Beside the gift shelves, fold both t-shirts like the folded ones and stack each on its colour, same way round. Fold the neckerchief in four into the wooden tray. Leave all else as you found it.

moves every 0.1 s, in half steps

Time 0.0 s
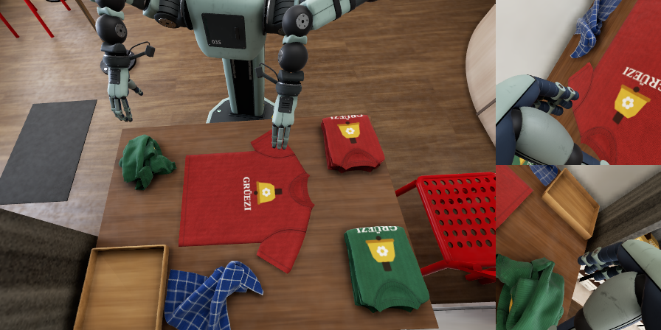C564 R402638371499600500482500402080t513490603i518589604m503590605r489590602e368578449 L510646349500600501518499598081t513510603i518411604m503411605r489410602e567582412

R501498503 L501498503
B500500506
B500500521
B500500539
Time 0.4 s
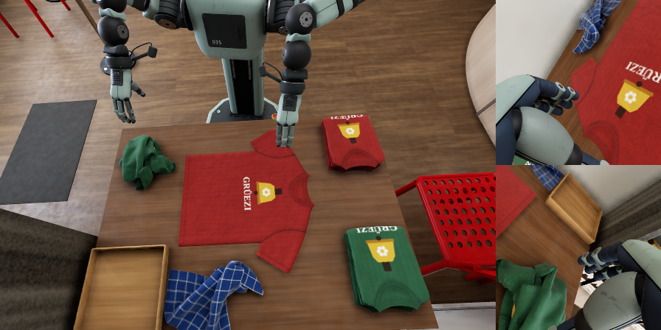C564 R406638369499600500485500401080t513490603i518589604m503590605r489590602e369578446 L515646350500600501514499599081t513510603i518411604m503411605r489410602e568582414

L502500501 B500500553
B500500559
B500500554
R499500502 B500500541
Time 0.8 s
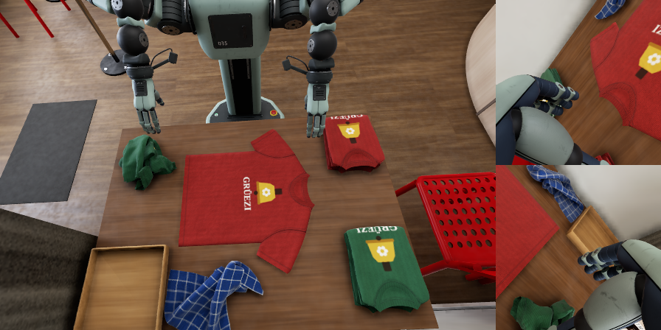C564 R422638360499600500500500400080t513490603i518589604m503590605r489590602e375578430 L533646357500600501500499600081t513510603i518411604m503411605r489410602e577582430

B500500522
hold
hold
hold
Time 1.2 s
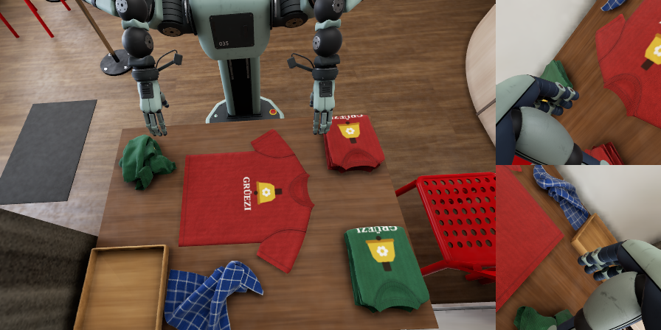C564 R427638358499600500503500400080t513490603i518589604m503590605r489590602e377578426 L537646359500600501496499600081t513510603i518411604m503411605r489410602e579582434

hold
hold
hold
Le484476510
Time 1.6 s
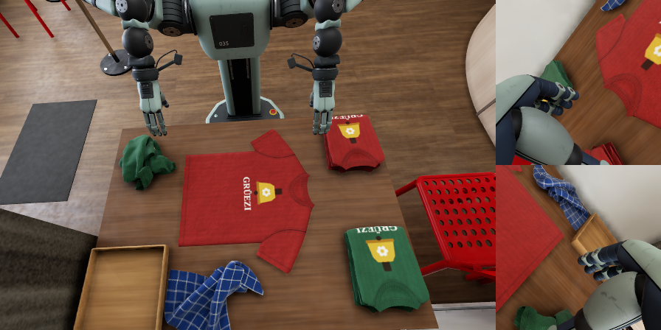C564 R427638358499600500503500400080t513490603i518589604m503590605r489590602e377578426 L537646359500600501496499600081t513510603i518411604m503411605r489410602e579582434

Le468456520
Le458450522
Le455452520
L499500502e451454519
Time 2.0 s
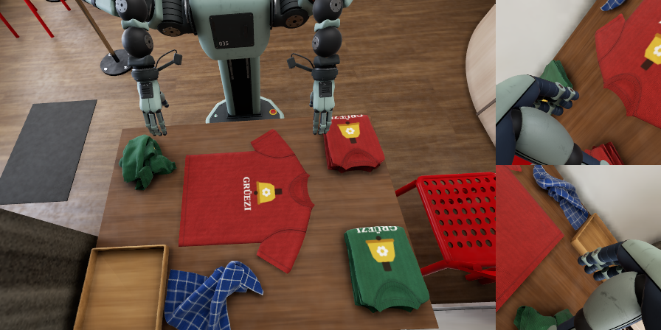C564 R427638358499600500503500400080t513490603i518589604m503590605r489590602e377578426 L537646359500600501496499600081t513510603i518411604m503411605r489410602e571573438

Le446456516
Le439458515
Le436460513
Le433464510
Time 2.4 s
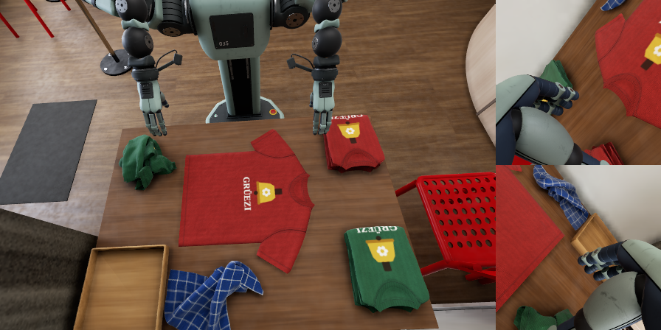C564 R427638358499600500503500400080t513490603i518589604m503590605r489590602e377578426 L537646359500600500496500600081t513510603i518411604m503411605r489410602e559564442

Le429470505
L501500503e426474502
Le423480498
L501500503e423484494
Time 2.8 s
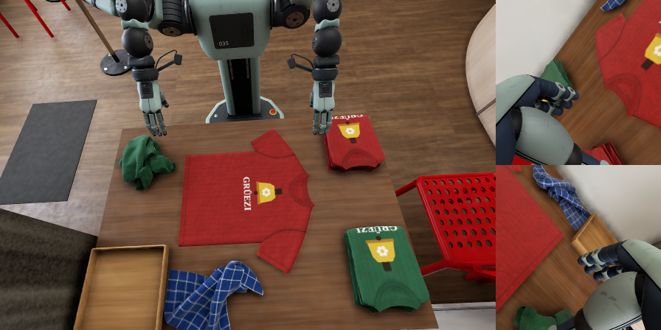C564 R427638358499600500503500400080t513490603i518589604m503590605r489590602e377578426 L537646359500600500496500600081t513510603i518411604m503411605r489410602e544558443

L508498506502500501500e396490490
L518488509502498501500e408494493
L530478512e432500498
L543472516497498501500e455500501
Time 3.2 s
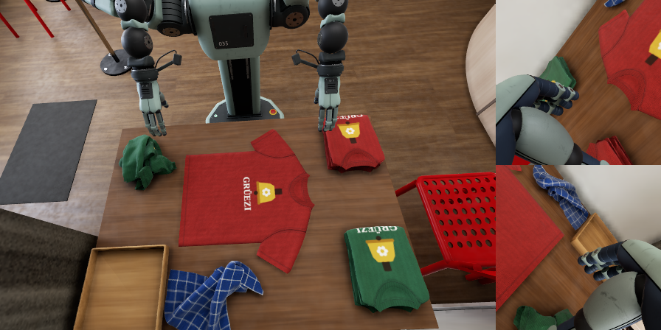C564 R426639358499600500503500400080t513490603i518589604m503590605r489590602e377578426 L541644360500600501495499600081t513510603i518411604m503411605r489410602e526557443

L556466522e466502501
L564462524500496500500e482500500
L567460523500496500500e496500500
L567460523500496500500e506500501
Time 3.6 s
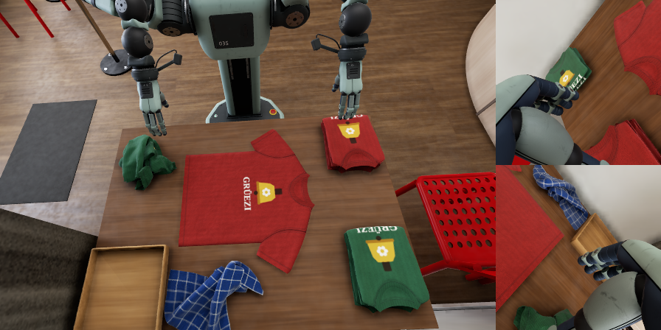C564 R427638358499600500503500400080t513490603i518589604m503590605r489590602e377578426 L555636365500600500493500600081t513510603i518411604m503411605r489410602e521556443

L566462525500496500500e511500501
L564462524499496502500e512500494
L566462525499496502500e511502487
L567462523500496500500e512504484
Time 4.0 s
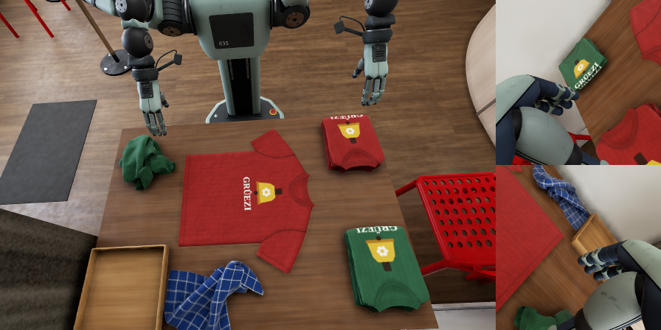C564 R427638358499600500503500400080t513490603i518589604m503590605r489590602e377578426 L568628370500600500490500599081t513510603i518411604m503411605r489410602e523556443

L563462521e514506480
L557464521500496500500e515506478
L545472517e514506480
L533480514e511506481
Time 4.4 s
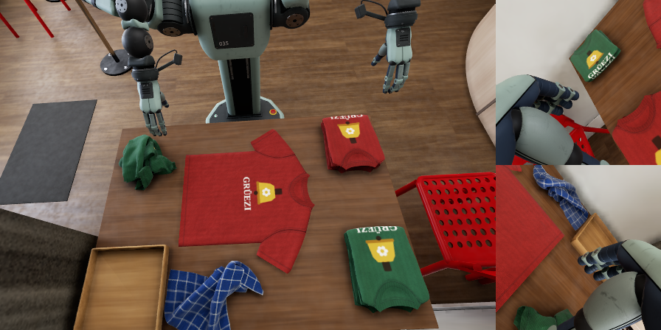C564 R427638358499600500503500400080t513490603i518589604m503590605r489590602e377578426 L578622374500600500488500599081t513510603i518411604m503411605r489410602e526558439

L520488510e507504486
hold
L501498503
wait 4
L498498504
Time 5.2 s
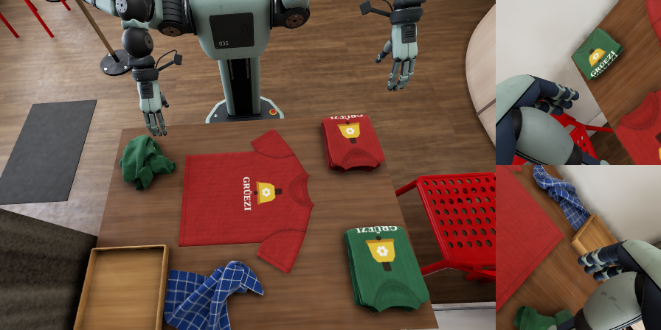C564 R427638358499600500503500400080t513490603i518589604m503590605r489590602e377578426 L581620375500600500488500599081t513510603i518411604m503411605r489410602e527558438

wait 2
L501498503
hold
L498500504
L490508511500502500500e486506487
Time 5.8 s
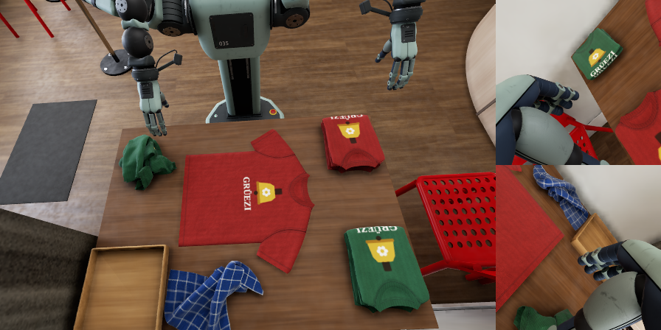C564 R427638358499600500503500400080t513490603i518589604m503590605r489590602e377578426 L580620375500600500488500599081t513510603i518411604m503411605r489410602e527558438

L480514519503506499500e477508482
L466524528504512500500e472506489
L458530537504514500500
L452536544504516500500
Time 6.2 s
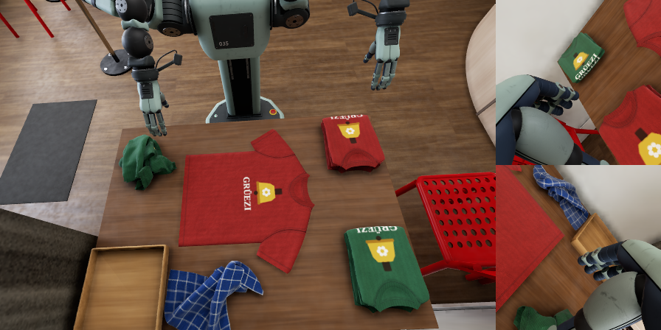C564 R427638358499600500503500400080t513490603i518589604m503590605r489590602e377578426 L574625380500600503495497600081t513510603i518411604m503411605r489410602e522559436

L449538546504518500500
L446540547507518499500
L446540547507518499500
L446540547506520501500
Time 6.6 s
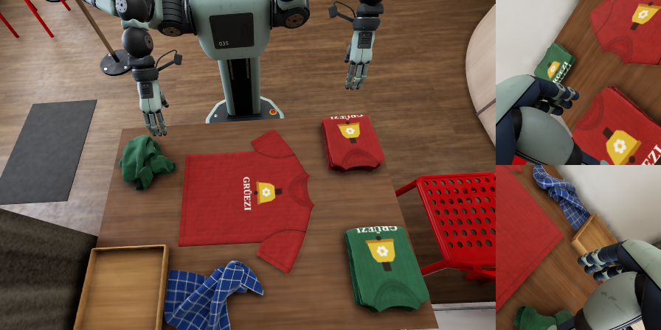C564 R427638358499600500503500400080t513490603i518589604m503590605r489590602e377578426 L562634391502600507509493599081t513510603i518411604m503411605r489410602e514559438

L446540547504520500500e475498519
L448540548506518501500e480494537
L452536544507516499500e487492540
L471522528504510500500
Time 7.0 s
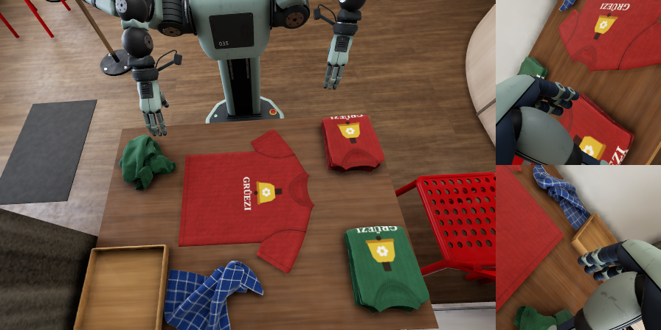C564 R427638358499600500503500400080t513490603i518589604m503590605r489590602e377578426 L552642399503599510521489597081t513510603i518411604m503411605r489410602e510558445

hold
hold
hold
hold
hold
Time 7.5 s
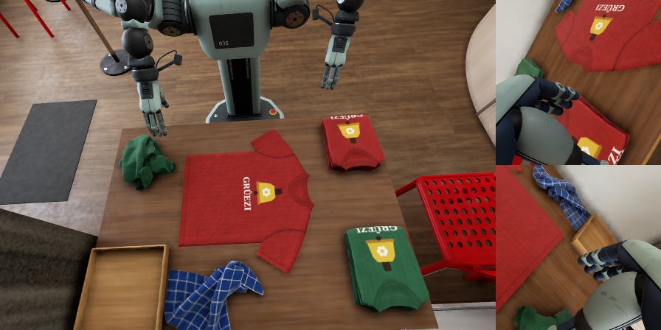C564 R427638358499600500503500400080t513490603i518589604m503590605r489590602e377578426 L551643400503599511522489597081t513510603i518411604m503411605r489410602e509558446

hold
hold
B506500500
B518500501
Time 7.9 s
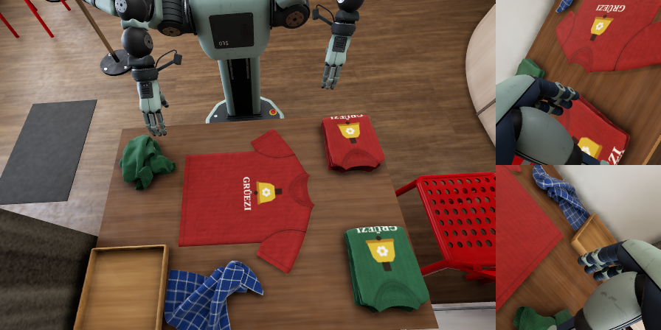C564 R427638358499600500503500400080t513490603i518589604m503590605r489590602e377578426 L551642400503599511522489597081t513510603i518411604m503411605r489410602e509558445

B531500501
B539500501
B539500501
B530500501
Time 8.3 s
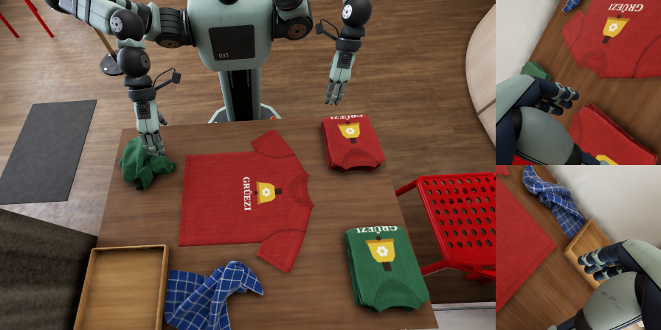C564 R428639340499600500504500400080t513490603i518589604m503590605r489590602e378578411 L552643382503599512522488597081t513510603i518411604m503411605r489410602e510558431

B515500501
hold
hold
hold
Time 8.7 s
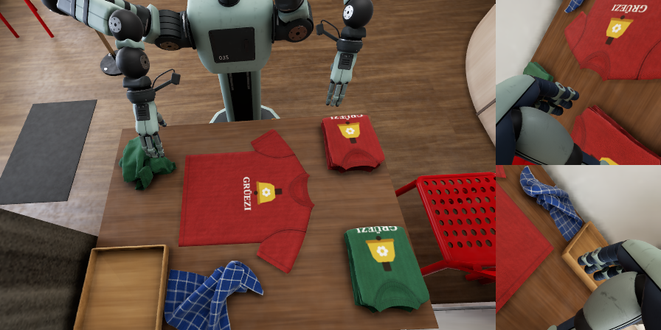C564 R428638340499600499504499400080t513490603i518589604m503590605r489590602e378578408 L552642383503599510521489597081t513510603i518411604m503411605r489410602e510558428

hold
hold
hold
hold
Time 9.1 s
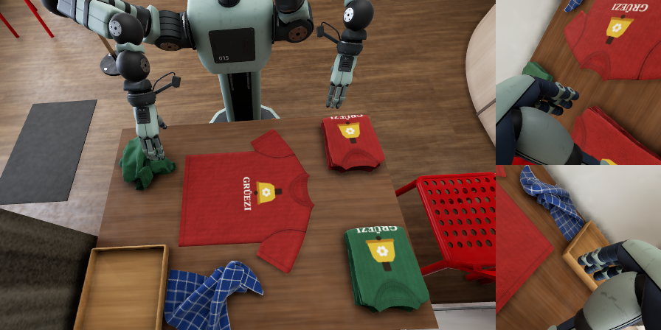C564 R428639339499600500504500400080t513490603i518589604m503590605r489590602e378578407 L552643381503599511522489597081t513510603i518411604m503411605r489410602e510558427

hold
hold
hold
R502504492t500503501i500497501m500497500r500497500 L497502488t500497501i500503501m500503500r500503500
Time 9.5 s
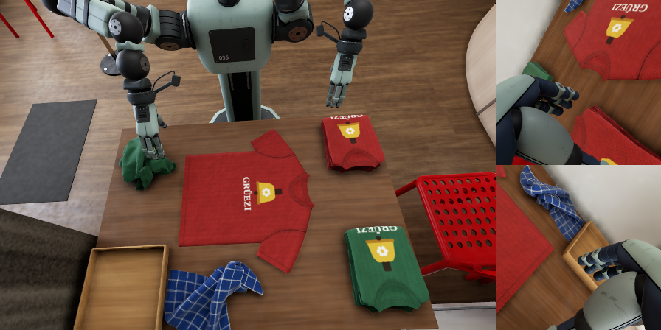C564 R428638339499600500504500400080t513490603i518589604m503590605r489590602e378578407 L552643382503599511521489597081t513510603i518411604m503411605r489410602e510558427

R502510486t500506501i500494501m500493500r500493500 L491504473497498501500t500494501i500506501m500507500r500507500
R505518476t500509501i500491501m500491500r500491500 L486508455496496500500t500491501i500509501m500510500r500509500e502504486
R507524468t500505500i500495500m500495500r500495500 L481510442495494502500t500494500i500505500m500505500r500505500e503504479
R508528461t500505500i500496500m500495500r500495500 L479514432495494502500t500495500i500504500m500505500r500505500e503508470
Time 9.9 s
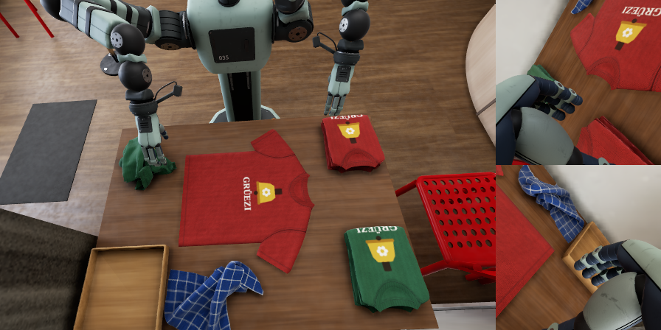C564 R429643333499600500504500400070t513498604i518580605m503581605r490581602e380579403 L549644371502600509519491598070t513502604i518420605m503419605r490418602e510559424

R507530459i500499500m500499500r500496500 L478520427495494502500i500501500m500501500r500504500e509508469
R507534457t500514501i500493501m500495500r500497500 L477522424493494501500t500487501i500507501m500505500e506512465
R508536460t500502500i500498500m500498500 L477524424493494501500t500499500i500502500m500502500
R508536461t500507500i500496500m500497500 L478526427493494501500t500492500i500504500m500503500e498520453
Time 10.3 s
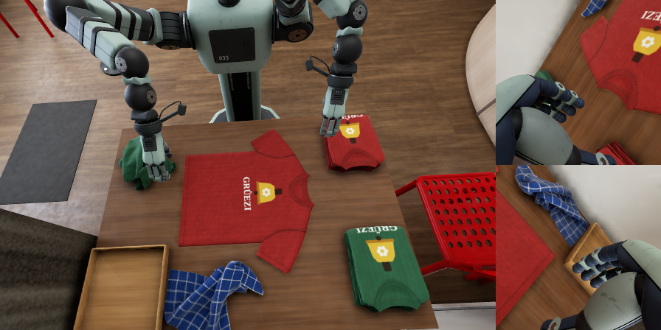C564 R430649325499600500504500400058t513506605i518576606m503577605r490578602e384582396 L545649357501600505515495599058t513494605i518424606m503423605r490422602e511561416

R508536461t500495499i500502499m500499500 L478528430493494501500t500505499i500498499m500499500e511514463
R508538461m499500500 L479530432493494501500e526508470
R508540464m500501500 L479530432493494501500m500499500e531508468
R508540466t500498500 L479532432496494500500t500502500e527514462
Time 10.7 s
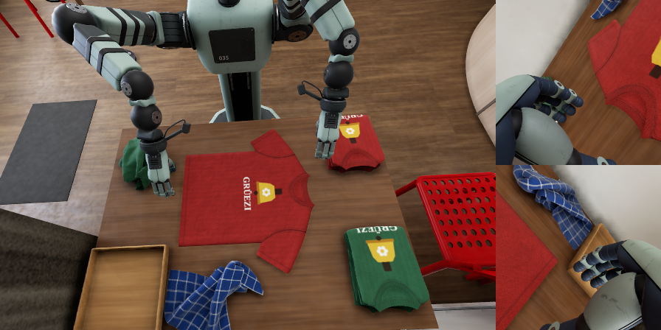C564 R432658316499600500504500400063t513502604i518577605m503577605r490578602e388586389 L539656340500600500510500599064t513498604i518423605m503422605r490422602e515564409

R508542466 L479534432498494499500e524522456
R507542468 L480538435500494500500e521528452
R509544469 L480542435500492500500e510536447
R508544470 L481546438498492499500e500544445
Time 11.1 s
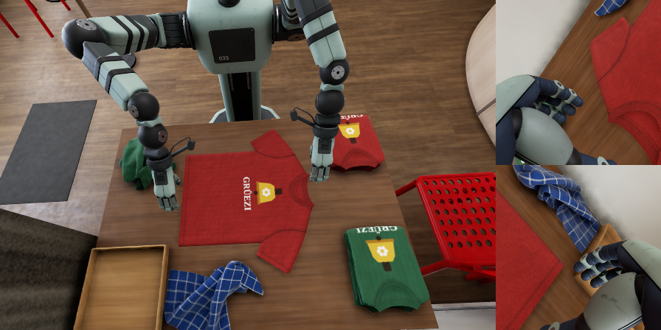C564 R433666309500600500504500400063t513501604i518578605m503578605r490578602e392591383 L536663327500600501506499600064t513499604i518422605m503422605r490422602e519569400

R506546470 L481548438498494499500e506546445
R506548470 L482552440498496499500e515548445
R508548470 L482554440499494502500
R509550473 L484556441499494502500
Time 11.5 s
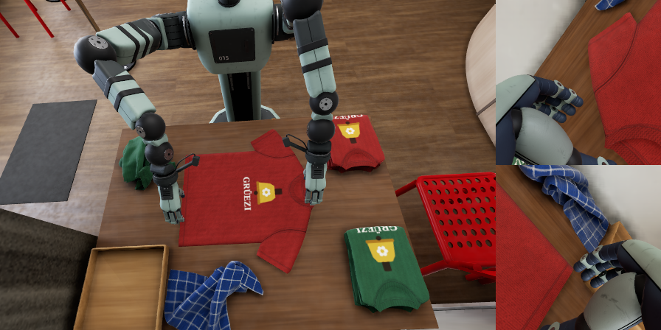C564 R435678302500600500504500400063t513501604i518578605m503578605r490578602e396598377 L531676312500600500501500600064t513499604i518422605m503422605r490422602e520579389

R509550473 L483558443500494500500
R507548477 L485556448498494499500
R505542480 L486552455498494499500
R504532487 L490542466
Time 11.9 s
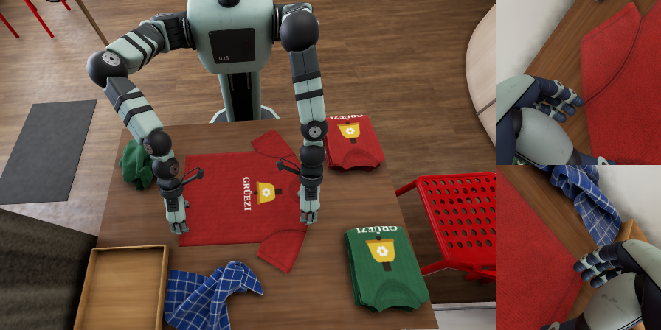C564 R436687297500600500504500400063t513501604i518578605m503578605r490578602e401605373 L529686302500600500497500600064t513499604i518422605m503422605r490422602e520591380

R504522491 L493530477
R502512496 L498514490
L501502498500498500500
hold
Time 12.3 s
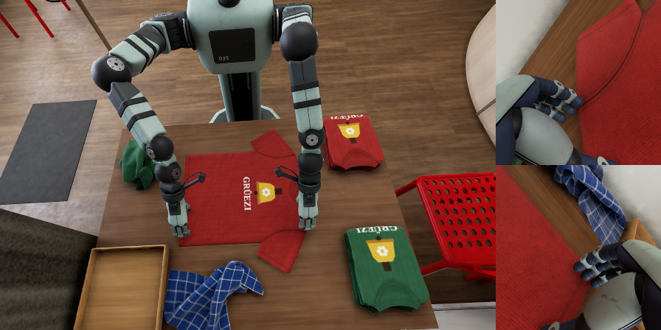C564 R436690295500600500504500400063t513501604i518578605m503578605r490578602e402608371 L528690299500600500496500600064t513499604i518422605m503422605r490422602e520596378

hold
hold
hold
R501496503
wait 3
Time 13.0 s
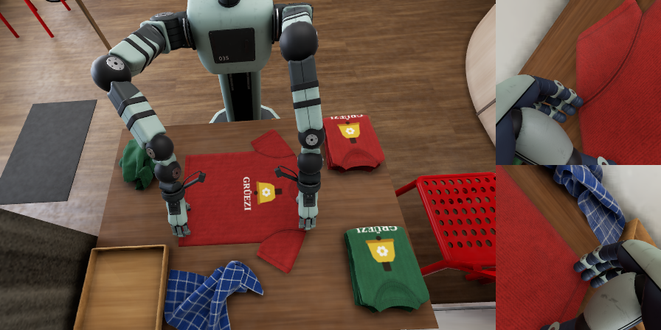C564 R436690295500600500504500400063t513501604i518578605m503578605r490578602e402607371 L528690299500600500496500600064t513499604i518422605m503422605r490422602e520596378

R501504503 L499506502
R501512503 L499512502
R499516502 L500516504
R498516504 L501514503497502501500
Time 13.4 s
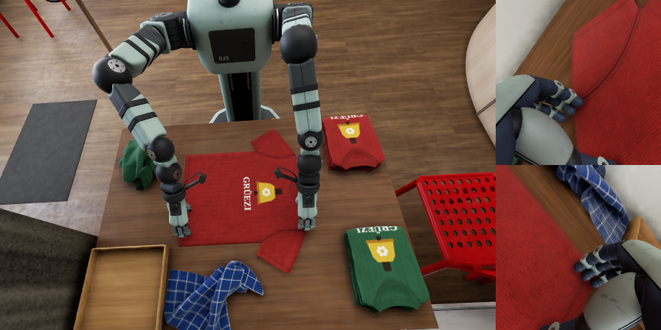C564 R436693295500600500504500400063t513501604i518578605m503578605r490578602e402609371 L528693299500600500496500600064t513499604i518422605m503422605r490422602e520597377

hold
hold
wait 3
R502500501 L499500502
R502502501 L499502502
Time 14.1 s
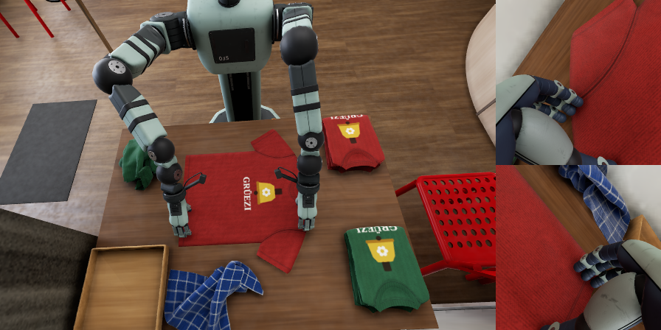C564 R436694296500600500504500400063t513501604i518578605m503578605r490578602e402609371 L528694299500600499497501600064t513499604i518422605m503422605r490422602e520598377

R501504503 L501504503
R499504502 L501506503
R499504502 L501506503
R501506503 L499504502
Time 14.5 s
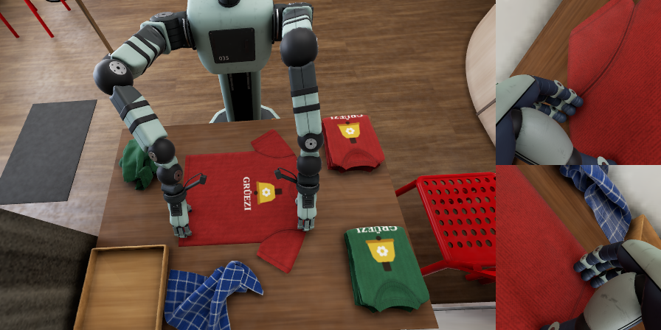C564 R436694295500600500504500400063t513501604i518578605m503577605r490578602e402610371 L528695299500600499497501600064t513499604i518422605m504422605r490422602e520599376

L501504503
L501506503
R499506502501500498500 Lm500501500
hold
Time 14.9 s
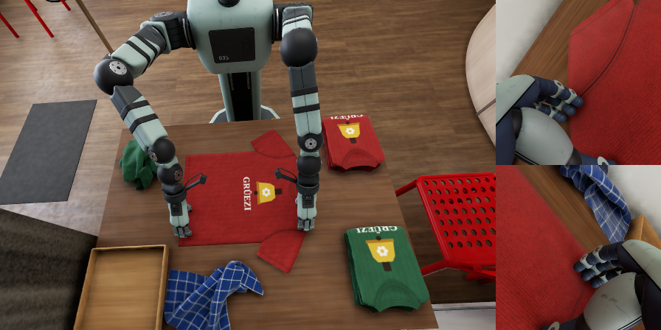C564 R436695295500600499504499400063t513501604i518578605m503577605r490578602e402610371 L528695299500600499497501600064t513499604i518422605m504422605r490422602e521599376

hold
hold
Rt500504500i500495500m500496500r500497500 Lt500496500i500505500m500504500r500504500
Rt500506500i500494500m500495500r500495500 Lt500495500i500506500m500505500r500505500
Ri500494500r500495500 Li500506500m500505500r500505500
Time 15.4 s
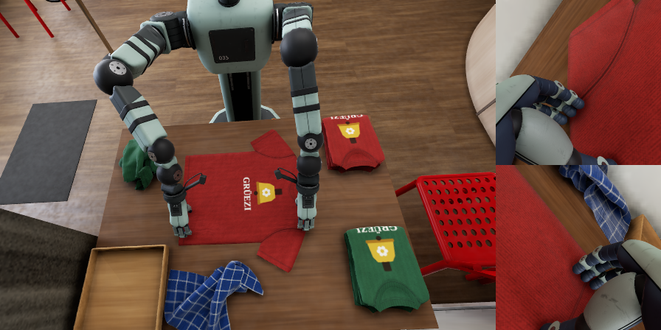C564 R436695295501600499504499400058t513503604i518573605m503574605r490574602e402610371 L528695299500600499497501600059t513497604i518427605m504426605r490426602e521599376

Rt500506500i500494500m500495500r500495500 Lt500494500i500506500m500505500r500505500
Rt500506500i500494500m500495500r500495500 Lt500494500i500506500m500505500r500505500
Ri500494500r500495500 Lt500494500i500506500m500505500r500505500
Rt500506500i500495500m500495500r500495500 Lt500494500i500505500m500505500r500505500
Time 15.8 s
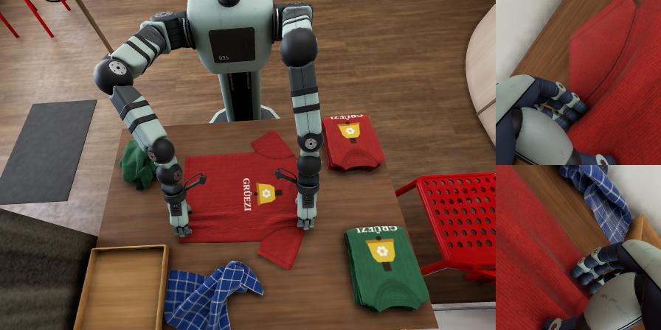C564 R436695295501600500504500400050t513507604i518568605m504570605r490569602e402610371 L528695299500600499497501600051t513494604i518432605m504430605r490431602e521599376

Ri500495500r500495500 Lt500494500i500505500m500505500r500505500
Rt500506500i500495500m500496500r500495500 Lt500494500i500505500m500504500r500505500
Ri500495500m500496501r500495500 Lt500494500i500505500m500504500r500505500
Rt500505500i500496500m500496501r500495500 Li500504500m500504500r500505500
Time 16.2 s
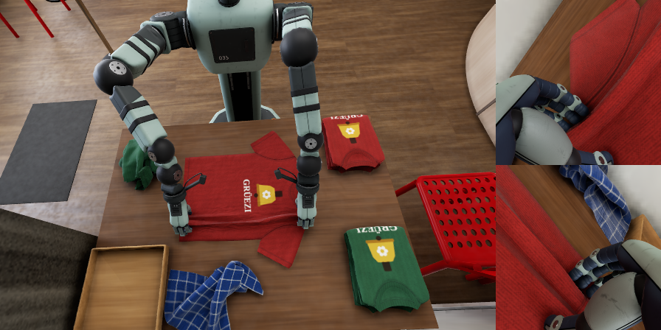C564 R436695295501600500504500400041t513511604i518564605m504565605r490563602e402610371 L528695299500600499497501600042t512491604i518437605m504436605r490437602e521599376

Rt500505500i500496500m500496500r500495500 Lt500494500i500504500m500504500r500505500
Rt500505500i500496500m500495500r500495500 Li500504500m500504500r500505500
Rt500505500i500496500m500495500r500495500 Lt500495500i500504500m500504500r500505500
Rt500505500i500496500m500496500r500495500 Lt500495500i500504500m500504500r500505500
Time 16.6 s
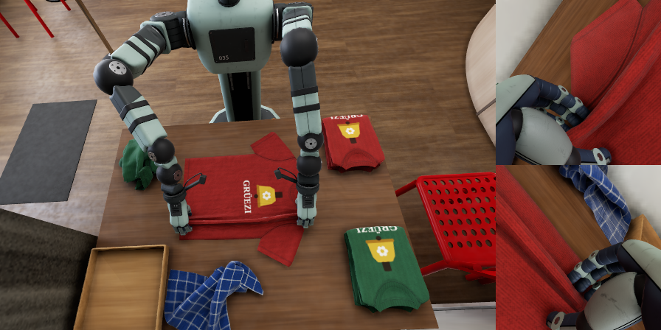C564 R436694295501600500504500400032t513515604i518559605m504559605r490556602e402610371 L528695299500600499497501600033t512487604i518441605m504441605r490444602e521599376

Rt500505500i500496500m500496500r500495500 Lt500495500i500504500m500504500r500505500
Rt500505500i500496500m500496500r500495500 Lt500495500i500504500m500504500r500505500
Rt500505500i500495500m500496500r500495500 Lt500494500i500505500m500504500r500505500
Rt500506500i500495500m500496500r500495500 Li500505500m500504500r500505500
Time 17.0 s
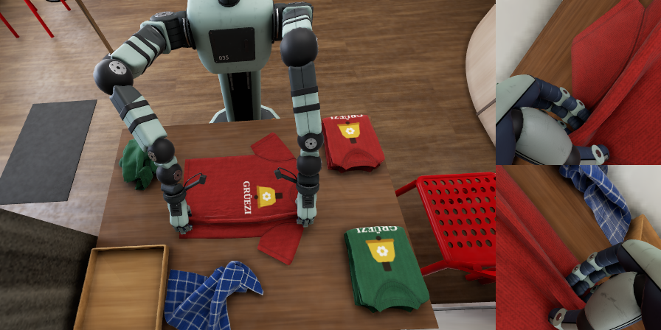C564 R436694295501600500504500400024t513518605i518554605m504555605r490550602e402610371 L528695299500600499497501600025t512483604i518446605m504446605r490450602e521599376

Rt500506500i500495500m500496500r500495500 Lt500494500i500505500m500504500r500505500
Rt500506500i500495500m500496501r500495500 Lt500494500i500505500m500504501r500505500
Rt500507500i500495500m500496501r500494500 Lt500494500i500505500m500504501r500505500
R501506503t500507500i500495500m500495500r500494500 L499506502t500493500i500506500m500505500r500505500
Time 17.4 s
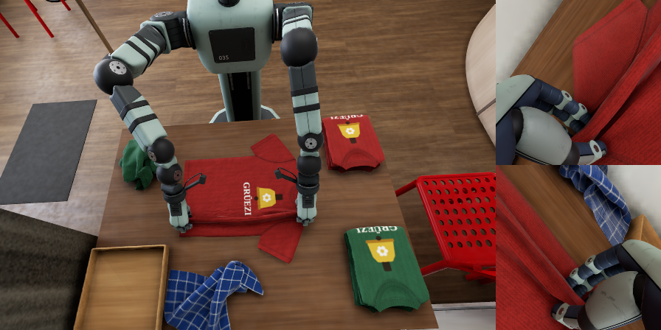C564 R436694295501600500504500400013t513523605i518549606m504550606r490544603e402610371 L528695299500600499497501600015t512479605i518452606m504451605r490456602e521599376

Rt500507500i500494500m500495500r500494500 Lt500493500i500506500m500505500r500506500
Rt500508500i500494500m500495500 L501506503t500493500i500506500m500505500
R499506502t500508499i500493499m500495500r500497499 Lt500492500i500507499m500505500
Rt500509499i500492498m500494500 L501506503t501491499i500507498m500506499
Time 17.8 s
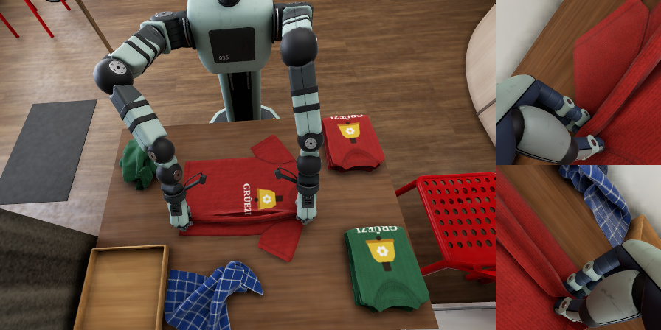C564 R436694296501600500504500400004t512528606i518544606m504544606r490539602e402610371 L527695299500600499497501600005t512475606i518458606m504457606r490461603e521599376

R499506502t500504499m500494500 Lt501496499m500506499
Rt500506499i499496499m500497499 L501506503t501490497i499504498m500502499
Rt502518494i498490496m500495497 Lt503478492i498510495m500504497
Rt503530488i497484493m500493495 Lt504467486i497516492m500507495
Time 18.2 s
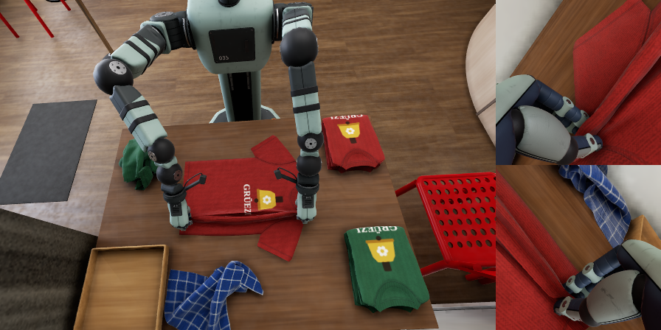C564 R436694295501600500504500400002t512528606i518542605m503542606r489538602e402610371 L527695299500600499497501600002t512473605i517459605m504458605r490461603e521599376

Rt505537482i497480490m501490494 L501504503t505465483i498519490m500509495
hold
hold
hold
L501506503
hold
hold
Ri496479489
hold
hold
hold
R499506502
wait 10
L499504502
hold
hold
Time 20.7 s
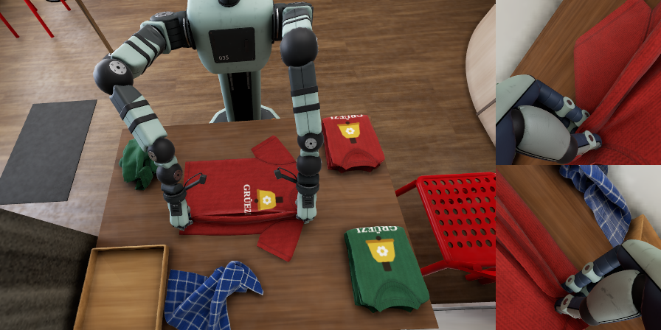C564 R436694296501600500504500400000t512529606i519542606m501542606r489538602e402610371 L528695299500600499497501600000t512471605i518458605m501458605r490461603e521599376

L501506503
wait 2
R498498504 L501496503
R500486504 L500486504
R499472506 L501472507
R499456511 L499456511500500500500
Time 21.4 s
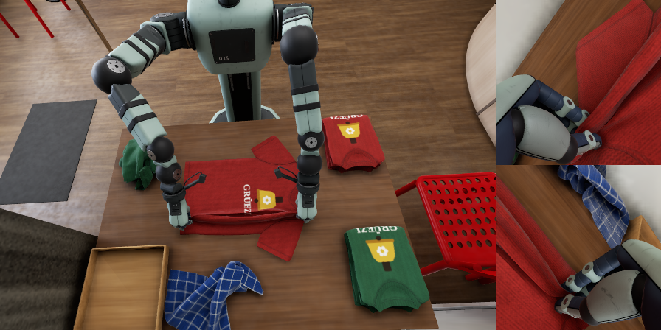C564 R436692296500600500504500400000t512529606i519542606m501542606r489538602e402608371 L528693299500600500497500600000t512471605i518458605m501458605r490461602e520597377

R498448513 L500446513
R499444511 L501444512
R500444509 L502444510
R500444509 L502444510
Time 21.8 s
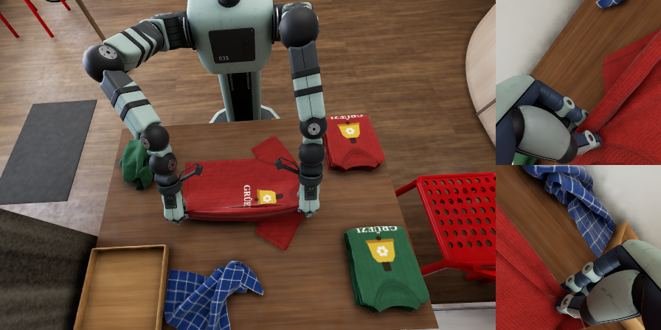C564 R436681298501600500504500400000t512529606i519542606m501542606r489538602e400601374 L528681301500600500497500600000t512471605i518458605m501458605r490462602e520589382

R499444511 L501442512503500499500
R499444511 L501442512
R499444511501500503500 L501442512
R499444511 L502444510
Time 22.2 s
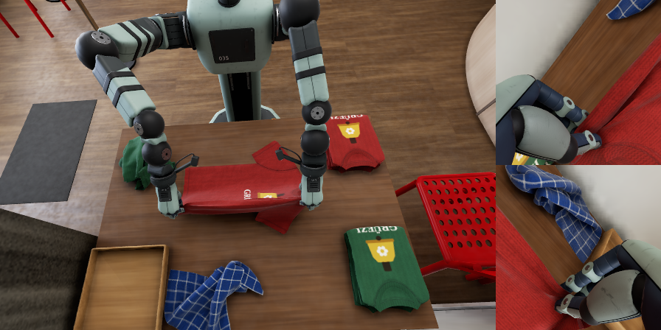C564 R436670300500600500504500400000t512529606i519542606m501542606r489538602e399594378 L528670303500600501497499600000t512471605i518458605m501458605r490462602e519582387

R501448512 L500448509
R500454509 L500454509
R499462506e497492507 L500464509
R499474506 L501474507
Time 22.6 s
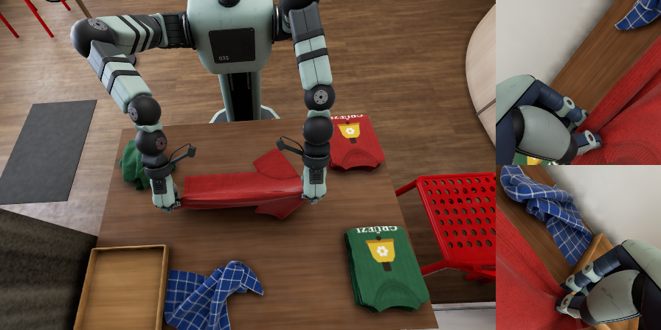C564 R436660301499600500504500400000t512529606i519542606m501542606r489538602e399590381 L527660305500600501497499600000t512471605i518458605m501458605r490462602e519577391

R500486504 L501486503500498500500
L502494501
hold
hold
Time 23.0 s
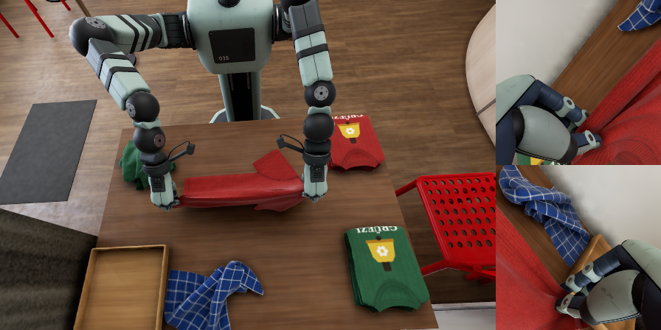C564 R436659301499600500504500400000t512529606i519542606m501542606r489538602e398589381 L528658305500600501496499600000t512471605i518458605m501458605r490462602e519576392

hold
hold
hold
hold
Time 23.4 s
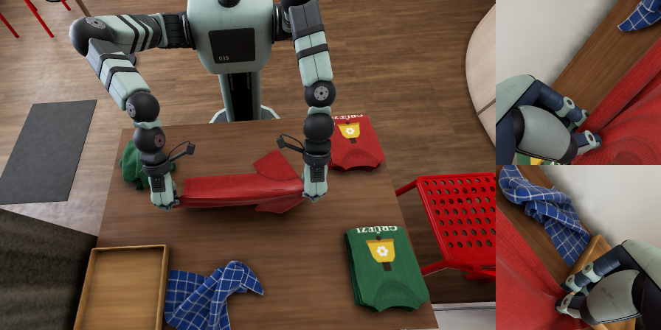C564 R436659302499600500504500400000t512529606i519542606m501542606r489538602e398589381 L528658305500600501496499600000t512471605i518458605m501458605r490462602e519576392

hold
hold
hold
hold
hold
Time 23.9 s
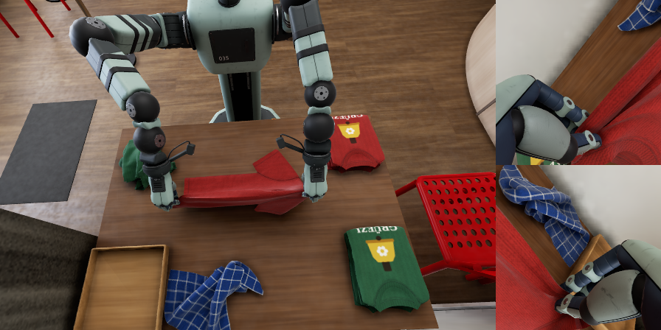C564 R436659301499600500504500400000t512529606i519542606m501542606r489538602e398589381 L528659305500600501496499600000t512471605i518458605m501458605r490462602e519576392

hold
hold
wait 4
R499486502498500499500 L501486503497500501500
R499472502496500500500 L501474503496500500500
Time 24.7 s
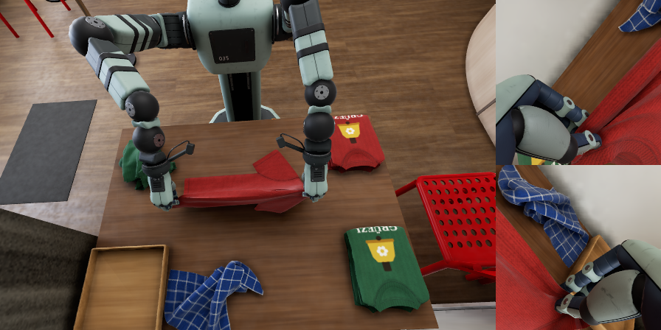C564 R435658301500600500504500400000t512529606i519542606m501542606r489538602e398589381 L528658305500600500496500600000t512471605i518458605m501458605r490462602e519576393

R501456503491500500500 L501456503493500501500
R502446501489500499500 L504446502491502500500
R501436498489500499500 L505436498489502499500
R500432496489500499500 L504434495487500498500
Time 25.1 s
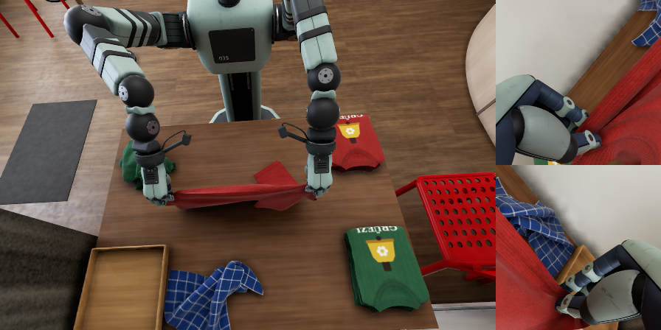C564 R436646301500600493504493400000t512529606i519542606m501542606r489538602e398585385 L528646304500600493497507600000t512471605i518458605m501458605r490462602e519571397

R501430494487500498500 L505430494487500500500
R502432492487500498500 L505432494487500500500
R502434492487500500500 L506434492487500500500
R501436489487500500500 L505436489487500498500
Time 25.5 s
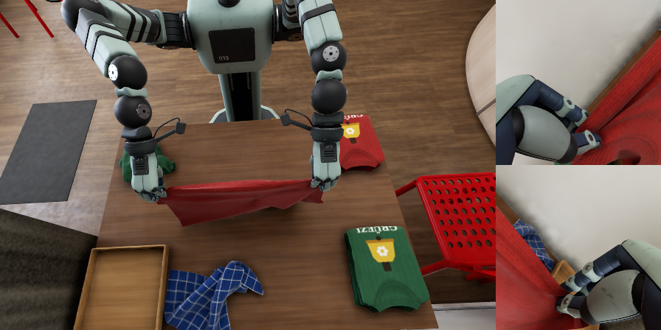C564 R436634299501599485504485401000t512530606i519542606m501542606r489538602e398580388 L529634302500599485496515599000t512471605i519458605m501458605r490462602e520568402

R500436487487500500500 L503436488487500500500
R500436487485500499500 L504436487485500499500
R502434483482500500500 L504434482482500500500
R501430476479500499500 L502430477479500499500
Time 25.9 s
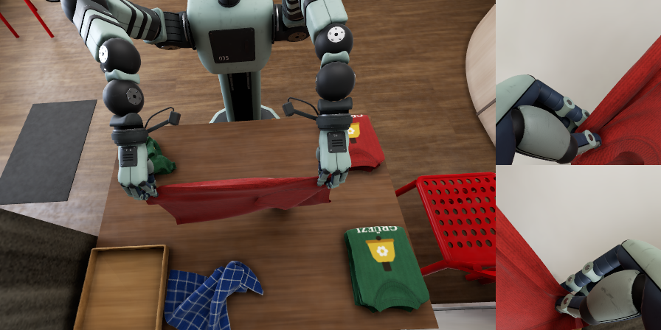C564 R436619294501596472504472404000t512530605i519543606m501542606r489538602e400577391 L529618298501596472497528596000t512471605i519458606m501458605r490462602e520566405

R501430470479500499500 L501432470479500499500
R501436465479500499500 L501438465479500499500
R502446459478500500500 L502448459479500501500
R501458456478500500500 L503460457479500501500
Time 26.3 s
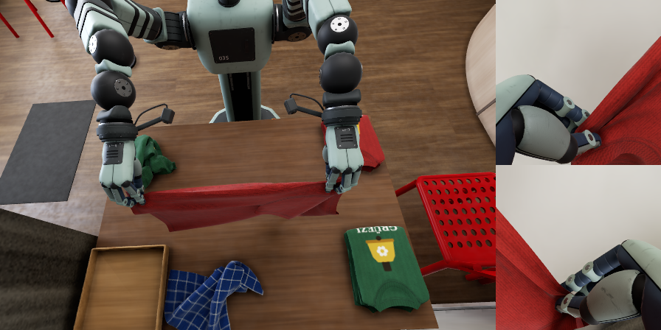C564 R436606285502591458503458409000t512530605i519543606m501542606r489538602e403576391 L530606289501591459497541591000t512471605i519458606m501458605r490462602e521566403

R501474452480500499500e513522473 L503474453480500499500
R502488450480500499500 L502486450480500499500
R501496447482500500500 L501494447482500500500
R502496450485500499500 L503498448485500499500
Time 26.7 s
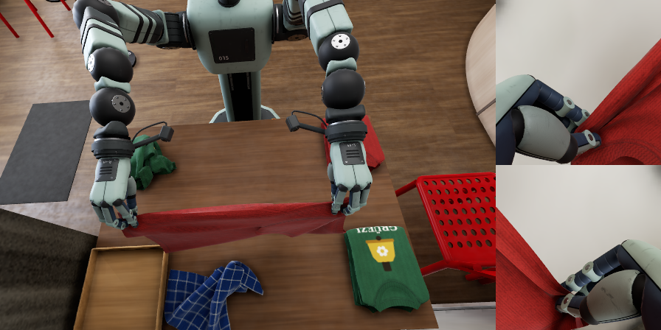C564 R437604275502585448503448415000t512530605i519543606m501542606r489538602e406580385 L530604279502586448497552586000t512470605i519458606m501458605r490461603e523571397

R502496459489500499500 L503498457487500498500
R502498472491500500500 L503498470489500499500
R500498487 L502496487
hold
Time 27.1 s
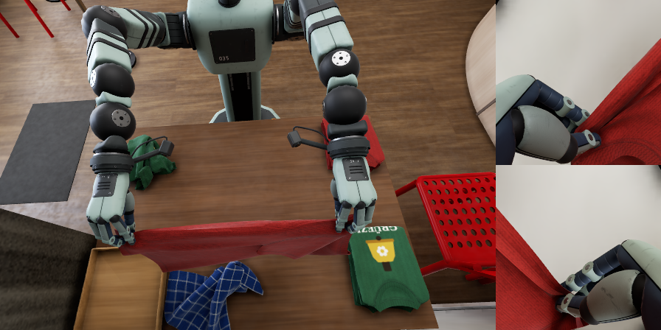C564 R437604268502582443503443418000t512530605i519543606m501542606r489538602e409584382 L530604271502582443497557582000t512470605i519458606m501458605r490461603e524576391

hold
hold
hold
hold
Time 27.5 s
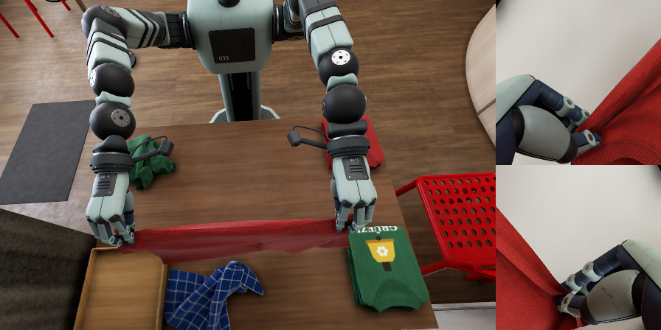C564 R437603268502582443503443418000t512530605i519543606m501542606r489538602e409584382 L530603272502582443497557582000t512470605i519458606m501458605r490461603e524576391

R501508503 L501510503
R501518503 L503520504502500501500
R499532502503500499500 L503532504504500500500
R498542504504500500500 L503540504504500500500
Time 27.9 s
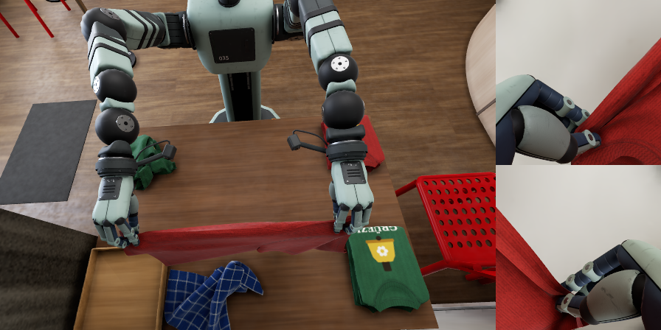C564 R437608268503583444503444417000t512530605i519543606m501542606r489538602e408585381 L531608272502583444497556583000t512470605i519458606m501458605r490461603e524577391

R498546508506500501500 L502548505506500501500
R498548514509500500500 L500548513509500500500
R498546528511500501500 L500546529509500500500
R498542541511500501500 L499540539509500500500
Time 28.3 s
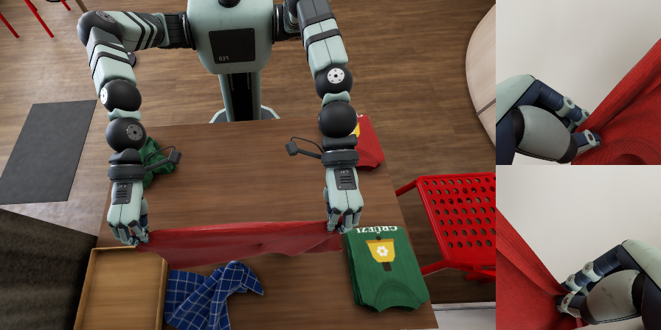C564 R437618270502586448503448414000t512530605i519543606m501542606r489538602e405586381 L531618274502586449497551586000t512470605i519458606m501458605r490461603e523577391

R497538547511500501500 L500540547511500501500e485488513
R498540546509500500500 L500538547511500501500
R499542544509500500500 L499542544509500500500
R498542541509500500500 L500542542509500500500
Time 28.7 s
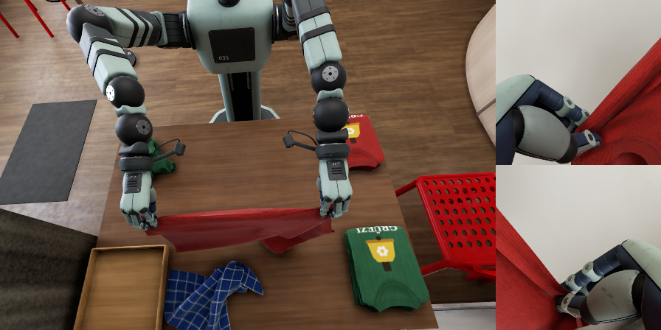C564 R436626280502589454503454411000t512530605i519543606m501542606r489538602e400584384 L530626283502589455497545589000t512470605i519458606m501458605r490461603e520573394

R500540542511500501500e480508506 L500540542509500500500
R499538544509500500500 L501538543509500500500
R499538544509500500500 L501538545509500500500
R498538541508500502500 L499538544508500502500
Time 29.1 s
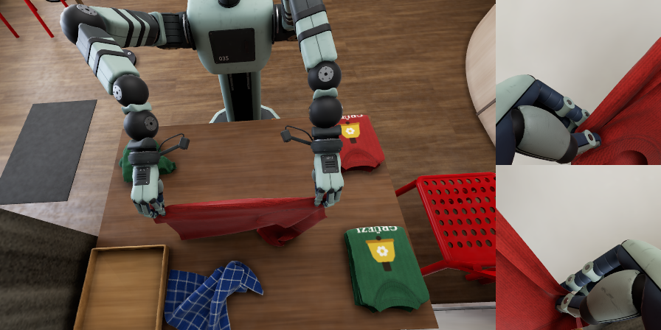C564 R436636289502592461503461408000t512530605i519543606m501542606r489538602e395585386 L530636293502592461497539592000t512470605i519458606m501458605r490461603e518571397

R499540544508500502500 L499540544508500502500
R499540544509500500500 L500540542509500500500
R499538544509500500500 L500538542509500500500
R499538544509500500500 L501538545509500500500
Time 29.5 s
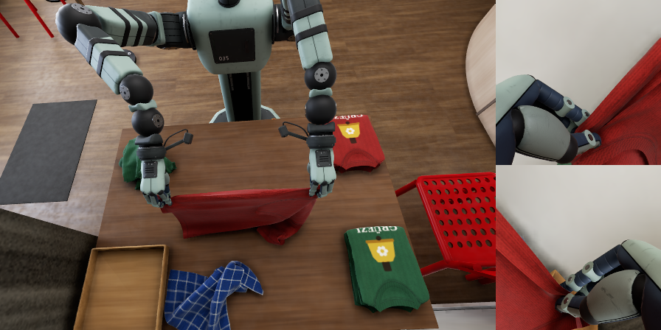C564 R436644297502594466504466406000t512530605i519543606m501542606r489538602e391585388 L529644301501594466496534594000t512470605i519458606m501458605r490461603e517570399

R499538544508500502500 L501538545509500500500e507494503
R499538544509500500500 L501538543509500500500e519494502
R499538544508500502500 L501538543506500501500e515496501
R499540544508500502500 L501540545506500501500
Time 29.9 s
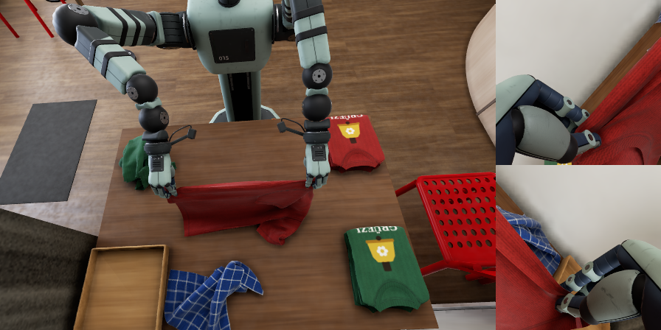C564 R435653307501596472504472404000t512530605i519543606m501542606r489538602e388586389 L529653311501596472496528596000t512470605i519458606m501458605r490461603e519568401

R499540544506500501500 L499540544506500501500
R499540544504500500500 L499538544504500500500
R499538544504500500500 L499538544504500500500
R499538544504500500500 L501538543504500500500
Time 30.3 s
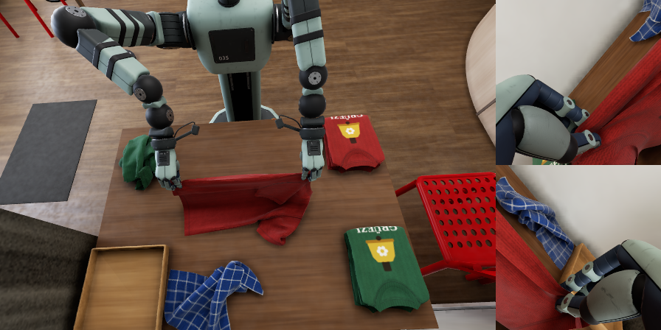C564 R435661315501597475504475403000t512530605i519543606m501542606r489538602e386587389 L529660318501597475496525597000t512470605i519458606m501458605r490461603e518568401

R499538544504500500500e488516497 L501540543504500500500
R499540544504500500500 L499540544504500500500
R499540544504500500500 L499540544504500500500
R499540544504500500500 L501540545504500500500
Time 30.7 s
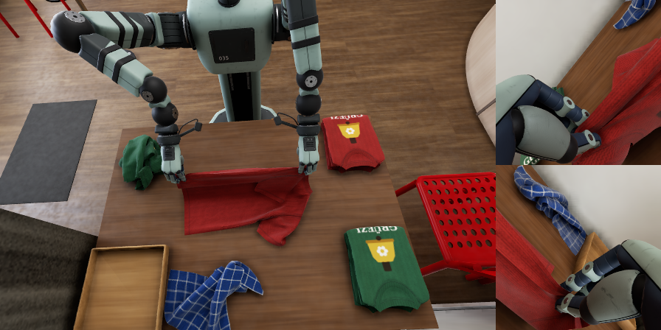C564 R435670325501598478504478403000t512530605i519543606m501542606r489538602e384590389 L528670328501598478496522598000t512470605i519458606m501458605r490461603e517570400

R499538544504500500500 L501540543504500500500
R499538544506500501500 L501538543504500500500e516510485
R499536539 L499534539504500500500e529506485
R500532538504500502500 L501532536504500502500e523508484
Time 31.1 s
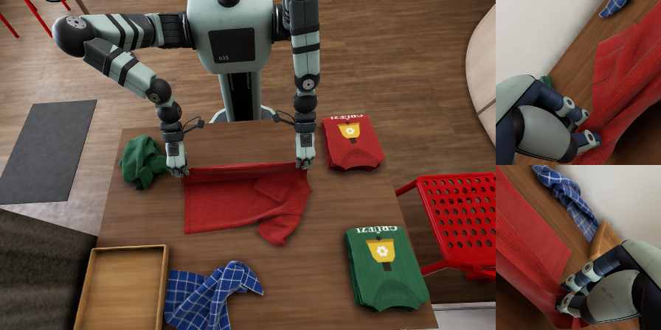C564 R434678333501598481504481402000t512530605i519543606m501542606r489538602e384592387 L528678337501598481496519598000t512470605i519458606m501459605r490461603e520571397

R500524529 L501526530e510510485
R499518520502500501500 L500518522502500501500
R500508513 L501508512
hold
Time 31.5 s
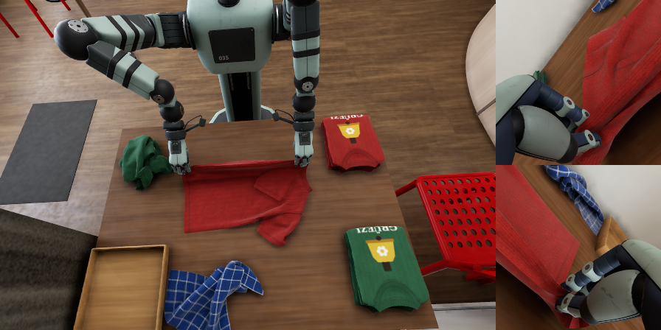C564 R434681337501598482504482402000t512530605i519543606m501542606r489538602e385593386 L528682340500598482496518598000t512470605i519458606m502459605r490461603e521572395

hold
L501498503
hold
R500502504 L499502506
R499506511 L501504512
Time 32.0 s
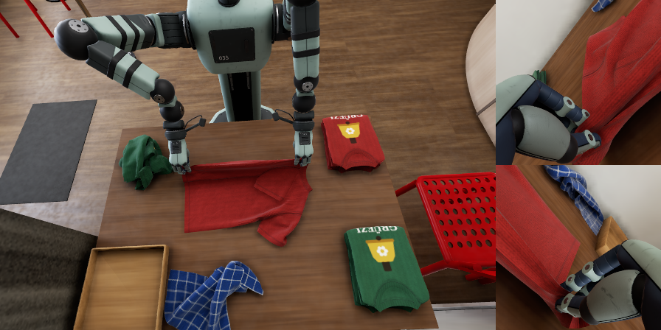C564 R434682337501598482504482402000t512530605i519543606m501542606r489538602e385593386 L528682341500598483496517598000t512470605i519458606m502459605r490461603e521573395

R499510520 L500510518498500499500
R499514524498500499500 L502512523
R500518529 L501516530498500499500
R498520532497500501500 L500518531497500501500
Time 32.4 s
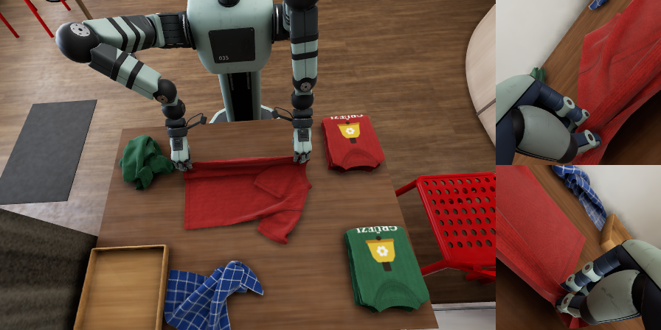C564 R434685342501598481504481402000t512530605i519543606m501542606r489538602e385595385 L528685346501598481496519598000t512470605i519458606m502459605r490461603e521574394

R500518533496500500500 L500522533496500500500
R500520533 L500520533
R499520535496502500500 L499520535496500500500
R498520537493502501500 L500518538494500499500
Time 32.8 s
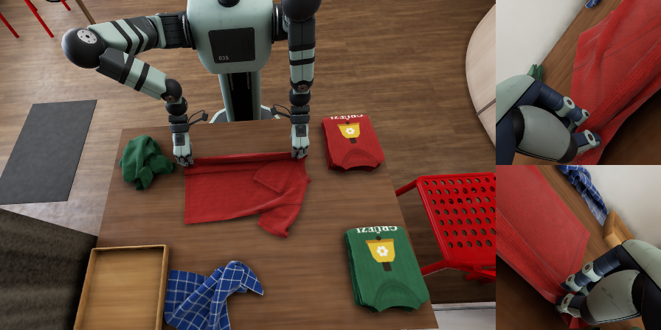C564 R433689348501598479504479402000t512530605i519543606m501542606r489538602e389596382 L527689351501598479496521598000t512470605i519458606m502459605r490461603e520578390

R500520533493500501500 L502520532494500499500
R499518524496500500500 L500520522494500499500
R499516515496500500500 L500518513496500500500
R500514509 L500514509e510520485
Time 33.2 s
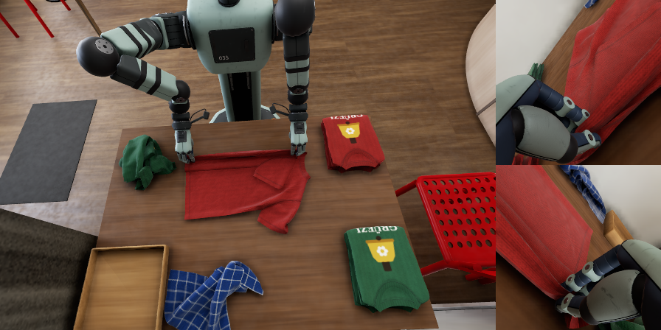C564 R433693352501597474504474403000t512530605i519543606m501542606r489538602e398598376 L527693356501597474496526597000t512470605i519458606m502459605r490462603e517584386

R502510505 L502508505e516510490
L501504503
hold
hold
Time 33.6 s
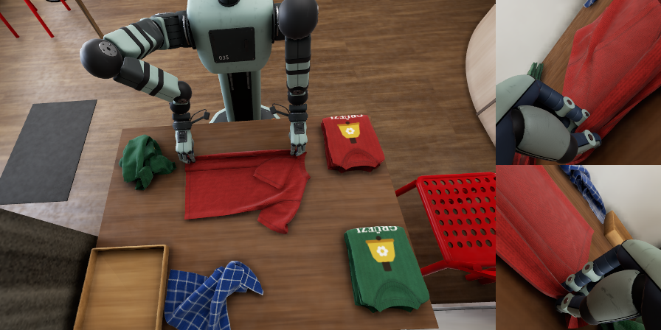C564 R433694352501596474504474404000t512530605i519543606m501542605r490538602e400599375 L527694357501597474496526597000t512470605i519458606m502459605r490462602e519585384

R502502505504500500500t504534483i496479489e482506505 L500498500503500499500t505468484
R502500505506500501500t503526488i497487494m502496497r499505501e476504508 L499496502504500500500t503476490i498513494m502503497r499495501
R502498505506500501500t501505497i499504499m501508500r499516502 L499496502504500500500t501495497i499494500m501491500r499486501
R503498504506500501500t500487499i498518500m502519500r500522501 L501496503504500500500t501512500i500484501m500481501r499480500
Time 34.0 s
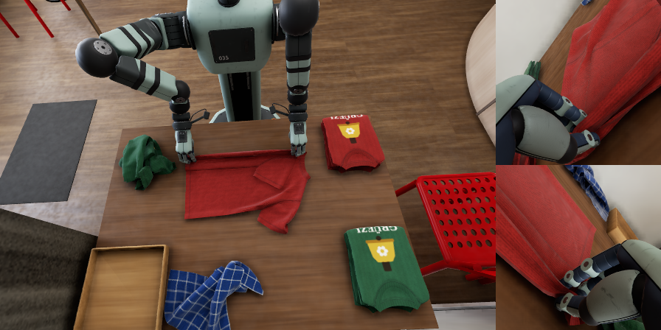C564 R433694353501597477504477403002t514531605i521546606m502547605r488548603e397599376 L527694357501597477496523597003t512469604i516454606m502453605r489453603e519583386

R503496504504500500500t499483499i495521499m501520500r501519500 L502494501504500500500t501516500i502481500m501480500r500483499
R504494502504500500500t499482500i497518499m501515500r501511499 L499494502504500500500t500517501i502484499m501485500r501490499
R505494504504500500500t499492500i499507500m501506500r500505499 L497494501504500500500t500508500i501492499m501494500r501493499
R503494504504500500500t500499500 L497496501504500500500t500502500
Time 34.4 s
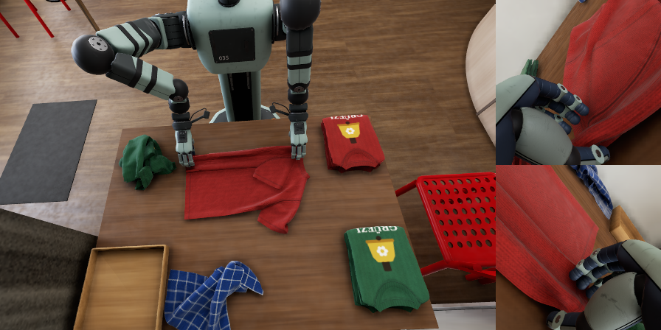C564 R434693353501598481504481402037t512514604i517564605m504564605r489563602e394598378 L527693357502598480496520598037t512485604i518437605m503436605r489438602e520581387

R503496504506500501500 L499496502504500502500r500497500
R504494502504500500500i500499500m500499500r500501500 L499496502504500502500
hold
hold
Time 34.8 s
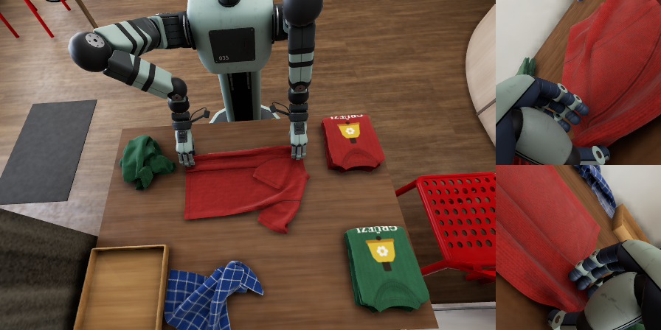C564 R434692353501599483504483402035t513516604i518563605m504563605r489564602e393597379 L527692357501598483496518598036t512485604i518437605m503436606r489436602e521579388

hold
hold
R500494504502500501500 L500492504503500499500
R501486507506500501500 L501484507506500501500
R501474507509500500500 L501476507509500500500
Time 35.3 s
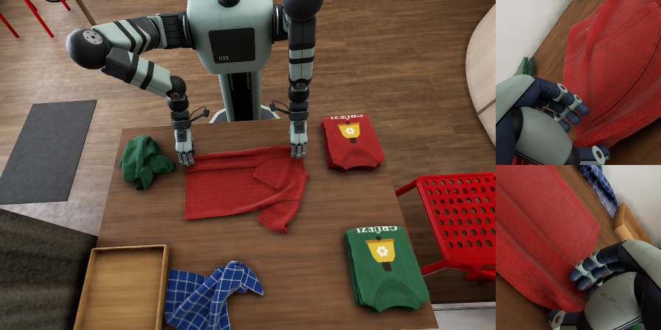C564 R434691354500599486504486401035t513516604i518563605m504563605r489564602e392596380 L527690357501599485496515599036t512485604i518437605m503436606r489436602e521577390

R502468505509500500500 L501470507509500500500
R501464503509500500500 L501466503511500501500
R501462498509500500500 L501464498511500501500
R502460492509500500500 L502462492511500501500
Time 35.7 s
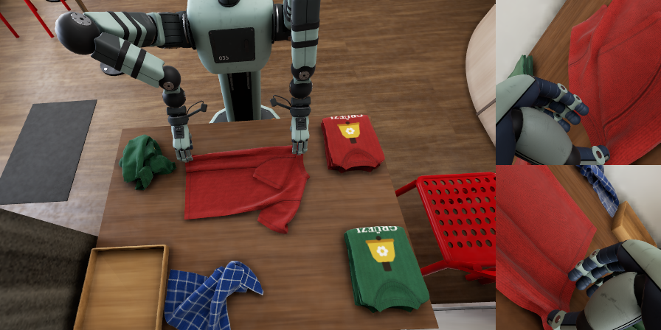C564 R434684354500600492504492400035t513516604i518563605m504563605r489564602e388589386 L527684358501600492496508600036t512485604i518437605m503436606r489436602e523570398

R502462486511498501500 L500462487509500500500
R502466483509498500500 L502466483509500500500
R502470481507500499500 L502470481509500500500
R502476483506500501500 L502476483506500501500
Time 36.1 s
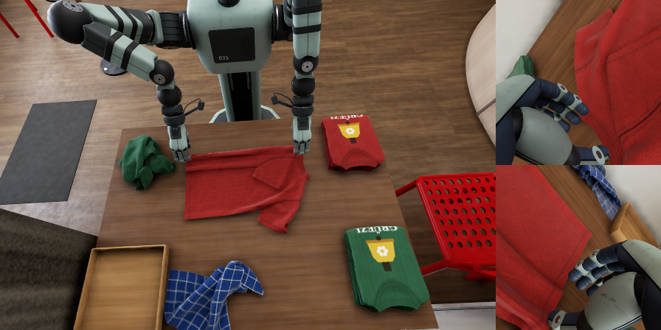C564 R434677351501600499504499400035t513516604i518563605m504563605r489564602e384586392 L527677354500600499496501600036t512485604i518437605m503436606r489436602e523564406

R502482487 L502482487
R501490494502500501500 L501492494502500501500
L501496498
hold
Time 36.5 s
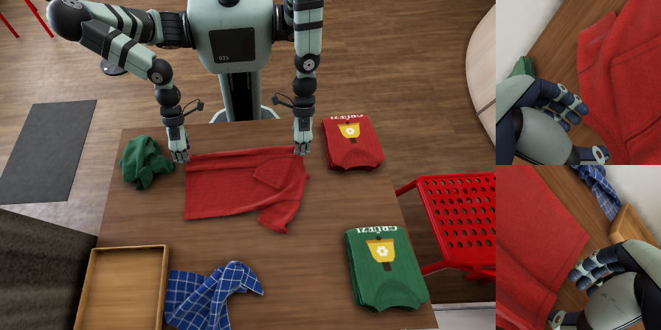C564 R434675349500600500504500400035t513516604i518563605m504563605r489564602e384585393 L527675353500600501496499600036t512485604i518437605m503436606r489436602e524564407

hold
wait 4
R501500489t500503500i500496500m500496500r500496500 L496500489t500496500i500503500m500504500r500504500
R502500477i500498500m500499500 L492500474t500495500i499502500m500502500
R502500463t501513498i500493499m500496499r500496500 L487500458t501486498i499508499m500505499r500503500
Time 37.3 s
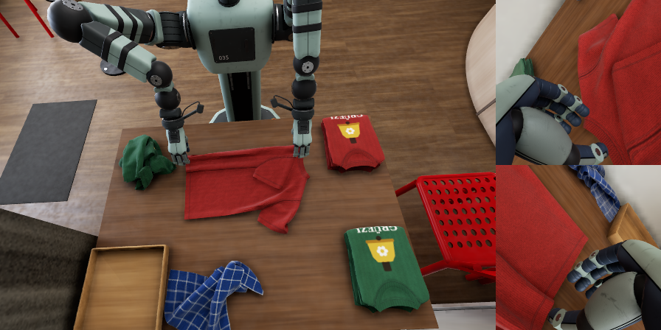C564 R434675347500600500504500400031t513517604i517561605m504561605r489561602e385586392 L526675350500600500496500600031t513482604i518438605m503439606r489439602e523564406

R503502453t500501500i500498500m500498500e503518484 L483500447t500499500i500502500m500502500
R505502444t500504499i500496499e506520478 L479500437t500494499i500504499m500503499
R505500440t499496501i500501500 L478502431t500505501i500498501m500499500
R505500440 L478502430m500499500
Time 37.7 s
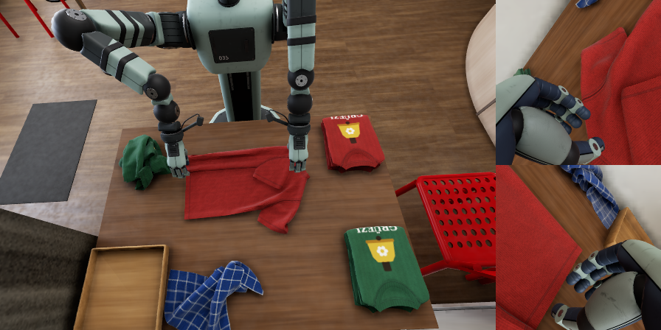C564 R435676334500600501504501400024t513521604i517558605m504559605r489559602e386589388 L522676335500600501496499600024t513478604i517441605m503441605r489440602e520568401

R504504442 L480502431
R505504444t500499500 L482502431
R504504446 L481504433
R506506447 L481504433
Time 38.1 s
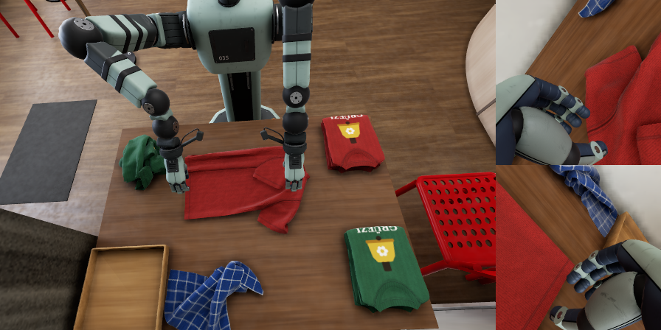C564 R436677323500600501504501400026t513520604i518559605m504559605r489559602e390591384 L518676322500600501496499600028t513480605i517440606m503440605r489440602e518574394

R505508449 L483504434
R504508451497500501500 L485504435
R504508451 L486508433
R506512450 L486514429497502501500
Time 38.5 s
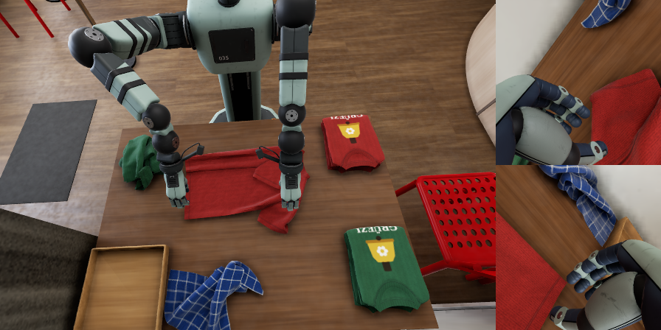C564 R436679312500600500504500400026t513520604i518559605m504559605r489559602e395594380 L515678308500600501496499600028t513480605i517440606m503440605r489440602e517582387

R505522449 L485522426
R505530453 L487532431498500499500
R505536462 L488538443
R503540479 L492542465
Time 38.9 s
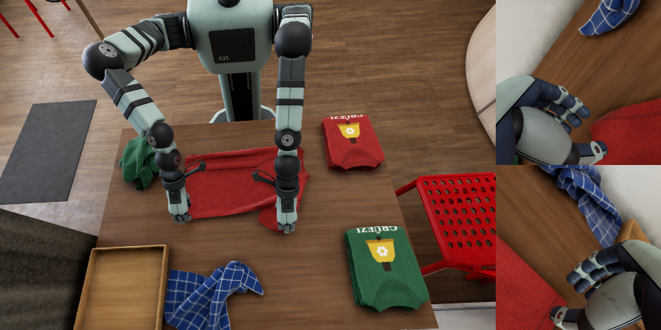C564 R437686301500600501504501400026t513520604i518559605m504559605r489559602e400600374 L511685292500600500496500600028t513480605i517440606m503440605r489440602e517596378

R502540492 L497544488
R500534500e501532489 L502540501
R501526503 L501532503
R500516504 L501518503
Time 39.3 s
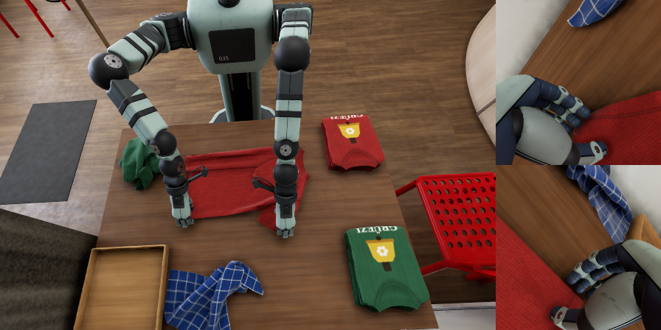C564 R437693301500600500504500400026t513520604i518559605m504559605r489559602e401606372 L511693291501600500496500600028t513480605i517440606m503440605r489440602e517603375

L501506503
hold
hold
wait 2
R499500502 L501502503
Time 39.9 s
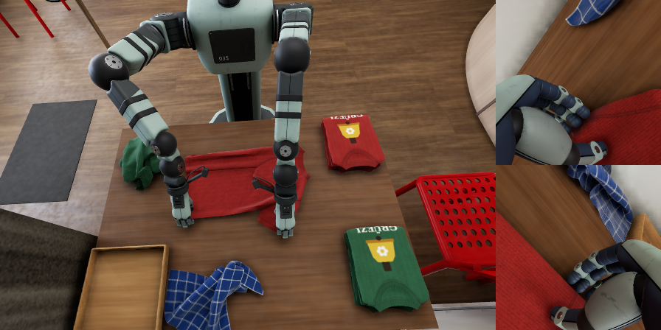C564 R437694301500600500504500400026t513520604i518559605m504559605r489559602e401606372 L511694292500600500496500600028t513480605i517440606m503440605r489440602e517604375

R499502502 L501504503
R501504503 L501504503
R502504501 L500502500
R502506501 L501504503
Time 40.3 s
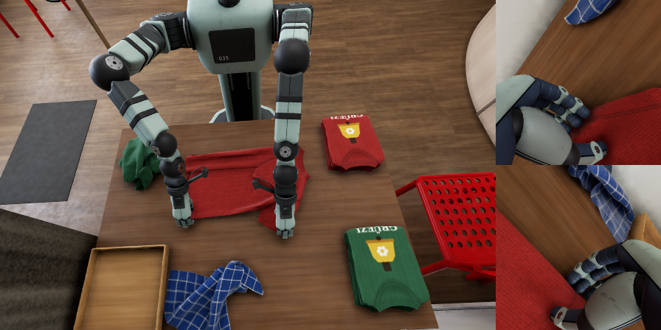C564 R437695301500600500504500400027t512519604i518559605m504559605r489559602e401607372 L511695291500600500496500600028t513481605i517440606m503440605r489440602e517604375

R501506503 L501506503
Lt500501500i500500499
hold
Rt501500501
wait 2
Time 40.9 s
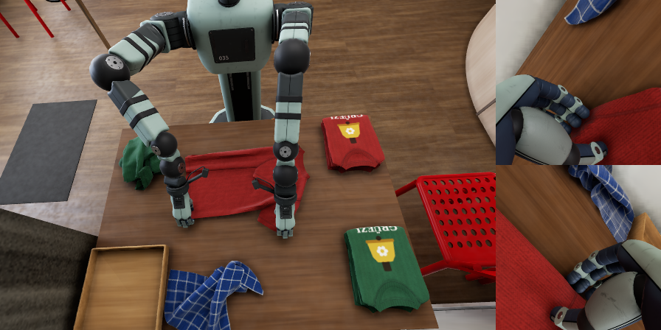C564 R437694301500600500504500400026t512520605i518559605m504559605r489559602e401607372 L511695291500600499496501600028t513481604i517440605m503440605r489440602e517605375

Rt501503500i500498500m500496500r500496500 L501506503t500497500i500502500m500503500r500504500
Rt501506500i500496500m500495500r500495500 Lt500495500i500503500m500504500r500505500
Rm500495500r500495500 Lm500504500r500505500
Rt500506500i500496501m500495500r500495500 Lt500495500i500503501m500504501r500505500
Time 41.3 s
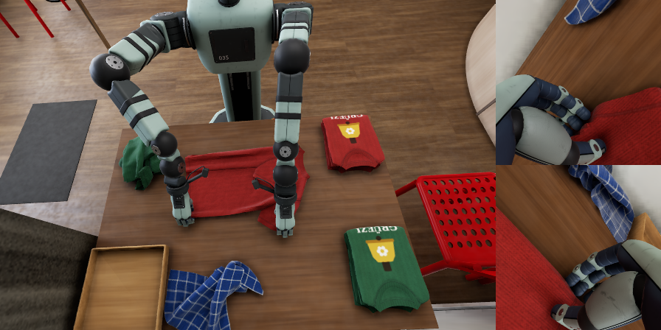C564 R437694301500600500504500400019t512522605i517555605m504554605r489554602e401607372 L511695292500600500496501600022t513478605i517443605m503444605r489445602e517605375

R500504500t500506500i500496501m500495500r500495500 Lt500495500i500503501m500504501r500505500
Rt500507500i500495500m500495500r500495500 L501508503i500504500m500505500r500505500
Rt501507499i500493499m500495499r500495500 L501508503t500495500i500506500m500505500r500505500
Rt501508499i500493499m500494499r500494500 Lt500495500i500506500m500505500r500505500
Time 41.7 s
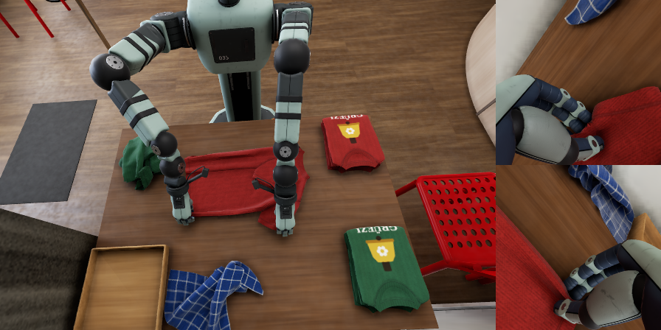C564 R438694301500600500504500400008t512528605i518549605m504548605r489548602e401607372 L511695291500600499496501600013t513474605i517448606m503450605r489451602e517605375

Rt501508499m500495500r500494500 Lt500494500i500506500m500505500r500505500
Ri500495500m500496500r500494500 Lt500494500i500507500m500505500r500506500
Rt500506499i500496500m500496500r500494500 Lt500493500i500507500m500505500r500506500
R499506502t500506500i500495500m500495500r500495500 L501506503t500493499i500507499m500505500r500506500
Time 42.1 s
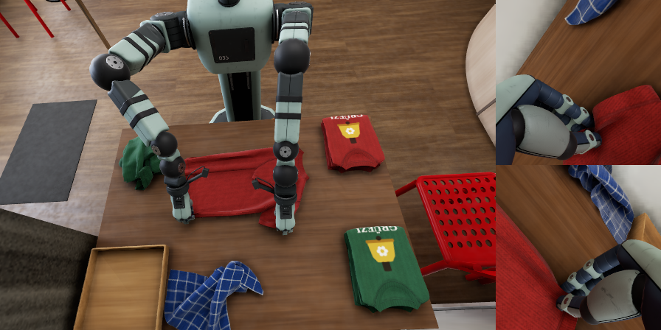C564 R438694301500600500504500400000t513532605i518544606m504543606r489540603e401607372 L511695291500600499496501600002t512470606i517455606m503456605r489458603e517605375

Rt500501500i500494499m500495500 Lt500492499i500508498m500505500r500505500
R499506502m500495499 Lt500497499m500506500
Rt501516495i499492497m500495497 Lt501489497m500502499
Rt503528488i498487494m500493495 Lt503476491i499512495m501506497
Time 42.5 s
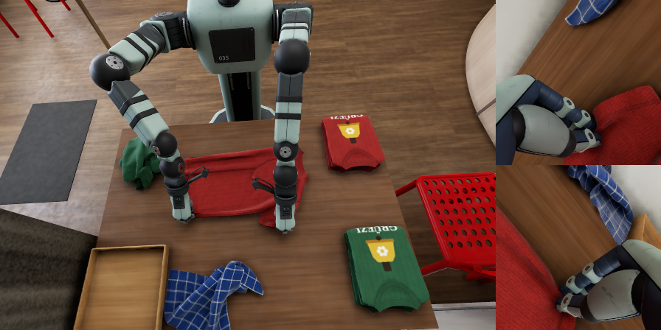C564 R438694301500600500504500400000t513531606i518542605m503541606r489538603e401607372 L511695291500600499496501600000t512470606i518458605m503459606r489462603e517605375

R500506504t504537481i498482491m501491494 Lt504465483i498518491m501508494
Rm501490495 Lt505464481i496519490m501510494
R499504502t505535482 Lt505465482i494518491
Ri497482491 Li496519490m502510495
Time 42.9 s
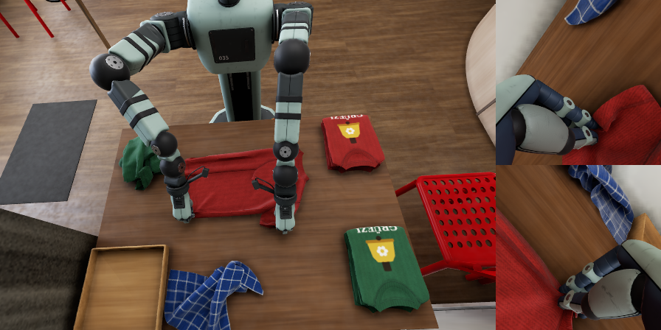C564 R438694301500600500504500400000t512534605i518542605m505541606r489538603e401607372 L511695291500600499496501600000t511466605i519458605m503458605r489462603e517605375

Rm500489494
R499506502t505534482
Li496520490
Rt505534482 Lt506465482
Rt505534482
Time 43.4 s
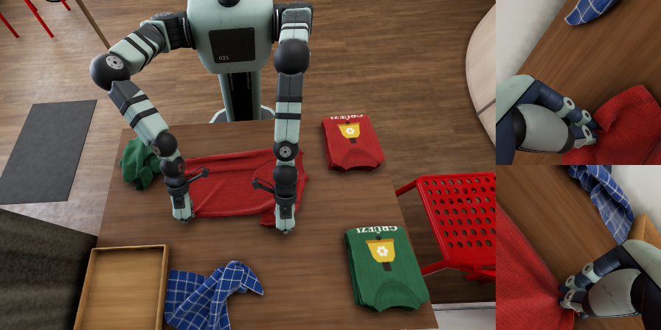C564 R438694301500600500504500400000t512535605i519541605m503541606r489538603e401607372 L511695291500600499496501600000t510466605i519458605m501459605r489462603e517605375

hold
hold
Rt505534482
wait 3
R499504502
R498502504 L501500507
R499496506498500499500 L502490514499500502500
R498490508 L500478522497500501500
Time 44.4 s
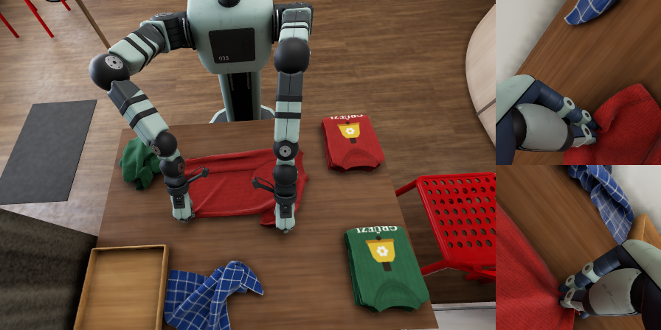C564 R438694301500600500504500400000t512536605i519542605m502541606r489538603e401607372 L511694292500600500496500600000t510465605i519458605m501458606r489462603e517603375

R499482511496500500500 L498464528496500500500
R500478513494500499500 L497456534496500500500
R500478518494500499500 L498456537496500500500
R498480517494500499500 L499458539496500500500
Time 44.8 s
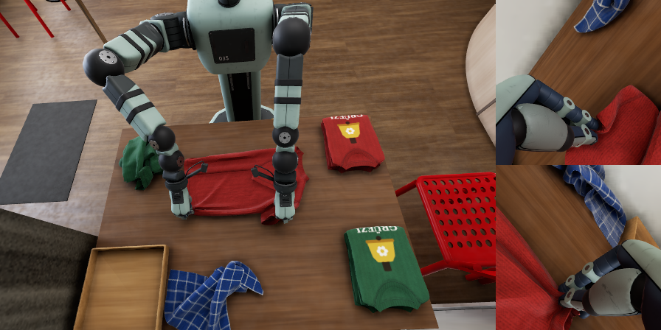C564 R437691304501600496504496400000t512536605i519542605m502541606r489538603e398604374 L511686298500600496496504600000t510465605i519458606m501458606r489462603e516593380

R498480517493500501500 L498460541493500501500e503454526
R499480520491502500500 L497458543491500500500e513452528
R500480522491502500500 L498458546491500500500m503511494
R501482525491500500500 L496460549492500498500
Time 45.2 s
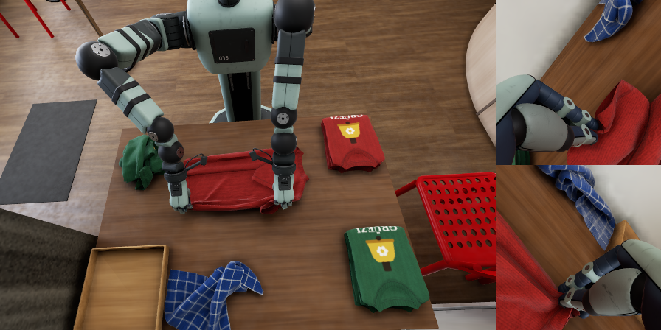C564 R437687307500600490503490401000t512536605i519542605m502541606r489538603e395601376 L510678307500600491496509599000t510465605i519458606m502458606r489462603e517582387

R499484526491500500500 L496466549492500498500
R499488526492500498500 L495474551491500500500
R499492524492500498500 L498480550491500500500e508472526
R500498522491500500500 L499492553491500500500e515480519
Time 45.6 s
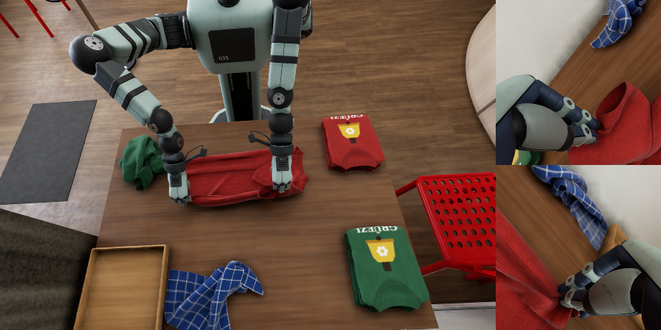C564 R437684312501599484504484401000t512536605i519542605m502541606r489538603e392598379 L509672317500599484496516599000t511465605i519458606m503458606r489462603e516574394

R500502522489500499500 L497502552491500500500e507488512
R499506524489500499500 L498514555491500500500e494494508
R498508523489500499500 L496520554489500499500e494502499
R498510523491500500500 L496526554489500499500e498508490
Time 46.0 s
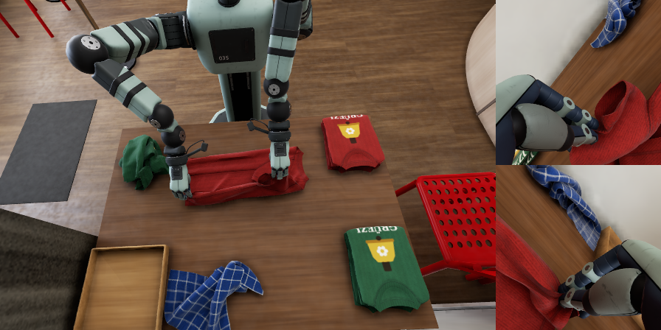C564 R436685316501597477504477403000t512536605i519542605m502541606r489538603e390599380 L508674327501597477496523597000t511465605i519458606m503458606r489462603e516572397

R500510522491500500500 L496528554491500500500e491514487
R500510522491500500500 L497530552491500500500e489520481
R499512520491500500500 L497530547491500500500e489526477
R499512520493500501500t505534482 L498534546494500499500e488534470
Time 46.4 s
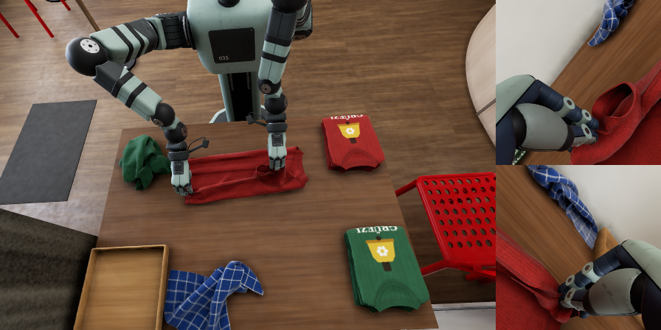C564 R436687319501596471504471404000t512536605i519542605m502541606r489538603e388601380 L507680336501596471496529596000t511465605i519458606m503458606r489462603e514576393

R500512518496500500500 L498536541496500500500e483542467
R499514515496500500500 L498536537496500500500e479548465
R500514513496500500500 L498534532496500500500e476552466
R499510511 L498530528e477548473
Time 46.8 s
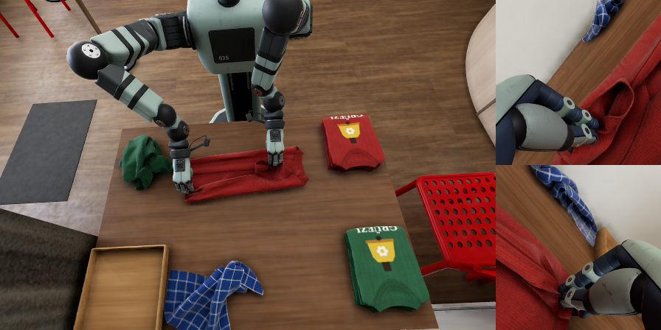C564 R436691323501595467504467406000t512536605i519542605m502541606r489538603e387603379 L506688345501595468497532595000t511465605i519458606m503458606r489462603e510585387

R501506507498500499500 L499520520498500499500e482538482
R502504505498500499500 L499510511e492524489
hold
hold
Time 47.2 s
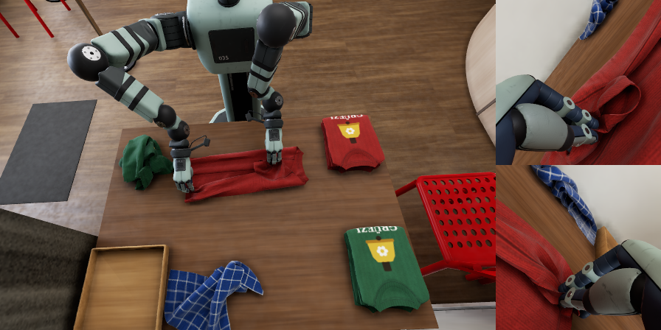C564 R436692323502594466504466406000t512536605i519542605m502541606r489538603e387604379 L506691347501594467497533594000t511465605i519458606m503458606r489462603e507590384

hold
Ri496481490
hold
R502496501 L504500502499500502500
Rm502488494
L503500504
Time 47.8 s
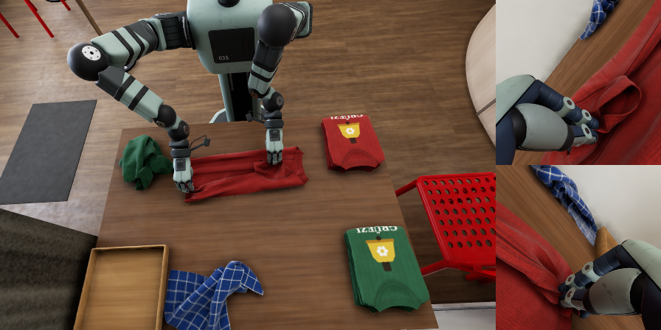C564 R436692323502594466504466406000t512536605i519542605m502541606r489538603e387604379 L506691347501594466497534594000t511465605i519458606m503458606r489462603e508590384

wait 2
Rm501488493
hold
Rt503526488i497487494m501494495r500504500 L502498501t505474488i497514493m500506496r500496500e512500497
R503496504502500501500t501504497i498503499m499509500r499511501 L500498500503500499500t503495497i499498499m500493499r499489501e528496493
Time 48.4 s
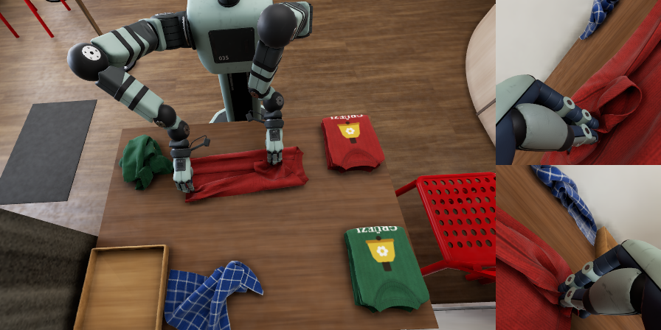C564 R436692323502594466504466406000t512536605i519542606m504542607r489539602e387604379 L506691347501594466497534594000t511465605i519457606m503457606r489461602e508590384

R503496504504500502500t501485499i499517500m499518499r500522500 L501496498t502515499i499484500m500484500r499476501e539496492
R503496504t501483499i499519499r499522501 L502496496503500499500t502519500i500481500m501486500r499480500e542496491
R500496504504502502500t501477500i499517499m500512499r501513499 L502498496503500499500t502522500i498482499m501487500r501487499e534496494
R502496505504500500500t500488500i499508500m500507500r501505499 L501496498504500502500t500511500i499492500
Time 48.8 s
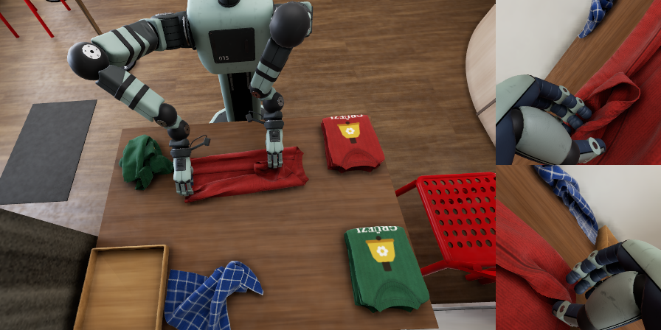C564 R436691324501595469504469405026t513521604i518561605m503559605r488562603e388603379 L506690346502595469497531595028t513481605i518439606m503442605r488439603e515589383

Rt500495500i500502500m500503500 L501496498504500502500t500503500i499498500m500496500r501498499
R501496503503500499500 L501496498
R501496503i500499500 L501498498503500499500t500499500
R501496503504500502500 L501498498503500499500
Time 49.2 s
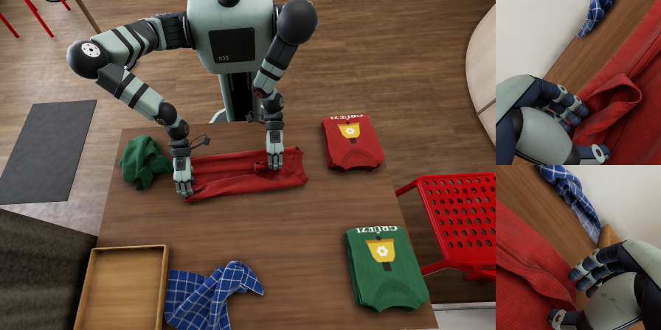C564 R436691324501596471504471404034t513516604i518563605m503562606r489562602e388603379 L507690345501596471497529596034t513484605i517437606m503438605r489437602e519587383

R503496504
R501496503 L500498500502500501500
hold
hold
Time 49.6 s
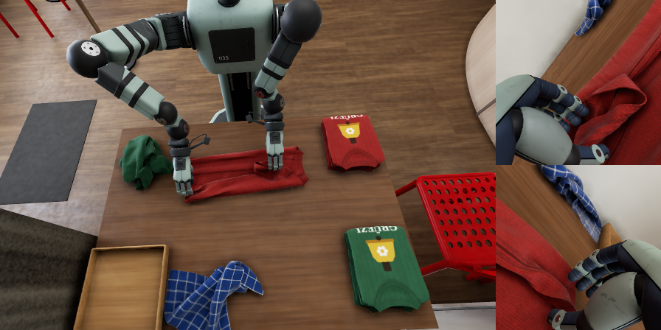C564 R436691325500596472504472404033t513516604i518562605m503562606r489562602e388602379 L506690345501596472497528596034t513484605i517437606m503438605r489437602e521586383

R502492505503500499500 L501490503503498499500
R501482507507502499500 L502482505506498501500
R500472509512502499500 L504472506511500501500
R500466509515500501500 L506466505513500500500
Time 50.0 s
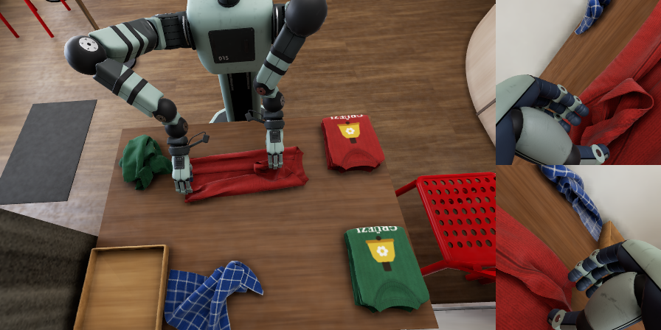C564 R436689325501597475503475403033t513516604i518562605m503562606r489562602e388599381 L506687345501597475496525597034t513484605i517437606m503438605r489437602e525582386

R497460507515496501500 L508460502515500501500
R493456505515492501500 L509456500515500501500
R488456506513490502500 L510454498513500500500
R484458506513488502500e470486530 L512454497513500502500
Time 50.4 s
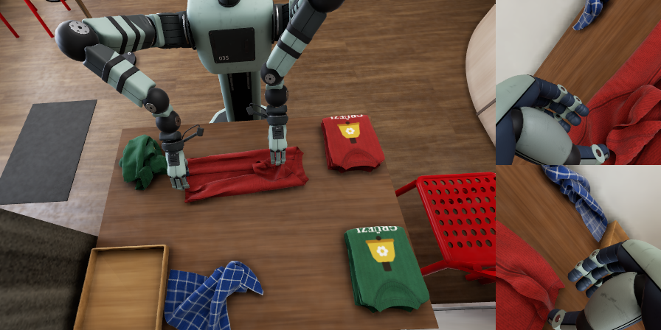C564 R434680327501599487508487401033t513516604i518562605m503562606r489562602e384593386 L508678345501599487496513599034t513484605i517437606m503438605r489437602e535574394

R480458506513488502500e467492531 L515454496513500502500
R478460505513488502500 L519456493511500501500
R478462505510488503500 L520460494511500501500
R478466505508490502500 L520466494509500500500
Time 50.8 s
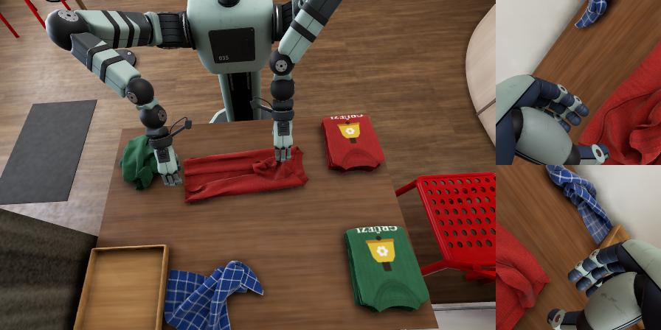C564 R430672328501600495515495401033t513516604i518562605m503562606r489562602e378591393 L511670345500600494496506600034t513484605i517437606m503438605r489437602e544570401

R480474504506492501500 L516472494507500499500
R486482502506494501500 L513480495506500501500
R492490503
hold
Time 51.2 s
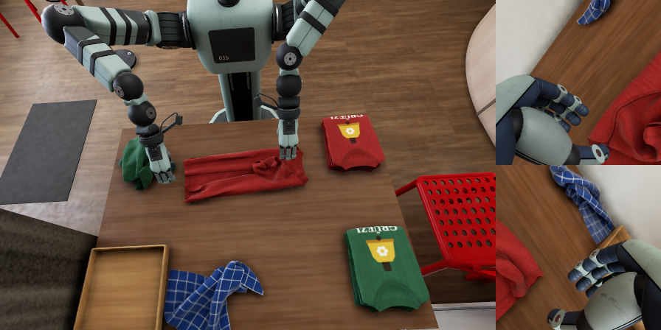C564 R426668329500600500521500402033t513516604i518562605m503562606r489562602e376590396 L514665343500600500496500600034t513484605i517437606m503438605r489437602e548568404

L501498503
hold
L499500502t500501500i500499500m500498500r500499500
L494504499503500499500t500505500i500495500m500495500r500495500
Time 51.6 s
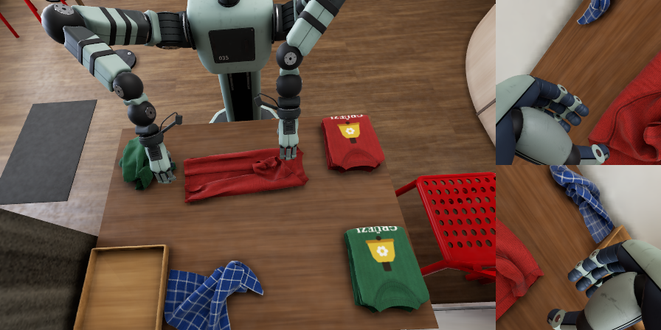C564 R426668329500600500521500402033t513516604i518562605m503562606r489562602e376590396 L514665343500600500496500600034t513484605i517437606m503437605r489437602e548568404

L488508497t500508500i500492500m500492500r500492500
L482514496507500499500t500511500i500490500m500490500r500490500
L477520493509500500500t500509500i500491500m500491500r500491500
L474524494511500501500i500495500
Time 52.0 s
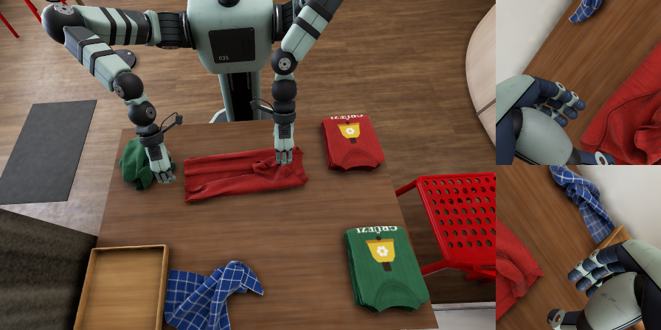C564 R426668329500600500521500402033t513516604i518562605m503562606r489562602e376590396 L511667343500600504496496600052t513493605i517428606m503428606r489428602e544570401

L474528494511500501500
L476530495511500501500
L479530497511500501500
L485532499511500501500
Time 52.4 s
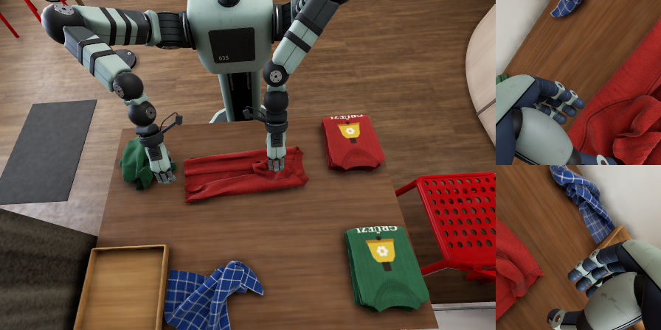C564 R426668329500600500521500402033t513516604i518562605m503562606r489562602e376590396 L506674341500599512496488599059t513496605i517425606m503424605r489424602e539574395

L491534500511500501500
L495536502509500500500
L496536505
L497534505502500501500
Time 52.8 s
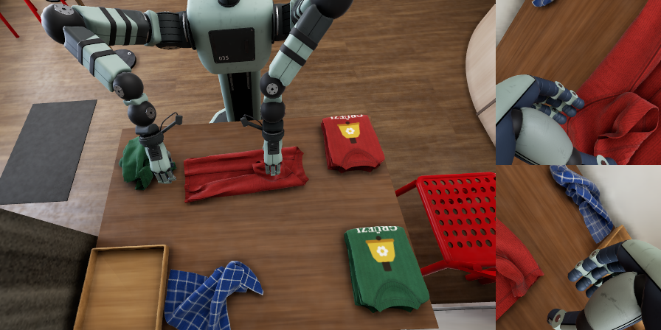C564 R426668329500600500521500402033t513516604i518562605m503562606r489562602e376590396 L504681341500598519496481598060t513497605i517425606m503424605r489424602e537578390

L499532506502500501500
L500524504502500501500
L500518504502500501500
hold
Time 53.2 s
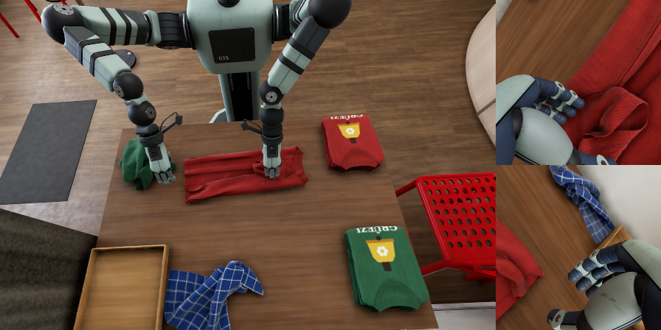C564 R426668329500600500521500402033t513516604i518562605m503562606r489562602e376590396 L503687342500598520496480598060t513497605i517425606m503424605r489424602e536581387

L503502504
hold
hold
L501500507
L501500512
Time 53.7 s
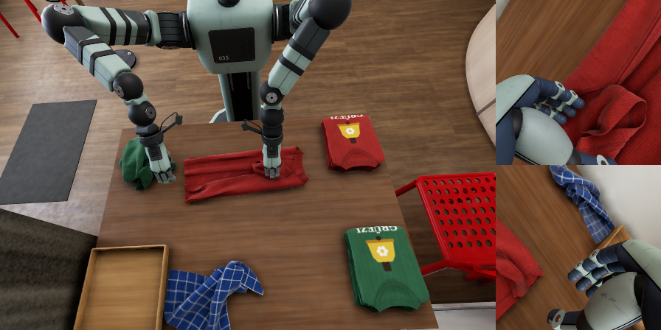C564 R426668329500600500521500402033t513516604i518562605m503562606r489562602e376590396 L503688342500598521496479598060t513497605i517425606m503424605r489424602e536581387

L500500518
L500500522
L500500529e506500501
L500500531
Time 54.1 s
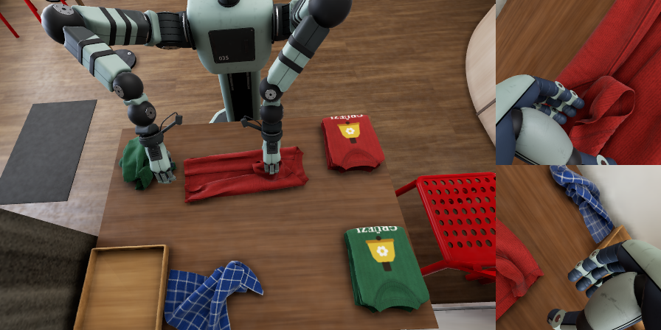C564 R426668329500600500521500402033t513516604i518562605m503562606r489562602e376590396 L503688346500598521496479598060t513497605i517425606m503424605r489424602e536581387

L500500531
L500500531
L500500531
L502500532
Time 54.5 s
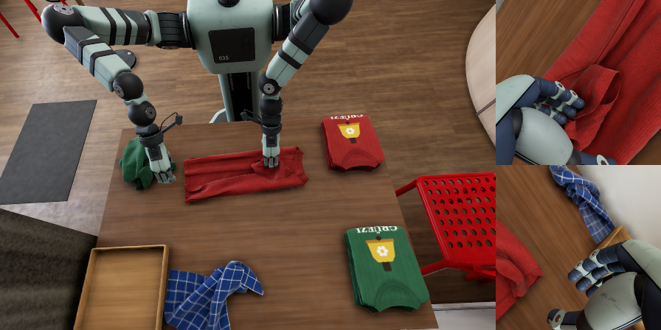C564 R426668329500600500521500402033t513516604i518562605m503562606r489562602e376590396 L503688353500598520496480598060t513497605i517425606m503424605r489424602e536579388

L502500532
L502500532
L500500531
L500500531
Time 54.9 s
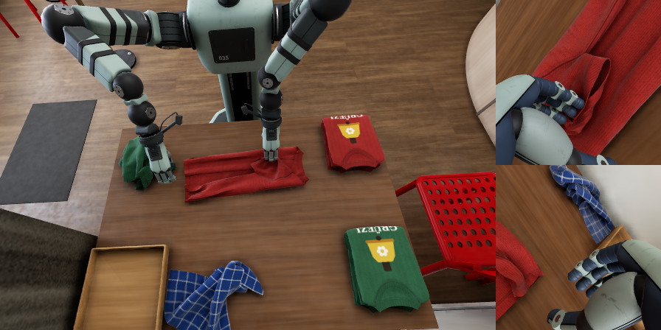C564 R426668329500600500521500402033t513516604i518562605m503562606r489562602e376590396 L503689359499598520496480598060t513497605i517425606m503424605r489424602e536578390

L501498530
L503498526
L501498521
L499498515
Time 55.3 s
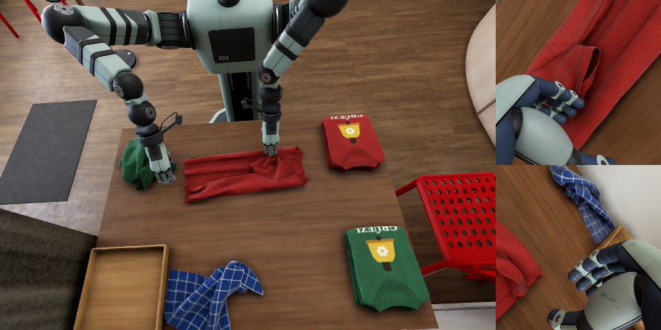C564 R426668329500600500521500402033t513516604i518562605m503562606r489562602e376590396 L503688364500598520496480598060t513497605i517425606m503424605r489424602e535577391

L500498509
hold
hold
hold
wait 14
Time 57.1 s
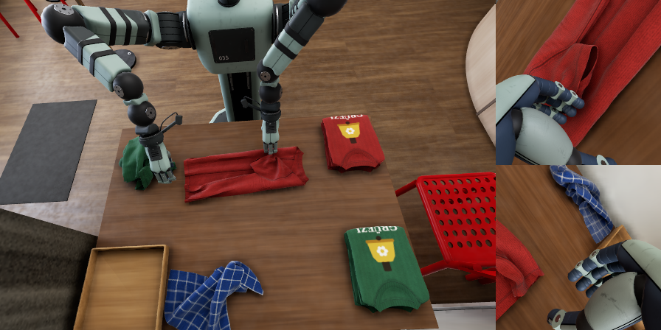C564 R426668329500600500521500402033t513516604i518562605m503562606r489562602e376590396 L503688365500598521496479598060t513497605i517425606m503424605r489424602e534576391

R501498498500496500500t500502500i500498500m500498500r500499500 L497490501499506502500t500499500i500501500m500502500r500502500
R501498498500490500500t500503500 L494478499497512501500t500495500i500504500m500505500r500506500
R502498496500484500500t500509499i500495499m500497499 L489462499493516501500t500492500i500507500m500509500r500509500
R503498495500478500500t499500500i500499500m500499500 L485454499491520500500t500489500i500510500m500510500r500511500
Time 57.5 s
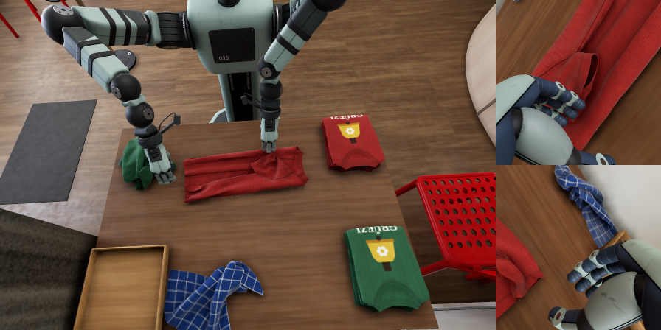C564 R426668328500600500525500403029t513518604i518561605m503561605r489562602e375591397 L502686365500598519501481598054t513494605i517427606m503427606r489428602e536574394

R501498494500474500500i500501500 L478452496490524502500t500489500i500511500m500510500r500505500
R502498492500472500500 L473456496490528502500t500494499i500503499m500502499r500504500
R504500491497472501500m500501500 L470468494492530503500t500501500i500501500m500501500r500501500
R506500492497472501500 L463480493492530503500t500501500i500502500m500502500r500504500
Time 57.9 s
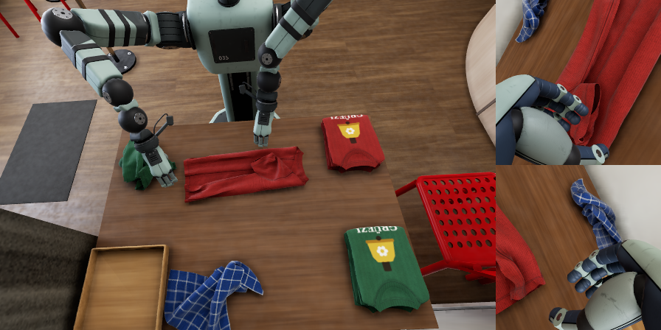C564 R427668326500600500545500411029t512518604i518561605m503560605r489561602e373593397 L496676363502599511522488597035t513484604i517436605m503436605r489436602e540570399

R506498492500472500500 L458490491495530502500t500497500m500501500
R506498492500472500500 L453494491496530503500t501483497i500509498m500505499
R507502490500474500500 L447494490496530503500t500498500i500501500m500502500
R509502491500474500500 L442494487496530503500
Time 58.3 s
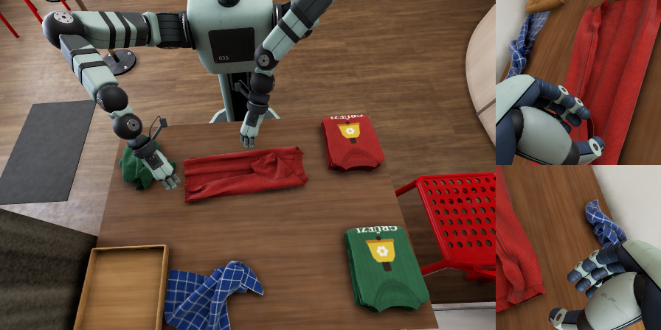C564 R428668324500600500562500421030t512518604i518561605m503561605r489561602e374594395 L486674361503600508543492590022t513475603i517443605m503440605r489439602e539571397

R509502491500474500500 L439494488496530503500
R511504492500472500500 L435496488496530503500
R511504492500472500500 L435496488496530503500
R511504492498474499500 L433496488496530505500e479524474
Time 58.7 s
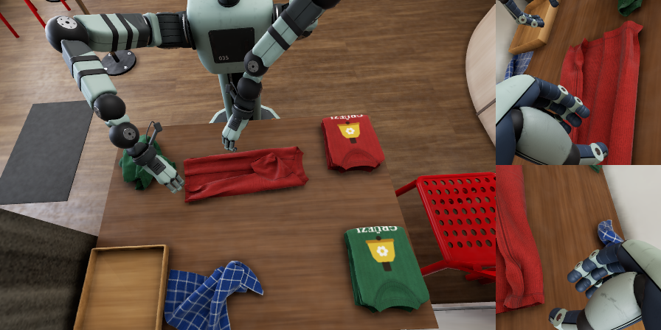C564 R430669322500600500576500435030t512518604i518561605m503561605r489561602e376595392 L473673358503600505561494579030t513482604i517440605m503440605r489439602e533574393

R510504494500474500500 L435496488496530505500
R512504494500472500500 L435498488496530503500
R512506494500472500500 L436496489496532503500
R511508496500474500500 L440498491496530503500
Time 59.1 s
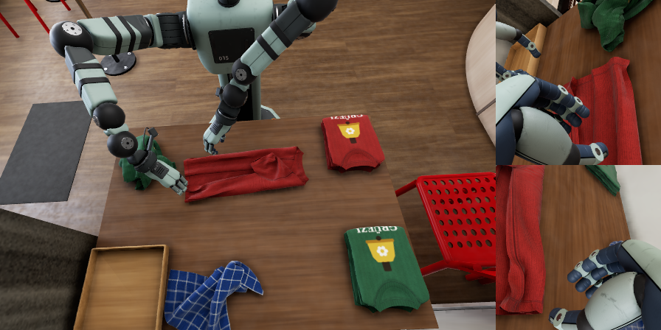C564 R431670320500600500586500449030t512518604i518561605m503561605r489561602e379596389 L460673355502600502575497566030t513482604i517440605m503440605r489439602e528578389

R511508496500474500500 L444500493498530504500
R510508498499474502500 L445502494498530504500
R511514501498476499500 L447508494499532502500
R511522501500476500500 L450516494499530502500
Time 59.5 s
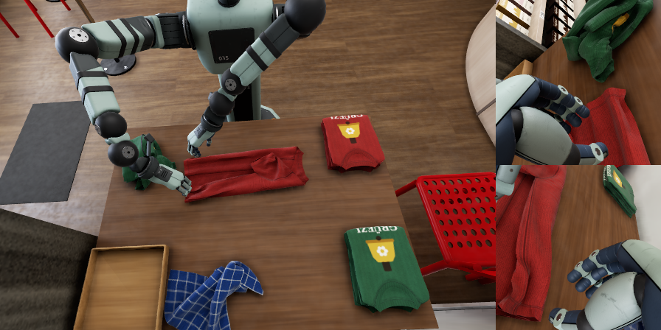C564 R433673319500600500595500468030t512518604i518561605m503561605r489561602e383598385 L447674353500600501590499545030t513482604i517440605m503440605r489439602e522583385

R509528500500476500500 L452526494500530500500
R509530500500476500500 L453532495500530500500
R509530500500478500500 L460532496499528502500
R508528502500480500500 L463530498499524502500
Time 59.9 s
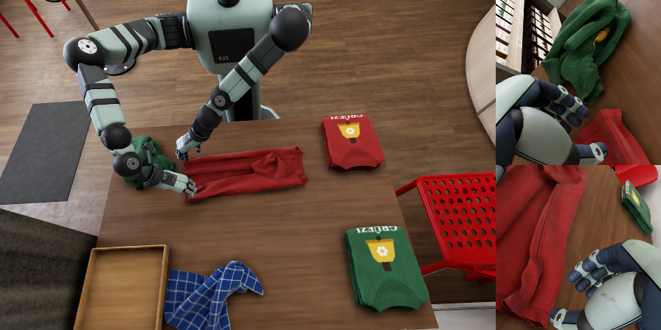C564 R435678319500600500599500483030t512518604i518561605m503561605r489561602e387601380 L438679351501600501596499527030t513482604i517440605m503440605r489439602e514592381

R506522501499484502500 L471524500499520502500
R504516502497490501500 L480516499500514500500
R504508502498494499500 L491508500
R503502504500498500500 L498502504500502500500
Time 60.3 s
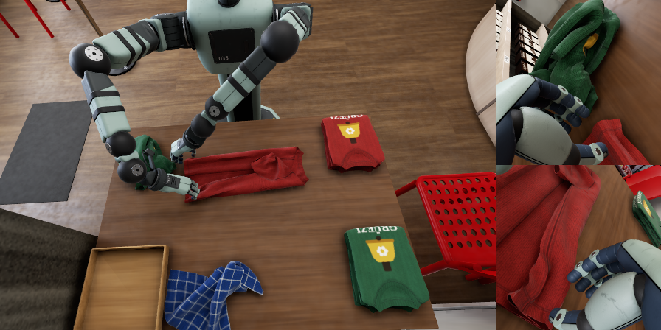C564 R436683318500600500600500493030t512518604i518561605m503561605r489561602e389604378 L432684351500600501599499514030t513482604i517440605m503440605r489439602e509597380

hold
hold
hold
hold
R501502503 L502502501
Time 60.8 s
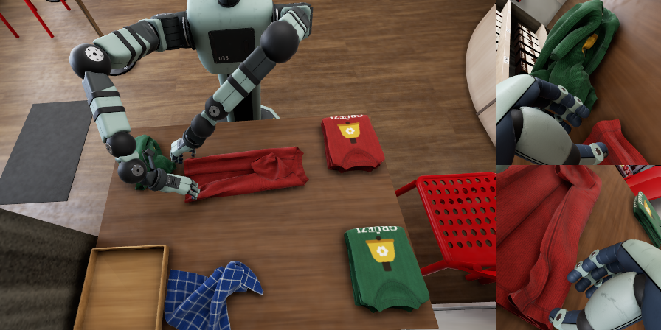C564 R436683318500600500600500493030t512518604i518561605m503561605r489561602e389604378 L432684351500600501599500514030t513482604i517440605m503440605r489439602e509597380

R502508501 L502508501
R502516501500498500500 L502514501
R504520502 L502518501497502501500
R504522502500498500500 L504522502
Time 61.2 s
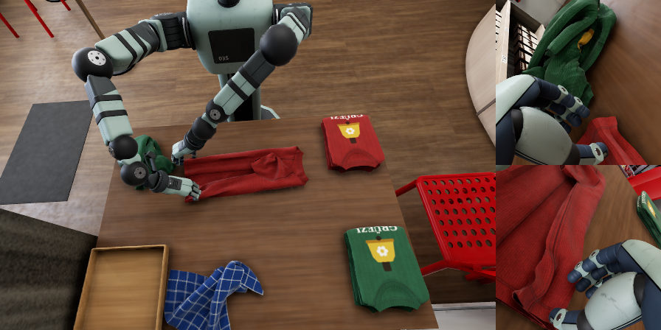C564 R436687318500600500600500494030t512518604i518561605m503561605r489561602e390605377 L432688350500600500599500513030t513482604i517440605m503440605r489439602e509598379

R504526502500498500500 L504524502
R504524502500498500500 L504524500
R503522504500498500500 L504520500
R503516504500498500500 L504516502
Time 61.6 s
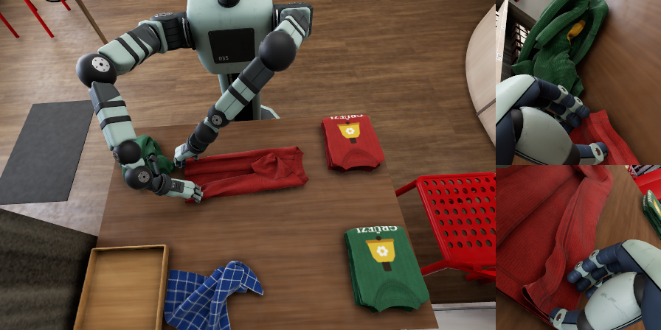C564 R436692318500600500600500496030t512518604i518561605m503561605r489561602e391609376 L432692350500600500599500513030t513482604i517440605m503440605r489439602e508602378

R503512504 L501510503
L501506503
R502500501
hold
hold
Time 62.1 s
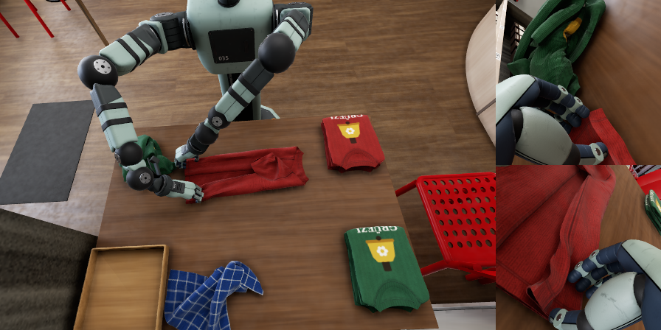C564 R436693318500600500600500496030t512518604i518561605m503561605r489561602e391610375 L432694350500600500599500513030t513482604i517440605m503440605r489439602e508603378

hold
R501500503 L502500501
R501502503 L502502501
R501504503
R502506501 L502502501
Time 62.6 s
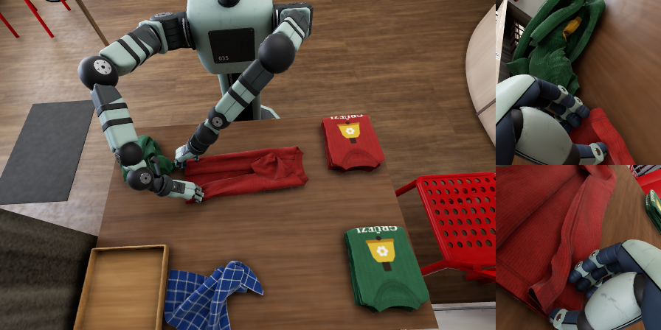C564 R436694318500600500600500496030t512518604i518561605m503561605r489561602e391610375 L432694350500600500599500513030t513482604i517440605m503440605r489439602e508603377

L502502501
R501504503 L501504503
Rt500501501i500500501 Lm500499500
hold
Rm501500500
Rt501501500
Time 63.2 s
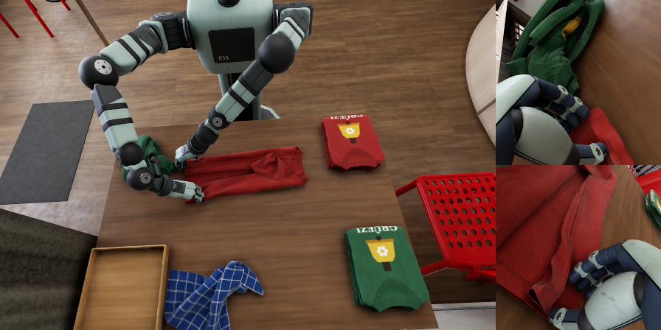C564 R437694318500600500600500496030t512518605i518560606m503561605r489561602e391610375 L432694350500600499599500513030t513482604i517440605m503440605r489439602e508603377

Li501499500
hold
Rt500504500i500497500m499498500r500498500 Lt500498500i500502500m500500501r500502500
Rt500506500i500493500m499495500r500495500 Lt500495500i500505500m500504501r500505500
Rt500506500r500495500 L504504502
Rt500506499i500493499m500495500r500495500 Lt500495500i500505500m500505500r500505500
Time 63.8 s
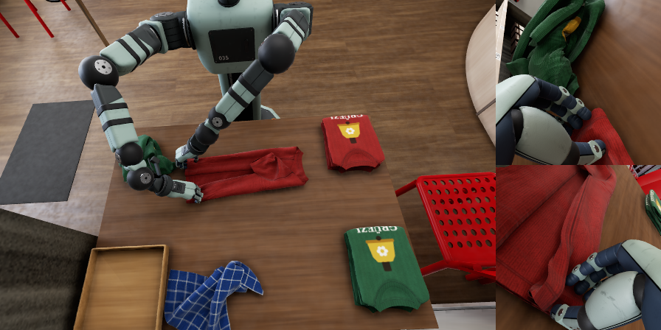C564 R437694318500600500600500496021t513522605i518555606m503556605r489557602e391610375 L432694350500600499599500513023t513479605i518444605m504443605r489444602e508603377

Rt500506499i500492499m500495500r500495500 L504504502t500495500i500505500m500505500r500505500
Rt500506500m500495500r500495500 Li500505500m500505500r500505500
Rt500504500i500494500m500495500r500495500 Lt500495500i500506500m500505500r500505500
Rt500504500i500494500m500495500r500495500 Lt500495500i500506500m500504500r500505500
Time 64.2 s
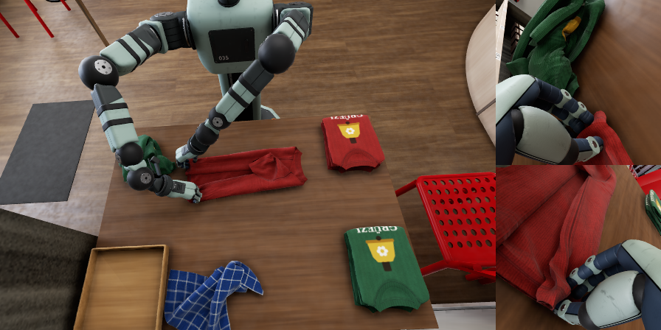C564 R437694318500600500600500496011t513526605i518550606m503551605r489552602e391610375 L432694350500600499599500513014t512475605i518449606m504448605r489449602e508603377

Rt500506500i500494500m500495500r500495500 Lt500494500i500506500m500504501r500505500
Ri500493499m500495500r500495500 Lt500494500i500506500m500504501r500505500
Rt500507499i500492498m500494499r500495500 Lt500493499i500507499m500505500r500505500
R499506502t500503499i500492498m500494500r500494500 Lt500492499i500508498m500506499r500505500
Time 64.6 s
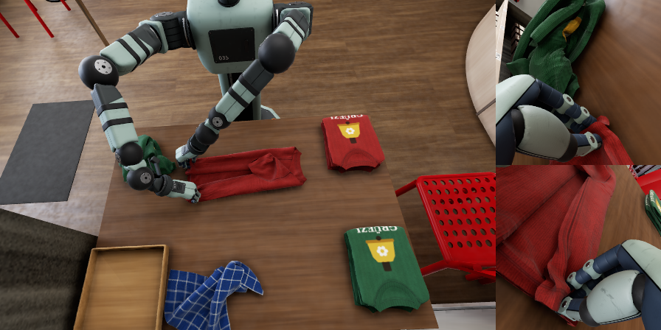C564 R437694318500600500600500496004t512528606i518545606m503545606r489545602e391610375 L432694350500600499599500513006t512472606i518455606m503453606r489456602e508603377

Ri499494499m500494500r500494500 Lt500496499i500507498m500506500r500505500
R501504503i499498499m501494499r500494500 Li499506498m500506500r500506500
Rt501512497i499494498m501497498 Lt502483495i498508497m500504498
R499506502t502525491i499489495m501494496 L504504502t503471489i498513494m500506496
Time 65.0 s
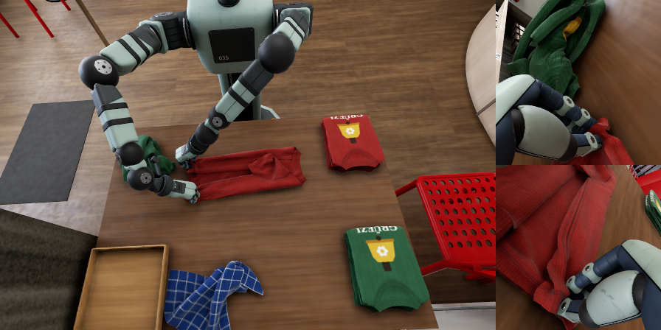C564 R437694318500600500600500496003t512527606i518542606m503542606r489538603e391610375 L432694350500600499599500513003t512472606i518457606m503456606r489461603e508603377

Rt504535484i498483491m501492494 Lt505463482i498519491m501508495
Rt504536482i497481490m501490494
Lt506465482i501520490m501509495r501501499
Li499520490
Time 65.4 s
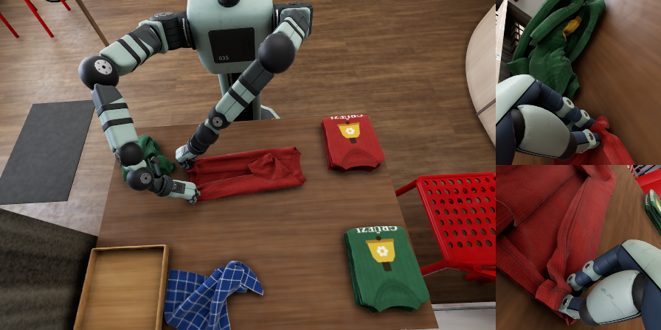C564 R437694318500600500600500496001t513529605i518543606m507544606r489538603e391610375 L432694350500600499599500513002t512470605i517457606m504456605r489461603e508603377

hold
R500504504 Lt505465482
hold
L501504503
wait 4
R505498503 L509498504
R513490504 L515490505
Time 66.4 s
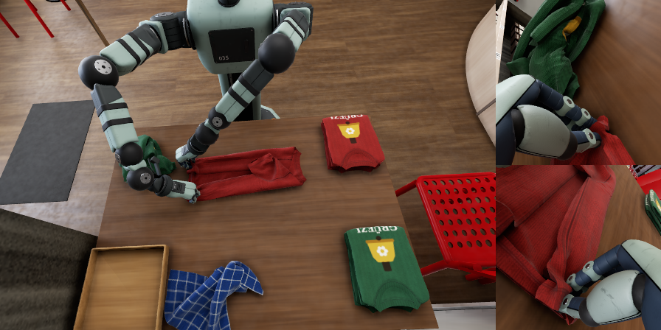C564 R437694318500600500600500496001t513529605i518543606m507544606r489538603e391610375 L433694350500600499599500513002t512470605i518457606m504456605r489460603e508603378

R522478506 L523478507500502500500
R529466505 L528466507
R534458508 L534456508
R537456507 L538454509502500501500
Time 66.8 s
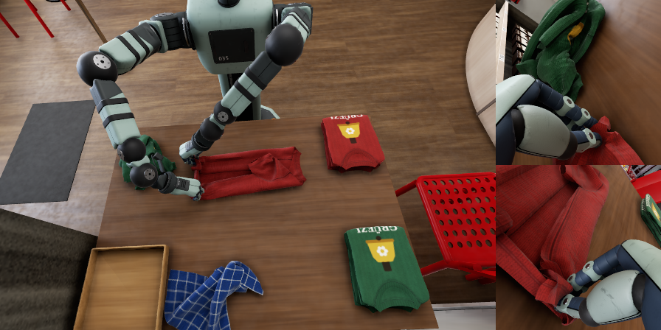C564 R442688319500600500600500496001t513529605i518543606m507544606r489538603e393606375 L438688351500600499599500512002t513470605i518456606m504456605r489460603e513597379

R539456508500502500500 L539454508
R539454506 L539456506
R539454506 L539456506
R539454508 L539454506
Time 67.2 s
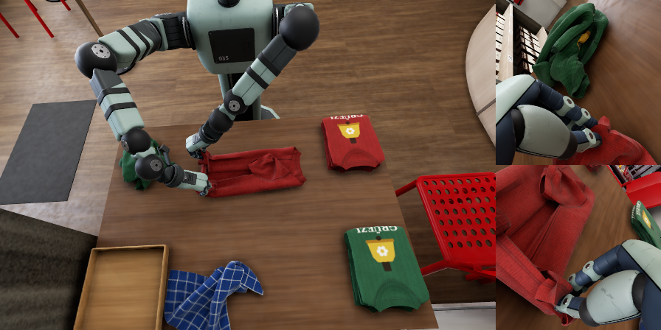C564 R450679320500600500600500495001t513529605i518543606m507544606r489538603e395601376 L446679352500600500599500512002t513470605i518456606m504456605r489460603e521589382

R539454508500502500500 L539454506
R539456506 L541456507
R541458507 L541458507
R543458507 L544460506
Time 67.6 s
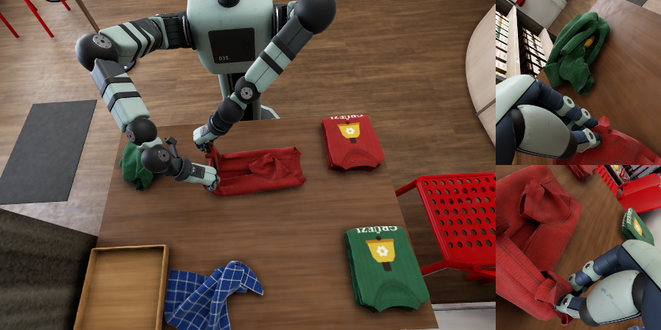C564 R458670321500600500600500494001t513529605i518543606m507544606r489538603e399596377 L454670353500600500599500512002t513470605i518456606m504456605r489460603e529582386

R545460508500502500500 L546462507
R546464507 L546464507
R548466507500502500500 L546466507
R548466506500502500500 L548466507
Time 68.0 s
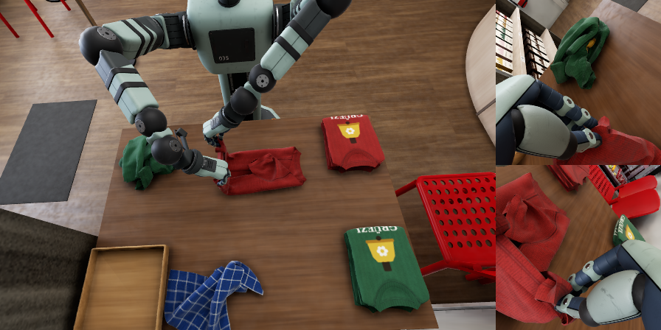C564 R466663322500600500600500493001t513529605i518543606m507544606r489538603e404592377 L462663354500600500599500512002t513470605i518456606m504456605r489460603e537577391

R550468506500502500500 L550468506
R549470508500502500500 L550470506501500498500
R548472507 L548472507e541492520
R543476507500502500500 L542476505
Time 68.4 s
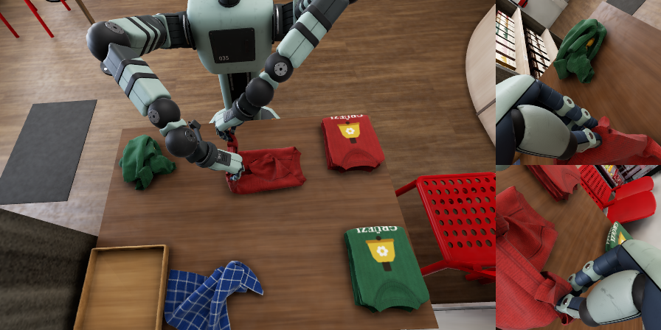C564 R476657323500600501600500492001t513529605i518543606m507544606r489538603e410590377 L472657355500600501599500512002t513470605i518456606m504456605r489460603e546573397

R535482506 L533482505
R523488502498502499500 L524488505
R512492503 L512494503
L504498502
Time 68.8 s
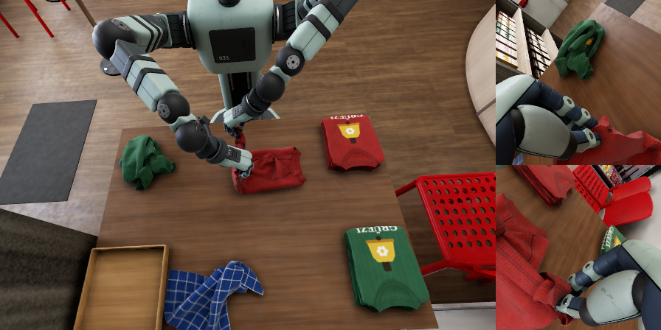C564 R483653324500600500600500491001t513529605i518543606m507544606r489538603e413589377 L479654356500600501599500512002t513470605i518456606m504456605r489460603e551573400

R499498502500500500500
hold
R499500502
hold
R498500504 L499498502
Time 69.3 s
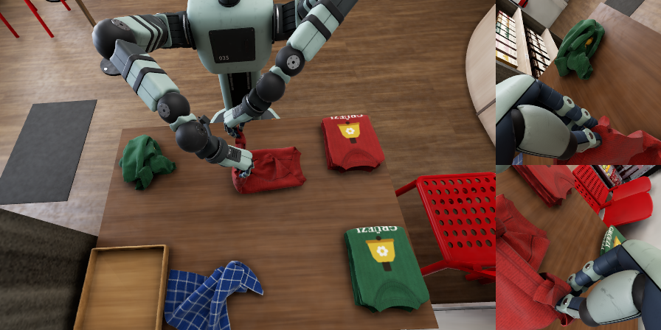C564 R483653324500600500600500490001t513529605i518543606m507544606r489538603e413589377 L479654356500600501599500512002t513470605i518456606m504456605r489460603e551573400

R496500503 L497498501
hold
hold
hold
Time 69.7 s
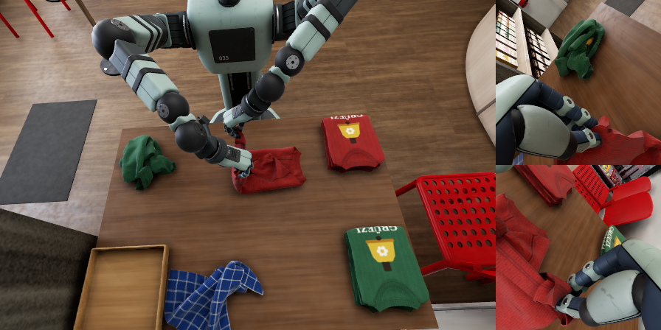C564 R482654324500600500600500491001t513529605i518543606m507544606r489538603e413589377 L479653356500600501599500512002t513470605i518456606m504456605r489460603e550573399

R509502504 L509502504
R518508504e511514492 L520508505497500501500
R530514506500502500500e517518488 L531514504
R539518508501502498500 L539518503
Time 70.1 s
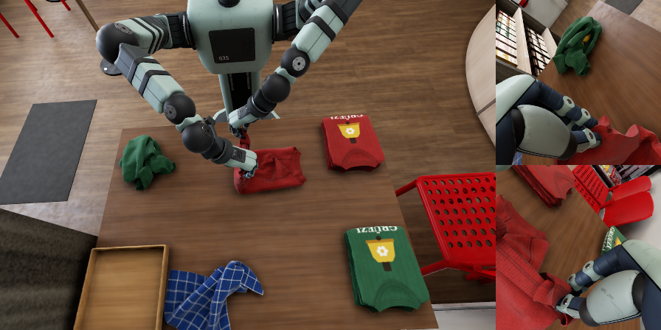C564 R487656324500600500599500490001t513529605i518543606m507544606r489538603e415591376 L483656356500600500599500512002t513470605i518456606m504456605r489460603e553573400

R545522508499502497500 L545522504
R548524507499504497500 L548526507
R548528507499504497500 L549528508
R548528507499504497500 L548530506
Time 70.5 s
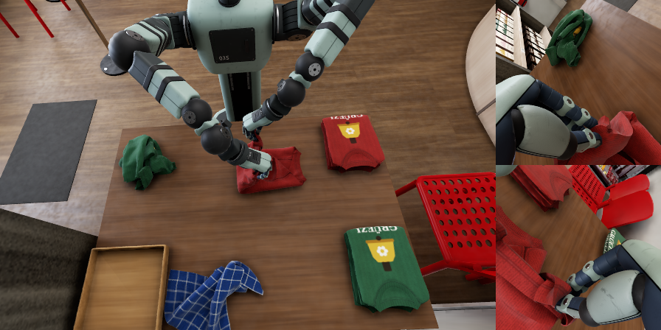C564 R495660325502600500599498488001t513529605i518543606m507544606r489538603e420594374 L492661357500600500599500512002t513470605i518456606m504456605r489460603e559575402

R545532508499502497500 L547532505
R543532507498502495500 L544532506499500497500
R541534507498502495500 L544534506500500496500
R541534507498502495500 L540536504500500496500
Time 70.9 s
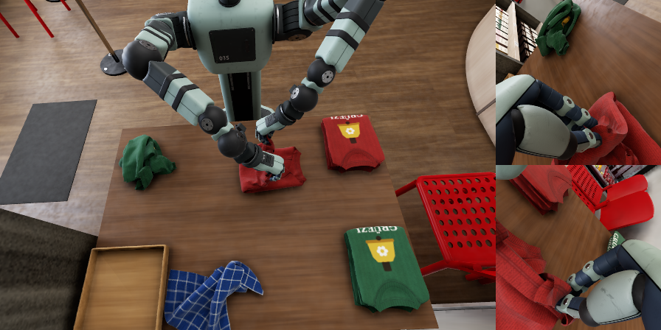C564 R506668326505600499599495486001t513529605i518543606m507544606r489538603e426599372 L503669358501600500599499512002t513470605i518456606m504456605r489461603e564578402

R540538508500502496500 L539538506501500494500
R540540508500502496500 L539540506501500494500
R539542508498500495500 L538542505501500494500
R537542507499500493500t504534483 L536542504500500496500
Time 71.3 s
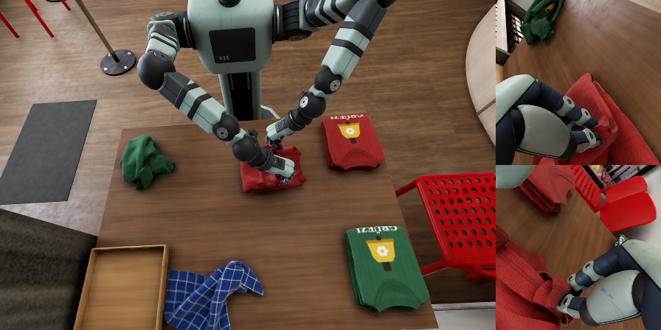C564 R515677327508600499599492485001t513530605i518543606m507544606r489538603e432605370 L512678359505600500599495512002t513470605i518457606m504456605r489461603e566580401

R533542505499502493500 L536542504500498496500
R532542507498502495500 L533542505501498494500
R528542507498502495500 L530540506501500494500
R523536507498502495500 L524536505500500496500
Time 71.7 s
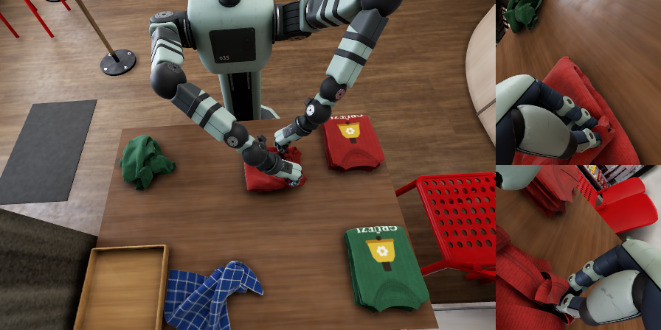C564 R521685328512599498598488484001t513530605i518543606m508544606r489538603e437613369 L518685359508600501599492512002t513470605i518457606m504456605r489460603e568584399

R516528503 L519528502500500496500
R512522503499502497500 L513520502
L507510503
R500502504
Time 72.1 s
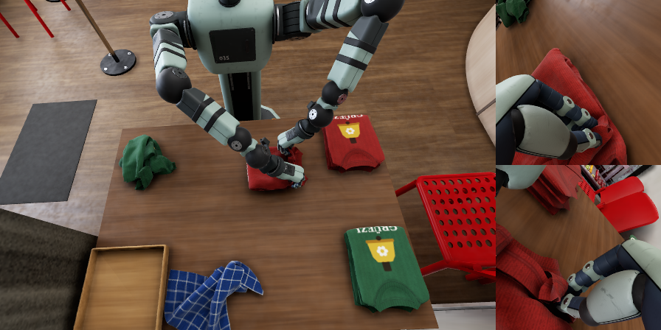C564 R524690328514599498598486483001t513530605i518543606m508544606r489538603e439617369 L521690360510599501599490512001t513470605i518457606m504456605r489461603e568586397

L499500502
R499500502
hold
hold
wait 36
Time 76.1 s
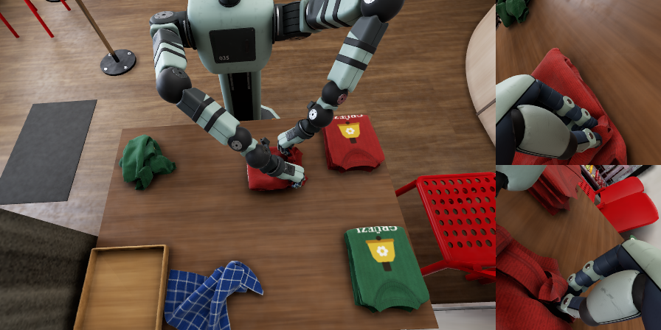C564 R524690328514599498598486483001t513530605i518543606m508544606r489538603e440617369 L521690360510599501599490512001t513470605i518457606m504456605r489461603e568586397

R493494501 L493492501
R488486501 L487486500
R480478499500498500500 L480480499499500502500
R474472499501498503500 L474474499
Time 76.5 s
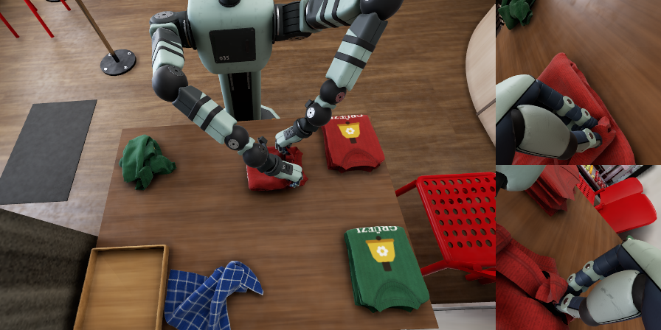C564 R522687328513599498598487484001t513530605i518543606m508544606r489538603e438615368 L519688359509600501599491512001t513470605i518457606m504456605r489461603e568585398

R470468497 L470466499499500502500
R468464498501498503500e476480499 L468464498499500502500
R466462497501498503500e473480500 L465464499e494492504
R465462499501498503500 L465462499501500503500e496492505
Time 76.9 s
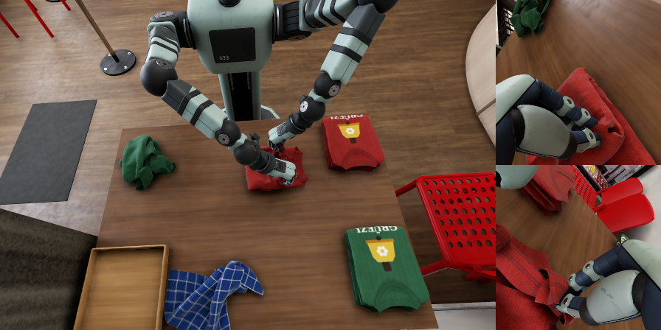C564 R515680327511599499598489485001t513530605i518543606m508544606r489538603e432610369 L512680358508600500599492512001t513470605i518457606m504456605r489461603e566582399

R465460499500498504500 L465458499499500506500e495490506
R463458498500498504500 L465458499498500508500
R463456498500498504500 L464456501498500508500
R464460501501498503500 L466460501499500506500
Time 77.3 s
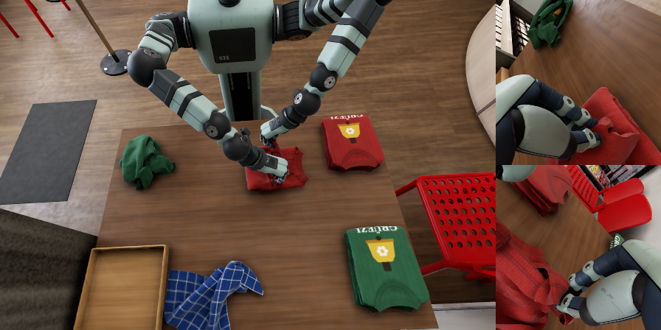C564 R508672327508600499599492486001t513530605i518543606m508544606r489538603e427603370 L505672358503600500599497513001t513470605i518456606m504456605r489461603e565579401

R477474502501498503500 L478474500500500504500
R492494503 L491494500
R508516502500500500500 L508518502501500498500
R521534503499502497500 L521536503500500496500
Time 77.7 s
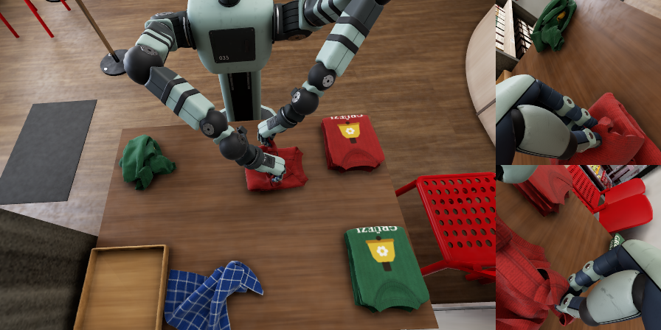C564 R507671327508600499599492487001t513530605i518543606m508544606r489538603e426601371 L504671358502600500599498512001t513470605i518456606m504456605r489461603e564579401

R527546504500502496500 L527546504501500494500
R529550505500502496500 L529548505502500492500
R526548506498502495500 L527546504499500493500
R522544506498502495500 L521542503499500493500
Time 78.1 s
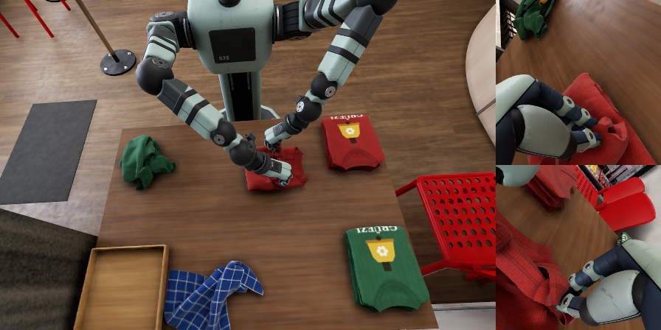C564 R513682327511599499598489485001t513530605i518543606m508544606r489538603e430608369 L510682358507600500599493512001t513470605i518457606m504456605r489461603e564582398

R518538504498502495500 L518538504
R515534505 L513534504500500496500
R512526503499502497500 L512528503
R507518503499502497500 L508518502
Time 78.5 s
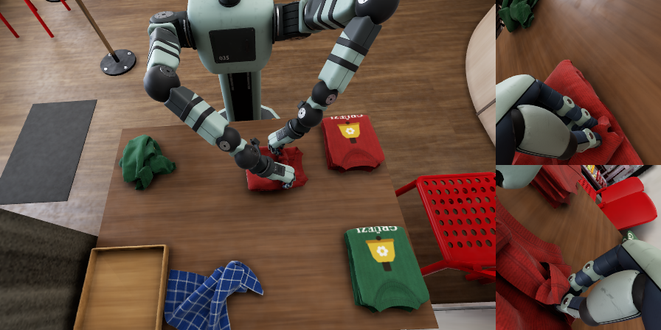C564 R517689328513599498598487484001t513530605i518543606m508544606r489538603e433614368 L514689359510600501599490512001t513470605i518457606m504456605r489461603e564585395

L504508502501500498500
R499502502
hold
L499500502
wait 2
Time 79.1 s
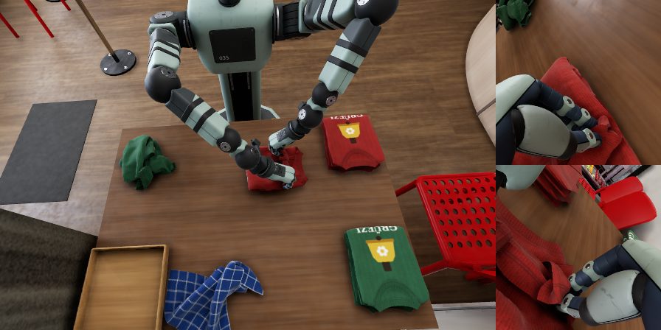C564 R517690328514599498598486483001t513530605i518543606m508544606r489538603e433615368 L514690359510599501599490512001t513470605i518457606m504456605r489461603e564586394

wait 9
R504498502499500497500 L504498502501500498500
R510498503500500496500 L510498503500500496500
R513498504500500496500 L514498502500500496500
R513498504498500495500 L514500502500500496500
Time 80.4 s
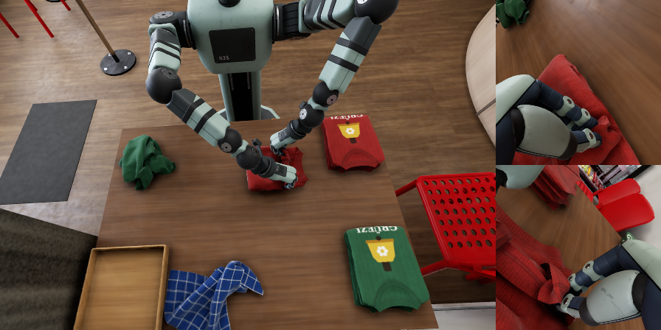C564 R519689328516599498597484483001t513530605i518543606m508544606r489538603e434616368 L516690359512599501598488512001t513470605i518457606m504456605r489461603e564585395

R514498502498500495500 L514498502501500494500
R513498502500500496500 L513498502
R507498503
R501498503 L502498501501498498500
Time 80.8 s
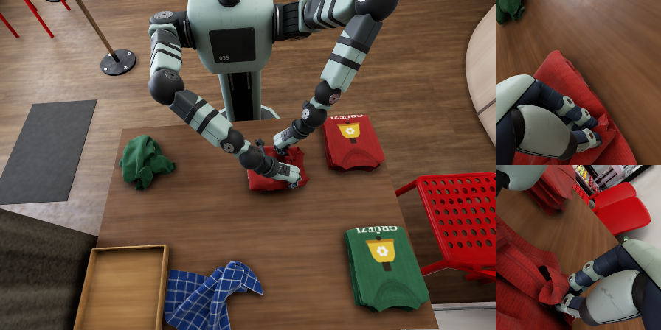C564 R521689328518598497597481483001t513530605i518543606m508544606r489538603e435617368 L519689359515599502598485512001t513470605i518457606m504456605r489461603e564584396

L499498502
hold
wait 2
R499498502t504531484i498482491m497489494r500501500 Lt504467483i497518491m500507496r500500499
R501498503499500497500t502517493i499496498m496497497r499509501 L501498503499502497500t502481492i499507497m500499499r499493501
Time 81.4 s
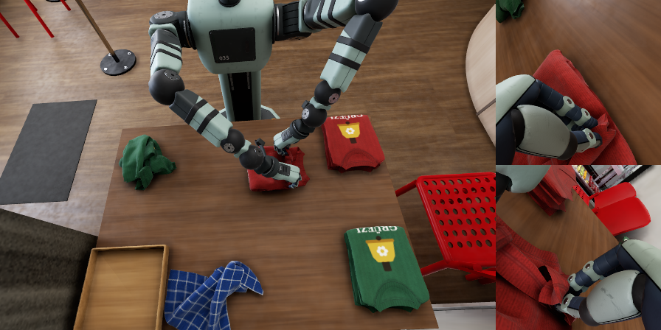C564 R522689328518598497597481483001t513530605i518543606m508544606r489538603e435617368 L519689359516599502598484513001t513470605i519457606m504456605r489461602e564584396

Rt500496499i500511500m496511500r498520501 Lt500503498i499490500m500487500r499484502
R501498503t500486500i500516500m497517500r499524501 L501498503499500497500t500515499i500484500m500483500r500480500
R502498501t500483500i500516500m498515499r500516500 L501498503t500517500i499482499m500484500
R502498501t500487500i500512499r502507498 L502498501501500498500m500491500
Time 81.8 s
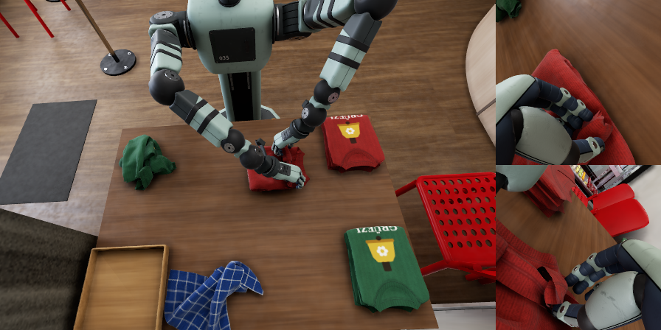C564 R522689328519598497597480484020t513524605i518555606m504557606r488559604e435617367 L519689359517598502598483512020t513477604i518445606m504443605r489444603e563583396

R501496503t500495500i500505499 L502496501t500504500i499495499m500497500r501495499
R501496503499500497500t500499500m500501500r501501499 L501496503500500496500
R501496503t500501500 Li500501500m500501500
R501498503 L501498503
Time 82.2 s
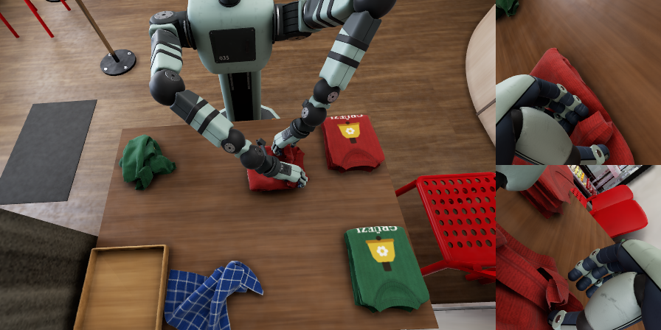C564 R523689328520598497596479484034t512516604i518563605m503563605r490563602e435618367 L520689359519598502597481512034t513484604i517437605m504437605r490437602e563583396

L502498501501500498500
R502498501 L502498501
L499498502499500497500
L499498502
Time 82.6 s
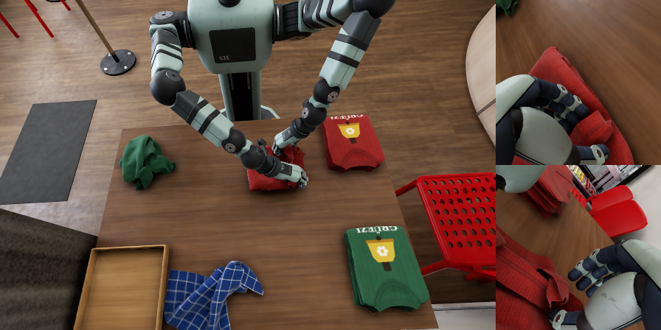C564 R524689328520598497596479484033t512516604i518563605m503563605r490563602e435618368 L521689359520598502597480512034t513484604i518438605m504438605r490437602e562582396

R498498504
hold
R499498502498502499500
R504498502 L504498502
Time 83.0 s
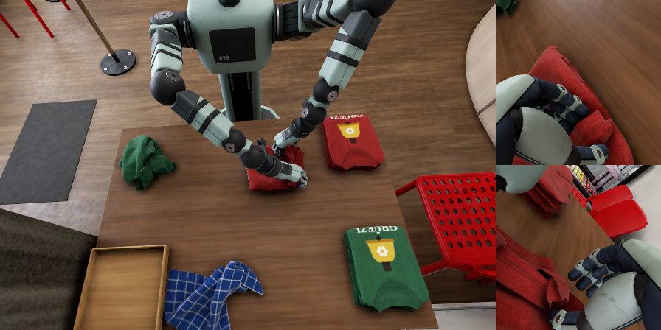C564 R524689328520598497596479483033t512516604i518563605m503563605r490563602e435618368 L521689359521598502597479512034t513484604i518438605m504438605r490437602e562582396

R507498503 L508498502
R513498506 L513498502
R515498505500502500500 L516500503
R520500505 L521500503
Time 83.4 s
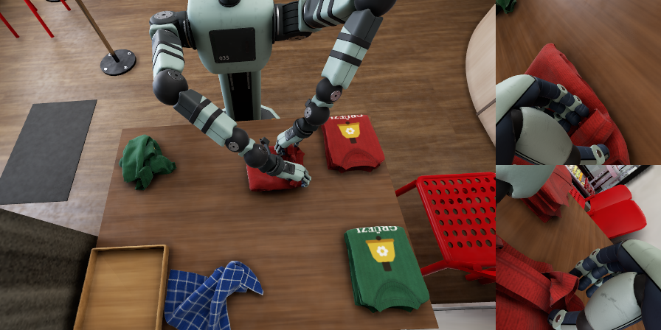C564 R526689328521598496596479483033t512516604i518563605m503563605r490563602e438618368 L523689359521598502597479512034t513484604i518438605m504438605r490437602e563582397

R522500506501504498500 L524500505
R524498505 L525498503
R524498505500504500500e522514504 L525498503502500501500
R523498507498504499500e521514503 L525498503
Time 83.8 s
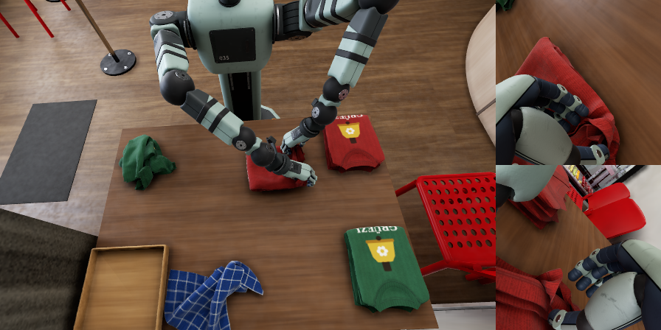C564 R531689329521598496596479480033t512516604i518563605m503563605r490563602e442620369 L528689360520598502597479512034t513484604i518438605m504438605r490437602e566582399

R522498506498506499500 L527500504
R524498505500506500500 L526500506
R524498505500506500500 L524498505
R522498506500506500500 L523498502
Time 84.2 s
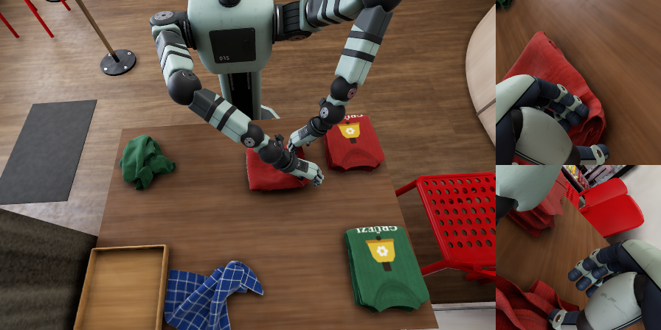C564 R537689330521598495595479476033t512516604i518563605m503563605r490563602e446621370 L534689361520598503597480512034t513484604i518438605m504438605r490437602e569583401

R518498504500506500500 L521498503e513506506
R513498504 L516498503e511506505
R512498503500502500500 L512498503e507504503
R505498503498502499500 L505498503e503502499
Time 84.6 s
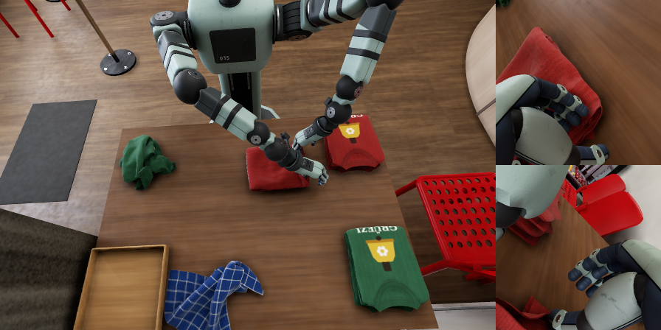C564 R540689330520598494594479473033t512516604i518563605m503563605r490563602e449621371 L538689361520598503597480512034t513484604i518438605m504438605r490437602e571583403

Le499502497
hold
hold
hold
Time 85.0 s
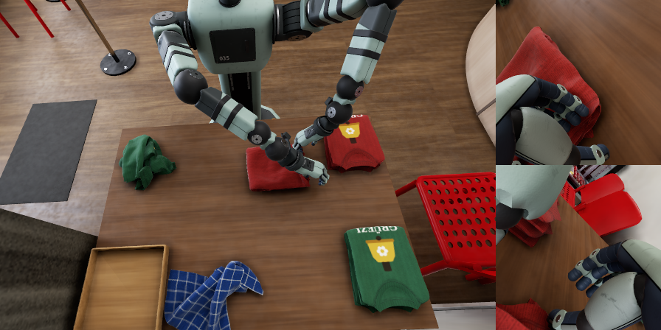C564 R541689330521598494594478473033t512516604i518563605m503563605r490563602e449621371 L539689361520598503597480512034t513484604i518438605m504438605r490437602e571583403

hold
hold
R497496501
hold
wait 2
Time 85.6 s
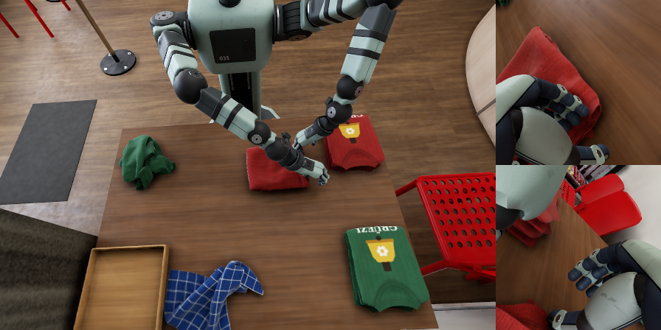C564 R541689330521598494594478473033t512516604i518563605m503563605r490563602e449621371 L539689361520598503597480512034t513484604i518438605m504438605r490437602e571583403

R496484503501502503500t500497500i500503500m500503500r500503500 L505486503499498502500t500503500i500497500m500497500r500497500
R498466504504502506500 L512470503498496504500
R500450504504504511500 L518454504497494507500
R497440505505508513500 L521448503497492510500
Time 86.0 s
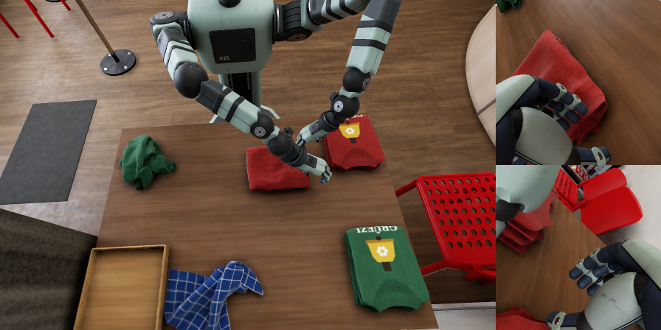C564 R540682331515599495594484470039t512514604i518565605m503565605r490565602e451617372 L541682361516599502597484516039t513487604i518435605m504435605r490434602e574581408

R485438504504514511500 L521448501497492510500
R471440506505520507500 L521452499498492508500
R452442508504524506500 L517454497499492506500
R436442509504524506500e451444501 L515458496499494506500
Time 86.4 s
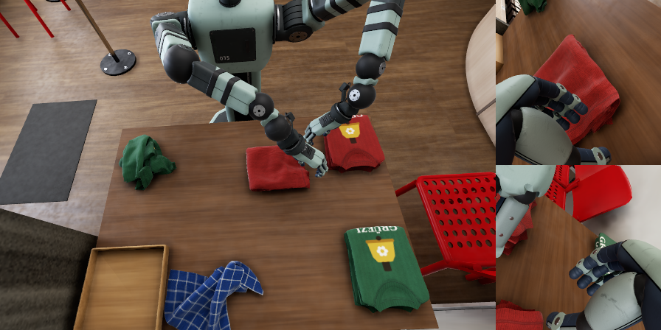C564 R533669332509600496590491457039t512514604i518566605m503566605r490566602e448605374 L546673361510599502597490521039t513487604i518435605m504435605r490434602e577579417

R423448512504524506500e437448501 L513462495498494508500
R413452514505524507500e432450503 L513464495498492508500
R405460517505524507500 L512468494497492507500
R405466517505524507500 L509472495497494505500
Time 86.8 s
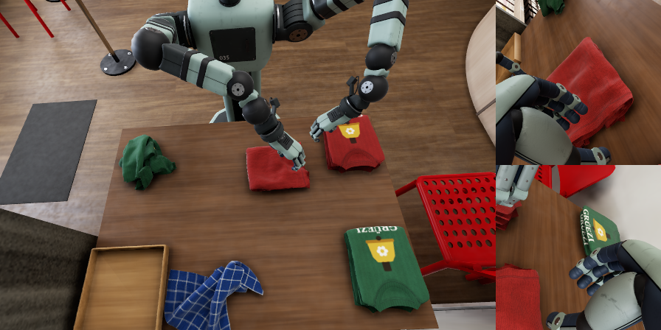C564 R518661334504600498582495443039t512514604i518566605m503566605r490566602e433594375 L548667359505600501597495526039t513487604i518435605m504435605r490434602e580579423

R407478517504524506500 L504476495499494506500
R413484516504524506500 L503478495499494506500e513512511
R416494517504522506500 L499480493498494504500
R421496517501522503500 L497480492499496502500
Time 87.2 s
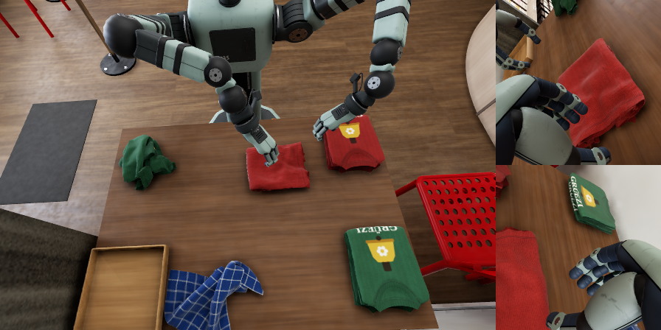C564 R499658337500600500571500430039t512514604i518566605m503566605r490566602e420587378 L549662358501600500595499530039t513487604i518435605m504435605r490434602e582580426

R420498519500522500500 L494480490500496500500
R417500520502524501500 L493482488500496500500
R419502521502524501500e443494517 L492484485500496500500
R421502522500524500500e443498517 L492486485500496500500
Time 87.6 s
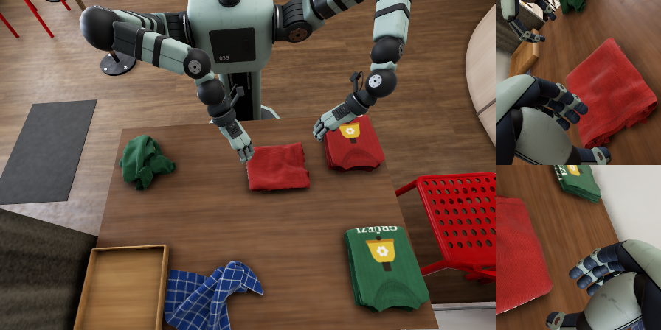C564 R481658342500600500557500418039t512514604i518566605m503566605r490566602e407584382 L548658355500600500594500533039t513487604i518435605m504435605r490434602e581579425

R420504523500522500500 L488486483
R416504526502522501500 L487486481500496500500
R414506525502522501500 L484488479500496500500
R416508526500522500500 L484490479498496499500
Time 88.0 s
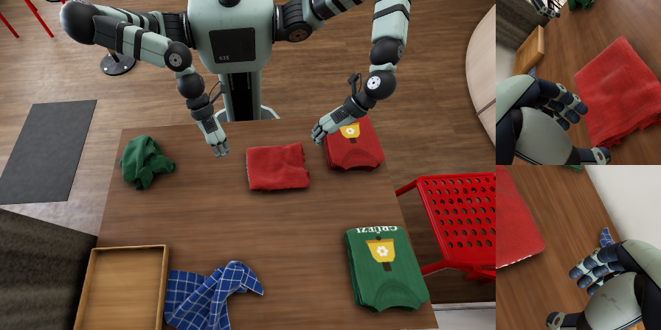C564 R464659346500600501543500410039t512514604i518566605m503566605r490566602e395584387 L545656350500600500594500535039t513487604i518435605m504435605r490434602e580579422

R422510524499522502500 L484492479498496499500
R431508524499520502500 L483494481
R447508519500516500500 L485496484500498500500
R460506514500510500500e472512511 L489498490500498500500
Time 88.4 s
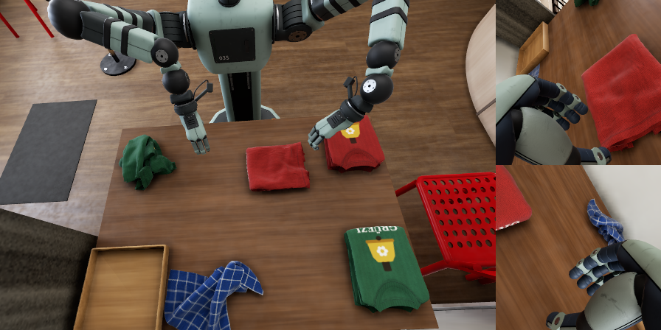C564 R450661350500600500531500405039t512514604i518566605m503566605r490566602e386584393 L542655346501600500593499537039t513487604i518435605m504435605r490434602e578579418

R479504507 L494498495
R493500505502502501500
hold
R502498501500500500500
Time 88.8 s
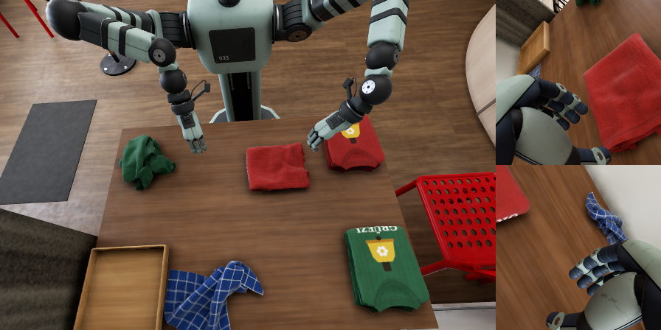C564 R449661351500600501529501404039t512514604i518566605m503566605r490566602e384585393 L542655345501600500593499538039t513487604i518435605m504435605r490434602e577579418

R500498500
L498500504
B500502499
L496498505 B500503498
L496498505 B500504498
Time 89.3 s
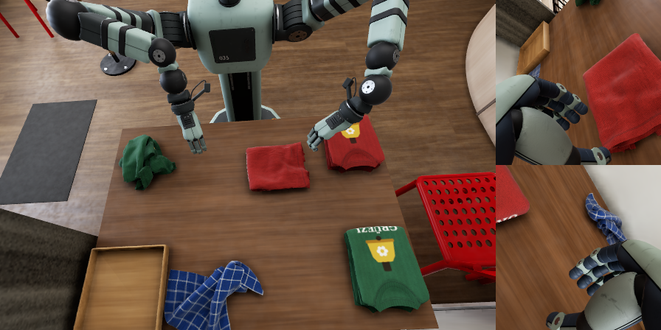C564 R449661351500600500529500404039t512514604i518566605m503566605r490566602e384585394 L542655345501600500593499537039t513487604i518435605m504435605r490434602e578579417

L494498504500498500500 B500505498
L491498505 B500506497
L490498506500498500500 B501507496
L490500506 B501509495
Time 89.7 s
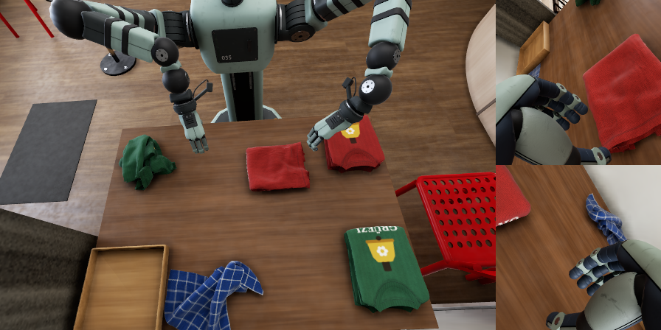C564 R450661351500600500528500404039t512514604i518566605m503566605r490566602e386585395 L541655346501600500593499538039t513487604i518435605m504435605r490434602e580578417

L490500506500498500500 B501510494
L489500508 B500511494
L487498509500496500500 B500511494
L485496508 B501512494
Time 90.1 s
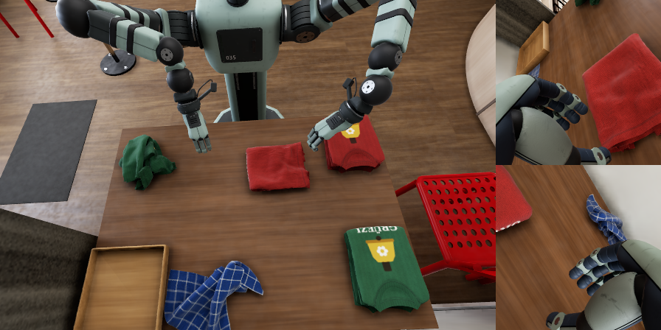C564 R453661352500600500527500404039t512514604i518566605m503566605r490566602e389585396 L542655345501600500593499538039t513487604i518435605m504435605r490434602e583578416

L484498510500498500500 B501513493
L483500507500498500500 B501514492
L482500509500496500500 B501514492
L483498512 B501515492
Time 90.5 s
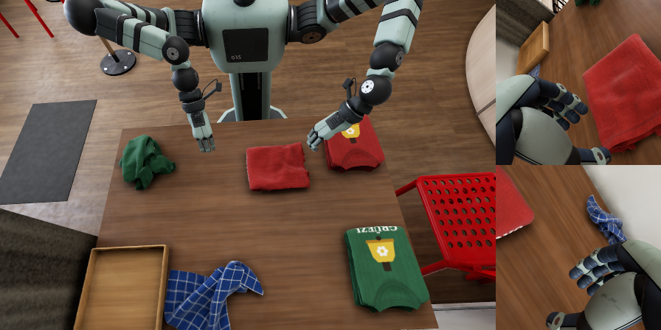C564 R456661352500600500525500403039t512514604i518566605m503566605r490566602e393585398 L541655345501600500593499538039t513487604i518435605m504435605r490434602e587577414

L481498511498496499500 B501516491
L481498511 B501517490
L481498511499496502500 B501517491
L480498510499496502500 B500517491
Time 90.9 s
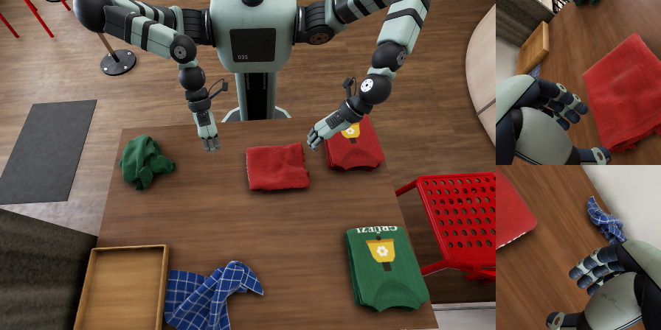C564 R460661352500600500522500403039t512514604i518566605m503566605r490566602e399585400 L542655345501600500593499537039t513487604i518435605m504435605r490434602e592576411

L480498510500496500500 B501517491
L479498512500496500500 B501517490
L479500512500496500500 B501518490
L480500510500496500500 B501518490
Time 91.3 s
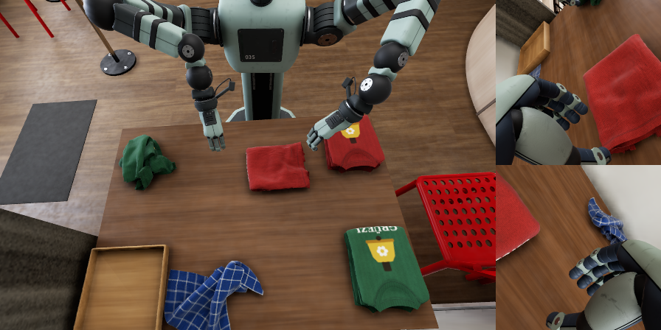C564 R464661353500600500520500402039t512514604i518566605m503566605r490566602e404585402 L541655345500600500593500538039t513487604i518435605m504435605r490434602e597575408

L481498513500496500500 B501518490
L481498511500496500500 B501518490
L479500512500496500500 B501518490
L479500512500496500500 B501517491
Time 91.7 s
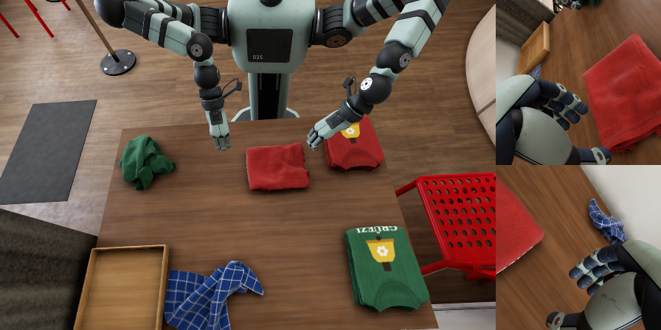C564 R469661353500600500517500401039t512514604i518566605m503566605r490566602e410585404 L541655345501600500593499538039t513487604i518435605m504435605r490434602e602574405

L480500510500496500500 B501517491
L480498510 B501517491
L481498511500498500500 B501516491
L484500510500496500500 B501516491
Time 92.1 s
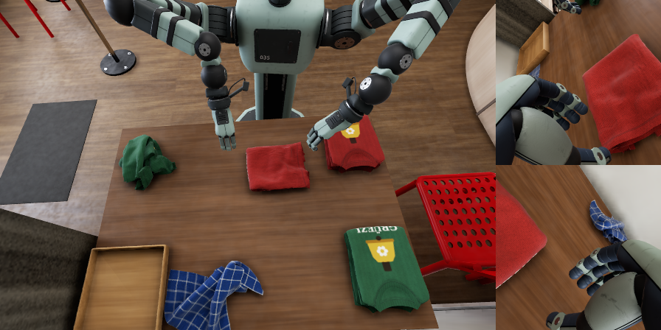C564 R473661353500600500514500401039t512514604i518566605m503566605r490566602e416585405 L541655345501600500593499537039t513487604i518435605m504435605r490434602e605573401

L482500509500496500500 B501515491
L482498509500496500500 B501515492
L485498508 B501513493
L487498509500498500500 B500513493
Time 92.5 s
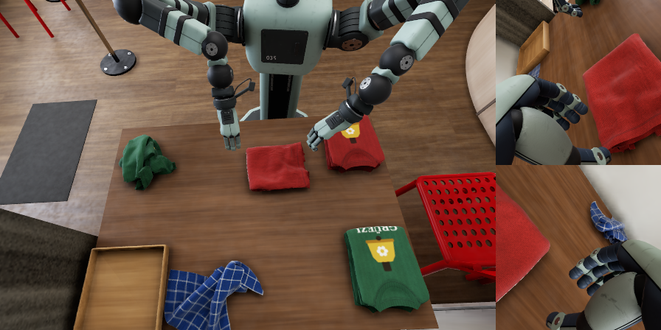C564 R477661353500600500512500401039t512514604i518566605m503566605r490566602e420585406 L541655345501600500593499538039t513487604i518435605m504435605r490434602e608572397

L487500509500498500500 B500512493
L487498509 B501511494
L488498507500498500500 B501510494
L488500506500498500500 B501509495
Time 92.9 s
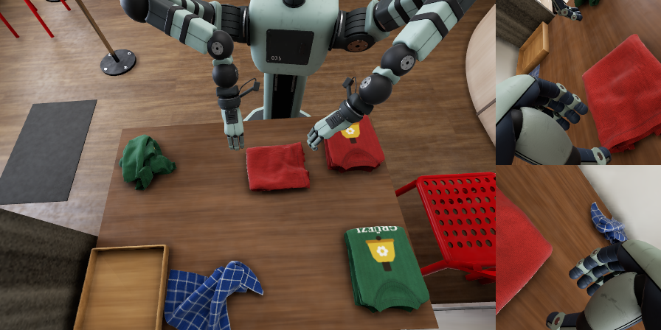C564 R480661353500600500510500400039t512514604i518566605m503566605r490566602e424585407 L541655345501600500593499537039t513487604i518435605m504435605r490434602e610571394

L490500506500498500500 B500508495
L492498507499498502500 B500507496
L493498505 B500506497
L496498505500498500500e500504496 B500505498
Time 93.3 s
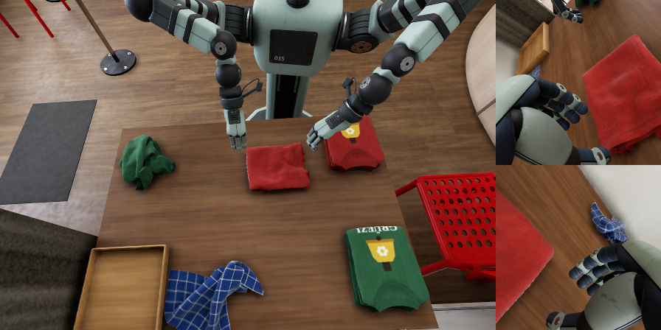C564 R481661353500600500509500400039t512514604i518566605m503566605r490566602e427585408 L541655345500600500593500537039t513487604i518435605m504435605r490434602e612571393

L496498503e500502496 B500504498
hold
L498498504 B501502499
L498500504
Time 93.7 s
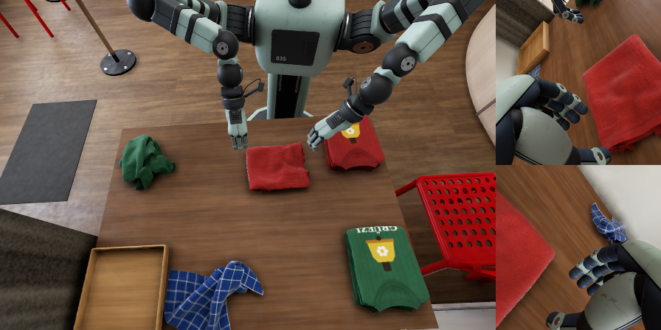C564 R482661353500600500508500400039t512514604i518566605m503566605r490566602e428585408 L542655345501600500593499538039t513487604i518435605m504435605r490434602e612571392

hold
hold
hold
R501500503500504500500 L494500499500502500500
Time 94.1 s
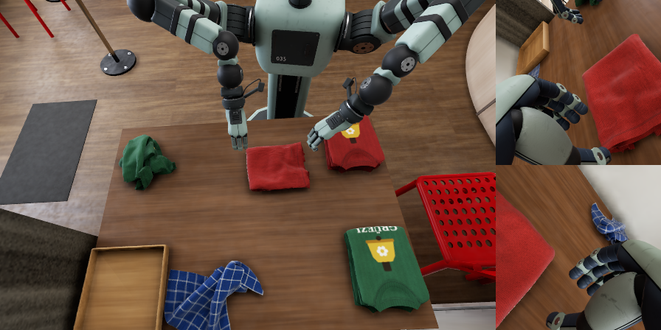C564 R482661352500600500508500400039t512514604i518566605m503566605r490566602e428585408 L542655345501600500593499537039t513487604i518435605m504435605r490434602e613571391

R505502504500510500500 L486502493500506500500
R506504505500518500500 L476506486500510500500
R507506508500522500500 L470508483500514500500
R509508509500526500500 L465510481500516500500
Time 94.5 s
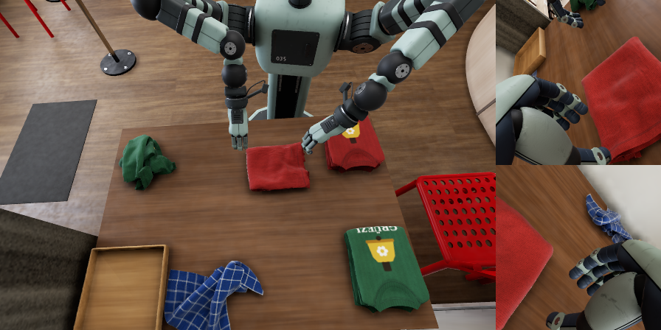C564 R483662353501600500497500400039t512514604i518566605m503566605r490566602e433582405 L537656343501600500595499531039t513487604i518435605m504435605r490434602e608571387

R510508511499530502500 L461512479499516502500
R511510510499532502500 L461514479499516502500
R514510509500530500500 L460514481499518502500
R512512508500530500500 L460516481500518500500
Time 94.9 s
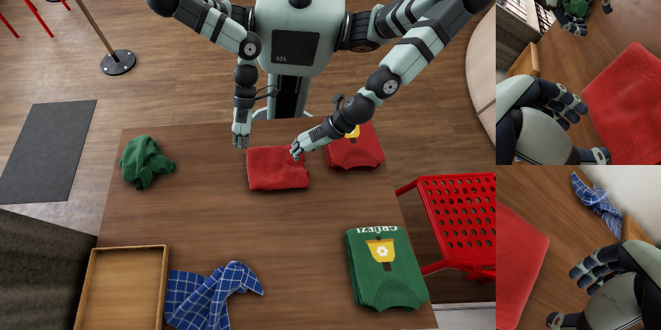C564 R485664355500600500476500403039t512514604i518566605m503566605r490566602e444578400 L529659338500600500598500519039t513487604i518435605m504435605r490434602e601574379

R509512509500532500500 L460516481500518500500
R512514508500532500500 L461516484499518502500
R512514508500530500500e567486486 L462518486499518502500
R513514506500530500500e568488488 L462520486500516500500
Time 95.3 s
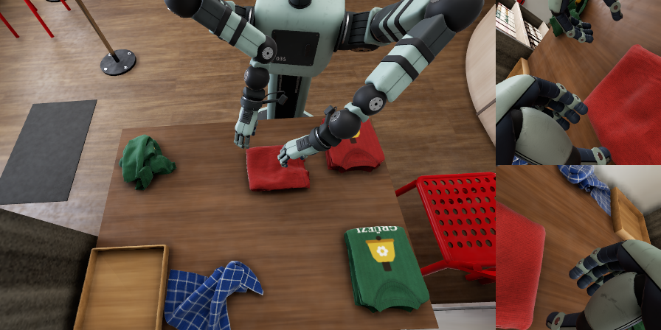C564 R488668356500600500455500411039t512514604i518566605m503566605r490566602e457575396 L521663334500600500600500506039t513487604i518435605m504435605r490434602e593578372

R511514505500530500500e566490492 L462520486500516500500
R513516506500530500500e566496492 L462520486497516501500
R513516504500530500500e561502489 L460520487497516501500
R515516505500530500500 L459522489500514500500
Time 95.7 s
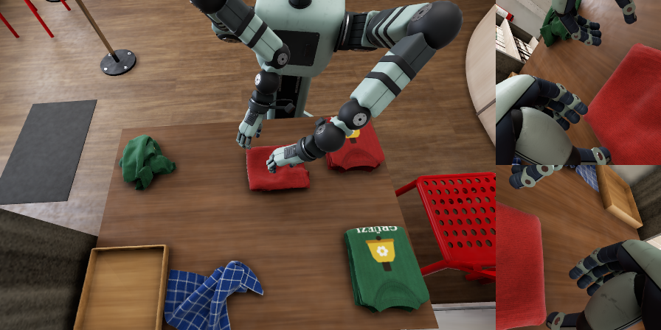C564 R490671356500600500436500423039t512514604i518566605m503566605r490566602e471574395 L513668331500600500600500494039t513487604i518435605m504435605r490434602e584584367

R515518505500530500500e553510488 L459524489500514500500
R515518505500530500500e559510493 L460528490500514500500
R514520502500530500500e552514489 L463528489500514500500
R512522503500530500500 L464530492500514500500
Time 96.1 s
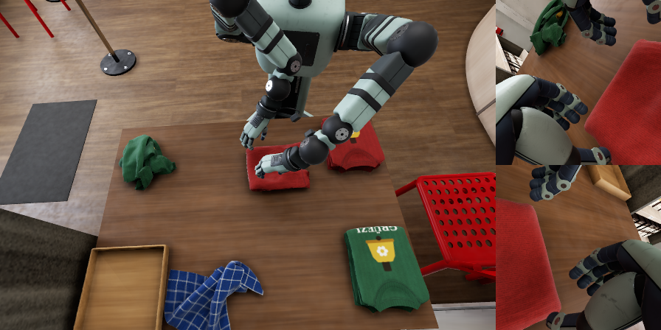C564 R493674357500600500423500437039t512514604i518566605m503566605r490566602e482576393 L505673328500600500599500485039t513487604i518435605m504435605r490434602e576590362

R510526503502530501500 L466532492499514502500
R507530503500530500500 L470536497499514502500
R505532503500526500500 L477538498500514500500
R498538504500516500500 L482540500
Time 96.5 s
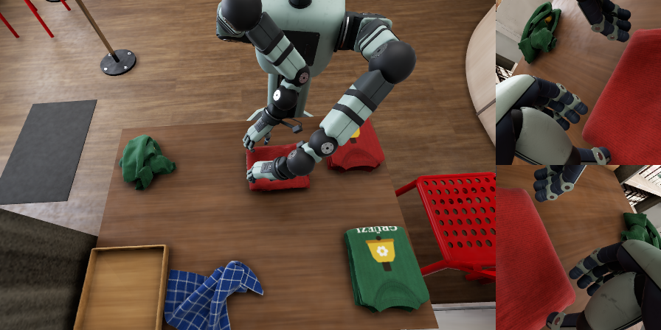C564 R495681357500600500410500457039t512514604i518566605m503566605r490566602e488582388 L498681326500600500597500474039t513487604i518435605m504435605r490434602e569599359

R492542503 L486542502
R490538502 L490538502
R493528501 L493528501
R496516503 L497514501
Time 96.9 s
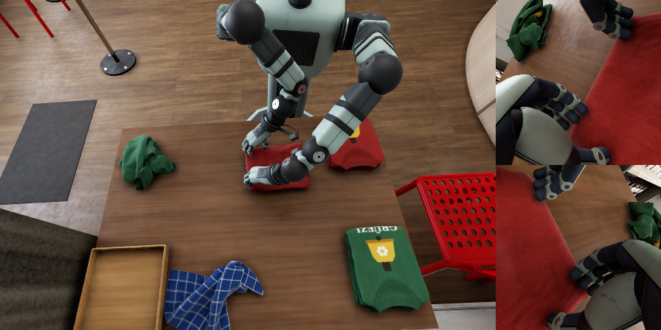C564 R494688357500600500409500459039t512514604i518566605m503565605r490566602e489587384 L496688326500600500596500473040t513487604i518435605m504435605r490434602e565604357

hold
hold
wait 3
R500498500
hold
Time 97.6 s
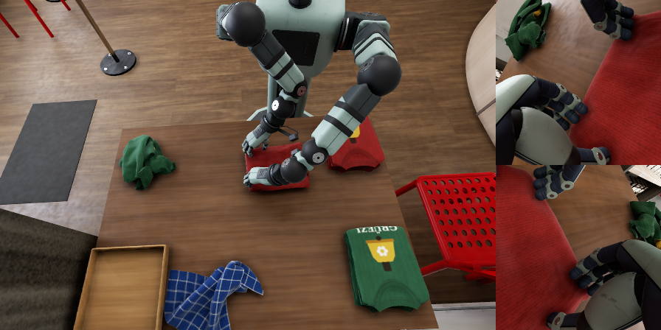C564 R494690357500600500409500459039t512514604i518566605m503565605r490566602e489588384 L496690326500600500596500473039t513487604i518435605m504435605r490434602e565605357

R500500500
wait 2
R500502500 L501502503
R500504500 L500506504
R498504499 L498508504498500499500
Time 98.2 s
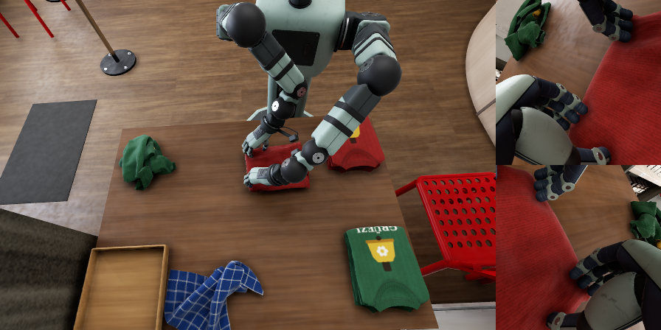C564 R494690357500600500409500459039t512514604i518566605m503565605r490566602e490588384 L496690326500600500596500473039t513487604i518435605m504435605r490434602e565605357

R496504500 L496506505
R490502502 L491502505
R486502502 L488500503
R482500500 L484500501
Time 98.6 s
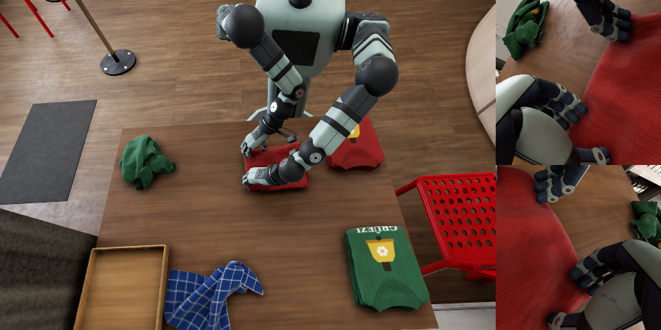C564 R492691357500600500409500459039t512514604i518566605m503565605r490566602e489588383 L495691327500600500596500473040t513487604i518435605m504435605r490434602e564605357

R481500502 L481500502
R483500503 L481500502
R484500501 L484500501
R485500499 L487500500
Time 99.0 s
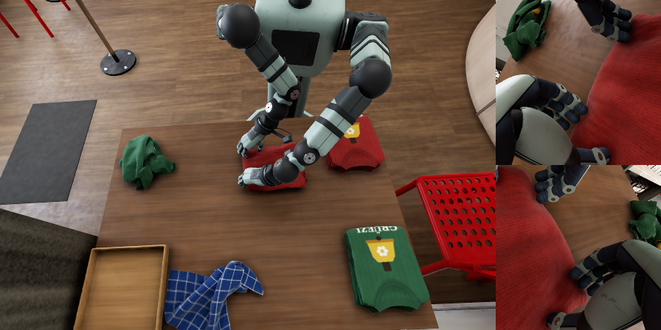C564 R488691356500600500409500459039t512514604i518566605m503565605r490566602e486588383 L491691326500600500596500473040t513487604i518435605m504435605r490434602e561607358

R487500500 L488500501
R490500502 L490500502
R494500504 L494500504
R496500503
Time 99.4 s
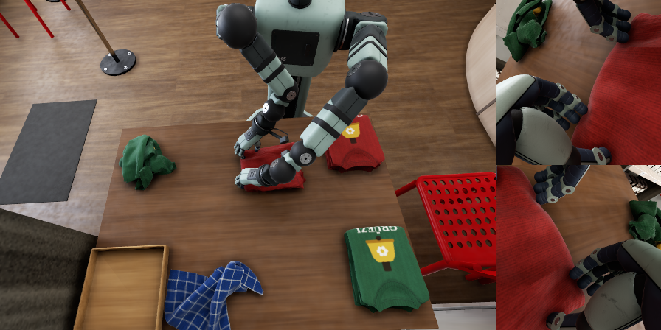C564 R486691356500600500409500459039t512514604i518566605m503565605r490566602e485588383 L489692326500600500596500473040t513487604i518435605m504435605r490434602e559608358

L499498502
Lt500499500
hold
hold
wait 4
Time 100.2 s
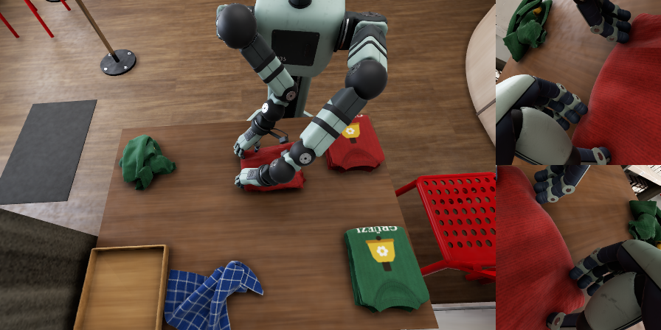C564 R486692356500600500409500459039t512513604i518566605m503565605r490566602e484588383 L489691326500600500596500473040t513487604i518435605m504435605r490434602e559608358

R496500500499502502500t500497500i500502500m500503500r500503500 L497500501t500502500i500497500m500497500r500497500
R493500501i500503500 L493502501501502503500t500503500
R493502501r500503500 L493504501t500504500i500497500m500497500
R495504502 L497506501
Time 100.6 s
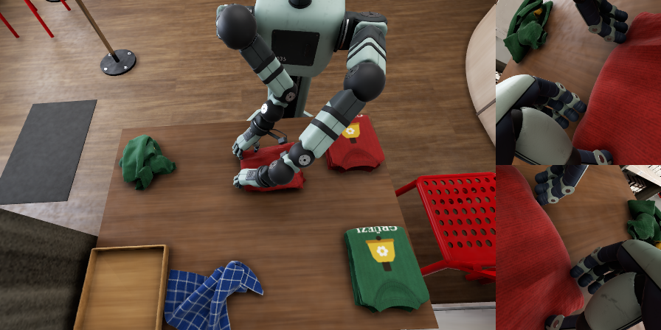C564 R485692356499600500409499459045t512511604i518568605m503568605r489569602e484588383 L487692326499600500596501472046t513490604i518432605m504432605r490431602e559610358

R499506502 L499506502
R501508503 L501508503t499501500
hold
Lt499500500
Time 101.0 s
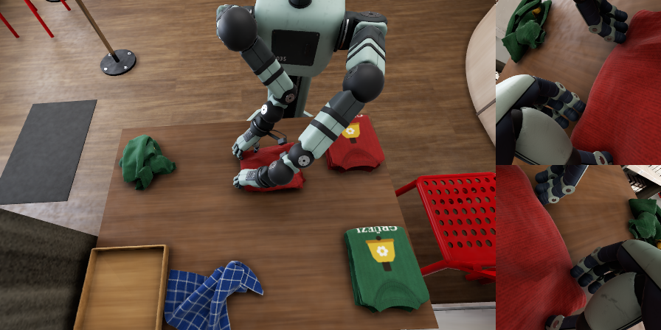C564 R485693356499600500409499460045t512511604i518568605m503568605r489569602e485589382 L487693326499600500596501472047t513491604i518432605m504432605r490431602e558610357

Rt501499500
Ri500501501
hold
R500502500 L502502501t499499500
L502504501t499499501
R499504502
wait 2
Ri500500499 Li500501500r500501500
L500506500t500496499i500503500m500501500r500504500
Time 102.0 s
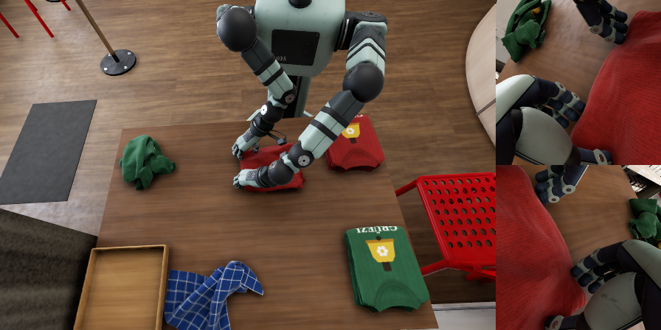C564 R485693356499600500409499459046t513510604i518569606m503568605r489569602e485589382 L487693326499600500596501472046t513490605i518432605m504431605r490431602e558611357

R502504501 Lt500491499i500506500m500502500r500506500
Rt500500501 L501504503t500489499i500507500m500504500
L501504503500500500500t500492499i500505500r500505500
R499502502 Lt500495499m500504500r500505500
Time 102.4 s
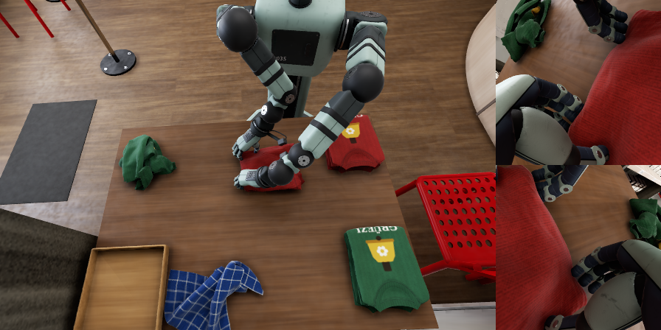C564 R485694356499600500409499459046t512510605i518569605m503568605r489569602e485590382 L488693326500600500596500472035t513484604i518438605m504435605r490437602e558611357

Li500502500m500503500r500505500
Ri500498501m500499500r500499500 Lt500496500i500503500m500503500
Rt500503499i500495500m500495500r500495500 Lt501487498i500508499m500505500r500502500
Ri500495500 Lt502476493i499514496m500508498r500502500
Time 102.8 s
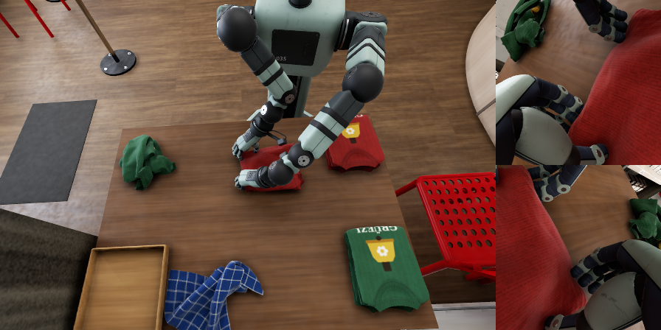C564 R485693356500600500409500459044t513510605i518567605m503567605r489568602e485589382 L488694326500600500596500472030t513482604i518441605m504439605r490442602e558611358

R501504503t500504500i500495500m500495500r500495500 Lt503470490i499517495m500510498r500503500
Rt500505500i500495500m500495500r500495500 Lt502476491i500515496m500509498r500504500
Ri500495500m500495500r500495500 L501502503i500513496m500507498r500505500
Rt500505500i500495500m500495500r500495500 Lt502483493i500515495m500507498r500505500
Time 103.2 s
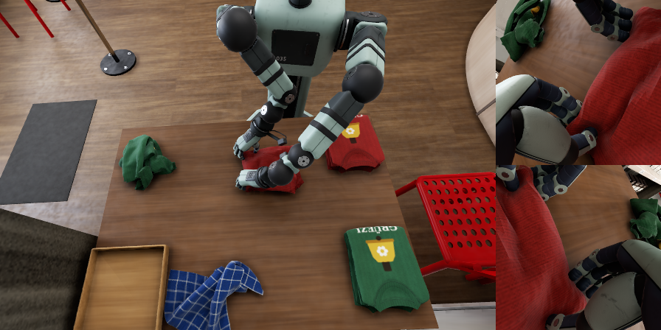C564 R485694356500600500409500459036t512512605i518562605m503561605r489561602e485589382 L487694326499600500596500472007t514466601i518447604m503447604r490446602e558611357

Rt500505500i500495500m500495500r500495500 L500504500t502482492i499515495m500508498r500505500
Rt500505500i500495500m500495500r500495500 Lt502481491i499516494
Rt500506500i500494500m500495500r500495500 L501504503i499517494m500508498r500503500
R499504502t500506500i500494500m500494500r500495500 Lt502480490r500503500
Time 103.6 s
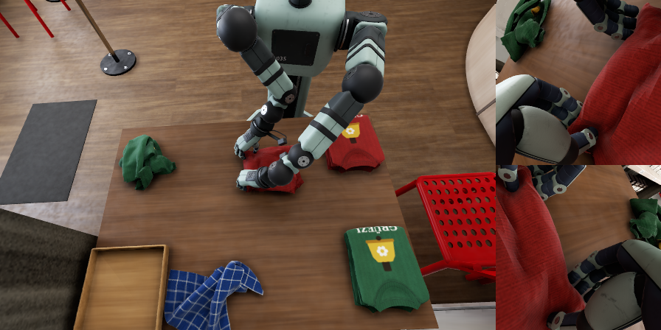C564 R485693356500600500409500459030t512514605i518558606m503555606r490555602e485589382 L487694326499600500596501472006t514466602i518448605m503448604r490451602e558611357

Rt500507500i500494500m500494500r500495500 Li499517494m501508497r500503500
Rt500508500i499493500m500494500r500495500 Lt502479490i498518494m501509497r500503500
Rt500505499i499493499m500493499r500495500 Li498518493
Rt500502499i500492499m500493499r500495500 Lt502478489r500503499
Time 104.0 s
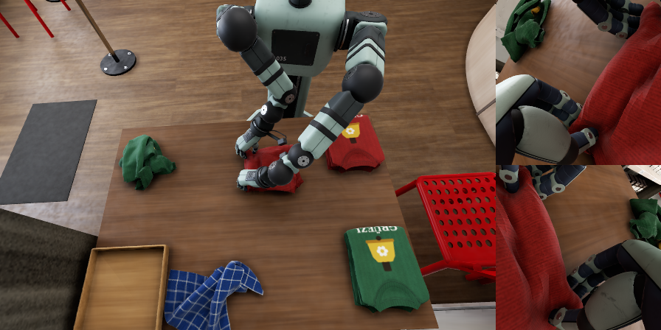C564 R485693356500600500409499459020t512517605i518552606m503549606r489549602e485589382 L487694326499600500596501472005t514467602i515449605m504450605r490453603e558611357

Ri500492499m500493499r500495500 L502506501t502477489i501519492m500509496
Rm500494500r500495500
Ri500493499m500494499r500495500 L502504501r500502500
Ri500493499m500493499r500495500
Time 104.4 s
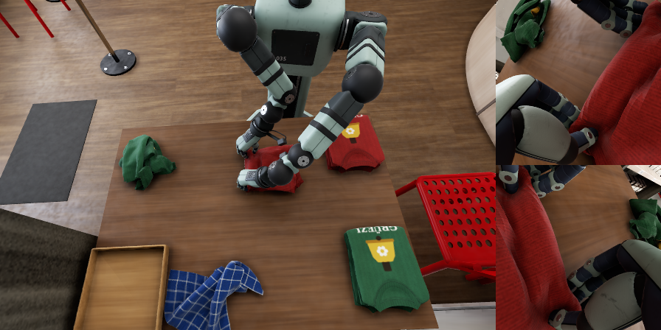C564 R485693356499600499409499460016t512516604i518546606m503543606r489543602e485590382 L487694326499600500596501472004t514466602i513449605m503451605r489454602e558611357

Ri500493499r500495500 Lr500502500
Rt501509499i499495498m501497498r500497500
Rt502522495i498489495m501494496
Rt503532490i498484492m502491495
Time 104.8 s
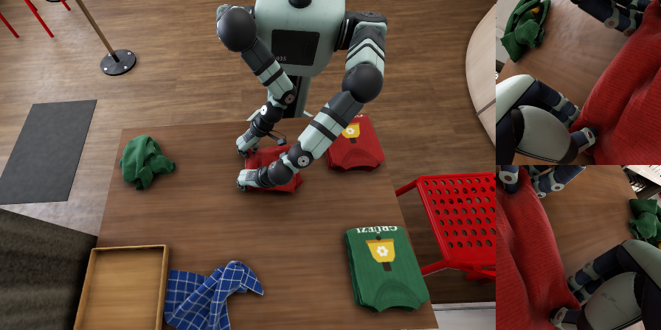C564 R485694356499600499409499460009t513520604i518542605m503540605r489538602e485590382 L487694326499600500596501472004t514466602i513449605m503451605r489455603e558611357

Rt503533487i498481491m501490494
Rm503490495 L502504501
Rt504531487i498480490
Rm502489494
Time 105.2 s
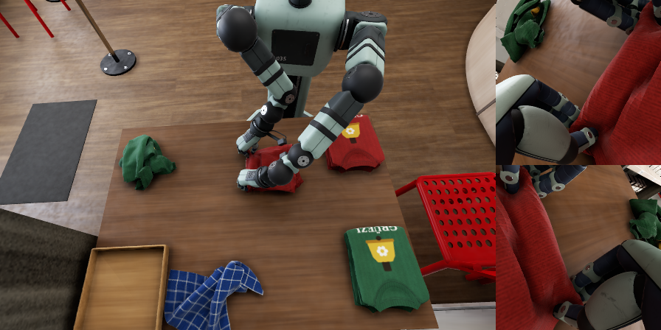C564 R485694356499600499409499460005t512523604i518542605m503540606r489538602e485590382 L487694326499600500596501472004t514466602i513449605m503451605r489455603e558611357

Rt504532487i497479489
hold
hold
Rt504533486m503489494
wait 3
R505498504 L506496501
R509490504 L511486501
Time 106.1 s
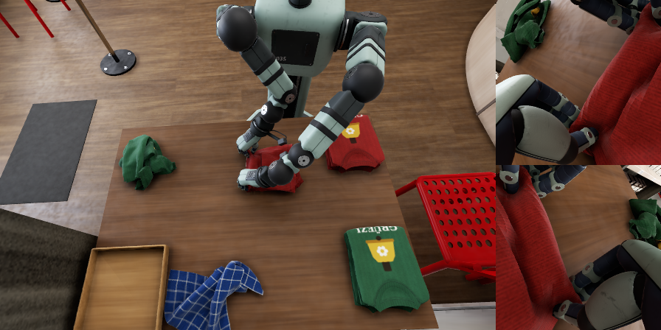C564 R485693356500600500409499460005t513523604i518541605m503540607r489538602e485589382 L488693326500600500596500472004t514466602i513449605m503451605r489455603e558611357

R515478505 L515476501t502477488
R520468505 L518466500
R522460506501498498500 L521456501500498500500
R522456504 L523452502
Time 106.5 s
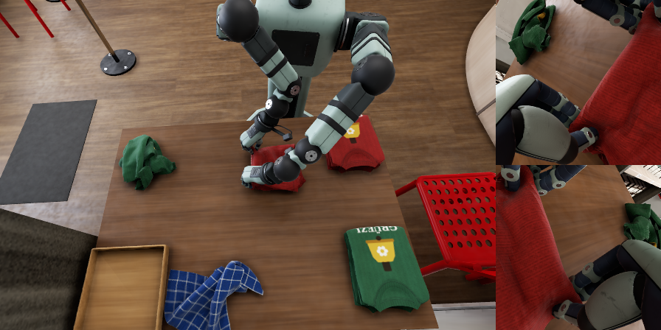C564 R489687356500600500409500459004t513524604i518541605m503540607r489538602e486585385 L491688326500600500596500473003t514466602i513449605m503451605r489456603e562605358

R525454503 L524452501
R525456503 L525452499
R527456504500498500500 L527452500498498499500i503519492
R528456502 L529454500
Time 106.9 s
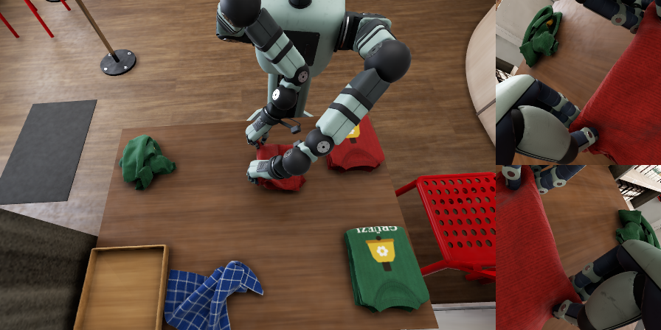C564 R495677357500600500409500458004t513524604i518541605m503540607r489538602e487579390 L497677326500600500596500473003t514466602i513449605m503452605r489456603e567597360

R528456502500498500500 L529454500500498500500
R528456502 L529454500500498500500m501508497
R530456503502498501500 L529454500500498500500
R527456504500498500500 L530454501
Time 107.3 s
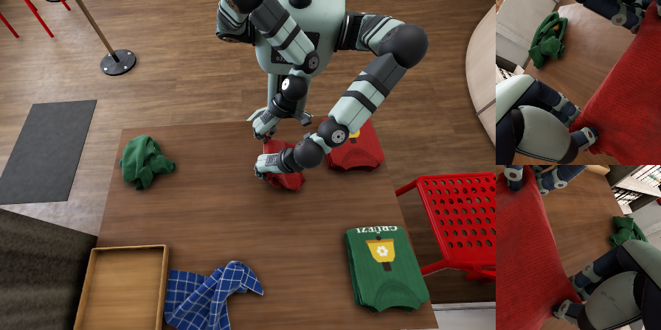C564 R500669357500600500409500458004t513524604i518541605m503540607r489538602e490575395 L502669327500600500597500474003t514466602i513449605m503452605r489456603e573590362

R525456503500496500500 L529454500500496500500t502476488m501508496
R523456502 L527454500r500501500
R520456501 L525452499i503519492
R518454500500496500500 L525452499500496500500i503520492
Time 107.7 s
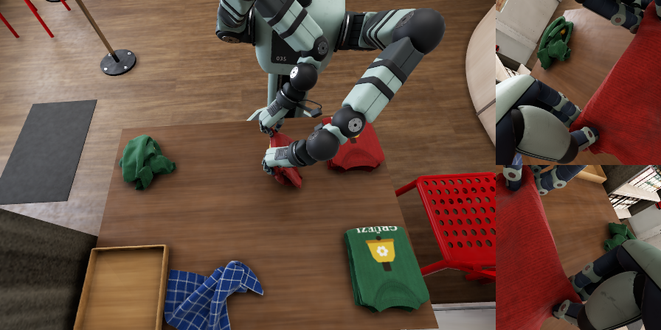C564 R505660357500600500410500456004t513524604i518541605m503540607r489538602e492571400 L508660327500600500597500476003t514466603i514449605m504452605r489456603e578585366

R516454499500494500500 L522452500500494500500m500509496
R515454501500494500500 L521450501500494500500r500501499
R513452500500494500500 L520450501501494498500t501475487r500502499
R513452500500494500500 L520452501501494498500
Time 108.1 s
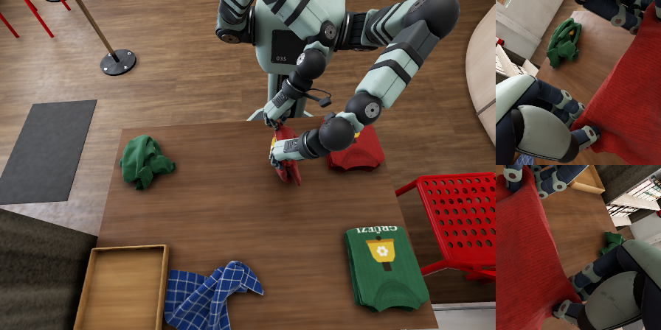C564 R508650356500600501412500452004t513524604i518541605m503540607r489538602e493567406 L513650326500600501598500480003t516466603i518450606m503453605r489457602e583580369

R512450499499494497500 L517450502498494499500
R509452500498494499500 L517450502498494499500i498520491
R506454501500494500500 L515454501500494500500
R506458501500494500500e512488530 L513460502500494500500m501509496
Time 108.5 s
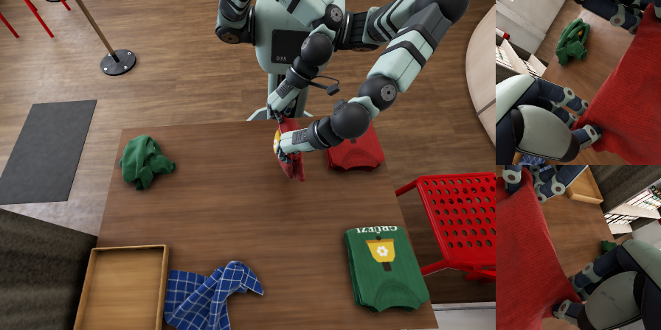C564 R511641356500600500414500449004t513524604i518541605m503540607r489538602e494564411 L516640326500600500599500484003t518467603i523451605m503452605r489458602e586576373

R504466500e511490528 L509466500500496500500i494519492
R502476501500496500500 L505476503t499473486
R501488503 L502486501r500501500
Li499521491
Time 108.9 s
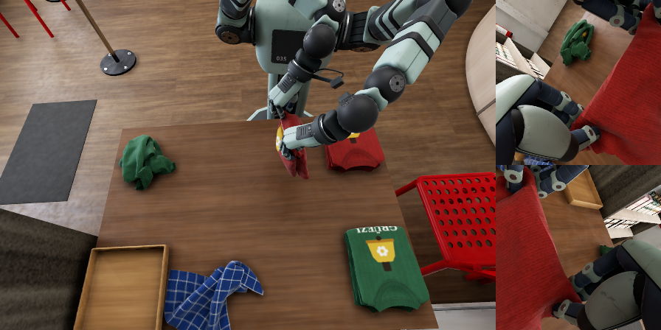C564 R512635356500600501416500446004t513524604i518541605m503540607r489538602e495562416 L518635326500600500599500486002t516466603i516450606m503454605r489458602e588574375

hold
Lm501508496
hold
hold
hold
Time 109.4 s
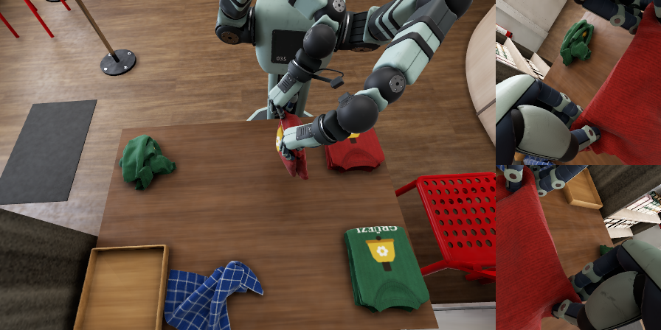C564 R512635356500600501416500446004t513524604i518541605m503540607r489538602e495562416 L518635326500600500599500486002t516466603i515450606m502454605r489459602e588574375

hold
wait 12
R496496498500498500500 L500496500499496502500
R494494495499494502500 L501494498499492502500
R491490491498488504500 L503492495498488504500
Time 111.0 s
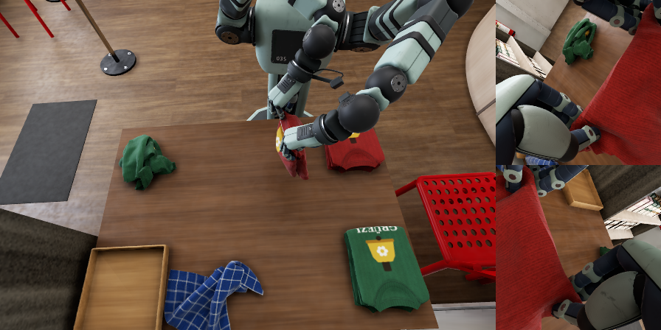C564 R511635355499600500417500445004t513524604i518541605m503540607r489538602e495562416 L518635325499600500599501489002t516467603i515450606m502454605r489459602e588574375

R487490489496484503500 L503490493498484504500
R485488486496482505500 L506488492498480504500m502508496
R485486481497480505500 L504488491496480505500t501474486r500501500e517498506
R485486481497480505500 L503488488496480505500
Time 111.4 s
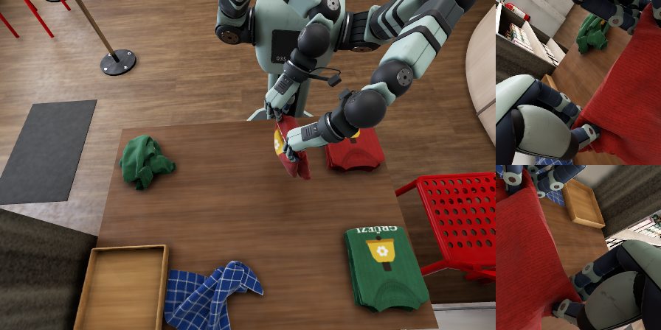C564 R509633352496600498423496436004t514524604i518542605m503540606r489538602e493561417 L519633323497600499600503500001t517465603i515450606m503454605r489459602e591573377

R485488480497480505500e478498491 L503488488497480505500m500509496
R485490480496480505500e472502484 L503488490497478505500
R484492479496480505500e473502487 L503490490497478505500i502523490
R483492481497480505500e477500493 L503492490497480505500
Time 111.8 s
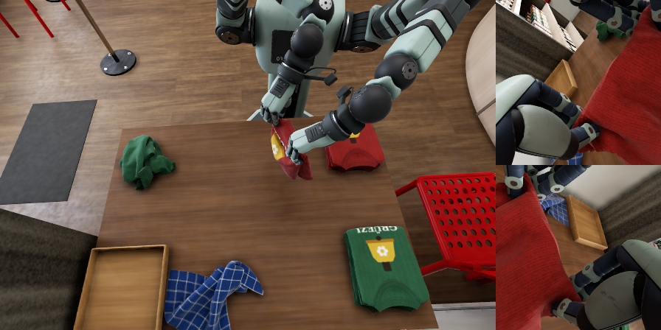C564 R506631347493600496433492426004t514524604i518542605m503540606r489538602e487561416 L520631321493600496599507515000t517465603i515449606m503454605r489460602e594572379

R484490479497480505500 L502492492496480505500
R484492477496480505500 L500492491496478505500i501523490
R484494477495478502500 L500492491496478505500
R483494476496478503500 L501494489496480505500
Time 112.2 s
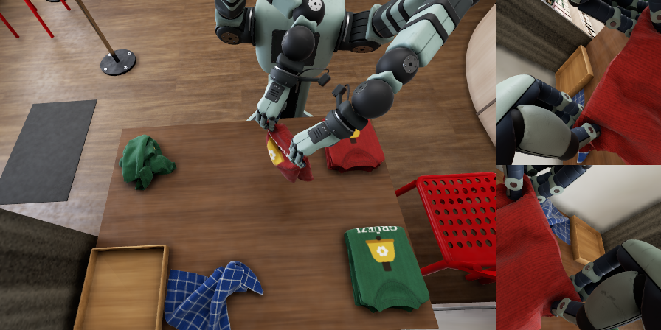C564 R503630342490599492445488417004t515524604i518542605m503540606r489538602e483560415 L520630318491599492595511529000t518465603i516449607m503454605r489460602e595571381

R483494476496478503500 L499494488496480503500t499475486
R484494474496480505500 L499494488496478503500
R484494474494480504500 L498494490496478503500
R485494475495480502500 L500494491496480505500
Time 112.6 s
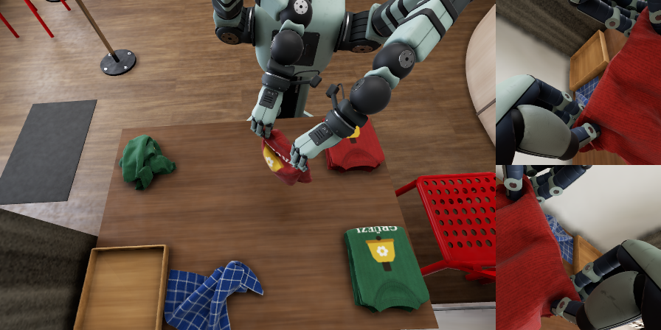C564 R499629336489599488459485410004t516524604i518542606m503539606r489538602e477560414 L520629315490599488589514543000t518465603i517449607m503454605r489460602e595570383

R484494474496478503500 L500494491496480505500
R485496475496480503500 L498496490496480503500
R484496477496484503500 L497496492496482503500
R488498483496486503500 L498498495496488503500
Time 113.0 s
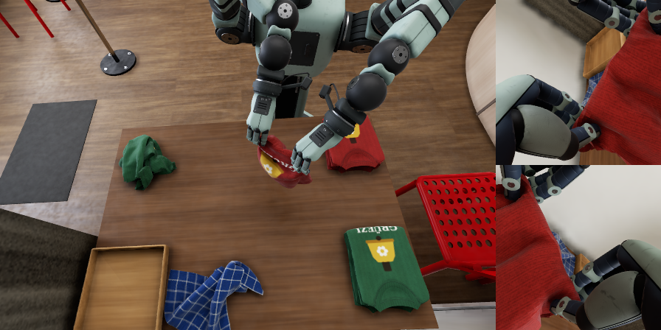C564 R496628330489598484473482406003t516525604i518542606m503539606r489538602e472561413 L520628312489598484582518555000t518465603i517449607m503454605r489460602e594569384

R493498488497490501500 L499498497497490501500
hold
L499498502
hold
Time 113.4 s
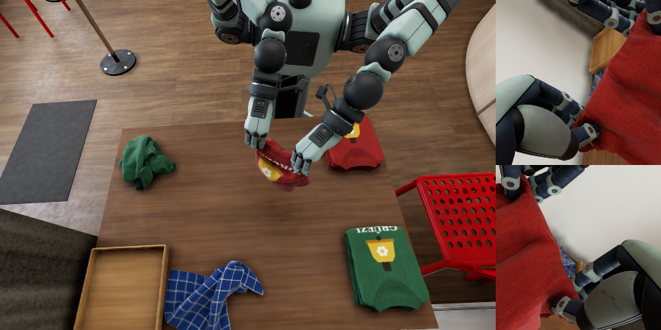C564 R495628327489598483478481404003t517525604i518543606m503539606r489538602e470561413 L520628311490598482578519559001t517465603i517449607m503454605r489460602e593568384

hold
hold
hold
B498500505
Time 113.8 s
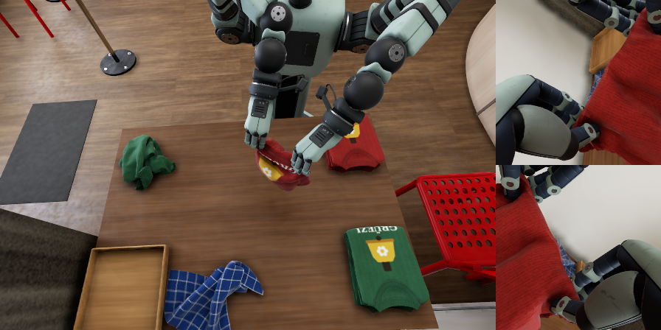C564 R495628327489598483478481404003t517525604i518543606m503539606r489538602e470561413 L520628311490598482578519559001t517465603i517449607m503454605r489460602e593568384

B493501517
B486501532
L504496506499500502500 B480501545
B475500556
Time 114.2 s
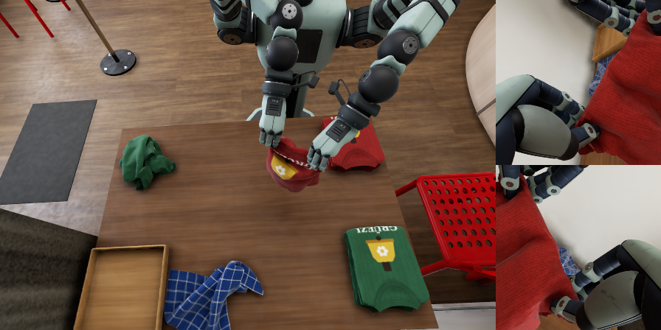C564 R506628329491598482486481403003t517525604i518543606m503539606r489538602e474561413 L533628315491598482573519565001t517465603i518449607m503454605r489460602e600568394

B471500566
B469500573
B467500577
B467500577
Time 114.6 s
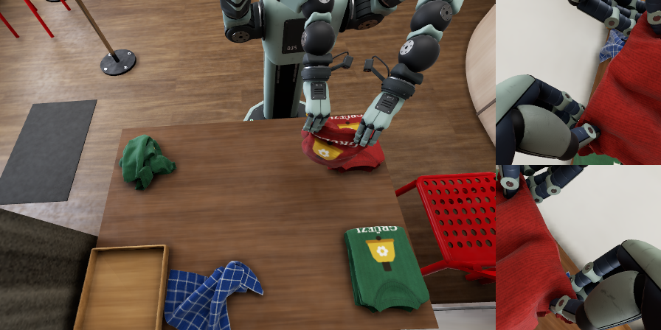C564 R534628340495598480506480402002t518525604i518543606m503538606r489538602e485561415 L563628331494598480558520579001t517465603i518449607m502454605r489460602e612568422

B468500575
B470501569
B474501561
B478501551
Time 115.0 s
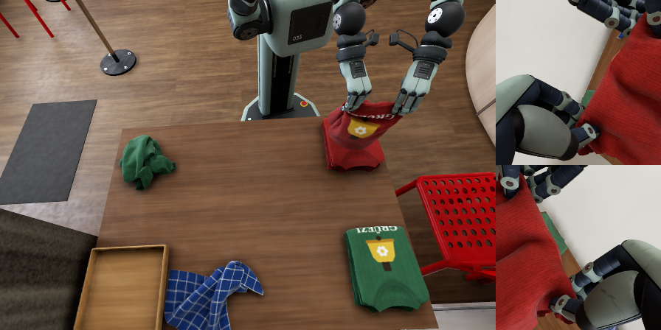C564 R559628356499598479525480405002t518525604i518543606m503538605r489538602e496561419 L588628353498598479541520589001t517465603i518449607m502454605r489460602e619568451

R496500498500498500500 Lt500474486 B483500539
B489500525
L496498500 B496500511
Rt498531486 Lm501510495
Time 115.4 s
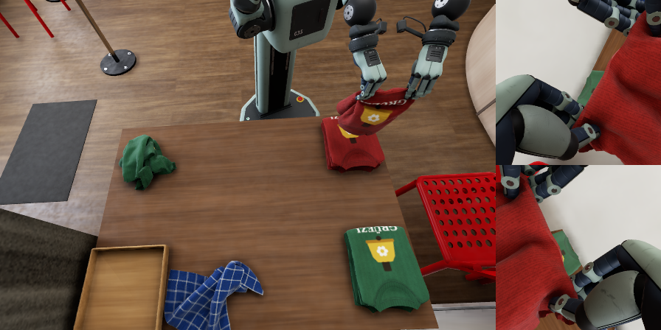C564 R567628363500598479534480408002t519525604i518542606m503537605r489538602e500561421 L597628363500598479534520592001t517465603i518449607m502454606r489460602e619568463

Lr500501500
Lm502510495
hold
hold
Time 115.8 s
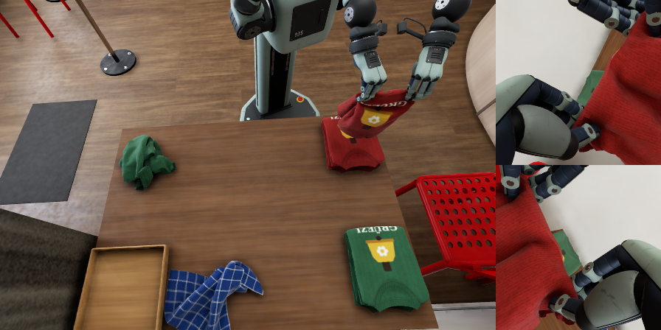C564 R567628362500598479534481408002t519526604i518543606m503537605r489538602e500561421 L597628362500598479534519592001t517465603i518449607m503454606r489461602e619568463

hold
hold
hold
Li498524490
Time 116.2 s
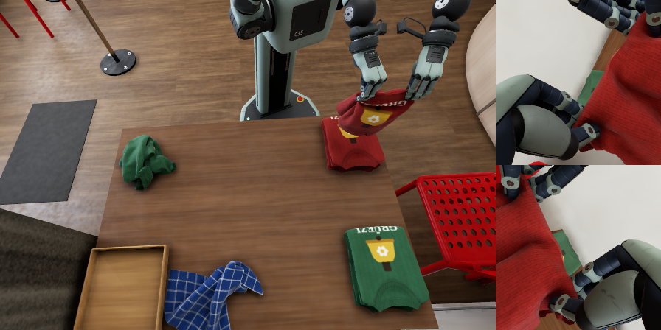C564 R567628362500598479534481408002t519526604i518543606m503537605r489538602e500561421 L597628362500598479534520592001t517465603i518449607m504454606r489461602e619568463

hold
hold
hold
hold
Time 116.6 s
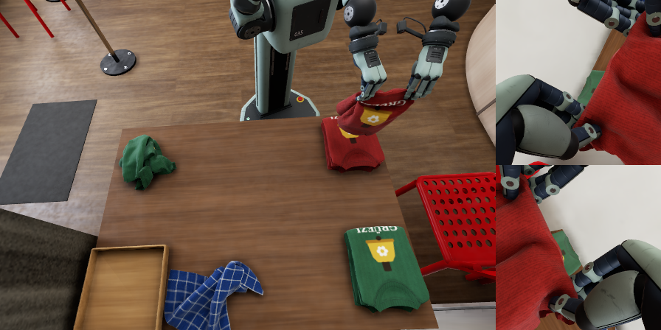C564 R567628362500598479534480408002t519526604i518543606m503537605r489538602e500561421 L597628363500598479534520592001t517465603i519450607m504454606r489461602e619568463

hold
hold
hold
hold
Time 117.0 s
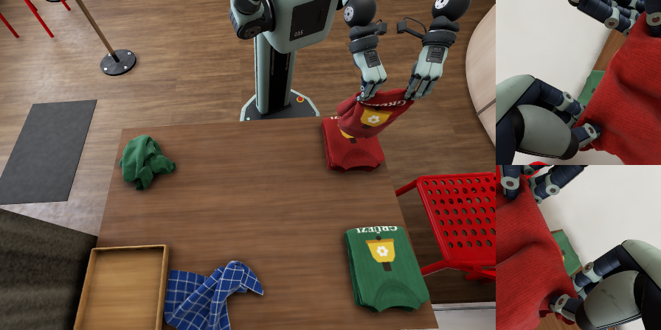C564 R567628362500598479534481408002t519526604i518543606m503537605r489538602e500561421 L597628362500598479534520592001t517465603i519450607m504454606r489461602e619568463

hold
hold
hold
R497498492 L497498492
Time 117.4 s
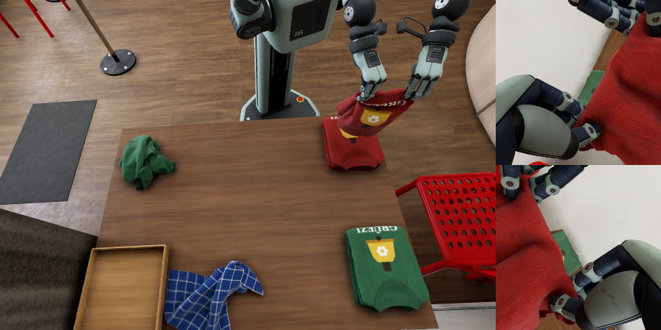C564 R567628362500598479534481408002t519526604i518543606m503537605r489538602e500561421 L597628362500598479534520592001t517465603i519450607m504454606r489461602e619568463

R495498482497500501500 L497498483497500501500
R495500469496498500500 L496500471496498500500
R495502460494498499500 L496500462494498499500
R494500453494498499500 L495500455494498499500
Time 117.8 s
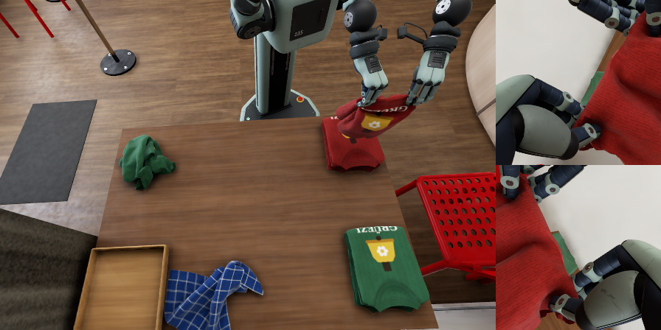C564 R567628356500597477535478409002t519526604i518543606m503537605r489538602e500563418 L597628357500597477533522592001t517465603i519450607m504454606r489461602e618570459

R494498448492498498500 L495500451492498498500
R497500447491498500500 L496500449491498500500
R495500446491498500500 L498500450491498500500
R496502449491498500500 L498500450493498501500
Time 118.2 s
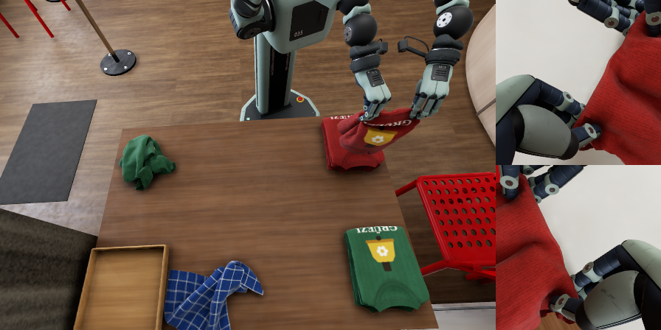C564 R566628345501596472536473411001t519526604i518543606m503537605r489538602e501565414 L596628346501596471532527591001t517465603i519450607m504453606r489461602e615573451

R496500449492498498500 L498500450493498501500
R498502450494498499500 L498502450491498500500
R498502448491498500500 L499502451492498498500
R498504448491498500500 L498504448492500498500
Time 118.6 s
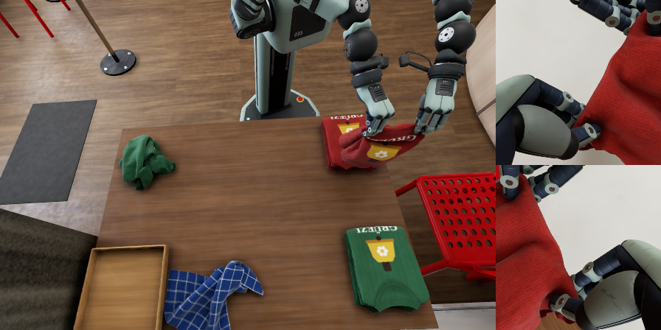C564 R566629334501594467537469413001t519526604i518543606m503537605r489538602e502568409 L596629335501594467531531590001t517465603i519450607m504453606r489461602e612579443

R498506444491498500500 L499506446491500500500
R500510440492500498500 L501512443491500500500
R501516438492500498500 L501516438491500500500
R502520441493500501500 L502520441491500500500
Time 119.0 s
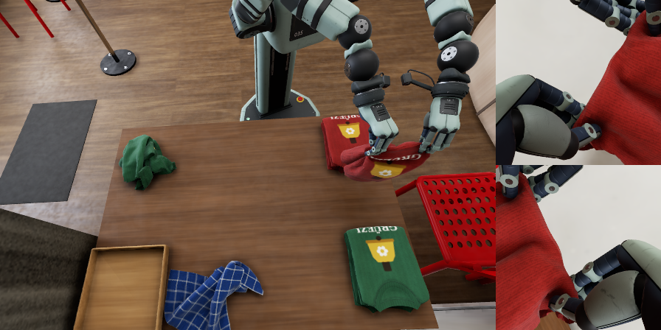C564 R566631321502592462537464415001t519526604i518543606m503537605r489538602e505574403 L596631322501592462531536588001t517465603i519450607m504453606r489461602e608588433

R501524447493500501500 L501522447
R503526461492500498500 L501524461492498498500
R501528476492500498500 L501528476491498500500
R500532496494500499500 L501532494
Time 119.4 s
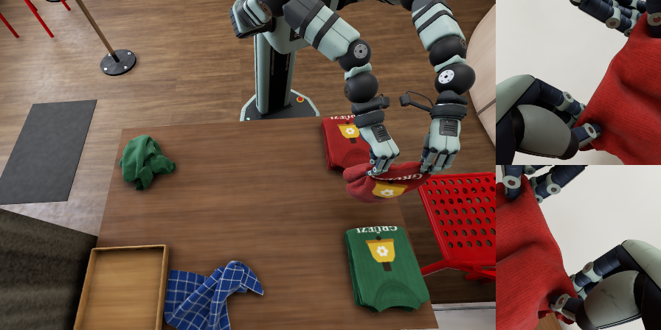C564 R566637311502590457537460416001t519526604i518543606m503537605r489538602e508580398 L597637312502590457531540586001t517465603i519450607m504453606r489461602e605599426

R499538511 L501540512
R498546523 L501546525498500499500
R499550530 L500548533
R498544537 L497542539500500500500
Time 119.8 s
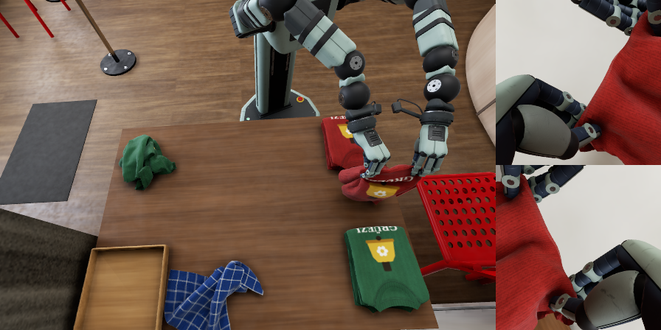C564 R566645314502590456537459417001t519526604i518543606m503537605r489538602e508581397 L597645315502590456531541586001t517465603i519450607m504453606r489461602e609598428

R497534543502500501500e498504495 L497534543502500501500
R496526549 L499526548
R497526552504500500500 L499524553504500500500e528484520
R499524553 L498524555
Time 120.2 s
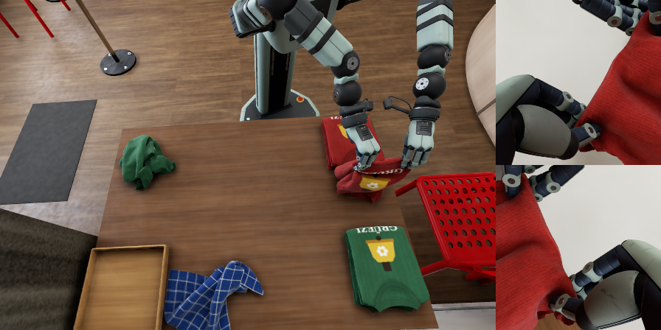C564 R566652322502590457537460417001t519526604i518543606m503537605r489538602e508581397 L596652323502590457531541586001t517465603i519450607m504453606r489461602e614593432

R498522550504500500500 L499522553504500500500
R498522550504500500500 L498522550504500500500
R497522552504500500500 L498520550504500500500
R496520549504500500500 L497520547504500500500
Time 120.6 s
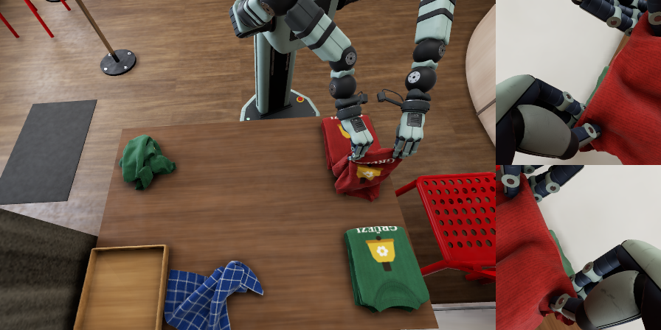C564 R566658334502592460538462415001t519526604i518543606m503537605r489538602e508579399 L596658335502592460531537588001t517465603i519450607m504453606r489461602e618589437

R497516543504500500500 L497516543504500500500
R498512532 L497512534
R499508524502500501500 L499508524
R498504514 L500504513
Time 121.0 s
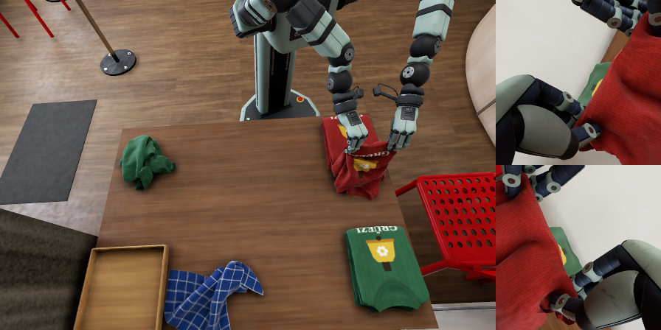C564 R565661341502593462538464415001t519526604i518543606m503537605r489538602e510578400 L596661342502592462531536588001t517465603i519450607m504453606r489461602e620587440

L499500506
hold
hold
R499498502
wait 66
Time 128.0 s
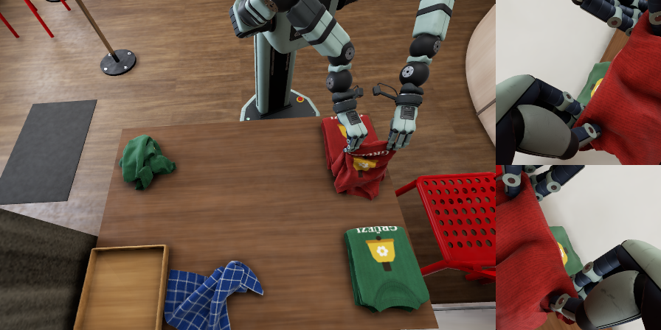C564 R565661342502593462538465414001t519526604i518543606m503537605r489538602e510578400 L596661343502593462531536588001t517465603i519450607m504453606r489461602e621587440

R498502508 L498502508
R499504515 L499506515502500501500
R499508524503500499500 L500510522
R500512529 L500512529504500500500
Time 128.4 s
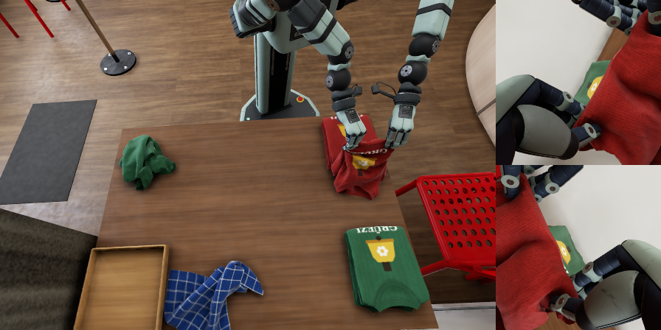C564 R565663345502593464538466414001t519526604i518543606m503537605r489538602e510578401 L596663346501593463531535589001t517465603i519450607m504453606r489461602e621587441

R499516535504500500500 L500514533
R500518538 L500516538504500500500
R499518539504500500500 L499518539
R497518539 L499518539504500500500
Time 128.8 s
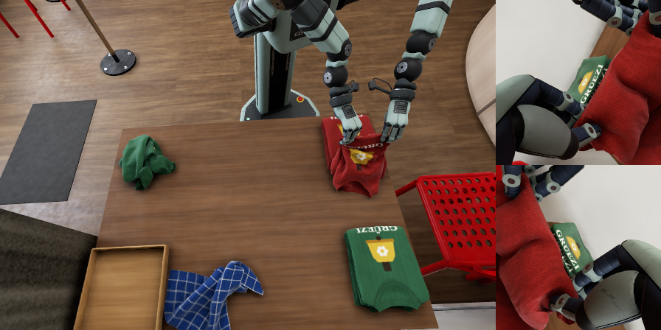C564 R565667352502594466538468413001t519526604i518543606m503537605r489538602e513578402 L596667354501594466531532590001t517465603i519450607m504453606r489461602e623585443

R497518539504500500500 L500520538504500500500
R499520539504502502500 L500520538504500500500
R500520538504502500500 L499518539504500500500
R500520538504500500500 L499518539504500500500
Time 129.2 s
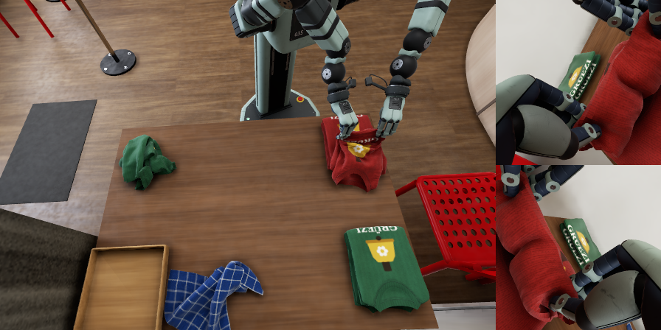C564 R565671359501595468537470412001t519526604i518543606m503537605r489538602e517579404 L596671360501595469531530590001t517465603i519450607m504453606r489461602e625585446

R497520539504500500500 L500520538504500500500
R497520539504500500500 L498520537504500500500
R497520539504500500500 L498520537504500500500
R498520537506500501500 L498520537504500500500
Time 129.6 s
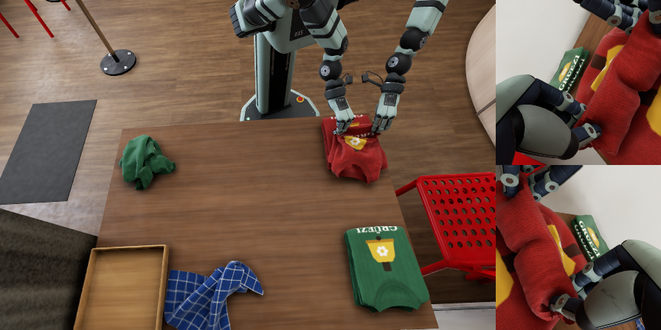C564 R565676368501596471537473411001t519526604i518543606m503537605r489538602e521580405 L596676369501596472531526591001t517465603i519450607m504453606r489461602e627585448

R498520537 L498520537504500500500e516510508
R497522539504500500500 L498520537504500500500e516510508
R497520539504500500500 L498520537504500500500
R497520539506500501500 L500520538504500500500
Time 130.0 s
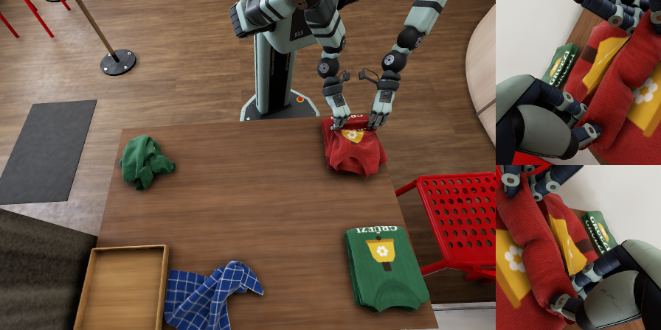C564 R565680375501597475537476410001t519526604i518543606m503537605r489538602e525582407 L595680376501597475531524592001t518465604i519450607m504454606r489461602e630586449

R497520539 L497520539506500501500t500473485
R497520539504500502500e521516501 L497520539506500501500
R497522539506500501500e513522491 L499520539507500499500
R496524536e509526482 L501522536t499472485
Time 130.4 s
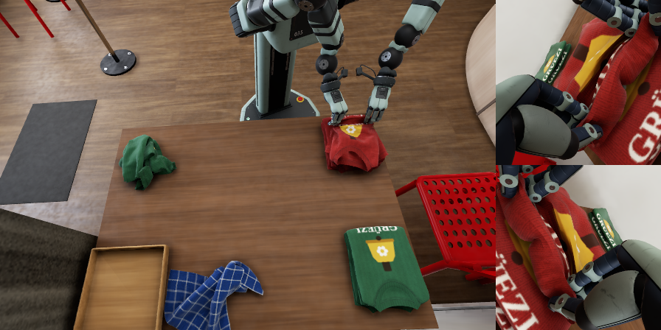C564 R565682382502597476537477410002t519526604i518544606m503537605r489538602e529584408 L595682383501597477530522593002t518466604i519450607m504454605r489461602e632586451

R495524533508498502500e509524486 L499522530507502499500
R497526530e511518492 L499522524m500510495
L500520518
L501520512
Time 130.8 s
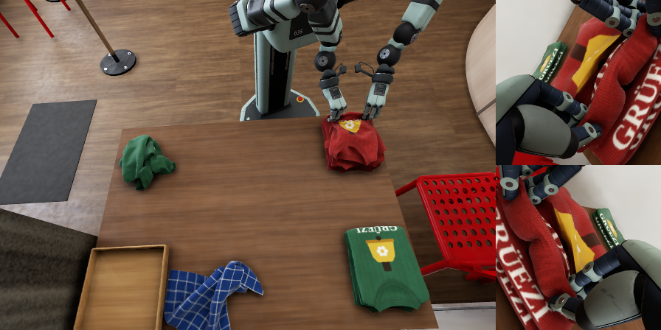C564 R565682386502597477537478410001t519526604i518543606m503537605r489538602e530585407 L594683387500598478531521593000t518465604i519450607m503455605r489461602e633586452

hold
Lr500501500
hold
hold
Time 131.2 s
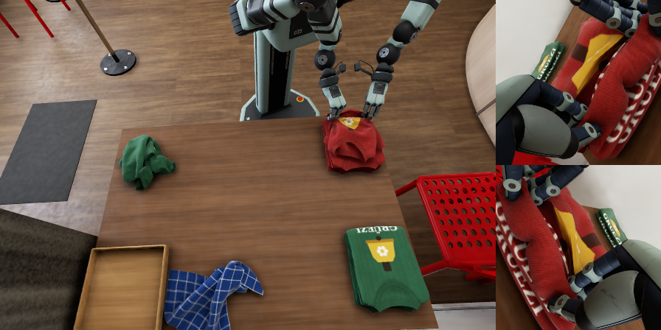C564 R565683388502598479538479410001t519525605i518541605m503536605r489538602e530585407 L594683389500598478531521593000t518465604i519451607m503455605r489461602e633586452

R495518487505502503500 L506512487505498498500
R496514489507502503500 L507508490508498497500
R496506489507500503500 L507506495511498496500
R495498496507500503500 L508502497508498497500
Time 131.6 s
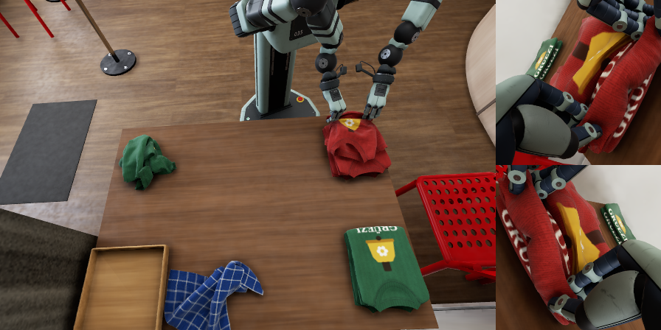C564 R565684386501599483538484409001t519525605i518541605m503536605r489538602e527585405 L595683387500599483531516594000t518465604i520451607m503455605r489462602e631585452

hold
hold
hold
R496498498502500501500t497529488i497482491m501495496r500502500 L504504502504500497500t499475487i497521491m501507496r500498501
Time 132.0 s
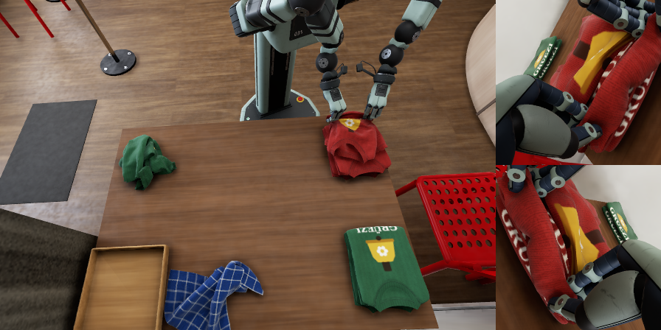C564 R565684386500599484538486409001t519525604i518541605m503536605r489538602e526585404 L595683387500599484530515594000t518465604i519451607m503455605r489462602e631584452

R496496500t496516494i499498498m500507500r500506500 L504502502t497490495i498508496m500498499r499490502
R495496502504502500500t494498499i500515501m500521501r498520501 L505500504505498498500t495510500i499493498m500486500r499480501
R496496503t494489501i500520500m500525501r500519500 L505500504505498498500t495519501i500486499m500483500r500477501
R497494501504500502500t495487501i499519499m501521500 L502498505505500498500t495522501i500487498m500484500r500484499
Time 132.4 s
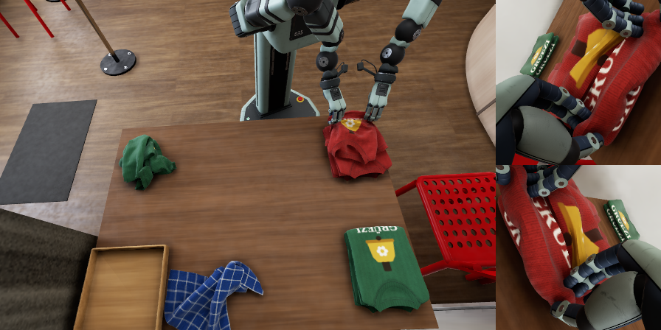C564 R564683387500599487537488408024t514520605i518556606m503557606r489556603e524584404 L596682388501599487530512595023t514477604i518440606m503442604r488441604e630583453

R497492501504500500500i499516498r501508499 L498496504504500500500t497516500i499490499m500488500r501493499
R498492504504500500500t499497499i499511498m500506499r501506500 L498494504504500500500t499505500i500494499m500492501r501498499
R497492505504500500500i500508499m500501500 L497494505504500500500m501495501
R498492504t500501500m500498500 L497494505504500500500t501498500i500501500
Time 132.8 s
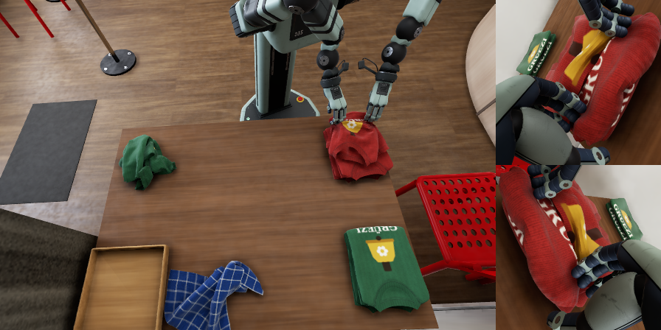C564 R564681387499600490537491408039t512515604i517569604m504565605r490563602e522582404 L596681389501600490530509595041t512486604i518433605m504433605r489437602e629581454

R498492504503500499500i500502501r500501500 L497494505504500500500i500503500m500499500
R500494504504500500500i500499501 L498494504504500500500i500504501m500501500
R499494506504500500500i500497501 L498494504504500500500m500502500
R498496504503500499500i500495501 L498498504503500499500m500504500
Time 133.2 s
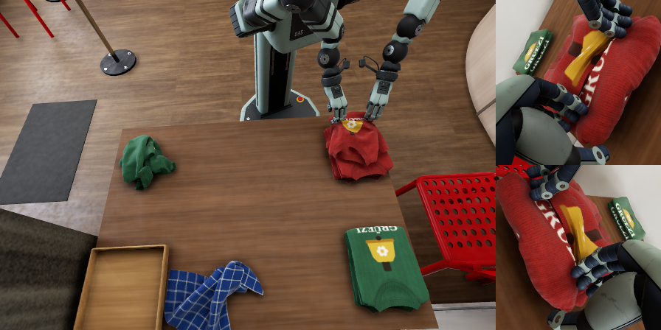C564 R564680388499600493537493407037t512515605i517568605m504563605r490564602e520581403 L596680389501600494530506595038t513485604i518436605m504434605r489437602e628580454

Ri500495501
hold
hold
L497498501
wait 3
R497500501
hold
hold
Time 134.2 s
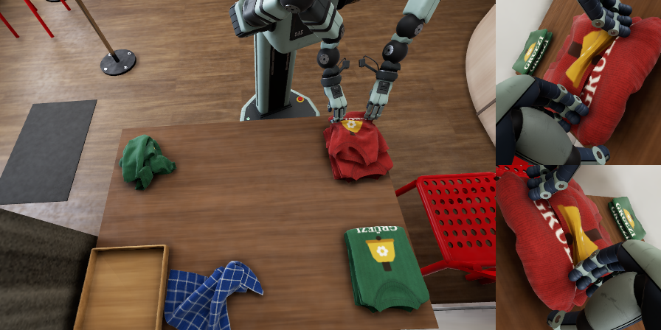C564 R564680388500600493537494407035t512515605i517563606m504563605r490564602e520581403 L596680390501600494530506595036t513485604i518437606m504436605r489437602e628579454

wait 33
R497490501502500501500 L499490502502500501500
R496480503504500500500 L499480502504500500500
R496468503505500498500 L501468503504500500500
R495460502507498499500 L501460503506502501500
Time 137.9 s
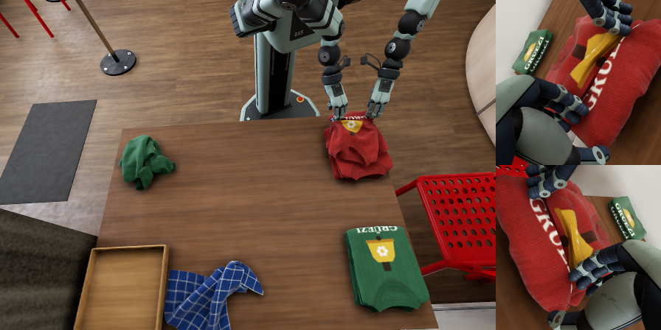C564 R564677388500600495537496407035t512515605i517563606m504563605r490564602e516579403 L596677390501600496530504595036t513485604i518437606m504436605r489437602e627577456

R496454500509498500500 L504454502509502500500
R494452499511498501500 L503450499509500500500
R492450498510498503500 L504448497510500498500
R489450495509496504500 L504450495511502496500
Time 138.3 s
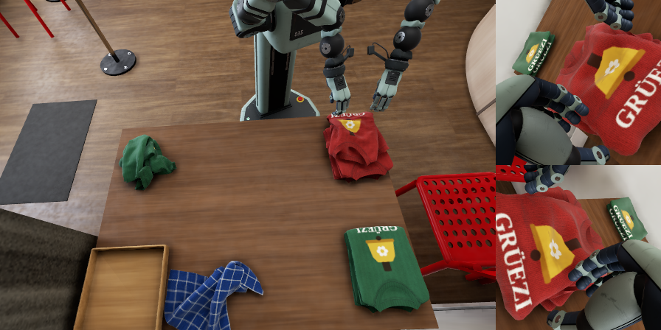C564 R563667388499600502539502408035t513515605i517563606m504563605r490564602e505574404 L597667390501600502531498595036t513485604i518437606m504436605r489437602e624572462

R489450490509494504500e448490497 L505450494511502496500
R487452485510496503500 L507452490509502495500
R483454481509496504500 L508454488509502495500
R482454478509496504500 L510454489511502496500
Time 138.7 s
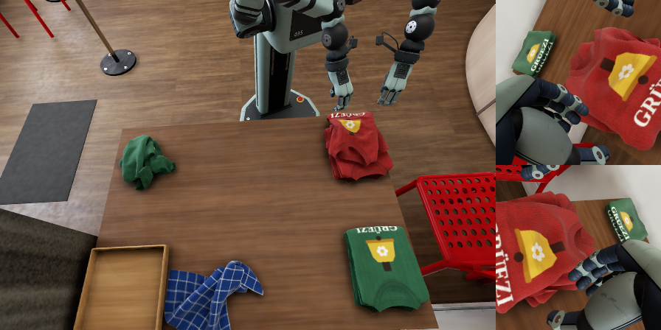C564 R560657385496600509541510409035t512515605i517563606m504563605r490564602e495571404 L599657388504599509532490594036t513485604i518437606m504436605r489437602e620568465

R479454474509496504500 L511454487510502498500
R478456472509496504500 L511456486510502498500
R476458471509496504500 L510460485509502495500
R480464473507496503500 L510464485508502497500
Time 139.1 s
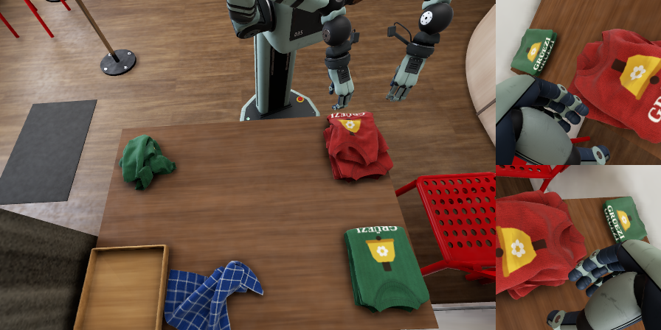C564 R556649380493599515543516411035t512515605i517563606m504563605r490564602e487570404 L601649385505599516533483593036t513485604i518437606m504436605r489437602e616566464

R482472478505496503500 L508472488505500498500
R487480485504498502500 L506480492504500497500
R493488492 L504490497
hold
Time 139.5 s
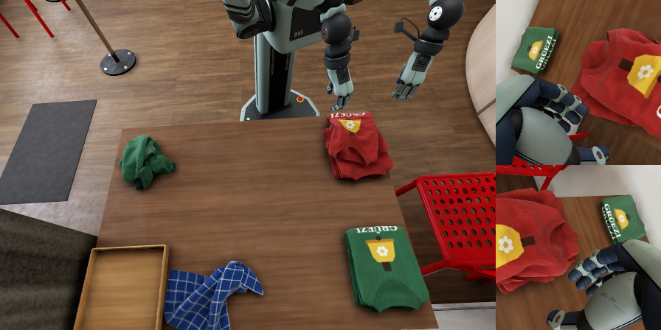C564 R553644376491598518545521413035t513515605i517563606m504563605r490564602e484570405 L603644383507598520533479592036t513485604i518437606m504436605r489437602e614566463

hold
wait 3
R501500503
hold
hold
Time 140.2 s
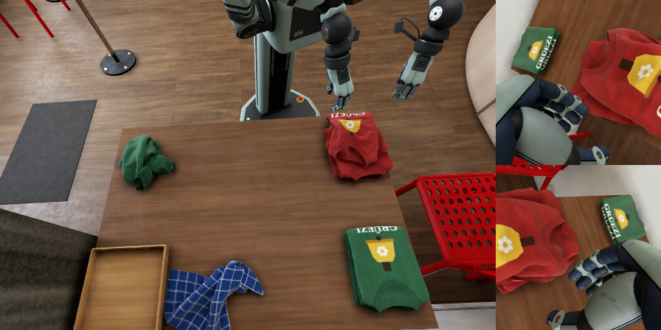C564 R553644376491598518545521413035t513515605i517563606m504563605r490564602e484570405 L603644383507598519533479592036t513485604i518437606m504436605r489437602e614566463

hold
R502502501t500498500i500502500m500502500r500502500 L495502496t500502500i500498500m500498500r500498500
R505508498498500499500 L490508489497500501500
R510516494496500498500 L485516480496502503500
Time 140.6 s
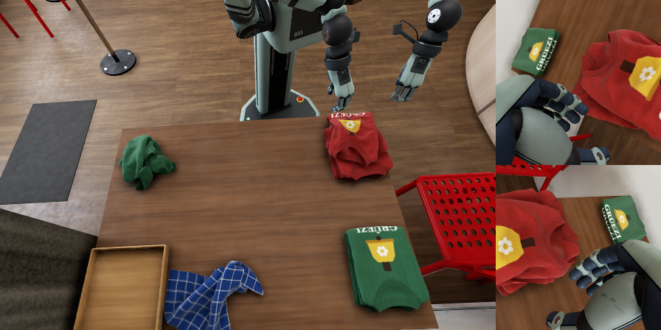C564 R554645376491598518545520413037t512514605i517565606m504565605r490565602e485570404 L602645382507598519533480592039t513486604i518436606m504435605r489435602e614566462

R514522489495500497500 L483522476495502502500
R517526488495500497500 L480526473495502502500r500499500
R517528488495500497500 L479528470494502504500
R517530488493500497500 L479530470494504504500
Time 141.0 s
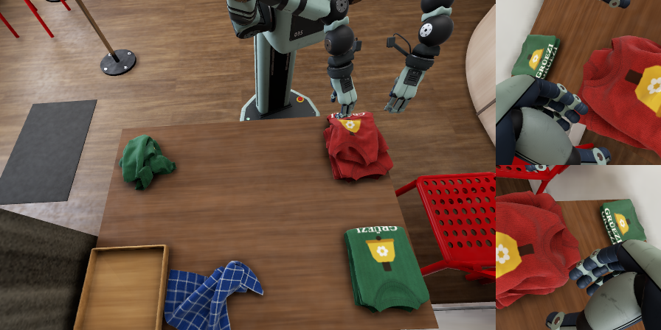C564 R558651372493599514545516412039t512514605i517565606m504565605r490565602e488572402 L598651375505599515536484592040t513487604i518435606m504434605r489434602e614569456

R517534488493500497500 L481532471492504503500
R517534488493500497500 L481534471492502503500
R515534487493500497500 L483534472492502503500
R512534488493500497500e518524477 L484534474492502503500
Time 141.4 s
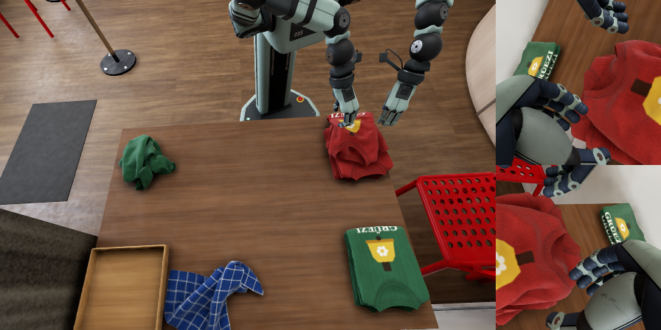C564 R561658369495599509546510412039t512514605i517565606m504565605r490565602e493575399 L594659368504599510538490592040t513487604i518435606m504434605r489434602e614574449

R514536489494500495500 L484534474492502503500
R515538487494500495500 L485536475494502504500
R513538486493500497500 L486538473494502504500
R513540486493500497500 L486540473492500503500
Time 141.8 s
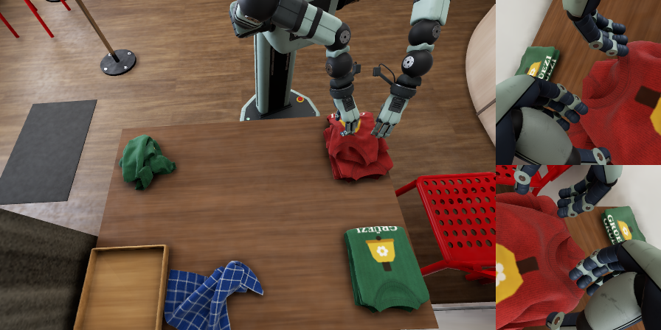C564 R564666366498600504546505411039t512514605i517565606m504565605r490565602e497580395 L591666362501600505539495592040t513487604i518435606m504434605r489434602e614580443

R513542486495500497500 L487542476492500503500
R511544490495500497500 L491544482495500502500
R505544494495500497500 L494544488495500502500
R503542499 L497542496
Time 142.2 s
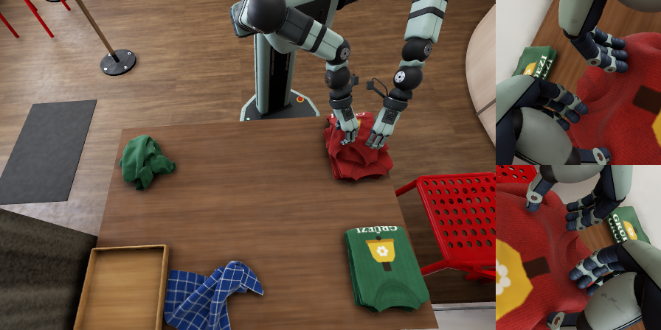C564 R566675364499600501546501411039t512514605i517565606m504565605r490565602e501585392 L589675358500600501539499592040t513487604i518435606m504434605r489434602e614586437

R499538502498500499500 L499538502
R499530502 L499530502
R499522502 L499520502
R499512502 L499510502
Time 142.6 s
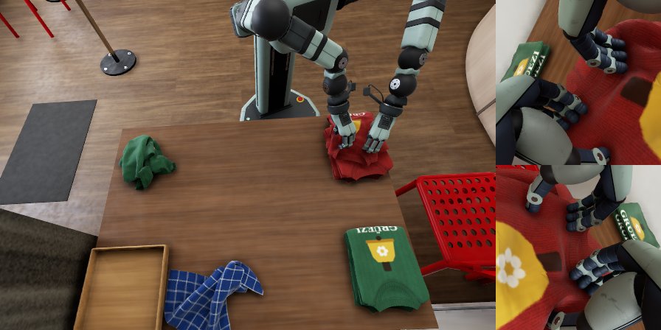C564 R567682364500600500546500411038t512514605i517565606m504565605r490565602e504589390 L589682358500600501539499592040t513487604i518435606m504434605r489434602e614590435

hold
Rm499501501
Ri501500500 Lt500500501
Rt500499500
L499500502
hold
Ri500501500 L499502502
R498500504t501499500m500502501
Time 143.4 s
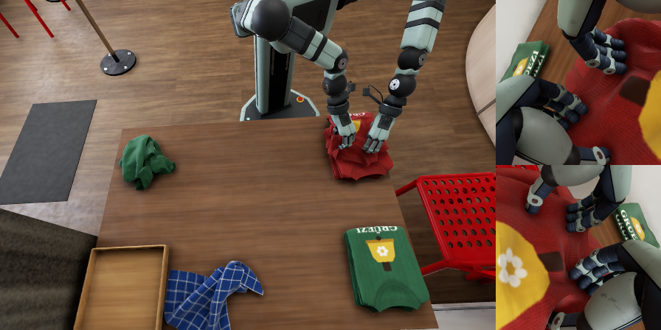C564 R567682364500600500546500411039t512514605i518565606m503565605r490565602e504589390 L589682358500600501539499592039t513486605i518435606m504434605r489434602e614590435

Ri500501499m500502500
hold
R499500502 Lt500501499
Rt500499500i500500501
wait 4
Rm500501501
Ri499499499
Lt500500501
hold
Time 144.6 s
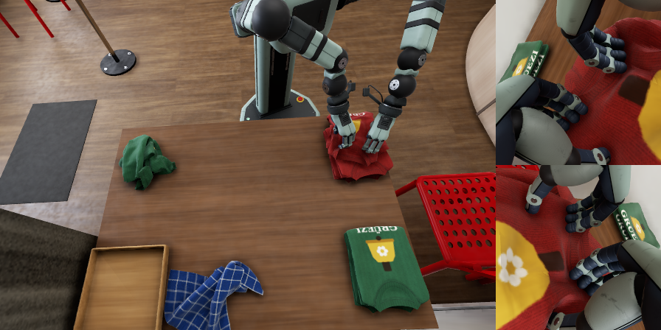C564 R567682364500600500546500411039t513513604i517565605m503566605r490565602e504589390 L589682358500600501539499592040t512487604i518435606m504434605r489434602e614590434

hold
R500500496 L501500498500498500500
R503500490500498500500i501501501 L504500495500496500500
R504500487500496500500 L503500493497496501500
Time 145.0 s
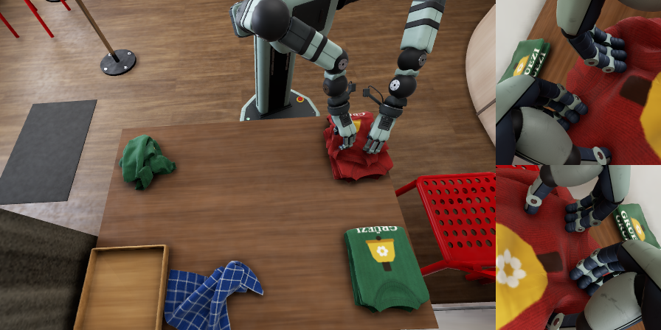C564 R567682363500600500547500412040t513512604i517565605m503565605r490565602e504589390 L590682358500600501538499593040t513487605i518435606m504434605r489434602e614590434

R504500487500494500500 L504500491497496501500
R504500487 L504502491500494500500
R504500487499496497500m500501500 L504502491500494500500
R504500487499496497500t500501500 L503500493500496500500t499499499
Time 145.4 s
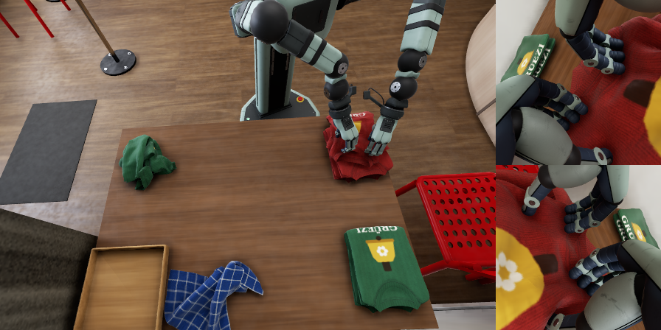C564 R568682360500600500549500413041t513512604i518566606m503566606r490565602e503590389 L591682356500600500534500594041t513488605i518435606m504434605r489434602e614591434

R504500487500494500500 L503500493498496499500
R504500487t500502500 L504500491498494499500
R504500487500496500500m500499500 L504500491
R504500487498494499500 L504500491500496500500t499498500
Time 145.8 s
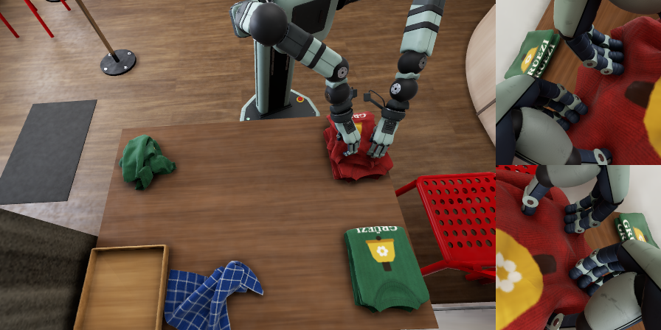C564 R569682357500600501552501415041t513512605i518566606m503566606r490565602e502591388 L592682354500600500531500595041t513488604i518435606m504434605r489434602e613592433

R504500487t500502500 L504500491500496500500t499497500
R502500492500498500500t500503500 L503500495500496500500
R501500498500498500500
Lt498497500
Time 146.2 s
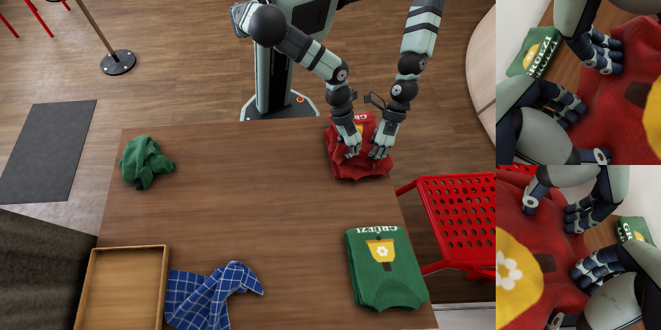C564 R570682355500600500555500416040t513513605i518566606m503565606r490565602e502592388 L592682352500600500529500596040t513488604i518435606m504434605r489434602e613593432

hold
hold
Lt499497500
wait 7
Lt499498500
Rt499502499
hold
hold
hold
hold
hold
Rt500501501 Lt500498499
hold
hold
Lt500499500
R500500500 L500500500
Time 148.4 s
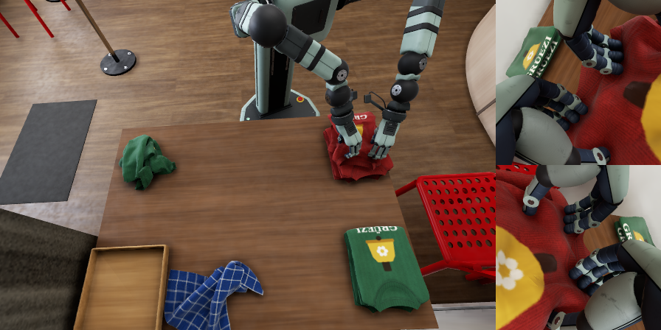C564 R570682355500600500555500416039t512514605i518566606m503565606r490565602e502592388 L592682352500600500529500596039t513486604i518435606m504434605r489434602e613592432

R503500495500498500500 L502500496497498501500
R505500489500496500500t500501500 L502500492
R504500487500496500500 L503500490500496500500t499498500
R504500487500496500500 L503500490500496500500
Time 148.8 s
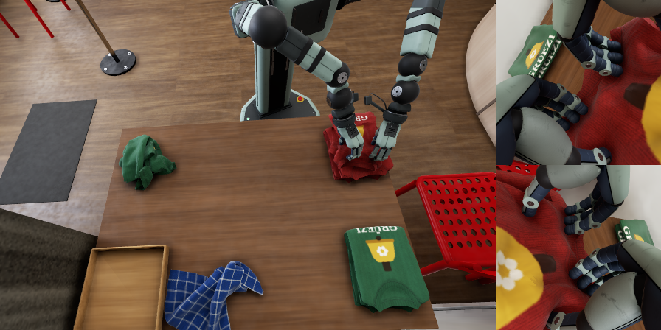C564 R570682353500600500557500417039t512513605i518566606m503565606r490565602e502593387 L593682351500600500526500596040t513487604i518435606m504434605r489434602e613593432

R504500487498496499500 L504500491500496500500
R506500487498496499500t500501499 L504500491500496500500
R506500487500496500500 L504500491500496500500
R506500487500496500500 L503500488498496499500
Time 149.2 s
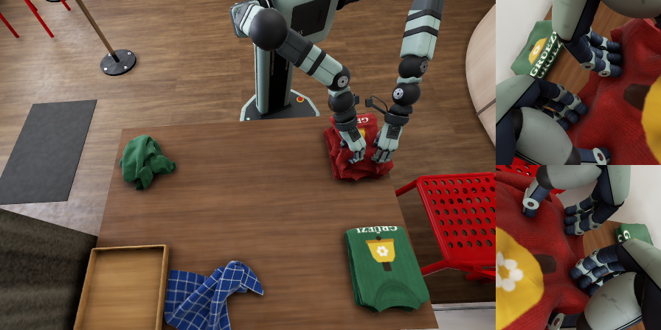C564 R572682350500600500559500419040t512513604i518566606m503565606r490565602e502594387 L594682348500600500524500597040t513487604i518435606m504434605r489434602e612594431

R504500487500496500500t501501500 L503500488
R504500487500496500500 L504500491500496500500t499497500
R504500487498496499500 L504500491
R505502489498496499500t500502500 L503500493500496500500
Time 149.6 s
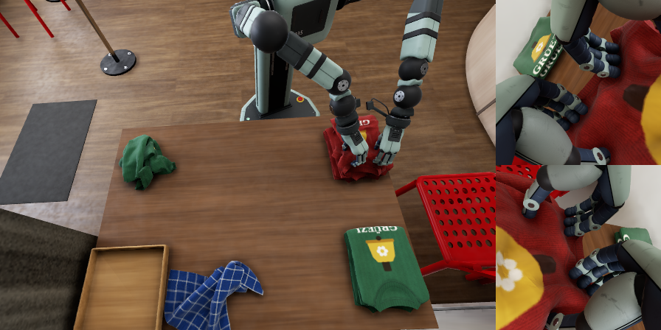C564 R573682347500600500561500421041t513512604i518566606m503565606r490565602e503595386 L595682346500600500521500598040t512487604i518435606m504434605r489434602e611596430

hold
R501500498t499503500
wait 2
Rt499503500 L500500500
hold
R502496501501500498500 L502498501
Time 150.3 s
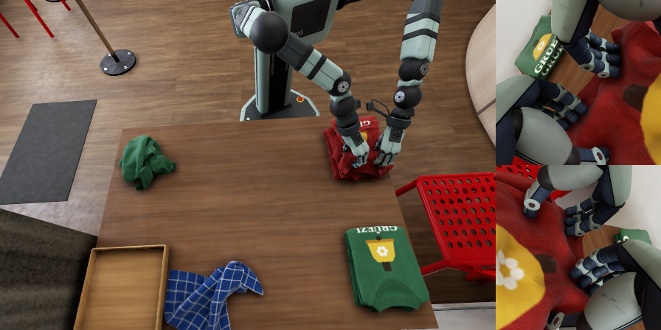C564 R573682346500600500562500421040t513513604i518566606m503565606r490565602e503595386 L595682346500600500520500598039t512486604i518435606m504434605r489434602e611596429

R504496500t499503500 L504496500
R505496498500498500500 L506496501t500499501
R506498501 L506498501500498500500
R506498501500498500500 L508498502
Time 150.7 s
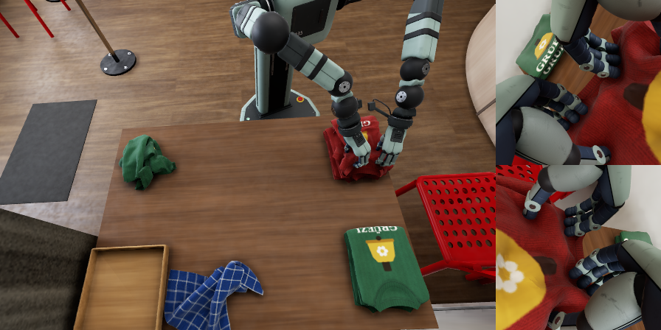C564 R574682346500600500562500422038t512515605i518566606m503565606r490565602e503595386 L596682345500600500520500598039t513486605i518435606m504434605r489434602e611596430

R506498501t500501500 L508498502t499500500
R509500500500498500500 L510500503500498500500t499500499
R511500501t501500500 L509500504
R511500501500498500500 L511500505497498501500t499501499
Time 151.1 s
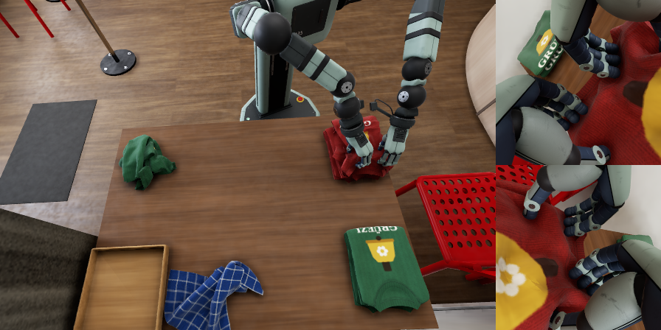C564 R576682345500600501563500423038t512515605i518566606m503565606r490565602e505596386 L598682346500600500519500598038t513485605i518435606m504434605r489434602e612596430

R512498499 L512498503497498501500
R512498499498498499500t501499500 L513498504500498500500
R509500500 L511500505
R504500500500498500500 Lt499501500
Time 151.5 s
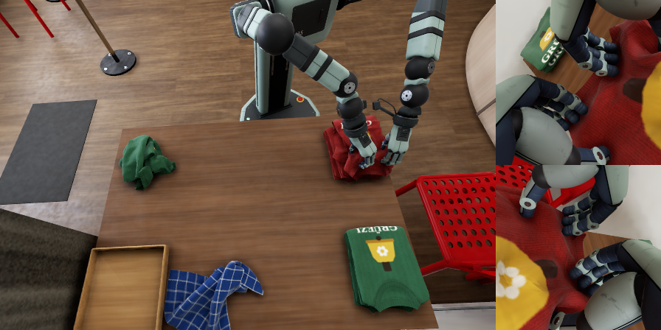C564 R578682345500600500564500423039t513513605i518566606m503565606r490565602e507596386 L600682346500600500517500598039t513486604i518435606m504434605r489434602e613596431

L501500503
Lt498502500
hold
R499496502 L499496502
R499488502500502500500 L499488502
R498476504 L501476503
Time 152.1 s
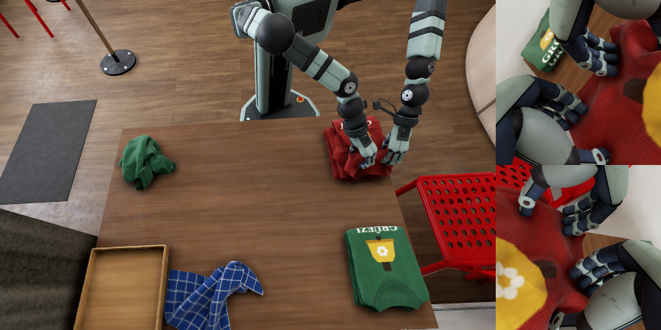C564 R578681345500600500565500424039t513513605i518566606m503565606r490565602e507596387 L600682346500600500517500598040t512487604i518435606m504434605r489434602e613595431

R497464505498504499500 L502462505t500501501
R497454505500506500500 L502452505t501500500
R495448506502508501500 L503448508503500499500t501499500
R493448510505508504500 L504448511506502496500
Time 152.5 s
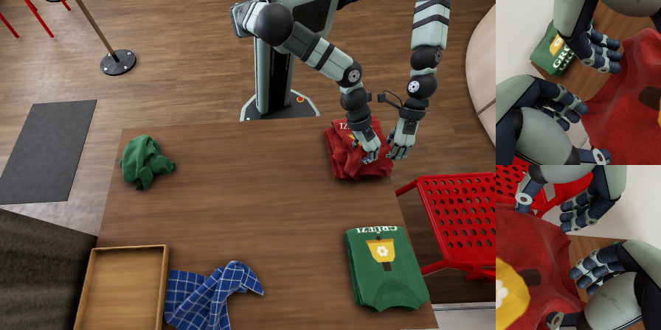C564 R578673346500600501561500421039t513513605i518566606m503565606r490565602e506591389 L601673347500600500517500598040t512487604i518435606m504434605r489434602e613590434

R487448514506508505500 L505446513508506497500
R485450517508508506500 L506448516510508498500
R479450521508508506500 L510450520510506498500
R477452524509508504500 L510454525510506498500
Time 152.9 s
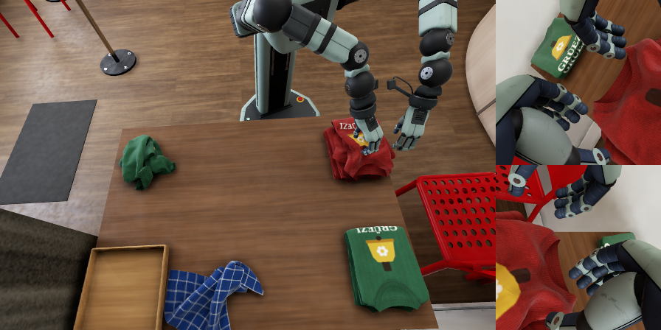C564 R575662349496600506556507418039t513513605i518566606m503565606r490565602e504584393 L602662350502600507522493597040t512487604i518435606m504434605r489434602e612584437

R471454528509510504500 L512456530510506498500
R466456530508510506500 L510456534509506495500
R461458535508508506500 L513458537509506495500
R459460538508508506500e469478514 L514460540510508498500
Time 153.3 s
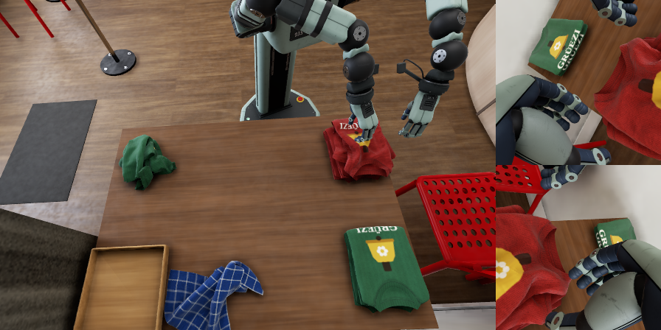C564 R568653355493599512551514415039t513513605i518566606m503565606r490565602e499578397 L605653357505599513526486596040t512487604i518435606m504434605r489434602e611578443

R459466540506508505500 L514466540510506498500
R462472537506508505500 L514472536507506499500
R468478529505506503500 L510480529505504498500
R476484522505504503500 L508486524505502498500
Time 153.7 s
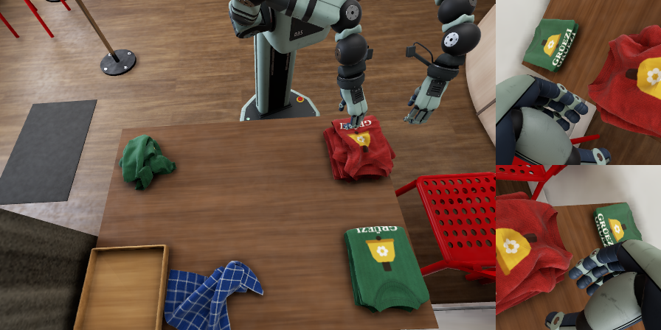C564 R561648362491598517546519413039t513513605i518566606m503565606r490565602e493574401 L608648363506598518529481594040t512487604i518435606m504434605r489434602e612574448

hold
R496498505
hold
L499498502
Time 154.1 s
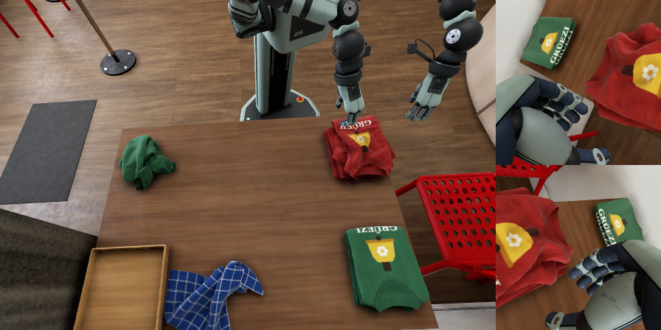C564 R558646364491598519544521413039t513513605i518566606m503565606r490565602e491573401 L609647365507598520529479593040t512487604i518435606m504434605r489434602e612573449

hold
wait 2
L499498502
hold
hold
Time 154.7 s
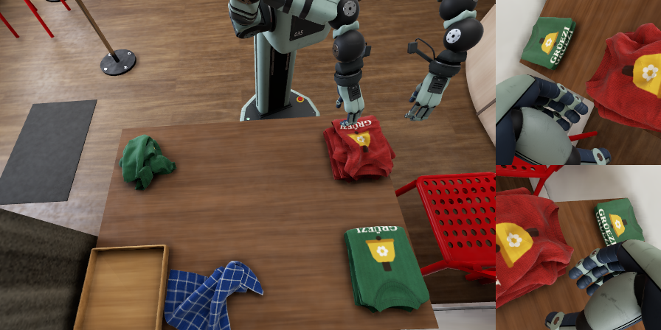C564 R559646364491598519545521413039t513513605i518566606m503565606r490565602e491573401 L609646365507598520529479593040t512487604i518435606m504434605r489434602e612573449

R504502500498494499500t500498500i500501500m500502500r500502500 L496502500497500501500
R508504497498488499500t500495500i500505500m500505500r500505500 L490506497497498501500
R512508497500482500500t500493500i500507500m500507500r500508500 L486512493496496503500
R516512494500478500500r500506500 L481518489495496502500
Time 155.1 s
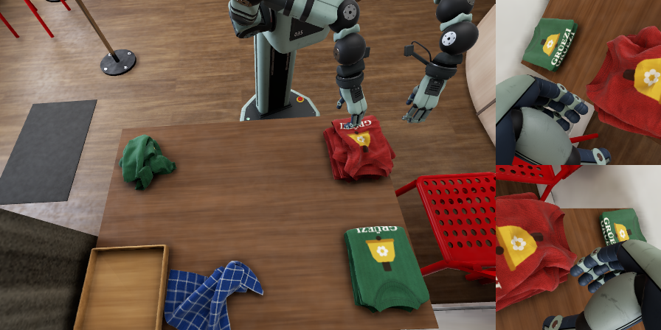C564 R561648363489598517553520418050t513508605i518571606m503571606r490572602e492574400 L606648364505598518528481594040t512487604i518435606m504434605r489434602e612574448

R519518493499474497500 L480522486493494501500
R520522492497470496500 L480526486493494501500
R519526493498470499500 L481530489492492503500
R519528493498470499500 L481534489492494503500
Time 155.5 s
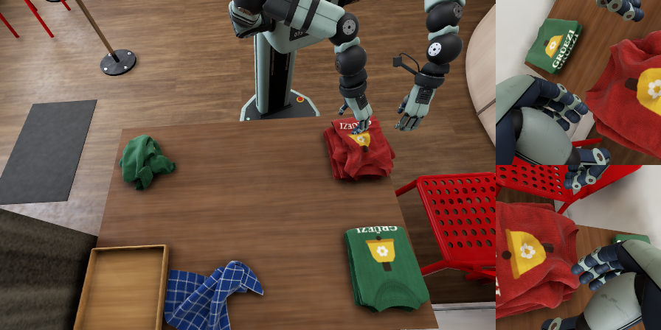C564 R565653361486598514569519430053t513506605i518573606m503572606r490573602e493577397 L602654361503599513524487596040t512487604i518435606m504434605r489434602e612576446

R518530495499468497500 L485534490490494502500
R514532494497468496500 L486536493490494502500
R512534494496470498500 L487536494492492503500
R511536496498470499500 L490538493492492503500
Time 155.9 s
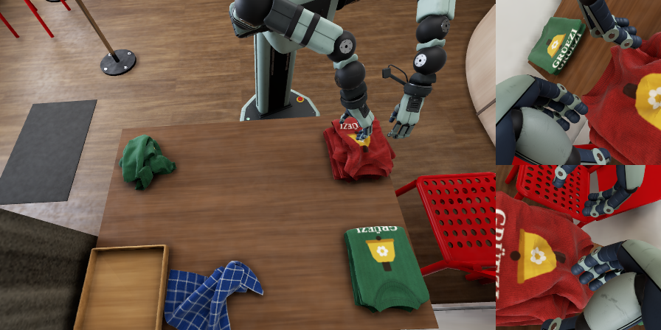C564 R568660359485598509583517447053t513506605i518573606m503572606r490573602e494581394 L600662358501600507519493598040t512487604i518435606m504434605r489434602e612578443

R511538496501472498500 L491542496493494501500
R509540495501476498500 L495542497493496501500e511528481
R508544497498480499500 L495546497
R508548497498482499500 L496550498496496500500
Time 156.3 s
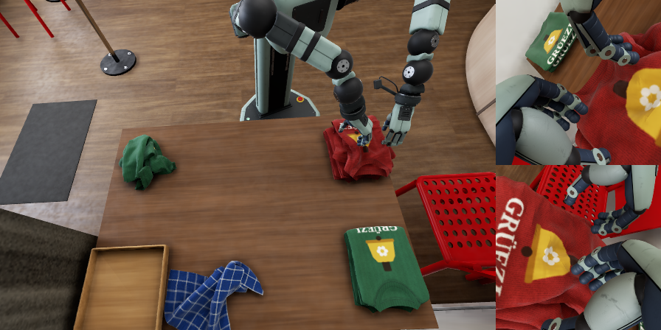C564 R570669358484599506591517462053t513506605i518573606m503572606r490573602e496587390 L599672357500600503516497599040t512487604i518435606m504434605r489434602e614583440

R505550498500482500500 L496550498496496500500
R503548499500484500500 L498544499495498502500
R503538499500488500500 L499536502
R502526501500492500500 L501526503497498501500
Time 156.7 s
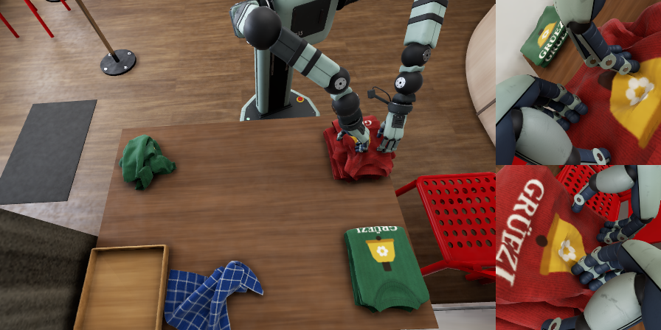C564 R571678357483598505594517472053t513506605i518573606m503572606r490573602e499592387 L598681357500600500515500599040t512487604i518435606m504434605r489434602e615588436

R499512502 L499514502
R499504502
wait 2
Rm500501500 Lt501499500
hold
R497498501m500501499 Lm499500500
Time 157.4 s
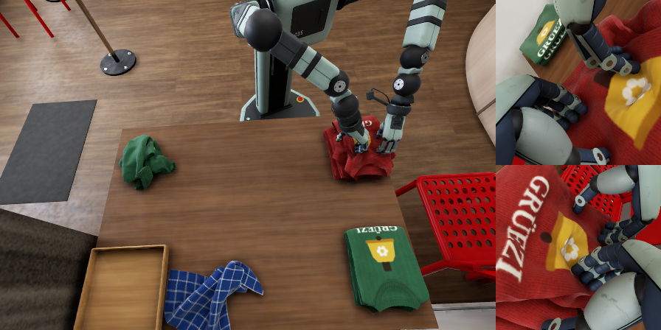C564 R571680357483598505595517473054t513506605i518573606m503573606r490573602e499593386 L598682357500600500514500599040t512487604i518435606m504434605r489434602e615589436

R495498502
R490498502
R488500501
R486500502500498500500
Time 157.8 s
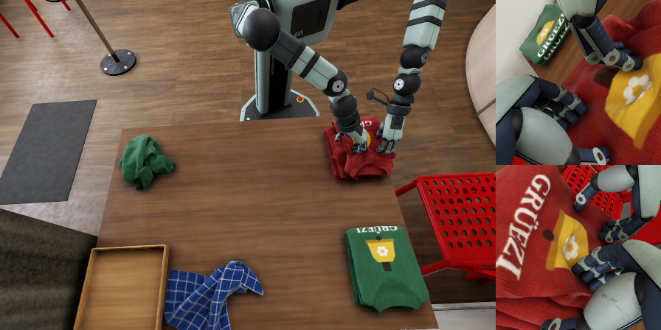C564 R570679357483599505595517473054t513506605i518573606m503573605r490573602e498593386 L598682357500600500514500599040t513487604i518435606m503434605r489434602e615589436

R484500501m500500501
R481500502i499500499
R481500502e485504495
R481498502i499499499e485506495 Lm501501501
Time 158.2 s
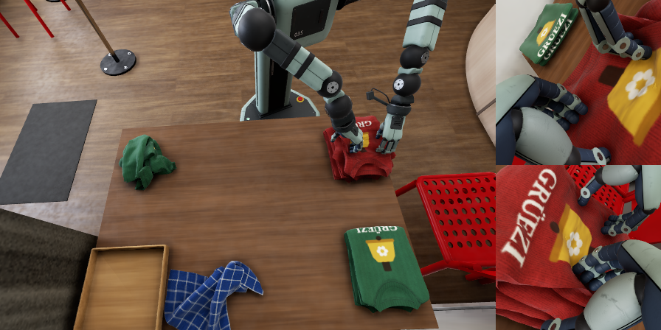C564 R567680357483599505595517474055t513506605i518574605m503574605r490573602e495593386 L598682357500600500514500599040t513487604i518435606m503434605r489434602e615589436

R482500500i500499500m500499500
R482500500
R481500502
R483500503 Lm500500499
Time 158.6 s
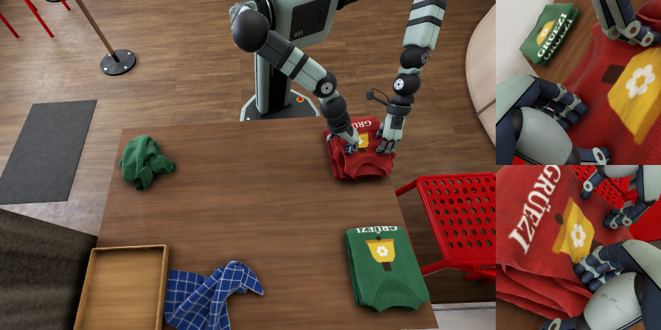C564 R563680357484599505595517474055t513506605i517573605m503573606r490573602e491593386 L598682357500600500514500599039t513487604i518435606m504435606r489434602e615589436

R484500501i500498501
R486500502
R490500502 Lt501500501
R495500502m500499499
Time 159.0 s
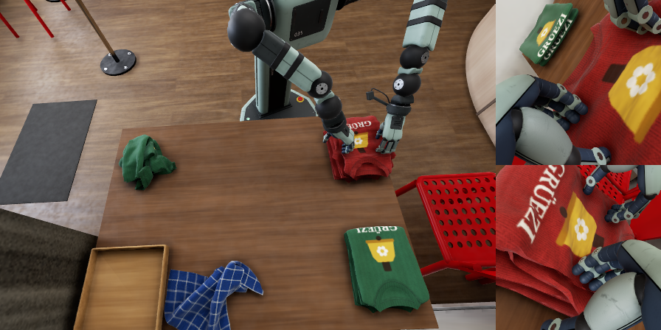C564 R560680357484599505595517474054t513506605i517573606m503573606r490573602e489592386 L598682357500600500514500599039t513487605i518435606m504435605r489434602e615589436

Ri501499500
Lm500499500
R499498502
Rm500501501 Lt500500499
Lm499500500
Ri500500499
R499498502t500502500i500499499m500498500r500498500 L499498502t500497500i500503500m500502500r500502500
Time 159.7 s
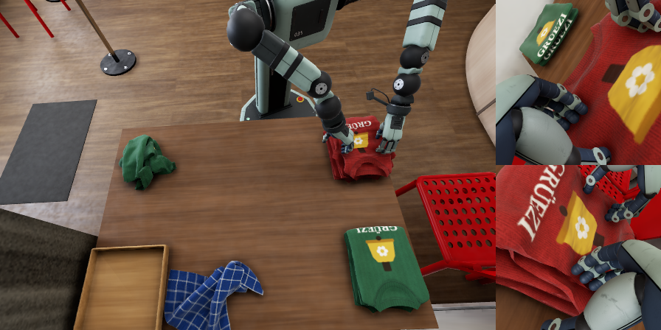C564 R559680357483599505595517474054t513506605i518572605m503573606r490573602e489592386 L598682357500600500514500599040t513487604i518435606m503434605r489434602e615589436

R499494502498506499500t500505500i500496500m500494500r500495500 L499494502500498500500t500494500i500506500m500505500r500506500
R496488503498512499500t500509500i500493500m500491500r500492500 L501488503t500491500i500509500m500508500r500509500
R495480502497518496500t500511500i500490500m500489500r500490500 L501480503500496500500t500489500i500506500m500510500r500511500
R495476502498522495500t500511500i500489500m500489500r500489500 L503474504499494497500t500496500i500506500m500505500r500506500
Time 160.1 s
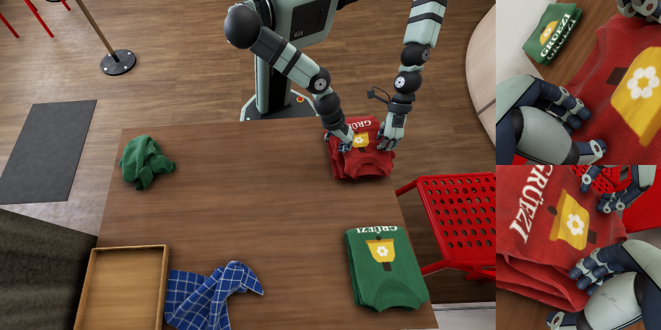C564 R559677357486599505592515464035t513516605i518564605m503563606r490564602e487591387 L599679357500600500512500599021t513477605i518443606m503444605r489444603e615588436

R495476502498528495500t500510500i500489500m500489500r500489500 L503472504499492497500t500496500i500505500m500505500r500505500
R493478501496530494500t500509500i500490500m500494500r500494500 L505474504500492500500t499500500i500502500m501500500r500503500
R493484501496532494500t500503500i500495500m500495500r500495500 L506482505499492502500t501488497i500507498m500504499r500505500
R493492501498530495500t500504500i500497500r500496500 L508490506499492502500t500499500i500501500m500501500r500500499
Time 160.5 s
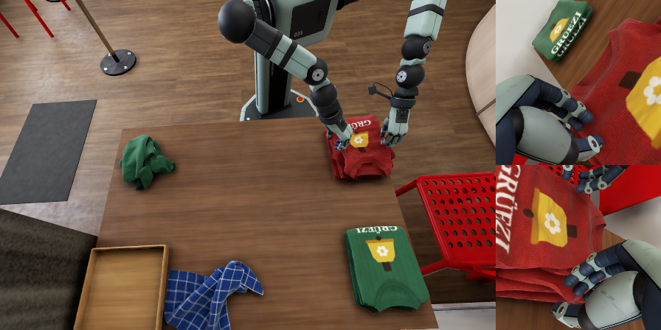C564 R558673357491599506583510445017t513524605i518553605m503554606r490555603e484588388 L599675357500600500506500600011t513471604i518449605m503447605r489449602e614585438

R491496500498532495500t500504499i499498500m500497499 L513494506501492503500t500497499i500503499r500499500
R489498499498532495500t500511496i499494498m500496498 L516496508501492503500t501490497i500506498m500503499r500498500
R488500497498530495500t500502500i500499500m500499500 L522498510501490503500t500499500i500501500m500501500
R487500496498530495500t499498501 L525498512500490504500t500495498i500502499m500502499
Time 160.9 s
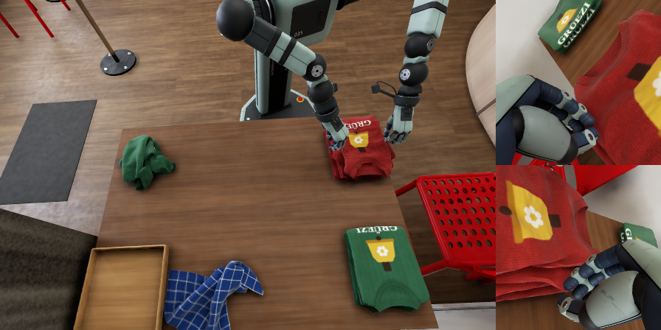C564 R556674356497600506569507428008t513530603i518550605m503551605r490552602e483587389 L603674359498600500499500600005t513467603i518452604m503448604r489447602e615584440

R487500496498532495500i500503501m500502501 L527496513498490504500t499507502i500495501m500499501
R487500494498532495500m500501500 L527498513498492504500i500496501
R488500497498530495500t500499500 L527498513500492504500
R487500494498532495500e506504496 L526498510500492504500
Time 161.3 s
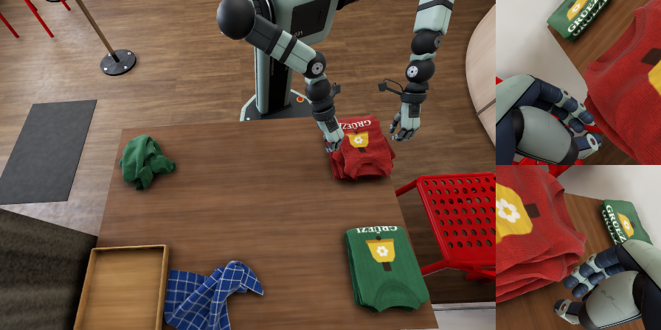C564 R553674355502600505551503414013t512527604i517552605m503552605r490552602e483587390 L609674361495600500493500600012t513473604i518448605m503448605r489447602e619584442

R489500495498532495500 L524498509501490503500
R490502497500532496500 L520498510499490502500
R494500499500530496500 L514498509498490504500
R496502500498528495500 L510498507500492504500
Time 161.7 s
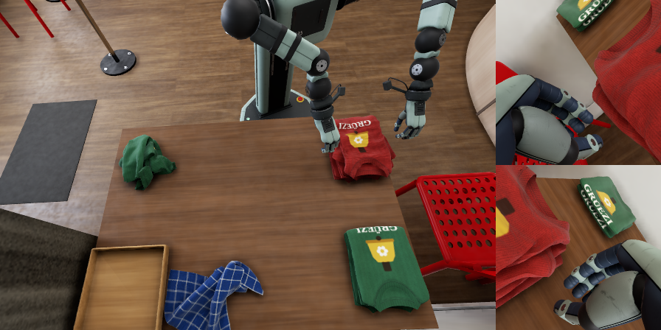C564 R552674353507600503531501405013t512527604i517552605m503552605r490552602e486586389 L612674363492600499486500599013t513473604i518448605m503447605r489447602e622583444

R497506501497522496500 L505504503
R499514502499514497500 L502512501500498500500
R499524502501508498500 L499524502
R499536502500506500500 L496534503499500502500
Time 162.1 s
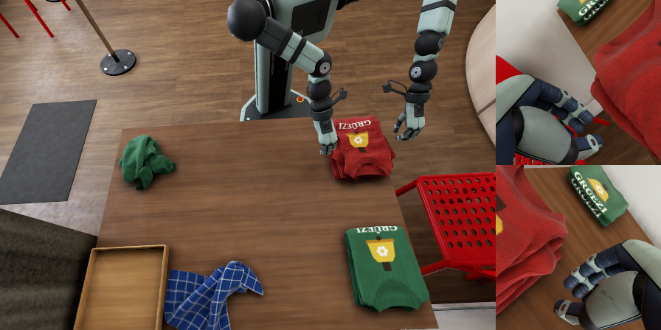C564 R552678353509600502521500402013t512527604i517552605m503552605r490552602e489588389 L613678363492600499485500599013t513473604i518448605m503447605r489447602e622585444

R502546501500506500500 L495546502
R504552502500508500500 L497552501
R504552502501506498500 L495554502
R503546504501504498500 L495548502499500502500
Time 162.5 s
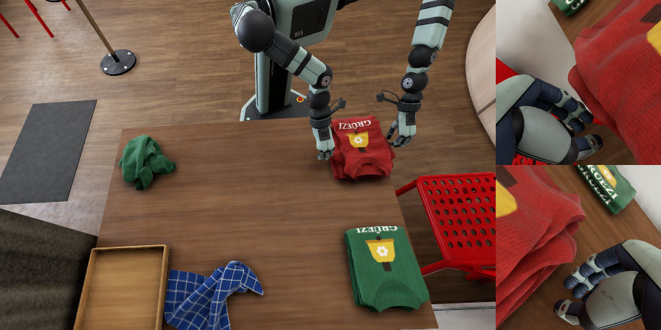C564 R552689353510600502517501401013t512527604i517552605m503552605r490552602e495593386 L612689363491600499485500599013t513473604i518448605m503447605r489447602e623591439

R503536504500504500500 L495538502
R503526504498504499500 L496526503
R501514503 L497512501
hold
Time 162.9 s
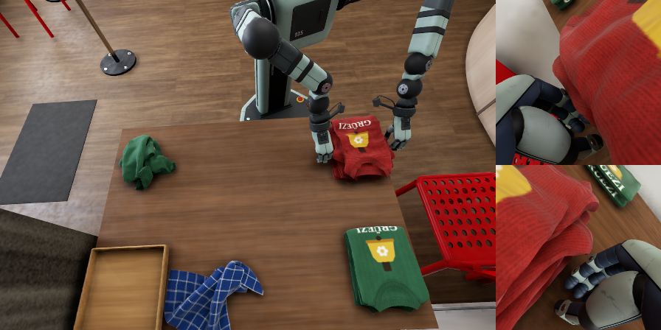C564 R553693354510599501515500401013t512527604i517552605m503552605r490552602e498597384 L612694363490599499485500599013t513473604i518448605m503447605r489447602e624595437

hold
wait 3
R501498503 L497498501
R504498502 L495498502
hold
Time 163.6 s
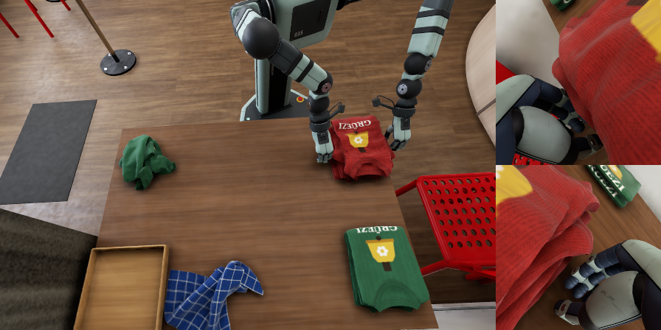C564 R553693354510599501515500401013t512527604i517552605m503552605r490552602e498597384 L611693362490600499485500599013t513473604i518448605m503447605r489447602e623595437

R501500503
R501500503 L497500501
R503498504 L496500500
R504498502 L495498502
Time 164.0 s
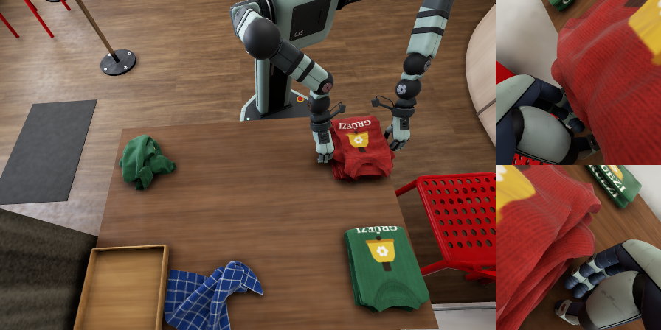C564 R554693354510599501515500401013t512527604i517552605m503552605r490552602e498597384 L611694362490599499485500599013t513473604i518448605m503447605r489447602e623595437

L495498502
R502500501
L496498500
R503498504
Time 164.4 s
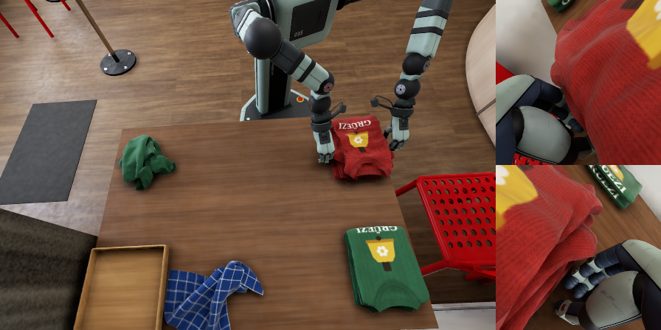C564 R554694354510599501515500401013t512527604i517552605m503552605r490552602e499597384 L610694362490599499485500599013t513473604i518448605m503447605r489447602e623595436

R503498504 L497498501
L497498501
R502498501i501500500
hold
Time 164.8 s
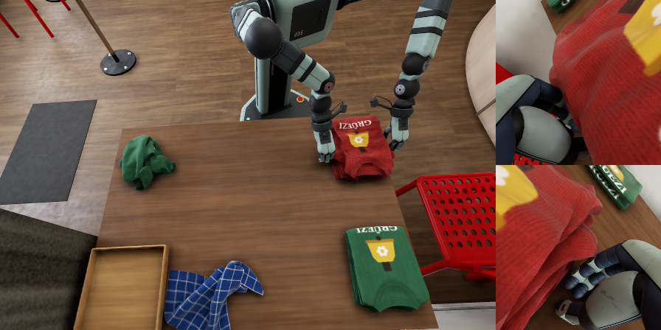C564 R555693354510599501515500401013t512527604i518552605m503552605r490552602e499597384 L609693362490600499485500599013t513473604i518448605m503447605r489447602e622595436

hold
L498500504
hold
R501498503 L497498501
R503498504 L497498501
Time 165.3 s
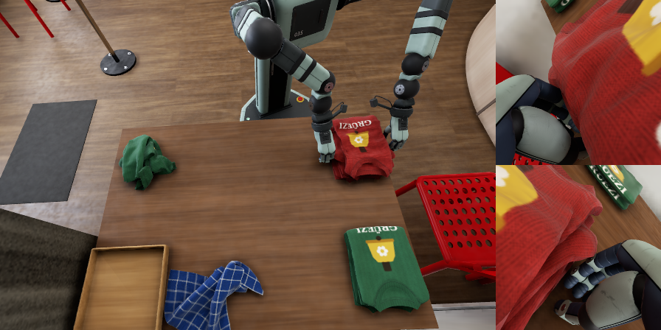C564 R555693354510599501515500401013t512527604i518552605m503552605r490552602e500597384 L609694362490599498485500599013t513473604i518448605m503447605r489447602e622595436

hold
L496498503
R502500501
R504500502i499500500 L496498500i500499500
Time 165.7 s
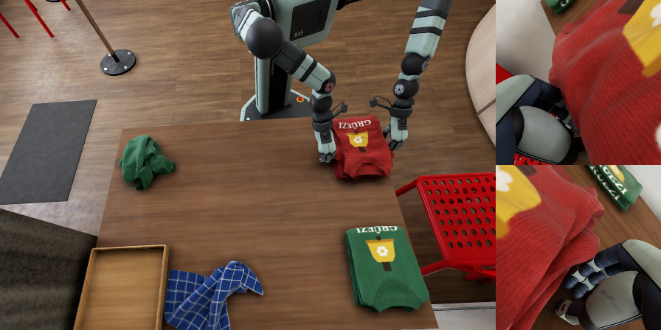C564 R555693354510599501515500401013t512527604i518552605m503552605r490552602e500597384 L609693362490599499485500599013t513473604i518448605m503447605r489447602e622595436

hold
R500498504 L496500503
R499498506 L497498507
R500498513500502500500 L494498508500502500500i500500501
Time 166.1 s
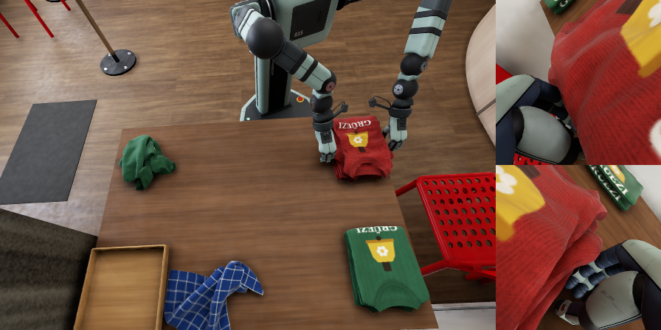C564 R556693354510599501515500401013t512527604i517553605m503552605r490552602e500597385 L608694362490599499485500599014t513473604i518447605m503447605r489447602e622595436

R500498518500504500500 L494498508500504500500
R499498520500504500500i501499500 L495498511500504500500i500501500
R497498521500504500500 L494498513500504500500
R497498521500504500500 L492498512500506500500
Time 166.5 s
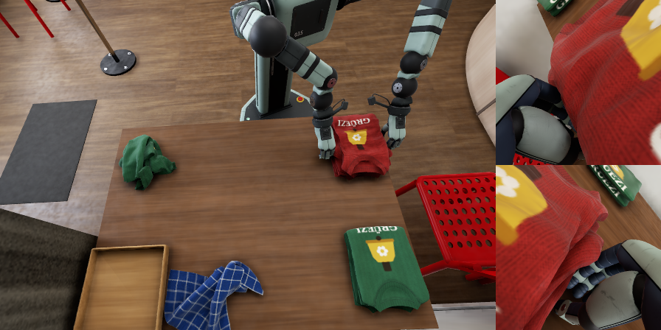C564 R556693358510599501512500401013t512527604i517552605m503552605r490552602e502597385 L607693364490600499487500599013t513473604i517447606m503447605r489447602e622594437

R498498523500506500500 L492498512500506500500i500501500
R498500523500506500500 L492500512500506500500
R498498523500504500500 L494500513500506500500
R498498523500504500500 L494498513500506500500
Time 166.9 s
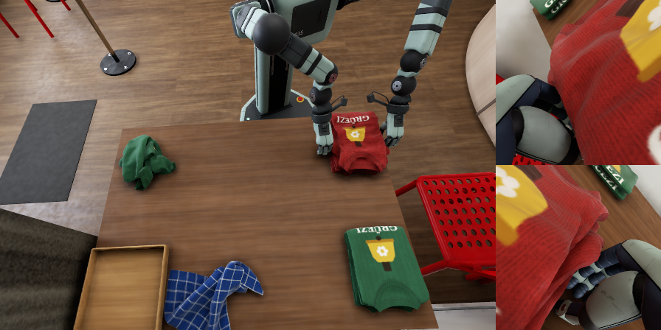C564 R555693362510599501508500400013t512527604i518552605m503552605r490552602e504596386 L606693366490600499491500600013t513473604i517447606m503447605r489447602e623593438

R499498521500504500500 L493498514i501501499
R499498520500504500500 L492498512500504500500
R498498517 L493498510500504500500
R498498513500502500500 L495498506500504500500
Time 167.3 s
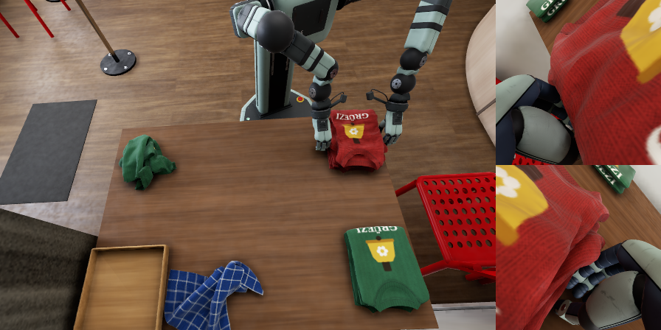C564 R554693366510599501505500400013t512527604i518552605m503552605r490552602e506595387 L606693368490600500494500600013t513473604i517448605m503447605r489447602e624592439

R500498509 L496498505500504500500
R501498507 L496500505
R502498505500500500500 Li501500500
L495498502
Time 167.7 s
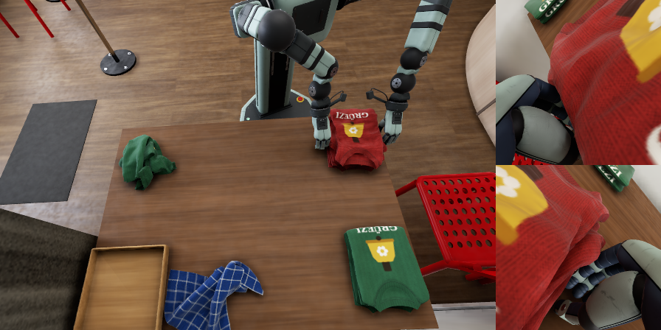C564 R554693367510600501504500400013t512527604i518552605m503552605r490552602e507595387 L606693369490600500495500600013t513473604i518448605m503447605r489447602e624592439

L495498502
hold
R495498502t500496500i501503500m500503500r500503500 L499498502t500504500i501496501m500497500r500496500
R486498502t500493500i501507500m500507500r500507500 L510498503t500508500i501491500m500493500r500493500
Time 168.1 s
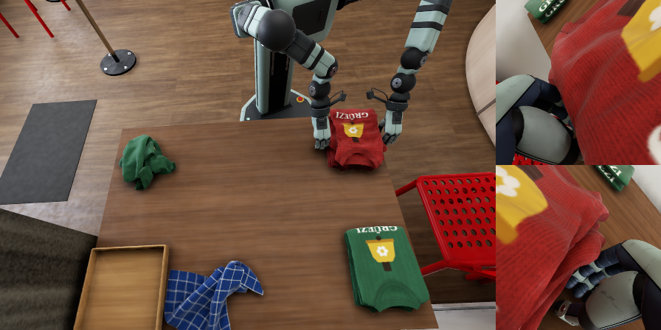C564 R553693367510599501504500400016t512525604i518553605m503554605r490554602e507595387 L606693369490599500495500600016t513475604i518446605m503446605r489445602e624592439

R473496500t500490500i501512500m500509500r500508500 L523496502500502500500t500510500i501487500m500490500r500491500
R461494499498500499500t500492500i500510500m500508500r500508500 L537494502t500508500i500490500r500493500
R462490501500500500500i499505500 L537488502500502500500i499496500
R472480502502496501500 L525480503501504498500i499500500r500498500
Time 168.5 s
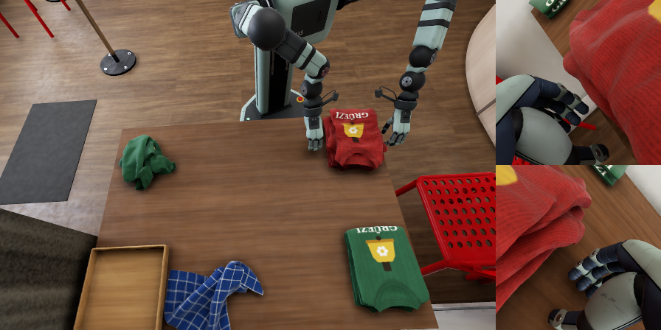C564 R547692367510599501504500400034t512516604i518564605m503563605r490563603e501593387 L613692369490599500497500600035t512484604i518436605m503437605r489437602e627592441

R483466503503494504500 L513466504502506496500
R488452501503494504500i500499500 L508452506504508495500
R492442503505492504500 L506440505504508495500
R496434505505492504500 L503434504504508495500
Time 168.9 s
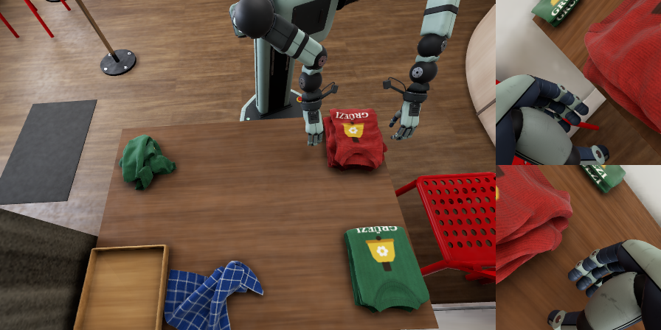C564 R544682367507600504510503401035t512516604i518563605m503563605r490563603e494587390 L615682370493600503502497600035t512484604i518436605m503437605r489437602e627586445

R497434505505492504500 L500434504504508495500
R500438504506490505500e466474519 L499440506507510495500
R503442504506488505500 L499444506507510495500
R505444504506486505500 L495446506509512495500
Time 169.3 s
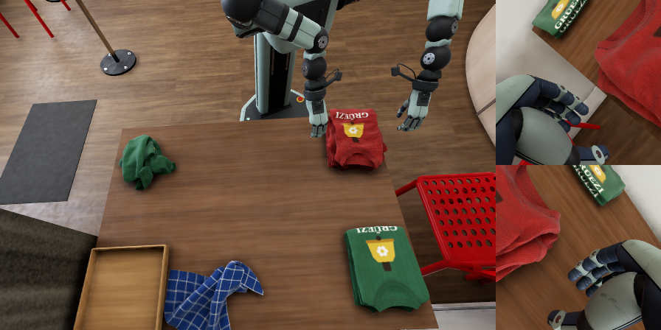C564 R544669368503600508517507402035t512516604i518563605m503563605r490563603e487580394 L615669371497600508509492599035t512484604i518436605m503437605r489437602e623579450

R505446507508484506500 L491446509509512495500
R508446511509486504500 L489446510509512495500
R510446511509486504500 L486446511508512497500
R512448512507486503500 L483448512508514497500
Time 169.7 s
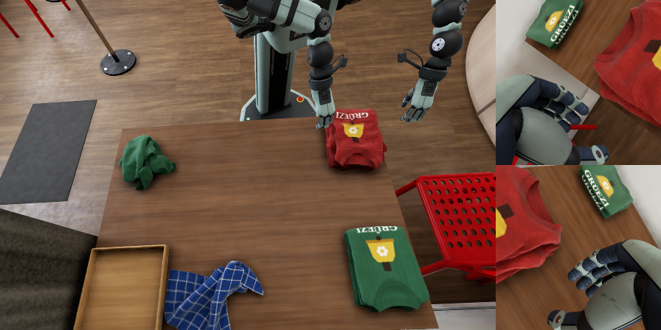C564 R546660370499599514525514404035t512516604i518563605m503563605r490563603e483575399 L613660373500599514516486598035t512484604i518436605m503437605r489437602e619574453

R516448512507486503500 L481448515509514495500
R518448513508484506500 L479448516509512495500
R517450515508486506500 L477450516509512495500
R519454516507488503500 L475456515506512496500
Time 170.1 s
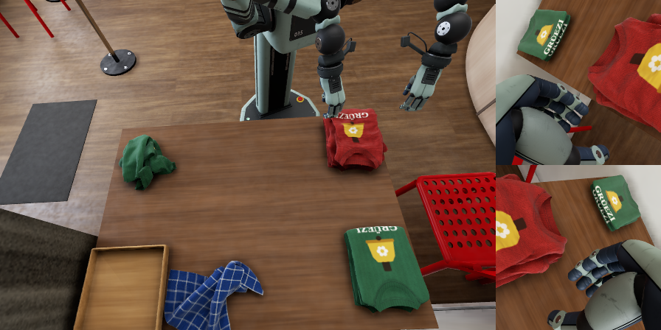C564 R550648373493598520535521409035t512516604i518563605m503563605r490563603e483571403 L608648376505598520526479594035t512484604i518436605m503437605r489437602e614569456

R518462513505490503500 L478462514506510496500
R513472511504492502500 L483470512505508498500
R507482508504494502500 L489482508
R505492504 L494492504
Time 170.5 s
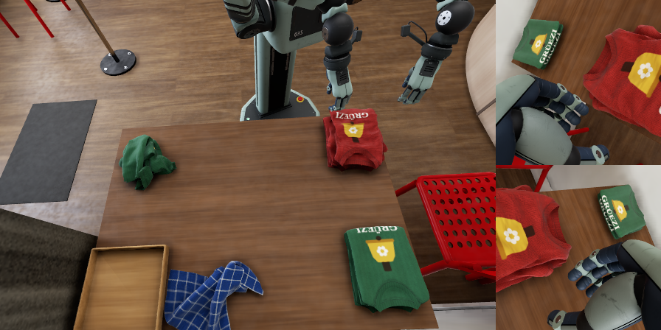C564 R552643375491597522540524411035t512516604i518563605m503563605r490563603e484569405 L605643378507597523530476592035t512484604i518436605m503437605r489437602e611567458

hold
hold
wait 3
R499498502 L501500503
hold
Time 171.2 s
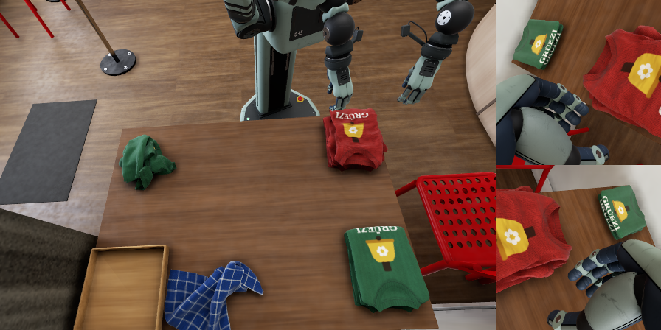C564 R552643375491597522540524412035t512516604i518563605m503563605r490563603e485569405 L605643378507597523530476592035t512484604i518436605m503437605r489437602e611567458

hold
hold
B500498499
B500492496
B500483492
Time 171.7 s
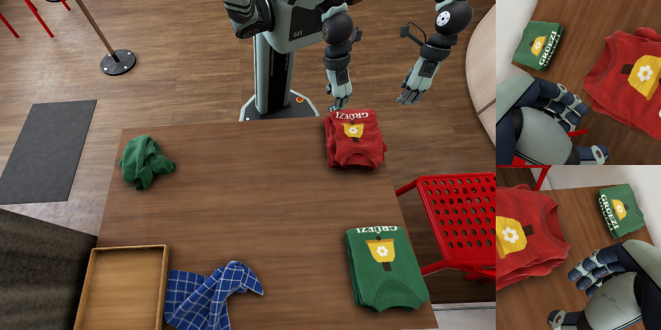C564 R551643374490597522539524411035t512516604i518563605m503563605r490563603e483569405 L604643377507597523531476592035t512484604i518436605m503437605r489437602e610567457

L494498499501500498500 B499472487
B499462481
B499453477
B499446474
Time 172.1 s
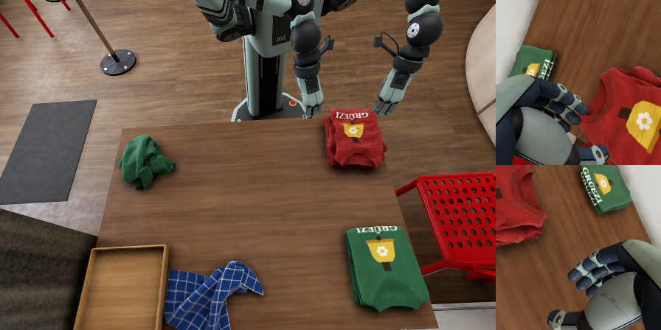C564 R528643367492597523534524409035t512516604i518563605m503563605r490563603e465569402 L581643367509597523536476590035t512484604i518436605m503437605r489437602e594567448

B498441471
B497436468
B497432466
B497429466
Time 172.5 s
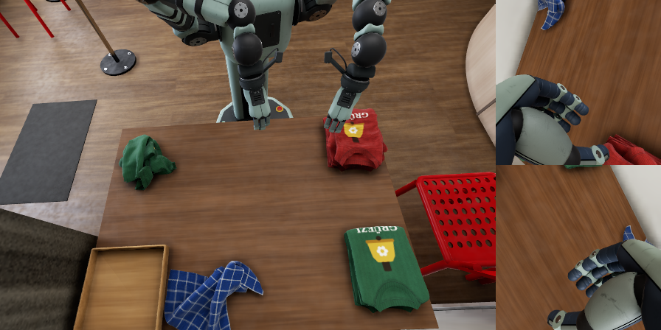C564 R496643360494597523527524407035t512516604i518563605m503563605r490563603e434569400 L549643355510597522543476587035t512484604i518436605m503437605r489437602e566567434

B497429465
B497430466
B498433467
B498436469
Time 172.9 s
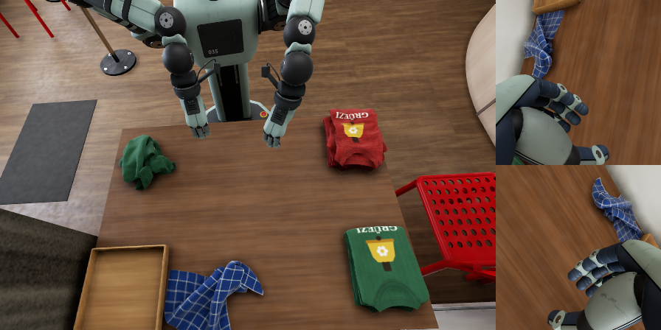C564 R456643354496597524517524405035t512516604i518563605m503563605r490563603e398569400 L508643344513597521551476582035t512484604i518436605m503437605r489437602e533567421

B498443472
B498449475
B499457479
B499466483
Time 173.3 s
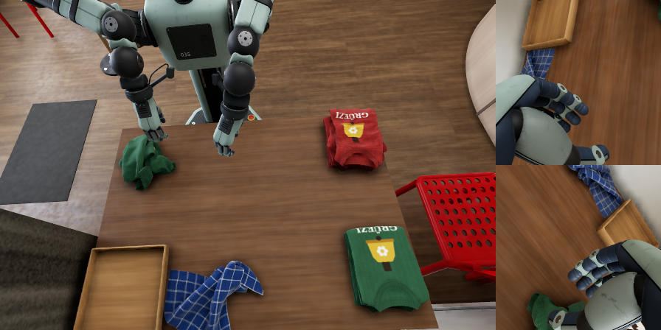C564 R422643353499597524510524403035t512516604i518563605m503563605r490563603e371569403 L473643339515597520558476578035t512484604i518436605m503437605r489437602e507567414

B499475488
B500485493
hold
hold
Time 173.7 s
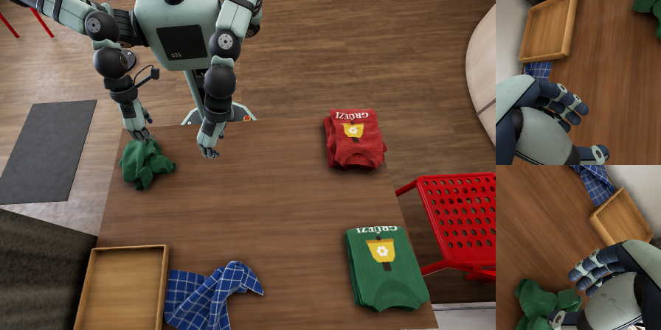C564 R415643353499597524508524403035t512516604i518563605m503563605r490563603e362569404 L466643338515597519559476577035t512484604i518436605m503437605r489437602e499567412

hold
hold
hold
hold
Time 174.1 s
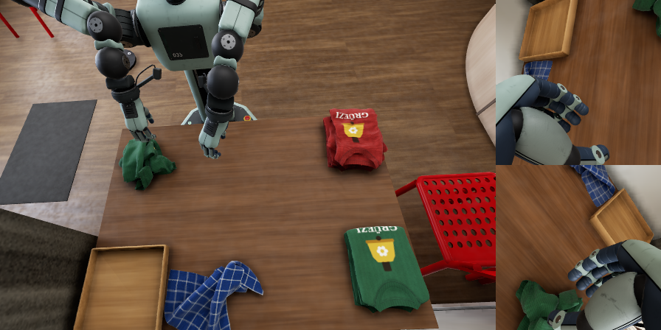C564 R416643353499597524508524403035t512516604i518563605m503563605r490563603e363569404 L467643338515597519559476577035t512484604i518436605m503437605r489437602e499567412

hold
hold
R488502503500496500500t500499500i500501500r500501500 L496504505499504502500t500501500m500499500r500499500
R473504505498494499500t500496500i500504500m500504500r500504500 L487510509499510502500t500504500i500496500m500496500r500496500
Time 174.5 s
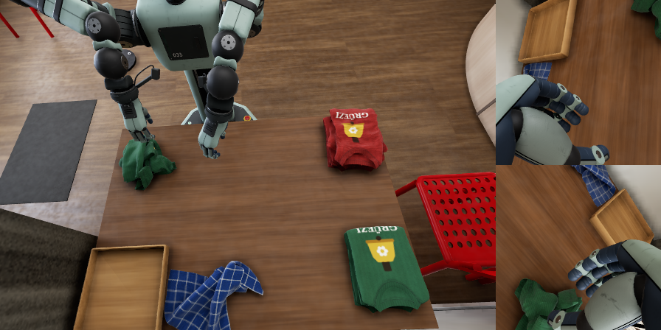C564 R414643353498597524510524403035t512515604i518564605m503563605r490564603e362570404 L466644338514597519561476576036t512485604i518436605m503436605r489436602e499567411

R454508507498490499500t500495500r500505500 L479516512497516501500t500505500m500496500r500496500
R441512507496486500500i500503500m500504500 L472520516496520503500
R429514508496482500500 L469524518498522504500r500498500
R424516510496480498500i500501500 L466528519497526505500m500499500
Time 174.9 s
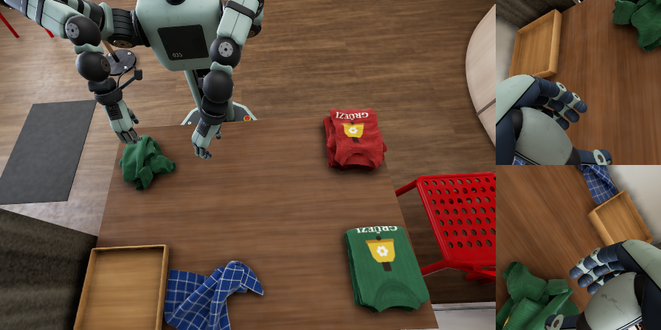C564 R402646354496598521520522404044t512511604i518567605m503568605r490568603e350572408 L460648341515598515572479566044t512489604i518432605m503433605r489432602e499568410

R422516509496480498500 L464530518496528505500
R422516509496480500500 L464530518496526505500
R422516509496480500500 L466530519496526505500
R424516510497480501500e432546530 L466528519497526505500
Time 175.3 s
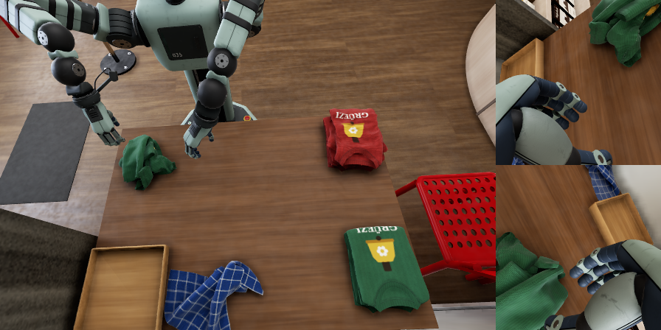C564 R385650355494598518534519408044t512511604i518567605m503568605r490568603e334579415 L453655344514599509584483552044t512489604i518432605m503432605r489432602e498569407

R427514509497482501500 L469526518498524504500
R437514507497484501500 L474524516498522504500
R450510507497486501500 L480518515496518503500
R466506506498490499500e474530512 L487512509496512503500
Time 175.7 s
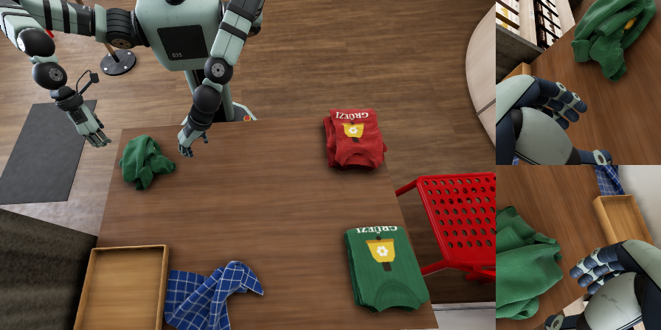C564 R373653356492598516544518412044t512511604i518567605m503568605r490568603e323588421 L447659347513599505591486539044t512489604i518432605m503432605r489432602e497572404

R483502503e485520504 L493506505499506502500
Re495508497
R502498501
hold
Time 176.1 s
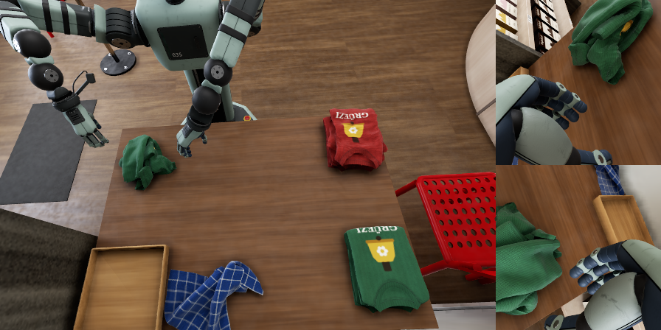C564 R371653356493599515545517412044t512511604i518567605m503568605r490568603e321591421 L446660347513599505592486538044t512489604i518432605m503432605r489432602e497572404

hold
hold
R503496504
hold
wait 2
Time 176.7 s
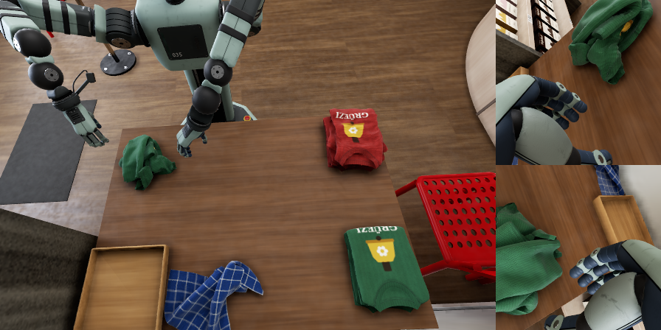C564 R371653357492599516545517412044t512511604i518567605m503568605r490568603e321590421 L446660347513599505592486538044t512489604i518432605m503432605r489432602e497572404

R511500496497502501500t501504500i500496500m500496500r500496500
R521500493497504501500t501505500i500495500m500495500r500495500
R535504488496506498500t500505500i500495500m500495500r500495500
R544508483496510498500t500504500i500495500m500495500r500494500
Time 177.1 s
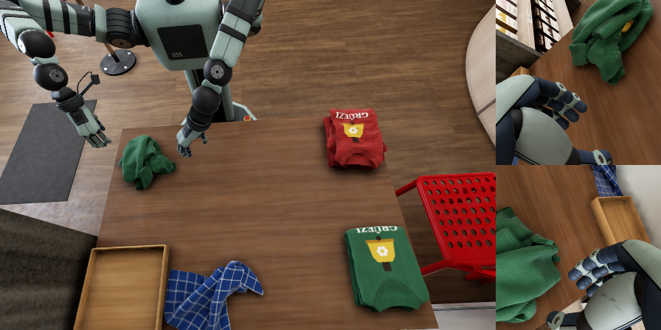C564 R375653355493599514543516411036t513515604i518563605m503563605r490564603e323589419 L446660347513599505592486538044t512489604i518432605m503432605r489432602e497572404

R550512480495512497500t500504500i500496500m500495500
R554514480494512499500t500504500m500497500
R553518481492512498500t500506499i500496499
R553522483493514497500t499500500i500499500
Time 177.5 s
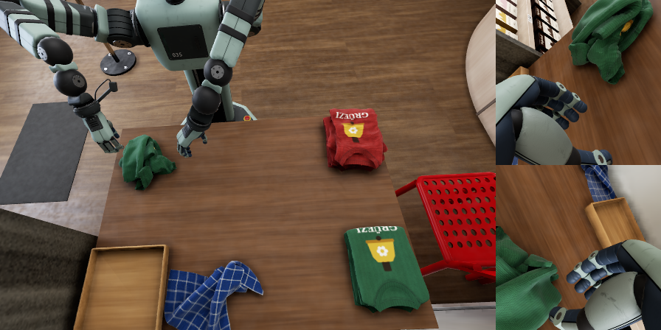C564 R385656350495599510535512407026t513520604i518559605m503559605r490559603e331585412 L446660347513599505592486538044t512489604i518432605m503432605r489432602e497572404

R549524486493514497500t500501500i500499500m500499500
R548524488493512497500t500499500i500501500
R545526489494512499500
R545528490494512499500i500501500
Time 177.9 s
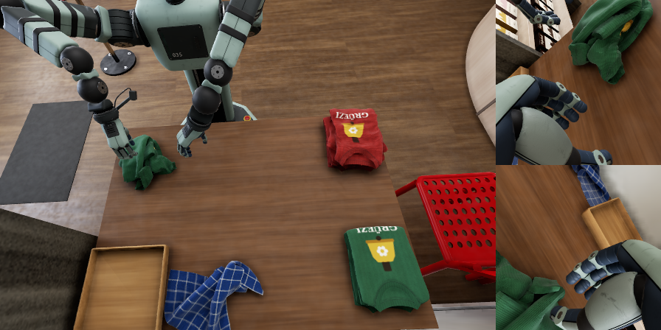C564 R395662347498600506526507404026t512520604i518558605m503558605r490559603e339583403 L446660347513599505592486538044t512489604i518432605m503432605r489432602e497572404

R546532491494510499500m500501500
R548538492495510497500e549512455
R546544493496508498500e549518453
R541548493496508500500e551520454
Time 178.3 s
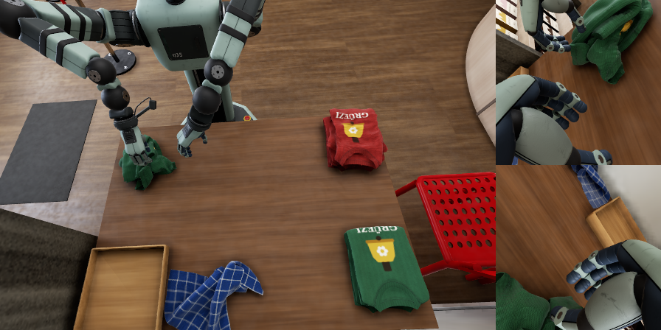C564 R404669345499600503520503402026t512520604i518559605m503559605r490559603e350584394 L447660347513599505592486538044t512489604i518432605m503432605r489432602e497572404

R529548494496508500500
R521550499496508500500
R509548500496506498500
R502544501
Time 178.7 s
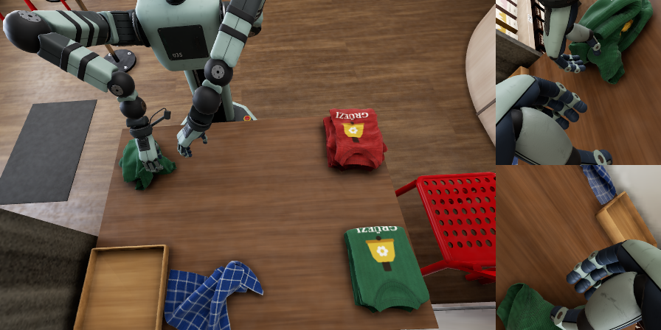C564 R410680343499600500514500401026t512520604i518559605m503559605r490559603e358589387 L447660347513599505592486538044t512489604i518432605m503432605r489432602e497572404

R499536502
R501526503
R501514503
hold
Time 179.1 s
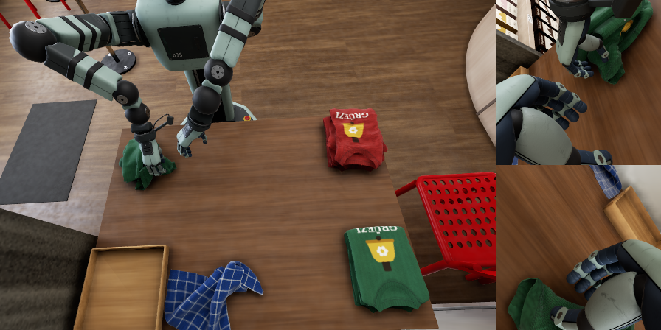C564 R410686343500600500514500401026t512520604i518559605m503559605r490559603e359592385 L447660347513599505592486538044t512489604i518432605m503432605r489432602e497572404

hold
hold
R499502502
R499508502
R496514503500502500500
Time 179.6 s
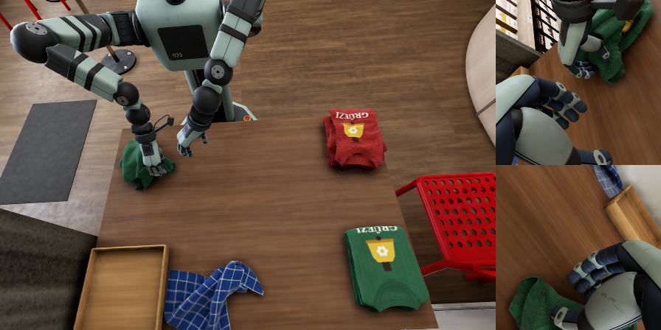C564 R410687343500600500514500401026t512520604i518559605m503559605r490559603e359593384 L447660347513599505592486538044t512489604i518432605m503432605r489432602e497572404

R498518504500504500500
R498520504
R497520501500502500500
R497518501500502500500
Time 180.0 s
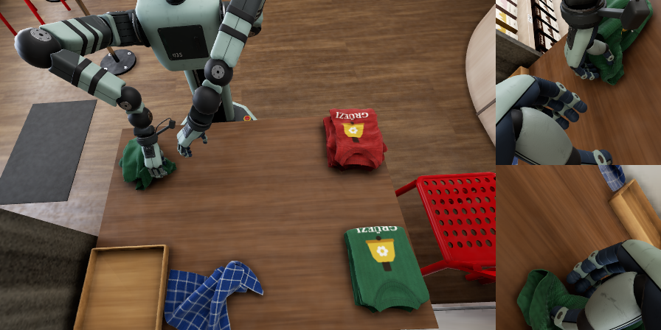C564 R409692343500600500512500401026t512520604i518559605m503559605r490559603e360595383 L447660347513599505592486538044t512489604i518432605m503432605r489432602e497572404

R499512502500502500500
hold
Rt500500501
hold
R499500502
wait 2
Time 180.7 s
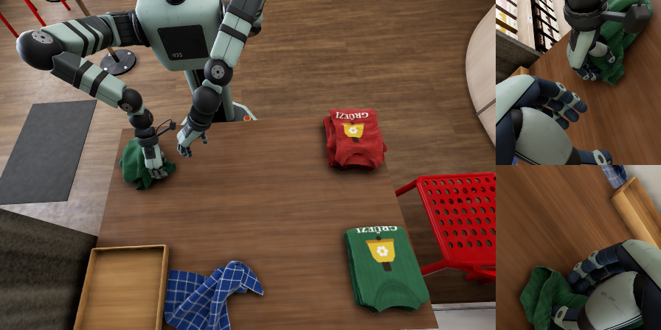C564 R409693343500600500511500401026t512520605i518559605m503559605r490559603e360596382 L447660347513599505592486538044t512489604i518432605m503432605r489432602e497572404

R501502503
Rt501500500
R501502503
R499502502
R499504502
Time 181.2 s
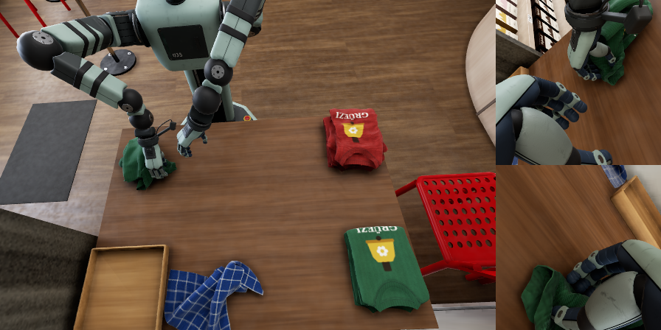C564 R409694343500600500511500401026t512520605i518559605m503559605r490559603e360597382 L447660347513599505592486538044t512489604i518432605m503432605r489432602e497572404

Rt501499499
R502502501
hold
hold
Rt501501500i500499500m500499500r500498500
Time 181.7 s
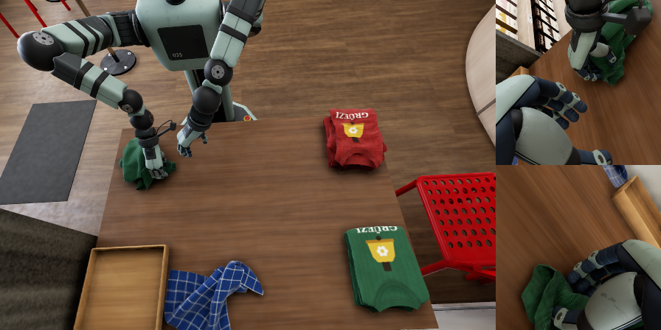C564 R409694343500600500511500401027t512519604i518559605m503559605r490559603e360597382 L447660347513599505592486538044t512489604i518432605m503432605r489432602e497572404

Rt501506499i500497499m500498499r500494500
Rt501511498i500494499m500496499
R499502502t502520494i499489497m500494498
R499502502t503526490i499486495m500492497
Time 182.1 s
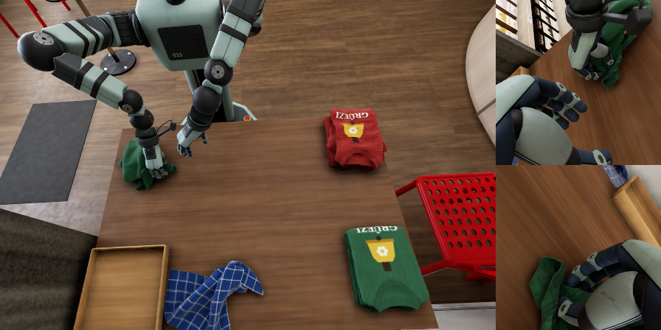C564 R409694343500600500511500401006t514533601i517550603m503554604r490554603e360597382 L447660347513599505592486538044t512489604i518432605m503432605r489432602e497572404

Rt502521491i499487496m500492498r500498500
R501502503t501513494r500497500
Rt502513495i500489497m500495500r500496500
R501502503t502514494i500488496m501495499r500496500
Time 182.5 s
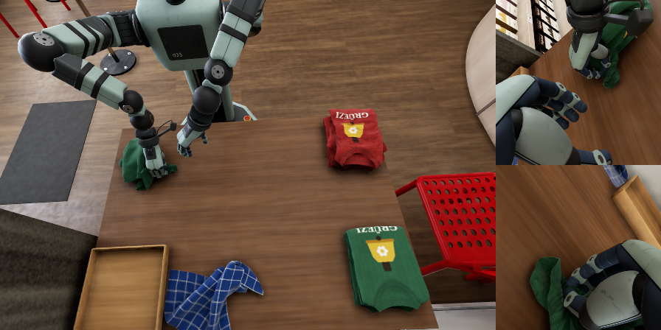C564 R409694343500600500511500401000t514538600i517549603m503549603r490551603e361597381 L447660347513599505592486538044t512489604i518432605m503432605r489432602e497572404

Rt502516492i500487495m501494498r500496499
R499504502i500485495m501493498r500496499
Rt502517492
Ri500485494
R501504503t502519490i500484493m500493497r500497500
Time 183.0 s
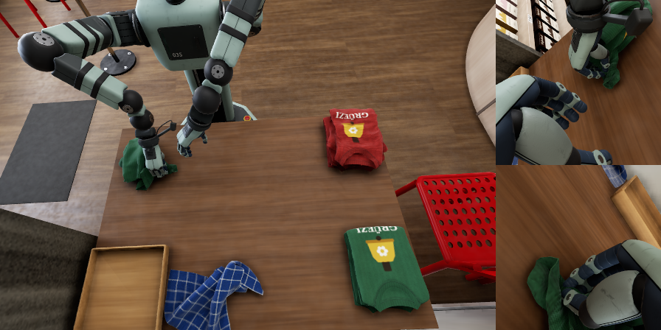C564 R409694343500600500511500401000t514538601i517549605m504548604r490547602e360597381 L447660347513599505592486538044t512489604i518432605m503432605r489432602e497572404

Rt502519490m500492497
hold
Ri493486494
Rt500520490r500498500
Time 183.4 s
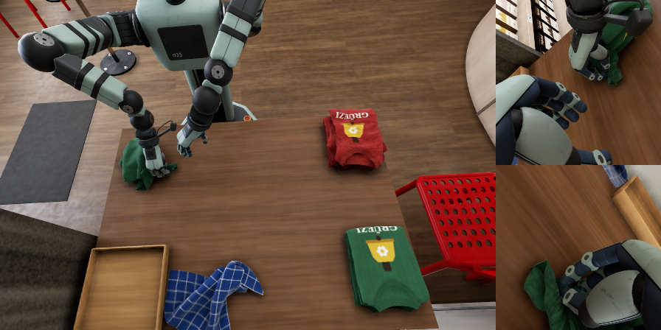C564 R409694343500600500511500401000t516538601i523547604m504546604r490544602e361597381 L447660347513599506592486538044t512489604i518432605m503432605r489432602e497572404

Ri494486494
Ri498484493m500494498
Rt503520490i499483493
Rt503520489r500499500
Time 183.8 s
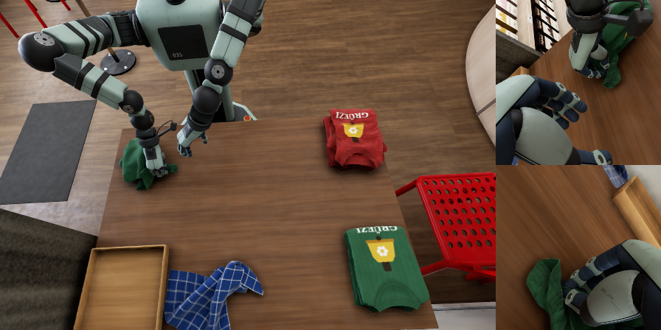C564 R409694343500600500511500401000t513539601i516548605m503545604r490543602e361597381 L447660347513599505592486538044t512489604i518432605m503432605r489432602e497572404

Rm501493497
Rt502520489i497482492r500498500
hold
hold
R499500502m500493497
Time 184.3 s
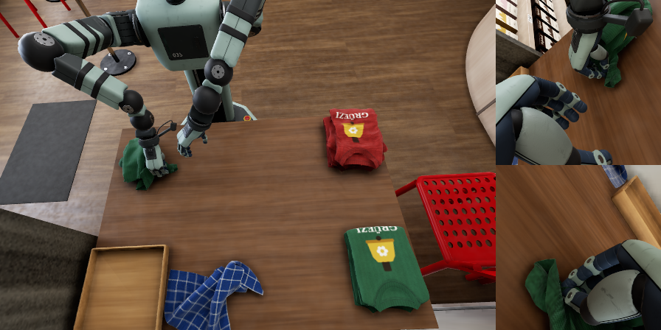C564 R409694343500600500511500401000t513539601i518547605m504545604r489542603e361597381 L447660347513599505592486538044t512489604i518432605m503432605r489432602e497572404

R501494503
R502486501
R504476502
R506470501i499482492
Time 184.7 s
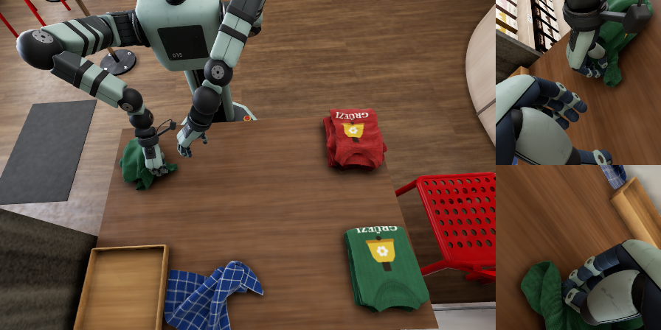C564 R409692343500600500511500401000t513539601i518547605m503544604r489541602e361595382 L447660347513599506592486538044t512489604i518432605m503432605r489432602e497572404

R506468501
R506468501t503521489m501493497
R504468500r500499500
R506468501t504521488i500481491
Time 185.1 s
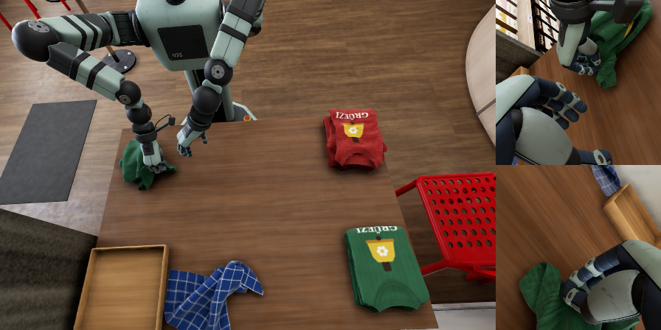C564 R410686343500600500511500401000t513540602i517547606m503545604r489541602e361591385 L447660347513599505592486538044t512489604i518432605m503432605r489432602e497572404

R506468501t504521488m501492496
R506468501
R504468500500502500500
R504470500
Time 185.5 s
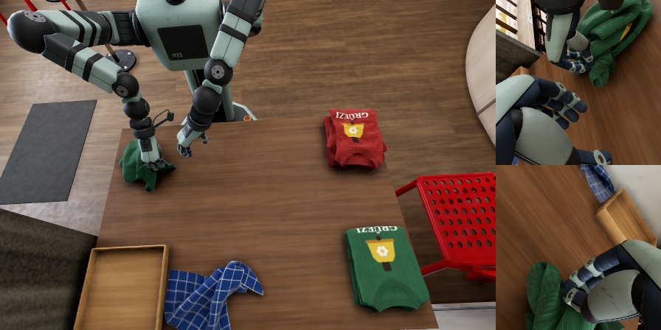C564 R411680343500600500511500401000t513540602i517547606m504545605r489541603e361587387 L447660347513599505592486538044t512489604i518432605m503432605r489432602e497572404

R506474501
R504480502
R502484501
hold
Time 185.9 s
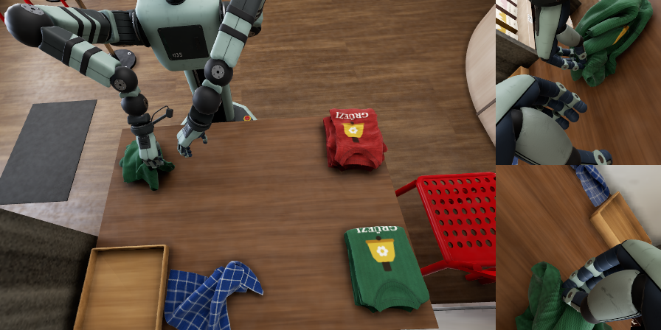C564 R412675343500600500510500401000t513540602i517547606m504545605r489541603e361585389 L447660347513599505592486538044t512489604i518432605m503432605r489432602e497572404

hold
hold
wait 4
R501492503 L505496503499500502500
R502482501 L512494503
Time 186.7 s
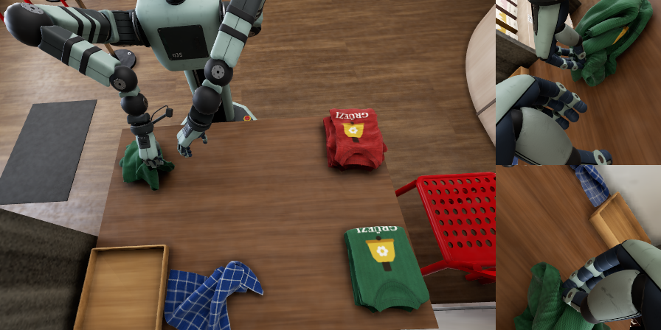C564 R412674342500600500510500401000t513540602i517547606m504545605r489541603e361584389 L447660347512599505592486538044t512489604i518432605m503432605r489432602e497572404

R504472502497500501500 L521490503498500504500
R504464500496498500500 L524488505497502505500
R506458501496498500500e494488513 L530486503497500507500
R507452499496500500500 L531484504496500509500
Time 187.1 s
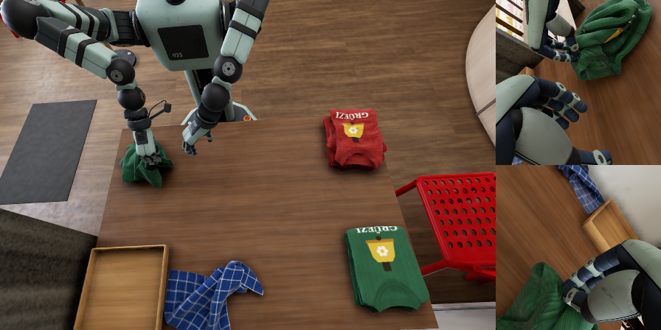C564 R413669342500600498511498401000t513540602i517547606m504545605r489541603e360581392 L451658347510599504592490537044t512489604i518432605m503432605r489432602e502571406

R507452499496500500500 L534486503496500509500
R508452497495500497500 L534488503497500507500
R508452497496500498500 L531490504497500507500
R508452497496500500500 L531492504497500507500
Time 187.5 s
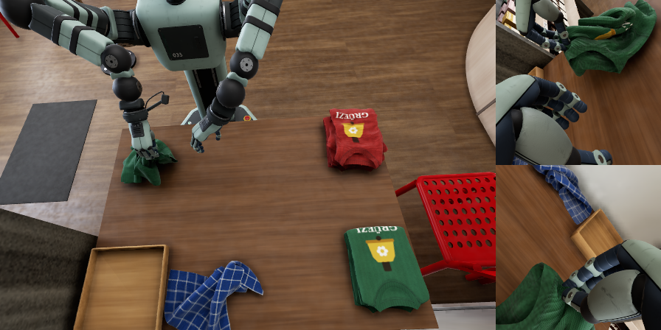C564 R414659341501600495511495401000t513540602i517547606m504545605r489541603e360577396 L457656347504600501593496538044t512489604i518432605m503432605r489432602e509571409

R510454498496500500500 L532496502496502509500
R510456498494500499500 L534498503497502512500
R511454496494500499500 L531498504496500513500
R512454497494500499500 L531498504494500513500
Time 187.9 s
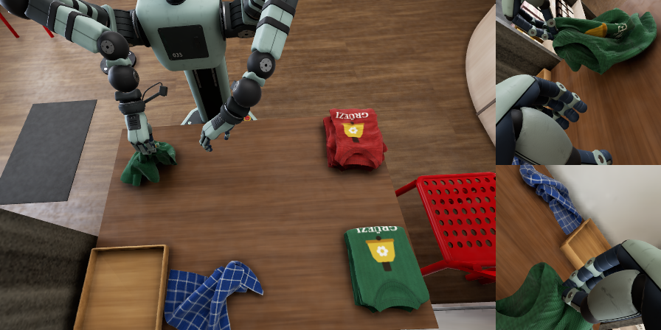C564 R416650340501600492511492401000t513540602i517547606m504545605r489541603e361573400 L464655348496600499593504537044t512489604i518432605m503432605r489432602e517573412

R512454497494500499500r500499500 L531498504493502514500
R512456497491500500500 L534500503495502515500
R514454494491500500500 L532500502495502515500
R516456494494500499500 L532500502496500513500
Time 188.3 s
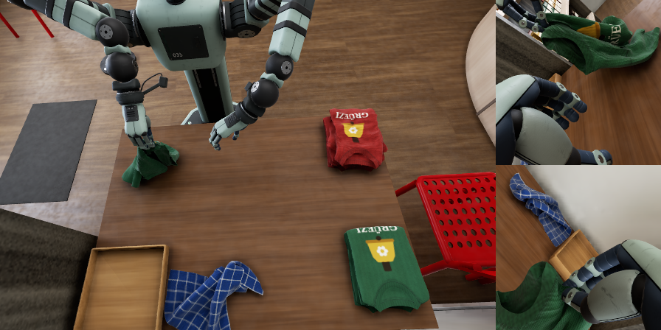C564 R420639339501599486511486402000t513540602i517547606m504545605r489540603e363570403 L471655348484599494592517536044t512489604i518432605m503432605r489432602e526577415

R516456494494500499500 L531500504494500513500
R516456494494500499500e509494504 L531502504494500513500
R516456494492500498500 L531502504493502514500
R517458493492500498500 L531504504495502515500
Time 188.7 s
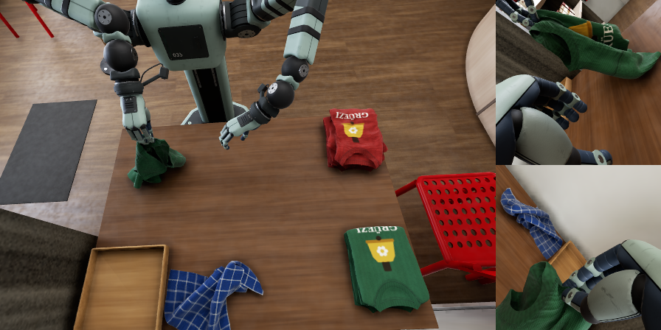C564 R423631337502598481510481402000t513539602i517547606m504545605r489540603e365568405 L478656348475596490590527534044t512489604i518432605m503432605r489432602e534582418

R520456492494500499500 L531504504495502515500
R519458493494498499500 L530504503496500513500
R519460493494498499500 L528504502494500513500
R516466494494500499500 L523504502495502511500
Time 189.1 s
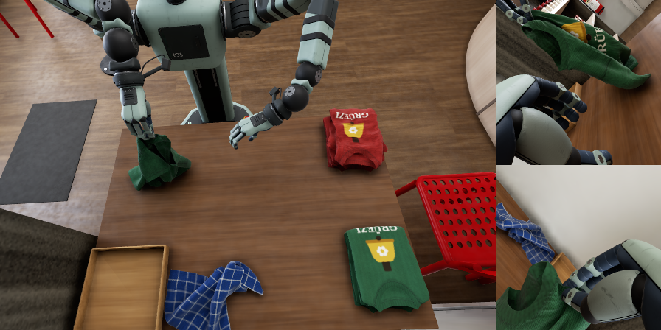C564 R428622335502597477511477403000t513539602i517547606m504545605r489540603e369566407 L484657349465593487587537533044t512489604i518432605m503432605r489432602e541588420

R512472494494500499500 L519504502496502509500
R508480497496500500500 L513502502497500505500
R503488499 L505502503
hold
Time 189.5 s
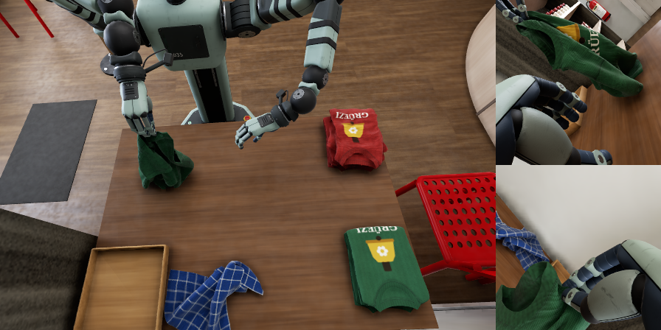C564 R430618334502597474511474404000t513539602i517547606m504545605r489540603e371565408 L487658349461591485585542531044t512489604i518432605m503432605r489432602e543591421

L498498504500500500500
hold
hold
L497498501
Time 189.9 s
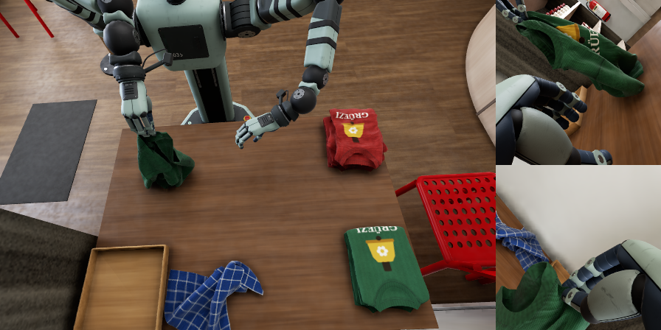C564 R430618334502597474511474404000t513539602i517547606m504545605r489540603e371565408 L487658349461591485585542531044t512489604i518432605m503432605r489432602e543591421

R496498503
R495498502
hold
hold
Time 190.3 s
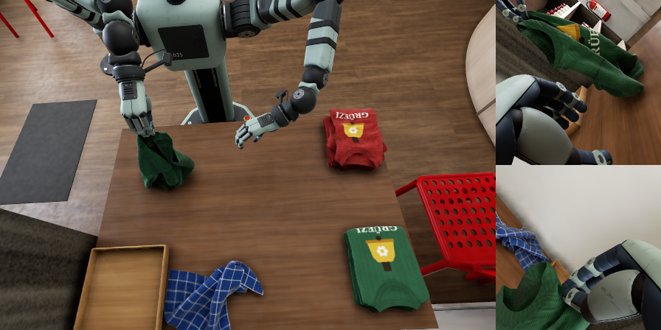C564 R430618334502597474511474404000t513539602i517547606m504545605r489540603e371565408 L487658349461591485585542531044t512489604i518432605m503432605r489432602e543591421

hold
R498496504 L499496502
R498490504e502492496 L499490502e504498500
R498478504e500480496 L499478502e505486498
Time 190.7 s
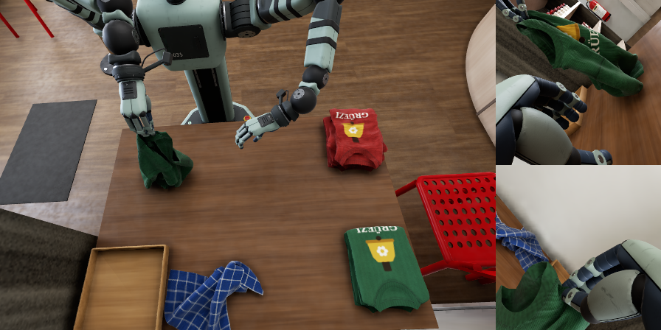C564 R430617334502597474511474404000t513539602i517547606m504545605r489540603e371564408 L487658349461591485585542531044t512489604i518432605m503432605r489432602e544591421

R497466501e500468496 L498466504e502470496
R497456501e502460496 L498456504e499460497
R496446503e503456499 L496446503e498454499
R498444504e504454502 L496442503e498454499
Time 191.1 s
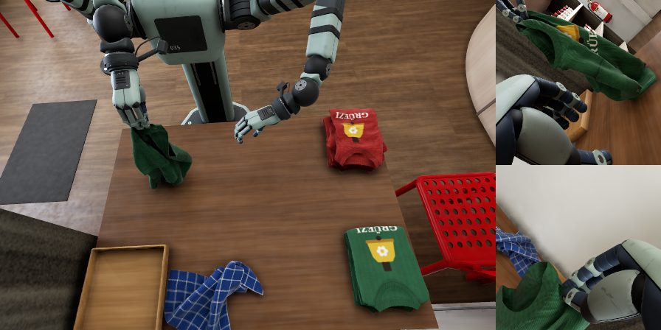C564 R430608334502597474511474404000t513539602i517547606m504545605r489540603e371556408 L487648349461591485585542531044t512489604i518432605m503432605r489432602e544583422

R498450504e503456499 L498450504e499456497
R499452502e503456499 L499452502e499458497
R497456501e502458496 L499456502e498460495
R497458501e502460496 L497456501e498460495
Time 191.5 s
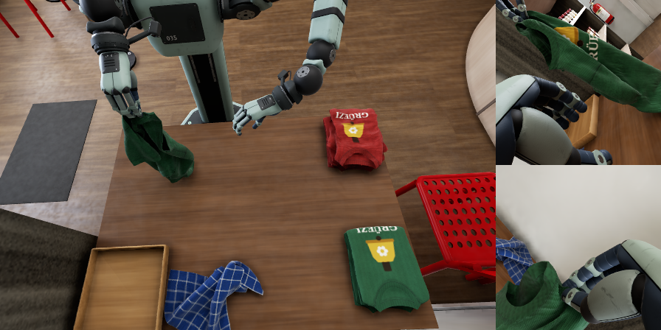C564 R430599334502597474511474404000t513539602i517547606m504545605r489540603e371547409 L487639349461591485585542531044t512489604i518432605m503432605r489432602e544574422

R496456503e501458498 L497456501e500460496
R496456503e501458498 L496456503e500460496
R498456504e502458496 L498456504e500460496
R498458504e502458496 L498456504e498458495
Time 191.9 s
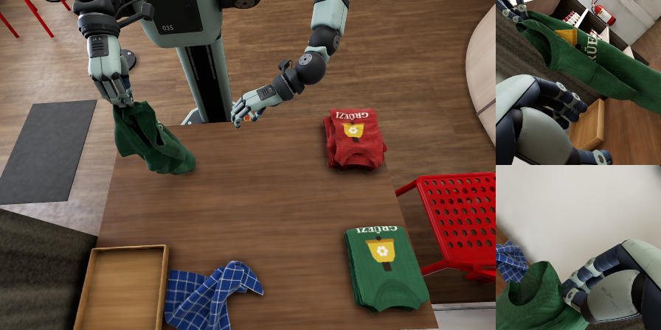C564 R430590334502597474511474404000t513539602i517547606m504545605r489540603e371538409 L487630349461591485585542531044t512489604i518432605m503432605r489432602e544565422

R496456503e502458496 L499456502e498458495
R496454503e501458498 L499456502e498458495
R497454501e502458496 L499454502e500460496
R499454502e504458497 L496454503e500458496
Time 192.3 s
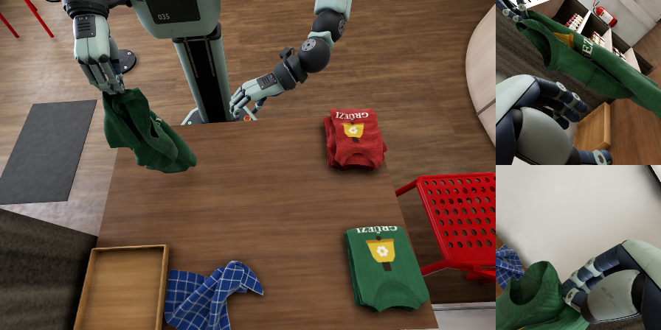C564 R430581334502597474511474404000t513539602i517547606m504545605r489540603e371529409 L487622349461591485585542531044t512489604i518432605m503432605r489432602e544555422

R498458504e502458496 L496456503e500460496
R496458503e502458496 L498458504e498460495
R496464503e501460494 L498464504e499462493
R496474503e501468494 L496474503e500470491
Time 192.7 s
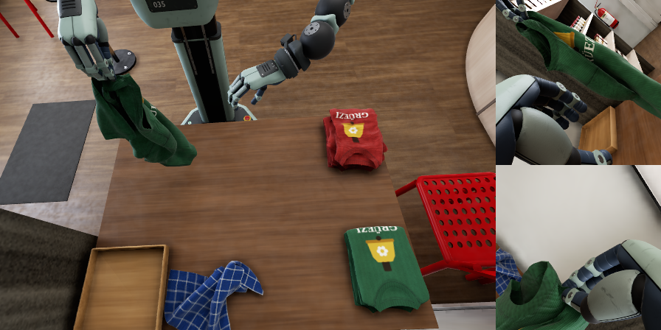C564 R430573334502597474511474404000t513539602i517547606m504545605r489540603e371520408 L487613349461591485585542531044t512489604i518432605m503432605r489432602e544546422

R496486503e501484494 L497486501e499486493
Le500498496
R499498502
hold
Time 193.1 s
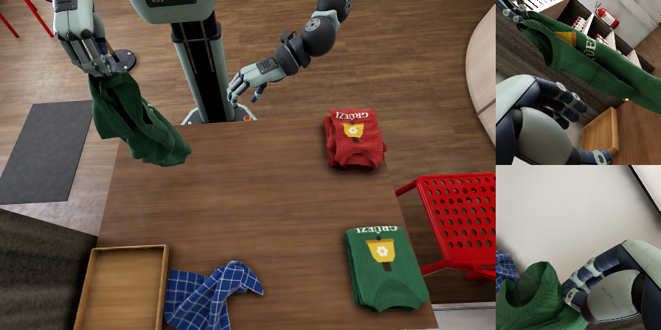C564 R429570334502597474511474404000t513539602i517547606m504545605r489540603e371517408 L487611348461591485585542531044t512489604i518432605m503432605r489432602e544545421

hold
hold
hold
hold
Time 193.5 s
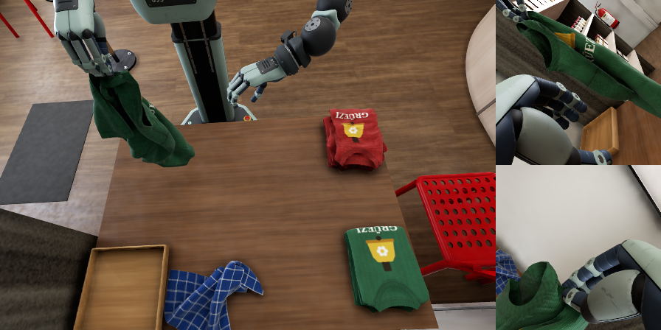C564 R430570334502597474511474404000t513539602i517547606m504545605r489540603e371517408 L487610349461591485585542531044t512489604i518432605m503432605r489432602e544544421

hold
hold
hold
hold
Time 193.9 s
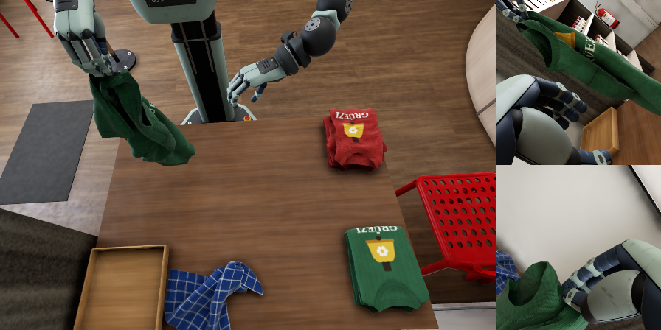C564 R430570334502597474511474404000t513539602i517547606m504545605r489540603e371517408 L487610348461591485585542531044t512489604i518432605m503432605r489432602e544544421

R496498503
hold
hold
hold
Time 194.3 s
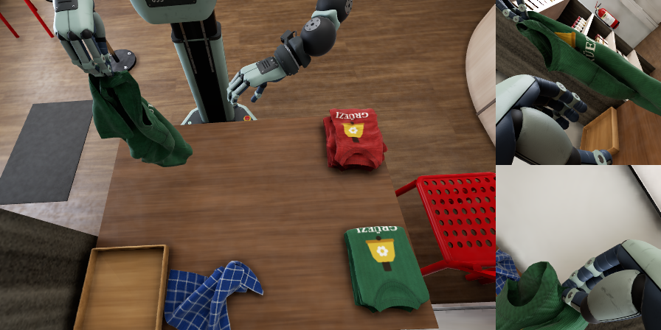C564 R430570334502597474511474404000t513539602i517547606m504545605r489540603e371517408 L487610348461591485585542531044t512489604i518432605m503432605r489432602e544544421

hold
hold
hold
hold
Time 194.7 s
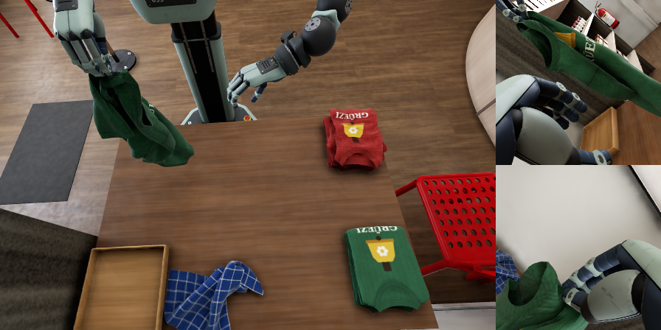C564 R430570334502597474511474404000t513539602i517547606m504545605r489540603e371517408 L487610348461591485585542531044t512489604i518432605m503432605r489432602e544544421

hold
hold
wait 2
R496498503500498500500 L496498503504498502500t500503500i500497500m500497500r500497500
R496498503500494500500 L495496502505496503500t500506500i500493500m500494500r500494500
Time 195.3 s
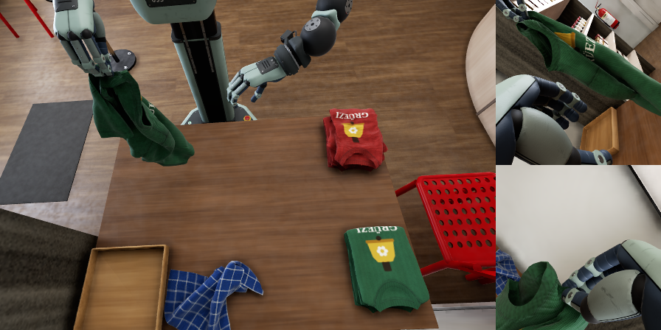C564 R430570334502597474511474404000t513539602i517547606m504545605r489540603e371517408 L487610349460591486585542532046t512490604i518432605m503432605r489431602e544545421

R496498503502492501500 L495496502509492504500m500494500r500494500
R497498501502488501500 L492494503511488505500
R497498501503486499500t504522488 L490492502514486507500
R497498501503484499500 L491492500514486507500
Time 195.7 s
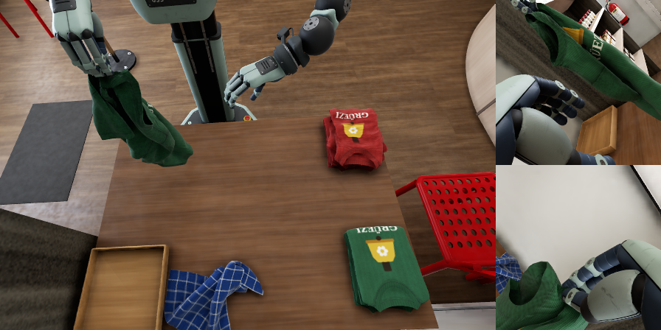C564 R430570334504597476519476405000t513539602i517547606m504545605r489540603e368518407 L486609349458590490580543542057t512495604i518426605m503426605r489425602e545545422

R497498501504484502500 L489494499516486508500
R496498500504484502500 L488494501516486508500
R497498501504484502500 L488494501516486508500
R497498501502484501500 L488492501516486508500
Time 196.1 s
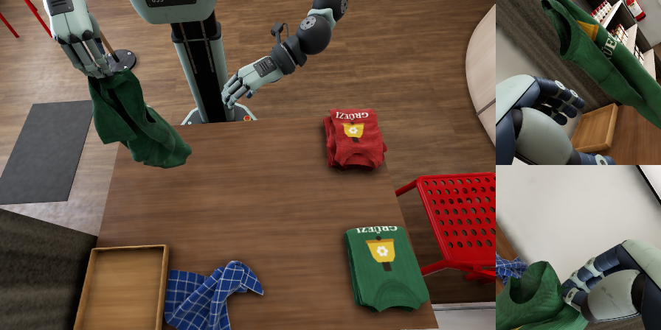C564 R430570333505598479529478407000t513540602i517547606m504545605r489540603e364520406 L484609348454589495574542553057t512495604i518426605m503426605r489425602e545545422

R496498503502484501500 L488492501516486508500
R496498503504484500500 L489492499516484508500
R497498501504484500500 L489494499517484506500
R497498501504484502500 L487494500515486505500
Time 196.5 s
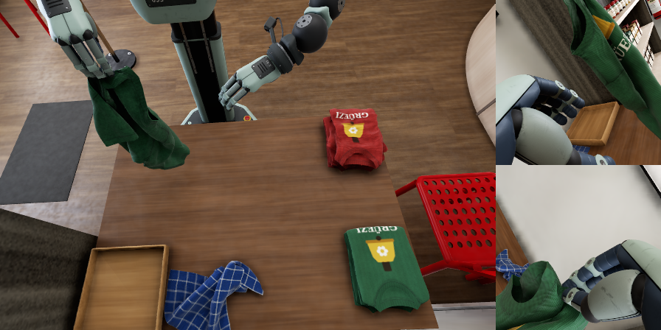C564 R430570333507598482539481410000t513540602i517547606m504545605r489540603e361521406 L482607348449586500565538565057t512495604i518426605m503426605r489425602e545545423

R497498501502484501500 L487494500514486507500
R497498501502484501500 L487494500516484508500
R497498501502484501500 L487494500516484508500
R497498501504484502500 L487492500516486508500
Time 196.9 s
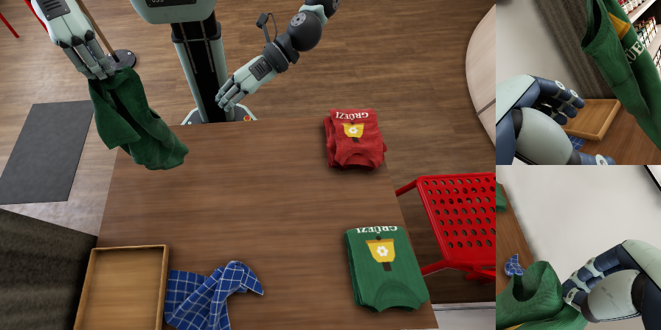C564 R430570333508599485551483416000t512540602i517547606m504545605r489540603e359523405 L479606347444583505554533577057t512495604i518426605m503426605r489425602e545545423

R497498501504484500500 L487494500516486508500
R497498501504484500500 L487494500516486508500
R497498501502484501500 L487494500514484509500
R497498501501486503500 L487494500510484511500
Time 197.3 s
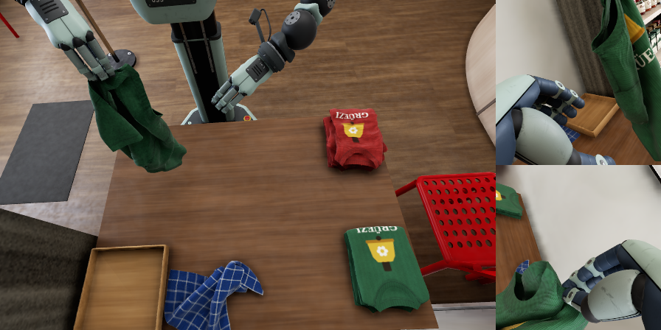C564 R430570333509599489560486422000t512540602i517547606m504545605r489540603e357524403 L477605347438578508544526586057t512495604i518426605m503426605r489425602e545545423

R496498503501486503500 L486494502507484512500
R498498504502486501500 L486494502506484514500
R497498501502486501500 L485494499506482514500
R497500501502486501500 L485496499509482513500
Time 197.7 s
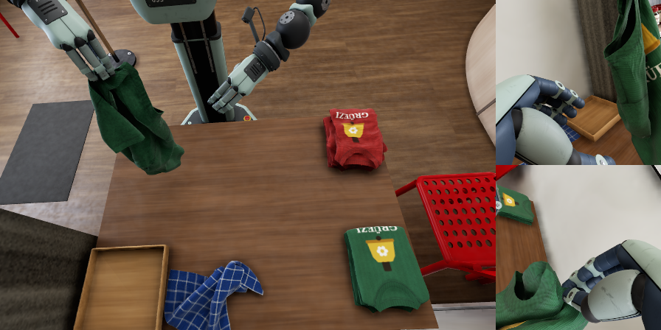C564 R429570333509599491567487427000t512540602i517547606m504545605r489540603e357525403 L474604347431572504532525591057t512495604i518426605m503426605r489425602e547547423

R497500501501486503500 L484496501509484513500
R497498501499486502500 L484496501506484514500
R499498502499484502500 L482494500506484514500
R499498502502484501500 L482494500506482514500
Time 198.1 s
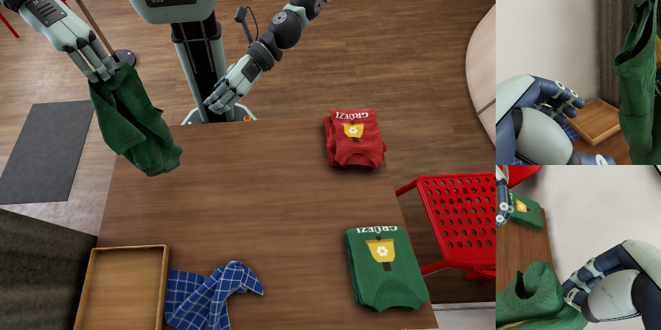C564 R429570332508599492576489436000t512540602i517547606m504545605r489540603e357526401 L471603346423564499517522596057t512495604i518426605m503426605r489425602e547548423

R499498502502486501500 L482494500509482513500
R497498501502486501500 L482496500509484513500
R497498501501486503500 L480494499506484514500
R497500501501486503500 L480494499506482514500
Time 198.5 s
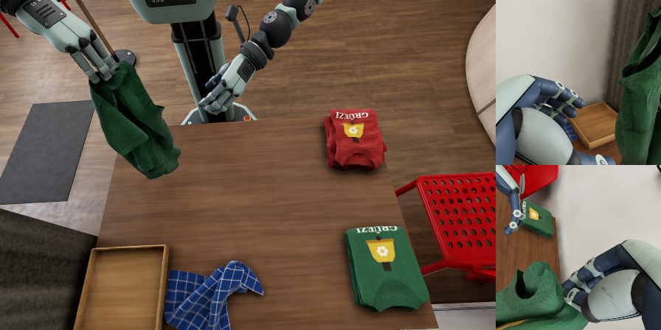C564 R429570332507600494582491444000t512540602i517547606m504546605r489540603e357527400 L467602345418556492503517598057t512495604i518426605m503426605r489425602e547549422

R499498502501486503500 L479496501509482513500
R498498504502486501500 L479496501509484513500
R499498502502486501500 L478496500506484514500
R497500501502486501500m500490495 L479496499506482514500
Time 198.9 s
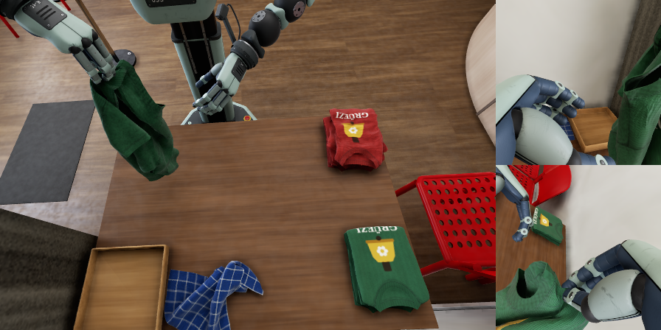C564 R430570332507600496587492452000t512540602i517547606m504546605r489540603e359527399 L463601344414548485489511599057t512495604i518426605m503426605r489425602e546549419

R497498501499486502500 L479496499507482512500
R499498502499486502500 L480496499507484512500
R499498502501486503500 L479496501507486512500
R498500504502488501500 L481494502506486512500
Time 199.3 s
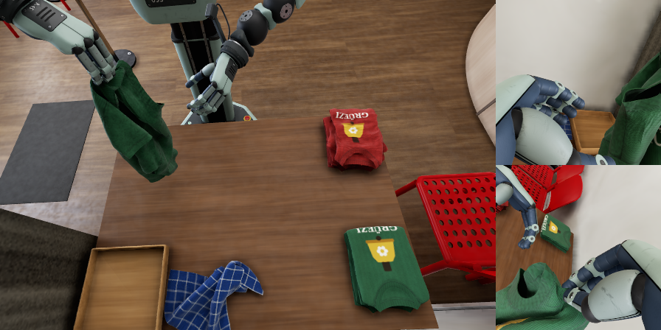C564 R430570332506600497591494460000t511540602i517547606m502545605r489540603e360528398 L459601343412542478478505597057t512495604i518426605m503426605r489425602e543548416

R499498502500490500500 L484496501505488509500
R497498501500494500500 L488498501504492506500
R498498504
R498498504500498500500
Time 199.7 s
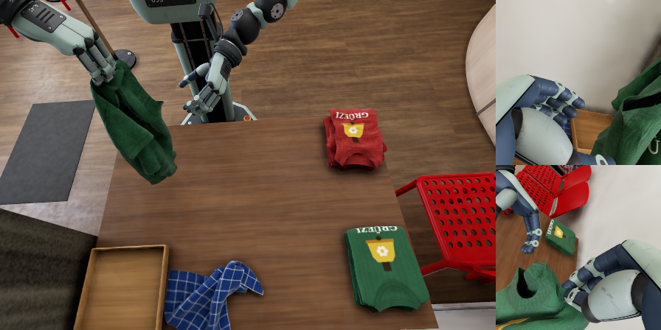C564 R429570332505600498594494466000t511540602i517547606m502545605r489540603e361528397 L456600343412538472470500596057t512495604i518426605m503426605r489425602e541547414

L499498502
hold
hold
hold
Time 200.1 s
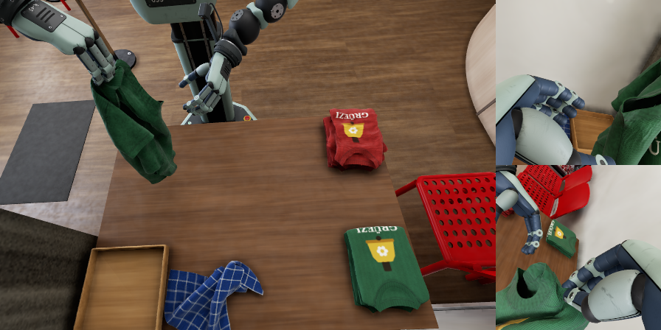C564 R429570332505600498594494466000t511540602i517547606m502545605r489540603e361528397 L456600343412538472470500596057t512495604i518426605m503426605r489425602e541547413

hold
hold
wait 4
L495500502t500502500i500499500m500499500r500499500
L489502499t500503500i500498500m500498500r500498500
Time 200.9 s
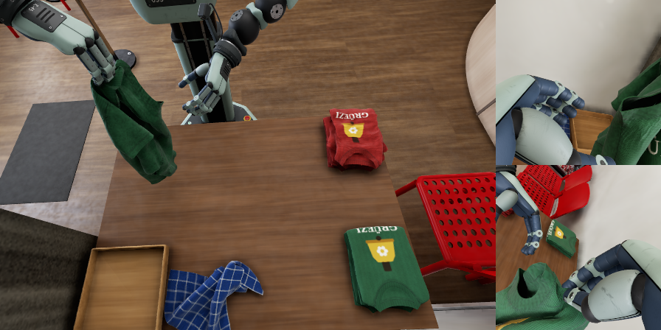C564 R429570332505600498594494466000t511540602i517547606m502545605r489540603e361528397 L456600343412538472470500596057t512495604i518425605m503426605r489425602e541547413

L482504496m500498500
L477506493
L473508491
L470510492502500501500
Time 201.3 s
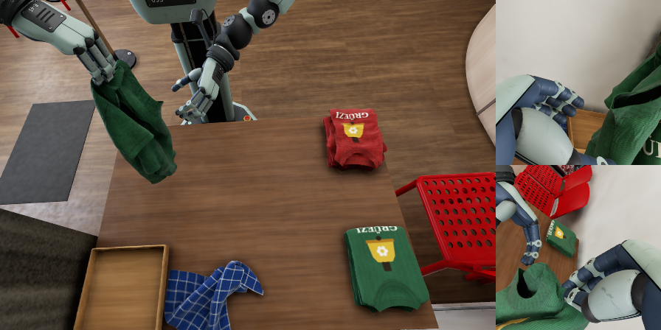C564 R429570332505600498594494466000t511540602i517547606m502545605r489540603e361528397 L451602341412538473470500596061t512498604i518424605m503424605r489424602e537546409

L470510492
L470508492
L470508492
L470508494
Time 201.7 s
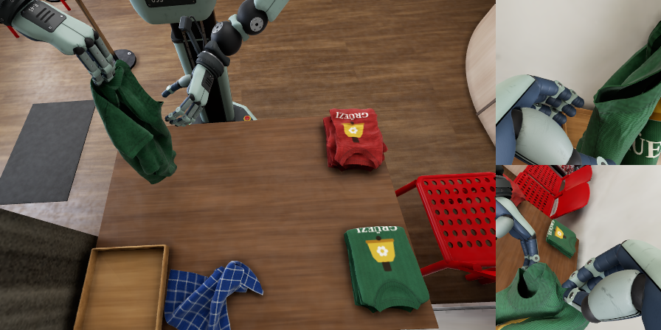C564 R429570332505600498594494466000t511540602i517547606m502545605r489540603e361528397 L445604338411537473470499596061t512498604i518424605m503424605r489424602e531546403

L470508494
L471506495
L473506496
L475506497
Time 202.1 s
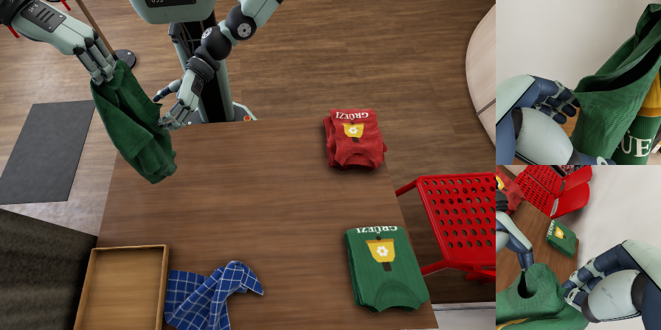C564 R429570332505600498594494466000t511540602i517547606m502545605r489540603e361528397 L439606337411537473470499596061t512498604i518424605m503424605r489424602e525546398

L479504497
L486502498
L493500501
hold
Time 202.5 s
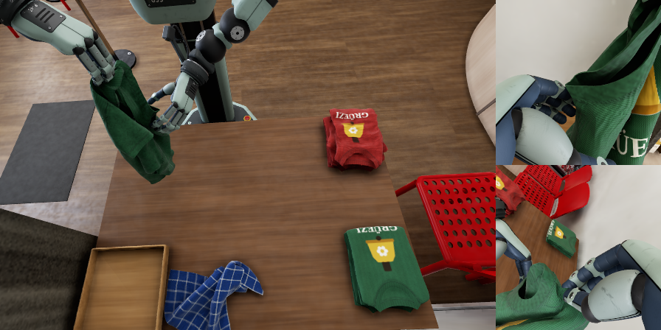C564 R429570332506600498594494466000t511540602i517547606m502545605r489540603e361528397 L437606336411538473470500596061t512498604i518424605m503424605r489424602e522547396

hold
hold
hold
hold
hold
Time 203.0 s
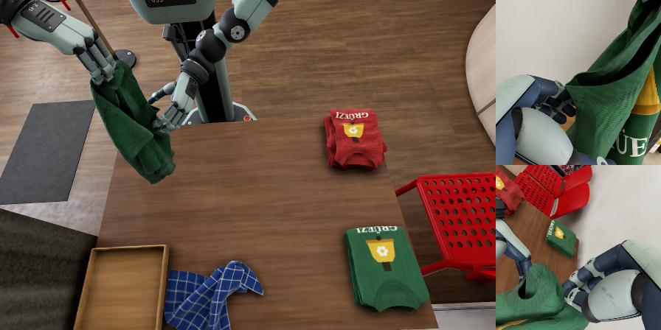C564 R429570332506600498594494466000t511540602i517547606m502545605r489540603e361528397 L437606336411538473470500596061t512498604i518424605m503424605r489424602e522546396

hold
hold
L500500500t500497500i500503500m500502500r500502500
L501500498t500494500i500505500m500505500r500505500
L501500498i500505500
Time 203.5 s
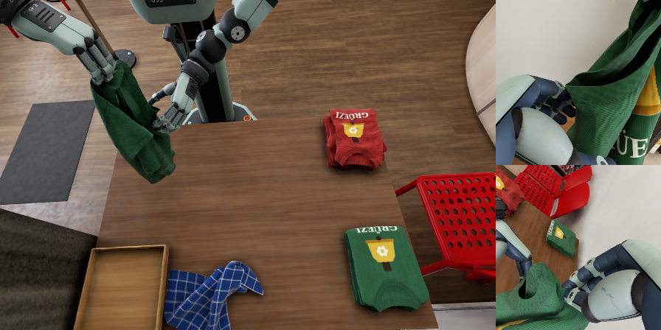C564 R429570332506600498594494466000t511540602i517547606m502545605r489540603e361528397 L437606336411537473470500596059t512496604i518425605m503425605r489425602e522547396

L501500498t500495500i500505500m500505500r500505500
L502500496t500495500i500505500m500505500r500505500
L502498496497500501500t500495500i500505500m500505500r500505500
L501498498t500495500i500505500m500505500r500505500
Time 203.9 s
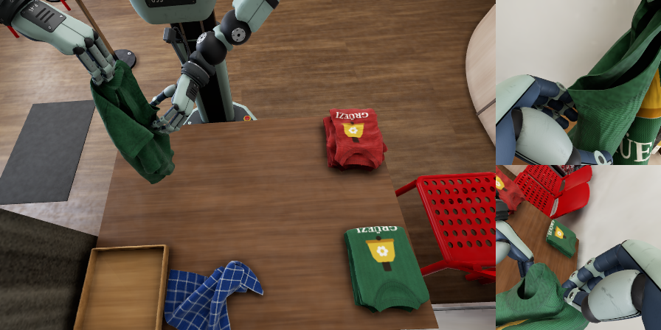C564 R429570332506600498594494466000t511540602i517547606m502545605r489540603e361528397 L437606335411537473470500596044t512489604i518433605m503432605r489432602e522547396

L501500498t500496500i500505500m500505500r500505500
Lt500496500i500505500m500505500r500505500
Lt500496500i500505500m500505500r500505500
Lt500496500i500505500m500505500r500506500
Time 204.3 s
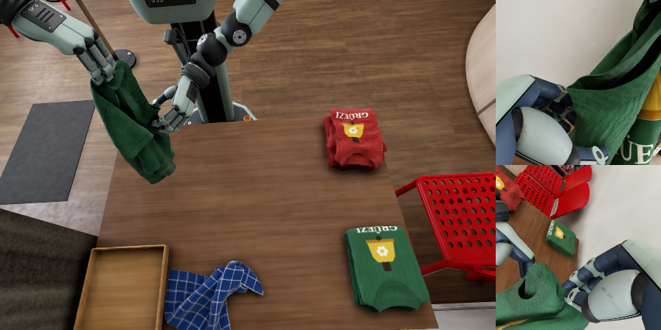C564 R429570332506600498594494466000t511540602i517547606m502545605r489540603e361528397 L437607334411537472470500596033t512484604i518439605m503438605r489438602e522548395

Lt500496500i500505500m500505500r500506500
Lt500496500i500505500m500505500r500506500
Lt500496500i500505500m500505500r500506500
Lt500496500i500505500m500505500r500506500
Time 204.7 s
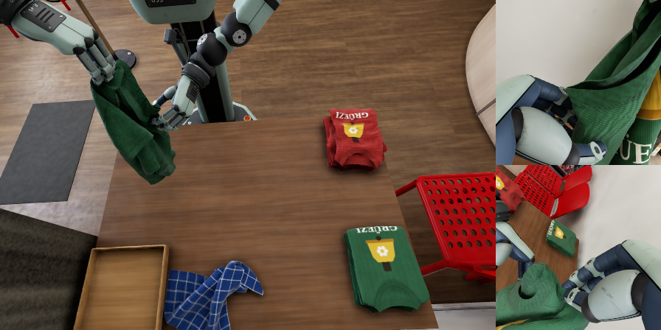C564 R429570332506600498594494466000t511540602i517547606m502545605r489540603e361528397 L437607334411537472470500596024t512480604i518444605m503444605r489444602e522548395

Lt500496500i500505500m500506500r500506500
Lt500496500i500505500m500506500r500506500
Lt500496500i500505500m500506500r500506500
Lt500495500i500506500m500506500r500506500
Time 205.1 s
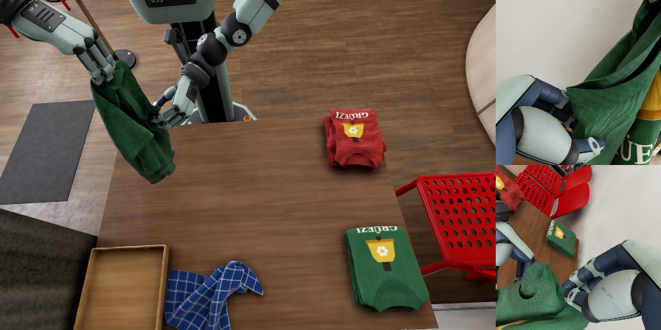C564 R429570332506600498594494466000t511540602i517547606m502545605r489540603e361528397 L437607334411537472470500596012t513475604i518451606m503451606r489453603e522548395

Lt500495500i500506500m500506500r500506500
Lt500495500i500506500m500506500r500506499
Lt500495500i500506499m500506500r500506499
Lt500495500i500506498m500505499
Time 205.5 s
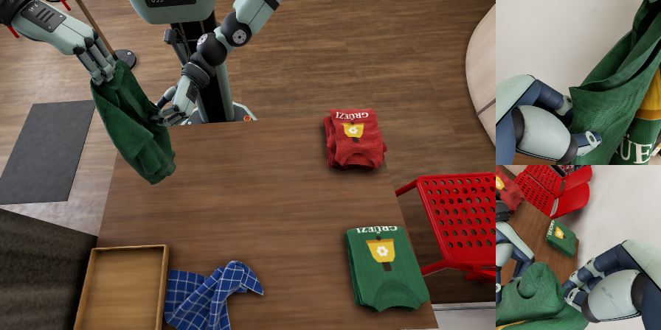C564 R429570332506600498594494466000t511540602i517547606m502545605r489540603e361528397 L437607334411537472470500596001t513470605i518456606m503458606r489459602e522548395

Lt500494500m500504499
Lt500493499
Lt501489496i499504498m501504498
Lt503478491i498512495m501508496
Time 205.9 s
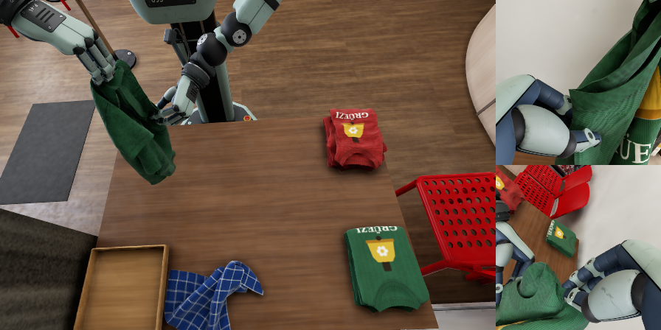C564 R429570332506600498594494466000t511540602i517547606m502545605r489540603e361528397 L437607334411537472470500596000t512469605i518458605m503460606r489462602e522548395

Lt504468483i497518491m502511493
Lt505467483i498519491
hold
hold
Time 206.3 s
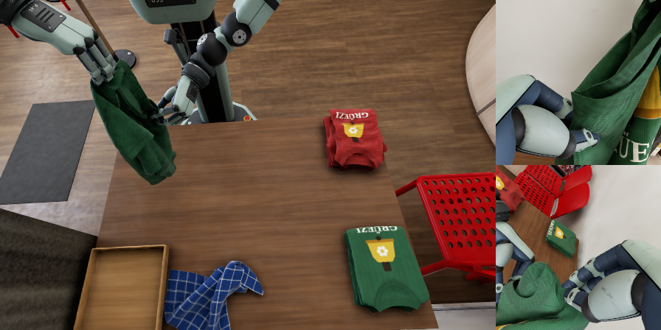C564 R429570332506600498594494466000t511540602i517547606m502545605r489540603e361528397 L437606334411537472470500596000t511467605i518460605m502460606r489462602e522548395

Lt506468483
hold
hold
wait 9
R501500503500502500500 L508496502502502496500
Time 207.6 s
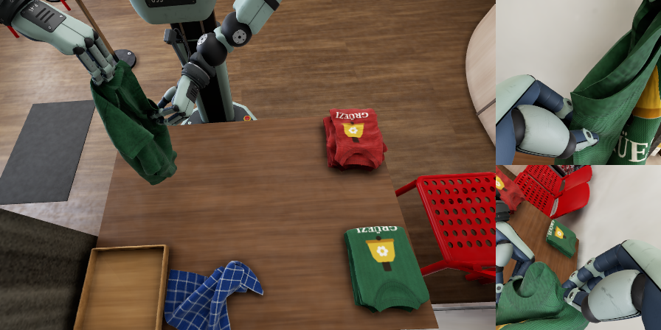C564 R429570332506600498594494466000t511540602i517547606m502545605r489540603e361528397 L437607334411537472470500596000t511467605i518460605m502460606r489462602e522548395

L517494502502504492500
R501498503499502502500 L526490501503506490500
R503498504501504503500 L530486501502508486500
L538482500504510482500
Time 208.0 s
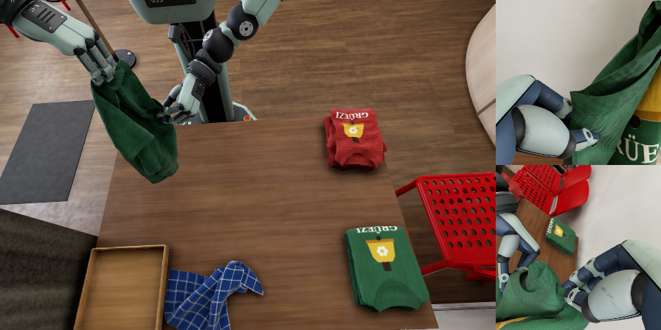C564 R430570332505600499593495464000t511540602i517547606m502545605r489540603e362528397 L442605334413544477474501597000t511467605i518460605m502460606r489462602e525544400

R501500503499504502500 L539482501504512482500
R500500500499506502500 L538480500502512481500
R502500501 L537480498503512479500
R502500501500504500500 L534480499503512479500
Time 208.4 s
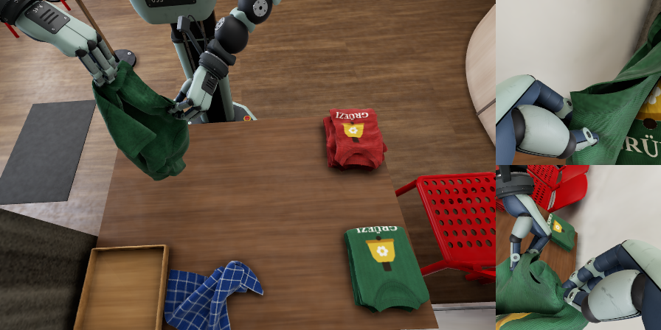C564 R430571331503600498592496461000t511540602i517547606m502545605r489540603e362527397 L450602334418556485483501599000t511467605i518460605m502460606r489462602e528538407

R501500503500506500500 L531480500503512479500
R501500503501508503500 L528478498502512481500
R501500503501508503500 L526476497501514480500
R502500501500506500500 L525476499500514482500
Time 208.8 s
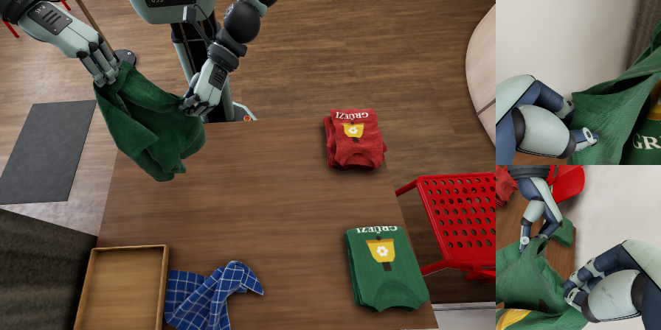C564 R431571331502600499590498457000t511540602i517547606m502545605r489540603e363527398 L457598333426567494492501600000t511467605i518460605m502460606r489462602e529534412

R502500501500506500500 L523476498498514481500
R500500500500508500500 L521474499498514481500e496490509
R502502501499508502500 L521474499500514482500
R502502501499508502500 L521472499500514482500
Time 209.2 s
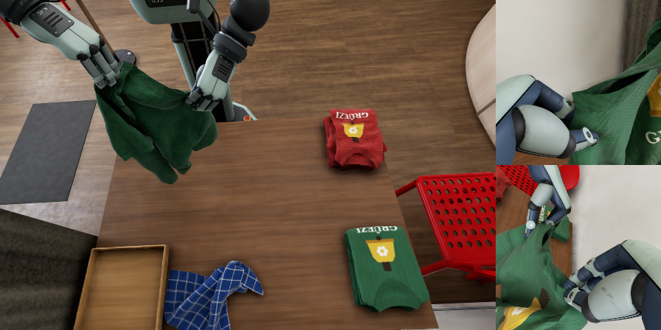C564 R431571331502600499588497453000t511540602i517547606m502545605r489540603e364527398 L461594333434575499501502600000t511467605i518460605m502460606r489462602e528531415

R502502501500508500500 L519474498501514480500
R500500500500506500500 L516474499499514479500
R500500500500506500500 L513476500498514481500
R500500500500508500500 L513476500498514481500
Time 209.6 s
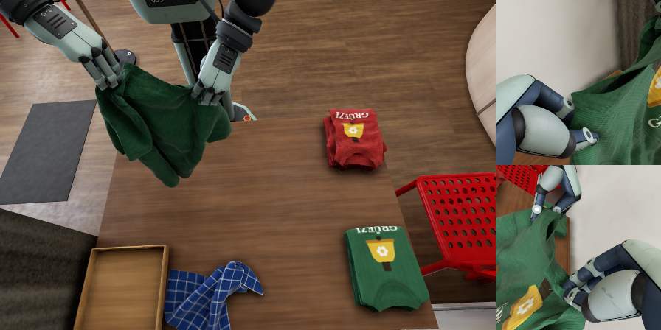C564 R432572330502600499585498448000t511540602i517547606m502545605r489540603e365526398 L466588332446584506513501599000t511467605i518459605m502460606r489462602e525527417

R502502501500508500500 L513478500497514483500
R502502501501508503500i500480491 L512478499496516485500
R502502501501508503500e508506493 L510478498494516484500
R502500501500508500500 L512478499494516484500
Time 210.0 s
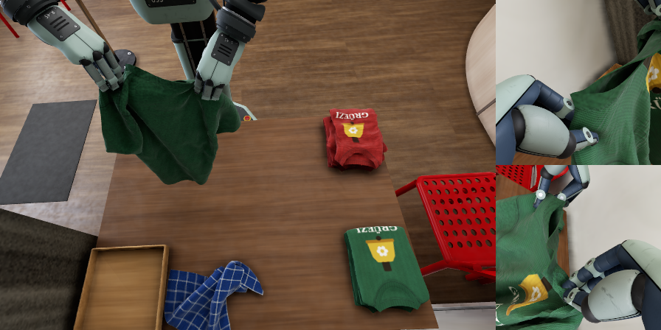C564 R432573330501600499582499443000t511540602i517547606m502545605r489540603e366526397 L469584332457590509524501597000t511467605i518459605m502460606r489462602e521524418

R502502501500508500500 L511480501494516484500
R501500503500506500500t505522487r500499499 L509480500494516486500
R501500503499506502500 L508480502494518486500
R502500501499508502500 L509478500494518484500
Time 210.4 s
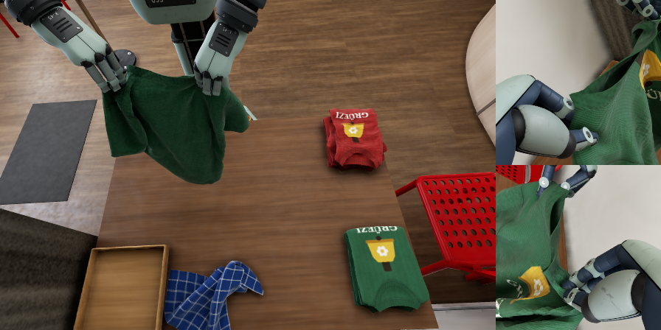C564 R433573330501600499579499439000t511540602i516547606m502545605r489539602e366526397 L472580331468594510536502593000t511467605i518459605m502460606r489462602e518522418

R502502501500508500500 L506480501494516484500
R502502501500508500500 L504480500494516486500
R502502501502508501500 L504482500494516486500
R502500501502506501500 L504482500494516486500
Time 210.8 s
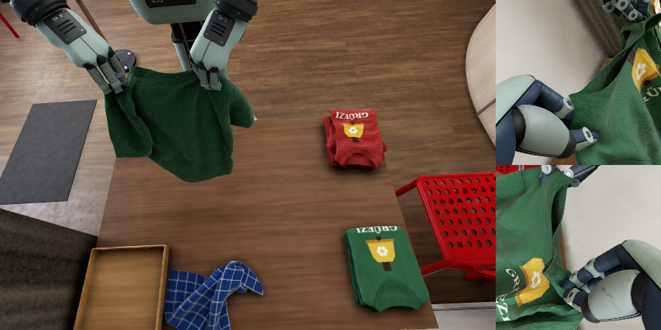C564 R434574329500600500576500435000t511540602i516547606m502545605r489539602e368526397 L474577331480598509547501589000t511467605i518459605m502460606r489462602e514520418

R502500501500506500500 L504484502495514487500
L501488503496510489500
R501500503499504502500 L501490503497506492500
L501494503499504497500
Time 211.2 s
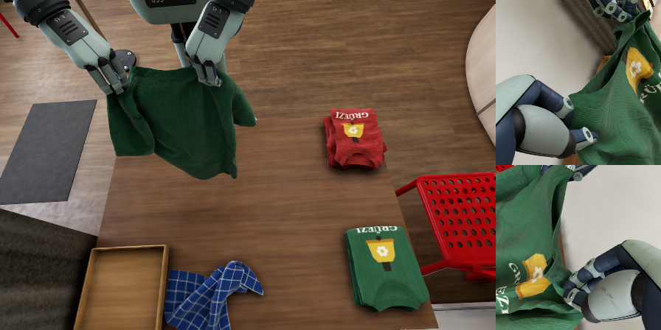C564 R434574329500600500574500433000t511540602i516547606m502545605r489539602e369526397 L474574330488599508553500585000t511466605i518459605m502460606r489462602e511519418

hold
hold
hold
hold
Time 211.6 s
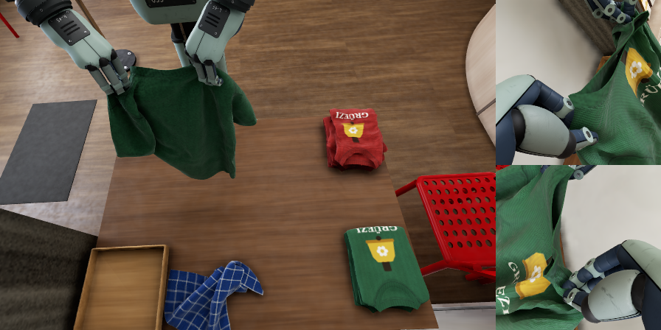C564 R435574329499600500573501432000t511540602i516547606m502545605r489539602e369526397 L475574330488599508554500584000t511466605i518459605m502460606r489462602e511519418

hold
hold
hold
hold
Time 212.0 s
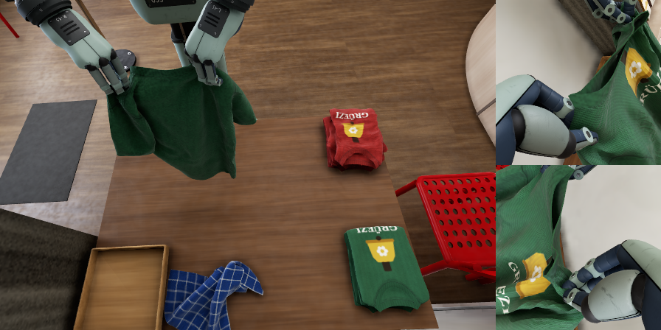C564 R435574329499600500573500432000t511540602i516547606m502545605r489539602e369526397 L474574330488599508554500584000t511466605i518459605m502460606r489462602e511519418

hold
hold
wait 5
R496500498498502499500 L499498497498498499500
R496500494497506496500 L499498493496496500500
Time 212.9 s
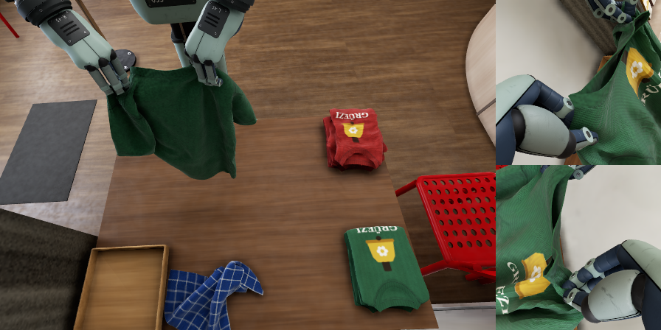C564 R435574328500600499573500431000t511540602i516547606m502545605r489539602e369526397 L474574330488599507553500585000t511466605i518459605m502460606r489462602e511519418

R497498488495510496500 L499498488494494499500
R499498484495512496500 L499498484493492501500
R499498479494514495500 L499498479491490500500
R500500478494516495500 L500500478491488500500
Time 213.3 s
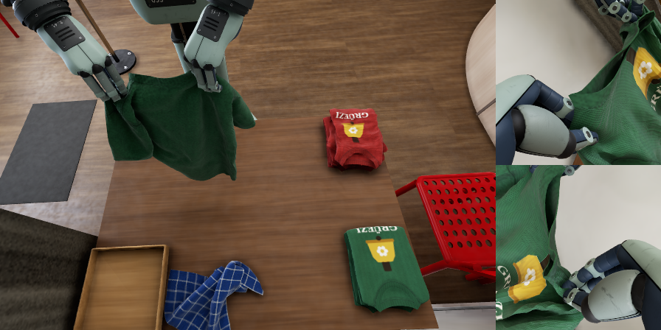C564 R435574324503600496566495425000t511540602i516547606m502545605r489539602e369527396 L474574325488599500548505588000t511466605i518459605m502460606r489462602e510519417

R501500476494516495500 L500500478489488499500
R501500476492516494500 L497498479488490501500
R500498478492516494500 L498498481491490500500
R500498482494514495500 L497498483493490501500
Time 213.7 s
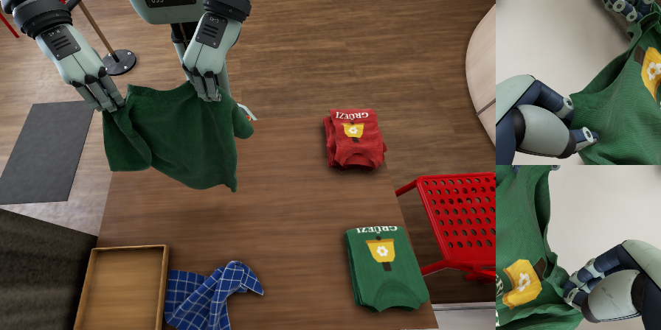C564 R435574319507599490557488418000t512540602i516547606m502545605r489539602e370528395 L474574320488599493541511591000t511466605i518459605m502460606r489462602e508519416

R500498487495510496500 L498498486494492499500
R500500491496508498500 L500498491494496499500
L500498496
hold
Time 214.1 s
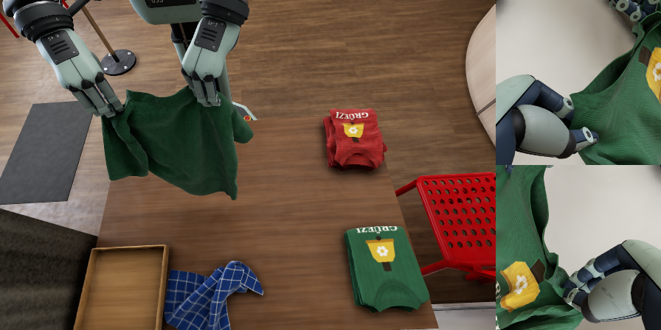C564 R436574316508599488553486416000t512540602i516547606m502545605r489539602e371528395 L474574318489599490538514591000t511466605i518459605m502460606r489462602e507519415

hold
hold
hold
hold
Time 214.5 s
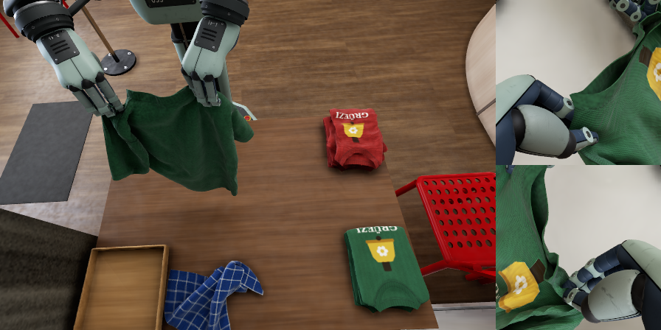C564 R436574317508599488553486416000t512540602i516547606m502545605r489539602e371528395 L474574318489599490539514591000t511466605i518459605m502460606r489462602e507519415

B500502500
B500510499
B500524498
B501538497
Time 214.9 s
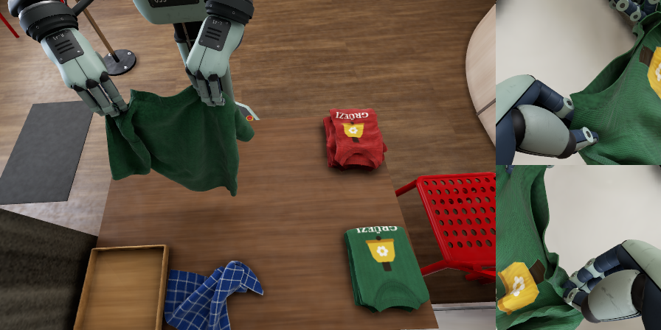C564 R437574317508599488552486416000t512540602i516547606m502545605r489539602e375528395 L476574318489599490539514591000t511466605i518459605m502460606r489462602e511519415

B501547496
B501549496
B500544497
B500532498
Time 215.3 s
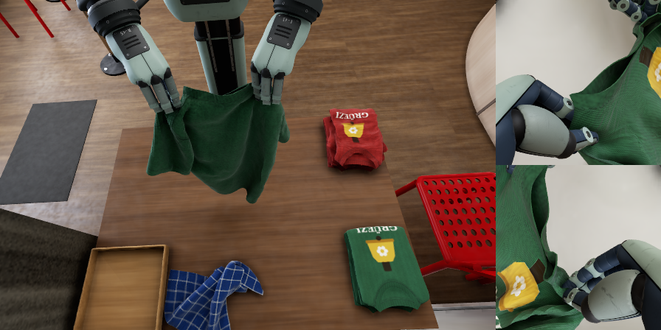C564 R459574317507599488552486416000t512540602i516547606m502545605r489539602e394528396 L498574318488599490540514591000t511466605i518459605m502460606r489462602e530519415

B500515499
hold
hold
hold
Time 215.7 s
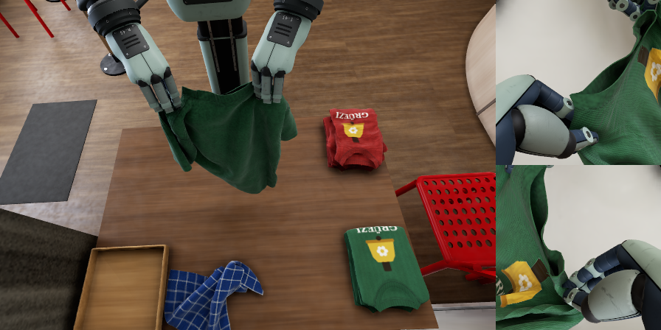C564 R459574317508599488551486415000t512540602i516547606m502545605r489539602e397528397 L498574318489599490540514591000t511466605i518459605m502460606r489462602e533519415

hold
hold
hold
L500498504
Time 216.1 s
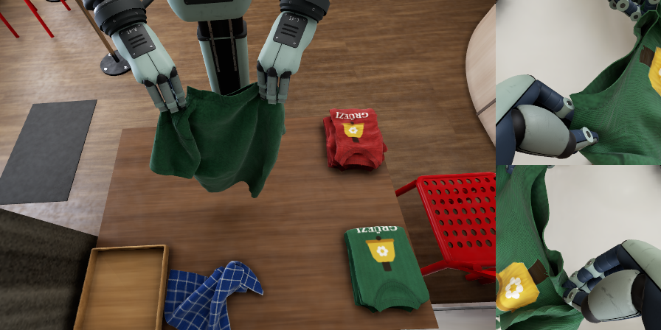C564 R462574318507599488552486416000t512540602i516547606m502545605r489539602e397528396 L500574318488599490540514591000t511466605i518459605m502460606r489462602e534519415

hold
hold
hold
R500498500 L500498500
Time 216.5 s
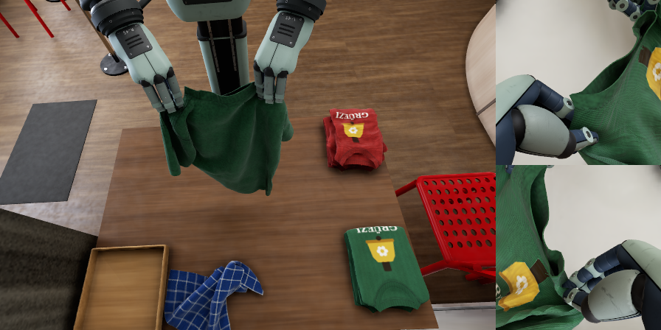C564 R460574317507599488552486415000t512540602i516547606m502545605r489539602e397528396 L499574318489599490540514591000t511466605i518459605m502460606r489462602e534519415

R502498486496500500500 L502500486496500498500
R502500468491502500500 L501500470492500498500
R501502447486502502500 L501500447487500496500
R500500431483502503500 L500500431480498495500
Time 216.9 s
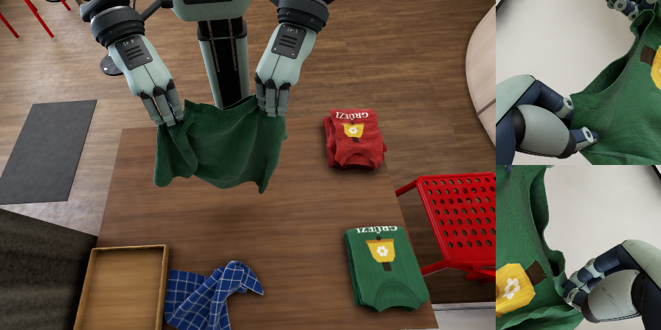C564 R461574309506598481551480416000t512540602i516547606m502545605r489539602e400530394 L500574310491598483540519590000t511466605i518459605m502460606r489462602e532521411

R502502423479502501500 L501502425478498494500
R502502421477502502500 L502502423477500493500
R502502428475504501500 L502500428475500492500
R503502435475504501500 L500502436473498491500
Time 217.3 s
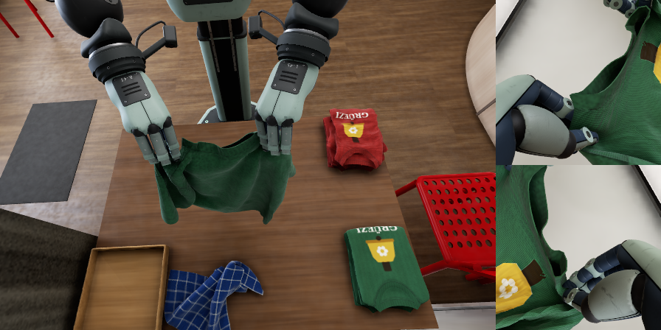C564 R462575292505594466550468419000t512540602i516547606m502544605r489539602e408536388 L500575293496594467541532586000t511466605i518459605m502460605r489462602e528528401

R502504445475504501500 L500504449474498494500
R499506455474504503500 L499506457474500494500
R500506467477504502500 L500506467475498492500
R501510474479502501500 L501512474477498493500
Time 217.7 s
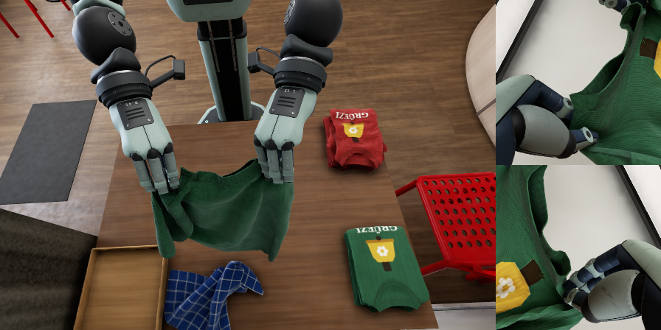C564 R463576282502587451548456424000t512540602i516547606m502544605r489539602e412541385 L501576283501587451542544579000t511466605i518459605m502460605r489462602e525533396

R499530479487502500500 L498530481
R498550486 L499550484494500499500
R498568490 L501566489498500499500
R499574497 L501572498
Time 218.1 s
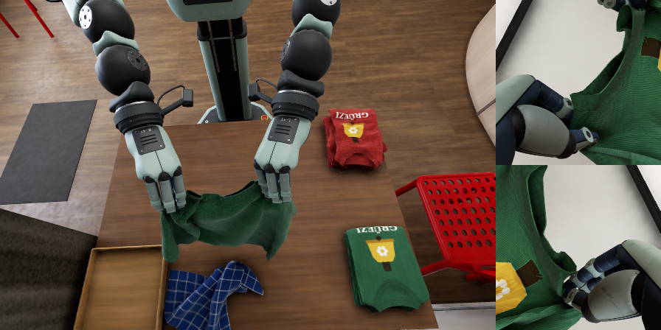C564 R463585278502585447548453426000t512540602i516547606m502544605r489539602e412547382 L501585279502585447542547577000t511466605i518459605m502460605r489462602e525538392

R498568517504500500500 L499566515504500500500
R497556534506500501500e477514493 L500556533507500499500
R494550548506500501500e470506497 L498550550509500500500
R495550556509500500500 L497548556508500502500
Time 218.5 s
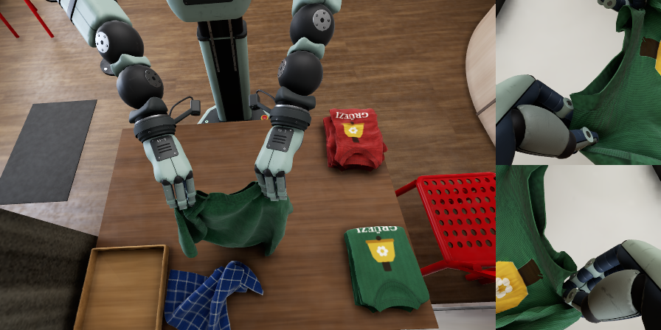C564 R462600285502587451549456424000t512540602i516547606m502544605r489539602e407549381 L500600286502587451543543580000t511466605i518459605m502460605r489462602e526539392

R495550556509500500500 L498550555508500502500
R498550550509500500500 L498550550509500500500
R497550547508500502500 L497550547507500499500
R497550547509500500500 L499550548507500499500
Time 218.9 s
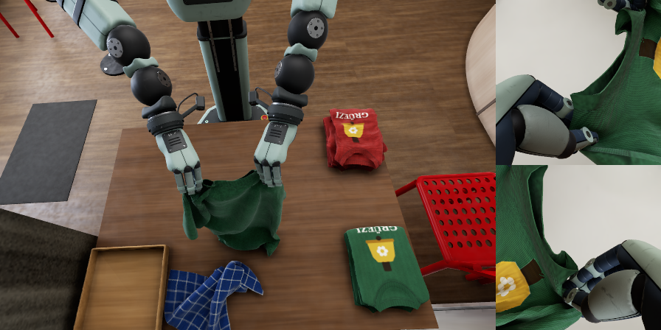C564 R462610294502590456549461422000t512540602i516547606m502544605r489539602e403548381 L500610295502590456542539582000t511466605i518459605m502460605r489462602e528537393

R496548549507500499500 L498548550507500499500e513506500
R495548551507500499500 L498546550508500502500
R495548551508500502500 L498548550508500502500
R498548550508500502500 L498548550507500499500
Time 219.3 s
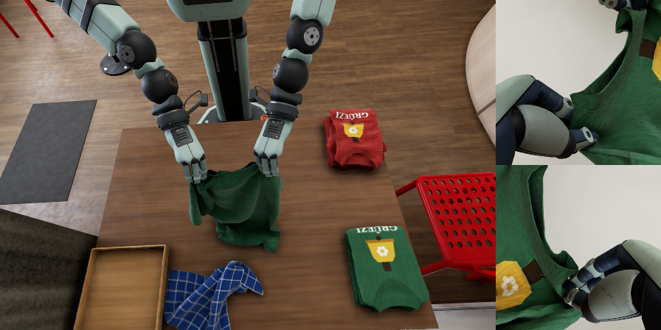C564 R462621305502592461549466420000t512540602i516547606m502544605r489539602e400549381 L499621307501592461542535584000t511466604i518459605m502460605r489462602e531537394

R498550550506500501500 L500548551507500499500
R495550551507502499500 L500548551509500500500
R495548551509502500500 L498548550509500500500
R498546550508500502500 L497548552506500501500
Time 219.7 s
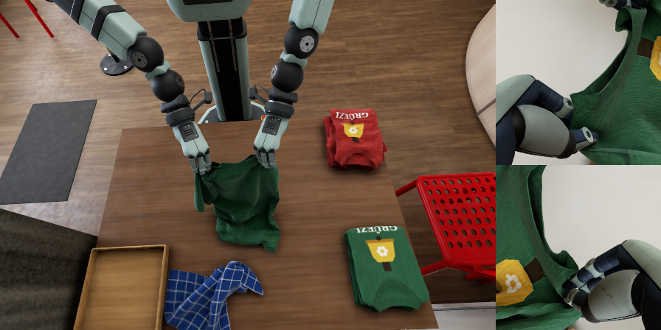C564 R461632315501594466548470418000t512540602i516547606m502544605r489539602e399551380 L499632317501594467542530586000t511466604i518459605m502460605r489462602e532538393

R498546550506500501500 L497548552506500501500
R497548552506500501500e495522491 L498546550507500499500
R497550552508500502500 L498548550507500499500
R498548550509500500500 L498548550507500499500
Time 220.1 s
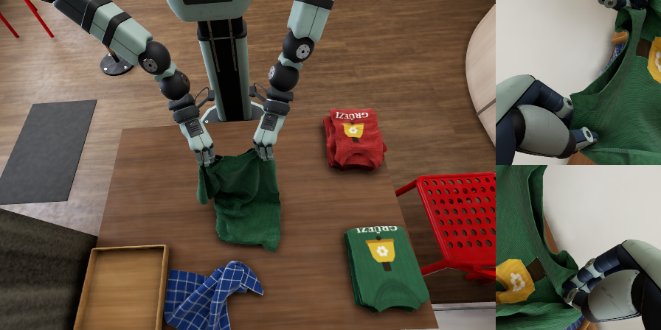C564 R461641324501596470549474417000t512540602i516547606m502544605r489539602e399554379 L499641326501596470542526587000t511466604i518459605m502460606r489462602e533541392

R498548550507500499500 L498548550508500502500
R497548552506500501500 L498548550508500502500
R497550552506500501500 L498548550506500501500
R496548549506500501500 L498548550507500499500
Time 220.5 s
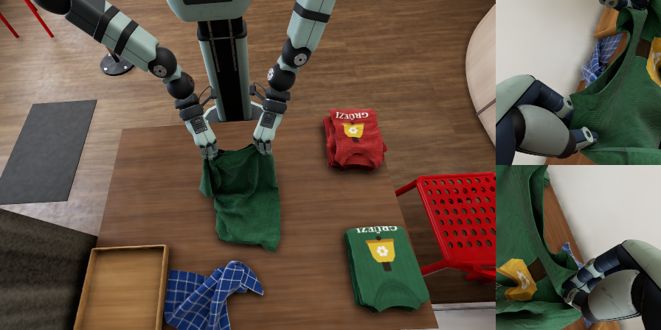C564 R460653336501597476549478415000t512540602i516547606m502544605r489539602e400559377 L498652337501597476542521588000t511466604i518459605m502460606r489462602e534546389

R496550549506500501500 L498548550507500499500
R496548549506500501500 L498548550507502499500
R497548552507500499500e503540490 L498548550506500501500
R497548552507500499500 L500548551506500501500
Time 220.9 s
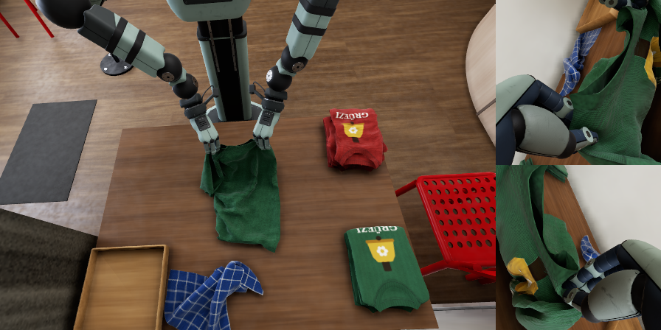C564 R460663346501598481549483414000t512540602i516547606m502544605r489539602e401565375 L498663348501598481542517589000t511466604i518459605m502460606r489462602e534553386

R498548550506500501500 L498548550506500501500
R498548550506500501500 L498548550506500501500
R498548550506500501500 L500548551507500499500
R495548551506500501500 L500548551507500499500
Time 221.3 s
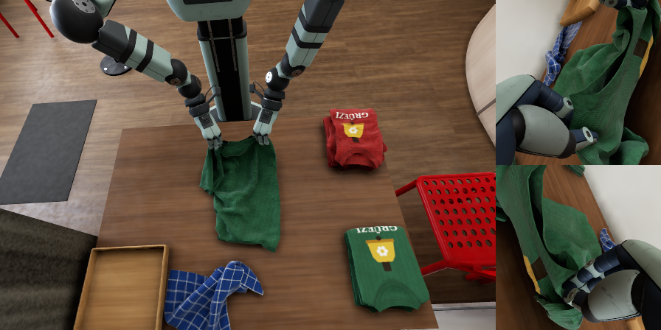C564 R460673356501599485549487414000t512540602i516547606m502544605r489539602e403573374 L498673358501599486542512590000t511466604i518459605m502460606r489462602e534562383

R497548552508500502500 L498546550506500501500
R497546552506500501500 L498546550506500501500
R497546552506500501500 L497546552504500500500e505558494
R497546552506500501500 L497546552504500500500
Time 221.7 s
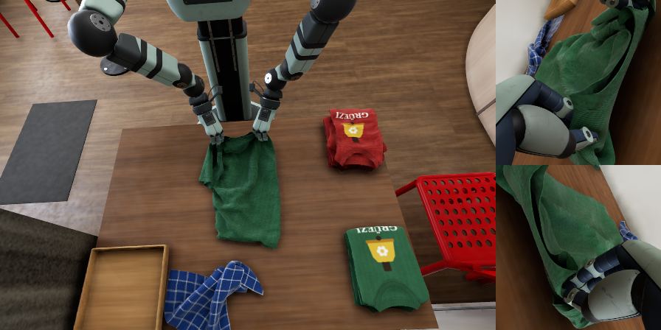C564 R459683367500599490549491413000t512540602i516547606m502544605r489539602e406581374 L497683369500599490542509590000t511466604i518459605m502460606r489462602e535573381

R496542549504500500500 L499542548504500500500
R496536545503500499500 L499536544504500500500
R499528535503500499500 L499528535
R499520526 L499520526
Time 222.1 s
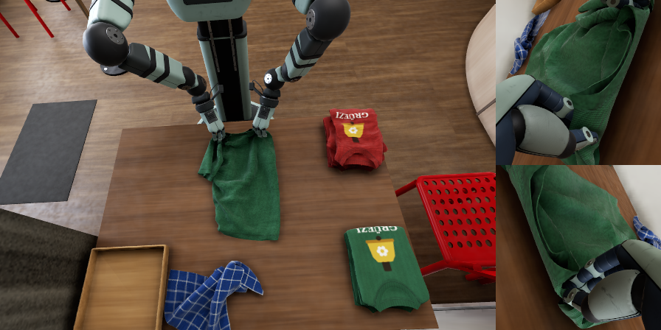C564 R459690375501600492549493413000t512540602i516547606m502544605r489539602e409589374 L497690377500600493542507591000t511466604i518459605m502460606r489462602e534583380

R498510514 L499510515
hold
hold
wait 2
R499498502502502501500
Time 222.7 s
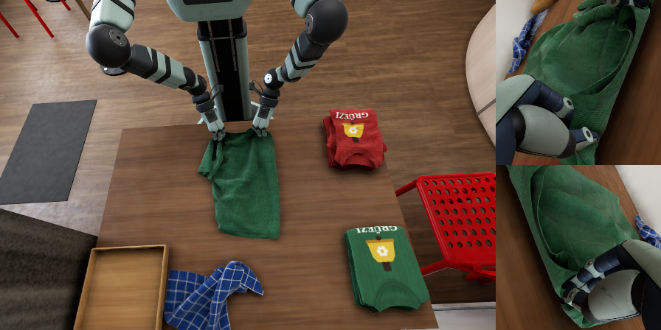C564 R459691376500600492549493413000t512540602i516547606m502544605r489539602e409590374 L497691378500600492542507591000t511466604i518459605m502460606r489462602e534586380

R499498502503502499500t504516491i500485493m502495497r500503501
R497500501503502499500t502498499i501499498m501506500r500510501
R497498501503502499500t501481502i501513500m501515500r499518501
Rt501476503i501514500r500519500
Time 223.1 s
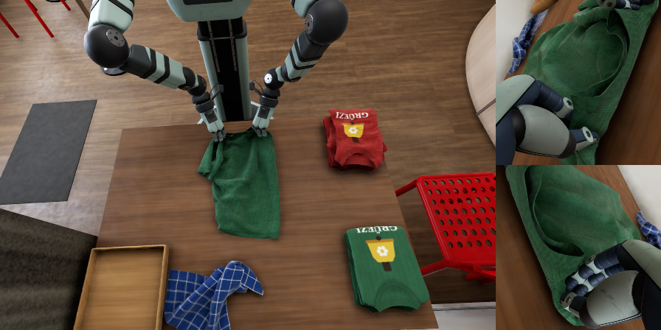C564 R459691376501600494548495412002t513536602i517550605m503551605r489548603e408590374 L497691378500600493542507591000t511466604i518459605m502460606r489462602e534586380

R498498504503502499500t500477502i500514500m500513500
R498498504503502499500t500489501i500506500m500506500r501508499
R498498504503502499500t500497500
R499498502503502499500
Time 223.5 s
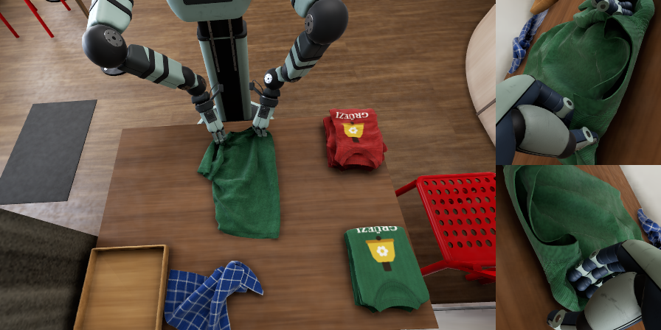C564 R458691377501600496547496412034t513515604i518563606m503562605r490562602e407590374 L497691378500600493542507591000t511466604i518459605m502460606r489462602e534586380

R499498502503502499500
hold
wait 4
R501498503
hold
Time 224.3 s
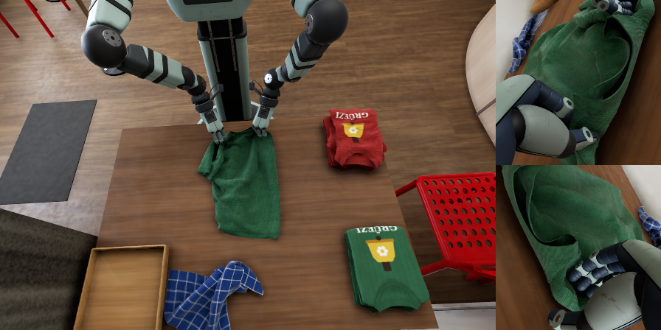C564 R458691377502600497546497411034t513516604i518563606m503562605r490563602e407590374 L497691378500600493542507591000t511466604i518459605m502460606r489462602e534586380

hold
hold
R499490502
R496478503502500501500e480492499
R494466504
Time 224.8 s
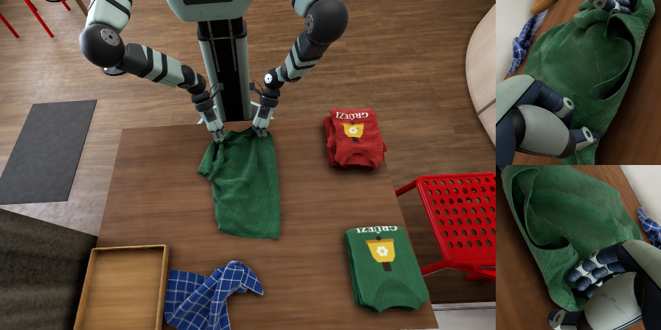C564 R458690377502600498546497411034t513516604i518563606m503562605r490563602e405589374 L497691378500600493542507591000t511466604i518459605m502460606r489462602e534586380

R491460505502500501500
R488456506504500502500
R486456506505500504500
R481458502505498504500
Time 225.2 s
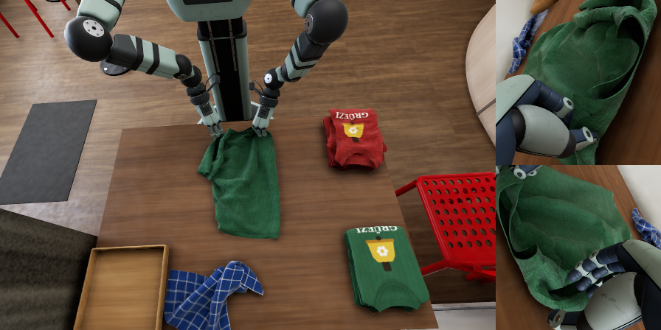C564 R456680378500600500546500411034t513516604i518563606m503562605r490563602e401584374 L497691378500600493542507591000t511466604i518459605m502460606r489462602e534586380

R479462499505498503500
R474464494507496503500
R471466491507496503500
R467466486507496503500e450462511
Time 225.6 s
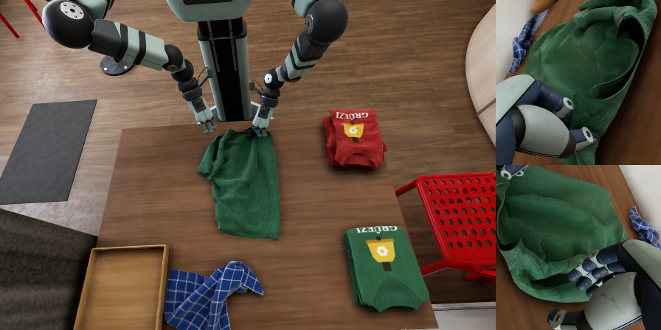C564 R451673376497600505548505412034t513516604i518563606m503562605r490563602e395575375 L497691378500600493542507591000t511466604i518459605m502460606r489462602e534586380

R463468484506496505500e446466516
R460470481507496503500e444466520
R456472476507496503500e442468523
R453476473505496503500
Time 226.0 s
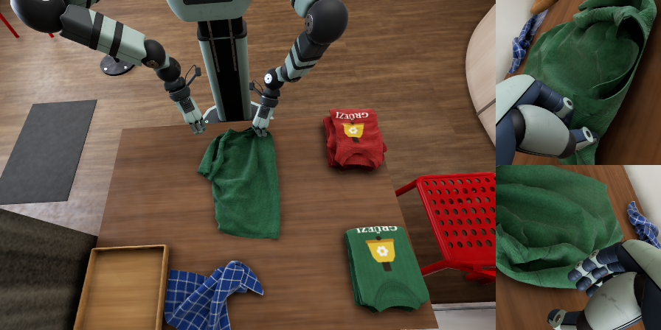C564 R442667372494599510550511414034t513516604i518563606m503562605r490563602e383568379 L497691378500600493542507591000t511466604i518459605m502460606r489462602e534586380

R450478471505496503500
R450482469505496503500
R454486471505498504500 L501500503
R462492477505498504500
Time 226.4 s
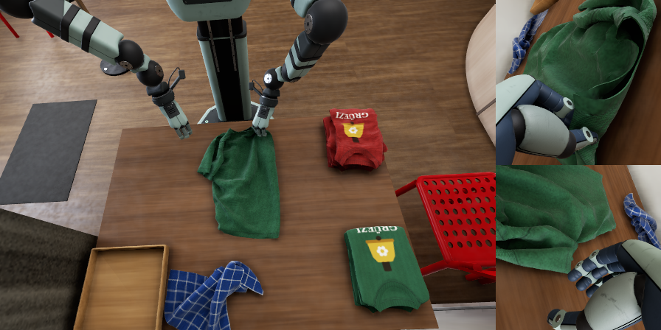C564 R432663366492599513552516416034t513516604i518563606m503562605r490563602e372564385 L497691378500600493542507591000t511466604i518459605m502460606r489462602e534586380

R473494482
R486498493
R494498499
hold
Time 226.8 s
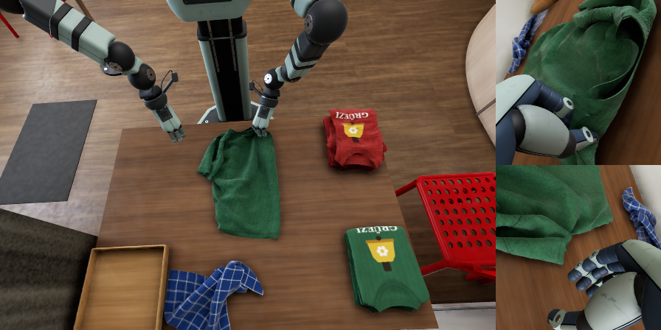C564 R428663364491598515552517417034t513516604i518563606m503562605r490563602e369563387 L497691378500600493542507591000t511466604i518459605m502460606r489462602e534586380

hold
hold
R502500501
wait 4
R501498503500498500500i500499500
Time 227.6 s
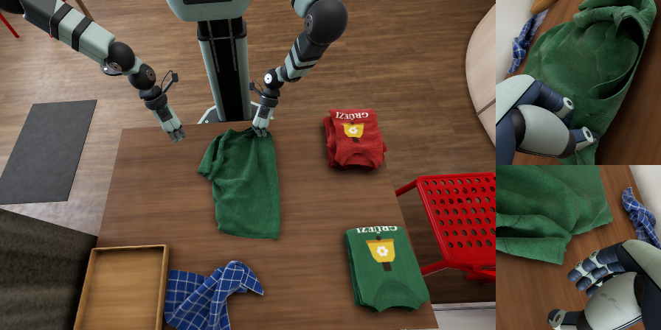C564 R428663364491599515552517416034t513516604i518563606m503562605r490563602e369563386 L497691378500600493542507591000t511466604i518459605m502460606r489462602e534586380

R504502495500494500500t500504500i500496500m500497500r500497500
R506506487498490499500t500505500i500497499m500499500r500496500
R511512481497484496500t501514497i500492498m500497499
R515516474495480496500t500501500i500499500m500498500r500499500
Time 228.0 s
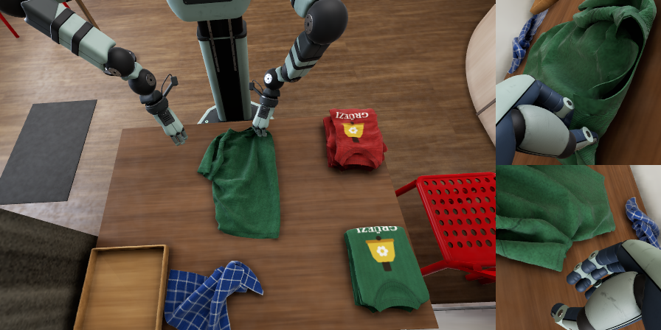C564 R430665360491599513560516421021t513525603i518556604m503560605r490559602e370564386 L497691378500600493542507591000t511466604i518459605m502460606r489462602e534586380

R518522471495474496500t500504499i500497500m500498500r500499500
R521524470495472496500t501511497i500493498m500496499
R521526470494470495500t500497501i500501500m500501500e507534490
R520528472494472495500t499493502i500504501m500500501
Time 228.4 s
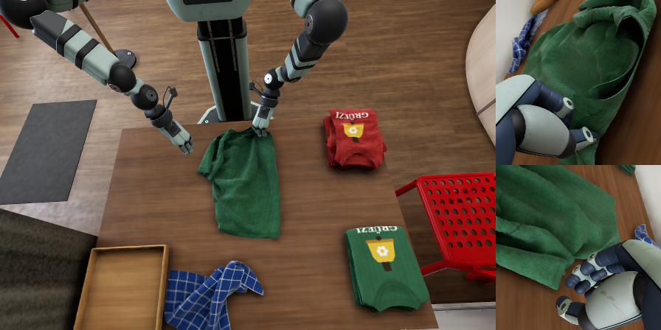C564 R435670353492599508575511435016t513527603i518555604m503558604r490559602e371570384 L497692378500600493542507591000t511466604i518459605m502460606r489462602e534586380

R518530476494472495500m500501501
R519530478495470496500
R520532481495472496500
R520534481496474494500
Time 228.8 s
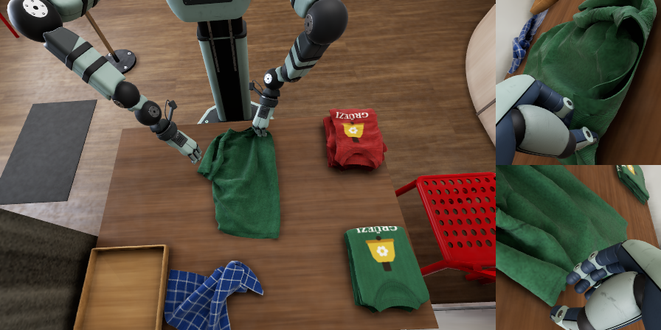C564 R438676349494600504586507449025t512520605i518558605m503558605r490559602e375576381 L497691378500600492542507591000t511466604i518459605m502460606r489462602e534586380

R521534484496478494500
R523536484496482494500
R519540487496484494500
R515542492496484494500
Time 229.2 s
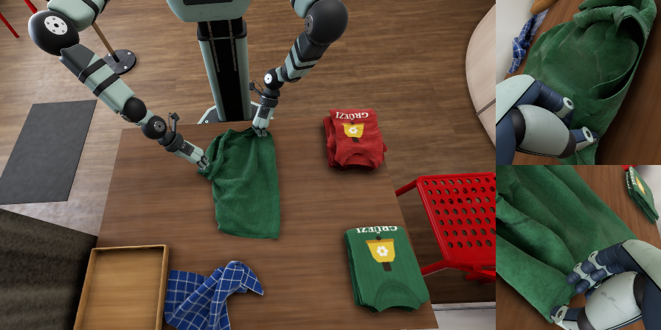C564 R443684345498600501592502461025t512520605i518558605m503558605r490559602e381583379 L497691378500600493542507591000t511466604i518459605m502460606r489462602e534586380

R509540495497488496500
R503536499
R499528502
R498520504
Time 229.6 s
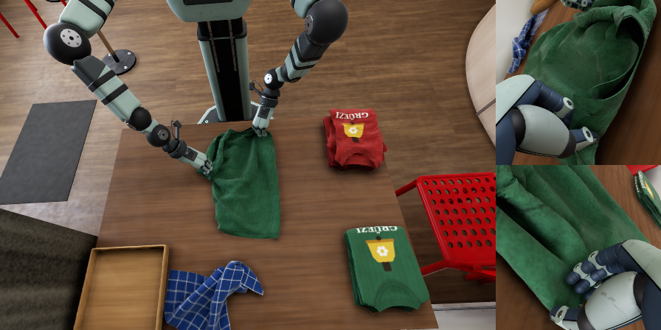C564 R444692344500600500594501467025t512520605i518558605m503558605r490559602e384590378 L497691378500600493542507591000t511466604i518459605m502460606r489462602e534586380

R499510502
hold
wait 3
R499502502
hold
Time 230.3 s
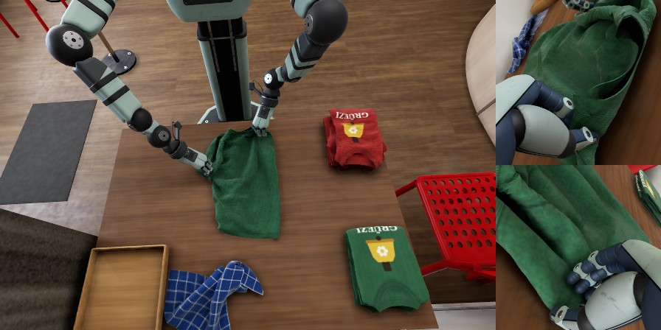C564 R444694344500600500594500466025t512520605i518558605m503558605r490559602e384591378 L497691378500600493542507591000t511466604i518459605m502460606r489462602e534586380

R501504503
hold
R499504502
hold
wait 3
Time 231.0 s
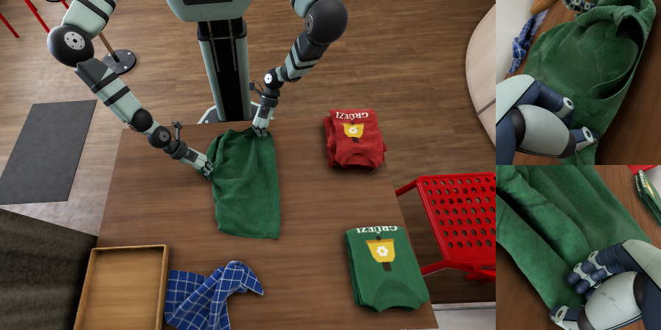C564 R444694344500600500594500466025t512520605i518558605m503558605r490559602e384592378 L497691378500600492542507591000t511466604i518459605m502460606r489462602e534586380

Rt500504500i500499500m500498500r500498500
Rt500506500i500496500m500496500r500496500
R499504502t500506500m500496500
Rt500506500i500496500m500496500r500496500
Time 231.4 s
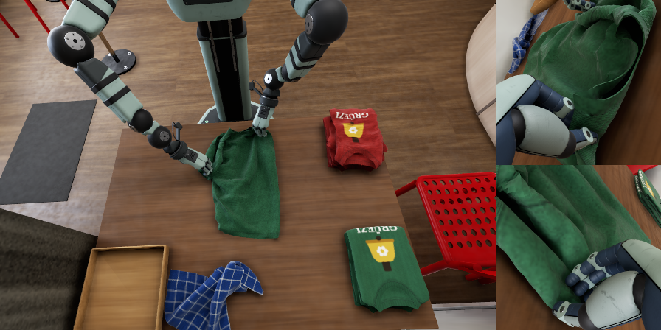C564 R444694344500600500594500466016t512526605i518555605m503554605r490555602e385592378 L497691378500600492542507591000t511466604i518459605m502460606r489462602e534586380

Rt500505500i500495500m500496500r500496500
Rt500505500m500496500r500496500
Rt500505500i500495500m500496500r500496500
Rt500505500i500495500m500496500r500496500
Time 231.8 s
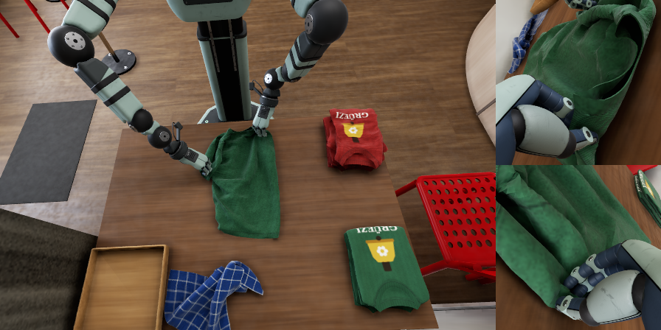C564 R444694344500600500594500466006t513531605i518551605m503550605r490550602e385592378 L497691378500600492542507591000t511466604i518459605m502460606r489462602e534586380

R496506503t500506500i500495500m500496500r500496500
Rt500506500i500494500m500495500r500496500
Rt500507499i500494499m500495500r500496500
R496504505t500507499i500498499m500495500r500496500
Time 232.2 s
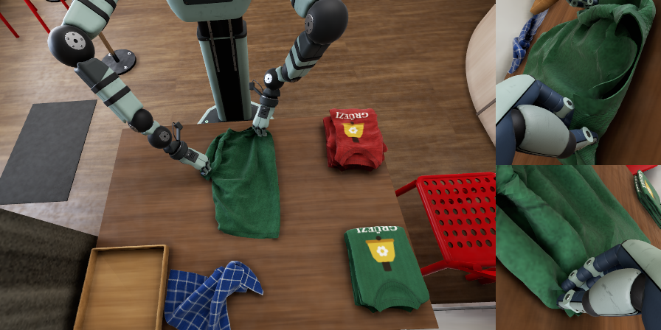C564 R445694344500600500594500466000t512534606i518548606m503546606r490545602e385592378 L497691378500600492542507591000t511466604i518459605m502460606r489462602e534586380

Rt500505499m500494500r500496500
Rt500504499m500493499r500496500
Rt501514496i500494498m501496498r500496500
Rt503526490i499488496m501494496
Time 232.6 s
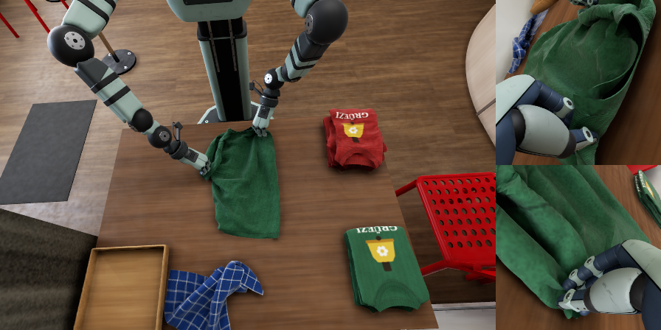C564 R444694344500600500594500466000t512534606i518548605m503544607r490540602e385592378 L497691378500600492542507591000t511466604i518459605m502460606r489462602e534586380

Rt505537482i499482492m501491494r500498500
Rt505537480i498481491m501489493
Rm501489494
Ri500481491
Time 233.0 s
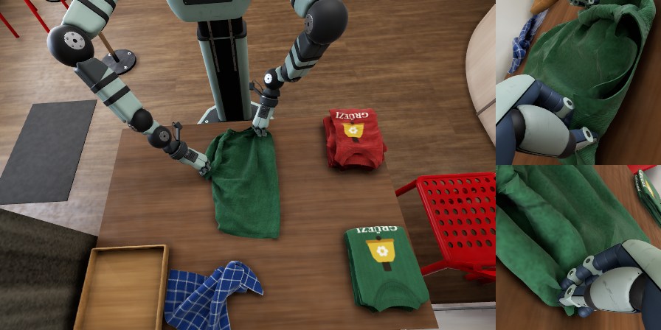C564 R444694344500600500594500466000t513536605i520547606m504546606r490539602e385592378 L497691378500600492542507591000t511466604i518459605m502460606r489462602e534586380

Rt504536481
Ri497484492m500488494
hold
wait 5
R494500504500502500500
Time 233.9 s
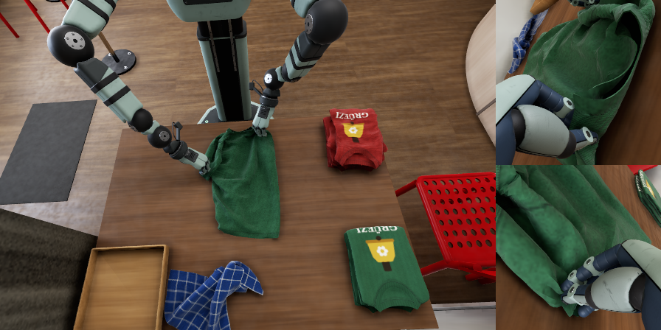C564 R444694344500600500594500466000t512540604i518545605m502546606r490539602e385592378 L497691378500600492542507591000t511466604i518459605m502460606r489462602e534586380

R491494505500506500500
R488484507500510500500
R487476509500512500500
R483472512500514500500
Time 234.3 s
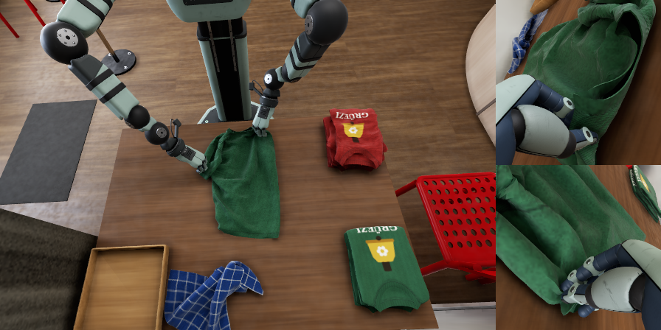C564 R442691345500600500592500461000t512540604i518545605m502546606r490539602e381589379 L497691378500600493542507591000t511466604i518459605m502460606r489462602e534586380

R481470513500516500500
R480474515500516500500
R478478514500518500500
R477484516500520500500
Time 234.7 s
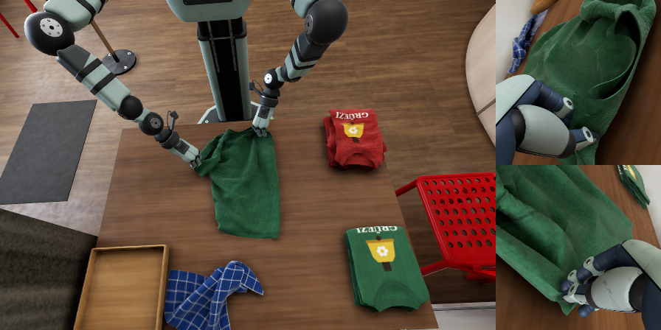C564 R438686348500600500587500450000t512541604i518545605m502546606r490539602e375585381 L497691378500600493542507591000t511466604i518459605m502460606r489462602e534586380

R476484517500522500500
R473486518500524500500
R473486518500526500500
R473488520500526500500t505527484
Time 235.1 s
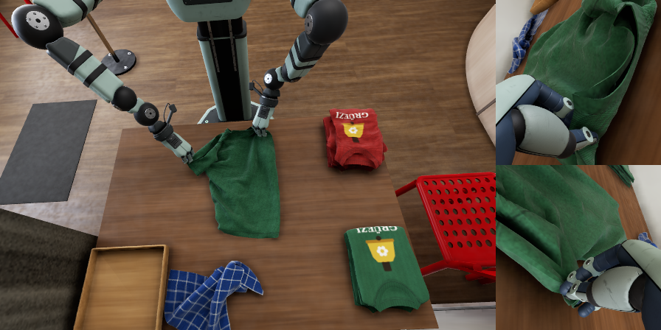C564 R432683351500600500577500436000t512545603i518543604m501546606r490539602e369582384 L497691378500600493542507591000t511466604i518459605m502460606r489462602e534586380

R473490520500526500500
R470490521500524500500
R470492521500524500500
R472494522500524500500e472506522
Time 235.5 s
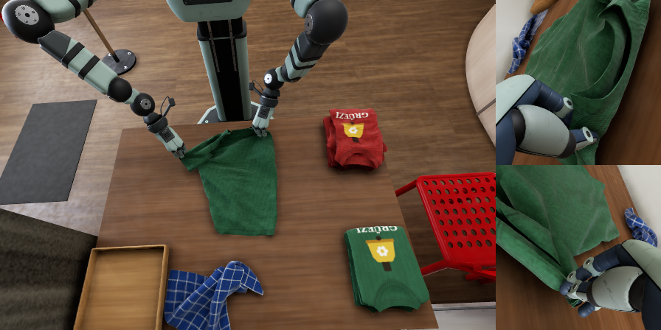C564 R426681355500600500564500423000t512545603i519543604m501547606r490539602e363581388 L497691378500600493542507591000t511466604i518459605m502460606r489462602e534586380

R474496521502520501500
R479496516500516500500
R483498512500512500500
hold
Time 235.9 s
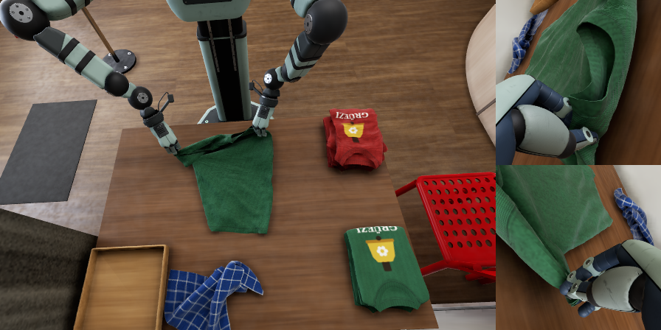C564 R422681358500600500554500416000t512545603i519543604m501547606r490539602e359582392 L497691378500600493542507591000t511466604i518459605m502460606r489462602e534586380

hold
hold
hold
R501498503
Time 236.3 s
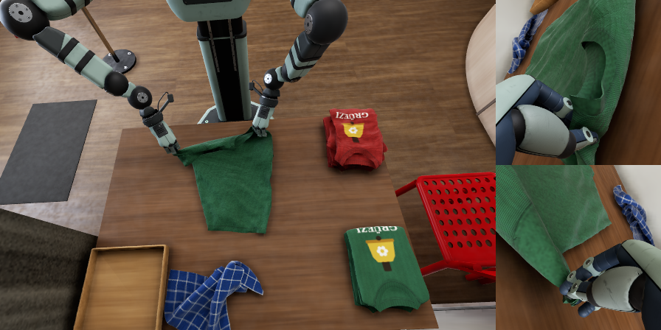C564 R421681358500600500553500415000t512545603i519543604m501547606r490539602e359582392 L497691378500600493542507591000t511466604i518459605m502460606r489462602e534586380

hold
L502496501
R504494497500502500500 L504490497502498501500
R507488490498504499500 L507482490502494501500
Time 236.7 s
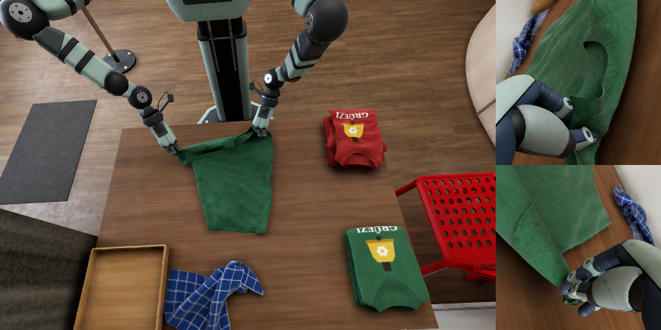C564 R421681358500600500553500415000t512545603i519543604m501547606r490539602e359582392 L497691377500600493541506591000t511466604i518459605m502460606r489462602e534584380

R510480483498506499500 L510474483499490502500
R511474481497506501500 L514466476499488502500
R514470476496508500500 L518458473501486503500
R517468475496508498500 L517454470501486503500
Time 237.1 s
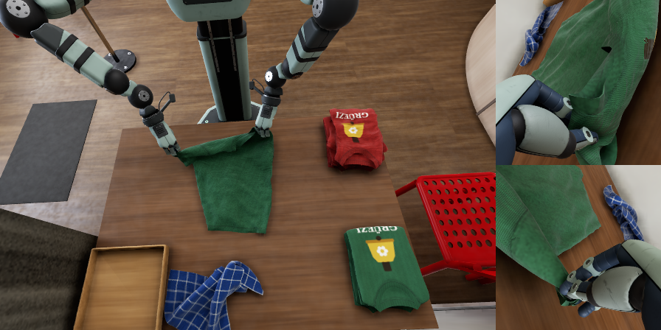C564 R424676354501600498549498413000t512546603i519543604m501547606r490539602e361579390 L499684372499600493534506594000t511466604i518459605m502460606r489462602e537576381

R518466473496510498500 L518452467499484502500
R518466473496510498500 L518454467500484500500
R518468473496508498500 L520454468502484501500
R518470473498508499500 L519454469501486503500
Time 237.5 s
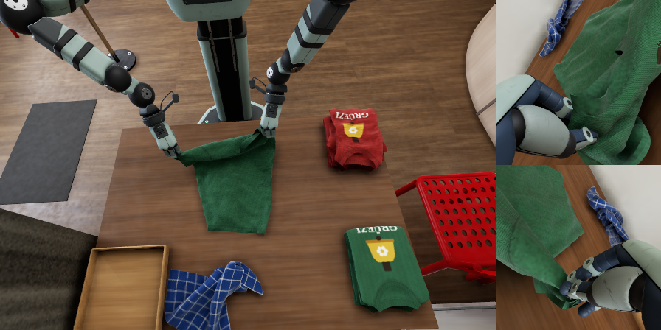C564 R427670349502600496544496410000t512546603i519543604m501547606r490539602e364575388 L503676366499600493524507597000t511466604i518459605m502460606r489462602e540564384

R519468474498508499500 L519454469499486502500
R518468476496508498500 L520454468497488501500e507458517
R519468474496506498500 L520454468496488500500e505460518
R519470474496506500500 L520454468496490500500e505462518
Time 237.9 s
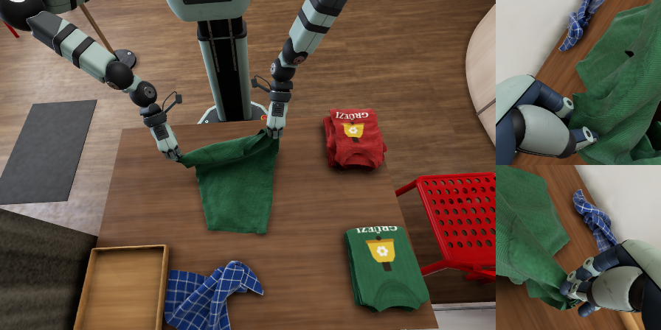C564 R431663342503600494539493408000t512546603i519543604m501547606r490539602e368571386 L507665358498600492513508599000t511466604i518459605m502460606r489462602e542555388

R519470474497506501500 L518456467496490498500e503462517
R519468474498506499500 L521454466496490498500e500464518
R518468476496506498500 L520456468497490501500
R518470476496506498500 L520454468497490501500
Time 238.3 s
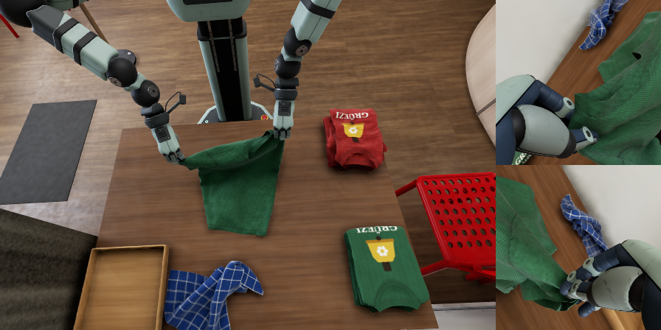C564 R435657336503600492534491406000t512546603i519543604m501547606r490539602e372568383 L511656350499599489506511599000t511466604i518459605m502460606r489462602e543547392

R519470474496506498500 L520456468496490500500
R519470474498506499500 L520456468496490498500
R518470476497506501500 L521456466496490498500
R518470476496506500500 L521454466496490500500
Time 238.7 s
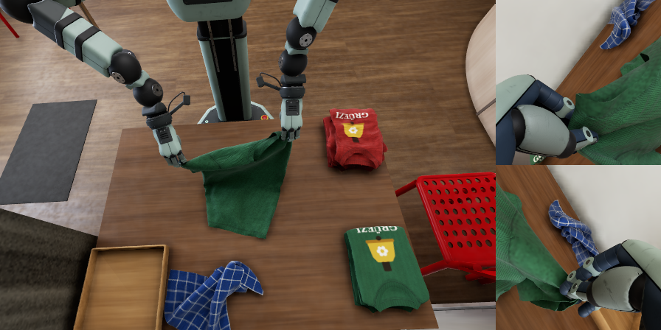C564 R439651330503599490530490405000t512546603i519543604m501547606r490539602e377565382 L516647343500599487499513599000t511466604i518459605m502460606r489462602e542540396

R518470476496506498500 L523454467496488500500
R518472476496506498500e520500492 L522456468496488500500
R519474478498506499500e524496492 L518460471496490500500
R516478481498504499500e524496492 L517466475497492501500
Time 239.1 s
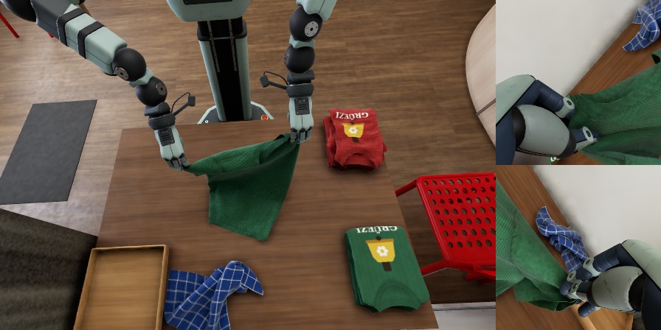C564 R443646325503599488526487404000t512546603i519543604m501547607r490539602e382563380 L520638336501599484491516598000t511466604i518459605m502460606r489462602e542536400

R512480484497504501500e518496495 L514474480498494499500
R509486491e513500495 L511478487498496499500
R504492497498502499500e508500497 L504488495
hold
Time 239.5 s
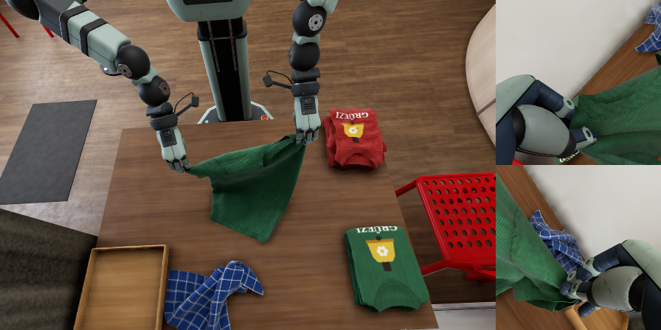C564 R445643322503599487524486404000t512546603i519543604m501547607r490539602e384562380 L522634333502599483488517598000t511466604i518459605m502460606r489462602e542534401

R499500502 L499498502
hold
hold
hold
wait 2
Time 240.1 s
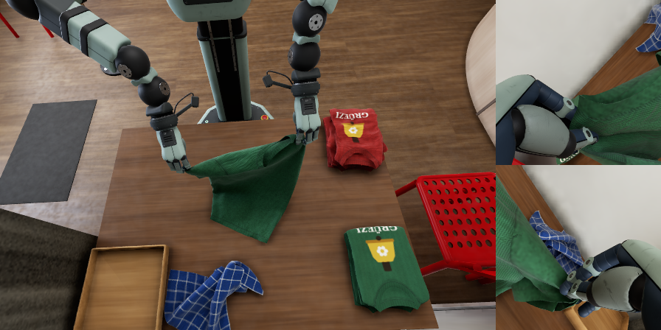C564 R445643322503599486524486404000t512546603i519543604m501547607r490539602e385562380 L522634332502599483488517598000t511466604i518459605m502460606r489462602e542534401

hold
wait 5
R498506504 L499508502
R500516504502500501500 L501520503
R500526504 L500532504
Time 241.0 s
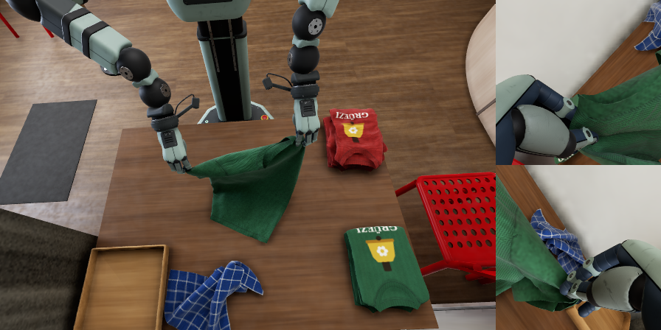C564 R445644322503599487524486404000t512546603i519543604m501547607r490539602e385563379 L522636333502599483488517598000t511466604i518459605m502460606r489462602e542535400

R502534505504500502500 L500540504502498501500
R499538506 L499546506504498500500
R499540506504498500500 L499550506
R498538508 L499548506
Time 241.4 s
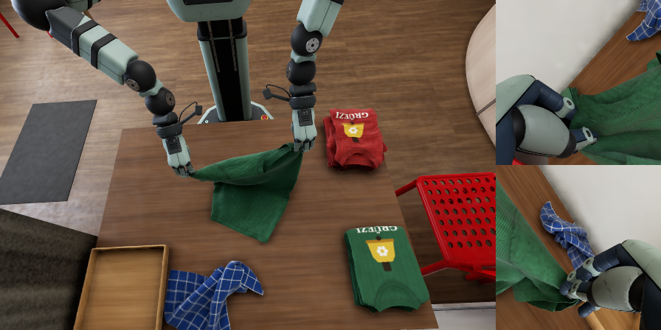C564 R445652323502599489524489404000t512546603i519543604m501547607r490539602e386567378 L523645333502599485487515598000t511466604i518459605m502460606r489462602e541541395

R497538507 L497544507502500501500
R488536507502500501500 L488542507
R478534509 L480540510503500499500
R467530509 L468538511503500499500
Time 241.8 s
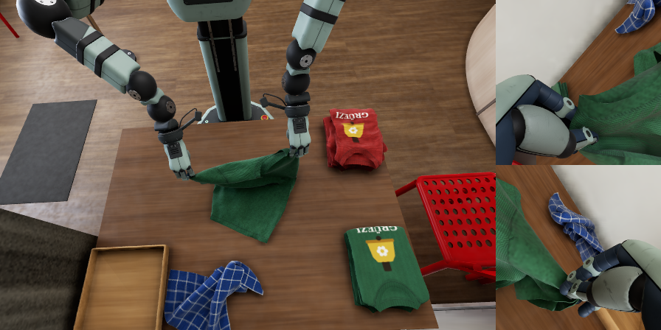C564 R443660324502600491525491404000t512546603i519543604m501547607r490539602e386571377 L521655335502599487487513598000t511466604i518459605m502460606r489462602e539548390

R459530511502500501500e470524508 L461536512502500501500
R452530512e466520510 L454534513502500501500
R449528513e465516512 L453534515503500499500
R449526513503500499500e464514514 L450532516504500500500
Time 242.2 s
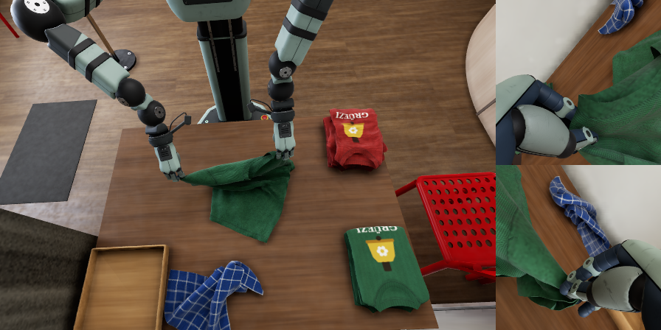C564 R433667326502600492525492404000t512546603i519543604m501547607r490539602e379575380 L510664337502599489488511599000t511466604i518459605m502460606r489462602e532554385

R449526513 L451534519
R452524512 L452532517502500501500
R453524515 L454532518502500501500
R457522515502500501500 L458528518
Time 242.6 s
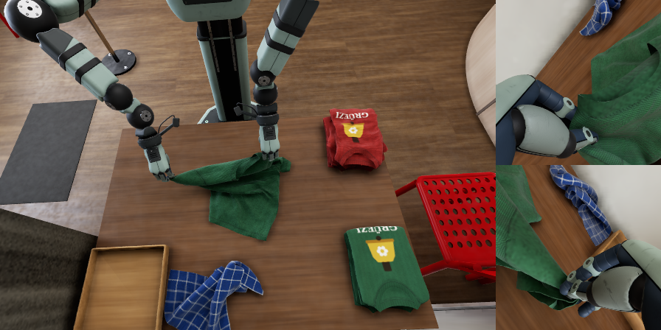C564 R424672328502600493525493403000t512546603i519543604m501547607r490539602e371577383 L501670340501600491488509599000t511466604i518459605m502460606r489462602e524560381

R459522516 L462528519502500501500
R460520518502500501500 L460528523
R460520523 L461528526502500501500
R461520526502500501500 L460528527
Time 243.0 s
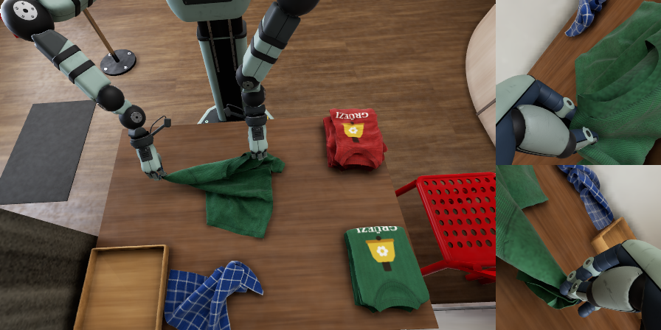C564 R415677332502600495525494403000t512546603i519543604m501547607r490539602e366579386 L493676344501600492488508599000t511466604i518459605m502460606r489462602e516567379

R460520527 L462526528503498499500
R461518530502500501500 L463526531
R464516529502500501500 L464524534502500501500
R466514530 L464524534502500501500
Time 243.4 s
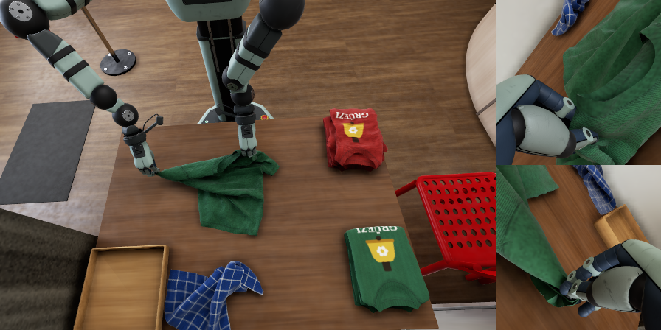C564 R407681338501600496525496403000t512546603i519543604m501547607r490539602e361580390 L485681350501600494487506599000t511466604i518459605m502460606r489462602e509573378

R467514531502500501500e473510523 L466524533502500501500
R469514532504500502500 L467522535504500500500
R470514530 L471520537504500500500
R471514533502500501500 L472520540504500502500e479530503
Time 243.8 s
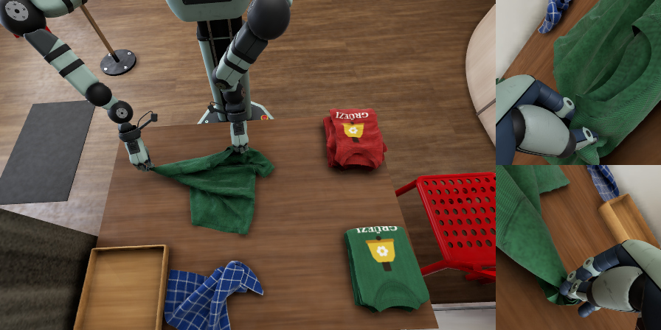C564 R400684344501600498525498403000t512546603i519543604m501547607r490539602e356582395 L478686357501600496487504599000t511466604i518459605m502460606r489462602e502579378

R472512535502500501500 L473522542504500502500e480534504
R477510533504500502500 L476518540504500500500
R481508531 L480514537
R485506526 L485510531502500501500
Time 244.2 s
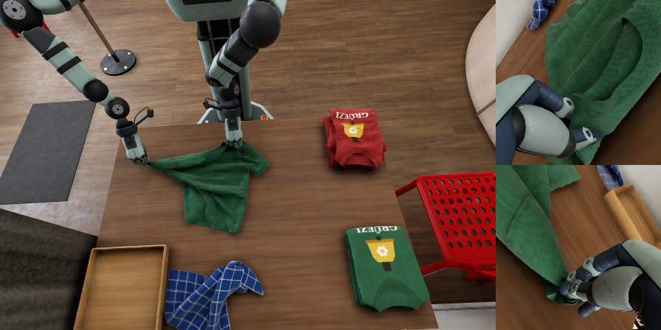C564 R395687350500600500525500403000t512546603i519543604m501547607r490539602e352583399 L472690365501600499487501599000t511466604i518459605m502460606r489462602e498585379

R489504519 L489508523502500501500
R496500509 L496504513
R500500504
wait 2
L501498503
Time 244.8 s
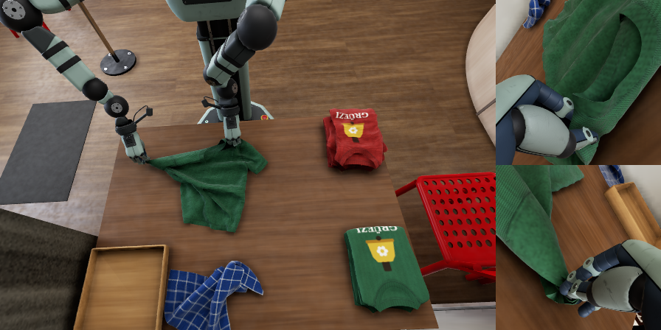C564 R393688353500600500525500403000t512546603i519543604m501547607r490539602e350583400 L471691368500600500487500599000t511466604i518459605m502460606r489462602e496587380

hold
hold
R502496501
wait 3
Lt505473486i498516492m502508495r500498501
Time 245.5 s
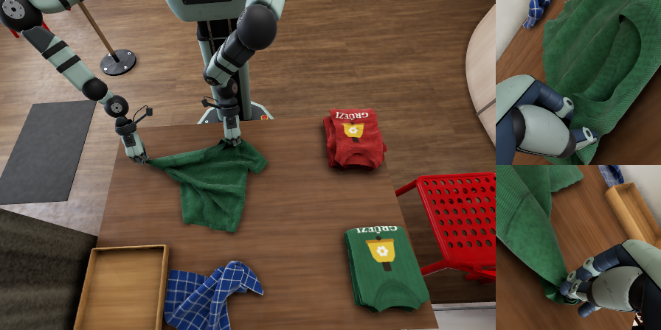C564 R393688352500600500525500403000t512546603i519543604m501547607r490539602e350583400 L471691368500600500487500599000t511466604i518459605m502460606r489462602e496587380

L501498503500502500500t503489495i499502498m501497499r500493501
L502498505t501509500i500487500m500485500r500480501
L502498505500502500500t501517500i500482500m499483500
Lt501519500i499483499m500486499r501488500
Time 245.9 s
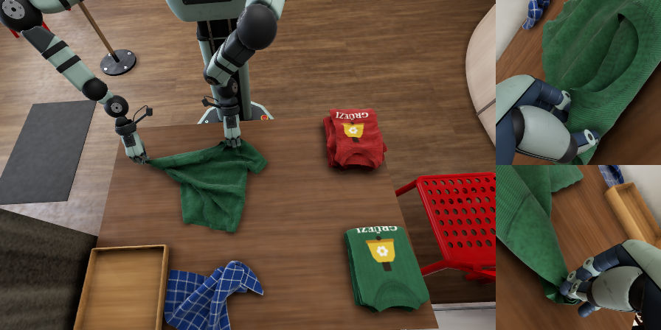C564 R393688352500600500525500403000t512546603i519543604m501547607r490539602e350583400 L471691368500600500488500599004t512468604i518452605m503451606r489450603e496587380

L501498503500502500500t500512501i500490500m500491500r501492499
Lt500504500i500497500m500496500
L503498504500502500500
Lt500499500r500499500
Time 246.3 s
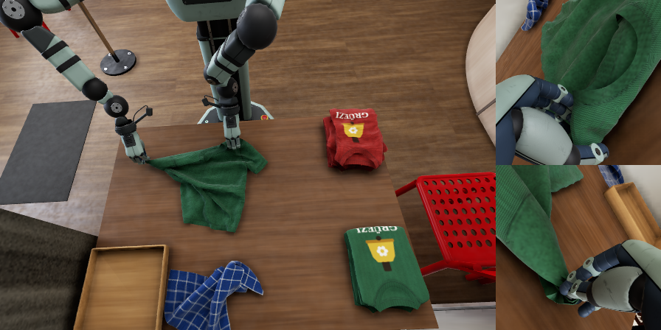C564 R393688352500600500525500403000t512546603i519543604m501547607r490539602e350583400 L471691369500600500490500599031t513483604i518439605m503440605r490439602e496587380

L502498505499502502500
hold
L501498503
hold
hold
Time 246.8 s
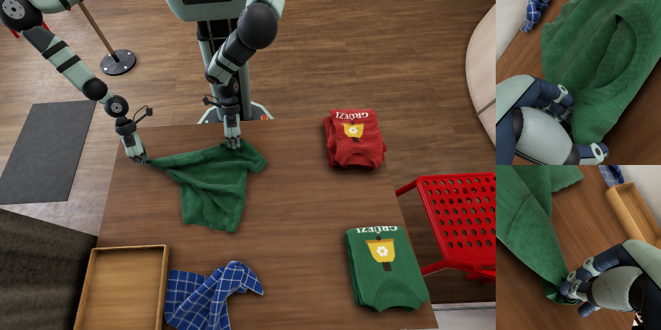C564 R393688352500600500525500403000t512546603i519543604m501547607r490539602e350583400 L471691369500600500491500600030t513482604i518439605m503440605r490439602e496586380

L503488504500502500500
L504474506500504500500
L505462507500504500500
L506454505500506500500
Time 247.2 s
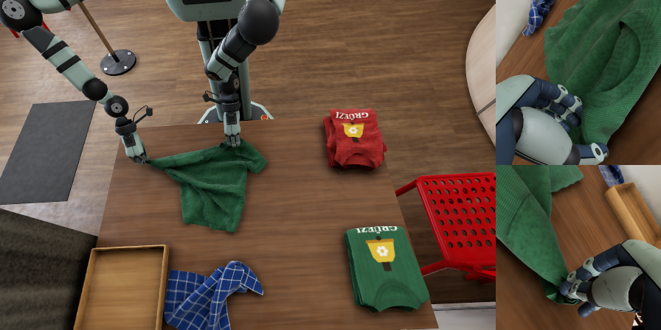C564 R393688352500600500525500403000t512546603i519543604m501547607r490539602e350583400 L471688369500600500492500600030t513482604i518439605m503440605r490439602e497582379

L509458504500510500500
L510466503500514500500
L516476499500520500500
L521484493500526500500
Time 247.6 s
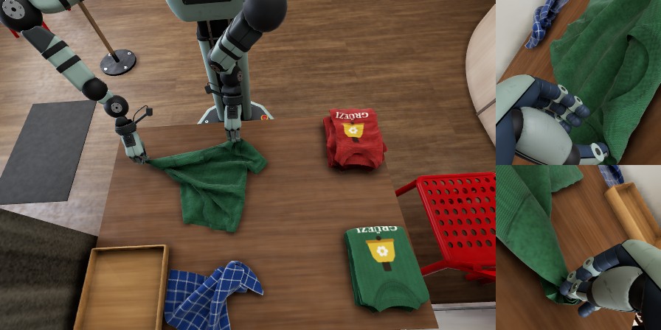C564 R393688352500600500525500403000t512546603i519543604m501547607r490539602e350583400 L473679369500600500503500600030t513482604i518439605m503440605r490439602e502574379

L530488488500530500500
L535490483500532500500
L539490479500532500500e578468504
L541492475500532500500
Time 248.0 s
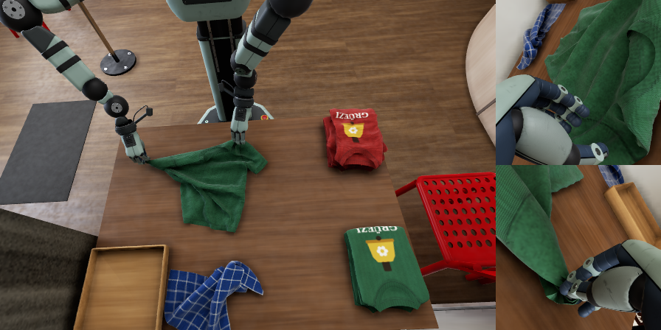C564 R393688352500600500525500403000t512546603i519543604m501547607r490539602e350583400 L479678367501600500522500598030t513482604i518439605m503440605r490439602e515567379

L542492473500532500500
L541492471499532502500
L538494472499532502500
L537498474500532500500
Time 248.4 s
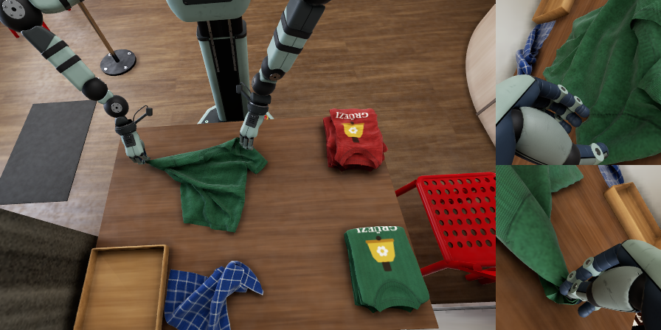C564 R393688352500600500525500403000t512546603i519543604m501547607r490539602e350583400 L487677360500600500543500590030t513482604i518439605m503439605r490439602e528563381

L534504472500532500500
L531512473499532502500
L527524475499528502500
L525530476500524500500
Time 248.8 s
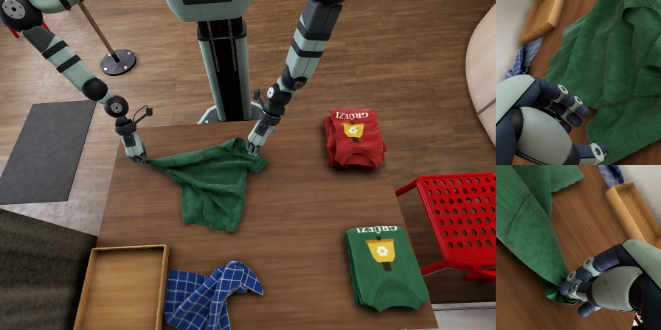C564 R393688352500600500525500403000t512546603i519543604m501547607r490539602e350583400 L495679354500600500564500577030t513482604i518439605m503439605r490439602e534565382

L518528482500520500500
R501498503 L512520488500514500500
L507510495
L503504499500502500500
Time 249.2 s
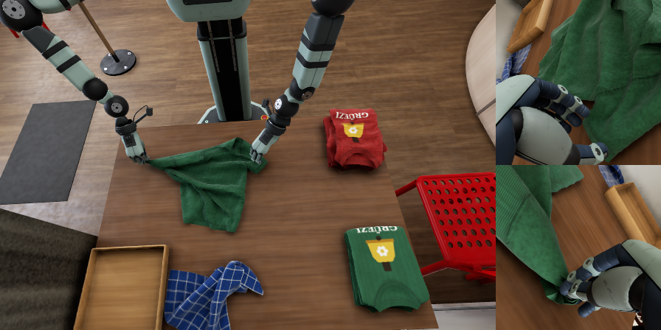C564 R393688352500600500525500403000t512546603i519543604m501547607r490539602e350583401 L497684351500600501572499570030t513482604i518439605m503439605r490439602e534570381

hold
hold
L502502501
L502508501
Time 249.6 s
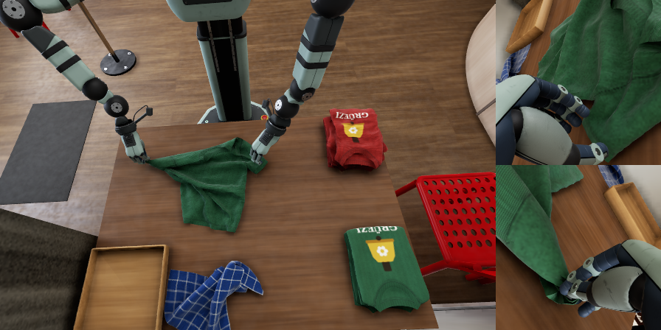C564 R393688353500600500525500403000t512546603i519543604m501547607r490539602e350583401 L497684351500600501572499570030t513482604i518439605m503439605r490439602e534571381

L499514502
L499518502
L499522502497500501500
L499524502
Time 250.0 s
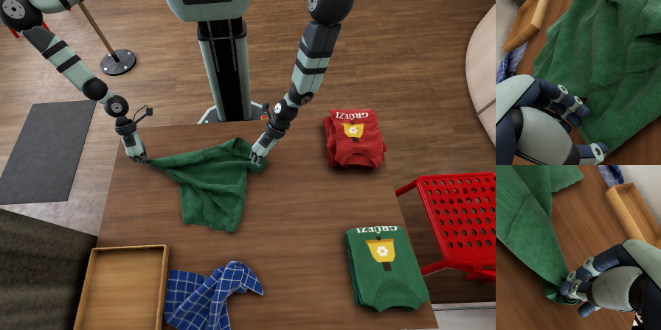C564 R393688352500600500525500403000t512546603i519543604m501547607r490539602e350583401 L497689351500600500572500569030t513482604i518439605m503439605r490439602e534574381

L498524504
L499520502
L499516502
L501512503
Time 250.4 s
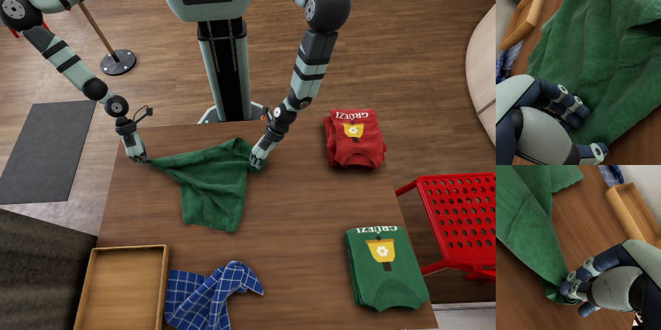C564 R393688352500600500525500403000t512546603i519543604m501547607r490539602e350583401 L497693351500600500572500569030t513482604i518439605m503439605r490439602e533579380

L501506503
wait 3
L502500501
L502502501
L501504503
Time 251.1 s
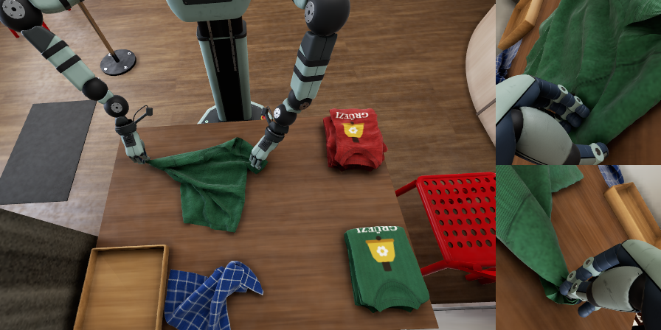C564 R393688353500600500525500403000t512546603i519543604m501547607r490539602e350583401 L497694350500600500572500569030t513482604i518439605m503439605r490439602e533580380

L501504503
L501504503
L501504503
L501504503
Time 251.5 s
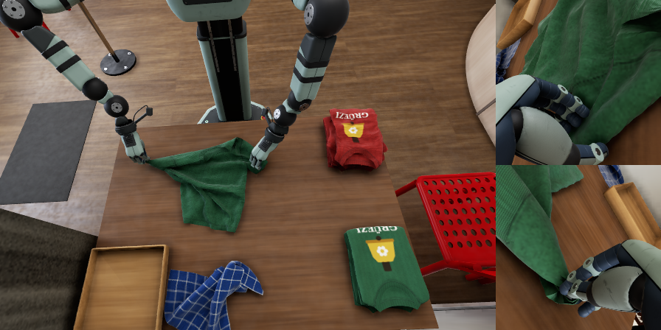C564 R393688353500600500525500403000t512546603i519543604m501547607r490539602e350583401 L497695351500600500572500569030t513482604i518439605m503439605r490439602e533581380

L502504501
L502504501
hold
hold
Lt500497500i500502500m500502500r500503500
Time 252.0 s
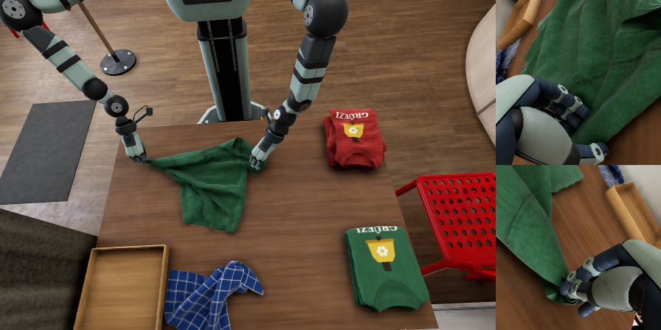C564 R393688353500600500525500403000t512546603i519543604m501547607r490539602e350583400 L497695350500600499572501569030t513482604i518440605m504440605r490439602e533582380

L501504503t500495500i500504500m500504500r500505500
Lt500495500i500504500r500505500
Lt500495500i500505500m500504501r500505500
Lt500496500i500505500m500504501r500505500
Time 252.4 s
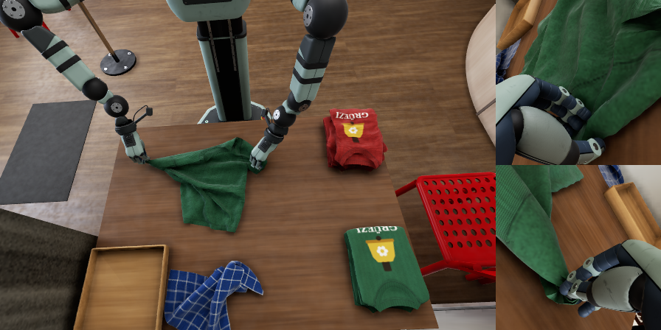C564 R393688353500600500525500403000t512546603i519543604m501547607r490539602e350583400 L496695350500600499572501569020t513476605i518444605m504445605r490445602e533582380

Lt500496500i500505500m500504501r500505500
Lt500496500i500505500m500504500r500505500
Lt500496500i500505500m500504500r500505500
Lt500495500i500505500m500504500r500505500
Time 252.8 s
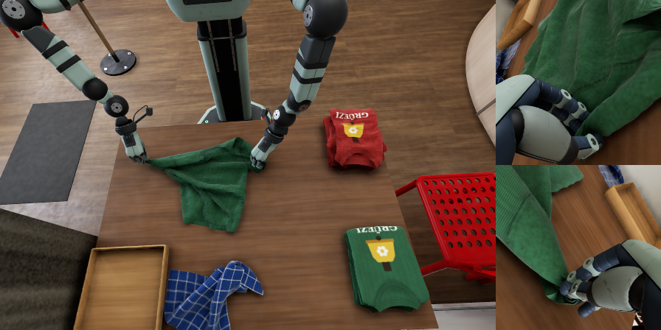C564 R393688353500600500525500403000t512546603i519543604m501547607r490539602e350583400 L496695350500600499572501569010t513472605i518450606m504450605r490451602e533582380

Lt500495500i500506500m500504501r500505500
Lt500495500i500506500m500504501r500505500
L505506504t500494499i500507499m500504500r500505500
L505506504t500493500i500508499m500505500r500505500
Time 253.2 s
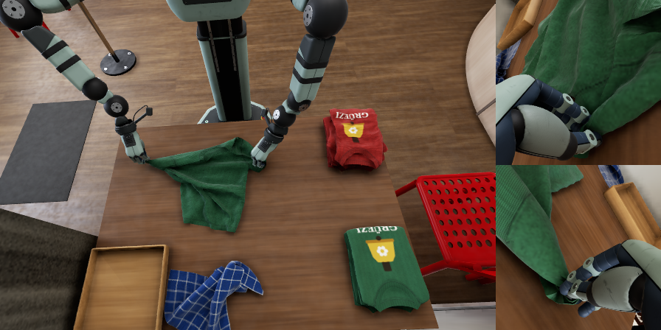C564 R393688353500600500525500403000t512546603i519543604m501547607r490539602e350583400 L496695350500600499572501569004t513470605i518454606m504454605r490457603e533582380

Li500508498m500505500r500505500
L505504504t500488496m500503499
Lt502474489i498515494m500507497
Lt504464481i497521490m501511495
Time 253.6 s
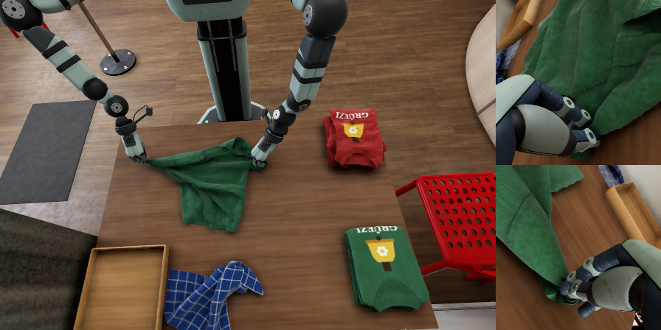C564 R393688353500600500525500403000t512546603i519543604m501547607r490539602e350583400 L496695350500600499572501569001t512470606i517457606m503456605r490461603e533582380

Lt504463481m501511495
Li498521490
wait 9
R504492502 L509494504500496500500
R506484501500502500500 L513484504502490501500
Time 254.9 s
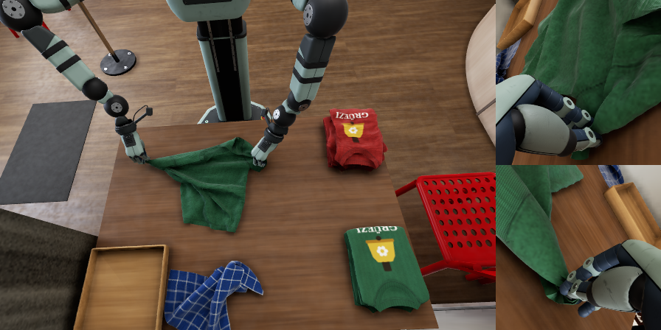C564 R393687353500600500525500403000t512546603i519543604m501547607r490539602e350583401 L497695351500600499571501570000t513469606i518458606m504456606r490461603e533581380

R510474498 L519468502502486501500
R512466497500502500500 L521458501500484500500
R513460495500502500500 L525448499500480500500
R514458494500504500500 L527444500500478500500
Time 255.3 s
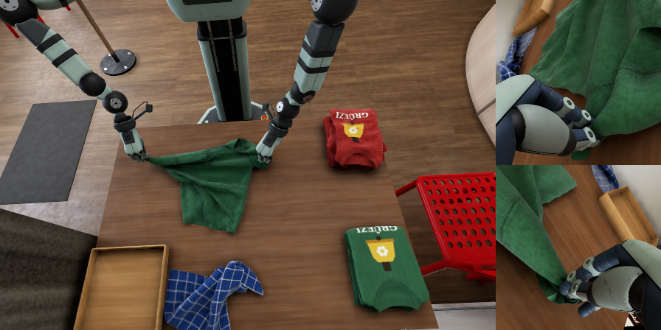C564 R396681352500600500524500403000t512546603i519543604m501547607r490539602e350579401 L501687351500600500563500578000t513469606i518458606m504456606r490461603e537573381

R515456492 L528442498500476500500
R516454490502504501500 L528444498501478498500
R517452488e503478499 L527444495500480500500
R517452488497502501500e502480501 L527444495500480500500
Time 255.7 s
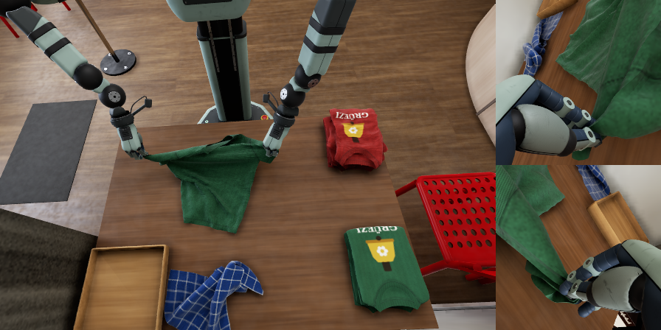C564 R399672349500600501521501402000t512546603i519543604m501547607r490539602e350573401 L506675350500600500549500587000t513469606i518458606m504456606r490461603e540561385

R518454486496502500500 L528444493497482501500
R518452482496504500500 L527446491495486502500
R519452478496504500500 L528448487495488502500
R521452475496502500500 L528448483496488500500
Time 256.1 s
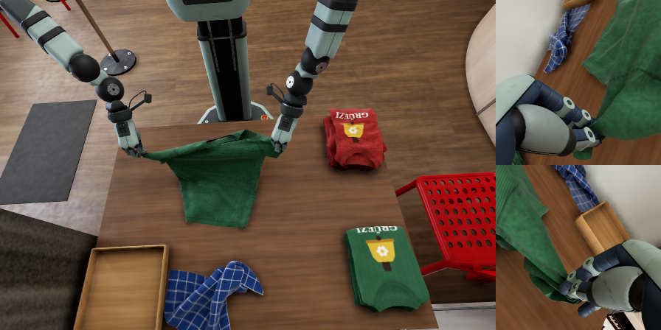C564 R402663346500600498519498402000t512546602i519543604m501547607r490539602e352568400 L511665348499600498540503592000t512469606i518458606m504456606r490461603e543552390

R520452472494502499500 L528448478496486500500
R519450469495502497500 L526448475495486502500
R519450469495504497500 L524446474495486502500
R520448468496504500500 L525446472495488502500
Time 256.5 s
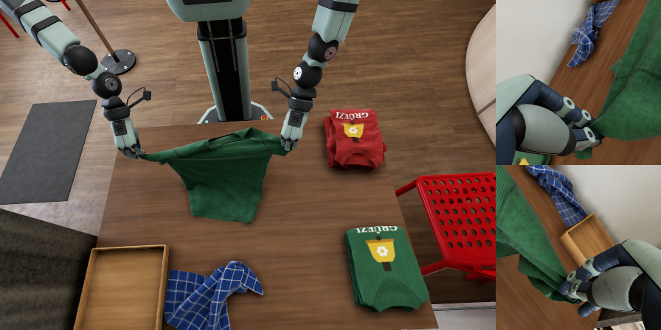C564 R406653339501600494518494402000t512546602i519543604m501547607r490539602e355563398 L516655342498600494531506595000t512469606i518458606m504456606r490461603e545544395

R520448468496502500500 L525448472495488502500
R518448467494502499500 L523448471495486502500
R516450468494502499500 L521448470496486500500
R516448468494502499500 L518446471496488500500
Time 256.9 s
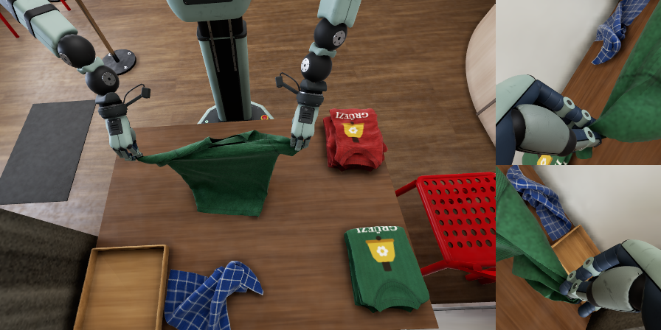C564 R410642331502599490516490402000t512546602i519543604m501547607r490539602e359557397 L521643335498599490520510597000t512469606i519457606m504456606r490461603e545538399

R512448470496502500500 L518446473495488502500e502478519
R511446472494504499500e513482495 L516446477493488501500e502480519
R510446474494504499500e512484497 L515446478493490501500
R509446476491504500500e514482498 L513444477493492501500
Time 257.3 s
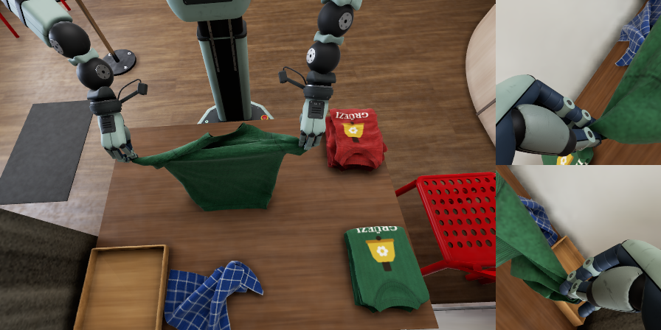C564 R413632325502599486514486402000t512546602i519543604m501547607r490539602e362553396 L524633330498599486513514598000t512469606i519457606m504456606r490461603e545533404

R509446476491504500500e517480497 L510444478491492500500
R508446475492504498500 L510444478492494498500
R507444477494504499500 L511444477491494500500
R507444477493504501500 L511444477491494500500
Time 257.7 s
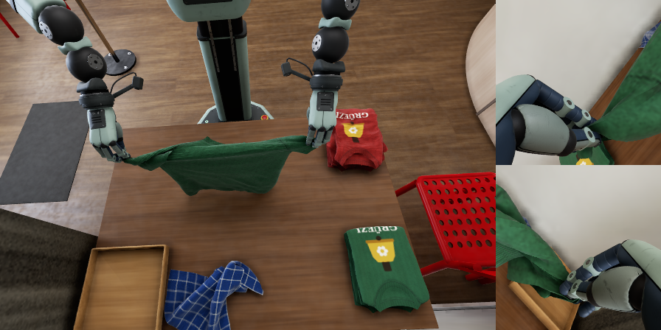C564 R415620319502598480511480403000t512546602i519543604m501547607r490539602e365548396 L527620324498598480508520598000t512469606i519457606m504456606r490461603e544529408

R509442478491504500500 L509444478493492501500
R507444477491504500500 L509442478493494501500
R504444478492504498500 L509442478491494500500
R504442478492504498500 L509442478492494498500
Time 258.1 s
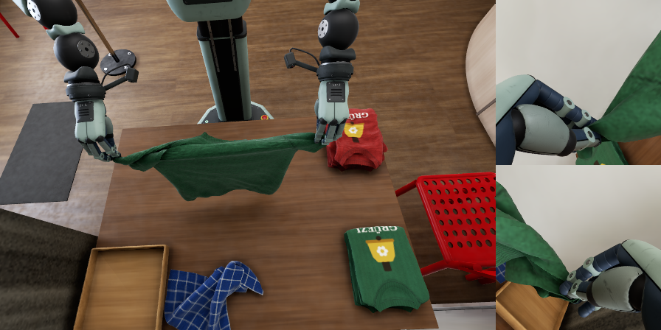C564 R416608313502597475508475404000t512546602i519543604m501547607r490539602e368544397 L529608318499597474503526597000t512469606i519457606m504455606r490461603e542525411

R504440478491504500500 L504444478492492498500
R503442479491504500500 L504442478491492500500
R501446480491504500500 L503448479493494501500
R502452483494504499500 L504450482493496501500
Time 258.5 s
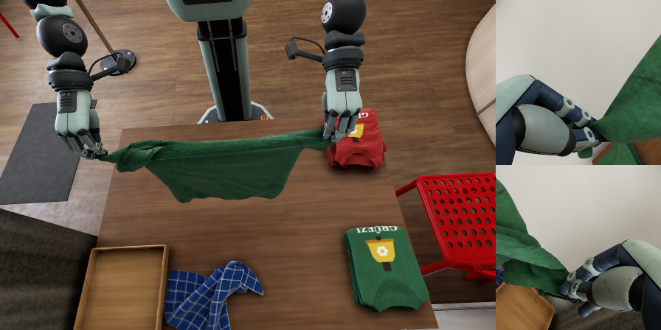C564 R417596308502595469505469405000t512546602i519543604m501547607r490539602e371539398 L530597313500595469498531595000t512469606i519457606m504455606r490461603e540523413

R500460487496504500500e509496495 L502462487496496500500
R499470493496502500500e506500496 L500472491496496500500
R499484497 L500486496
hold
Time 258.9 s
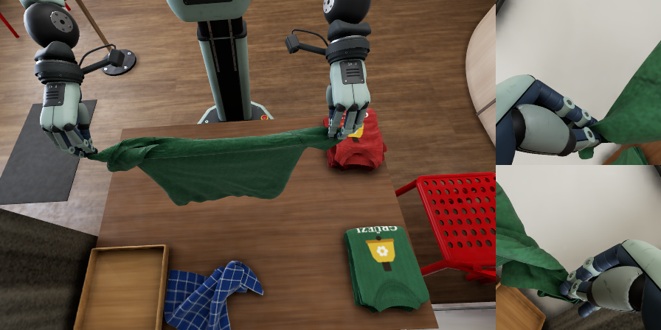C564 R417590306501594466504466406000t512546602i519543604m501547607r490539602e372538398 L530591310501594466496534594000t512469606i519457606m504455606r490461603e538522414

R499498502
hold
hold
hold
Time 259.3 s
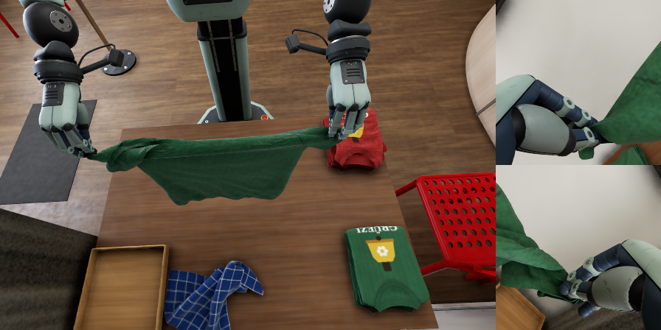C564 R417590306501594466504466406000t512546602i519543604m501547607r490539602e373538398 L530591310501594466496534594000t512469606i519457606m504455606r490461603e538522414

hold
hold
hold
hold
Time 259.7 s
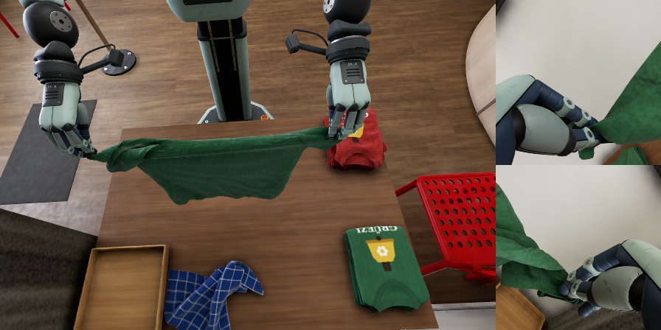C564 R417590306501594466504466406000t512546602i519543604m501547607r490539602e372538398 L530591310501594466496534594000t512469606i519457606m504455606r490461603e538522414

hold
hold
hold
hold
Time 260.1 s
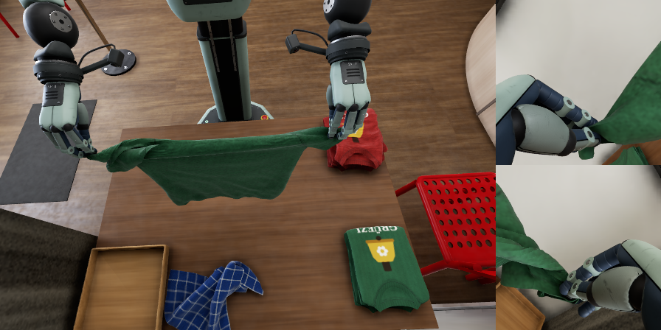C564 R417590306501594466504466406000t512546602i519543604m501547607r490539602e372538398 L530591310501594466496534594000t512469606i519457606m504455606r490461603e538522414

hold
hold
R502498487498500499500 L502498487498500499500
R505500471496500500500 L503498470496500500500
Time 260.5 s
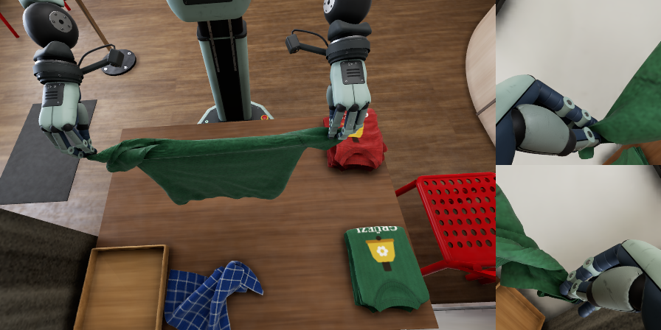C564 R417590305502594466504466406000t512546602i519543604m501547607r490539602e373539397 L530591310501594466496534594000t512469606i519457606m504455606r490461603e538522413

R507502452491502500500 L506500452492500498500
R507504439489502499500 L508502437489500499500
R508506433487500500500 L508506433487500498500
R509508435485500499500 L508508433485500499500
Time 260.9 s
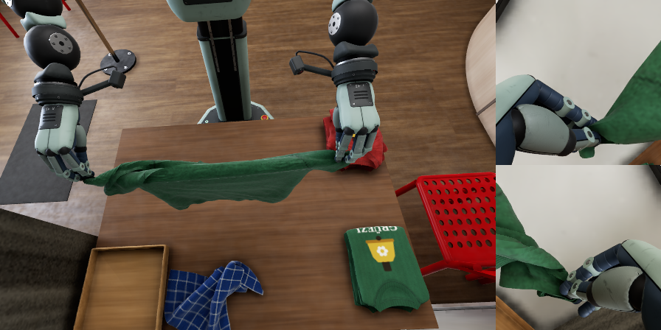C564 R419591292501592460503460409000t512546602i519543604m501547607r490539602e379542391 L532592297502592460496540591000t512469606i519457606m504455606r490461603e537528404

R508510442485500499500 L506508441485500499500
R506512452485500499500 L506508450485500499500
R505514462485500499500 L505512462485500499500
R502520472485500499500 L502518472485500499500
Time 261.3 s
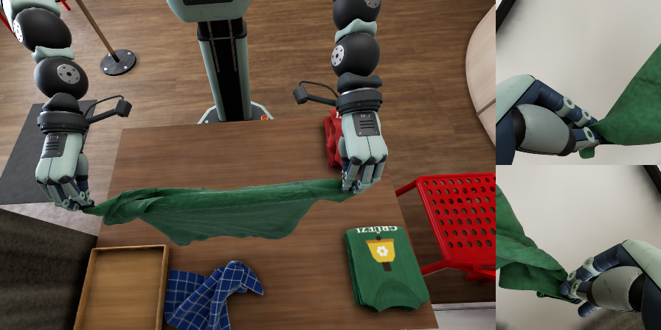C564 R421594281502587451503451413000t512546602i519543604m501547607r490539602e384547386 L533594285502587451497549587000t512469606i519457606m504455606r490461603e536536396

R501532480 L501530480
R498546486 L501546485
R498560490 L501560489
R500568496e505544480 L500566496
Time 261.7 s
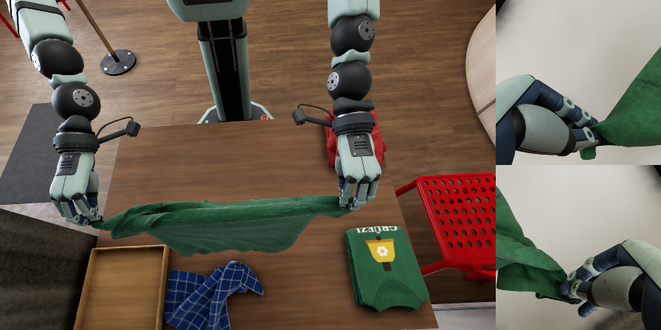C564 R421602277502585447503447415000t512546602i519543604m501547607r490539602e385553382 L533601281502585447497553585000t512468606i519457606m504455606r490461603e536543391

R500562509503500499500e498538486 L500560509503500499500
R498552523506500501500 L499552524504500500500
R498544541507500499500 L499546544506500501500
R496544554509502500500 L500544555509500500500
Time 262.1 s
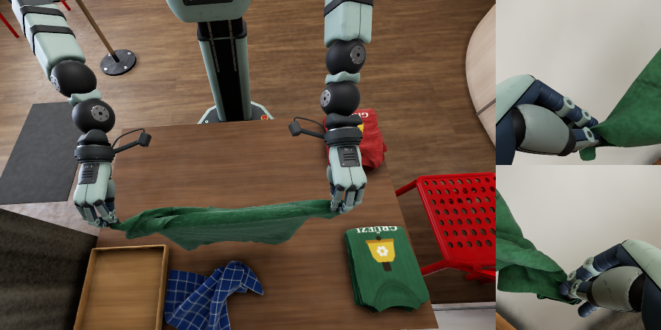C564 R421614279502587450503450414000t512546602i519543604m501547607r490539602e383558381 L533614283502586449497551586000t512468606i519457606m504455606r490461603e537546390

R496544554509500500500 L501542554509500500500
R496544549509500500500 L499544548509500500500
R498544546509500500500 L498544546511500501500
R498544546511500501500 L498544546511500501500
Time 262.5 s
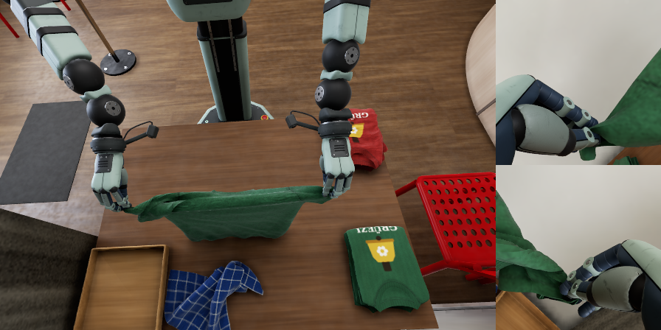C564 R421625291502590456503456410000t512546602i519543604m501547607r490539602e379558383 L532625295502590456497544590000t512468606i519457606m504455606r490461603e539545391

R497544547511500501500 L500542547509500500500
R496542549511500501500 L499542548509500500500e513508500
R496542549509500500500 L499542548511500501500
R499542548509500500500e489518499 L499542548511500501500
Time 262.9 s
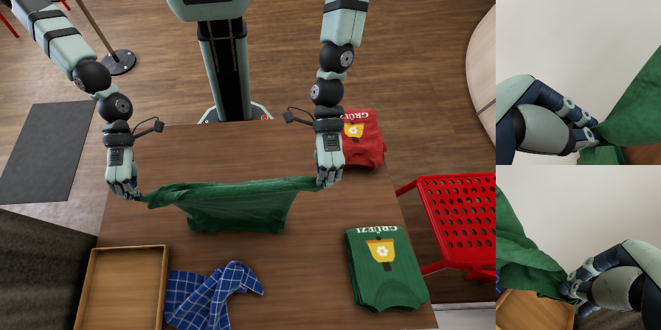C564 R420633299502592462503462408000t512546602i519543604m501547607r490539602e376560384 L532633304502592461496539592000t512468606i519457606m504455606r490461603e541546392

R499542548509500500500e488518501 L499542548509500500500
R496540549511500501500e491514500 L498540550509500500500
R495540551510502503500e494512499 L498538550509500500500
R498538550509502500500 L500538551511500501500
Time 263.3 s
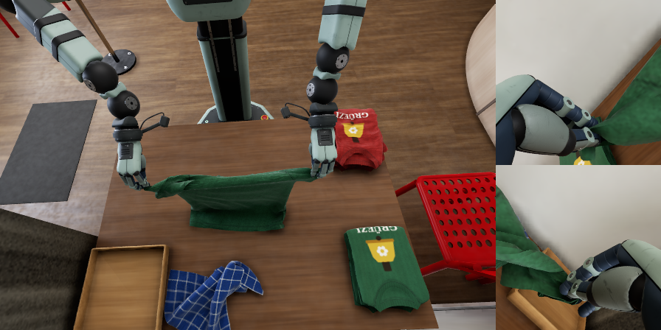C564 R420643311501595469503469405000t512546602i519543604m501547607r490539602e374562384 L532643315502595468496532595000t512468606i519457606m504455606r490461603e543547392

R498536550509500500500 L500538551511500501500
R497538552511500501500 L499538553511500501500
R496536554511500501500 L499536553509500500500
R496536554511500501500 L499534553509500500500
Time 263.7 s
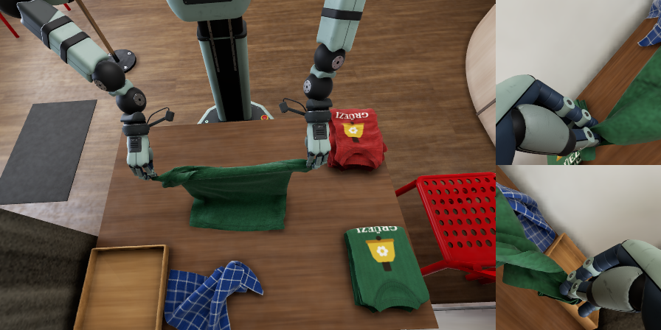C564 R419651321501597476503476403000t512546602i519543604m501547607r490539602e372564385 L531651325501597475496525597000t512468606i519457606m504455606r490461603e544548392

R496534554509500500500 L499534553511500501500
R498534555509500500500 L498534555511500501500
R498532555511500501500 L498532555509500500500
R498532555511500501500 L498532555509500500500
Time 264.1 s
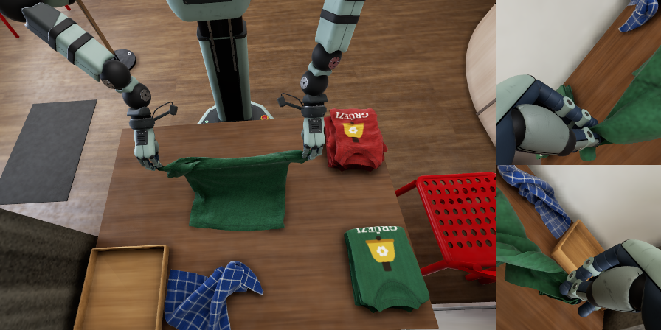C564 R419659332501598483503483402000t512546602i519543604m501547607r490539602e371566385 L531659336501598482496518598000t511468606i519457606m504455606r490461603e545550392

R497528552509500500500 L499530553509500500500
R497524547508500502500e493518501 L500524547509500500500
R498518537506500501500e496514500 L500518538507500499500
R498514528504500500500 L500512529504500500500
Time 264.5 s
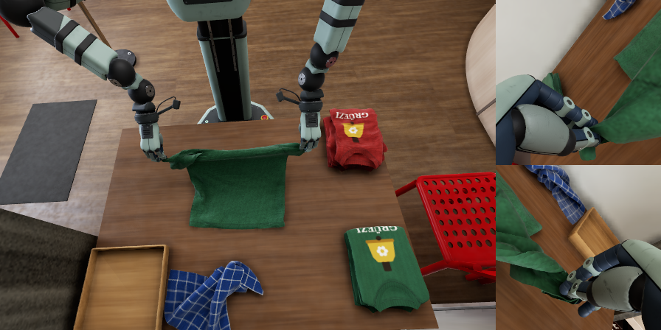C564 R419664342500599488504488401000t512546602i519543604m501547607r490539602e369569385 L531664346501599488496512599000t511468606i519457606m504455606r490461603e546552391

R499506515 L499506515
L502502505502500501500
hold
L501498503
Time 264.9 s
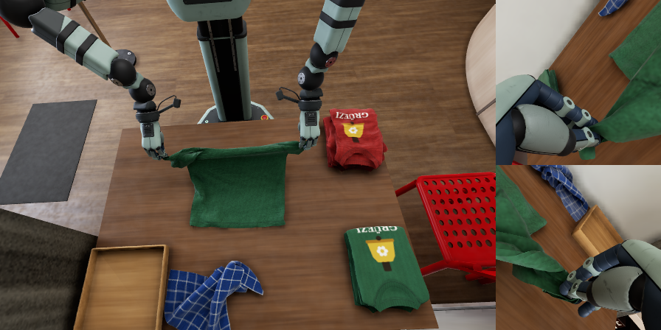C564 R419665344501599490504489401000t512546602i519543604m501547607r490539602e369570385 L530665348501599490496510599000t511468606i519457606m504455606r490461603e547553391

hold
hold
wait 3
R499502506 L499502506
R498508513502500501500 L501506512
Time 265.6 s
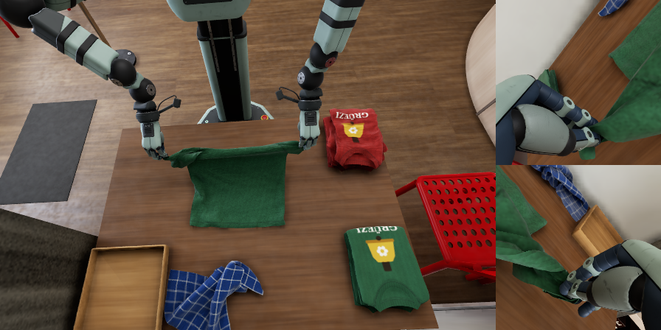C564 R419666344501599490504490401000t512546602i519543604m501547607r490539602e369570385 L530666348501599490496510599000t511468606i519457606m504455606r490461603e547553391

R498514517 L501512516
R499516520 L501516521503500499500
R499520521502500501500 L500522522
R498524523 L498524523502500501500
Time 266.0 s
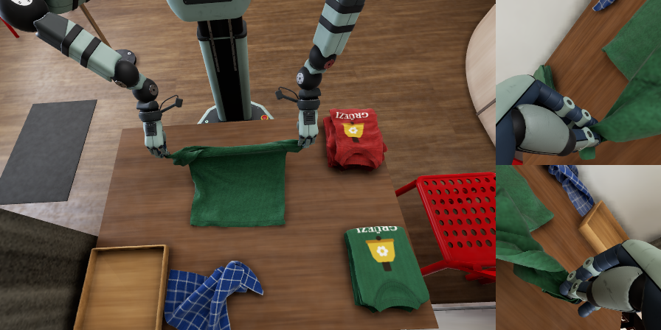C564 R418670348500600491504491400000t512546602i519543604m501547607r490539602e370572385 L530670352501600491496509600000t511468606i519457606m504455606r490461603e547555390

R499526521503500499500 L499526521502500501500
R499526520503500499500 L500526518
R498526514 L501526516503500499500
R498528513504500502500 L500528513
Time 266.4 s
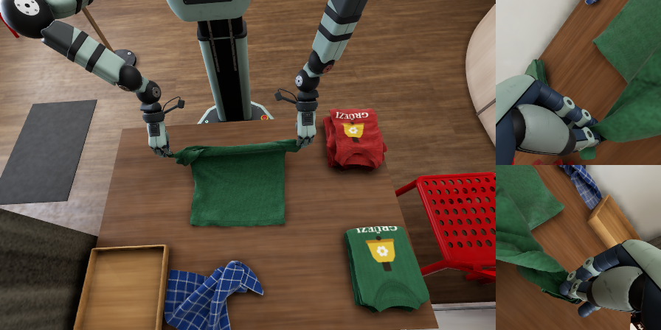C564 R418676351500600493504493400000t512546602i519543604m501547607r490539602e370575384 L530675356501600493496507600000t511468606i519457606m504455606r490461603e548560389

R499528511 L499528511504500502500
R500530509504500500500 L499530506504500502500
R499530506 L500530504504500500500
R497532505504500500500 L499532506504500500500
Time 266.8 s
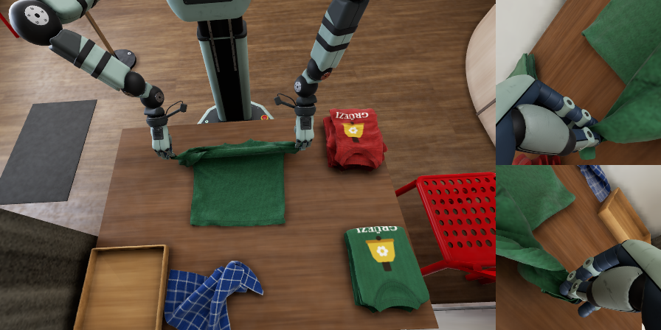C564 R418681353500600496504496400000t512546602i519543604m501547607r490539602e372579383 L530681357500600495496505600000t511468606i519457606m504455606r490461603e547566387

R498532504504500500500 L501530507504500500500
R500530504504500500500e504524497 L502530505504500500500
R500528504 L500528504504500500500
R498524504502500501500 L499526502
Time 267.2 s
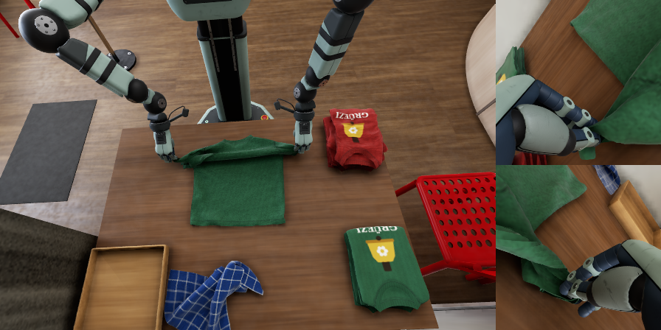C564 R418689353500600499504499400000t512546602i519543604m501547607r490539602e373584382 L530688358500600499496501600000t511468606i519457606m504455606r490461603e546571385

R498520504504500502500 L499520502503500499500
R499512502 L501514503
R499506502
R499502502
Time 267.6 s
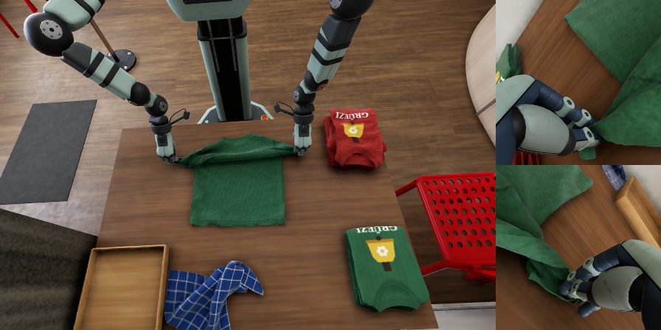C564 R418691353499600500504500400000t512546602i519543604m501547607r490539602e374586382 L530691358500600500496500600000t511468606i519457606m504455606r490461603e545574385

R499500502
hold
Rt505524486
R499502502501502498500t504516492i498492496m502492496r499504501 L499502502t504473487i498513494m499506496r499496500
R499504502t501495500i500506500m502505498r499512501 L499506502t502495496i499496499m499492499r499484501
R499506502t501473503i500518501m502516499r499526502 L501508503t502516499i500482500m499485499r499477501
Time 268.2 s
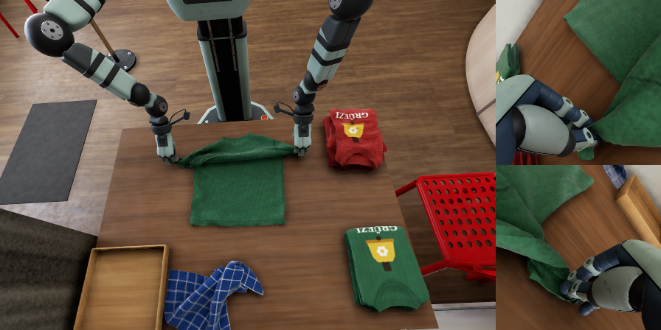C564 R418692353500600501503501400000t512546602i518544604m501547607r489541603e374586382 L530691358500600500496500600000t510468605i516456606m503455606r489459603e545575385

R497506501498500499500t501470503i501518501m502514499r500519500 L502508501502500501500t502520500i502479500m500482500r500478500
R499504502t502472501i499517500m502514499r501511499 L500506500t501521500i501480499m500485500r501488499
Rt500484499i499508500m501507499r501506498 Lt500509500i501491500m500492500r501494499
Rt500492499m500503500 Li500498500
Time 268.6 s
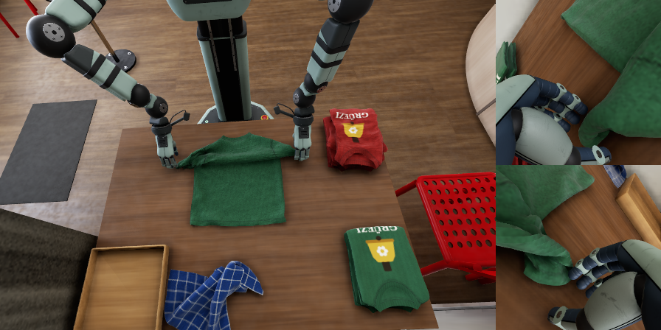C564 R418693353500600500503500400036t513516604i518565605m504565605r489563603e375587382 L530693358500600501496499600041t513487604i518434605m503435605r489435603e545576384

Rt499497500 Li500501500
Lt500499500
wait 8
R496488503 L503488504
R493476501 L507476503e514482509
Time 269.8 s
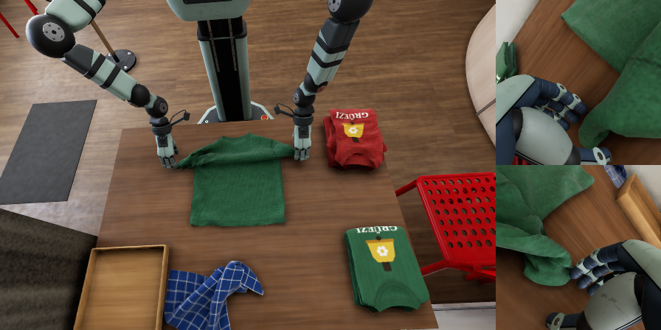C564 R418693353500600500503500400040t512513604i518566605m503565605r490566602e374587382 L530693358500600501496499600040t513487605i518435605m503434605r490434603e545575385

R491462500500498500500 L510462503497500501500
R493452501 L507452503
R498442499 L504440500
R502440496 L499438497
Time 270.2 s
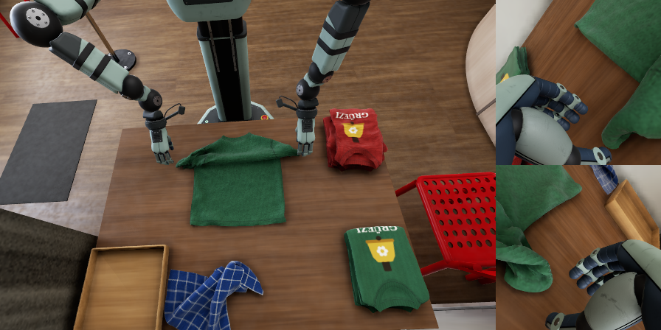C564 R417683353500600500504500400040t512513604i518566605m503565605r490566602e371580383 L532683358499600499496501600040t513487605i518435605m503434605r490434603e548567387

R508442493 L494440495
R511448492 L488448492
R514458494 L488458492
R511470496 L490470493
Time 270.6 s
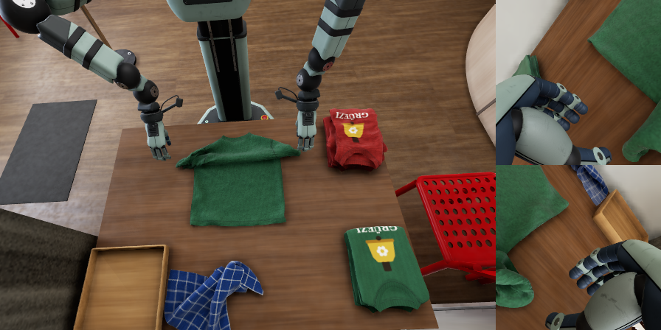C564 R419672351500600500504500400040t512513604i518566605m503565605r490566602e371572384 L530672356499600499496501600040t513487605i518435605m503434605r490434603e547556390

R507484499 L493484497
R503492499
L499498502
hold
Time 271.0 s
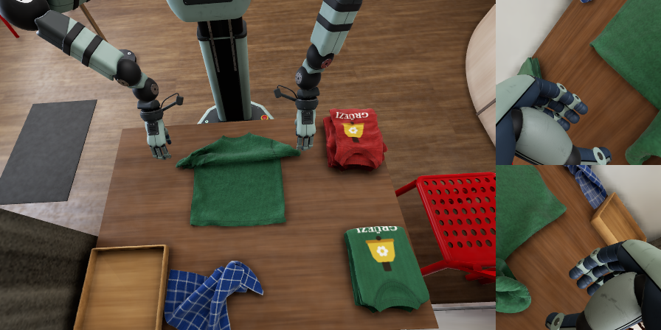C564 R419670351500600500504500400040t512513604i518566605m503565605r490566602e372570384 L529670355499600500496500600040t513487605i518435605m503434605r490434603e546554390

hold
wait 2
R499502502
hold
hold
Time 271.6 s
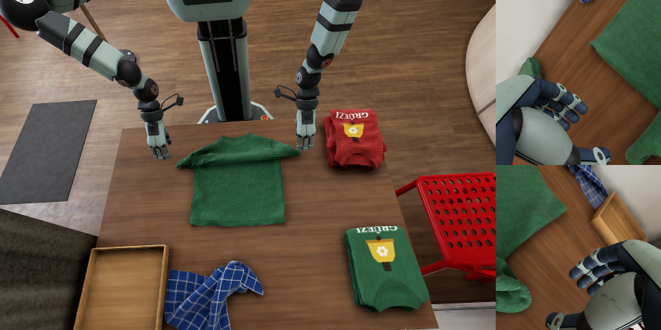C564 R419671351500600500504500400040t512513604i518566605m503565605r490566602e372571384 L529670355499600500496500600040t513487605i518435605m503434605r490434603e546554390

hold
B503501500
B512504500
B524509500
B535513501
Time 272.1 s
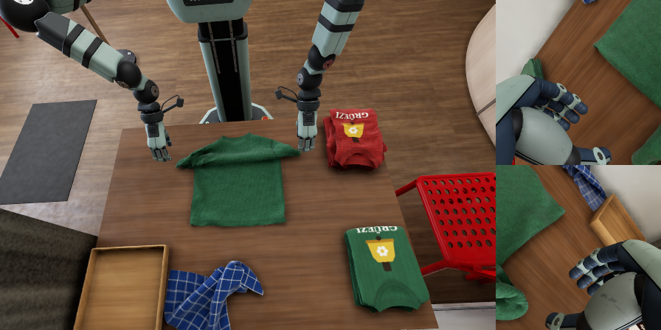C564 R421670347501600499504499400040t512513604i518566605m503565605r490566602e373571379 L530669352500600499496501600040t513487605i518435605m503434605r490434603e548554386

B543516501
B547517501
B545516500
B538514500
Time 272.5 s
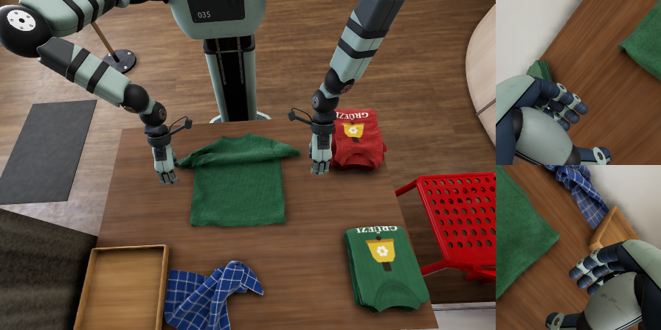C564 R429671327500600500504500400040t512513604i518566605m503565605r490566602e381571360 L539671332499600500496500600040t513487605i518435605m503434605r490434603e555554368

B528511500
B517506500
hold
hold
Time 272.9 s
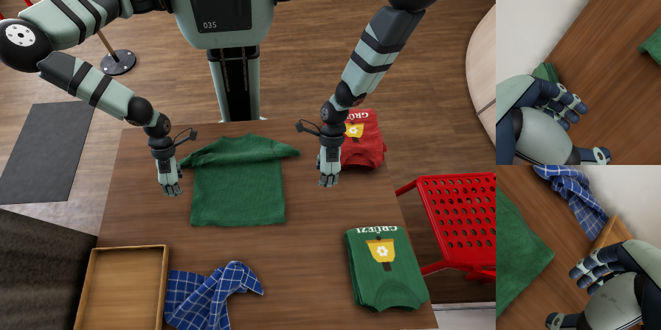C564 R433671319500600500504500400040t512513604i518566605m503565605r490566602e384570352 L542670324499600500496500600040t513487605i518435605m503434605r490434603e559554360

R496498505500500500500
hold
hold
hold
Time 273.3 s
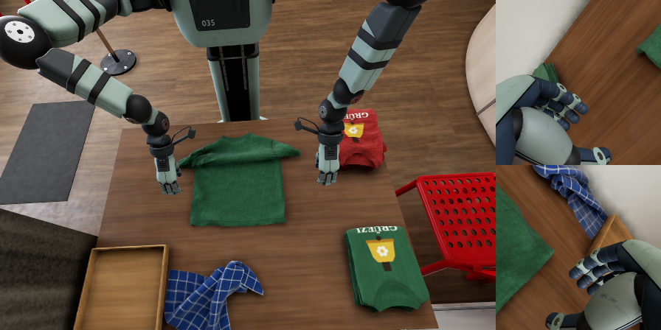C564 R432670321500600500504500400040t512513604i518566605m503565605r490566602e384570353 L541670325499600499496501600040t513487605i518435605m503434605r490434603e559554360

hold
hold
hold
hold
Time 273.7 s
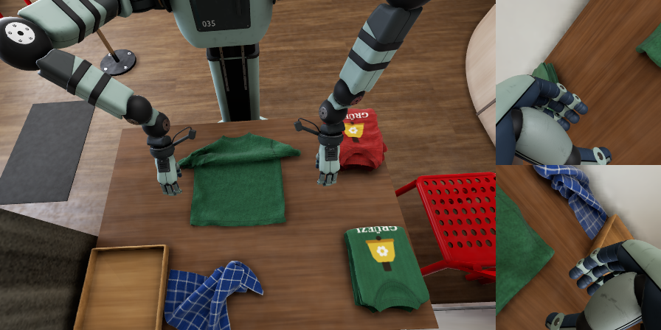C564 R432670320500600500504500400040t512513604i518566605m503565605r490566602e384570353 L542670325499600500496500600040t513487605i518435605m503434605r490434603e559554360

R504500495t500502500i500499500m500498500r500499500 L487500494t500498500i500501500m500502500r500502500
R509500486t500505500i500495500m500496500r500495500 L474500485t500496500i500504500m500505500r500504500
R515502478498500499500t501508500i500496500m500498500 L459504476498500499500t500492499m500503499
R518506473496500500500t500501500i500499500m500499500r500499500 L449506469t500499500i500501500m500501500r500502500
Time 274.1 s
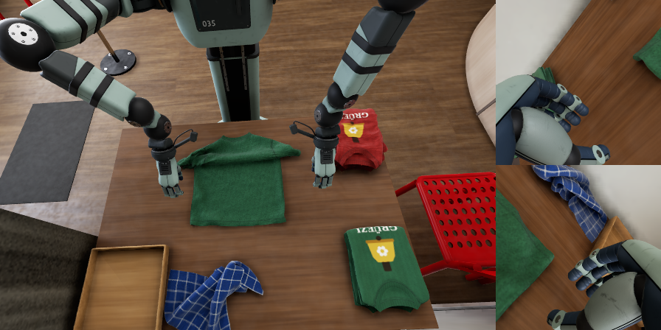C564 R434671317500600500504500400032t513517604i518562605m503562605r490562602e386571352 L537671322499600499496501600033t513483604i518438605m503438605r490437603e554555357

R521512470t500499500i500499500r500499500 L440512464498500499500t500499500i500501500m500501500r500501500
R522516468496500500500t500499500m500499500 L438516463496500500500t501490498i500507499m500504499
R524520469 L440522464t499500500i500501500m500501500
R523524471t500501500i500499500m500499500 L443526466t500502500
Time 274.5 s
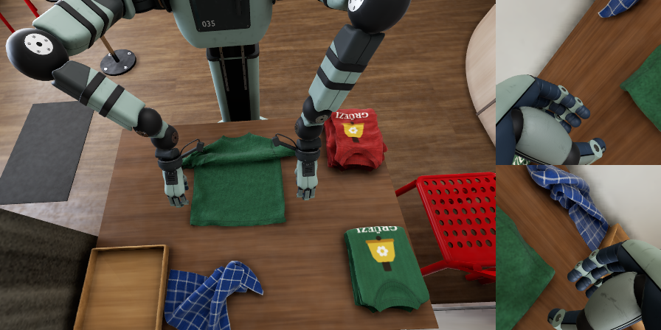C564 R437674311500600497504497400032t513517604i518562605m503562605r490562602e392574348 L526674314500600497496503600025t513478604i518441605m503440605r490438603e543560352

R524528474496500500500 L447528468498502499500
R523530476 L450532469496502498500
R522534477 L456534472498500499500
R521538479503500499500 L459540474
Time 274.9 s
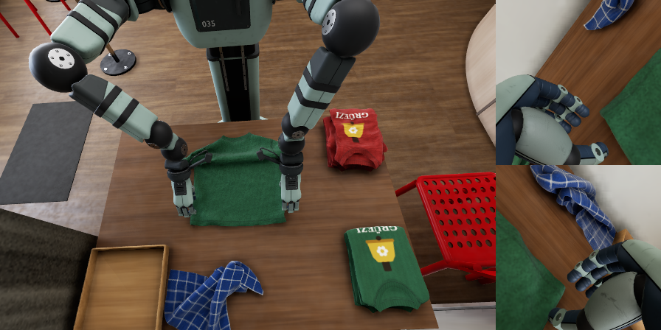C564 R443681305500600496504496400031t513518604i518561605m503561605r490562602e399580346 L514681306500600496496504600031t513482604i518439605m503439605r490438603e534568348

R519544483504500500500 L467544477504500502500
R519546485504500500500 L474548481506500501500
R514542489504500500500 L480540486
R510530494 L486530491503500499500
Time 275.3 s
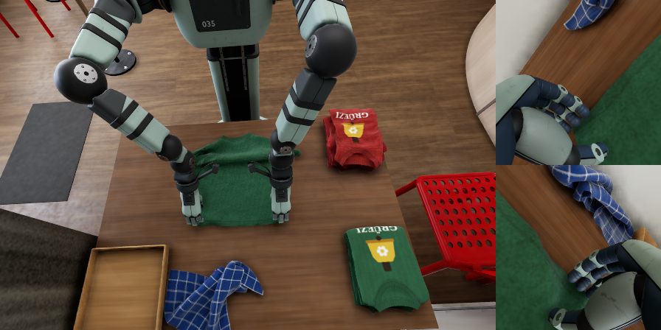C564 R447691301500600500504500400031t513518604i518561605m503561605r490562602e405587345 L508691302500600499496501600031t513482604i518439605m503439605r490438603e529578347

R505514498 L493514497
R502504501
L501498503
hold
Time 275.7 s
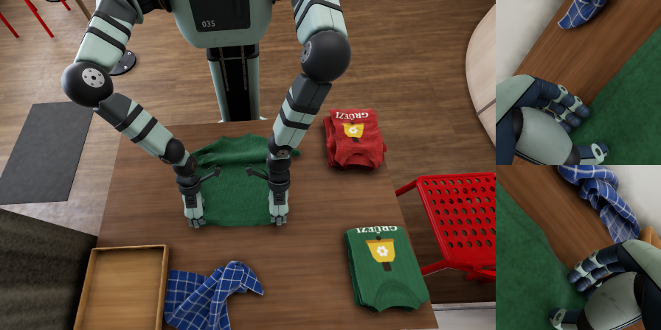C564 R447693301500600500504500400031t513518604i518561605m503561605r490562602e407589344 L507693301500600500496500600031t513482604i518439605m503439605r490438603e528580347

hold
R499500502 L502500501
L499502502
R499502502 L499502502
hold
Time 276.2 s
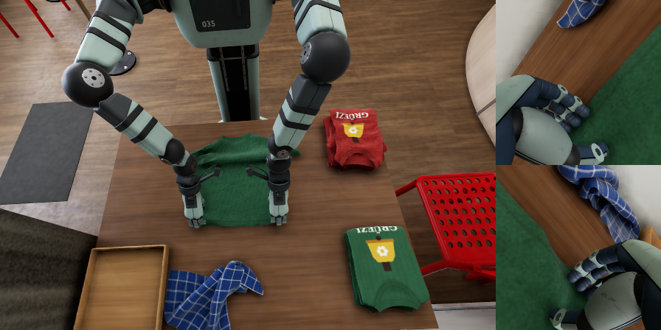C564 R447693301500600500504500400031t513518604i518561605m503561605r490562602e407589344 L507693301500600500496500600031t513482604i518439605m503439605r490438603e528581347

R501502503 L501500503
L501502503
R501502503
hold
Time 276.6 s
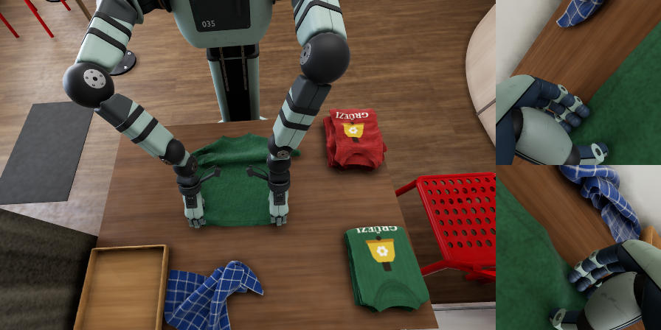C564 R447694301500600500504500400031t513518604i518561605m503561605r490562602e407590344 L507694301500600500496500600031t513482604i518439605m503439605r490438603e528581347

L499500502
hold
hold
hold
R500498500 L502500501
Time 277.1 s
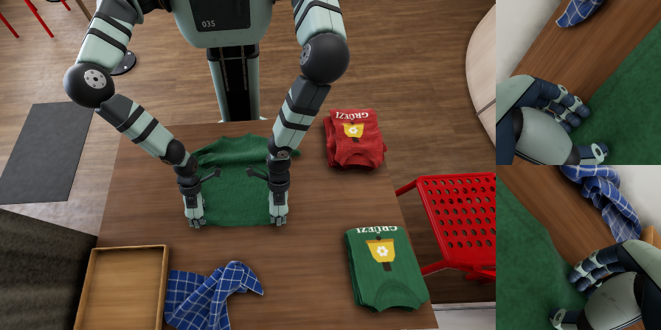C564 R447694301500600500504500400031t513518604i518561605m503561605r490562602e407590344 L507694301500600500496500600031t513482604i518439605m503439605r490438603e527582347

R500500496 L502500496
R499502488 L503500490
R500502482 L502502483
R500500478 L501502479
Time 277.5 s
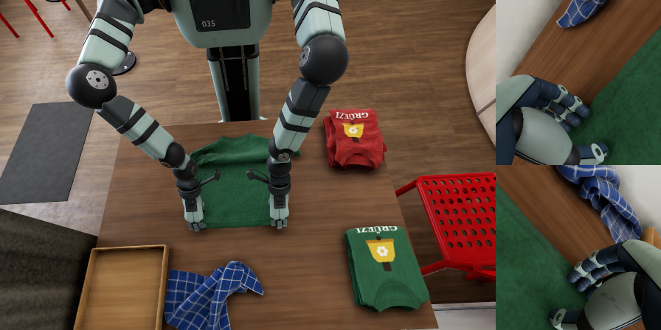C564 R447694298500600500504500400031t513518604i518561605m503561605r490562602e408591344 L507695298500600500496500600031t513482604i518439605m503439605r490438603e527583347

R500500473 L501502474
R500500471 L502500472
R501500470 L502502472
R501500470 L502502472
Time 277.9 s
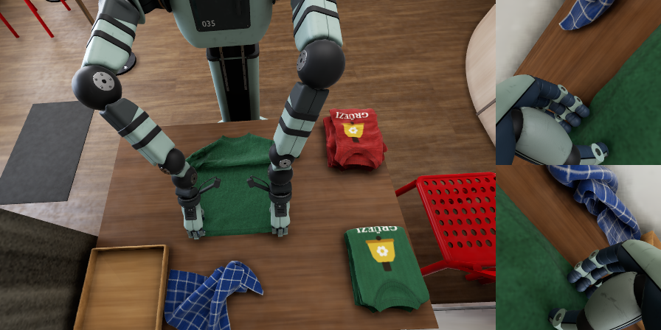C564 R447694292500600500504500400030t513517604i518560605m503561605r490562602e410592344 L508695293500600500496500600031t513482604i518439605m503439605r490438603e526585347

R500500469i500501500 L502502472
R500500469 L502502472
R500500469 L502502472m501500500
R499500470 L504502473
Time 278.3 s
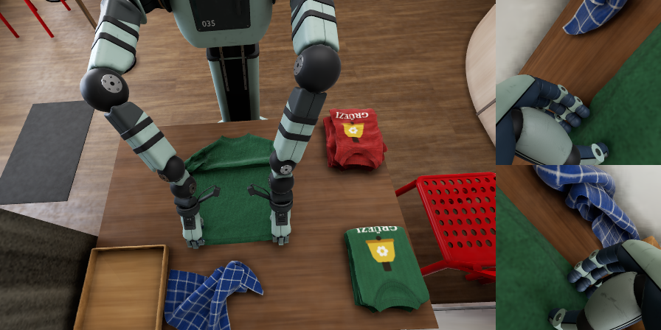C564 R447694284500600500504500400031t513517604i518561605m503561605r490562602e413594344 L508695286500600500496500600031t513482604i518440605m503439605r490438603e525588347

R499500470 L504502473t499500501
R500500471 L503500475m500499501
R500500473 L502500477
R501500476i500501501 L501502479
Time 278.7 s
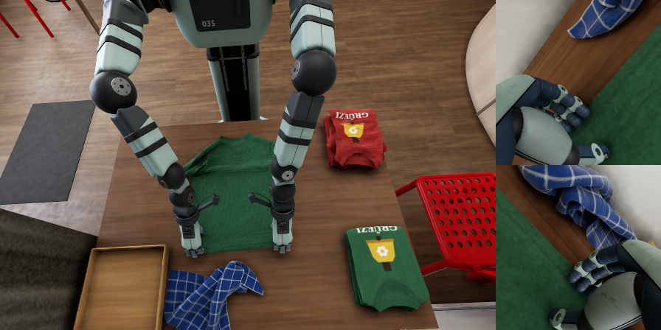C564 R447694279500600500504500400031t513517604i518561605m503561605r490562602e416596344 L509695281500600500496500600031t512483605i518440605m504439605r490438603e524592348

R500500482t499501500 L501502485
R501500489i500502501 L500502491
R502500496502500501500 L502502496t500499499
R500500500 Li500498500
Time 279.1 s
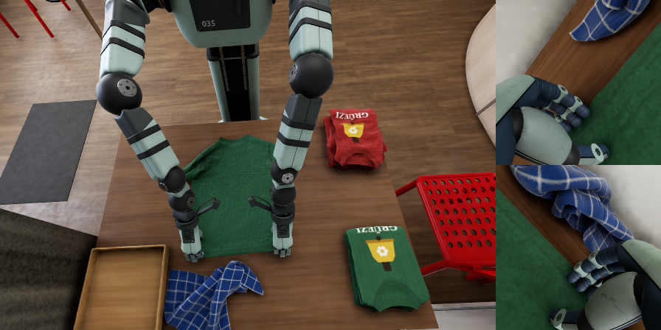C564 R447694276500600501504501400030t512518604i518561606m503561605r490562602e419598345 L509695278500600500496500600031t512483605i518439605m504440605r490438603e523594348

L501502503499500502500m499498500
Li500498501
Rt501500500i500502499 Li500499501
L501500503
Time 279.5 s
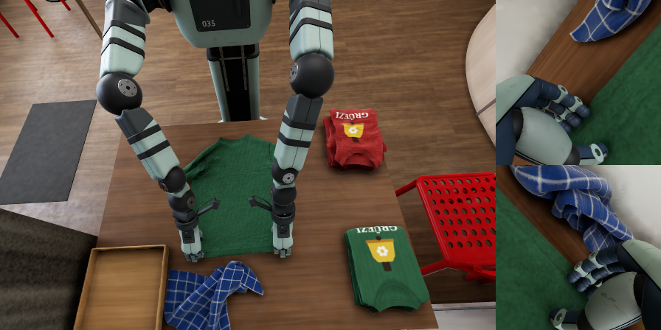C564 R447694276500600501504501400031t512518604i518561605m503561605r490562602e419598345 L509695278500600499496501600031t512482604i518439606m503439605r490438603e524594348

R499490506 L502488505m500499501
R498476508 L503474508
R497460512497500501500i500500501 L505456513
R495450520i500499500 L505448522503500499500i500501499m501501499
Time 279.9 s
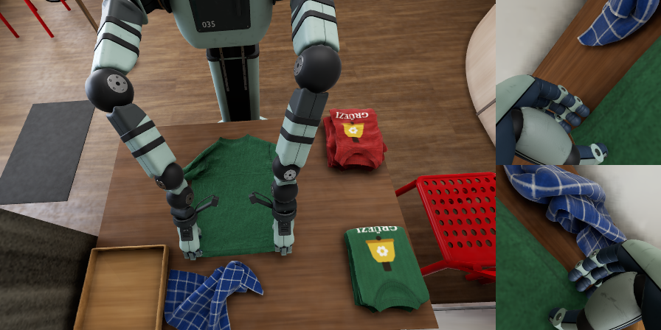C564 R447689277499600500504500400031t513518604i518563605m503561605r490562602e416593344 L509689280500600500496500600032t512482604i518438606m503438606r490438603e525588347

R487448531i500498500 L510446534
R480454541 L517452544500500500500
R472460553 L525458554
R468462562 L531462564
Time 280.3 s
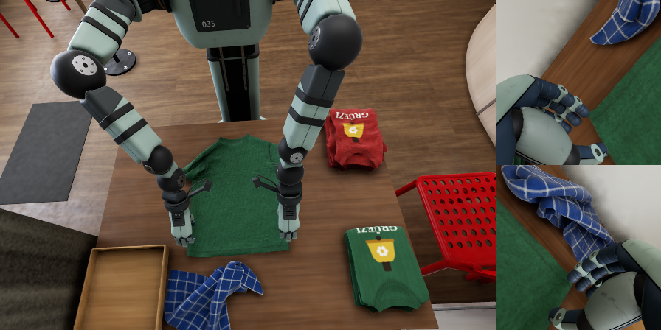C564 R442680286500600499504499400030t513518604i518561605m503561605r490562602e407582344 L513680289500600500496500600031t512482604i518439605m504439605r490438603e530573347

R462464570 L537464571
R457468575e438464519 L540468577
R455474578e435470524 L541474582
R455478578501502498500e439476526 L541478582
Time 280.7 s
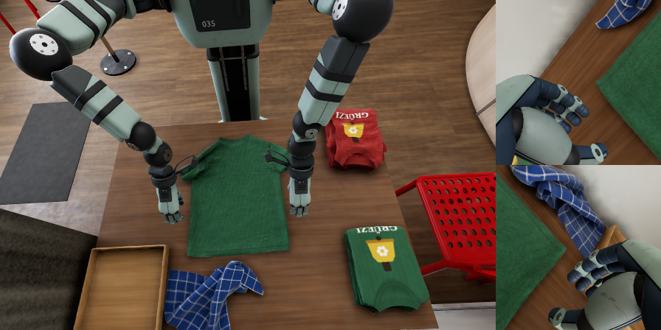C564 R433674302500600499504499400030t513518604i518561605m503561605r490562602e394573348 L521674305500600500496500600031t512482604i518439605m504439605r490438603e539562350

R457482575e445480527 L537482580
R461486572e449484528 L534486576
R464488569e453486528 L531490575
R464490569e455490529 L529490574
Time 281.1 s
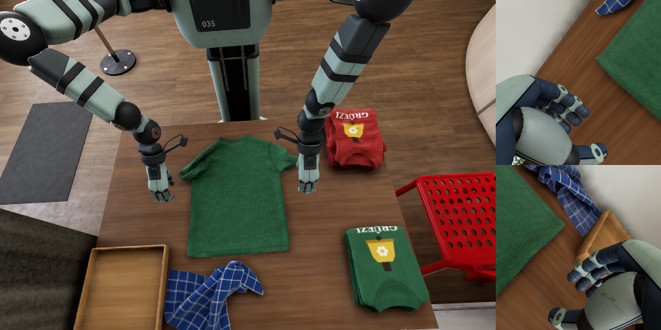C564 R425671316500600499503499400030t513518604i518561605m503561605r490562602e382569354 L528671321500600500496500600031t512482604i518439605m504439605r490438603e546556354

R465492568e453492533 L531492575
R466492566e451496536 L528492576
R466494566e450502540 L527494577
R466494566e446504547 L527494577
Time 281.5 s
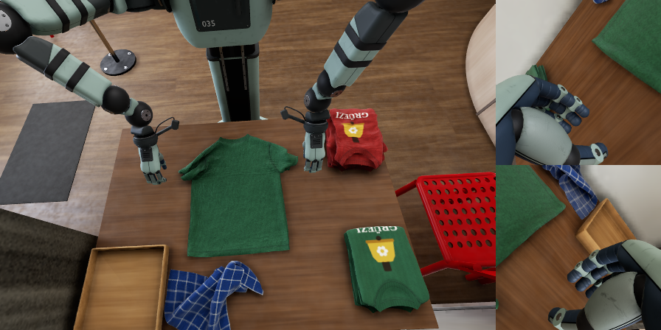C564 R418670330500600499504499400030t513518604i518561605m503561605r490562602e372568362 L533670337500600500496500600031t512482604i518439605m504439605r490438603e554554358

R468496562e446506552 L525496572
R470496557e451512552 L521498566
R476498546e460514545 L519498553
R484500532e472512535 L515498538
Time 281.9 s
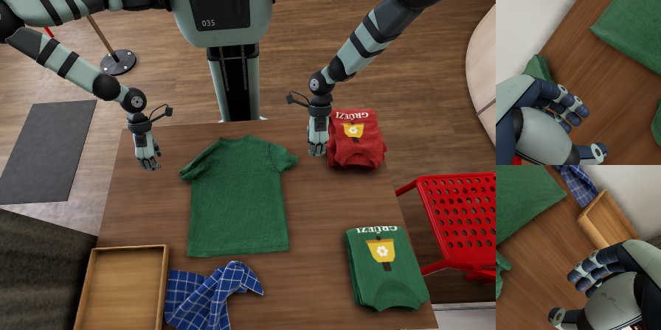C564 R413669340500600499504499400030t513518604i518561605m503561605r490561602e361570373 L537669348500600500496500600031t512482604i518439605m504439605r490438603e566557363

R491500518e487508518 L507500521
Re495502506
L501500503
hold
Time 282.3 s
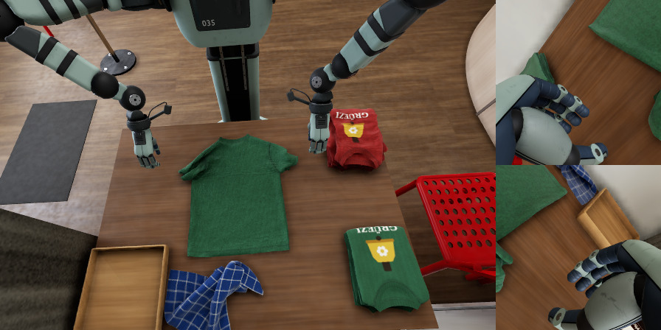C564 R412669342500600499504499400030t513518604i518561605m503561605r490561602e359571376 L538669350500600500496500600031t512482604i518439605m504439605r490438603e570558365

hold
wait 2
R505500504501496503500t500496500i500503500m500503500r500503500 L493500497
R513500506503490504500t500493500i500507500m500507500r500507500 L483500490
R521500508504484502500t500490500i500510500m500509500r500510500 L471500482
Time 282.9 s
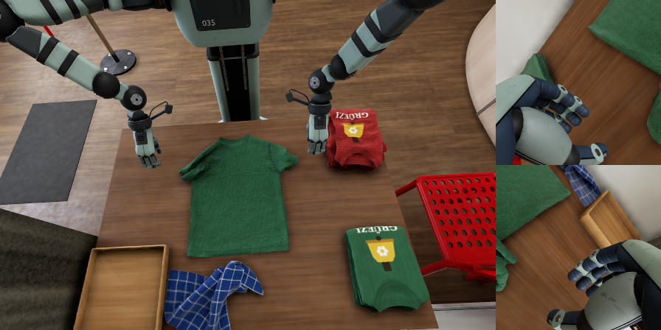C564 R413669342499600500507500400036t513515604i518564605m503564605r490564602e360570374 L536669349500600500497499600031t512482604i518439605m504439605r490438603e567558363

R526502510504480502500t500491500i500509500m500509500r500509500 L463502475
R529502514505476503500e512498484 L456502472
R533502514505472503500e516498481 L454504471
R533504514505472503500e520496476 L455504469
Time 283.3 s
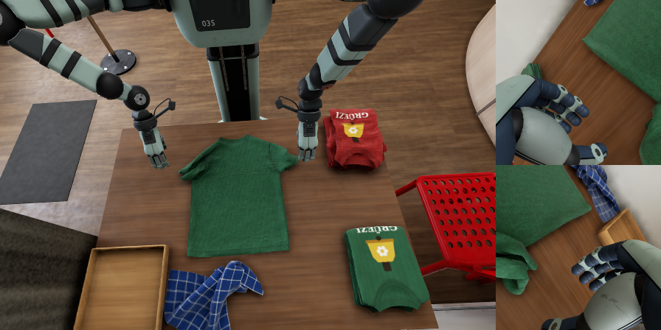C564 R419670345497600504523504403053t513506605i518572605m503573605r490573602e363570371 L528670343500600500497500600031t512482604i518439605m504439605r490438603e550556355

R533506514507472503500e520498476 L455506469
R531508513507472503500e520498476 L455508469
R530510512507470503500 L456512472
R528510511505472503500 L458512473
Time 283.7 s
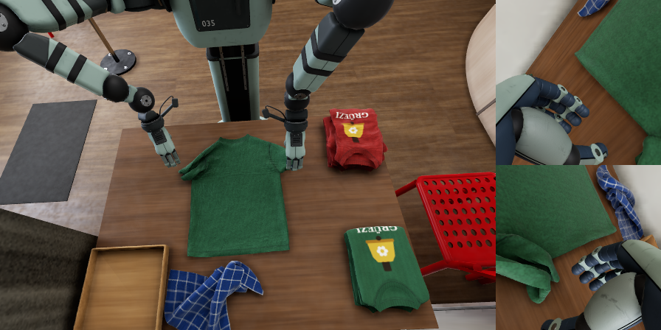C564 R425672347493599508543510410054t513506605i518573605m503573605r490573602e367570366 L518672336500600500496500600031t512482604i518439605m504439605r490438603e536557351

R526512510505472503500 L457512475
R524514509505472503500 L459514476
R522514509507472503500 L459516476
R522516510507472503500 L460518476
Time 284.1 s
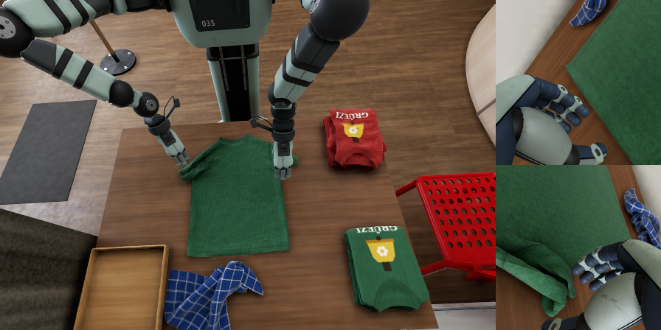C564 R430675349489599510560515421054t513506605i518573605m503573605r490573602e372570361 L509675331500600500496500600031t512482604i518439605m504439605r490438603e528561350

R522518509505472503500 L460518476
R521518508505472503500 L460518476
R518520509505472503500 L460520476
R516528508505480503500 L461530479
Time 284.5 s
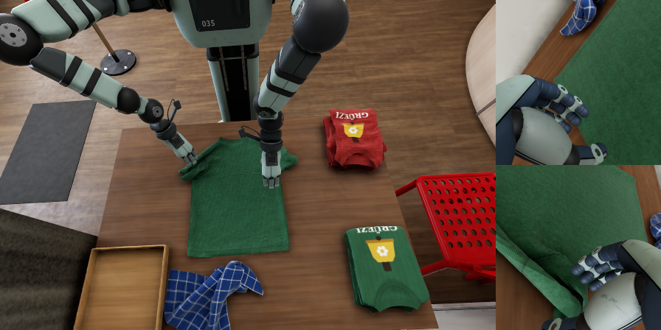C564 R433679350485598512574520436054t513506605i518573605m503573605r490573602e377572357 L501679325500600500496500600031t512482604i518439605m504439605r490438603e521565349

R514536507504488502500 L465538481
R511544505 L467550482
R508548506 L469554485
R506544505 L478550491
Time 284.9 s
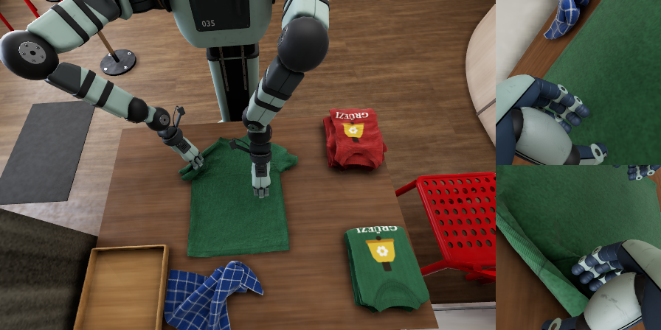C564 R436688351483598513577521440054t513506605i518573605m503573605r490573602e382579353 L493689321500600500496500600031t512482604i518439605m504439605r490438603e516576348

R505532504 L486536493
R504516502e500520500 L495518497
L499504502
L501498503
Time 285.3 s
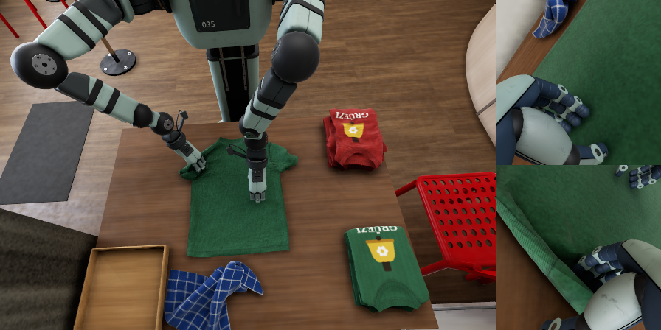C564 R436693351483598513577521440054t513506605i518573605m503573605r490573602e382583353 L491694320500600500496500600031t512482604i518439605m504439605r490438603e514581348

R501498503
hold
hold
L504500502
hold
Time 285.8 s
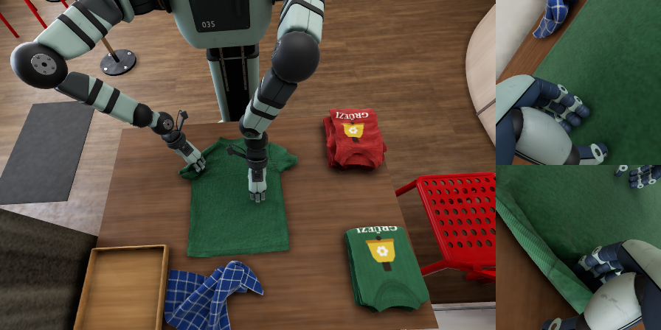C564 R436693352483598513577521440054t513506605i518573605m503573605r490573602e382583353 L491694320500600500496500600031t512482604i518439605m504439605r490438603e514581348

L504498502
L502498501
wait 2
L501500503
L501502503
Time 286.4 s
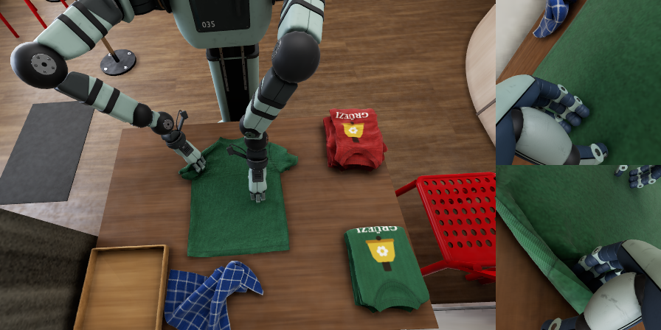C564 R436693352483598513577521440054t513506605i518573605m503573605r490573602e382583353 L492694320500600500496500600031t512482604i518439605m504439605r490438603e514581348

L502504501
L502506501
L501506503
L501506503
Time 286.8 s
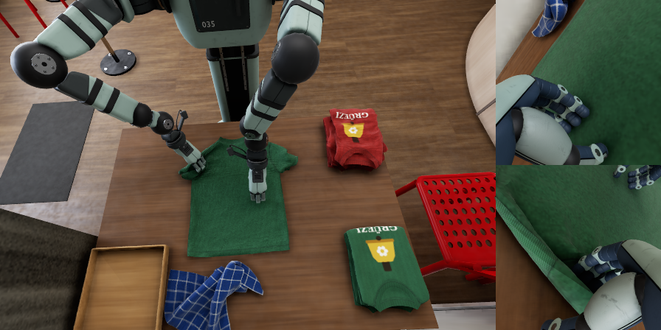C564 R436692352483598513577521440054t513506605i518573605m503573605r490573602e382583353 L492695320500600500496500600031t512482604i518439605m504439605r490438603e514582348

L501508503
Lm499500501
Lt501500501i500499501
Lt501497500i500501500r500503500
Lt501492499i500503500m500501500r500506500
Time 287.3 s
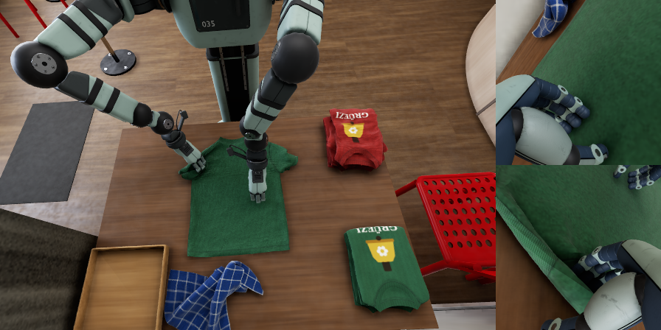C564 R436692352483598513577521440054t513506605i518573605m503573605r490573602e382583353 L492695320500600500496500600030t512483604i517440605m503440605r490439603e514582348

hold
Lt501495499i500502500r500504500
R502500501 L502506505t500499500r500503500
Lt500501500
hold
R501500503 Lt500502500
Lt500502501i500499500
hold
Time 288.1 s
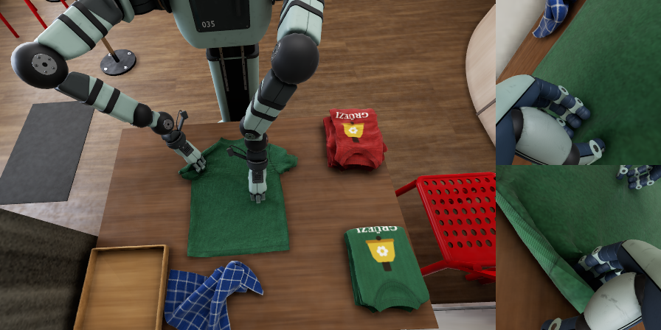C564 R436693352483598513577521440054t513506605i518573605m503573605r490573602e382583353 L492695319500600499496501600024t513478604i517441605m503441605r490446603e514582348

Lt500502501
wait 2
R499500502
R496500505
R491500509
R488498512
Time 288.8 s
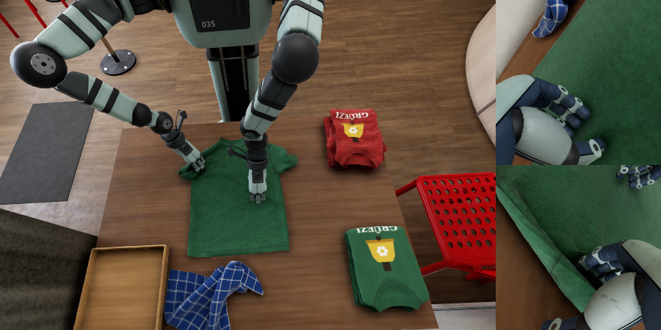C564 R435693352483598513577521440054t513506605i518573605m503573605r490573602e381583354 L492695319500600500496500600024t513478604i517441605m503441605r490446603e514582348

R484498515
R481498515
R481496517
R479496516
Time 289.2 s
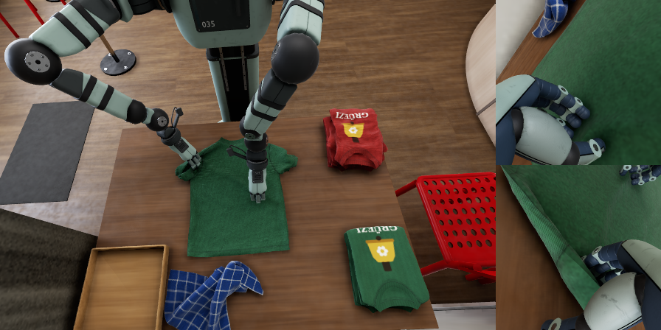C564 R431692355483598513577521440054t513506605i518573605m503573605r490573602e377583356 L492695319500600500496500600024t513478604i517441605m503441605r490446603e514582348

R479498516
R480500515
R478500514500498500500
R478500514
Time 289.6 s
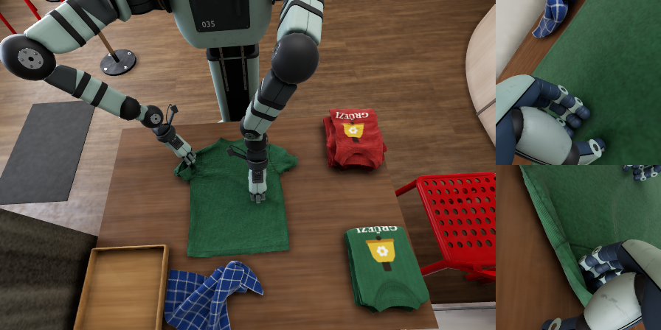C564 R426692358483598513577521440054t513506605i518573605m503573605r490573602e373583359 L492695319500600500496500600024t513478604i517441605m503441605r490446603e514582348

R478500514
R477500511
R477500511
R476500513
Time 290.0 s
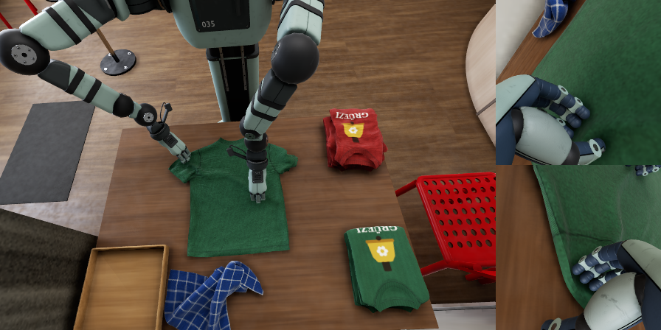C564 R421693361484598513578521441054t513506605i518573605m503573605r490573602e369582363 L492695319500600500496500600024t513478604i517441605m503441605r490446603e514582348

R477500511
R475500510
R478498509
R480496510
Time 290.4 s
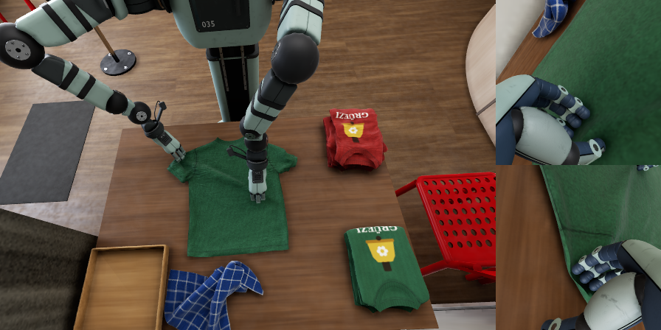C564 R416693362484598513578521441054t513506605i518573605m503573605r490573602e365581367 L492695319500600500496500600024t513478604i517441605m503441605r490446603e514582348

R483496507
R487498505
R492500503
hold
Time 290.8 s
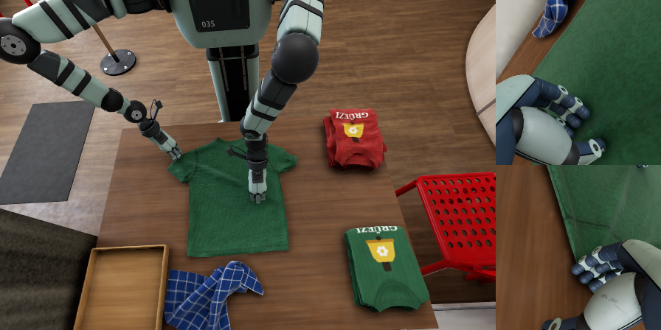C564 R413692363484598513578521440054t513506605i518573605m503573605r490573602e363581370 L492695319500600500496500600024t513478604i517441605m503441605r490446603e514582348

hold
hold
R501486503t500504500i500496500m500496500r500496500 L502492505
R499472502t500506500i500495500m500495500r500495500 L502476505t500505501i500498501m500498501r500496500
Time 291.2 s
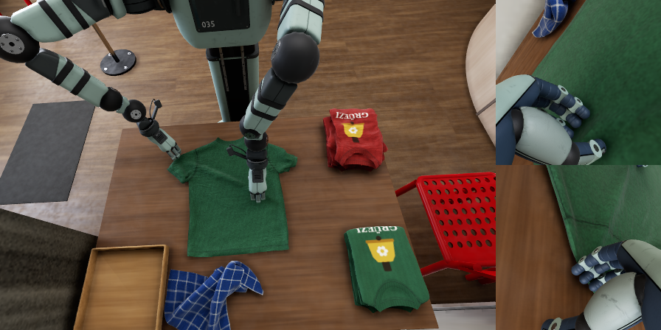C564 R413691363484598513578521441051t513508605i518571605m503571605r490571602e362580370 L492694320500600500496500600026t513479604i517441605m503441605r490446603e514582348

R499458502497502501500i500495500m500495500r500495500 L503456504t500506500i500496500m500497500r500492500
R500450504497500501500t500505500i500495500m500495500r500495500 L501442503m500496500r500492500
R501448503499492497500t500501500i500499500m500499500r500495500 L501438503498508499500t500503500r500494500
R502448501498484495500t500508499i500495499m500498499r500497500 L500442500498518499500i500499500
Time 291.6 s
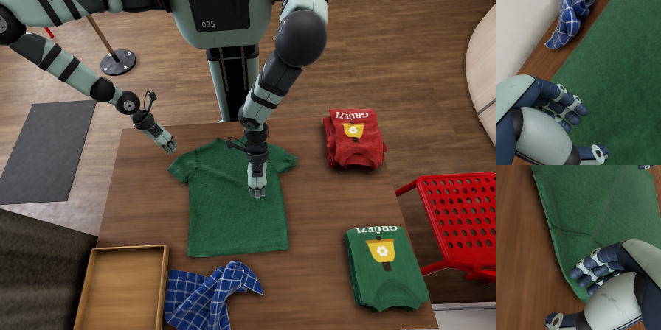C564 R413681363484598511580519443041t513513605i518566605m503567605r490565602e360572375 L491683320500600499500501600035t513484604i517437605m503437605r490437603e515572348

R504450500497480492500t499500500i500499500m500498500r500499500 L503446495497526501500
R506452501495478491500t500503500i500498500 L503448490497528501500
R507454499495476491500t501511498i500493499m500496499e491466527 L502450486495528502500
R508456497497476492500t500501500i500500501m500499500e497468521 L502452483495528502500
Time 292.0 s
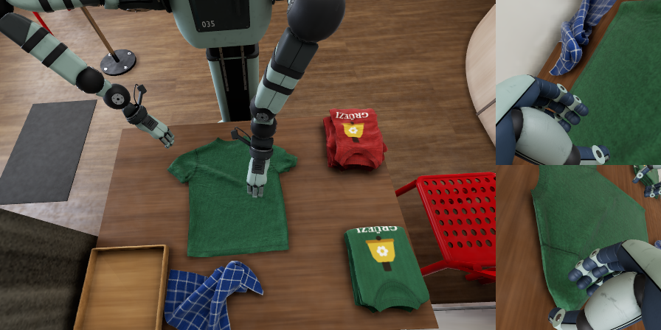C564 R414671363489599506589512456029t513520604i518561605m503564605r490565602e357564381 L492672317499600497520503598036t513485605i517437605m503436605r490436603e520560350

R511458496497476492500t500497500i500501500e504468511 L501454479496528503500
R512462497497476492500e505470507 L501460476497528501500
R514466494495476491500i500501500 L501464470496528500500
R517470493495476491500 L500470469495528502500
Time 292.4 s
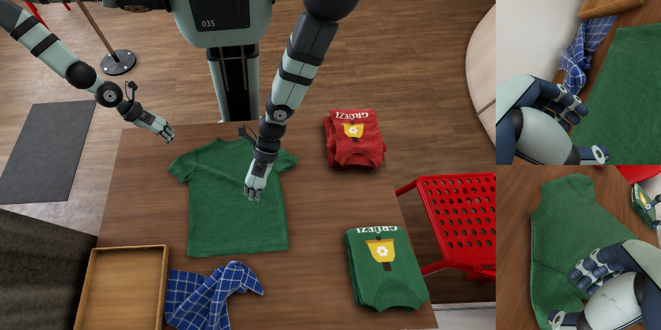C564 R416664361495600502596506472036t513515604i518564605m503564605r490565602e358558383 L491664311498600495539506592036t513485605i517437605m503436605r490436603e525553352

R517476493495478491500 L500474467496526503500
R516480494496480494500 L501482470497522501500
R513486495498484495500 L501488476497518501500
R511492496498490495500 L500494482497512501500
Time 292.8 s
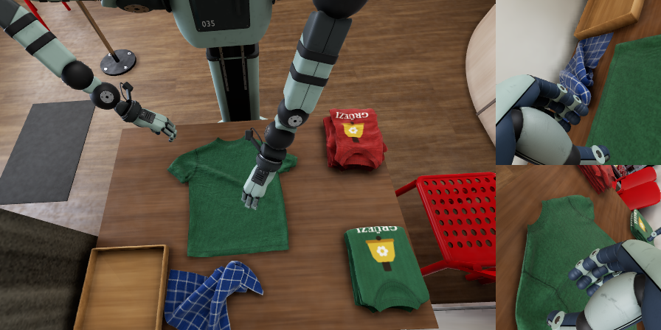C564 R419660360499600500599501485036t513515604i518564605m503564605r490565602e360555382 L491661305496600493553508585036t513485605i517437605m503436605r490436603e529552353

R507496499499496497500 L502498492
L501498498499502502500
hold
L503500504500500500500
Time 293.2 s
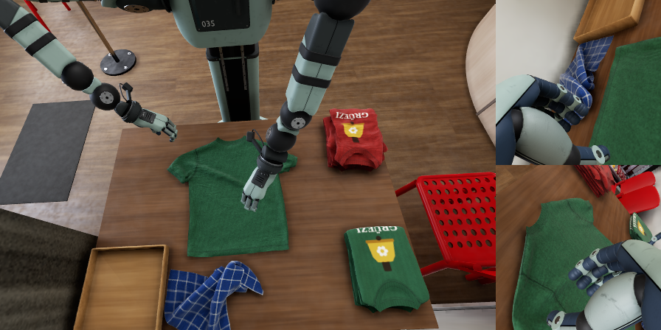C564 R420660360500600500599500486036t513515604i518564605m503564605r490565602e360555382 L491661304495600493554509584036t513485605i517437605m503436605r490436603e529553352

B500499500
L501500503 B504491500
B511478500
B518467500
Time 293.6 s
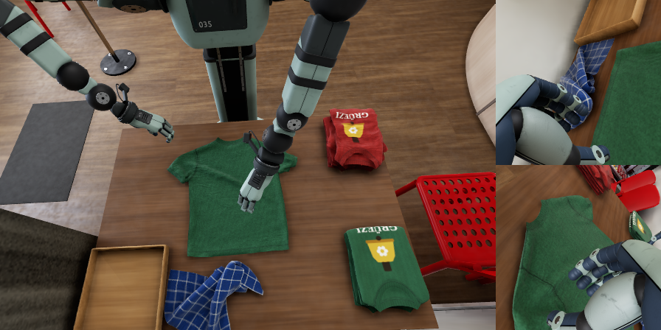C564 R418659358499600499599500486036t513515604i518564605m503564605r490565602e356555380 L489661303495600492554509584036t513485605i517437605m503436605r490436603e525553350

B519465500
B514473499
hold
hold
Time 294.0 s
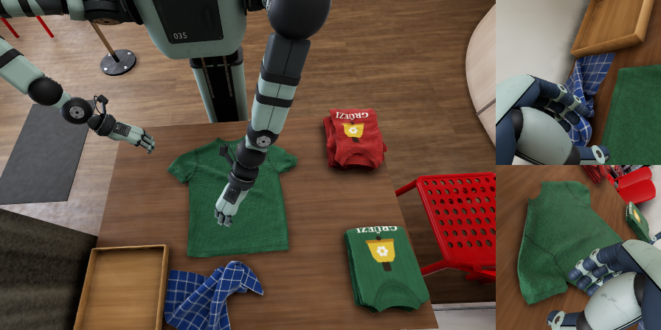C564 R403661350501600500599499485036t513515604i518564605m503564605r490565602e345555374 L474662295497600493554507584036t513485605i517437605m503436605r490436603e514553344

hold
hold
hold
hold
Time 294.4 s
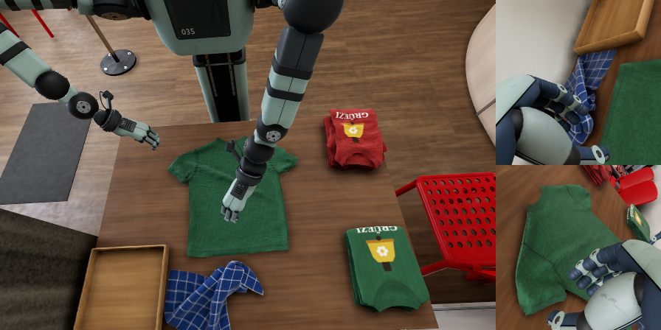C564 R406660352500600500599500486036t513515604i518564605m503564605r490565602e346555374 L477661296496600493554508584036t513485605i517437605m503436605r490436603e515553344

hold
hold
hold
hold
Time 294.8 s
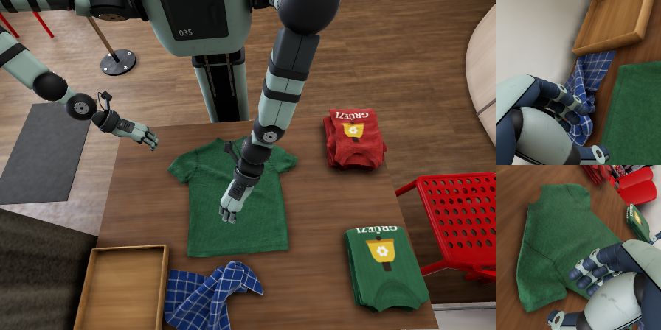C564 R406660352500600500599500486036t513515604i518564605m503564605r490565602e346555374 L477661296496600493554508584036t513485605i517437605m503436605r490436603e515553344

hold
R499506502 L500504500
R499518502e501520498 L499518502e498522499
R501534503e501536498 L501536503e500538500
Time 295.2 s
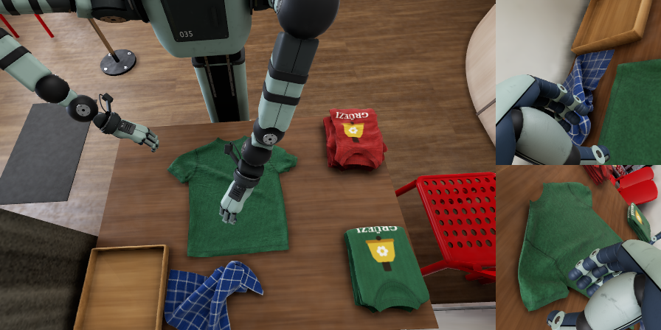C564 R406663352500600499599500486036t513515604i518564605m503564605r490565602e346557374 L477664296496600493554508584036t513485605i517437605m503436605r490436603e515554344

R503548504e502550496 L503548504e499552497
R504552502e502554492 L502552501e500554496
R502548501e501548494 L502548501e499550497
R501542503e501544498 L502542501e500546500
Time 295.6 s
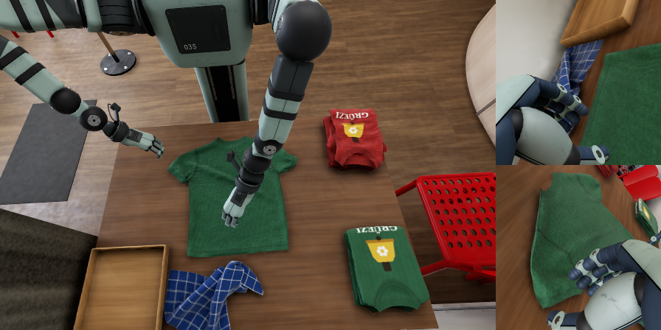C564 R406674352500600500599500486036t513515604i518564605m503564605r490565602e346567373 L477675296496600493554508584036t513485605i517437605m503436605r490436603e515565344

R501534503e501538503 L501534503e501540503
R501522503e502528505 L503522504e501528503
hold
hold
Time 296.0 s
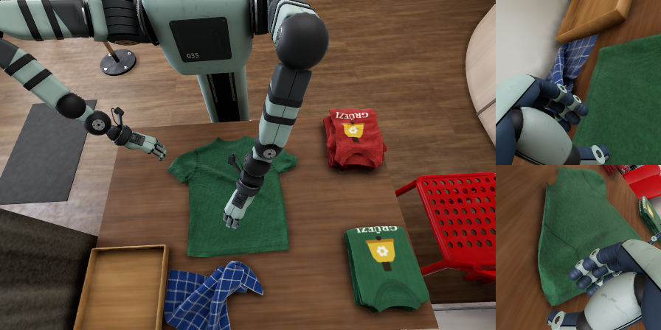C564 R406677352500600500599500486036t513515604i518564605m503564605r490565602e346573374 L477678296496600493554508584036t513485605i517437605m503436605r490436603e515570344

hold
hold
hold
R504500502500498500500 L485500495500502500500
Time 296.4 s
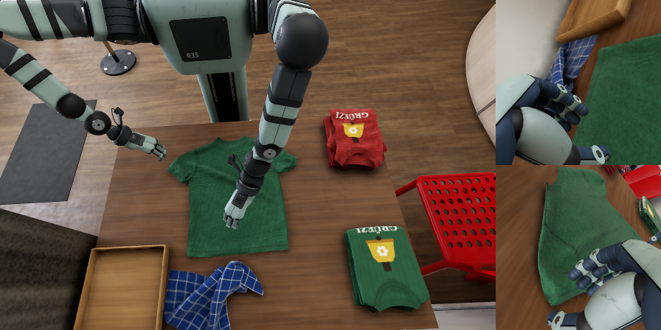C564 R406678352500600500599500486036t513515604i518564605m503564605r490565602e346573374 L477678296496600493554508584036t513485605i517437605m503436605r490436603e515570344

R504500500500496500500 L469500487500504500500
R508502497500494500500 L451502477501506498500
R511506496500494500500 L441504470503508499500
R513510495500492500500 L433508463503510499500
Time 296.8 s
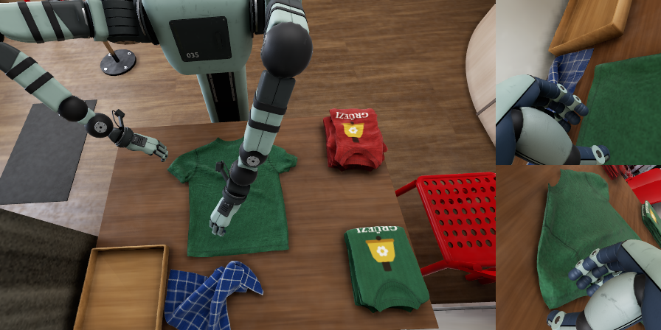C564 R407678351500600500599500489036t513515604i518564605m503564605r490565602e347573372 L467679292496600494557507582036t513485605i517437605m503436605r490436603e509573343

R514514494500490500500 L432512461503512499500
R517518493500490500500 L432516461501512498500
R519520493500490500500 L437518461501512498500
R519524493500490500500 L441522461503512499500
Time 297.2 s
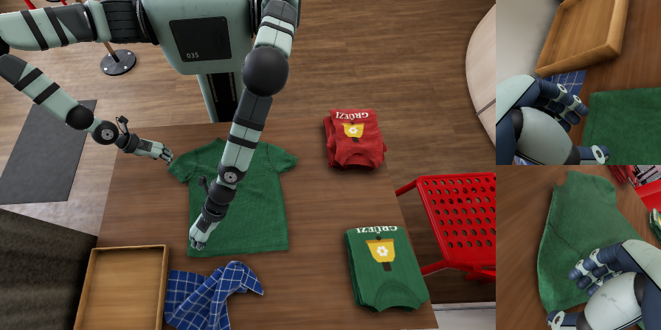C564 R411683349500600500600500497036t513515604i518564605m503564605r490565602e351576365 L452683282497600497565504576036t513485605i517437605m503436605r490436603e499583342

R519528493500490500500 L448524461503510499500
R518536491500492500500 L457532466500506500500
R518540491500494500500 L466538470
R516538494500496500500 L476538477
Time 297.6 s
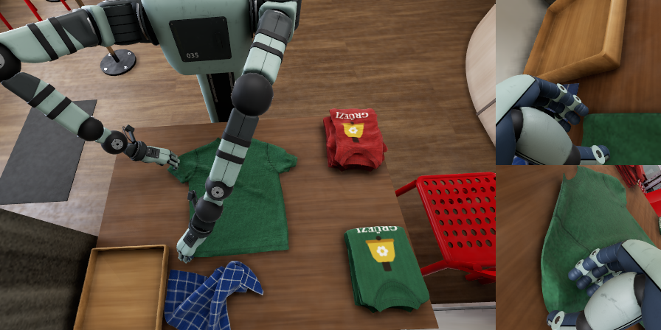C564 R414690347500600501600500503036t513515604i518564605m503564605r490565602e355581357 L443691275498600498568503573036t513485605i517437605m503436605r490436603e493599341

R514530498 L483530485
R509516500497498501500 L492516494
hold
L504496502
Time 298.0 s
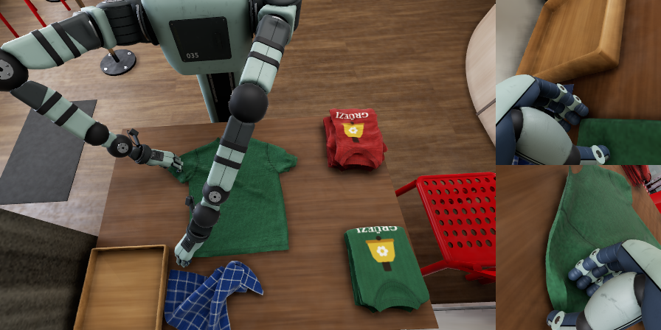C564 R415694346500600500600500504036t513515604i518564605m503564605r490565602e358585354 L441694273498600497568503573036t513485605i517437605m503436605r490436603e490607343

hold
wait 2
L503500504
R501502503 L503502504
R501504503 L501504503
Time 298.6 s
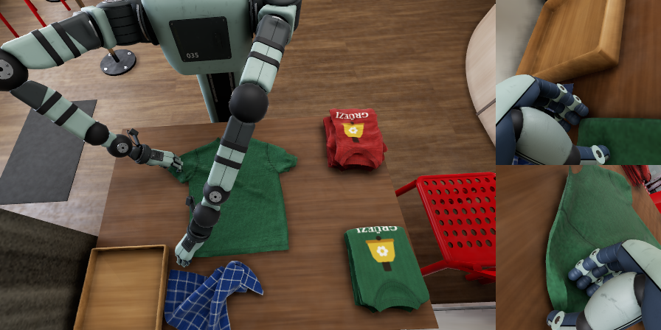C564 R415694346500600500600500504036t513515604i518564605m503564605r490565602e358585354 L441694273498600497568504573036t513485605i517437605m503436605r490436603e490607343

R502504501 L501504503
R502502501 L501504503
R501504503 L503504504
hold
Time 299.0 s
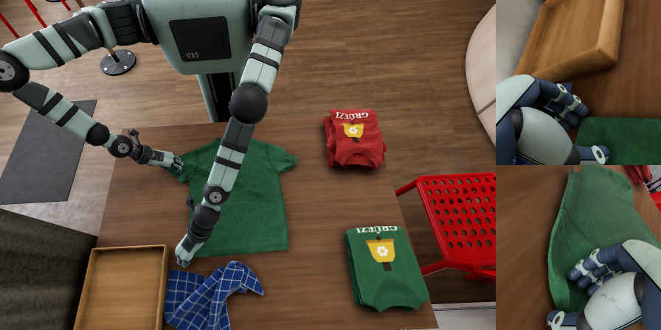C564 R415694346500600500600500504036t513515604i518564605m503564605r490565602e358586354 L441695273498600497568504573036t513485605i517437605m503436605r490436603e490609343

hold
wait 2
R502504501t500503500i500497500m500497500r500497500 Lt500496500i500503500m500503500r500504499
R504502502502500501500t500505500i500495500m500496500r500495500 L502506505t500494500i500504500m500505500r500506499
R504502502m500496500r500495500 L504506506i500504500
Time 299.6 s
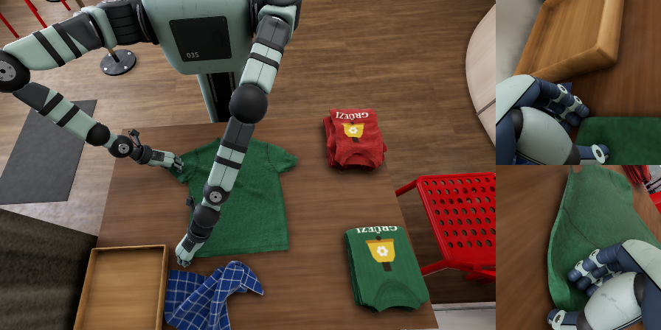C564 R416695346501600500600500504033t513516604i518562605m503562605r490563602e358586354 L441695273498600497568504573034t513484605i517438605m503438605r490438602e490609343

R504504502t500504500i500495500m500496500r500495500 L505504507t500495500i500504500m500505500r500505500
R504504502t500503500i500495500m500496500r500495500 L505504507t500495500i500504500m500505500r500504500
Rt500503500i500495500m500496500r500495500 Lt500495500i500504500r500504500
R502504501t500503500i500495500m500496500r500495500 L504504506t500495500i500504500m500505500r500504500
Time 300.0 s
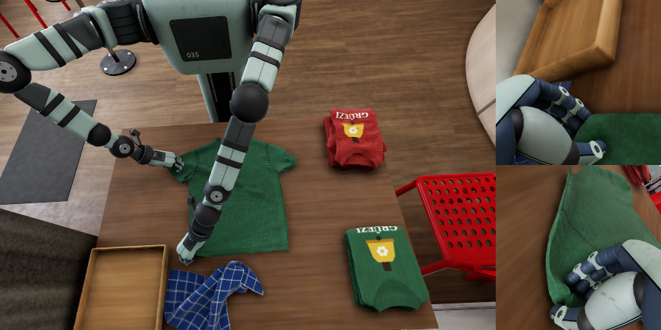C564 R417695347501600500600499504023t513521604i518557605m503557605r490556602e358586353 L442695273498600497568504573023t513479605i517444605m503445605r490445602e490608343

R504504502t500503501i500495500m500496501r500495500 L504504506t500494500i500504500m500505500r500504500
R504504502t500503500i500495500m500496501r500495500 L504504506i500504500m500505500r500504500
R502504501t500504500i500494500m500496500r500495500 L504504506t500494499i500504500m500505500r500504500
R502504501t500505500i500494500m500495500r500495500 L505504504t500494499i500504500m500505500r500504500
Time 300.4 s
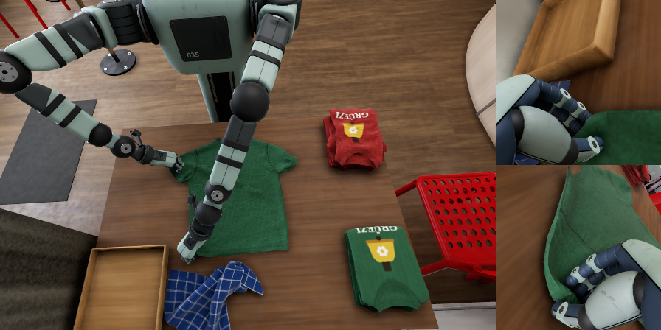C564 R417695347501600500600499504014t513525605i518551606m504552605r490550602e359586353 L442695274498600497568504573013t512475605i517449605m503451605r490450602e491606342

R504504502t500505500i500494500m500495500r500495500 L505504504t501494500i500504500m500505500r500504500
Rt500505500i500494500m500496500r500495500 L505504504i500505500m500505500r500504500
Rt500505500i500493499m500495500r500494500 L505504504t500496500i500505500m500505500r500505500
Rt499505500i500493499m500495500r500494500 Lt500494500i500505500m500505500r500505500
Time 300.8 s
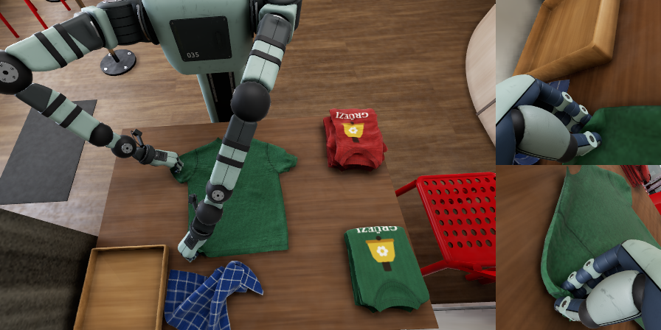C564 R418695347501600500600499504003t513530605i518545606m504546605r489544603e359586353 L443695274497600497568504573003t512470605i517454606m503456606r489455602e491606342

Rt499506499i500494498m500495500r500494500 Lt500494500i500506500m500506500r500505500
Rt500507499i500495498m500495500 Lt500498499i500506498r500505500
Rt500504499m500495500r500497499 Lt500496498m501503498
Rt500510497i499496499m500498499 Lt502482494i499509497m501507496
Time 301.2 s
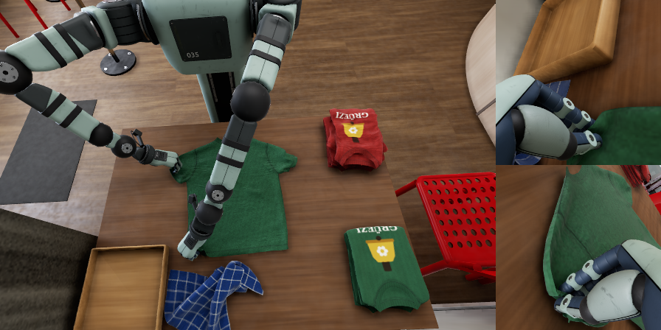C564 R418695347501600500600499504000t513530606i518542605m503542606r489539603e359586353 L442695274497600497568504573001t512472606i518459605m503458607r489461602e491606342

Rt502522492i498490496m500496497 Lt503470488i499513494m501510494
Rt504532484i498483492m501493495 Lt505462482i498517491m501512493
Rt504535482i498481491m501491495
hold
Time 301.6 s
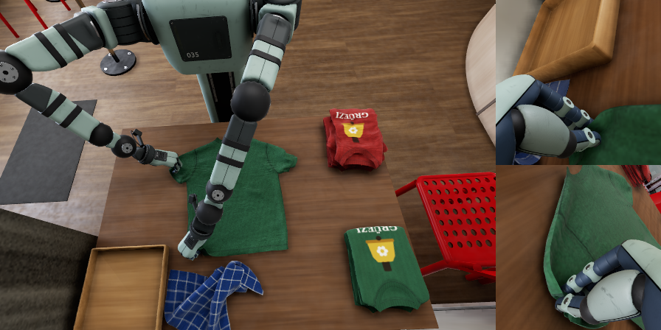C564 R418695347500600500600500504000t512531605i517542605m504542605r489538602e359586352 L443695274498600497568504573000t512469605i517457606m505457607r489462602e491606342

L503506504
hold
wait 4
R504494502 L503502504
R511482501 L505496504
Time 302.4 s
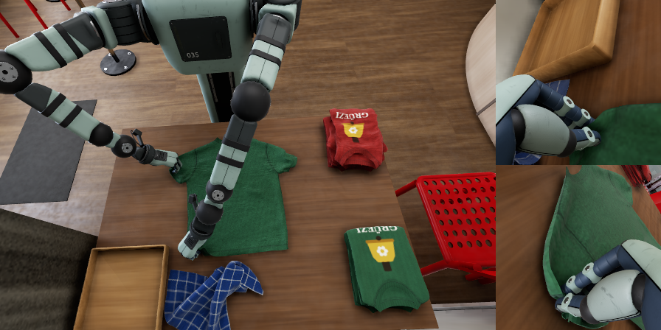C564 R418694347500600500600500504000t512531605i518542605m503542605r489538602e359586352 L443695275498600497568504573000t512468606i518457606m505457607r489462602e491606342

R521468501 L509488504
R530458503 L512482503500500500500
R535454506 L513476504
R540452504 L513476504
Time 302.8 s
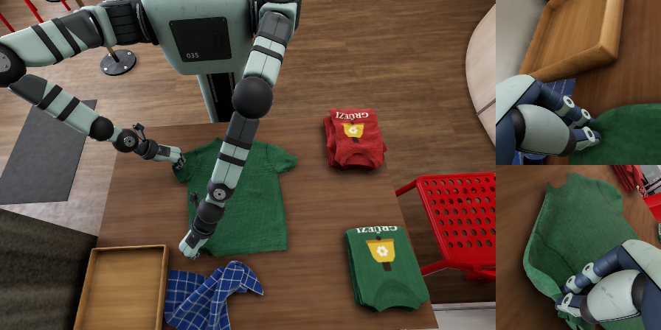C564 R423687347500600500600500504000t512531605i518542605m503542605r489538602e361580353 L444692275498600497568503573000t512468606i518457606m505457607r489462602e493601342

R545454504 L516480503
R547458503 L519484502503500499500
R551462505 L521484503
R556462505 L524484505500500500500
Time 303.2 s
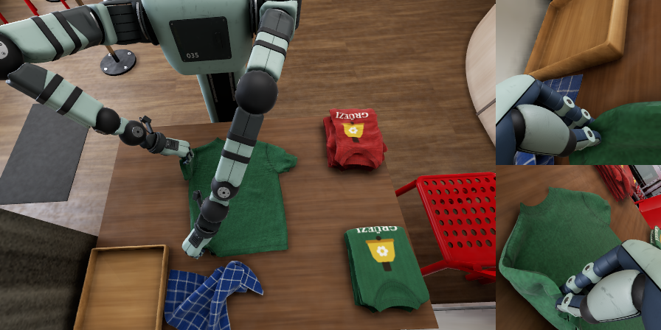C564 R434677347500600500600500504000t512531605i518542605m503542605r489538602e367574351 L448688275498600499568502573000t512468606i518457606m505457607r489462602e495596341

R559464506 L527486504
R562468505 L527488504
R559478506502500501500 L525492503
R559488506 L525494503
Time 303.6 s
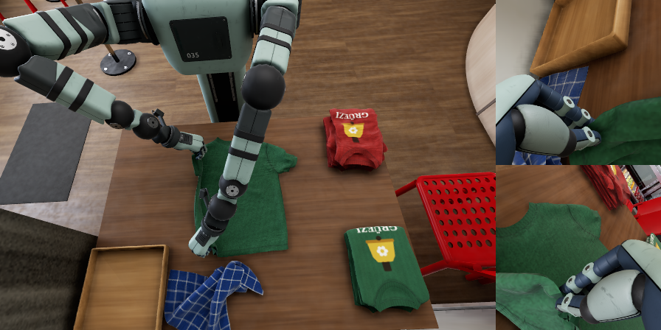C564 R446672348499600501600501504000t512531605i518542605m503542605r489538602e376569348 L453686275498600498568503573000t512468606i518457606m505457607r489462602e498592340

R560500505 L525498503
R562512505499500502500 L525502503
R559522506500500504500e565522471 L522506504
R559528506499500506500e564528473 L522508504
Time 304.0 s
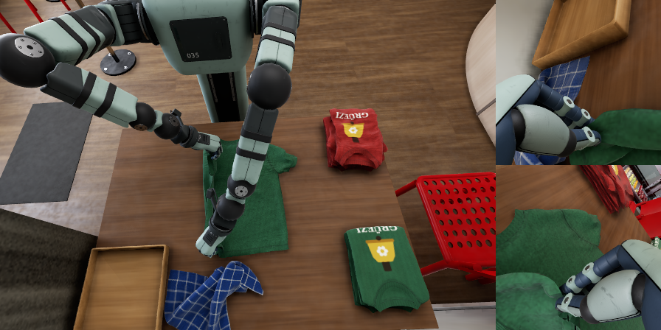C564 R458675349497600501600503504000t512531605i518542605m503542605r489538602e389571342 L458687276498600498568503573000t512468606i518457606m505457607r489462602e501591340

R557532505e567532477 L521510503
R555536506498500504500e569532480 L521510503
R552538507500500504500e568534484 L518510504
R548538507499500506500e562536488 L513510504
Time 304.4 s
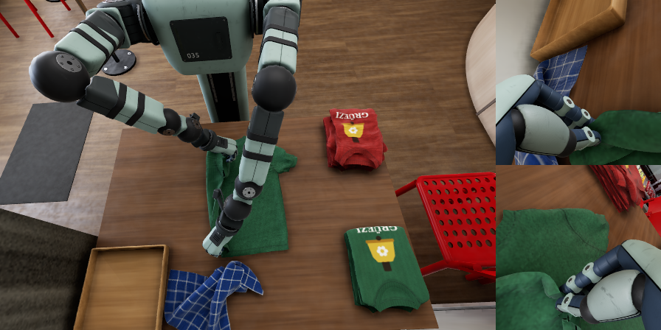C564 R469682350493600501600507504000t512531605i518542605m503542605r489538602e403577338 L462690276498600498568503573000t512468606i518457606m505457607r489462602e503592340

R541538507499500506500 L509510504
R533538505499500506500 L507510503
R525532503 L505508503
R516524503499500502500t505535482 L505506503
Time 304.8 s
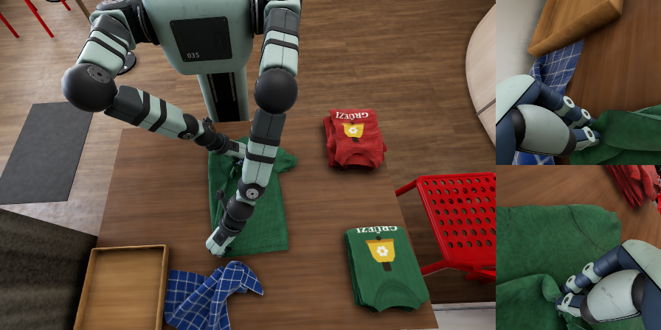C564 R476690350490599500599510504000t512531605i518542605m503542605r489538602e413584337 L464692276498600498568503573000t512468606i518457606m505457607r489462602e504594339

R508512502499500502500
hold
R501498503i498481490
hold
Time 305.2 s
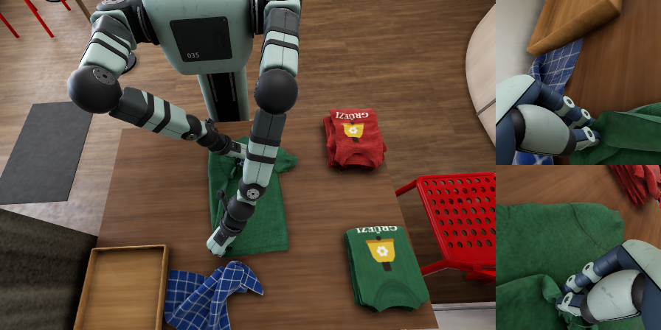C564 R476691350489599500599511504000t512531605i518542606m503542605r489538602e415585337 L464692276498600498568503573000t512468606i518457606m505457607r489462602e505594339

hold
hold
R497500501 L497498501
L496498503
hold
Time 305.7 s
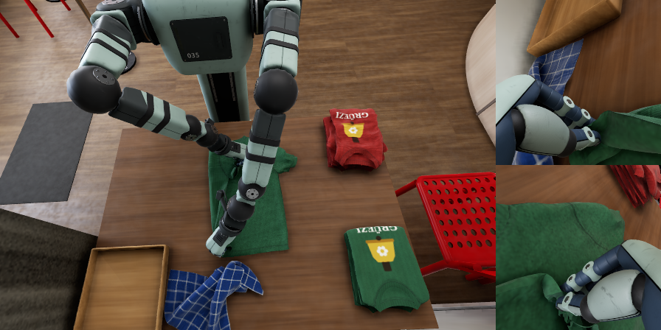C564 R476691350489599500599511504000t512532605i518543606m503542605r489538602e415585337 L463692276498600498568503573000t512468606i518457606m505457607r489462602e504595339

R499498502
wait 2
R502500501t504530485i498484492m501494496r500503501 L497498501t504469485i498516493m500511494r500498501
R506502501t502512494i500500499m500505499r499510501 L494498499t502488494i499501498m499497498r499490501
R508502502t500489499i500516500m500515500r499521501 L493500501t500510499i500483501m499483499r498478501
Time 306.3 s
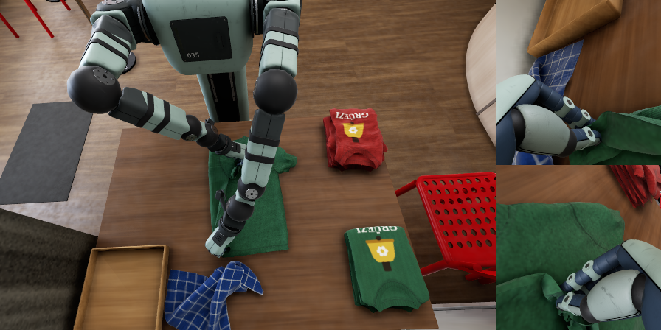C564 R477691350489599500599511504000t513532605i518544606m503544605r489541603e415585337 L463692276498600498568503573000t513468605i518456606m507455607r489459603e504595339

R506502501t500480500i500520500m500518501r500524500 L493500501499500502500t499519499i500478499m497483499r500479500
R504500502498500499500t500477500i499519499m500515500 Lt500522500i500477499m498487499
Rt500487500m500511500r501509499 Lt500513500i500490499m499490499r502492499
Rt500496500 Lt500504500m499494500r501495499
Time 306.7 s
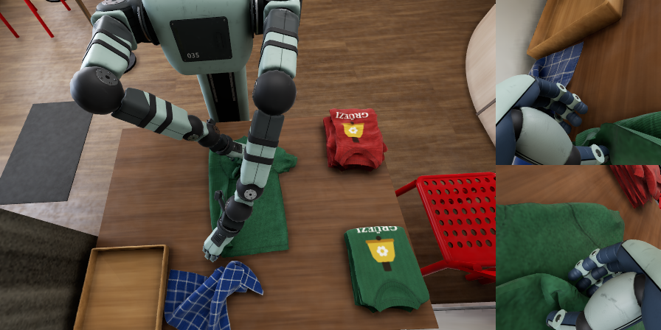C564 R478691350489599500599511504035t513515604i518563605m503561605r489564603e416586337 L462692276497600498568503573036t513485605i518434605m504439605r489439603e504595339

Ri500501500
Li500501500m500499500
hold
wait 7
R504486502 L501482503498500499500
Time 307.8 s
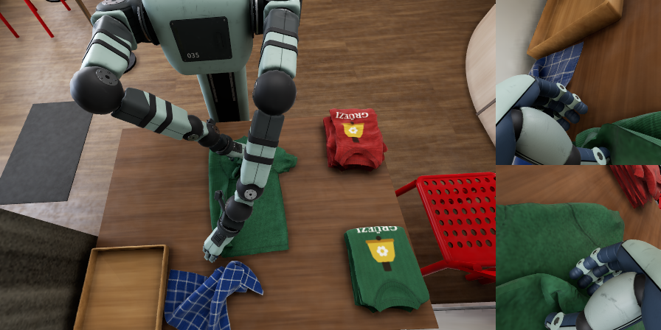C564 R478691350489599500599511504040t513513605i518565605m503566605r489566602e416586337 L462692276497600498568503573040t513487605i518434605m503434605r490434602e504595339

R506470501499500497500 L504466506
R507460503501500494500 L510452507498496499500
R505458504501500494500 L517450510500492500500
R505460504501500494500 L532452511500482500500
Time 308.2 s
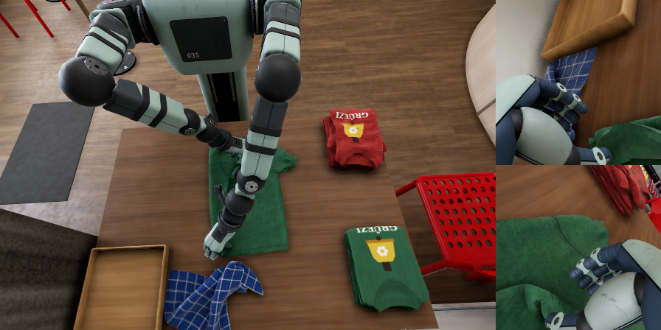C564 R479683350493600500600507504040t513513605i518565605m503566605r489566602e414581337 L465683277498600497565504576040t513487605i518434605m503434605r490434602e505586340

R505466504500500496500 L549458513500474500500
R504472506500500496500 L568464515501470498500
R502476505500500496500 L580470514501470498500
R502480505501500494500 L585476512500468500500
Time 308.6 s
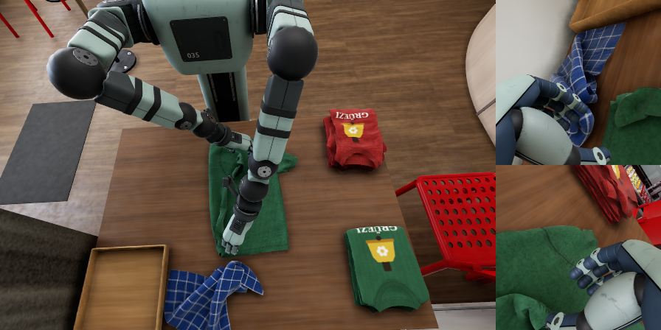C564 R480678351497600500600503504040t513513605i518565605m503566605r489566602e412576338 L479676280499600496547504588040t513487605i518434605m503434605r490434602e511575343

R502482505500500496500 L582482510500468500500
R502486505500500496500 L573488509500468500500
R502486505 L565492507500470500500
R500488504 L556496507500470500500
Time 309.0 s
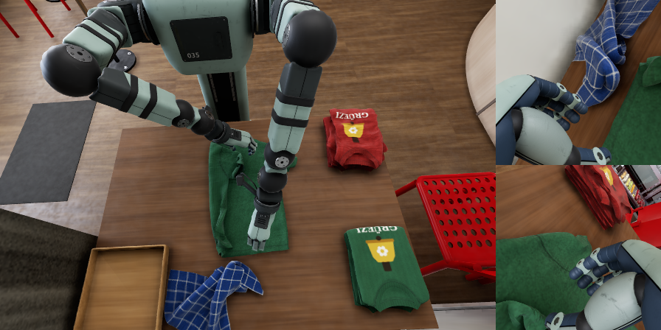C564 R480675352499600500600501504040t513513605i518565605m503566605r489566602e410575339 L493674281499600496528504596040t513487605i518434605m503434605r490434602e518569345

R500488504 L550498506500470500500
R502488505 L548498506500468500500
R502490505 L547500505501468498500
R502492505e494502499 L543498503501468498500
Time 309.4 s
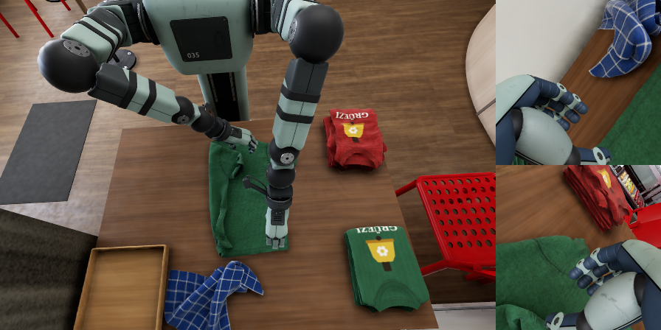C564 R481673353499600500600501504040t513513605i518565605m503566605r489566602e410573339 L504674282500600496503504600040t513487605i518434605m503434605r490434602e520568346

R503492504e494502499 L539498503500470500500
R501494503e496500500 L535498501500472500500
R501494503e502500501 L530500501500474500500
L522498500500480500500
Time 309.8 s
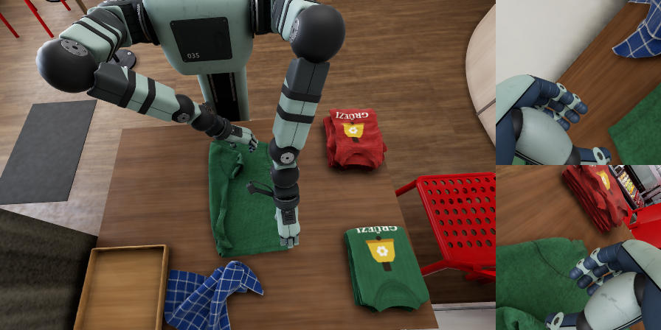C564 R481672353499600500600501504040t513513605i518565605m503566605r489566602e409573340 L512674282501600497483503599040t513487605i518434605m503434605r490434602e521568346

R501498503 L515498501501486498500
L508500502501492498500
L501500503
hold
hold
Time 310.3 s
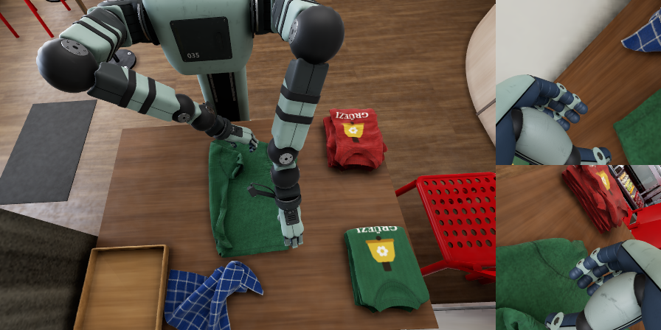C564 R482672353499600500600501504040t513513605i518565605m503566605r489566602e409573340 L513674282501600497479503598040t513487605i518434605m503434605r490434602e521568346

R493502501 L499498502498506499500t500496500i500503500m500504500r500503500
R484504501499500502500 L500500500498510499500t500495500i500505500m500505500r500505500
R474508499500500504500 L504500502500516500500t500495500i500505500m500505500
R467512495499500506500 L504502500500520500500t500499500i500501500m500501500r500504500
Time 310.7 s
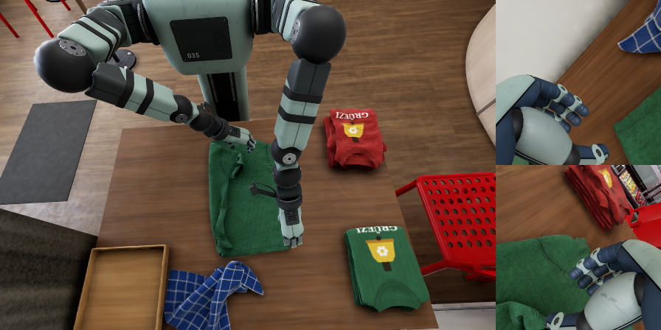C564 R479673353498600500600502504040t513513605i518565605m503566605r489566602e408573339 L513674282501600497485504599032t513483605i518439605m504439605r490439602e522568346

R462516495498500508500 L504502500498524499500t500492498i500504499m500502499
R462516495500500509500 L504502500498526499500t500499500i500501500m500501500r500501500
R464518496500500509500 L504502500498528499500t500496499i500502500
R466518497500500509500 L504502500498530499500t501489497i500506499m500504499
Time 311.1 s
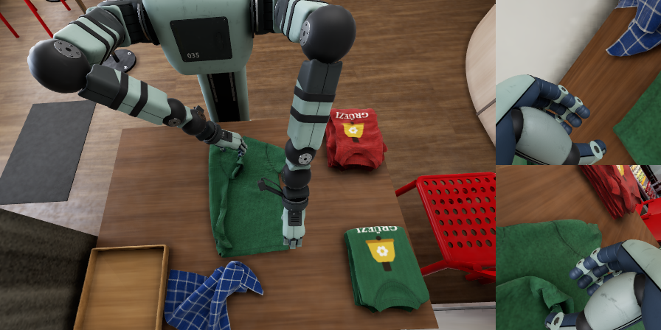C564 R471676351492600500600508504040t513513605i518565605m503566605r489566602e406573339 L515675281501600495504504600026t513479604i518441605m504440605r490441602e526569346

R470518497498500508500 L502504501498528499500t500500501i500499500m499500500e529514500
R477516498498500508500 L503502499500528500500t500504501i500499500m500500501
R482518500499500511500 L502502501500528500500m500499501
R486518502500500509500 L502502501498528499500
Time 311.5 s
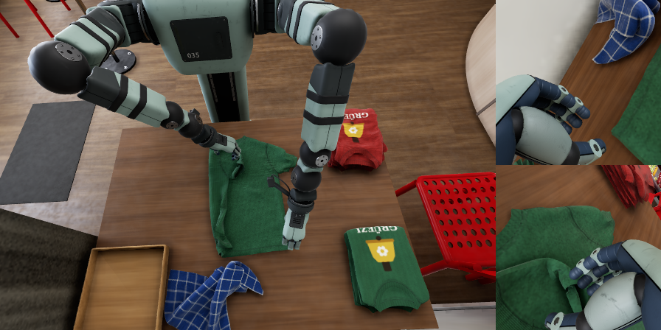C564 R466680351487599499599513504040t513513605i518565605m503566605r489566602e406574339 L515676281501600495522505597024t513478604i518441605m503441605r490441602e531571347

R488518501 L499504502498528499500
R491518500499500502500 L497504501498528499500
R491520500 L497504501496528498500
R492520503 L499504502496528498500
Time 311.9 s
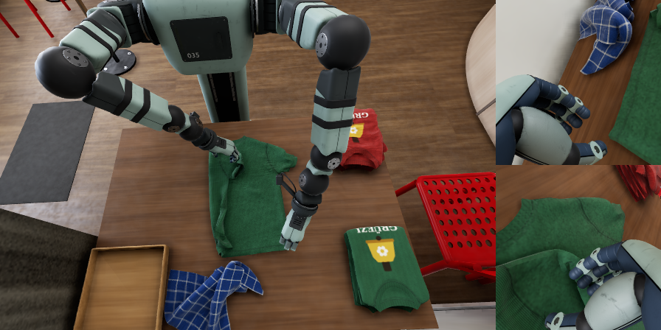C564 R464684350483599499598517504040t513513605i518565605m503566605r489566602e407576338 L515677281501600493544506590026t513480604i518441605m503441606r490441602e533574346

R495518502 L499504502498528499500
R496518500 L499504502498528499500
R496518503 L497502501498526499500
R496516503 L497504501498522499500
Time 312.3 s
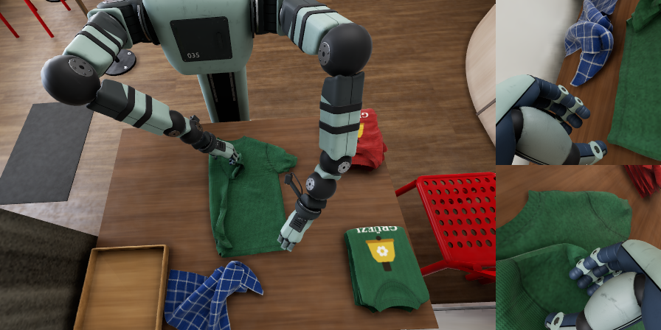C564 R463688350483599499598517504040t513513605i518565605m503566605r489566602e407580337 L515678281500600492559506581027t513480604i518441605m503441606r490441602e535577346

R497510501 L497502501499518497500
R497508501 L497500501499512497500
R499504502 L497498501498506499500
hold
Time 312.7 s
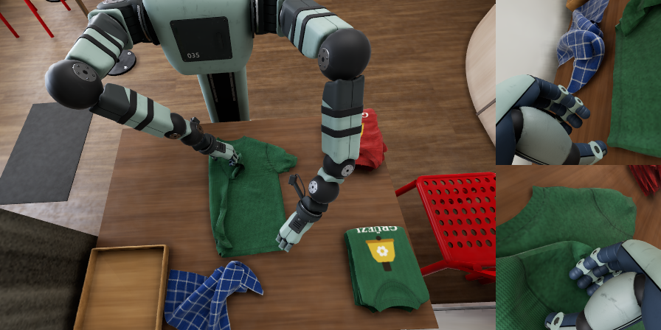C564 R463690350483599499598517504040t513513605i518565605m503566605r489566602e407582337 L515679280500600491568506573027t513480604i518441605m503441606r490441602e535579345

hold
hold
R505498503 L499500502500504500500
R514500502 L497502501498510499500
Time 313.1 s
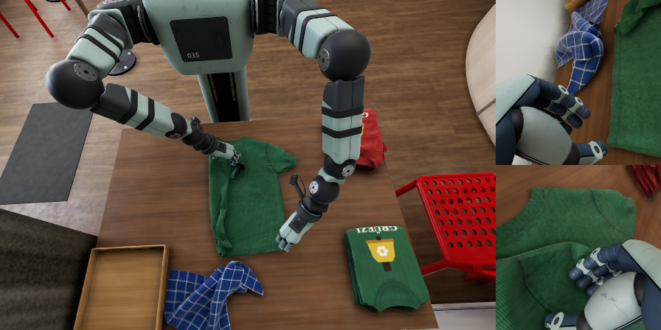C564 R463690350483599499598517504040t513513605i518565605m503566605r489566602e407582337 L515679280500600491569507572027t513480604i518441605m503441606r490441602e535579345

R524500501 L499504502499518497500
R530502501 L498504504499524497500
R537500502 L497504501499526497500
R542500505 L497506501497528496500
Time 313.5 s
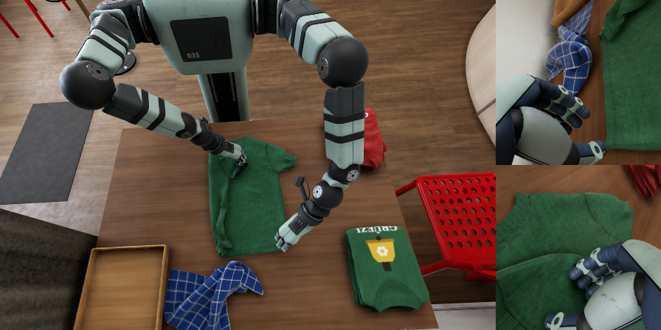C564 R471691350483599499598517504040t513513605i518565605m503566605r489566602e413582337 L515680280500600490581506559027t513480604i518441605m503441606r490441602e536583344

R546500502 L497506501497530496500
R546500502 L499506502497532496500
R547498503 L499506502497532496500
R547498503e531514504 L497506501497530496500
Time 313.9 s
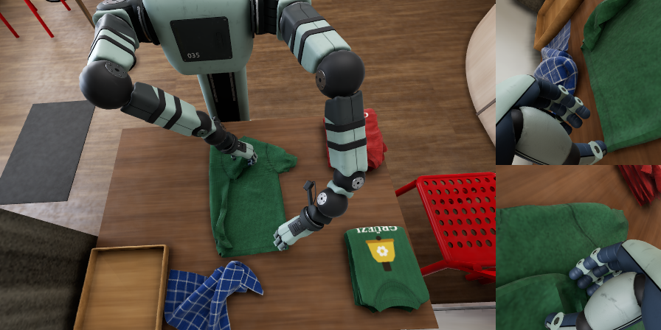C564 R481691351483599499598517504040t513513605i518565605m503566605r489566602e421584338 L515682280500599488592504539027t513480604i518441605m503441606r490441602e536588343

R547498503501500498500 L496504503499526497500
R547496503500500496500 L496504503499522497500
R552492503499500493500 L497504501499516497500
R554486504500500491500 L497504501499512497500
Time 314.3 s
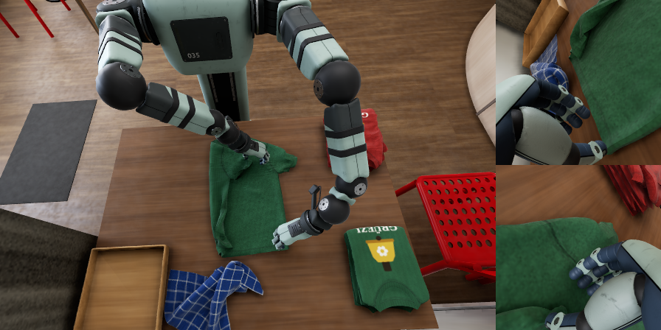C564 R492690351486599499599514504040t513513605i518565605m503566605r489566602e427586339 L515683280500599488597503525027t513480604i518441605m503441606r490441602e536594343

R556480503500500491500 L496504503501512498500
R555476502500500491500 L497502501500512500500
R556474503500500491500e513508504 L499502502500512500500
R556474503500500491500e507524499 L499502502499510497500
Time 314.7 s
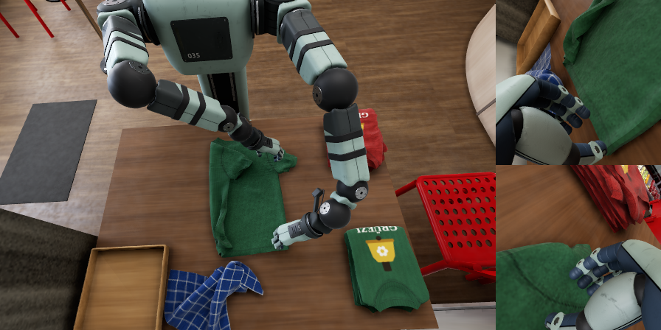C564 R504685351492600500600508504040t513513605i518565605m503566605r489566602e432587341 L515685279500599488599502517027t513480604i518441605m503441606r490441602e536599343

R554476504501500489500 L496504503499510497500
R552480503501500489500 L495504502499512497500
R549486504500500491500e518524504 L496508503500512500500
R547494503499500493500e516534503 L498510504500510500500
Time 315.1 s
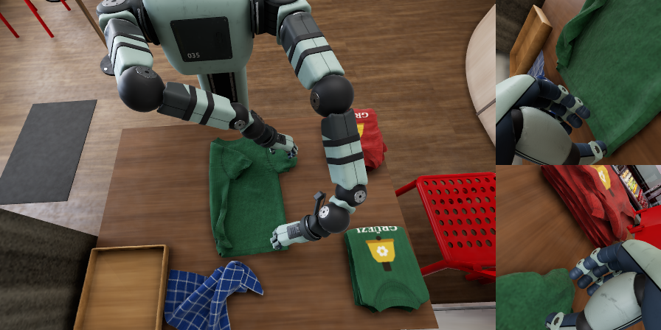C564 R514682351498600500600502504040t513513605i518565605m503566605r489566602e435591341 L514686279500599488600501509027t513480604i518441605m503441606r490441602e536604343

R541508502e516548503 L499514502500506500500
R539524501e521554508 L497518501499506497500e498530504
R533536500e522558510 L498522504e495546506
R528540502e520558514 L498522504500502500500e494554508
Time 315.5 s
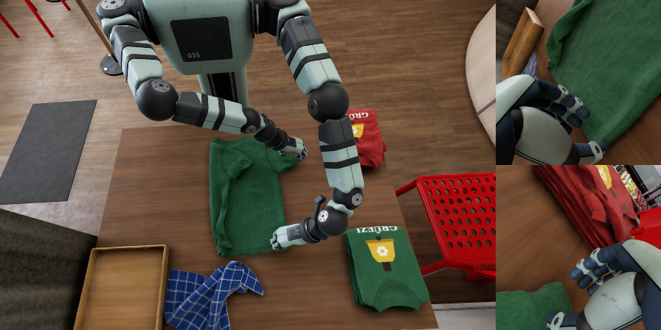C564 R523687351500600500600500504040t513513605i518565605m503566605r489566602e439601343 L515691279501599488600500505027t513480604i518441605m503441606r490441602e535610344

R521536503e514550511 L497520505500502500500e496546509
R514526502e511538510 L498512504500502500500e497530507
R505514503e504518506
hold
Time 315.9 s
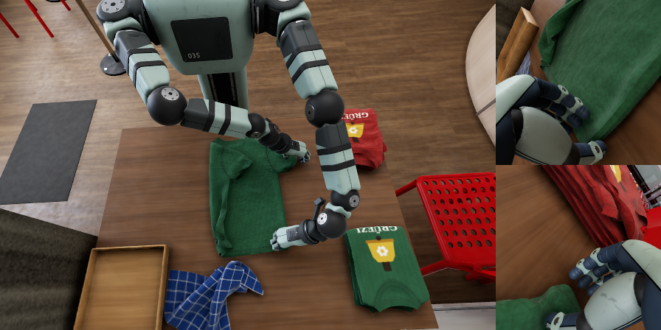C564 R526693352500600500600500504040t513513605i518565605m503566605r489566602e441609345 L515694279500599488600500504027t513480604i518441605m503441606r490441602e535617345

hold
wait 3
L496496505
L495496506
hold
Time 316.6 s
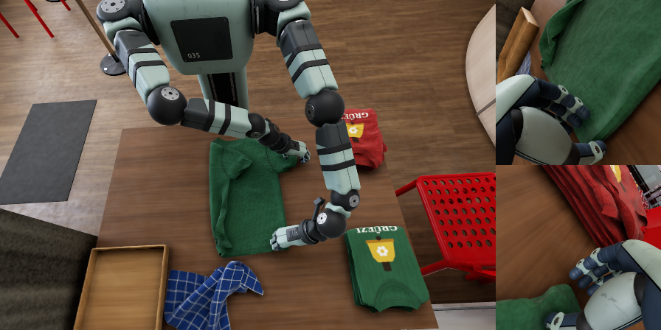C564 R526692352500600500600500504040t513513605i518565605m503566605r489566602e441609345 L514693279500599488600500504027t513480604i518441605m503441606r490441602e535616345

hold
hold
R499500502 L496498505
R499502502 L496502505
R497504501 L497504505
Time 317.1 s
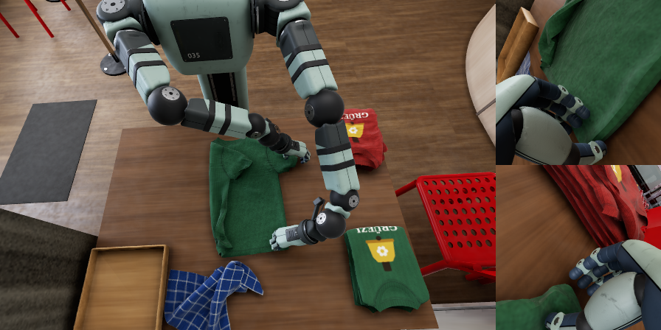C564 R526693352500600500600500504040t513513605i518565605m503566605r489566602e441609345 L514694279500599488600500504027t513480604i518441605m503441606r490441602e534616345

R497504501 L498504504
R497504501 L498502504
R498504504 L498502504
R498504504 L498502504
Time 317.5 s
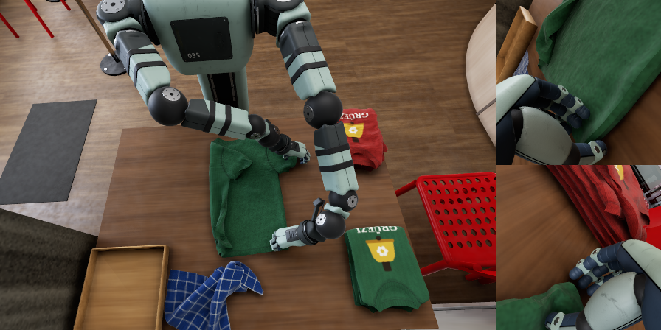C564 R526694352500600500600500504040t513513605i518565605m503566605r489566602e442610345 L514695279500599488600500504027t513480604i518441605m503441606r490441602e534618345

R499504502 L498504504
R497504501 L497504505i500500501
R497506501 L497504505
Li500499501
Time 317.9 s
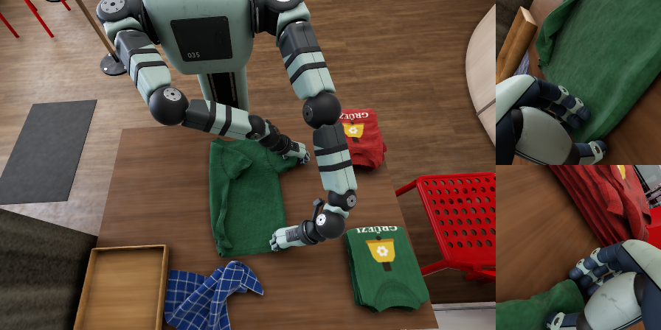C564 R526695352500600500600500504040t512513605i518565605m503566605r489566602e442610345 L514695279500599488600501504026t513480604i518442605m503441605r490441602e534620345

hold
hold
Rt500503500i500498500m500498500r500497500 Lt500498500i500502500m500503500r500503500
R496504500t500506500i500495500m500495500r500495500 L497504505t500496500i500505500m500505500r500505500
R494504499r500495500 L496504505t500496500m500505500
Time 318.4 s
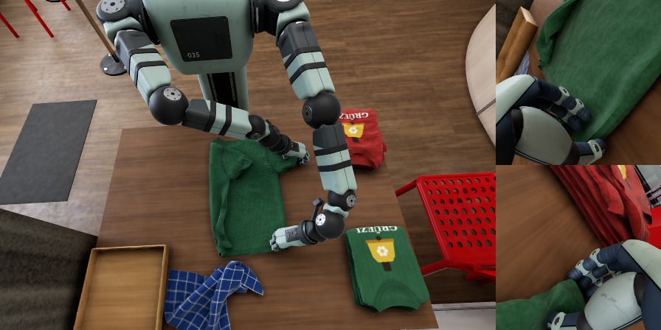C564 R526695352499600500600501504035t512514605i518562605m503562605r489562602e442610346 L514695279500599488600501504021t513478604i518445605m503445605r490444602e534620345

R494502499i500496500m500496500r500495500 Lt500496500i500505500m500506500r500505500
R494502499t500505500i500496500m500496500r500495500 Lt500496500i500505500m500506500r500505500
R496504500t500505500i500496500m500496500r500495500 L498504504i500505500m500506500r500505500
R495504502i500496500m500496500r500495500 L497504505t500496500i500505500m500506500r500505500
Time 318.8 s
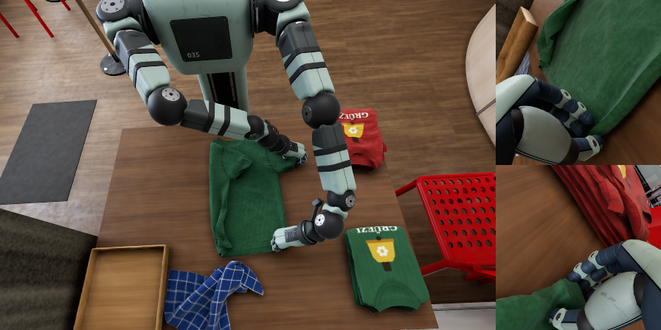C564 R525695352499600500600501504027t513518605i517557605m503558605r489556602e441610345 L513695279500599488600501504011t513474604i518449606m503452606r490450602e533620345

R493504501501500498500t500506499i500496500m500496500r500495500 L497504505t500496500i500506500m500506500r500505500
Ri500496500m500496500r500495500 L497504505t500496500i500506500m500506500r500505500
R494502499t500506500i500496500m500496500r500495500 Lt500496500i500507499m500506499r500505500
R495502502i500496500m500496500r500495500 L497504505t500496500i500507499m500506499r500505500
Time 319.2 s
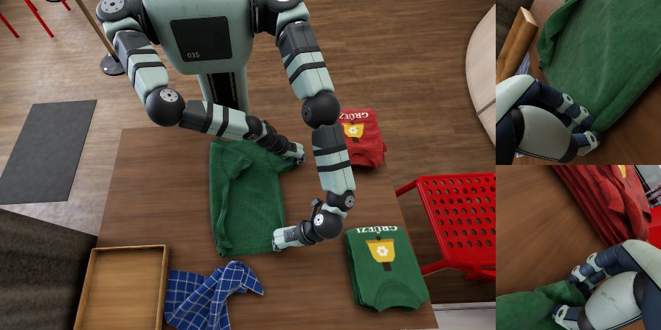C564 R524695352500600500600500504017t512522604i517553605m503553605r489550602e440610345 L513695279500599488600501504001t513470605i518455606m503459606r490456602e533619345

R496504500t500504500i500496500m500496500r500495500 L497504505499500497500t500495500i500507499r500505500
R496504500t500505500i500496500m500495500r500494500 Lt500494500i500501500r500505500
R496504500t501506500i500495500m500495500r500494500 L499504506501500498500t500495499i500501499m500501499
Rt500506500i500495500m500495500r500494500 Lt501487495i499508497m501505498
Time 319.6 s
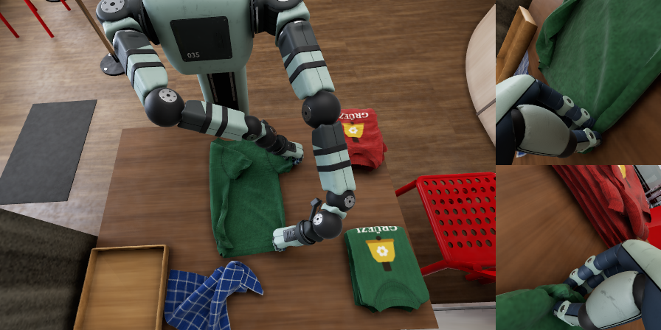C564 R524695352500600500600500504009t512526605i517548605m503547605r489543603e440610344 L513695279501599488600500504000t513469606i518456606m503459606r490461602e533618345

Rt500507500i500495500m500495500r500494500 Lt502476489i498515493m501509495
R497502501t500507499i500495500m500495500 Lt504467483i498521490m502512494
Rt500504499i500495499m500495500
Rt500502499i500494498m500494499
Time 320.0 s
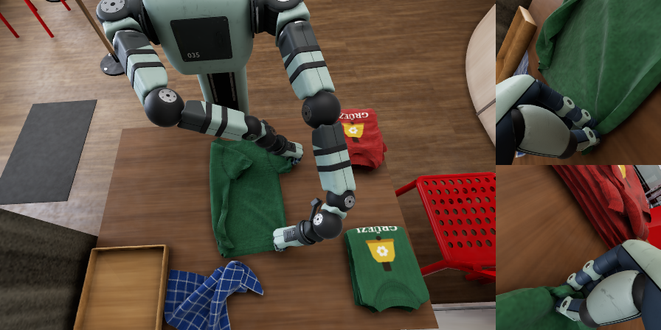C564 R524695352500600500600500504001t512528605i518543606m503542606r489538603e440610344 L513695279501599488600500504000t513468605i518458606m503463605r490462602e533618345

Rt501507498i500496499m500499499
Rt502519493i499491496m501497497 Lm502508495
Rt504529487i498485493m501494496
Rt505533484i498482491m501492495
R497500501 L496502505
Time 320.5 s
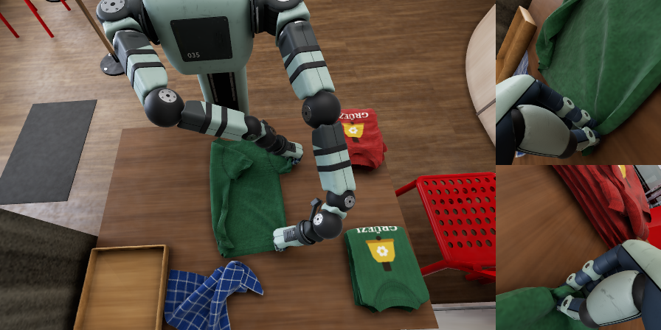C564 R524695352500600500600500504000t512531605i518543606m503542605r489538603e439610344 L513695279501599488600500504000t513468605i518457606m503463605r490462602e533618345

R493492501499500497500 L496498505499500497500
R487480500498500495500m502491496 L493492505501500494500
R478466500499500493500 L489484504502500492500
R469458500500500491500t504531484 L487476505500500491500
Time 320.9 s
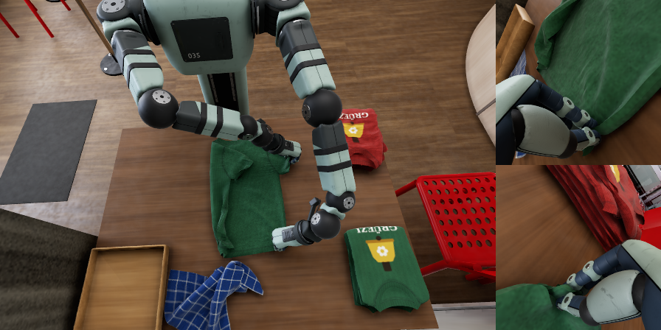C564 R522692351502600500600498504000t513532605i518543606m506542605r489538603e436607342 L512694279503599488600497504000t513468605i518457606m503463605r490462602e532614343

R460454501501500489500m497491495 L484472506499500488500
R455456501501500489500 L482474505500498487500
R452458499501500489500 L480476504500498487500
R449460500501500489500i498480490m501491495e434484484 L479478503500498487500
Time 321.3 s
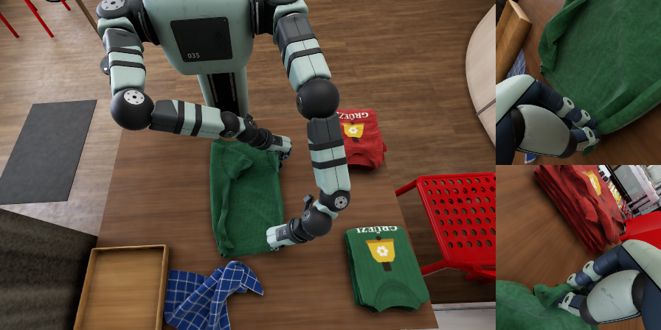C564 R514683351509600500599491504000t513533604i518543606m502541605r489538603e424602337 L509690279512599488599489505000t513468605i518457606m503463605r490462602e527602340

R445462498501500489500m502491495e425488486 L476480504500498487500
R443466499501500489500 L471482504501498485500
R439470497501500489500 L470482501501498485500
R439478497501500489500 L470488501501498485500
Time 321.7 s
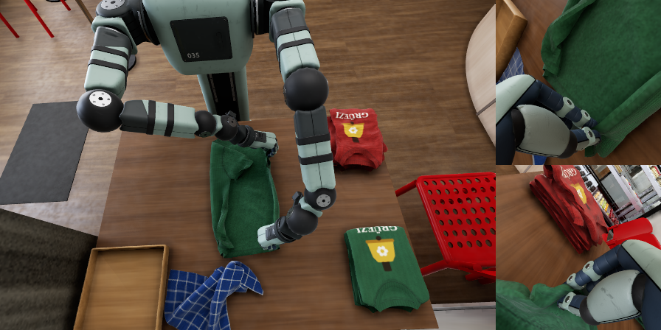C564 R502675350518598500598482504000t512533604i518543606m502541605r489538603e408599335 L504685279523597489597478506000t513468605i518457606m503463605r490462602e518594339

R439488497500500487500 L470494501501498485500
R439498497500500487500 L470498503501498485500
R436510498500500487500e416526513 L470502503502498483500
R436516498501500485500e417538520 L472506502501498480500
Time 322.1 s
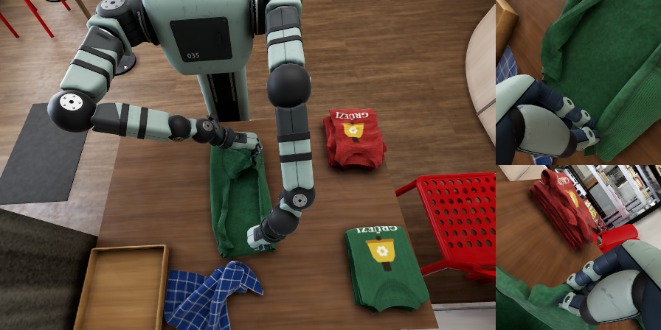C564 R489674349527596500596473504000t512533604i518543606m502541605r489538603e391601336 L498685278533594490594467508000t513468605i518457606m503463605r490462602e510591339

R436524498501500485500 L472510502501498480500
R439528497501500485500 L472512502500498482500
R445532498501500485500 L474514503500498482500
R450534498501500485500 L479516501501498480500
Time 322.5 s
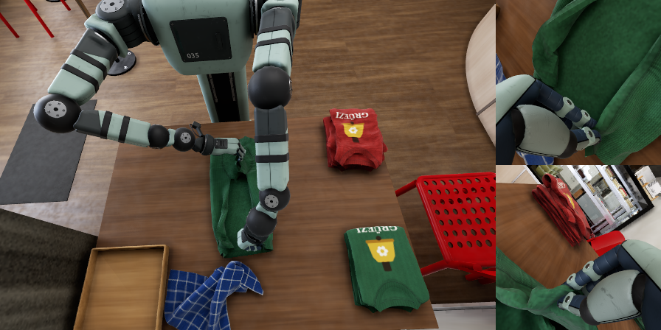C564 R478679349537593501593463504000t512533604i518543606m502541605r489538603e376608342 L494687278544589491589456509000t513468605i518457606m503463605r490462602e501593340

R457538497500500487500 L481518502501498480500
R465538499499500488500 L483520503502498483500
R476530499500500491500 L488516503499498488500
R485524499501500494500 L494510504499500493500
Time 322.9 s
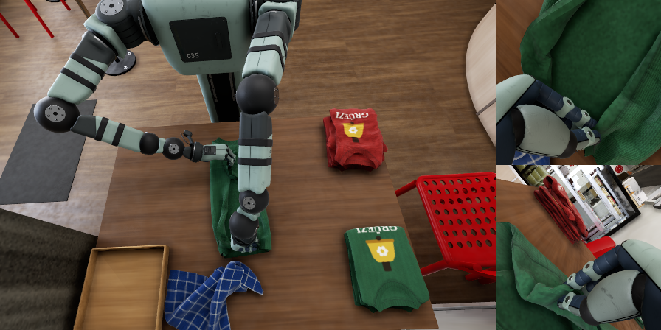C564 R470687348546589501589454504000t512533604i518543606m502541605r489538603e369615347 L490691278556582492582444510000t513468605i518457606m503463605r490462602e495599341

R493512501 L499504502500500496500
L501500503
hold
hold
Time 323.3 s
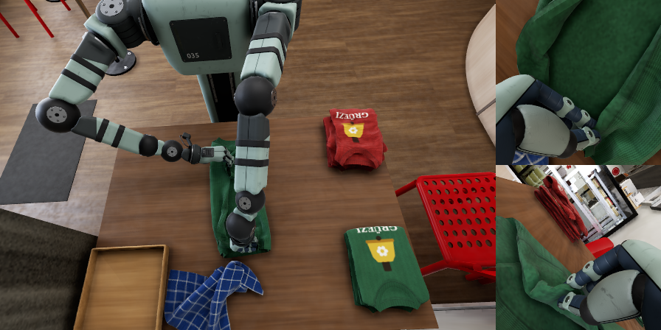C564 R469688348547588501588453503000t512533604i518543606m502541605r489538603e369616347 L489692278558581492581443510000t513468605i518457606m503463605r490462602e494600341

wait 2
R504498502 L504500502
R505498503 L505500503
L505500503
hold
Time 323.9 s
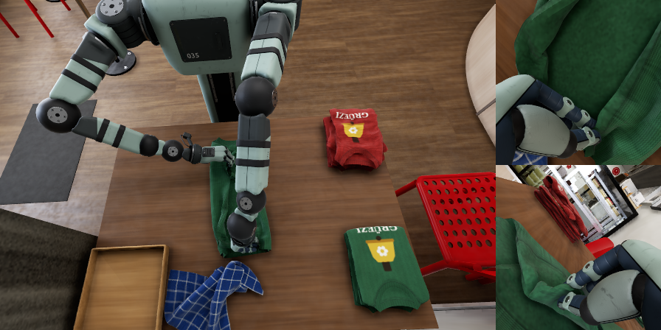C564 R469688348547588501588453503000t512533604i518543606m502541605r489538603e369616347 L490692278558581492581443510000t513468605i518457606m503463605r490462602e494601341

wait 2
R499500502i498481491r500501500 L498496504t504468483m502507495
R497498501t503518492i499491496m501499498r499507501 L496496503t502480490i499509495m501499498r499493501
R497498501t501497499i500508500m500513501r499517501 L496494503499500502500t500502498i500491501m499484501r499480502
R497498501t500484500i500517500m500521501r499524501 L496494503t499517500i500482500m500474502r499475501
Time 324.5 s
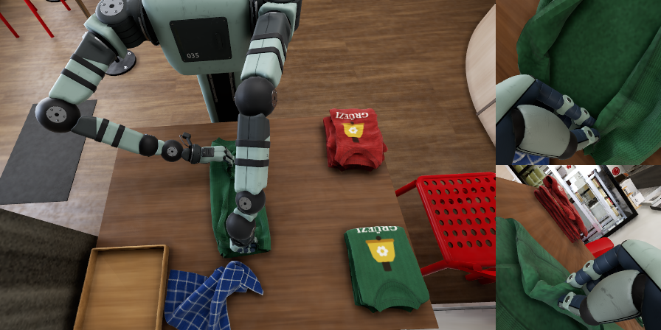C564 R469688348547588501588453503000t512534604i518546606m502545605r488545603e369616347 L489692278558581492582443510000t513466604i518455606m503458605r489454603e494601341

Rt500480501i499519499m501518500r501516500 Lt499520501i500483500m501478501r500484499
Rm501511499r502506498 L498498504i500486499m501487499r501492498
Rt500493500i500506499r501504498 Lt500506500i500494499m501496499
Ri500501500
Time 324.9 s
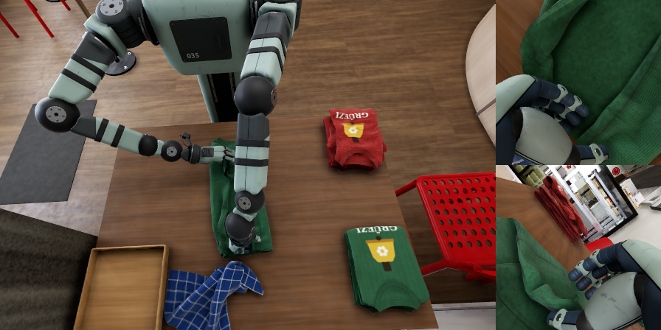C564 R468688348547588502588453503035t512515605i517564605m503563605r490560602e369616347 L489691278557581492582443510035t512485605i518437605m503437605r489437602e494600341

Rr500503500 Lr500499500
hold
hold
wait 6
R494486504500502504500 L496484505500498504500
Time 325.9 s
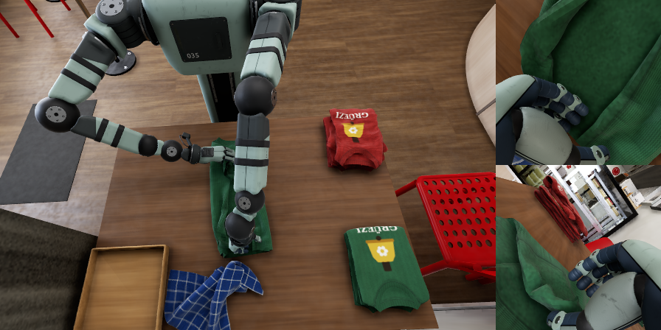C564 R468688348547588502588453503036t512515604i517563605m503563605r490564602e369616347 L489691278557582492582443510036t513485605i518437605m504436605r489436602e494600341

R485472504501504507500 L488468506500496509500
R477462502502508510500e472468511 L488454506500494513500
R472464502503510512500 L492452507500490518500
R468468498502516514500 L503454508499484520500
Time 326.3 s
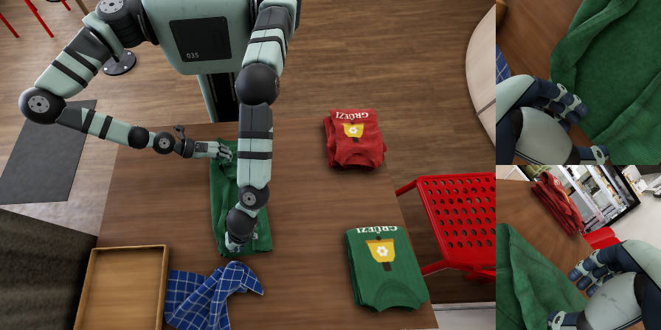C564 R463681348540592500591460497036t512515604i517563605m503563605r490564602e363609349 L486683278549587496587452515036t513485605i518437605m504436605r489436602e495592341

R467474495502522514500 L512460512499478520500
R465480494504524515500 L520464519498476519500
R466484492504526515500 L524468525498476519500
R466486488504526515500 L528470529498476519500
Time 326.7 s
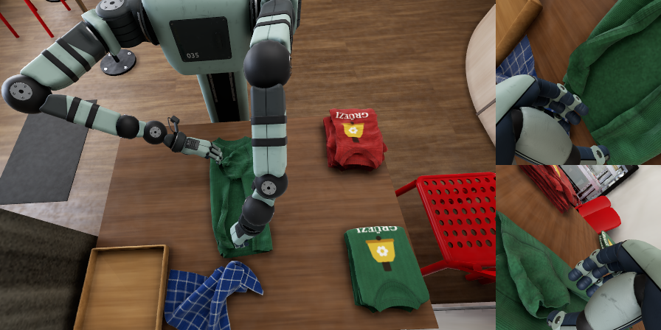C564 R455677346530595496593470480036t512515604i517563605m503563605r490564602e358603353 L490676282537593501588465531036t513485605i518437605m504436605r489436602e500580342

R467488486504524515500 L528474534497478521500
R469488485503524517500 L529478536497478521500e526460510
R469488485503524517500 L528480538499476520500e528464511
R469488485504526515500 L526482539499476520500
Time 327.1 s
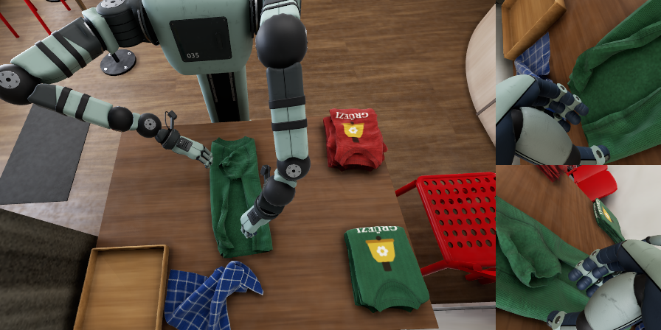C564 R448675342518598494591481463036t512515604i517563605m503563605r490564602e355597355 L495672290522597505586478546036t513485605i518437605m504436605r489436602e506570345

R469490485505526513500 L520484541498476517500
R471490486506526512500 L515486543498474514500
R471490486505526509500 L510486543496472509500
R471490486504526506500 L511486545495472506500
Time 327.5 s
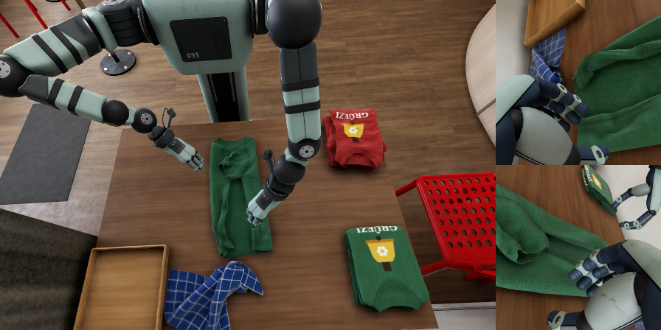C564 R441673339510599495583489445036t512515604i517563605m503563605r490564602e354592356 L497669298512599505577487562036t513485605i518437605m504436605r489436602e511562348

R471490486505526504500 L510486549496472505500
R470490483505528504500 L511488552496470505500
R473490482505528504500 L511490554496470505500
R475492483504528506500e502482501 L513490555496470505500
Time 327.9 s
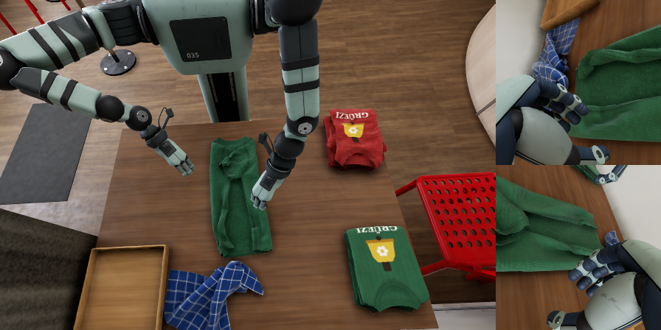C564 R435671335506600496571493430036t512515604i517563605m503563605r490564602e353588358 L499667309508600504563492578036t513485605i518437605m504436605r489436602e511555353

R475492483504526506500 L512490557497472507500
R473492482505526504500 L512492562497470507500
R476492482505526504500 L512494562496470505500
R477492482505526504500 L511496561496474505500
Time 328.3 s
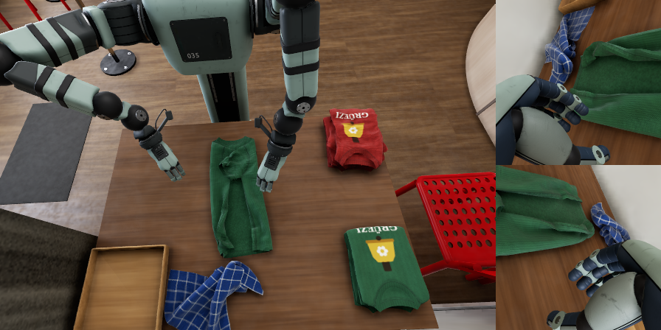C564 R430670332503600498558497419036t512515604i517563605m503563605r490564602e354585358 L501665319503600502547496588036t513485605i518437605m504436605r489436602e512550357

R481494484505522504500 L511496554496476505500
R486496489503518504500 L510498545498480504500
R490496493503512504500 L507498532499486502500
R495498496501508503500 L502498519499494502500
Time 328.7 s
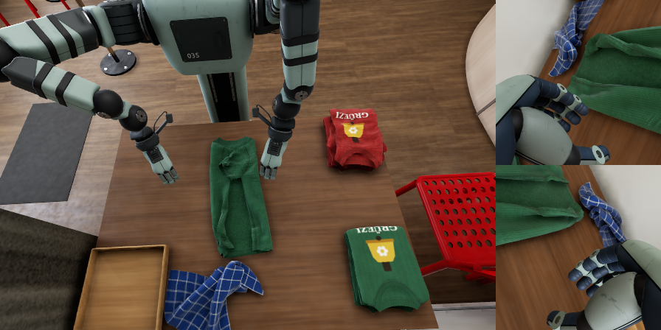C564 R426669329500600501547500412036t512515604i517563605m503563605r490564602e357581356 L502665329501600500534499594036t513485605i518437605m504436605r489436602e512548359

R498498499
hold
L502500501
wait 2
R501500503
L500502500
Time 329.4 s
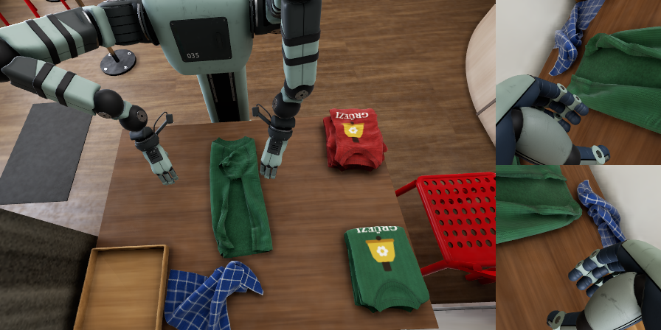C564 R426669329500600501545501411036t512515604i517563605m503563605r490564602e358580356 L503665329500600500533500594036t513485605i518437605m504436605r489436602e513548358

hold
hold
hold
B499500500
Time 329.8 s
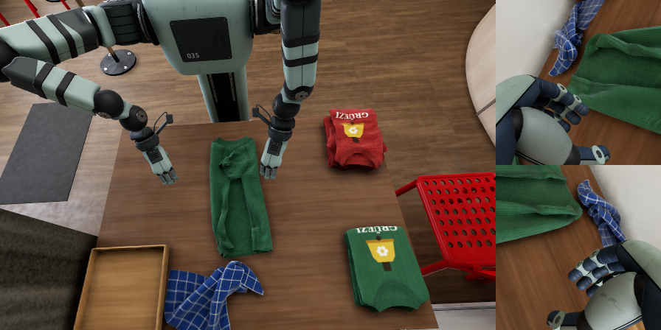C564 R426669329500600501545501411036t512515604i517563605m503563605r490564602e358580356 L502665329500600500533500594036t513485605i518437605m504436605r489436602e513549358

B492503500
B478509500
B463515500
B453518500
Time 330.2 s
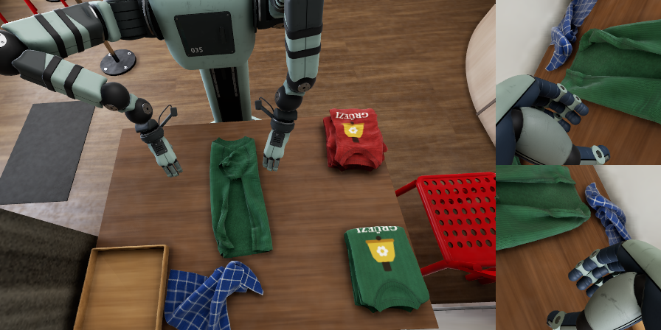C564 R428670336500600501545501411036t512515604i517563605m503563605r490564602e360580364 L505666336501600501534499594036t513485605i518437605m504436605r489436602e516548366

B450519500
B456517500
B467513500
B484507500
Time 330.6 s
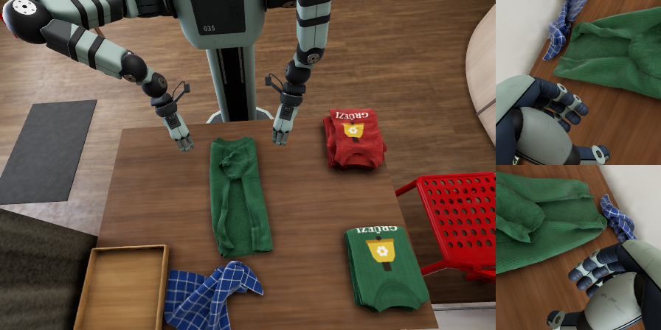C564 R436668357500600500545500411036t512515604i517563605m503563605r490564602e367580382 L512665357500600500533500594036t513485605i518437605m504436605r489436602e522549385

hold
hold
hold
hold
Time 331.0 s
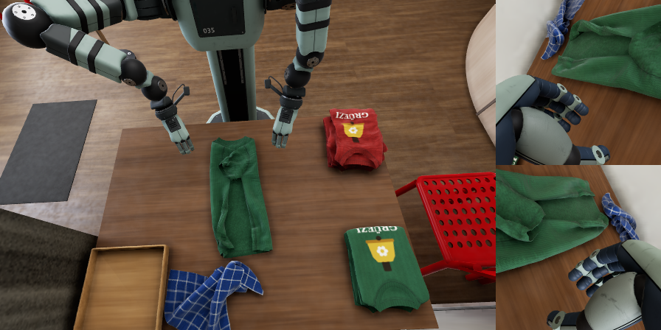C564 R435670355500600501545501411036t512515604i517563605m503563605r490564602e367580383 L512666356500600501534499594036t513485605i518437605m504436605r489436602e522549385

hold
hold
hold
hold
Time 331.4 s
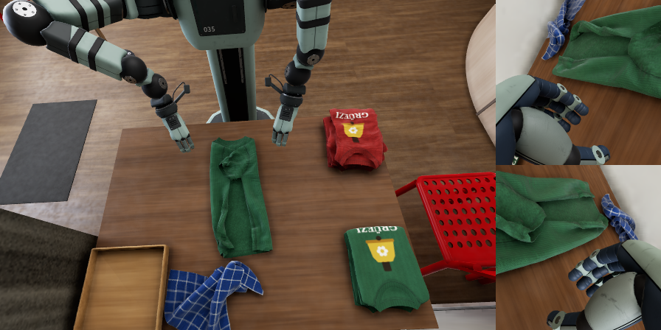C564 R436669357500600501545501411036t512515604i517563605m503563605r490564602e367580383 L512665357500600500533500594036t513485605i518437605m504436605r489436602e522549386

hold
hold
Le509500500
Le540500504
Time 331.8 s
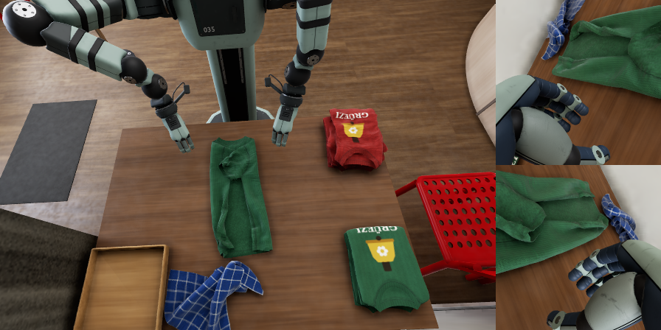C564 R436669356500600501545501411036t512515604i517563605m503563605r490564602e367580383 L512665357500600500534500594036t513485605i518437605m504436605r489436602e523549386

Le568500506
Le582506509
Le582512509
Le582518509
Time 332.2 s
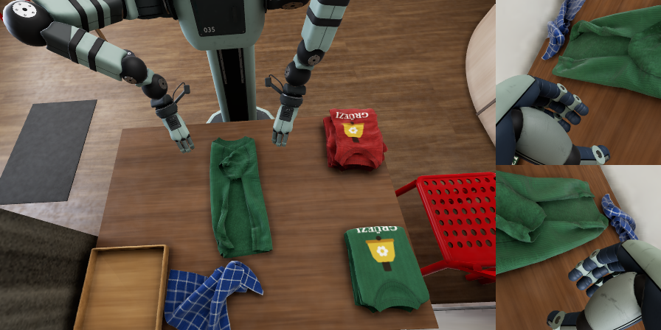C564 R436669356500600501545501411036t512515604i517563605m503563605r490564602e367580383 L512665357500600500533500594036t513485605i518437605m504436605r489436602e539549388

Le580524510
Le577530511
Le573536511
L499498502e568540511
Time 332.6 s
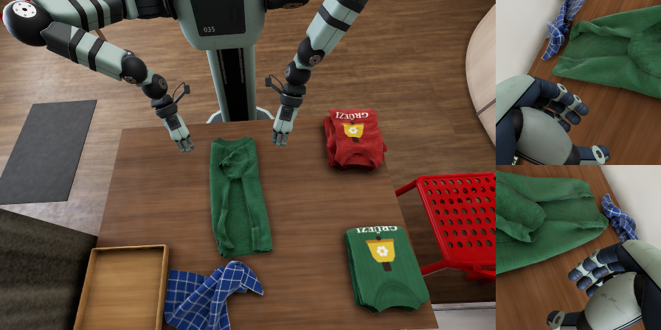C564 R436669356500600501545501411036t512515604i517563605m503563605r490564602e367580383 L512665357500600500533500594036t513485605i518437605m504436605r489436602e555555390

R503498504 L496500503e551538505
R512500508498502499500 L485502508497500501500e513524491
R522502515496502500500 L472508517496500500500e475512474
R530508521494504499500 L457516526494498499500e445508458
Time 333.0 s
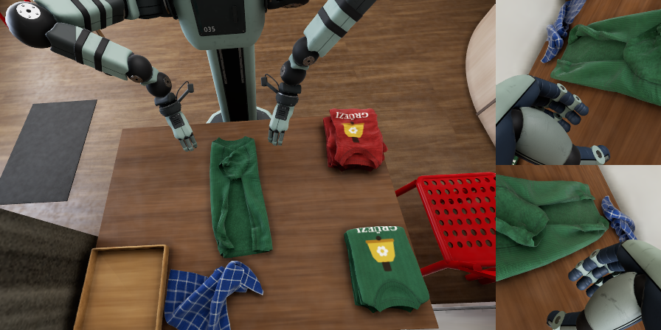C564 R439670358500600499544499410036t512515604i517563605m503563605r490564602e370580381 L508667359500600498533501594036t513485605i518437605m504436605r489436602e559561389

R534514525494506499500 L449524528494498499500e420514446
R540522528493506501500 L445530531493498501500
R542528529491506500500 L446536534493498501500
R539534530491508500500 L453542533491496500500
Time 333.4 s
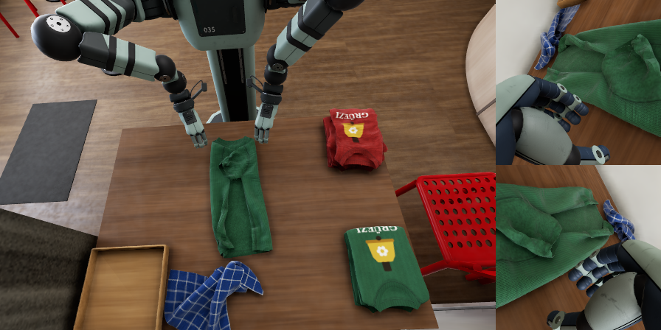C564 R447675363500600493540494409036t512515604i517563605m503563605r490564602e388580370 L497674365500600493532506595036t513485605i518437605m504436605r489436602e539564377

R535536528492508498500 L457546530e334550462
R534540525494504499500 L460550527496498500500e357568475
R530546526 L466552524497498501500e392582484
R525552521498502499500 L474554521497500501500e443590484
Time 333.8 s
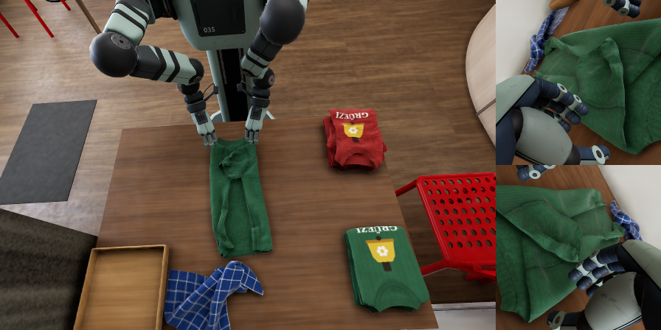C564 R453682367500599490539491408036t512515604i517563605m503563605r490564602e417587363 L490683369501600490531509595036t513485605i518437605m504436605r489436602e509577371

R520552519 L481550515e493588481
R515544514 L488540512e512574484
R508528511 L494528508e508544493
R503512508 Le503516499
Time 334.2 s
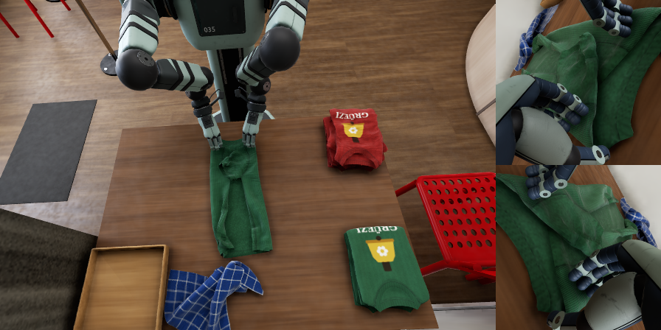C564 R456692370501599490538490408036t512515604i517563605m503563605r490564602e425598363 L487692371500599490531510595036t513485605i518437605m504436605r489436602e508592368

R500502504 L500502504
hold
hold
hold
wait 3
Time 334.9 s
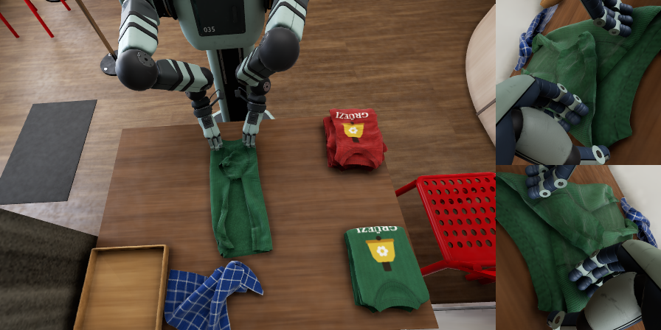C564 R456692370501599490538490408036t512515604i517563605m503563605r490564602e425598363 L488692371501599490531510595036t513485605i518437605m504436605r489436602e508593368

R502496505 L497496505
hold
hold
L500500504
R500500504
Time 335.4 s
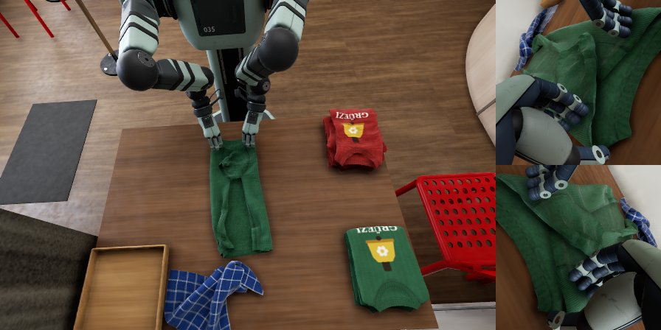C564 R456692370501599490538490408036t512515604i517563605m503563605r490564602e425598363 L487692371501599490531510595036t513485605i518437605m504436605r489436602e507593368

hold
R500502504 L499500502
R501502503 L499502502
R501502503 L500504504
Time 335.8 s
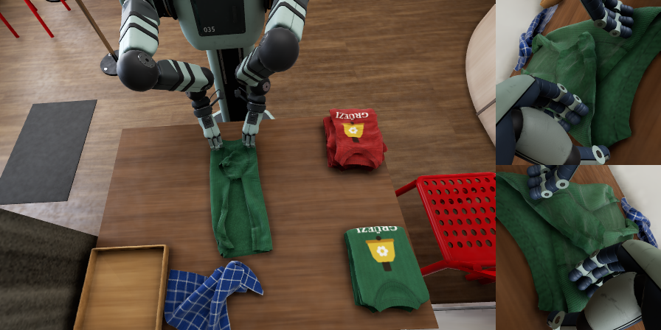C564 R456692370501599490538490408036t512515604i517563605m503563605r490564602e425599363 L487692371501599489531510595036t513485605i518437605m504436605r489436602e508593368

R501502503 L500504504
R500504504
R501504503 L501502503
R501502503 L500504504
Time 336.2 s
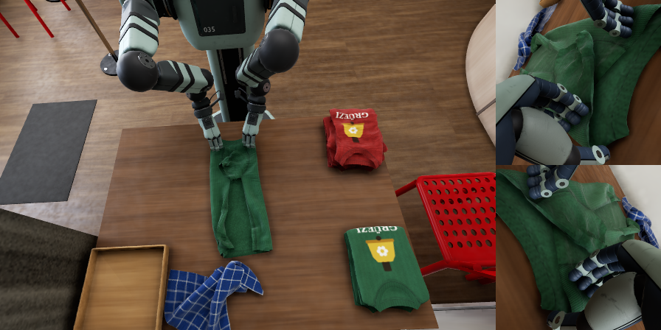C564 R456694370501599490538490408036t512515604i517563605m503563605r490564602e425599363 L487693371501599489531510595036t513485605i518437605m504436605r489436602e508594368

R501502503 L498504504
R500502504 L498502504
R500502504
hold
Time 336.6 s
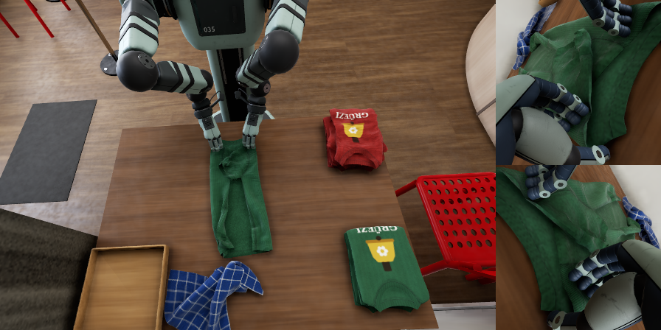C564 R456694370501599490538490408035t512515604i517563605m503563605r490564602e425599363 L487694371501599490531510595036t513485605i518437605m504436605r489436602e508594368

hold
Rt500502500i500498500m500498500r500498500 L499500502t500497500i500502500m500503500r500503500
R501502503t500505500i500495500m500496500r500495500 Lt500495500i500504500m500505500r500505500
R502502501m500496500 L500498500t500495500i500504500m500505500r500505500
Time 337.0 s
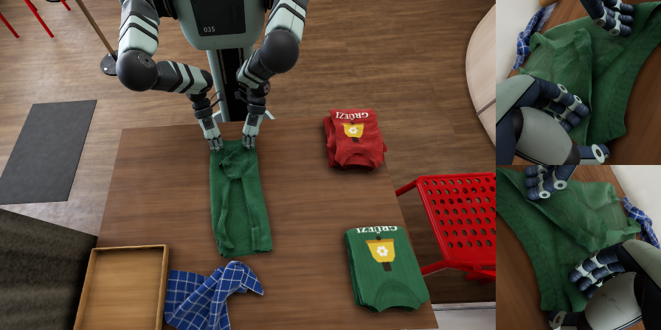C564 R456694370501599490538490408033t512516604i517561605m503562605r490562602e425599363 L487694371501599490531510595032t513483605i518438605m504439605r489439602e508594368

R501502498i500495500m500496500r500495500 L498498499t500495500i500504500m500505500r500505500
R501502498t501505500i500495500m500496500r500495500 L499500497t500496500i500504500m500505500r500505500
R501500498i500495500m500496500r500495500 L498502499t500496500i500504500m500506500r500505500
R501502498t500505500i500494500m500496500r500495500 L500504500t500496500i500504500m500506500r500505500
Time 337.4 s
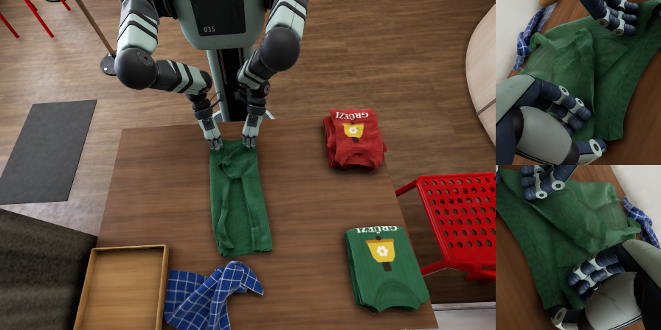C564 R456694369501599490538490408026t512519604i517557606m503557605r490556602e424597363 L487694370501599489531510595022t513478605i518443605m504444606r489444602e508593368

R503502499t500504500i500494500m500496500r500495500 L500504500t500496500i500504500m500506500r500505500
R503502499499500502500t500505500i500494500m500496500r500495500 L500504500t500495500i500504500m500506500r500505500
R500502500t500505500i500493499m500496500r500495500 L500504500500498500500t500495500i500504501m500506500r500506500
R500502500t500505500i500493499m500496500r500495500 L499502502t500494499i500504500m500506499r500506500
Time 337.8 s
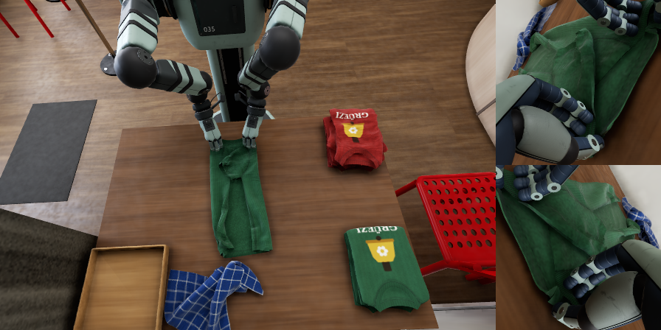C564 R456694368500599489538490408015t513524605i517551606m503552605r490549602e425597363 L487695369500599489531510595012t513473605i518448605m504451606r489451602e508592368

R500502500t500505500i500493499m500495500r500495500 L499502502t499494500i500506500r500506500
Rt500506500i500493500r500495500 L499504502502500501500t499494499i500506499m500500499r500506500
R501502503t500506499i500493499m500495500r500495500 Lt499494500i500506500r500506500
Rt500507499i500498499m500495500r500494500 Lt499497499i500506499r500505499
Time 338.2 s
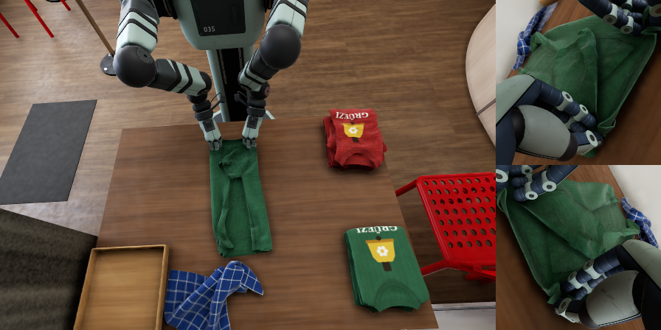C564 R456694367500599489538490408007t513527605i518547607m503548605r490544602e425596363 L487695369500599489530510595006t513471605i518453606m503453605r489458603e508591368

Rt500507500m500495500r500494500 L501502503i500507499
Rm500494499 Li500507498
Rt499504499i500498499m501497499r500498499 Li500507498
Rt501517494i499490497m501494497r500499499 Lt500490497i499505498m500502499r500499500
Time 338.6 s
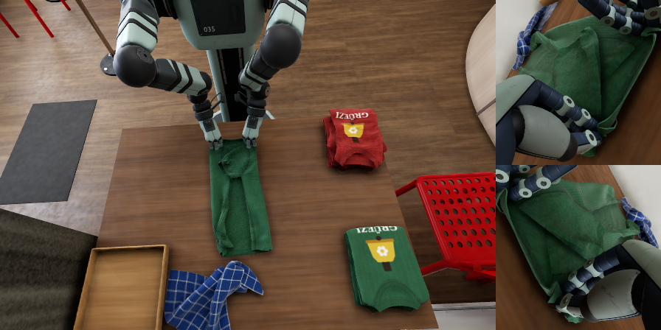C564 R457694367500599489538490408003t513530606i518546605m503545606r489539603e425596363 L487695369500599489530510595002t513470605i518459605m504452605r489461602e508591368

Rt502528487i499483494m501490495 Lt502479492i498510496m500505498
Rt503534482i498480491m501489494 Lt504470485i498514493m500508497
Lt504473485i498515492m500507497
Li499517491
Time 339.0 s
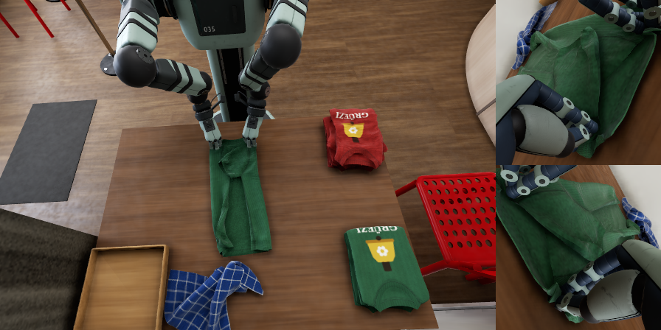C564 R456694367500599489538490408000t514531605i517543606m504544605r489539602e425596363 L487695369500599490530510595000t510458601i517461604m503456604r489460602e508591368

Lt506480488r500501500
Li498513493
Lt506481489m501506497
hold
Li498513493
R501502503 L498498504
R500492500 L498490499
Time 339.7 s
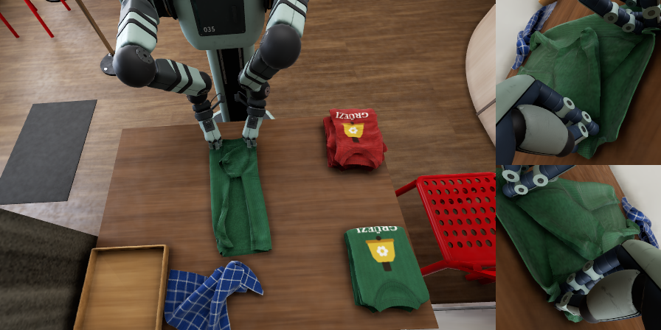C564 R456694367500599489538490408000t514531605i518543606m505544605r489539602e425596363 L487695369500599490530510595000t510457601i518463604m503455604r489461602e508591368

R502482496502500501500 L501478494
R502468487504500500500 L502462487503500499500
R502454481 L502450483
R502446477504500500500 L500444478504500500500
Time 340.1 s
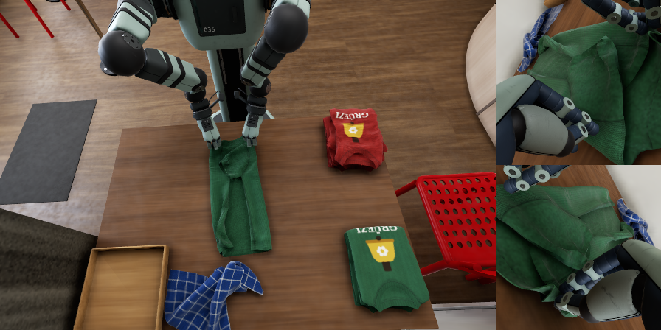C564 R456687364500600492538492408000t514531605i518543606m505544605r489539602e422587364 L487687365501600491530508595000t510457601i518463604m503455604r489461602e511581369

R504444473504500500500 L500444473504500500500
R505446467504498500500 L500444467504500500500
R504448460504498500500 L501446461506500501500t505484491i498511494m501505498r500496500
R502448454507498499500 L501448456506500501500t503491495i500506497m500502499
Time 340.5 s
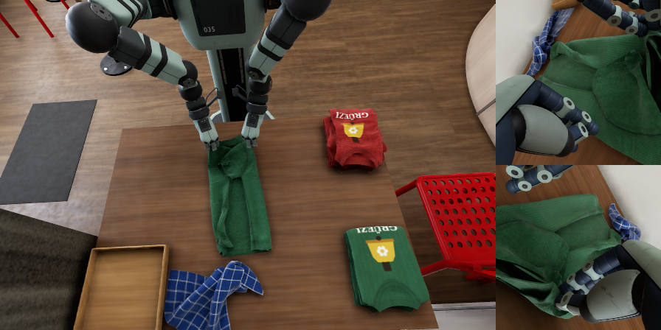C564 R457677357500600495538495408000t514531605i518543606m505544605r489538602e413574367 L488677359501600495530505595000t510457601i518463604m503455604r489461602e520567374

R504450451507498499500 L502450454504500500500t502499500i500501500m500500501
R503456453504498500500 L502456454504498500500t501505501i500497501m500499501
R502462454504498500500e469482514 L501464456504498500500t500505502
R502472463e478490509 L502474463
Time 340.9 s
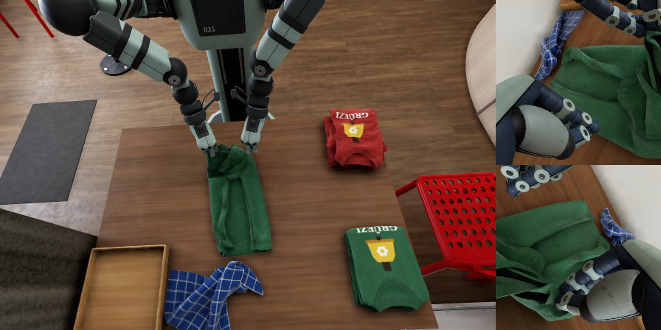C564 R457667346500600500539500408000t514531605i518543606m505544605r489538602e404566371 L488667348500600499529501596000t510461602i518462604m503454605r489458602e528558378

R502480472e487496505 L501482474502500501500
R500490487 L502490487t501501500i501498501
Lm500501500
hold
L499498502
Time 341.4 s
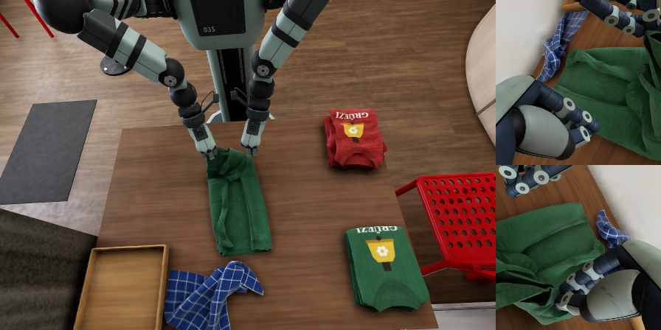C564 R458666344500600500540500408000t514531605i518543606m505544605r489538602e402565372 L488666345500600500529500596000t510461601i519461604m503453605r489457602e530557379

hold
hold
R502500501
L500502500
R499500502
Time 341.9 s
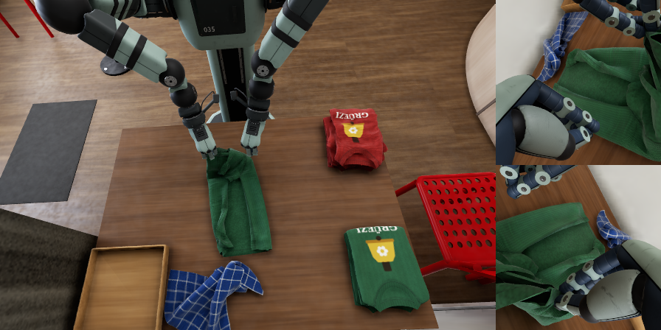C564 R458666343500600500539500408000t514531605i518543606m505544605r489538602e402565372 L488666345500600500529500596000t510461601i519461605m503454605r489457602e530557379

R499500502
hold
hold
B503500500
B511501500
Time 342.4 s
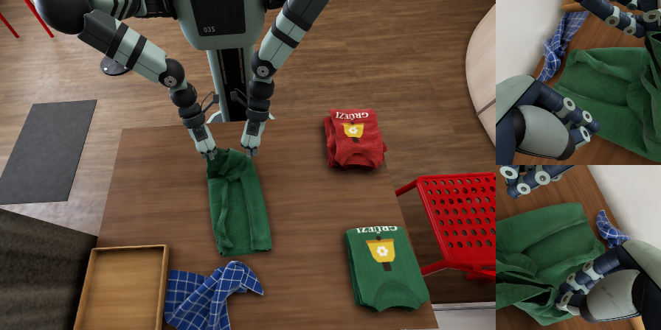C564 R458666343500600500539500408000t514531605i518543606m505544605r489538602e402566371 L488666345500600500529500596000t510461601i519461605m503454605r489457602e530557379

R500500500502500501500 B524502501
B535503501
B542503502
B544504501
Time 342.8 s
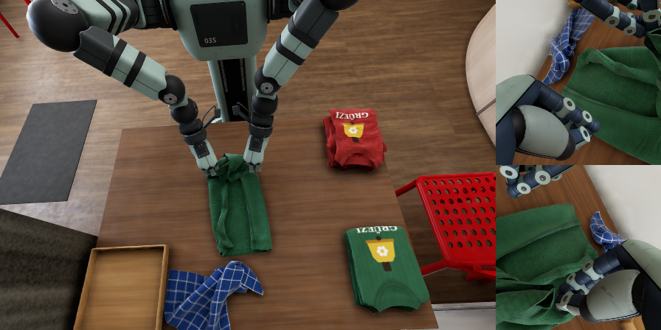C564 R460666328500600501540501408000t514531605i518543606m505544605r489538602e404566358 L491666329500600500529500596000t510461601i519461605m503454605r489457602e532558366

Li501498500 B541503501
B531503501
B518501501
hold
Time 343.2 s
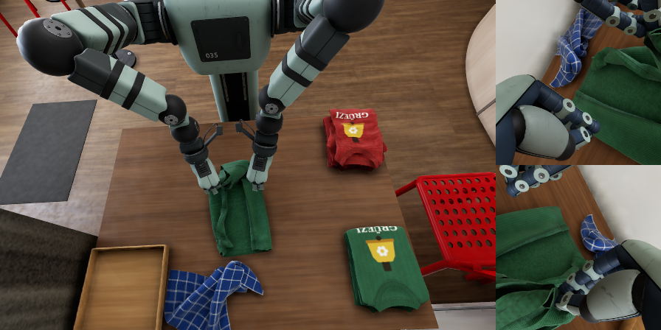C564 R462667316500600501540501408000t514531605i518543606m505544605r489538602e406565345 L492666318500600500528500596000t510461601i519462604m503454605r489457602e534557353

Lt501501500
hold
hold
hold
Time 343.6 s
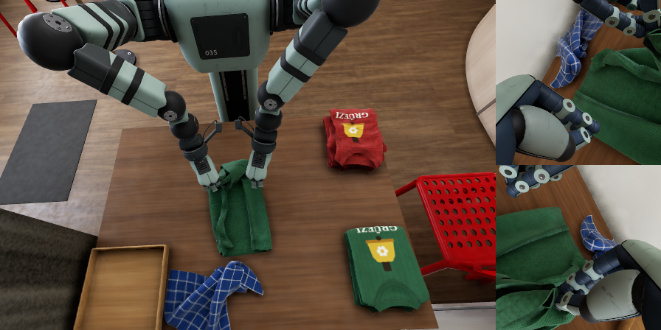C564 R461666318500600500540500408000t514531605i518543606m505544605r489538602e406565345 L492665319500600499529501596000t510461601i519462604m503454605r489457602e534557353

hold
hold
L500496504
hold
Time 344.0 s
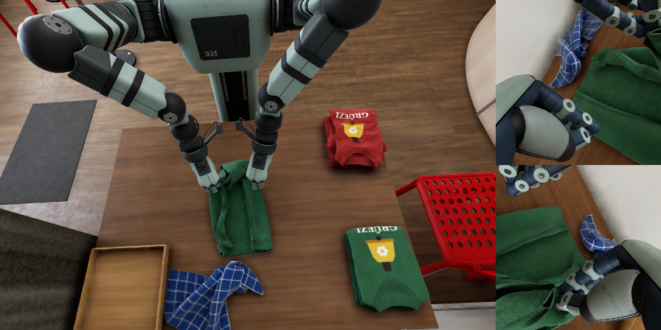C564 R461666317500600501540501408000t514531605i518543606m505544605r489538602e406565345 L492666319500600500529500596000t510461601i519462604m503454605r489457602e534557353

hold
R500500491502500501500 L500500491502500501500
R501502479504498500500 L501502480504500500500
R503504466509498500500 L502506468509498500500t500501500
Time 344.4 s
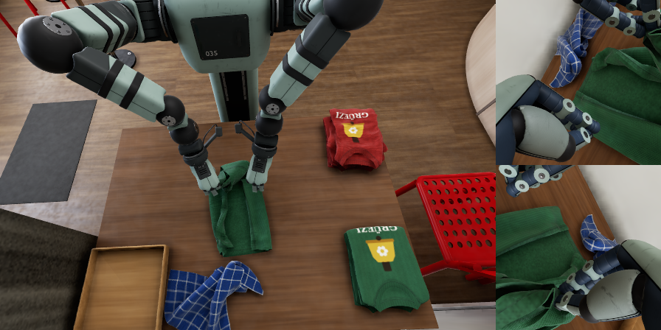C564 R461666314500600503541503409000t514531605i518543606m505544605r489538602e405566345 L492666316500600502528498596000t510461601i519462604m503454605r489457602e534558353

R503508457511498501500 L504508460511498501500
R504512451511498501500 L503512453513498502500
R506514447513498502500 L505516449515498501500
R506516447513498500500 L505518449515498501500
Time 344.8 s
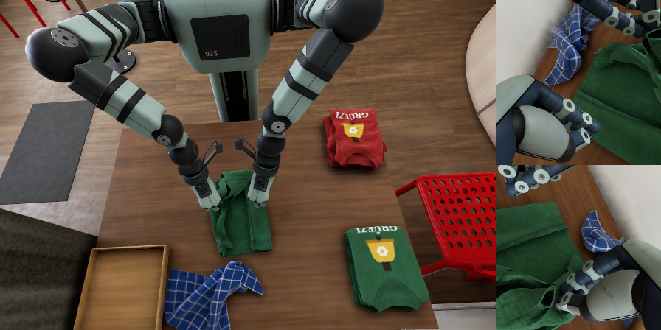C564 R462669303499599512542512410000t514531605i518543606m505544605r489538602e406570343 L493669306499599512527488596000t509462601i519462604m503454605r489457602e535562351

R506518447513496500500 L506520450515496501500t501501501
R505524449515496501500 L505524453514496502500
R506528450516496503500 L507526454514496502500
R507530452515498501500 L507530457517498502500
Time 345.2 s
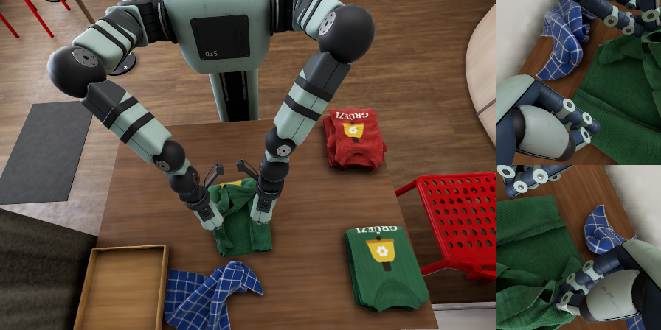C564 R463674294497597522543521412000t514531606i518543606m505544605r489538602e412576339 L494674297497598522525479595000t509462601i519462604m503454605r489457602e534569347

R509534453515496501500 L507534457517498502500
R507538454517496502500 L507538459517496502500
R507538459516498503500 L506540461515496501500
R506538465513500502500 L505540467513498502500
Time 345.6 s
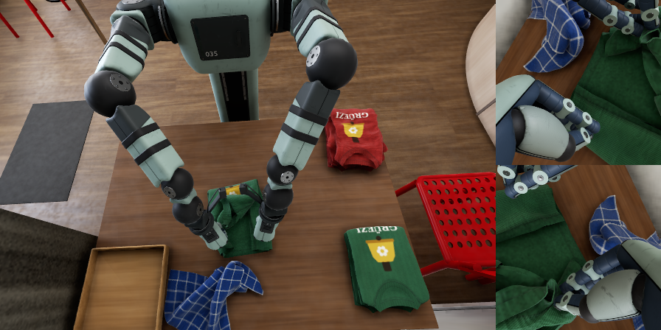C564 R465682285496594534545533417000t514531606i518543606m505544605r489538602e421588336 L496682289496594534523468592000t510462601i519462604m503454605r489457602e530581342

R505534471508500502500 L505536471510500503500
R503528479506500501500 L505528480508500502500
R504520487504498500500 L504520487504500500500
R501510494502500501500 L501510494503500499500
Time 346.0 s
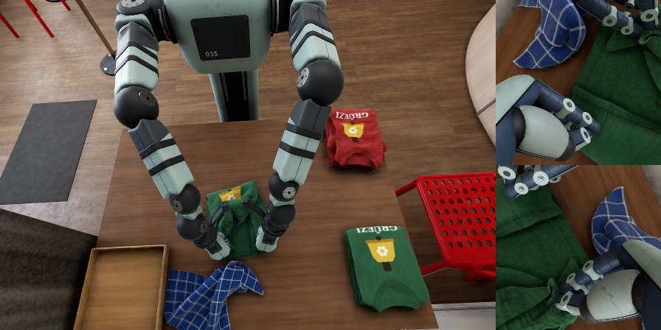C564 R466689279495591540545538419000t514531606i518543606m505543605r489538602e429599336 L497689283495591540523462589000t510462601i519462604m503454605r489457602e526591341

hold
R498496504500500500500
hold
R498498504
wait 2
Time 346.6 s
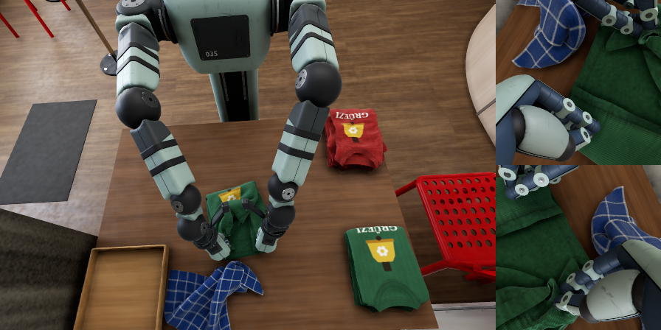C564 R466689279495591540545538419000t514531606i518543606m505543605r489538602e430600337 L497689283495591541523461589000t510462601i519461604m503454605r489457602e526592341

Li500498501
L500496504
R497496505
hold
R498498504
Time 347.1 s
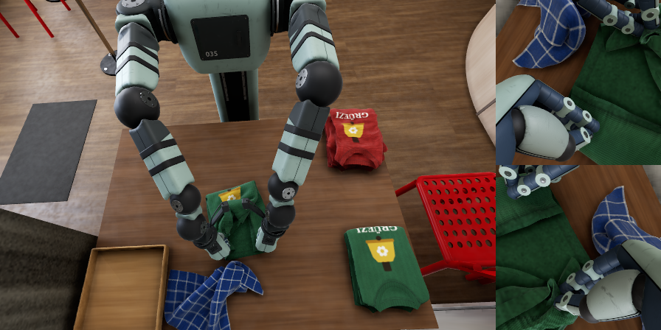C564 R466688280495591540545538419000t514531606i518543606m505543605r489538602e429600337 L497688283495591541523462589000t510462601i519461605m503454605r489457602e526592341

hold
L503494504498502499500t501503501i501497501m500499500r500498501
L506486505496504498500t501512502i501489503m500492500r500492501
L509476509491508496500t501522503i501479503m500485501r500482501
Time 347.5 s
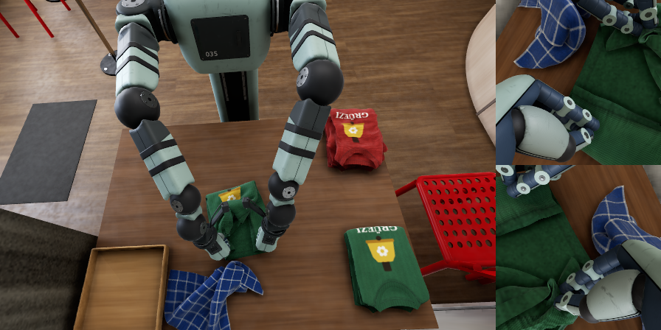C564 R466689279495591540545538419000t514531606i518543606m505543605r489538602e430600337 L497687284496592540524462589000t510465602i520457606m503452605r489455603e526590341

L514468513487512494500t501523501i500480501m500483500r500480500
L517462515486516493500i499484499r501486499
L520462519484518492500t501507500i498493498r500492499
L519466520484520492500i499495498
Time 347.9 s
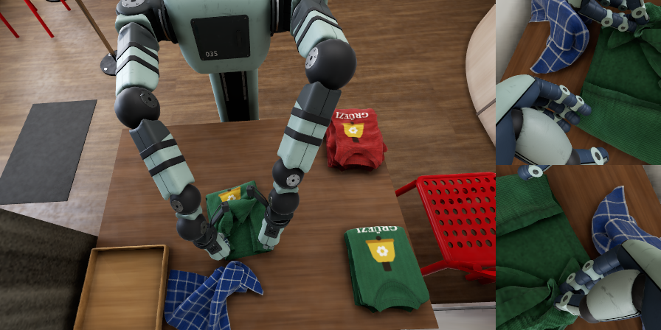C564 R466689280495591540545538419000t514531606i518543606m505543605r489538602e430600337 L500682285503595532531469590037t511486603i520438607m503436605r490436602e530580343

L519472525485522495500i499498499
L519478525487524500500
L521480526488524506500t501500501
L520482527489524508500
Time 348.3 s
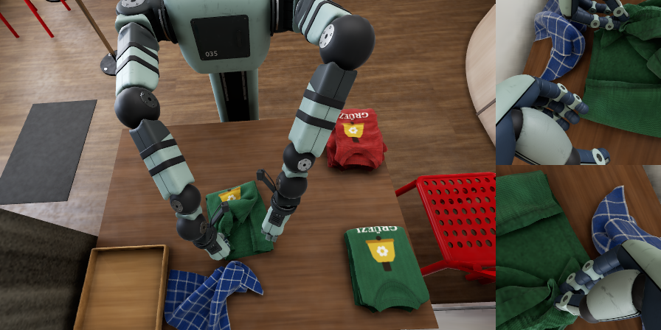C564 R466689280495591540545538419000t514531606i518543606m505543605r489538602e430600337 L504676290509597520544478587040t512487604i518435606m503435605r489434602e536572346

L518484531489524508500t501500500e550488515
L517484533489526508500
L518486536491526509500
L518488537492524507500
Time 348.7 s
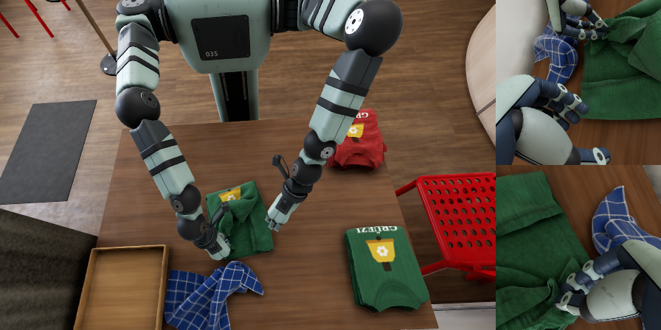C564 R466689280495591540545538419000t514531606i518543606m505543605r489538602e430600337 L509673296506599510563488577040t512487604i518435606m503435605r489434602e546569350

L517490539490524506500
L516492536489524508500
L516494536492522507500
L513496533493518505500
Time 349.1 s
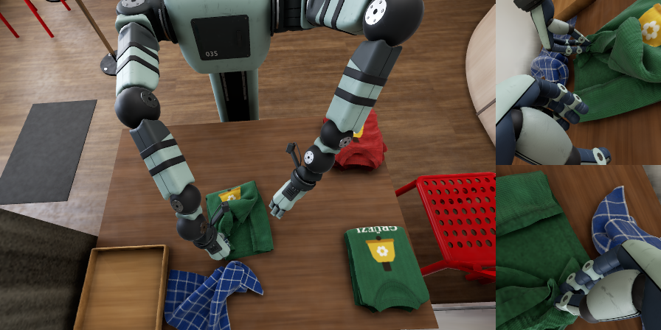C564 R466689280495591540545538419000t514531606i518543606m505543605r489538602e430600337 L512672304502600503575497566040t513487604i518435606m503435605r489434602e555567354

L508496526494514504500
L505498518496508503500
L500498509499504502500
hold
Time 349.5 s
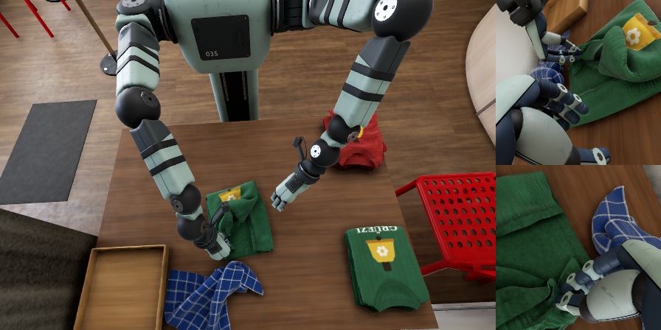C564 R466689280495591540545538419000t514531606i518543606m505543605r489538602e430600337 L513671307500600500580500561040t513487604i518435606m503435605r489434602e558567356

hold
hold
hold
L487500505499502502500t500497500i499505499m500504500r500504500
L474502508496504505500t500493500i499508499m500507500r500507500
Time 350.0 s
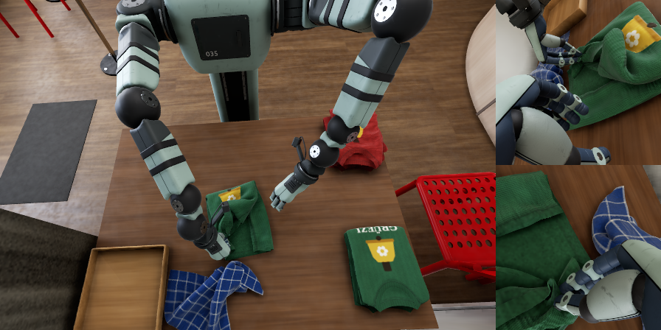C564 R466689280495591540545538419000t514531606i518543606m505543605r489538602e430600337 L512672307499600499580501560036t513486604i518437605m503437605r489436602e558567356

L457502510494504508500t500490500i500511500m500510500r500510500
L447504514493506510500t500489500i500510500m500511500r500511500
L437506516491508514500t500491500i500504500m500505500r500505500
L430508515490508515500t500497500i500504500m500504500r500505500
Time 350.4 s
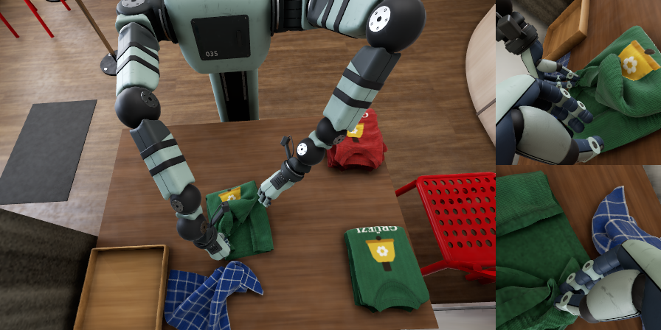C564 R466689280495591540545538419000t514531606i518543606m505543605r489538602e430600337 L500673309490599494582511556014t513474604i518447605m503447605r489446602e556570353

L428510516490508515500t500497500i500502500
L427512518490510515500t500496499i500504499m500503499
L425512517492508512500t500500501i500501500m500501500
L424510514494504508500t500500501
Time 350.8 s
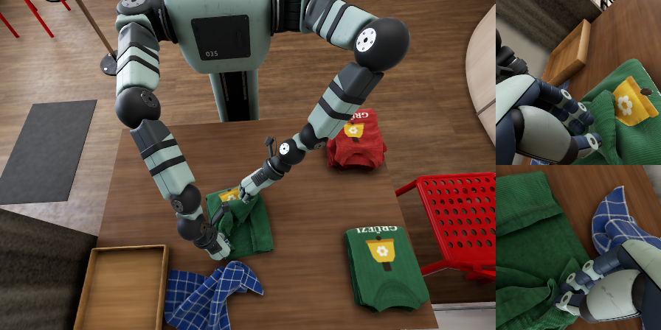C564 R466689279495591540545538419000t514531606i518543606m505543605r489538602e430600337 L487675312481598489584522550009t513472604i518450605m503450605r489449602e552577349

L418510514t500501500
L415514510
L423516507e448528479
L437520505
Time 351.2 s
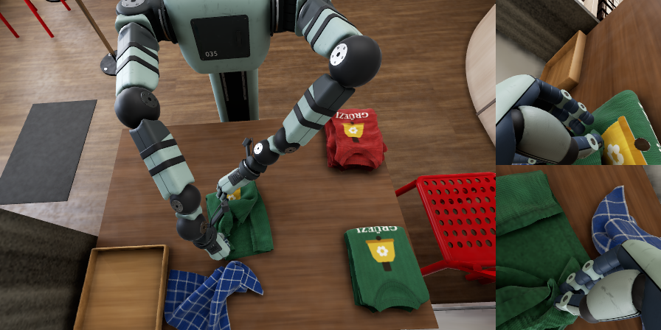C564 R466689280495591540545538419000t514531606i518543606m505543605r489538602e430600337 L468679314480597488584523549011t513473604i518449605m503449605r489449602e541581344

L458530504
L476540504
L490540502
L496534500
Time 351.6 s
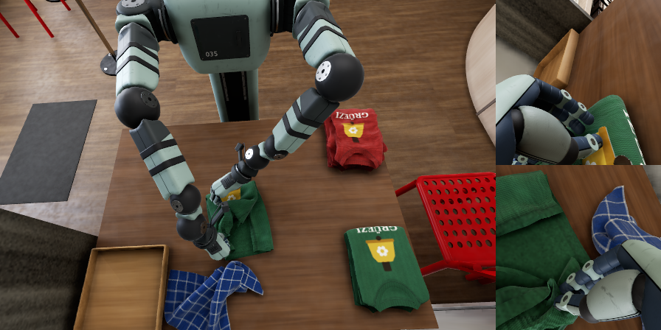C564 R466689279495591540545538419000t514531606i518543606m505543605r489538602e430600337 L463687314480597488584523549011t513473604i518449605m503449605r489449602e535589342

L499520502
hold
L501500503
hold
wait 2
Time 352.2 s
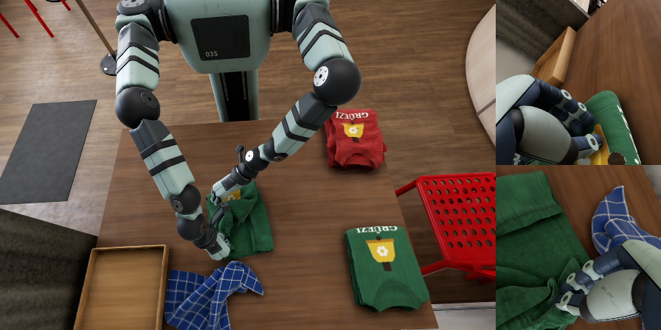C564 R466689280495591540545538419000t514531606i518543606m505543605r489538602e430600337 L464689314480597488584523549011t513473604i518449605m503449605r489449602e535591341

L503498495
L508498488
L513500482
L518500477499500502500
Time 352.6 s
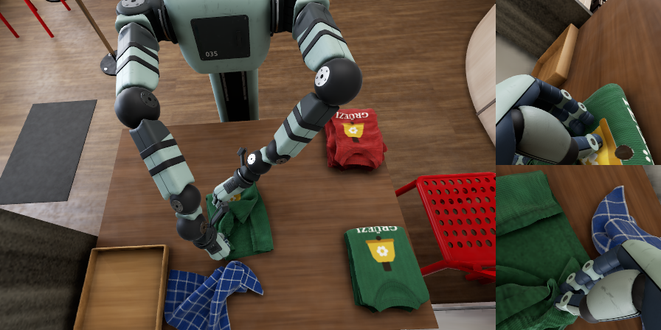C564 R466689280495591540545538419000t514531606i518543606m505543605r489538602e430600337 L465689311480597488584524549011t513473604i518449605m503449605r489449602e535591341

L522502473499502502500
L526502470
L526502470
L526500470
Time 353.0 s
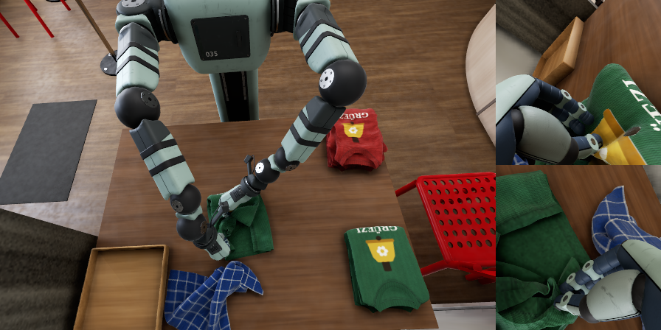C564 R466689279495591540545538419000t514531606i518543606m505543605r489538602e430600337 L470689305479597488584524548011t513473604i518449605m503449605r489449602e538593342

L527500471
L529502472
L529502472
L528502474
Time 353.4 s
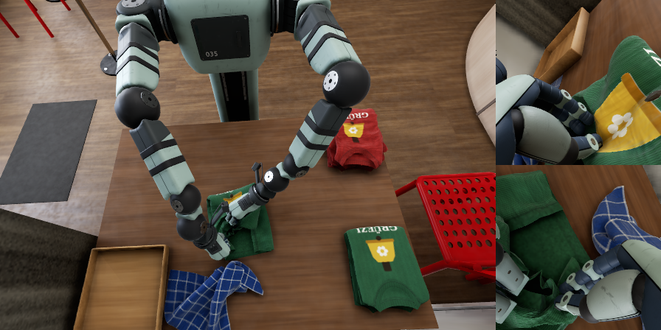C564 R466689280495591540545538419000t514531606i518543606m505543605r489538602e430600337 L476690299479597488584524548011t513473604i518449605m503449605r489449602e540594342

L530502475
L531502473
L531500473
L530502475
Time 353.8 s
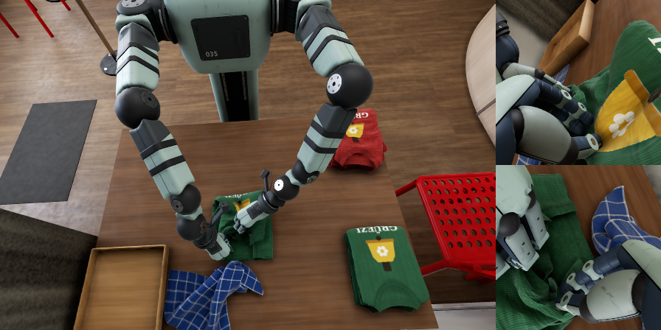C564 R466689279495591540545538419000t514531606i518543606m505543605r489538602e430600337 L483690292479597488584524548011t513473604i518449605m503449605r489449602e543596342

L532502475
L532500475m501500500
L530500475
L528500474
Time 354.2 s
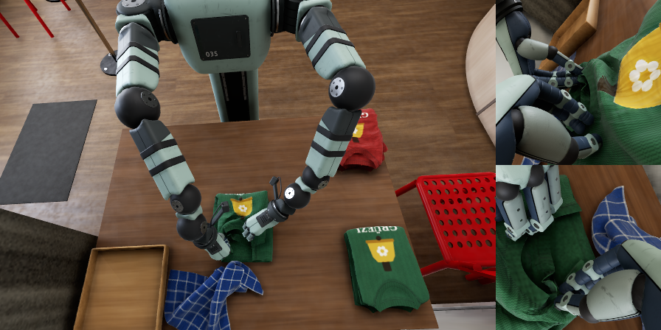C564 R466689279495591540545538419000t514531606i518543606m505543605r489538602e430600337 L490691287479597488584524549011t513472604i518449605m504449605r489449602e545598343

L530500475
L530498475
L530500475m499500500
L530498475
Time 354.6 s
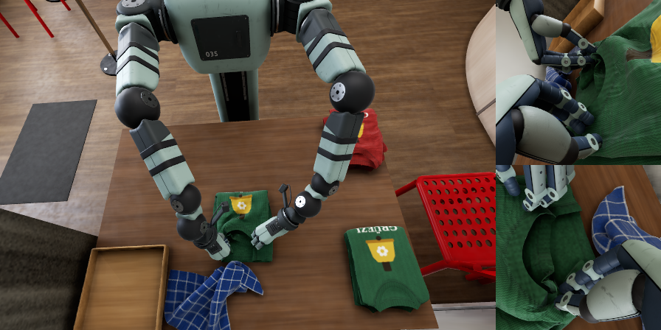C564 R466689280495591540545538419000t514531606i518543606m505543605r489538602e430600337 L496691281479597488584524549011t513472604i518449605m503449605r489449602e546602343

L530498475
L529498476
L528498478
L525498481
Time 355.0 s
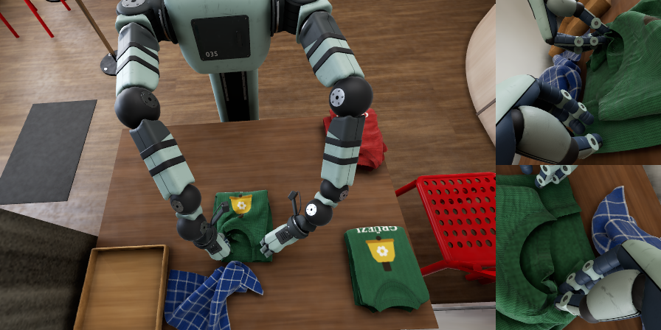C564 R466689279495591540545538419000t514531606i518543606m505543605r489538602e430600337 L503691276479597488584524549011t513472604i518449605m503449605r489449602e547606344

L519498485
L513498491
L506498496
L502498501
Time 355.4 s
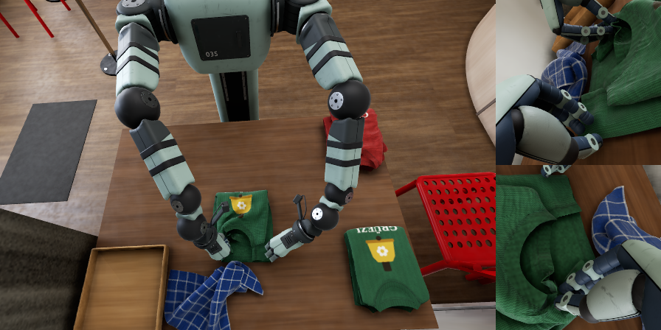C564 R466689279495591540545538419000t514531606i518543606m505543605r489538602e430600337 L505691273479597488584524549011t513472604i518449605m503449605r489449602e547609344

hold
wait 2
R499498502t503533482i498482491m499490495
R498498499t501523489i498491495m499497498r499506501
Rt499501497i500507499m500510500r499513501
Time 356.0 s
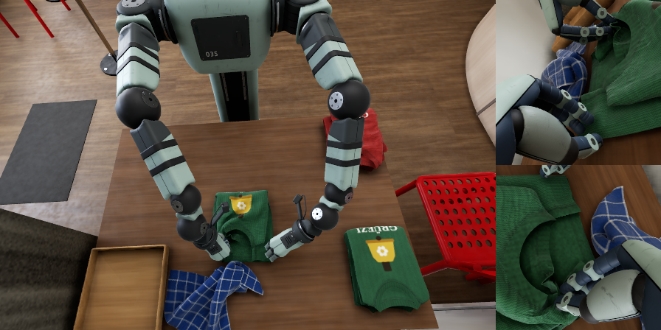C564 R466689279495591540545538419000t513531605i517544606m502543605r489540602e430600337 L505691273479597488584524549011t513472604i518449605m503449605r489449602e547609344

R497498501t499485500i501516501m500518501r499521500
R496498498t499481500i501520500m501514500r501519500
R496498498m500512500r501511499
R497498501t500493500i500506500r501506499
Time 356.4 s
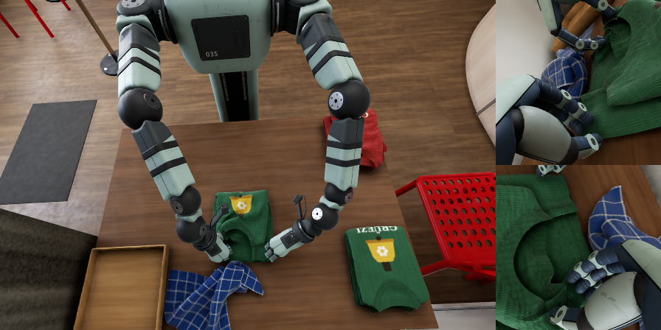C564 R466689278495591540545538419032t512516605i518562605m503560605r489561603e430601337 L505691273479597488584524549011t513472604i518449605m503449605r489449602e547609344

R497498501t500499500i500501500m500503500
R498498499
R498498499
hold
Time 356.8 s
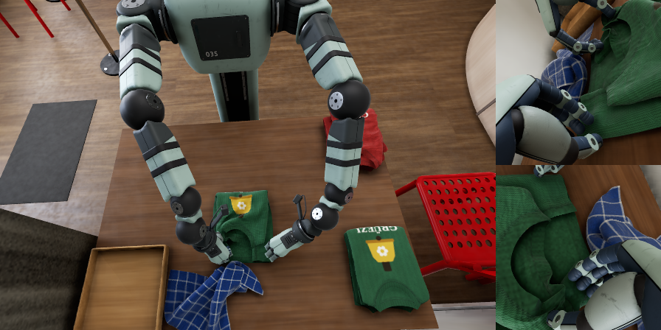C564 R466689277495591540545538419035t513515605i518563605m503563605r489563602e431602337 L505691273479597488584524549011t513472604i518449605m503449605r489449602e547609344

R496498503
hold
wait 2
R496488498 L502484505t500502500i500497500m500498500r500497500
R493476492 L505470507t500506500i500494500m500494500r500494500
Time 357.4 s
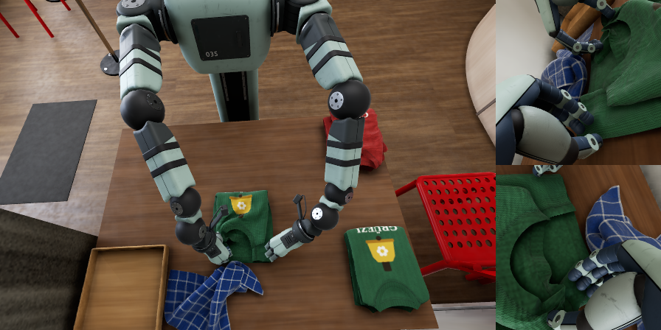C564 R465688277495591540545538419035t513515605i518563605m503563605r489563602e431602337 L505691274479597488584524549012t513473604i518449605m503449605r489448602e547608344

R489466490498498499500 L511458510498498499500t500509500i500491500m500491500r500491500
R486462493496496500500 L511454514501496498500t500511500i500489500m500489500r501491500
R480460499488492497500 L515454516503492495500t500509500i500491500m500491500r500491500
R477464507483486494500 L516458517506488492500i500494500r500494500
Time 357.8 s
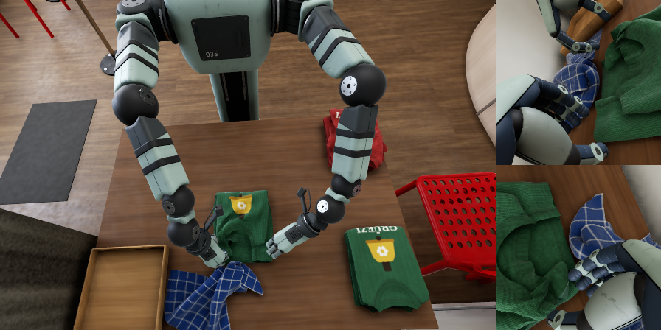C564 R463682275494592538547536419035t513515605i518563605m503563605r489563602e428596336 L508683275480597488583523551031t513482604i518439605m503439605r490439602e551597345

R470464512481484493500 L520462519508486488500e514444509
R466466515479482492500 L522464519510486489500
R461470517478482494500e427462509 L523468518509486491500
R455474520478482494500 L523472518507484490500
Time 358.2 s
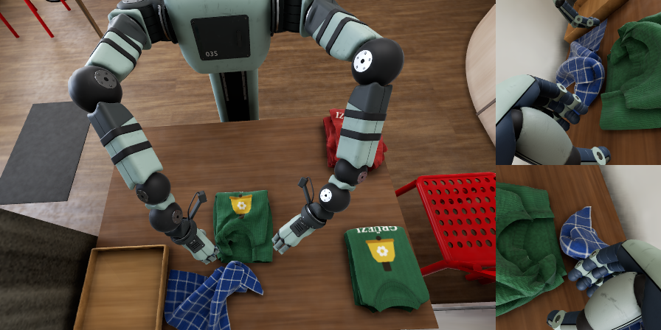C564 R456674276495597522559520422035t513515605i518563605m503563605r489563602e413585337 L513675279489599492578514561039t513486604i518435605m503435605r489434602e554585347

R449478522481484493500 L524476518507484490500
R445480527481484493500 L524478520507486490500
R446486529483484494500 L524484518507486490500
R449490528485486495500 L523490518507488490500
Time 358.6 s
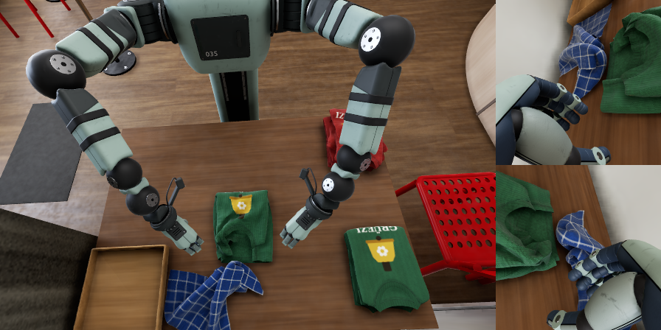C564 R446671281498600507569507428035t513515605i518563605m503563605r489563602e397579342 L518671283496600496572505569039t513486604i518435605m503435605r489434602e555576350

R457494524487488496500 L519494516505490494500
R468498520490492497500 L513496511504494495500
R483498512 L508498506
hold
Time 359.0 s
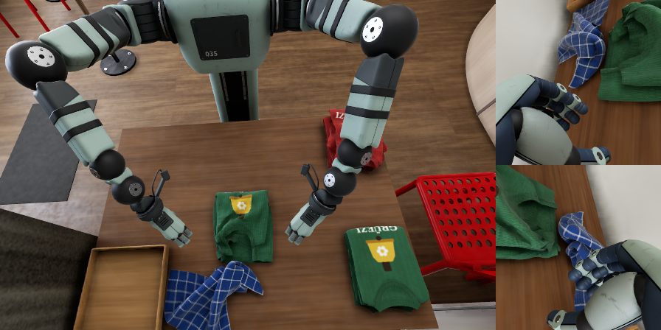C564 R439670284500600500573500432035t513515605i518563605m503563605r489563602e389577345 L521670285500600499568500573039t513486604i518435605m503435605r489434602e555573351

hold
R499500502500500500500
hold
R499498502t500499500i500501500m500502500r500501500 L499498502500498500500t500502500i500499500m500499500r500499500
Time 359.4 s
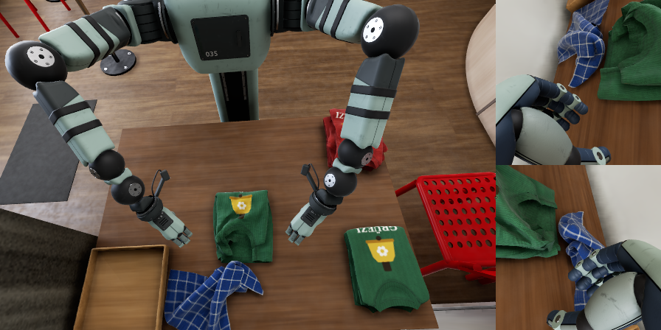C564 R439670284500600500573500432035t513515605i518563605m503563605r489563602e389577346 L522670285500600500568500573039t513486604i518435605m503435605r489434602e555573351

R507498499501504498500t500495500i500505500m500505500r500505500 L494498499502494501500t500505500i500495500m500495500r500495500
R513498495501510498500t500492500i500508500m500508500r500508500 L485500495501490503500t500508500i500492500m500492500r500492500
R520500492504516497500t500491500i500509500m500509500r500509500 L478502490503484504500t500507500
R526502488506522496500 L473504487503478504500
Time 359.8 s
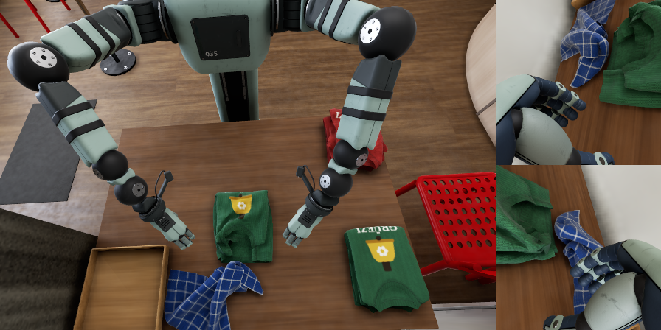C564 R441670283501600501570500429046t512510605i518569606m503569605r489569602e390578345 L519670284499600500564500576051t513492604i518429606m503429606r489428602e553574350

R531504486506526496500 L466506483505474504500
R536504486506528496500 L463510484505472504500
R536508486507528495500 L463514484504472506500
R535510488507530495500 L464516487504472506500
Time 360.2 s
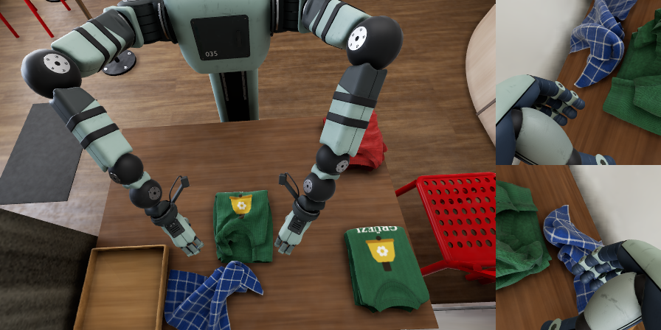C564 R447671280504600506555502417055t512505605i518573605m503574605r489574602e397580342 L512672280495600503549499587056t513495604i518427605m503427605r489426602e548576347

R536512491506530496500 L466518488506470505500
R535514492504528495500 L465520490506470505500
R535516492505528494500 L466524492504470506500
R534520494507528495500 L464526492504472506500
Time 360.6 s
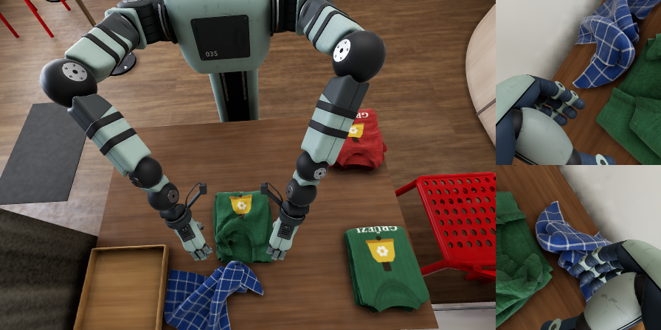C564 R456675278510599509535505406055t512505605i518573605m503574605r489574602e404583339 L504677277489599506527497596056t513495604i518427605m503427605r489426602e541580344

R535522492506524496500 L466532492505476504500
R534530494504518497500 L467536495503482504500
R532546498501512498500 L470542497501490503500
R529556500500504500500e533556491 L474546499500496500500
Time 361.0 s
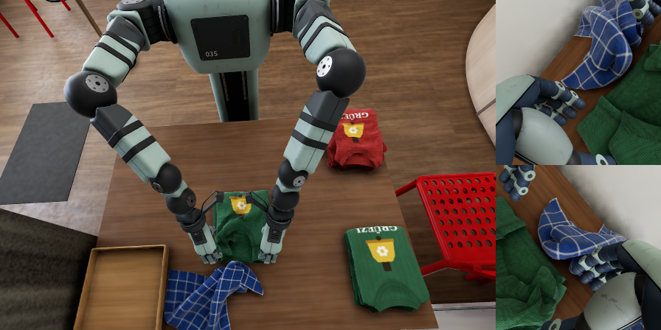C564 R463682276514598511521507403055t512505605i518573605m503574605r489574602e412590337 L497685276486599506514496599056t513495604i518427605m503427605r489426602e535588342

R521552501 L480542499
R514540502 L484532501
R507522503 L493516501
hold
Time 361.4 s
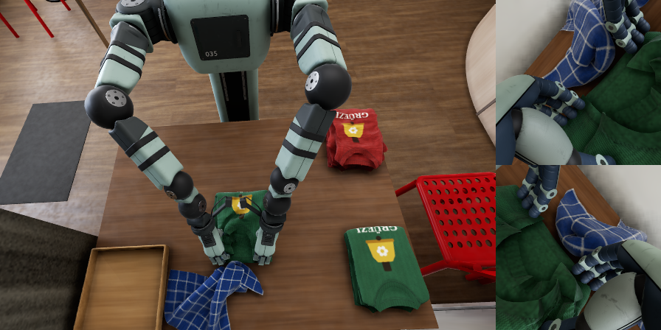C564 R466691276514598511521508403055t512505605i518573605m503574605r489574602e416597336 L494692275486599506513495599056t513495604i518427605m503427605r489426602e531594341

R499498502
hold
Rt500499500 L501498503
hold
R500498500
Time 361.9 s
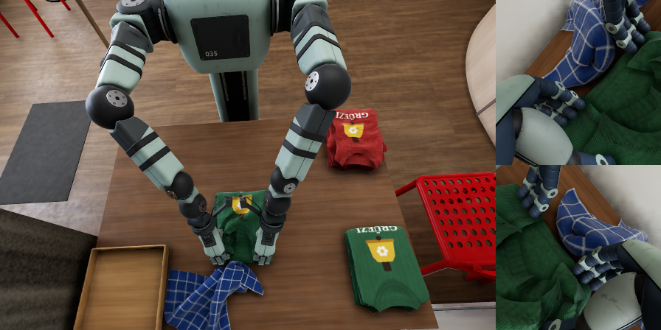C564 R466691276514598511521508403056t512505605i518573605m503574605r489574602e416597336 L494692275486599506513496599056t513495604i518427605m503427605r489426602e531594341

hold
R500498500
hold
hold
hold
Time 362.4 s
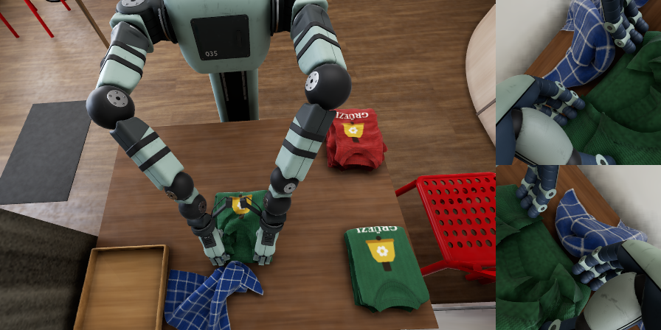C564 R466691276514598511521508403056t512504605i518573605m503574605r489574602e416598336 L494692275486599506513496599056t513495604i518427605m503427605r489426602e531594341

R501502507 L501502503
R502506510t500501500 L500504504
R500510509500502500500 L500506504
R500508509 L500506504
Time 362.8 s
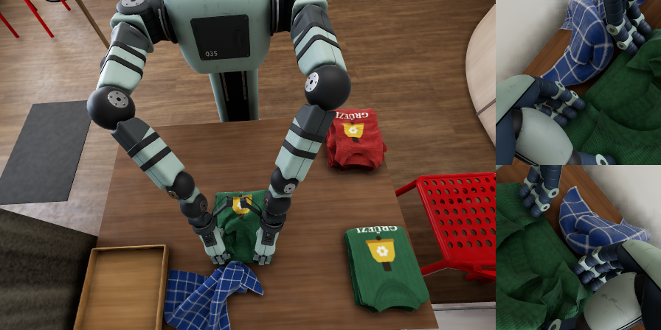C564 R466692277514598511521508403056t512505605i518573605m503574605r489574602e416598336 L494693275486599506513496599056t513495604i518427605m503427605r489426602e531594341

R501506507
R500502504
Rt500500499 Lm501499500
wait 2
Rt500499500
L498500504
R501500503 Lt500501501
R501502503
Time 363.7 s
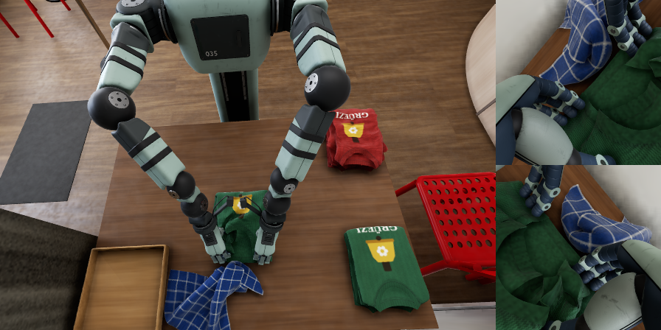C564 R467693277514598511521508402056t512505604i518573605m503574605r489574602e416599336 L494694276486599506513496599056t513495604i518427605m504426605r489426602e531595341

L501502503
Rt501499501 Lt500502500
Lt500497500i500502500m500502500r500503500
Lt500490500i500506500m500503500r500505500
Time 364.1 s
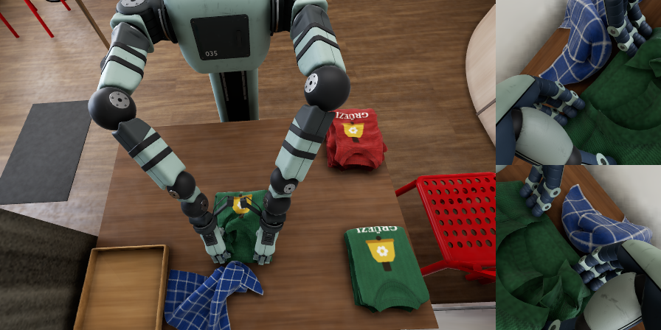C564 R467693277514598511521508402056t513504605i518573605m503574605r489574602e416599336 L494694276486599506513496599056t513495605i518427605m504426605r489427602e531595341

Lt501483499i500509500m500505500
Lt501487499r500504500
Rt500499500 Li500506499m500506499r500506500
Rt500503500i500498500m500499500r500497500 Lt499496499i500505499m500508499r500508500
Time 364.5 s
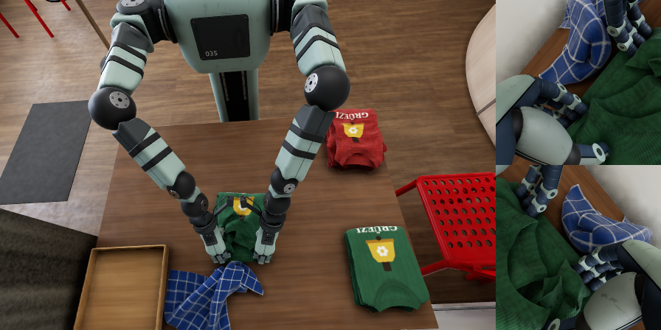C564 R467693277514598511521508402056t513505605i518573605m503574605r489574602e417599336 L494694276486599506513496599037t514482605i518436605m504431605r489433602e531595341

Rt500508500i500495500m500497500r500495500 Lt499498500m500507500r500509500
R500500500t501518499i500490500m500494500r500495500 L500500500t500489497i500508499m500508499r500507500
R499500497t502529495i500484498m500490499r500495500 L502500496t501478493i499513497m500509498r500505500
R500502496t502530492i499482497m500488498r500494500 L500500496t502473490i499516496m500510498r500504500
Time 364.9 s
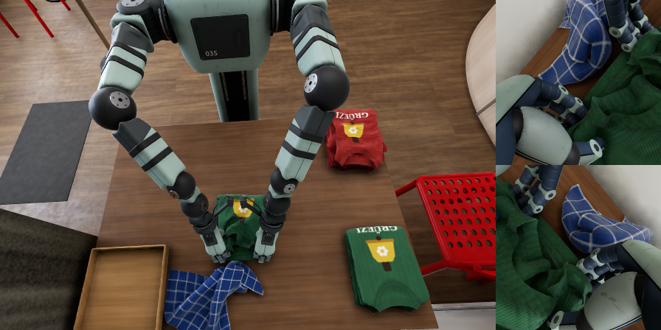C564 R467693277514598511521508402034t514519604i518563605m503568605r489568602e417599336 L494694275486599506513496599018t514473602i517445604m504441604r489442602e531595341

R501502494t502526491i499482496m500486498r500492500 L500500496t502479492i500513497m500509499r500504500
R499500493t501518493i500485496m500488498r500490500 L501500494i500511497m500507499r500505500
R499500493i500486496m500490498r500489500 L501500494t501490496i500511497m500506499r500505500
R500500496m500493499r500491500 L500500496t500494498i500508498m500504499r500505500
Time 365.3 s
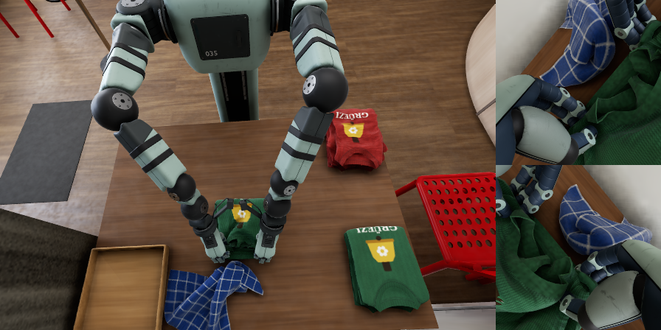C564 R467693275514598511521508402007t515534601i518554604m503554603r489558602e418600336 L494694274486599506513496599005t514465601i518449604m504447604r489447602e530596340

R500500496t500511496i499488497m500494500r500493500 L500502496502500501500t499498500i500506499m500503500r500504500
R500500496t499507498i500491498m500496500r500495500 L500502496t499501501i500504499m500502500r500504500
R501502494t499504499i500493499r500496500 L500502496t499503502i499502500m500501501
R499502493501500503500t499501500i500495499m501498500r500496500 L500502496t499503501
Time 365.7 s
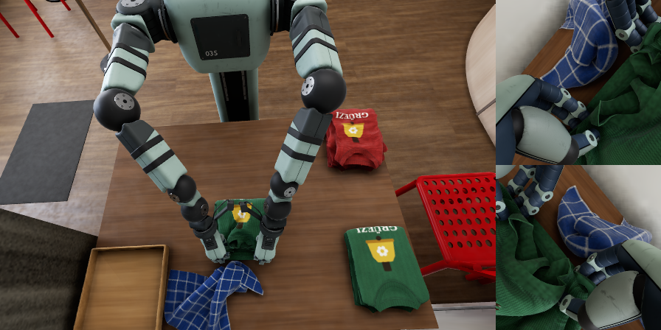C564 R467693274514598511521508402007t515532602i517553605m503552604r489551602e418600336 L494694273486599507513495599007t514469602i518450604m504448604r489451603e529597340

R499502493t498499501i500496500 L500502496t499503501i500501500
R499502497500500500500t498499501i500498500m500499501r500497500 L501502498r500502500
Rt498499501 Lt498502501i500500501
Rr501498500 Lt498502501
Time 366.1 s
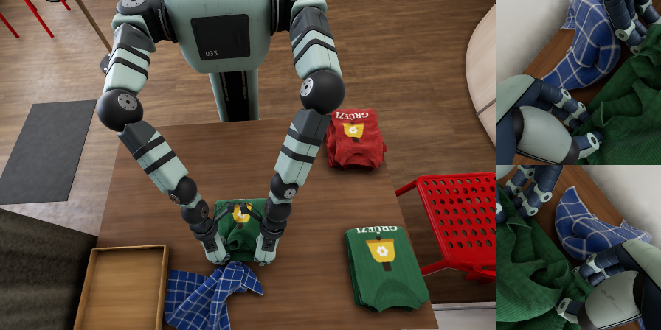C564 R467693273513598511521508403011t515528604i517552605m503551605r489548603e419601336 L494694272486599507513495599010t514472603i518450605m504449605r489453603e529598340

Rt498499501
Rr500498499
Lr500501499
Lm500501500
Rt499506498i500495499m500497499r500499500 Lt499494499i500504499m500502500
Rt500517494i500489497m500494498 Lt500484494i500510496m500505498r500501500
Rt501526488i499484494m501492497 L501504503t502475488i499515493m500508496
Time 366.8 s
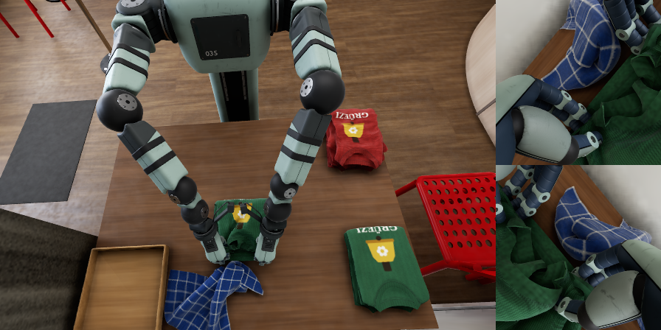C564 R467693273513598511521508403008t515529604i518550605m503549605r489547602e419601336 L494694272486599507513495599007t514470604i517451605m504450605r489454602e529598340

R497504501t502527487i499483493m501492497r500498500 Lt502473487i499516493m500509497r500502500
Rt502527487
Rm500492497
Ri499483493r501497500 Lt503475487i501517493m501508496r500502500
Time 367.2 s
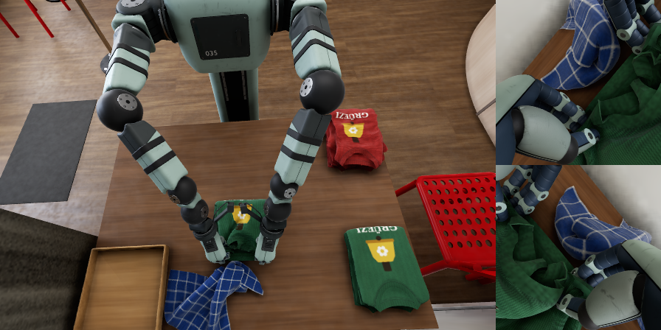C564 R467693273513598511521508403005t515531604i518549605m504548605r489546603e419601336 L494694272486599507513495599003t514467603i515452605m503453605r489455602e529598340

Rt502527486m500491496 Lt503474487
Rt502528486
Rr500497499 Lr501502500
Ri495484493 Li503518493
Lm500508497
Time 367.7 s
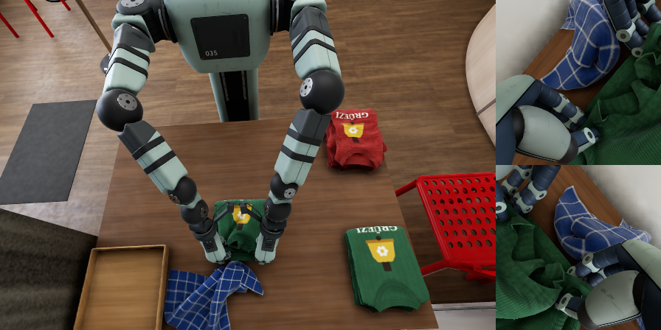C564 R467693273513598511521508403005t516530604i520548605m503547605r489545603e419601336 L494694272486599507513495599002t514467603i513452605m504453604r490456603e529598340

Ri497483492
Ri500482492m501491496 Li503518492m500509496r500502499
Rt502528486 Lt503473486
hold
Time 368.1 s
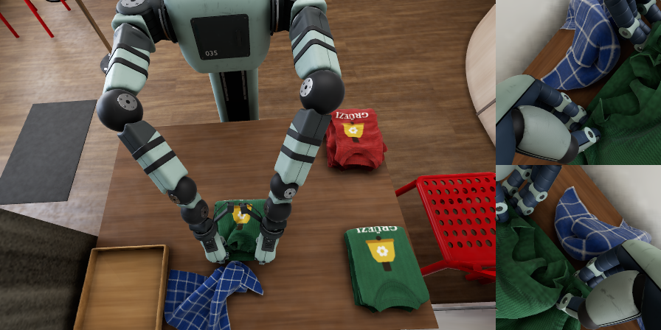C564 R467693273513598511521508403004t516531604i516548605m504547605r489544603e419601336 L494694272486599507513495599002t515467603i517452606m503454605r490457603e529598340

Rr500498499
Lr500502500
Li498518491
R501502503
R501498503497500501500 L499496502497500501500
R500490504494500499500 L500488504494500499500
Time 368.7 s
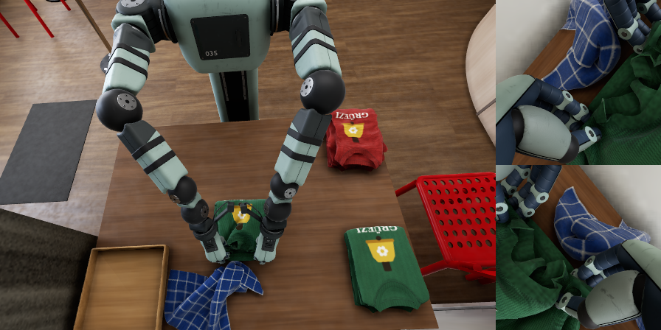C564 R467693273513599511521508403004t516531604i518548605m504547605r489544603e419601336 L494694272486599506513496599002t516468603i519453605m503454605r489458603e529598340

R500482504491500500500 L500478504491500500500
R500472504487500498500 L501468507489500499500
R500466504485500499500 L500462509487500500500
R500464504485500499500t501529486 L501460512487500500500
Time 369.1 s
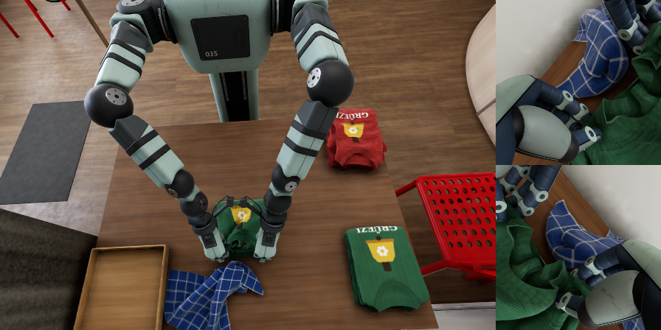C564 R467687273514599501521498402004t516531604i518548605m504547605r489543602e416596336 L494688273486599498513504599002t516467603i519453605m503454605r489458603e532592341

R502464505485500499500 L501462512487500500500
R503464508485500499500 L503462512487500500500
R504466511483500498500i499481492m500490495r500498500 L504464515485498499500
R503466512483500498500t501529485 L506464516485500499500
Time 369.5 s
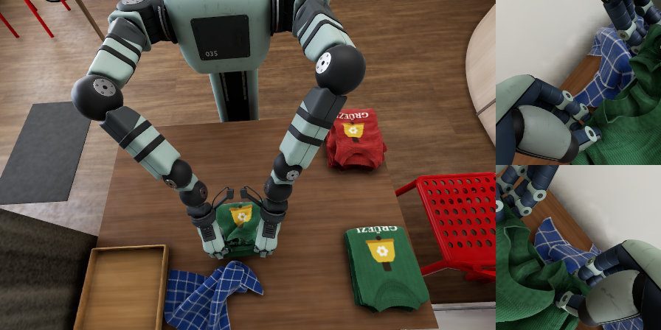C564 R468681274514599491521488403004t516532604i517549606m504548605r489543602e413590336 L495681274486598489513513598002t516467603i519453605m503454605r489458603e535584342

R504470515485500499500 L505468518487500500500
R504474515487500500500 L505472518487500498500
R503480512489500499500i502480491m500490495 L504478515489500499500
R502484510494500499500 L502486510494500499500
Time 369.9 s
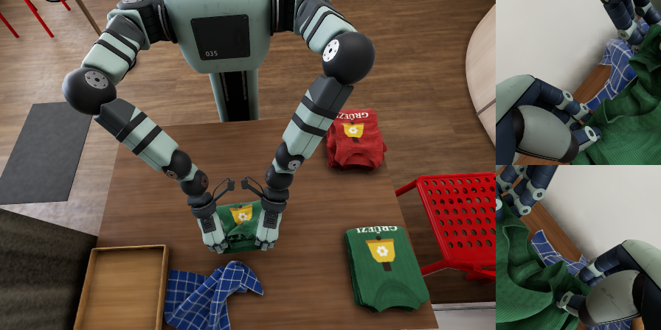C564 R468675277515597481521478405003t516532604i516549606m504547605r489542603e411586337 L496675277487597479513522597002t516467603i519452605m503453605r489458603e537579344

L502492505
Rr501498499
hold
hold
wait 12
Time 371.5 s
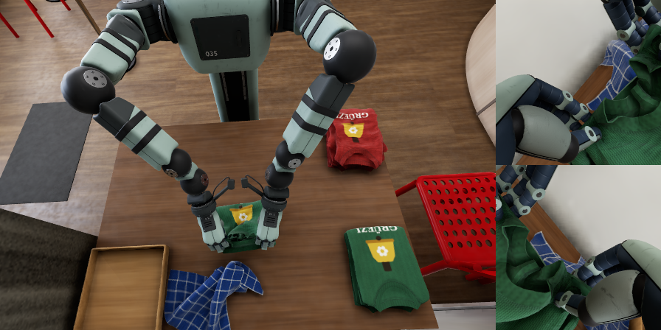C564 R469675277515597481521478405003t517532604i517549606m504547605r489542603e411586337 L496674278487597479513523597002t516467603i519452605m503453605r489458603e537579344

R501488507496502500500 L501488507496500500500
R502474514493502501500 L502476514494502499500
R502458523491502500500 L503460521491502500500
R503450530489504499500 L504448529489502499500
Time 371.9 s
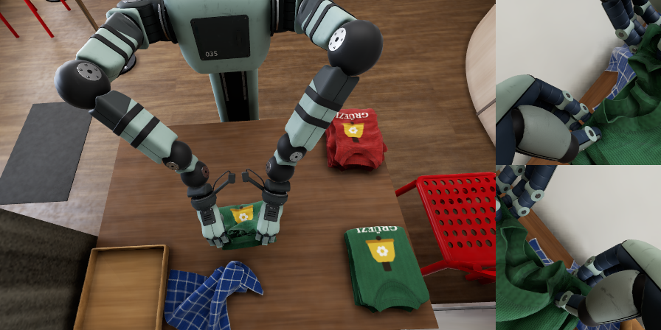C564 R469669280514596476520473406003t517532604i517549606m504547605r489542603e410582338 L496669280487596475514527595002t516467603i519452605m503453605r489458603e539575345

R504440533487504500500e489468510 L505438531487502500500
R506434534487504500500 L505434531487504500500
R504430533487504500500 L506432529487506500500
R507430532487506500500 L508432526488506501500
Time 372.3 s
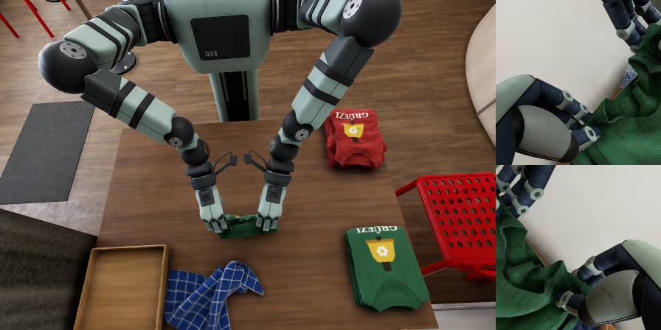C564 R470655286514593466517464408003t517532604i518549606m503547605r489542602e409574340 L497655286486593466517536592002t516467603i519452605m503453605r489458603e543565351

R512432530488508501500 L511432523489506499500e533462534
R519432529490508502500 L516430521489506499500
R523430527491508500500 L522430519489508499500
R525428526489508499500 L523428518490508502500
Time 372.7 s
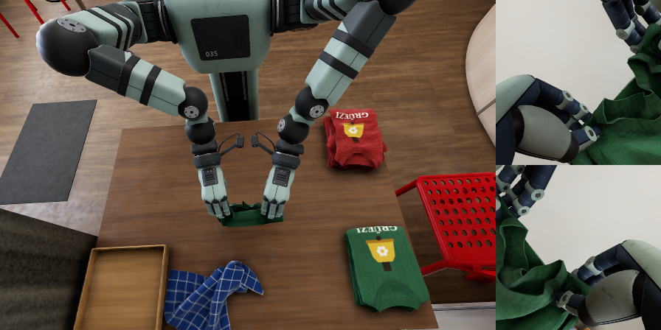C564 R474641291512590458512457411003t516532604i518549606m503547605r489542602e413567343 L501641290484590460522543588002t516467603i519452605m503453605r489458603e551556359

R524430523488508501500 L523428516490508502500
R522430519490508502500 L522428510491508500500
R520428514493506501500 L521428508491506500500
R518426509493506501500 L516426503493504501500
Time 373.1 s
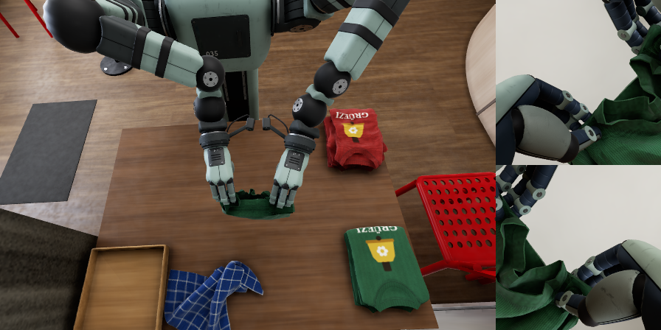C564 R478628294509588453509452413003t516532604i518549606m503547605r489542602e421558348 L505628291481588455525548584002t516467603i519452605m503453605r489458603e558550370

R514426507e523452535 L514426502496504500500
R515428505496504500500 L515428501496504498500
R513430504 L514430502496504500500
R512438503497504501500 L513438502
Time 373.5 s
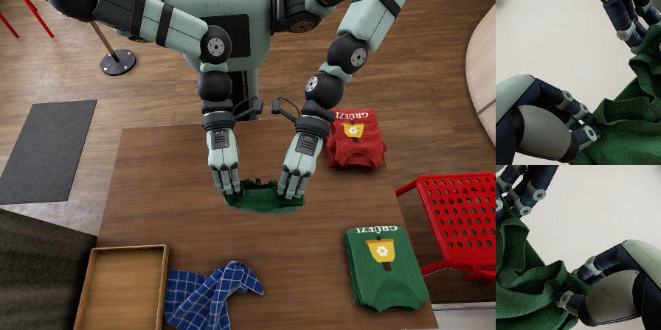C564 R482613295508586450507449414003t516532604i518549606m503547606r489542602e425549355 L508613291480586453528551582002t516467603i519452605m503453605r489458603e562544380

R508450502e508476524 L507450499
R506464501e512476526 L504464500498502499500
R502480501498500499500e507484519 L502480501
L499492502
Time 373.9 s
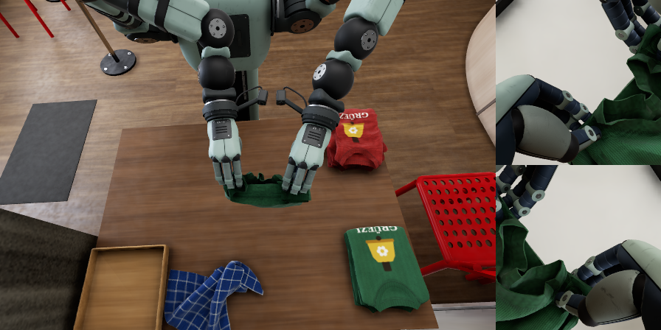C564 R483605295507586449506448415003t516532604i518549606m503547606r489542602e426544360 L510605291479586453529552581001t516467603i519452605m503453605r489458603e563542384

hold
hold
hold
R496498503
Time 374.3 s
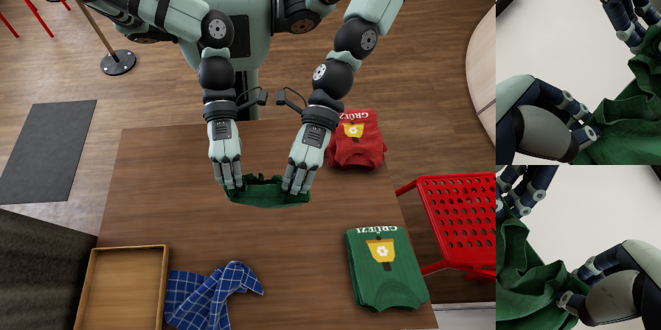C564 R483605295507586449506448415003t516532604i518549606m503547606r489542602e426544360 L510605291479586453528552581001t516467603i519452605m503453605r489458603e563542384

hold
R496498505 L496500505
hold
L496498503
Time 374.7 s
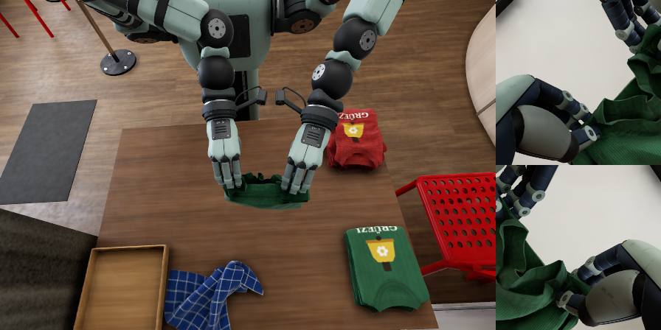C564 R483605295507586449506448415003t516532604i518549606m503547606r489542602e426544360 L510606291479586453528552581001t516467603i519452605m503453605r489458603e563542384

hold
R497498501
B500502501
B501510504
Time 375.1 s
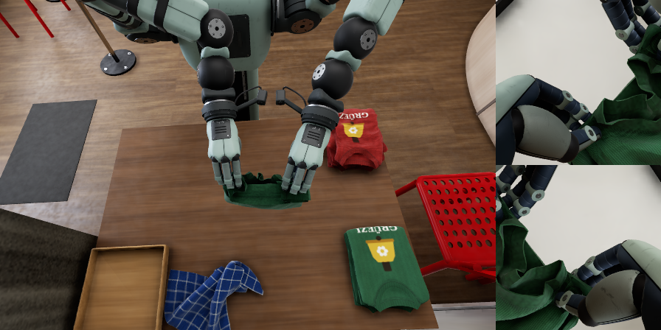C564 R483605295507586449506448415003t516532604i518549606m503547606r489542602e426544360 L510605291479586453528552581001t516467603i519452605m503453605r489458603e563542384

B502522509
B503534515
B504545520
B505553523
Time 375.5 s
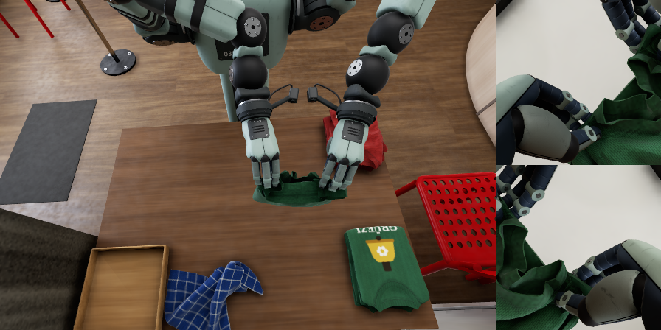C564 R504605295510586449510448415003t517532604i518549606m503547606r489542602e442544358 L531605292482586452525552582002t516467603i519452605m503453605r489458603e578542388

B505558525
B505560526
B505559526
B505555524
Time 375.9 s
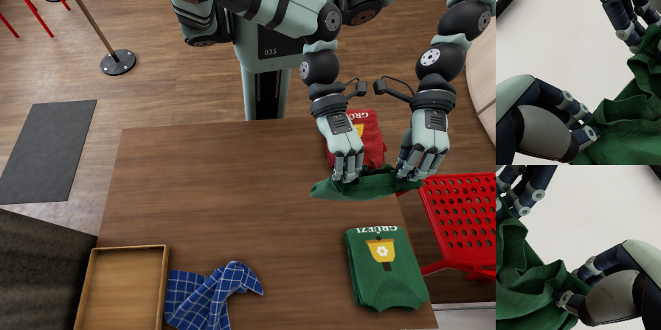C564 R536605297512586450515448416003t517532604i518549606m503547606r489542602e472544355 L563605296485586451519552583002t516467603i519452605m503453605r489458603e605542395

B504550522
B504542518
B503531513
B502518508
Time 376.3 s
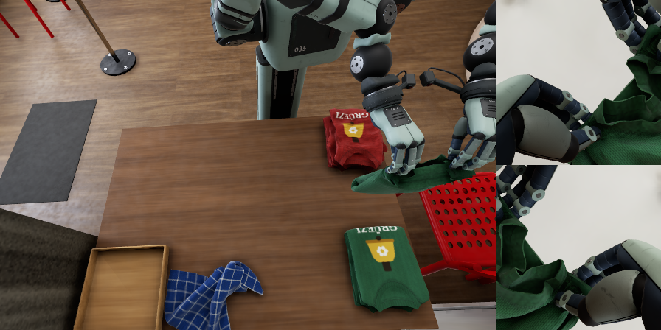C564 R563605300515586451520448417003t517532604i518549606m503547605r490541602e493544354 L590606301487585450514552584002t516467603i519452605m503453605r489458603e624542401

hold
hold
hold
hold
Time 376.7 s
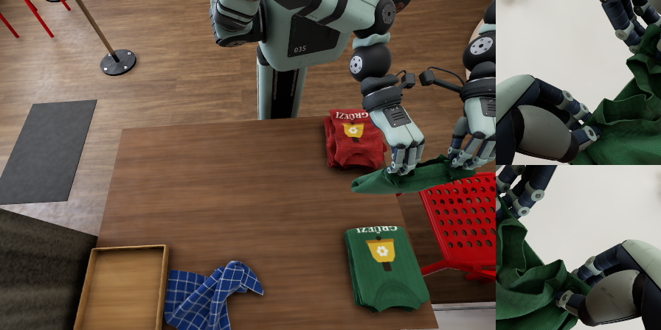C564 R562605300516585451520448417003t517532604i518549606m503547605r490541602e495544354 L589605301488586450515552584002t516467603i519452605m503453605r489458603e626542402

hold
hold
hold
hold
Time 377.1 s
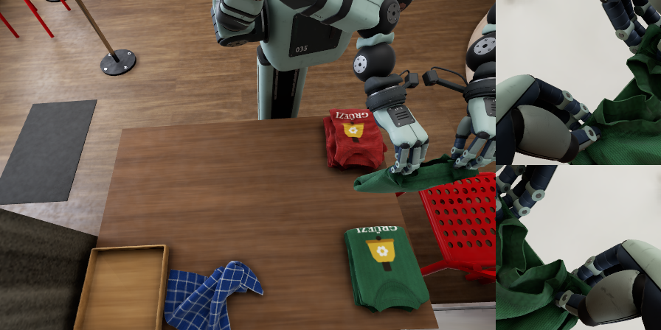C564 R563605300515586451520448417003t517532604i518549606m503547605r490541602e496544354 L590605301488586450514552584002t516467603i519452605m503453605r489458603e626542402

hold
hold
hold
R499502502 L499502502
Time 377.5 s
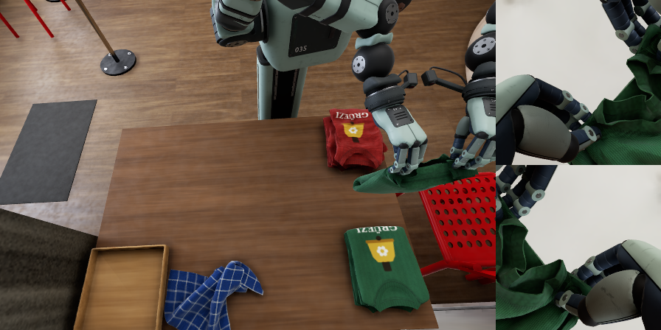C564 R563605300515586451520448417003t517532604i518549606m503547605r490541602e496544354 L590605301488586450514552584002t516467603i519452605m503453605r489458603e626542402

R499512502e501516498 L499512502e500516496
R496528503e499532497 L496528503e499532497
R496542503e499544497 L496542503e499544497
R497552501e504548497 L497550501e502548492
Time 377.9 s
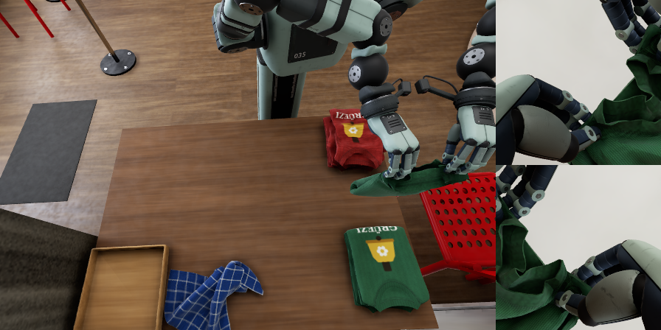C564 R563611300516586451520448417003t517532604i518549606m503547605r490541602e496550354 L590611301488586450514552584002t516467603i519452605m503453605r489458603e627548402

R497552501e504548495 L497550501e502548492
R497544501e502546496 L499544502e500546496
R498542504e499546497 L496542503e499544497
R498540504e501546498 L496540503e499544497
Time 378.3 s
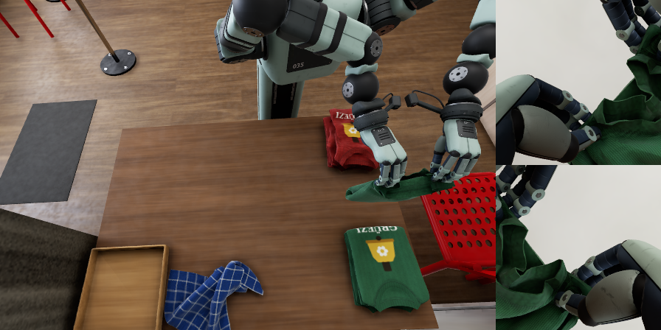C564 R563623300516586451520448417003t517532604i518549606m503547605r490541602e496559354 L590623301488586450514552584002t516467603i519452605m503453605r489458603e627557401

R496542503e501544498 L496542503e499544497
R497540501e498544499 L499540502e499544497
R497542501e499546497 L499542502e499546497
R497538501e498544499 L497538501e499544497
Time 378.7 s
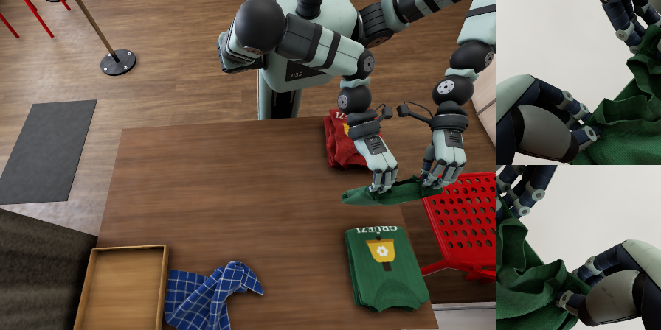C564 R563632300515586451520448417003t517532604i518549606m503547605r490541602e496568354 L590632301488586450514552584002t516467603i519452605m503453605r489458603e627566401

R496530503e497540501 L497530501e497540501
R496516503e495528502 L497516501e496526503
hold
hold
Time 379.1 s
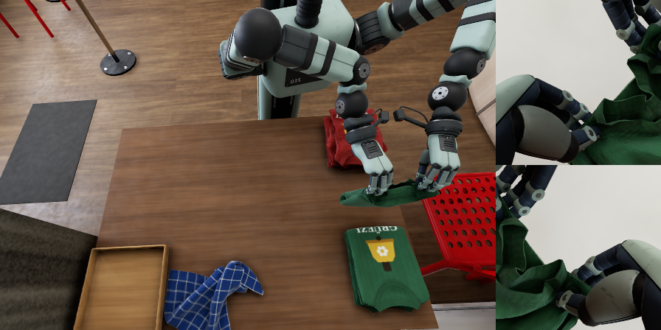C564 R563635300516586451520448417003t517532604i518549606m503547605r490541602e495574354 L590635301488586450514552584002t516467603i519452605m503453605r489458603e626572402

hold
hold
hold
hold
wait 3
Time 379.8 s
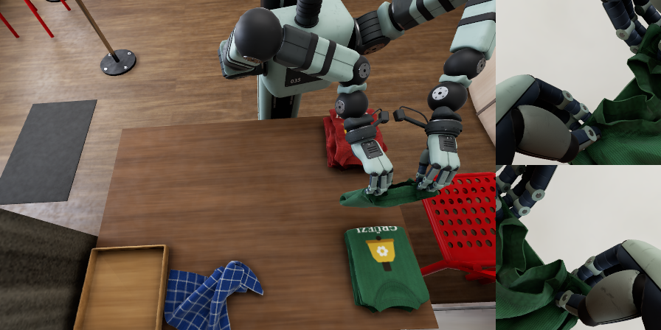C564 R563635300515586451520448417003t517532604i518549606m503547605r490541602e496574354 L590635301488586450514552584002t516467603i519452605m503453605r489458603e626572402

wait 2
R501506498 L501506498
R505514494 L505514494
R510524485 L509524486
R512532479 L512530479
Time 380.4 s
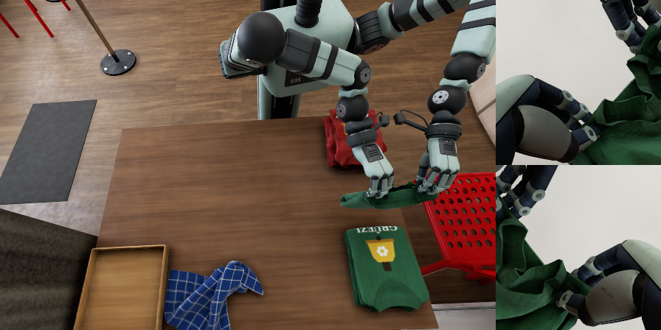C564 R564637299515586451520448417003t517532604i518549606m503547605r490541602e497576353 L591637300488586450514552584002t516467603i519452605m503453605r489458603e627573400

R512536475 L512534475
R512534470 L514534471
R509530467 L511530468
R507526463 L508526464
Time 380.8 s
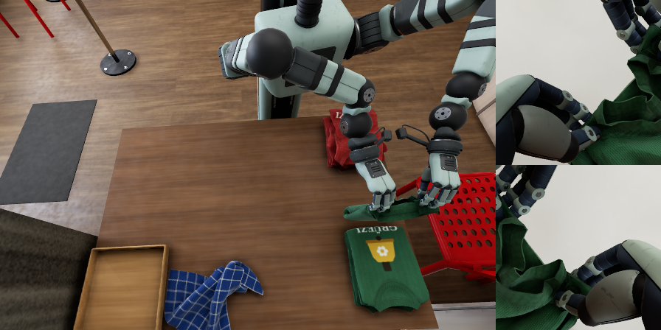C564 R567645292515586451520449417003t517532604i518549606m503547605r490541602e501581349 L594645293488586450514552585002t516467603i519452605m503453605r489458603e628578393

R504522460 L504522460
R503518457 L501518456
R501516452 L500516453
R501516452 L501514452500498500500
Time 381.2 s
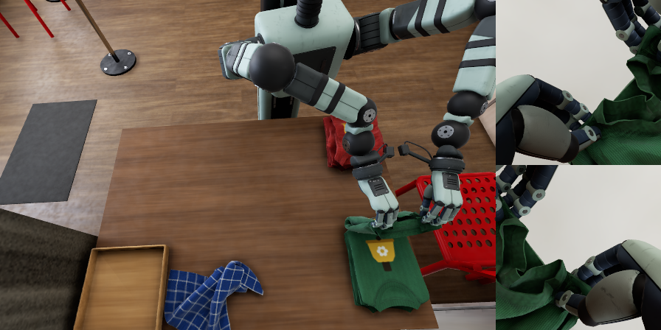C564 R568649284515586451520449417003t517532604i518549606m503547605r490541602e502586346 L595649285488586450514552584002t516467603i519452605m503453605r489458603e626583384

R500516453 L500516453
R499518455 L499518455
R499522457501498498500 L499522457500500500500
R499526460 L499526457502500501500
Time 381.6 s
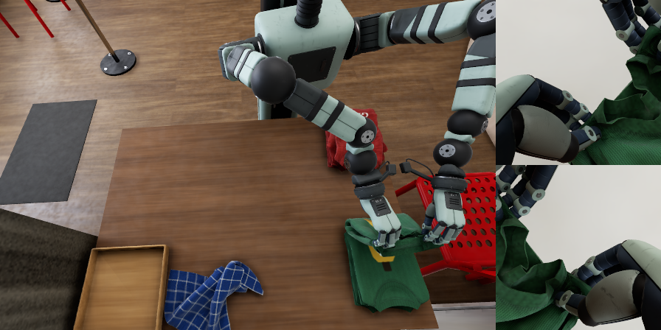C564 R569654272516586451520449416003t517532604i518549606m503547605r490541602e503591342 L596654274488586450514551585002t516467603i519452605m503453605r489458603e623588376

R499530460503500499500 L499530460503500499500
R500532462 L500532462503500499500
R499534464502500501500 L499534464
R499534466502500501500 L499534464502500501500
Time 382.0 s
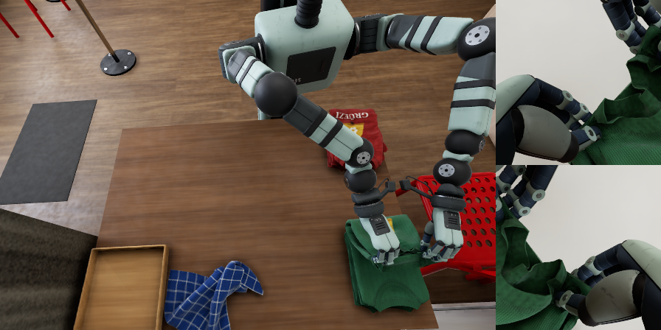C564 R569661264516587453520451415003t517532604i518549606m503547605r490541602e505598339 L596661265488587452514549586002t516467603i519452605m503453605r489458603e619595369

R499536466503500499500 L499534466503500499500
R499536466504500500500 L499536466504500500500
R498536468504500500500 L498538468504500500500
R500536469504500500500 L500538469506500501500
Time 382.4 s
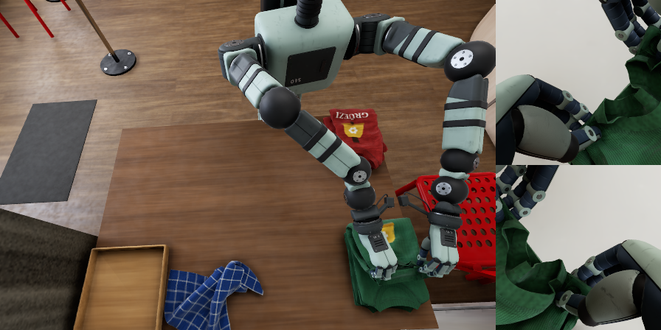C564 R569668257515588456521453414003t517532604i518549606m503547605r490541602e507606337 L596668258488588454514547587002t516467603i519452605m503453605r489458603e615604362

R500538469506500501500 L500538469506500501500
R499538470507500499500 L501536470506500501500
R500534473507500499500 L499534470507500499500
R500530473509500500500 L500530473507498499500
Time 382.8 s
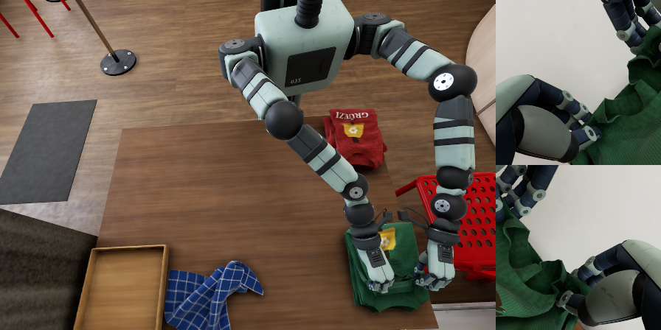C564 R570677250515591461521458412003t517532604i518549606m503547605r490541602e510616336 L597677251487591460514542590002t516467603i519452605m503453605r489458603e610615357

R500522478507500499500 L499522479507498499500
R498516486504500500500 L500514487507500499500
R496506494502500501500 L498506495
hold
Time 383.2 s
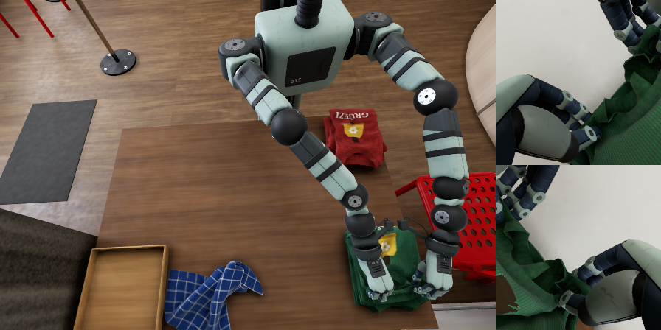C564 R570681246515592465521462410003t517532604i518549606m503547605r490541602e514623337 L597681247488593464514537592002t516467603i519452605m503453605r489458603e606623355

hold
hold
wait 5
L499496502
R497498501501500498500t499521490i499485494m500494497r500503501 L500494500t500480490i498513494m501505497r500497500
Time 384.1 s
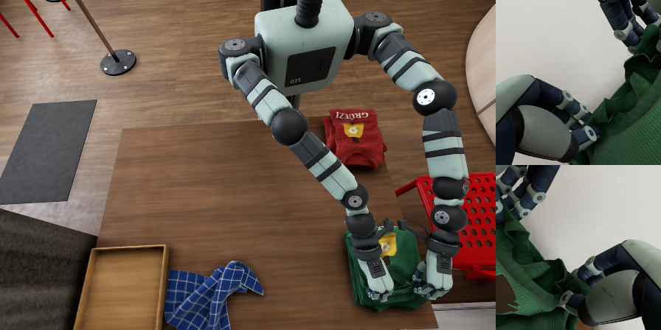C564 R570681246515592465521462410003t517532604i518549606m503547605r490541602e514623337 L597681247488592464514538592002t516467603i519452605m503453605r489458603e606623355

R496496500t497503498i500499498m500505499r499512501 Lt498498499i499499499m500494500r500489500
R496496500t496486501i500511500m500513500r500520500 L497496501t497515501i499487500m500486500r500479501
R496494500t496483500i500514499r500517500 L497494501t497519501i499485500m500485500r501485499
R497494501t496482500i500513499m500512500r501508499 L497492501499500502500t497520501i499486500m500488500r501493499
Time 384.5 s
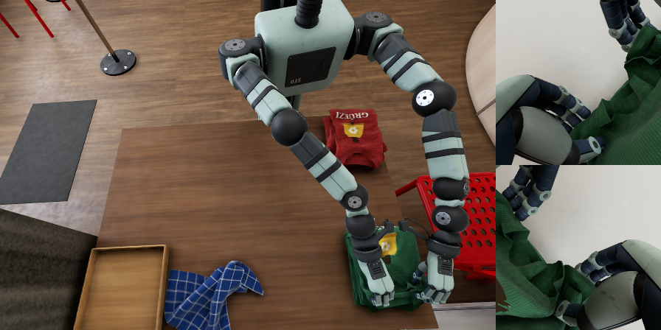C564 R570680245516592465520463410025t514522604i517561605m503559605r489560603e514623337 L597680247488592464514538592028t513480604i518439606m503439605r490440603e606623354

R497494501t497485500i500507500m500506500r500505499 L497492501t499509500i500494499m500495500r500496499
R496496503t497489500i500501500 L499494502t500502500i500499500
Rt498492500r500503500 L498496504i500501500
hold
Rt500499500r500499500
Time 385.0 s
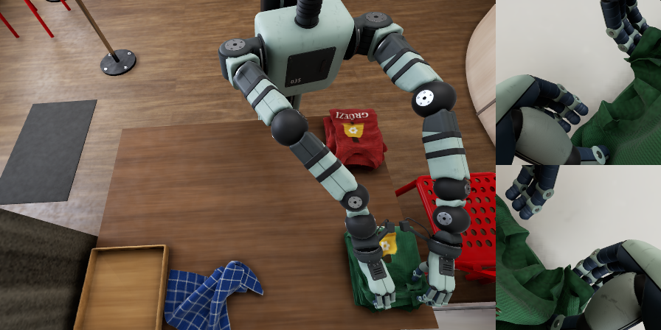C564 R570679245516592465520462410039t512511604i517564605m503563605r490564602e514623337 L597679246487592464513538592036t513485604i517436605m503436605r489437603e605623354

Rt501507500i500497500m500498500r500496500
Rt501514499i500494499m500497499r500495500
Rt502517498i500492499m500495499
Rt501512498r500497500
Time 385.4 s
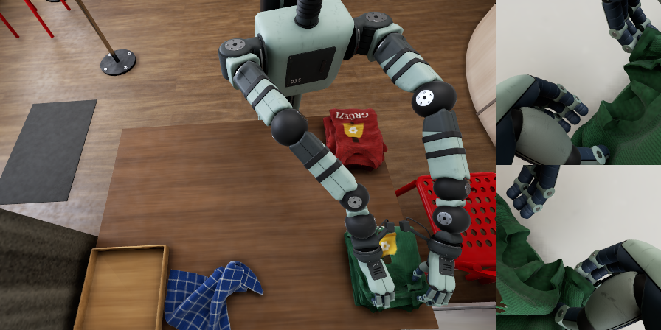C564 R570680245515593465521463410020t513525603i517557604m503560604r490559602e514623337 L597679246487592464513538592036t513485604i517436605m503436605r489437603e606623354

Rt500504500i500497500m500497500r500496500
Rt499499500m500497500r500495500
Rt499497501
R498496504r500497500
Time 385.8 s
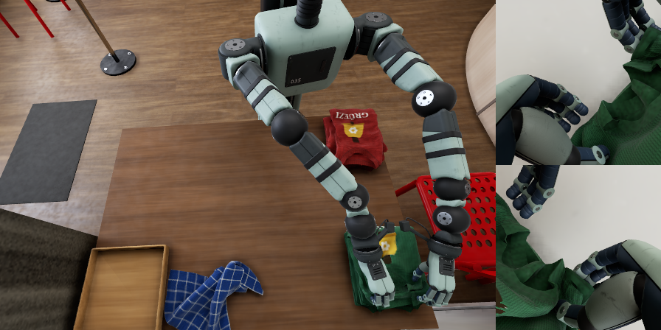C564 R570680245516592465520463410018t513525603i517556604m503556604r490554602e514623337 L597679246487592464513538592036t513485604i517436605m503436605r489437603e606623354

Rt500497501i500501501r500498500 L497496505
Rm500500501
R497498505r500499500
Rr500499500 L500498504
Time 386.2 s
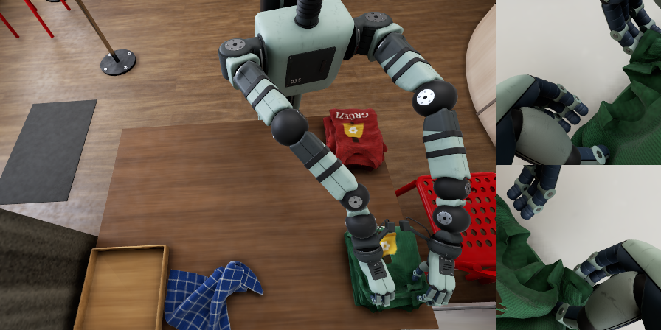C564 R570680245516592465521463410020t513523604i517557605m503556605r490552602e514623337 L597679246487592464513538592036t513485604i517436605m503436605r489437603e606623354

Ri500499500m500499500r500498500
R496496505 L500496504
R495484506502500501500 L499484506503500499500
R492470507504500500500m500499500 L503470508504500500500
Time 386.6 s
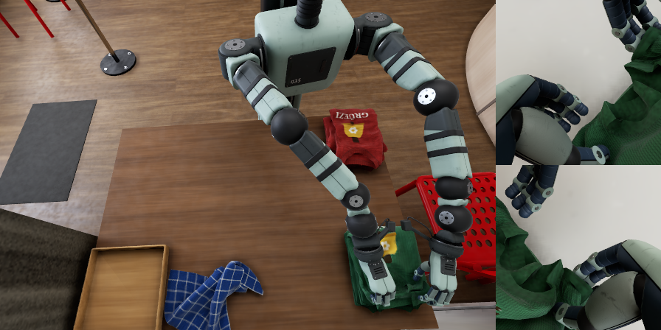C564 R570678246515593466521463409020t513523604i517556605m503556605r490550602e513622337 L597677247487593465513537592036t513485604i517436605m503436605r489437603e606622355

R488454512506500501500 L505454513507500499500
R483446516508500502500 L508448520510500498500
R482444524513500504500t500496501i500504500m500505500r500508500 L510444525515500496500
R481448531519500507500t500492501i500507500m500508500r500513500 L511448532520500494500
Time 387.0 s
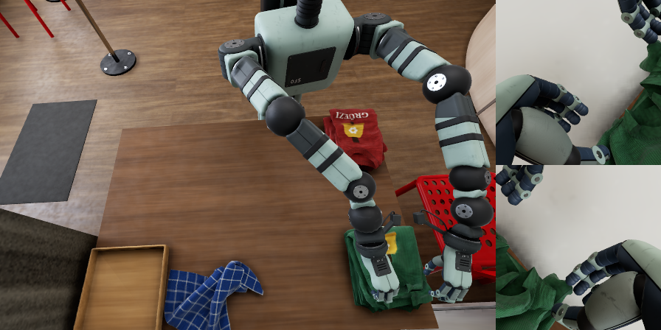C564 R567667249513595473521471407024t513521604i517558605m503557605r490554602e510612337 L600667250489596473514528595036t513485604i517436605m503436605r489437603e607613356

R480450537522500509500r500512500 L510452540523500493500
R479454543524502509500m500504500 L509456546524498492500
R477458551524502509500 L511458554525498490500
R479462561524500509500e495462511 L512460562527500491500
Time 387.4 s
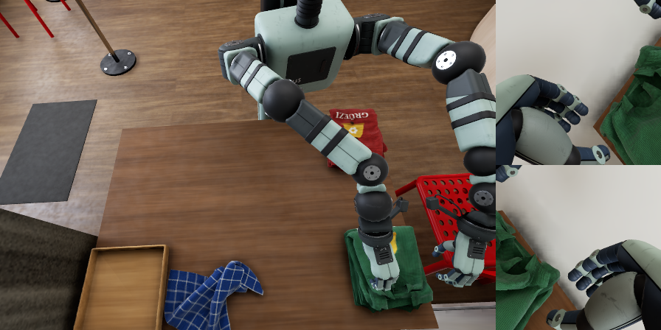C564 R563659259507599490522489403035t513515605i517563605m503563605r490564602e509602339 L602659261494599490514511598036t513485604i517436605m503436605r489437603e606600360

R478466569526500510500e490464511 L515464570526500492500
R479472572526502510500 L514470573524500492500
R479478572522502510500 L513478575524500492500
R480484568520500510500 L511486570521498493500
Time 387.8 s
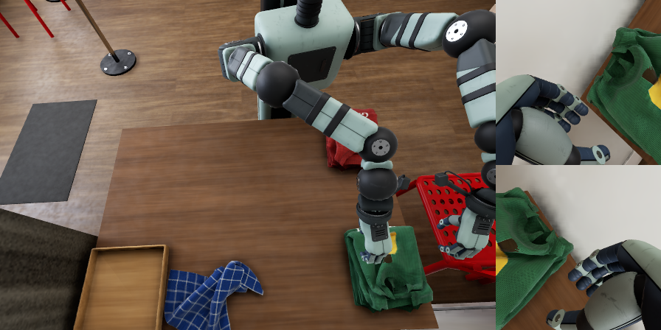C564 R559653274500600506521506403035t513515605i517563605m503563605r490564602e505593342 L605653276500600507514493599036t513485604i517436605m503436605r489437603e606588367

R483492558517500506500 L510492558516498494500
R488496543512500503500 L506496543511500496500e506486514
R493500523505500503500 L502498523
L500498509503500499500
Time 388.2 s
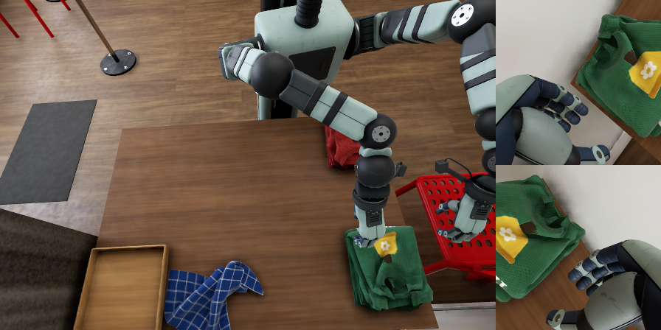C564 R557653281497599513521514403035t513515605i517563605m503563605r490564602e503589344 L607653283502599514513486598036t513485604i517436605m503436605r489437603e608583371

hold
hold
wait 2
L498498499
R497500501
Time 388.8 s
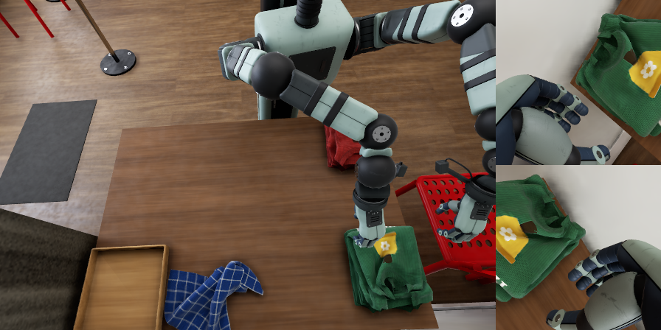C564 R557653281497599513521514403035t513515605i517563605m503563605r490564602e503589344 L607653283502599514513486598036t513485604i517436605m503436605r489437603e607583371

hold
hold
hold
R503498490496500498500t500505500i500497500m500498500r500498500 L495498491496502500500t500498500i500502500m500502500r500503500
R507500477491498496500t500508500i500494500m500494500r500494500 L493500479492504503500t500495500i500505500m500505500r500506500
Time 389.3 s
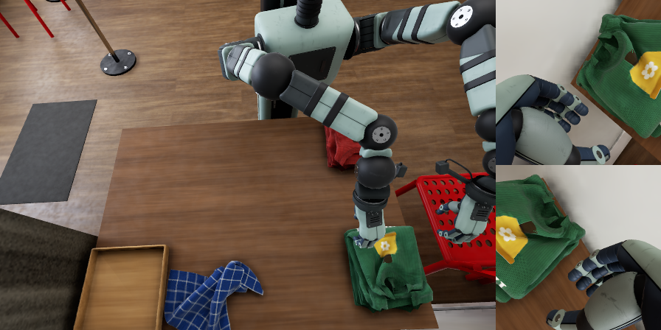C564 R557653281497599513521514403035t513515605i517563605m503563605r490564602e503589344 L607653283502599514513486598036t513485604i517436605m503436605r489437603e607583371

R511504463487496496500i500491500m500491500r500491500 L489504463487504505500t500491500i500508500m500508500r500509500
R514506453483494494500t500506500i500494500m500495500r500490500 L487506454482504505500t500489500i500510500m500510500r500506500
R518510449478492491500t500505500i500494500m500495500r500495500 L483510447477506507500t500497500i500502500m500501500r500504499
R518512444476492491500t500503500i500498500r500496500 L481516447474508508500t501488497i500507498m500503499r500504500
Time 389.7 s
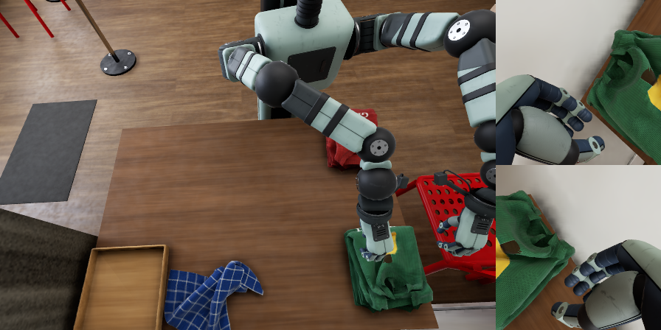C564 R560654271501600501526501403017t513525605i517554606m503555605r490553602e505593342 L604654272498600501518499598017t513475604i517446605m503445605r489445602e608589367

R517518446474492490500t500508497i500495498m500497499 L482520449472508507500t500501500i500502500m500502500
R520522450474492490500t499502500i500498500m500498500 L481524453472508507500t499499500i500503500m500504500
R517528455474494490500t500504499i500497500m500499500 L481528456474508508500t500499500m500501500
R517530460476494491500t501509497i500495499m500497499 L482534458474508508500t501484495i500508497m500504498
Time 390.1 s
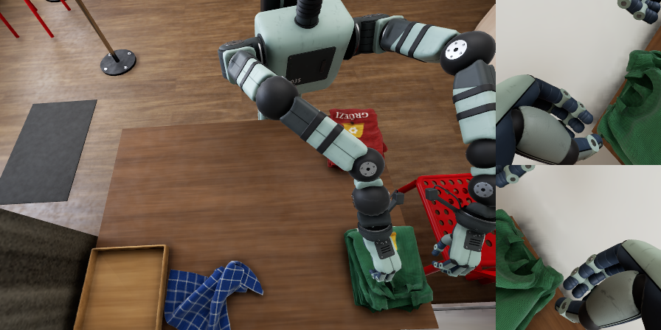C564 R564658260507599486530484406010t513529604i517551605m503552605r490551602e505600339 L601659262494599485522516596013t513473604i517448605m503448605r489448603e610598363

R517532464476492491500t500499500i500501500m500499500 L484536464474508508500t500500501i500501500m500501500
R518534467475492492500 L484538468475508506500t500498500i500502500m500501500
R517538470478494491500t499494502i500503501 L483540470477506507500t501492496i500506498m500504499
R518542473483494494500 L484544474482504505500t500503501i500498501m500499501
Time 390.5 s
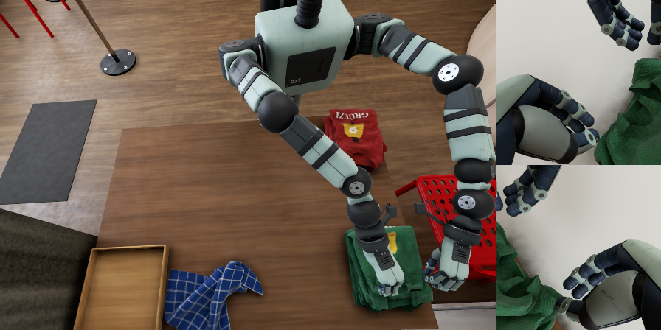C564 R569665251514594469533466412008t513530604i517550605m503551605r490551602e506608336 L598667254488594468527534590004t513467603i517452604m503449604r489448603e611610359

R515548478489496495500 L484548479490502502500t499507502m500499501
R514552485 L484550483
R510544489 L487544489
R507534495500500500500 L492532494
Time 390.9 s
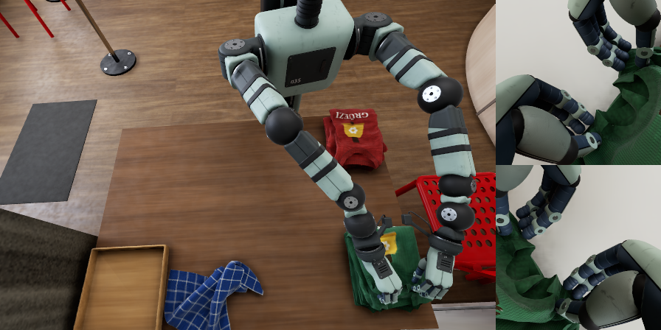C564 R573677246518592464534460415010t512528604i517551605m503551605r490551602e511620335 L595678248486592463527539588010t512471604i517450605m503449605r489448603e608622355

R503516499 L496516500
hold
hold
hold
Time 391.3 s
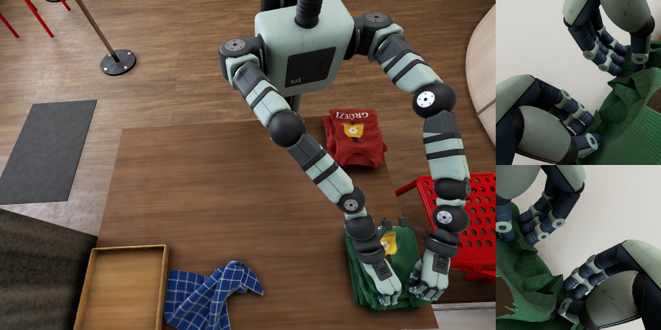C564 R573679245517592464534460415010t512528604i517551605m503551605r490551602e513624336 L594680248486592463527540588010t512472604i517450605m503449605r489448603e607625355

L498498504
hold
R496500505
hold
R496500503 L498498504
L498500504
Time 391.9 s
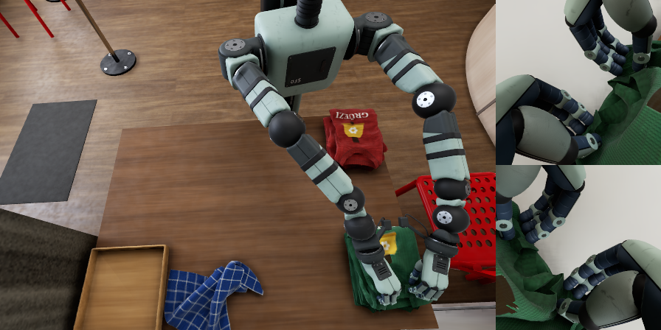C564 R573679245517592464534460415010t512528604i517551605m503551605r490551602e512624336 L594680248486592463527539588010t512472604i517450605m503449605r489448603e607625355

hold
R498500504
L496498503
R498500504
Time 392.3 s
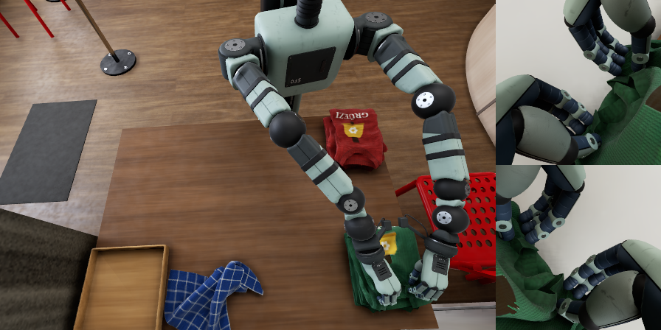C564 R573680245517592464534460415010t512528604i517551605m503551605r490551602e513624336 L594681247486592463527540588010t512472604i517450605m503449605r489448603e606626355

R496500503 L498500504
R496502503 L498500504
hold
hold
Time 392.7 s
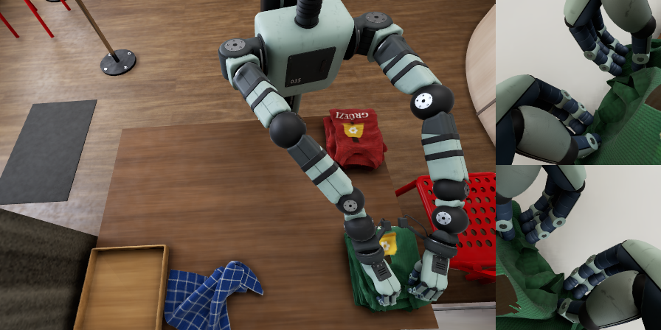C564 R573680245517592464534460415010t512528604i517551605m503551605r489551602e513625336 L594681247486592463527539588010t512472604i517450605m503449605r489448603e606626354

R498498504
Rt501499500
hold
R496498505 L498498504
R494500504 L501500503
R488500501t500499500 L505500504
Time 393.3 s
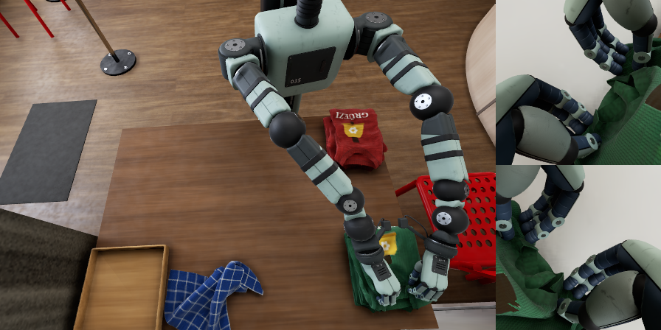C564 R573680245517592464534460415010t513528604i517551605m503551605r489551602e513625336 L594681247486592463527539588010t512472604i517450605m503449605r489448603e606627354

R484500501 L506500505499500502500
R481498502 L509500504
R480500504 L511500505
R479500501t499499501 L513498506
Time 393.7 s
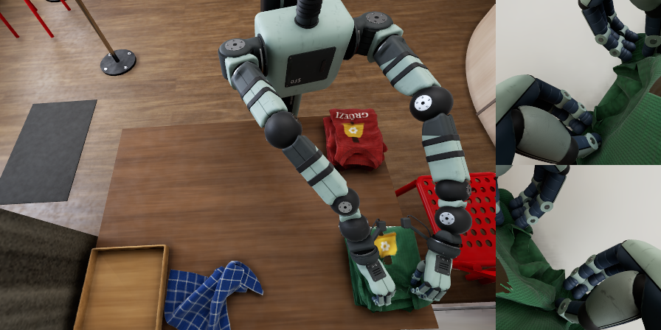C564 R570680245517592464534460415010t514528604i517551605m503551605r490551602e510623335 L596682247485592463527540588010t513472604i517450605m503449605r489448603e607628355

R478500500 L513498506498500499500
R479500501t498499500 L511500505
R481502502t498499500 L509500504t500501501
R484500501 L507500503
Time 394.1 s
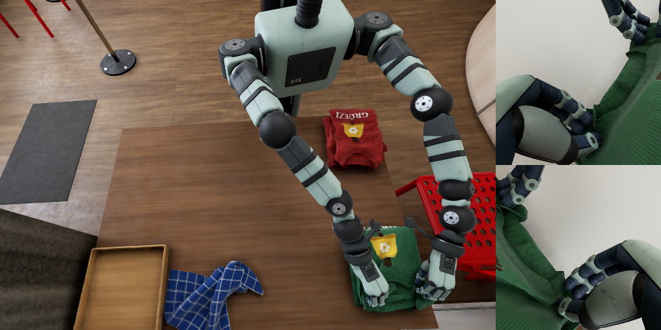C564 R566681245517592464534460415009t514529604i517551605m503551605r490551602e506621333 L599682247486591462527541587010t513471604i517449605m503449605r489448603e608629355

R488500501 L505500504
R490500502 L502500505t499502500
Rt497498501
Rt497497501 Lt498503500
hold
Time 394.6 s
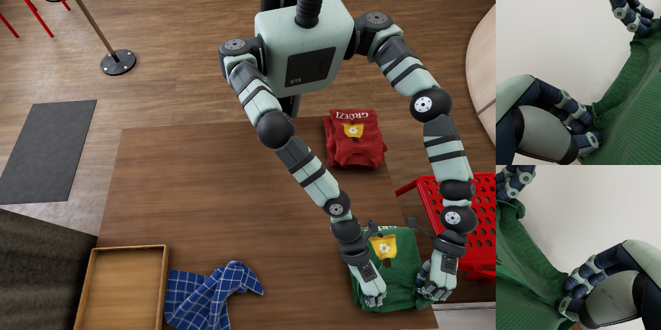C564 R565681244517592464534460415009t514529605i517551605m503551605r490551602e505620333 L600682247486591462527540587010t514472604i517449605m503449605r489448603e608630355

Rt497496500
Rt496495500i500501500m500501500r500501500 L498496504t497505501i500498500m500498500r500498500
R498486504499500502500t496491500i500504500m500504500r500504500 L499484506t497509500i500494500m500495500r500495500
R497470505t496487500i500508500m500508500r500508500 L498470508t497514500i500491500m500492500r500492499
R497454512t497483499i500510500m500510500r500508500 L500452513t498517499i500489500m500490500r500490500
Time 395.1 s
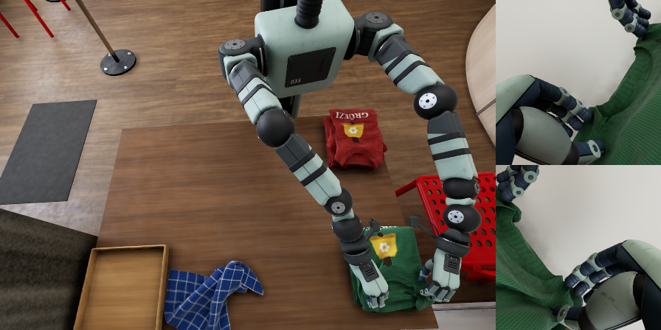C564 R565677245516592464534460415024t510520605i517556605m503557605r489557602e505618333 L600679248486591462527540587026t511481604i517443605m503443605r489442602e609627355

R497444516502502501500t500488499i500509500m500508500r500509500 L498442517503500499500t500510500
R494442522511502505500t502497500m500505500 L500438522513498495500t502502500i500496500
R493444528522504509500t503502501r500503500 L500442527523494493500t502497500
R490446535526504510500 L501444534529494492500m500499500
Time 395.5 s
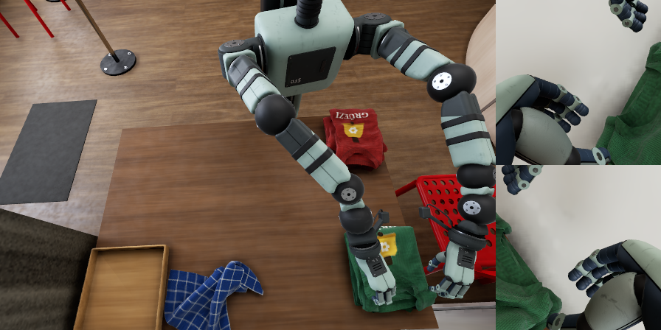C564 R564666250512596473534471411037t512514604i517563605m503563605r489564602e504608335 L601667252489595472526530592037t512486604i518437605m503437605r489437603e610613357

R487450540526506510500t501502500 L501446540529494492500
R484454548528506511500 L503450548527494491500
R482458556528506511500t500501500 L504454555529492492500
R479462563526504510500 L506462561529492492500
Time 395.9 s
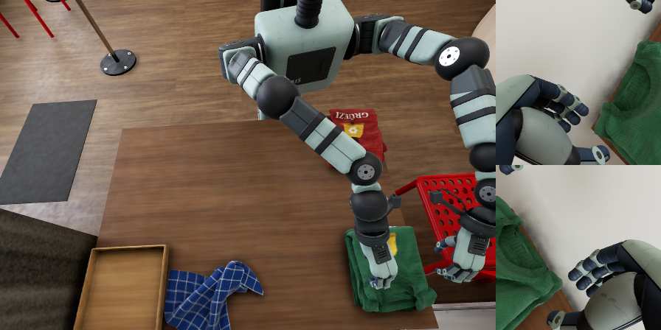C564 R561657260504600491531491406035t513515604i517563605m503563605r489564602e505599339 L602657263496600492522509597036t512485604i518437605m503437605r489437603e607599361

R476470568526504510500 L506468565529494492500
R473478569526504510500 L506476570526494492500
R475486566522504509500 L506484565523494493500
R479492557519504507500 L507490554519496493500
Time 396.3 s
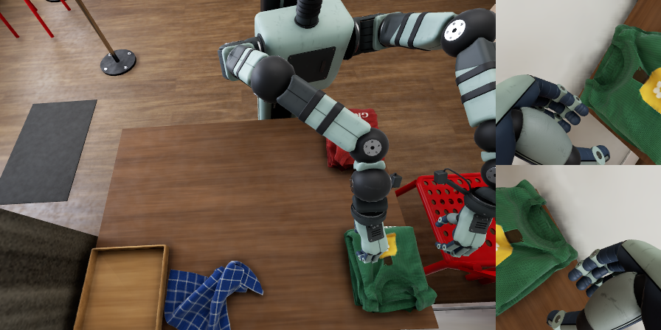C564 R556653274497600508529509405035t513515605i517563605m503563605r489564602e503590343 L604653277501600509518491598036t512485604i518437605m503437605r489437603e606587367

R484496543513502504500 L502496541513498495500
R491500524507502503500 L502498523
L500500509503500499500
R499500502
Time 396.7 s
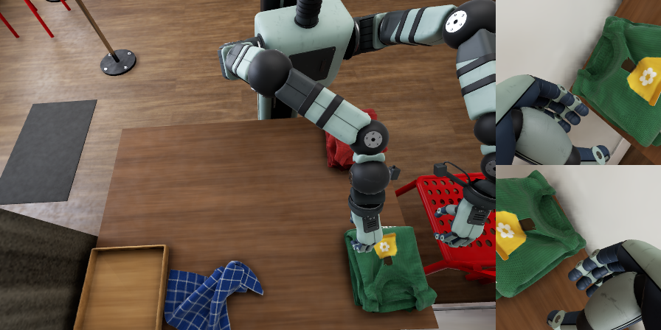C564 R554653279495599513528514405035t513515605i517563605m503563605r489564602e501587344 L604653281502599513517487598036t512485604i518437605m503437605r489437603e605584369

hold
R497498501
hold
B500497499
B499490497
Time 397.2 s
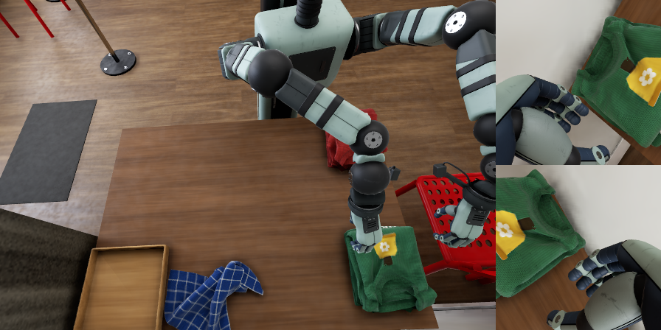C564 R554653278495599513527514405035t513515605i517563605m503563605r489564602e501587344 L604653281502599514517486598036t512485604i518437605m503437605r489437603e605584369

B498478493
B496466490
B495455486
B494447483
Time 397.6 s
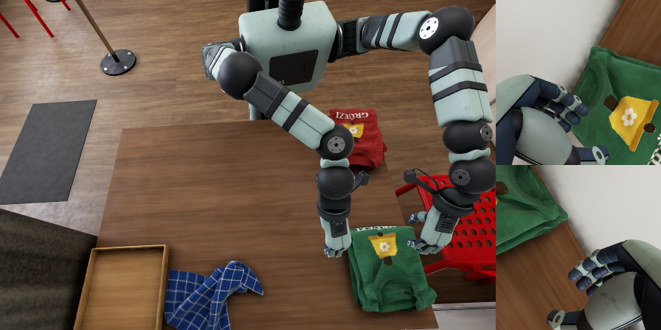C564 R537653276495599513525514404035t513515605i517563605m503563605r489564602e486587344 L588653277502599514520486597036t512485604i518437605m503437605r489437603e590584366

B494440481
B493435480
B492432479
B492432478
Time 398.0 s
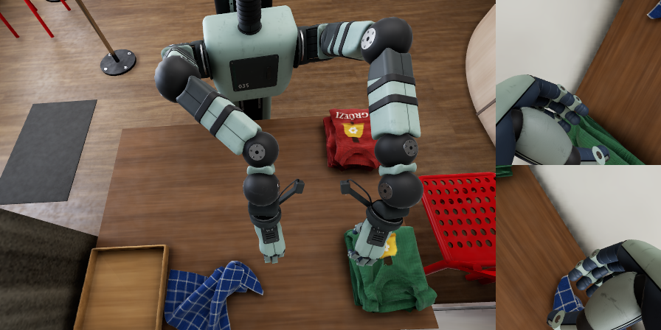C564 R502653273496599513519514403035t513515605i517563605m503563605r489564602e455587344 L552653271503599513525486596036t512485604i518437605m503437605r489437603e560584360

B492432479
B493436480
B493443482
B495451484
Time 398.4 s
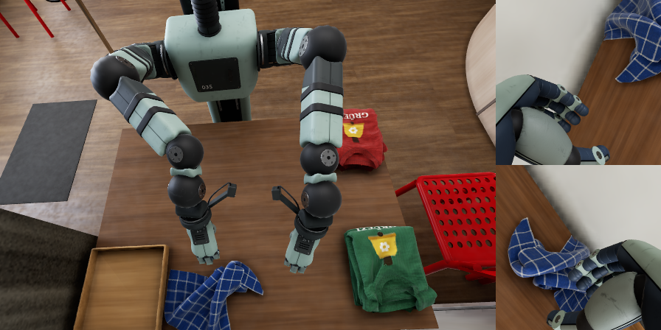C564 R462653273498599514513514402035t513515605i517563605m503563605r489564602e423587346 L511653268505599513531486594036t512485604i518437605m503437605r489437603e529584356

B496459487
B497469491
B498481494
hold
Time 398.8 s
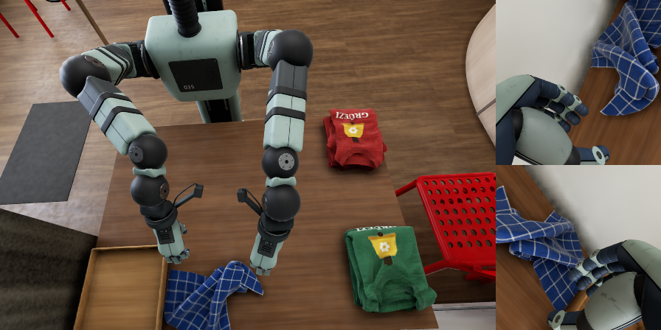C564 R446653273498599514511514401035t513515605i517563605m503563605r489564602e407587347 L496653267505599513534486593036t512485604i518437605m503437605r489437603e513584354

hold
hold
hold
hold
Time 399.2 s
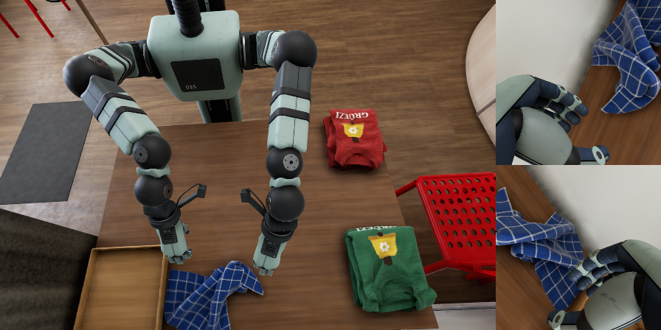C564 R448653273497599514511514402035t513515605i517563605m503563605r489564602e407587347 L498653267504599513534486593036t512485604i518437605m503437605r489437603e513584354

hold
hold
hold
R499500502t500501500i500499500r500499500 L499500502r500501500
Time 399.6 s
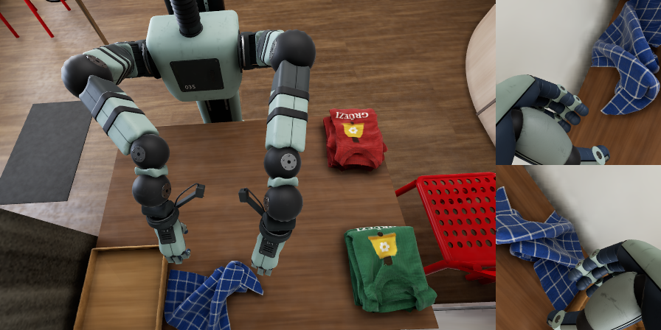C564 R447653273498599514510514401035t513515605i517563605m503563605r489564602e407587347 L497653267504599513534486593036t512485604i518437605m503437605r489437603e513584354

R493508497496498498500t500504500i500496500m500496500r500496500 L489506499497498501500t500497500i500504500m500504500r500505500
R485518490495496497500t500508500i500492500m500493500r500492500 L480514495495496502500t500493500i500507500m500507500r500508500
R477532484491492496500t500510500i500490500m500490500r500495500 L469526490489494504500t500490500i500510500m500510500r500506500
R471542477487490496500t500505500i500494500m500495500r500494500 L462534486487494505500t500491500i500505500m500505500r500506500
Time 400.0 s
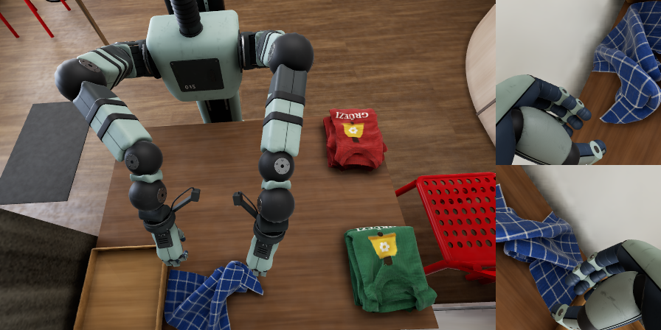C564 R444658270499600509515509401019t513524605i517555606m503555605r489557602e403589346 L493657265502600508531492595020t513477604i517445606m503445605r489444603e512585353

R468552474485488495500t500504500i500495500m500495500r500495500 L459542484484492506500t500497500i500505500m500505500r500504500
R469556472483488494500t500503499i500497499m500498499 L457548484483490507500t500498500
R471560473481488493500t501511497i500493498m500496499 L459554484483488507500m500501500
R477558473481488493500t500501500i500499500m501500500 L461556484483490507500t501490497i500507498m500503499
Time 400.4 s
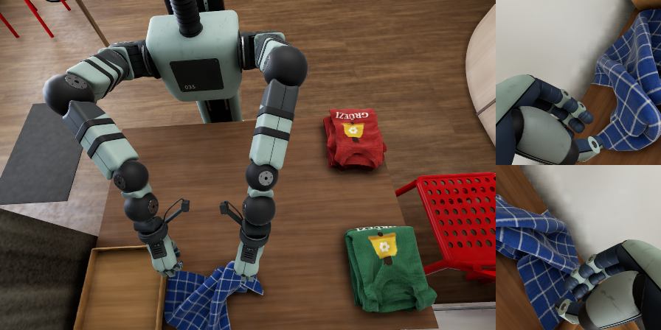C564 R439668264502600498522497403010t513528604i517550605m503552605r489553602e393594342 L485666261498600498525502597015t513475604i517448606m503448605r489447603e510589350

R484558474485490495500t500504499i500498500m500499500 L466556483486492506500t500499500i500501500m500501500
R490560475488492497500t499496501i500503501m500500501 L469558485489494504500t500497499i500502499m500502499
R494560475 L474562485492496503500t499503502i500497501m500499501
R495560478 L476564486m500499500
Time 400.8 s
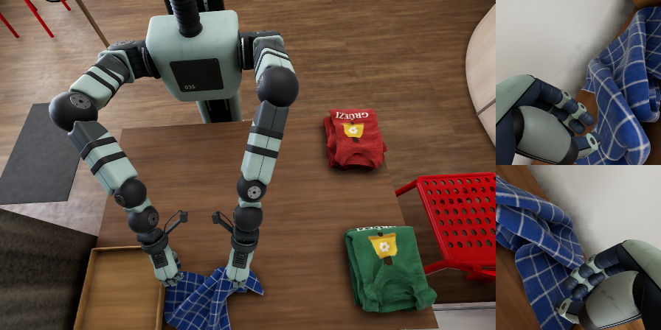C564 R436683258505599490528489405011t513528604i517551605m503552606r489552602e390604339 L478680256495599489520512597010t513472604i518450605m503449605r489447603e506598345

R498556481 L479560488t500502501
R501550485 L486554489
R501538489 L490544493
R501526494 L495532497
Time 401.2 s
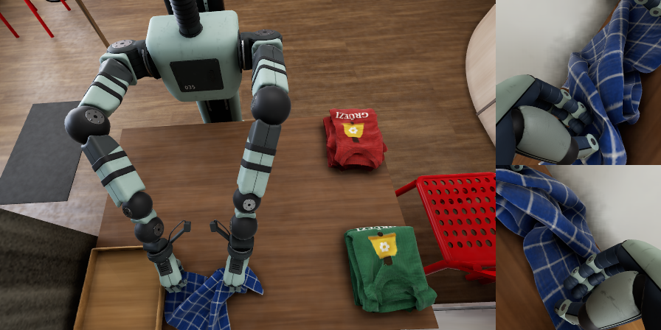C564 R436692254505599490528489404012t512527604i517552605m503552606r489552602e393612336 L475691254495599489520512597012t513473605i518449606m503448605r489447603e502608341

R501512498 L496516500
R501504503
hold
Li500499500
Lm500500501
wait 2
R500496500 L504500502
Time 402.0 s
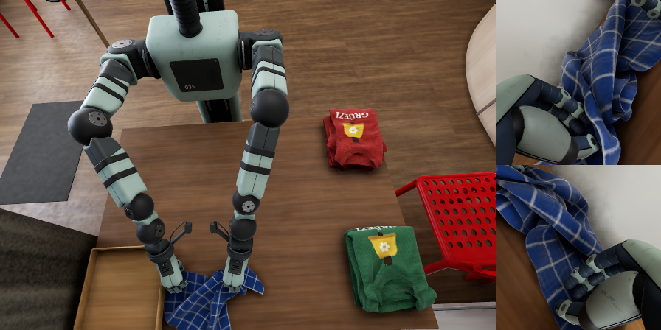C564 R436694254505599490528489405012t512527604i517552605m503552606r489552602e394614336 L474693254495599489520512597012t513473604i517448605m503448606r489447603e502610341

hold
hold
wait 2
R501500503
R501502503 L499500502m501500500
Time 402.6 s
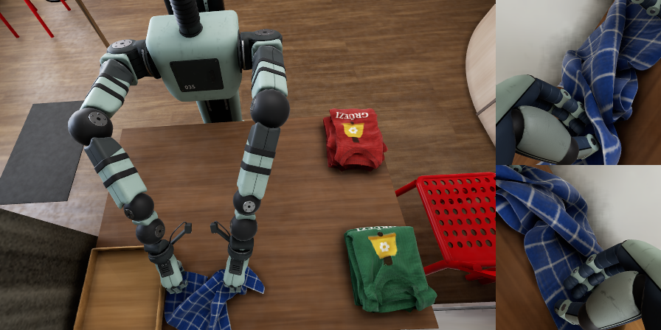C564 R436694254505599490528489405012t512527604i517552605m503552606r489552602e394614336 L475693254495599489520512597012t513473604i517448605m503448606r489447603e502610341

Li501500499
R499502502 L499502502m500500499
hold
R499502502 L501502503
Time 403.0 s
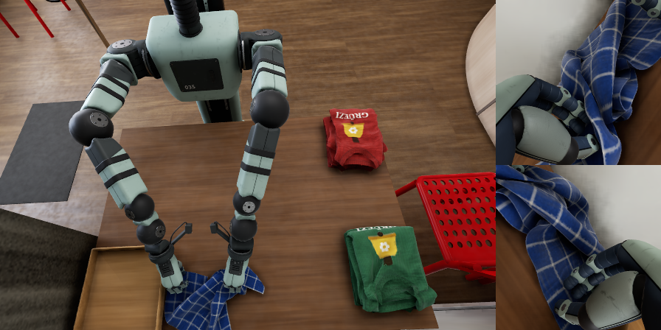C564 R436694254506599490528489405012t512527604i517552605m503552606r489552602e394615335 L474693253495599489520512597012t513473604i518448604m504449605r489447603e502610341

R501502503 Li500500501
L501502503m500500501
R499504502 Li499500501
hold
Rt501499501
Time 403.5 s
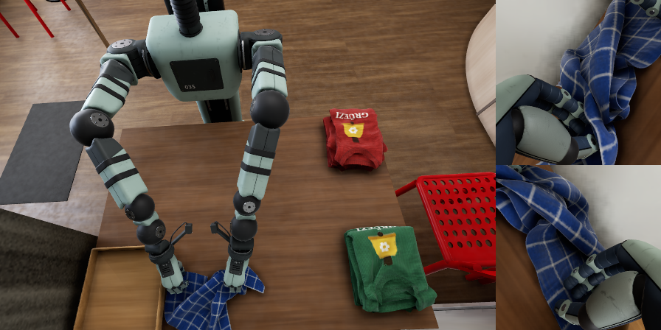C564 R436694253506599490527489405012t512527604i517552605m503552606r489552602e395615335 L475694254495599489520512597012t513473604i517448606m503448606r489447603e502611341

L499500502
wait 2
R501504507 L500500504
R503502517 L500500513
R504502529 L502500523i500499500
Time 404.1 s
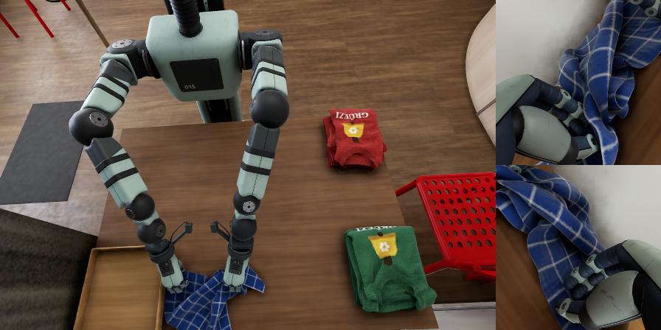C564 R436694254505599490527489405010t512528604i517552605m503552606r489552602e394614336 L474694254495599489520512597012t513473604i517448606m503448606r489447603e502610341

R503502539 L501500534
R503504548t501496501 L501502543
R503504555 L502502550
R501504558500498500500 L505502554i500501499
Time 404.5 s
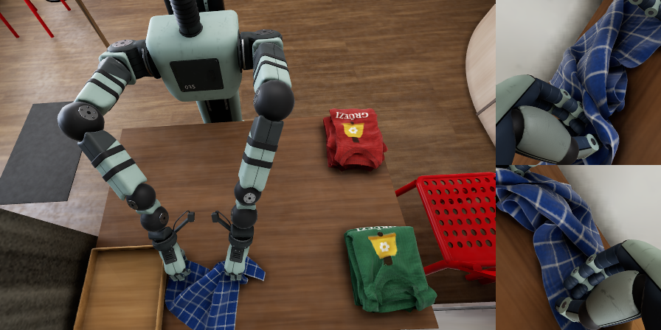C564 R437694263506599489528488405010t513529604i517552605m503552606r489552602e391609337 L475694263495599489520512597013t513473604i517447606m503448606r489447603e504604343

R498506559t500495501 L505502554
R494506559 L505504554503500499500
R492508558t500494501 L508504553i501500500
R489508555t500493501 L508504553t500502500
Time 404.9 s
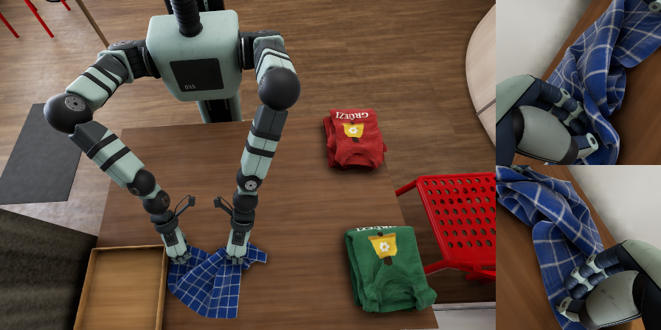C564 R437694274506599489528488405009t513530604i517552605m503552606r489552602e386604339 L476695273495599490520511597011t513471604i518448605m503448606r489447603e507598345

R488508552 L508506553
R487506549t499491501 L510506554t499503501
R487508549 L510506554t499504501
R484508548t499491502 L511508554
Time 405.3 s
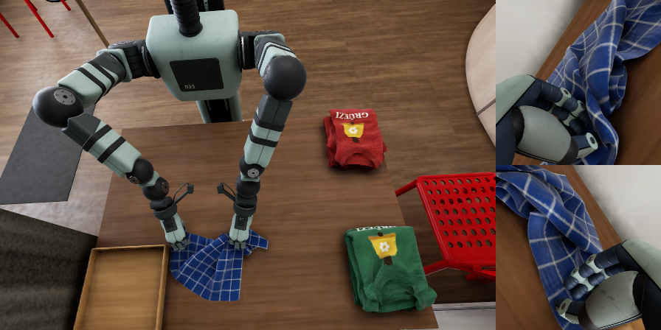C564 R435695284506599489528488405010t513529603i517552605m503552606r489552602e382601341 L477695284495599489520512597010t513471604i518448605m504448606r489447603e510593348

R477508547t499491502 L511508554m500500499
R471508546 L513508555t500506502i499501501
R467508546t499491502 L513508555
R463508544 L514508553t499508502
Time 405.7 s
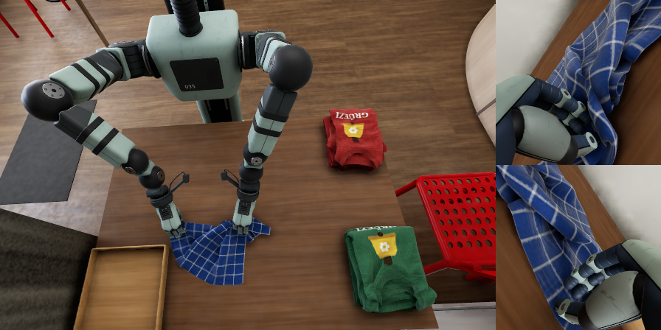C564 R430694292506599489529488405011t513528604i517552605m503552606r489552602e377598343 L480695295495599489520512597009t513470604i518448606m504448605r489447603e513589350

R459510543t499491502 L516510554
R456510541t498491502 L517510553t499509502
R455510538 L516510550t499510502m500500501
R460510532t497490502 L515510543t500511502i500501499
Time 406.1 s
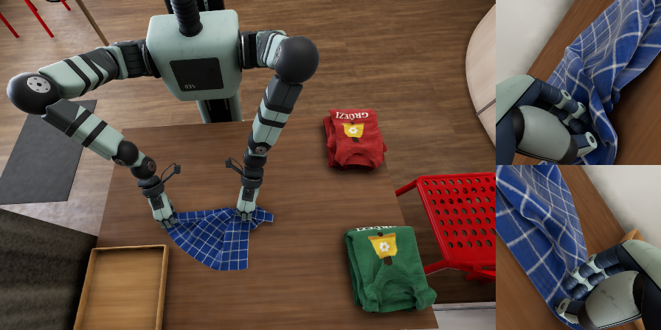C564 R422694300506599489529488405011t514528604i517552605m503552606r489552602e369597347 L482695305495599489520512597009t513470604i517448606m504448605r489447603e516587353

R466510524t497490502 L513508533
R476508517 L509508522t500512502
R486508511t496489502 L505508513t499512502
R492510507 Lt499512502i500499500
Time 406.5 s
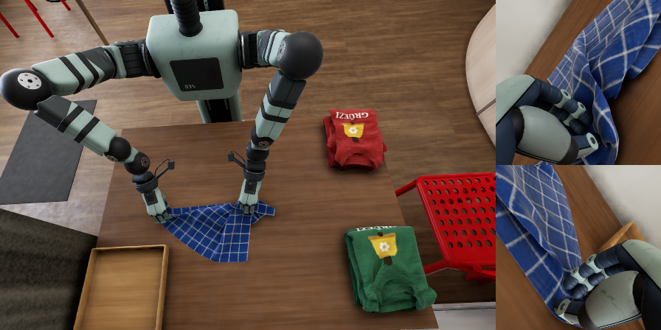C564 R418694303506599489529488405012t514527605i517552605m503552606r489552602e364596349 L484695309495599489520511597010t513472604i517449605m504448606r489447603e517586354

Lt499512502
Rt496491502
Lt499512502
hold
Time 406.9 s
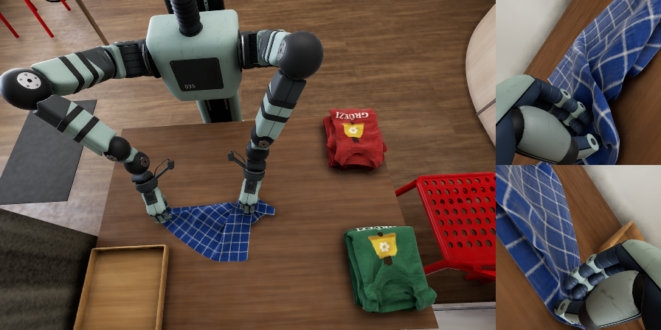C564 R418694303506599489529488405012t513527605i517552605m503552606r489552602e364596349 L484695309495599489520511597012t513472604i517448605m504448606r489447603e517586354

R496508505t496488501i500503500m500503500r500502500 L502502501t499516501i500496500m500496499r500497500
R496498505t496484500i500506500m500506500r500506500 L502488501t499520501i500493501m500493500r500494500
R496486505t496482499i500507500m500507499r500507500 L502466501t499519500i500493500r500494500
R497470505502502501500t498486499m500505500r500505500 L499440497t500510499
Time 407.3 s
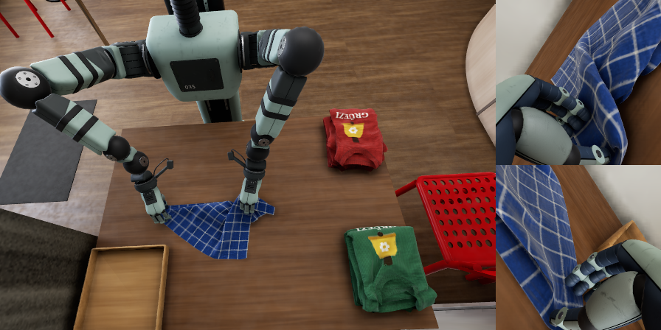C564 R417693303506599490529489405029t510514606i517557605m503557605r489557602e364595350 L484692309495599490521510597034t512489605i517443606m503443605r489442603e517583356

R500458504502504501500t501499499i500502500 L499434497498498499500t501495500
R500460504502508501500t503508499 L500448496t501489500
R498468504502514501500t503510500 L500470491503496499500
R496476503504522502500t502507500 L498484481504494500500t500494499
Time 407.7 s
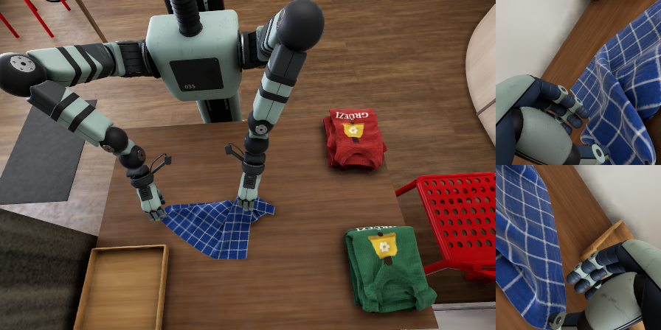C564 R417686304505599491523490403030t512516604i517559605m503559606r489560602e366588353 L484681308496599490519510598030t513483605i517441605m503442606r489441603e516575363

R494480504504526502500 L497490474505492498500
R493480505504528502500 L497492470504492497500
R491482509506528501500 L497494465504492497500
R489482508506528501500 L494496457505492498500
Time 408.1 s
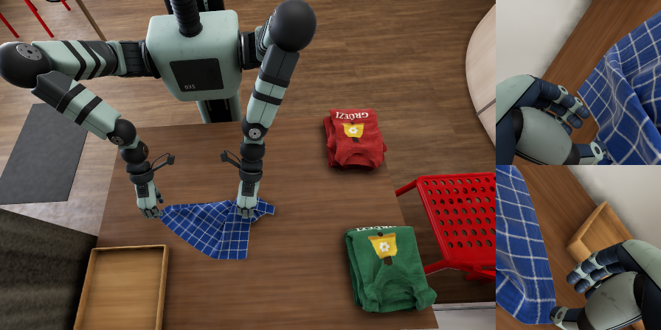C564 R415682305503600493506493400027t512520605i517559605m503559606r489560602e373583354 L484680303497600493514507599027t513480604i517441605m503442606r489441603e512575362

R489486510506528501500 L493496450505492498500
R487488509504530502500 L493496446503492499500
R486488511504530502500 L494496439503492499500
R485490513505528503500 L494498435504492497500
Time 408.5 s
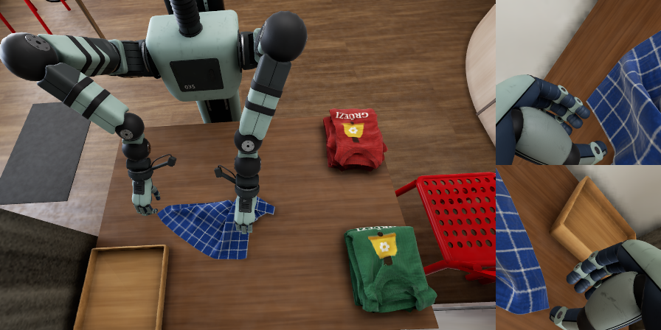C564 R412679307501600497483497402026t512520605i517559605m503559606r489560602e380579355 L482679290499600497508503600027t513480604i517441605m503442606r489441603e508579358

R483492512506526501500 L491498431505492498500
R483494512504524500500 L491498431503494499500
R484496510504522502500 L494498439503494499500
R489498510504516502500e506504496 L496498454
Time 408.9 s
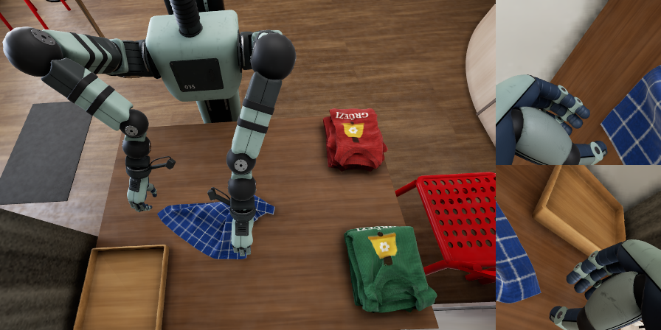C564 R408678309500600500466500406026t512520605i517559605m503559606r489560602e383577356 L481679276500600500503500600027t513480604i517441605m503442606r489441603e503585352

R492498507502510501500 L497498470500496500500
hold
R501500503500502500500 L498498499
hold
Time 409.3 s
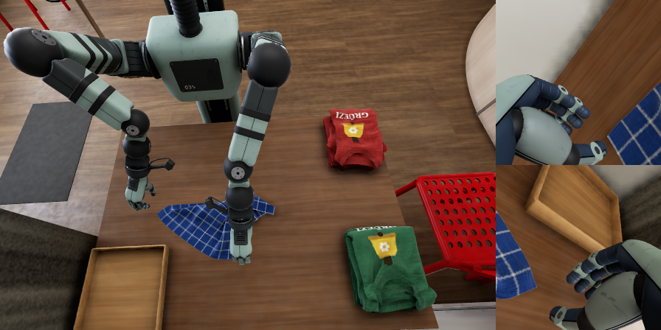C564 R407678309500600501461501408026t512520605i517559605m503559606r489560602e383577356 L480679272500600500501500600027t513480604i517441605m503442606r489441603e501588350

hold
R503498499500504500500 L500500500
R505500494500508500500 L499500497
R508504488500514500500 L498502495500498500500
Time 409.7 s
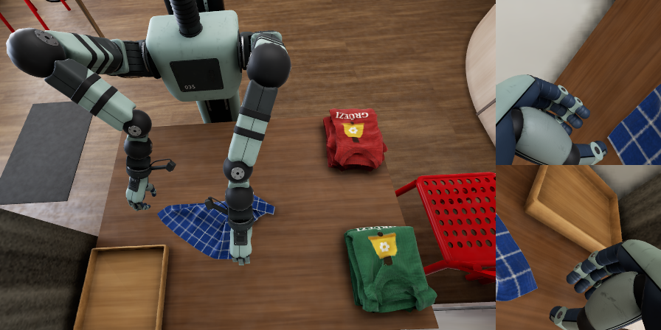C564 R408678309500600501458501409026t512520605i517559605m503559606r489560602e385578355 L480679272500600500501500600027t513480604i517441605m503442606r489441603e501588350

R510508485498520499500 L498506495500496500500
R511514486497524501500 L498512495500496500500
R511520486499526502500 L498516495500496500500
R511524486500528500500 L499522497500496500500
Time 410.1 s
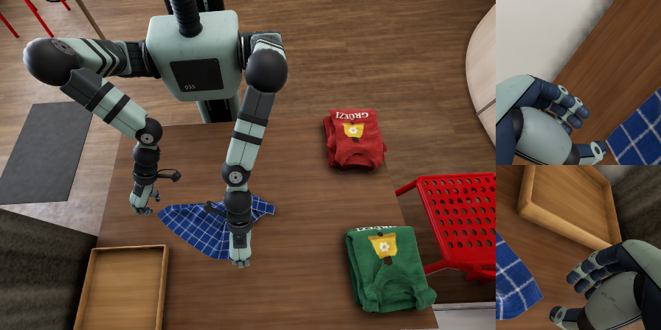C564 R410681305500600500444500417026t512520605i517559605m503559606r489560602e393581351 L480682270500600501498499600027t513480604i517441605m503442606r489441603e500591349

R510530485498526499500 L498526499
R508538488498522499500 L498534499498498499500
R506542492500518500500 L499540502
R504540495500512500500 L501540503
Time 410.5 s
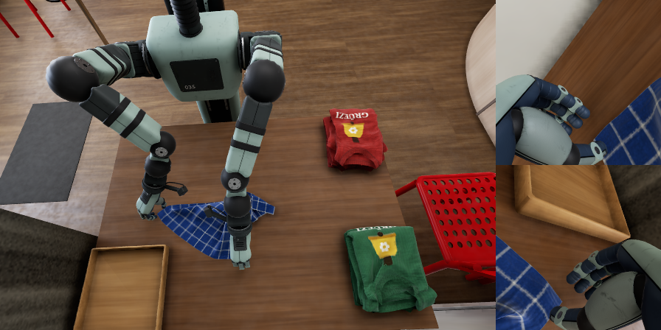C564 R412689302500600500431500427026t512520605i517559605m503559606r489560602e400588346 L479689269501600500497500600027t513480604i517441605m503442606r489441603e498595346

R504534497499508502500 L501534503
R502520501 L499520502
R499506502500502500500 L499506502
hold
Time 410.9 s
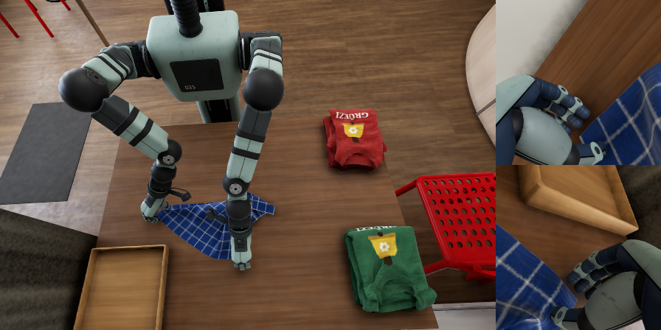C564 R412693302500600500429500430026t512520605i517559605m503559606r489560602e402592344 L479694269500600500497500600027t513480604i517441605m503442606r489441603e498599345

R499498502
hold
R502502501 L501502503
R501504503 L501504503
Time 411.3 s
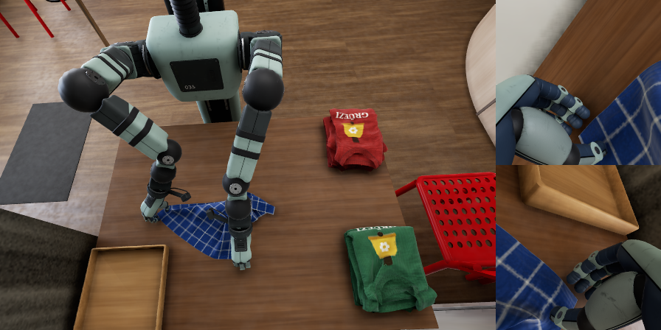C564 R412694302500600500428500430026t512520605i517559605m503559606r489560602e402593344 L479694270501600500497500600027t513480604i517441605m503442606r489441603e498599345

R499504502 L501504503
R499504502 L500504500
R499504502 L499504502
R501504503 L499504502
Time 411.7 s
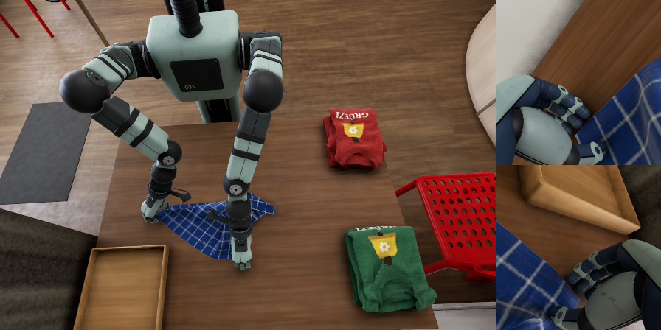C564 R412695302500600500428500430026t512520605i517559605m503559605r489560602e403593343 L479695269501600500497500600027t513480604i517441605m503442606r489441603e498600344

R501506503 L499504502
L499506502
Lm500499500
R499506502 Lt500500501
Rt501500500
hold
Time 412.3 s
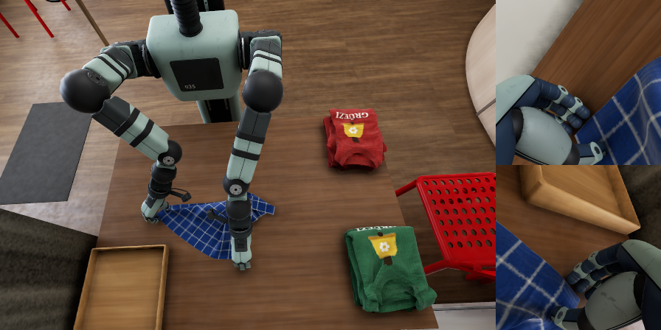C564 R412695302500600500428500430026t512520605i517559605m503559605r489560602e403593343 L479695269500600500497500600027t512480604i517441605m503441605r489441603e498600344

Rt501502500i500498500m500498500r500498500 L501506503t500498500i500501500m500502500r500503500
Rt500505500i500495500m500495500r500494500 Lt500495500i500504500m500505500r500506500
Rm500495500 Lt500494500m500505500r500506500
R501504503t500505500i500495500m500495500r500494500 Li500504501m500505500r500506499
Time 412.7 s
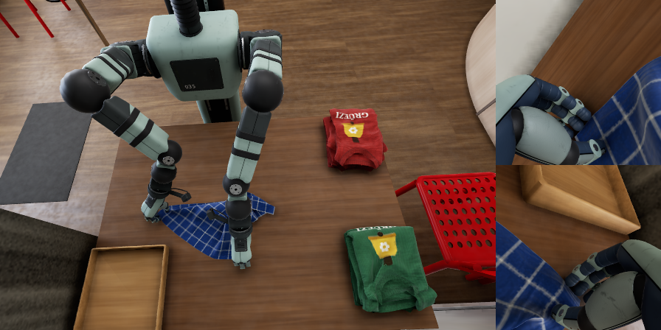C564 R412695302500600500428500430019t512522605i517555605m503555605r489554602e403593343 L479695270500600500497500600020t512478605i517444605m503445605r489447603e498600344

Rt500505500i500495500m500495500r500494500 Lt500494500i500504501m500505500r500506499
Rt501505500i500495500m500495500r500494500 Lt500494500i500505500m500505500r500506500
Rt501505500i500494500m500495500r500494500 L502504501t500493500i500507500m500506500r500505500
Rt501506500i500494500m500494500r500494500 Lt501492499i500507499m500506499r500505500
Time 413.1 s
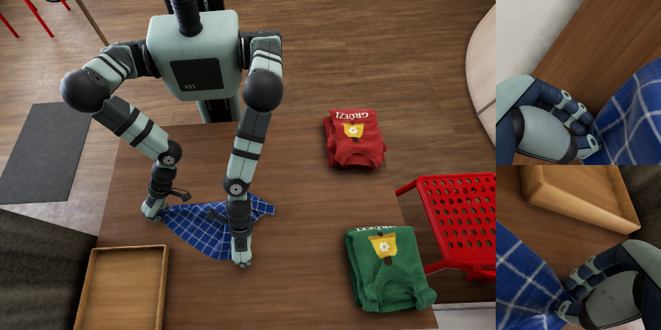C564 R413694302500600500428500430010t512526605i517549606m503549606r489547603e403593343 L479695270500600500497500600009t512473605i517450606m503452606r489453602e498600344

Rt500506500i500494500m500494500r500494500 Lt501492499i500507499m500506499r500505500
Rt500507500i500494500m500494500r500494499 L499506502t500493500i500507500m500505500r500505500
Rt500507500i500493499m500494500r500494499 Lt500494500m500504500r500505500
Rt500508499i500494498m500494499 Lt500499499i500506499m500505500r500505500
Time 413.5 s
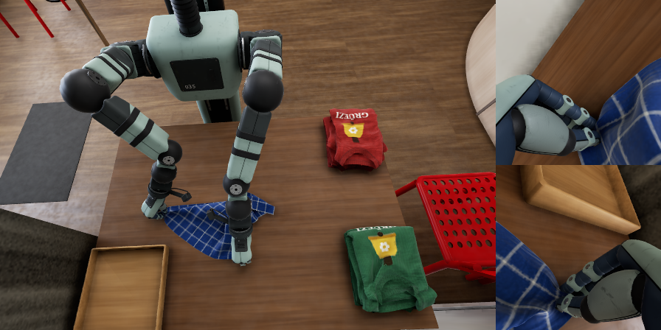C564 R413694302500600500428500430000t512531606i518543606m503541606r489540602e403593343 L479695269500600500497500600000t512468606i518455606m503456606r489459602e498600344

Ri500497499m500497499 Li500507498m500506499
Rt502517494i499492496m500495497 Lt501483495i499508497m500504498
R498504504t503528488i498485494m501492496 Lt503471489i498513494m501505496
Rt505536481i497481490m501490494 Lt505463482i498518491m501508495
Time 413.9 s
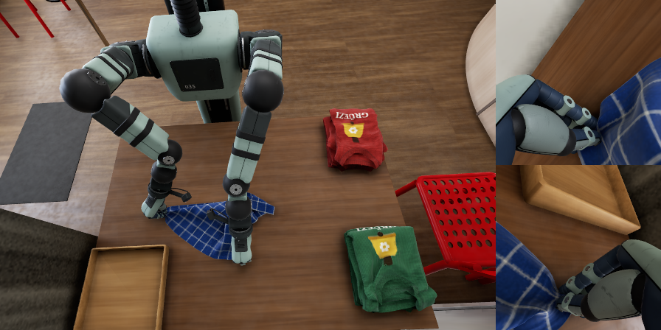C564 R413694302500600500428500430000t512532606i518541605m503540606r489538602e403593343 L479695269501600500497500600000t514468606i522456606m504457606r489462602e498600344

Lt504464481m501510494
Ri497481490 Lt503463481
R499504502 L501504503i496521490
R499506502m499489494 Lt505464482m500510495
L501506503
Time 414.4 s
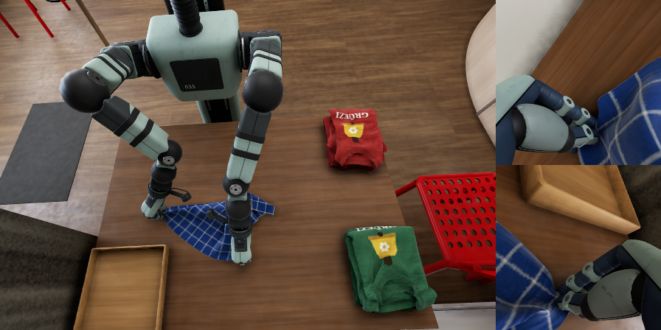C564 R413694302500600500428500430000t513533605i518541605m505541606r489538602e403593343 L479695269500600500497500600000t512467606i519455606m505458606r489462602e498600344

R499504502
hold
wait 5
R496500503 L501500503502500501500
R496492503500498500500 L501492503
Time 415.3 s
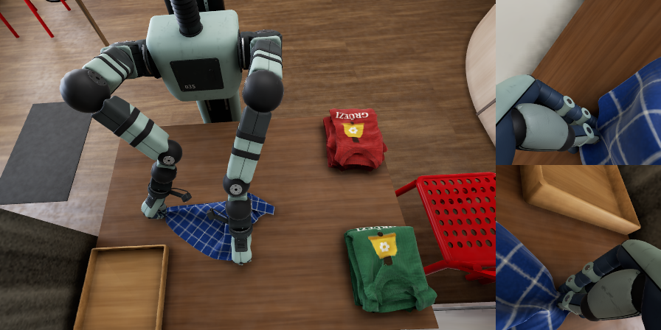C564 R413694302500600500429500430000t512533605i518541605m503540606r489538602e403593343 L479695269500600500497500600000t513467606i519455606m507458606r489462602e498600344

R499482502500496500500 L503480504
R499470502500496500500 L502468505
R498464504499494502500 L505460509497500501500
R499462502496490503500 L506460510
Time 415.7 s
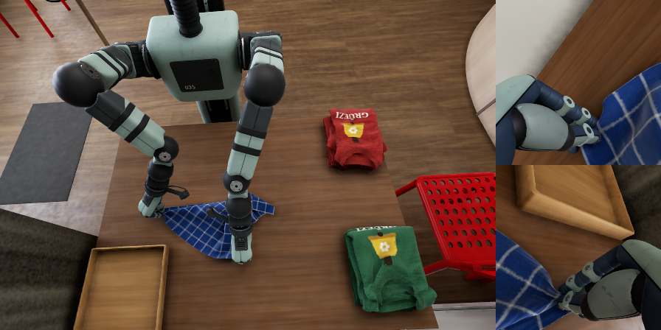C564 R412689302500600500431500428000t512533605i518541605m503540606r489538602e401589346 L480690270500600500497500600000t513467606i519455606m507458606r489462602e499595346

R501464498494484504500 L507462512496502500500
R502464496493482505500 L508462515491504500500
R500466496493482505500 L510464516491506500500
R501470494494484504500 L512470517493504501500
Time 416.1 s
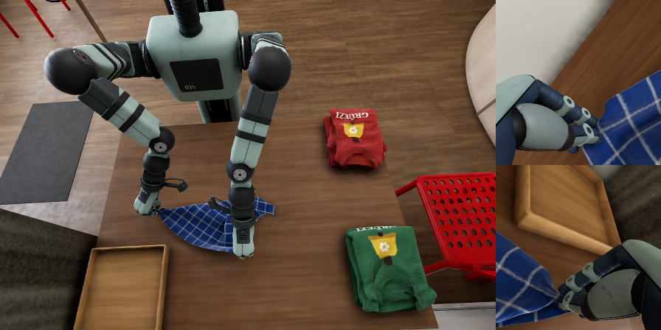C564 R412682301497600495440494420000t512533605i518541605m503540606r489538602e400584349 L482682273500600495499505600000t513467606i519455606m507458606r489462602e502589350

R499476493496488503500 L510478516494504499500
R500482496496490503500 L507484512
L504490506
hold
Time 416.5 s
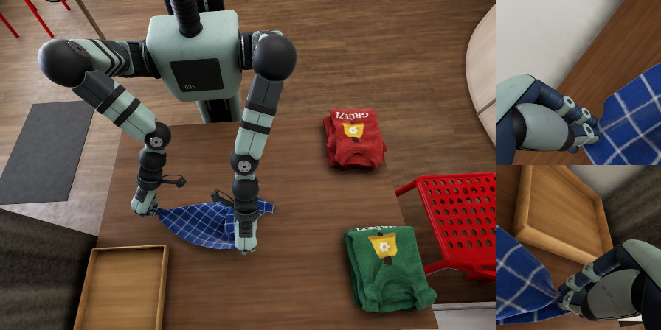C564 R412678300495600493446491416000t512533605i518541605m503540606r489538602e399581351 L483679275500600492501508600000t513467606i519455606m507458606r489462602e504585352

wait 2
R499498502
hold
R502492501500498500500 L502494505497500501500
R504482500497496501500 L506482512496502500500
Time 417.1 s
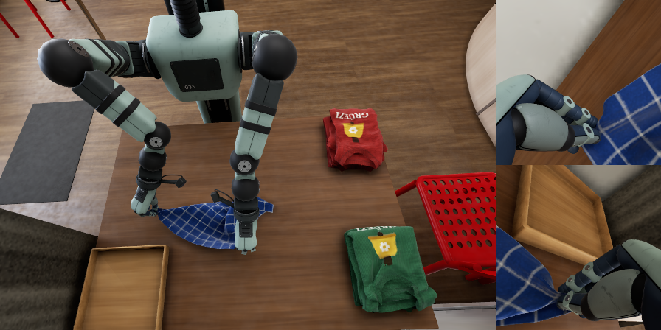C564 R412678299495600493446491416000t512533605i518541605m503540606r489538602e398581351 L483678275500600492501508600000t513467606i519455606m507458606r489462602e504585353

R509468500495492502500 L514466518493502501500
R513452500492486503500 L519450525491504500500
R517438497491484505500 L525438530491506500500
R520430494489482504500 L529430532488506501500
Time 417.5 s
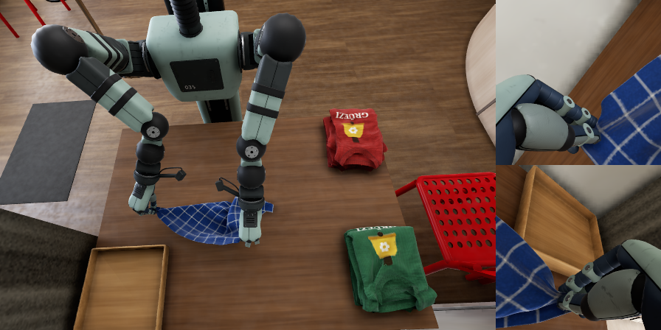C564 R415669298494599488454486412000t512533605i518541605m503540606r489538602e398575356 L487669279499599486504514599000t513467606i519455606m507458606r489462602e509577359

R521428493488480506500 L530426530488506501500
R522426491488478506500 L528426525487506500500
R521424488488480506500e483474532 L527426518487506500500
R522424486488480503500 L528424511487504500500
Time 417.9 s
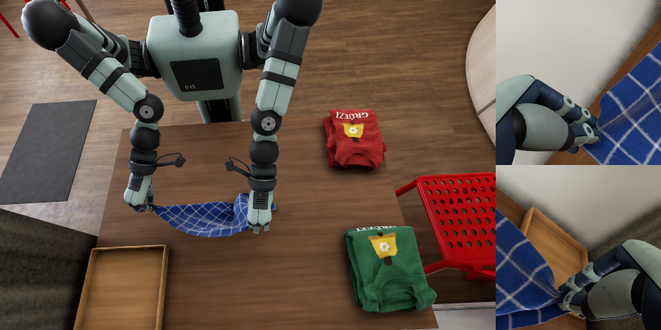C564 R419654296493597479468477408000t512533605i518541605m503540606r489538602e395569364 L493654284498597477508523597000t513467606i519455606m507458606r489462602e516569371

R522424486488480503500 L529424505488502501500
R524424483488482503500 L527424500488498501500
R524424478488484503500 L528424498488494501500
R523424476488484501500 L528424498487494500500
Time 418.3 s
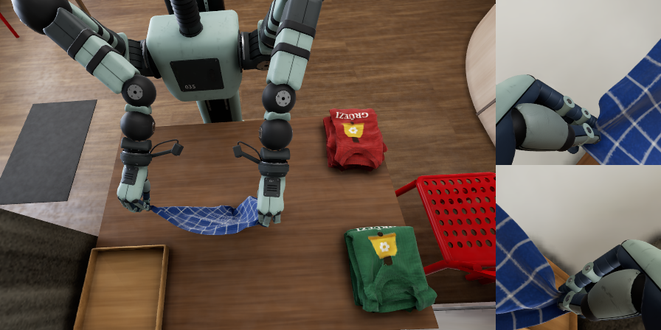C564 R424640292494595471479470407000t512533605i518541605m503540606r489538602e393565371 L498640284497595470508530595000t513467606i519455606m507458606r489462602e521564381

R522424473488484501500 L528424498487494500500
R521424470486484502500 L528424498487494500500
R520426468486484502500 L526426497488494501500
R517428466487484500500 L524428496488494501500
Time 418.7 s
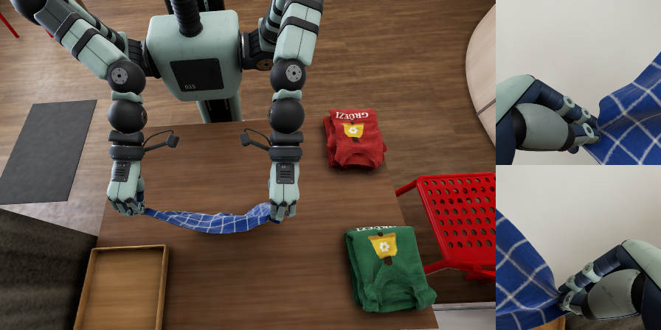C564 R429622285496592461492460409000t511533605i518541605m503540606r489538602e391563374 L505623282498592460503540592000t513467606i519455606m507458606r489462602e523561388

R514430462488486501500 L522430491489494499500
R513432460489490499500 L518432482489494499500
R514436458491490500500 L513436473489494499500
R510444456491492500500 L509442467491494500500
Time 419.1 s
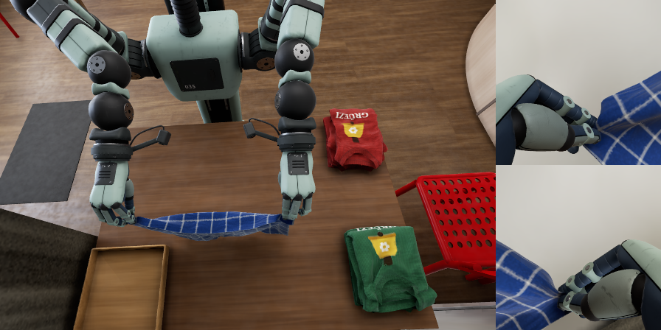C564 R433608276500589454500454411000t511533605i518540605m503540606r489538602e391563374 L509608278500588453499547588000t513467606i519455606m507458606r489462602e522560391

R505454462491492500500 L504452469494496499500
R503462470494494499500 L503462475494496499500
R502474483496496500500 L501476485
R501488494 L500488496
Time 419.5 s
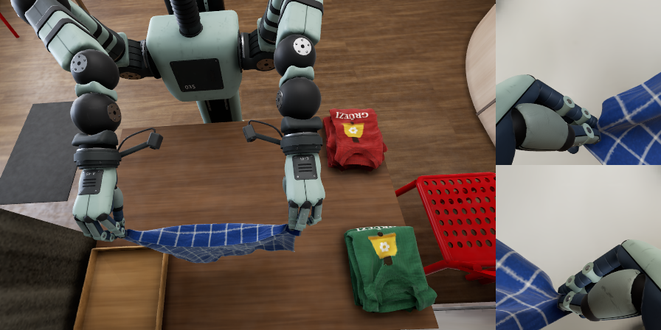C564 R434601269502587450503450413000t511533605i518540605m503540606r489538602e392564372 L510601272502587450497550586000t513467606i519455606m507458606r489462602e519561388

R502496501498500499500
hold
L499498502
hold
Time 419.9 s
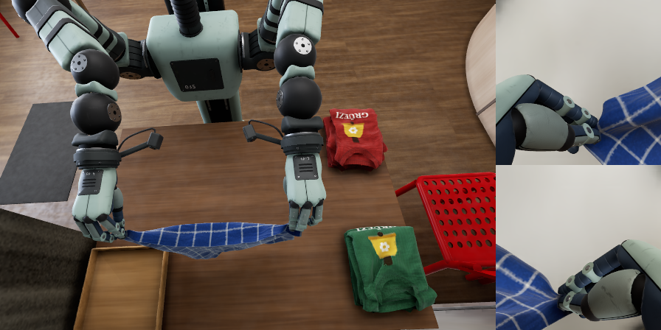C564 R434600269502587450503450414000t511533605i518540605m503540606r489538602e392564372 L510600272502586450497550586000t513467606i519455606m507458606r489462602e519561388

hold
hold
hold
hold
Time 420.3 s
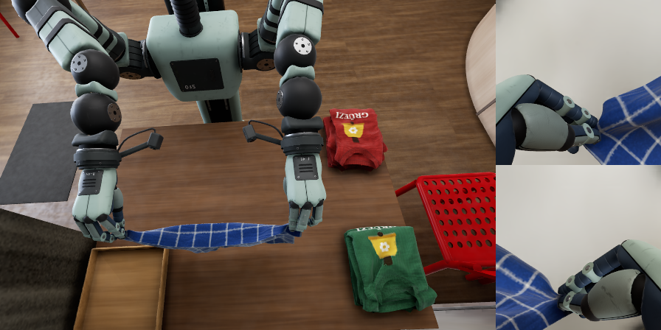C564 R434600269502587450503450414000t511533605i518540605m503540606r489538602e392564372 L510600272502586450497550586000t513467606i519455606m507458606r489462602e519561388

hold
hold
hold
hold
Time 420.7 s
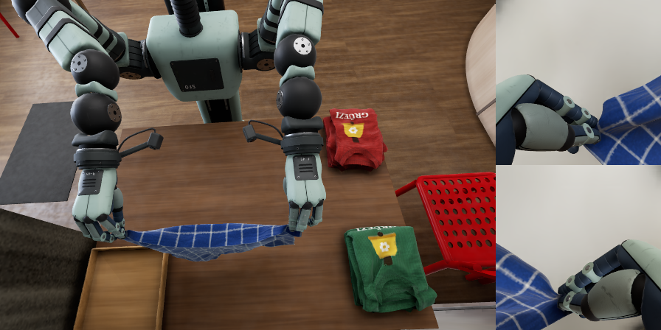C564 R434600269502587450503450414000t511533605i518540605m503540606r489538602e392564372 L510600272502586450497550586000t513467606i519455606m507458606r489462602e519561388

hold
hold
hold
hold
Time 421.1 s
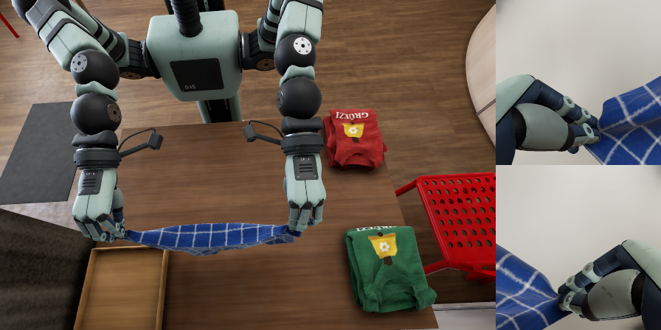C564 R434600269502587450503450414000t511533605i518540605m503540606r489538602e392564372 L510600272502586450497550586000t513467606i519455606m507458606r489462602e519561388

hold
hold
hold
hold
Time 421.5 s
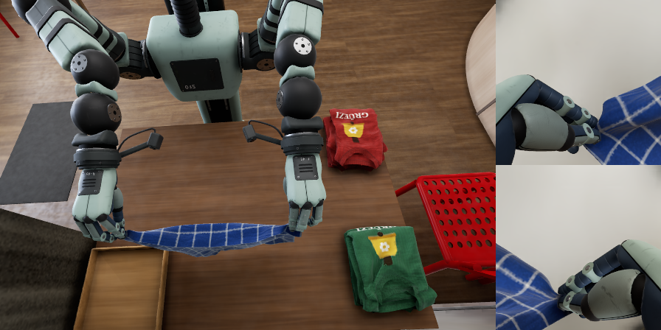C564 R434600269502587450503450414000t511533605i518540605m503540606r489538602e392564372 L510600272502586450497550586000t513467606i519455606m507458606r489462602e519561388

hold
hold
hold
hold
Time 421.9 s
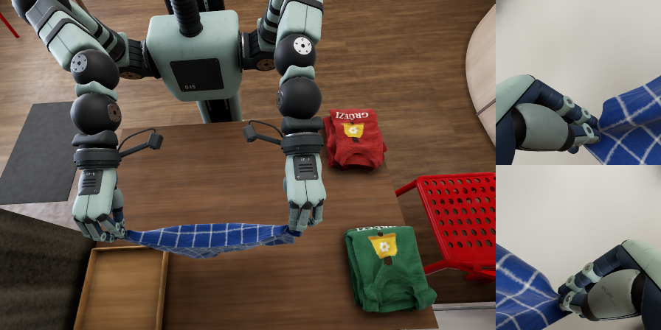C564 R434600269502587450503450414000t511533605i518540605m503540606r489538602e392564372 L510600272502586450497550586000t513467606i519455606m507458606r489462602e519561388

hold
hold
hold
hold
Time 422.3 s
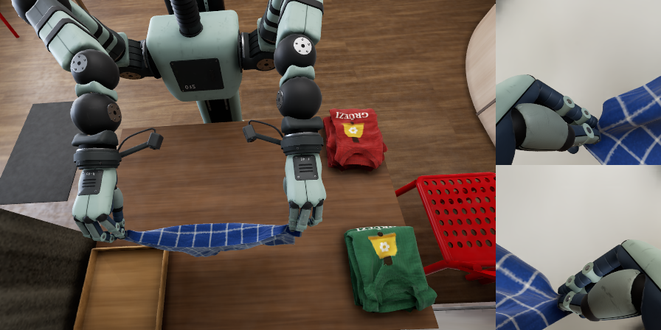C564 R434600269502587450503450414000t511533605i518540605m503540606r489538602e392564372 L510600272502586450497550586000t513467606i519455606m507458606r489462602e519561388

hold
hold
hold
hold
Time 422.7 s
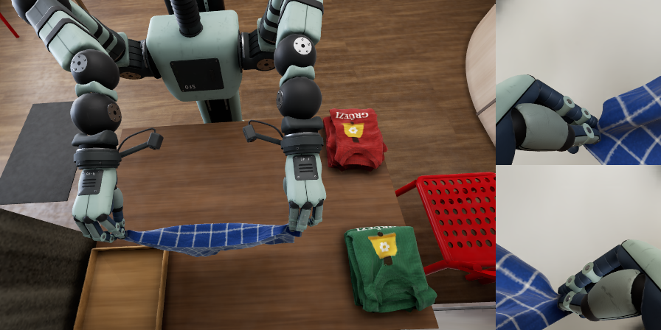C564 R434600269502587450503450414000t511533605i518540605m503540606r489538602e392564372 L510600272502586450497550586000t513467606i519455606m507458606r489462602e519561388

hold
hold
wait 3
Le520508492
Le539516488
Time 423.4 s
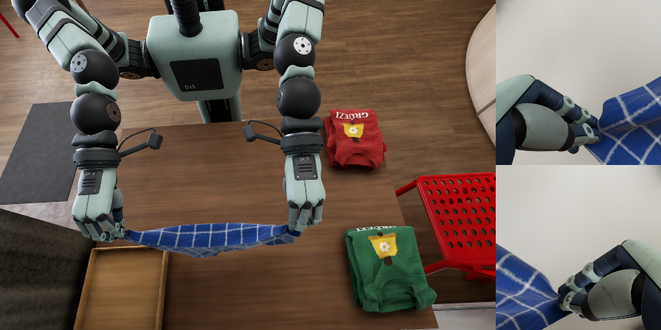C564 R434600269502587450503450414000t511533605i518540605m503540606r489538602e392564372 L510600272502586450497550586000t513467606i519455606m507458606r489462602e521561388

L499498502e550522484
R499500502 Le549526481
Le547528481
Le544530479
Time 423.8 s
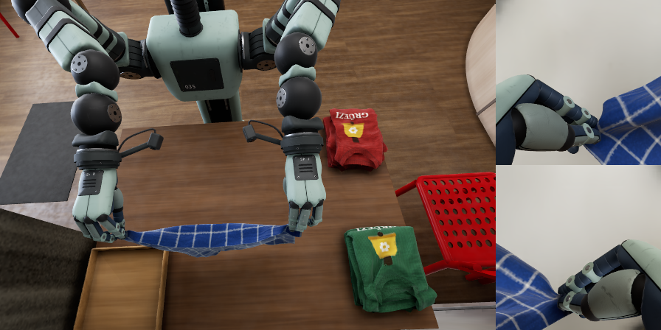C564 R434600269502587450503450414000t511533605i518540605m503540606r489538602e392564372 L510600272502586450497550586000t513467606i519455606m507458606r489462602e531566385

Le540532477
Le535534477
Le532534475
Le530534475
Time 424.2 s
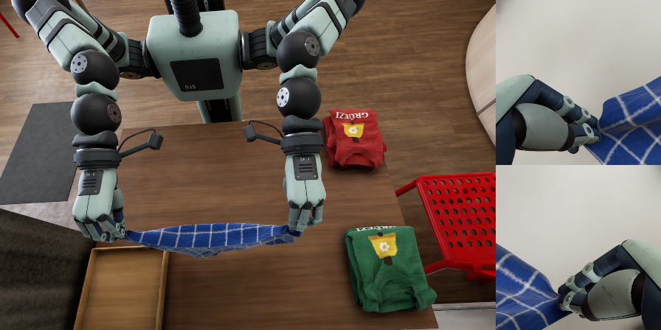C564 R434600269502587450503450414000t511533605i518540605m503540606r489538602e392564372 L510601272502587450497550586000t513467606i519455606m507458606r489462602e539573381

R498504499 L498504499
R499516493 L499514493e509520482
R497530488 L497528488
R498540486 L498540486
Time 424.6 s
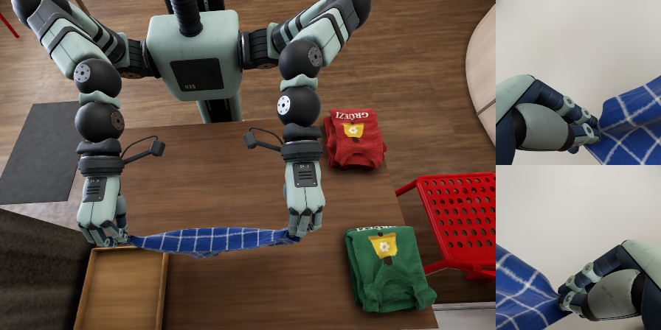C564 R434603267502586450503450414000t511533605i518540605m503540606r489538602e393565370 L511604270502587450497550586000t513467606i519455606m507458606r489462602e542577377

R498548490502500501500 L496546489
R499548497e493516477 L497546496
R498546514 L498544513502500501500
R497540530503500499500 L497540530
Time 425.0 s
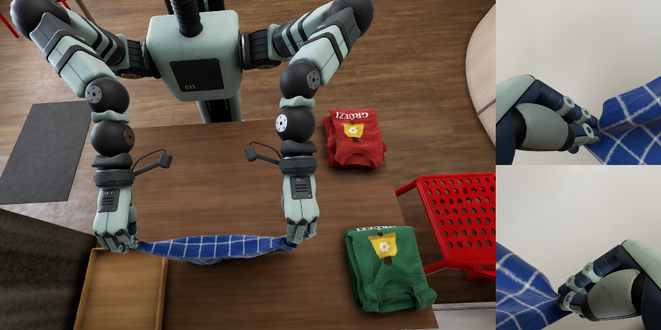C564 R434615267502587451504451413000t511533605i518540605m503540606r489538602e392567366 L510615270502587451497549587000t513467606i519455606m507458606r489462602e544580375

R495536547 L497536547502500501500
R497534556503500499500 L496534558503500499500
R497536561504500500500 L498534559504500500500
R495536556504500500500 L497536556504500500500
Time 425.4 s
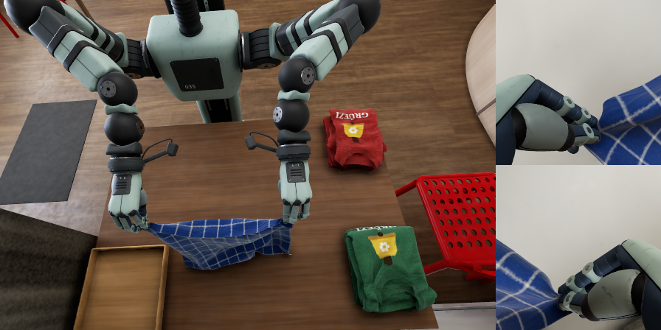C564 R434622277502588453503453412000t511533605i518540605m503540606r489538602e389565369 L510621280502588452496548588000t513467606i519455606m507458606r489462602e549581380

R496538549506500501500 L498538550506500501500e523514513
R497540547508500502500 L497540547509500500500e521518508
R498540546509500500500 L496538545509500500500t504464481e517516506
R496538545509500500500 L496538545509500500500
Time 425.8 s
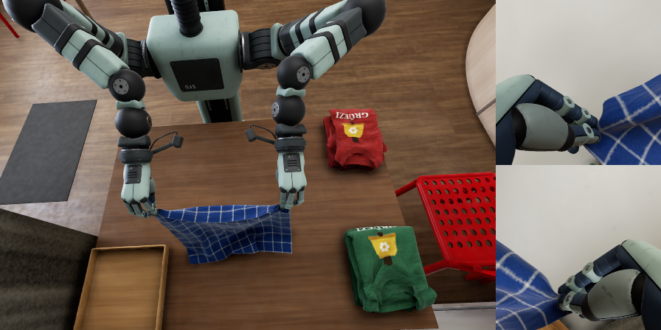C564 R433631288502591458504458409000t511533605i518540605m503540606r489538602e388564371 L510631291501590457496543590000t513467606i519455606m507458606r489462602e553584383

R495538547509500500500 L496538545509500500500
R497540547509500500500 L498540546509500500500
R498542546509500500500 L498540546509500500500
R497542543509500500500 L497540543509500500500
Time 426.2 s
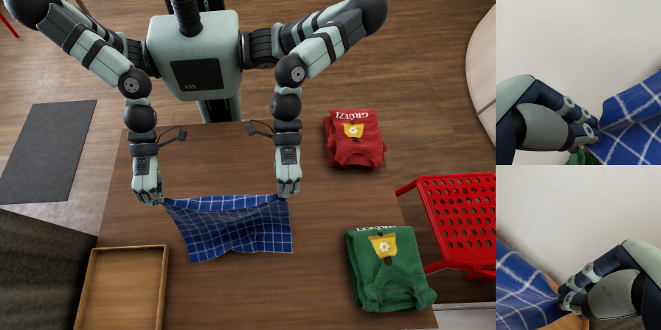C564 R433640297501593463504463407000t511533605i518540605m503540606r489538602e388564372 L509640300501593463496537593000t513467606i519455606m507458606r489462602e556586385

R497540543509500500500 L497540543509500500500
R496540545511500501500 L497540543511500501500
R496540545513500502500 L496540545513500500500
R496540545515500501500 L496540545515500501500
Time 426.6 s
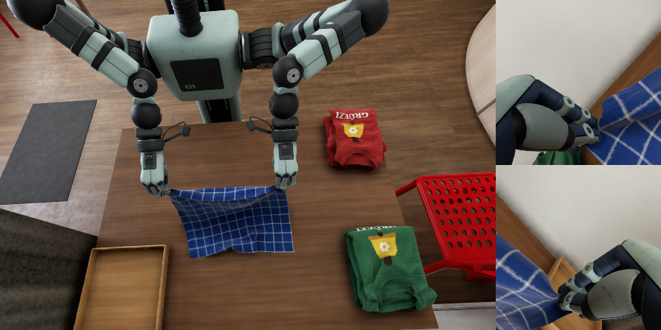C564 R432648306501596471504471404000t511533605i518540605m503540606r489538602e390564372 L509648309501596471496529596000t513467606i519455606m507458606r489462602e557587386

R497542543515500501500 L497540543515500501500
R497540543515500501500 L497540543515500501500
R499540544515500501500 L497540543515500501500
R498540546515500501500 L497540543516500499500
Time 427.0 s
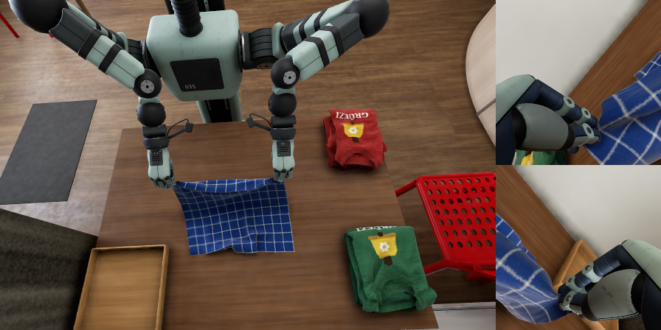C564 R432656314501598480504480402000t511533605i518541605m503541606r489538602e391564371 L509656317500598480496520598000t513467606i519455606m507458606r489462602e558588386

R498538541515500501500 L498538541513500500500
R496534536513500500500 L498534537513500500500
R497528530511500501500 L498528528511500501500e511522487
R498522523509500500500 L498520519509500500500e517540479
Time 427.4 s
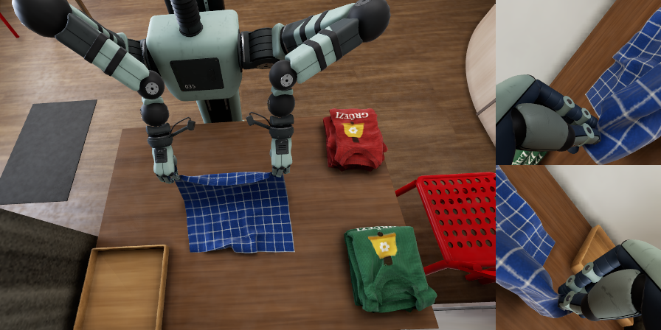C564 R432663322500599489504489401000t511534605i518541605m503541606r489538602e393565369 L508664325500599489496511599000t513467606i519455606m507458606r489462602e559589385

R499512515 L499510511e514536485
hold
R498498504
hold
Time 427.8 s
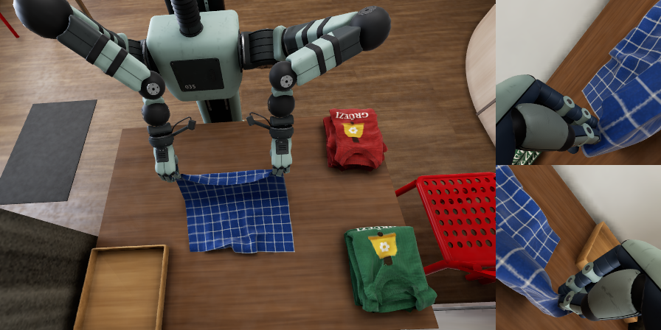C564 R432665323500600492504492400000t511534605i518541605m503541606r489538602e393566369 L508665326500600491496509600000t513467606i519455606m507458606r489462602e561594383

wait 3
R497500501
hold
hold
R500500500 L498500499
R501500494 L500500496502500501500
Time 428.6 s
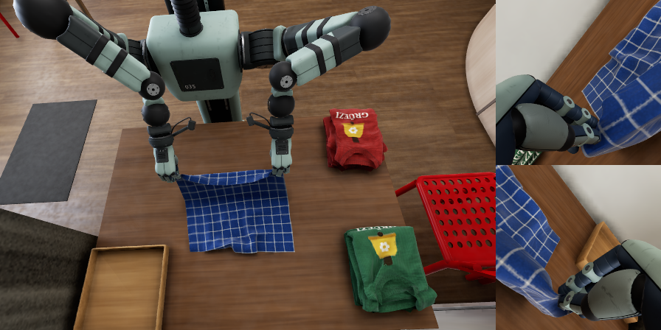C564 R432665323500600492504492400000t511534605i518541605m503541606r489538602e393566368 L508665326500600491496509600000t513467606i519455606m507458606r489462602e560594383

R502500483503500499500 L502500487503500499500
R504500473504500500500 L504500473504500500500
R505502462506500501500 L503502461507500499500
R507506457509500500500e489522468 L507504454509500500500
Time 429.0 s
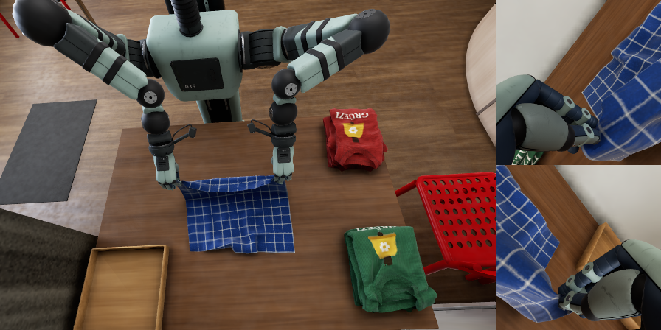C564 R433666317500600496504496400000t511534605i518541605m503541606r489538602e392568365 L509666319500600496496504600000t513467606i519455606m507458606r489462602e560594381

R509508453509500500500 L508506451509500500500
R509510453509500500500 L507508448509500500500
R509510453509500500500 L507510448509500500500
R509510453509500500500 L508512451509500500500
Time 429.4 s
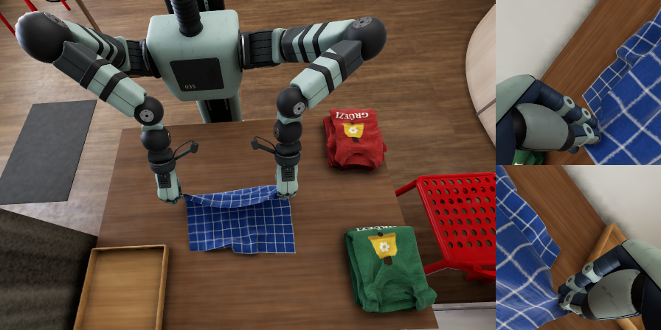C564 R435668307500600503504503400000t511534605i518541605m503541606r489538602e392573359 L512668308500600503496497600000t513467606i519455606m507458606r489462602e557595376

R508512455509500500500 L507512452509500500500
R508516455509500500500 L507516452509502500500
R508520455509500500500 L507520452511502501500
R509524458509500500500 L508524455511502501500
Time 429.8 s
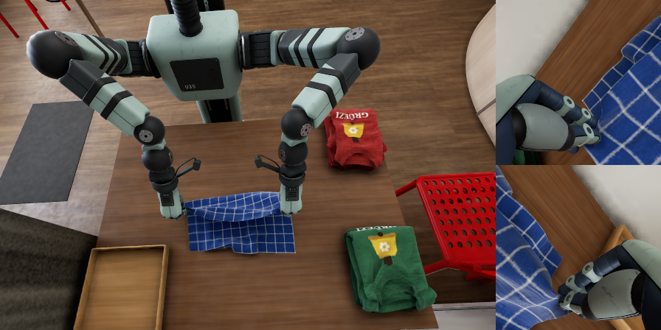C564 R438672297500599510504510401000t511534605i518541605m503541606r489538602e394578354 L514672298500599511497489599000t513467606i519455606m507458606r489462602e552596369

R509526458509502500500 L508526455509500500500
R508530460509502500500 L507528457509500500500
R508532461509502500500 L507532459511500501500
R507534463511500501500 L506534461511502501500e471530459
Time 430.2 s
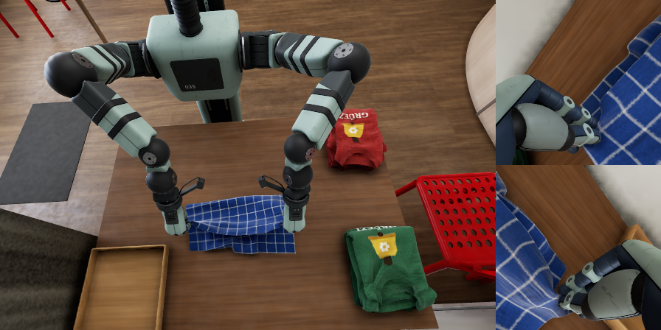C564 R439678290500599516502516401000t511534605i518541605m503541606r489538602e399586348 L515678290499599517497483598000t513467606i519455606m507458606r489462602e547599361

R507536463511500501500 L505534462509502500500
R507536468512502499500 L506536465509502500500
R504536469512502499500 L505538467511502501500
R502536472509502500500 L502538472511502501500
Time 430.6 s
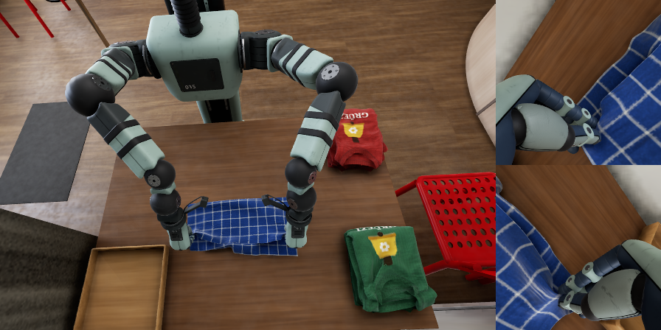C564 R441686282500597526501526403000t511534605i518541605m503541606r489538602e404595342 L517687282499597526499474597000t513467606i519455606m507458606r489462602e540605354

R502534477509502500500 L502534477509502500500
R501528485 L502528483507500499500
R500518491504500500500 L501520489505500498500
R499508497
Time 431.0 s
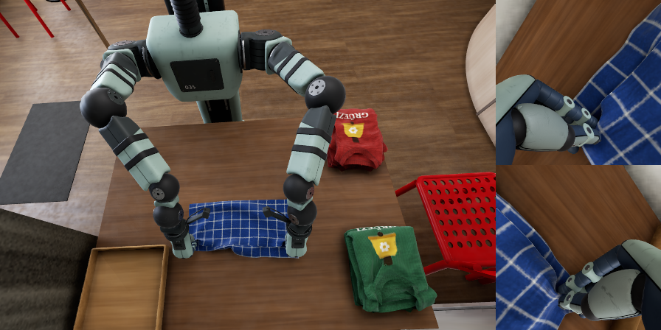C564 R442692278500595530501530405000t511534605i518541605m503541606r489538602e408603340 L517692279500595530500470595000t513467606i519455606m507458606r489462602e534609349

L499502502
R499498502
hold
hold
R498498499 L499498497
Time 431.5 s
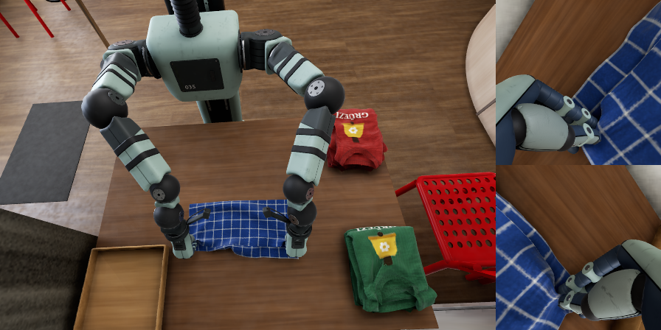C564 R442692278500595530501530405000t511534605i518541605m503541606r489538602e408603340 L518693279500595531500469595000t513467606i519455606m507458606r489462602e534610348

R499498497 L501498494
R499500497 L500498491
R499500497 L501498489
R499498497 L503498490500500500500
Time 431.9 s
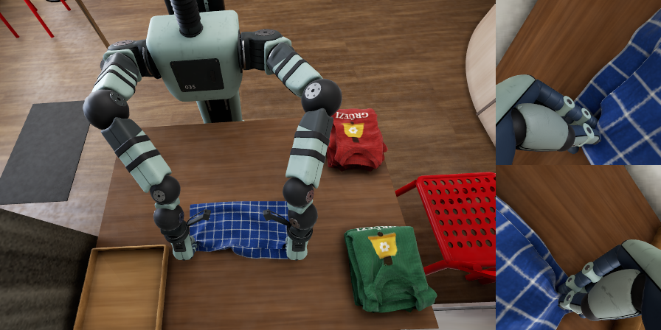C564 R442692277500595530501530405000t511534605i518541605m503541606r489538602e409604340 L518693276500595531499469595000t513467606i519455606m507458606r489462602e532611347

R500498496502500501500 L503498490
L501498494
hold
hold
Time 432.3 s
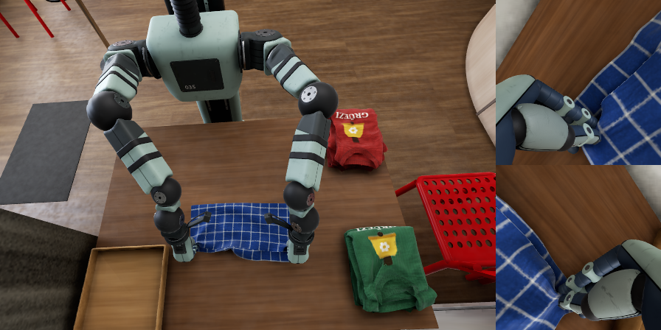C564 R442692276499595531500531405000t511534605i518541605m503541606r489538602e410605339 L518693275500595531500469595000t513467606i519455606m507458606r489462602e530611346

hold
hold
hold
R498498504
L496498503
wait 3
R497498501t505532483i497482491m502490494 L500496500t504465482i497520490r500499500
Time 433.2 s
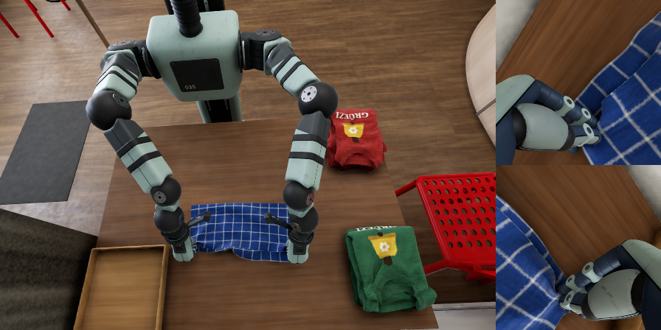C564 R442692276500595531500531405000t511534605i518541605m503541606r489538602e410605339 L518693275500595531500469595000t513467606i519455606m507458606r489462602e530611346

R498498499t504521490i498491495m501497496r499506501 Lt502477489i498512494m497504497r500494501
R498498499t502500498i499506500m501508499r500511501 L498496499t500498497i500497499m497492499r499486501
R498496499t502486500i500515501m500516501r500516501 L498496499t500513499i499489500m497484500r499479501
R499496497498502499500t503483500i500517499m501512499r500515500 L499496497t500515499i499487499m498485500r500486499
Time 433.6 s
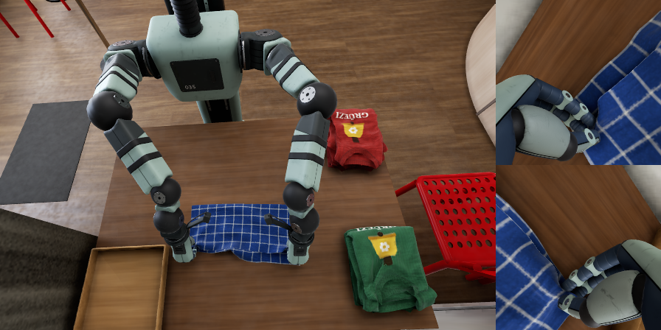C564 R442692276500595531500531405010t512529604i518551606m502552606r489551603e410605339 L518692274500595531500469595011t513471604i518449606m504447605r488446603e529612346

R499496497m501511499r501510499 L501496498i499488499m499489500r501492499
R499496497t500494500i500505499m501505499r501506499 L498496499t500506500i500494500m500496500r501497499
L498496499i500498500
Ri500499501r500501500 L498496499502500501500
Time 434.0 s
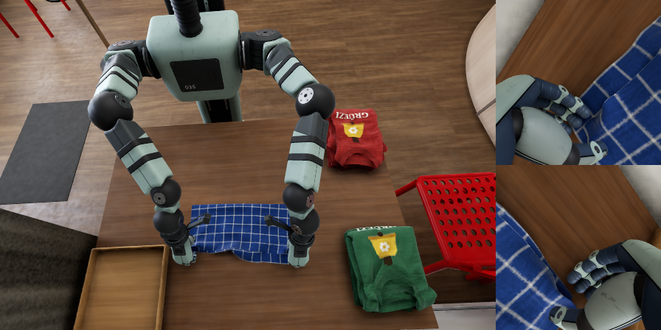C564 R442691275500595531500531405027t513519604i517559605m503559605r490559602e411605339 L518692273500595531500469595028t513481605i518441605m503441605r489441602e528612345

Rt500501500
Lt500499500
hold
hold
R497482501498496499500 L500482504496504498500
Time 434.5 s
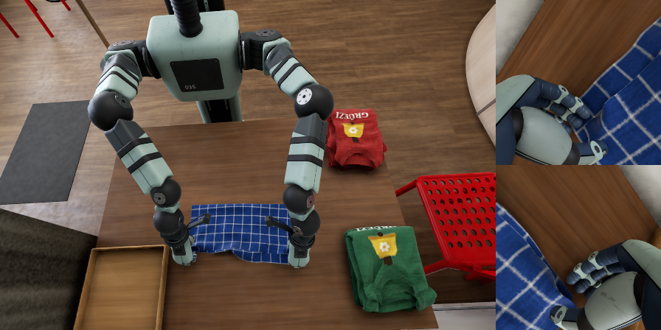C564 R442691275500595531500531405026t513520604i517558606m503559605r490559602e411605339 L518692273500595532500468595027t513480605i518441605m503441605r489441602e528612345

R498464499494492499500 L503466504494508499500
R500454500492486498500 L505456503489512499500
R498454504492482498500 L507456503488518501500
R498462504492480498500 L509464504490524502500
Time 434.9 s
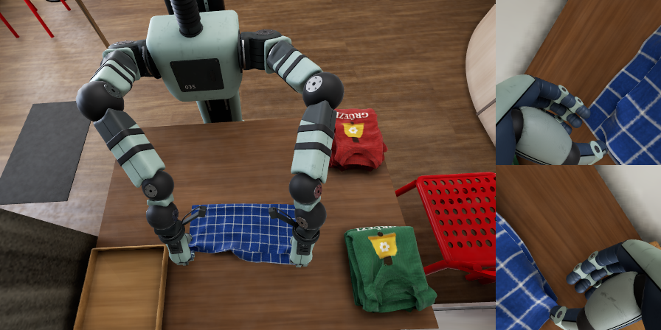C564 R442682274498597525510525404026t513520604i517558606m503559605r490559602e408599341 L520683273503597524510475596027t513480605i518441605m503441605r489441602e532607349

R497468505493478497500 L511472505490528502500
R497474507493476497500 L511476505492528503500
R493476510493476497500 L513478506492528503500
R492478512493476497500 L512478508491530505500
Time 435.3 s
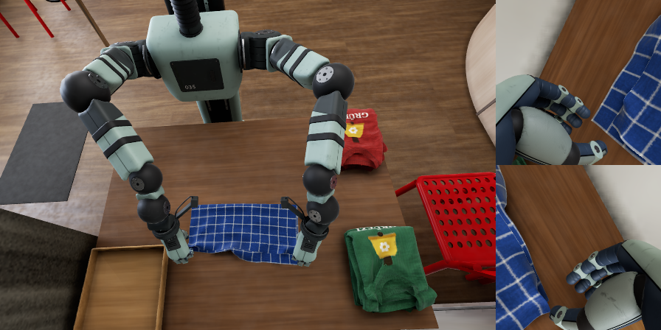C564 R441677275496598520527520406026t513520604i517558606m503559605r490559602e403594343 L523679273505598518530482593027t513480605i518441605m503441605r489441602e538604352

R491478514494476495500 L512482508491530505500
R491480518494476495500 L513484511492530503500
R490484520494476495500 L514484511490530502500
R488484521493476497500 L514486513492530503500
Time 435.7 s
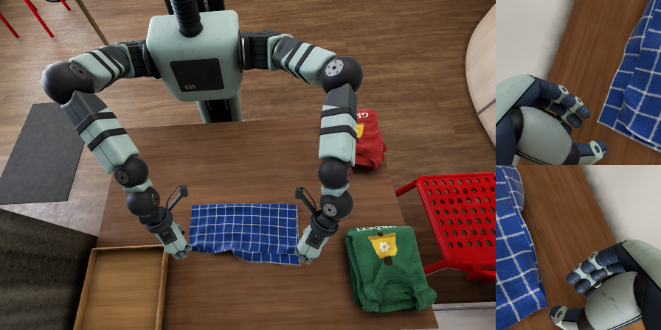C564 R440674278496599514544514411026t513520604i517558606m503559605r490559602e396589345 L526676275506599510551488585027t513480605i518441605m503441605r489441602e543603356

R486486524493476497500e459492507 L514486513492530503500
R485486526493476497500e456492508 L515488516492530503500
R484490528494476495500e460492510 L516490517491530505500
R483490532494476495500 L515492519491530505500
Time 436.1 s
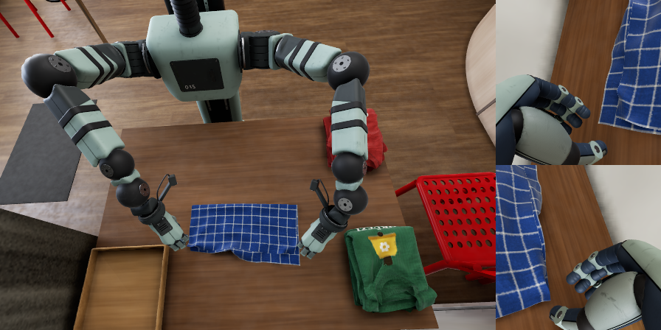C564 R437671284497600509559509420026t513520604i517558606m503559605r490559602e387586348 L529674277504600503568495573027t513480605i518441605m503441605r489441602e547603360

R482492533493476497500 L517492519492530503500
R482492538493476497500 L517492519492530503500
R481494540493476497500 L517492519492528503500
R479496539494478495500 L517496519492526503500
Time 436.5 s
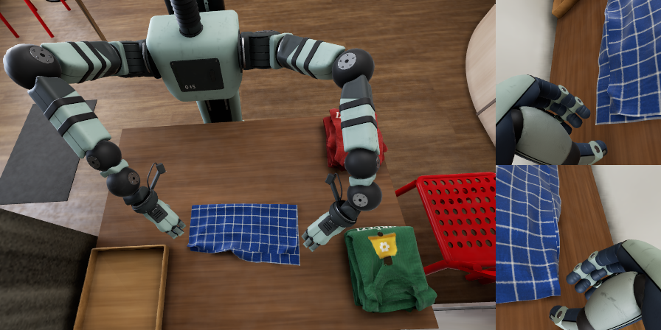C564 R434670291498600503572503431026t513520604i517558606m503559605r490559602e379583352 L533673281502600497582500557027t513480605i518441605m503441605r489441602e551604362

R481498535495480496500 L515496519492524503500
R483498530496484498500 L511498514495520502500
R489498523496488498500 L507498512497514501500
R494498513 L503500508
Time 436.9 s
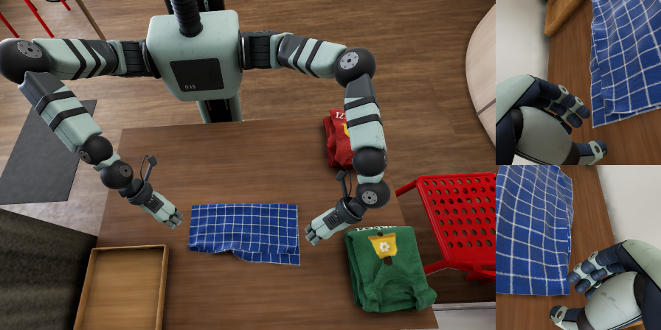C564 R431670296500600500579500439026t513520604i517558606m503559605r490559602e373582355 L535673283500600493589503546027t513480605i518441605m503441605r489441602e552604364

hold
L499498502500500500500
L499498502
L496498503
R500500504500498500500 L486498502500502500500
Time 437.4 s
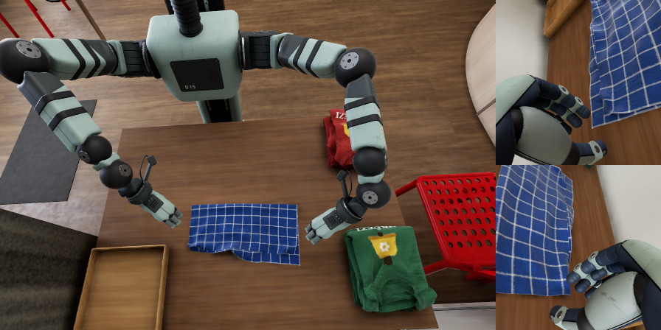C564 R431670296500600500579500439026t513520604i517558606m503559605r490559602e372582355 L535673283500600493589503546027t513480605i518441605m503441605r489441602e552604364

R500500504500494500500 L470496501500504500500
R501500507500490500500 L451496501500506500500e490502489
R501500507500488500500 L437494501498508499500e486500487
R503500508500486500500 L426494502501510498500e480498481
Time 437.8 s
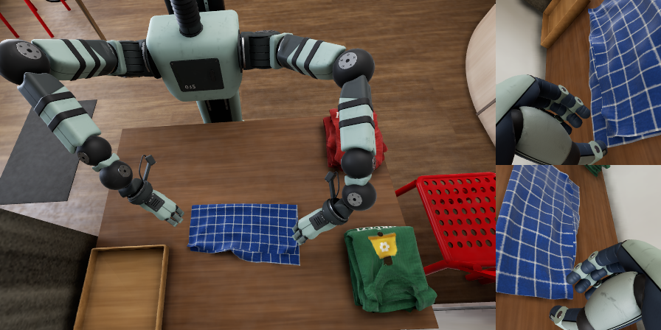C564 R432670297500600500584500445026t513520604i517558606m503559605r490559602e372583355 L525672283500600493591503541027t513480605i518441605m503441605r489441602e551604363

R502502510500484500500 L418494500501512498500e473494478
R502504510500484500500 L416496499501512498500
R504506511500484500500 L416496499500512500500
R506506510500482500500 L418496500500510500500
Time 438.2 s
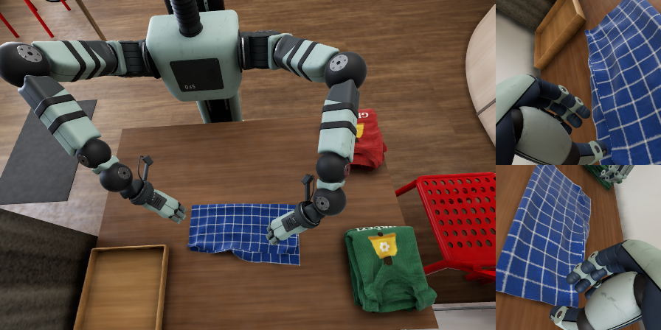C564 R432671299500600500589500454026t513520604i517558606m503559605r490559602e372583354 L510672282500600493594502534027t513480605i518441605m503441605r489441602e545602358

R505506509500482500500 L419498503500510500500
R505506509500484500500 L419498503500512500500
R504506511500484500500 L420498501500512500500
R506508512500484500500 L417498502501512498500
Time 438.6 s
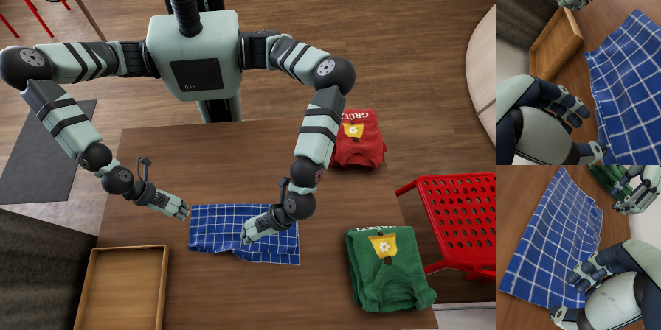C564 R434673301500600500594500466026t513520604i517558606m503559605r490559602e373585353 L491672282500600494597502526027t513480605i518441605m503441605r489441602e538601354

R506508510500484500500 L419498503501510498500
R506508510500484500500 L417498502500510500500
R506508510500482500500 L417502502500510500500
R508510511498482499500 L412508502500512500500
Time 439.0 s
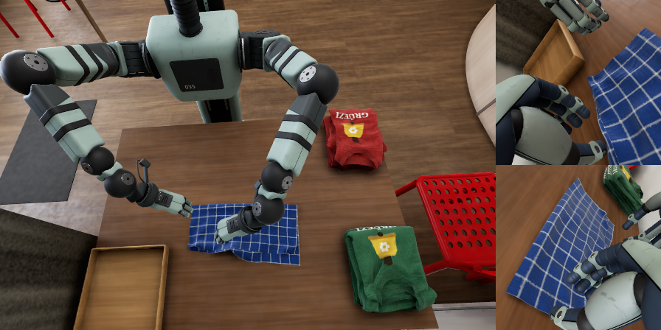C564 R435675302500600501597500477026t513520604i517558606m503559605r490559602e374586351 L476672282500600494598501519027t513480605i518441605m503441605r489441602e528601349

R508512511498484499500 L410512503500512500500
R508514511500484500500 L411516504500510500500e441526474
R508514511500484500500 L414520503500510500500
R508518511500484500500 L420524504500510500500
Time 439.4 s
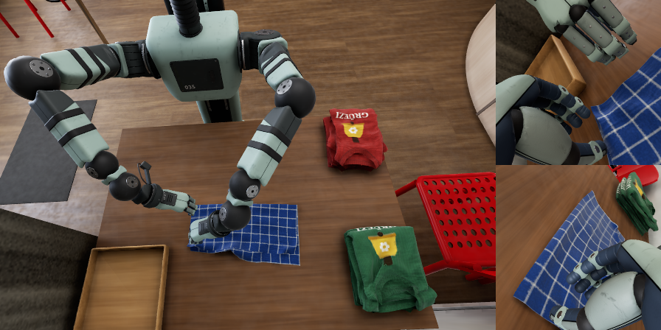C564 R437678304500600500599500490026t513520604i517558606m503559605r490559602e376588349 L455676282500600495599500510027t513480605i518441605m503441605r489441602e516605344

R506522510500484500500 L427528505498510499500
R507526508500484500500 L438532504498508499500
R507532508500488500500 L452538503500508500500
R505542507499492502500 L465546503
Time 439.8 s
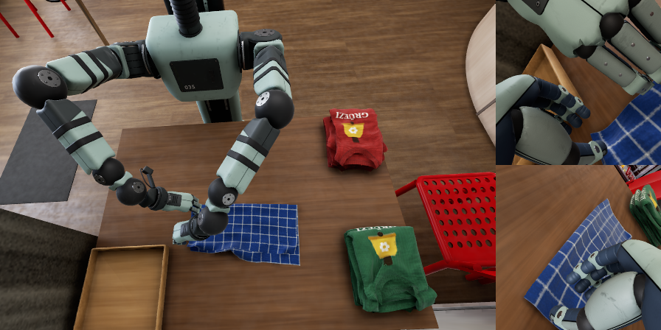C564 R438685305500600500600500500026t513520604i517558606m503559605r490559602e378592346 L443683282500600495600500504027t513480605i518441605m503441605r489441602e505611341

R505550504 L474554503
R505544503500500500500 L483550503
R503534504 L490540502
R501518503 L496520503
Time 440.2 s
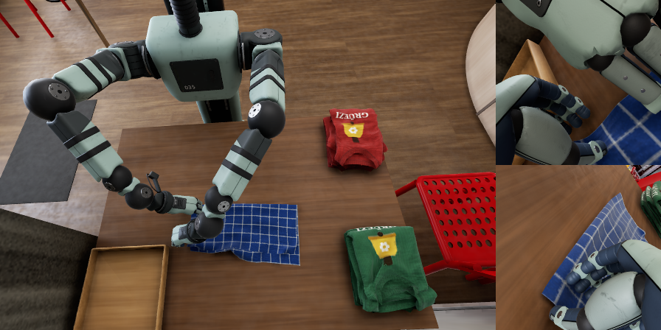C564 R439693306499600500600501501026t513520604i517558606m503559605r490559602e380597343 L439693282500600495600500504027t513480605i518441605m503441605r489441602e500618339

L500506504
hold
R501498503
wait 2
L504498502
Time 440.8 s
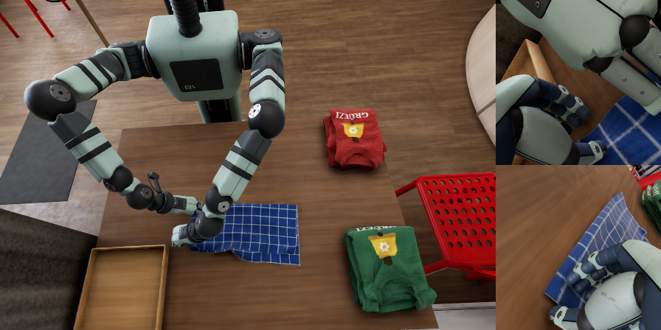C564 R439694306500600500600500500026t513520604i517558606m503559605r490559602e380598343 L439693282500600495600500504027t513480605i518441605m503441605r489441602e500618339

R504498502
hold
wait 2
R501500503 L501500503
R501502503 L501502503
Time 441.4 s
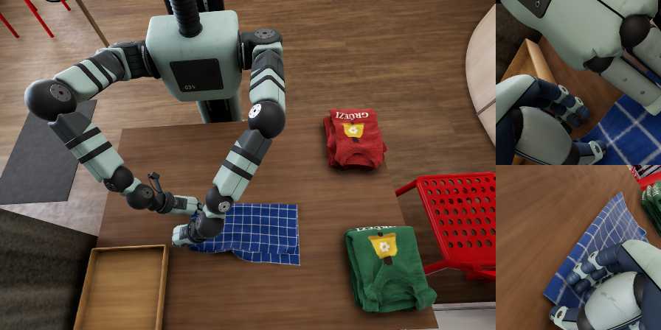C564 R439694306500600500600500500026t513520604i517558606m503559605r490559602e381598343 L440693282500600495600500504027t513480605i518441605m503441605r489441602e500618339

R501504503 L501504503
R499506502 L501506503
R499504502 L502506501
R502504501 L502504501
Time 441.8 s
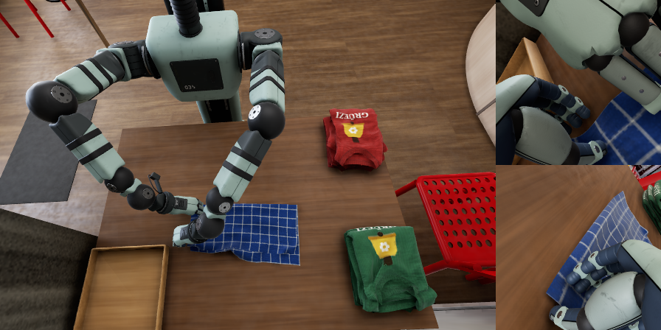C564 R439695306500600500600500501026t513520604i517558606m503559605r490559602e381598342 L440695282500600495600500504027t513480605i518441605m503441605r489441602e500619339

R501504503 L501504503
R499504502 L501504503
Ri500501500 L501504503
hold
Ri501501500
hold
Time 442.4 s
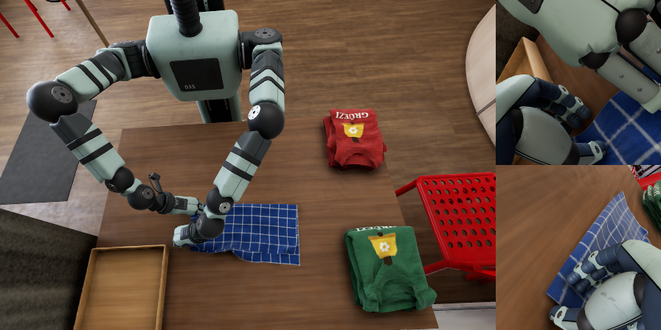C564 R439695306500600500600500500026t513520604i518558605m503559605r490559602e381599342 L440695282500600494600500504027t513480604i518441605m503441605r489441602e500620339

Ri500502500 Lt500501500
R501504503t500503500i500497500m500497500r500497500 Lt500497500i500503500m500504500r500504500
Rt500504500i500496500m500496500r500496500 L504504502t500495500i500504500m500505500r500505500
R504504502t500504500r500496500 Li500504500m500505500r500505500
Rt500504500i500496500m500496500r500496500 L504504502t500495500i500504500m500505500r500505500
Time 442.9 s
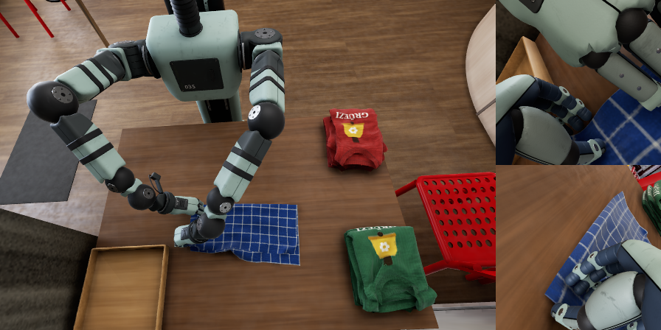C564 R440695306500600500600500501020t513523604i518555605m503556605r490556602e381599342 L440695282500600494600500504020t513477605i518445605m503445605r489445602e500620339

R501504503t500504500i500496500m500496500r500496500 L504504502t500495500i500504500m500505500r500505500
R501504503i500496500m500496500r500496500 Lt500495500i500504500m500505500r500505500
R502504501t500504500i500496500m500496500r500496500 L504504502t500495500i500504500m500506500r500505500
R502504501t500504500i500496500m500496500r500496500 L505504503t500494500i500504500m500506500r500505500
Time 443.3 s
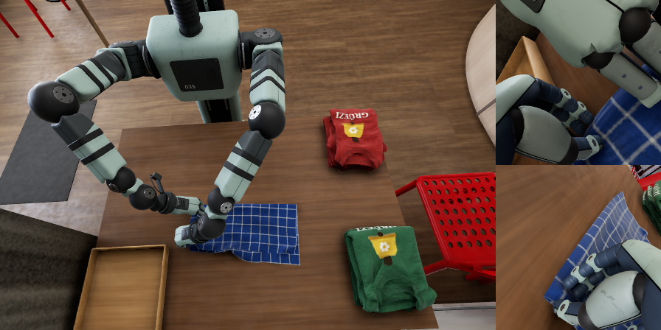C564 R440695306500600500600500501011t513527604i518551605m503551605r490551602e381599342 L441695282500600494600500504011t513474605i518449605m503451606r489451602e500620339

R501506503t500504500i500496500m500496500r500496500 Lt500494499i500505500m500506499r500505500
R501506503t500505500i500496500m500496500r500496500 L505506503t500494499i500505500m500507499r500506500
R501506503t500506499i500495500m500496500r500496500 Lt500493500i500505500m500507499r500506500
Rt500507499i500495500m500496500r500495500 Lt500498500i500506500m500502499r500506500
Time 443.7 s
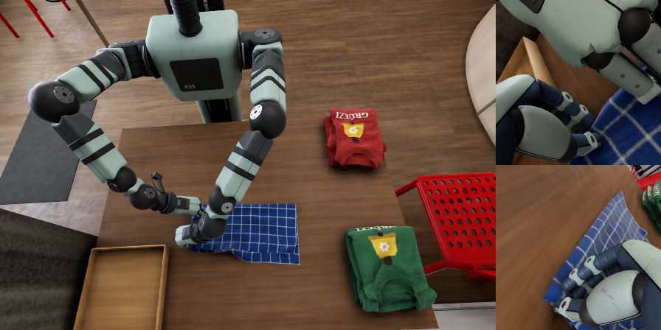C564 R441695306500600500600500500007t513528605i518548606m503547605r490546602e382599342 L441695282500600494600500504005t512471605i518453606m503455607r489458603e501619339

R499506502t500502499i500494500m500495500r500495500 Lt500498499i500507499
R499506502t500502499i500499499m500495500r500495500 L504506502t500496498m500503498
Rm500495500r500495500 Lt501482494i499509496m501507497
Rm500494499 Lt503471489i498514494m501510496
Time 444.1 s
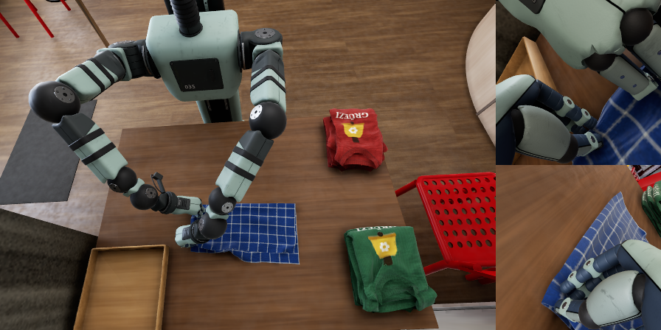C564 R441695306500600500600500501004t512528605i518546606m503542606r490540602e382599342 L441695282500600494600500504003t513471605i518457606m503455606r489461603e501619339

Rt501509498i499494499m500499499 Lt504464483i498517491m501512494
Rt503520493i499488496m501496497
Rt504530486i498482492m501493495
R499504502t505532484i498481491m501491495 L504504502
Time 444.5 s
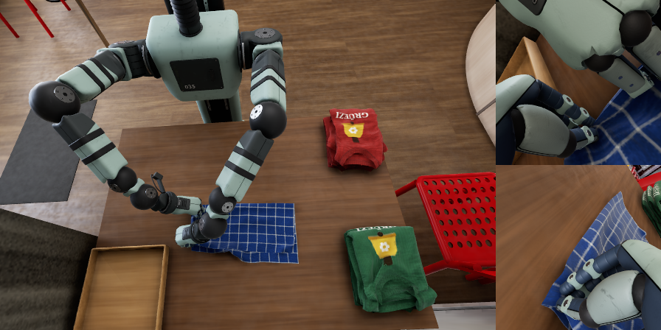C564 R441695305500600500600500501000t512531604i518543605m504542605r490538602e382599342 L441695282500600494600500504000t512465604i517455606m501456606r489462603e501619339

R501498503 L507498503502500501500i499520490
R507486503501500503500t504524486i498487493 L513488502501500503500
R514474502500500504500i498486493 L519476502500500504500
R521464503499500506500 L525466503499500506500m503510495
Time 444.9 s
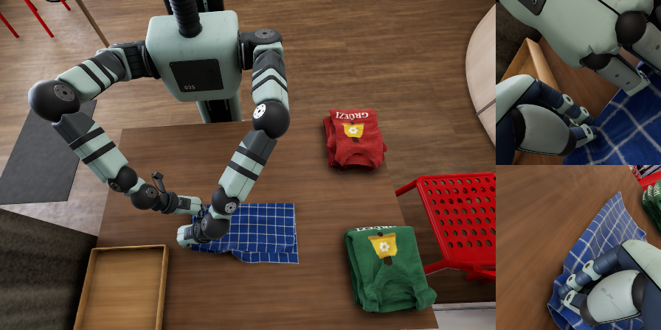C564 R442693305498600500600502500000t513536603i518540604m506542605r490538602e383597342 L443693282498600495600502504000t513464604i518454606m501458605r489462603e504618339

R527460504499500506500t504524487 L530460503499500506500
R530460501501500507500i499484492 L532460502501500507500
R533464500501500507500 L535462501501500507500i498522490
R536464499499500506500 L536464499499500506500
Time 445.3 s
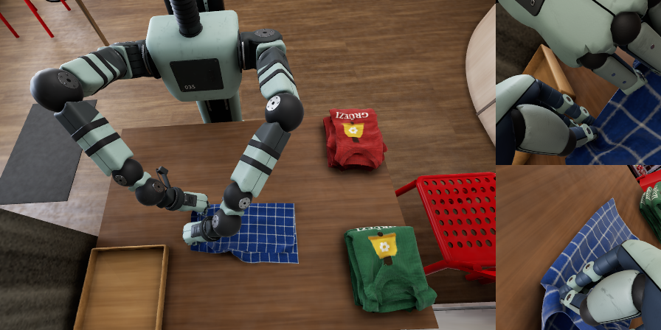C564 R448685305493600500600507500000t513536603i517541605m506543605r490538602e389592344 L449685282493600495600507504000t513464604i518454606m502459605r489462603e512613341

R538466500499500506500 L538464500499500506500
R539466501499500506500 L538466500499500506500t503471484
R539470501499500506500 L538470500501500507500
R535476501499500506500 L533476500499500506500
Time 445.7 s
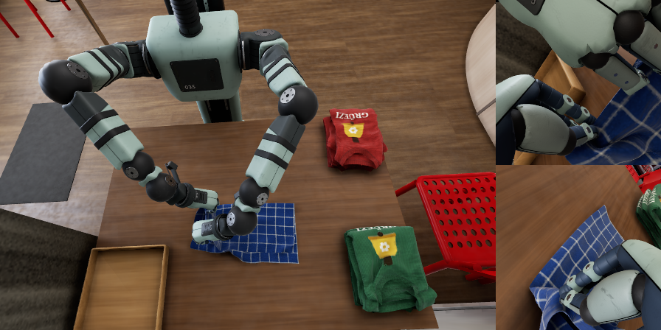C564 R455679305489599500599511500000t513536603i517541605m506543605r490538602e396588346 L456679282489599495599511504000t514463604i519454607m502460605r489462603e519610343

R529482500500500504500 L526482501500500504500m502508495
R519488502 L517488502
Lm501509495
Lm498511494
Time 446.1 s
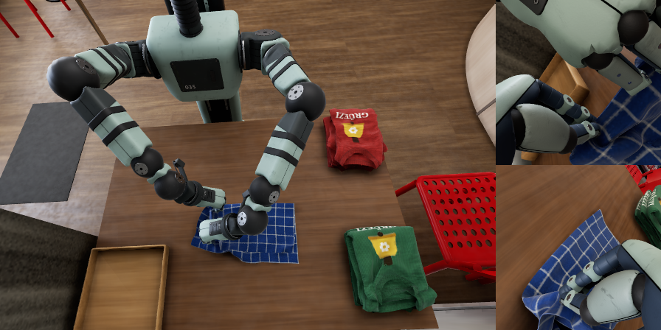C564 R460675305486599500599514500000t513536603i517541605m506543605r490538602e399587347 L461676282486599495599514504000t517463604i519453607m507458606r489462603e522609344

hold
hold
hold
hold
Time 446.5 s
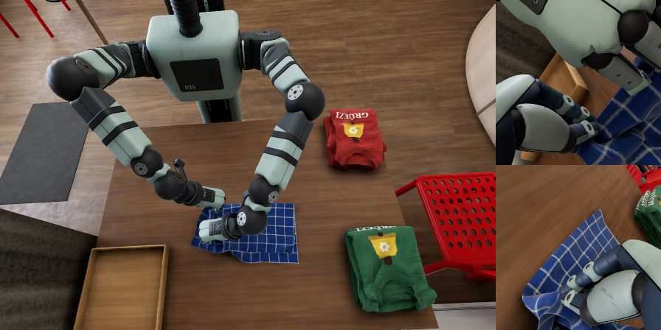C564 R460675305486599500599514500000t513536603i517541605m506543605r490538602e399587347 L461676282487599495599514504000t517462604i519453607m504463604r489462603e522609344

hold
L498500504
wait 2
R490502502 L493502501
R483508503 L485506499498500499500
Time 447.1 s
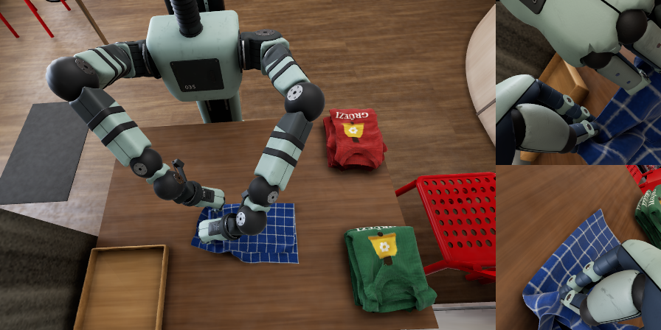C564 R459676305486599500599514500000t513536603i517541605m506543605r490538602e399587347 L460676282487599495599513504000t517462604i519453607m504464604r489462603e522609344

R472514502500500496500 L474512499499500497500
R466518501501502494500 L468516498500500496500
R461522503499500493500 L461522499499500493500
R461526503499500493500 L461526499499500493500
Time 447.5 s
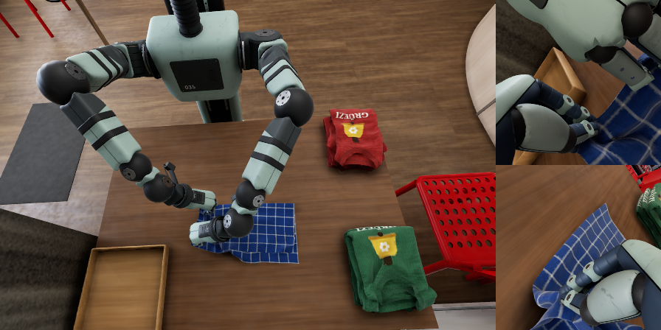C564 R452680305491600500600509500000t513536603i517541605m506543605r490538602e393589346 L453680281491599495599510503000t517462604i519453607m504464603r489462603e516611342

R461528503499500493500 L461526497499500493500
R462530504501500494500 L463528498499500493500m500505497
R462532506501500494500 L463530498499500493500
R464532505501500494500 L466530497499498493500
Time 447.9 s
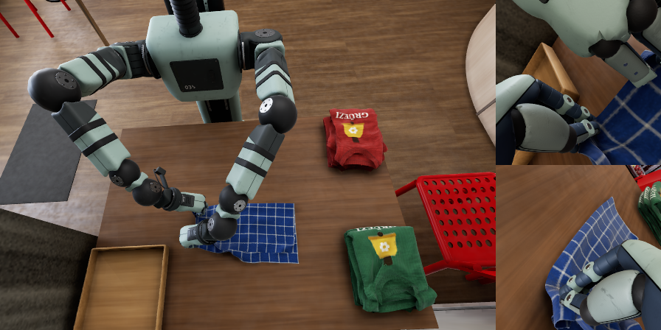C564 R444687305496600500600504500000t512536603i517541605m506543605r489539602e387592344 L446687280496600495600504503000t517462604i519453607m505463604r489462603e507614340

R469532505501500494500 L470530497498498495500
R475530506500500496500 L475526497498498495500
R480524506500500496500i499484492 L482522496
R486518506 L487514498499500497500
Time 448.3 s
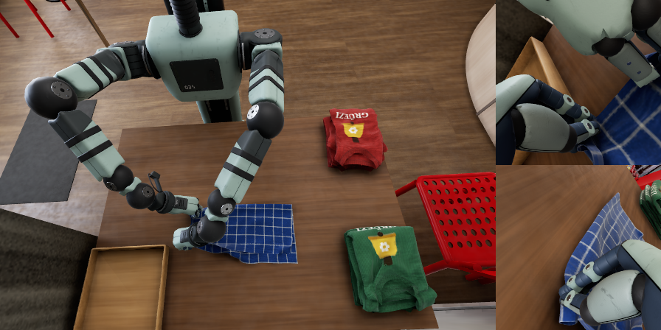C564 R439693305499600499600501500000t512536603i517540605m506543605r489539603e382596343 L440693280499600495600501504000t518462604i519453607m505463604r489462603e499619339

L496508498
R499504506 L501500498
hold
hold
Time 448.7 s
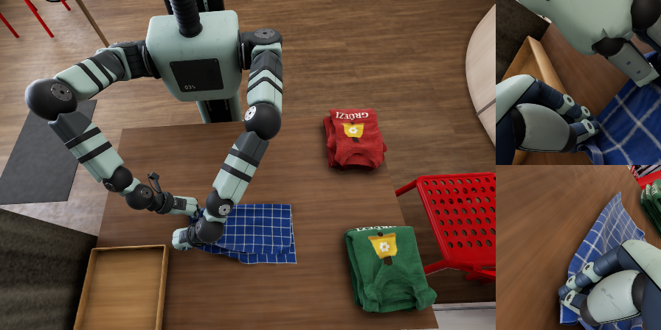C564 R439694305500600500600500500000t512536603i517540605m506543605r489539603e381597343 L440693280500600495600501503000t518462604i519453607m505463604r489462603e498620339

L503492499
L501488498t498479489i497517493m499502498r500496500
L501486498t496500498i498501498m498488502r499487501
L501486498t495520501i498487500m500474503r498477501
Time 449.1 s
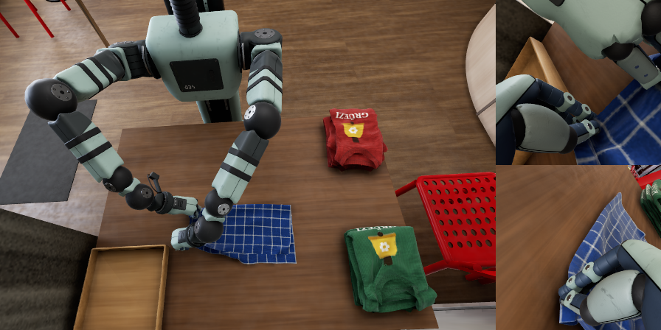C564 R439694305500600500600500500000t512536603i517540605m506543605r489539602e381597343 L439692280500600495600500503000t517462603i520451607m504458604r489454603e498619339

L500486500t494525501i498484499m499476502r500481500
Rm498490495 L499488502t496526500i498485498
Lt498512500i499491499m499492499r502492499
Rt505525487 Lr501495499
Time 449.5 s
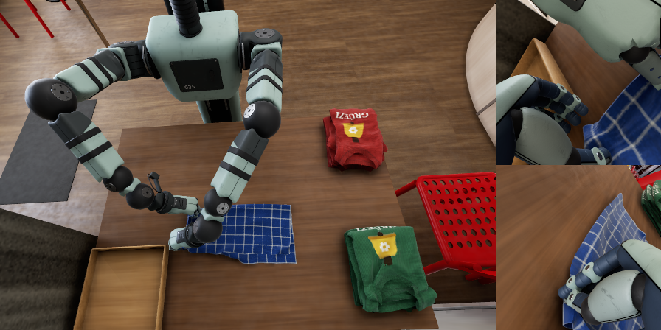C564 R439694306499600500600501500000t510539602i517539604m501541605r490538602e381597343 L439690279500600494600501504039t512488604i517435605m503437605r489436603e497618339

Ri498484492m502490495 L501498503
Rt506522488 Lt500499500
hold
Rt505523487m498490494
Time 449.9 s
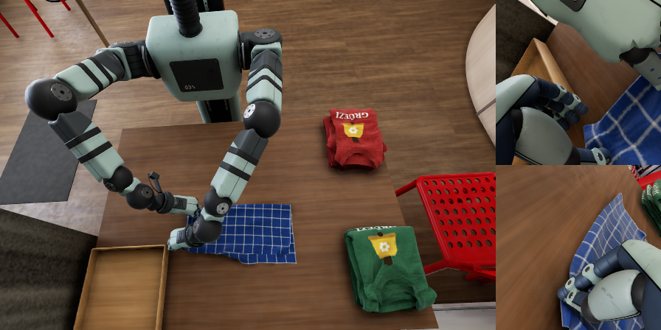C564 R439694306499600500600501500000t512540602i518538604m507541606r490538602e381597343 L439690279500600494600501504040t512487604i517435606m503435605r490434602e497618339

hold
Rm498489494
R501498503
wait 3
L503498504
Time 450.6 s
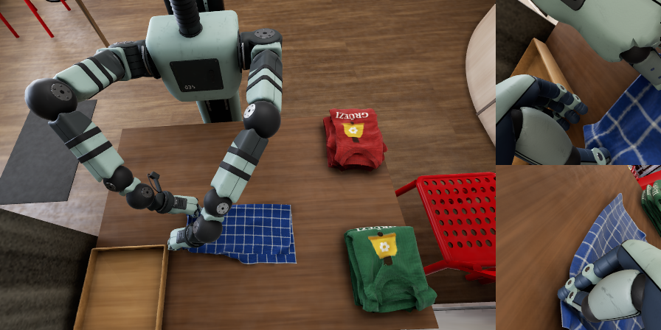C564 R439694306499600500600501500000t511540602i518538604m504541606r490538602e381597343 L439690279500600494600501504040t512487604i517435606m503435605r490434602e497618339

hold
L503496504
hold
hold
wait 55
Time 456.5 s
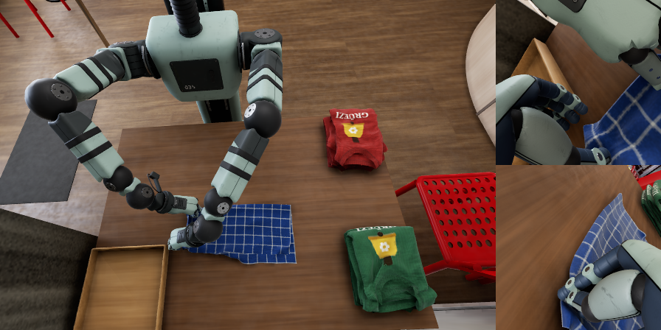C564 R439694306499600500600501500000t511540602i518537604m504541606r490538602e381597343 L439690279500600494600501504040t512487604i517435606m503435605r490434602e498618339

R502494501500498500500 L505500503t500499500i500502500m500501500r500501500
R503488499t504515492i499492496m500494496r499504501 L512500503i500501500m501500500r500503500
R504486497500496500500t502496500i500508501m500508499r499511501 L513498504503500499500t501491499i500505499m500502499
R504486497t502480503i501521502m499515500r499518500 L514498502t500499500i500502500m500501500r500501500
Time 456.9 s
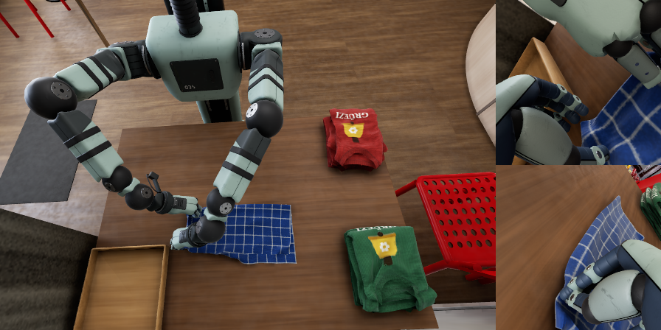C564 R439692305499600500600501502000t509540601i516541604m504546605r489545603e382596343 L441690280500600496600500504034t513483604i517438605m503436605r490437602e499618339

R503486499500496500500t503477503i500522501m499515500r500517500 L513498504503500499500t500497500i500502500m500501500r500501500
R503486499i501516501m499511500r501511499 L513500504t501489498i500507499m500504500
Ri501508500m500508500r501508499 Lt500500501i501500500m500502500
L504498502t500503500i500498500
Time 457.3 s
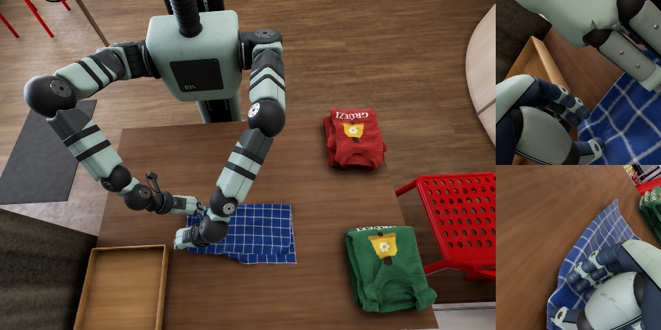C564 R440690305500600500600500503029t512518604i517560606m503559605r489559602e382595343 L443690280500600496600500504025t513477604i518442605m503439605r490437602e500617339

Rr500503500 Lt499506501
hold
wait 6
R504498502
hold
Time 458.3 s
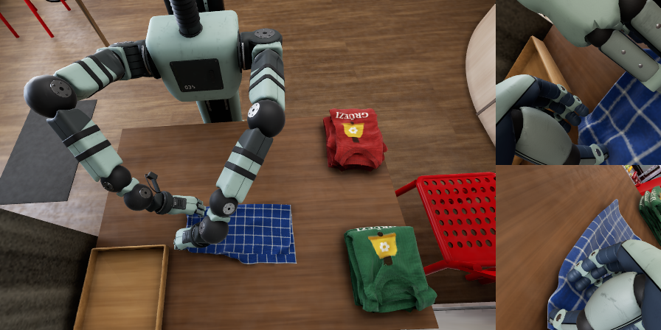C564 R440690305499600500600501503032t512517604i518562606m504562606r489562602e382595343 L443690280500600496600500504033t513483605i517438605m503438605r490437602e500617339

R501498503
hold
L501500503
R503504499 L503504504
R504510497 L505508504
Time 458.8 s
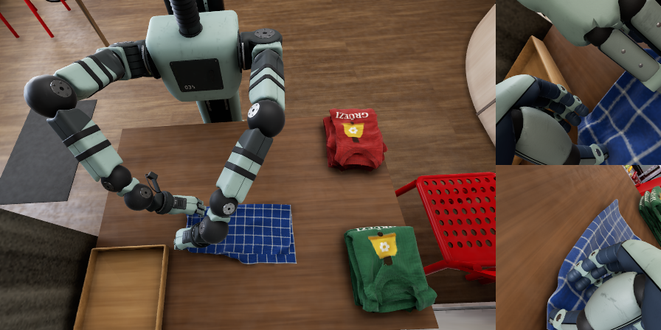C564 R440690305499600500600500503032t512517604i518562606m504562606r489562602e382596343 L443690280500600496600500504033t513483605i517438605m503438605r490437602e500618339

R506512496498498499500 L506510505
R506512496 L506510505
R506512496 L506510505
R504510495 L505510503
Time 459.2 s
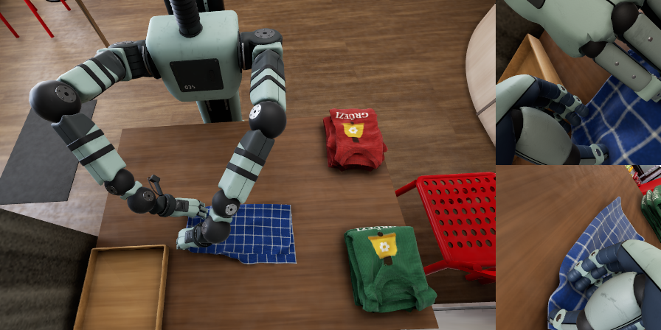C564 R441693303500600500600500504032t512517604i518562606m504562606r489562602e383598342 L444693280500600496600500504033t513483605i517438605m503438605r490437602e501618339

L504506502
L501502503
hold
hold
R501500503
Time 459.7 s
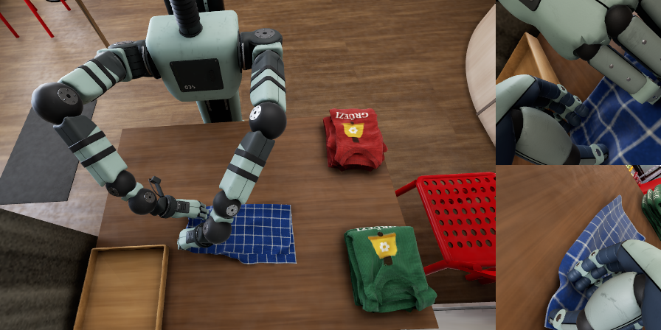C564 R441694303500600500600500504032t512517604i518562606m504562606r489562602e384599341 L444694280500600496600500504033t512483605i517438605m503438605r490437602e501619339

R501502503 L501502503
R501504503 L501504503
R499506502 L501504503
L501504503
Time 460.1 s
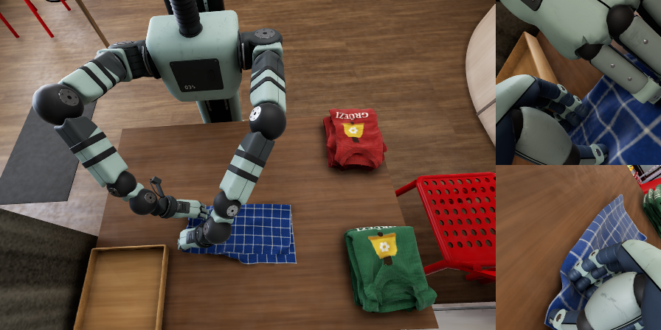C564 R441695303500600500600500504032t512517604i518562606m504562605r489562602e384599341 L444695280500600496600500504033t513483605i517438605m503438605r490437602e501620339

R500504500 L501504503
L501506503
R501504503
Rm499500500
R499504502t501500500i499500500
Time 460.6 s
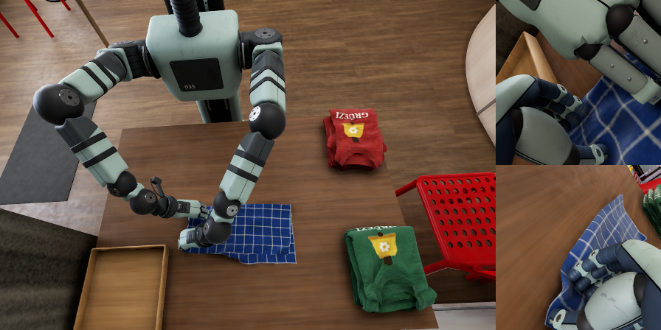C564 R441695303500600499600500504032t512517604i518562605m503561605r489562602e384600341 L444695280500600496600500504033t512484605i517438605m503438605r490437602e501620339

Rt501500500
Rm500501500 Lm500499501
Li500500501
Rt501503500i500496500m500497500r500497500 Lt500496500i500502501m500502501r500503500
R502504501t500505500i501495500m500496500r500495500 L504504502t500494500i500505500m500505500r500505500
Ri501494500m500496500 L505506503i500506500m500505500
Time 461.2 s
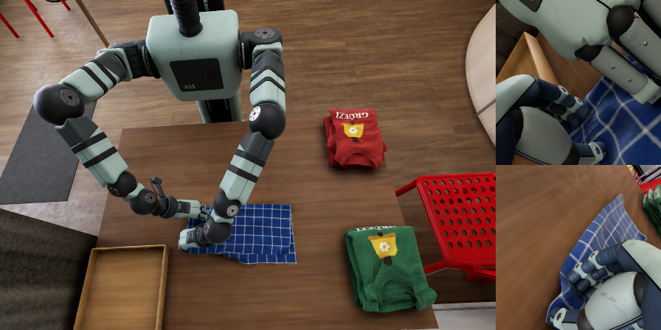C564 R442695303500600499600500504027t512519604i518559606m503559605r489559602e384600341 L444695280500600496600500504027t513480605i517441606m503441605r490441602e501620339

R504504502t500505500i500494500m500496500r500495500 Lt500495500i500507500m500506500r500505500
Rt500505500i500494500m500496500r500495500 L507506503t500495500i500506500m500505500r500505500
R504506502i500494500m500496500r500495500 L507506503503498499500t500495500i500507500m500505500r500505500
Rt500504500i500494500m500496501r500495500 Lt500495500i500508500m500505500r500505500
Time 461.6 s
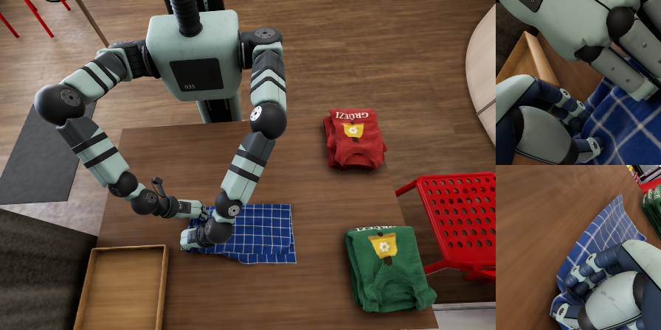C564 R442695303500600499600500504018t512523605i518553606m503555605r489554602e384600341 L445695280500600496600500504017t512476605i517446606m503447605r490446602e501620339

R503504504t500504500i500493500m500496501r500495500 L505506503t500494500i500508499m500505500r500505500
Rt500505500i500493499m500495500r500495500 L507506503t500494500i500509499m500505500r500505500
R501506503t500505500i500492499m500494500r500495500 Lt501493499i500508499m500505500r500505500
R504506502502500501500t500506500i500493499m500495500r500495500 L505506503t501493499i500507499m500505500r500505500
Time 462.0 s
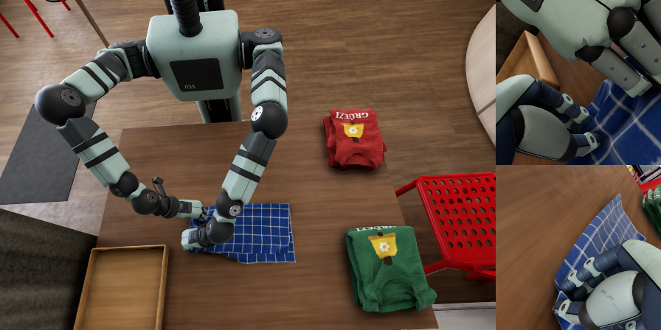C564 R443695303500600499600500504007t512527605i518546606m503548605r489547602e385600341 L446695280500600497600500504005t512471605i518455606m503453606r490453602e502620339

Rt501506500i500494499m500495500r500495500 L505506503t501493499i500507498m500506499r500505500
R503504504t501507500i500494499m500495500r500494500 Lt500498499i500504499m500506499r500505500
Rt501502499i500494498m500495500r500494500 L505506503i500502499m500506499r500505500
Rt501502499m500494500r500495500 Lm500507499r500505500
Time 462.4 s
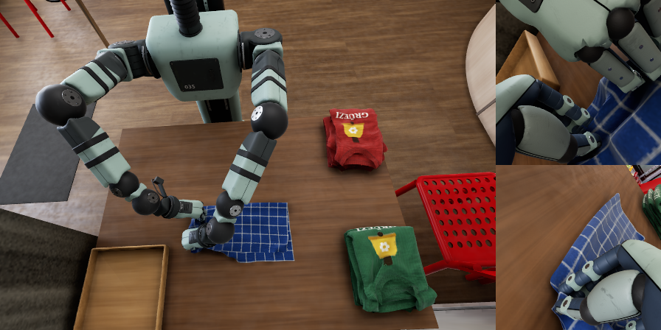C564 R443695303500600500600500504001t511529606i519542606m503543606r489541603e385600341 L446695280500600497600500504003t512471605i518456606m503457606r490458602e502620339

Rt502510497i499497499m500498499 Lt501492498i499505499m500502499
Rt503523492i498492496m501497497 Lt502480493i499511496m501504497
Rt505533486i497486493m501495496 Lt504470486i498517492m501507495
Rt506535482i498482491m501492495 Lt504467484i498519491m501509495
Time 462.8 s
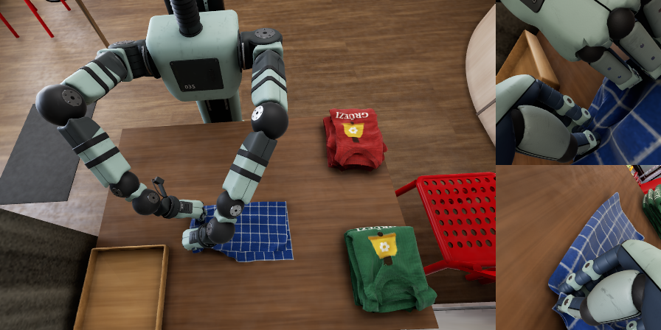C564 R443695303500600500600500504000t511531605i518543606m504543605r489539603e385600341 L447695280500600497600500504000t512469605i518456606m503457606r490461602e502620339

hold
Lm501509495
R501502503 Lt504468483i498520490
R505496503501500503500 L504500502499500502500m501510494
R510490503 L508492502
R517480502500500504500 L514482502498502504500
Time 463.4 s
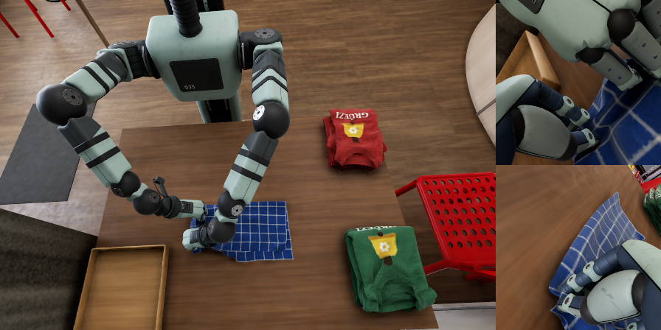C564 R444694303499600500600501504000t511531605i517543606m504543605r489539603e386599341 L447694280499600497600501504000t512469605i518457606m501458605r489461602e503619339

R519470502499502506500 L521472503497502505500m503510495
R525464503499502506500 L523464502497500507500
R527464504499500506500 L525462503497500507500i498520490
R530464503501500507500 L528464502498500508500
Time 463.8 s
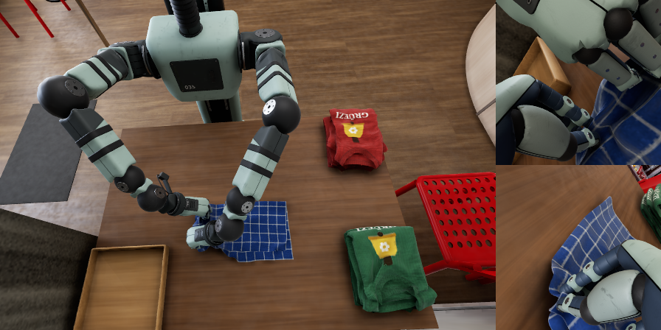C564 R449688303495600500600505503000t511531605i517542605m504543605r489539603e390595342 L451688280495600495600505504000t512469605i518457606m502457606r490461602e510615340

R530466501501500507500 L530466501498500508500
R532468502501500507500 L532468502499500506500
R532468502498500508500 L532468502499502506500
R531470504499500506500 L530472503501502507500
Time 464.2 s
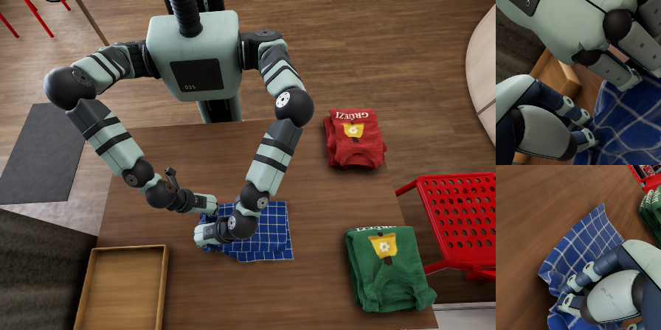C564 R455681303489599500599511503000t511531605i517542605m504543605r489539603e396591344 L458681280490599494599510503000t512469605i518457606m502457606r490461602e517611342

R528476502499500506500 L527476504
R521482501 L521482501500500504500
R514486502 L515488501
R508492502499500502500 L507494503
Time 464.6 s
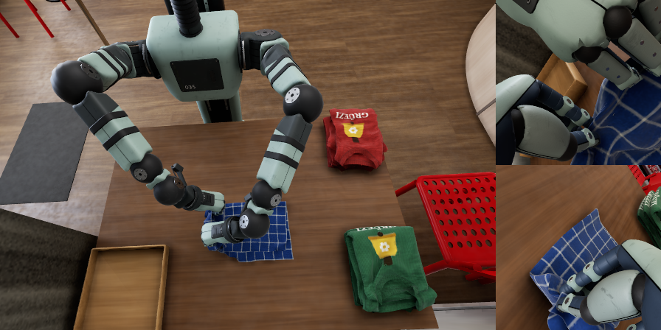C564 R460677303486599500599514503000t511531605i517543606m504543605r489539603e401589346 L462678280486599495599514503000t512469605i518457606m502457606r490461602e521610343

L501496503
hold
hold
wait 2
R496500503
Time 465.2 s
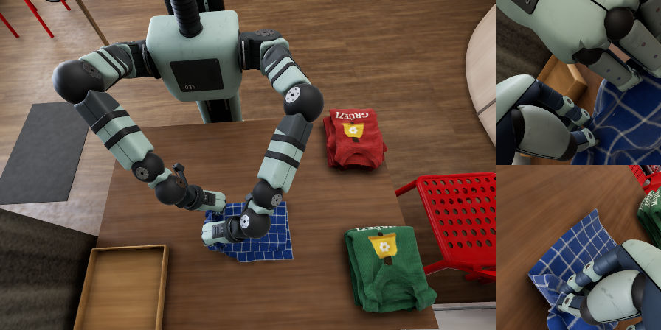C564 R460677303485599500599515503000t511531605i517543606m504543605r489539603e401589346 L463677280486599495599514503000t512469605i518457606m502457606r490461602e521610344

L497500501
hold
hold
hold
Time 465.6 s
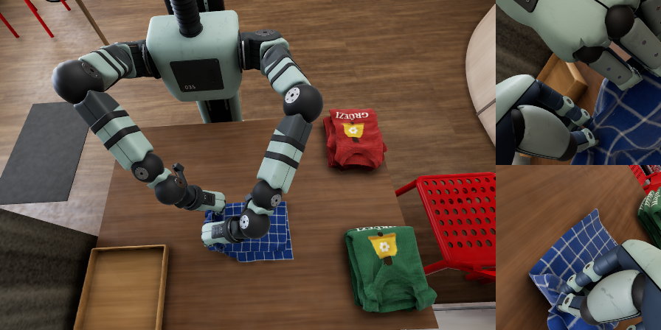C564 R460677303485599500599515503000t511531605i517543606m504543605r489539603e401589346 L462678280486599495599514503000t512469605i518457606m502457606r490461602e521610343

R507494503 L505494503499500502500
R516488503499500502500 L514490502
R526482501500500504500 L523484502500500504500
R534476503500498504500 L530480503499500506500
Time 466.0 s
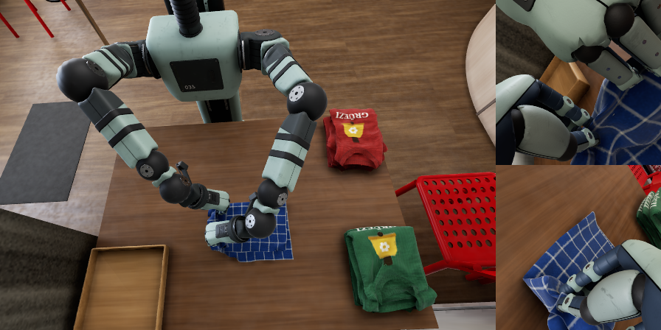C564 R463675303484599500599516503000t511531605i517543606m504543605r489539603e404588346 L465676280485599494599515503000t512469605i518457606m502457606r490461602e523609344

R541472502500498504500 L534476503499500506500
R543470503499500506500 L539474503499500506500
R541472502499500506500 L537474502499500506500
R537474502497500505500 L532478502499500506500
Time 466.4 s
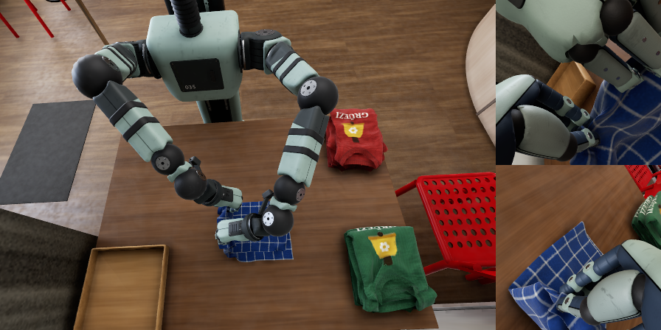C564 R471669303480598500598520504000t511531605i517542605m504543605r489539603e411588348 L472671280480598494598520503000t512469605i518457606m502457606r490461602e529608347

R528480502498500504500 L523484502500500504500
R519484502 L517488502
R508492502 L508492502
R500496500500500500500 L501496503500500500500
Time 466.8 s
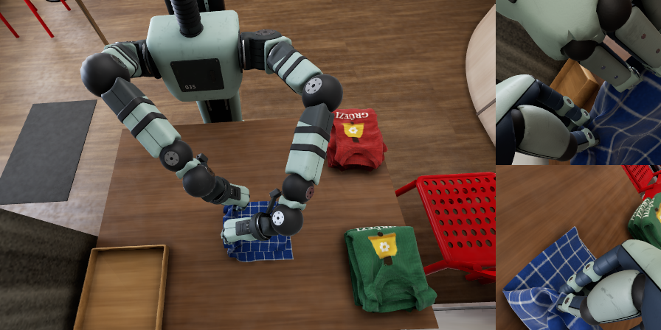C564 R476666303478598499598522504000t511531605i517542605m504543605r489539603e415588349 L477669280478597494597522503000t512469605i518457606m502457606r490461602e532608348

hold
hold
hold
R496500503 L496498503 B500501500
R492500503 L492498503 B500502500
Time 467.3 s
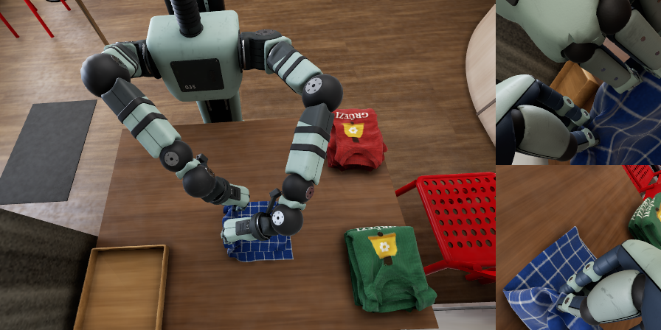C564 R476666303478598499597522504000t511531605i517542605m504543605r489539603e415588349 L476669280478597494597522503000t512469605i518457606m502457606r490461602e532608348

R488498503 L486498502 B500504501
R484498501 L482498500 B501506502
R479498501 L479498501 B501508502
R475498501500502500500 L477498502499502502500 B501509503
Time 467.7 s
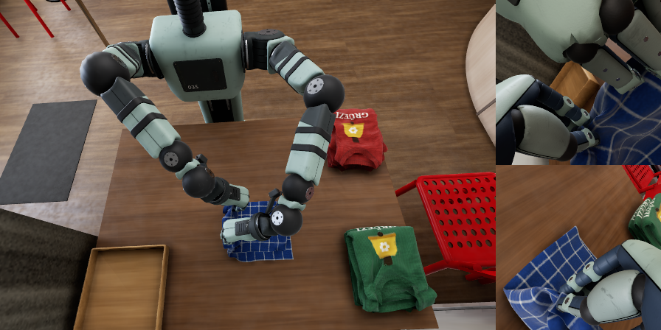C564 R476666303478598499597522504000t511531605i517542605m504543605r489539603e416587349 L476669280478597494597522503000t512469605i518457606m502457606r490461602e533608347

R470498501 L471500504 B500511503
R468498502 L468498502 B501512504
R466500501500502500500 L463498502500502500500 B501513504
R464498501 L462498501 B501514504
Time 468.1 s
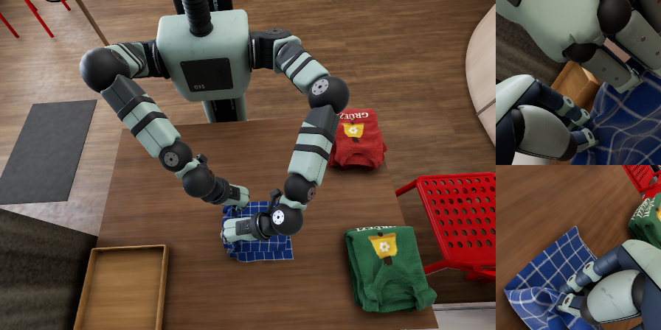C564 R476666303478598499598522504000t511531605i517542605m504543605r489539603e417585349 L476668280477597494597523503000t512469605i518457606m502457606r490461602e536608347

R460498501 L459500502500502500500 B501515504
R459498502500502500500 L456498503 B501516504
R457500501 L456498503498502499500 B501517505
R457498501499502502500 L454498502 B501517505
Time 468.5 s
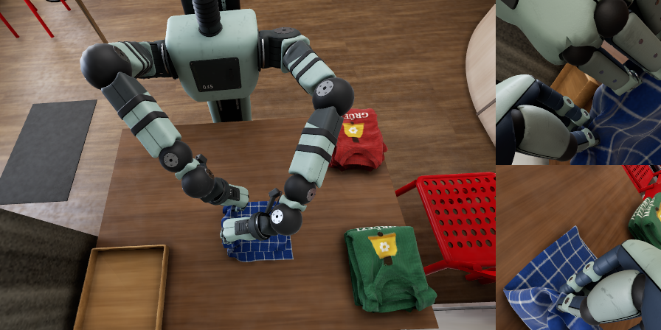C564 R476666303478598499598522504000t511531605i517542605m504543605r489539603e419583349 L476669280478597494597523503000t512469605i518457606m502457606r490461602e538609346

R457498501499502502500 L455498501500502500500 B501517505
R457498501 L457500501 B501517505
R455498501500502500500e466498497 L456500503500502500500 B501517505
R459498502500502500500e468498498 L459498502500502500500 B502516505
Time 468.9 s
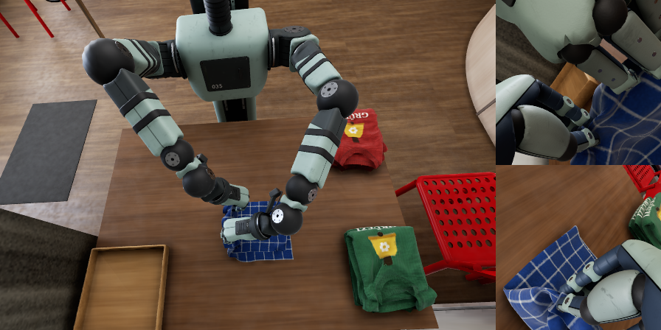C564 R476666303478597499597522504000t511531605i517542605m504543605r489539603e422580349 L476669280477597494597523503000t512469605i518457606m502457606r490461602e541609345

R461500503 L459498502 B501515504
R462500501500502500500 L459500502500502500500 B501515504
R464498501 L463498502 B501514504
R469496500500502500500 L468496502 B501513504
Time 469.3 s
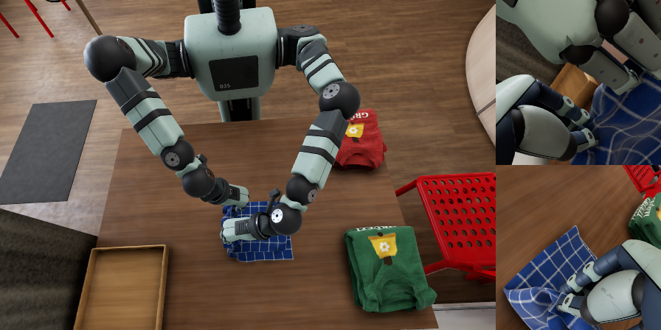C564 R476666303478598499597522504000t511531605i517542605m504543605r489539603e423579350 L476669280478597494597523503000t512469605i518457606m502457606r490461602e542610344

R472500502 L472498502500502500500 B501511503
R474500503 L474500503 B501510503
R479498501 L479498503 B501508502
R484498501500502500500 L484498501 B500506502
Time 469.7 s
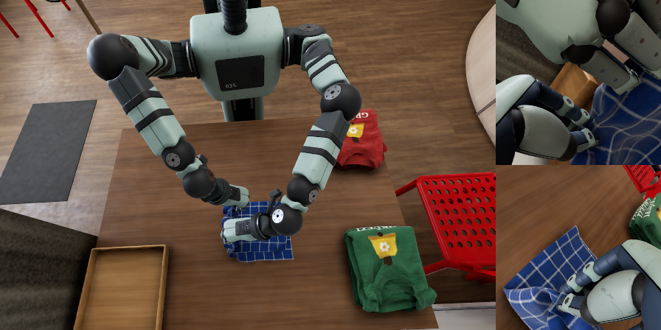C564 R476666303478597499597522504000t511531605i517542605m504543605r489539603e425578350 L476668280478597494597523503000t512469605i518457606m502457606r490461602e543611344

R488498503 L488498503 B500505501
R492498503 L491500505
L496498503
hold
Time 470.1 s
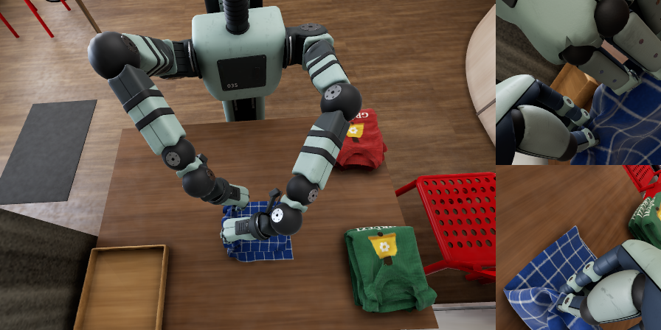C564 R476666303478597499597522504000t511531605i517542605m504543605r489539603e425578350 L476669280477597494597523503000t512469605i518457606m502457606r490461602e543611344

hold
hold
hold
R508504502499500502500 L507502503499500502500
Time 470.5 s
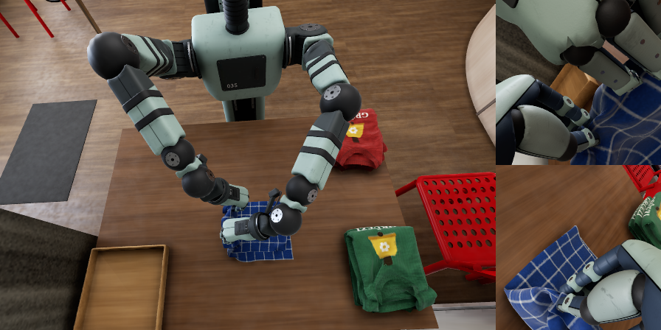C564 R476666303478597499597522504000t511531605i517542605m504543605r489539603e425578350 L476669280477597494597523503000t512469605i518457606m502457606r490461602e543611344

R516508503 L516508503498500504500
R528514502500500504500 L526514501497500505500
R534520503501500507500 L532518502497500505500
R539526503500500509500 L537522502498500508500
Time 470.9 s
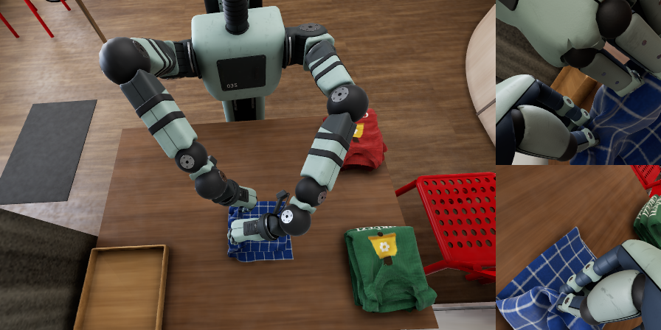C564 R481670303474597500597526504000t511531605i517542605m504543605r489539603e431580349 L481672280474596492596526503000t512469605i518457606m502457606r490461602e547613345

R543528503498500508500 L540524504498502508500
R546530502498500508500 L541526502497502507500
R544530501498500508500 L541526502497500507500
R541530502498500508500 L539528503498500508500
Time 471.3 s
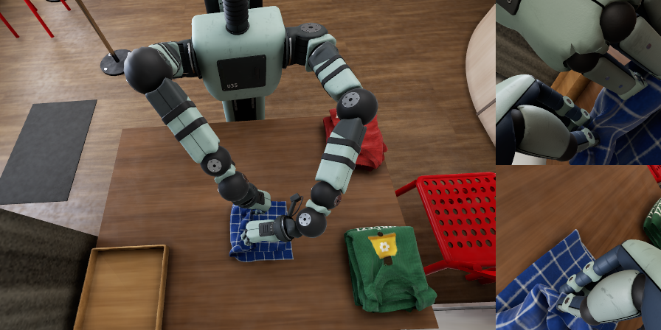C564 R490676303468595499595532504000t511531605i517542605m504543605r489539603e441584346 L489678280468594491595532501000t512469605i518457606m502457606r490461602e554617345

R541530502498500508500 L537528502498502508500
R541532502498500508500 L537528502497502510500
R541534502500500509500 L537528502497500510500
R539534503500500509500 L535530501498500508500
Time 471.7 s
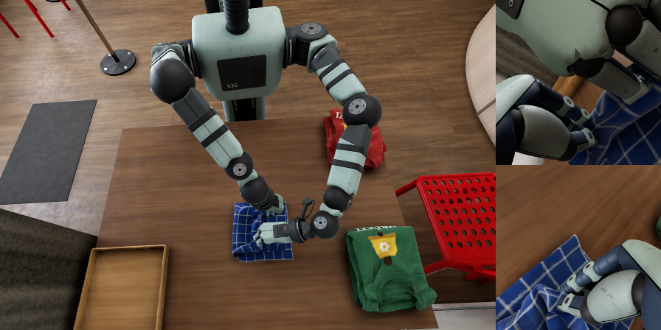C564 R499683303462593499592538503000t511531605i517542605m504543605r489539603e451590345 L497684280462592490592538500000t512469605i518457606m502457606r490461602e560624346

R537532502498500508500 L533530500497500505500
R533530500499500506500 L530528501497502505500
R530528501499500506500 L529524500499500506500
R523522502 L521520501499500506500
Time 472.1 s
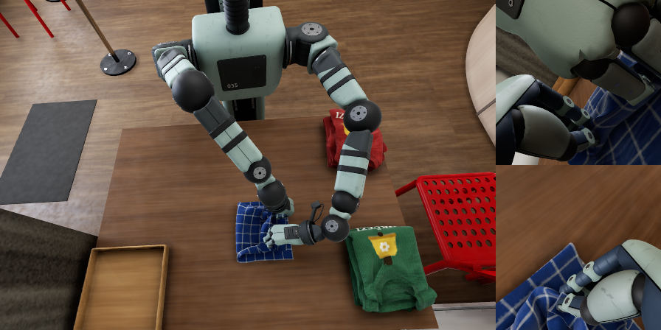C564 R506690303457590498590543503000t511531605i517542605m504543605r489539603e460597345 L504690280458590489591542500000t512469605i518457606m502457606r490461602e562630347

R516516503498498504500 L513514502
R505508503 L505506503499500502500
hold
hold
hold
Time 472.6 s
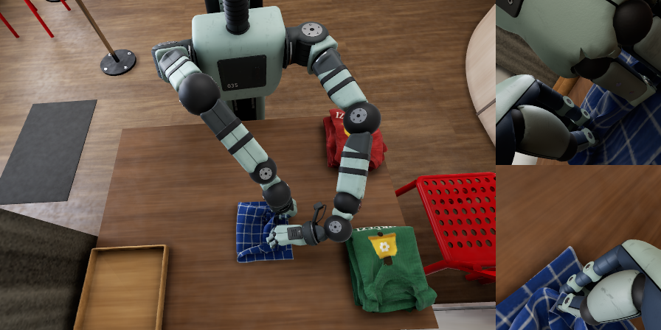C564 R507691303456590498590544504000t511531605i517542605m504543605r489539603e463600345 L505691280457589489590544499000t512469605i518457606m502457606r490461602e563633348

hold
R501496503t505533483i499482491m500491495 L499496502t505469484
R500496504502502501500t504523489i500490495m499497497r500505500 L499494502t503478490i499511495m502504497r499495501
R502496505t502503497i501508500m499509499r500513501 L501494503t501498498i500495500m501491499r499487501
R502496505t501487500i500516500m499513500r500519500 L502494501t500513500i500484500m500481501r500480500
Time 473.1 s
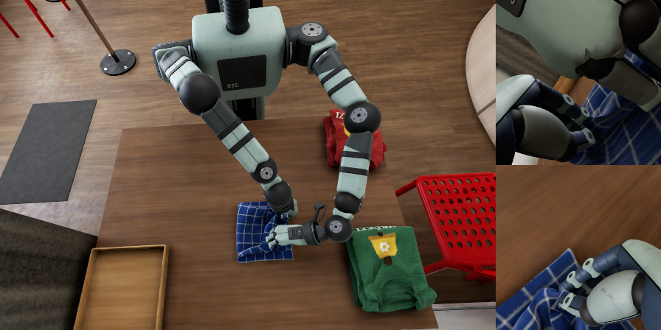C564 R508691303456590499590544503000t512533604i519544605m504546605r489544603e463600345 L505691280457589489590544499000t512468604i518456606m503454606r489456603e563632348

R502494505t501484500i499516500m499512500r500514500 L502496501t500516500i499484500m501485499r500486499
R500494504t500484501i499513500m499511501r501507499 L501496503498502499500i500486499m501490499r501493499
Rt500493500i500506500r501506499 Lt500506500i500494499m501497499r501494500
R499498502t500498500i500502500 Li500498500
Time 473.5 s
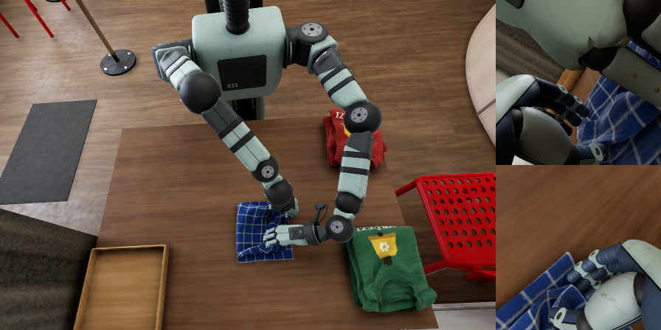C564 R509690304456590499590544503031t513517604i518561605m503561605r490559602e463600345 L506690280457589489590543498031t512483604i518439605m504439605r490441602e563632348

Rm500501500 Lr500497500
hold
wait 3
R496484503499502497500 L503486504500498500500
R497466505499502493500 L506472505501496498500
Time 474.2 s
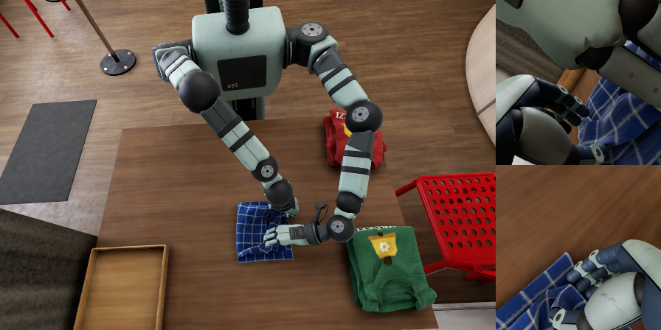C564 R509688304457590499590543502031t513517604i518561605m503561605r490561602e463599345 L507689280457589489590543499032t512483604i518439606m504439605r490439602e564631348

R497450505498504490500 L513458506500494496500
R495446506499506488500 L514454509501492494500
R488452503498512486500 L522458509502490492500
R481464502497518483500 L524466509505488489500
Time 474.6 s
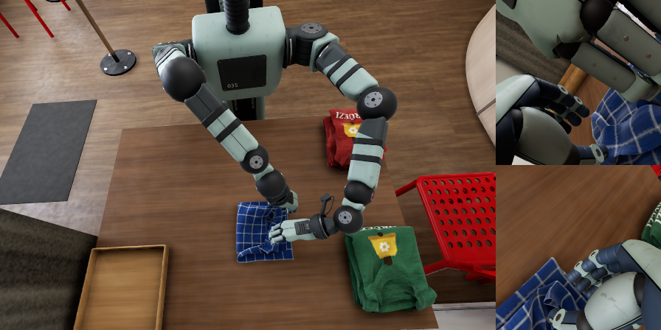C564 R508679304465594500594535496031t513517604i518561605m503561605r490562602e456591347 L511681281462592487592539505032t512483604i518439606m504439605r490439602e569622350

R468472502497520483500 L528472511506486487500
R458474504497522483500 L530472512504484487500
R445476504497522483500 L532474511504484487500
R434478504495522482500e413476500 L534476512504484487500
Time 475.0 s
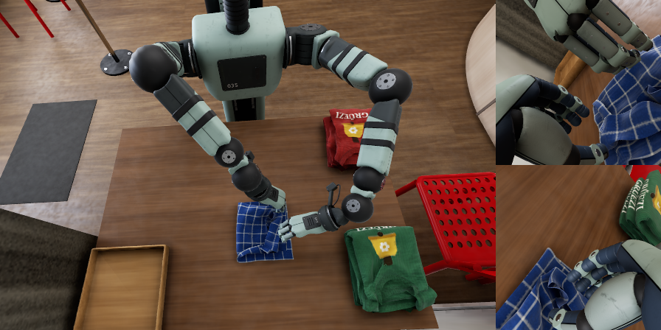C564 R499674305477597502595523481031t513517604i518561605m503561605r490562602e443584347 L518675283472595487594530517032t512483604i518439606m504439605r490439602e574612355

R419480503495522482500 L536480513505486485500e517470519
R410484503497522483500 L539482512505486485500e517476519
R399488502496522485500 L540484513504486487500e513472519
R391490501496520485500 L542488514504484487500
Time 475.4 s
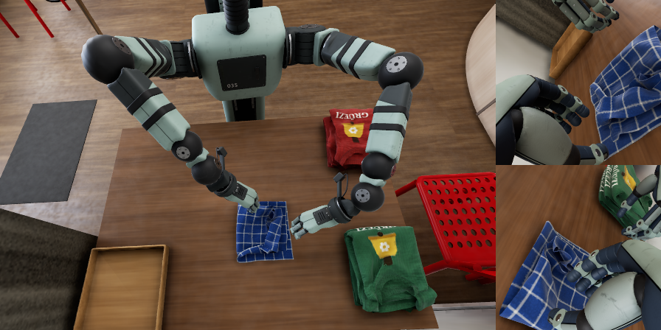C564 R483671305488599502594512467031t513517604i518561605m503561605r490562602e422579350 L525673285482598488594521527032t512483604i517439606m504439605r490439602e578605360

R390490502496520485500 L540490515505486489500
R396494503496518485500 L538492514505488489500
R415498501498514490500 L531496510504490491500
R436498498499510493500 L521498508501494494500
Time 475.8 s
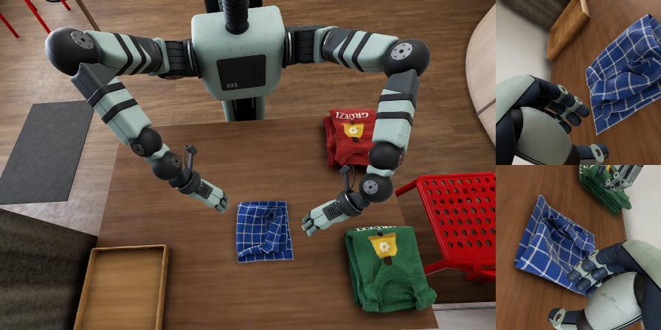C564 R461670305499600500589501455031t513517604i518561605m503561605r490562602e402579356 L534671288491599490592512536032t512483604i517439606m504439605r490439602e580600363

R465500499 L513500504500496496500
R487498500
L501498503500500500500
hold
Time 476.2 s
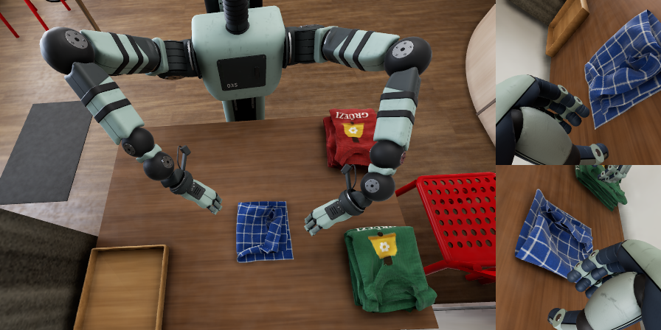C564 R458670305500600500588500453031t513517604i518561605m503561605r490562602e398580358 L535671288492599490592511537032t512483604i517439606m504439605r490439602e580599364

R501500503t500502500i500498500m500498500r500499500 L499498502t500498500i500502500m500501500r500502500
R503500499497498496500t500505500i500494500m500494500r500495500 L489498499499502502500t500495500i500506500m500505500r500506500
R505500494497494492500t500508500i500491500m500491500r500492500 L479498497501506503500t500492500i500507500m500508500r500506500
R508502488495490487500t500510500i500494500m500494500r500493500 L470500494502510505500t500490500i500506500m500510500r500505500
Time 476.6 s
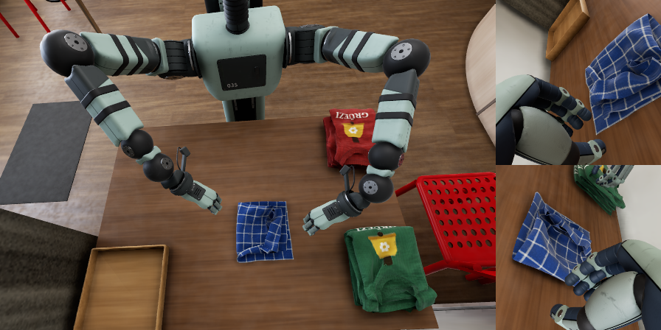C564 R459670304504600499590496456019t513523604i518554606m503554606r490556602e397581358 L533671287491599490593512535020t513477604i517445606m504445605r490444602e579600363

R513506486494486484500t500504500i500494500m500494500r500495500 L460502492501512507500t500496500i500506500m500505500r500506500
R519510485493482481500t500503500r500496500 L451506492500512509500t500497500m500504500
R521514484493480479500i500498499m500498499 L444508491502514510500t500498499i500503499m500501499
R523518484493480479500t501510497i499494498m500497498 L442510492501514512500t501490497i500506498m500503499
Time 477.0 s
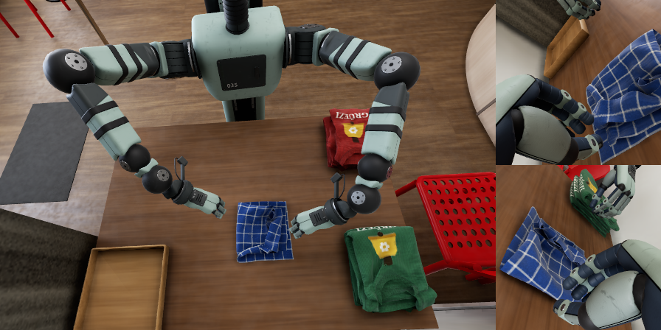C564 R463673300518598496593482468010t513527604i518550605m503550605r490551602e395588353 L522673285483598493595518526010t513472604i517450605m504450605r490449602e575604358

R526522484493482479500t500502500i499500500m501500500 L441512494501516512500t500499500i500501500m500501500
R528524484492482476500t500503499i500499500m500499500 L441514494499516511500t500497499i500502499
R528526487492482476500t500506498i500496499m500498500 L438516495500514509500t501492497i500505498m500502499
R529530490493482479500t499498501i501501500m500501500 L437518496500514509500t500503501i500499500m500499500
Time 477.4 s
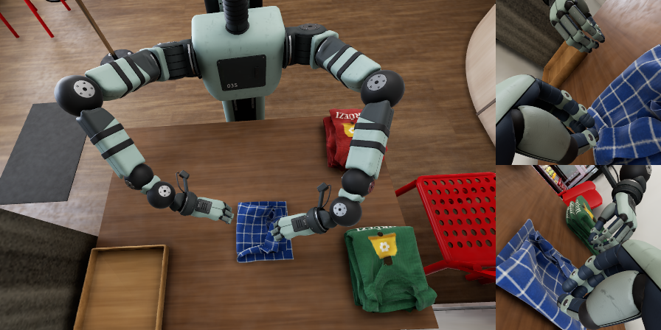C564 R470678296534594494592465482001t513534602i517546604m503548605r490551602e394599346 L509676283476597495596525516000t513465602i518455603m504451604r490450602e568610352

R534532490494486484500 L435520497500512509500t500499500i500500501m500501500
R538538490496492489500i500504501m500502501 L432532498t500495499i500503500m500502500
R542544491 L432542498t499504502i500497501m500499501
R534546494 L451550501500500500500
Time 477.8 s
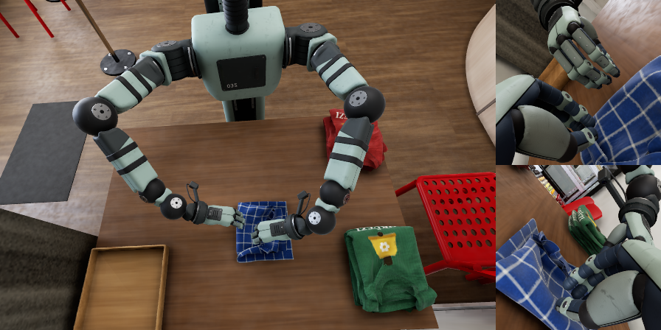C564 R477685294541591494590459487008t512529604i518550605m503551605r490551602e399610340 L496682282472596497595528512000t513465603i518454604m504452605r490450602e559617347

R521542497 L475552501
R512534499 L492548503
R506524501 L498538504
R504512502 L501520503
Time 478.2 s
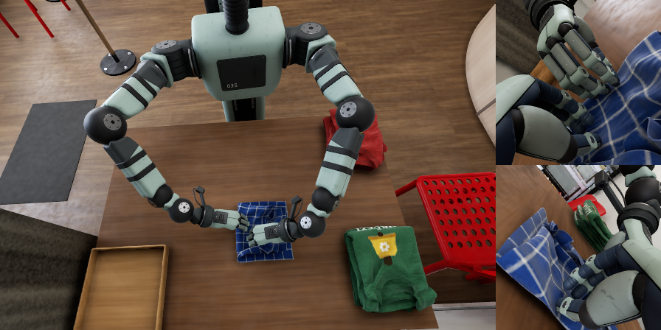C564 R480693293541591494590459487008t512529604i517550605m503550606r490551602e403615337 L493692282473596497595528512009t512471605i518450605m504450605r490450602e556624345

hold
L501498503
Rt500499500
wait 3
R502500501t501498500 L504498502
hold
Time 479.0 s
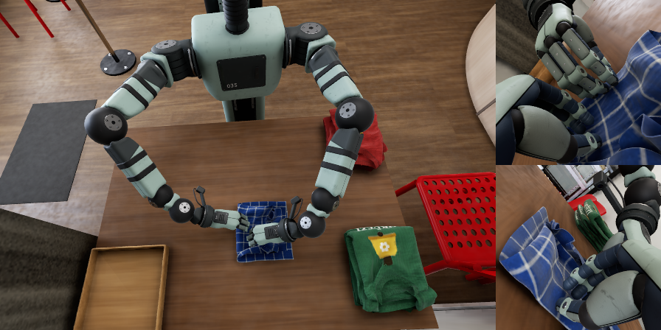C564 R480694293541591494590459487008t512529604i517550605m503550606r490551602e403616337 L493693282473596497595528512009t512471605i518450605m504450605r490450602e555625345

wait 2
Rt500499501
R501500503
R501502503
Rt500498501
R502504501
L501498503
hold
R501504503
Rt500496501
hold
Rt500495501
hold
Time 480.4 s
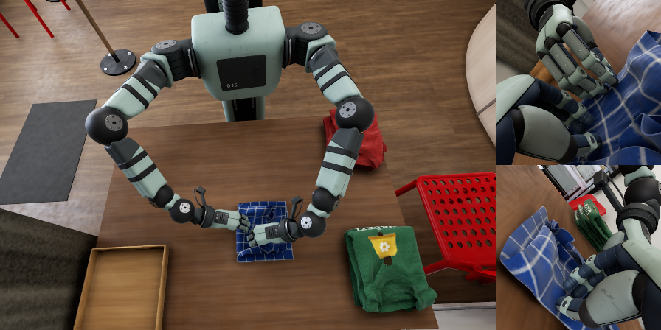C564 R480694293541591494590459487008t513530604i517550605m503550606r490551602e403616337 L493693282473596497595528512009t512471605i518450605m504450605r490450602e556625345

hold
Rt500495501 L506498501
R501504503 L513498502
Rt500494501 L521500501
L526500501
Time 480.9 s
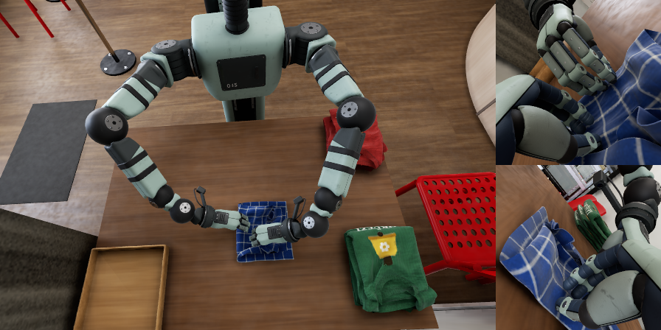C564 R480694293541591494590459487008t513529604i517550605m503550606r490551602e403616337 L496693282473596497595528512009t512471605i518450605m504450605r490450602e557624345

L531500500
L536498499
L538500500
L538500500
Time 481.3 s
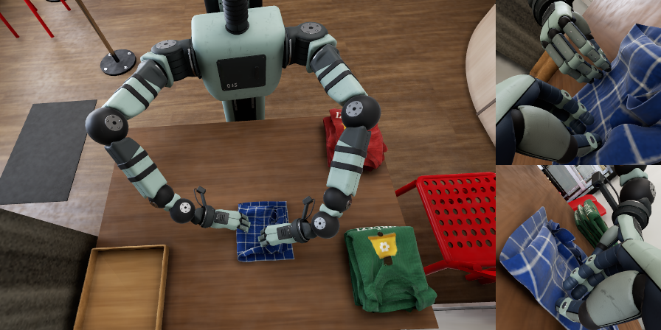C564 R480694293541591494590459487009t513529604i517550605m503550606r490551602e403616337 L502693282472596497595528512009t512471605i518450605m504450605r490450602e560625346

L538500500
L536498499
L536498499
Rt500494501 L536500499
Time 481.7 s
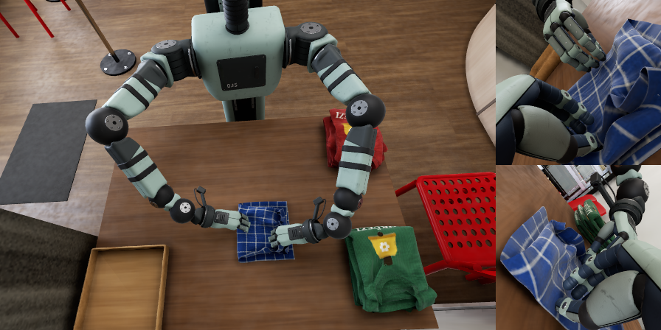C564 R480694293541591494590459487009t513529604i517550605m503550606r490551602e403616337 L510693282472596497595528512009t512471605i518450605m504450605r490450602e563625347

L536500499
L535500501
L537500502
R499506502 L537500502
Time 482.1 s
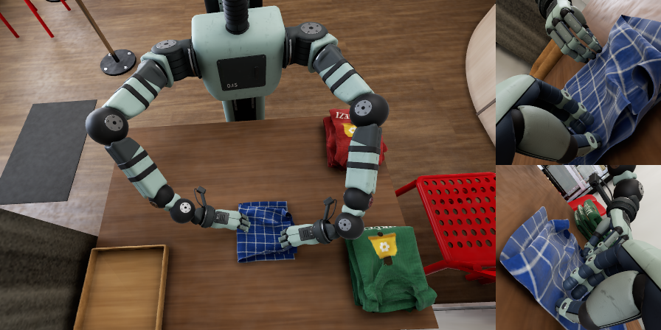C564 R480694293541591494590459487009t512529604i517550605m503550606r490551602e403616337 L518694281472596497595528512009t512472605i518450605m504450605r490450602e566626349

L533500500
L529500500
L522498500
L517498502
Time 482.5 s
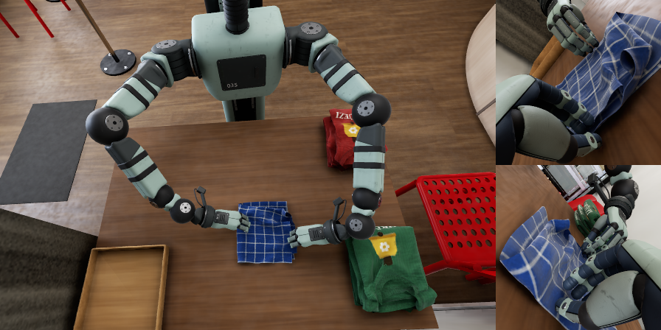C564 R480694293541591494590459487009t513529604i517550605m503550606r490551602e403616337 L524694281472596497595528512009t512472605i518450605m504450605r490450602e568627349

hold
Rt500494502
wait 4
R499506502
L499500502
hold
hold
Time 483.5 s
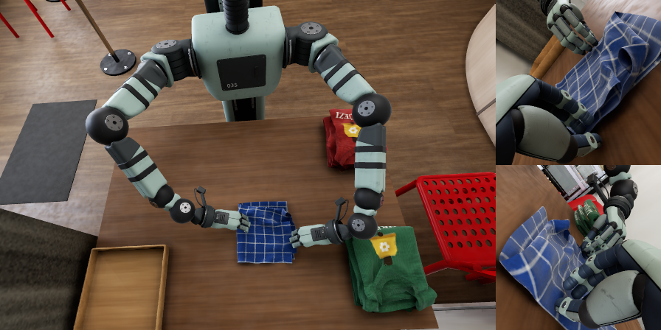C564 R480693293541591494590459487009t513529605i517550605m503550606r490551602e403616337 L525694281472596497595528512009t512472605i518450605m504450605r490450602e568627350

Rt500494501 L499498502
hold
L498490504
L501474507
L501460512
Rt500494501 L499454515500498500500
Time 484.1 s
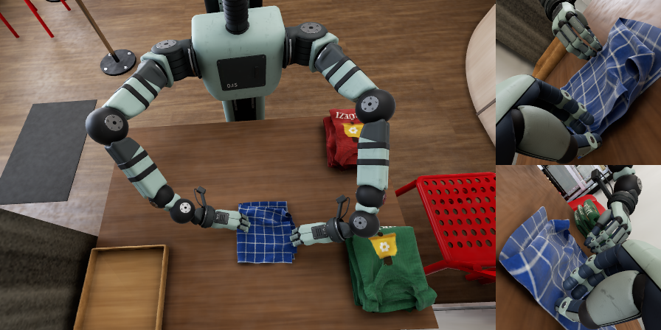C564 R480693293541591494590459487009t513529605i517550605m503550606r490551602e403616337 L525689282472596497595528512009t512472605i518450605m504450605r490450602e570623351

L496462518500492500500e526466519
R498504504 L493480519501480498500
L489492519502474496500
R499506502 L486496520502472496500
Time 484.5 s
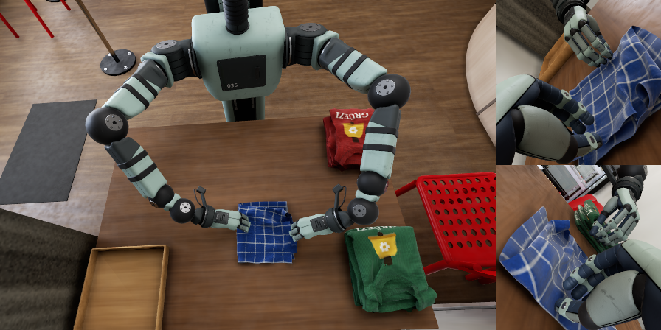C564 R481693293541591494590459487009t513528604i517550605m503550606r490551602e403616337 L524684285474596494594527523009t512472605i518450605m504450605r490450602e576616355

R499506502t500494501 L481496520501472498500
L477498520501470498500
L473498518501470498500
L472498517501472498500
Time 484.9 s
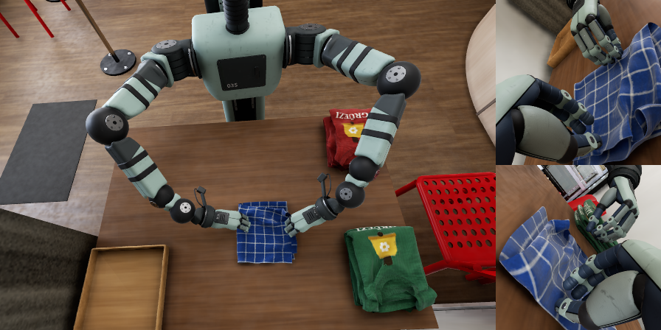C564 R481693293541591494590459487009t513528604i517550605m503550606r490551602e403616337 L519684289478597490587525543009t512472605i518450605m504450605r490450602e580611359

L472498517501472498500
L472498517501472498500
L472498516502470496500
L472498516502470496500
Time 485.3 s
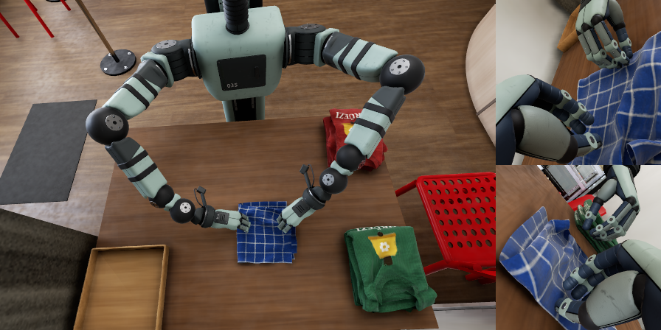C564 R481694293541591494590459487009t513528604i517550605m503550606r490551602e403616337 L514684292482597486577523560009t512472605i518450605m504450605r490450602e580608361

L474498516501472498500
L477498516501472498500
L482510514501478498500
L486528511501488498500
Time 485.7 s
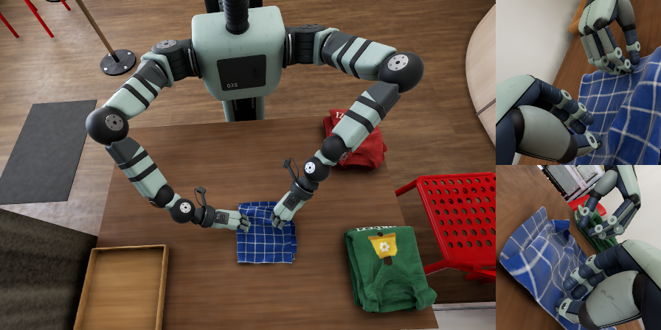C564 R480693293541591494590459488009t513528604i517550605m503550606r490551602e403616337 L509684295486598484564521574009t512472605i518450605m504450605r490450602e578606360

Rt500495501 L489542508
L492544507e494536484
L496532505e498528490
hold
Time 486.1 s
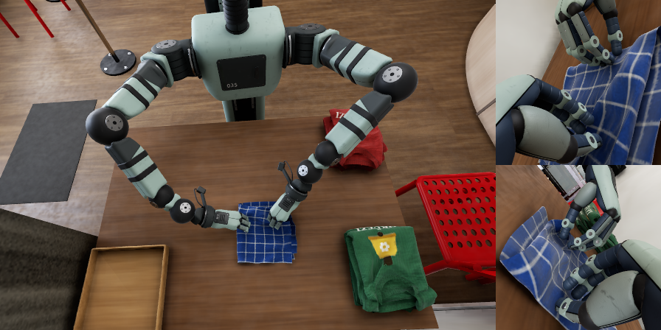C564 R481694293541591494590459487009t513529604i517550605m503550606r490551602e403616337 L507693296487598484563520575009t512472605i518450605m504450605r490450602e577611357

Rt500494502 L499502502
hold
hold
L504500506
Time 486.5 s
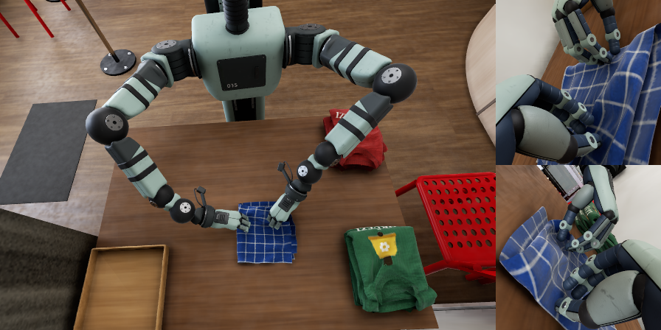C564 R480693293541591494590459488009t513529605i517550605m503550606r490551602e403616337 L507693296487598484563521575009t512472605i518450605m504450605r490450602e577611357

L508500511
L512498517
Rt500494501 L514500522499498502500
L516500526
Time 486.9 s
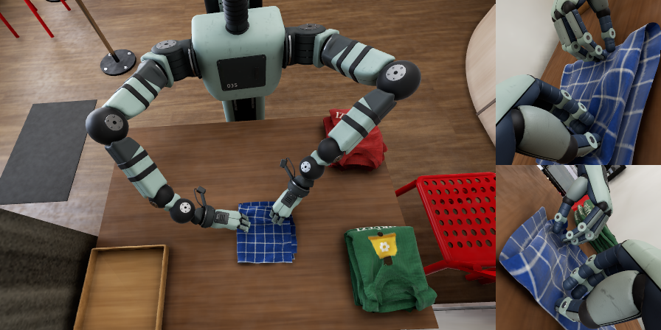C564 R480693293541591494590459487009t513529605i517550605m503550606r490551602e403616337 L509693299487598484562521575009t512472605i518450605m504450605r490450602e579611359

L520500527
L519500529
L519502529
L519500529
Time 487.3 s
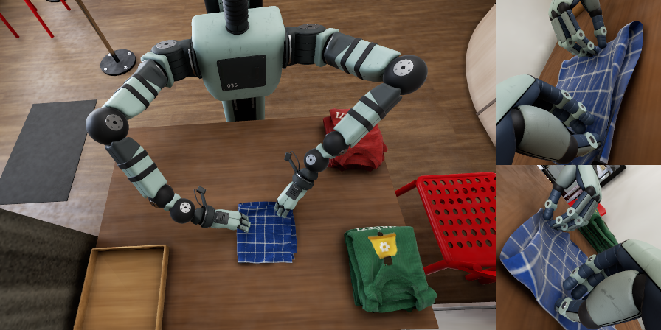C564 R480693293541591494590459487009t513529605i517550605m503550606r490551602e403616337 L514694306486598483562522575009t512471605i518450605m504450605r490450602e584611363

L522500528
L521500530
L520500527
L519500525
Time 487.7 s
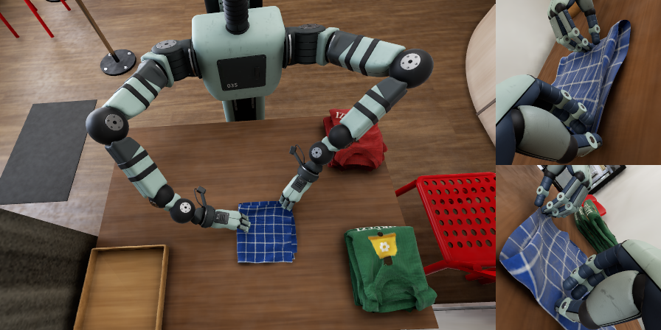C564 R481693293541591494590459487009t513529605i517550605m503550606r490551602e403616337 L518694311486598483562522575009t512472605i518450605m504450605r490450602e589611368

L517500524
L513500519
L509498513
L505500507
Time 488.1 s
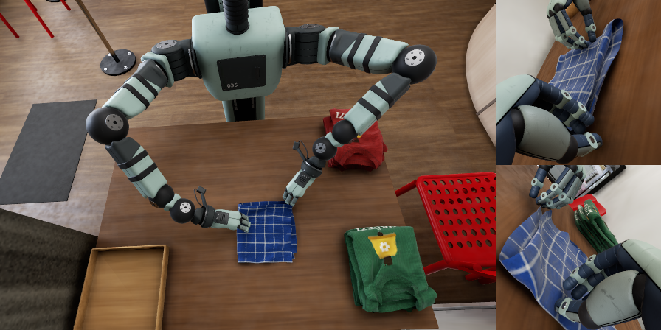C564 R481693293541591494590459487009t513528605i517550605m503550606r490551602e403616337 L520694315486598483562522575009t512472605i518450605m504450605r490450602e592611372

hold
Rt500494500
hold
L499496502i500499500m500499500r500499500
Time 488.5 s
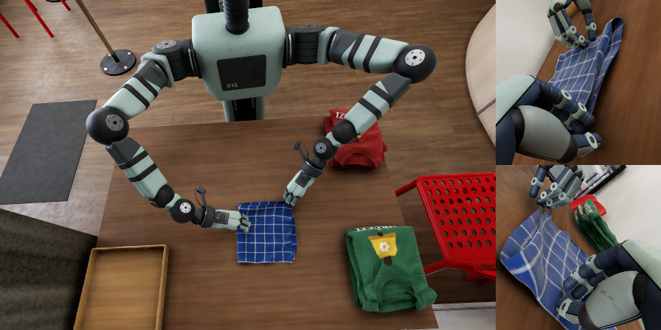C564 R481694293541591494590459487009t513528604i517550605m503550606r490551602e403616337 L521694315486598484562521575009t512472605i518450605m504450605r490449602e592611372

Rt500495501 L500486504t501504500i500496500m500496500r500496500
Rt500495502 L504476506t501508500i500493500m500492500r500492500
L506464510501500498500t500510500i500490500m500490500r500490500
R499506502 L510456511t500509500i500491500m500492500r500492500e510478525
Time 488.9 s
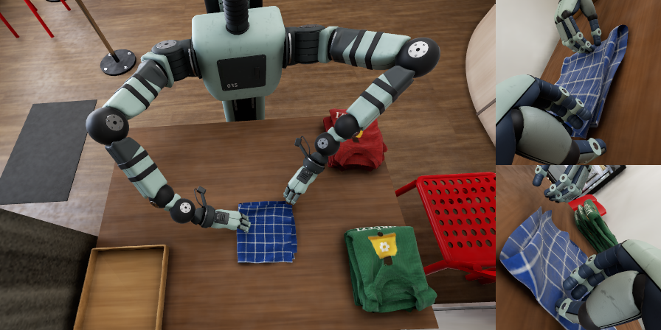C564 R481694293541591494590459487009t513528604i517550605m503550606r490551602e403616337 L522688316487598484562521575026t513480605i518441605m504441605r489441602e593608374

L514454513506496496500m500495500r500495500e505474522
Rt500495501 L517458515510490494500
R499506502 L518462513511488492500
L519468511511488492500
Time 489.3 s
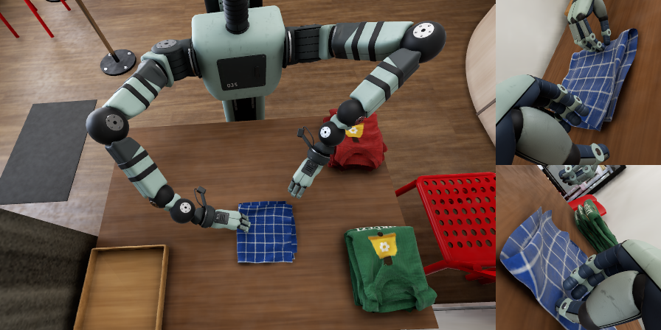C564 R480694293541591494590459487009t513529604i517550605m503550606r490551602e403616337 L525680319492599489558514580034t513484605i518437605m504438605r489437602e594602379

L516478508508488493500
Rt500496502 L513488506507492495500
L506494505
hold
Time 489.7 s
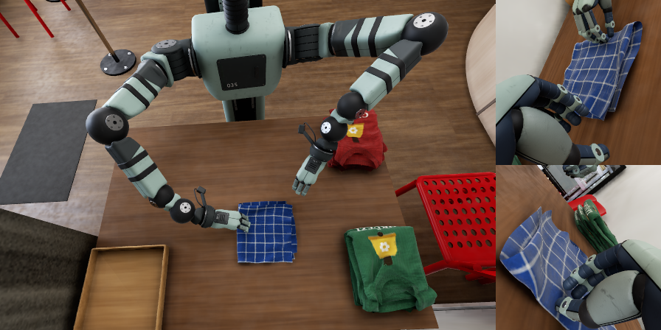C564 R480694293541591494590459487008t513529605i517550605m503550606r490551602e403616337 L528678320495600493554508584034t513484605i518437605m504438605r489437602e593597381

hold
R499504502t500495501
R499502502t500494501r500501500 L500500500
R496488503t500490500i500504500m500504499r500504500 L495502493501498498500t500503500i500497500m500497500r500497500
R494470504502500501500t500485500i500508500m500507500r500508500 L488504488501496498500
R491456505t500485499i500511500m500510500r500509500 L481504484501494498500
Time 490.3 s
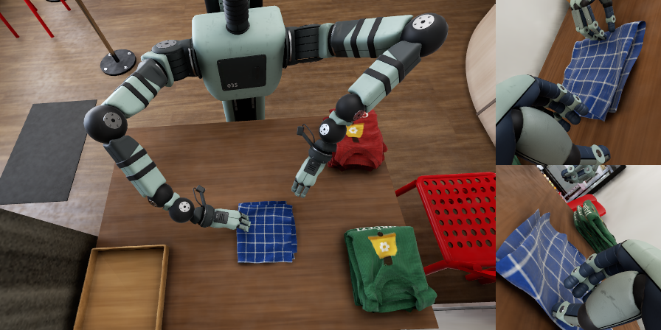C564 R480691293540591494591459487020t513521605i517554605m503554605r490555602e402614337 L527678319496600494553508584038t513485605i518435605m503436606r489435602e591597379

R493454505502504501500t500491499i500511500m500511500r500509500 L479506483500494500500
R497468507503514504500t500496499i500508500m500508500r500508500 L481506484502496501500
R501484507505522507500t500499500m500505500 L485506486501496503500
R502494510507528508500t500501500 L487506489
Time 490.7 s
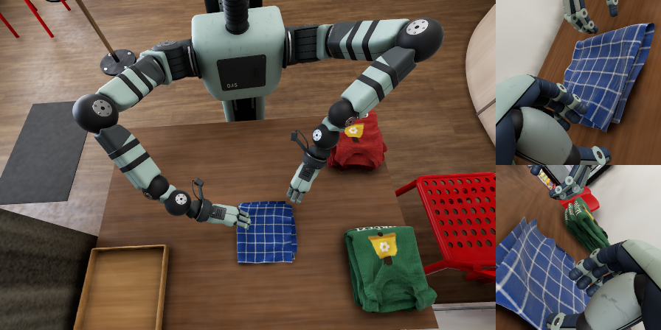C564 R479685294537593493590462478039t512512604i517565605m503565605r490565602e401607340 L523680315496600494550507586039t512486605i518435605m503435606r489435602e587596373

R504496511505530507500 L488504492499498502500
R504496511505530507500 L490502493501498503500
R504496511505530507500 L490502493501498503500
R505496513505530507500 L492502494501498503500
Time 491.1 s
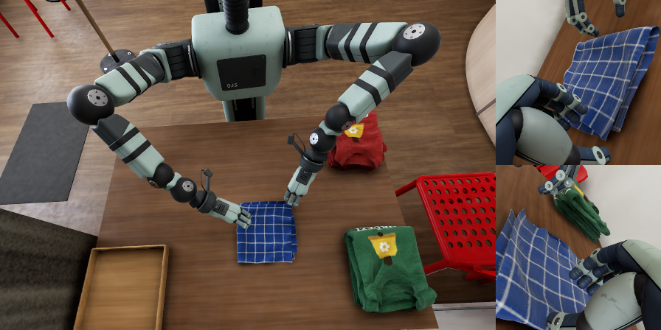C564 R480684296531595490585468458039t513513604i517565605m503565605r490566602e401601342 L521681313494600495549507587039t512486605i518435605m503435606r489435602e585596371

R504498515507528508500 L492502494
R505496513507528508500 L494502495499498502500
R505496513505530507500 L494502495501498503500
R506496514505530507500 L495502497501498503500
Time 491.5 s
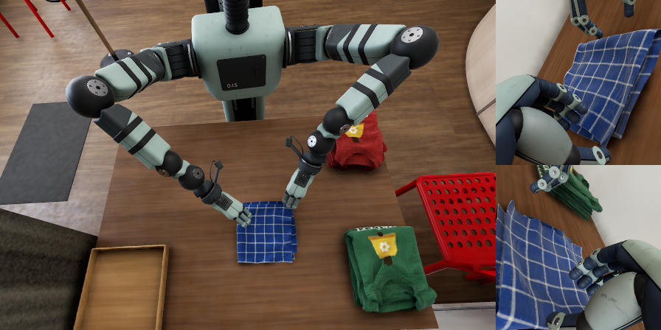C564 R480684299523597489575475439039t513513604i517565605m503565605r490566602e404596343 L519681311493600495547508588039t512486605i518435605m503435606r489435602e584597369

R506498516507528508500 L493502497501498503500
R506498516507530508500 L495502497
R506498514507530508500e540480499 L495502497499498502500
R506498514507528508500 L495502497499496502500
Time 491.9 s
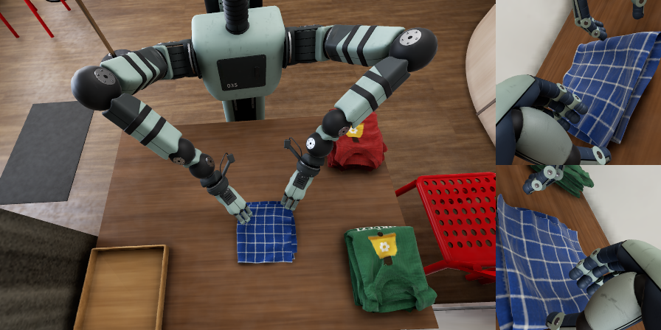C564 R481684301516598489562482424039t513513604i517565605m503565605r490566602e411591344 L518682310491600495546508588039t512486605i518435605m503435606r489435602e583597368

R506498514507528508500 L493502497501496503500
R506498514505530507500 L495502497501498503500
R506500514505530507500 L494504499501498503500
R506498512505530507500 L495506497501498503500
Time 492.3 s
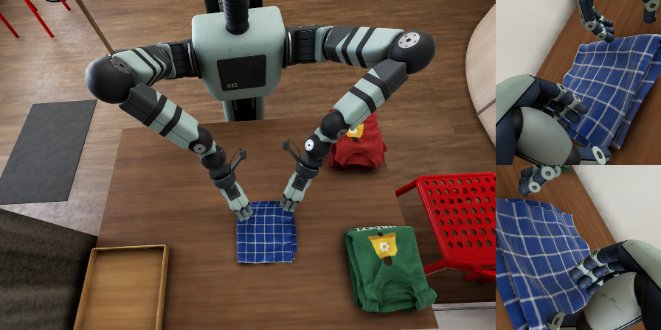C564 R482684304509599491548488413039t513513604i517565605m503565605r490566602e422586344 L517683310490599496544508589039t512486605i518435605m503435606r489435602e582598367

R504500511507530508500 L493506497
R505502509505530507500 L493508497
R505506509505530504500 L493512497499498502500
R507518508504530502500 L493520497
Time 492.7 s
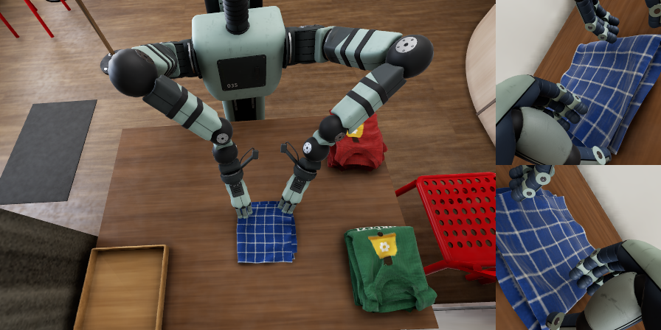C564 R483684306502600494526494404039t513513604i517565605m503565605r490566602e434584345 L516685308488599496543509590039t512486605i518435605m503435606r489435602e581599365

R507530508504532500500 L493526497
R508536506504530500500 L493530497
R506536505504526502500 L493530497
R506530505502520501500 L495524497500500500500
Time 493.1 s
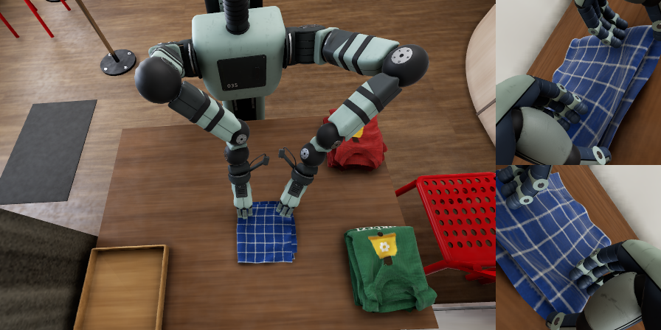C564 R484690307501600496507496400039t513513604i517565605m503565605r490566602e445589344 L515690308488599496543509590039t512486605i518435605m503435606r489435602e579603362

R505522504500514500500 L496516500
hold
R498502504500502500500
L497498501
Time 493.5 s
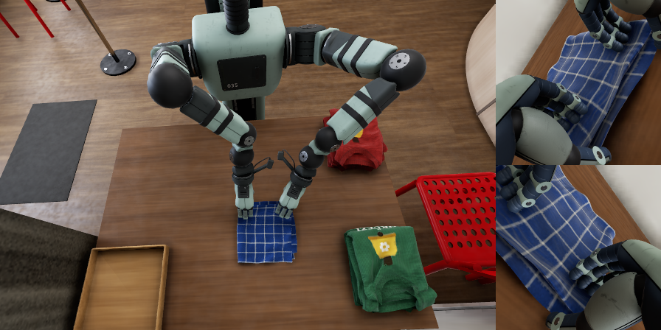C564 R485694307500600497499497400039t513513604i517565605m503565605r490566602e449592343 L514693307488599496543509590039t512486605i518435605m503435606r489435602e579605361

hold
R497500501
hold
L499500502
R499502502 L499502502
R499504502 L497504501
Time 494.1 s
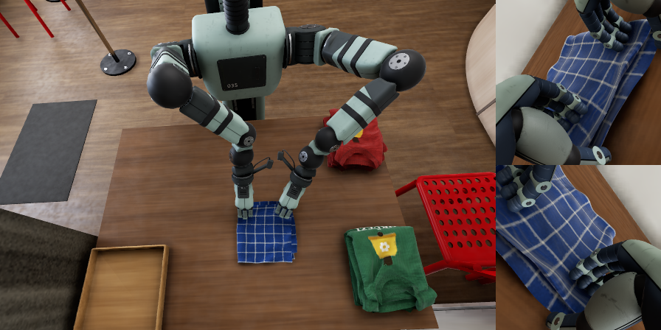C564 R485694307500600497499497400039t513513604i517565605m503565605r490566602e449592343 L514694307488599496543509590039t512486605i518435605m503435606r489435602e579605361

R499504502 L497506501
R499504502 L497506501
L499506502
R499504502 L499506502
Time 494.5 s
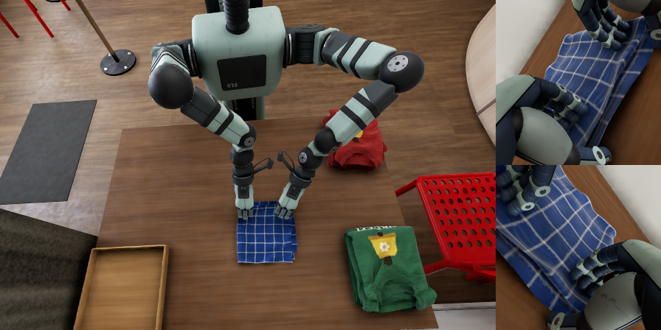C564 R485695307500600496499496400039t512513604i517565605m503565605r490566602e449592343 L514695307488599496543509590039t512486605i518435605m503435606r489435602e578606360

L497506501
hold
hold
hold
Rt500504500i500497500m500497500r500497500 Lt501495500i500504500m500504500r500504500
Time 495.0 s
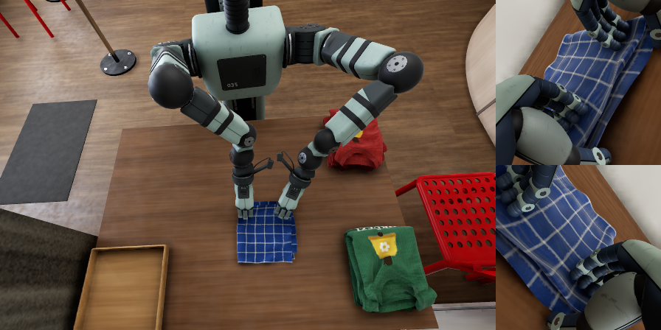C564 R485695307500600496499496400039t512513604i517565605m503565605r490566602e450592343 L514695307488599496543509590040t512487605i518435605m503435606r489435602e578606360

Rt500505500i500496500m500496500r500495500 Lt501493500i500505500m500506500r500505500
Ri500496500m500496500 Li500505500r500505500
Rt500505500i500495500m500496500r500495500 Li500505500m500506500r500506500
Rm500496500r500495500 L500504500t500494500i500505500m500506500r500506500
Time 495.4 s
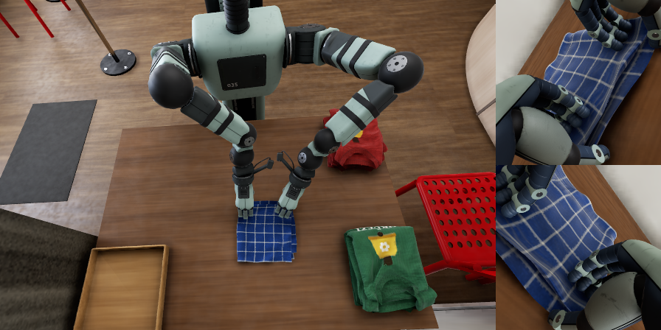C564 R486695307500600496499496400032t512517604i517561605m503561605r490561602e449592343 L514695307488599496543509590031t512484605i518440605m504441606r489440602e578606360

Rt500504500i500495500m500496501r500495500 Lt500493500i500505500m500506500r500506500
Rt500505500i500495500m500496501r500495500 Li500505500m500506500r500506500
Ri500495500m500496500r500495500 Lt500492499i500505500m500506500r500506500
R496504503t500505500i500495500m500495500r500495500 Lt500492499i500505500m500506499r500506500
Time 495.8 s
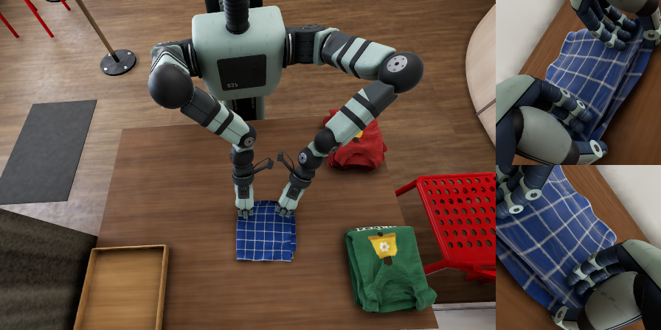C564 R486694307500600496499496400023t512521605i517556605m503556605r490554602e449592343 L514695307488599496543509590019t513479605i518447605m504448606r489448602e578606360

Rt500505500i500495500m500495500r500495500 Lt500493499i500506500m500506499r500506500
Rt500506500i500495500m500496500r500495500 Lt500495500i500506500m500506500r500506500
Rt500506500i500494500m500495501r500495500 Lt500495500i500506500r500506500
Rt500507499i500494499m500495500r500495500 L500504504t500495500i500506500m500501500r500506499
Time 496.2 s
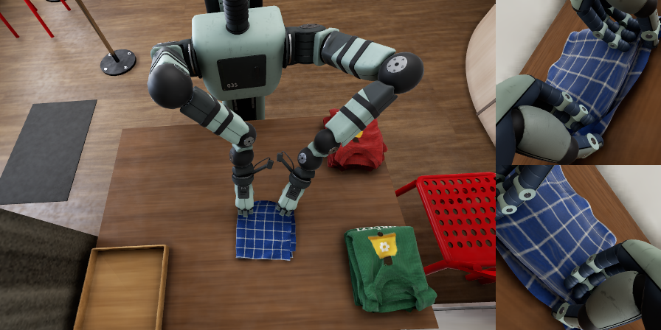C564 R485694307501600496499496400015t512524605i518552606m503551605r490549602e449592343 L513695307488599495543509590007t513472605i518453606m504453606r489455603e578606360

Rt501508499i500493499m500495500r500495500 L500506504t499494500i500506499m500500499r500506499
R496504503t501508499i500494499m500494499r500495500 Lt499493499i500507498
Rt501502499i500495500m500499499r500495500 L501506503t499496499i500504499m500502499
Ri500496500r500494500 Lt500485494i499510496m500506498
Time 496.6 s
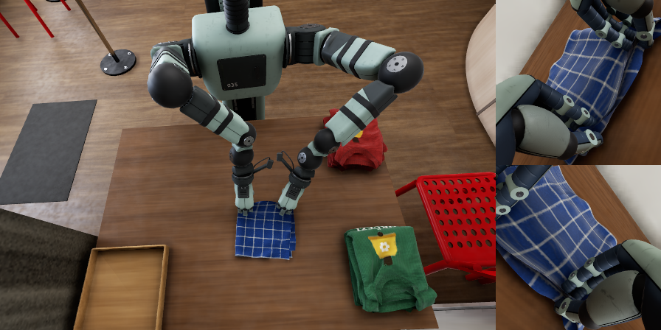C564 R485694307500600496499496400006t513528605i518546606m503547605r490543603e449592343 L513695307488599495543509590005t513470605i518455606m504451606r489460602e578606360

Ri500495500m500502500 Lt502474488i498517493m500509496
R499504502i500494499 Lt503467483i497520490m501511495
Rr500498499
Rt500508498m500499499r500501499 Lt503469484
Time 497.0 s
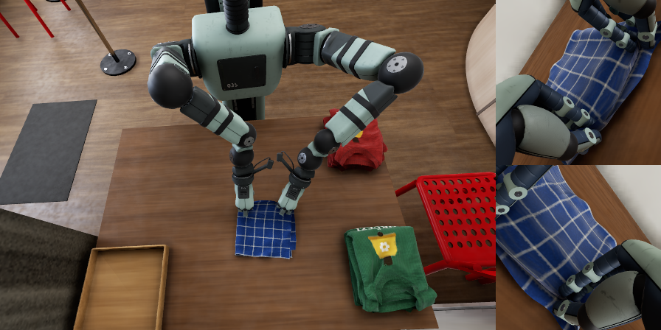C564 R486694307501600497499497400007t513525605i518542605m503549605r490539603e449592343 L513695307488599496543509590000t514468605i518457606m504454605r489461602e578606360

R496504503t502520493i499490495m500495498 L501506503
Rt503530487i498485492m501492497 Li497520490
Rt504531485i497483491m501492497r500499500
hold
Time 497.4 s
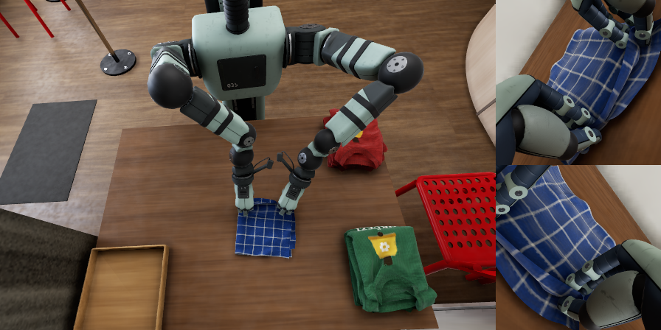C564 R485694307501600496499496400000t512531603i519541605m504545604r490541602e449592343 L513695307488599495543509590000t514468605i518456606m505454605r489461602e578606360

Rt505527487i497482491
hold
R497506501m500493497
Rt505528486i497481490m500492497r500498500
R497504501
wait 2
R498504504
hold
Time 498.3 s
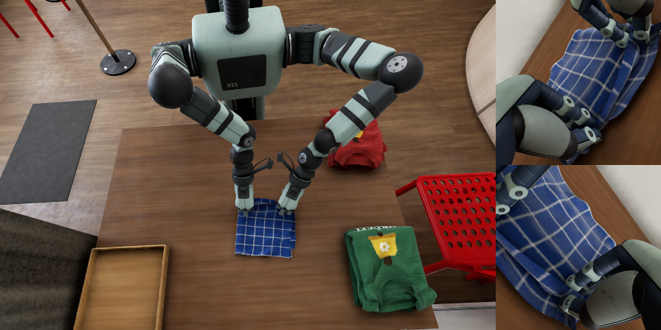C564 R485694307500600496499496400000t512532603i518542605m504545604r489539603e449592343 L513695307488599495543509590000t514468605i518456606m505454605r489461602e578606360

hold
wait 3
R497496501500500500500 L501496503
R497488501497500501500 L501486503496500498500
R496476500494500499500 L501472503494500499500
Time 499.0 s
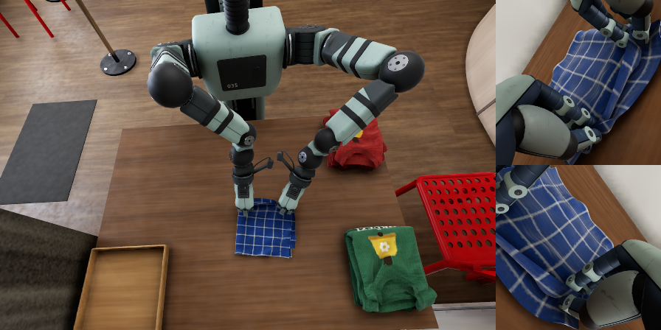C564 R485694307500600496499496400000t512532604i518542605m504545605r489539603e449591344 L514694307488599495543510590000t514468605i518456606m505455605r489461602e578605360

R496464500491500500500 L501462503491502500500
R497456496487500500500 L500454500487502498500m499508496
R497454492485500499500 L501452494485500499500
R498456486480500499500 L502452487482500500500i497521490
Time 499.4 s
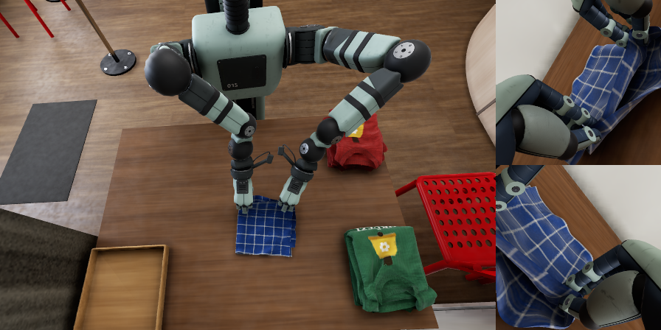C564 R485684305501599486499486401000t512532604i518542605m504546605r489538603e449586347 L514684306488598485543518588000t514468605i518456606m503456604r489461602e580601364

R498456481480500499500 L502456483480500499500
R499460479480500499500 L501460480481500498500r500501500
R498464477483500498500 L499464475483500498500m501508496
R497474479487500500500 L498472477485500499500
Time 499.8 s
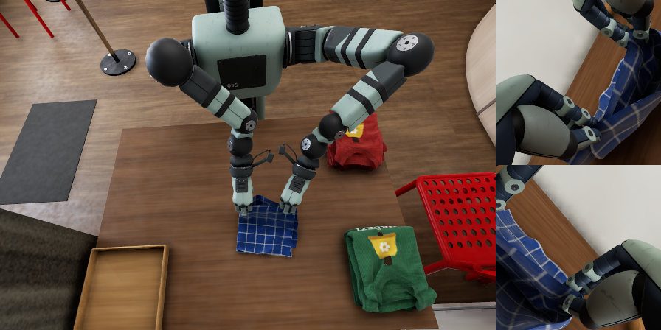C564 R485677301501597474499474403000t512532604i518542605m504546605r489538603e451583350 L514677301489596474544528585000t514468605i518456606m503456604r489462602e581598366

R499480484489500499500 L499482484489500499500
R499490493 L499490493t503469483
hold
hold
hold
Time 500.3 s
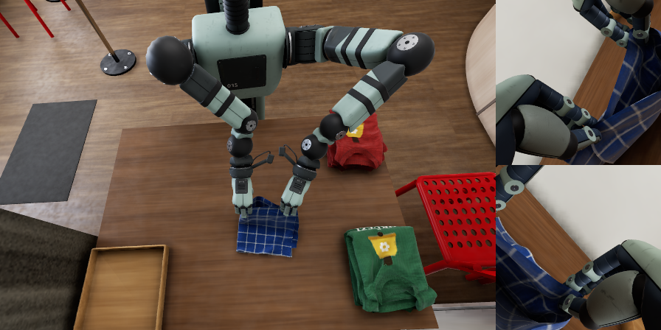C564 R486675298501595470499470405000t512532604i518542605m504546605r489538603e451582351 L514675299489595470544532584000t514468605i518456606m504456604r489462602e581598366

R497504507502500501500 L499504506502500501500
R497510512506500501500 L499510511504500500500
R498516517509500500500 L498516514509500500500
R498522519512500499500 L496522518512500499500
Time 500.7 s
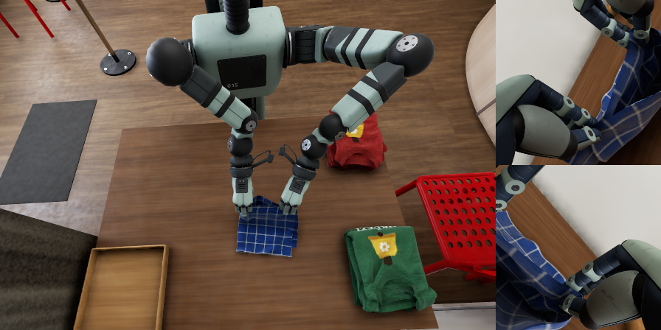C564 R485677300501596473499473404000t512532604i518542605m504546605r489538603e451583350 L514677300489596473544529585000t514468605i518456606m504456604r489462602e581599366

R497526521515500501500 L498526519515500501500
R496528522517500502500 L497528521517500502500
R499530521517500502500 L498530519516500499500e496512489
R499532521515500501500 L498532519516500499500
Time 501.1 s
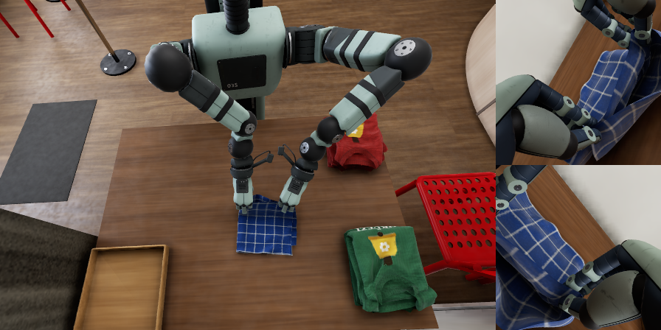C564 R485683304500599484499484401000t512532604i518542605m504546605r489538603e450585348 L514683304488598484543520588000t514468605i518456606m504456604r489462602e580600364

R498532517513502500500 L497532516513500500500
R497532516512500499500 L498532514511500501500
R498530514509500500500 L498532514509500500500
R498528513509500500500 L498530513509500500500
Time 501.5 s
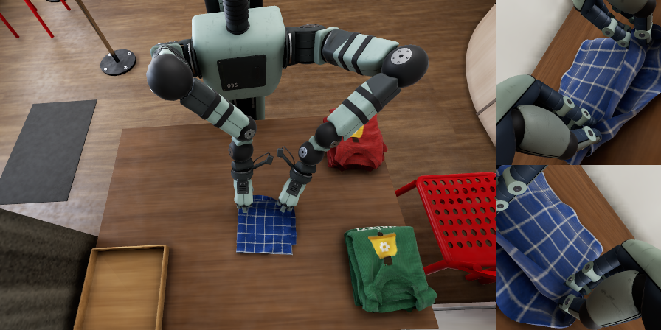C564 R485690308500600494498494400000t512532604i518542605m504546605r489538603e450588346 L513691308488599493543511589000t514468605i518456606m504456604r489462602e579603362

R498522508506500501500 L497522510
R497514505504500500500 L499516506504500500500
R497506505 L498508504
R498502504
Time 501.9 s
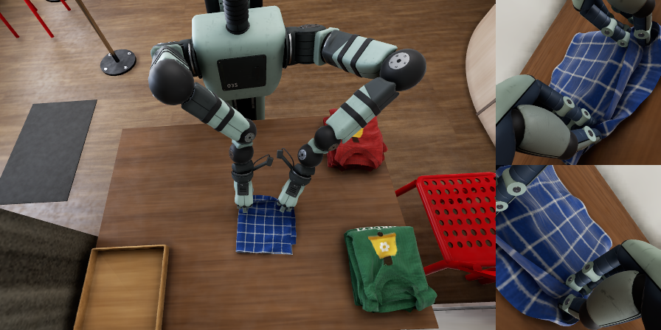C564 R485693309500600497498497400000t512532604i518542605m504546605r489538603e450590345 L513694309488599496543509590000t514468605i518456606m504456604r489462602e579604361

L499500502
hold
R499498502t505528486
R500494500t504521491i498488494m500497498r499505500
R498488499t502502499i499505500m500508500r499514501
R499484497t501484501i500519500m500516500r498523500
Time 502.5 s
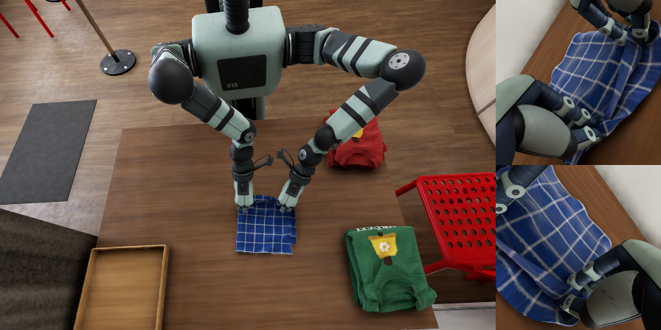C564 R485692309500600497498497400000t511533603i517544606m504548605r489543603e450590345 L513694309488599496543509590000t514468605i518456606m504456604r489462602e579604361

R499482497t502479502i500522500r500519500
R501482498t500481501m500513500r501510499
R501484498t500491500r502508499
R498490499t500498500
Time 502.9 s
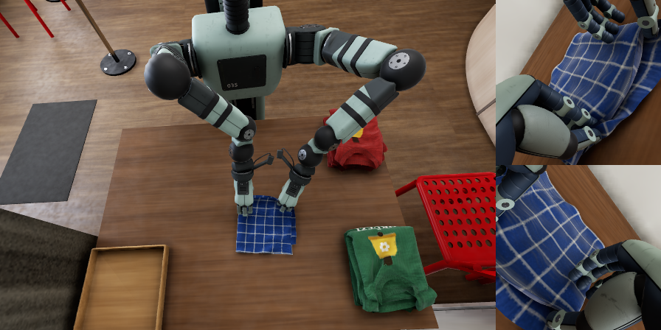C564 R485689308500600497498497400038t513513605i517565606m504564605r489562602e449587346 L514694309488599496543509590000t514468605i518456606m504456604r489462602e579604361

hold
hold
R499498502
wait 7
R497500501
hold
hold
hold
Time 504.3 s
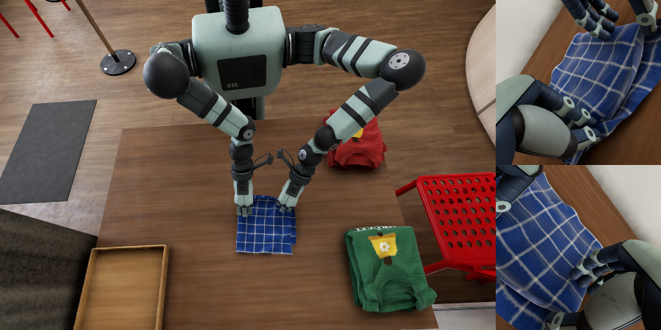C564 R485689308500600497498497400040t513513605i517565606m504566605r490566602e448587346 L513694309488599496543509590000t514468605i518456606m504456604r489462602e579604361

R498504504
R497510505
R497516505
R497516505
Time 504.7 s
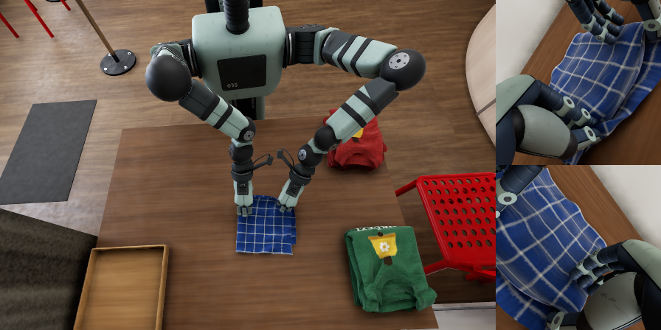C564 R485691308500600497498497400040t513513605i517565606m504566605r490566602e449588345 L513694309488599496543509590000t514468605i518456606m504456604r489462602e579604361

R499514506500498500500e498516490
R499514506
R497508505
hold
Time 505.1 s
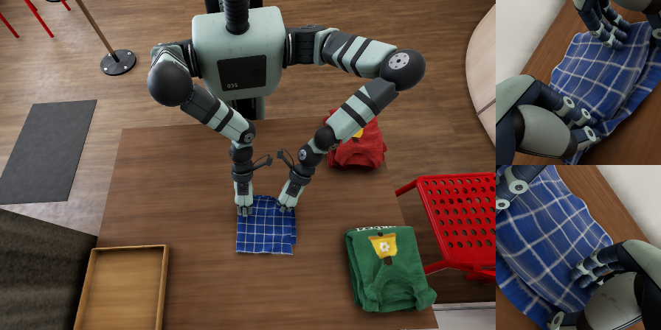C564 R485694309500600497499497400040t513513605i517565606m504566605r490566602e449591344 L513694309488599496543509590000t514468605i518456606m504456604r489462602e579604361

hold
hold
R500500500
R500502500
R499506502
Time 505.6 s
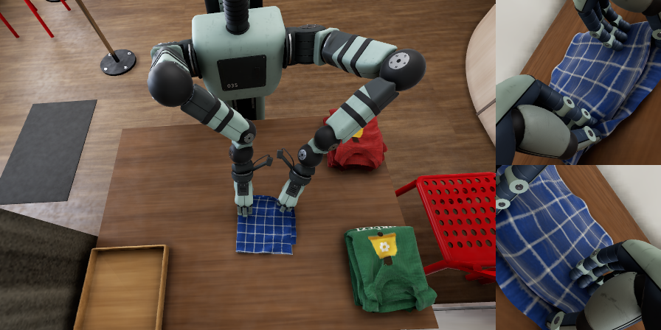C564 R485694309500600497499497400040t513513605i517565606m504566605r490566602e450591344 L513694309488599496543509590000t514468605i518456606m504456604r489462602e579604361

R497506501
R497506501
hold
R498506504
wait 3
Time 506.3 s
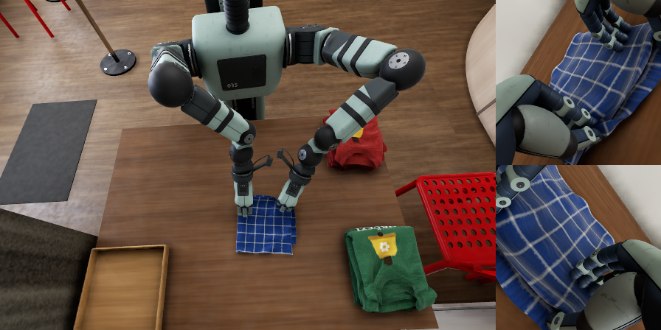C564 R485694309500600497499497400040t513513605i517566606m504566605r490566602e450592344 L513694309488599496543509590000t514468605i518456606m504456604r489462602e579605361

Rt500505500i500496500m500497501r500497500
Rt500506500i500494500m500496501r500495500
R497504501m500495501
Rt500506500i500494500m500495500r500495500
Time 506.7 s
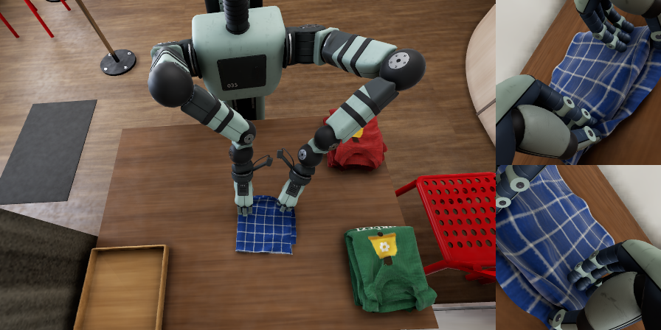C564 R485694309500600497499497400033t512516605i517561606m504563606r490562602e450592344 L514694309488599496543509590000t514468605i518456606m504456604r489462602e579605361

Rt500505500i500494500m500494500r500495500
Rt500505500i500494500m500494500
Rt500506500i500493500m500494500r500496500
Rt500506500i500493500m500494500r500495500
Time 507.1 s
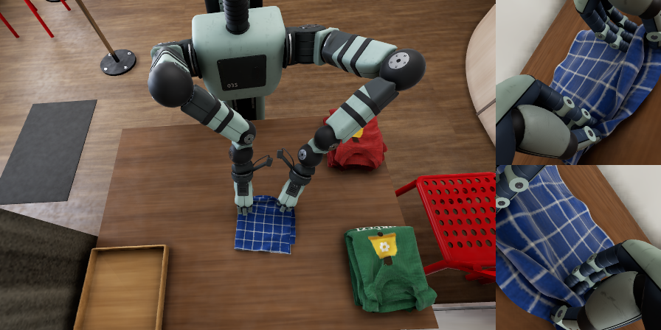C564 R485694309500600496499496400021t512521605i517554606m504555606r490556602e450592344 L513694309488599496543509590000t514468605i518456606m504456604r489462602e579604361

Rt500506499i500493499m500494499
Rt500507499i500492499m500494499r500495500
Rt500506500i500493500m500495500r500495500
Rt500505500i500494500m500496500
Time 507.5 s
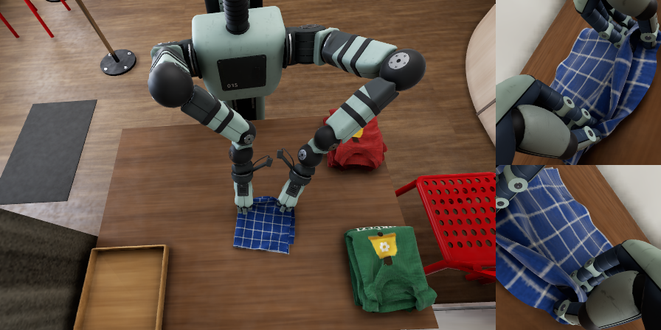C564 R485694309500600496499496400010t513526605i517548606m504550605r490551602e450592344 L513694309488599496543509590000t514468605i518456606m504456604r489462602e579604361

Rt500505500i500493499m500495500r500495500
Rt500507500i500492498m500495500r500495500
Ri500492498m500494500r500495500
Rt500510497m500498499r500494500
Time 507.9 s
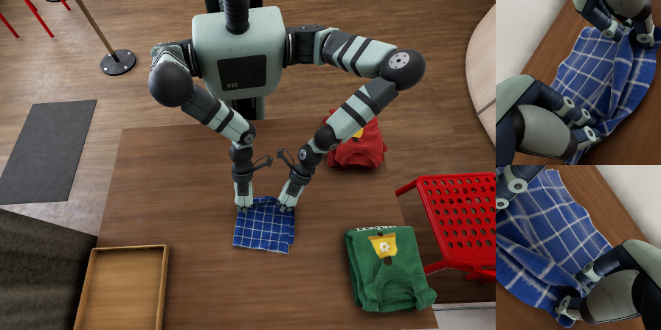C564 R485694309500600496499496400003t513528606i518543606m504546606r490545602e450591344 L514694309488599496543509590000t514468605i518456606m504456604r489462602e579604361

Rt502523491i498486494m500493497r500493500
Rt503533484i497480490m500490495
Rt504535482i496479489
hold
hold
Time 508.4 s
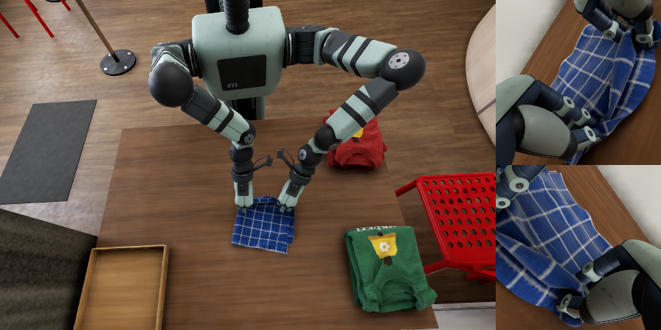C564 R485694309500600496499496400000t513530605i519542606m502543605r489540603e450592344 L514694309488599496543509590000t514468605i518456606m504456604r489462602e579604361

Ri497479489m502492496
hold
hold
hold
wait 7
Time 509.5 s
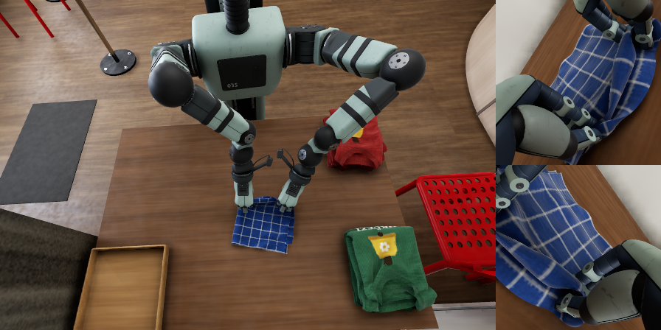C564 R485694309500600496499496400000t513530605i518542606m504543605r489540603e450592344 L514694309488599496543509590000t514468605i518456606m504456604r489462602e579604361

R496496503498500499500 L498492499498500499500
R496488503496500498500 L498484499496500500500
R498474499492500498500 L497472496493500501500
R499464497489502499500 L498466495491500500500
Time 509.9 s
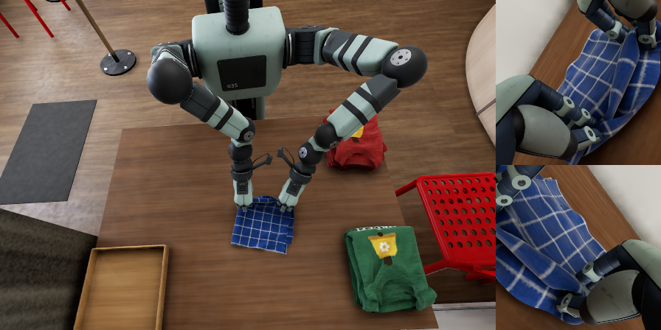C564 R485692309501600494499494400000t513530605i518542606m504543605r489539603e450590345 L513691308488599493543511589000t514468605i518456606m504456604r489462602e579603362

R498456495487502500500 L497460492487500498500
R497456492485500499500 L498456490483498498500
R498456486483500498500 L498456486480498499500
R500456482480500499500 L498456481480500499500
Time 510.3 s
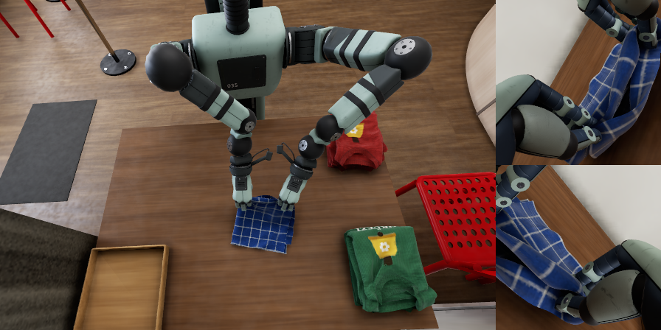C564 R485682306501598482498482402000t513530605i518543606m504543605r490539603e450585349 L513681305489597481543522588000t514468605i518456606m504456604r489462602e580599364

R501460480480500499500 L499460479482500500500
R501466480483500498500 L501466480483500498500
R500474482487500498500 L499474484487500500500
R498482486489500499500 L499480488489500499500
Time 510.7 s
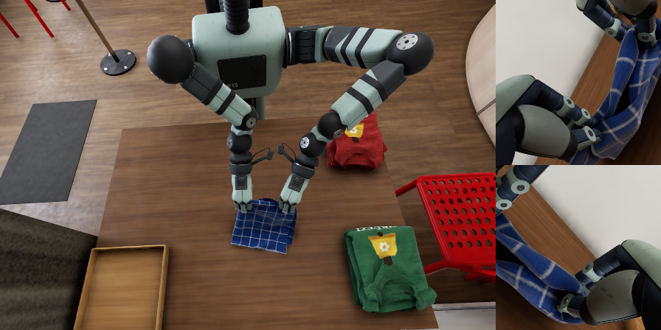C564 R485675301502596471498471404000t513530605i518543606m504543605r490539603e452582351 L514675300489595470543531585000t514468605i518456606m504456604r489462602e581598366

L499488493
R498496499
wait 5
L496500503
hold
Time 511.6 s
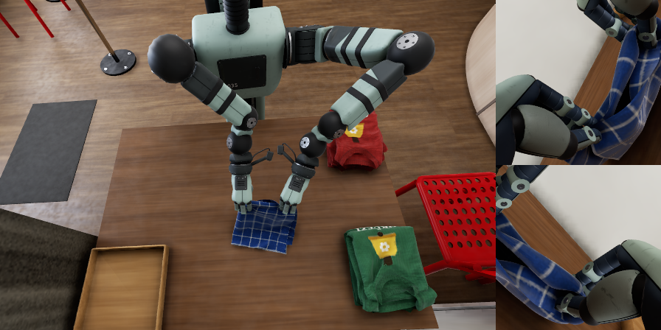C564 R485675300502595469498469405000t513530605i518543606m504543605r490539603e452582352 L514674300489594469543533584000t514468605i518456606m504456604r489462602e581598366

hold
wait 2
R496490500497500501500 L498488499496500500500e504502502
R495478496494498499500 L495474497494500499500e503498504
R493466492489498499500 L494460495489498499500
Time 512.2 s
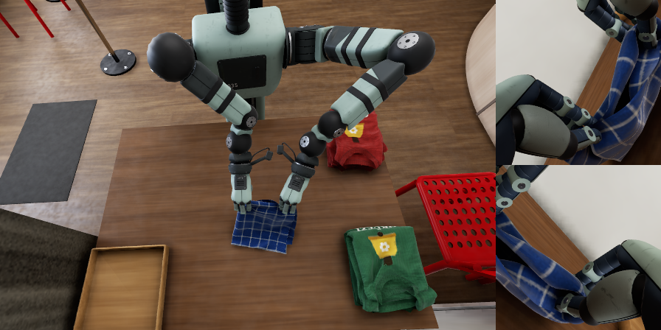C564 R485673300502595467499467405000t513530605i518543606m504543605r490539603e452581352 L513672299489594467543535583000t514468605i518456606m504456604r489462602e581598367

R490458489487498500500 L491450491487496498500
R486450482485496499500 L486442487485496499500
R484444479483496498500 L483438485483496498500
R480444477480496499500 L481438484481496498500
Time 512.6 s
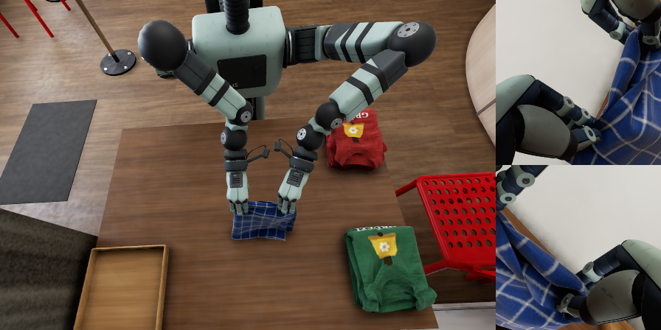C564 R483663296503591458501458409000t513530605i518543606m504543605r490539603e448576355 L511661296491590457541543581000t514468605i518456606m504456605r489462602e579592368

R480446477480496499500 L478438485481496498500
R479446474481494498500 L479440483483494498500
R475446473481492498500 L476440482481494498500
R472446471481492498500e446488501 L471442482481494498500
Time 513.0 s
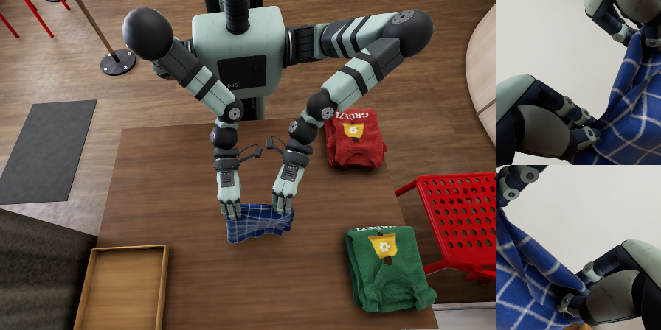C564 R479653291505585447503447415000t513530605i518543606m504543605r490539603e442572358 L508650292494584447539551577000t514468605i518456606m504456605r489462602e574586368

R470448470481494498500 L469444481481492498500
R470454470484494497500 L468450483483492498500e461484488
R474458472486494498500 L470456483486494498500
R477466478487494498500 L477466487487496498500
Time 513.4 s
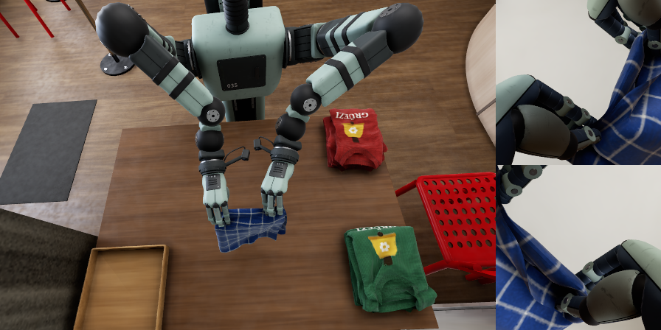C564 R473642283510577437507436423000t513530605i518543606m504543605r490539603e431570359 L501638287498577436536561571000t514467605i518456606m504456605r489462602e566582366

R483476485489496499500 L484474492491496500500
R492486494 L492486498496498500500
L497494501
R501498503 Lt503469484
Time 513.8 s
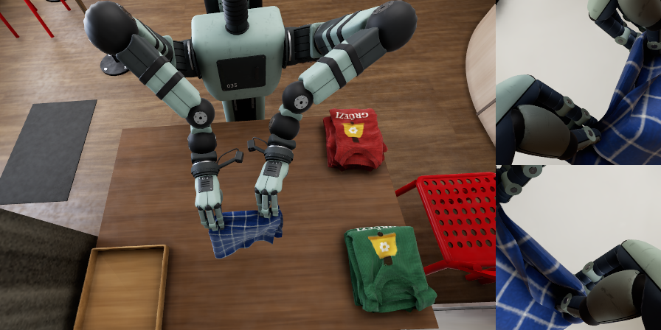C564 R471638281511574434508433426000t513530605i518543606m504543605r490539603e427570359 L499634286499574433535563569000t514467604i518456606m504456605r489462602e563581366

hold
hold
Li497522489
R501500503
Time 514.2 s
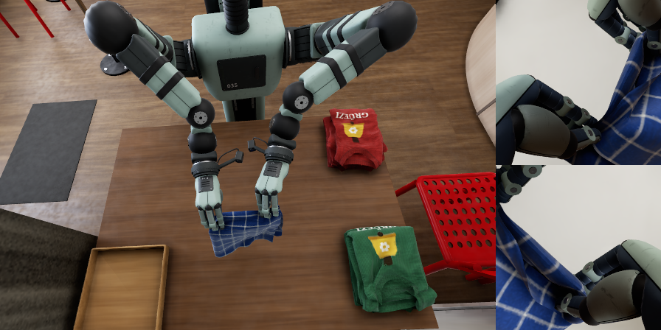C564 R471639281511574434508433426000t513530605i518543606m504543605r490539603e427570359 L499634286499574433535563569000t514467605i518455606m504456605r489462602e563581366

R503500504
hold
hold
hold
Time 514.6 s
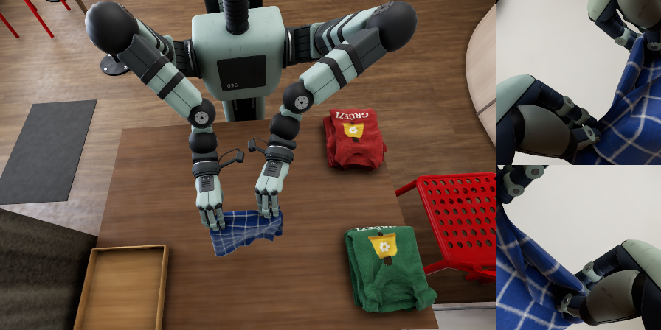C564 R471639281511574434508433426000t513530605i518543606m504543605r490539603e427570359 L499634286499574433535563569000t514467605i518455606m504456605r489462602e563581366

B500497498
B501488492
B501474483
R491500500501500498500 B501459474
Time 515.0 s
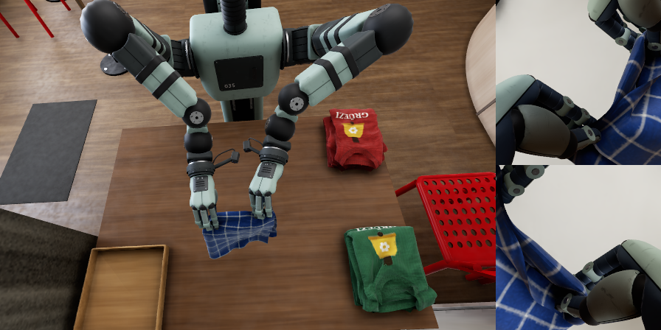C564 R465638280509574433507433426000t513530605i518543606m504543605r490539603e421570360 L493634285497574433536564568000t514467605i518455606m504456605r489462602e556581363

B501448467
B501440463
R498498504 B501437461
B500439461
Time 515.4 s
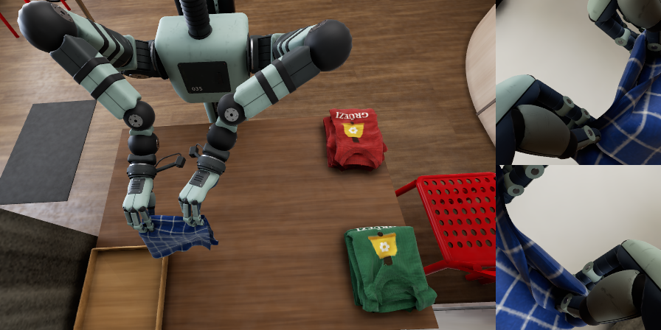C564 R424639280503574433498433425000t513530605i518543606m504543605r490539603e390570364 L452634282491574433544563564000t514467605i518455606m504456605r489462602e526581354

B500445464
B500453469
B501465477
B501479486
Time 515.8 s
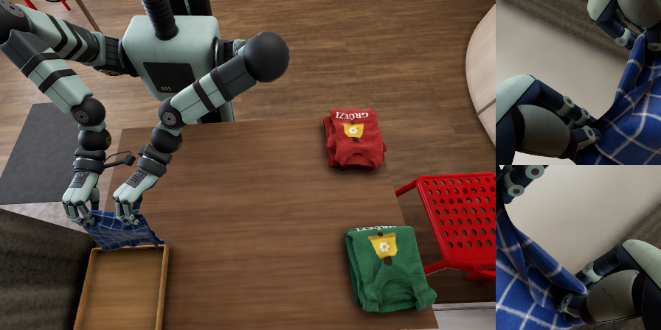C564 R393639284498574433492433426000t513530605i518543606m504543605r490539603e365570371 L421634283486574434549563560000t514467605i518455606m504456605r489462602e499581348

hold
hold
hold
hold
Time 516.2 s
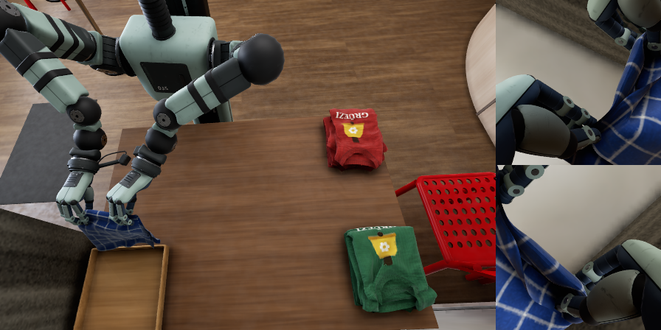C564 R389639284496574433491433426000t513530605i518543606m504543605r490539603e363570371 L417634283484574434549563559000t514467605i518455606m504456605r489462602e497581347

hold
hold
hold
hold
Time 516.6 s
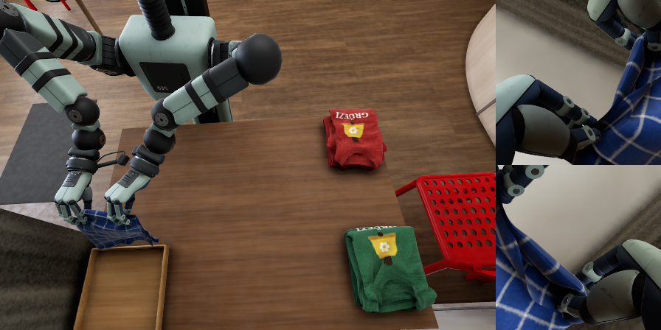C564 R388639285497574433491433426000t513530605i518543606m504543605r490539603e363570371 L416634283484574434550563559000t514467605i518455606m504456605r489462602e496581347

hold
hold
hold
hold
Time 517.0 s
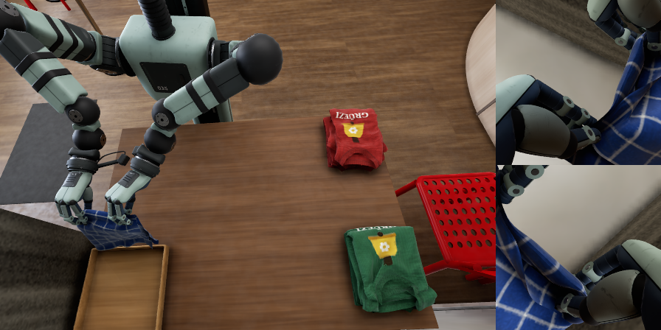C564 R388639285497574433491433426000t513530605i518543606m504543605r490539603e363570371 L416634283484574434550563559000t514467605i518455606m504456605r489462602e496581347

hold
hold
R497498492 L497498492
R494498480 L496498480
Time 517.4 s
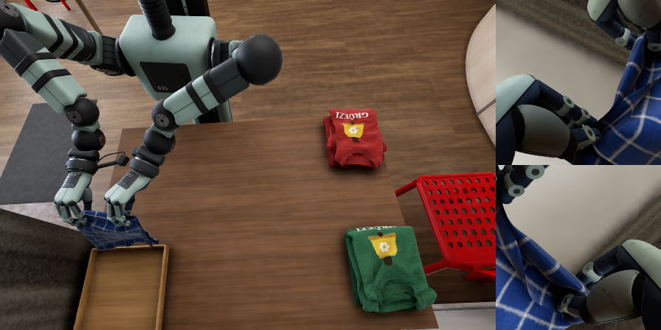C564 R388639283496574433491433426000t513530605i518543606m504543605r490539603e363570371 L416634282484574434550563559000t514467605i518455606m504456605r489462602e496581347

R492500465497498501500 L493500468497498501500
R493500454496498500500 L491500458496498500500
R489500446496498500500 L489502450496498500500
R488500441496498500500 L489500446496498500500
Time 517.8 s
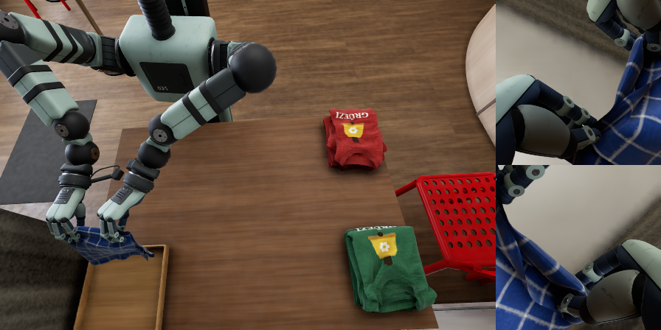C564 R386639273497573432492432428000t513530605i518543606m504543605r490539603e361573367 L414634272485572432549565559000t514467605i518455606m504456605r489462602e493583344

R489500439496498500500 L489500444
R491502440496498500500 L491502445496498500500
R490502442496498500500 L491502445496498500500
R490502442496498500500 L491502445496498500500
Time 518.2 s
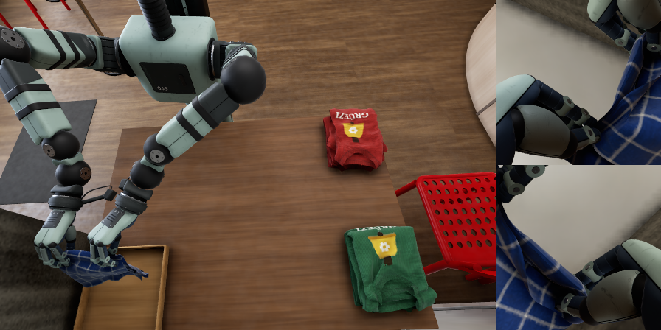C564 R384640260498571430493430429000t513530605i518543606m504543605r490539603e362579362 L412635260486571431548566558000t514467605i518455606m504456605r489462602e488587341

R492502443496496500500 L490504446496498500500e475532479
R490504442496496500500 L490504446495498502500
R492506443496498500500 L491506445
R492508443 L493508446497500501500
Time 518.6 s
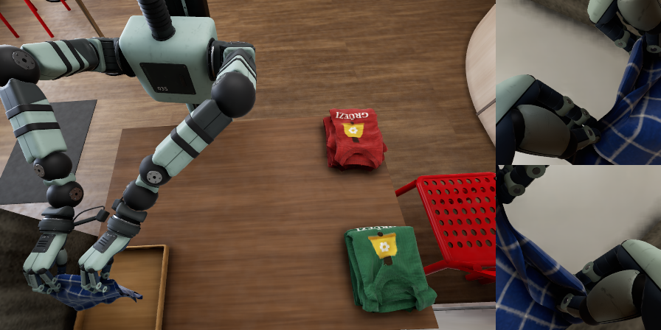C564 R382641248499569428494428431000t513530605i518543606m504543605r490539603e363586356 L410636249487569429547568557000t514467605i518455606m504456605r489462602e483593337

R496512445497500501500 L495514446
R496518445497500501500 L495518446496500500500
R497524445 L497524447
R497526445496500500500 L497526447
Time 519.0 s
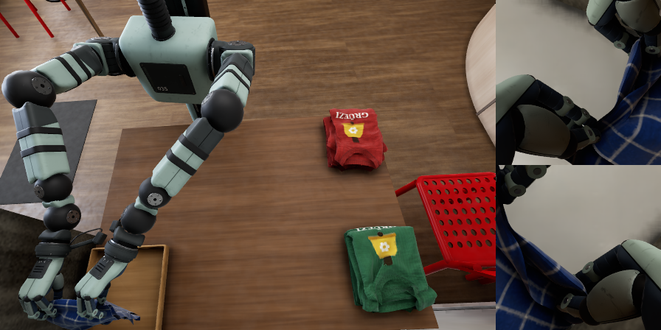C564 R381645236499569427494427431000t513530605i518543606m504543605r490539603e367596349 L409640237487568428547569555000t514467605i518455606m504456605r489462602e476601334

R500524449 L498526453497500501500
R499524455 L498524459
R500518467 L500520469
R501514480497500501500 L501514479
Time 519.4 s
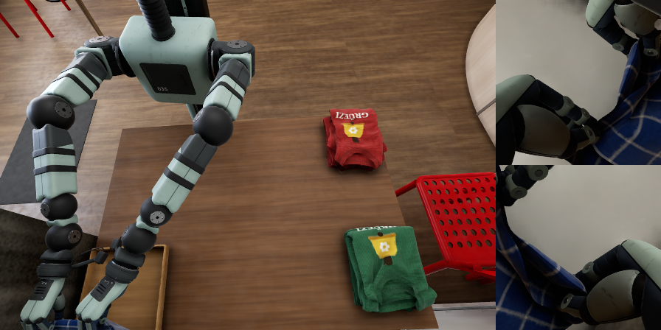C564 R381651225499567426494426433000t513530605i518543606m504543605r490539603e370610343 L409646227487567427547569555000t514467605i518455606m504456605r489462602e470611331

R500504491 L502504492498500499500
R500500500 L503500499
hold
hold
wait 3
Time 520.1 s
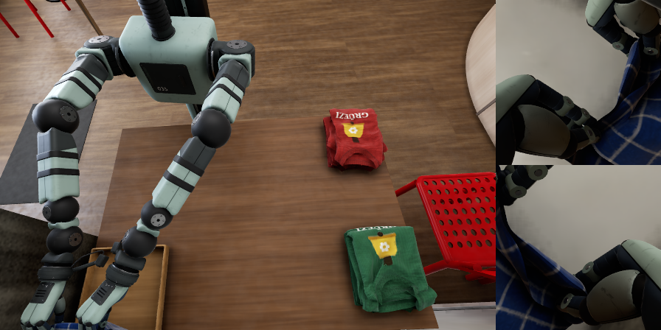C564 R381651224499567426494426433000t513530605i518543606m504543605r490539603e371613343 L409647226487567427548569554000t514467605i518455606m504456605r489462602e468613331

R500496504 L502496505
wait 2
L503498504
R500498504
hold
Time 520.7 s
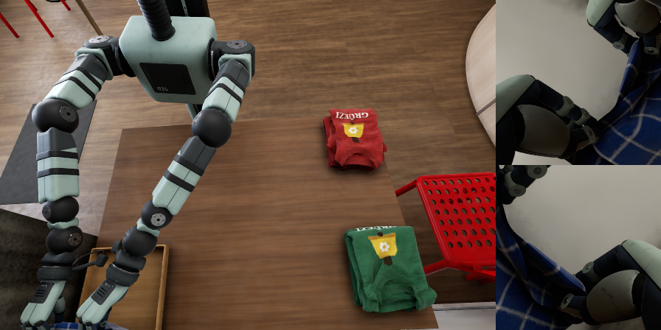C564 R381651224499567426494426433000t513530605i518543606m504543605r490539603e371613343 L409647226487567427548569554000t514467605i518455606m504456605r489462602e468613331

hold
R500504504501500498500 L500506504
R500514504503500499500 L500514504502500501500
R499524506504500500500 L499524506504500502500
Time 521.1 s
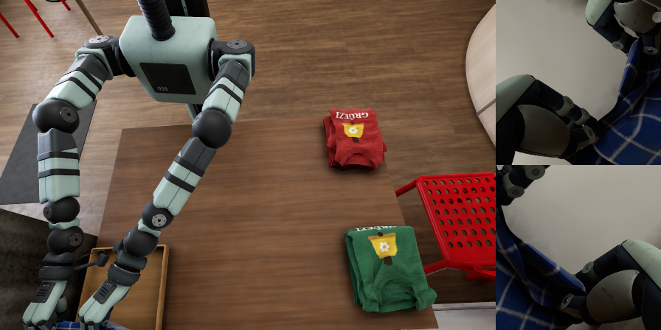C564 R381652224499568426494426433000t513530605i518543606m504543605r490539603e371614343 L409648226487567427547569555000t514467605i518455606m504456605r489462602e468614331

R499530506504500500500 L500528509504500500500
R500536509504500500500 L501534512504500500500
R499536511506500501500 L500536513506500501500
R499532515509500500500 L500536518509498500500
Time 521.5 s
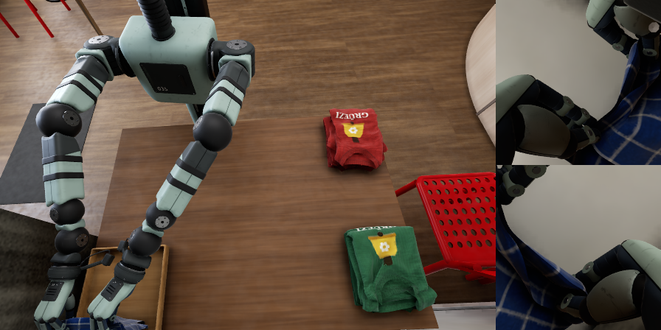C564 R380660225499570429494429430000t513530605i518543606m504543605r490539603e371616342 L409655228486570430547567557000t514467605i518455606m504456605r489462602e469616330

R498530519512498499500 L499532521512498499500
R498526523513498500500 L499528526513500500500
R498524528515500501500 L501528530515500501500
R499522530515500501500 L501526534515498501500e514500498
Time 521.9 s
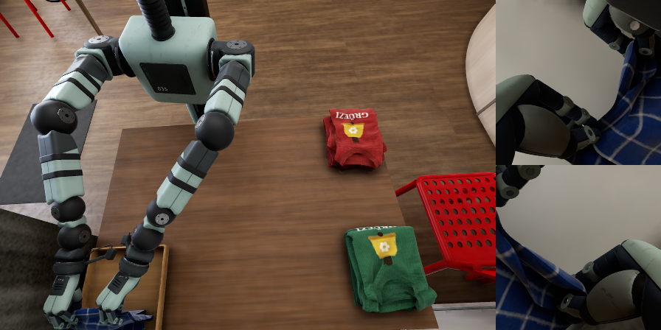C564 R380667230500578437494437423000t513530605i518543606m504543605r490539603e370614343 L409663233487577437547560565000t514467605i518455606m504456605r489462602e470615330

R500522531515498501500 L501526536513498500500
R500522533513498500500 L501528536513500500500
R500522533513500500500 L499528535513500500500
R499522530516500499500 L499526535516498499500
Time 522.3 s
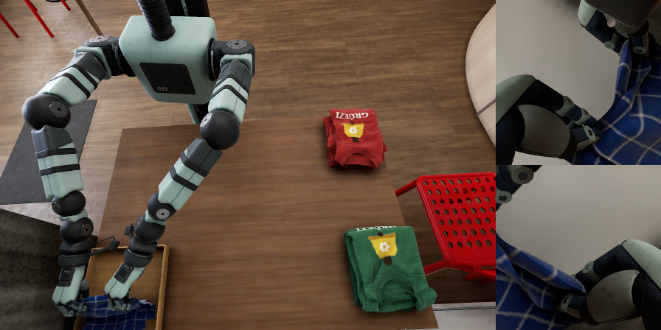C564 R380672237500584445495445416000t513530605i518543606m504543605r490539603e368610344 L408670241488583445546554571000t514467605i518455606m504456605r489462602e473614330

R500522529518498500500 L500526533518498500500
R500524529520498501500 L500526531520500501500
R500524529520498501500 L500528531520500501500
R500524529520500501500 L499528530520498501500
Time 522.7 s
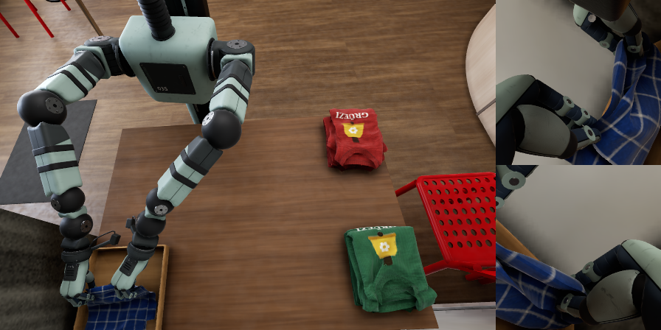C564 R380678243501590457496457410000t513530605i518543606m504543605r490539603e367607344 L408676247488589457545544578000t514467605i518455606m504456605r489462602e474613330

R499524530520500501500 L499528530521498499500
R500524529520498501500 L499528530521500499500
R499524526521498499500 L499528530520500501500
R499524524522498500500 L500530529521498501500
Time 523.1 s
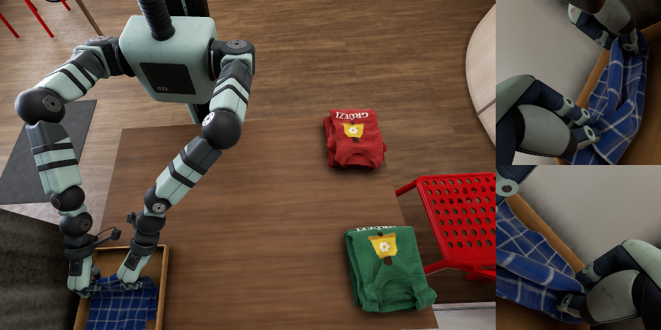C564 R379683248501595469497469405000t513530605i518543606m504543605r490539603e366606345 L408681253488594469545533583000t514467605i518455606m504456605r489462602e474613330

R499526524521498501500 L501532525522498500500
R500524522521498501500 L500530522522498500500
R499522520520498501500 L499526520520498501500
R499516515515498501500 L501520516515498501500
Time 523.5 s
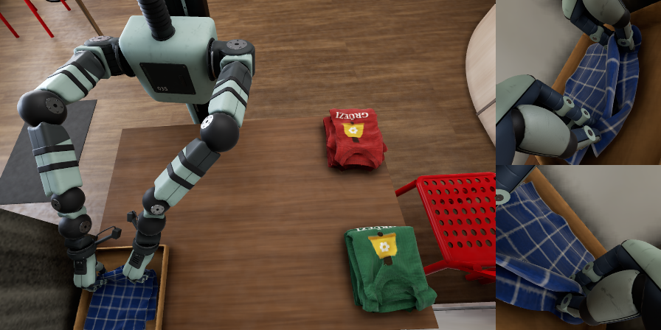C564 R379688253501599484498484401000t513530605i518542606m504543605r490539603e367607344 L407688258488598484543520588000t514467605i518455606m504456605r489462602e473616330

R499512511513500502500 L501516512512498499500
R501506507
L501500503502500501500
hold
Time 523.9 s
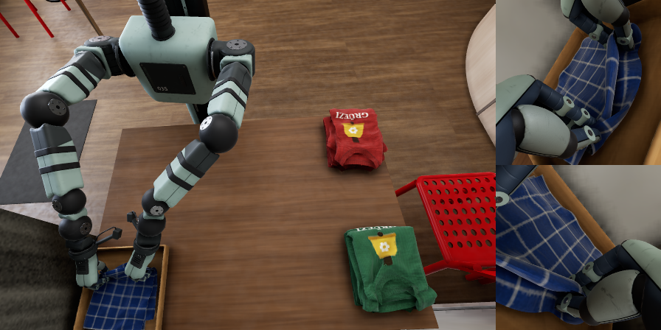C564 R379690254500599490498490401000t513530605i518542606m504543605r490539603e368608344 L407690259488599489542515589000t514467605i518455606m504456605r489462602e472617330

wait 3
R499498502
R500498500 L502498501
hold
hold
L501500503
hold
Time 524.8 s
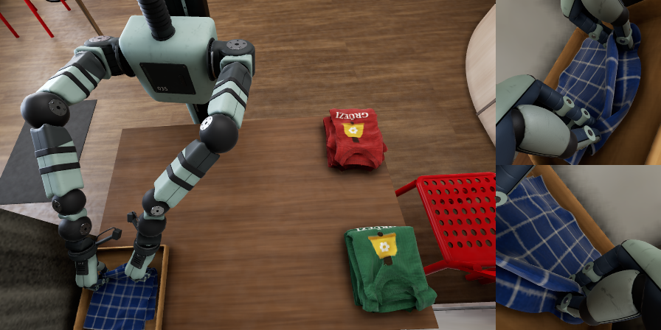C564 R379690254500599490498490401000t513530605i518542606m504543605r490539603e368608344 L407690259488599489543515589000t514467605i518455606m504456605r489462602e472617330

R500500504503498499500t503531485i497482491m500494497r500501500 L501500503503500499500t502472486i498520491m500507497r500498500
R500500504504498500500t502517493i499495498m499501499r499506500 L501500503507500499500t500486494i499508496m500499499r500493501
R500500504509500500500t500500498i499508499m499509500r499514500 L501500503509502500500t499503499i500493500m500492500r499486501
R500502504509500500500t500493500i499512500m500511501r500512500 L500500504509502500500t499510500i500490500m500489501r499485500
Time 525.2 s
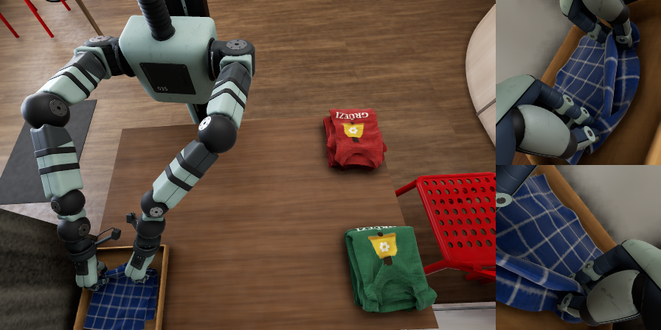C564 R379690254501600493499493400002t513531604i518545606m503547604r489545602e368609344 L407691259488599493543512590001t514466604i518454606m503453605r489455603e471617330

R501502503506500501500t500491500i499513499m500511501r501507499 L500500504507500499500t499512500i500487499m500490500r501489500
Ri500508500m500506501r501506500 Lt499509500i500493499m500495500
Rt500497500i500503500m500502500 Lt500503500i500498499m500499500r501498500
Ri500499500m500499500r500503500 Li500501500
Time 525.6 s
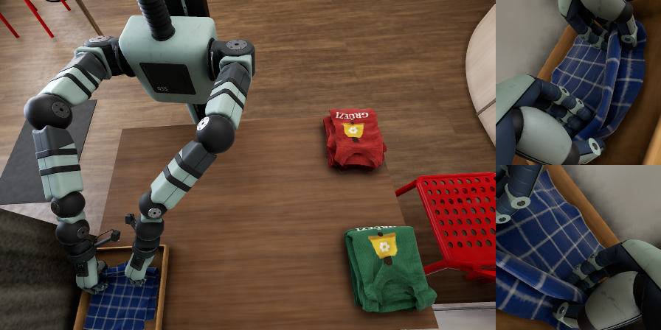C564 R379691254500600496499496400020t513523604i517556605m503556606r490554602e369610344 L407691259489599496543508590021t513477604i518443605m503444605r490445602e470617330

hold
hold
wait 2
R500498513504500500500 L502500505504500502500
R499498524509500500500 L502500510506500501500
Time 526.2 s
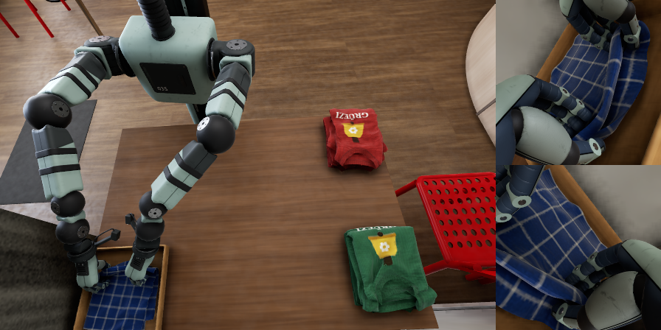C564 R379691256500600498499498400019t513523605i517555605m503555605r490556602e369609344 L407691260488599498543507590020t513477604i518444605m503445605r490444602e470617330

R500496533511500501500 L504498515511500501500
R501494538513500502500 L503492521513502502500
R501482538513500502500 L505480527513500502500
R503468535511500501500 L505468531509500500500
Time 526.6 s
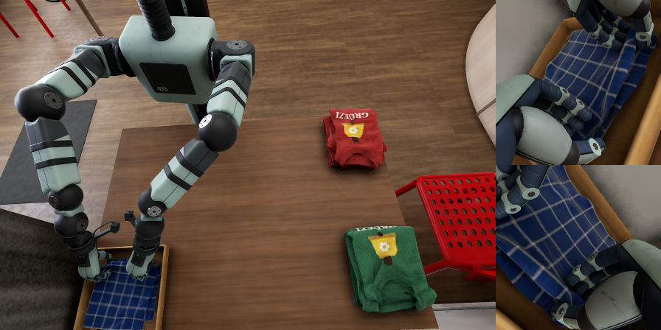C564 R379689263500600507499507400019t513523605i517555605m503555606r490556602e368604345 L408689264487599506543500590020t513477604i518444605m503445605r490444602e472615330

R504456533 L508460535504502500500
R504454533503500499500e487462518 L510456534503502499500e528474502
R505454531 L516454532502502501500e531472504
R505456531 L519456529500504500500e532470507
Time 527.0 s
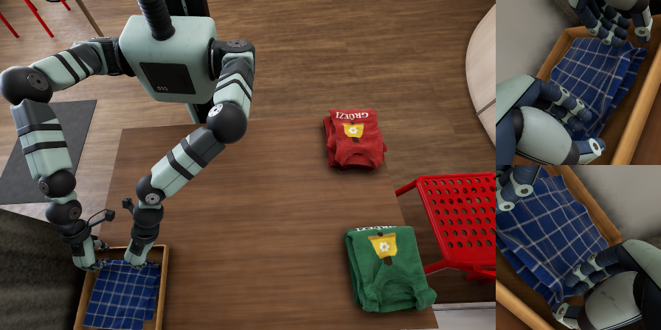C564 R380680269500600508499508400019t513523605i517555605m503555606r490556602e366594350 L410680271487599508545499590020t513477604i518444605m503445605r490444602e478609331

R506456529 L525456527e536470508
R508456530 L529458527500504500500
R506458529498500499500 L532458526500504500500
R505460531 L534462525498504499500
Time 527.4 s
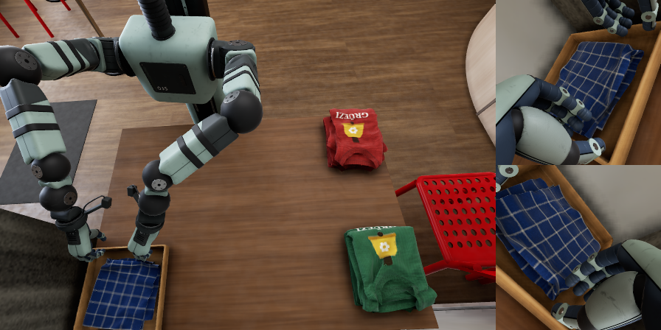C564 R381672274500600508499508400019t513523605i517555605m503555606r490556602e365586355 L415672275487599508547499588020t513477604i518444605m503445605r490444602e486602333

R504462533500504500500 L533462525497506496500
R506466534500508500500 L533466525499510493500
R508470535500512500500 L535468524499514488500
R508472535500514500500 L539472521498514486500
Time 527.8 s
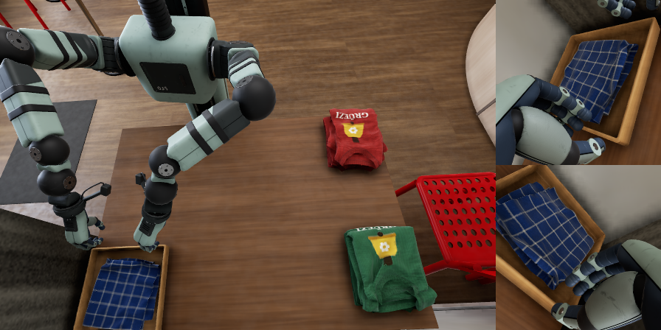C564 R382665281501600507494507400019t513523605i517555605m503555606r490556602e364579361 L423665280493599507552498585020t513477604i518444605m503445605r490444602e493596337

R508474535500514500500 L537474520498514486500
R507478532500512500500 L536478517499514488500
R506484525500510500500 L530484512499512488500
R502488519500508500500 L522490509500508491500
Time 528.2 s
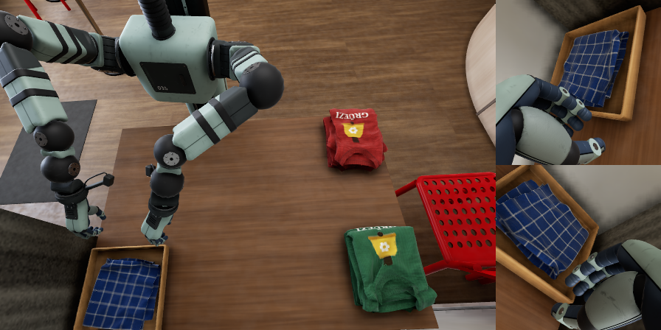C564 R384660288501600507484507401019t513523605i517555605m503555606r490556602e365574365 L431661283503600506560494579020t513477604i518444605m503445605r490444602e497591340

R502494510 L510494507500504496500
R500498504
hold
hold
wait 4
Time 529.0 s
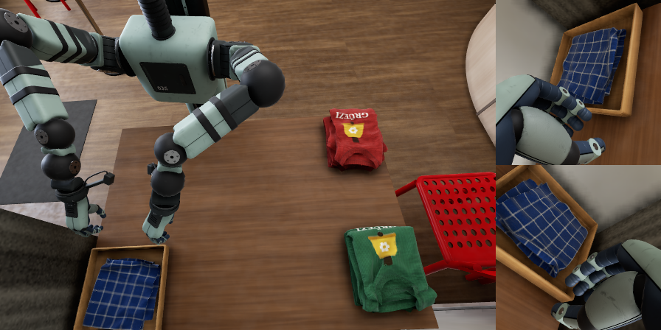C564 R384660288501600507483507402019t513523605i517555605m503555606r490556602e366573366 L432660284504600506561493579020t513477604i518444605m503445605r490444602e498590341

R501500489t500504500i500497500m500496500r500497500
R501504474503498499500t500505500i500496500m500494500r500495500
R501510456t500505500i500496500
R501516443504496500500t500503499i500499499m500499499r500496500
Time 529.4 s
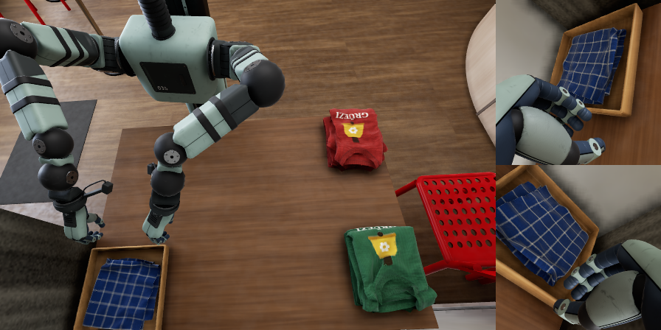C564 R384661283502600508484509402011t513527605i517552605m503550606r490552602e367576363 L432660284504600506561493579020t513477604i518444605m503445605r490444602e498590341

R502524436504496500500t501512496i500494498m500497498r500498500
R503530435504496500500t500501500i500498500m500499500
R499534437504496500500t500505499i500498500m500498500
R499538442503494499500t501511496i500494498m500496499
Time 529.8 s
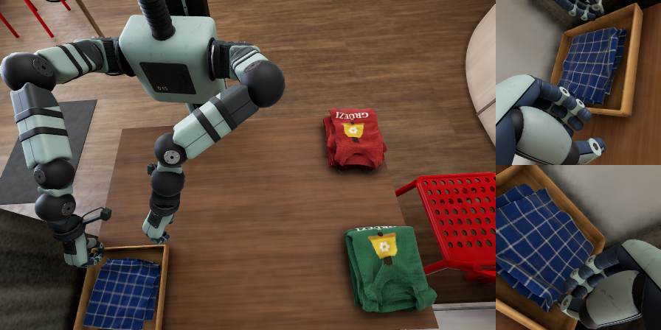C564 R384667269501599513487513402003t513532603i517548605m503549605r490550602e372588353 L432660284504600506561493579020t513477604i518444605m503445605r490444602e498590341

R501542447503494499500t499497501i500501501m500501500
R499546451
R499554455
R498560463
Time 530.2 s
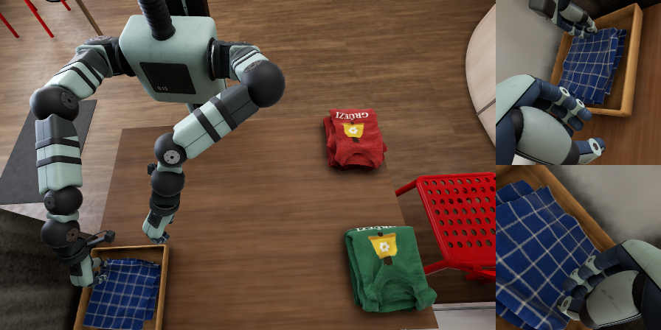C564 R384679257502599515490515402006t512530604i517549605m503549605r490550602e376605345 L432660284504600506561493579020t513477604i518444605m503445605r490444602e498590341

R498562477
R498556490
R498544499
R499532502
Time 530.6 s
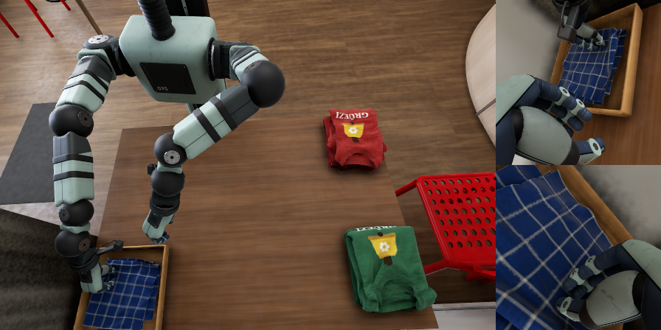C564 R384690254502599514489514402007t512530604i517549605m503549605r490550602e378617342 L432660284504600506561493579020t513477604i518444605m503445605r490444602e498590341

R499518502
hold
hold
hold
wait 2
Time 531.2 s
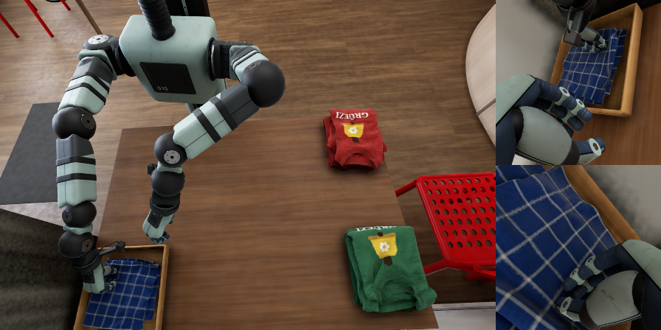C564 R384692254502599514489514402007t512530604i517549605m503549605r490550602e378620341 L432660284504600506561493579020t513477604i518444605m503445605r490444602e498590341

R497496505
hold
R499498506
hold
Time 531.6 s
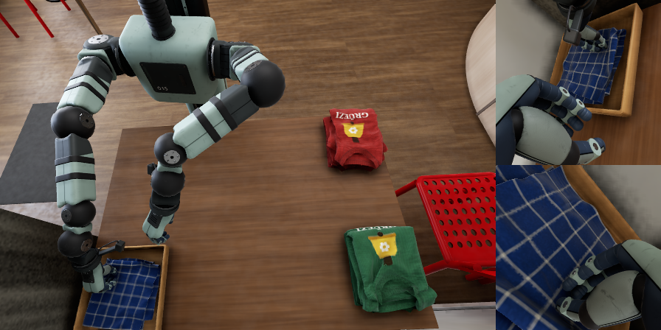C564 R384692254502599514489514402007t512530604i517549605m503549605r490550602e378619341 L432660284504600506561493579020t513477604i518444605m503445605r490444602e498590341

hold
R498498508
R498498513
R498498517
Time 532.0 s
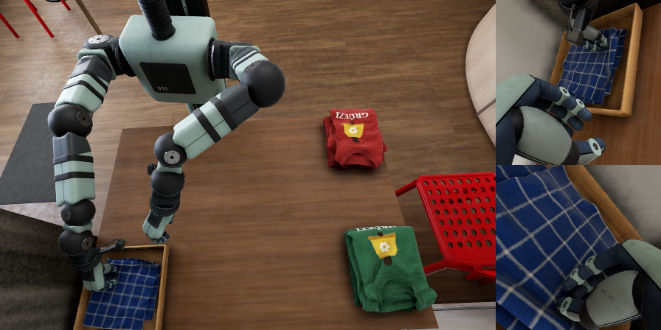C564 R384692256502599514490514402007t512530604i517549605m503549605r490550602e377617342 L432660284504600506561493579020t513477604i518444605m503445605r490444602e498590341

R498500519500498500500
R498500523
R497498525
R499498526
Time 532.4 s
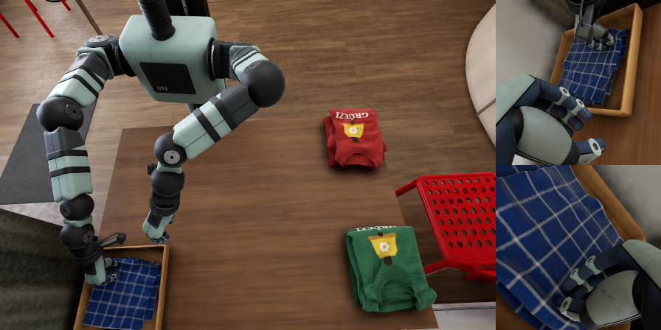C564 R384692259501599514490514401007t512530604i517549605m503549605r490550602e375612343 L432660284504600506561493579020t513477604i518444605m503445605r490444602e498590341

R499498526
R499498524
R499498521
R498498517
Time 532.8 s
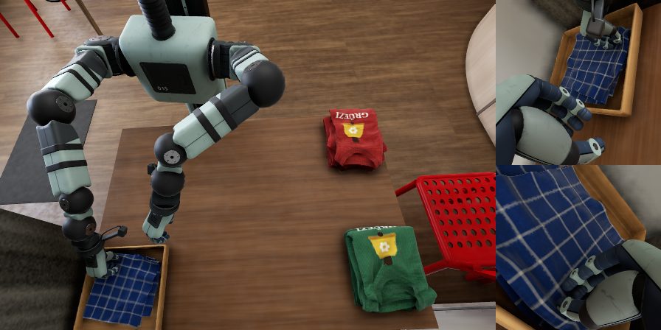C564 R383692264501599514490514401007t512530604i517549605m503549605r490550602e373607344 L432660284504600506561493579020t513477604i518444605m503445605r490444602e498590341

R500500513
hold
R500498504
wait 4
R499500502
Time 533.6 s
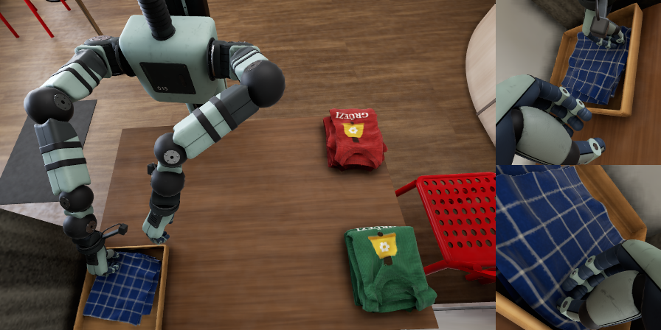C564 R383692265501599514490514401007t512530604i517549605m503549605r490550602e372605345 L432660284504600506561493579020t513477604i518444605m503445605r490444602e498590341

R500500500
hold
hold
hold
R499486506t500496500i500504500m500504500r500504500
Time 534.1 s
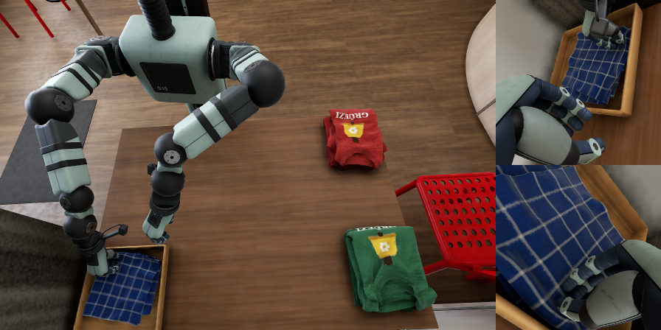C564 R384692265501599514491514401007t512530604i517549605m503549605r490550602e373606344 L432660284504600506561493579020t513477604i518444605m503445605r490444602e498590341

R500470509t500492500i500507500m500507500r500507500
R501454516t500490500i500510500m500510500r500508500
R504444524497496501500t500489500i500511500m500510500r500509500
R507436532496488500500r500508500
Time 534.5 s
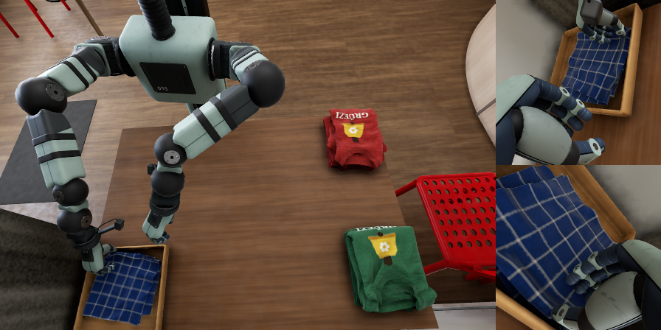C564 R384684267501599513491513401026t512520604i517559605m503559605r490558602e372598347 L432660284504600506561493579020t513477604i518444605m503445605r490444602e498590341

R510434538496480500500e474442532
R516434545496476500500
R521438548494474499500
R523444549495476497500 L499500502
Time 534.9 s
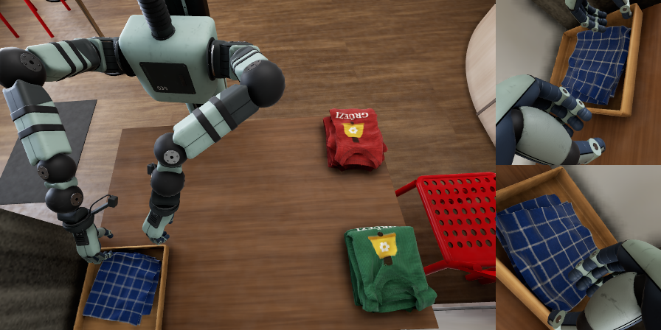C564 R387671276499600509508509401035t512516604i517564605m503563605r490564602e366585355 L431660284504600506561493579020t513477604i518444605m503445605r490444602e498590341

R523452549496478498500
R519464543497484501500
R516476532497488501500
R507488517
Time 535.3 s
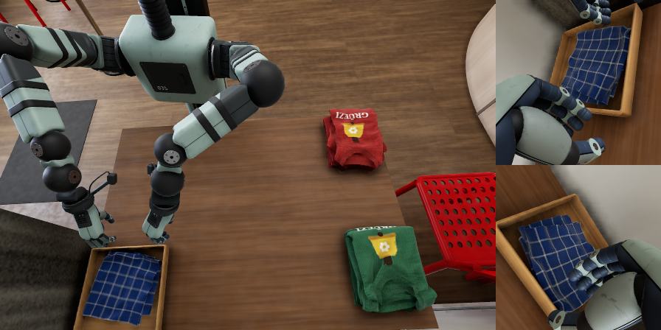C564 R391664284498600507519507402035t512516604i517564605m503563605r490564602e364577362 L431660284504600506561493579020t513477604i518444605m503445605r490444602e498590341

hold
R499498502
hold
R500498500t501498500i500501500m500502500r500502500
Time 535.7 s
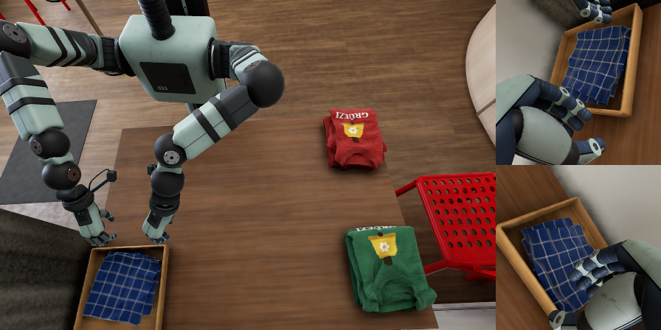C564 R391663285498600506521507402035t512516604i517564605m503563605r490564602e364576363 L431660284504600506561493579020t513477604i518444605m503445605r490444602e498590341

R499502488500504500500i500502500m500503500
R496506471498508499500
R493512454496514498500t500499500
R490518442496518500500
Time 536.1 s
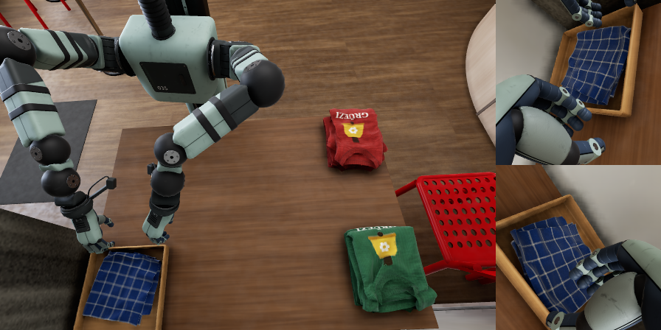C564 R391664279499600505515505401039t513514604i517565605m503566605r490565602e365580360 L431660284504600506561493579020t513477604i518444605m503445605r490444602e498590341

R490528438496522500500
R490534438494524499500
R488542441494524499500
R488546447494524499500
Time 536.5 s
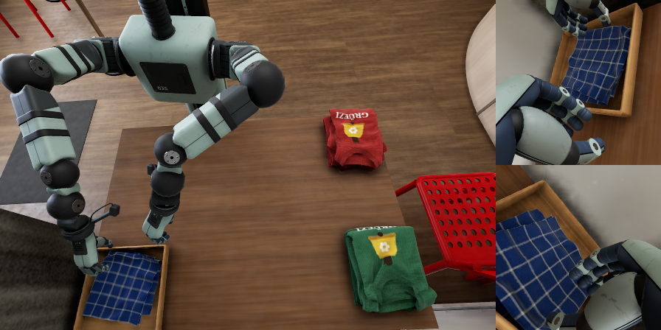C564 R389671265500600502499502400039t513514604i517565605m503566605r490565602e371590351 L431660284504600506561493579020t513477604i518444605m503445605r490444602e498590341

R489556455496520500500
R490562462497516501500
R493566477
R495560491498506499500
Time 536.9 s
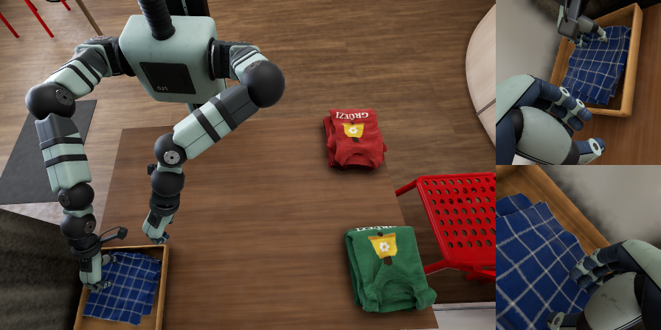C564 R387684257500600501488501401039t513514604i517565605m503566605r490566602e375604345 L431660284504600506561493579020t513477604i518444605m503445605r490444602e498590341

R498548499
R499534502
R501518503
hold
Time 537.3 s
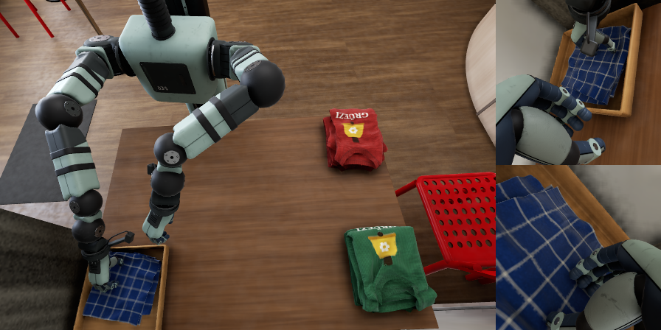C564 R387692257501600500486500401039t513514604i517565605m503566605r490566602e376610343 L431660284504600506561493579020t513477604i518444605m503445605r490444602e498590341

R499498502
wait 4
R499500502
hold
R500502504
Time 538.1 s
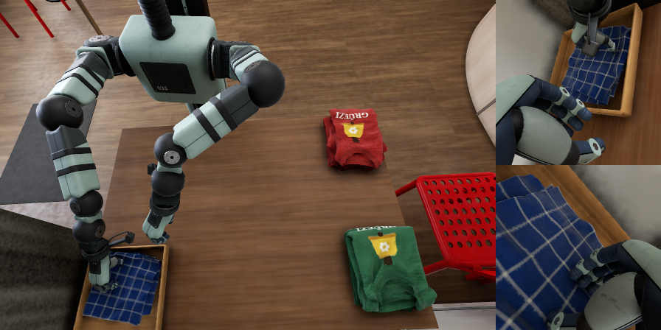C564 R386692256501600500486500401039t513514604i517565605m503566605r490566602e376610343 L431660284504600506561493579020t513477604i518444605m503445605r490444602e498590341

hold
hold
R499500502
hold
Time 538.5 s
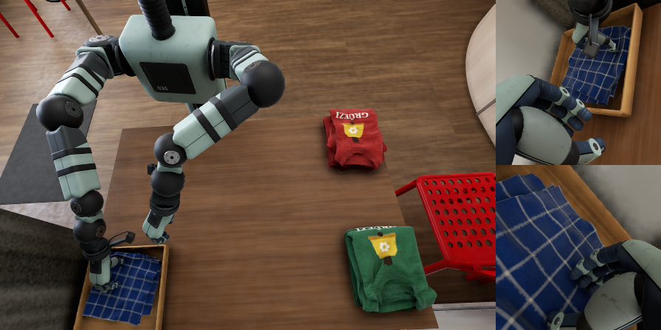C564 R386693256501600500486500401039t513514604i517565605m503566605r490566602e376611343 L431660284504600506561493579020t513477604i518444605m503445605r490444602e498590341

hold
hold
R499498502500498500500
R500500500
R499500497499494502500
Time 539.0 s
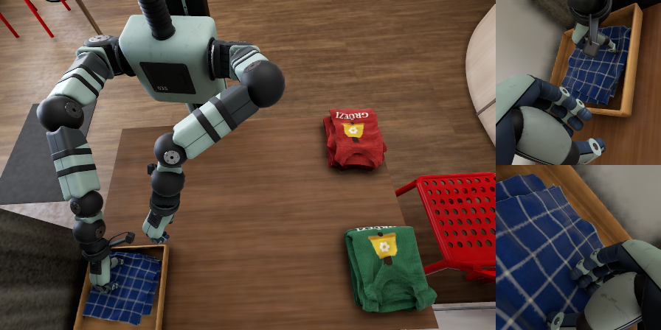C564 R387693256501600500487500401039t513514604i517565605m503566605r490566602e376611343 L431660284504600506561493579020t513477604i518444605m503445605r490444602e498590341

R500500496499492502500
R500502496500490500500
R501502494500490500500
R499502493500490500500
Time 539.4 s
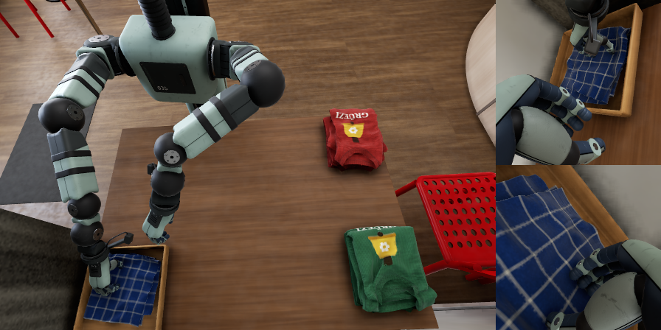C564 R387693254500600500494500400039t513513604i517565605m503566605r490566602e375613342 L431660284504600506561493579020t513477604i518444605m503445605r490444602e498590341

R501502494500490500500
R500500496500492500500i501501500
R499500497502494501500
R498502499500496500500
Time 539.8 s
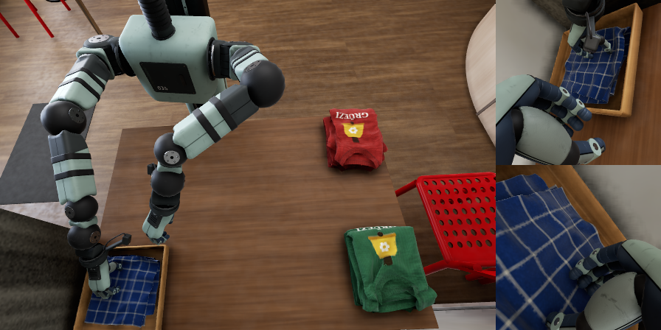C564 R387693253500600500499500400039t513513604i518565605m503565605r490566602e375615342 L431660284504600506561493579020t513477604i518444605m503445605r490444602e498590341

hold
Rt500500501m500500501
Ri500502500
hold
R501494503
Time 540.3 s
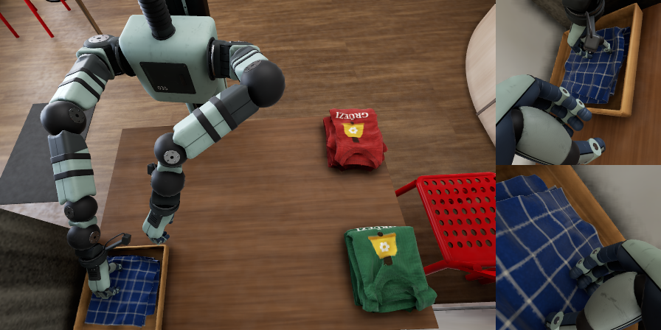C564 R387693253500600500500500400040t513513605i518566605m503565605r490566602e375615342 L432660284504600506561493579020t513477604i518444605m503445605r490444602e498590341

R500482504i500499500 L501498503
R500464504 L504496506
R499446506500500500500t500500499 L506494510498500499500
R501436512502498501500 L512492512
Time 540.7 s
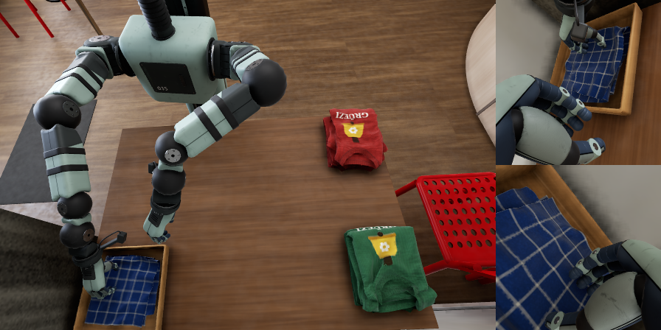C564 R387685253500600500501500400039t513513605i518565605m503565606r490566602e375610343 L432660285504600505561493579020t513477604i518444605m503445605r490444602e499590341

R501436521 L521492517
R506440534504498500500 L530490521
R509444551504498500500 L539490525
R511448565504498500500 L548488530
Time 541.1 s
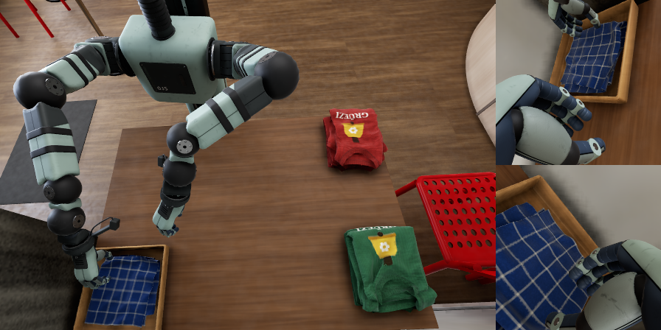C564 R388675259500600502502502400039t513513604i518565605m503565606r490566602e373597348 L438658288504600505561493579020t513477604i518444605m503445605r490444602e505588344

R511452574504498500500 L551488531
R514456576504496500500 L551490531e550506524
R514462573504498500500 L548492530e549510523
R513466570504498500500 L546494529
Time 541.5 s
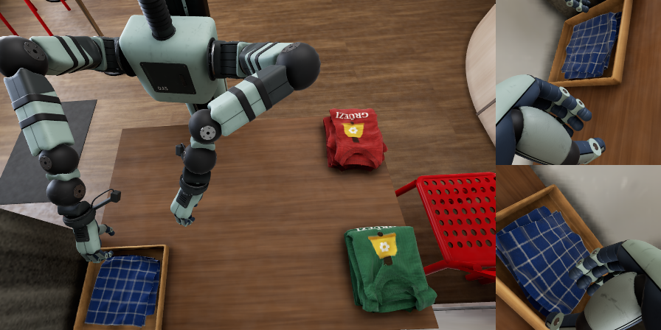C564 R391665276499600505504505400039t513513604i518565605m503565606r490566602e370582357 L450656295504600505561493579020t513477604i518444605m503445605r490444602e516589350

R511468570504500500500 L544494528
R511472570 L546494529
R514474573503500499500 L543494530
R512478572504500500500 L542496529
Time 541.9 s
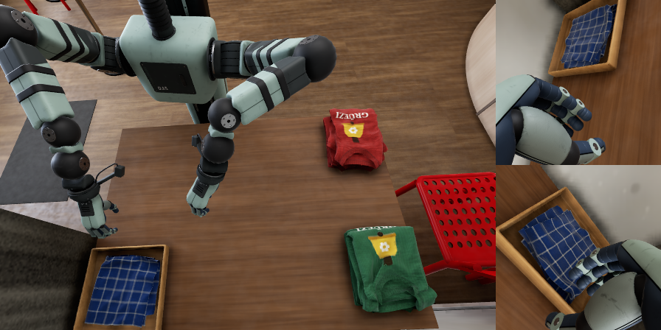C564 R394659291499600507504507400039t513513604i518565605m503565606r490566602e369572367 L459655301504600505561493579020t513477604i518444605m503445605r490444602e525590356

R510482567 L538498527
R511486556 L532496522
R508490544503500499500 L523496516
R504494529 L514498511
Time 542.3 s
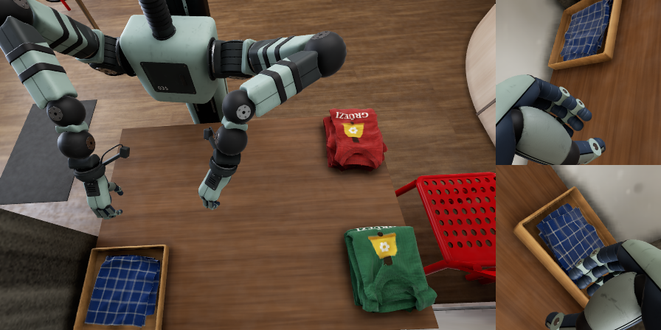C564 R396657302499600509504509400039t513513604i518565605m503565606r490566602e368567374 L465655305504600505561493579020t513477604i518444605m503445605r490444602e532592362

R500498513
hold
hold
hold
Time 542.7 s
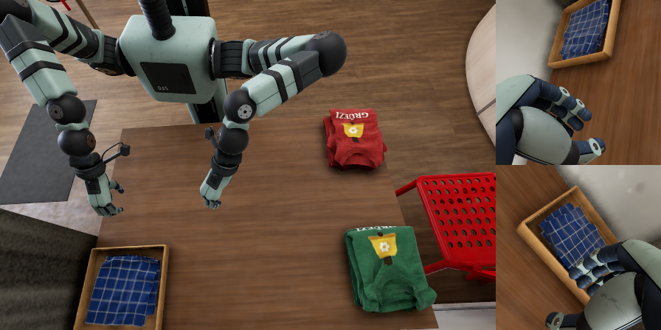C564 R396657302499600509504509401039t513513604i518565605m503565606r490566602e368566375 L466655305504600506561493579020t513477604i518444605m503445605r490444602e532592362

B498502501
B491509505
B482519510
B473528514
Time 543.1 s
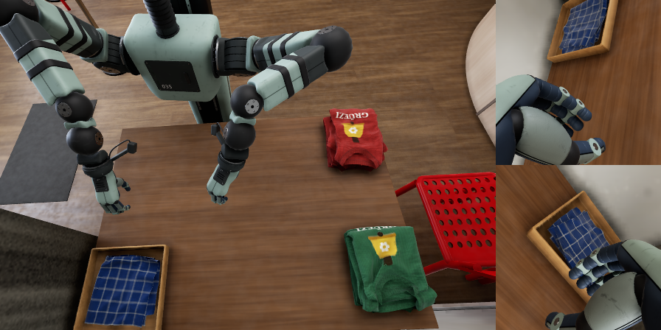C564 R403657306500600510506510401039t513513604i518565605m503565606r490566602e372566377 L472655309505600506560492580020t513477604i518444605m503445605r490444602e537592367

B465536518
B458542522
B455545524
B454546525
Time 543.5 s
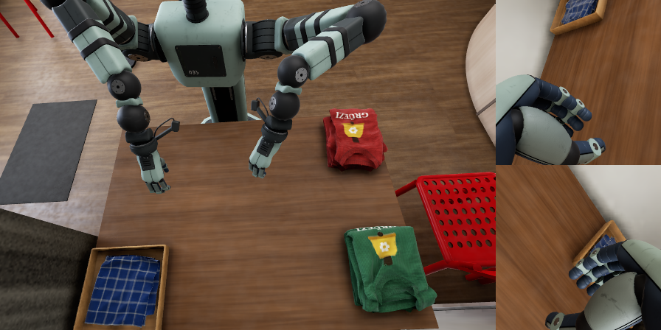C564 R431657320499600509512509401039t513513604i518565605m503565606r490566602e394566388 L500655328504600506555493583020t513477604i518444605m503445605r490444602e559592388

B455544524
B458541522
B464536519
B472529515
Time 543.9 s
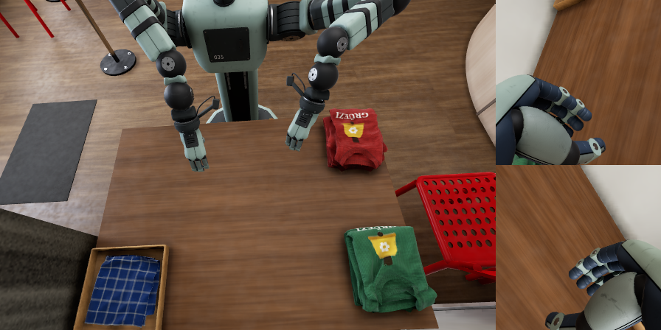C564 R454656334498600509518509402039t513513604i518565605m503565606r490566602e415566401 L522655346503600506550493586020t513477604i518444605m503445605r490444602e580592411

B481520511
B490510506
hold
hold
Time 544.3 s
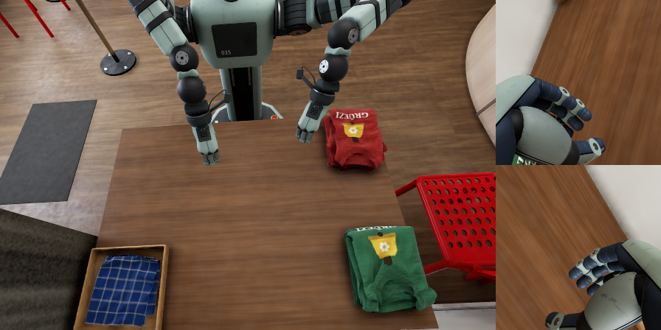C564 R461657338498600509520509402039t513513604i518565605m503565606r490566602e422566405 L530655352503600506548493587020t513477604i518444605m503445605r490444602e586592419

hold
hold
L504498506
hold
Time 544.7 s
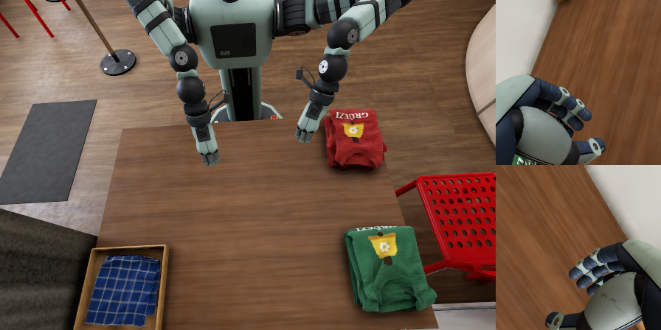C564 R461657338498600509520509402039t513513604i518565605m503565606r490566602e422566406 L530655352503600506548493587020t513477604i518444605m503445605r490444602e586592419

hold
hold
R496498503500496500500t500498500i500503500m500502499r500503500 L496496503500496500500t500503500i500497500m500497500r500497500
R496496505498492499500t500494500i500506500m500506499r500506500 L496494503498490499500t500506500i500494500m500493500r500493500
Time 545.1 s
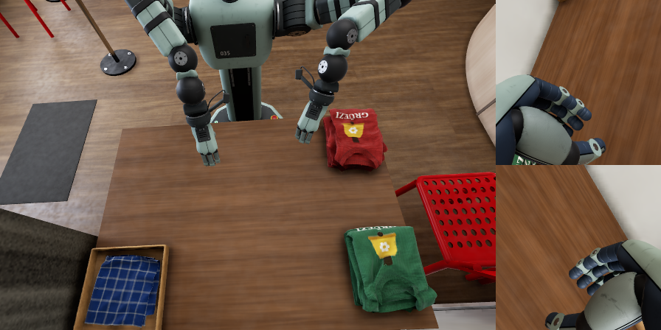C564 R461657338498600509522509403041t513512604i518567605m503566605r490567602e422566406 L530655352503600506546493588023t513478604i518443605m503443605r490443602e586592419

R491494505499488497500t500491500i500509500m500509500r500509500 L496492505498482499500t500509500i500491500m500490500r500491500
R489494504497484496500t500489500i500510500m500511500r500510500 L494492504498476499500t500511500i500489500m500489500r500490500
R487492505497480496500t500489500i500511500m500511500r500511500 L494492504496472498500t500511500i500489500m500489500r500489500
R487492505496478498500t500488500m500511500r500510500 L494490504496470498500t500512500i500489500m500489500r500488500
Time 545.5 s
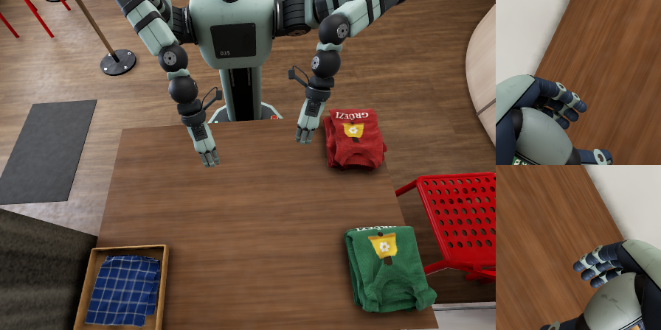C564 R459655339499600507533507406067t513500604i518580605m503579605r489580602e417566406 L529654352503600505530495595049t513491604i518430605m503430605r490430603e584589418

R487492505498478499500t500489499i500511499m500511500r500510500 L494490504496470498500t500512500i500489500m500489500r500488500
R488492506499478497500t500492499m500508500 L494490504498470499500t500512500i500489500m500489500r500489500
R487492505497478496500m500505500r500506500 L494490504498470499500t500511500i500492500m500489500r500489500
R486492506497478496500r500503500 L494490504496468498500t500510499i500492500m500489500r500490500
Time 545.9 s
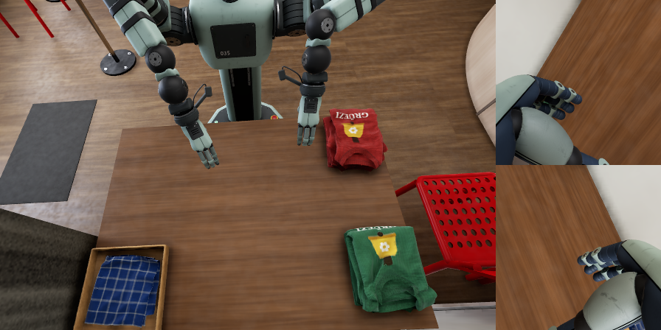C564 R457654340499600505548505412080t513490603i518589604m503589605r489589602e410566407 L528652353503600504508496600077t513506604i518417605m503416606r490415603e579584417

R486492506497478496500 L494490504496468498500i500494499
R487492505499478497500 L493490505496470498500i500495499
R487492505499478497500 L494490504498470499500
R488492506497478496500 L494490504498470499500
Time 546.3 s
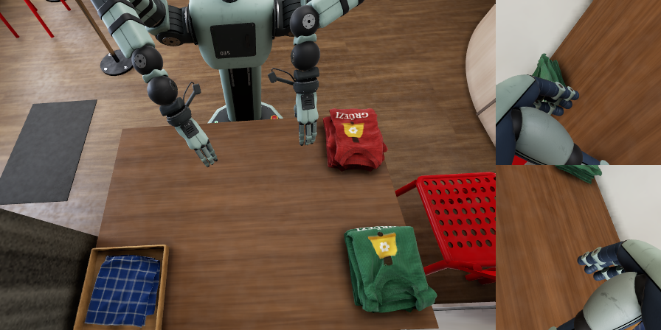C564 R454653340500600504562503421080t513490603i518589604m503590605r489590602e404567408 L527650353503600502486498599081t513510603i518411604m503410606r490410603e571578415

R488492506496478498500 L494490504496470498500t500501500
R488492506496478498500 L494490504496468498500e445468494
R487492505497478496500 L494492504498468499500e444468495
R486492506499478497500 L496492505498470499500e444470497
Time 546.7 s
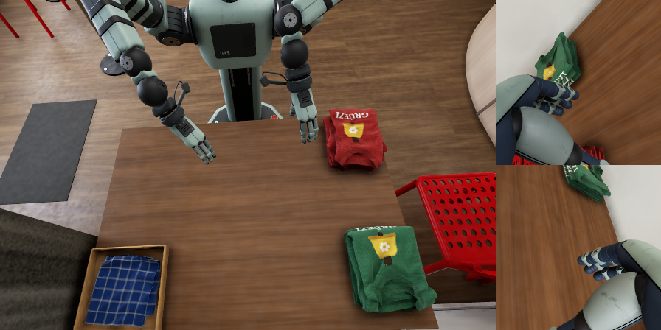C564 R452651341501600502572501431080t513490603i518589604m503590605r489590602e399569409 L526648353503600501467500594081t513511603i518411604m503410606r490410603e561572414

R488492506499478497500 L496490505496470498500e443472499
R488492506499478497500 L496490505496468498500e443476499
R488492506497478496500 L496490505498468499500e443480499
R488492506496480498500 L494490504498470499500e441482503
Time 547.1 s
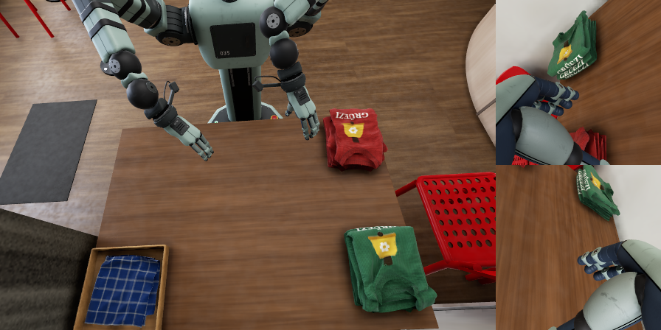C564 R450650342503600502582498443080t513490603i518589604m503590605r489590602e395571409 L525647354504600500446502584081t513511603i518411604m503410606r490410603e549567414

R488492506496480498500 L495490502496470498500e445486500
R488492506498478499500 L496492503496470498500e445488500
R488492506499478497500 L496492505498470499500e444488502
R488494506499478497500 L496490505498470499500e446494501
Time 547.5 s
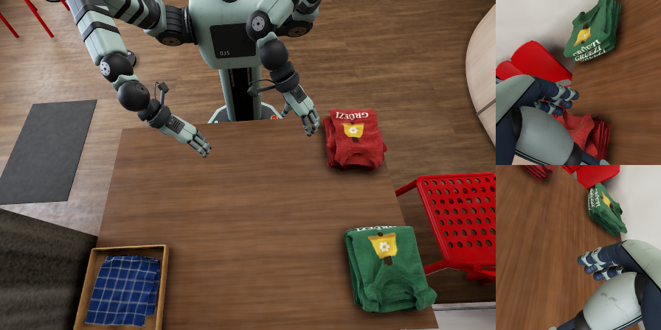C564 R447649342504600501590497457080t513490603i518589604m503590605r489590602e392572409 L523645354505600499429504570081t513511603i518411604m503410606r490410603e538564415

R488492506497478496500 L496490505498470499500e447496499
R488492506496478498500 L496490503496468498500e446498501
R490492506496478498500 L496490503496468498500e447500499
R490492506499478497500 L496492505498470499500e449504500
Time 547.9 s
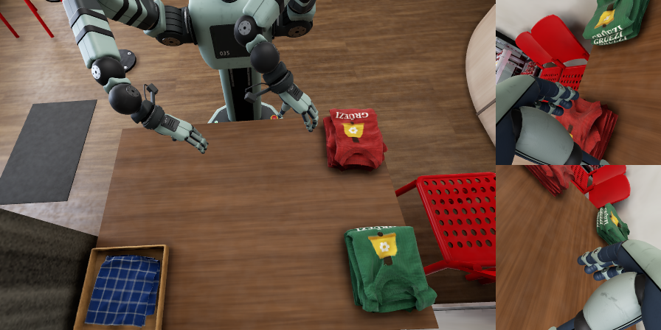C564 R444647343506600500596494474080t513490603i518589604m503590605r489590602e390574408 L522643354507600499414507550081t513511603i518411604m503410606r490410603e527563415

R491492505499478497500 L496490505498470499500e449504500
R489492504499478497500 L498490504496470498500e453506497
R491492505498480499500 L498490504496472498500e454508498
R491494505498482499500 L498494504498474499500e457508501
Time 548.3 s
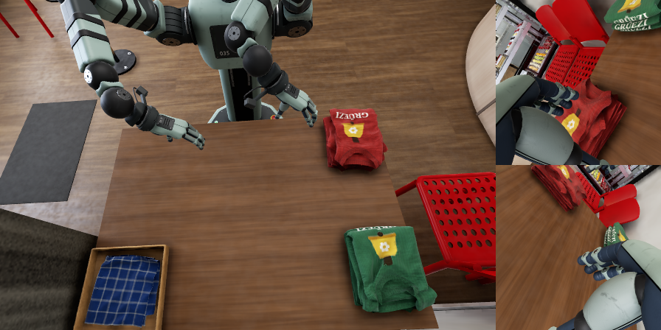C564 R442646344508600500599492487080t513490603i518589604m503590605r489590602e389575407 L521641354508600498406508533081t513511603i518411604m503410606r490410603e518564416

R495494506498486499500 L498494504498480499500
R496496505498490499500 L499494502498486499500
L501498503
R501498503500498500500
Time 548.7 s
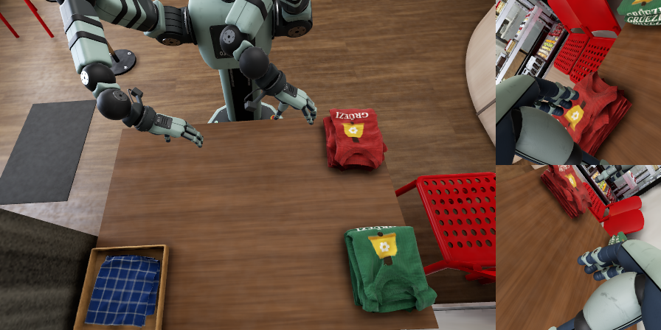C564 R441645344509600500599491495080t513490603i518589604m503590605r489590602e388576406 L521640355509600498403509522081t513511603i518411604m503410606r490410603e513565416

L503500504500500500500
hold
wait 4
R504498500 L505500503
hold
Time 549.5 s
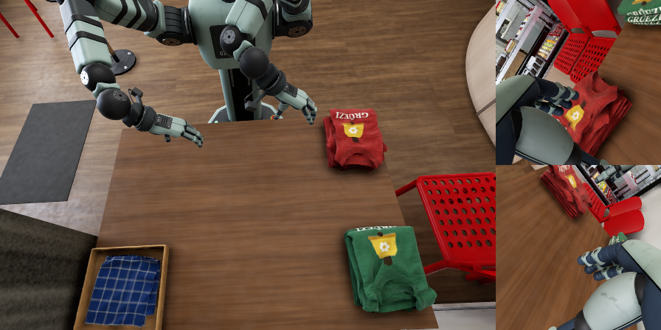C564 R441645344509600500599491495080t513490603i518589604m503590605r489590602e388576406 L521640355509600498403509522081t513511603i518411604m503410606r490410603e513565416

hold
hold
R503500504
hold
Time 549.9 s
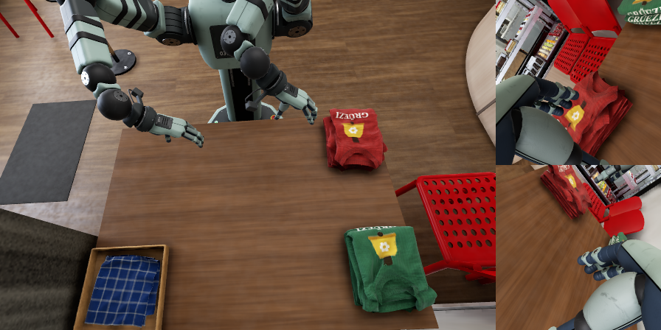C564 R441645344509600500599491495080t513490603i518589604m503590605r489590602e388576406 L521640355509600498403509522081t513511603i518411604m503410606r490410603e513565416

hold
hold
hold
hold
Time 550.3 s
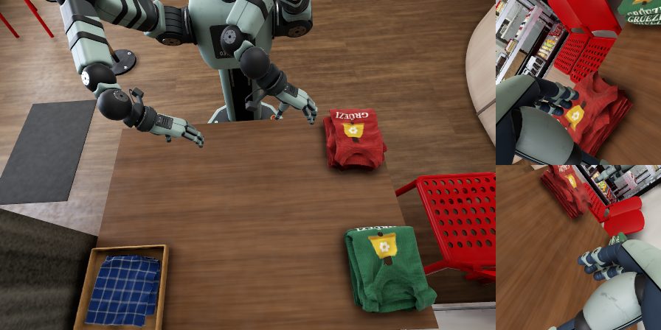C564 R442645344509600500599491495080t513490603i518589604m503590605r489590602e388576406 L521640355509600498403509522081t513511603i518411604m503410606r490410603e513565416

hold
hold
hold
hold
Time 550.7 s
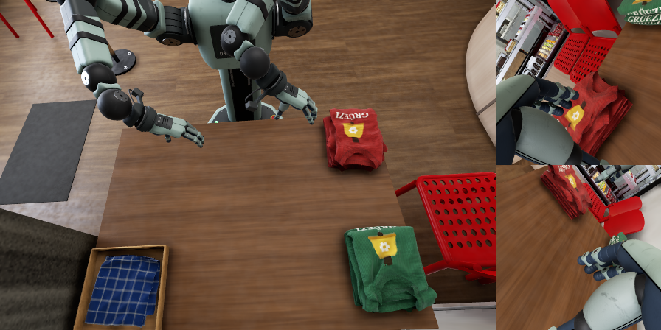C564 R442645344509600500599491495080t513490603i518589604m503590605r489590602e388576406 L521640355509600498403509522081t513511603i518411604m503410606r490410603e513565416

done
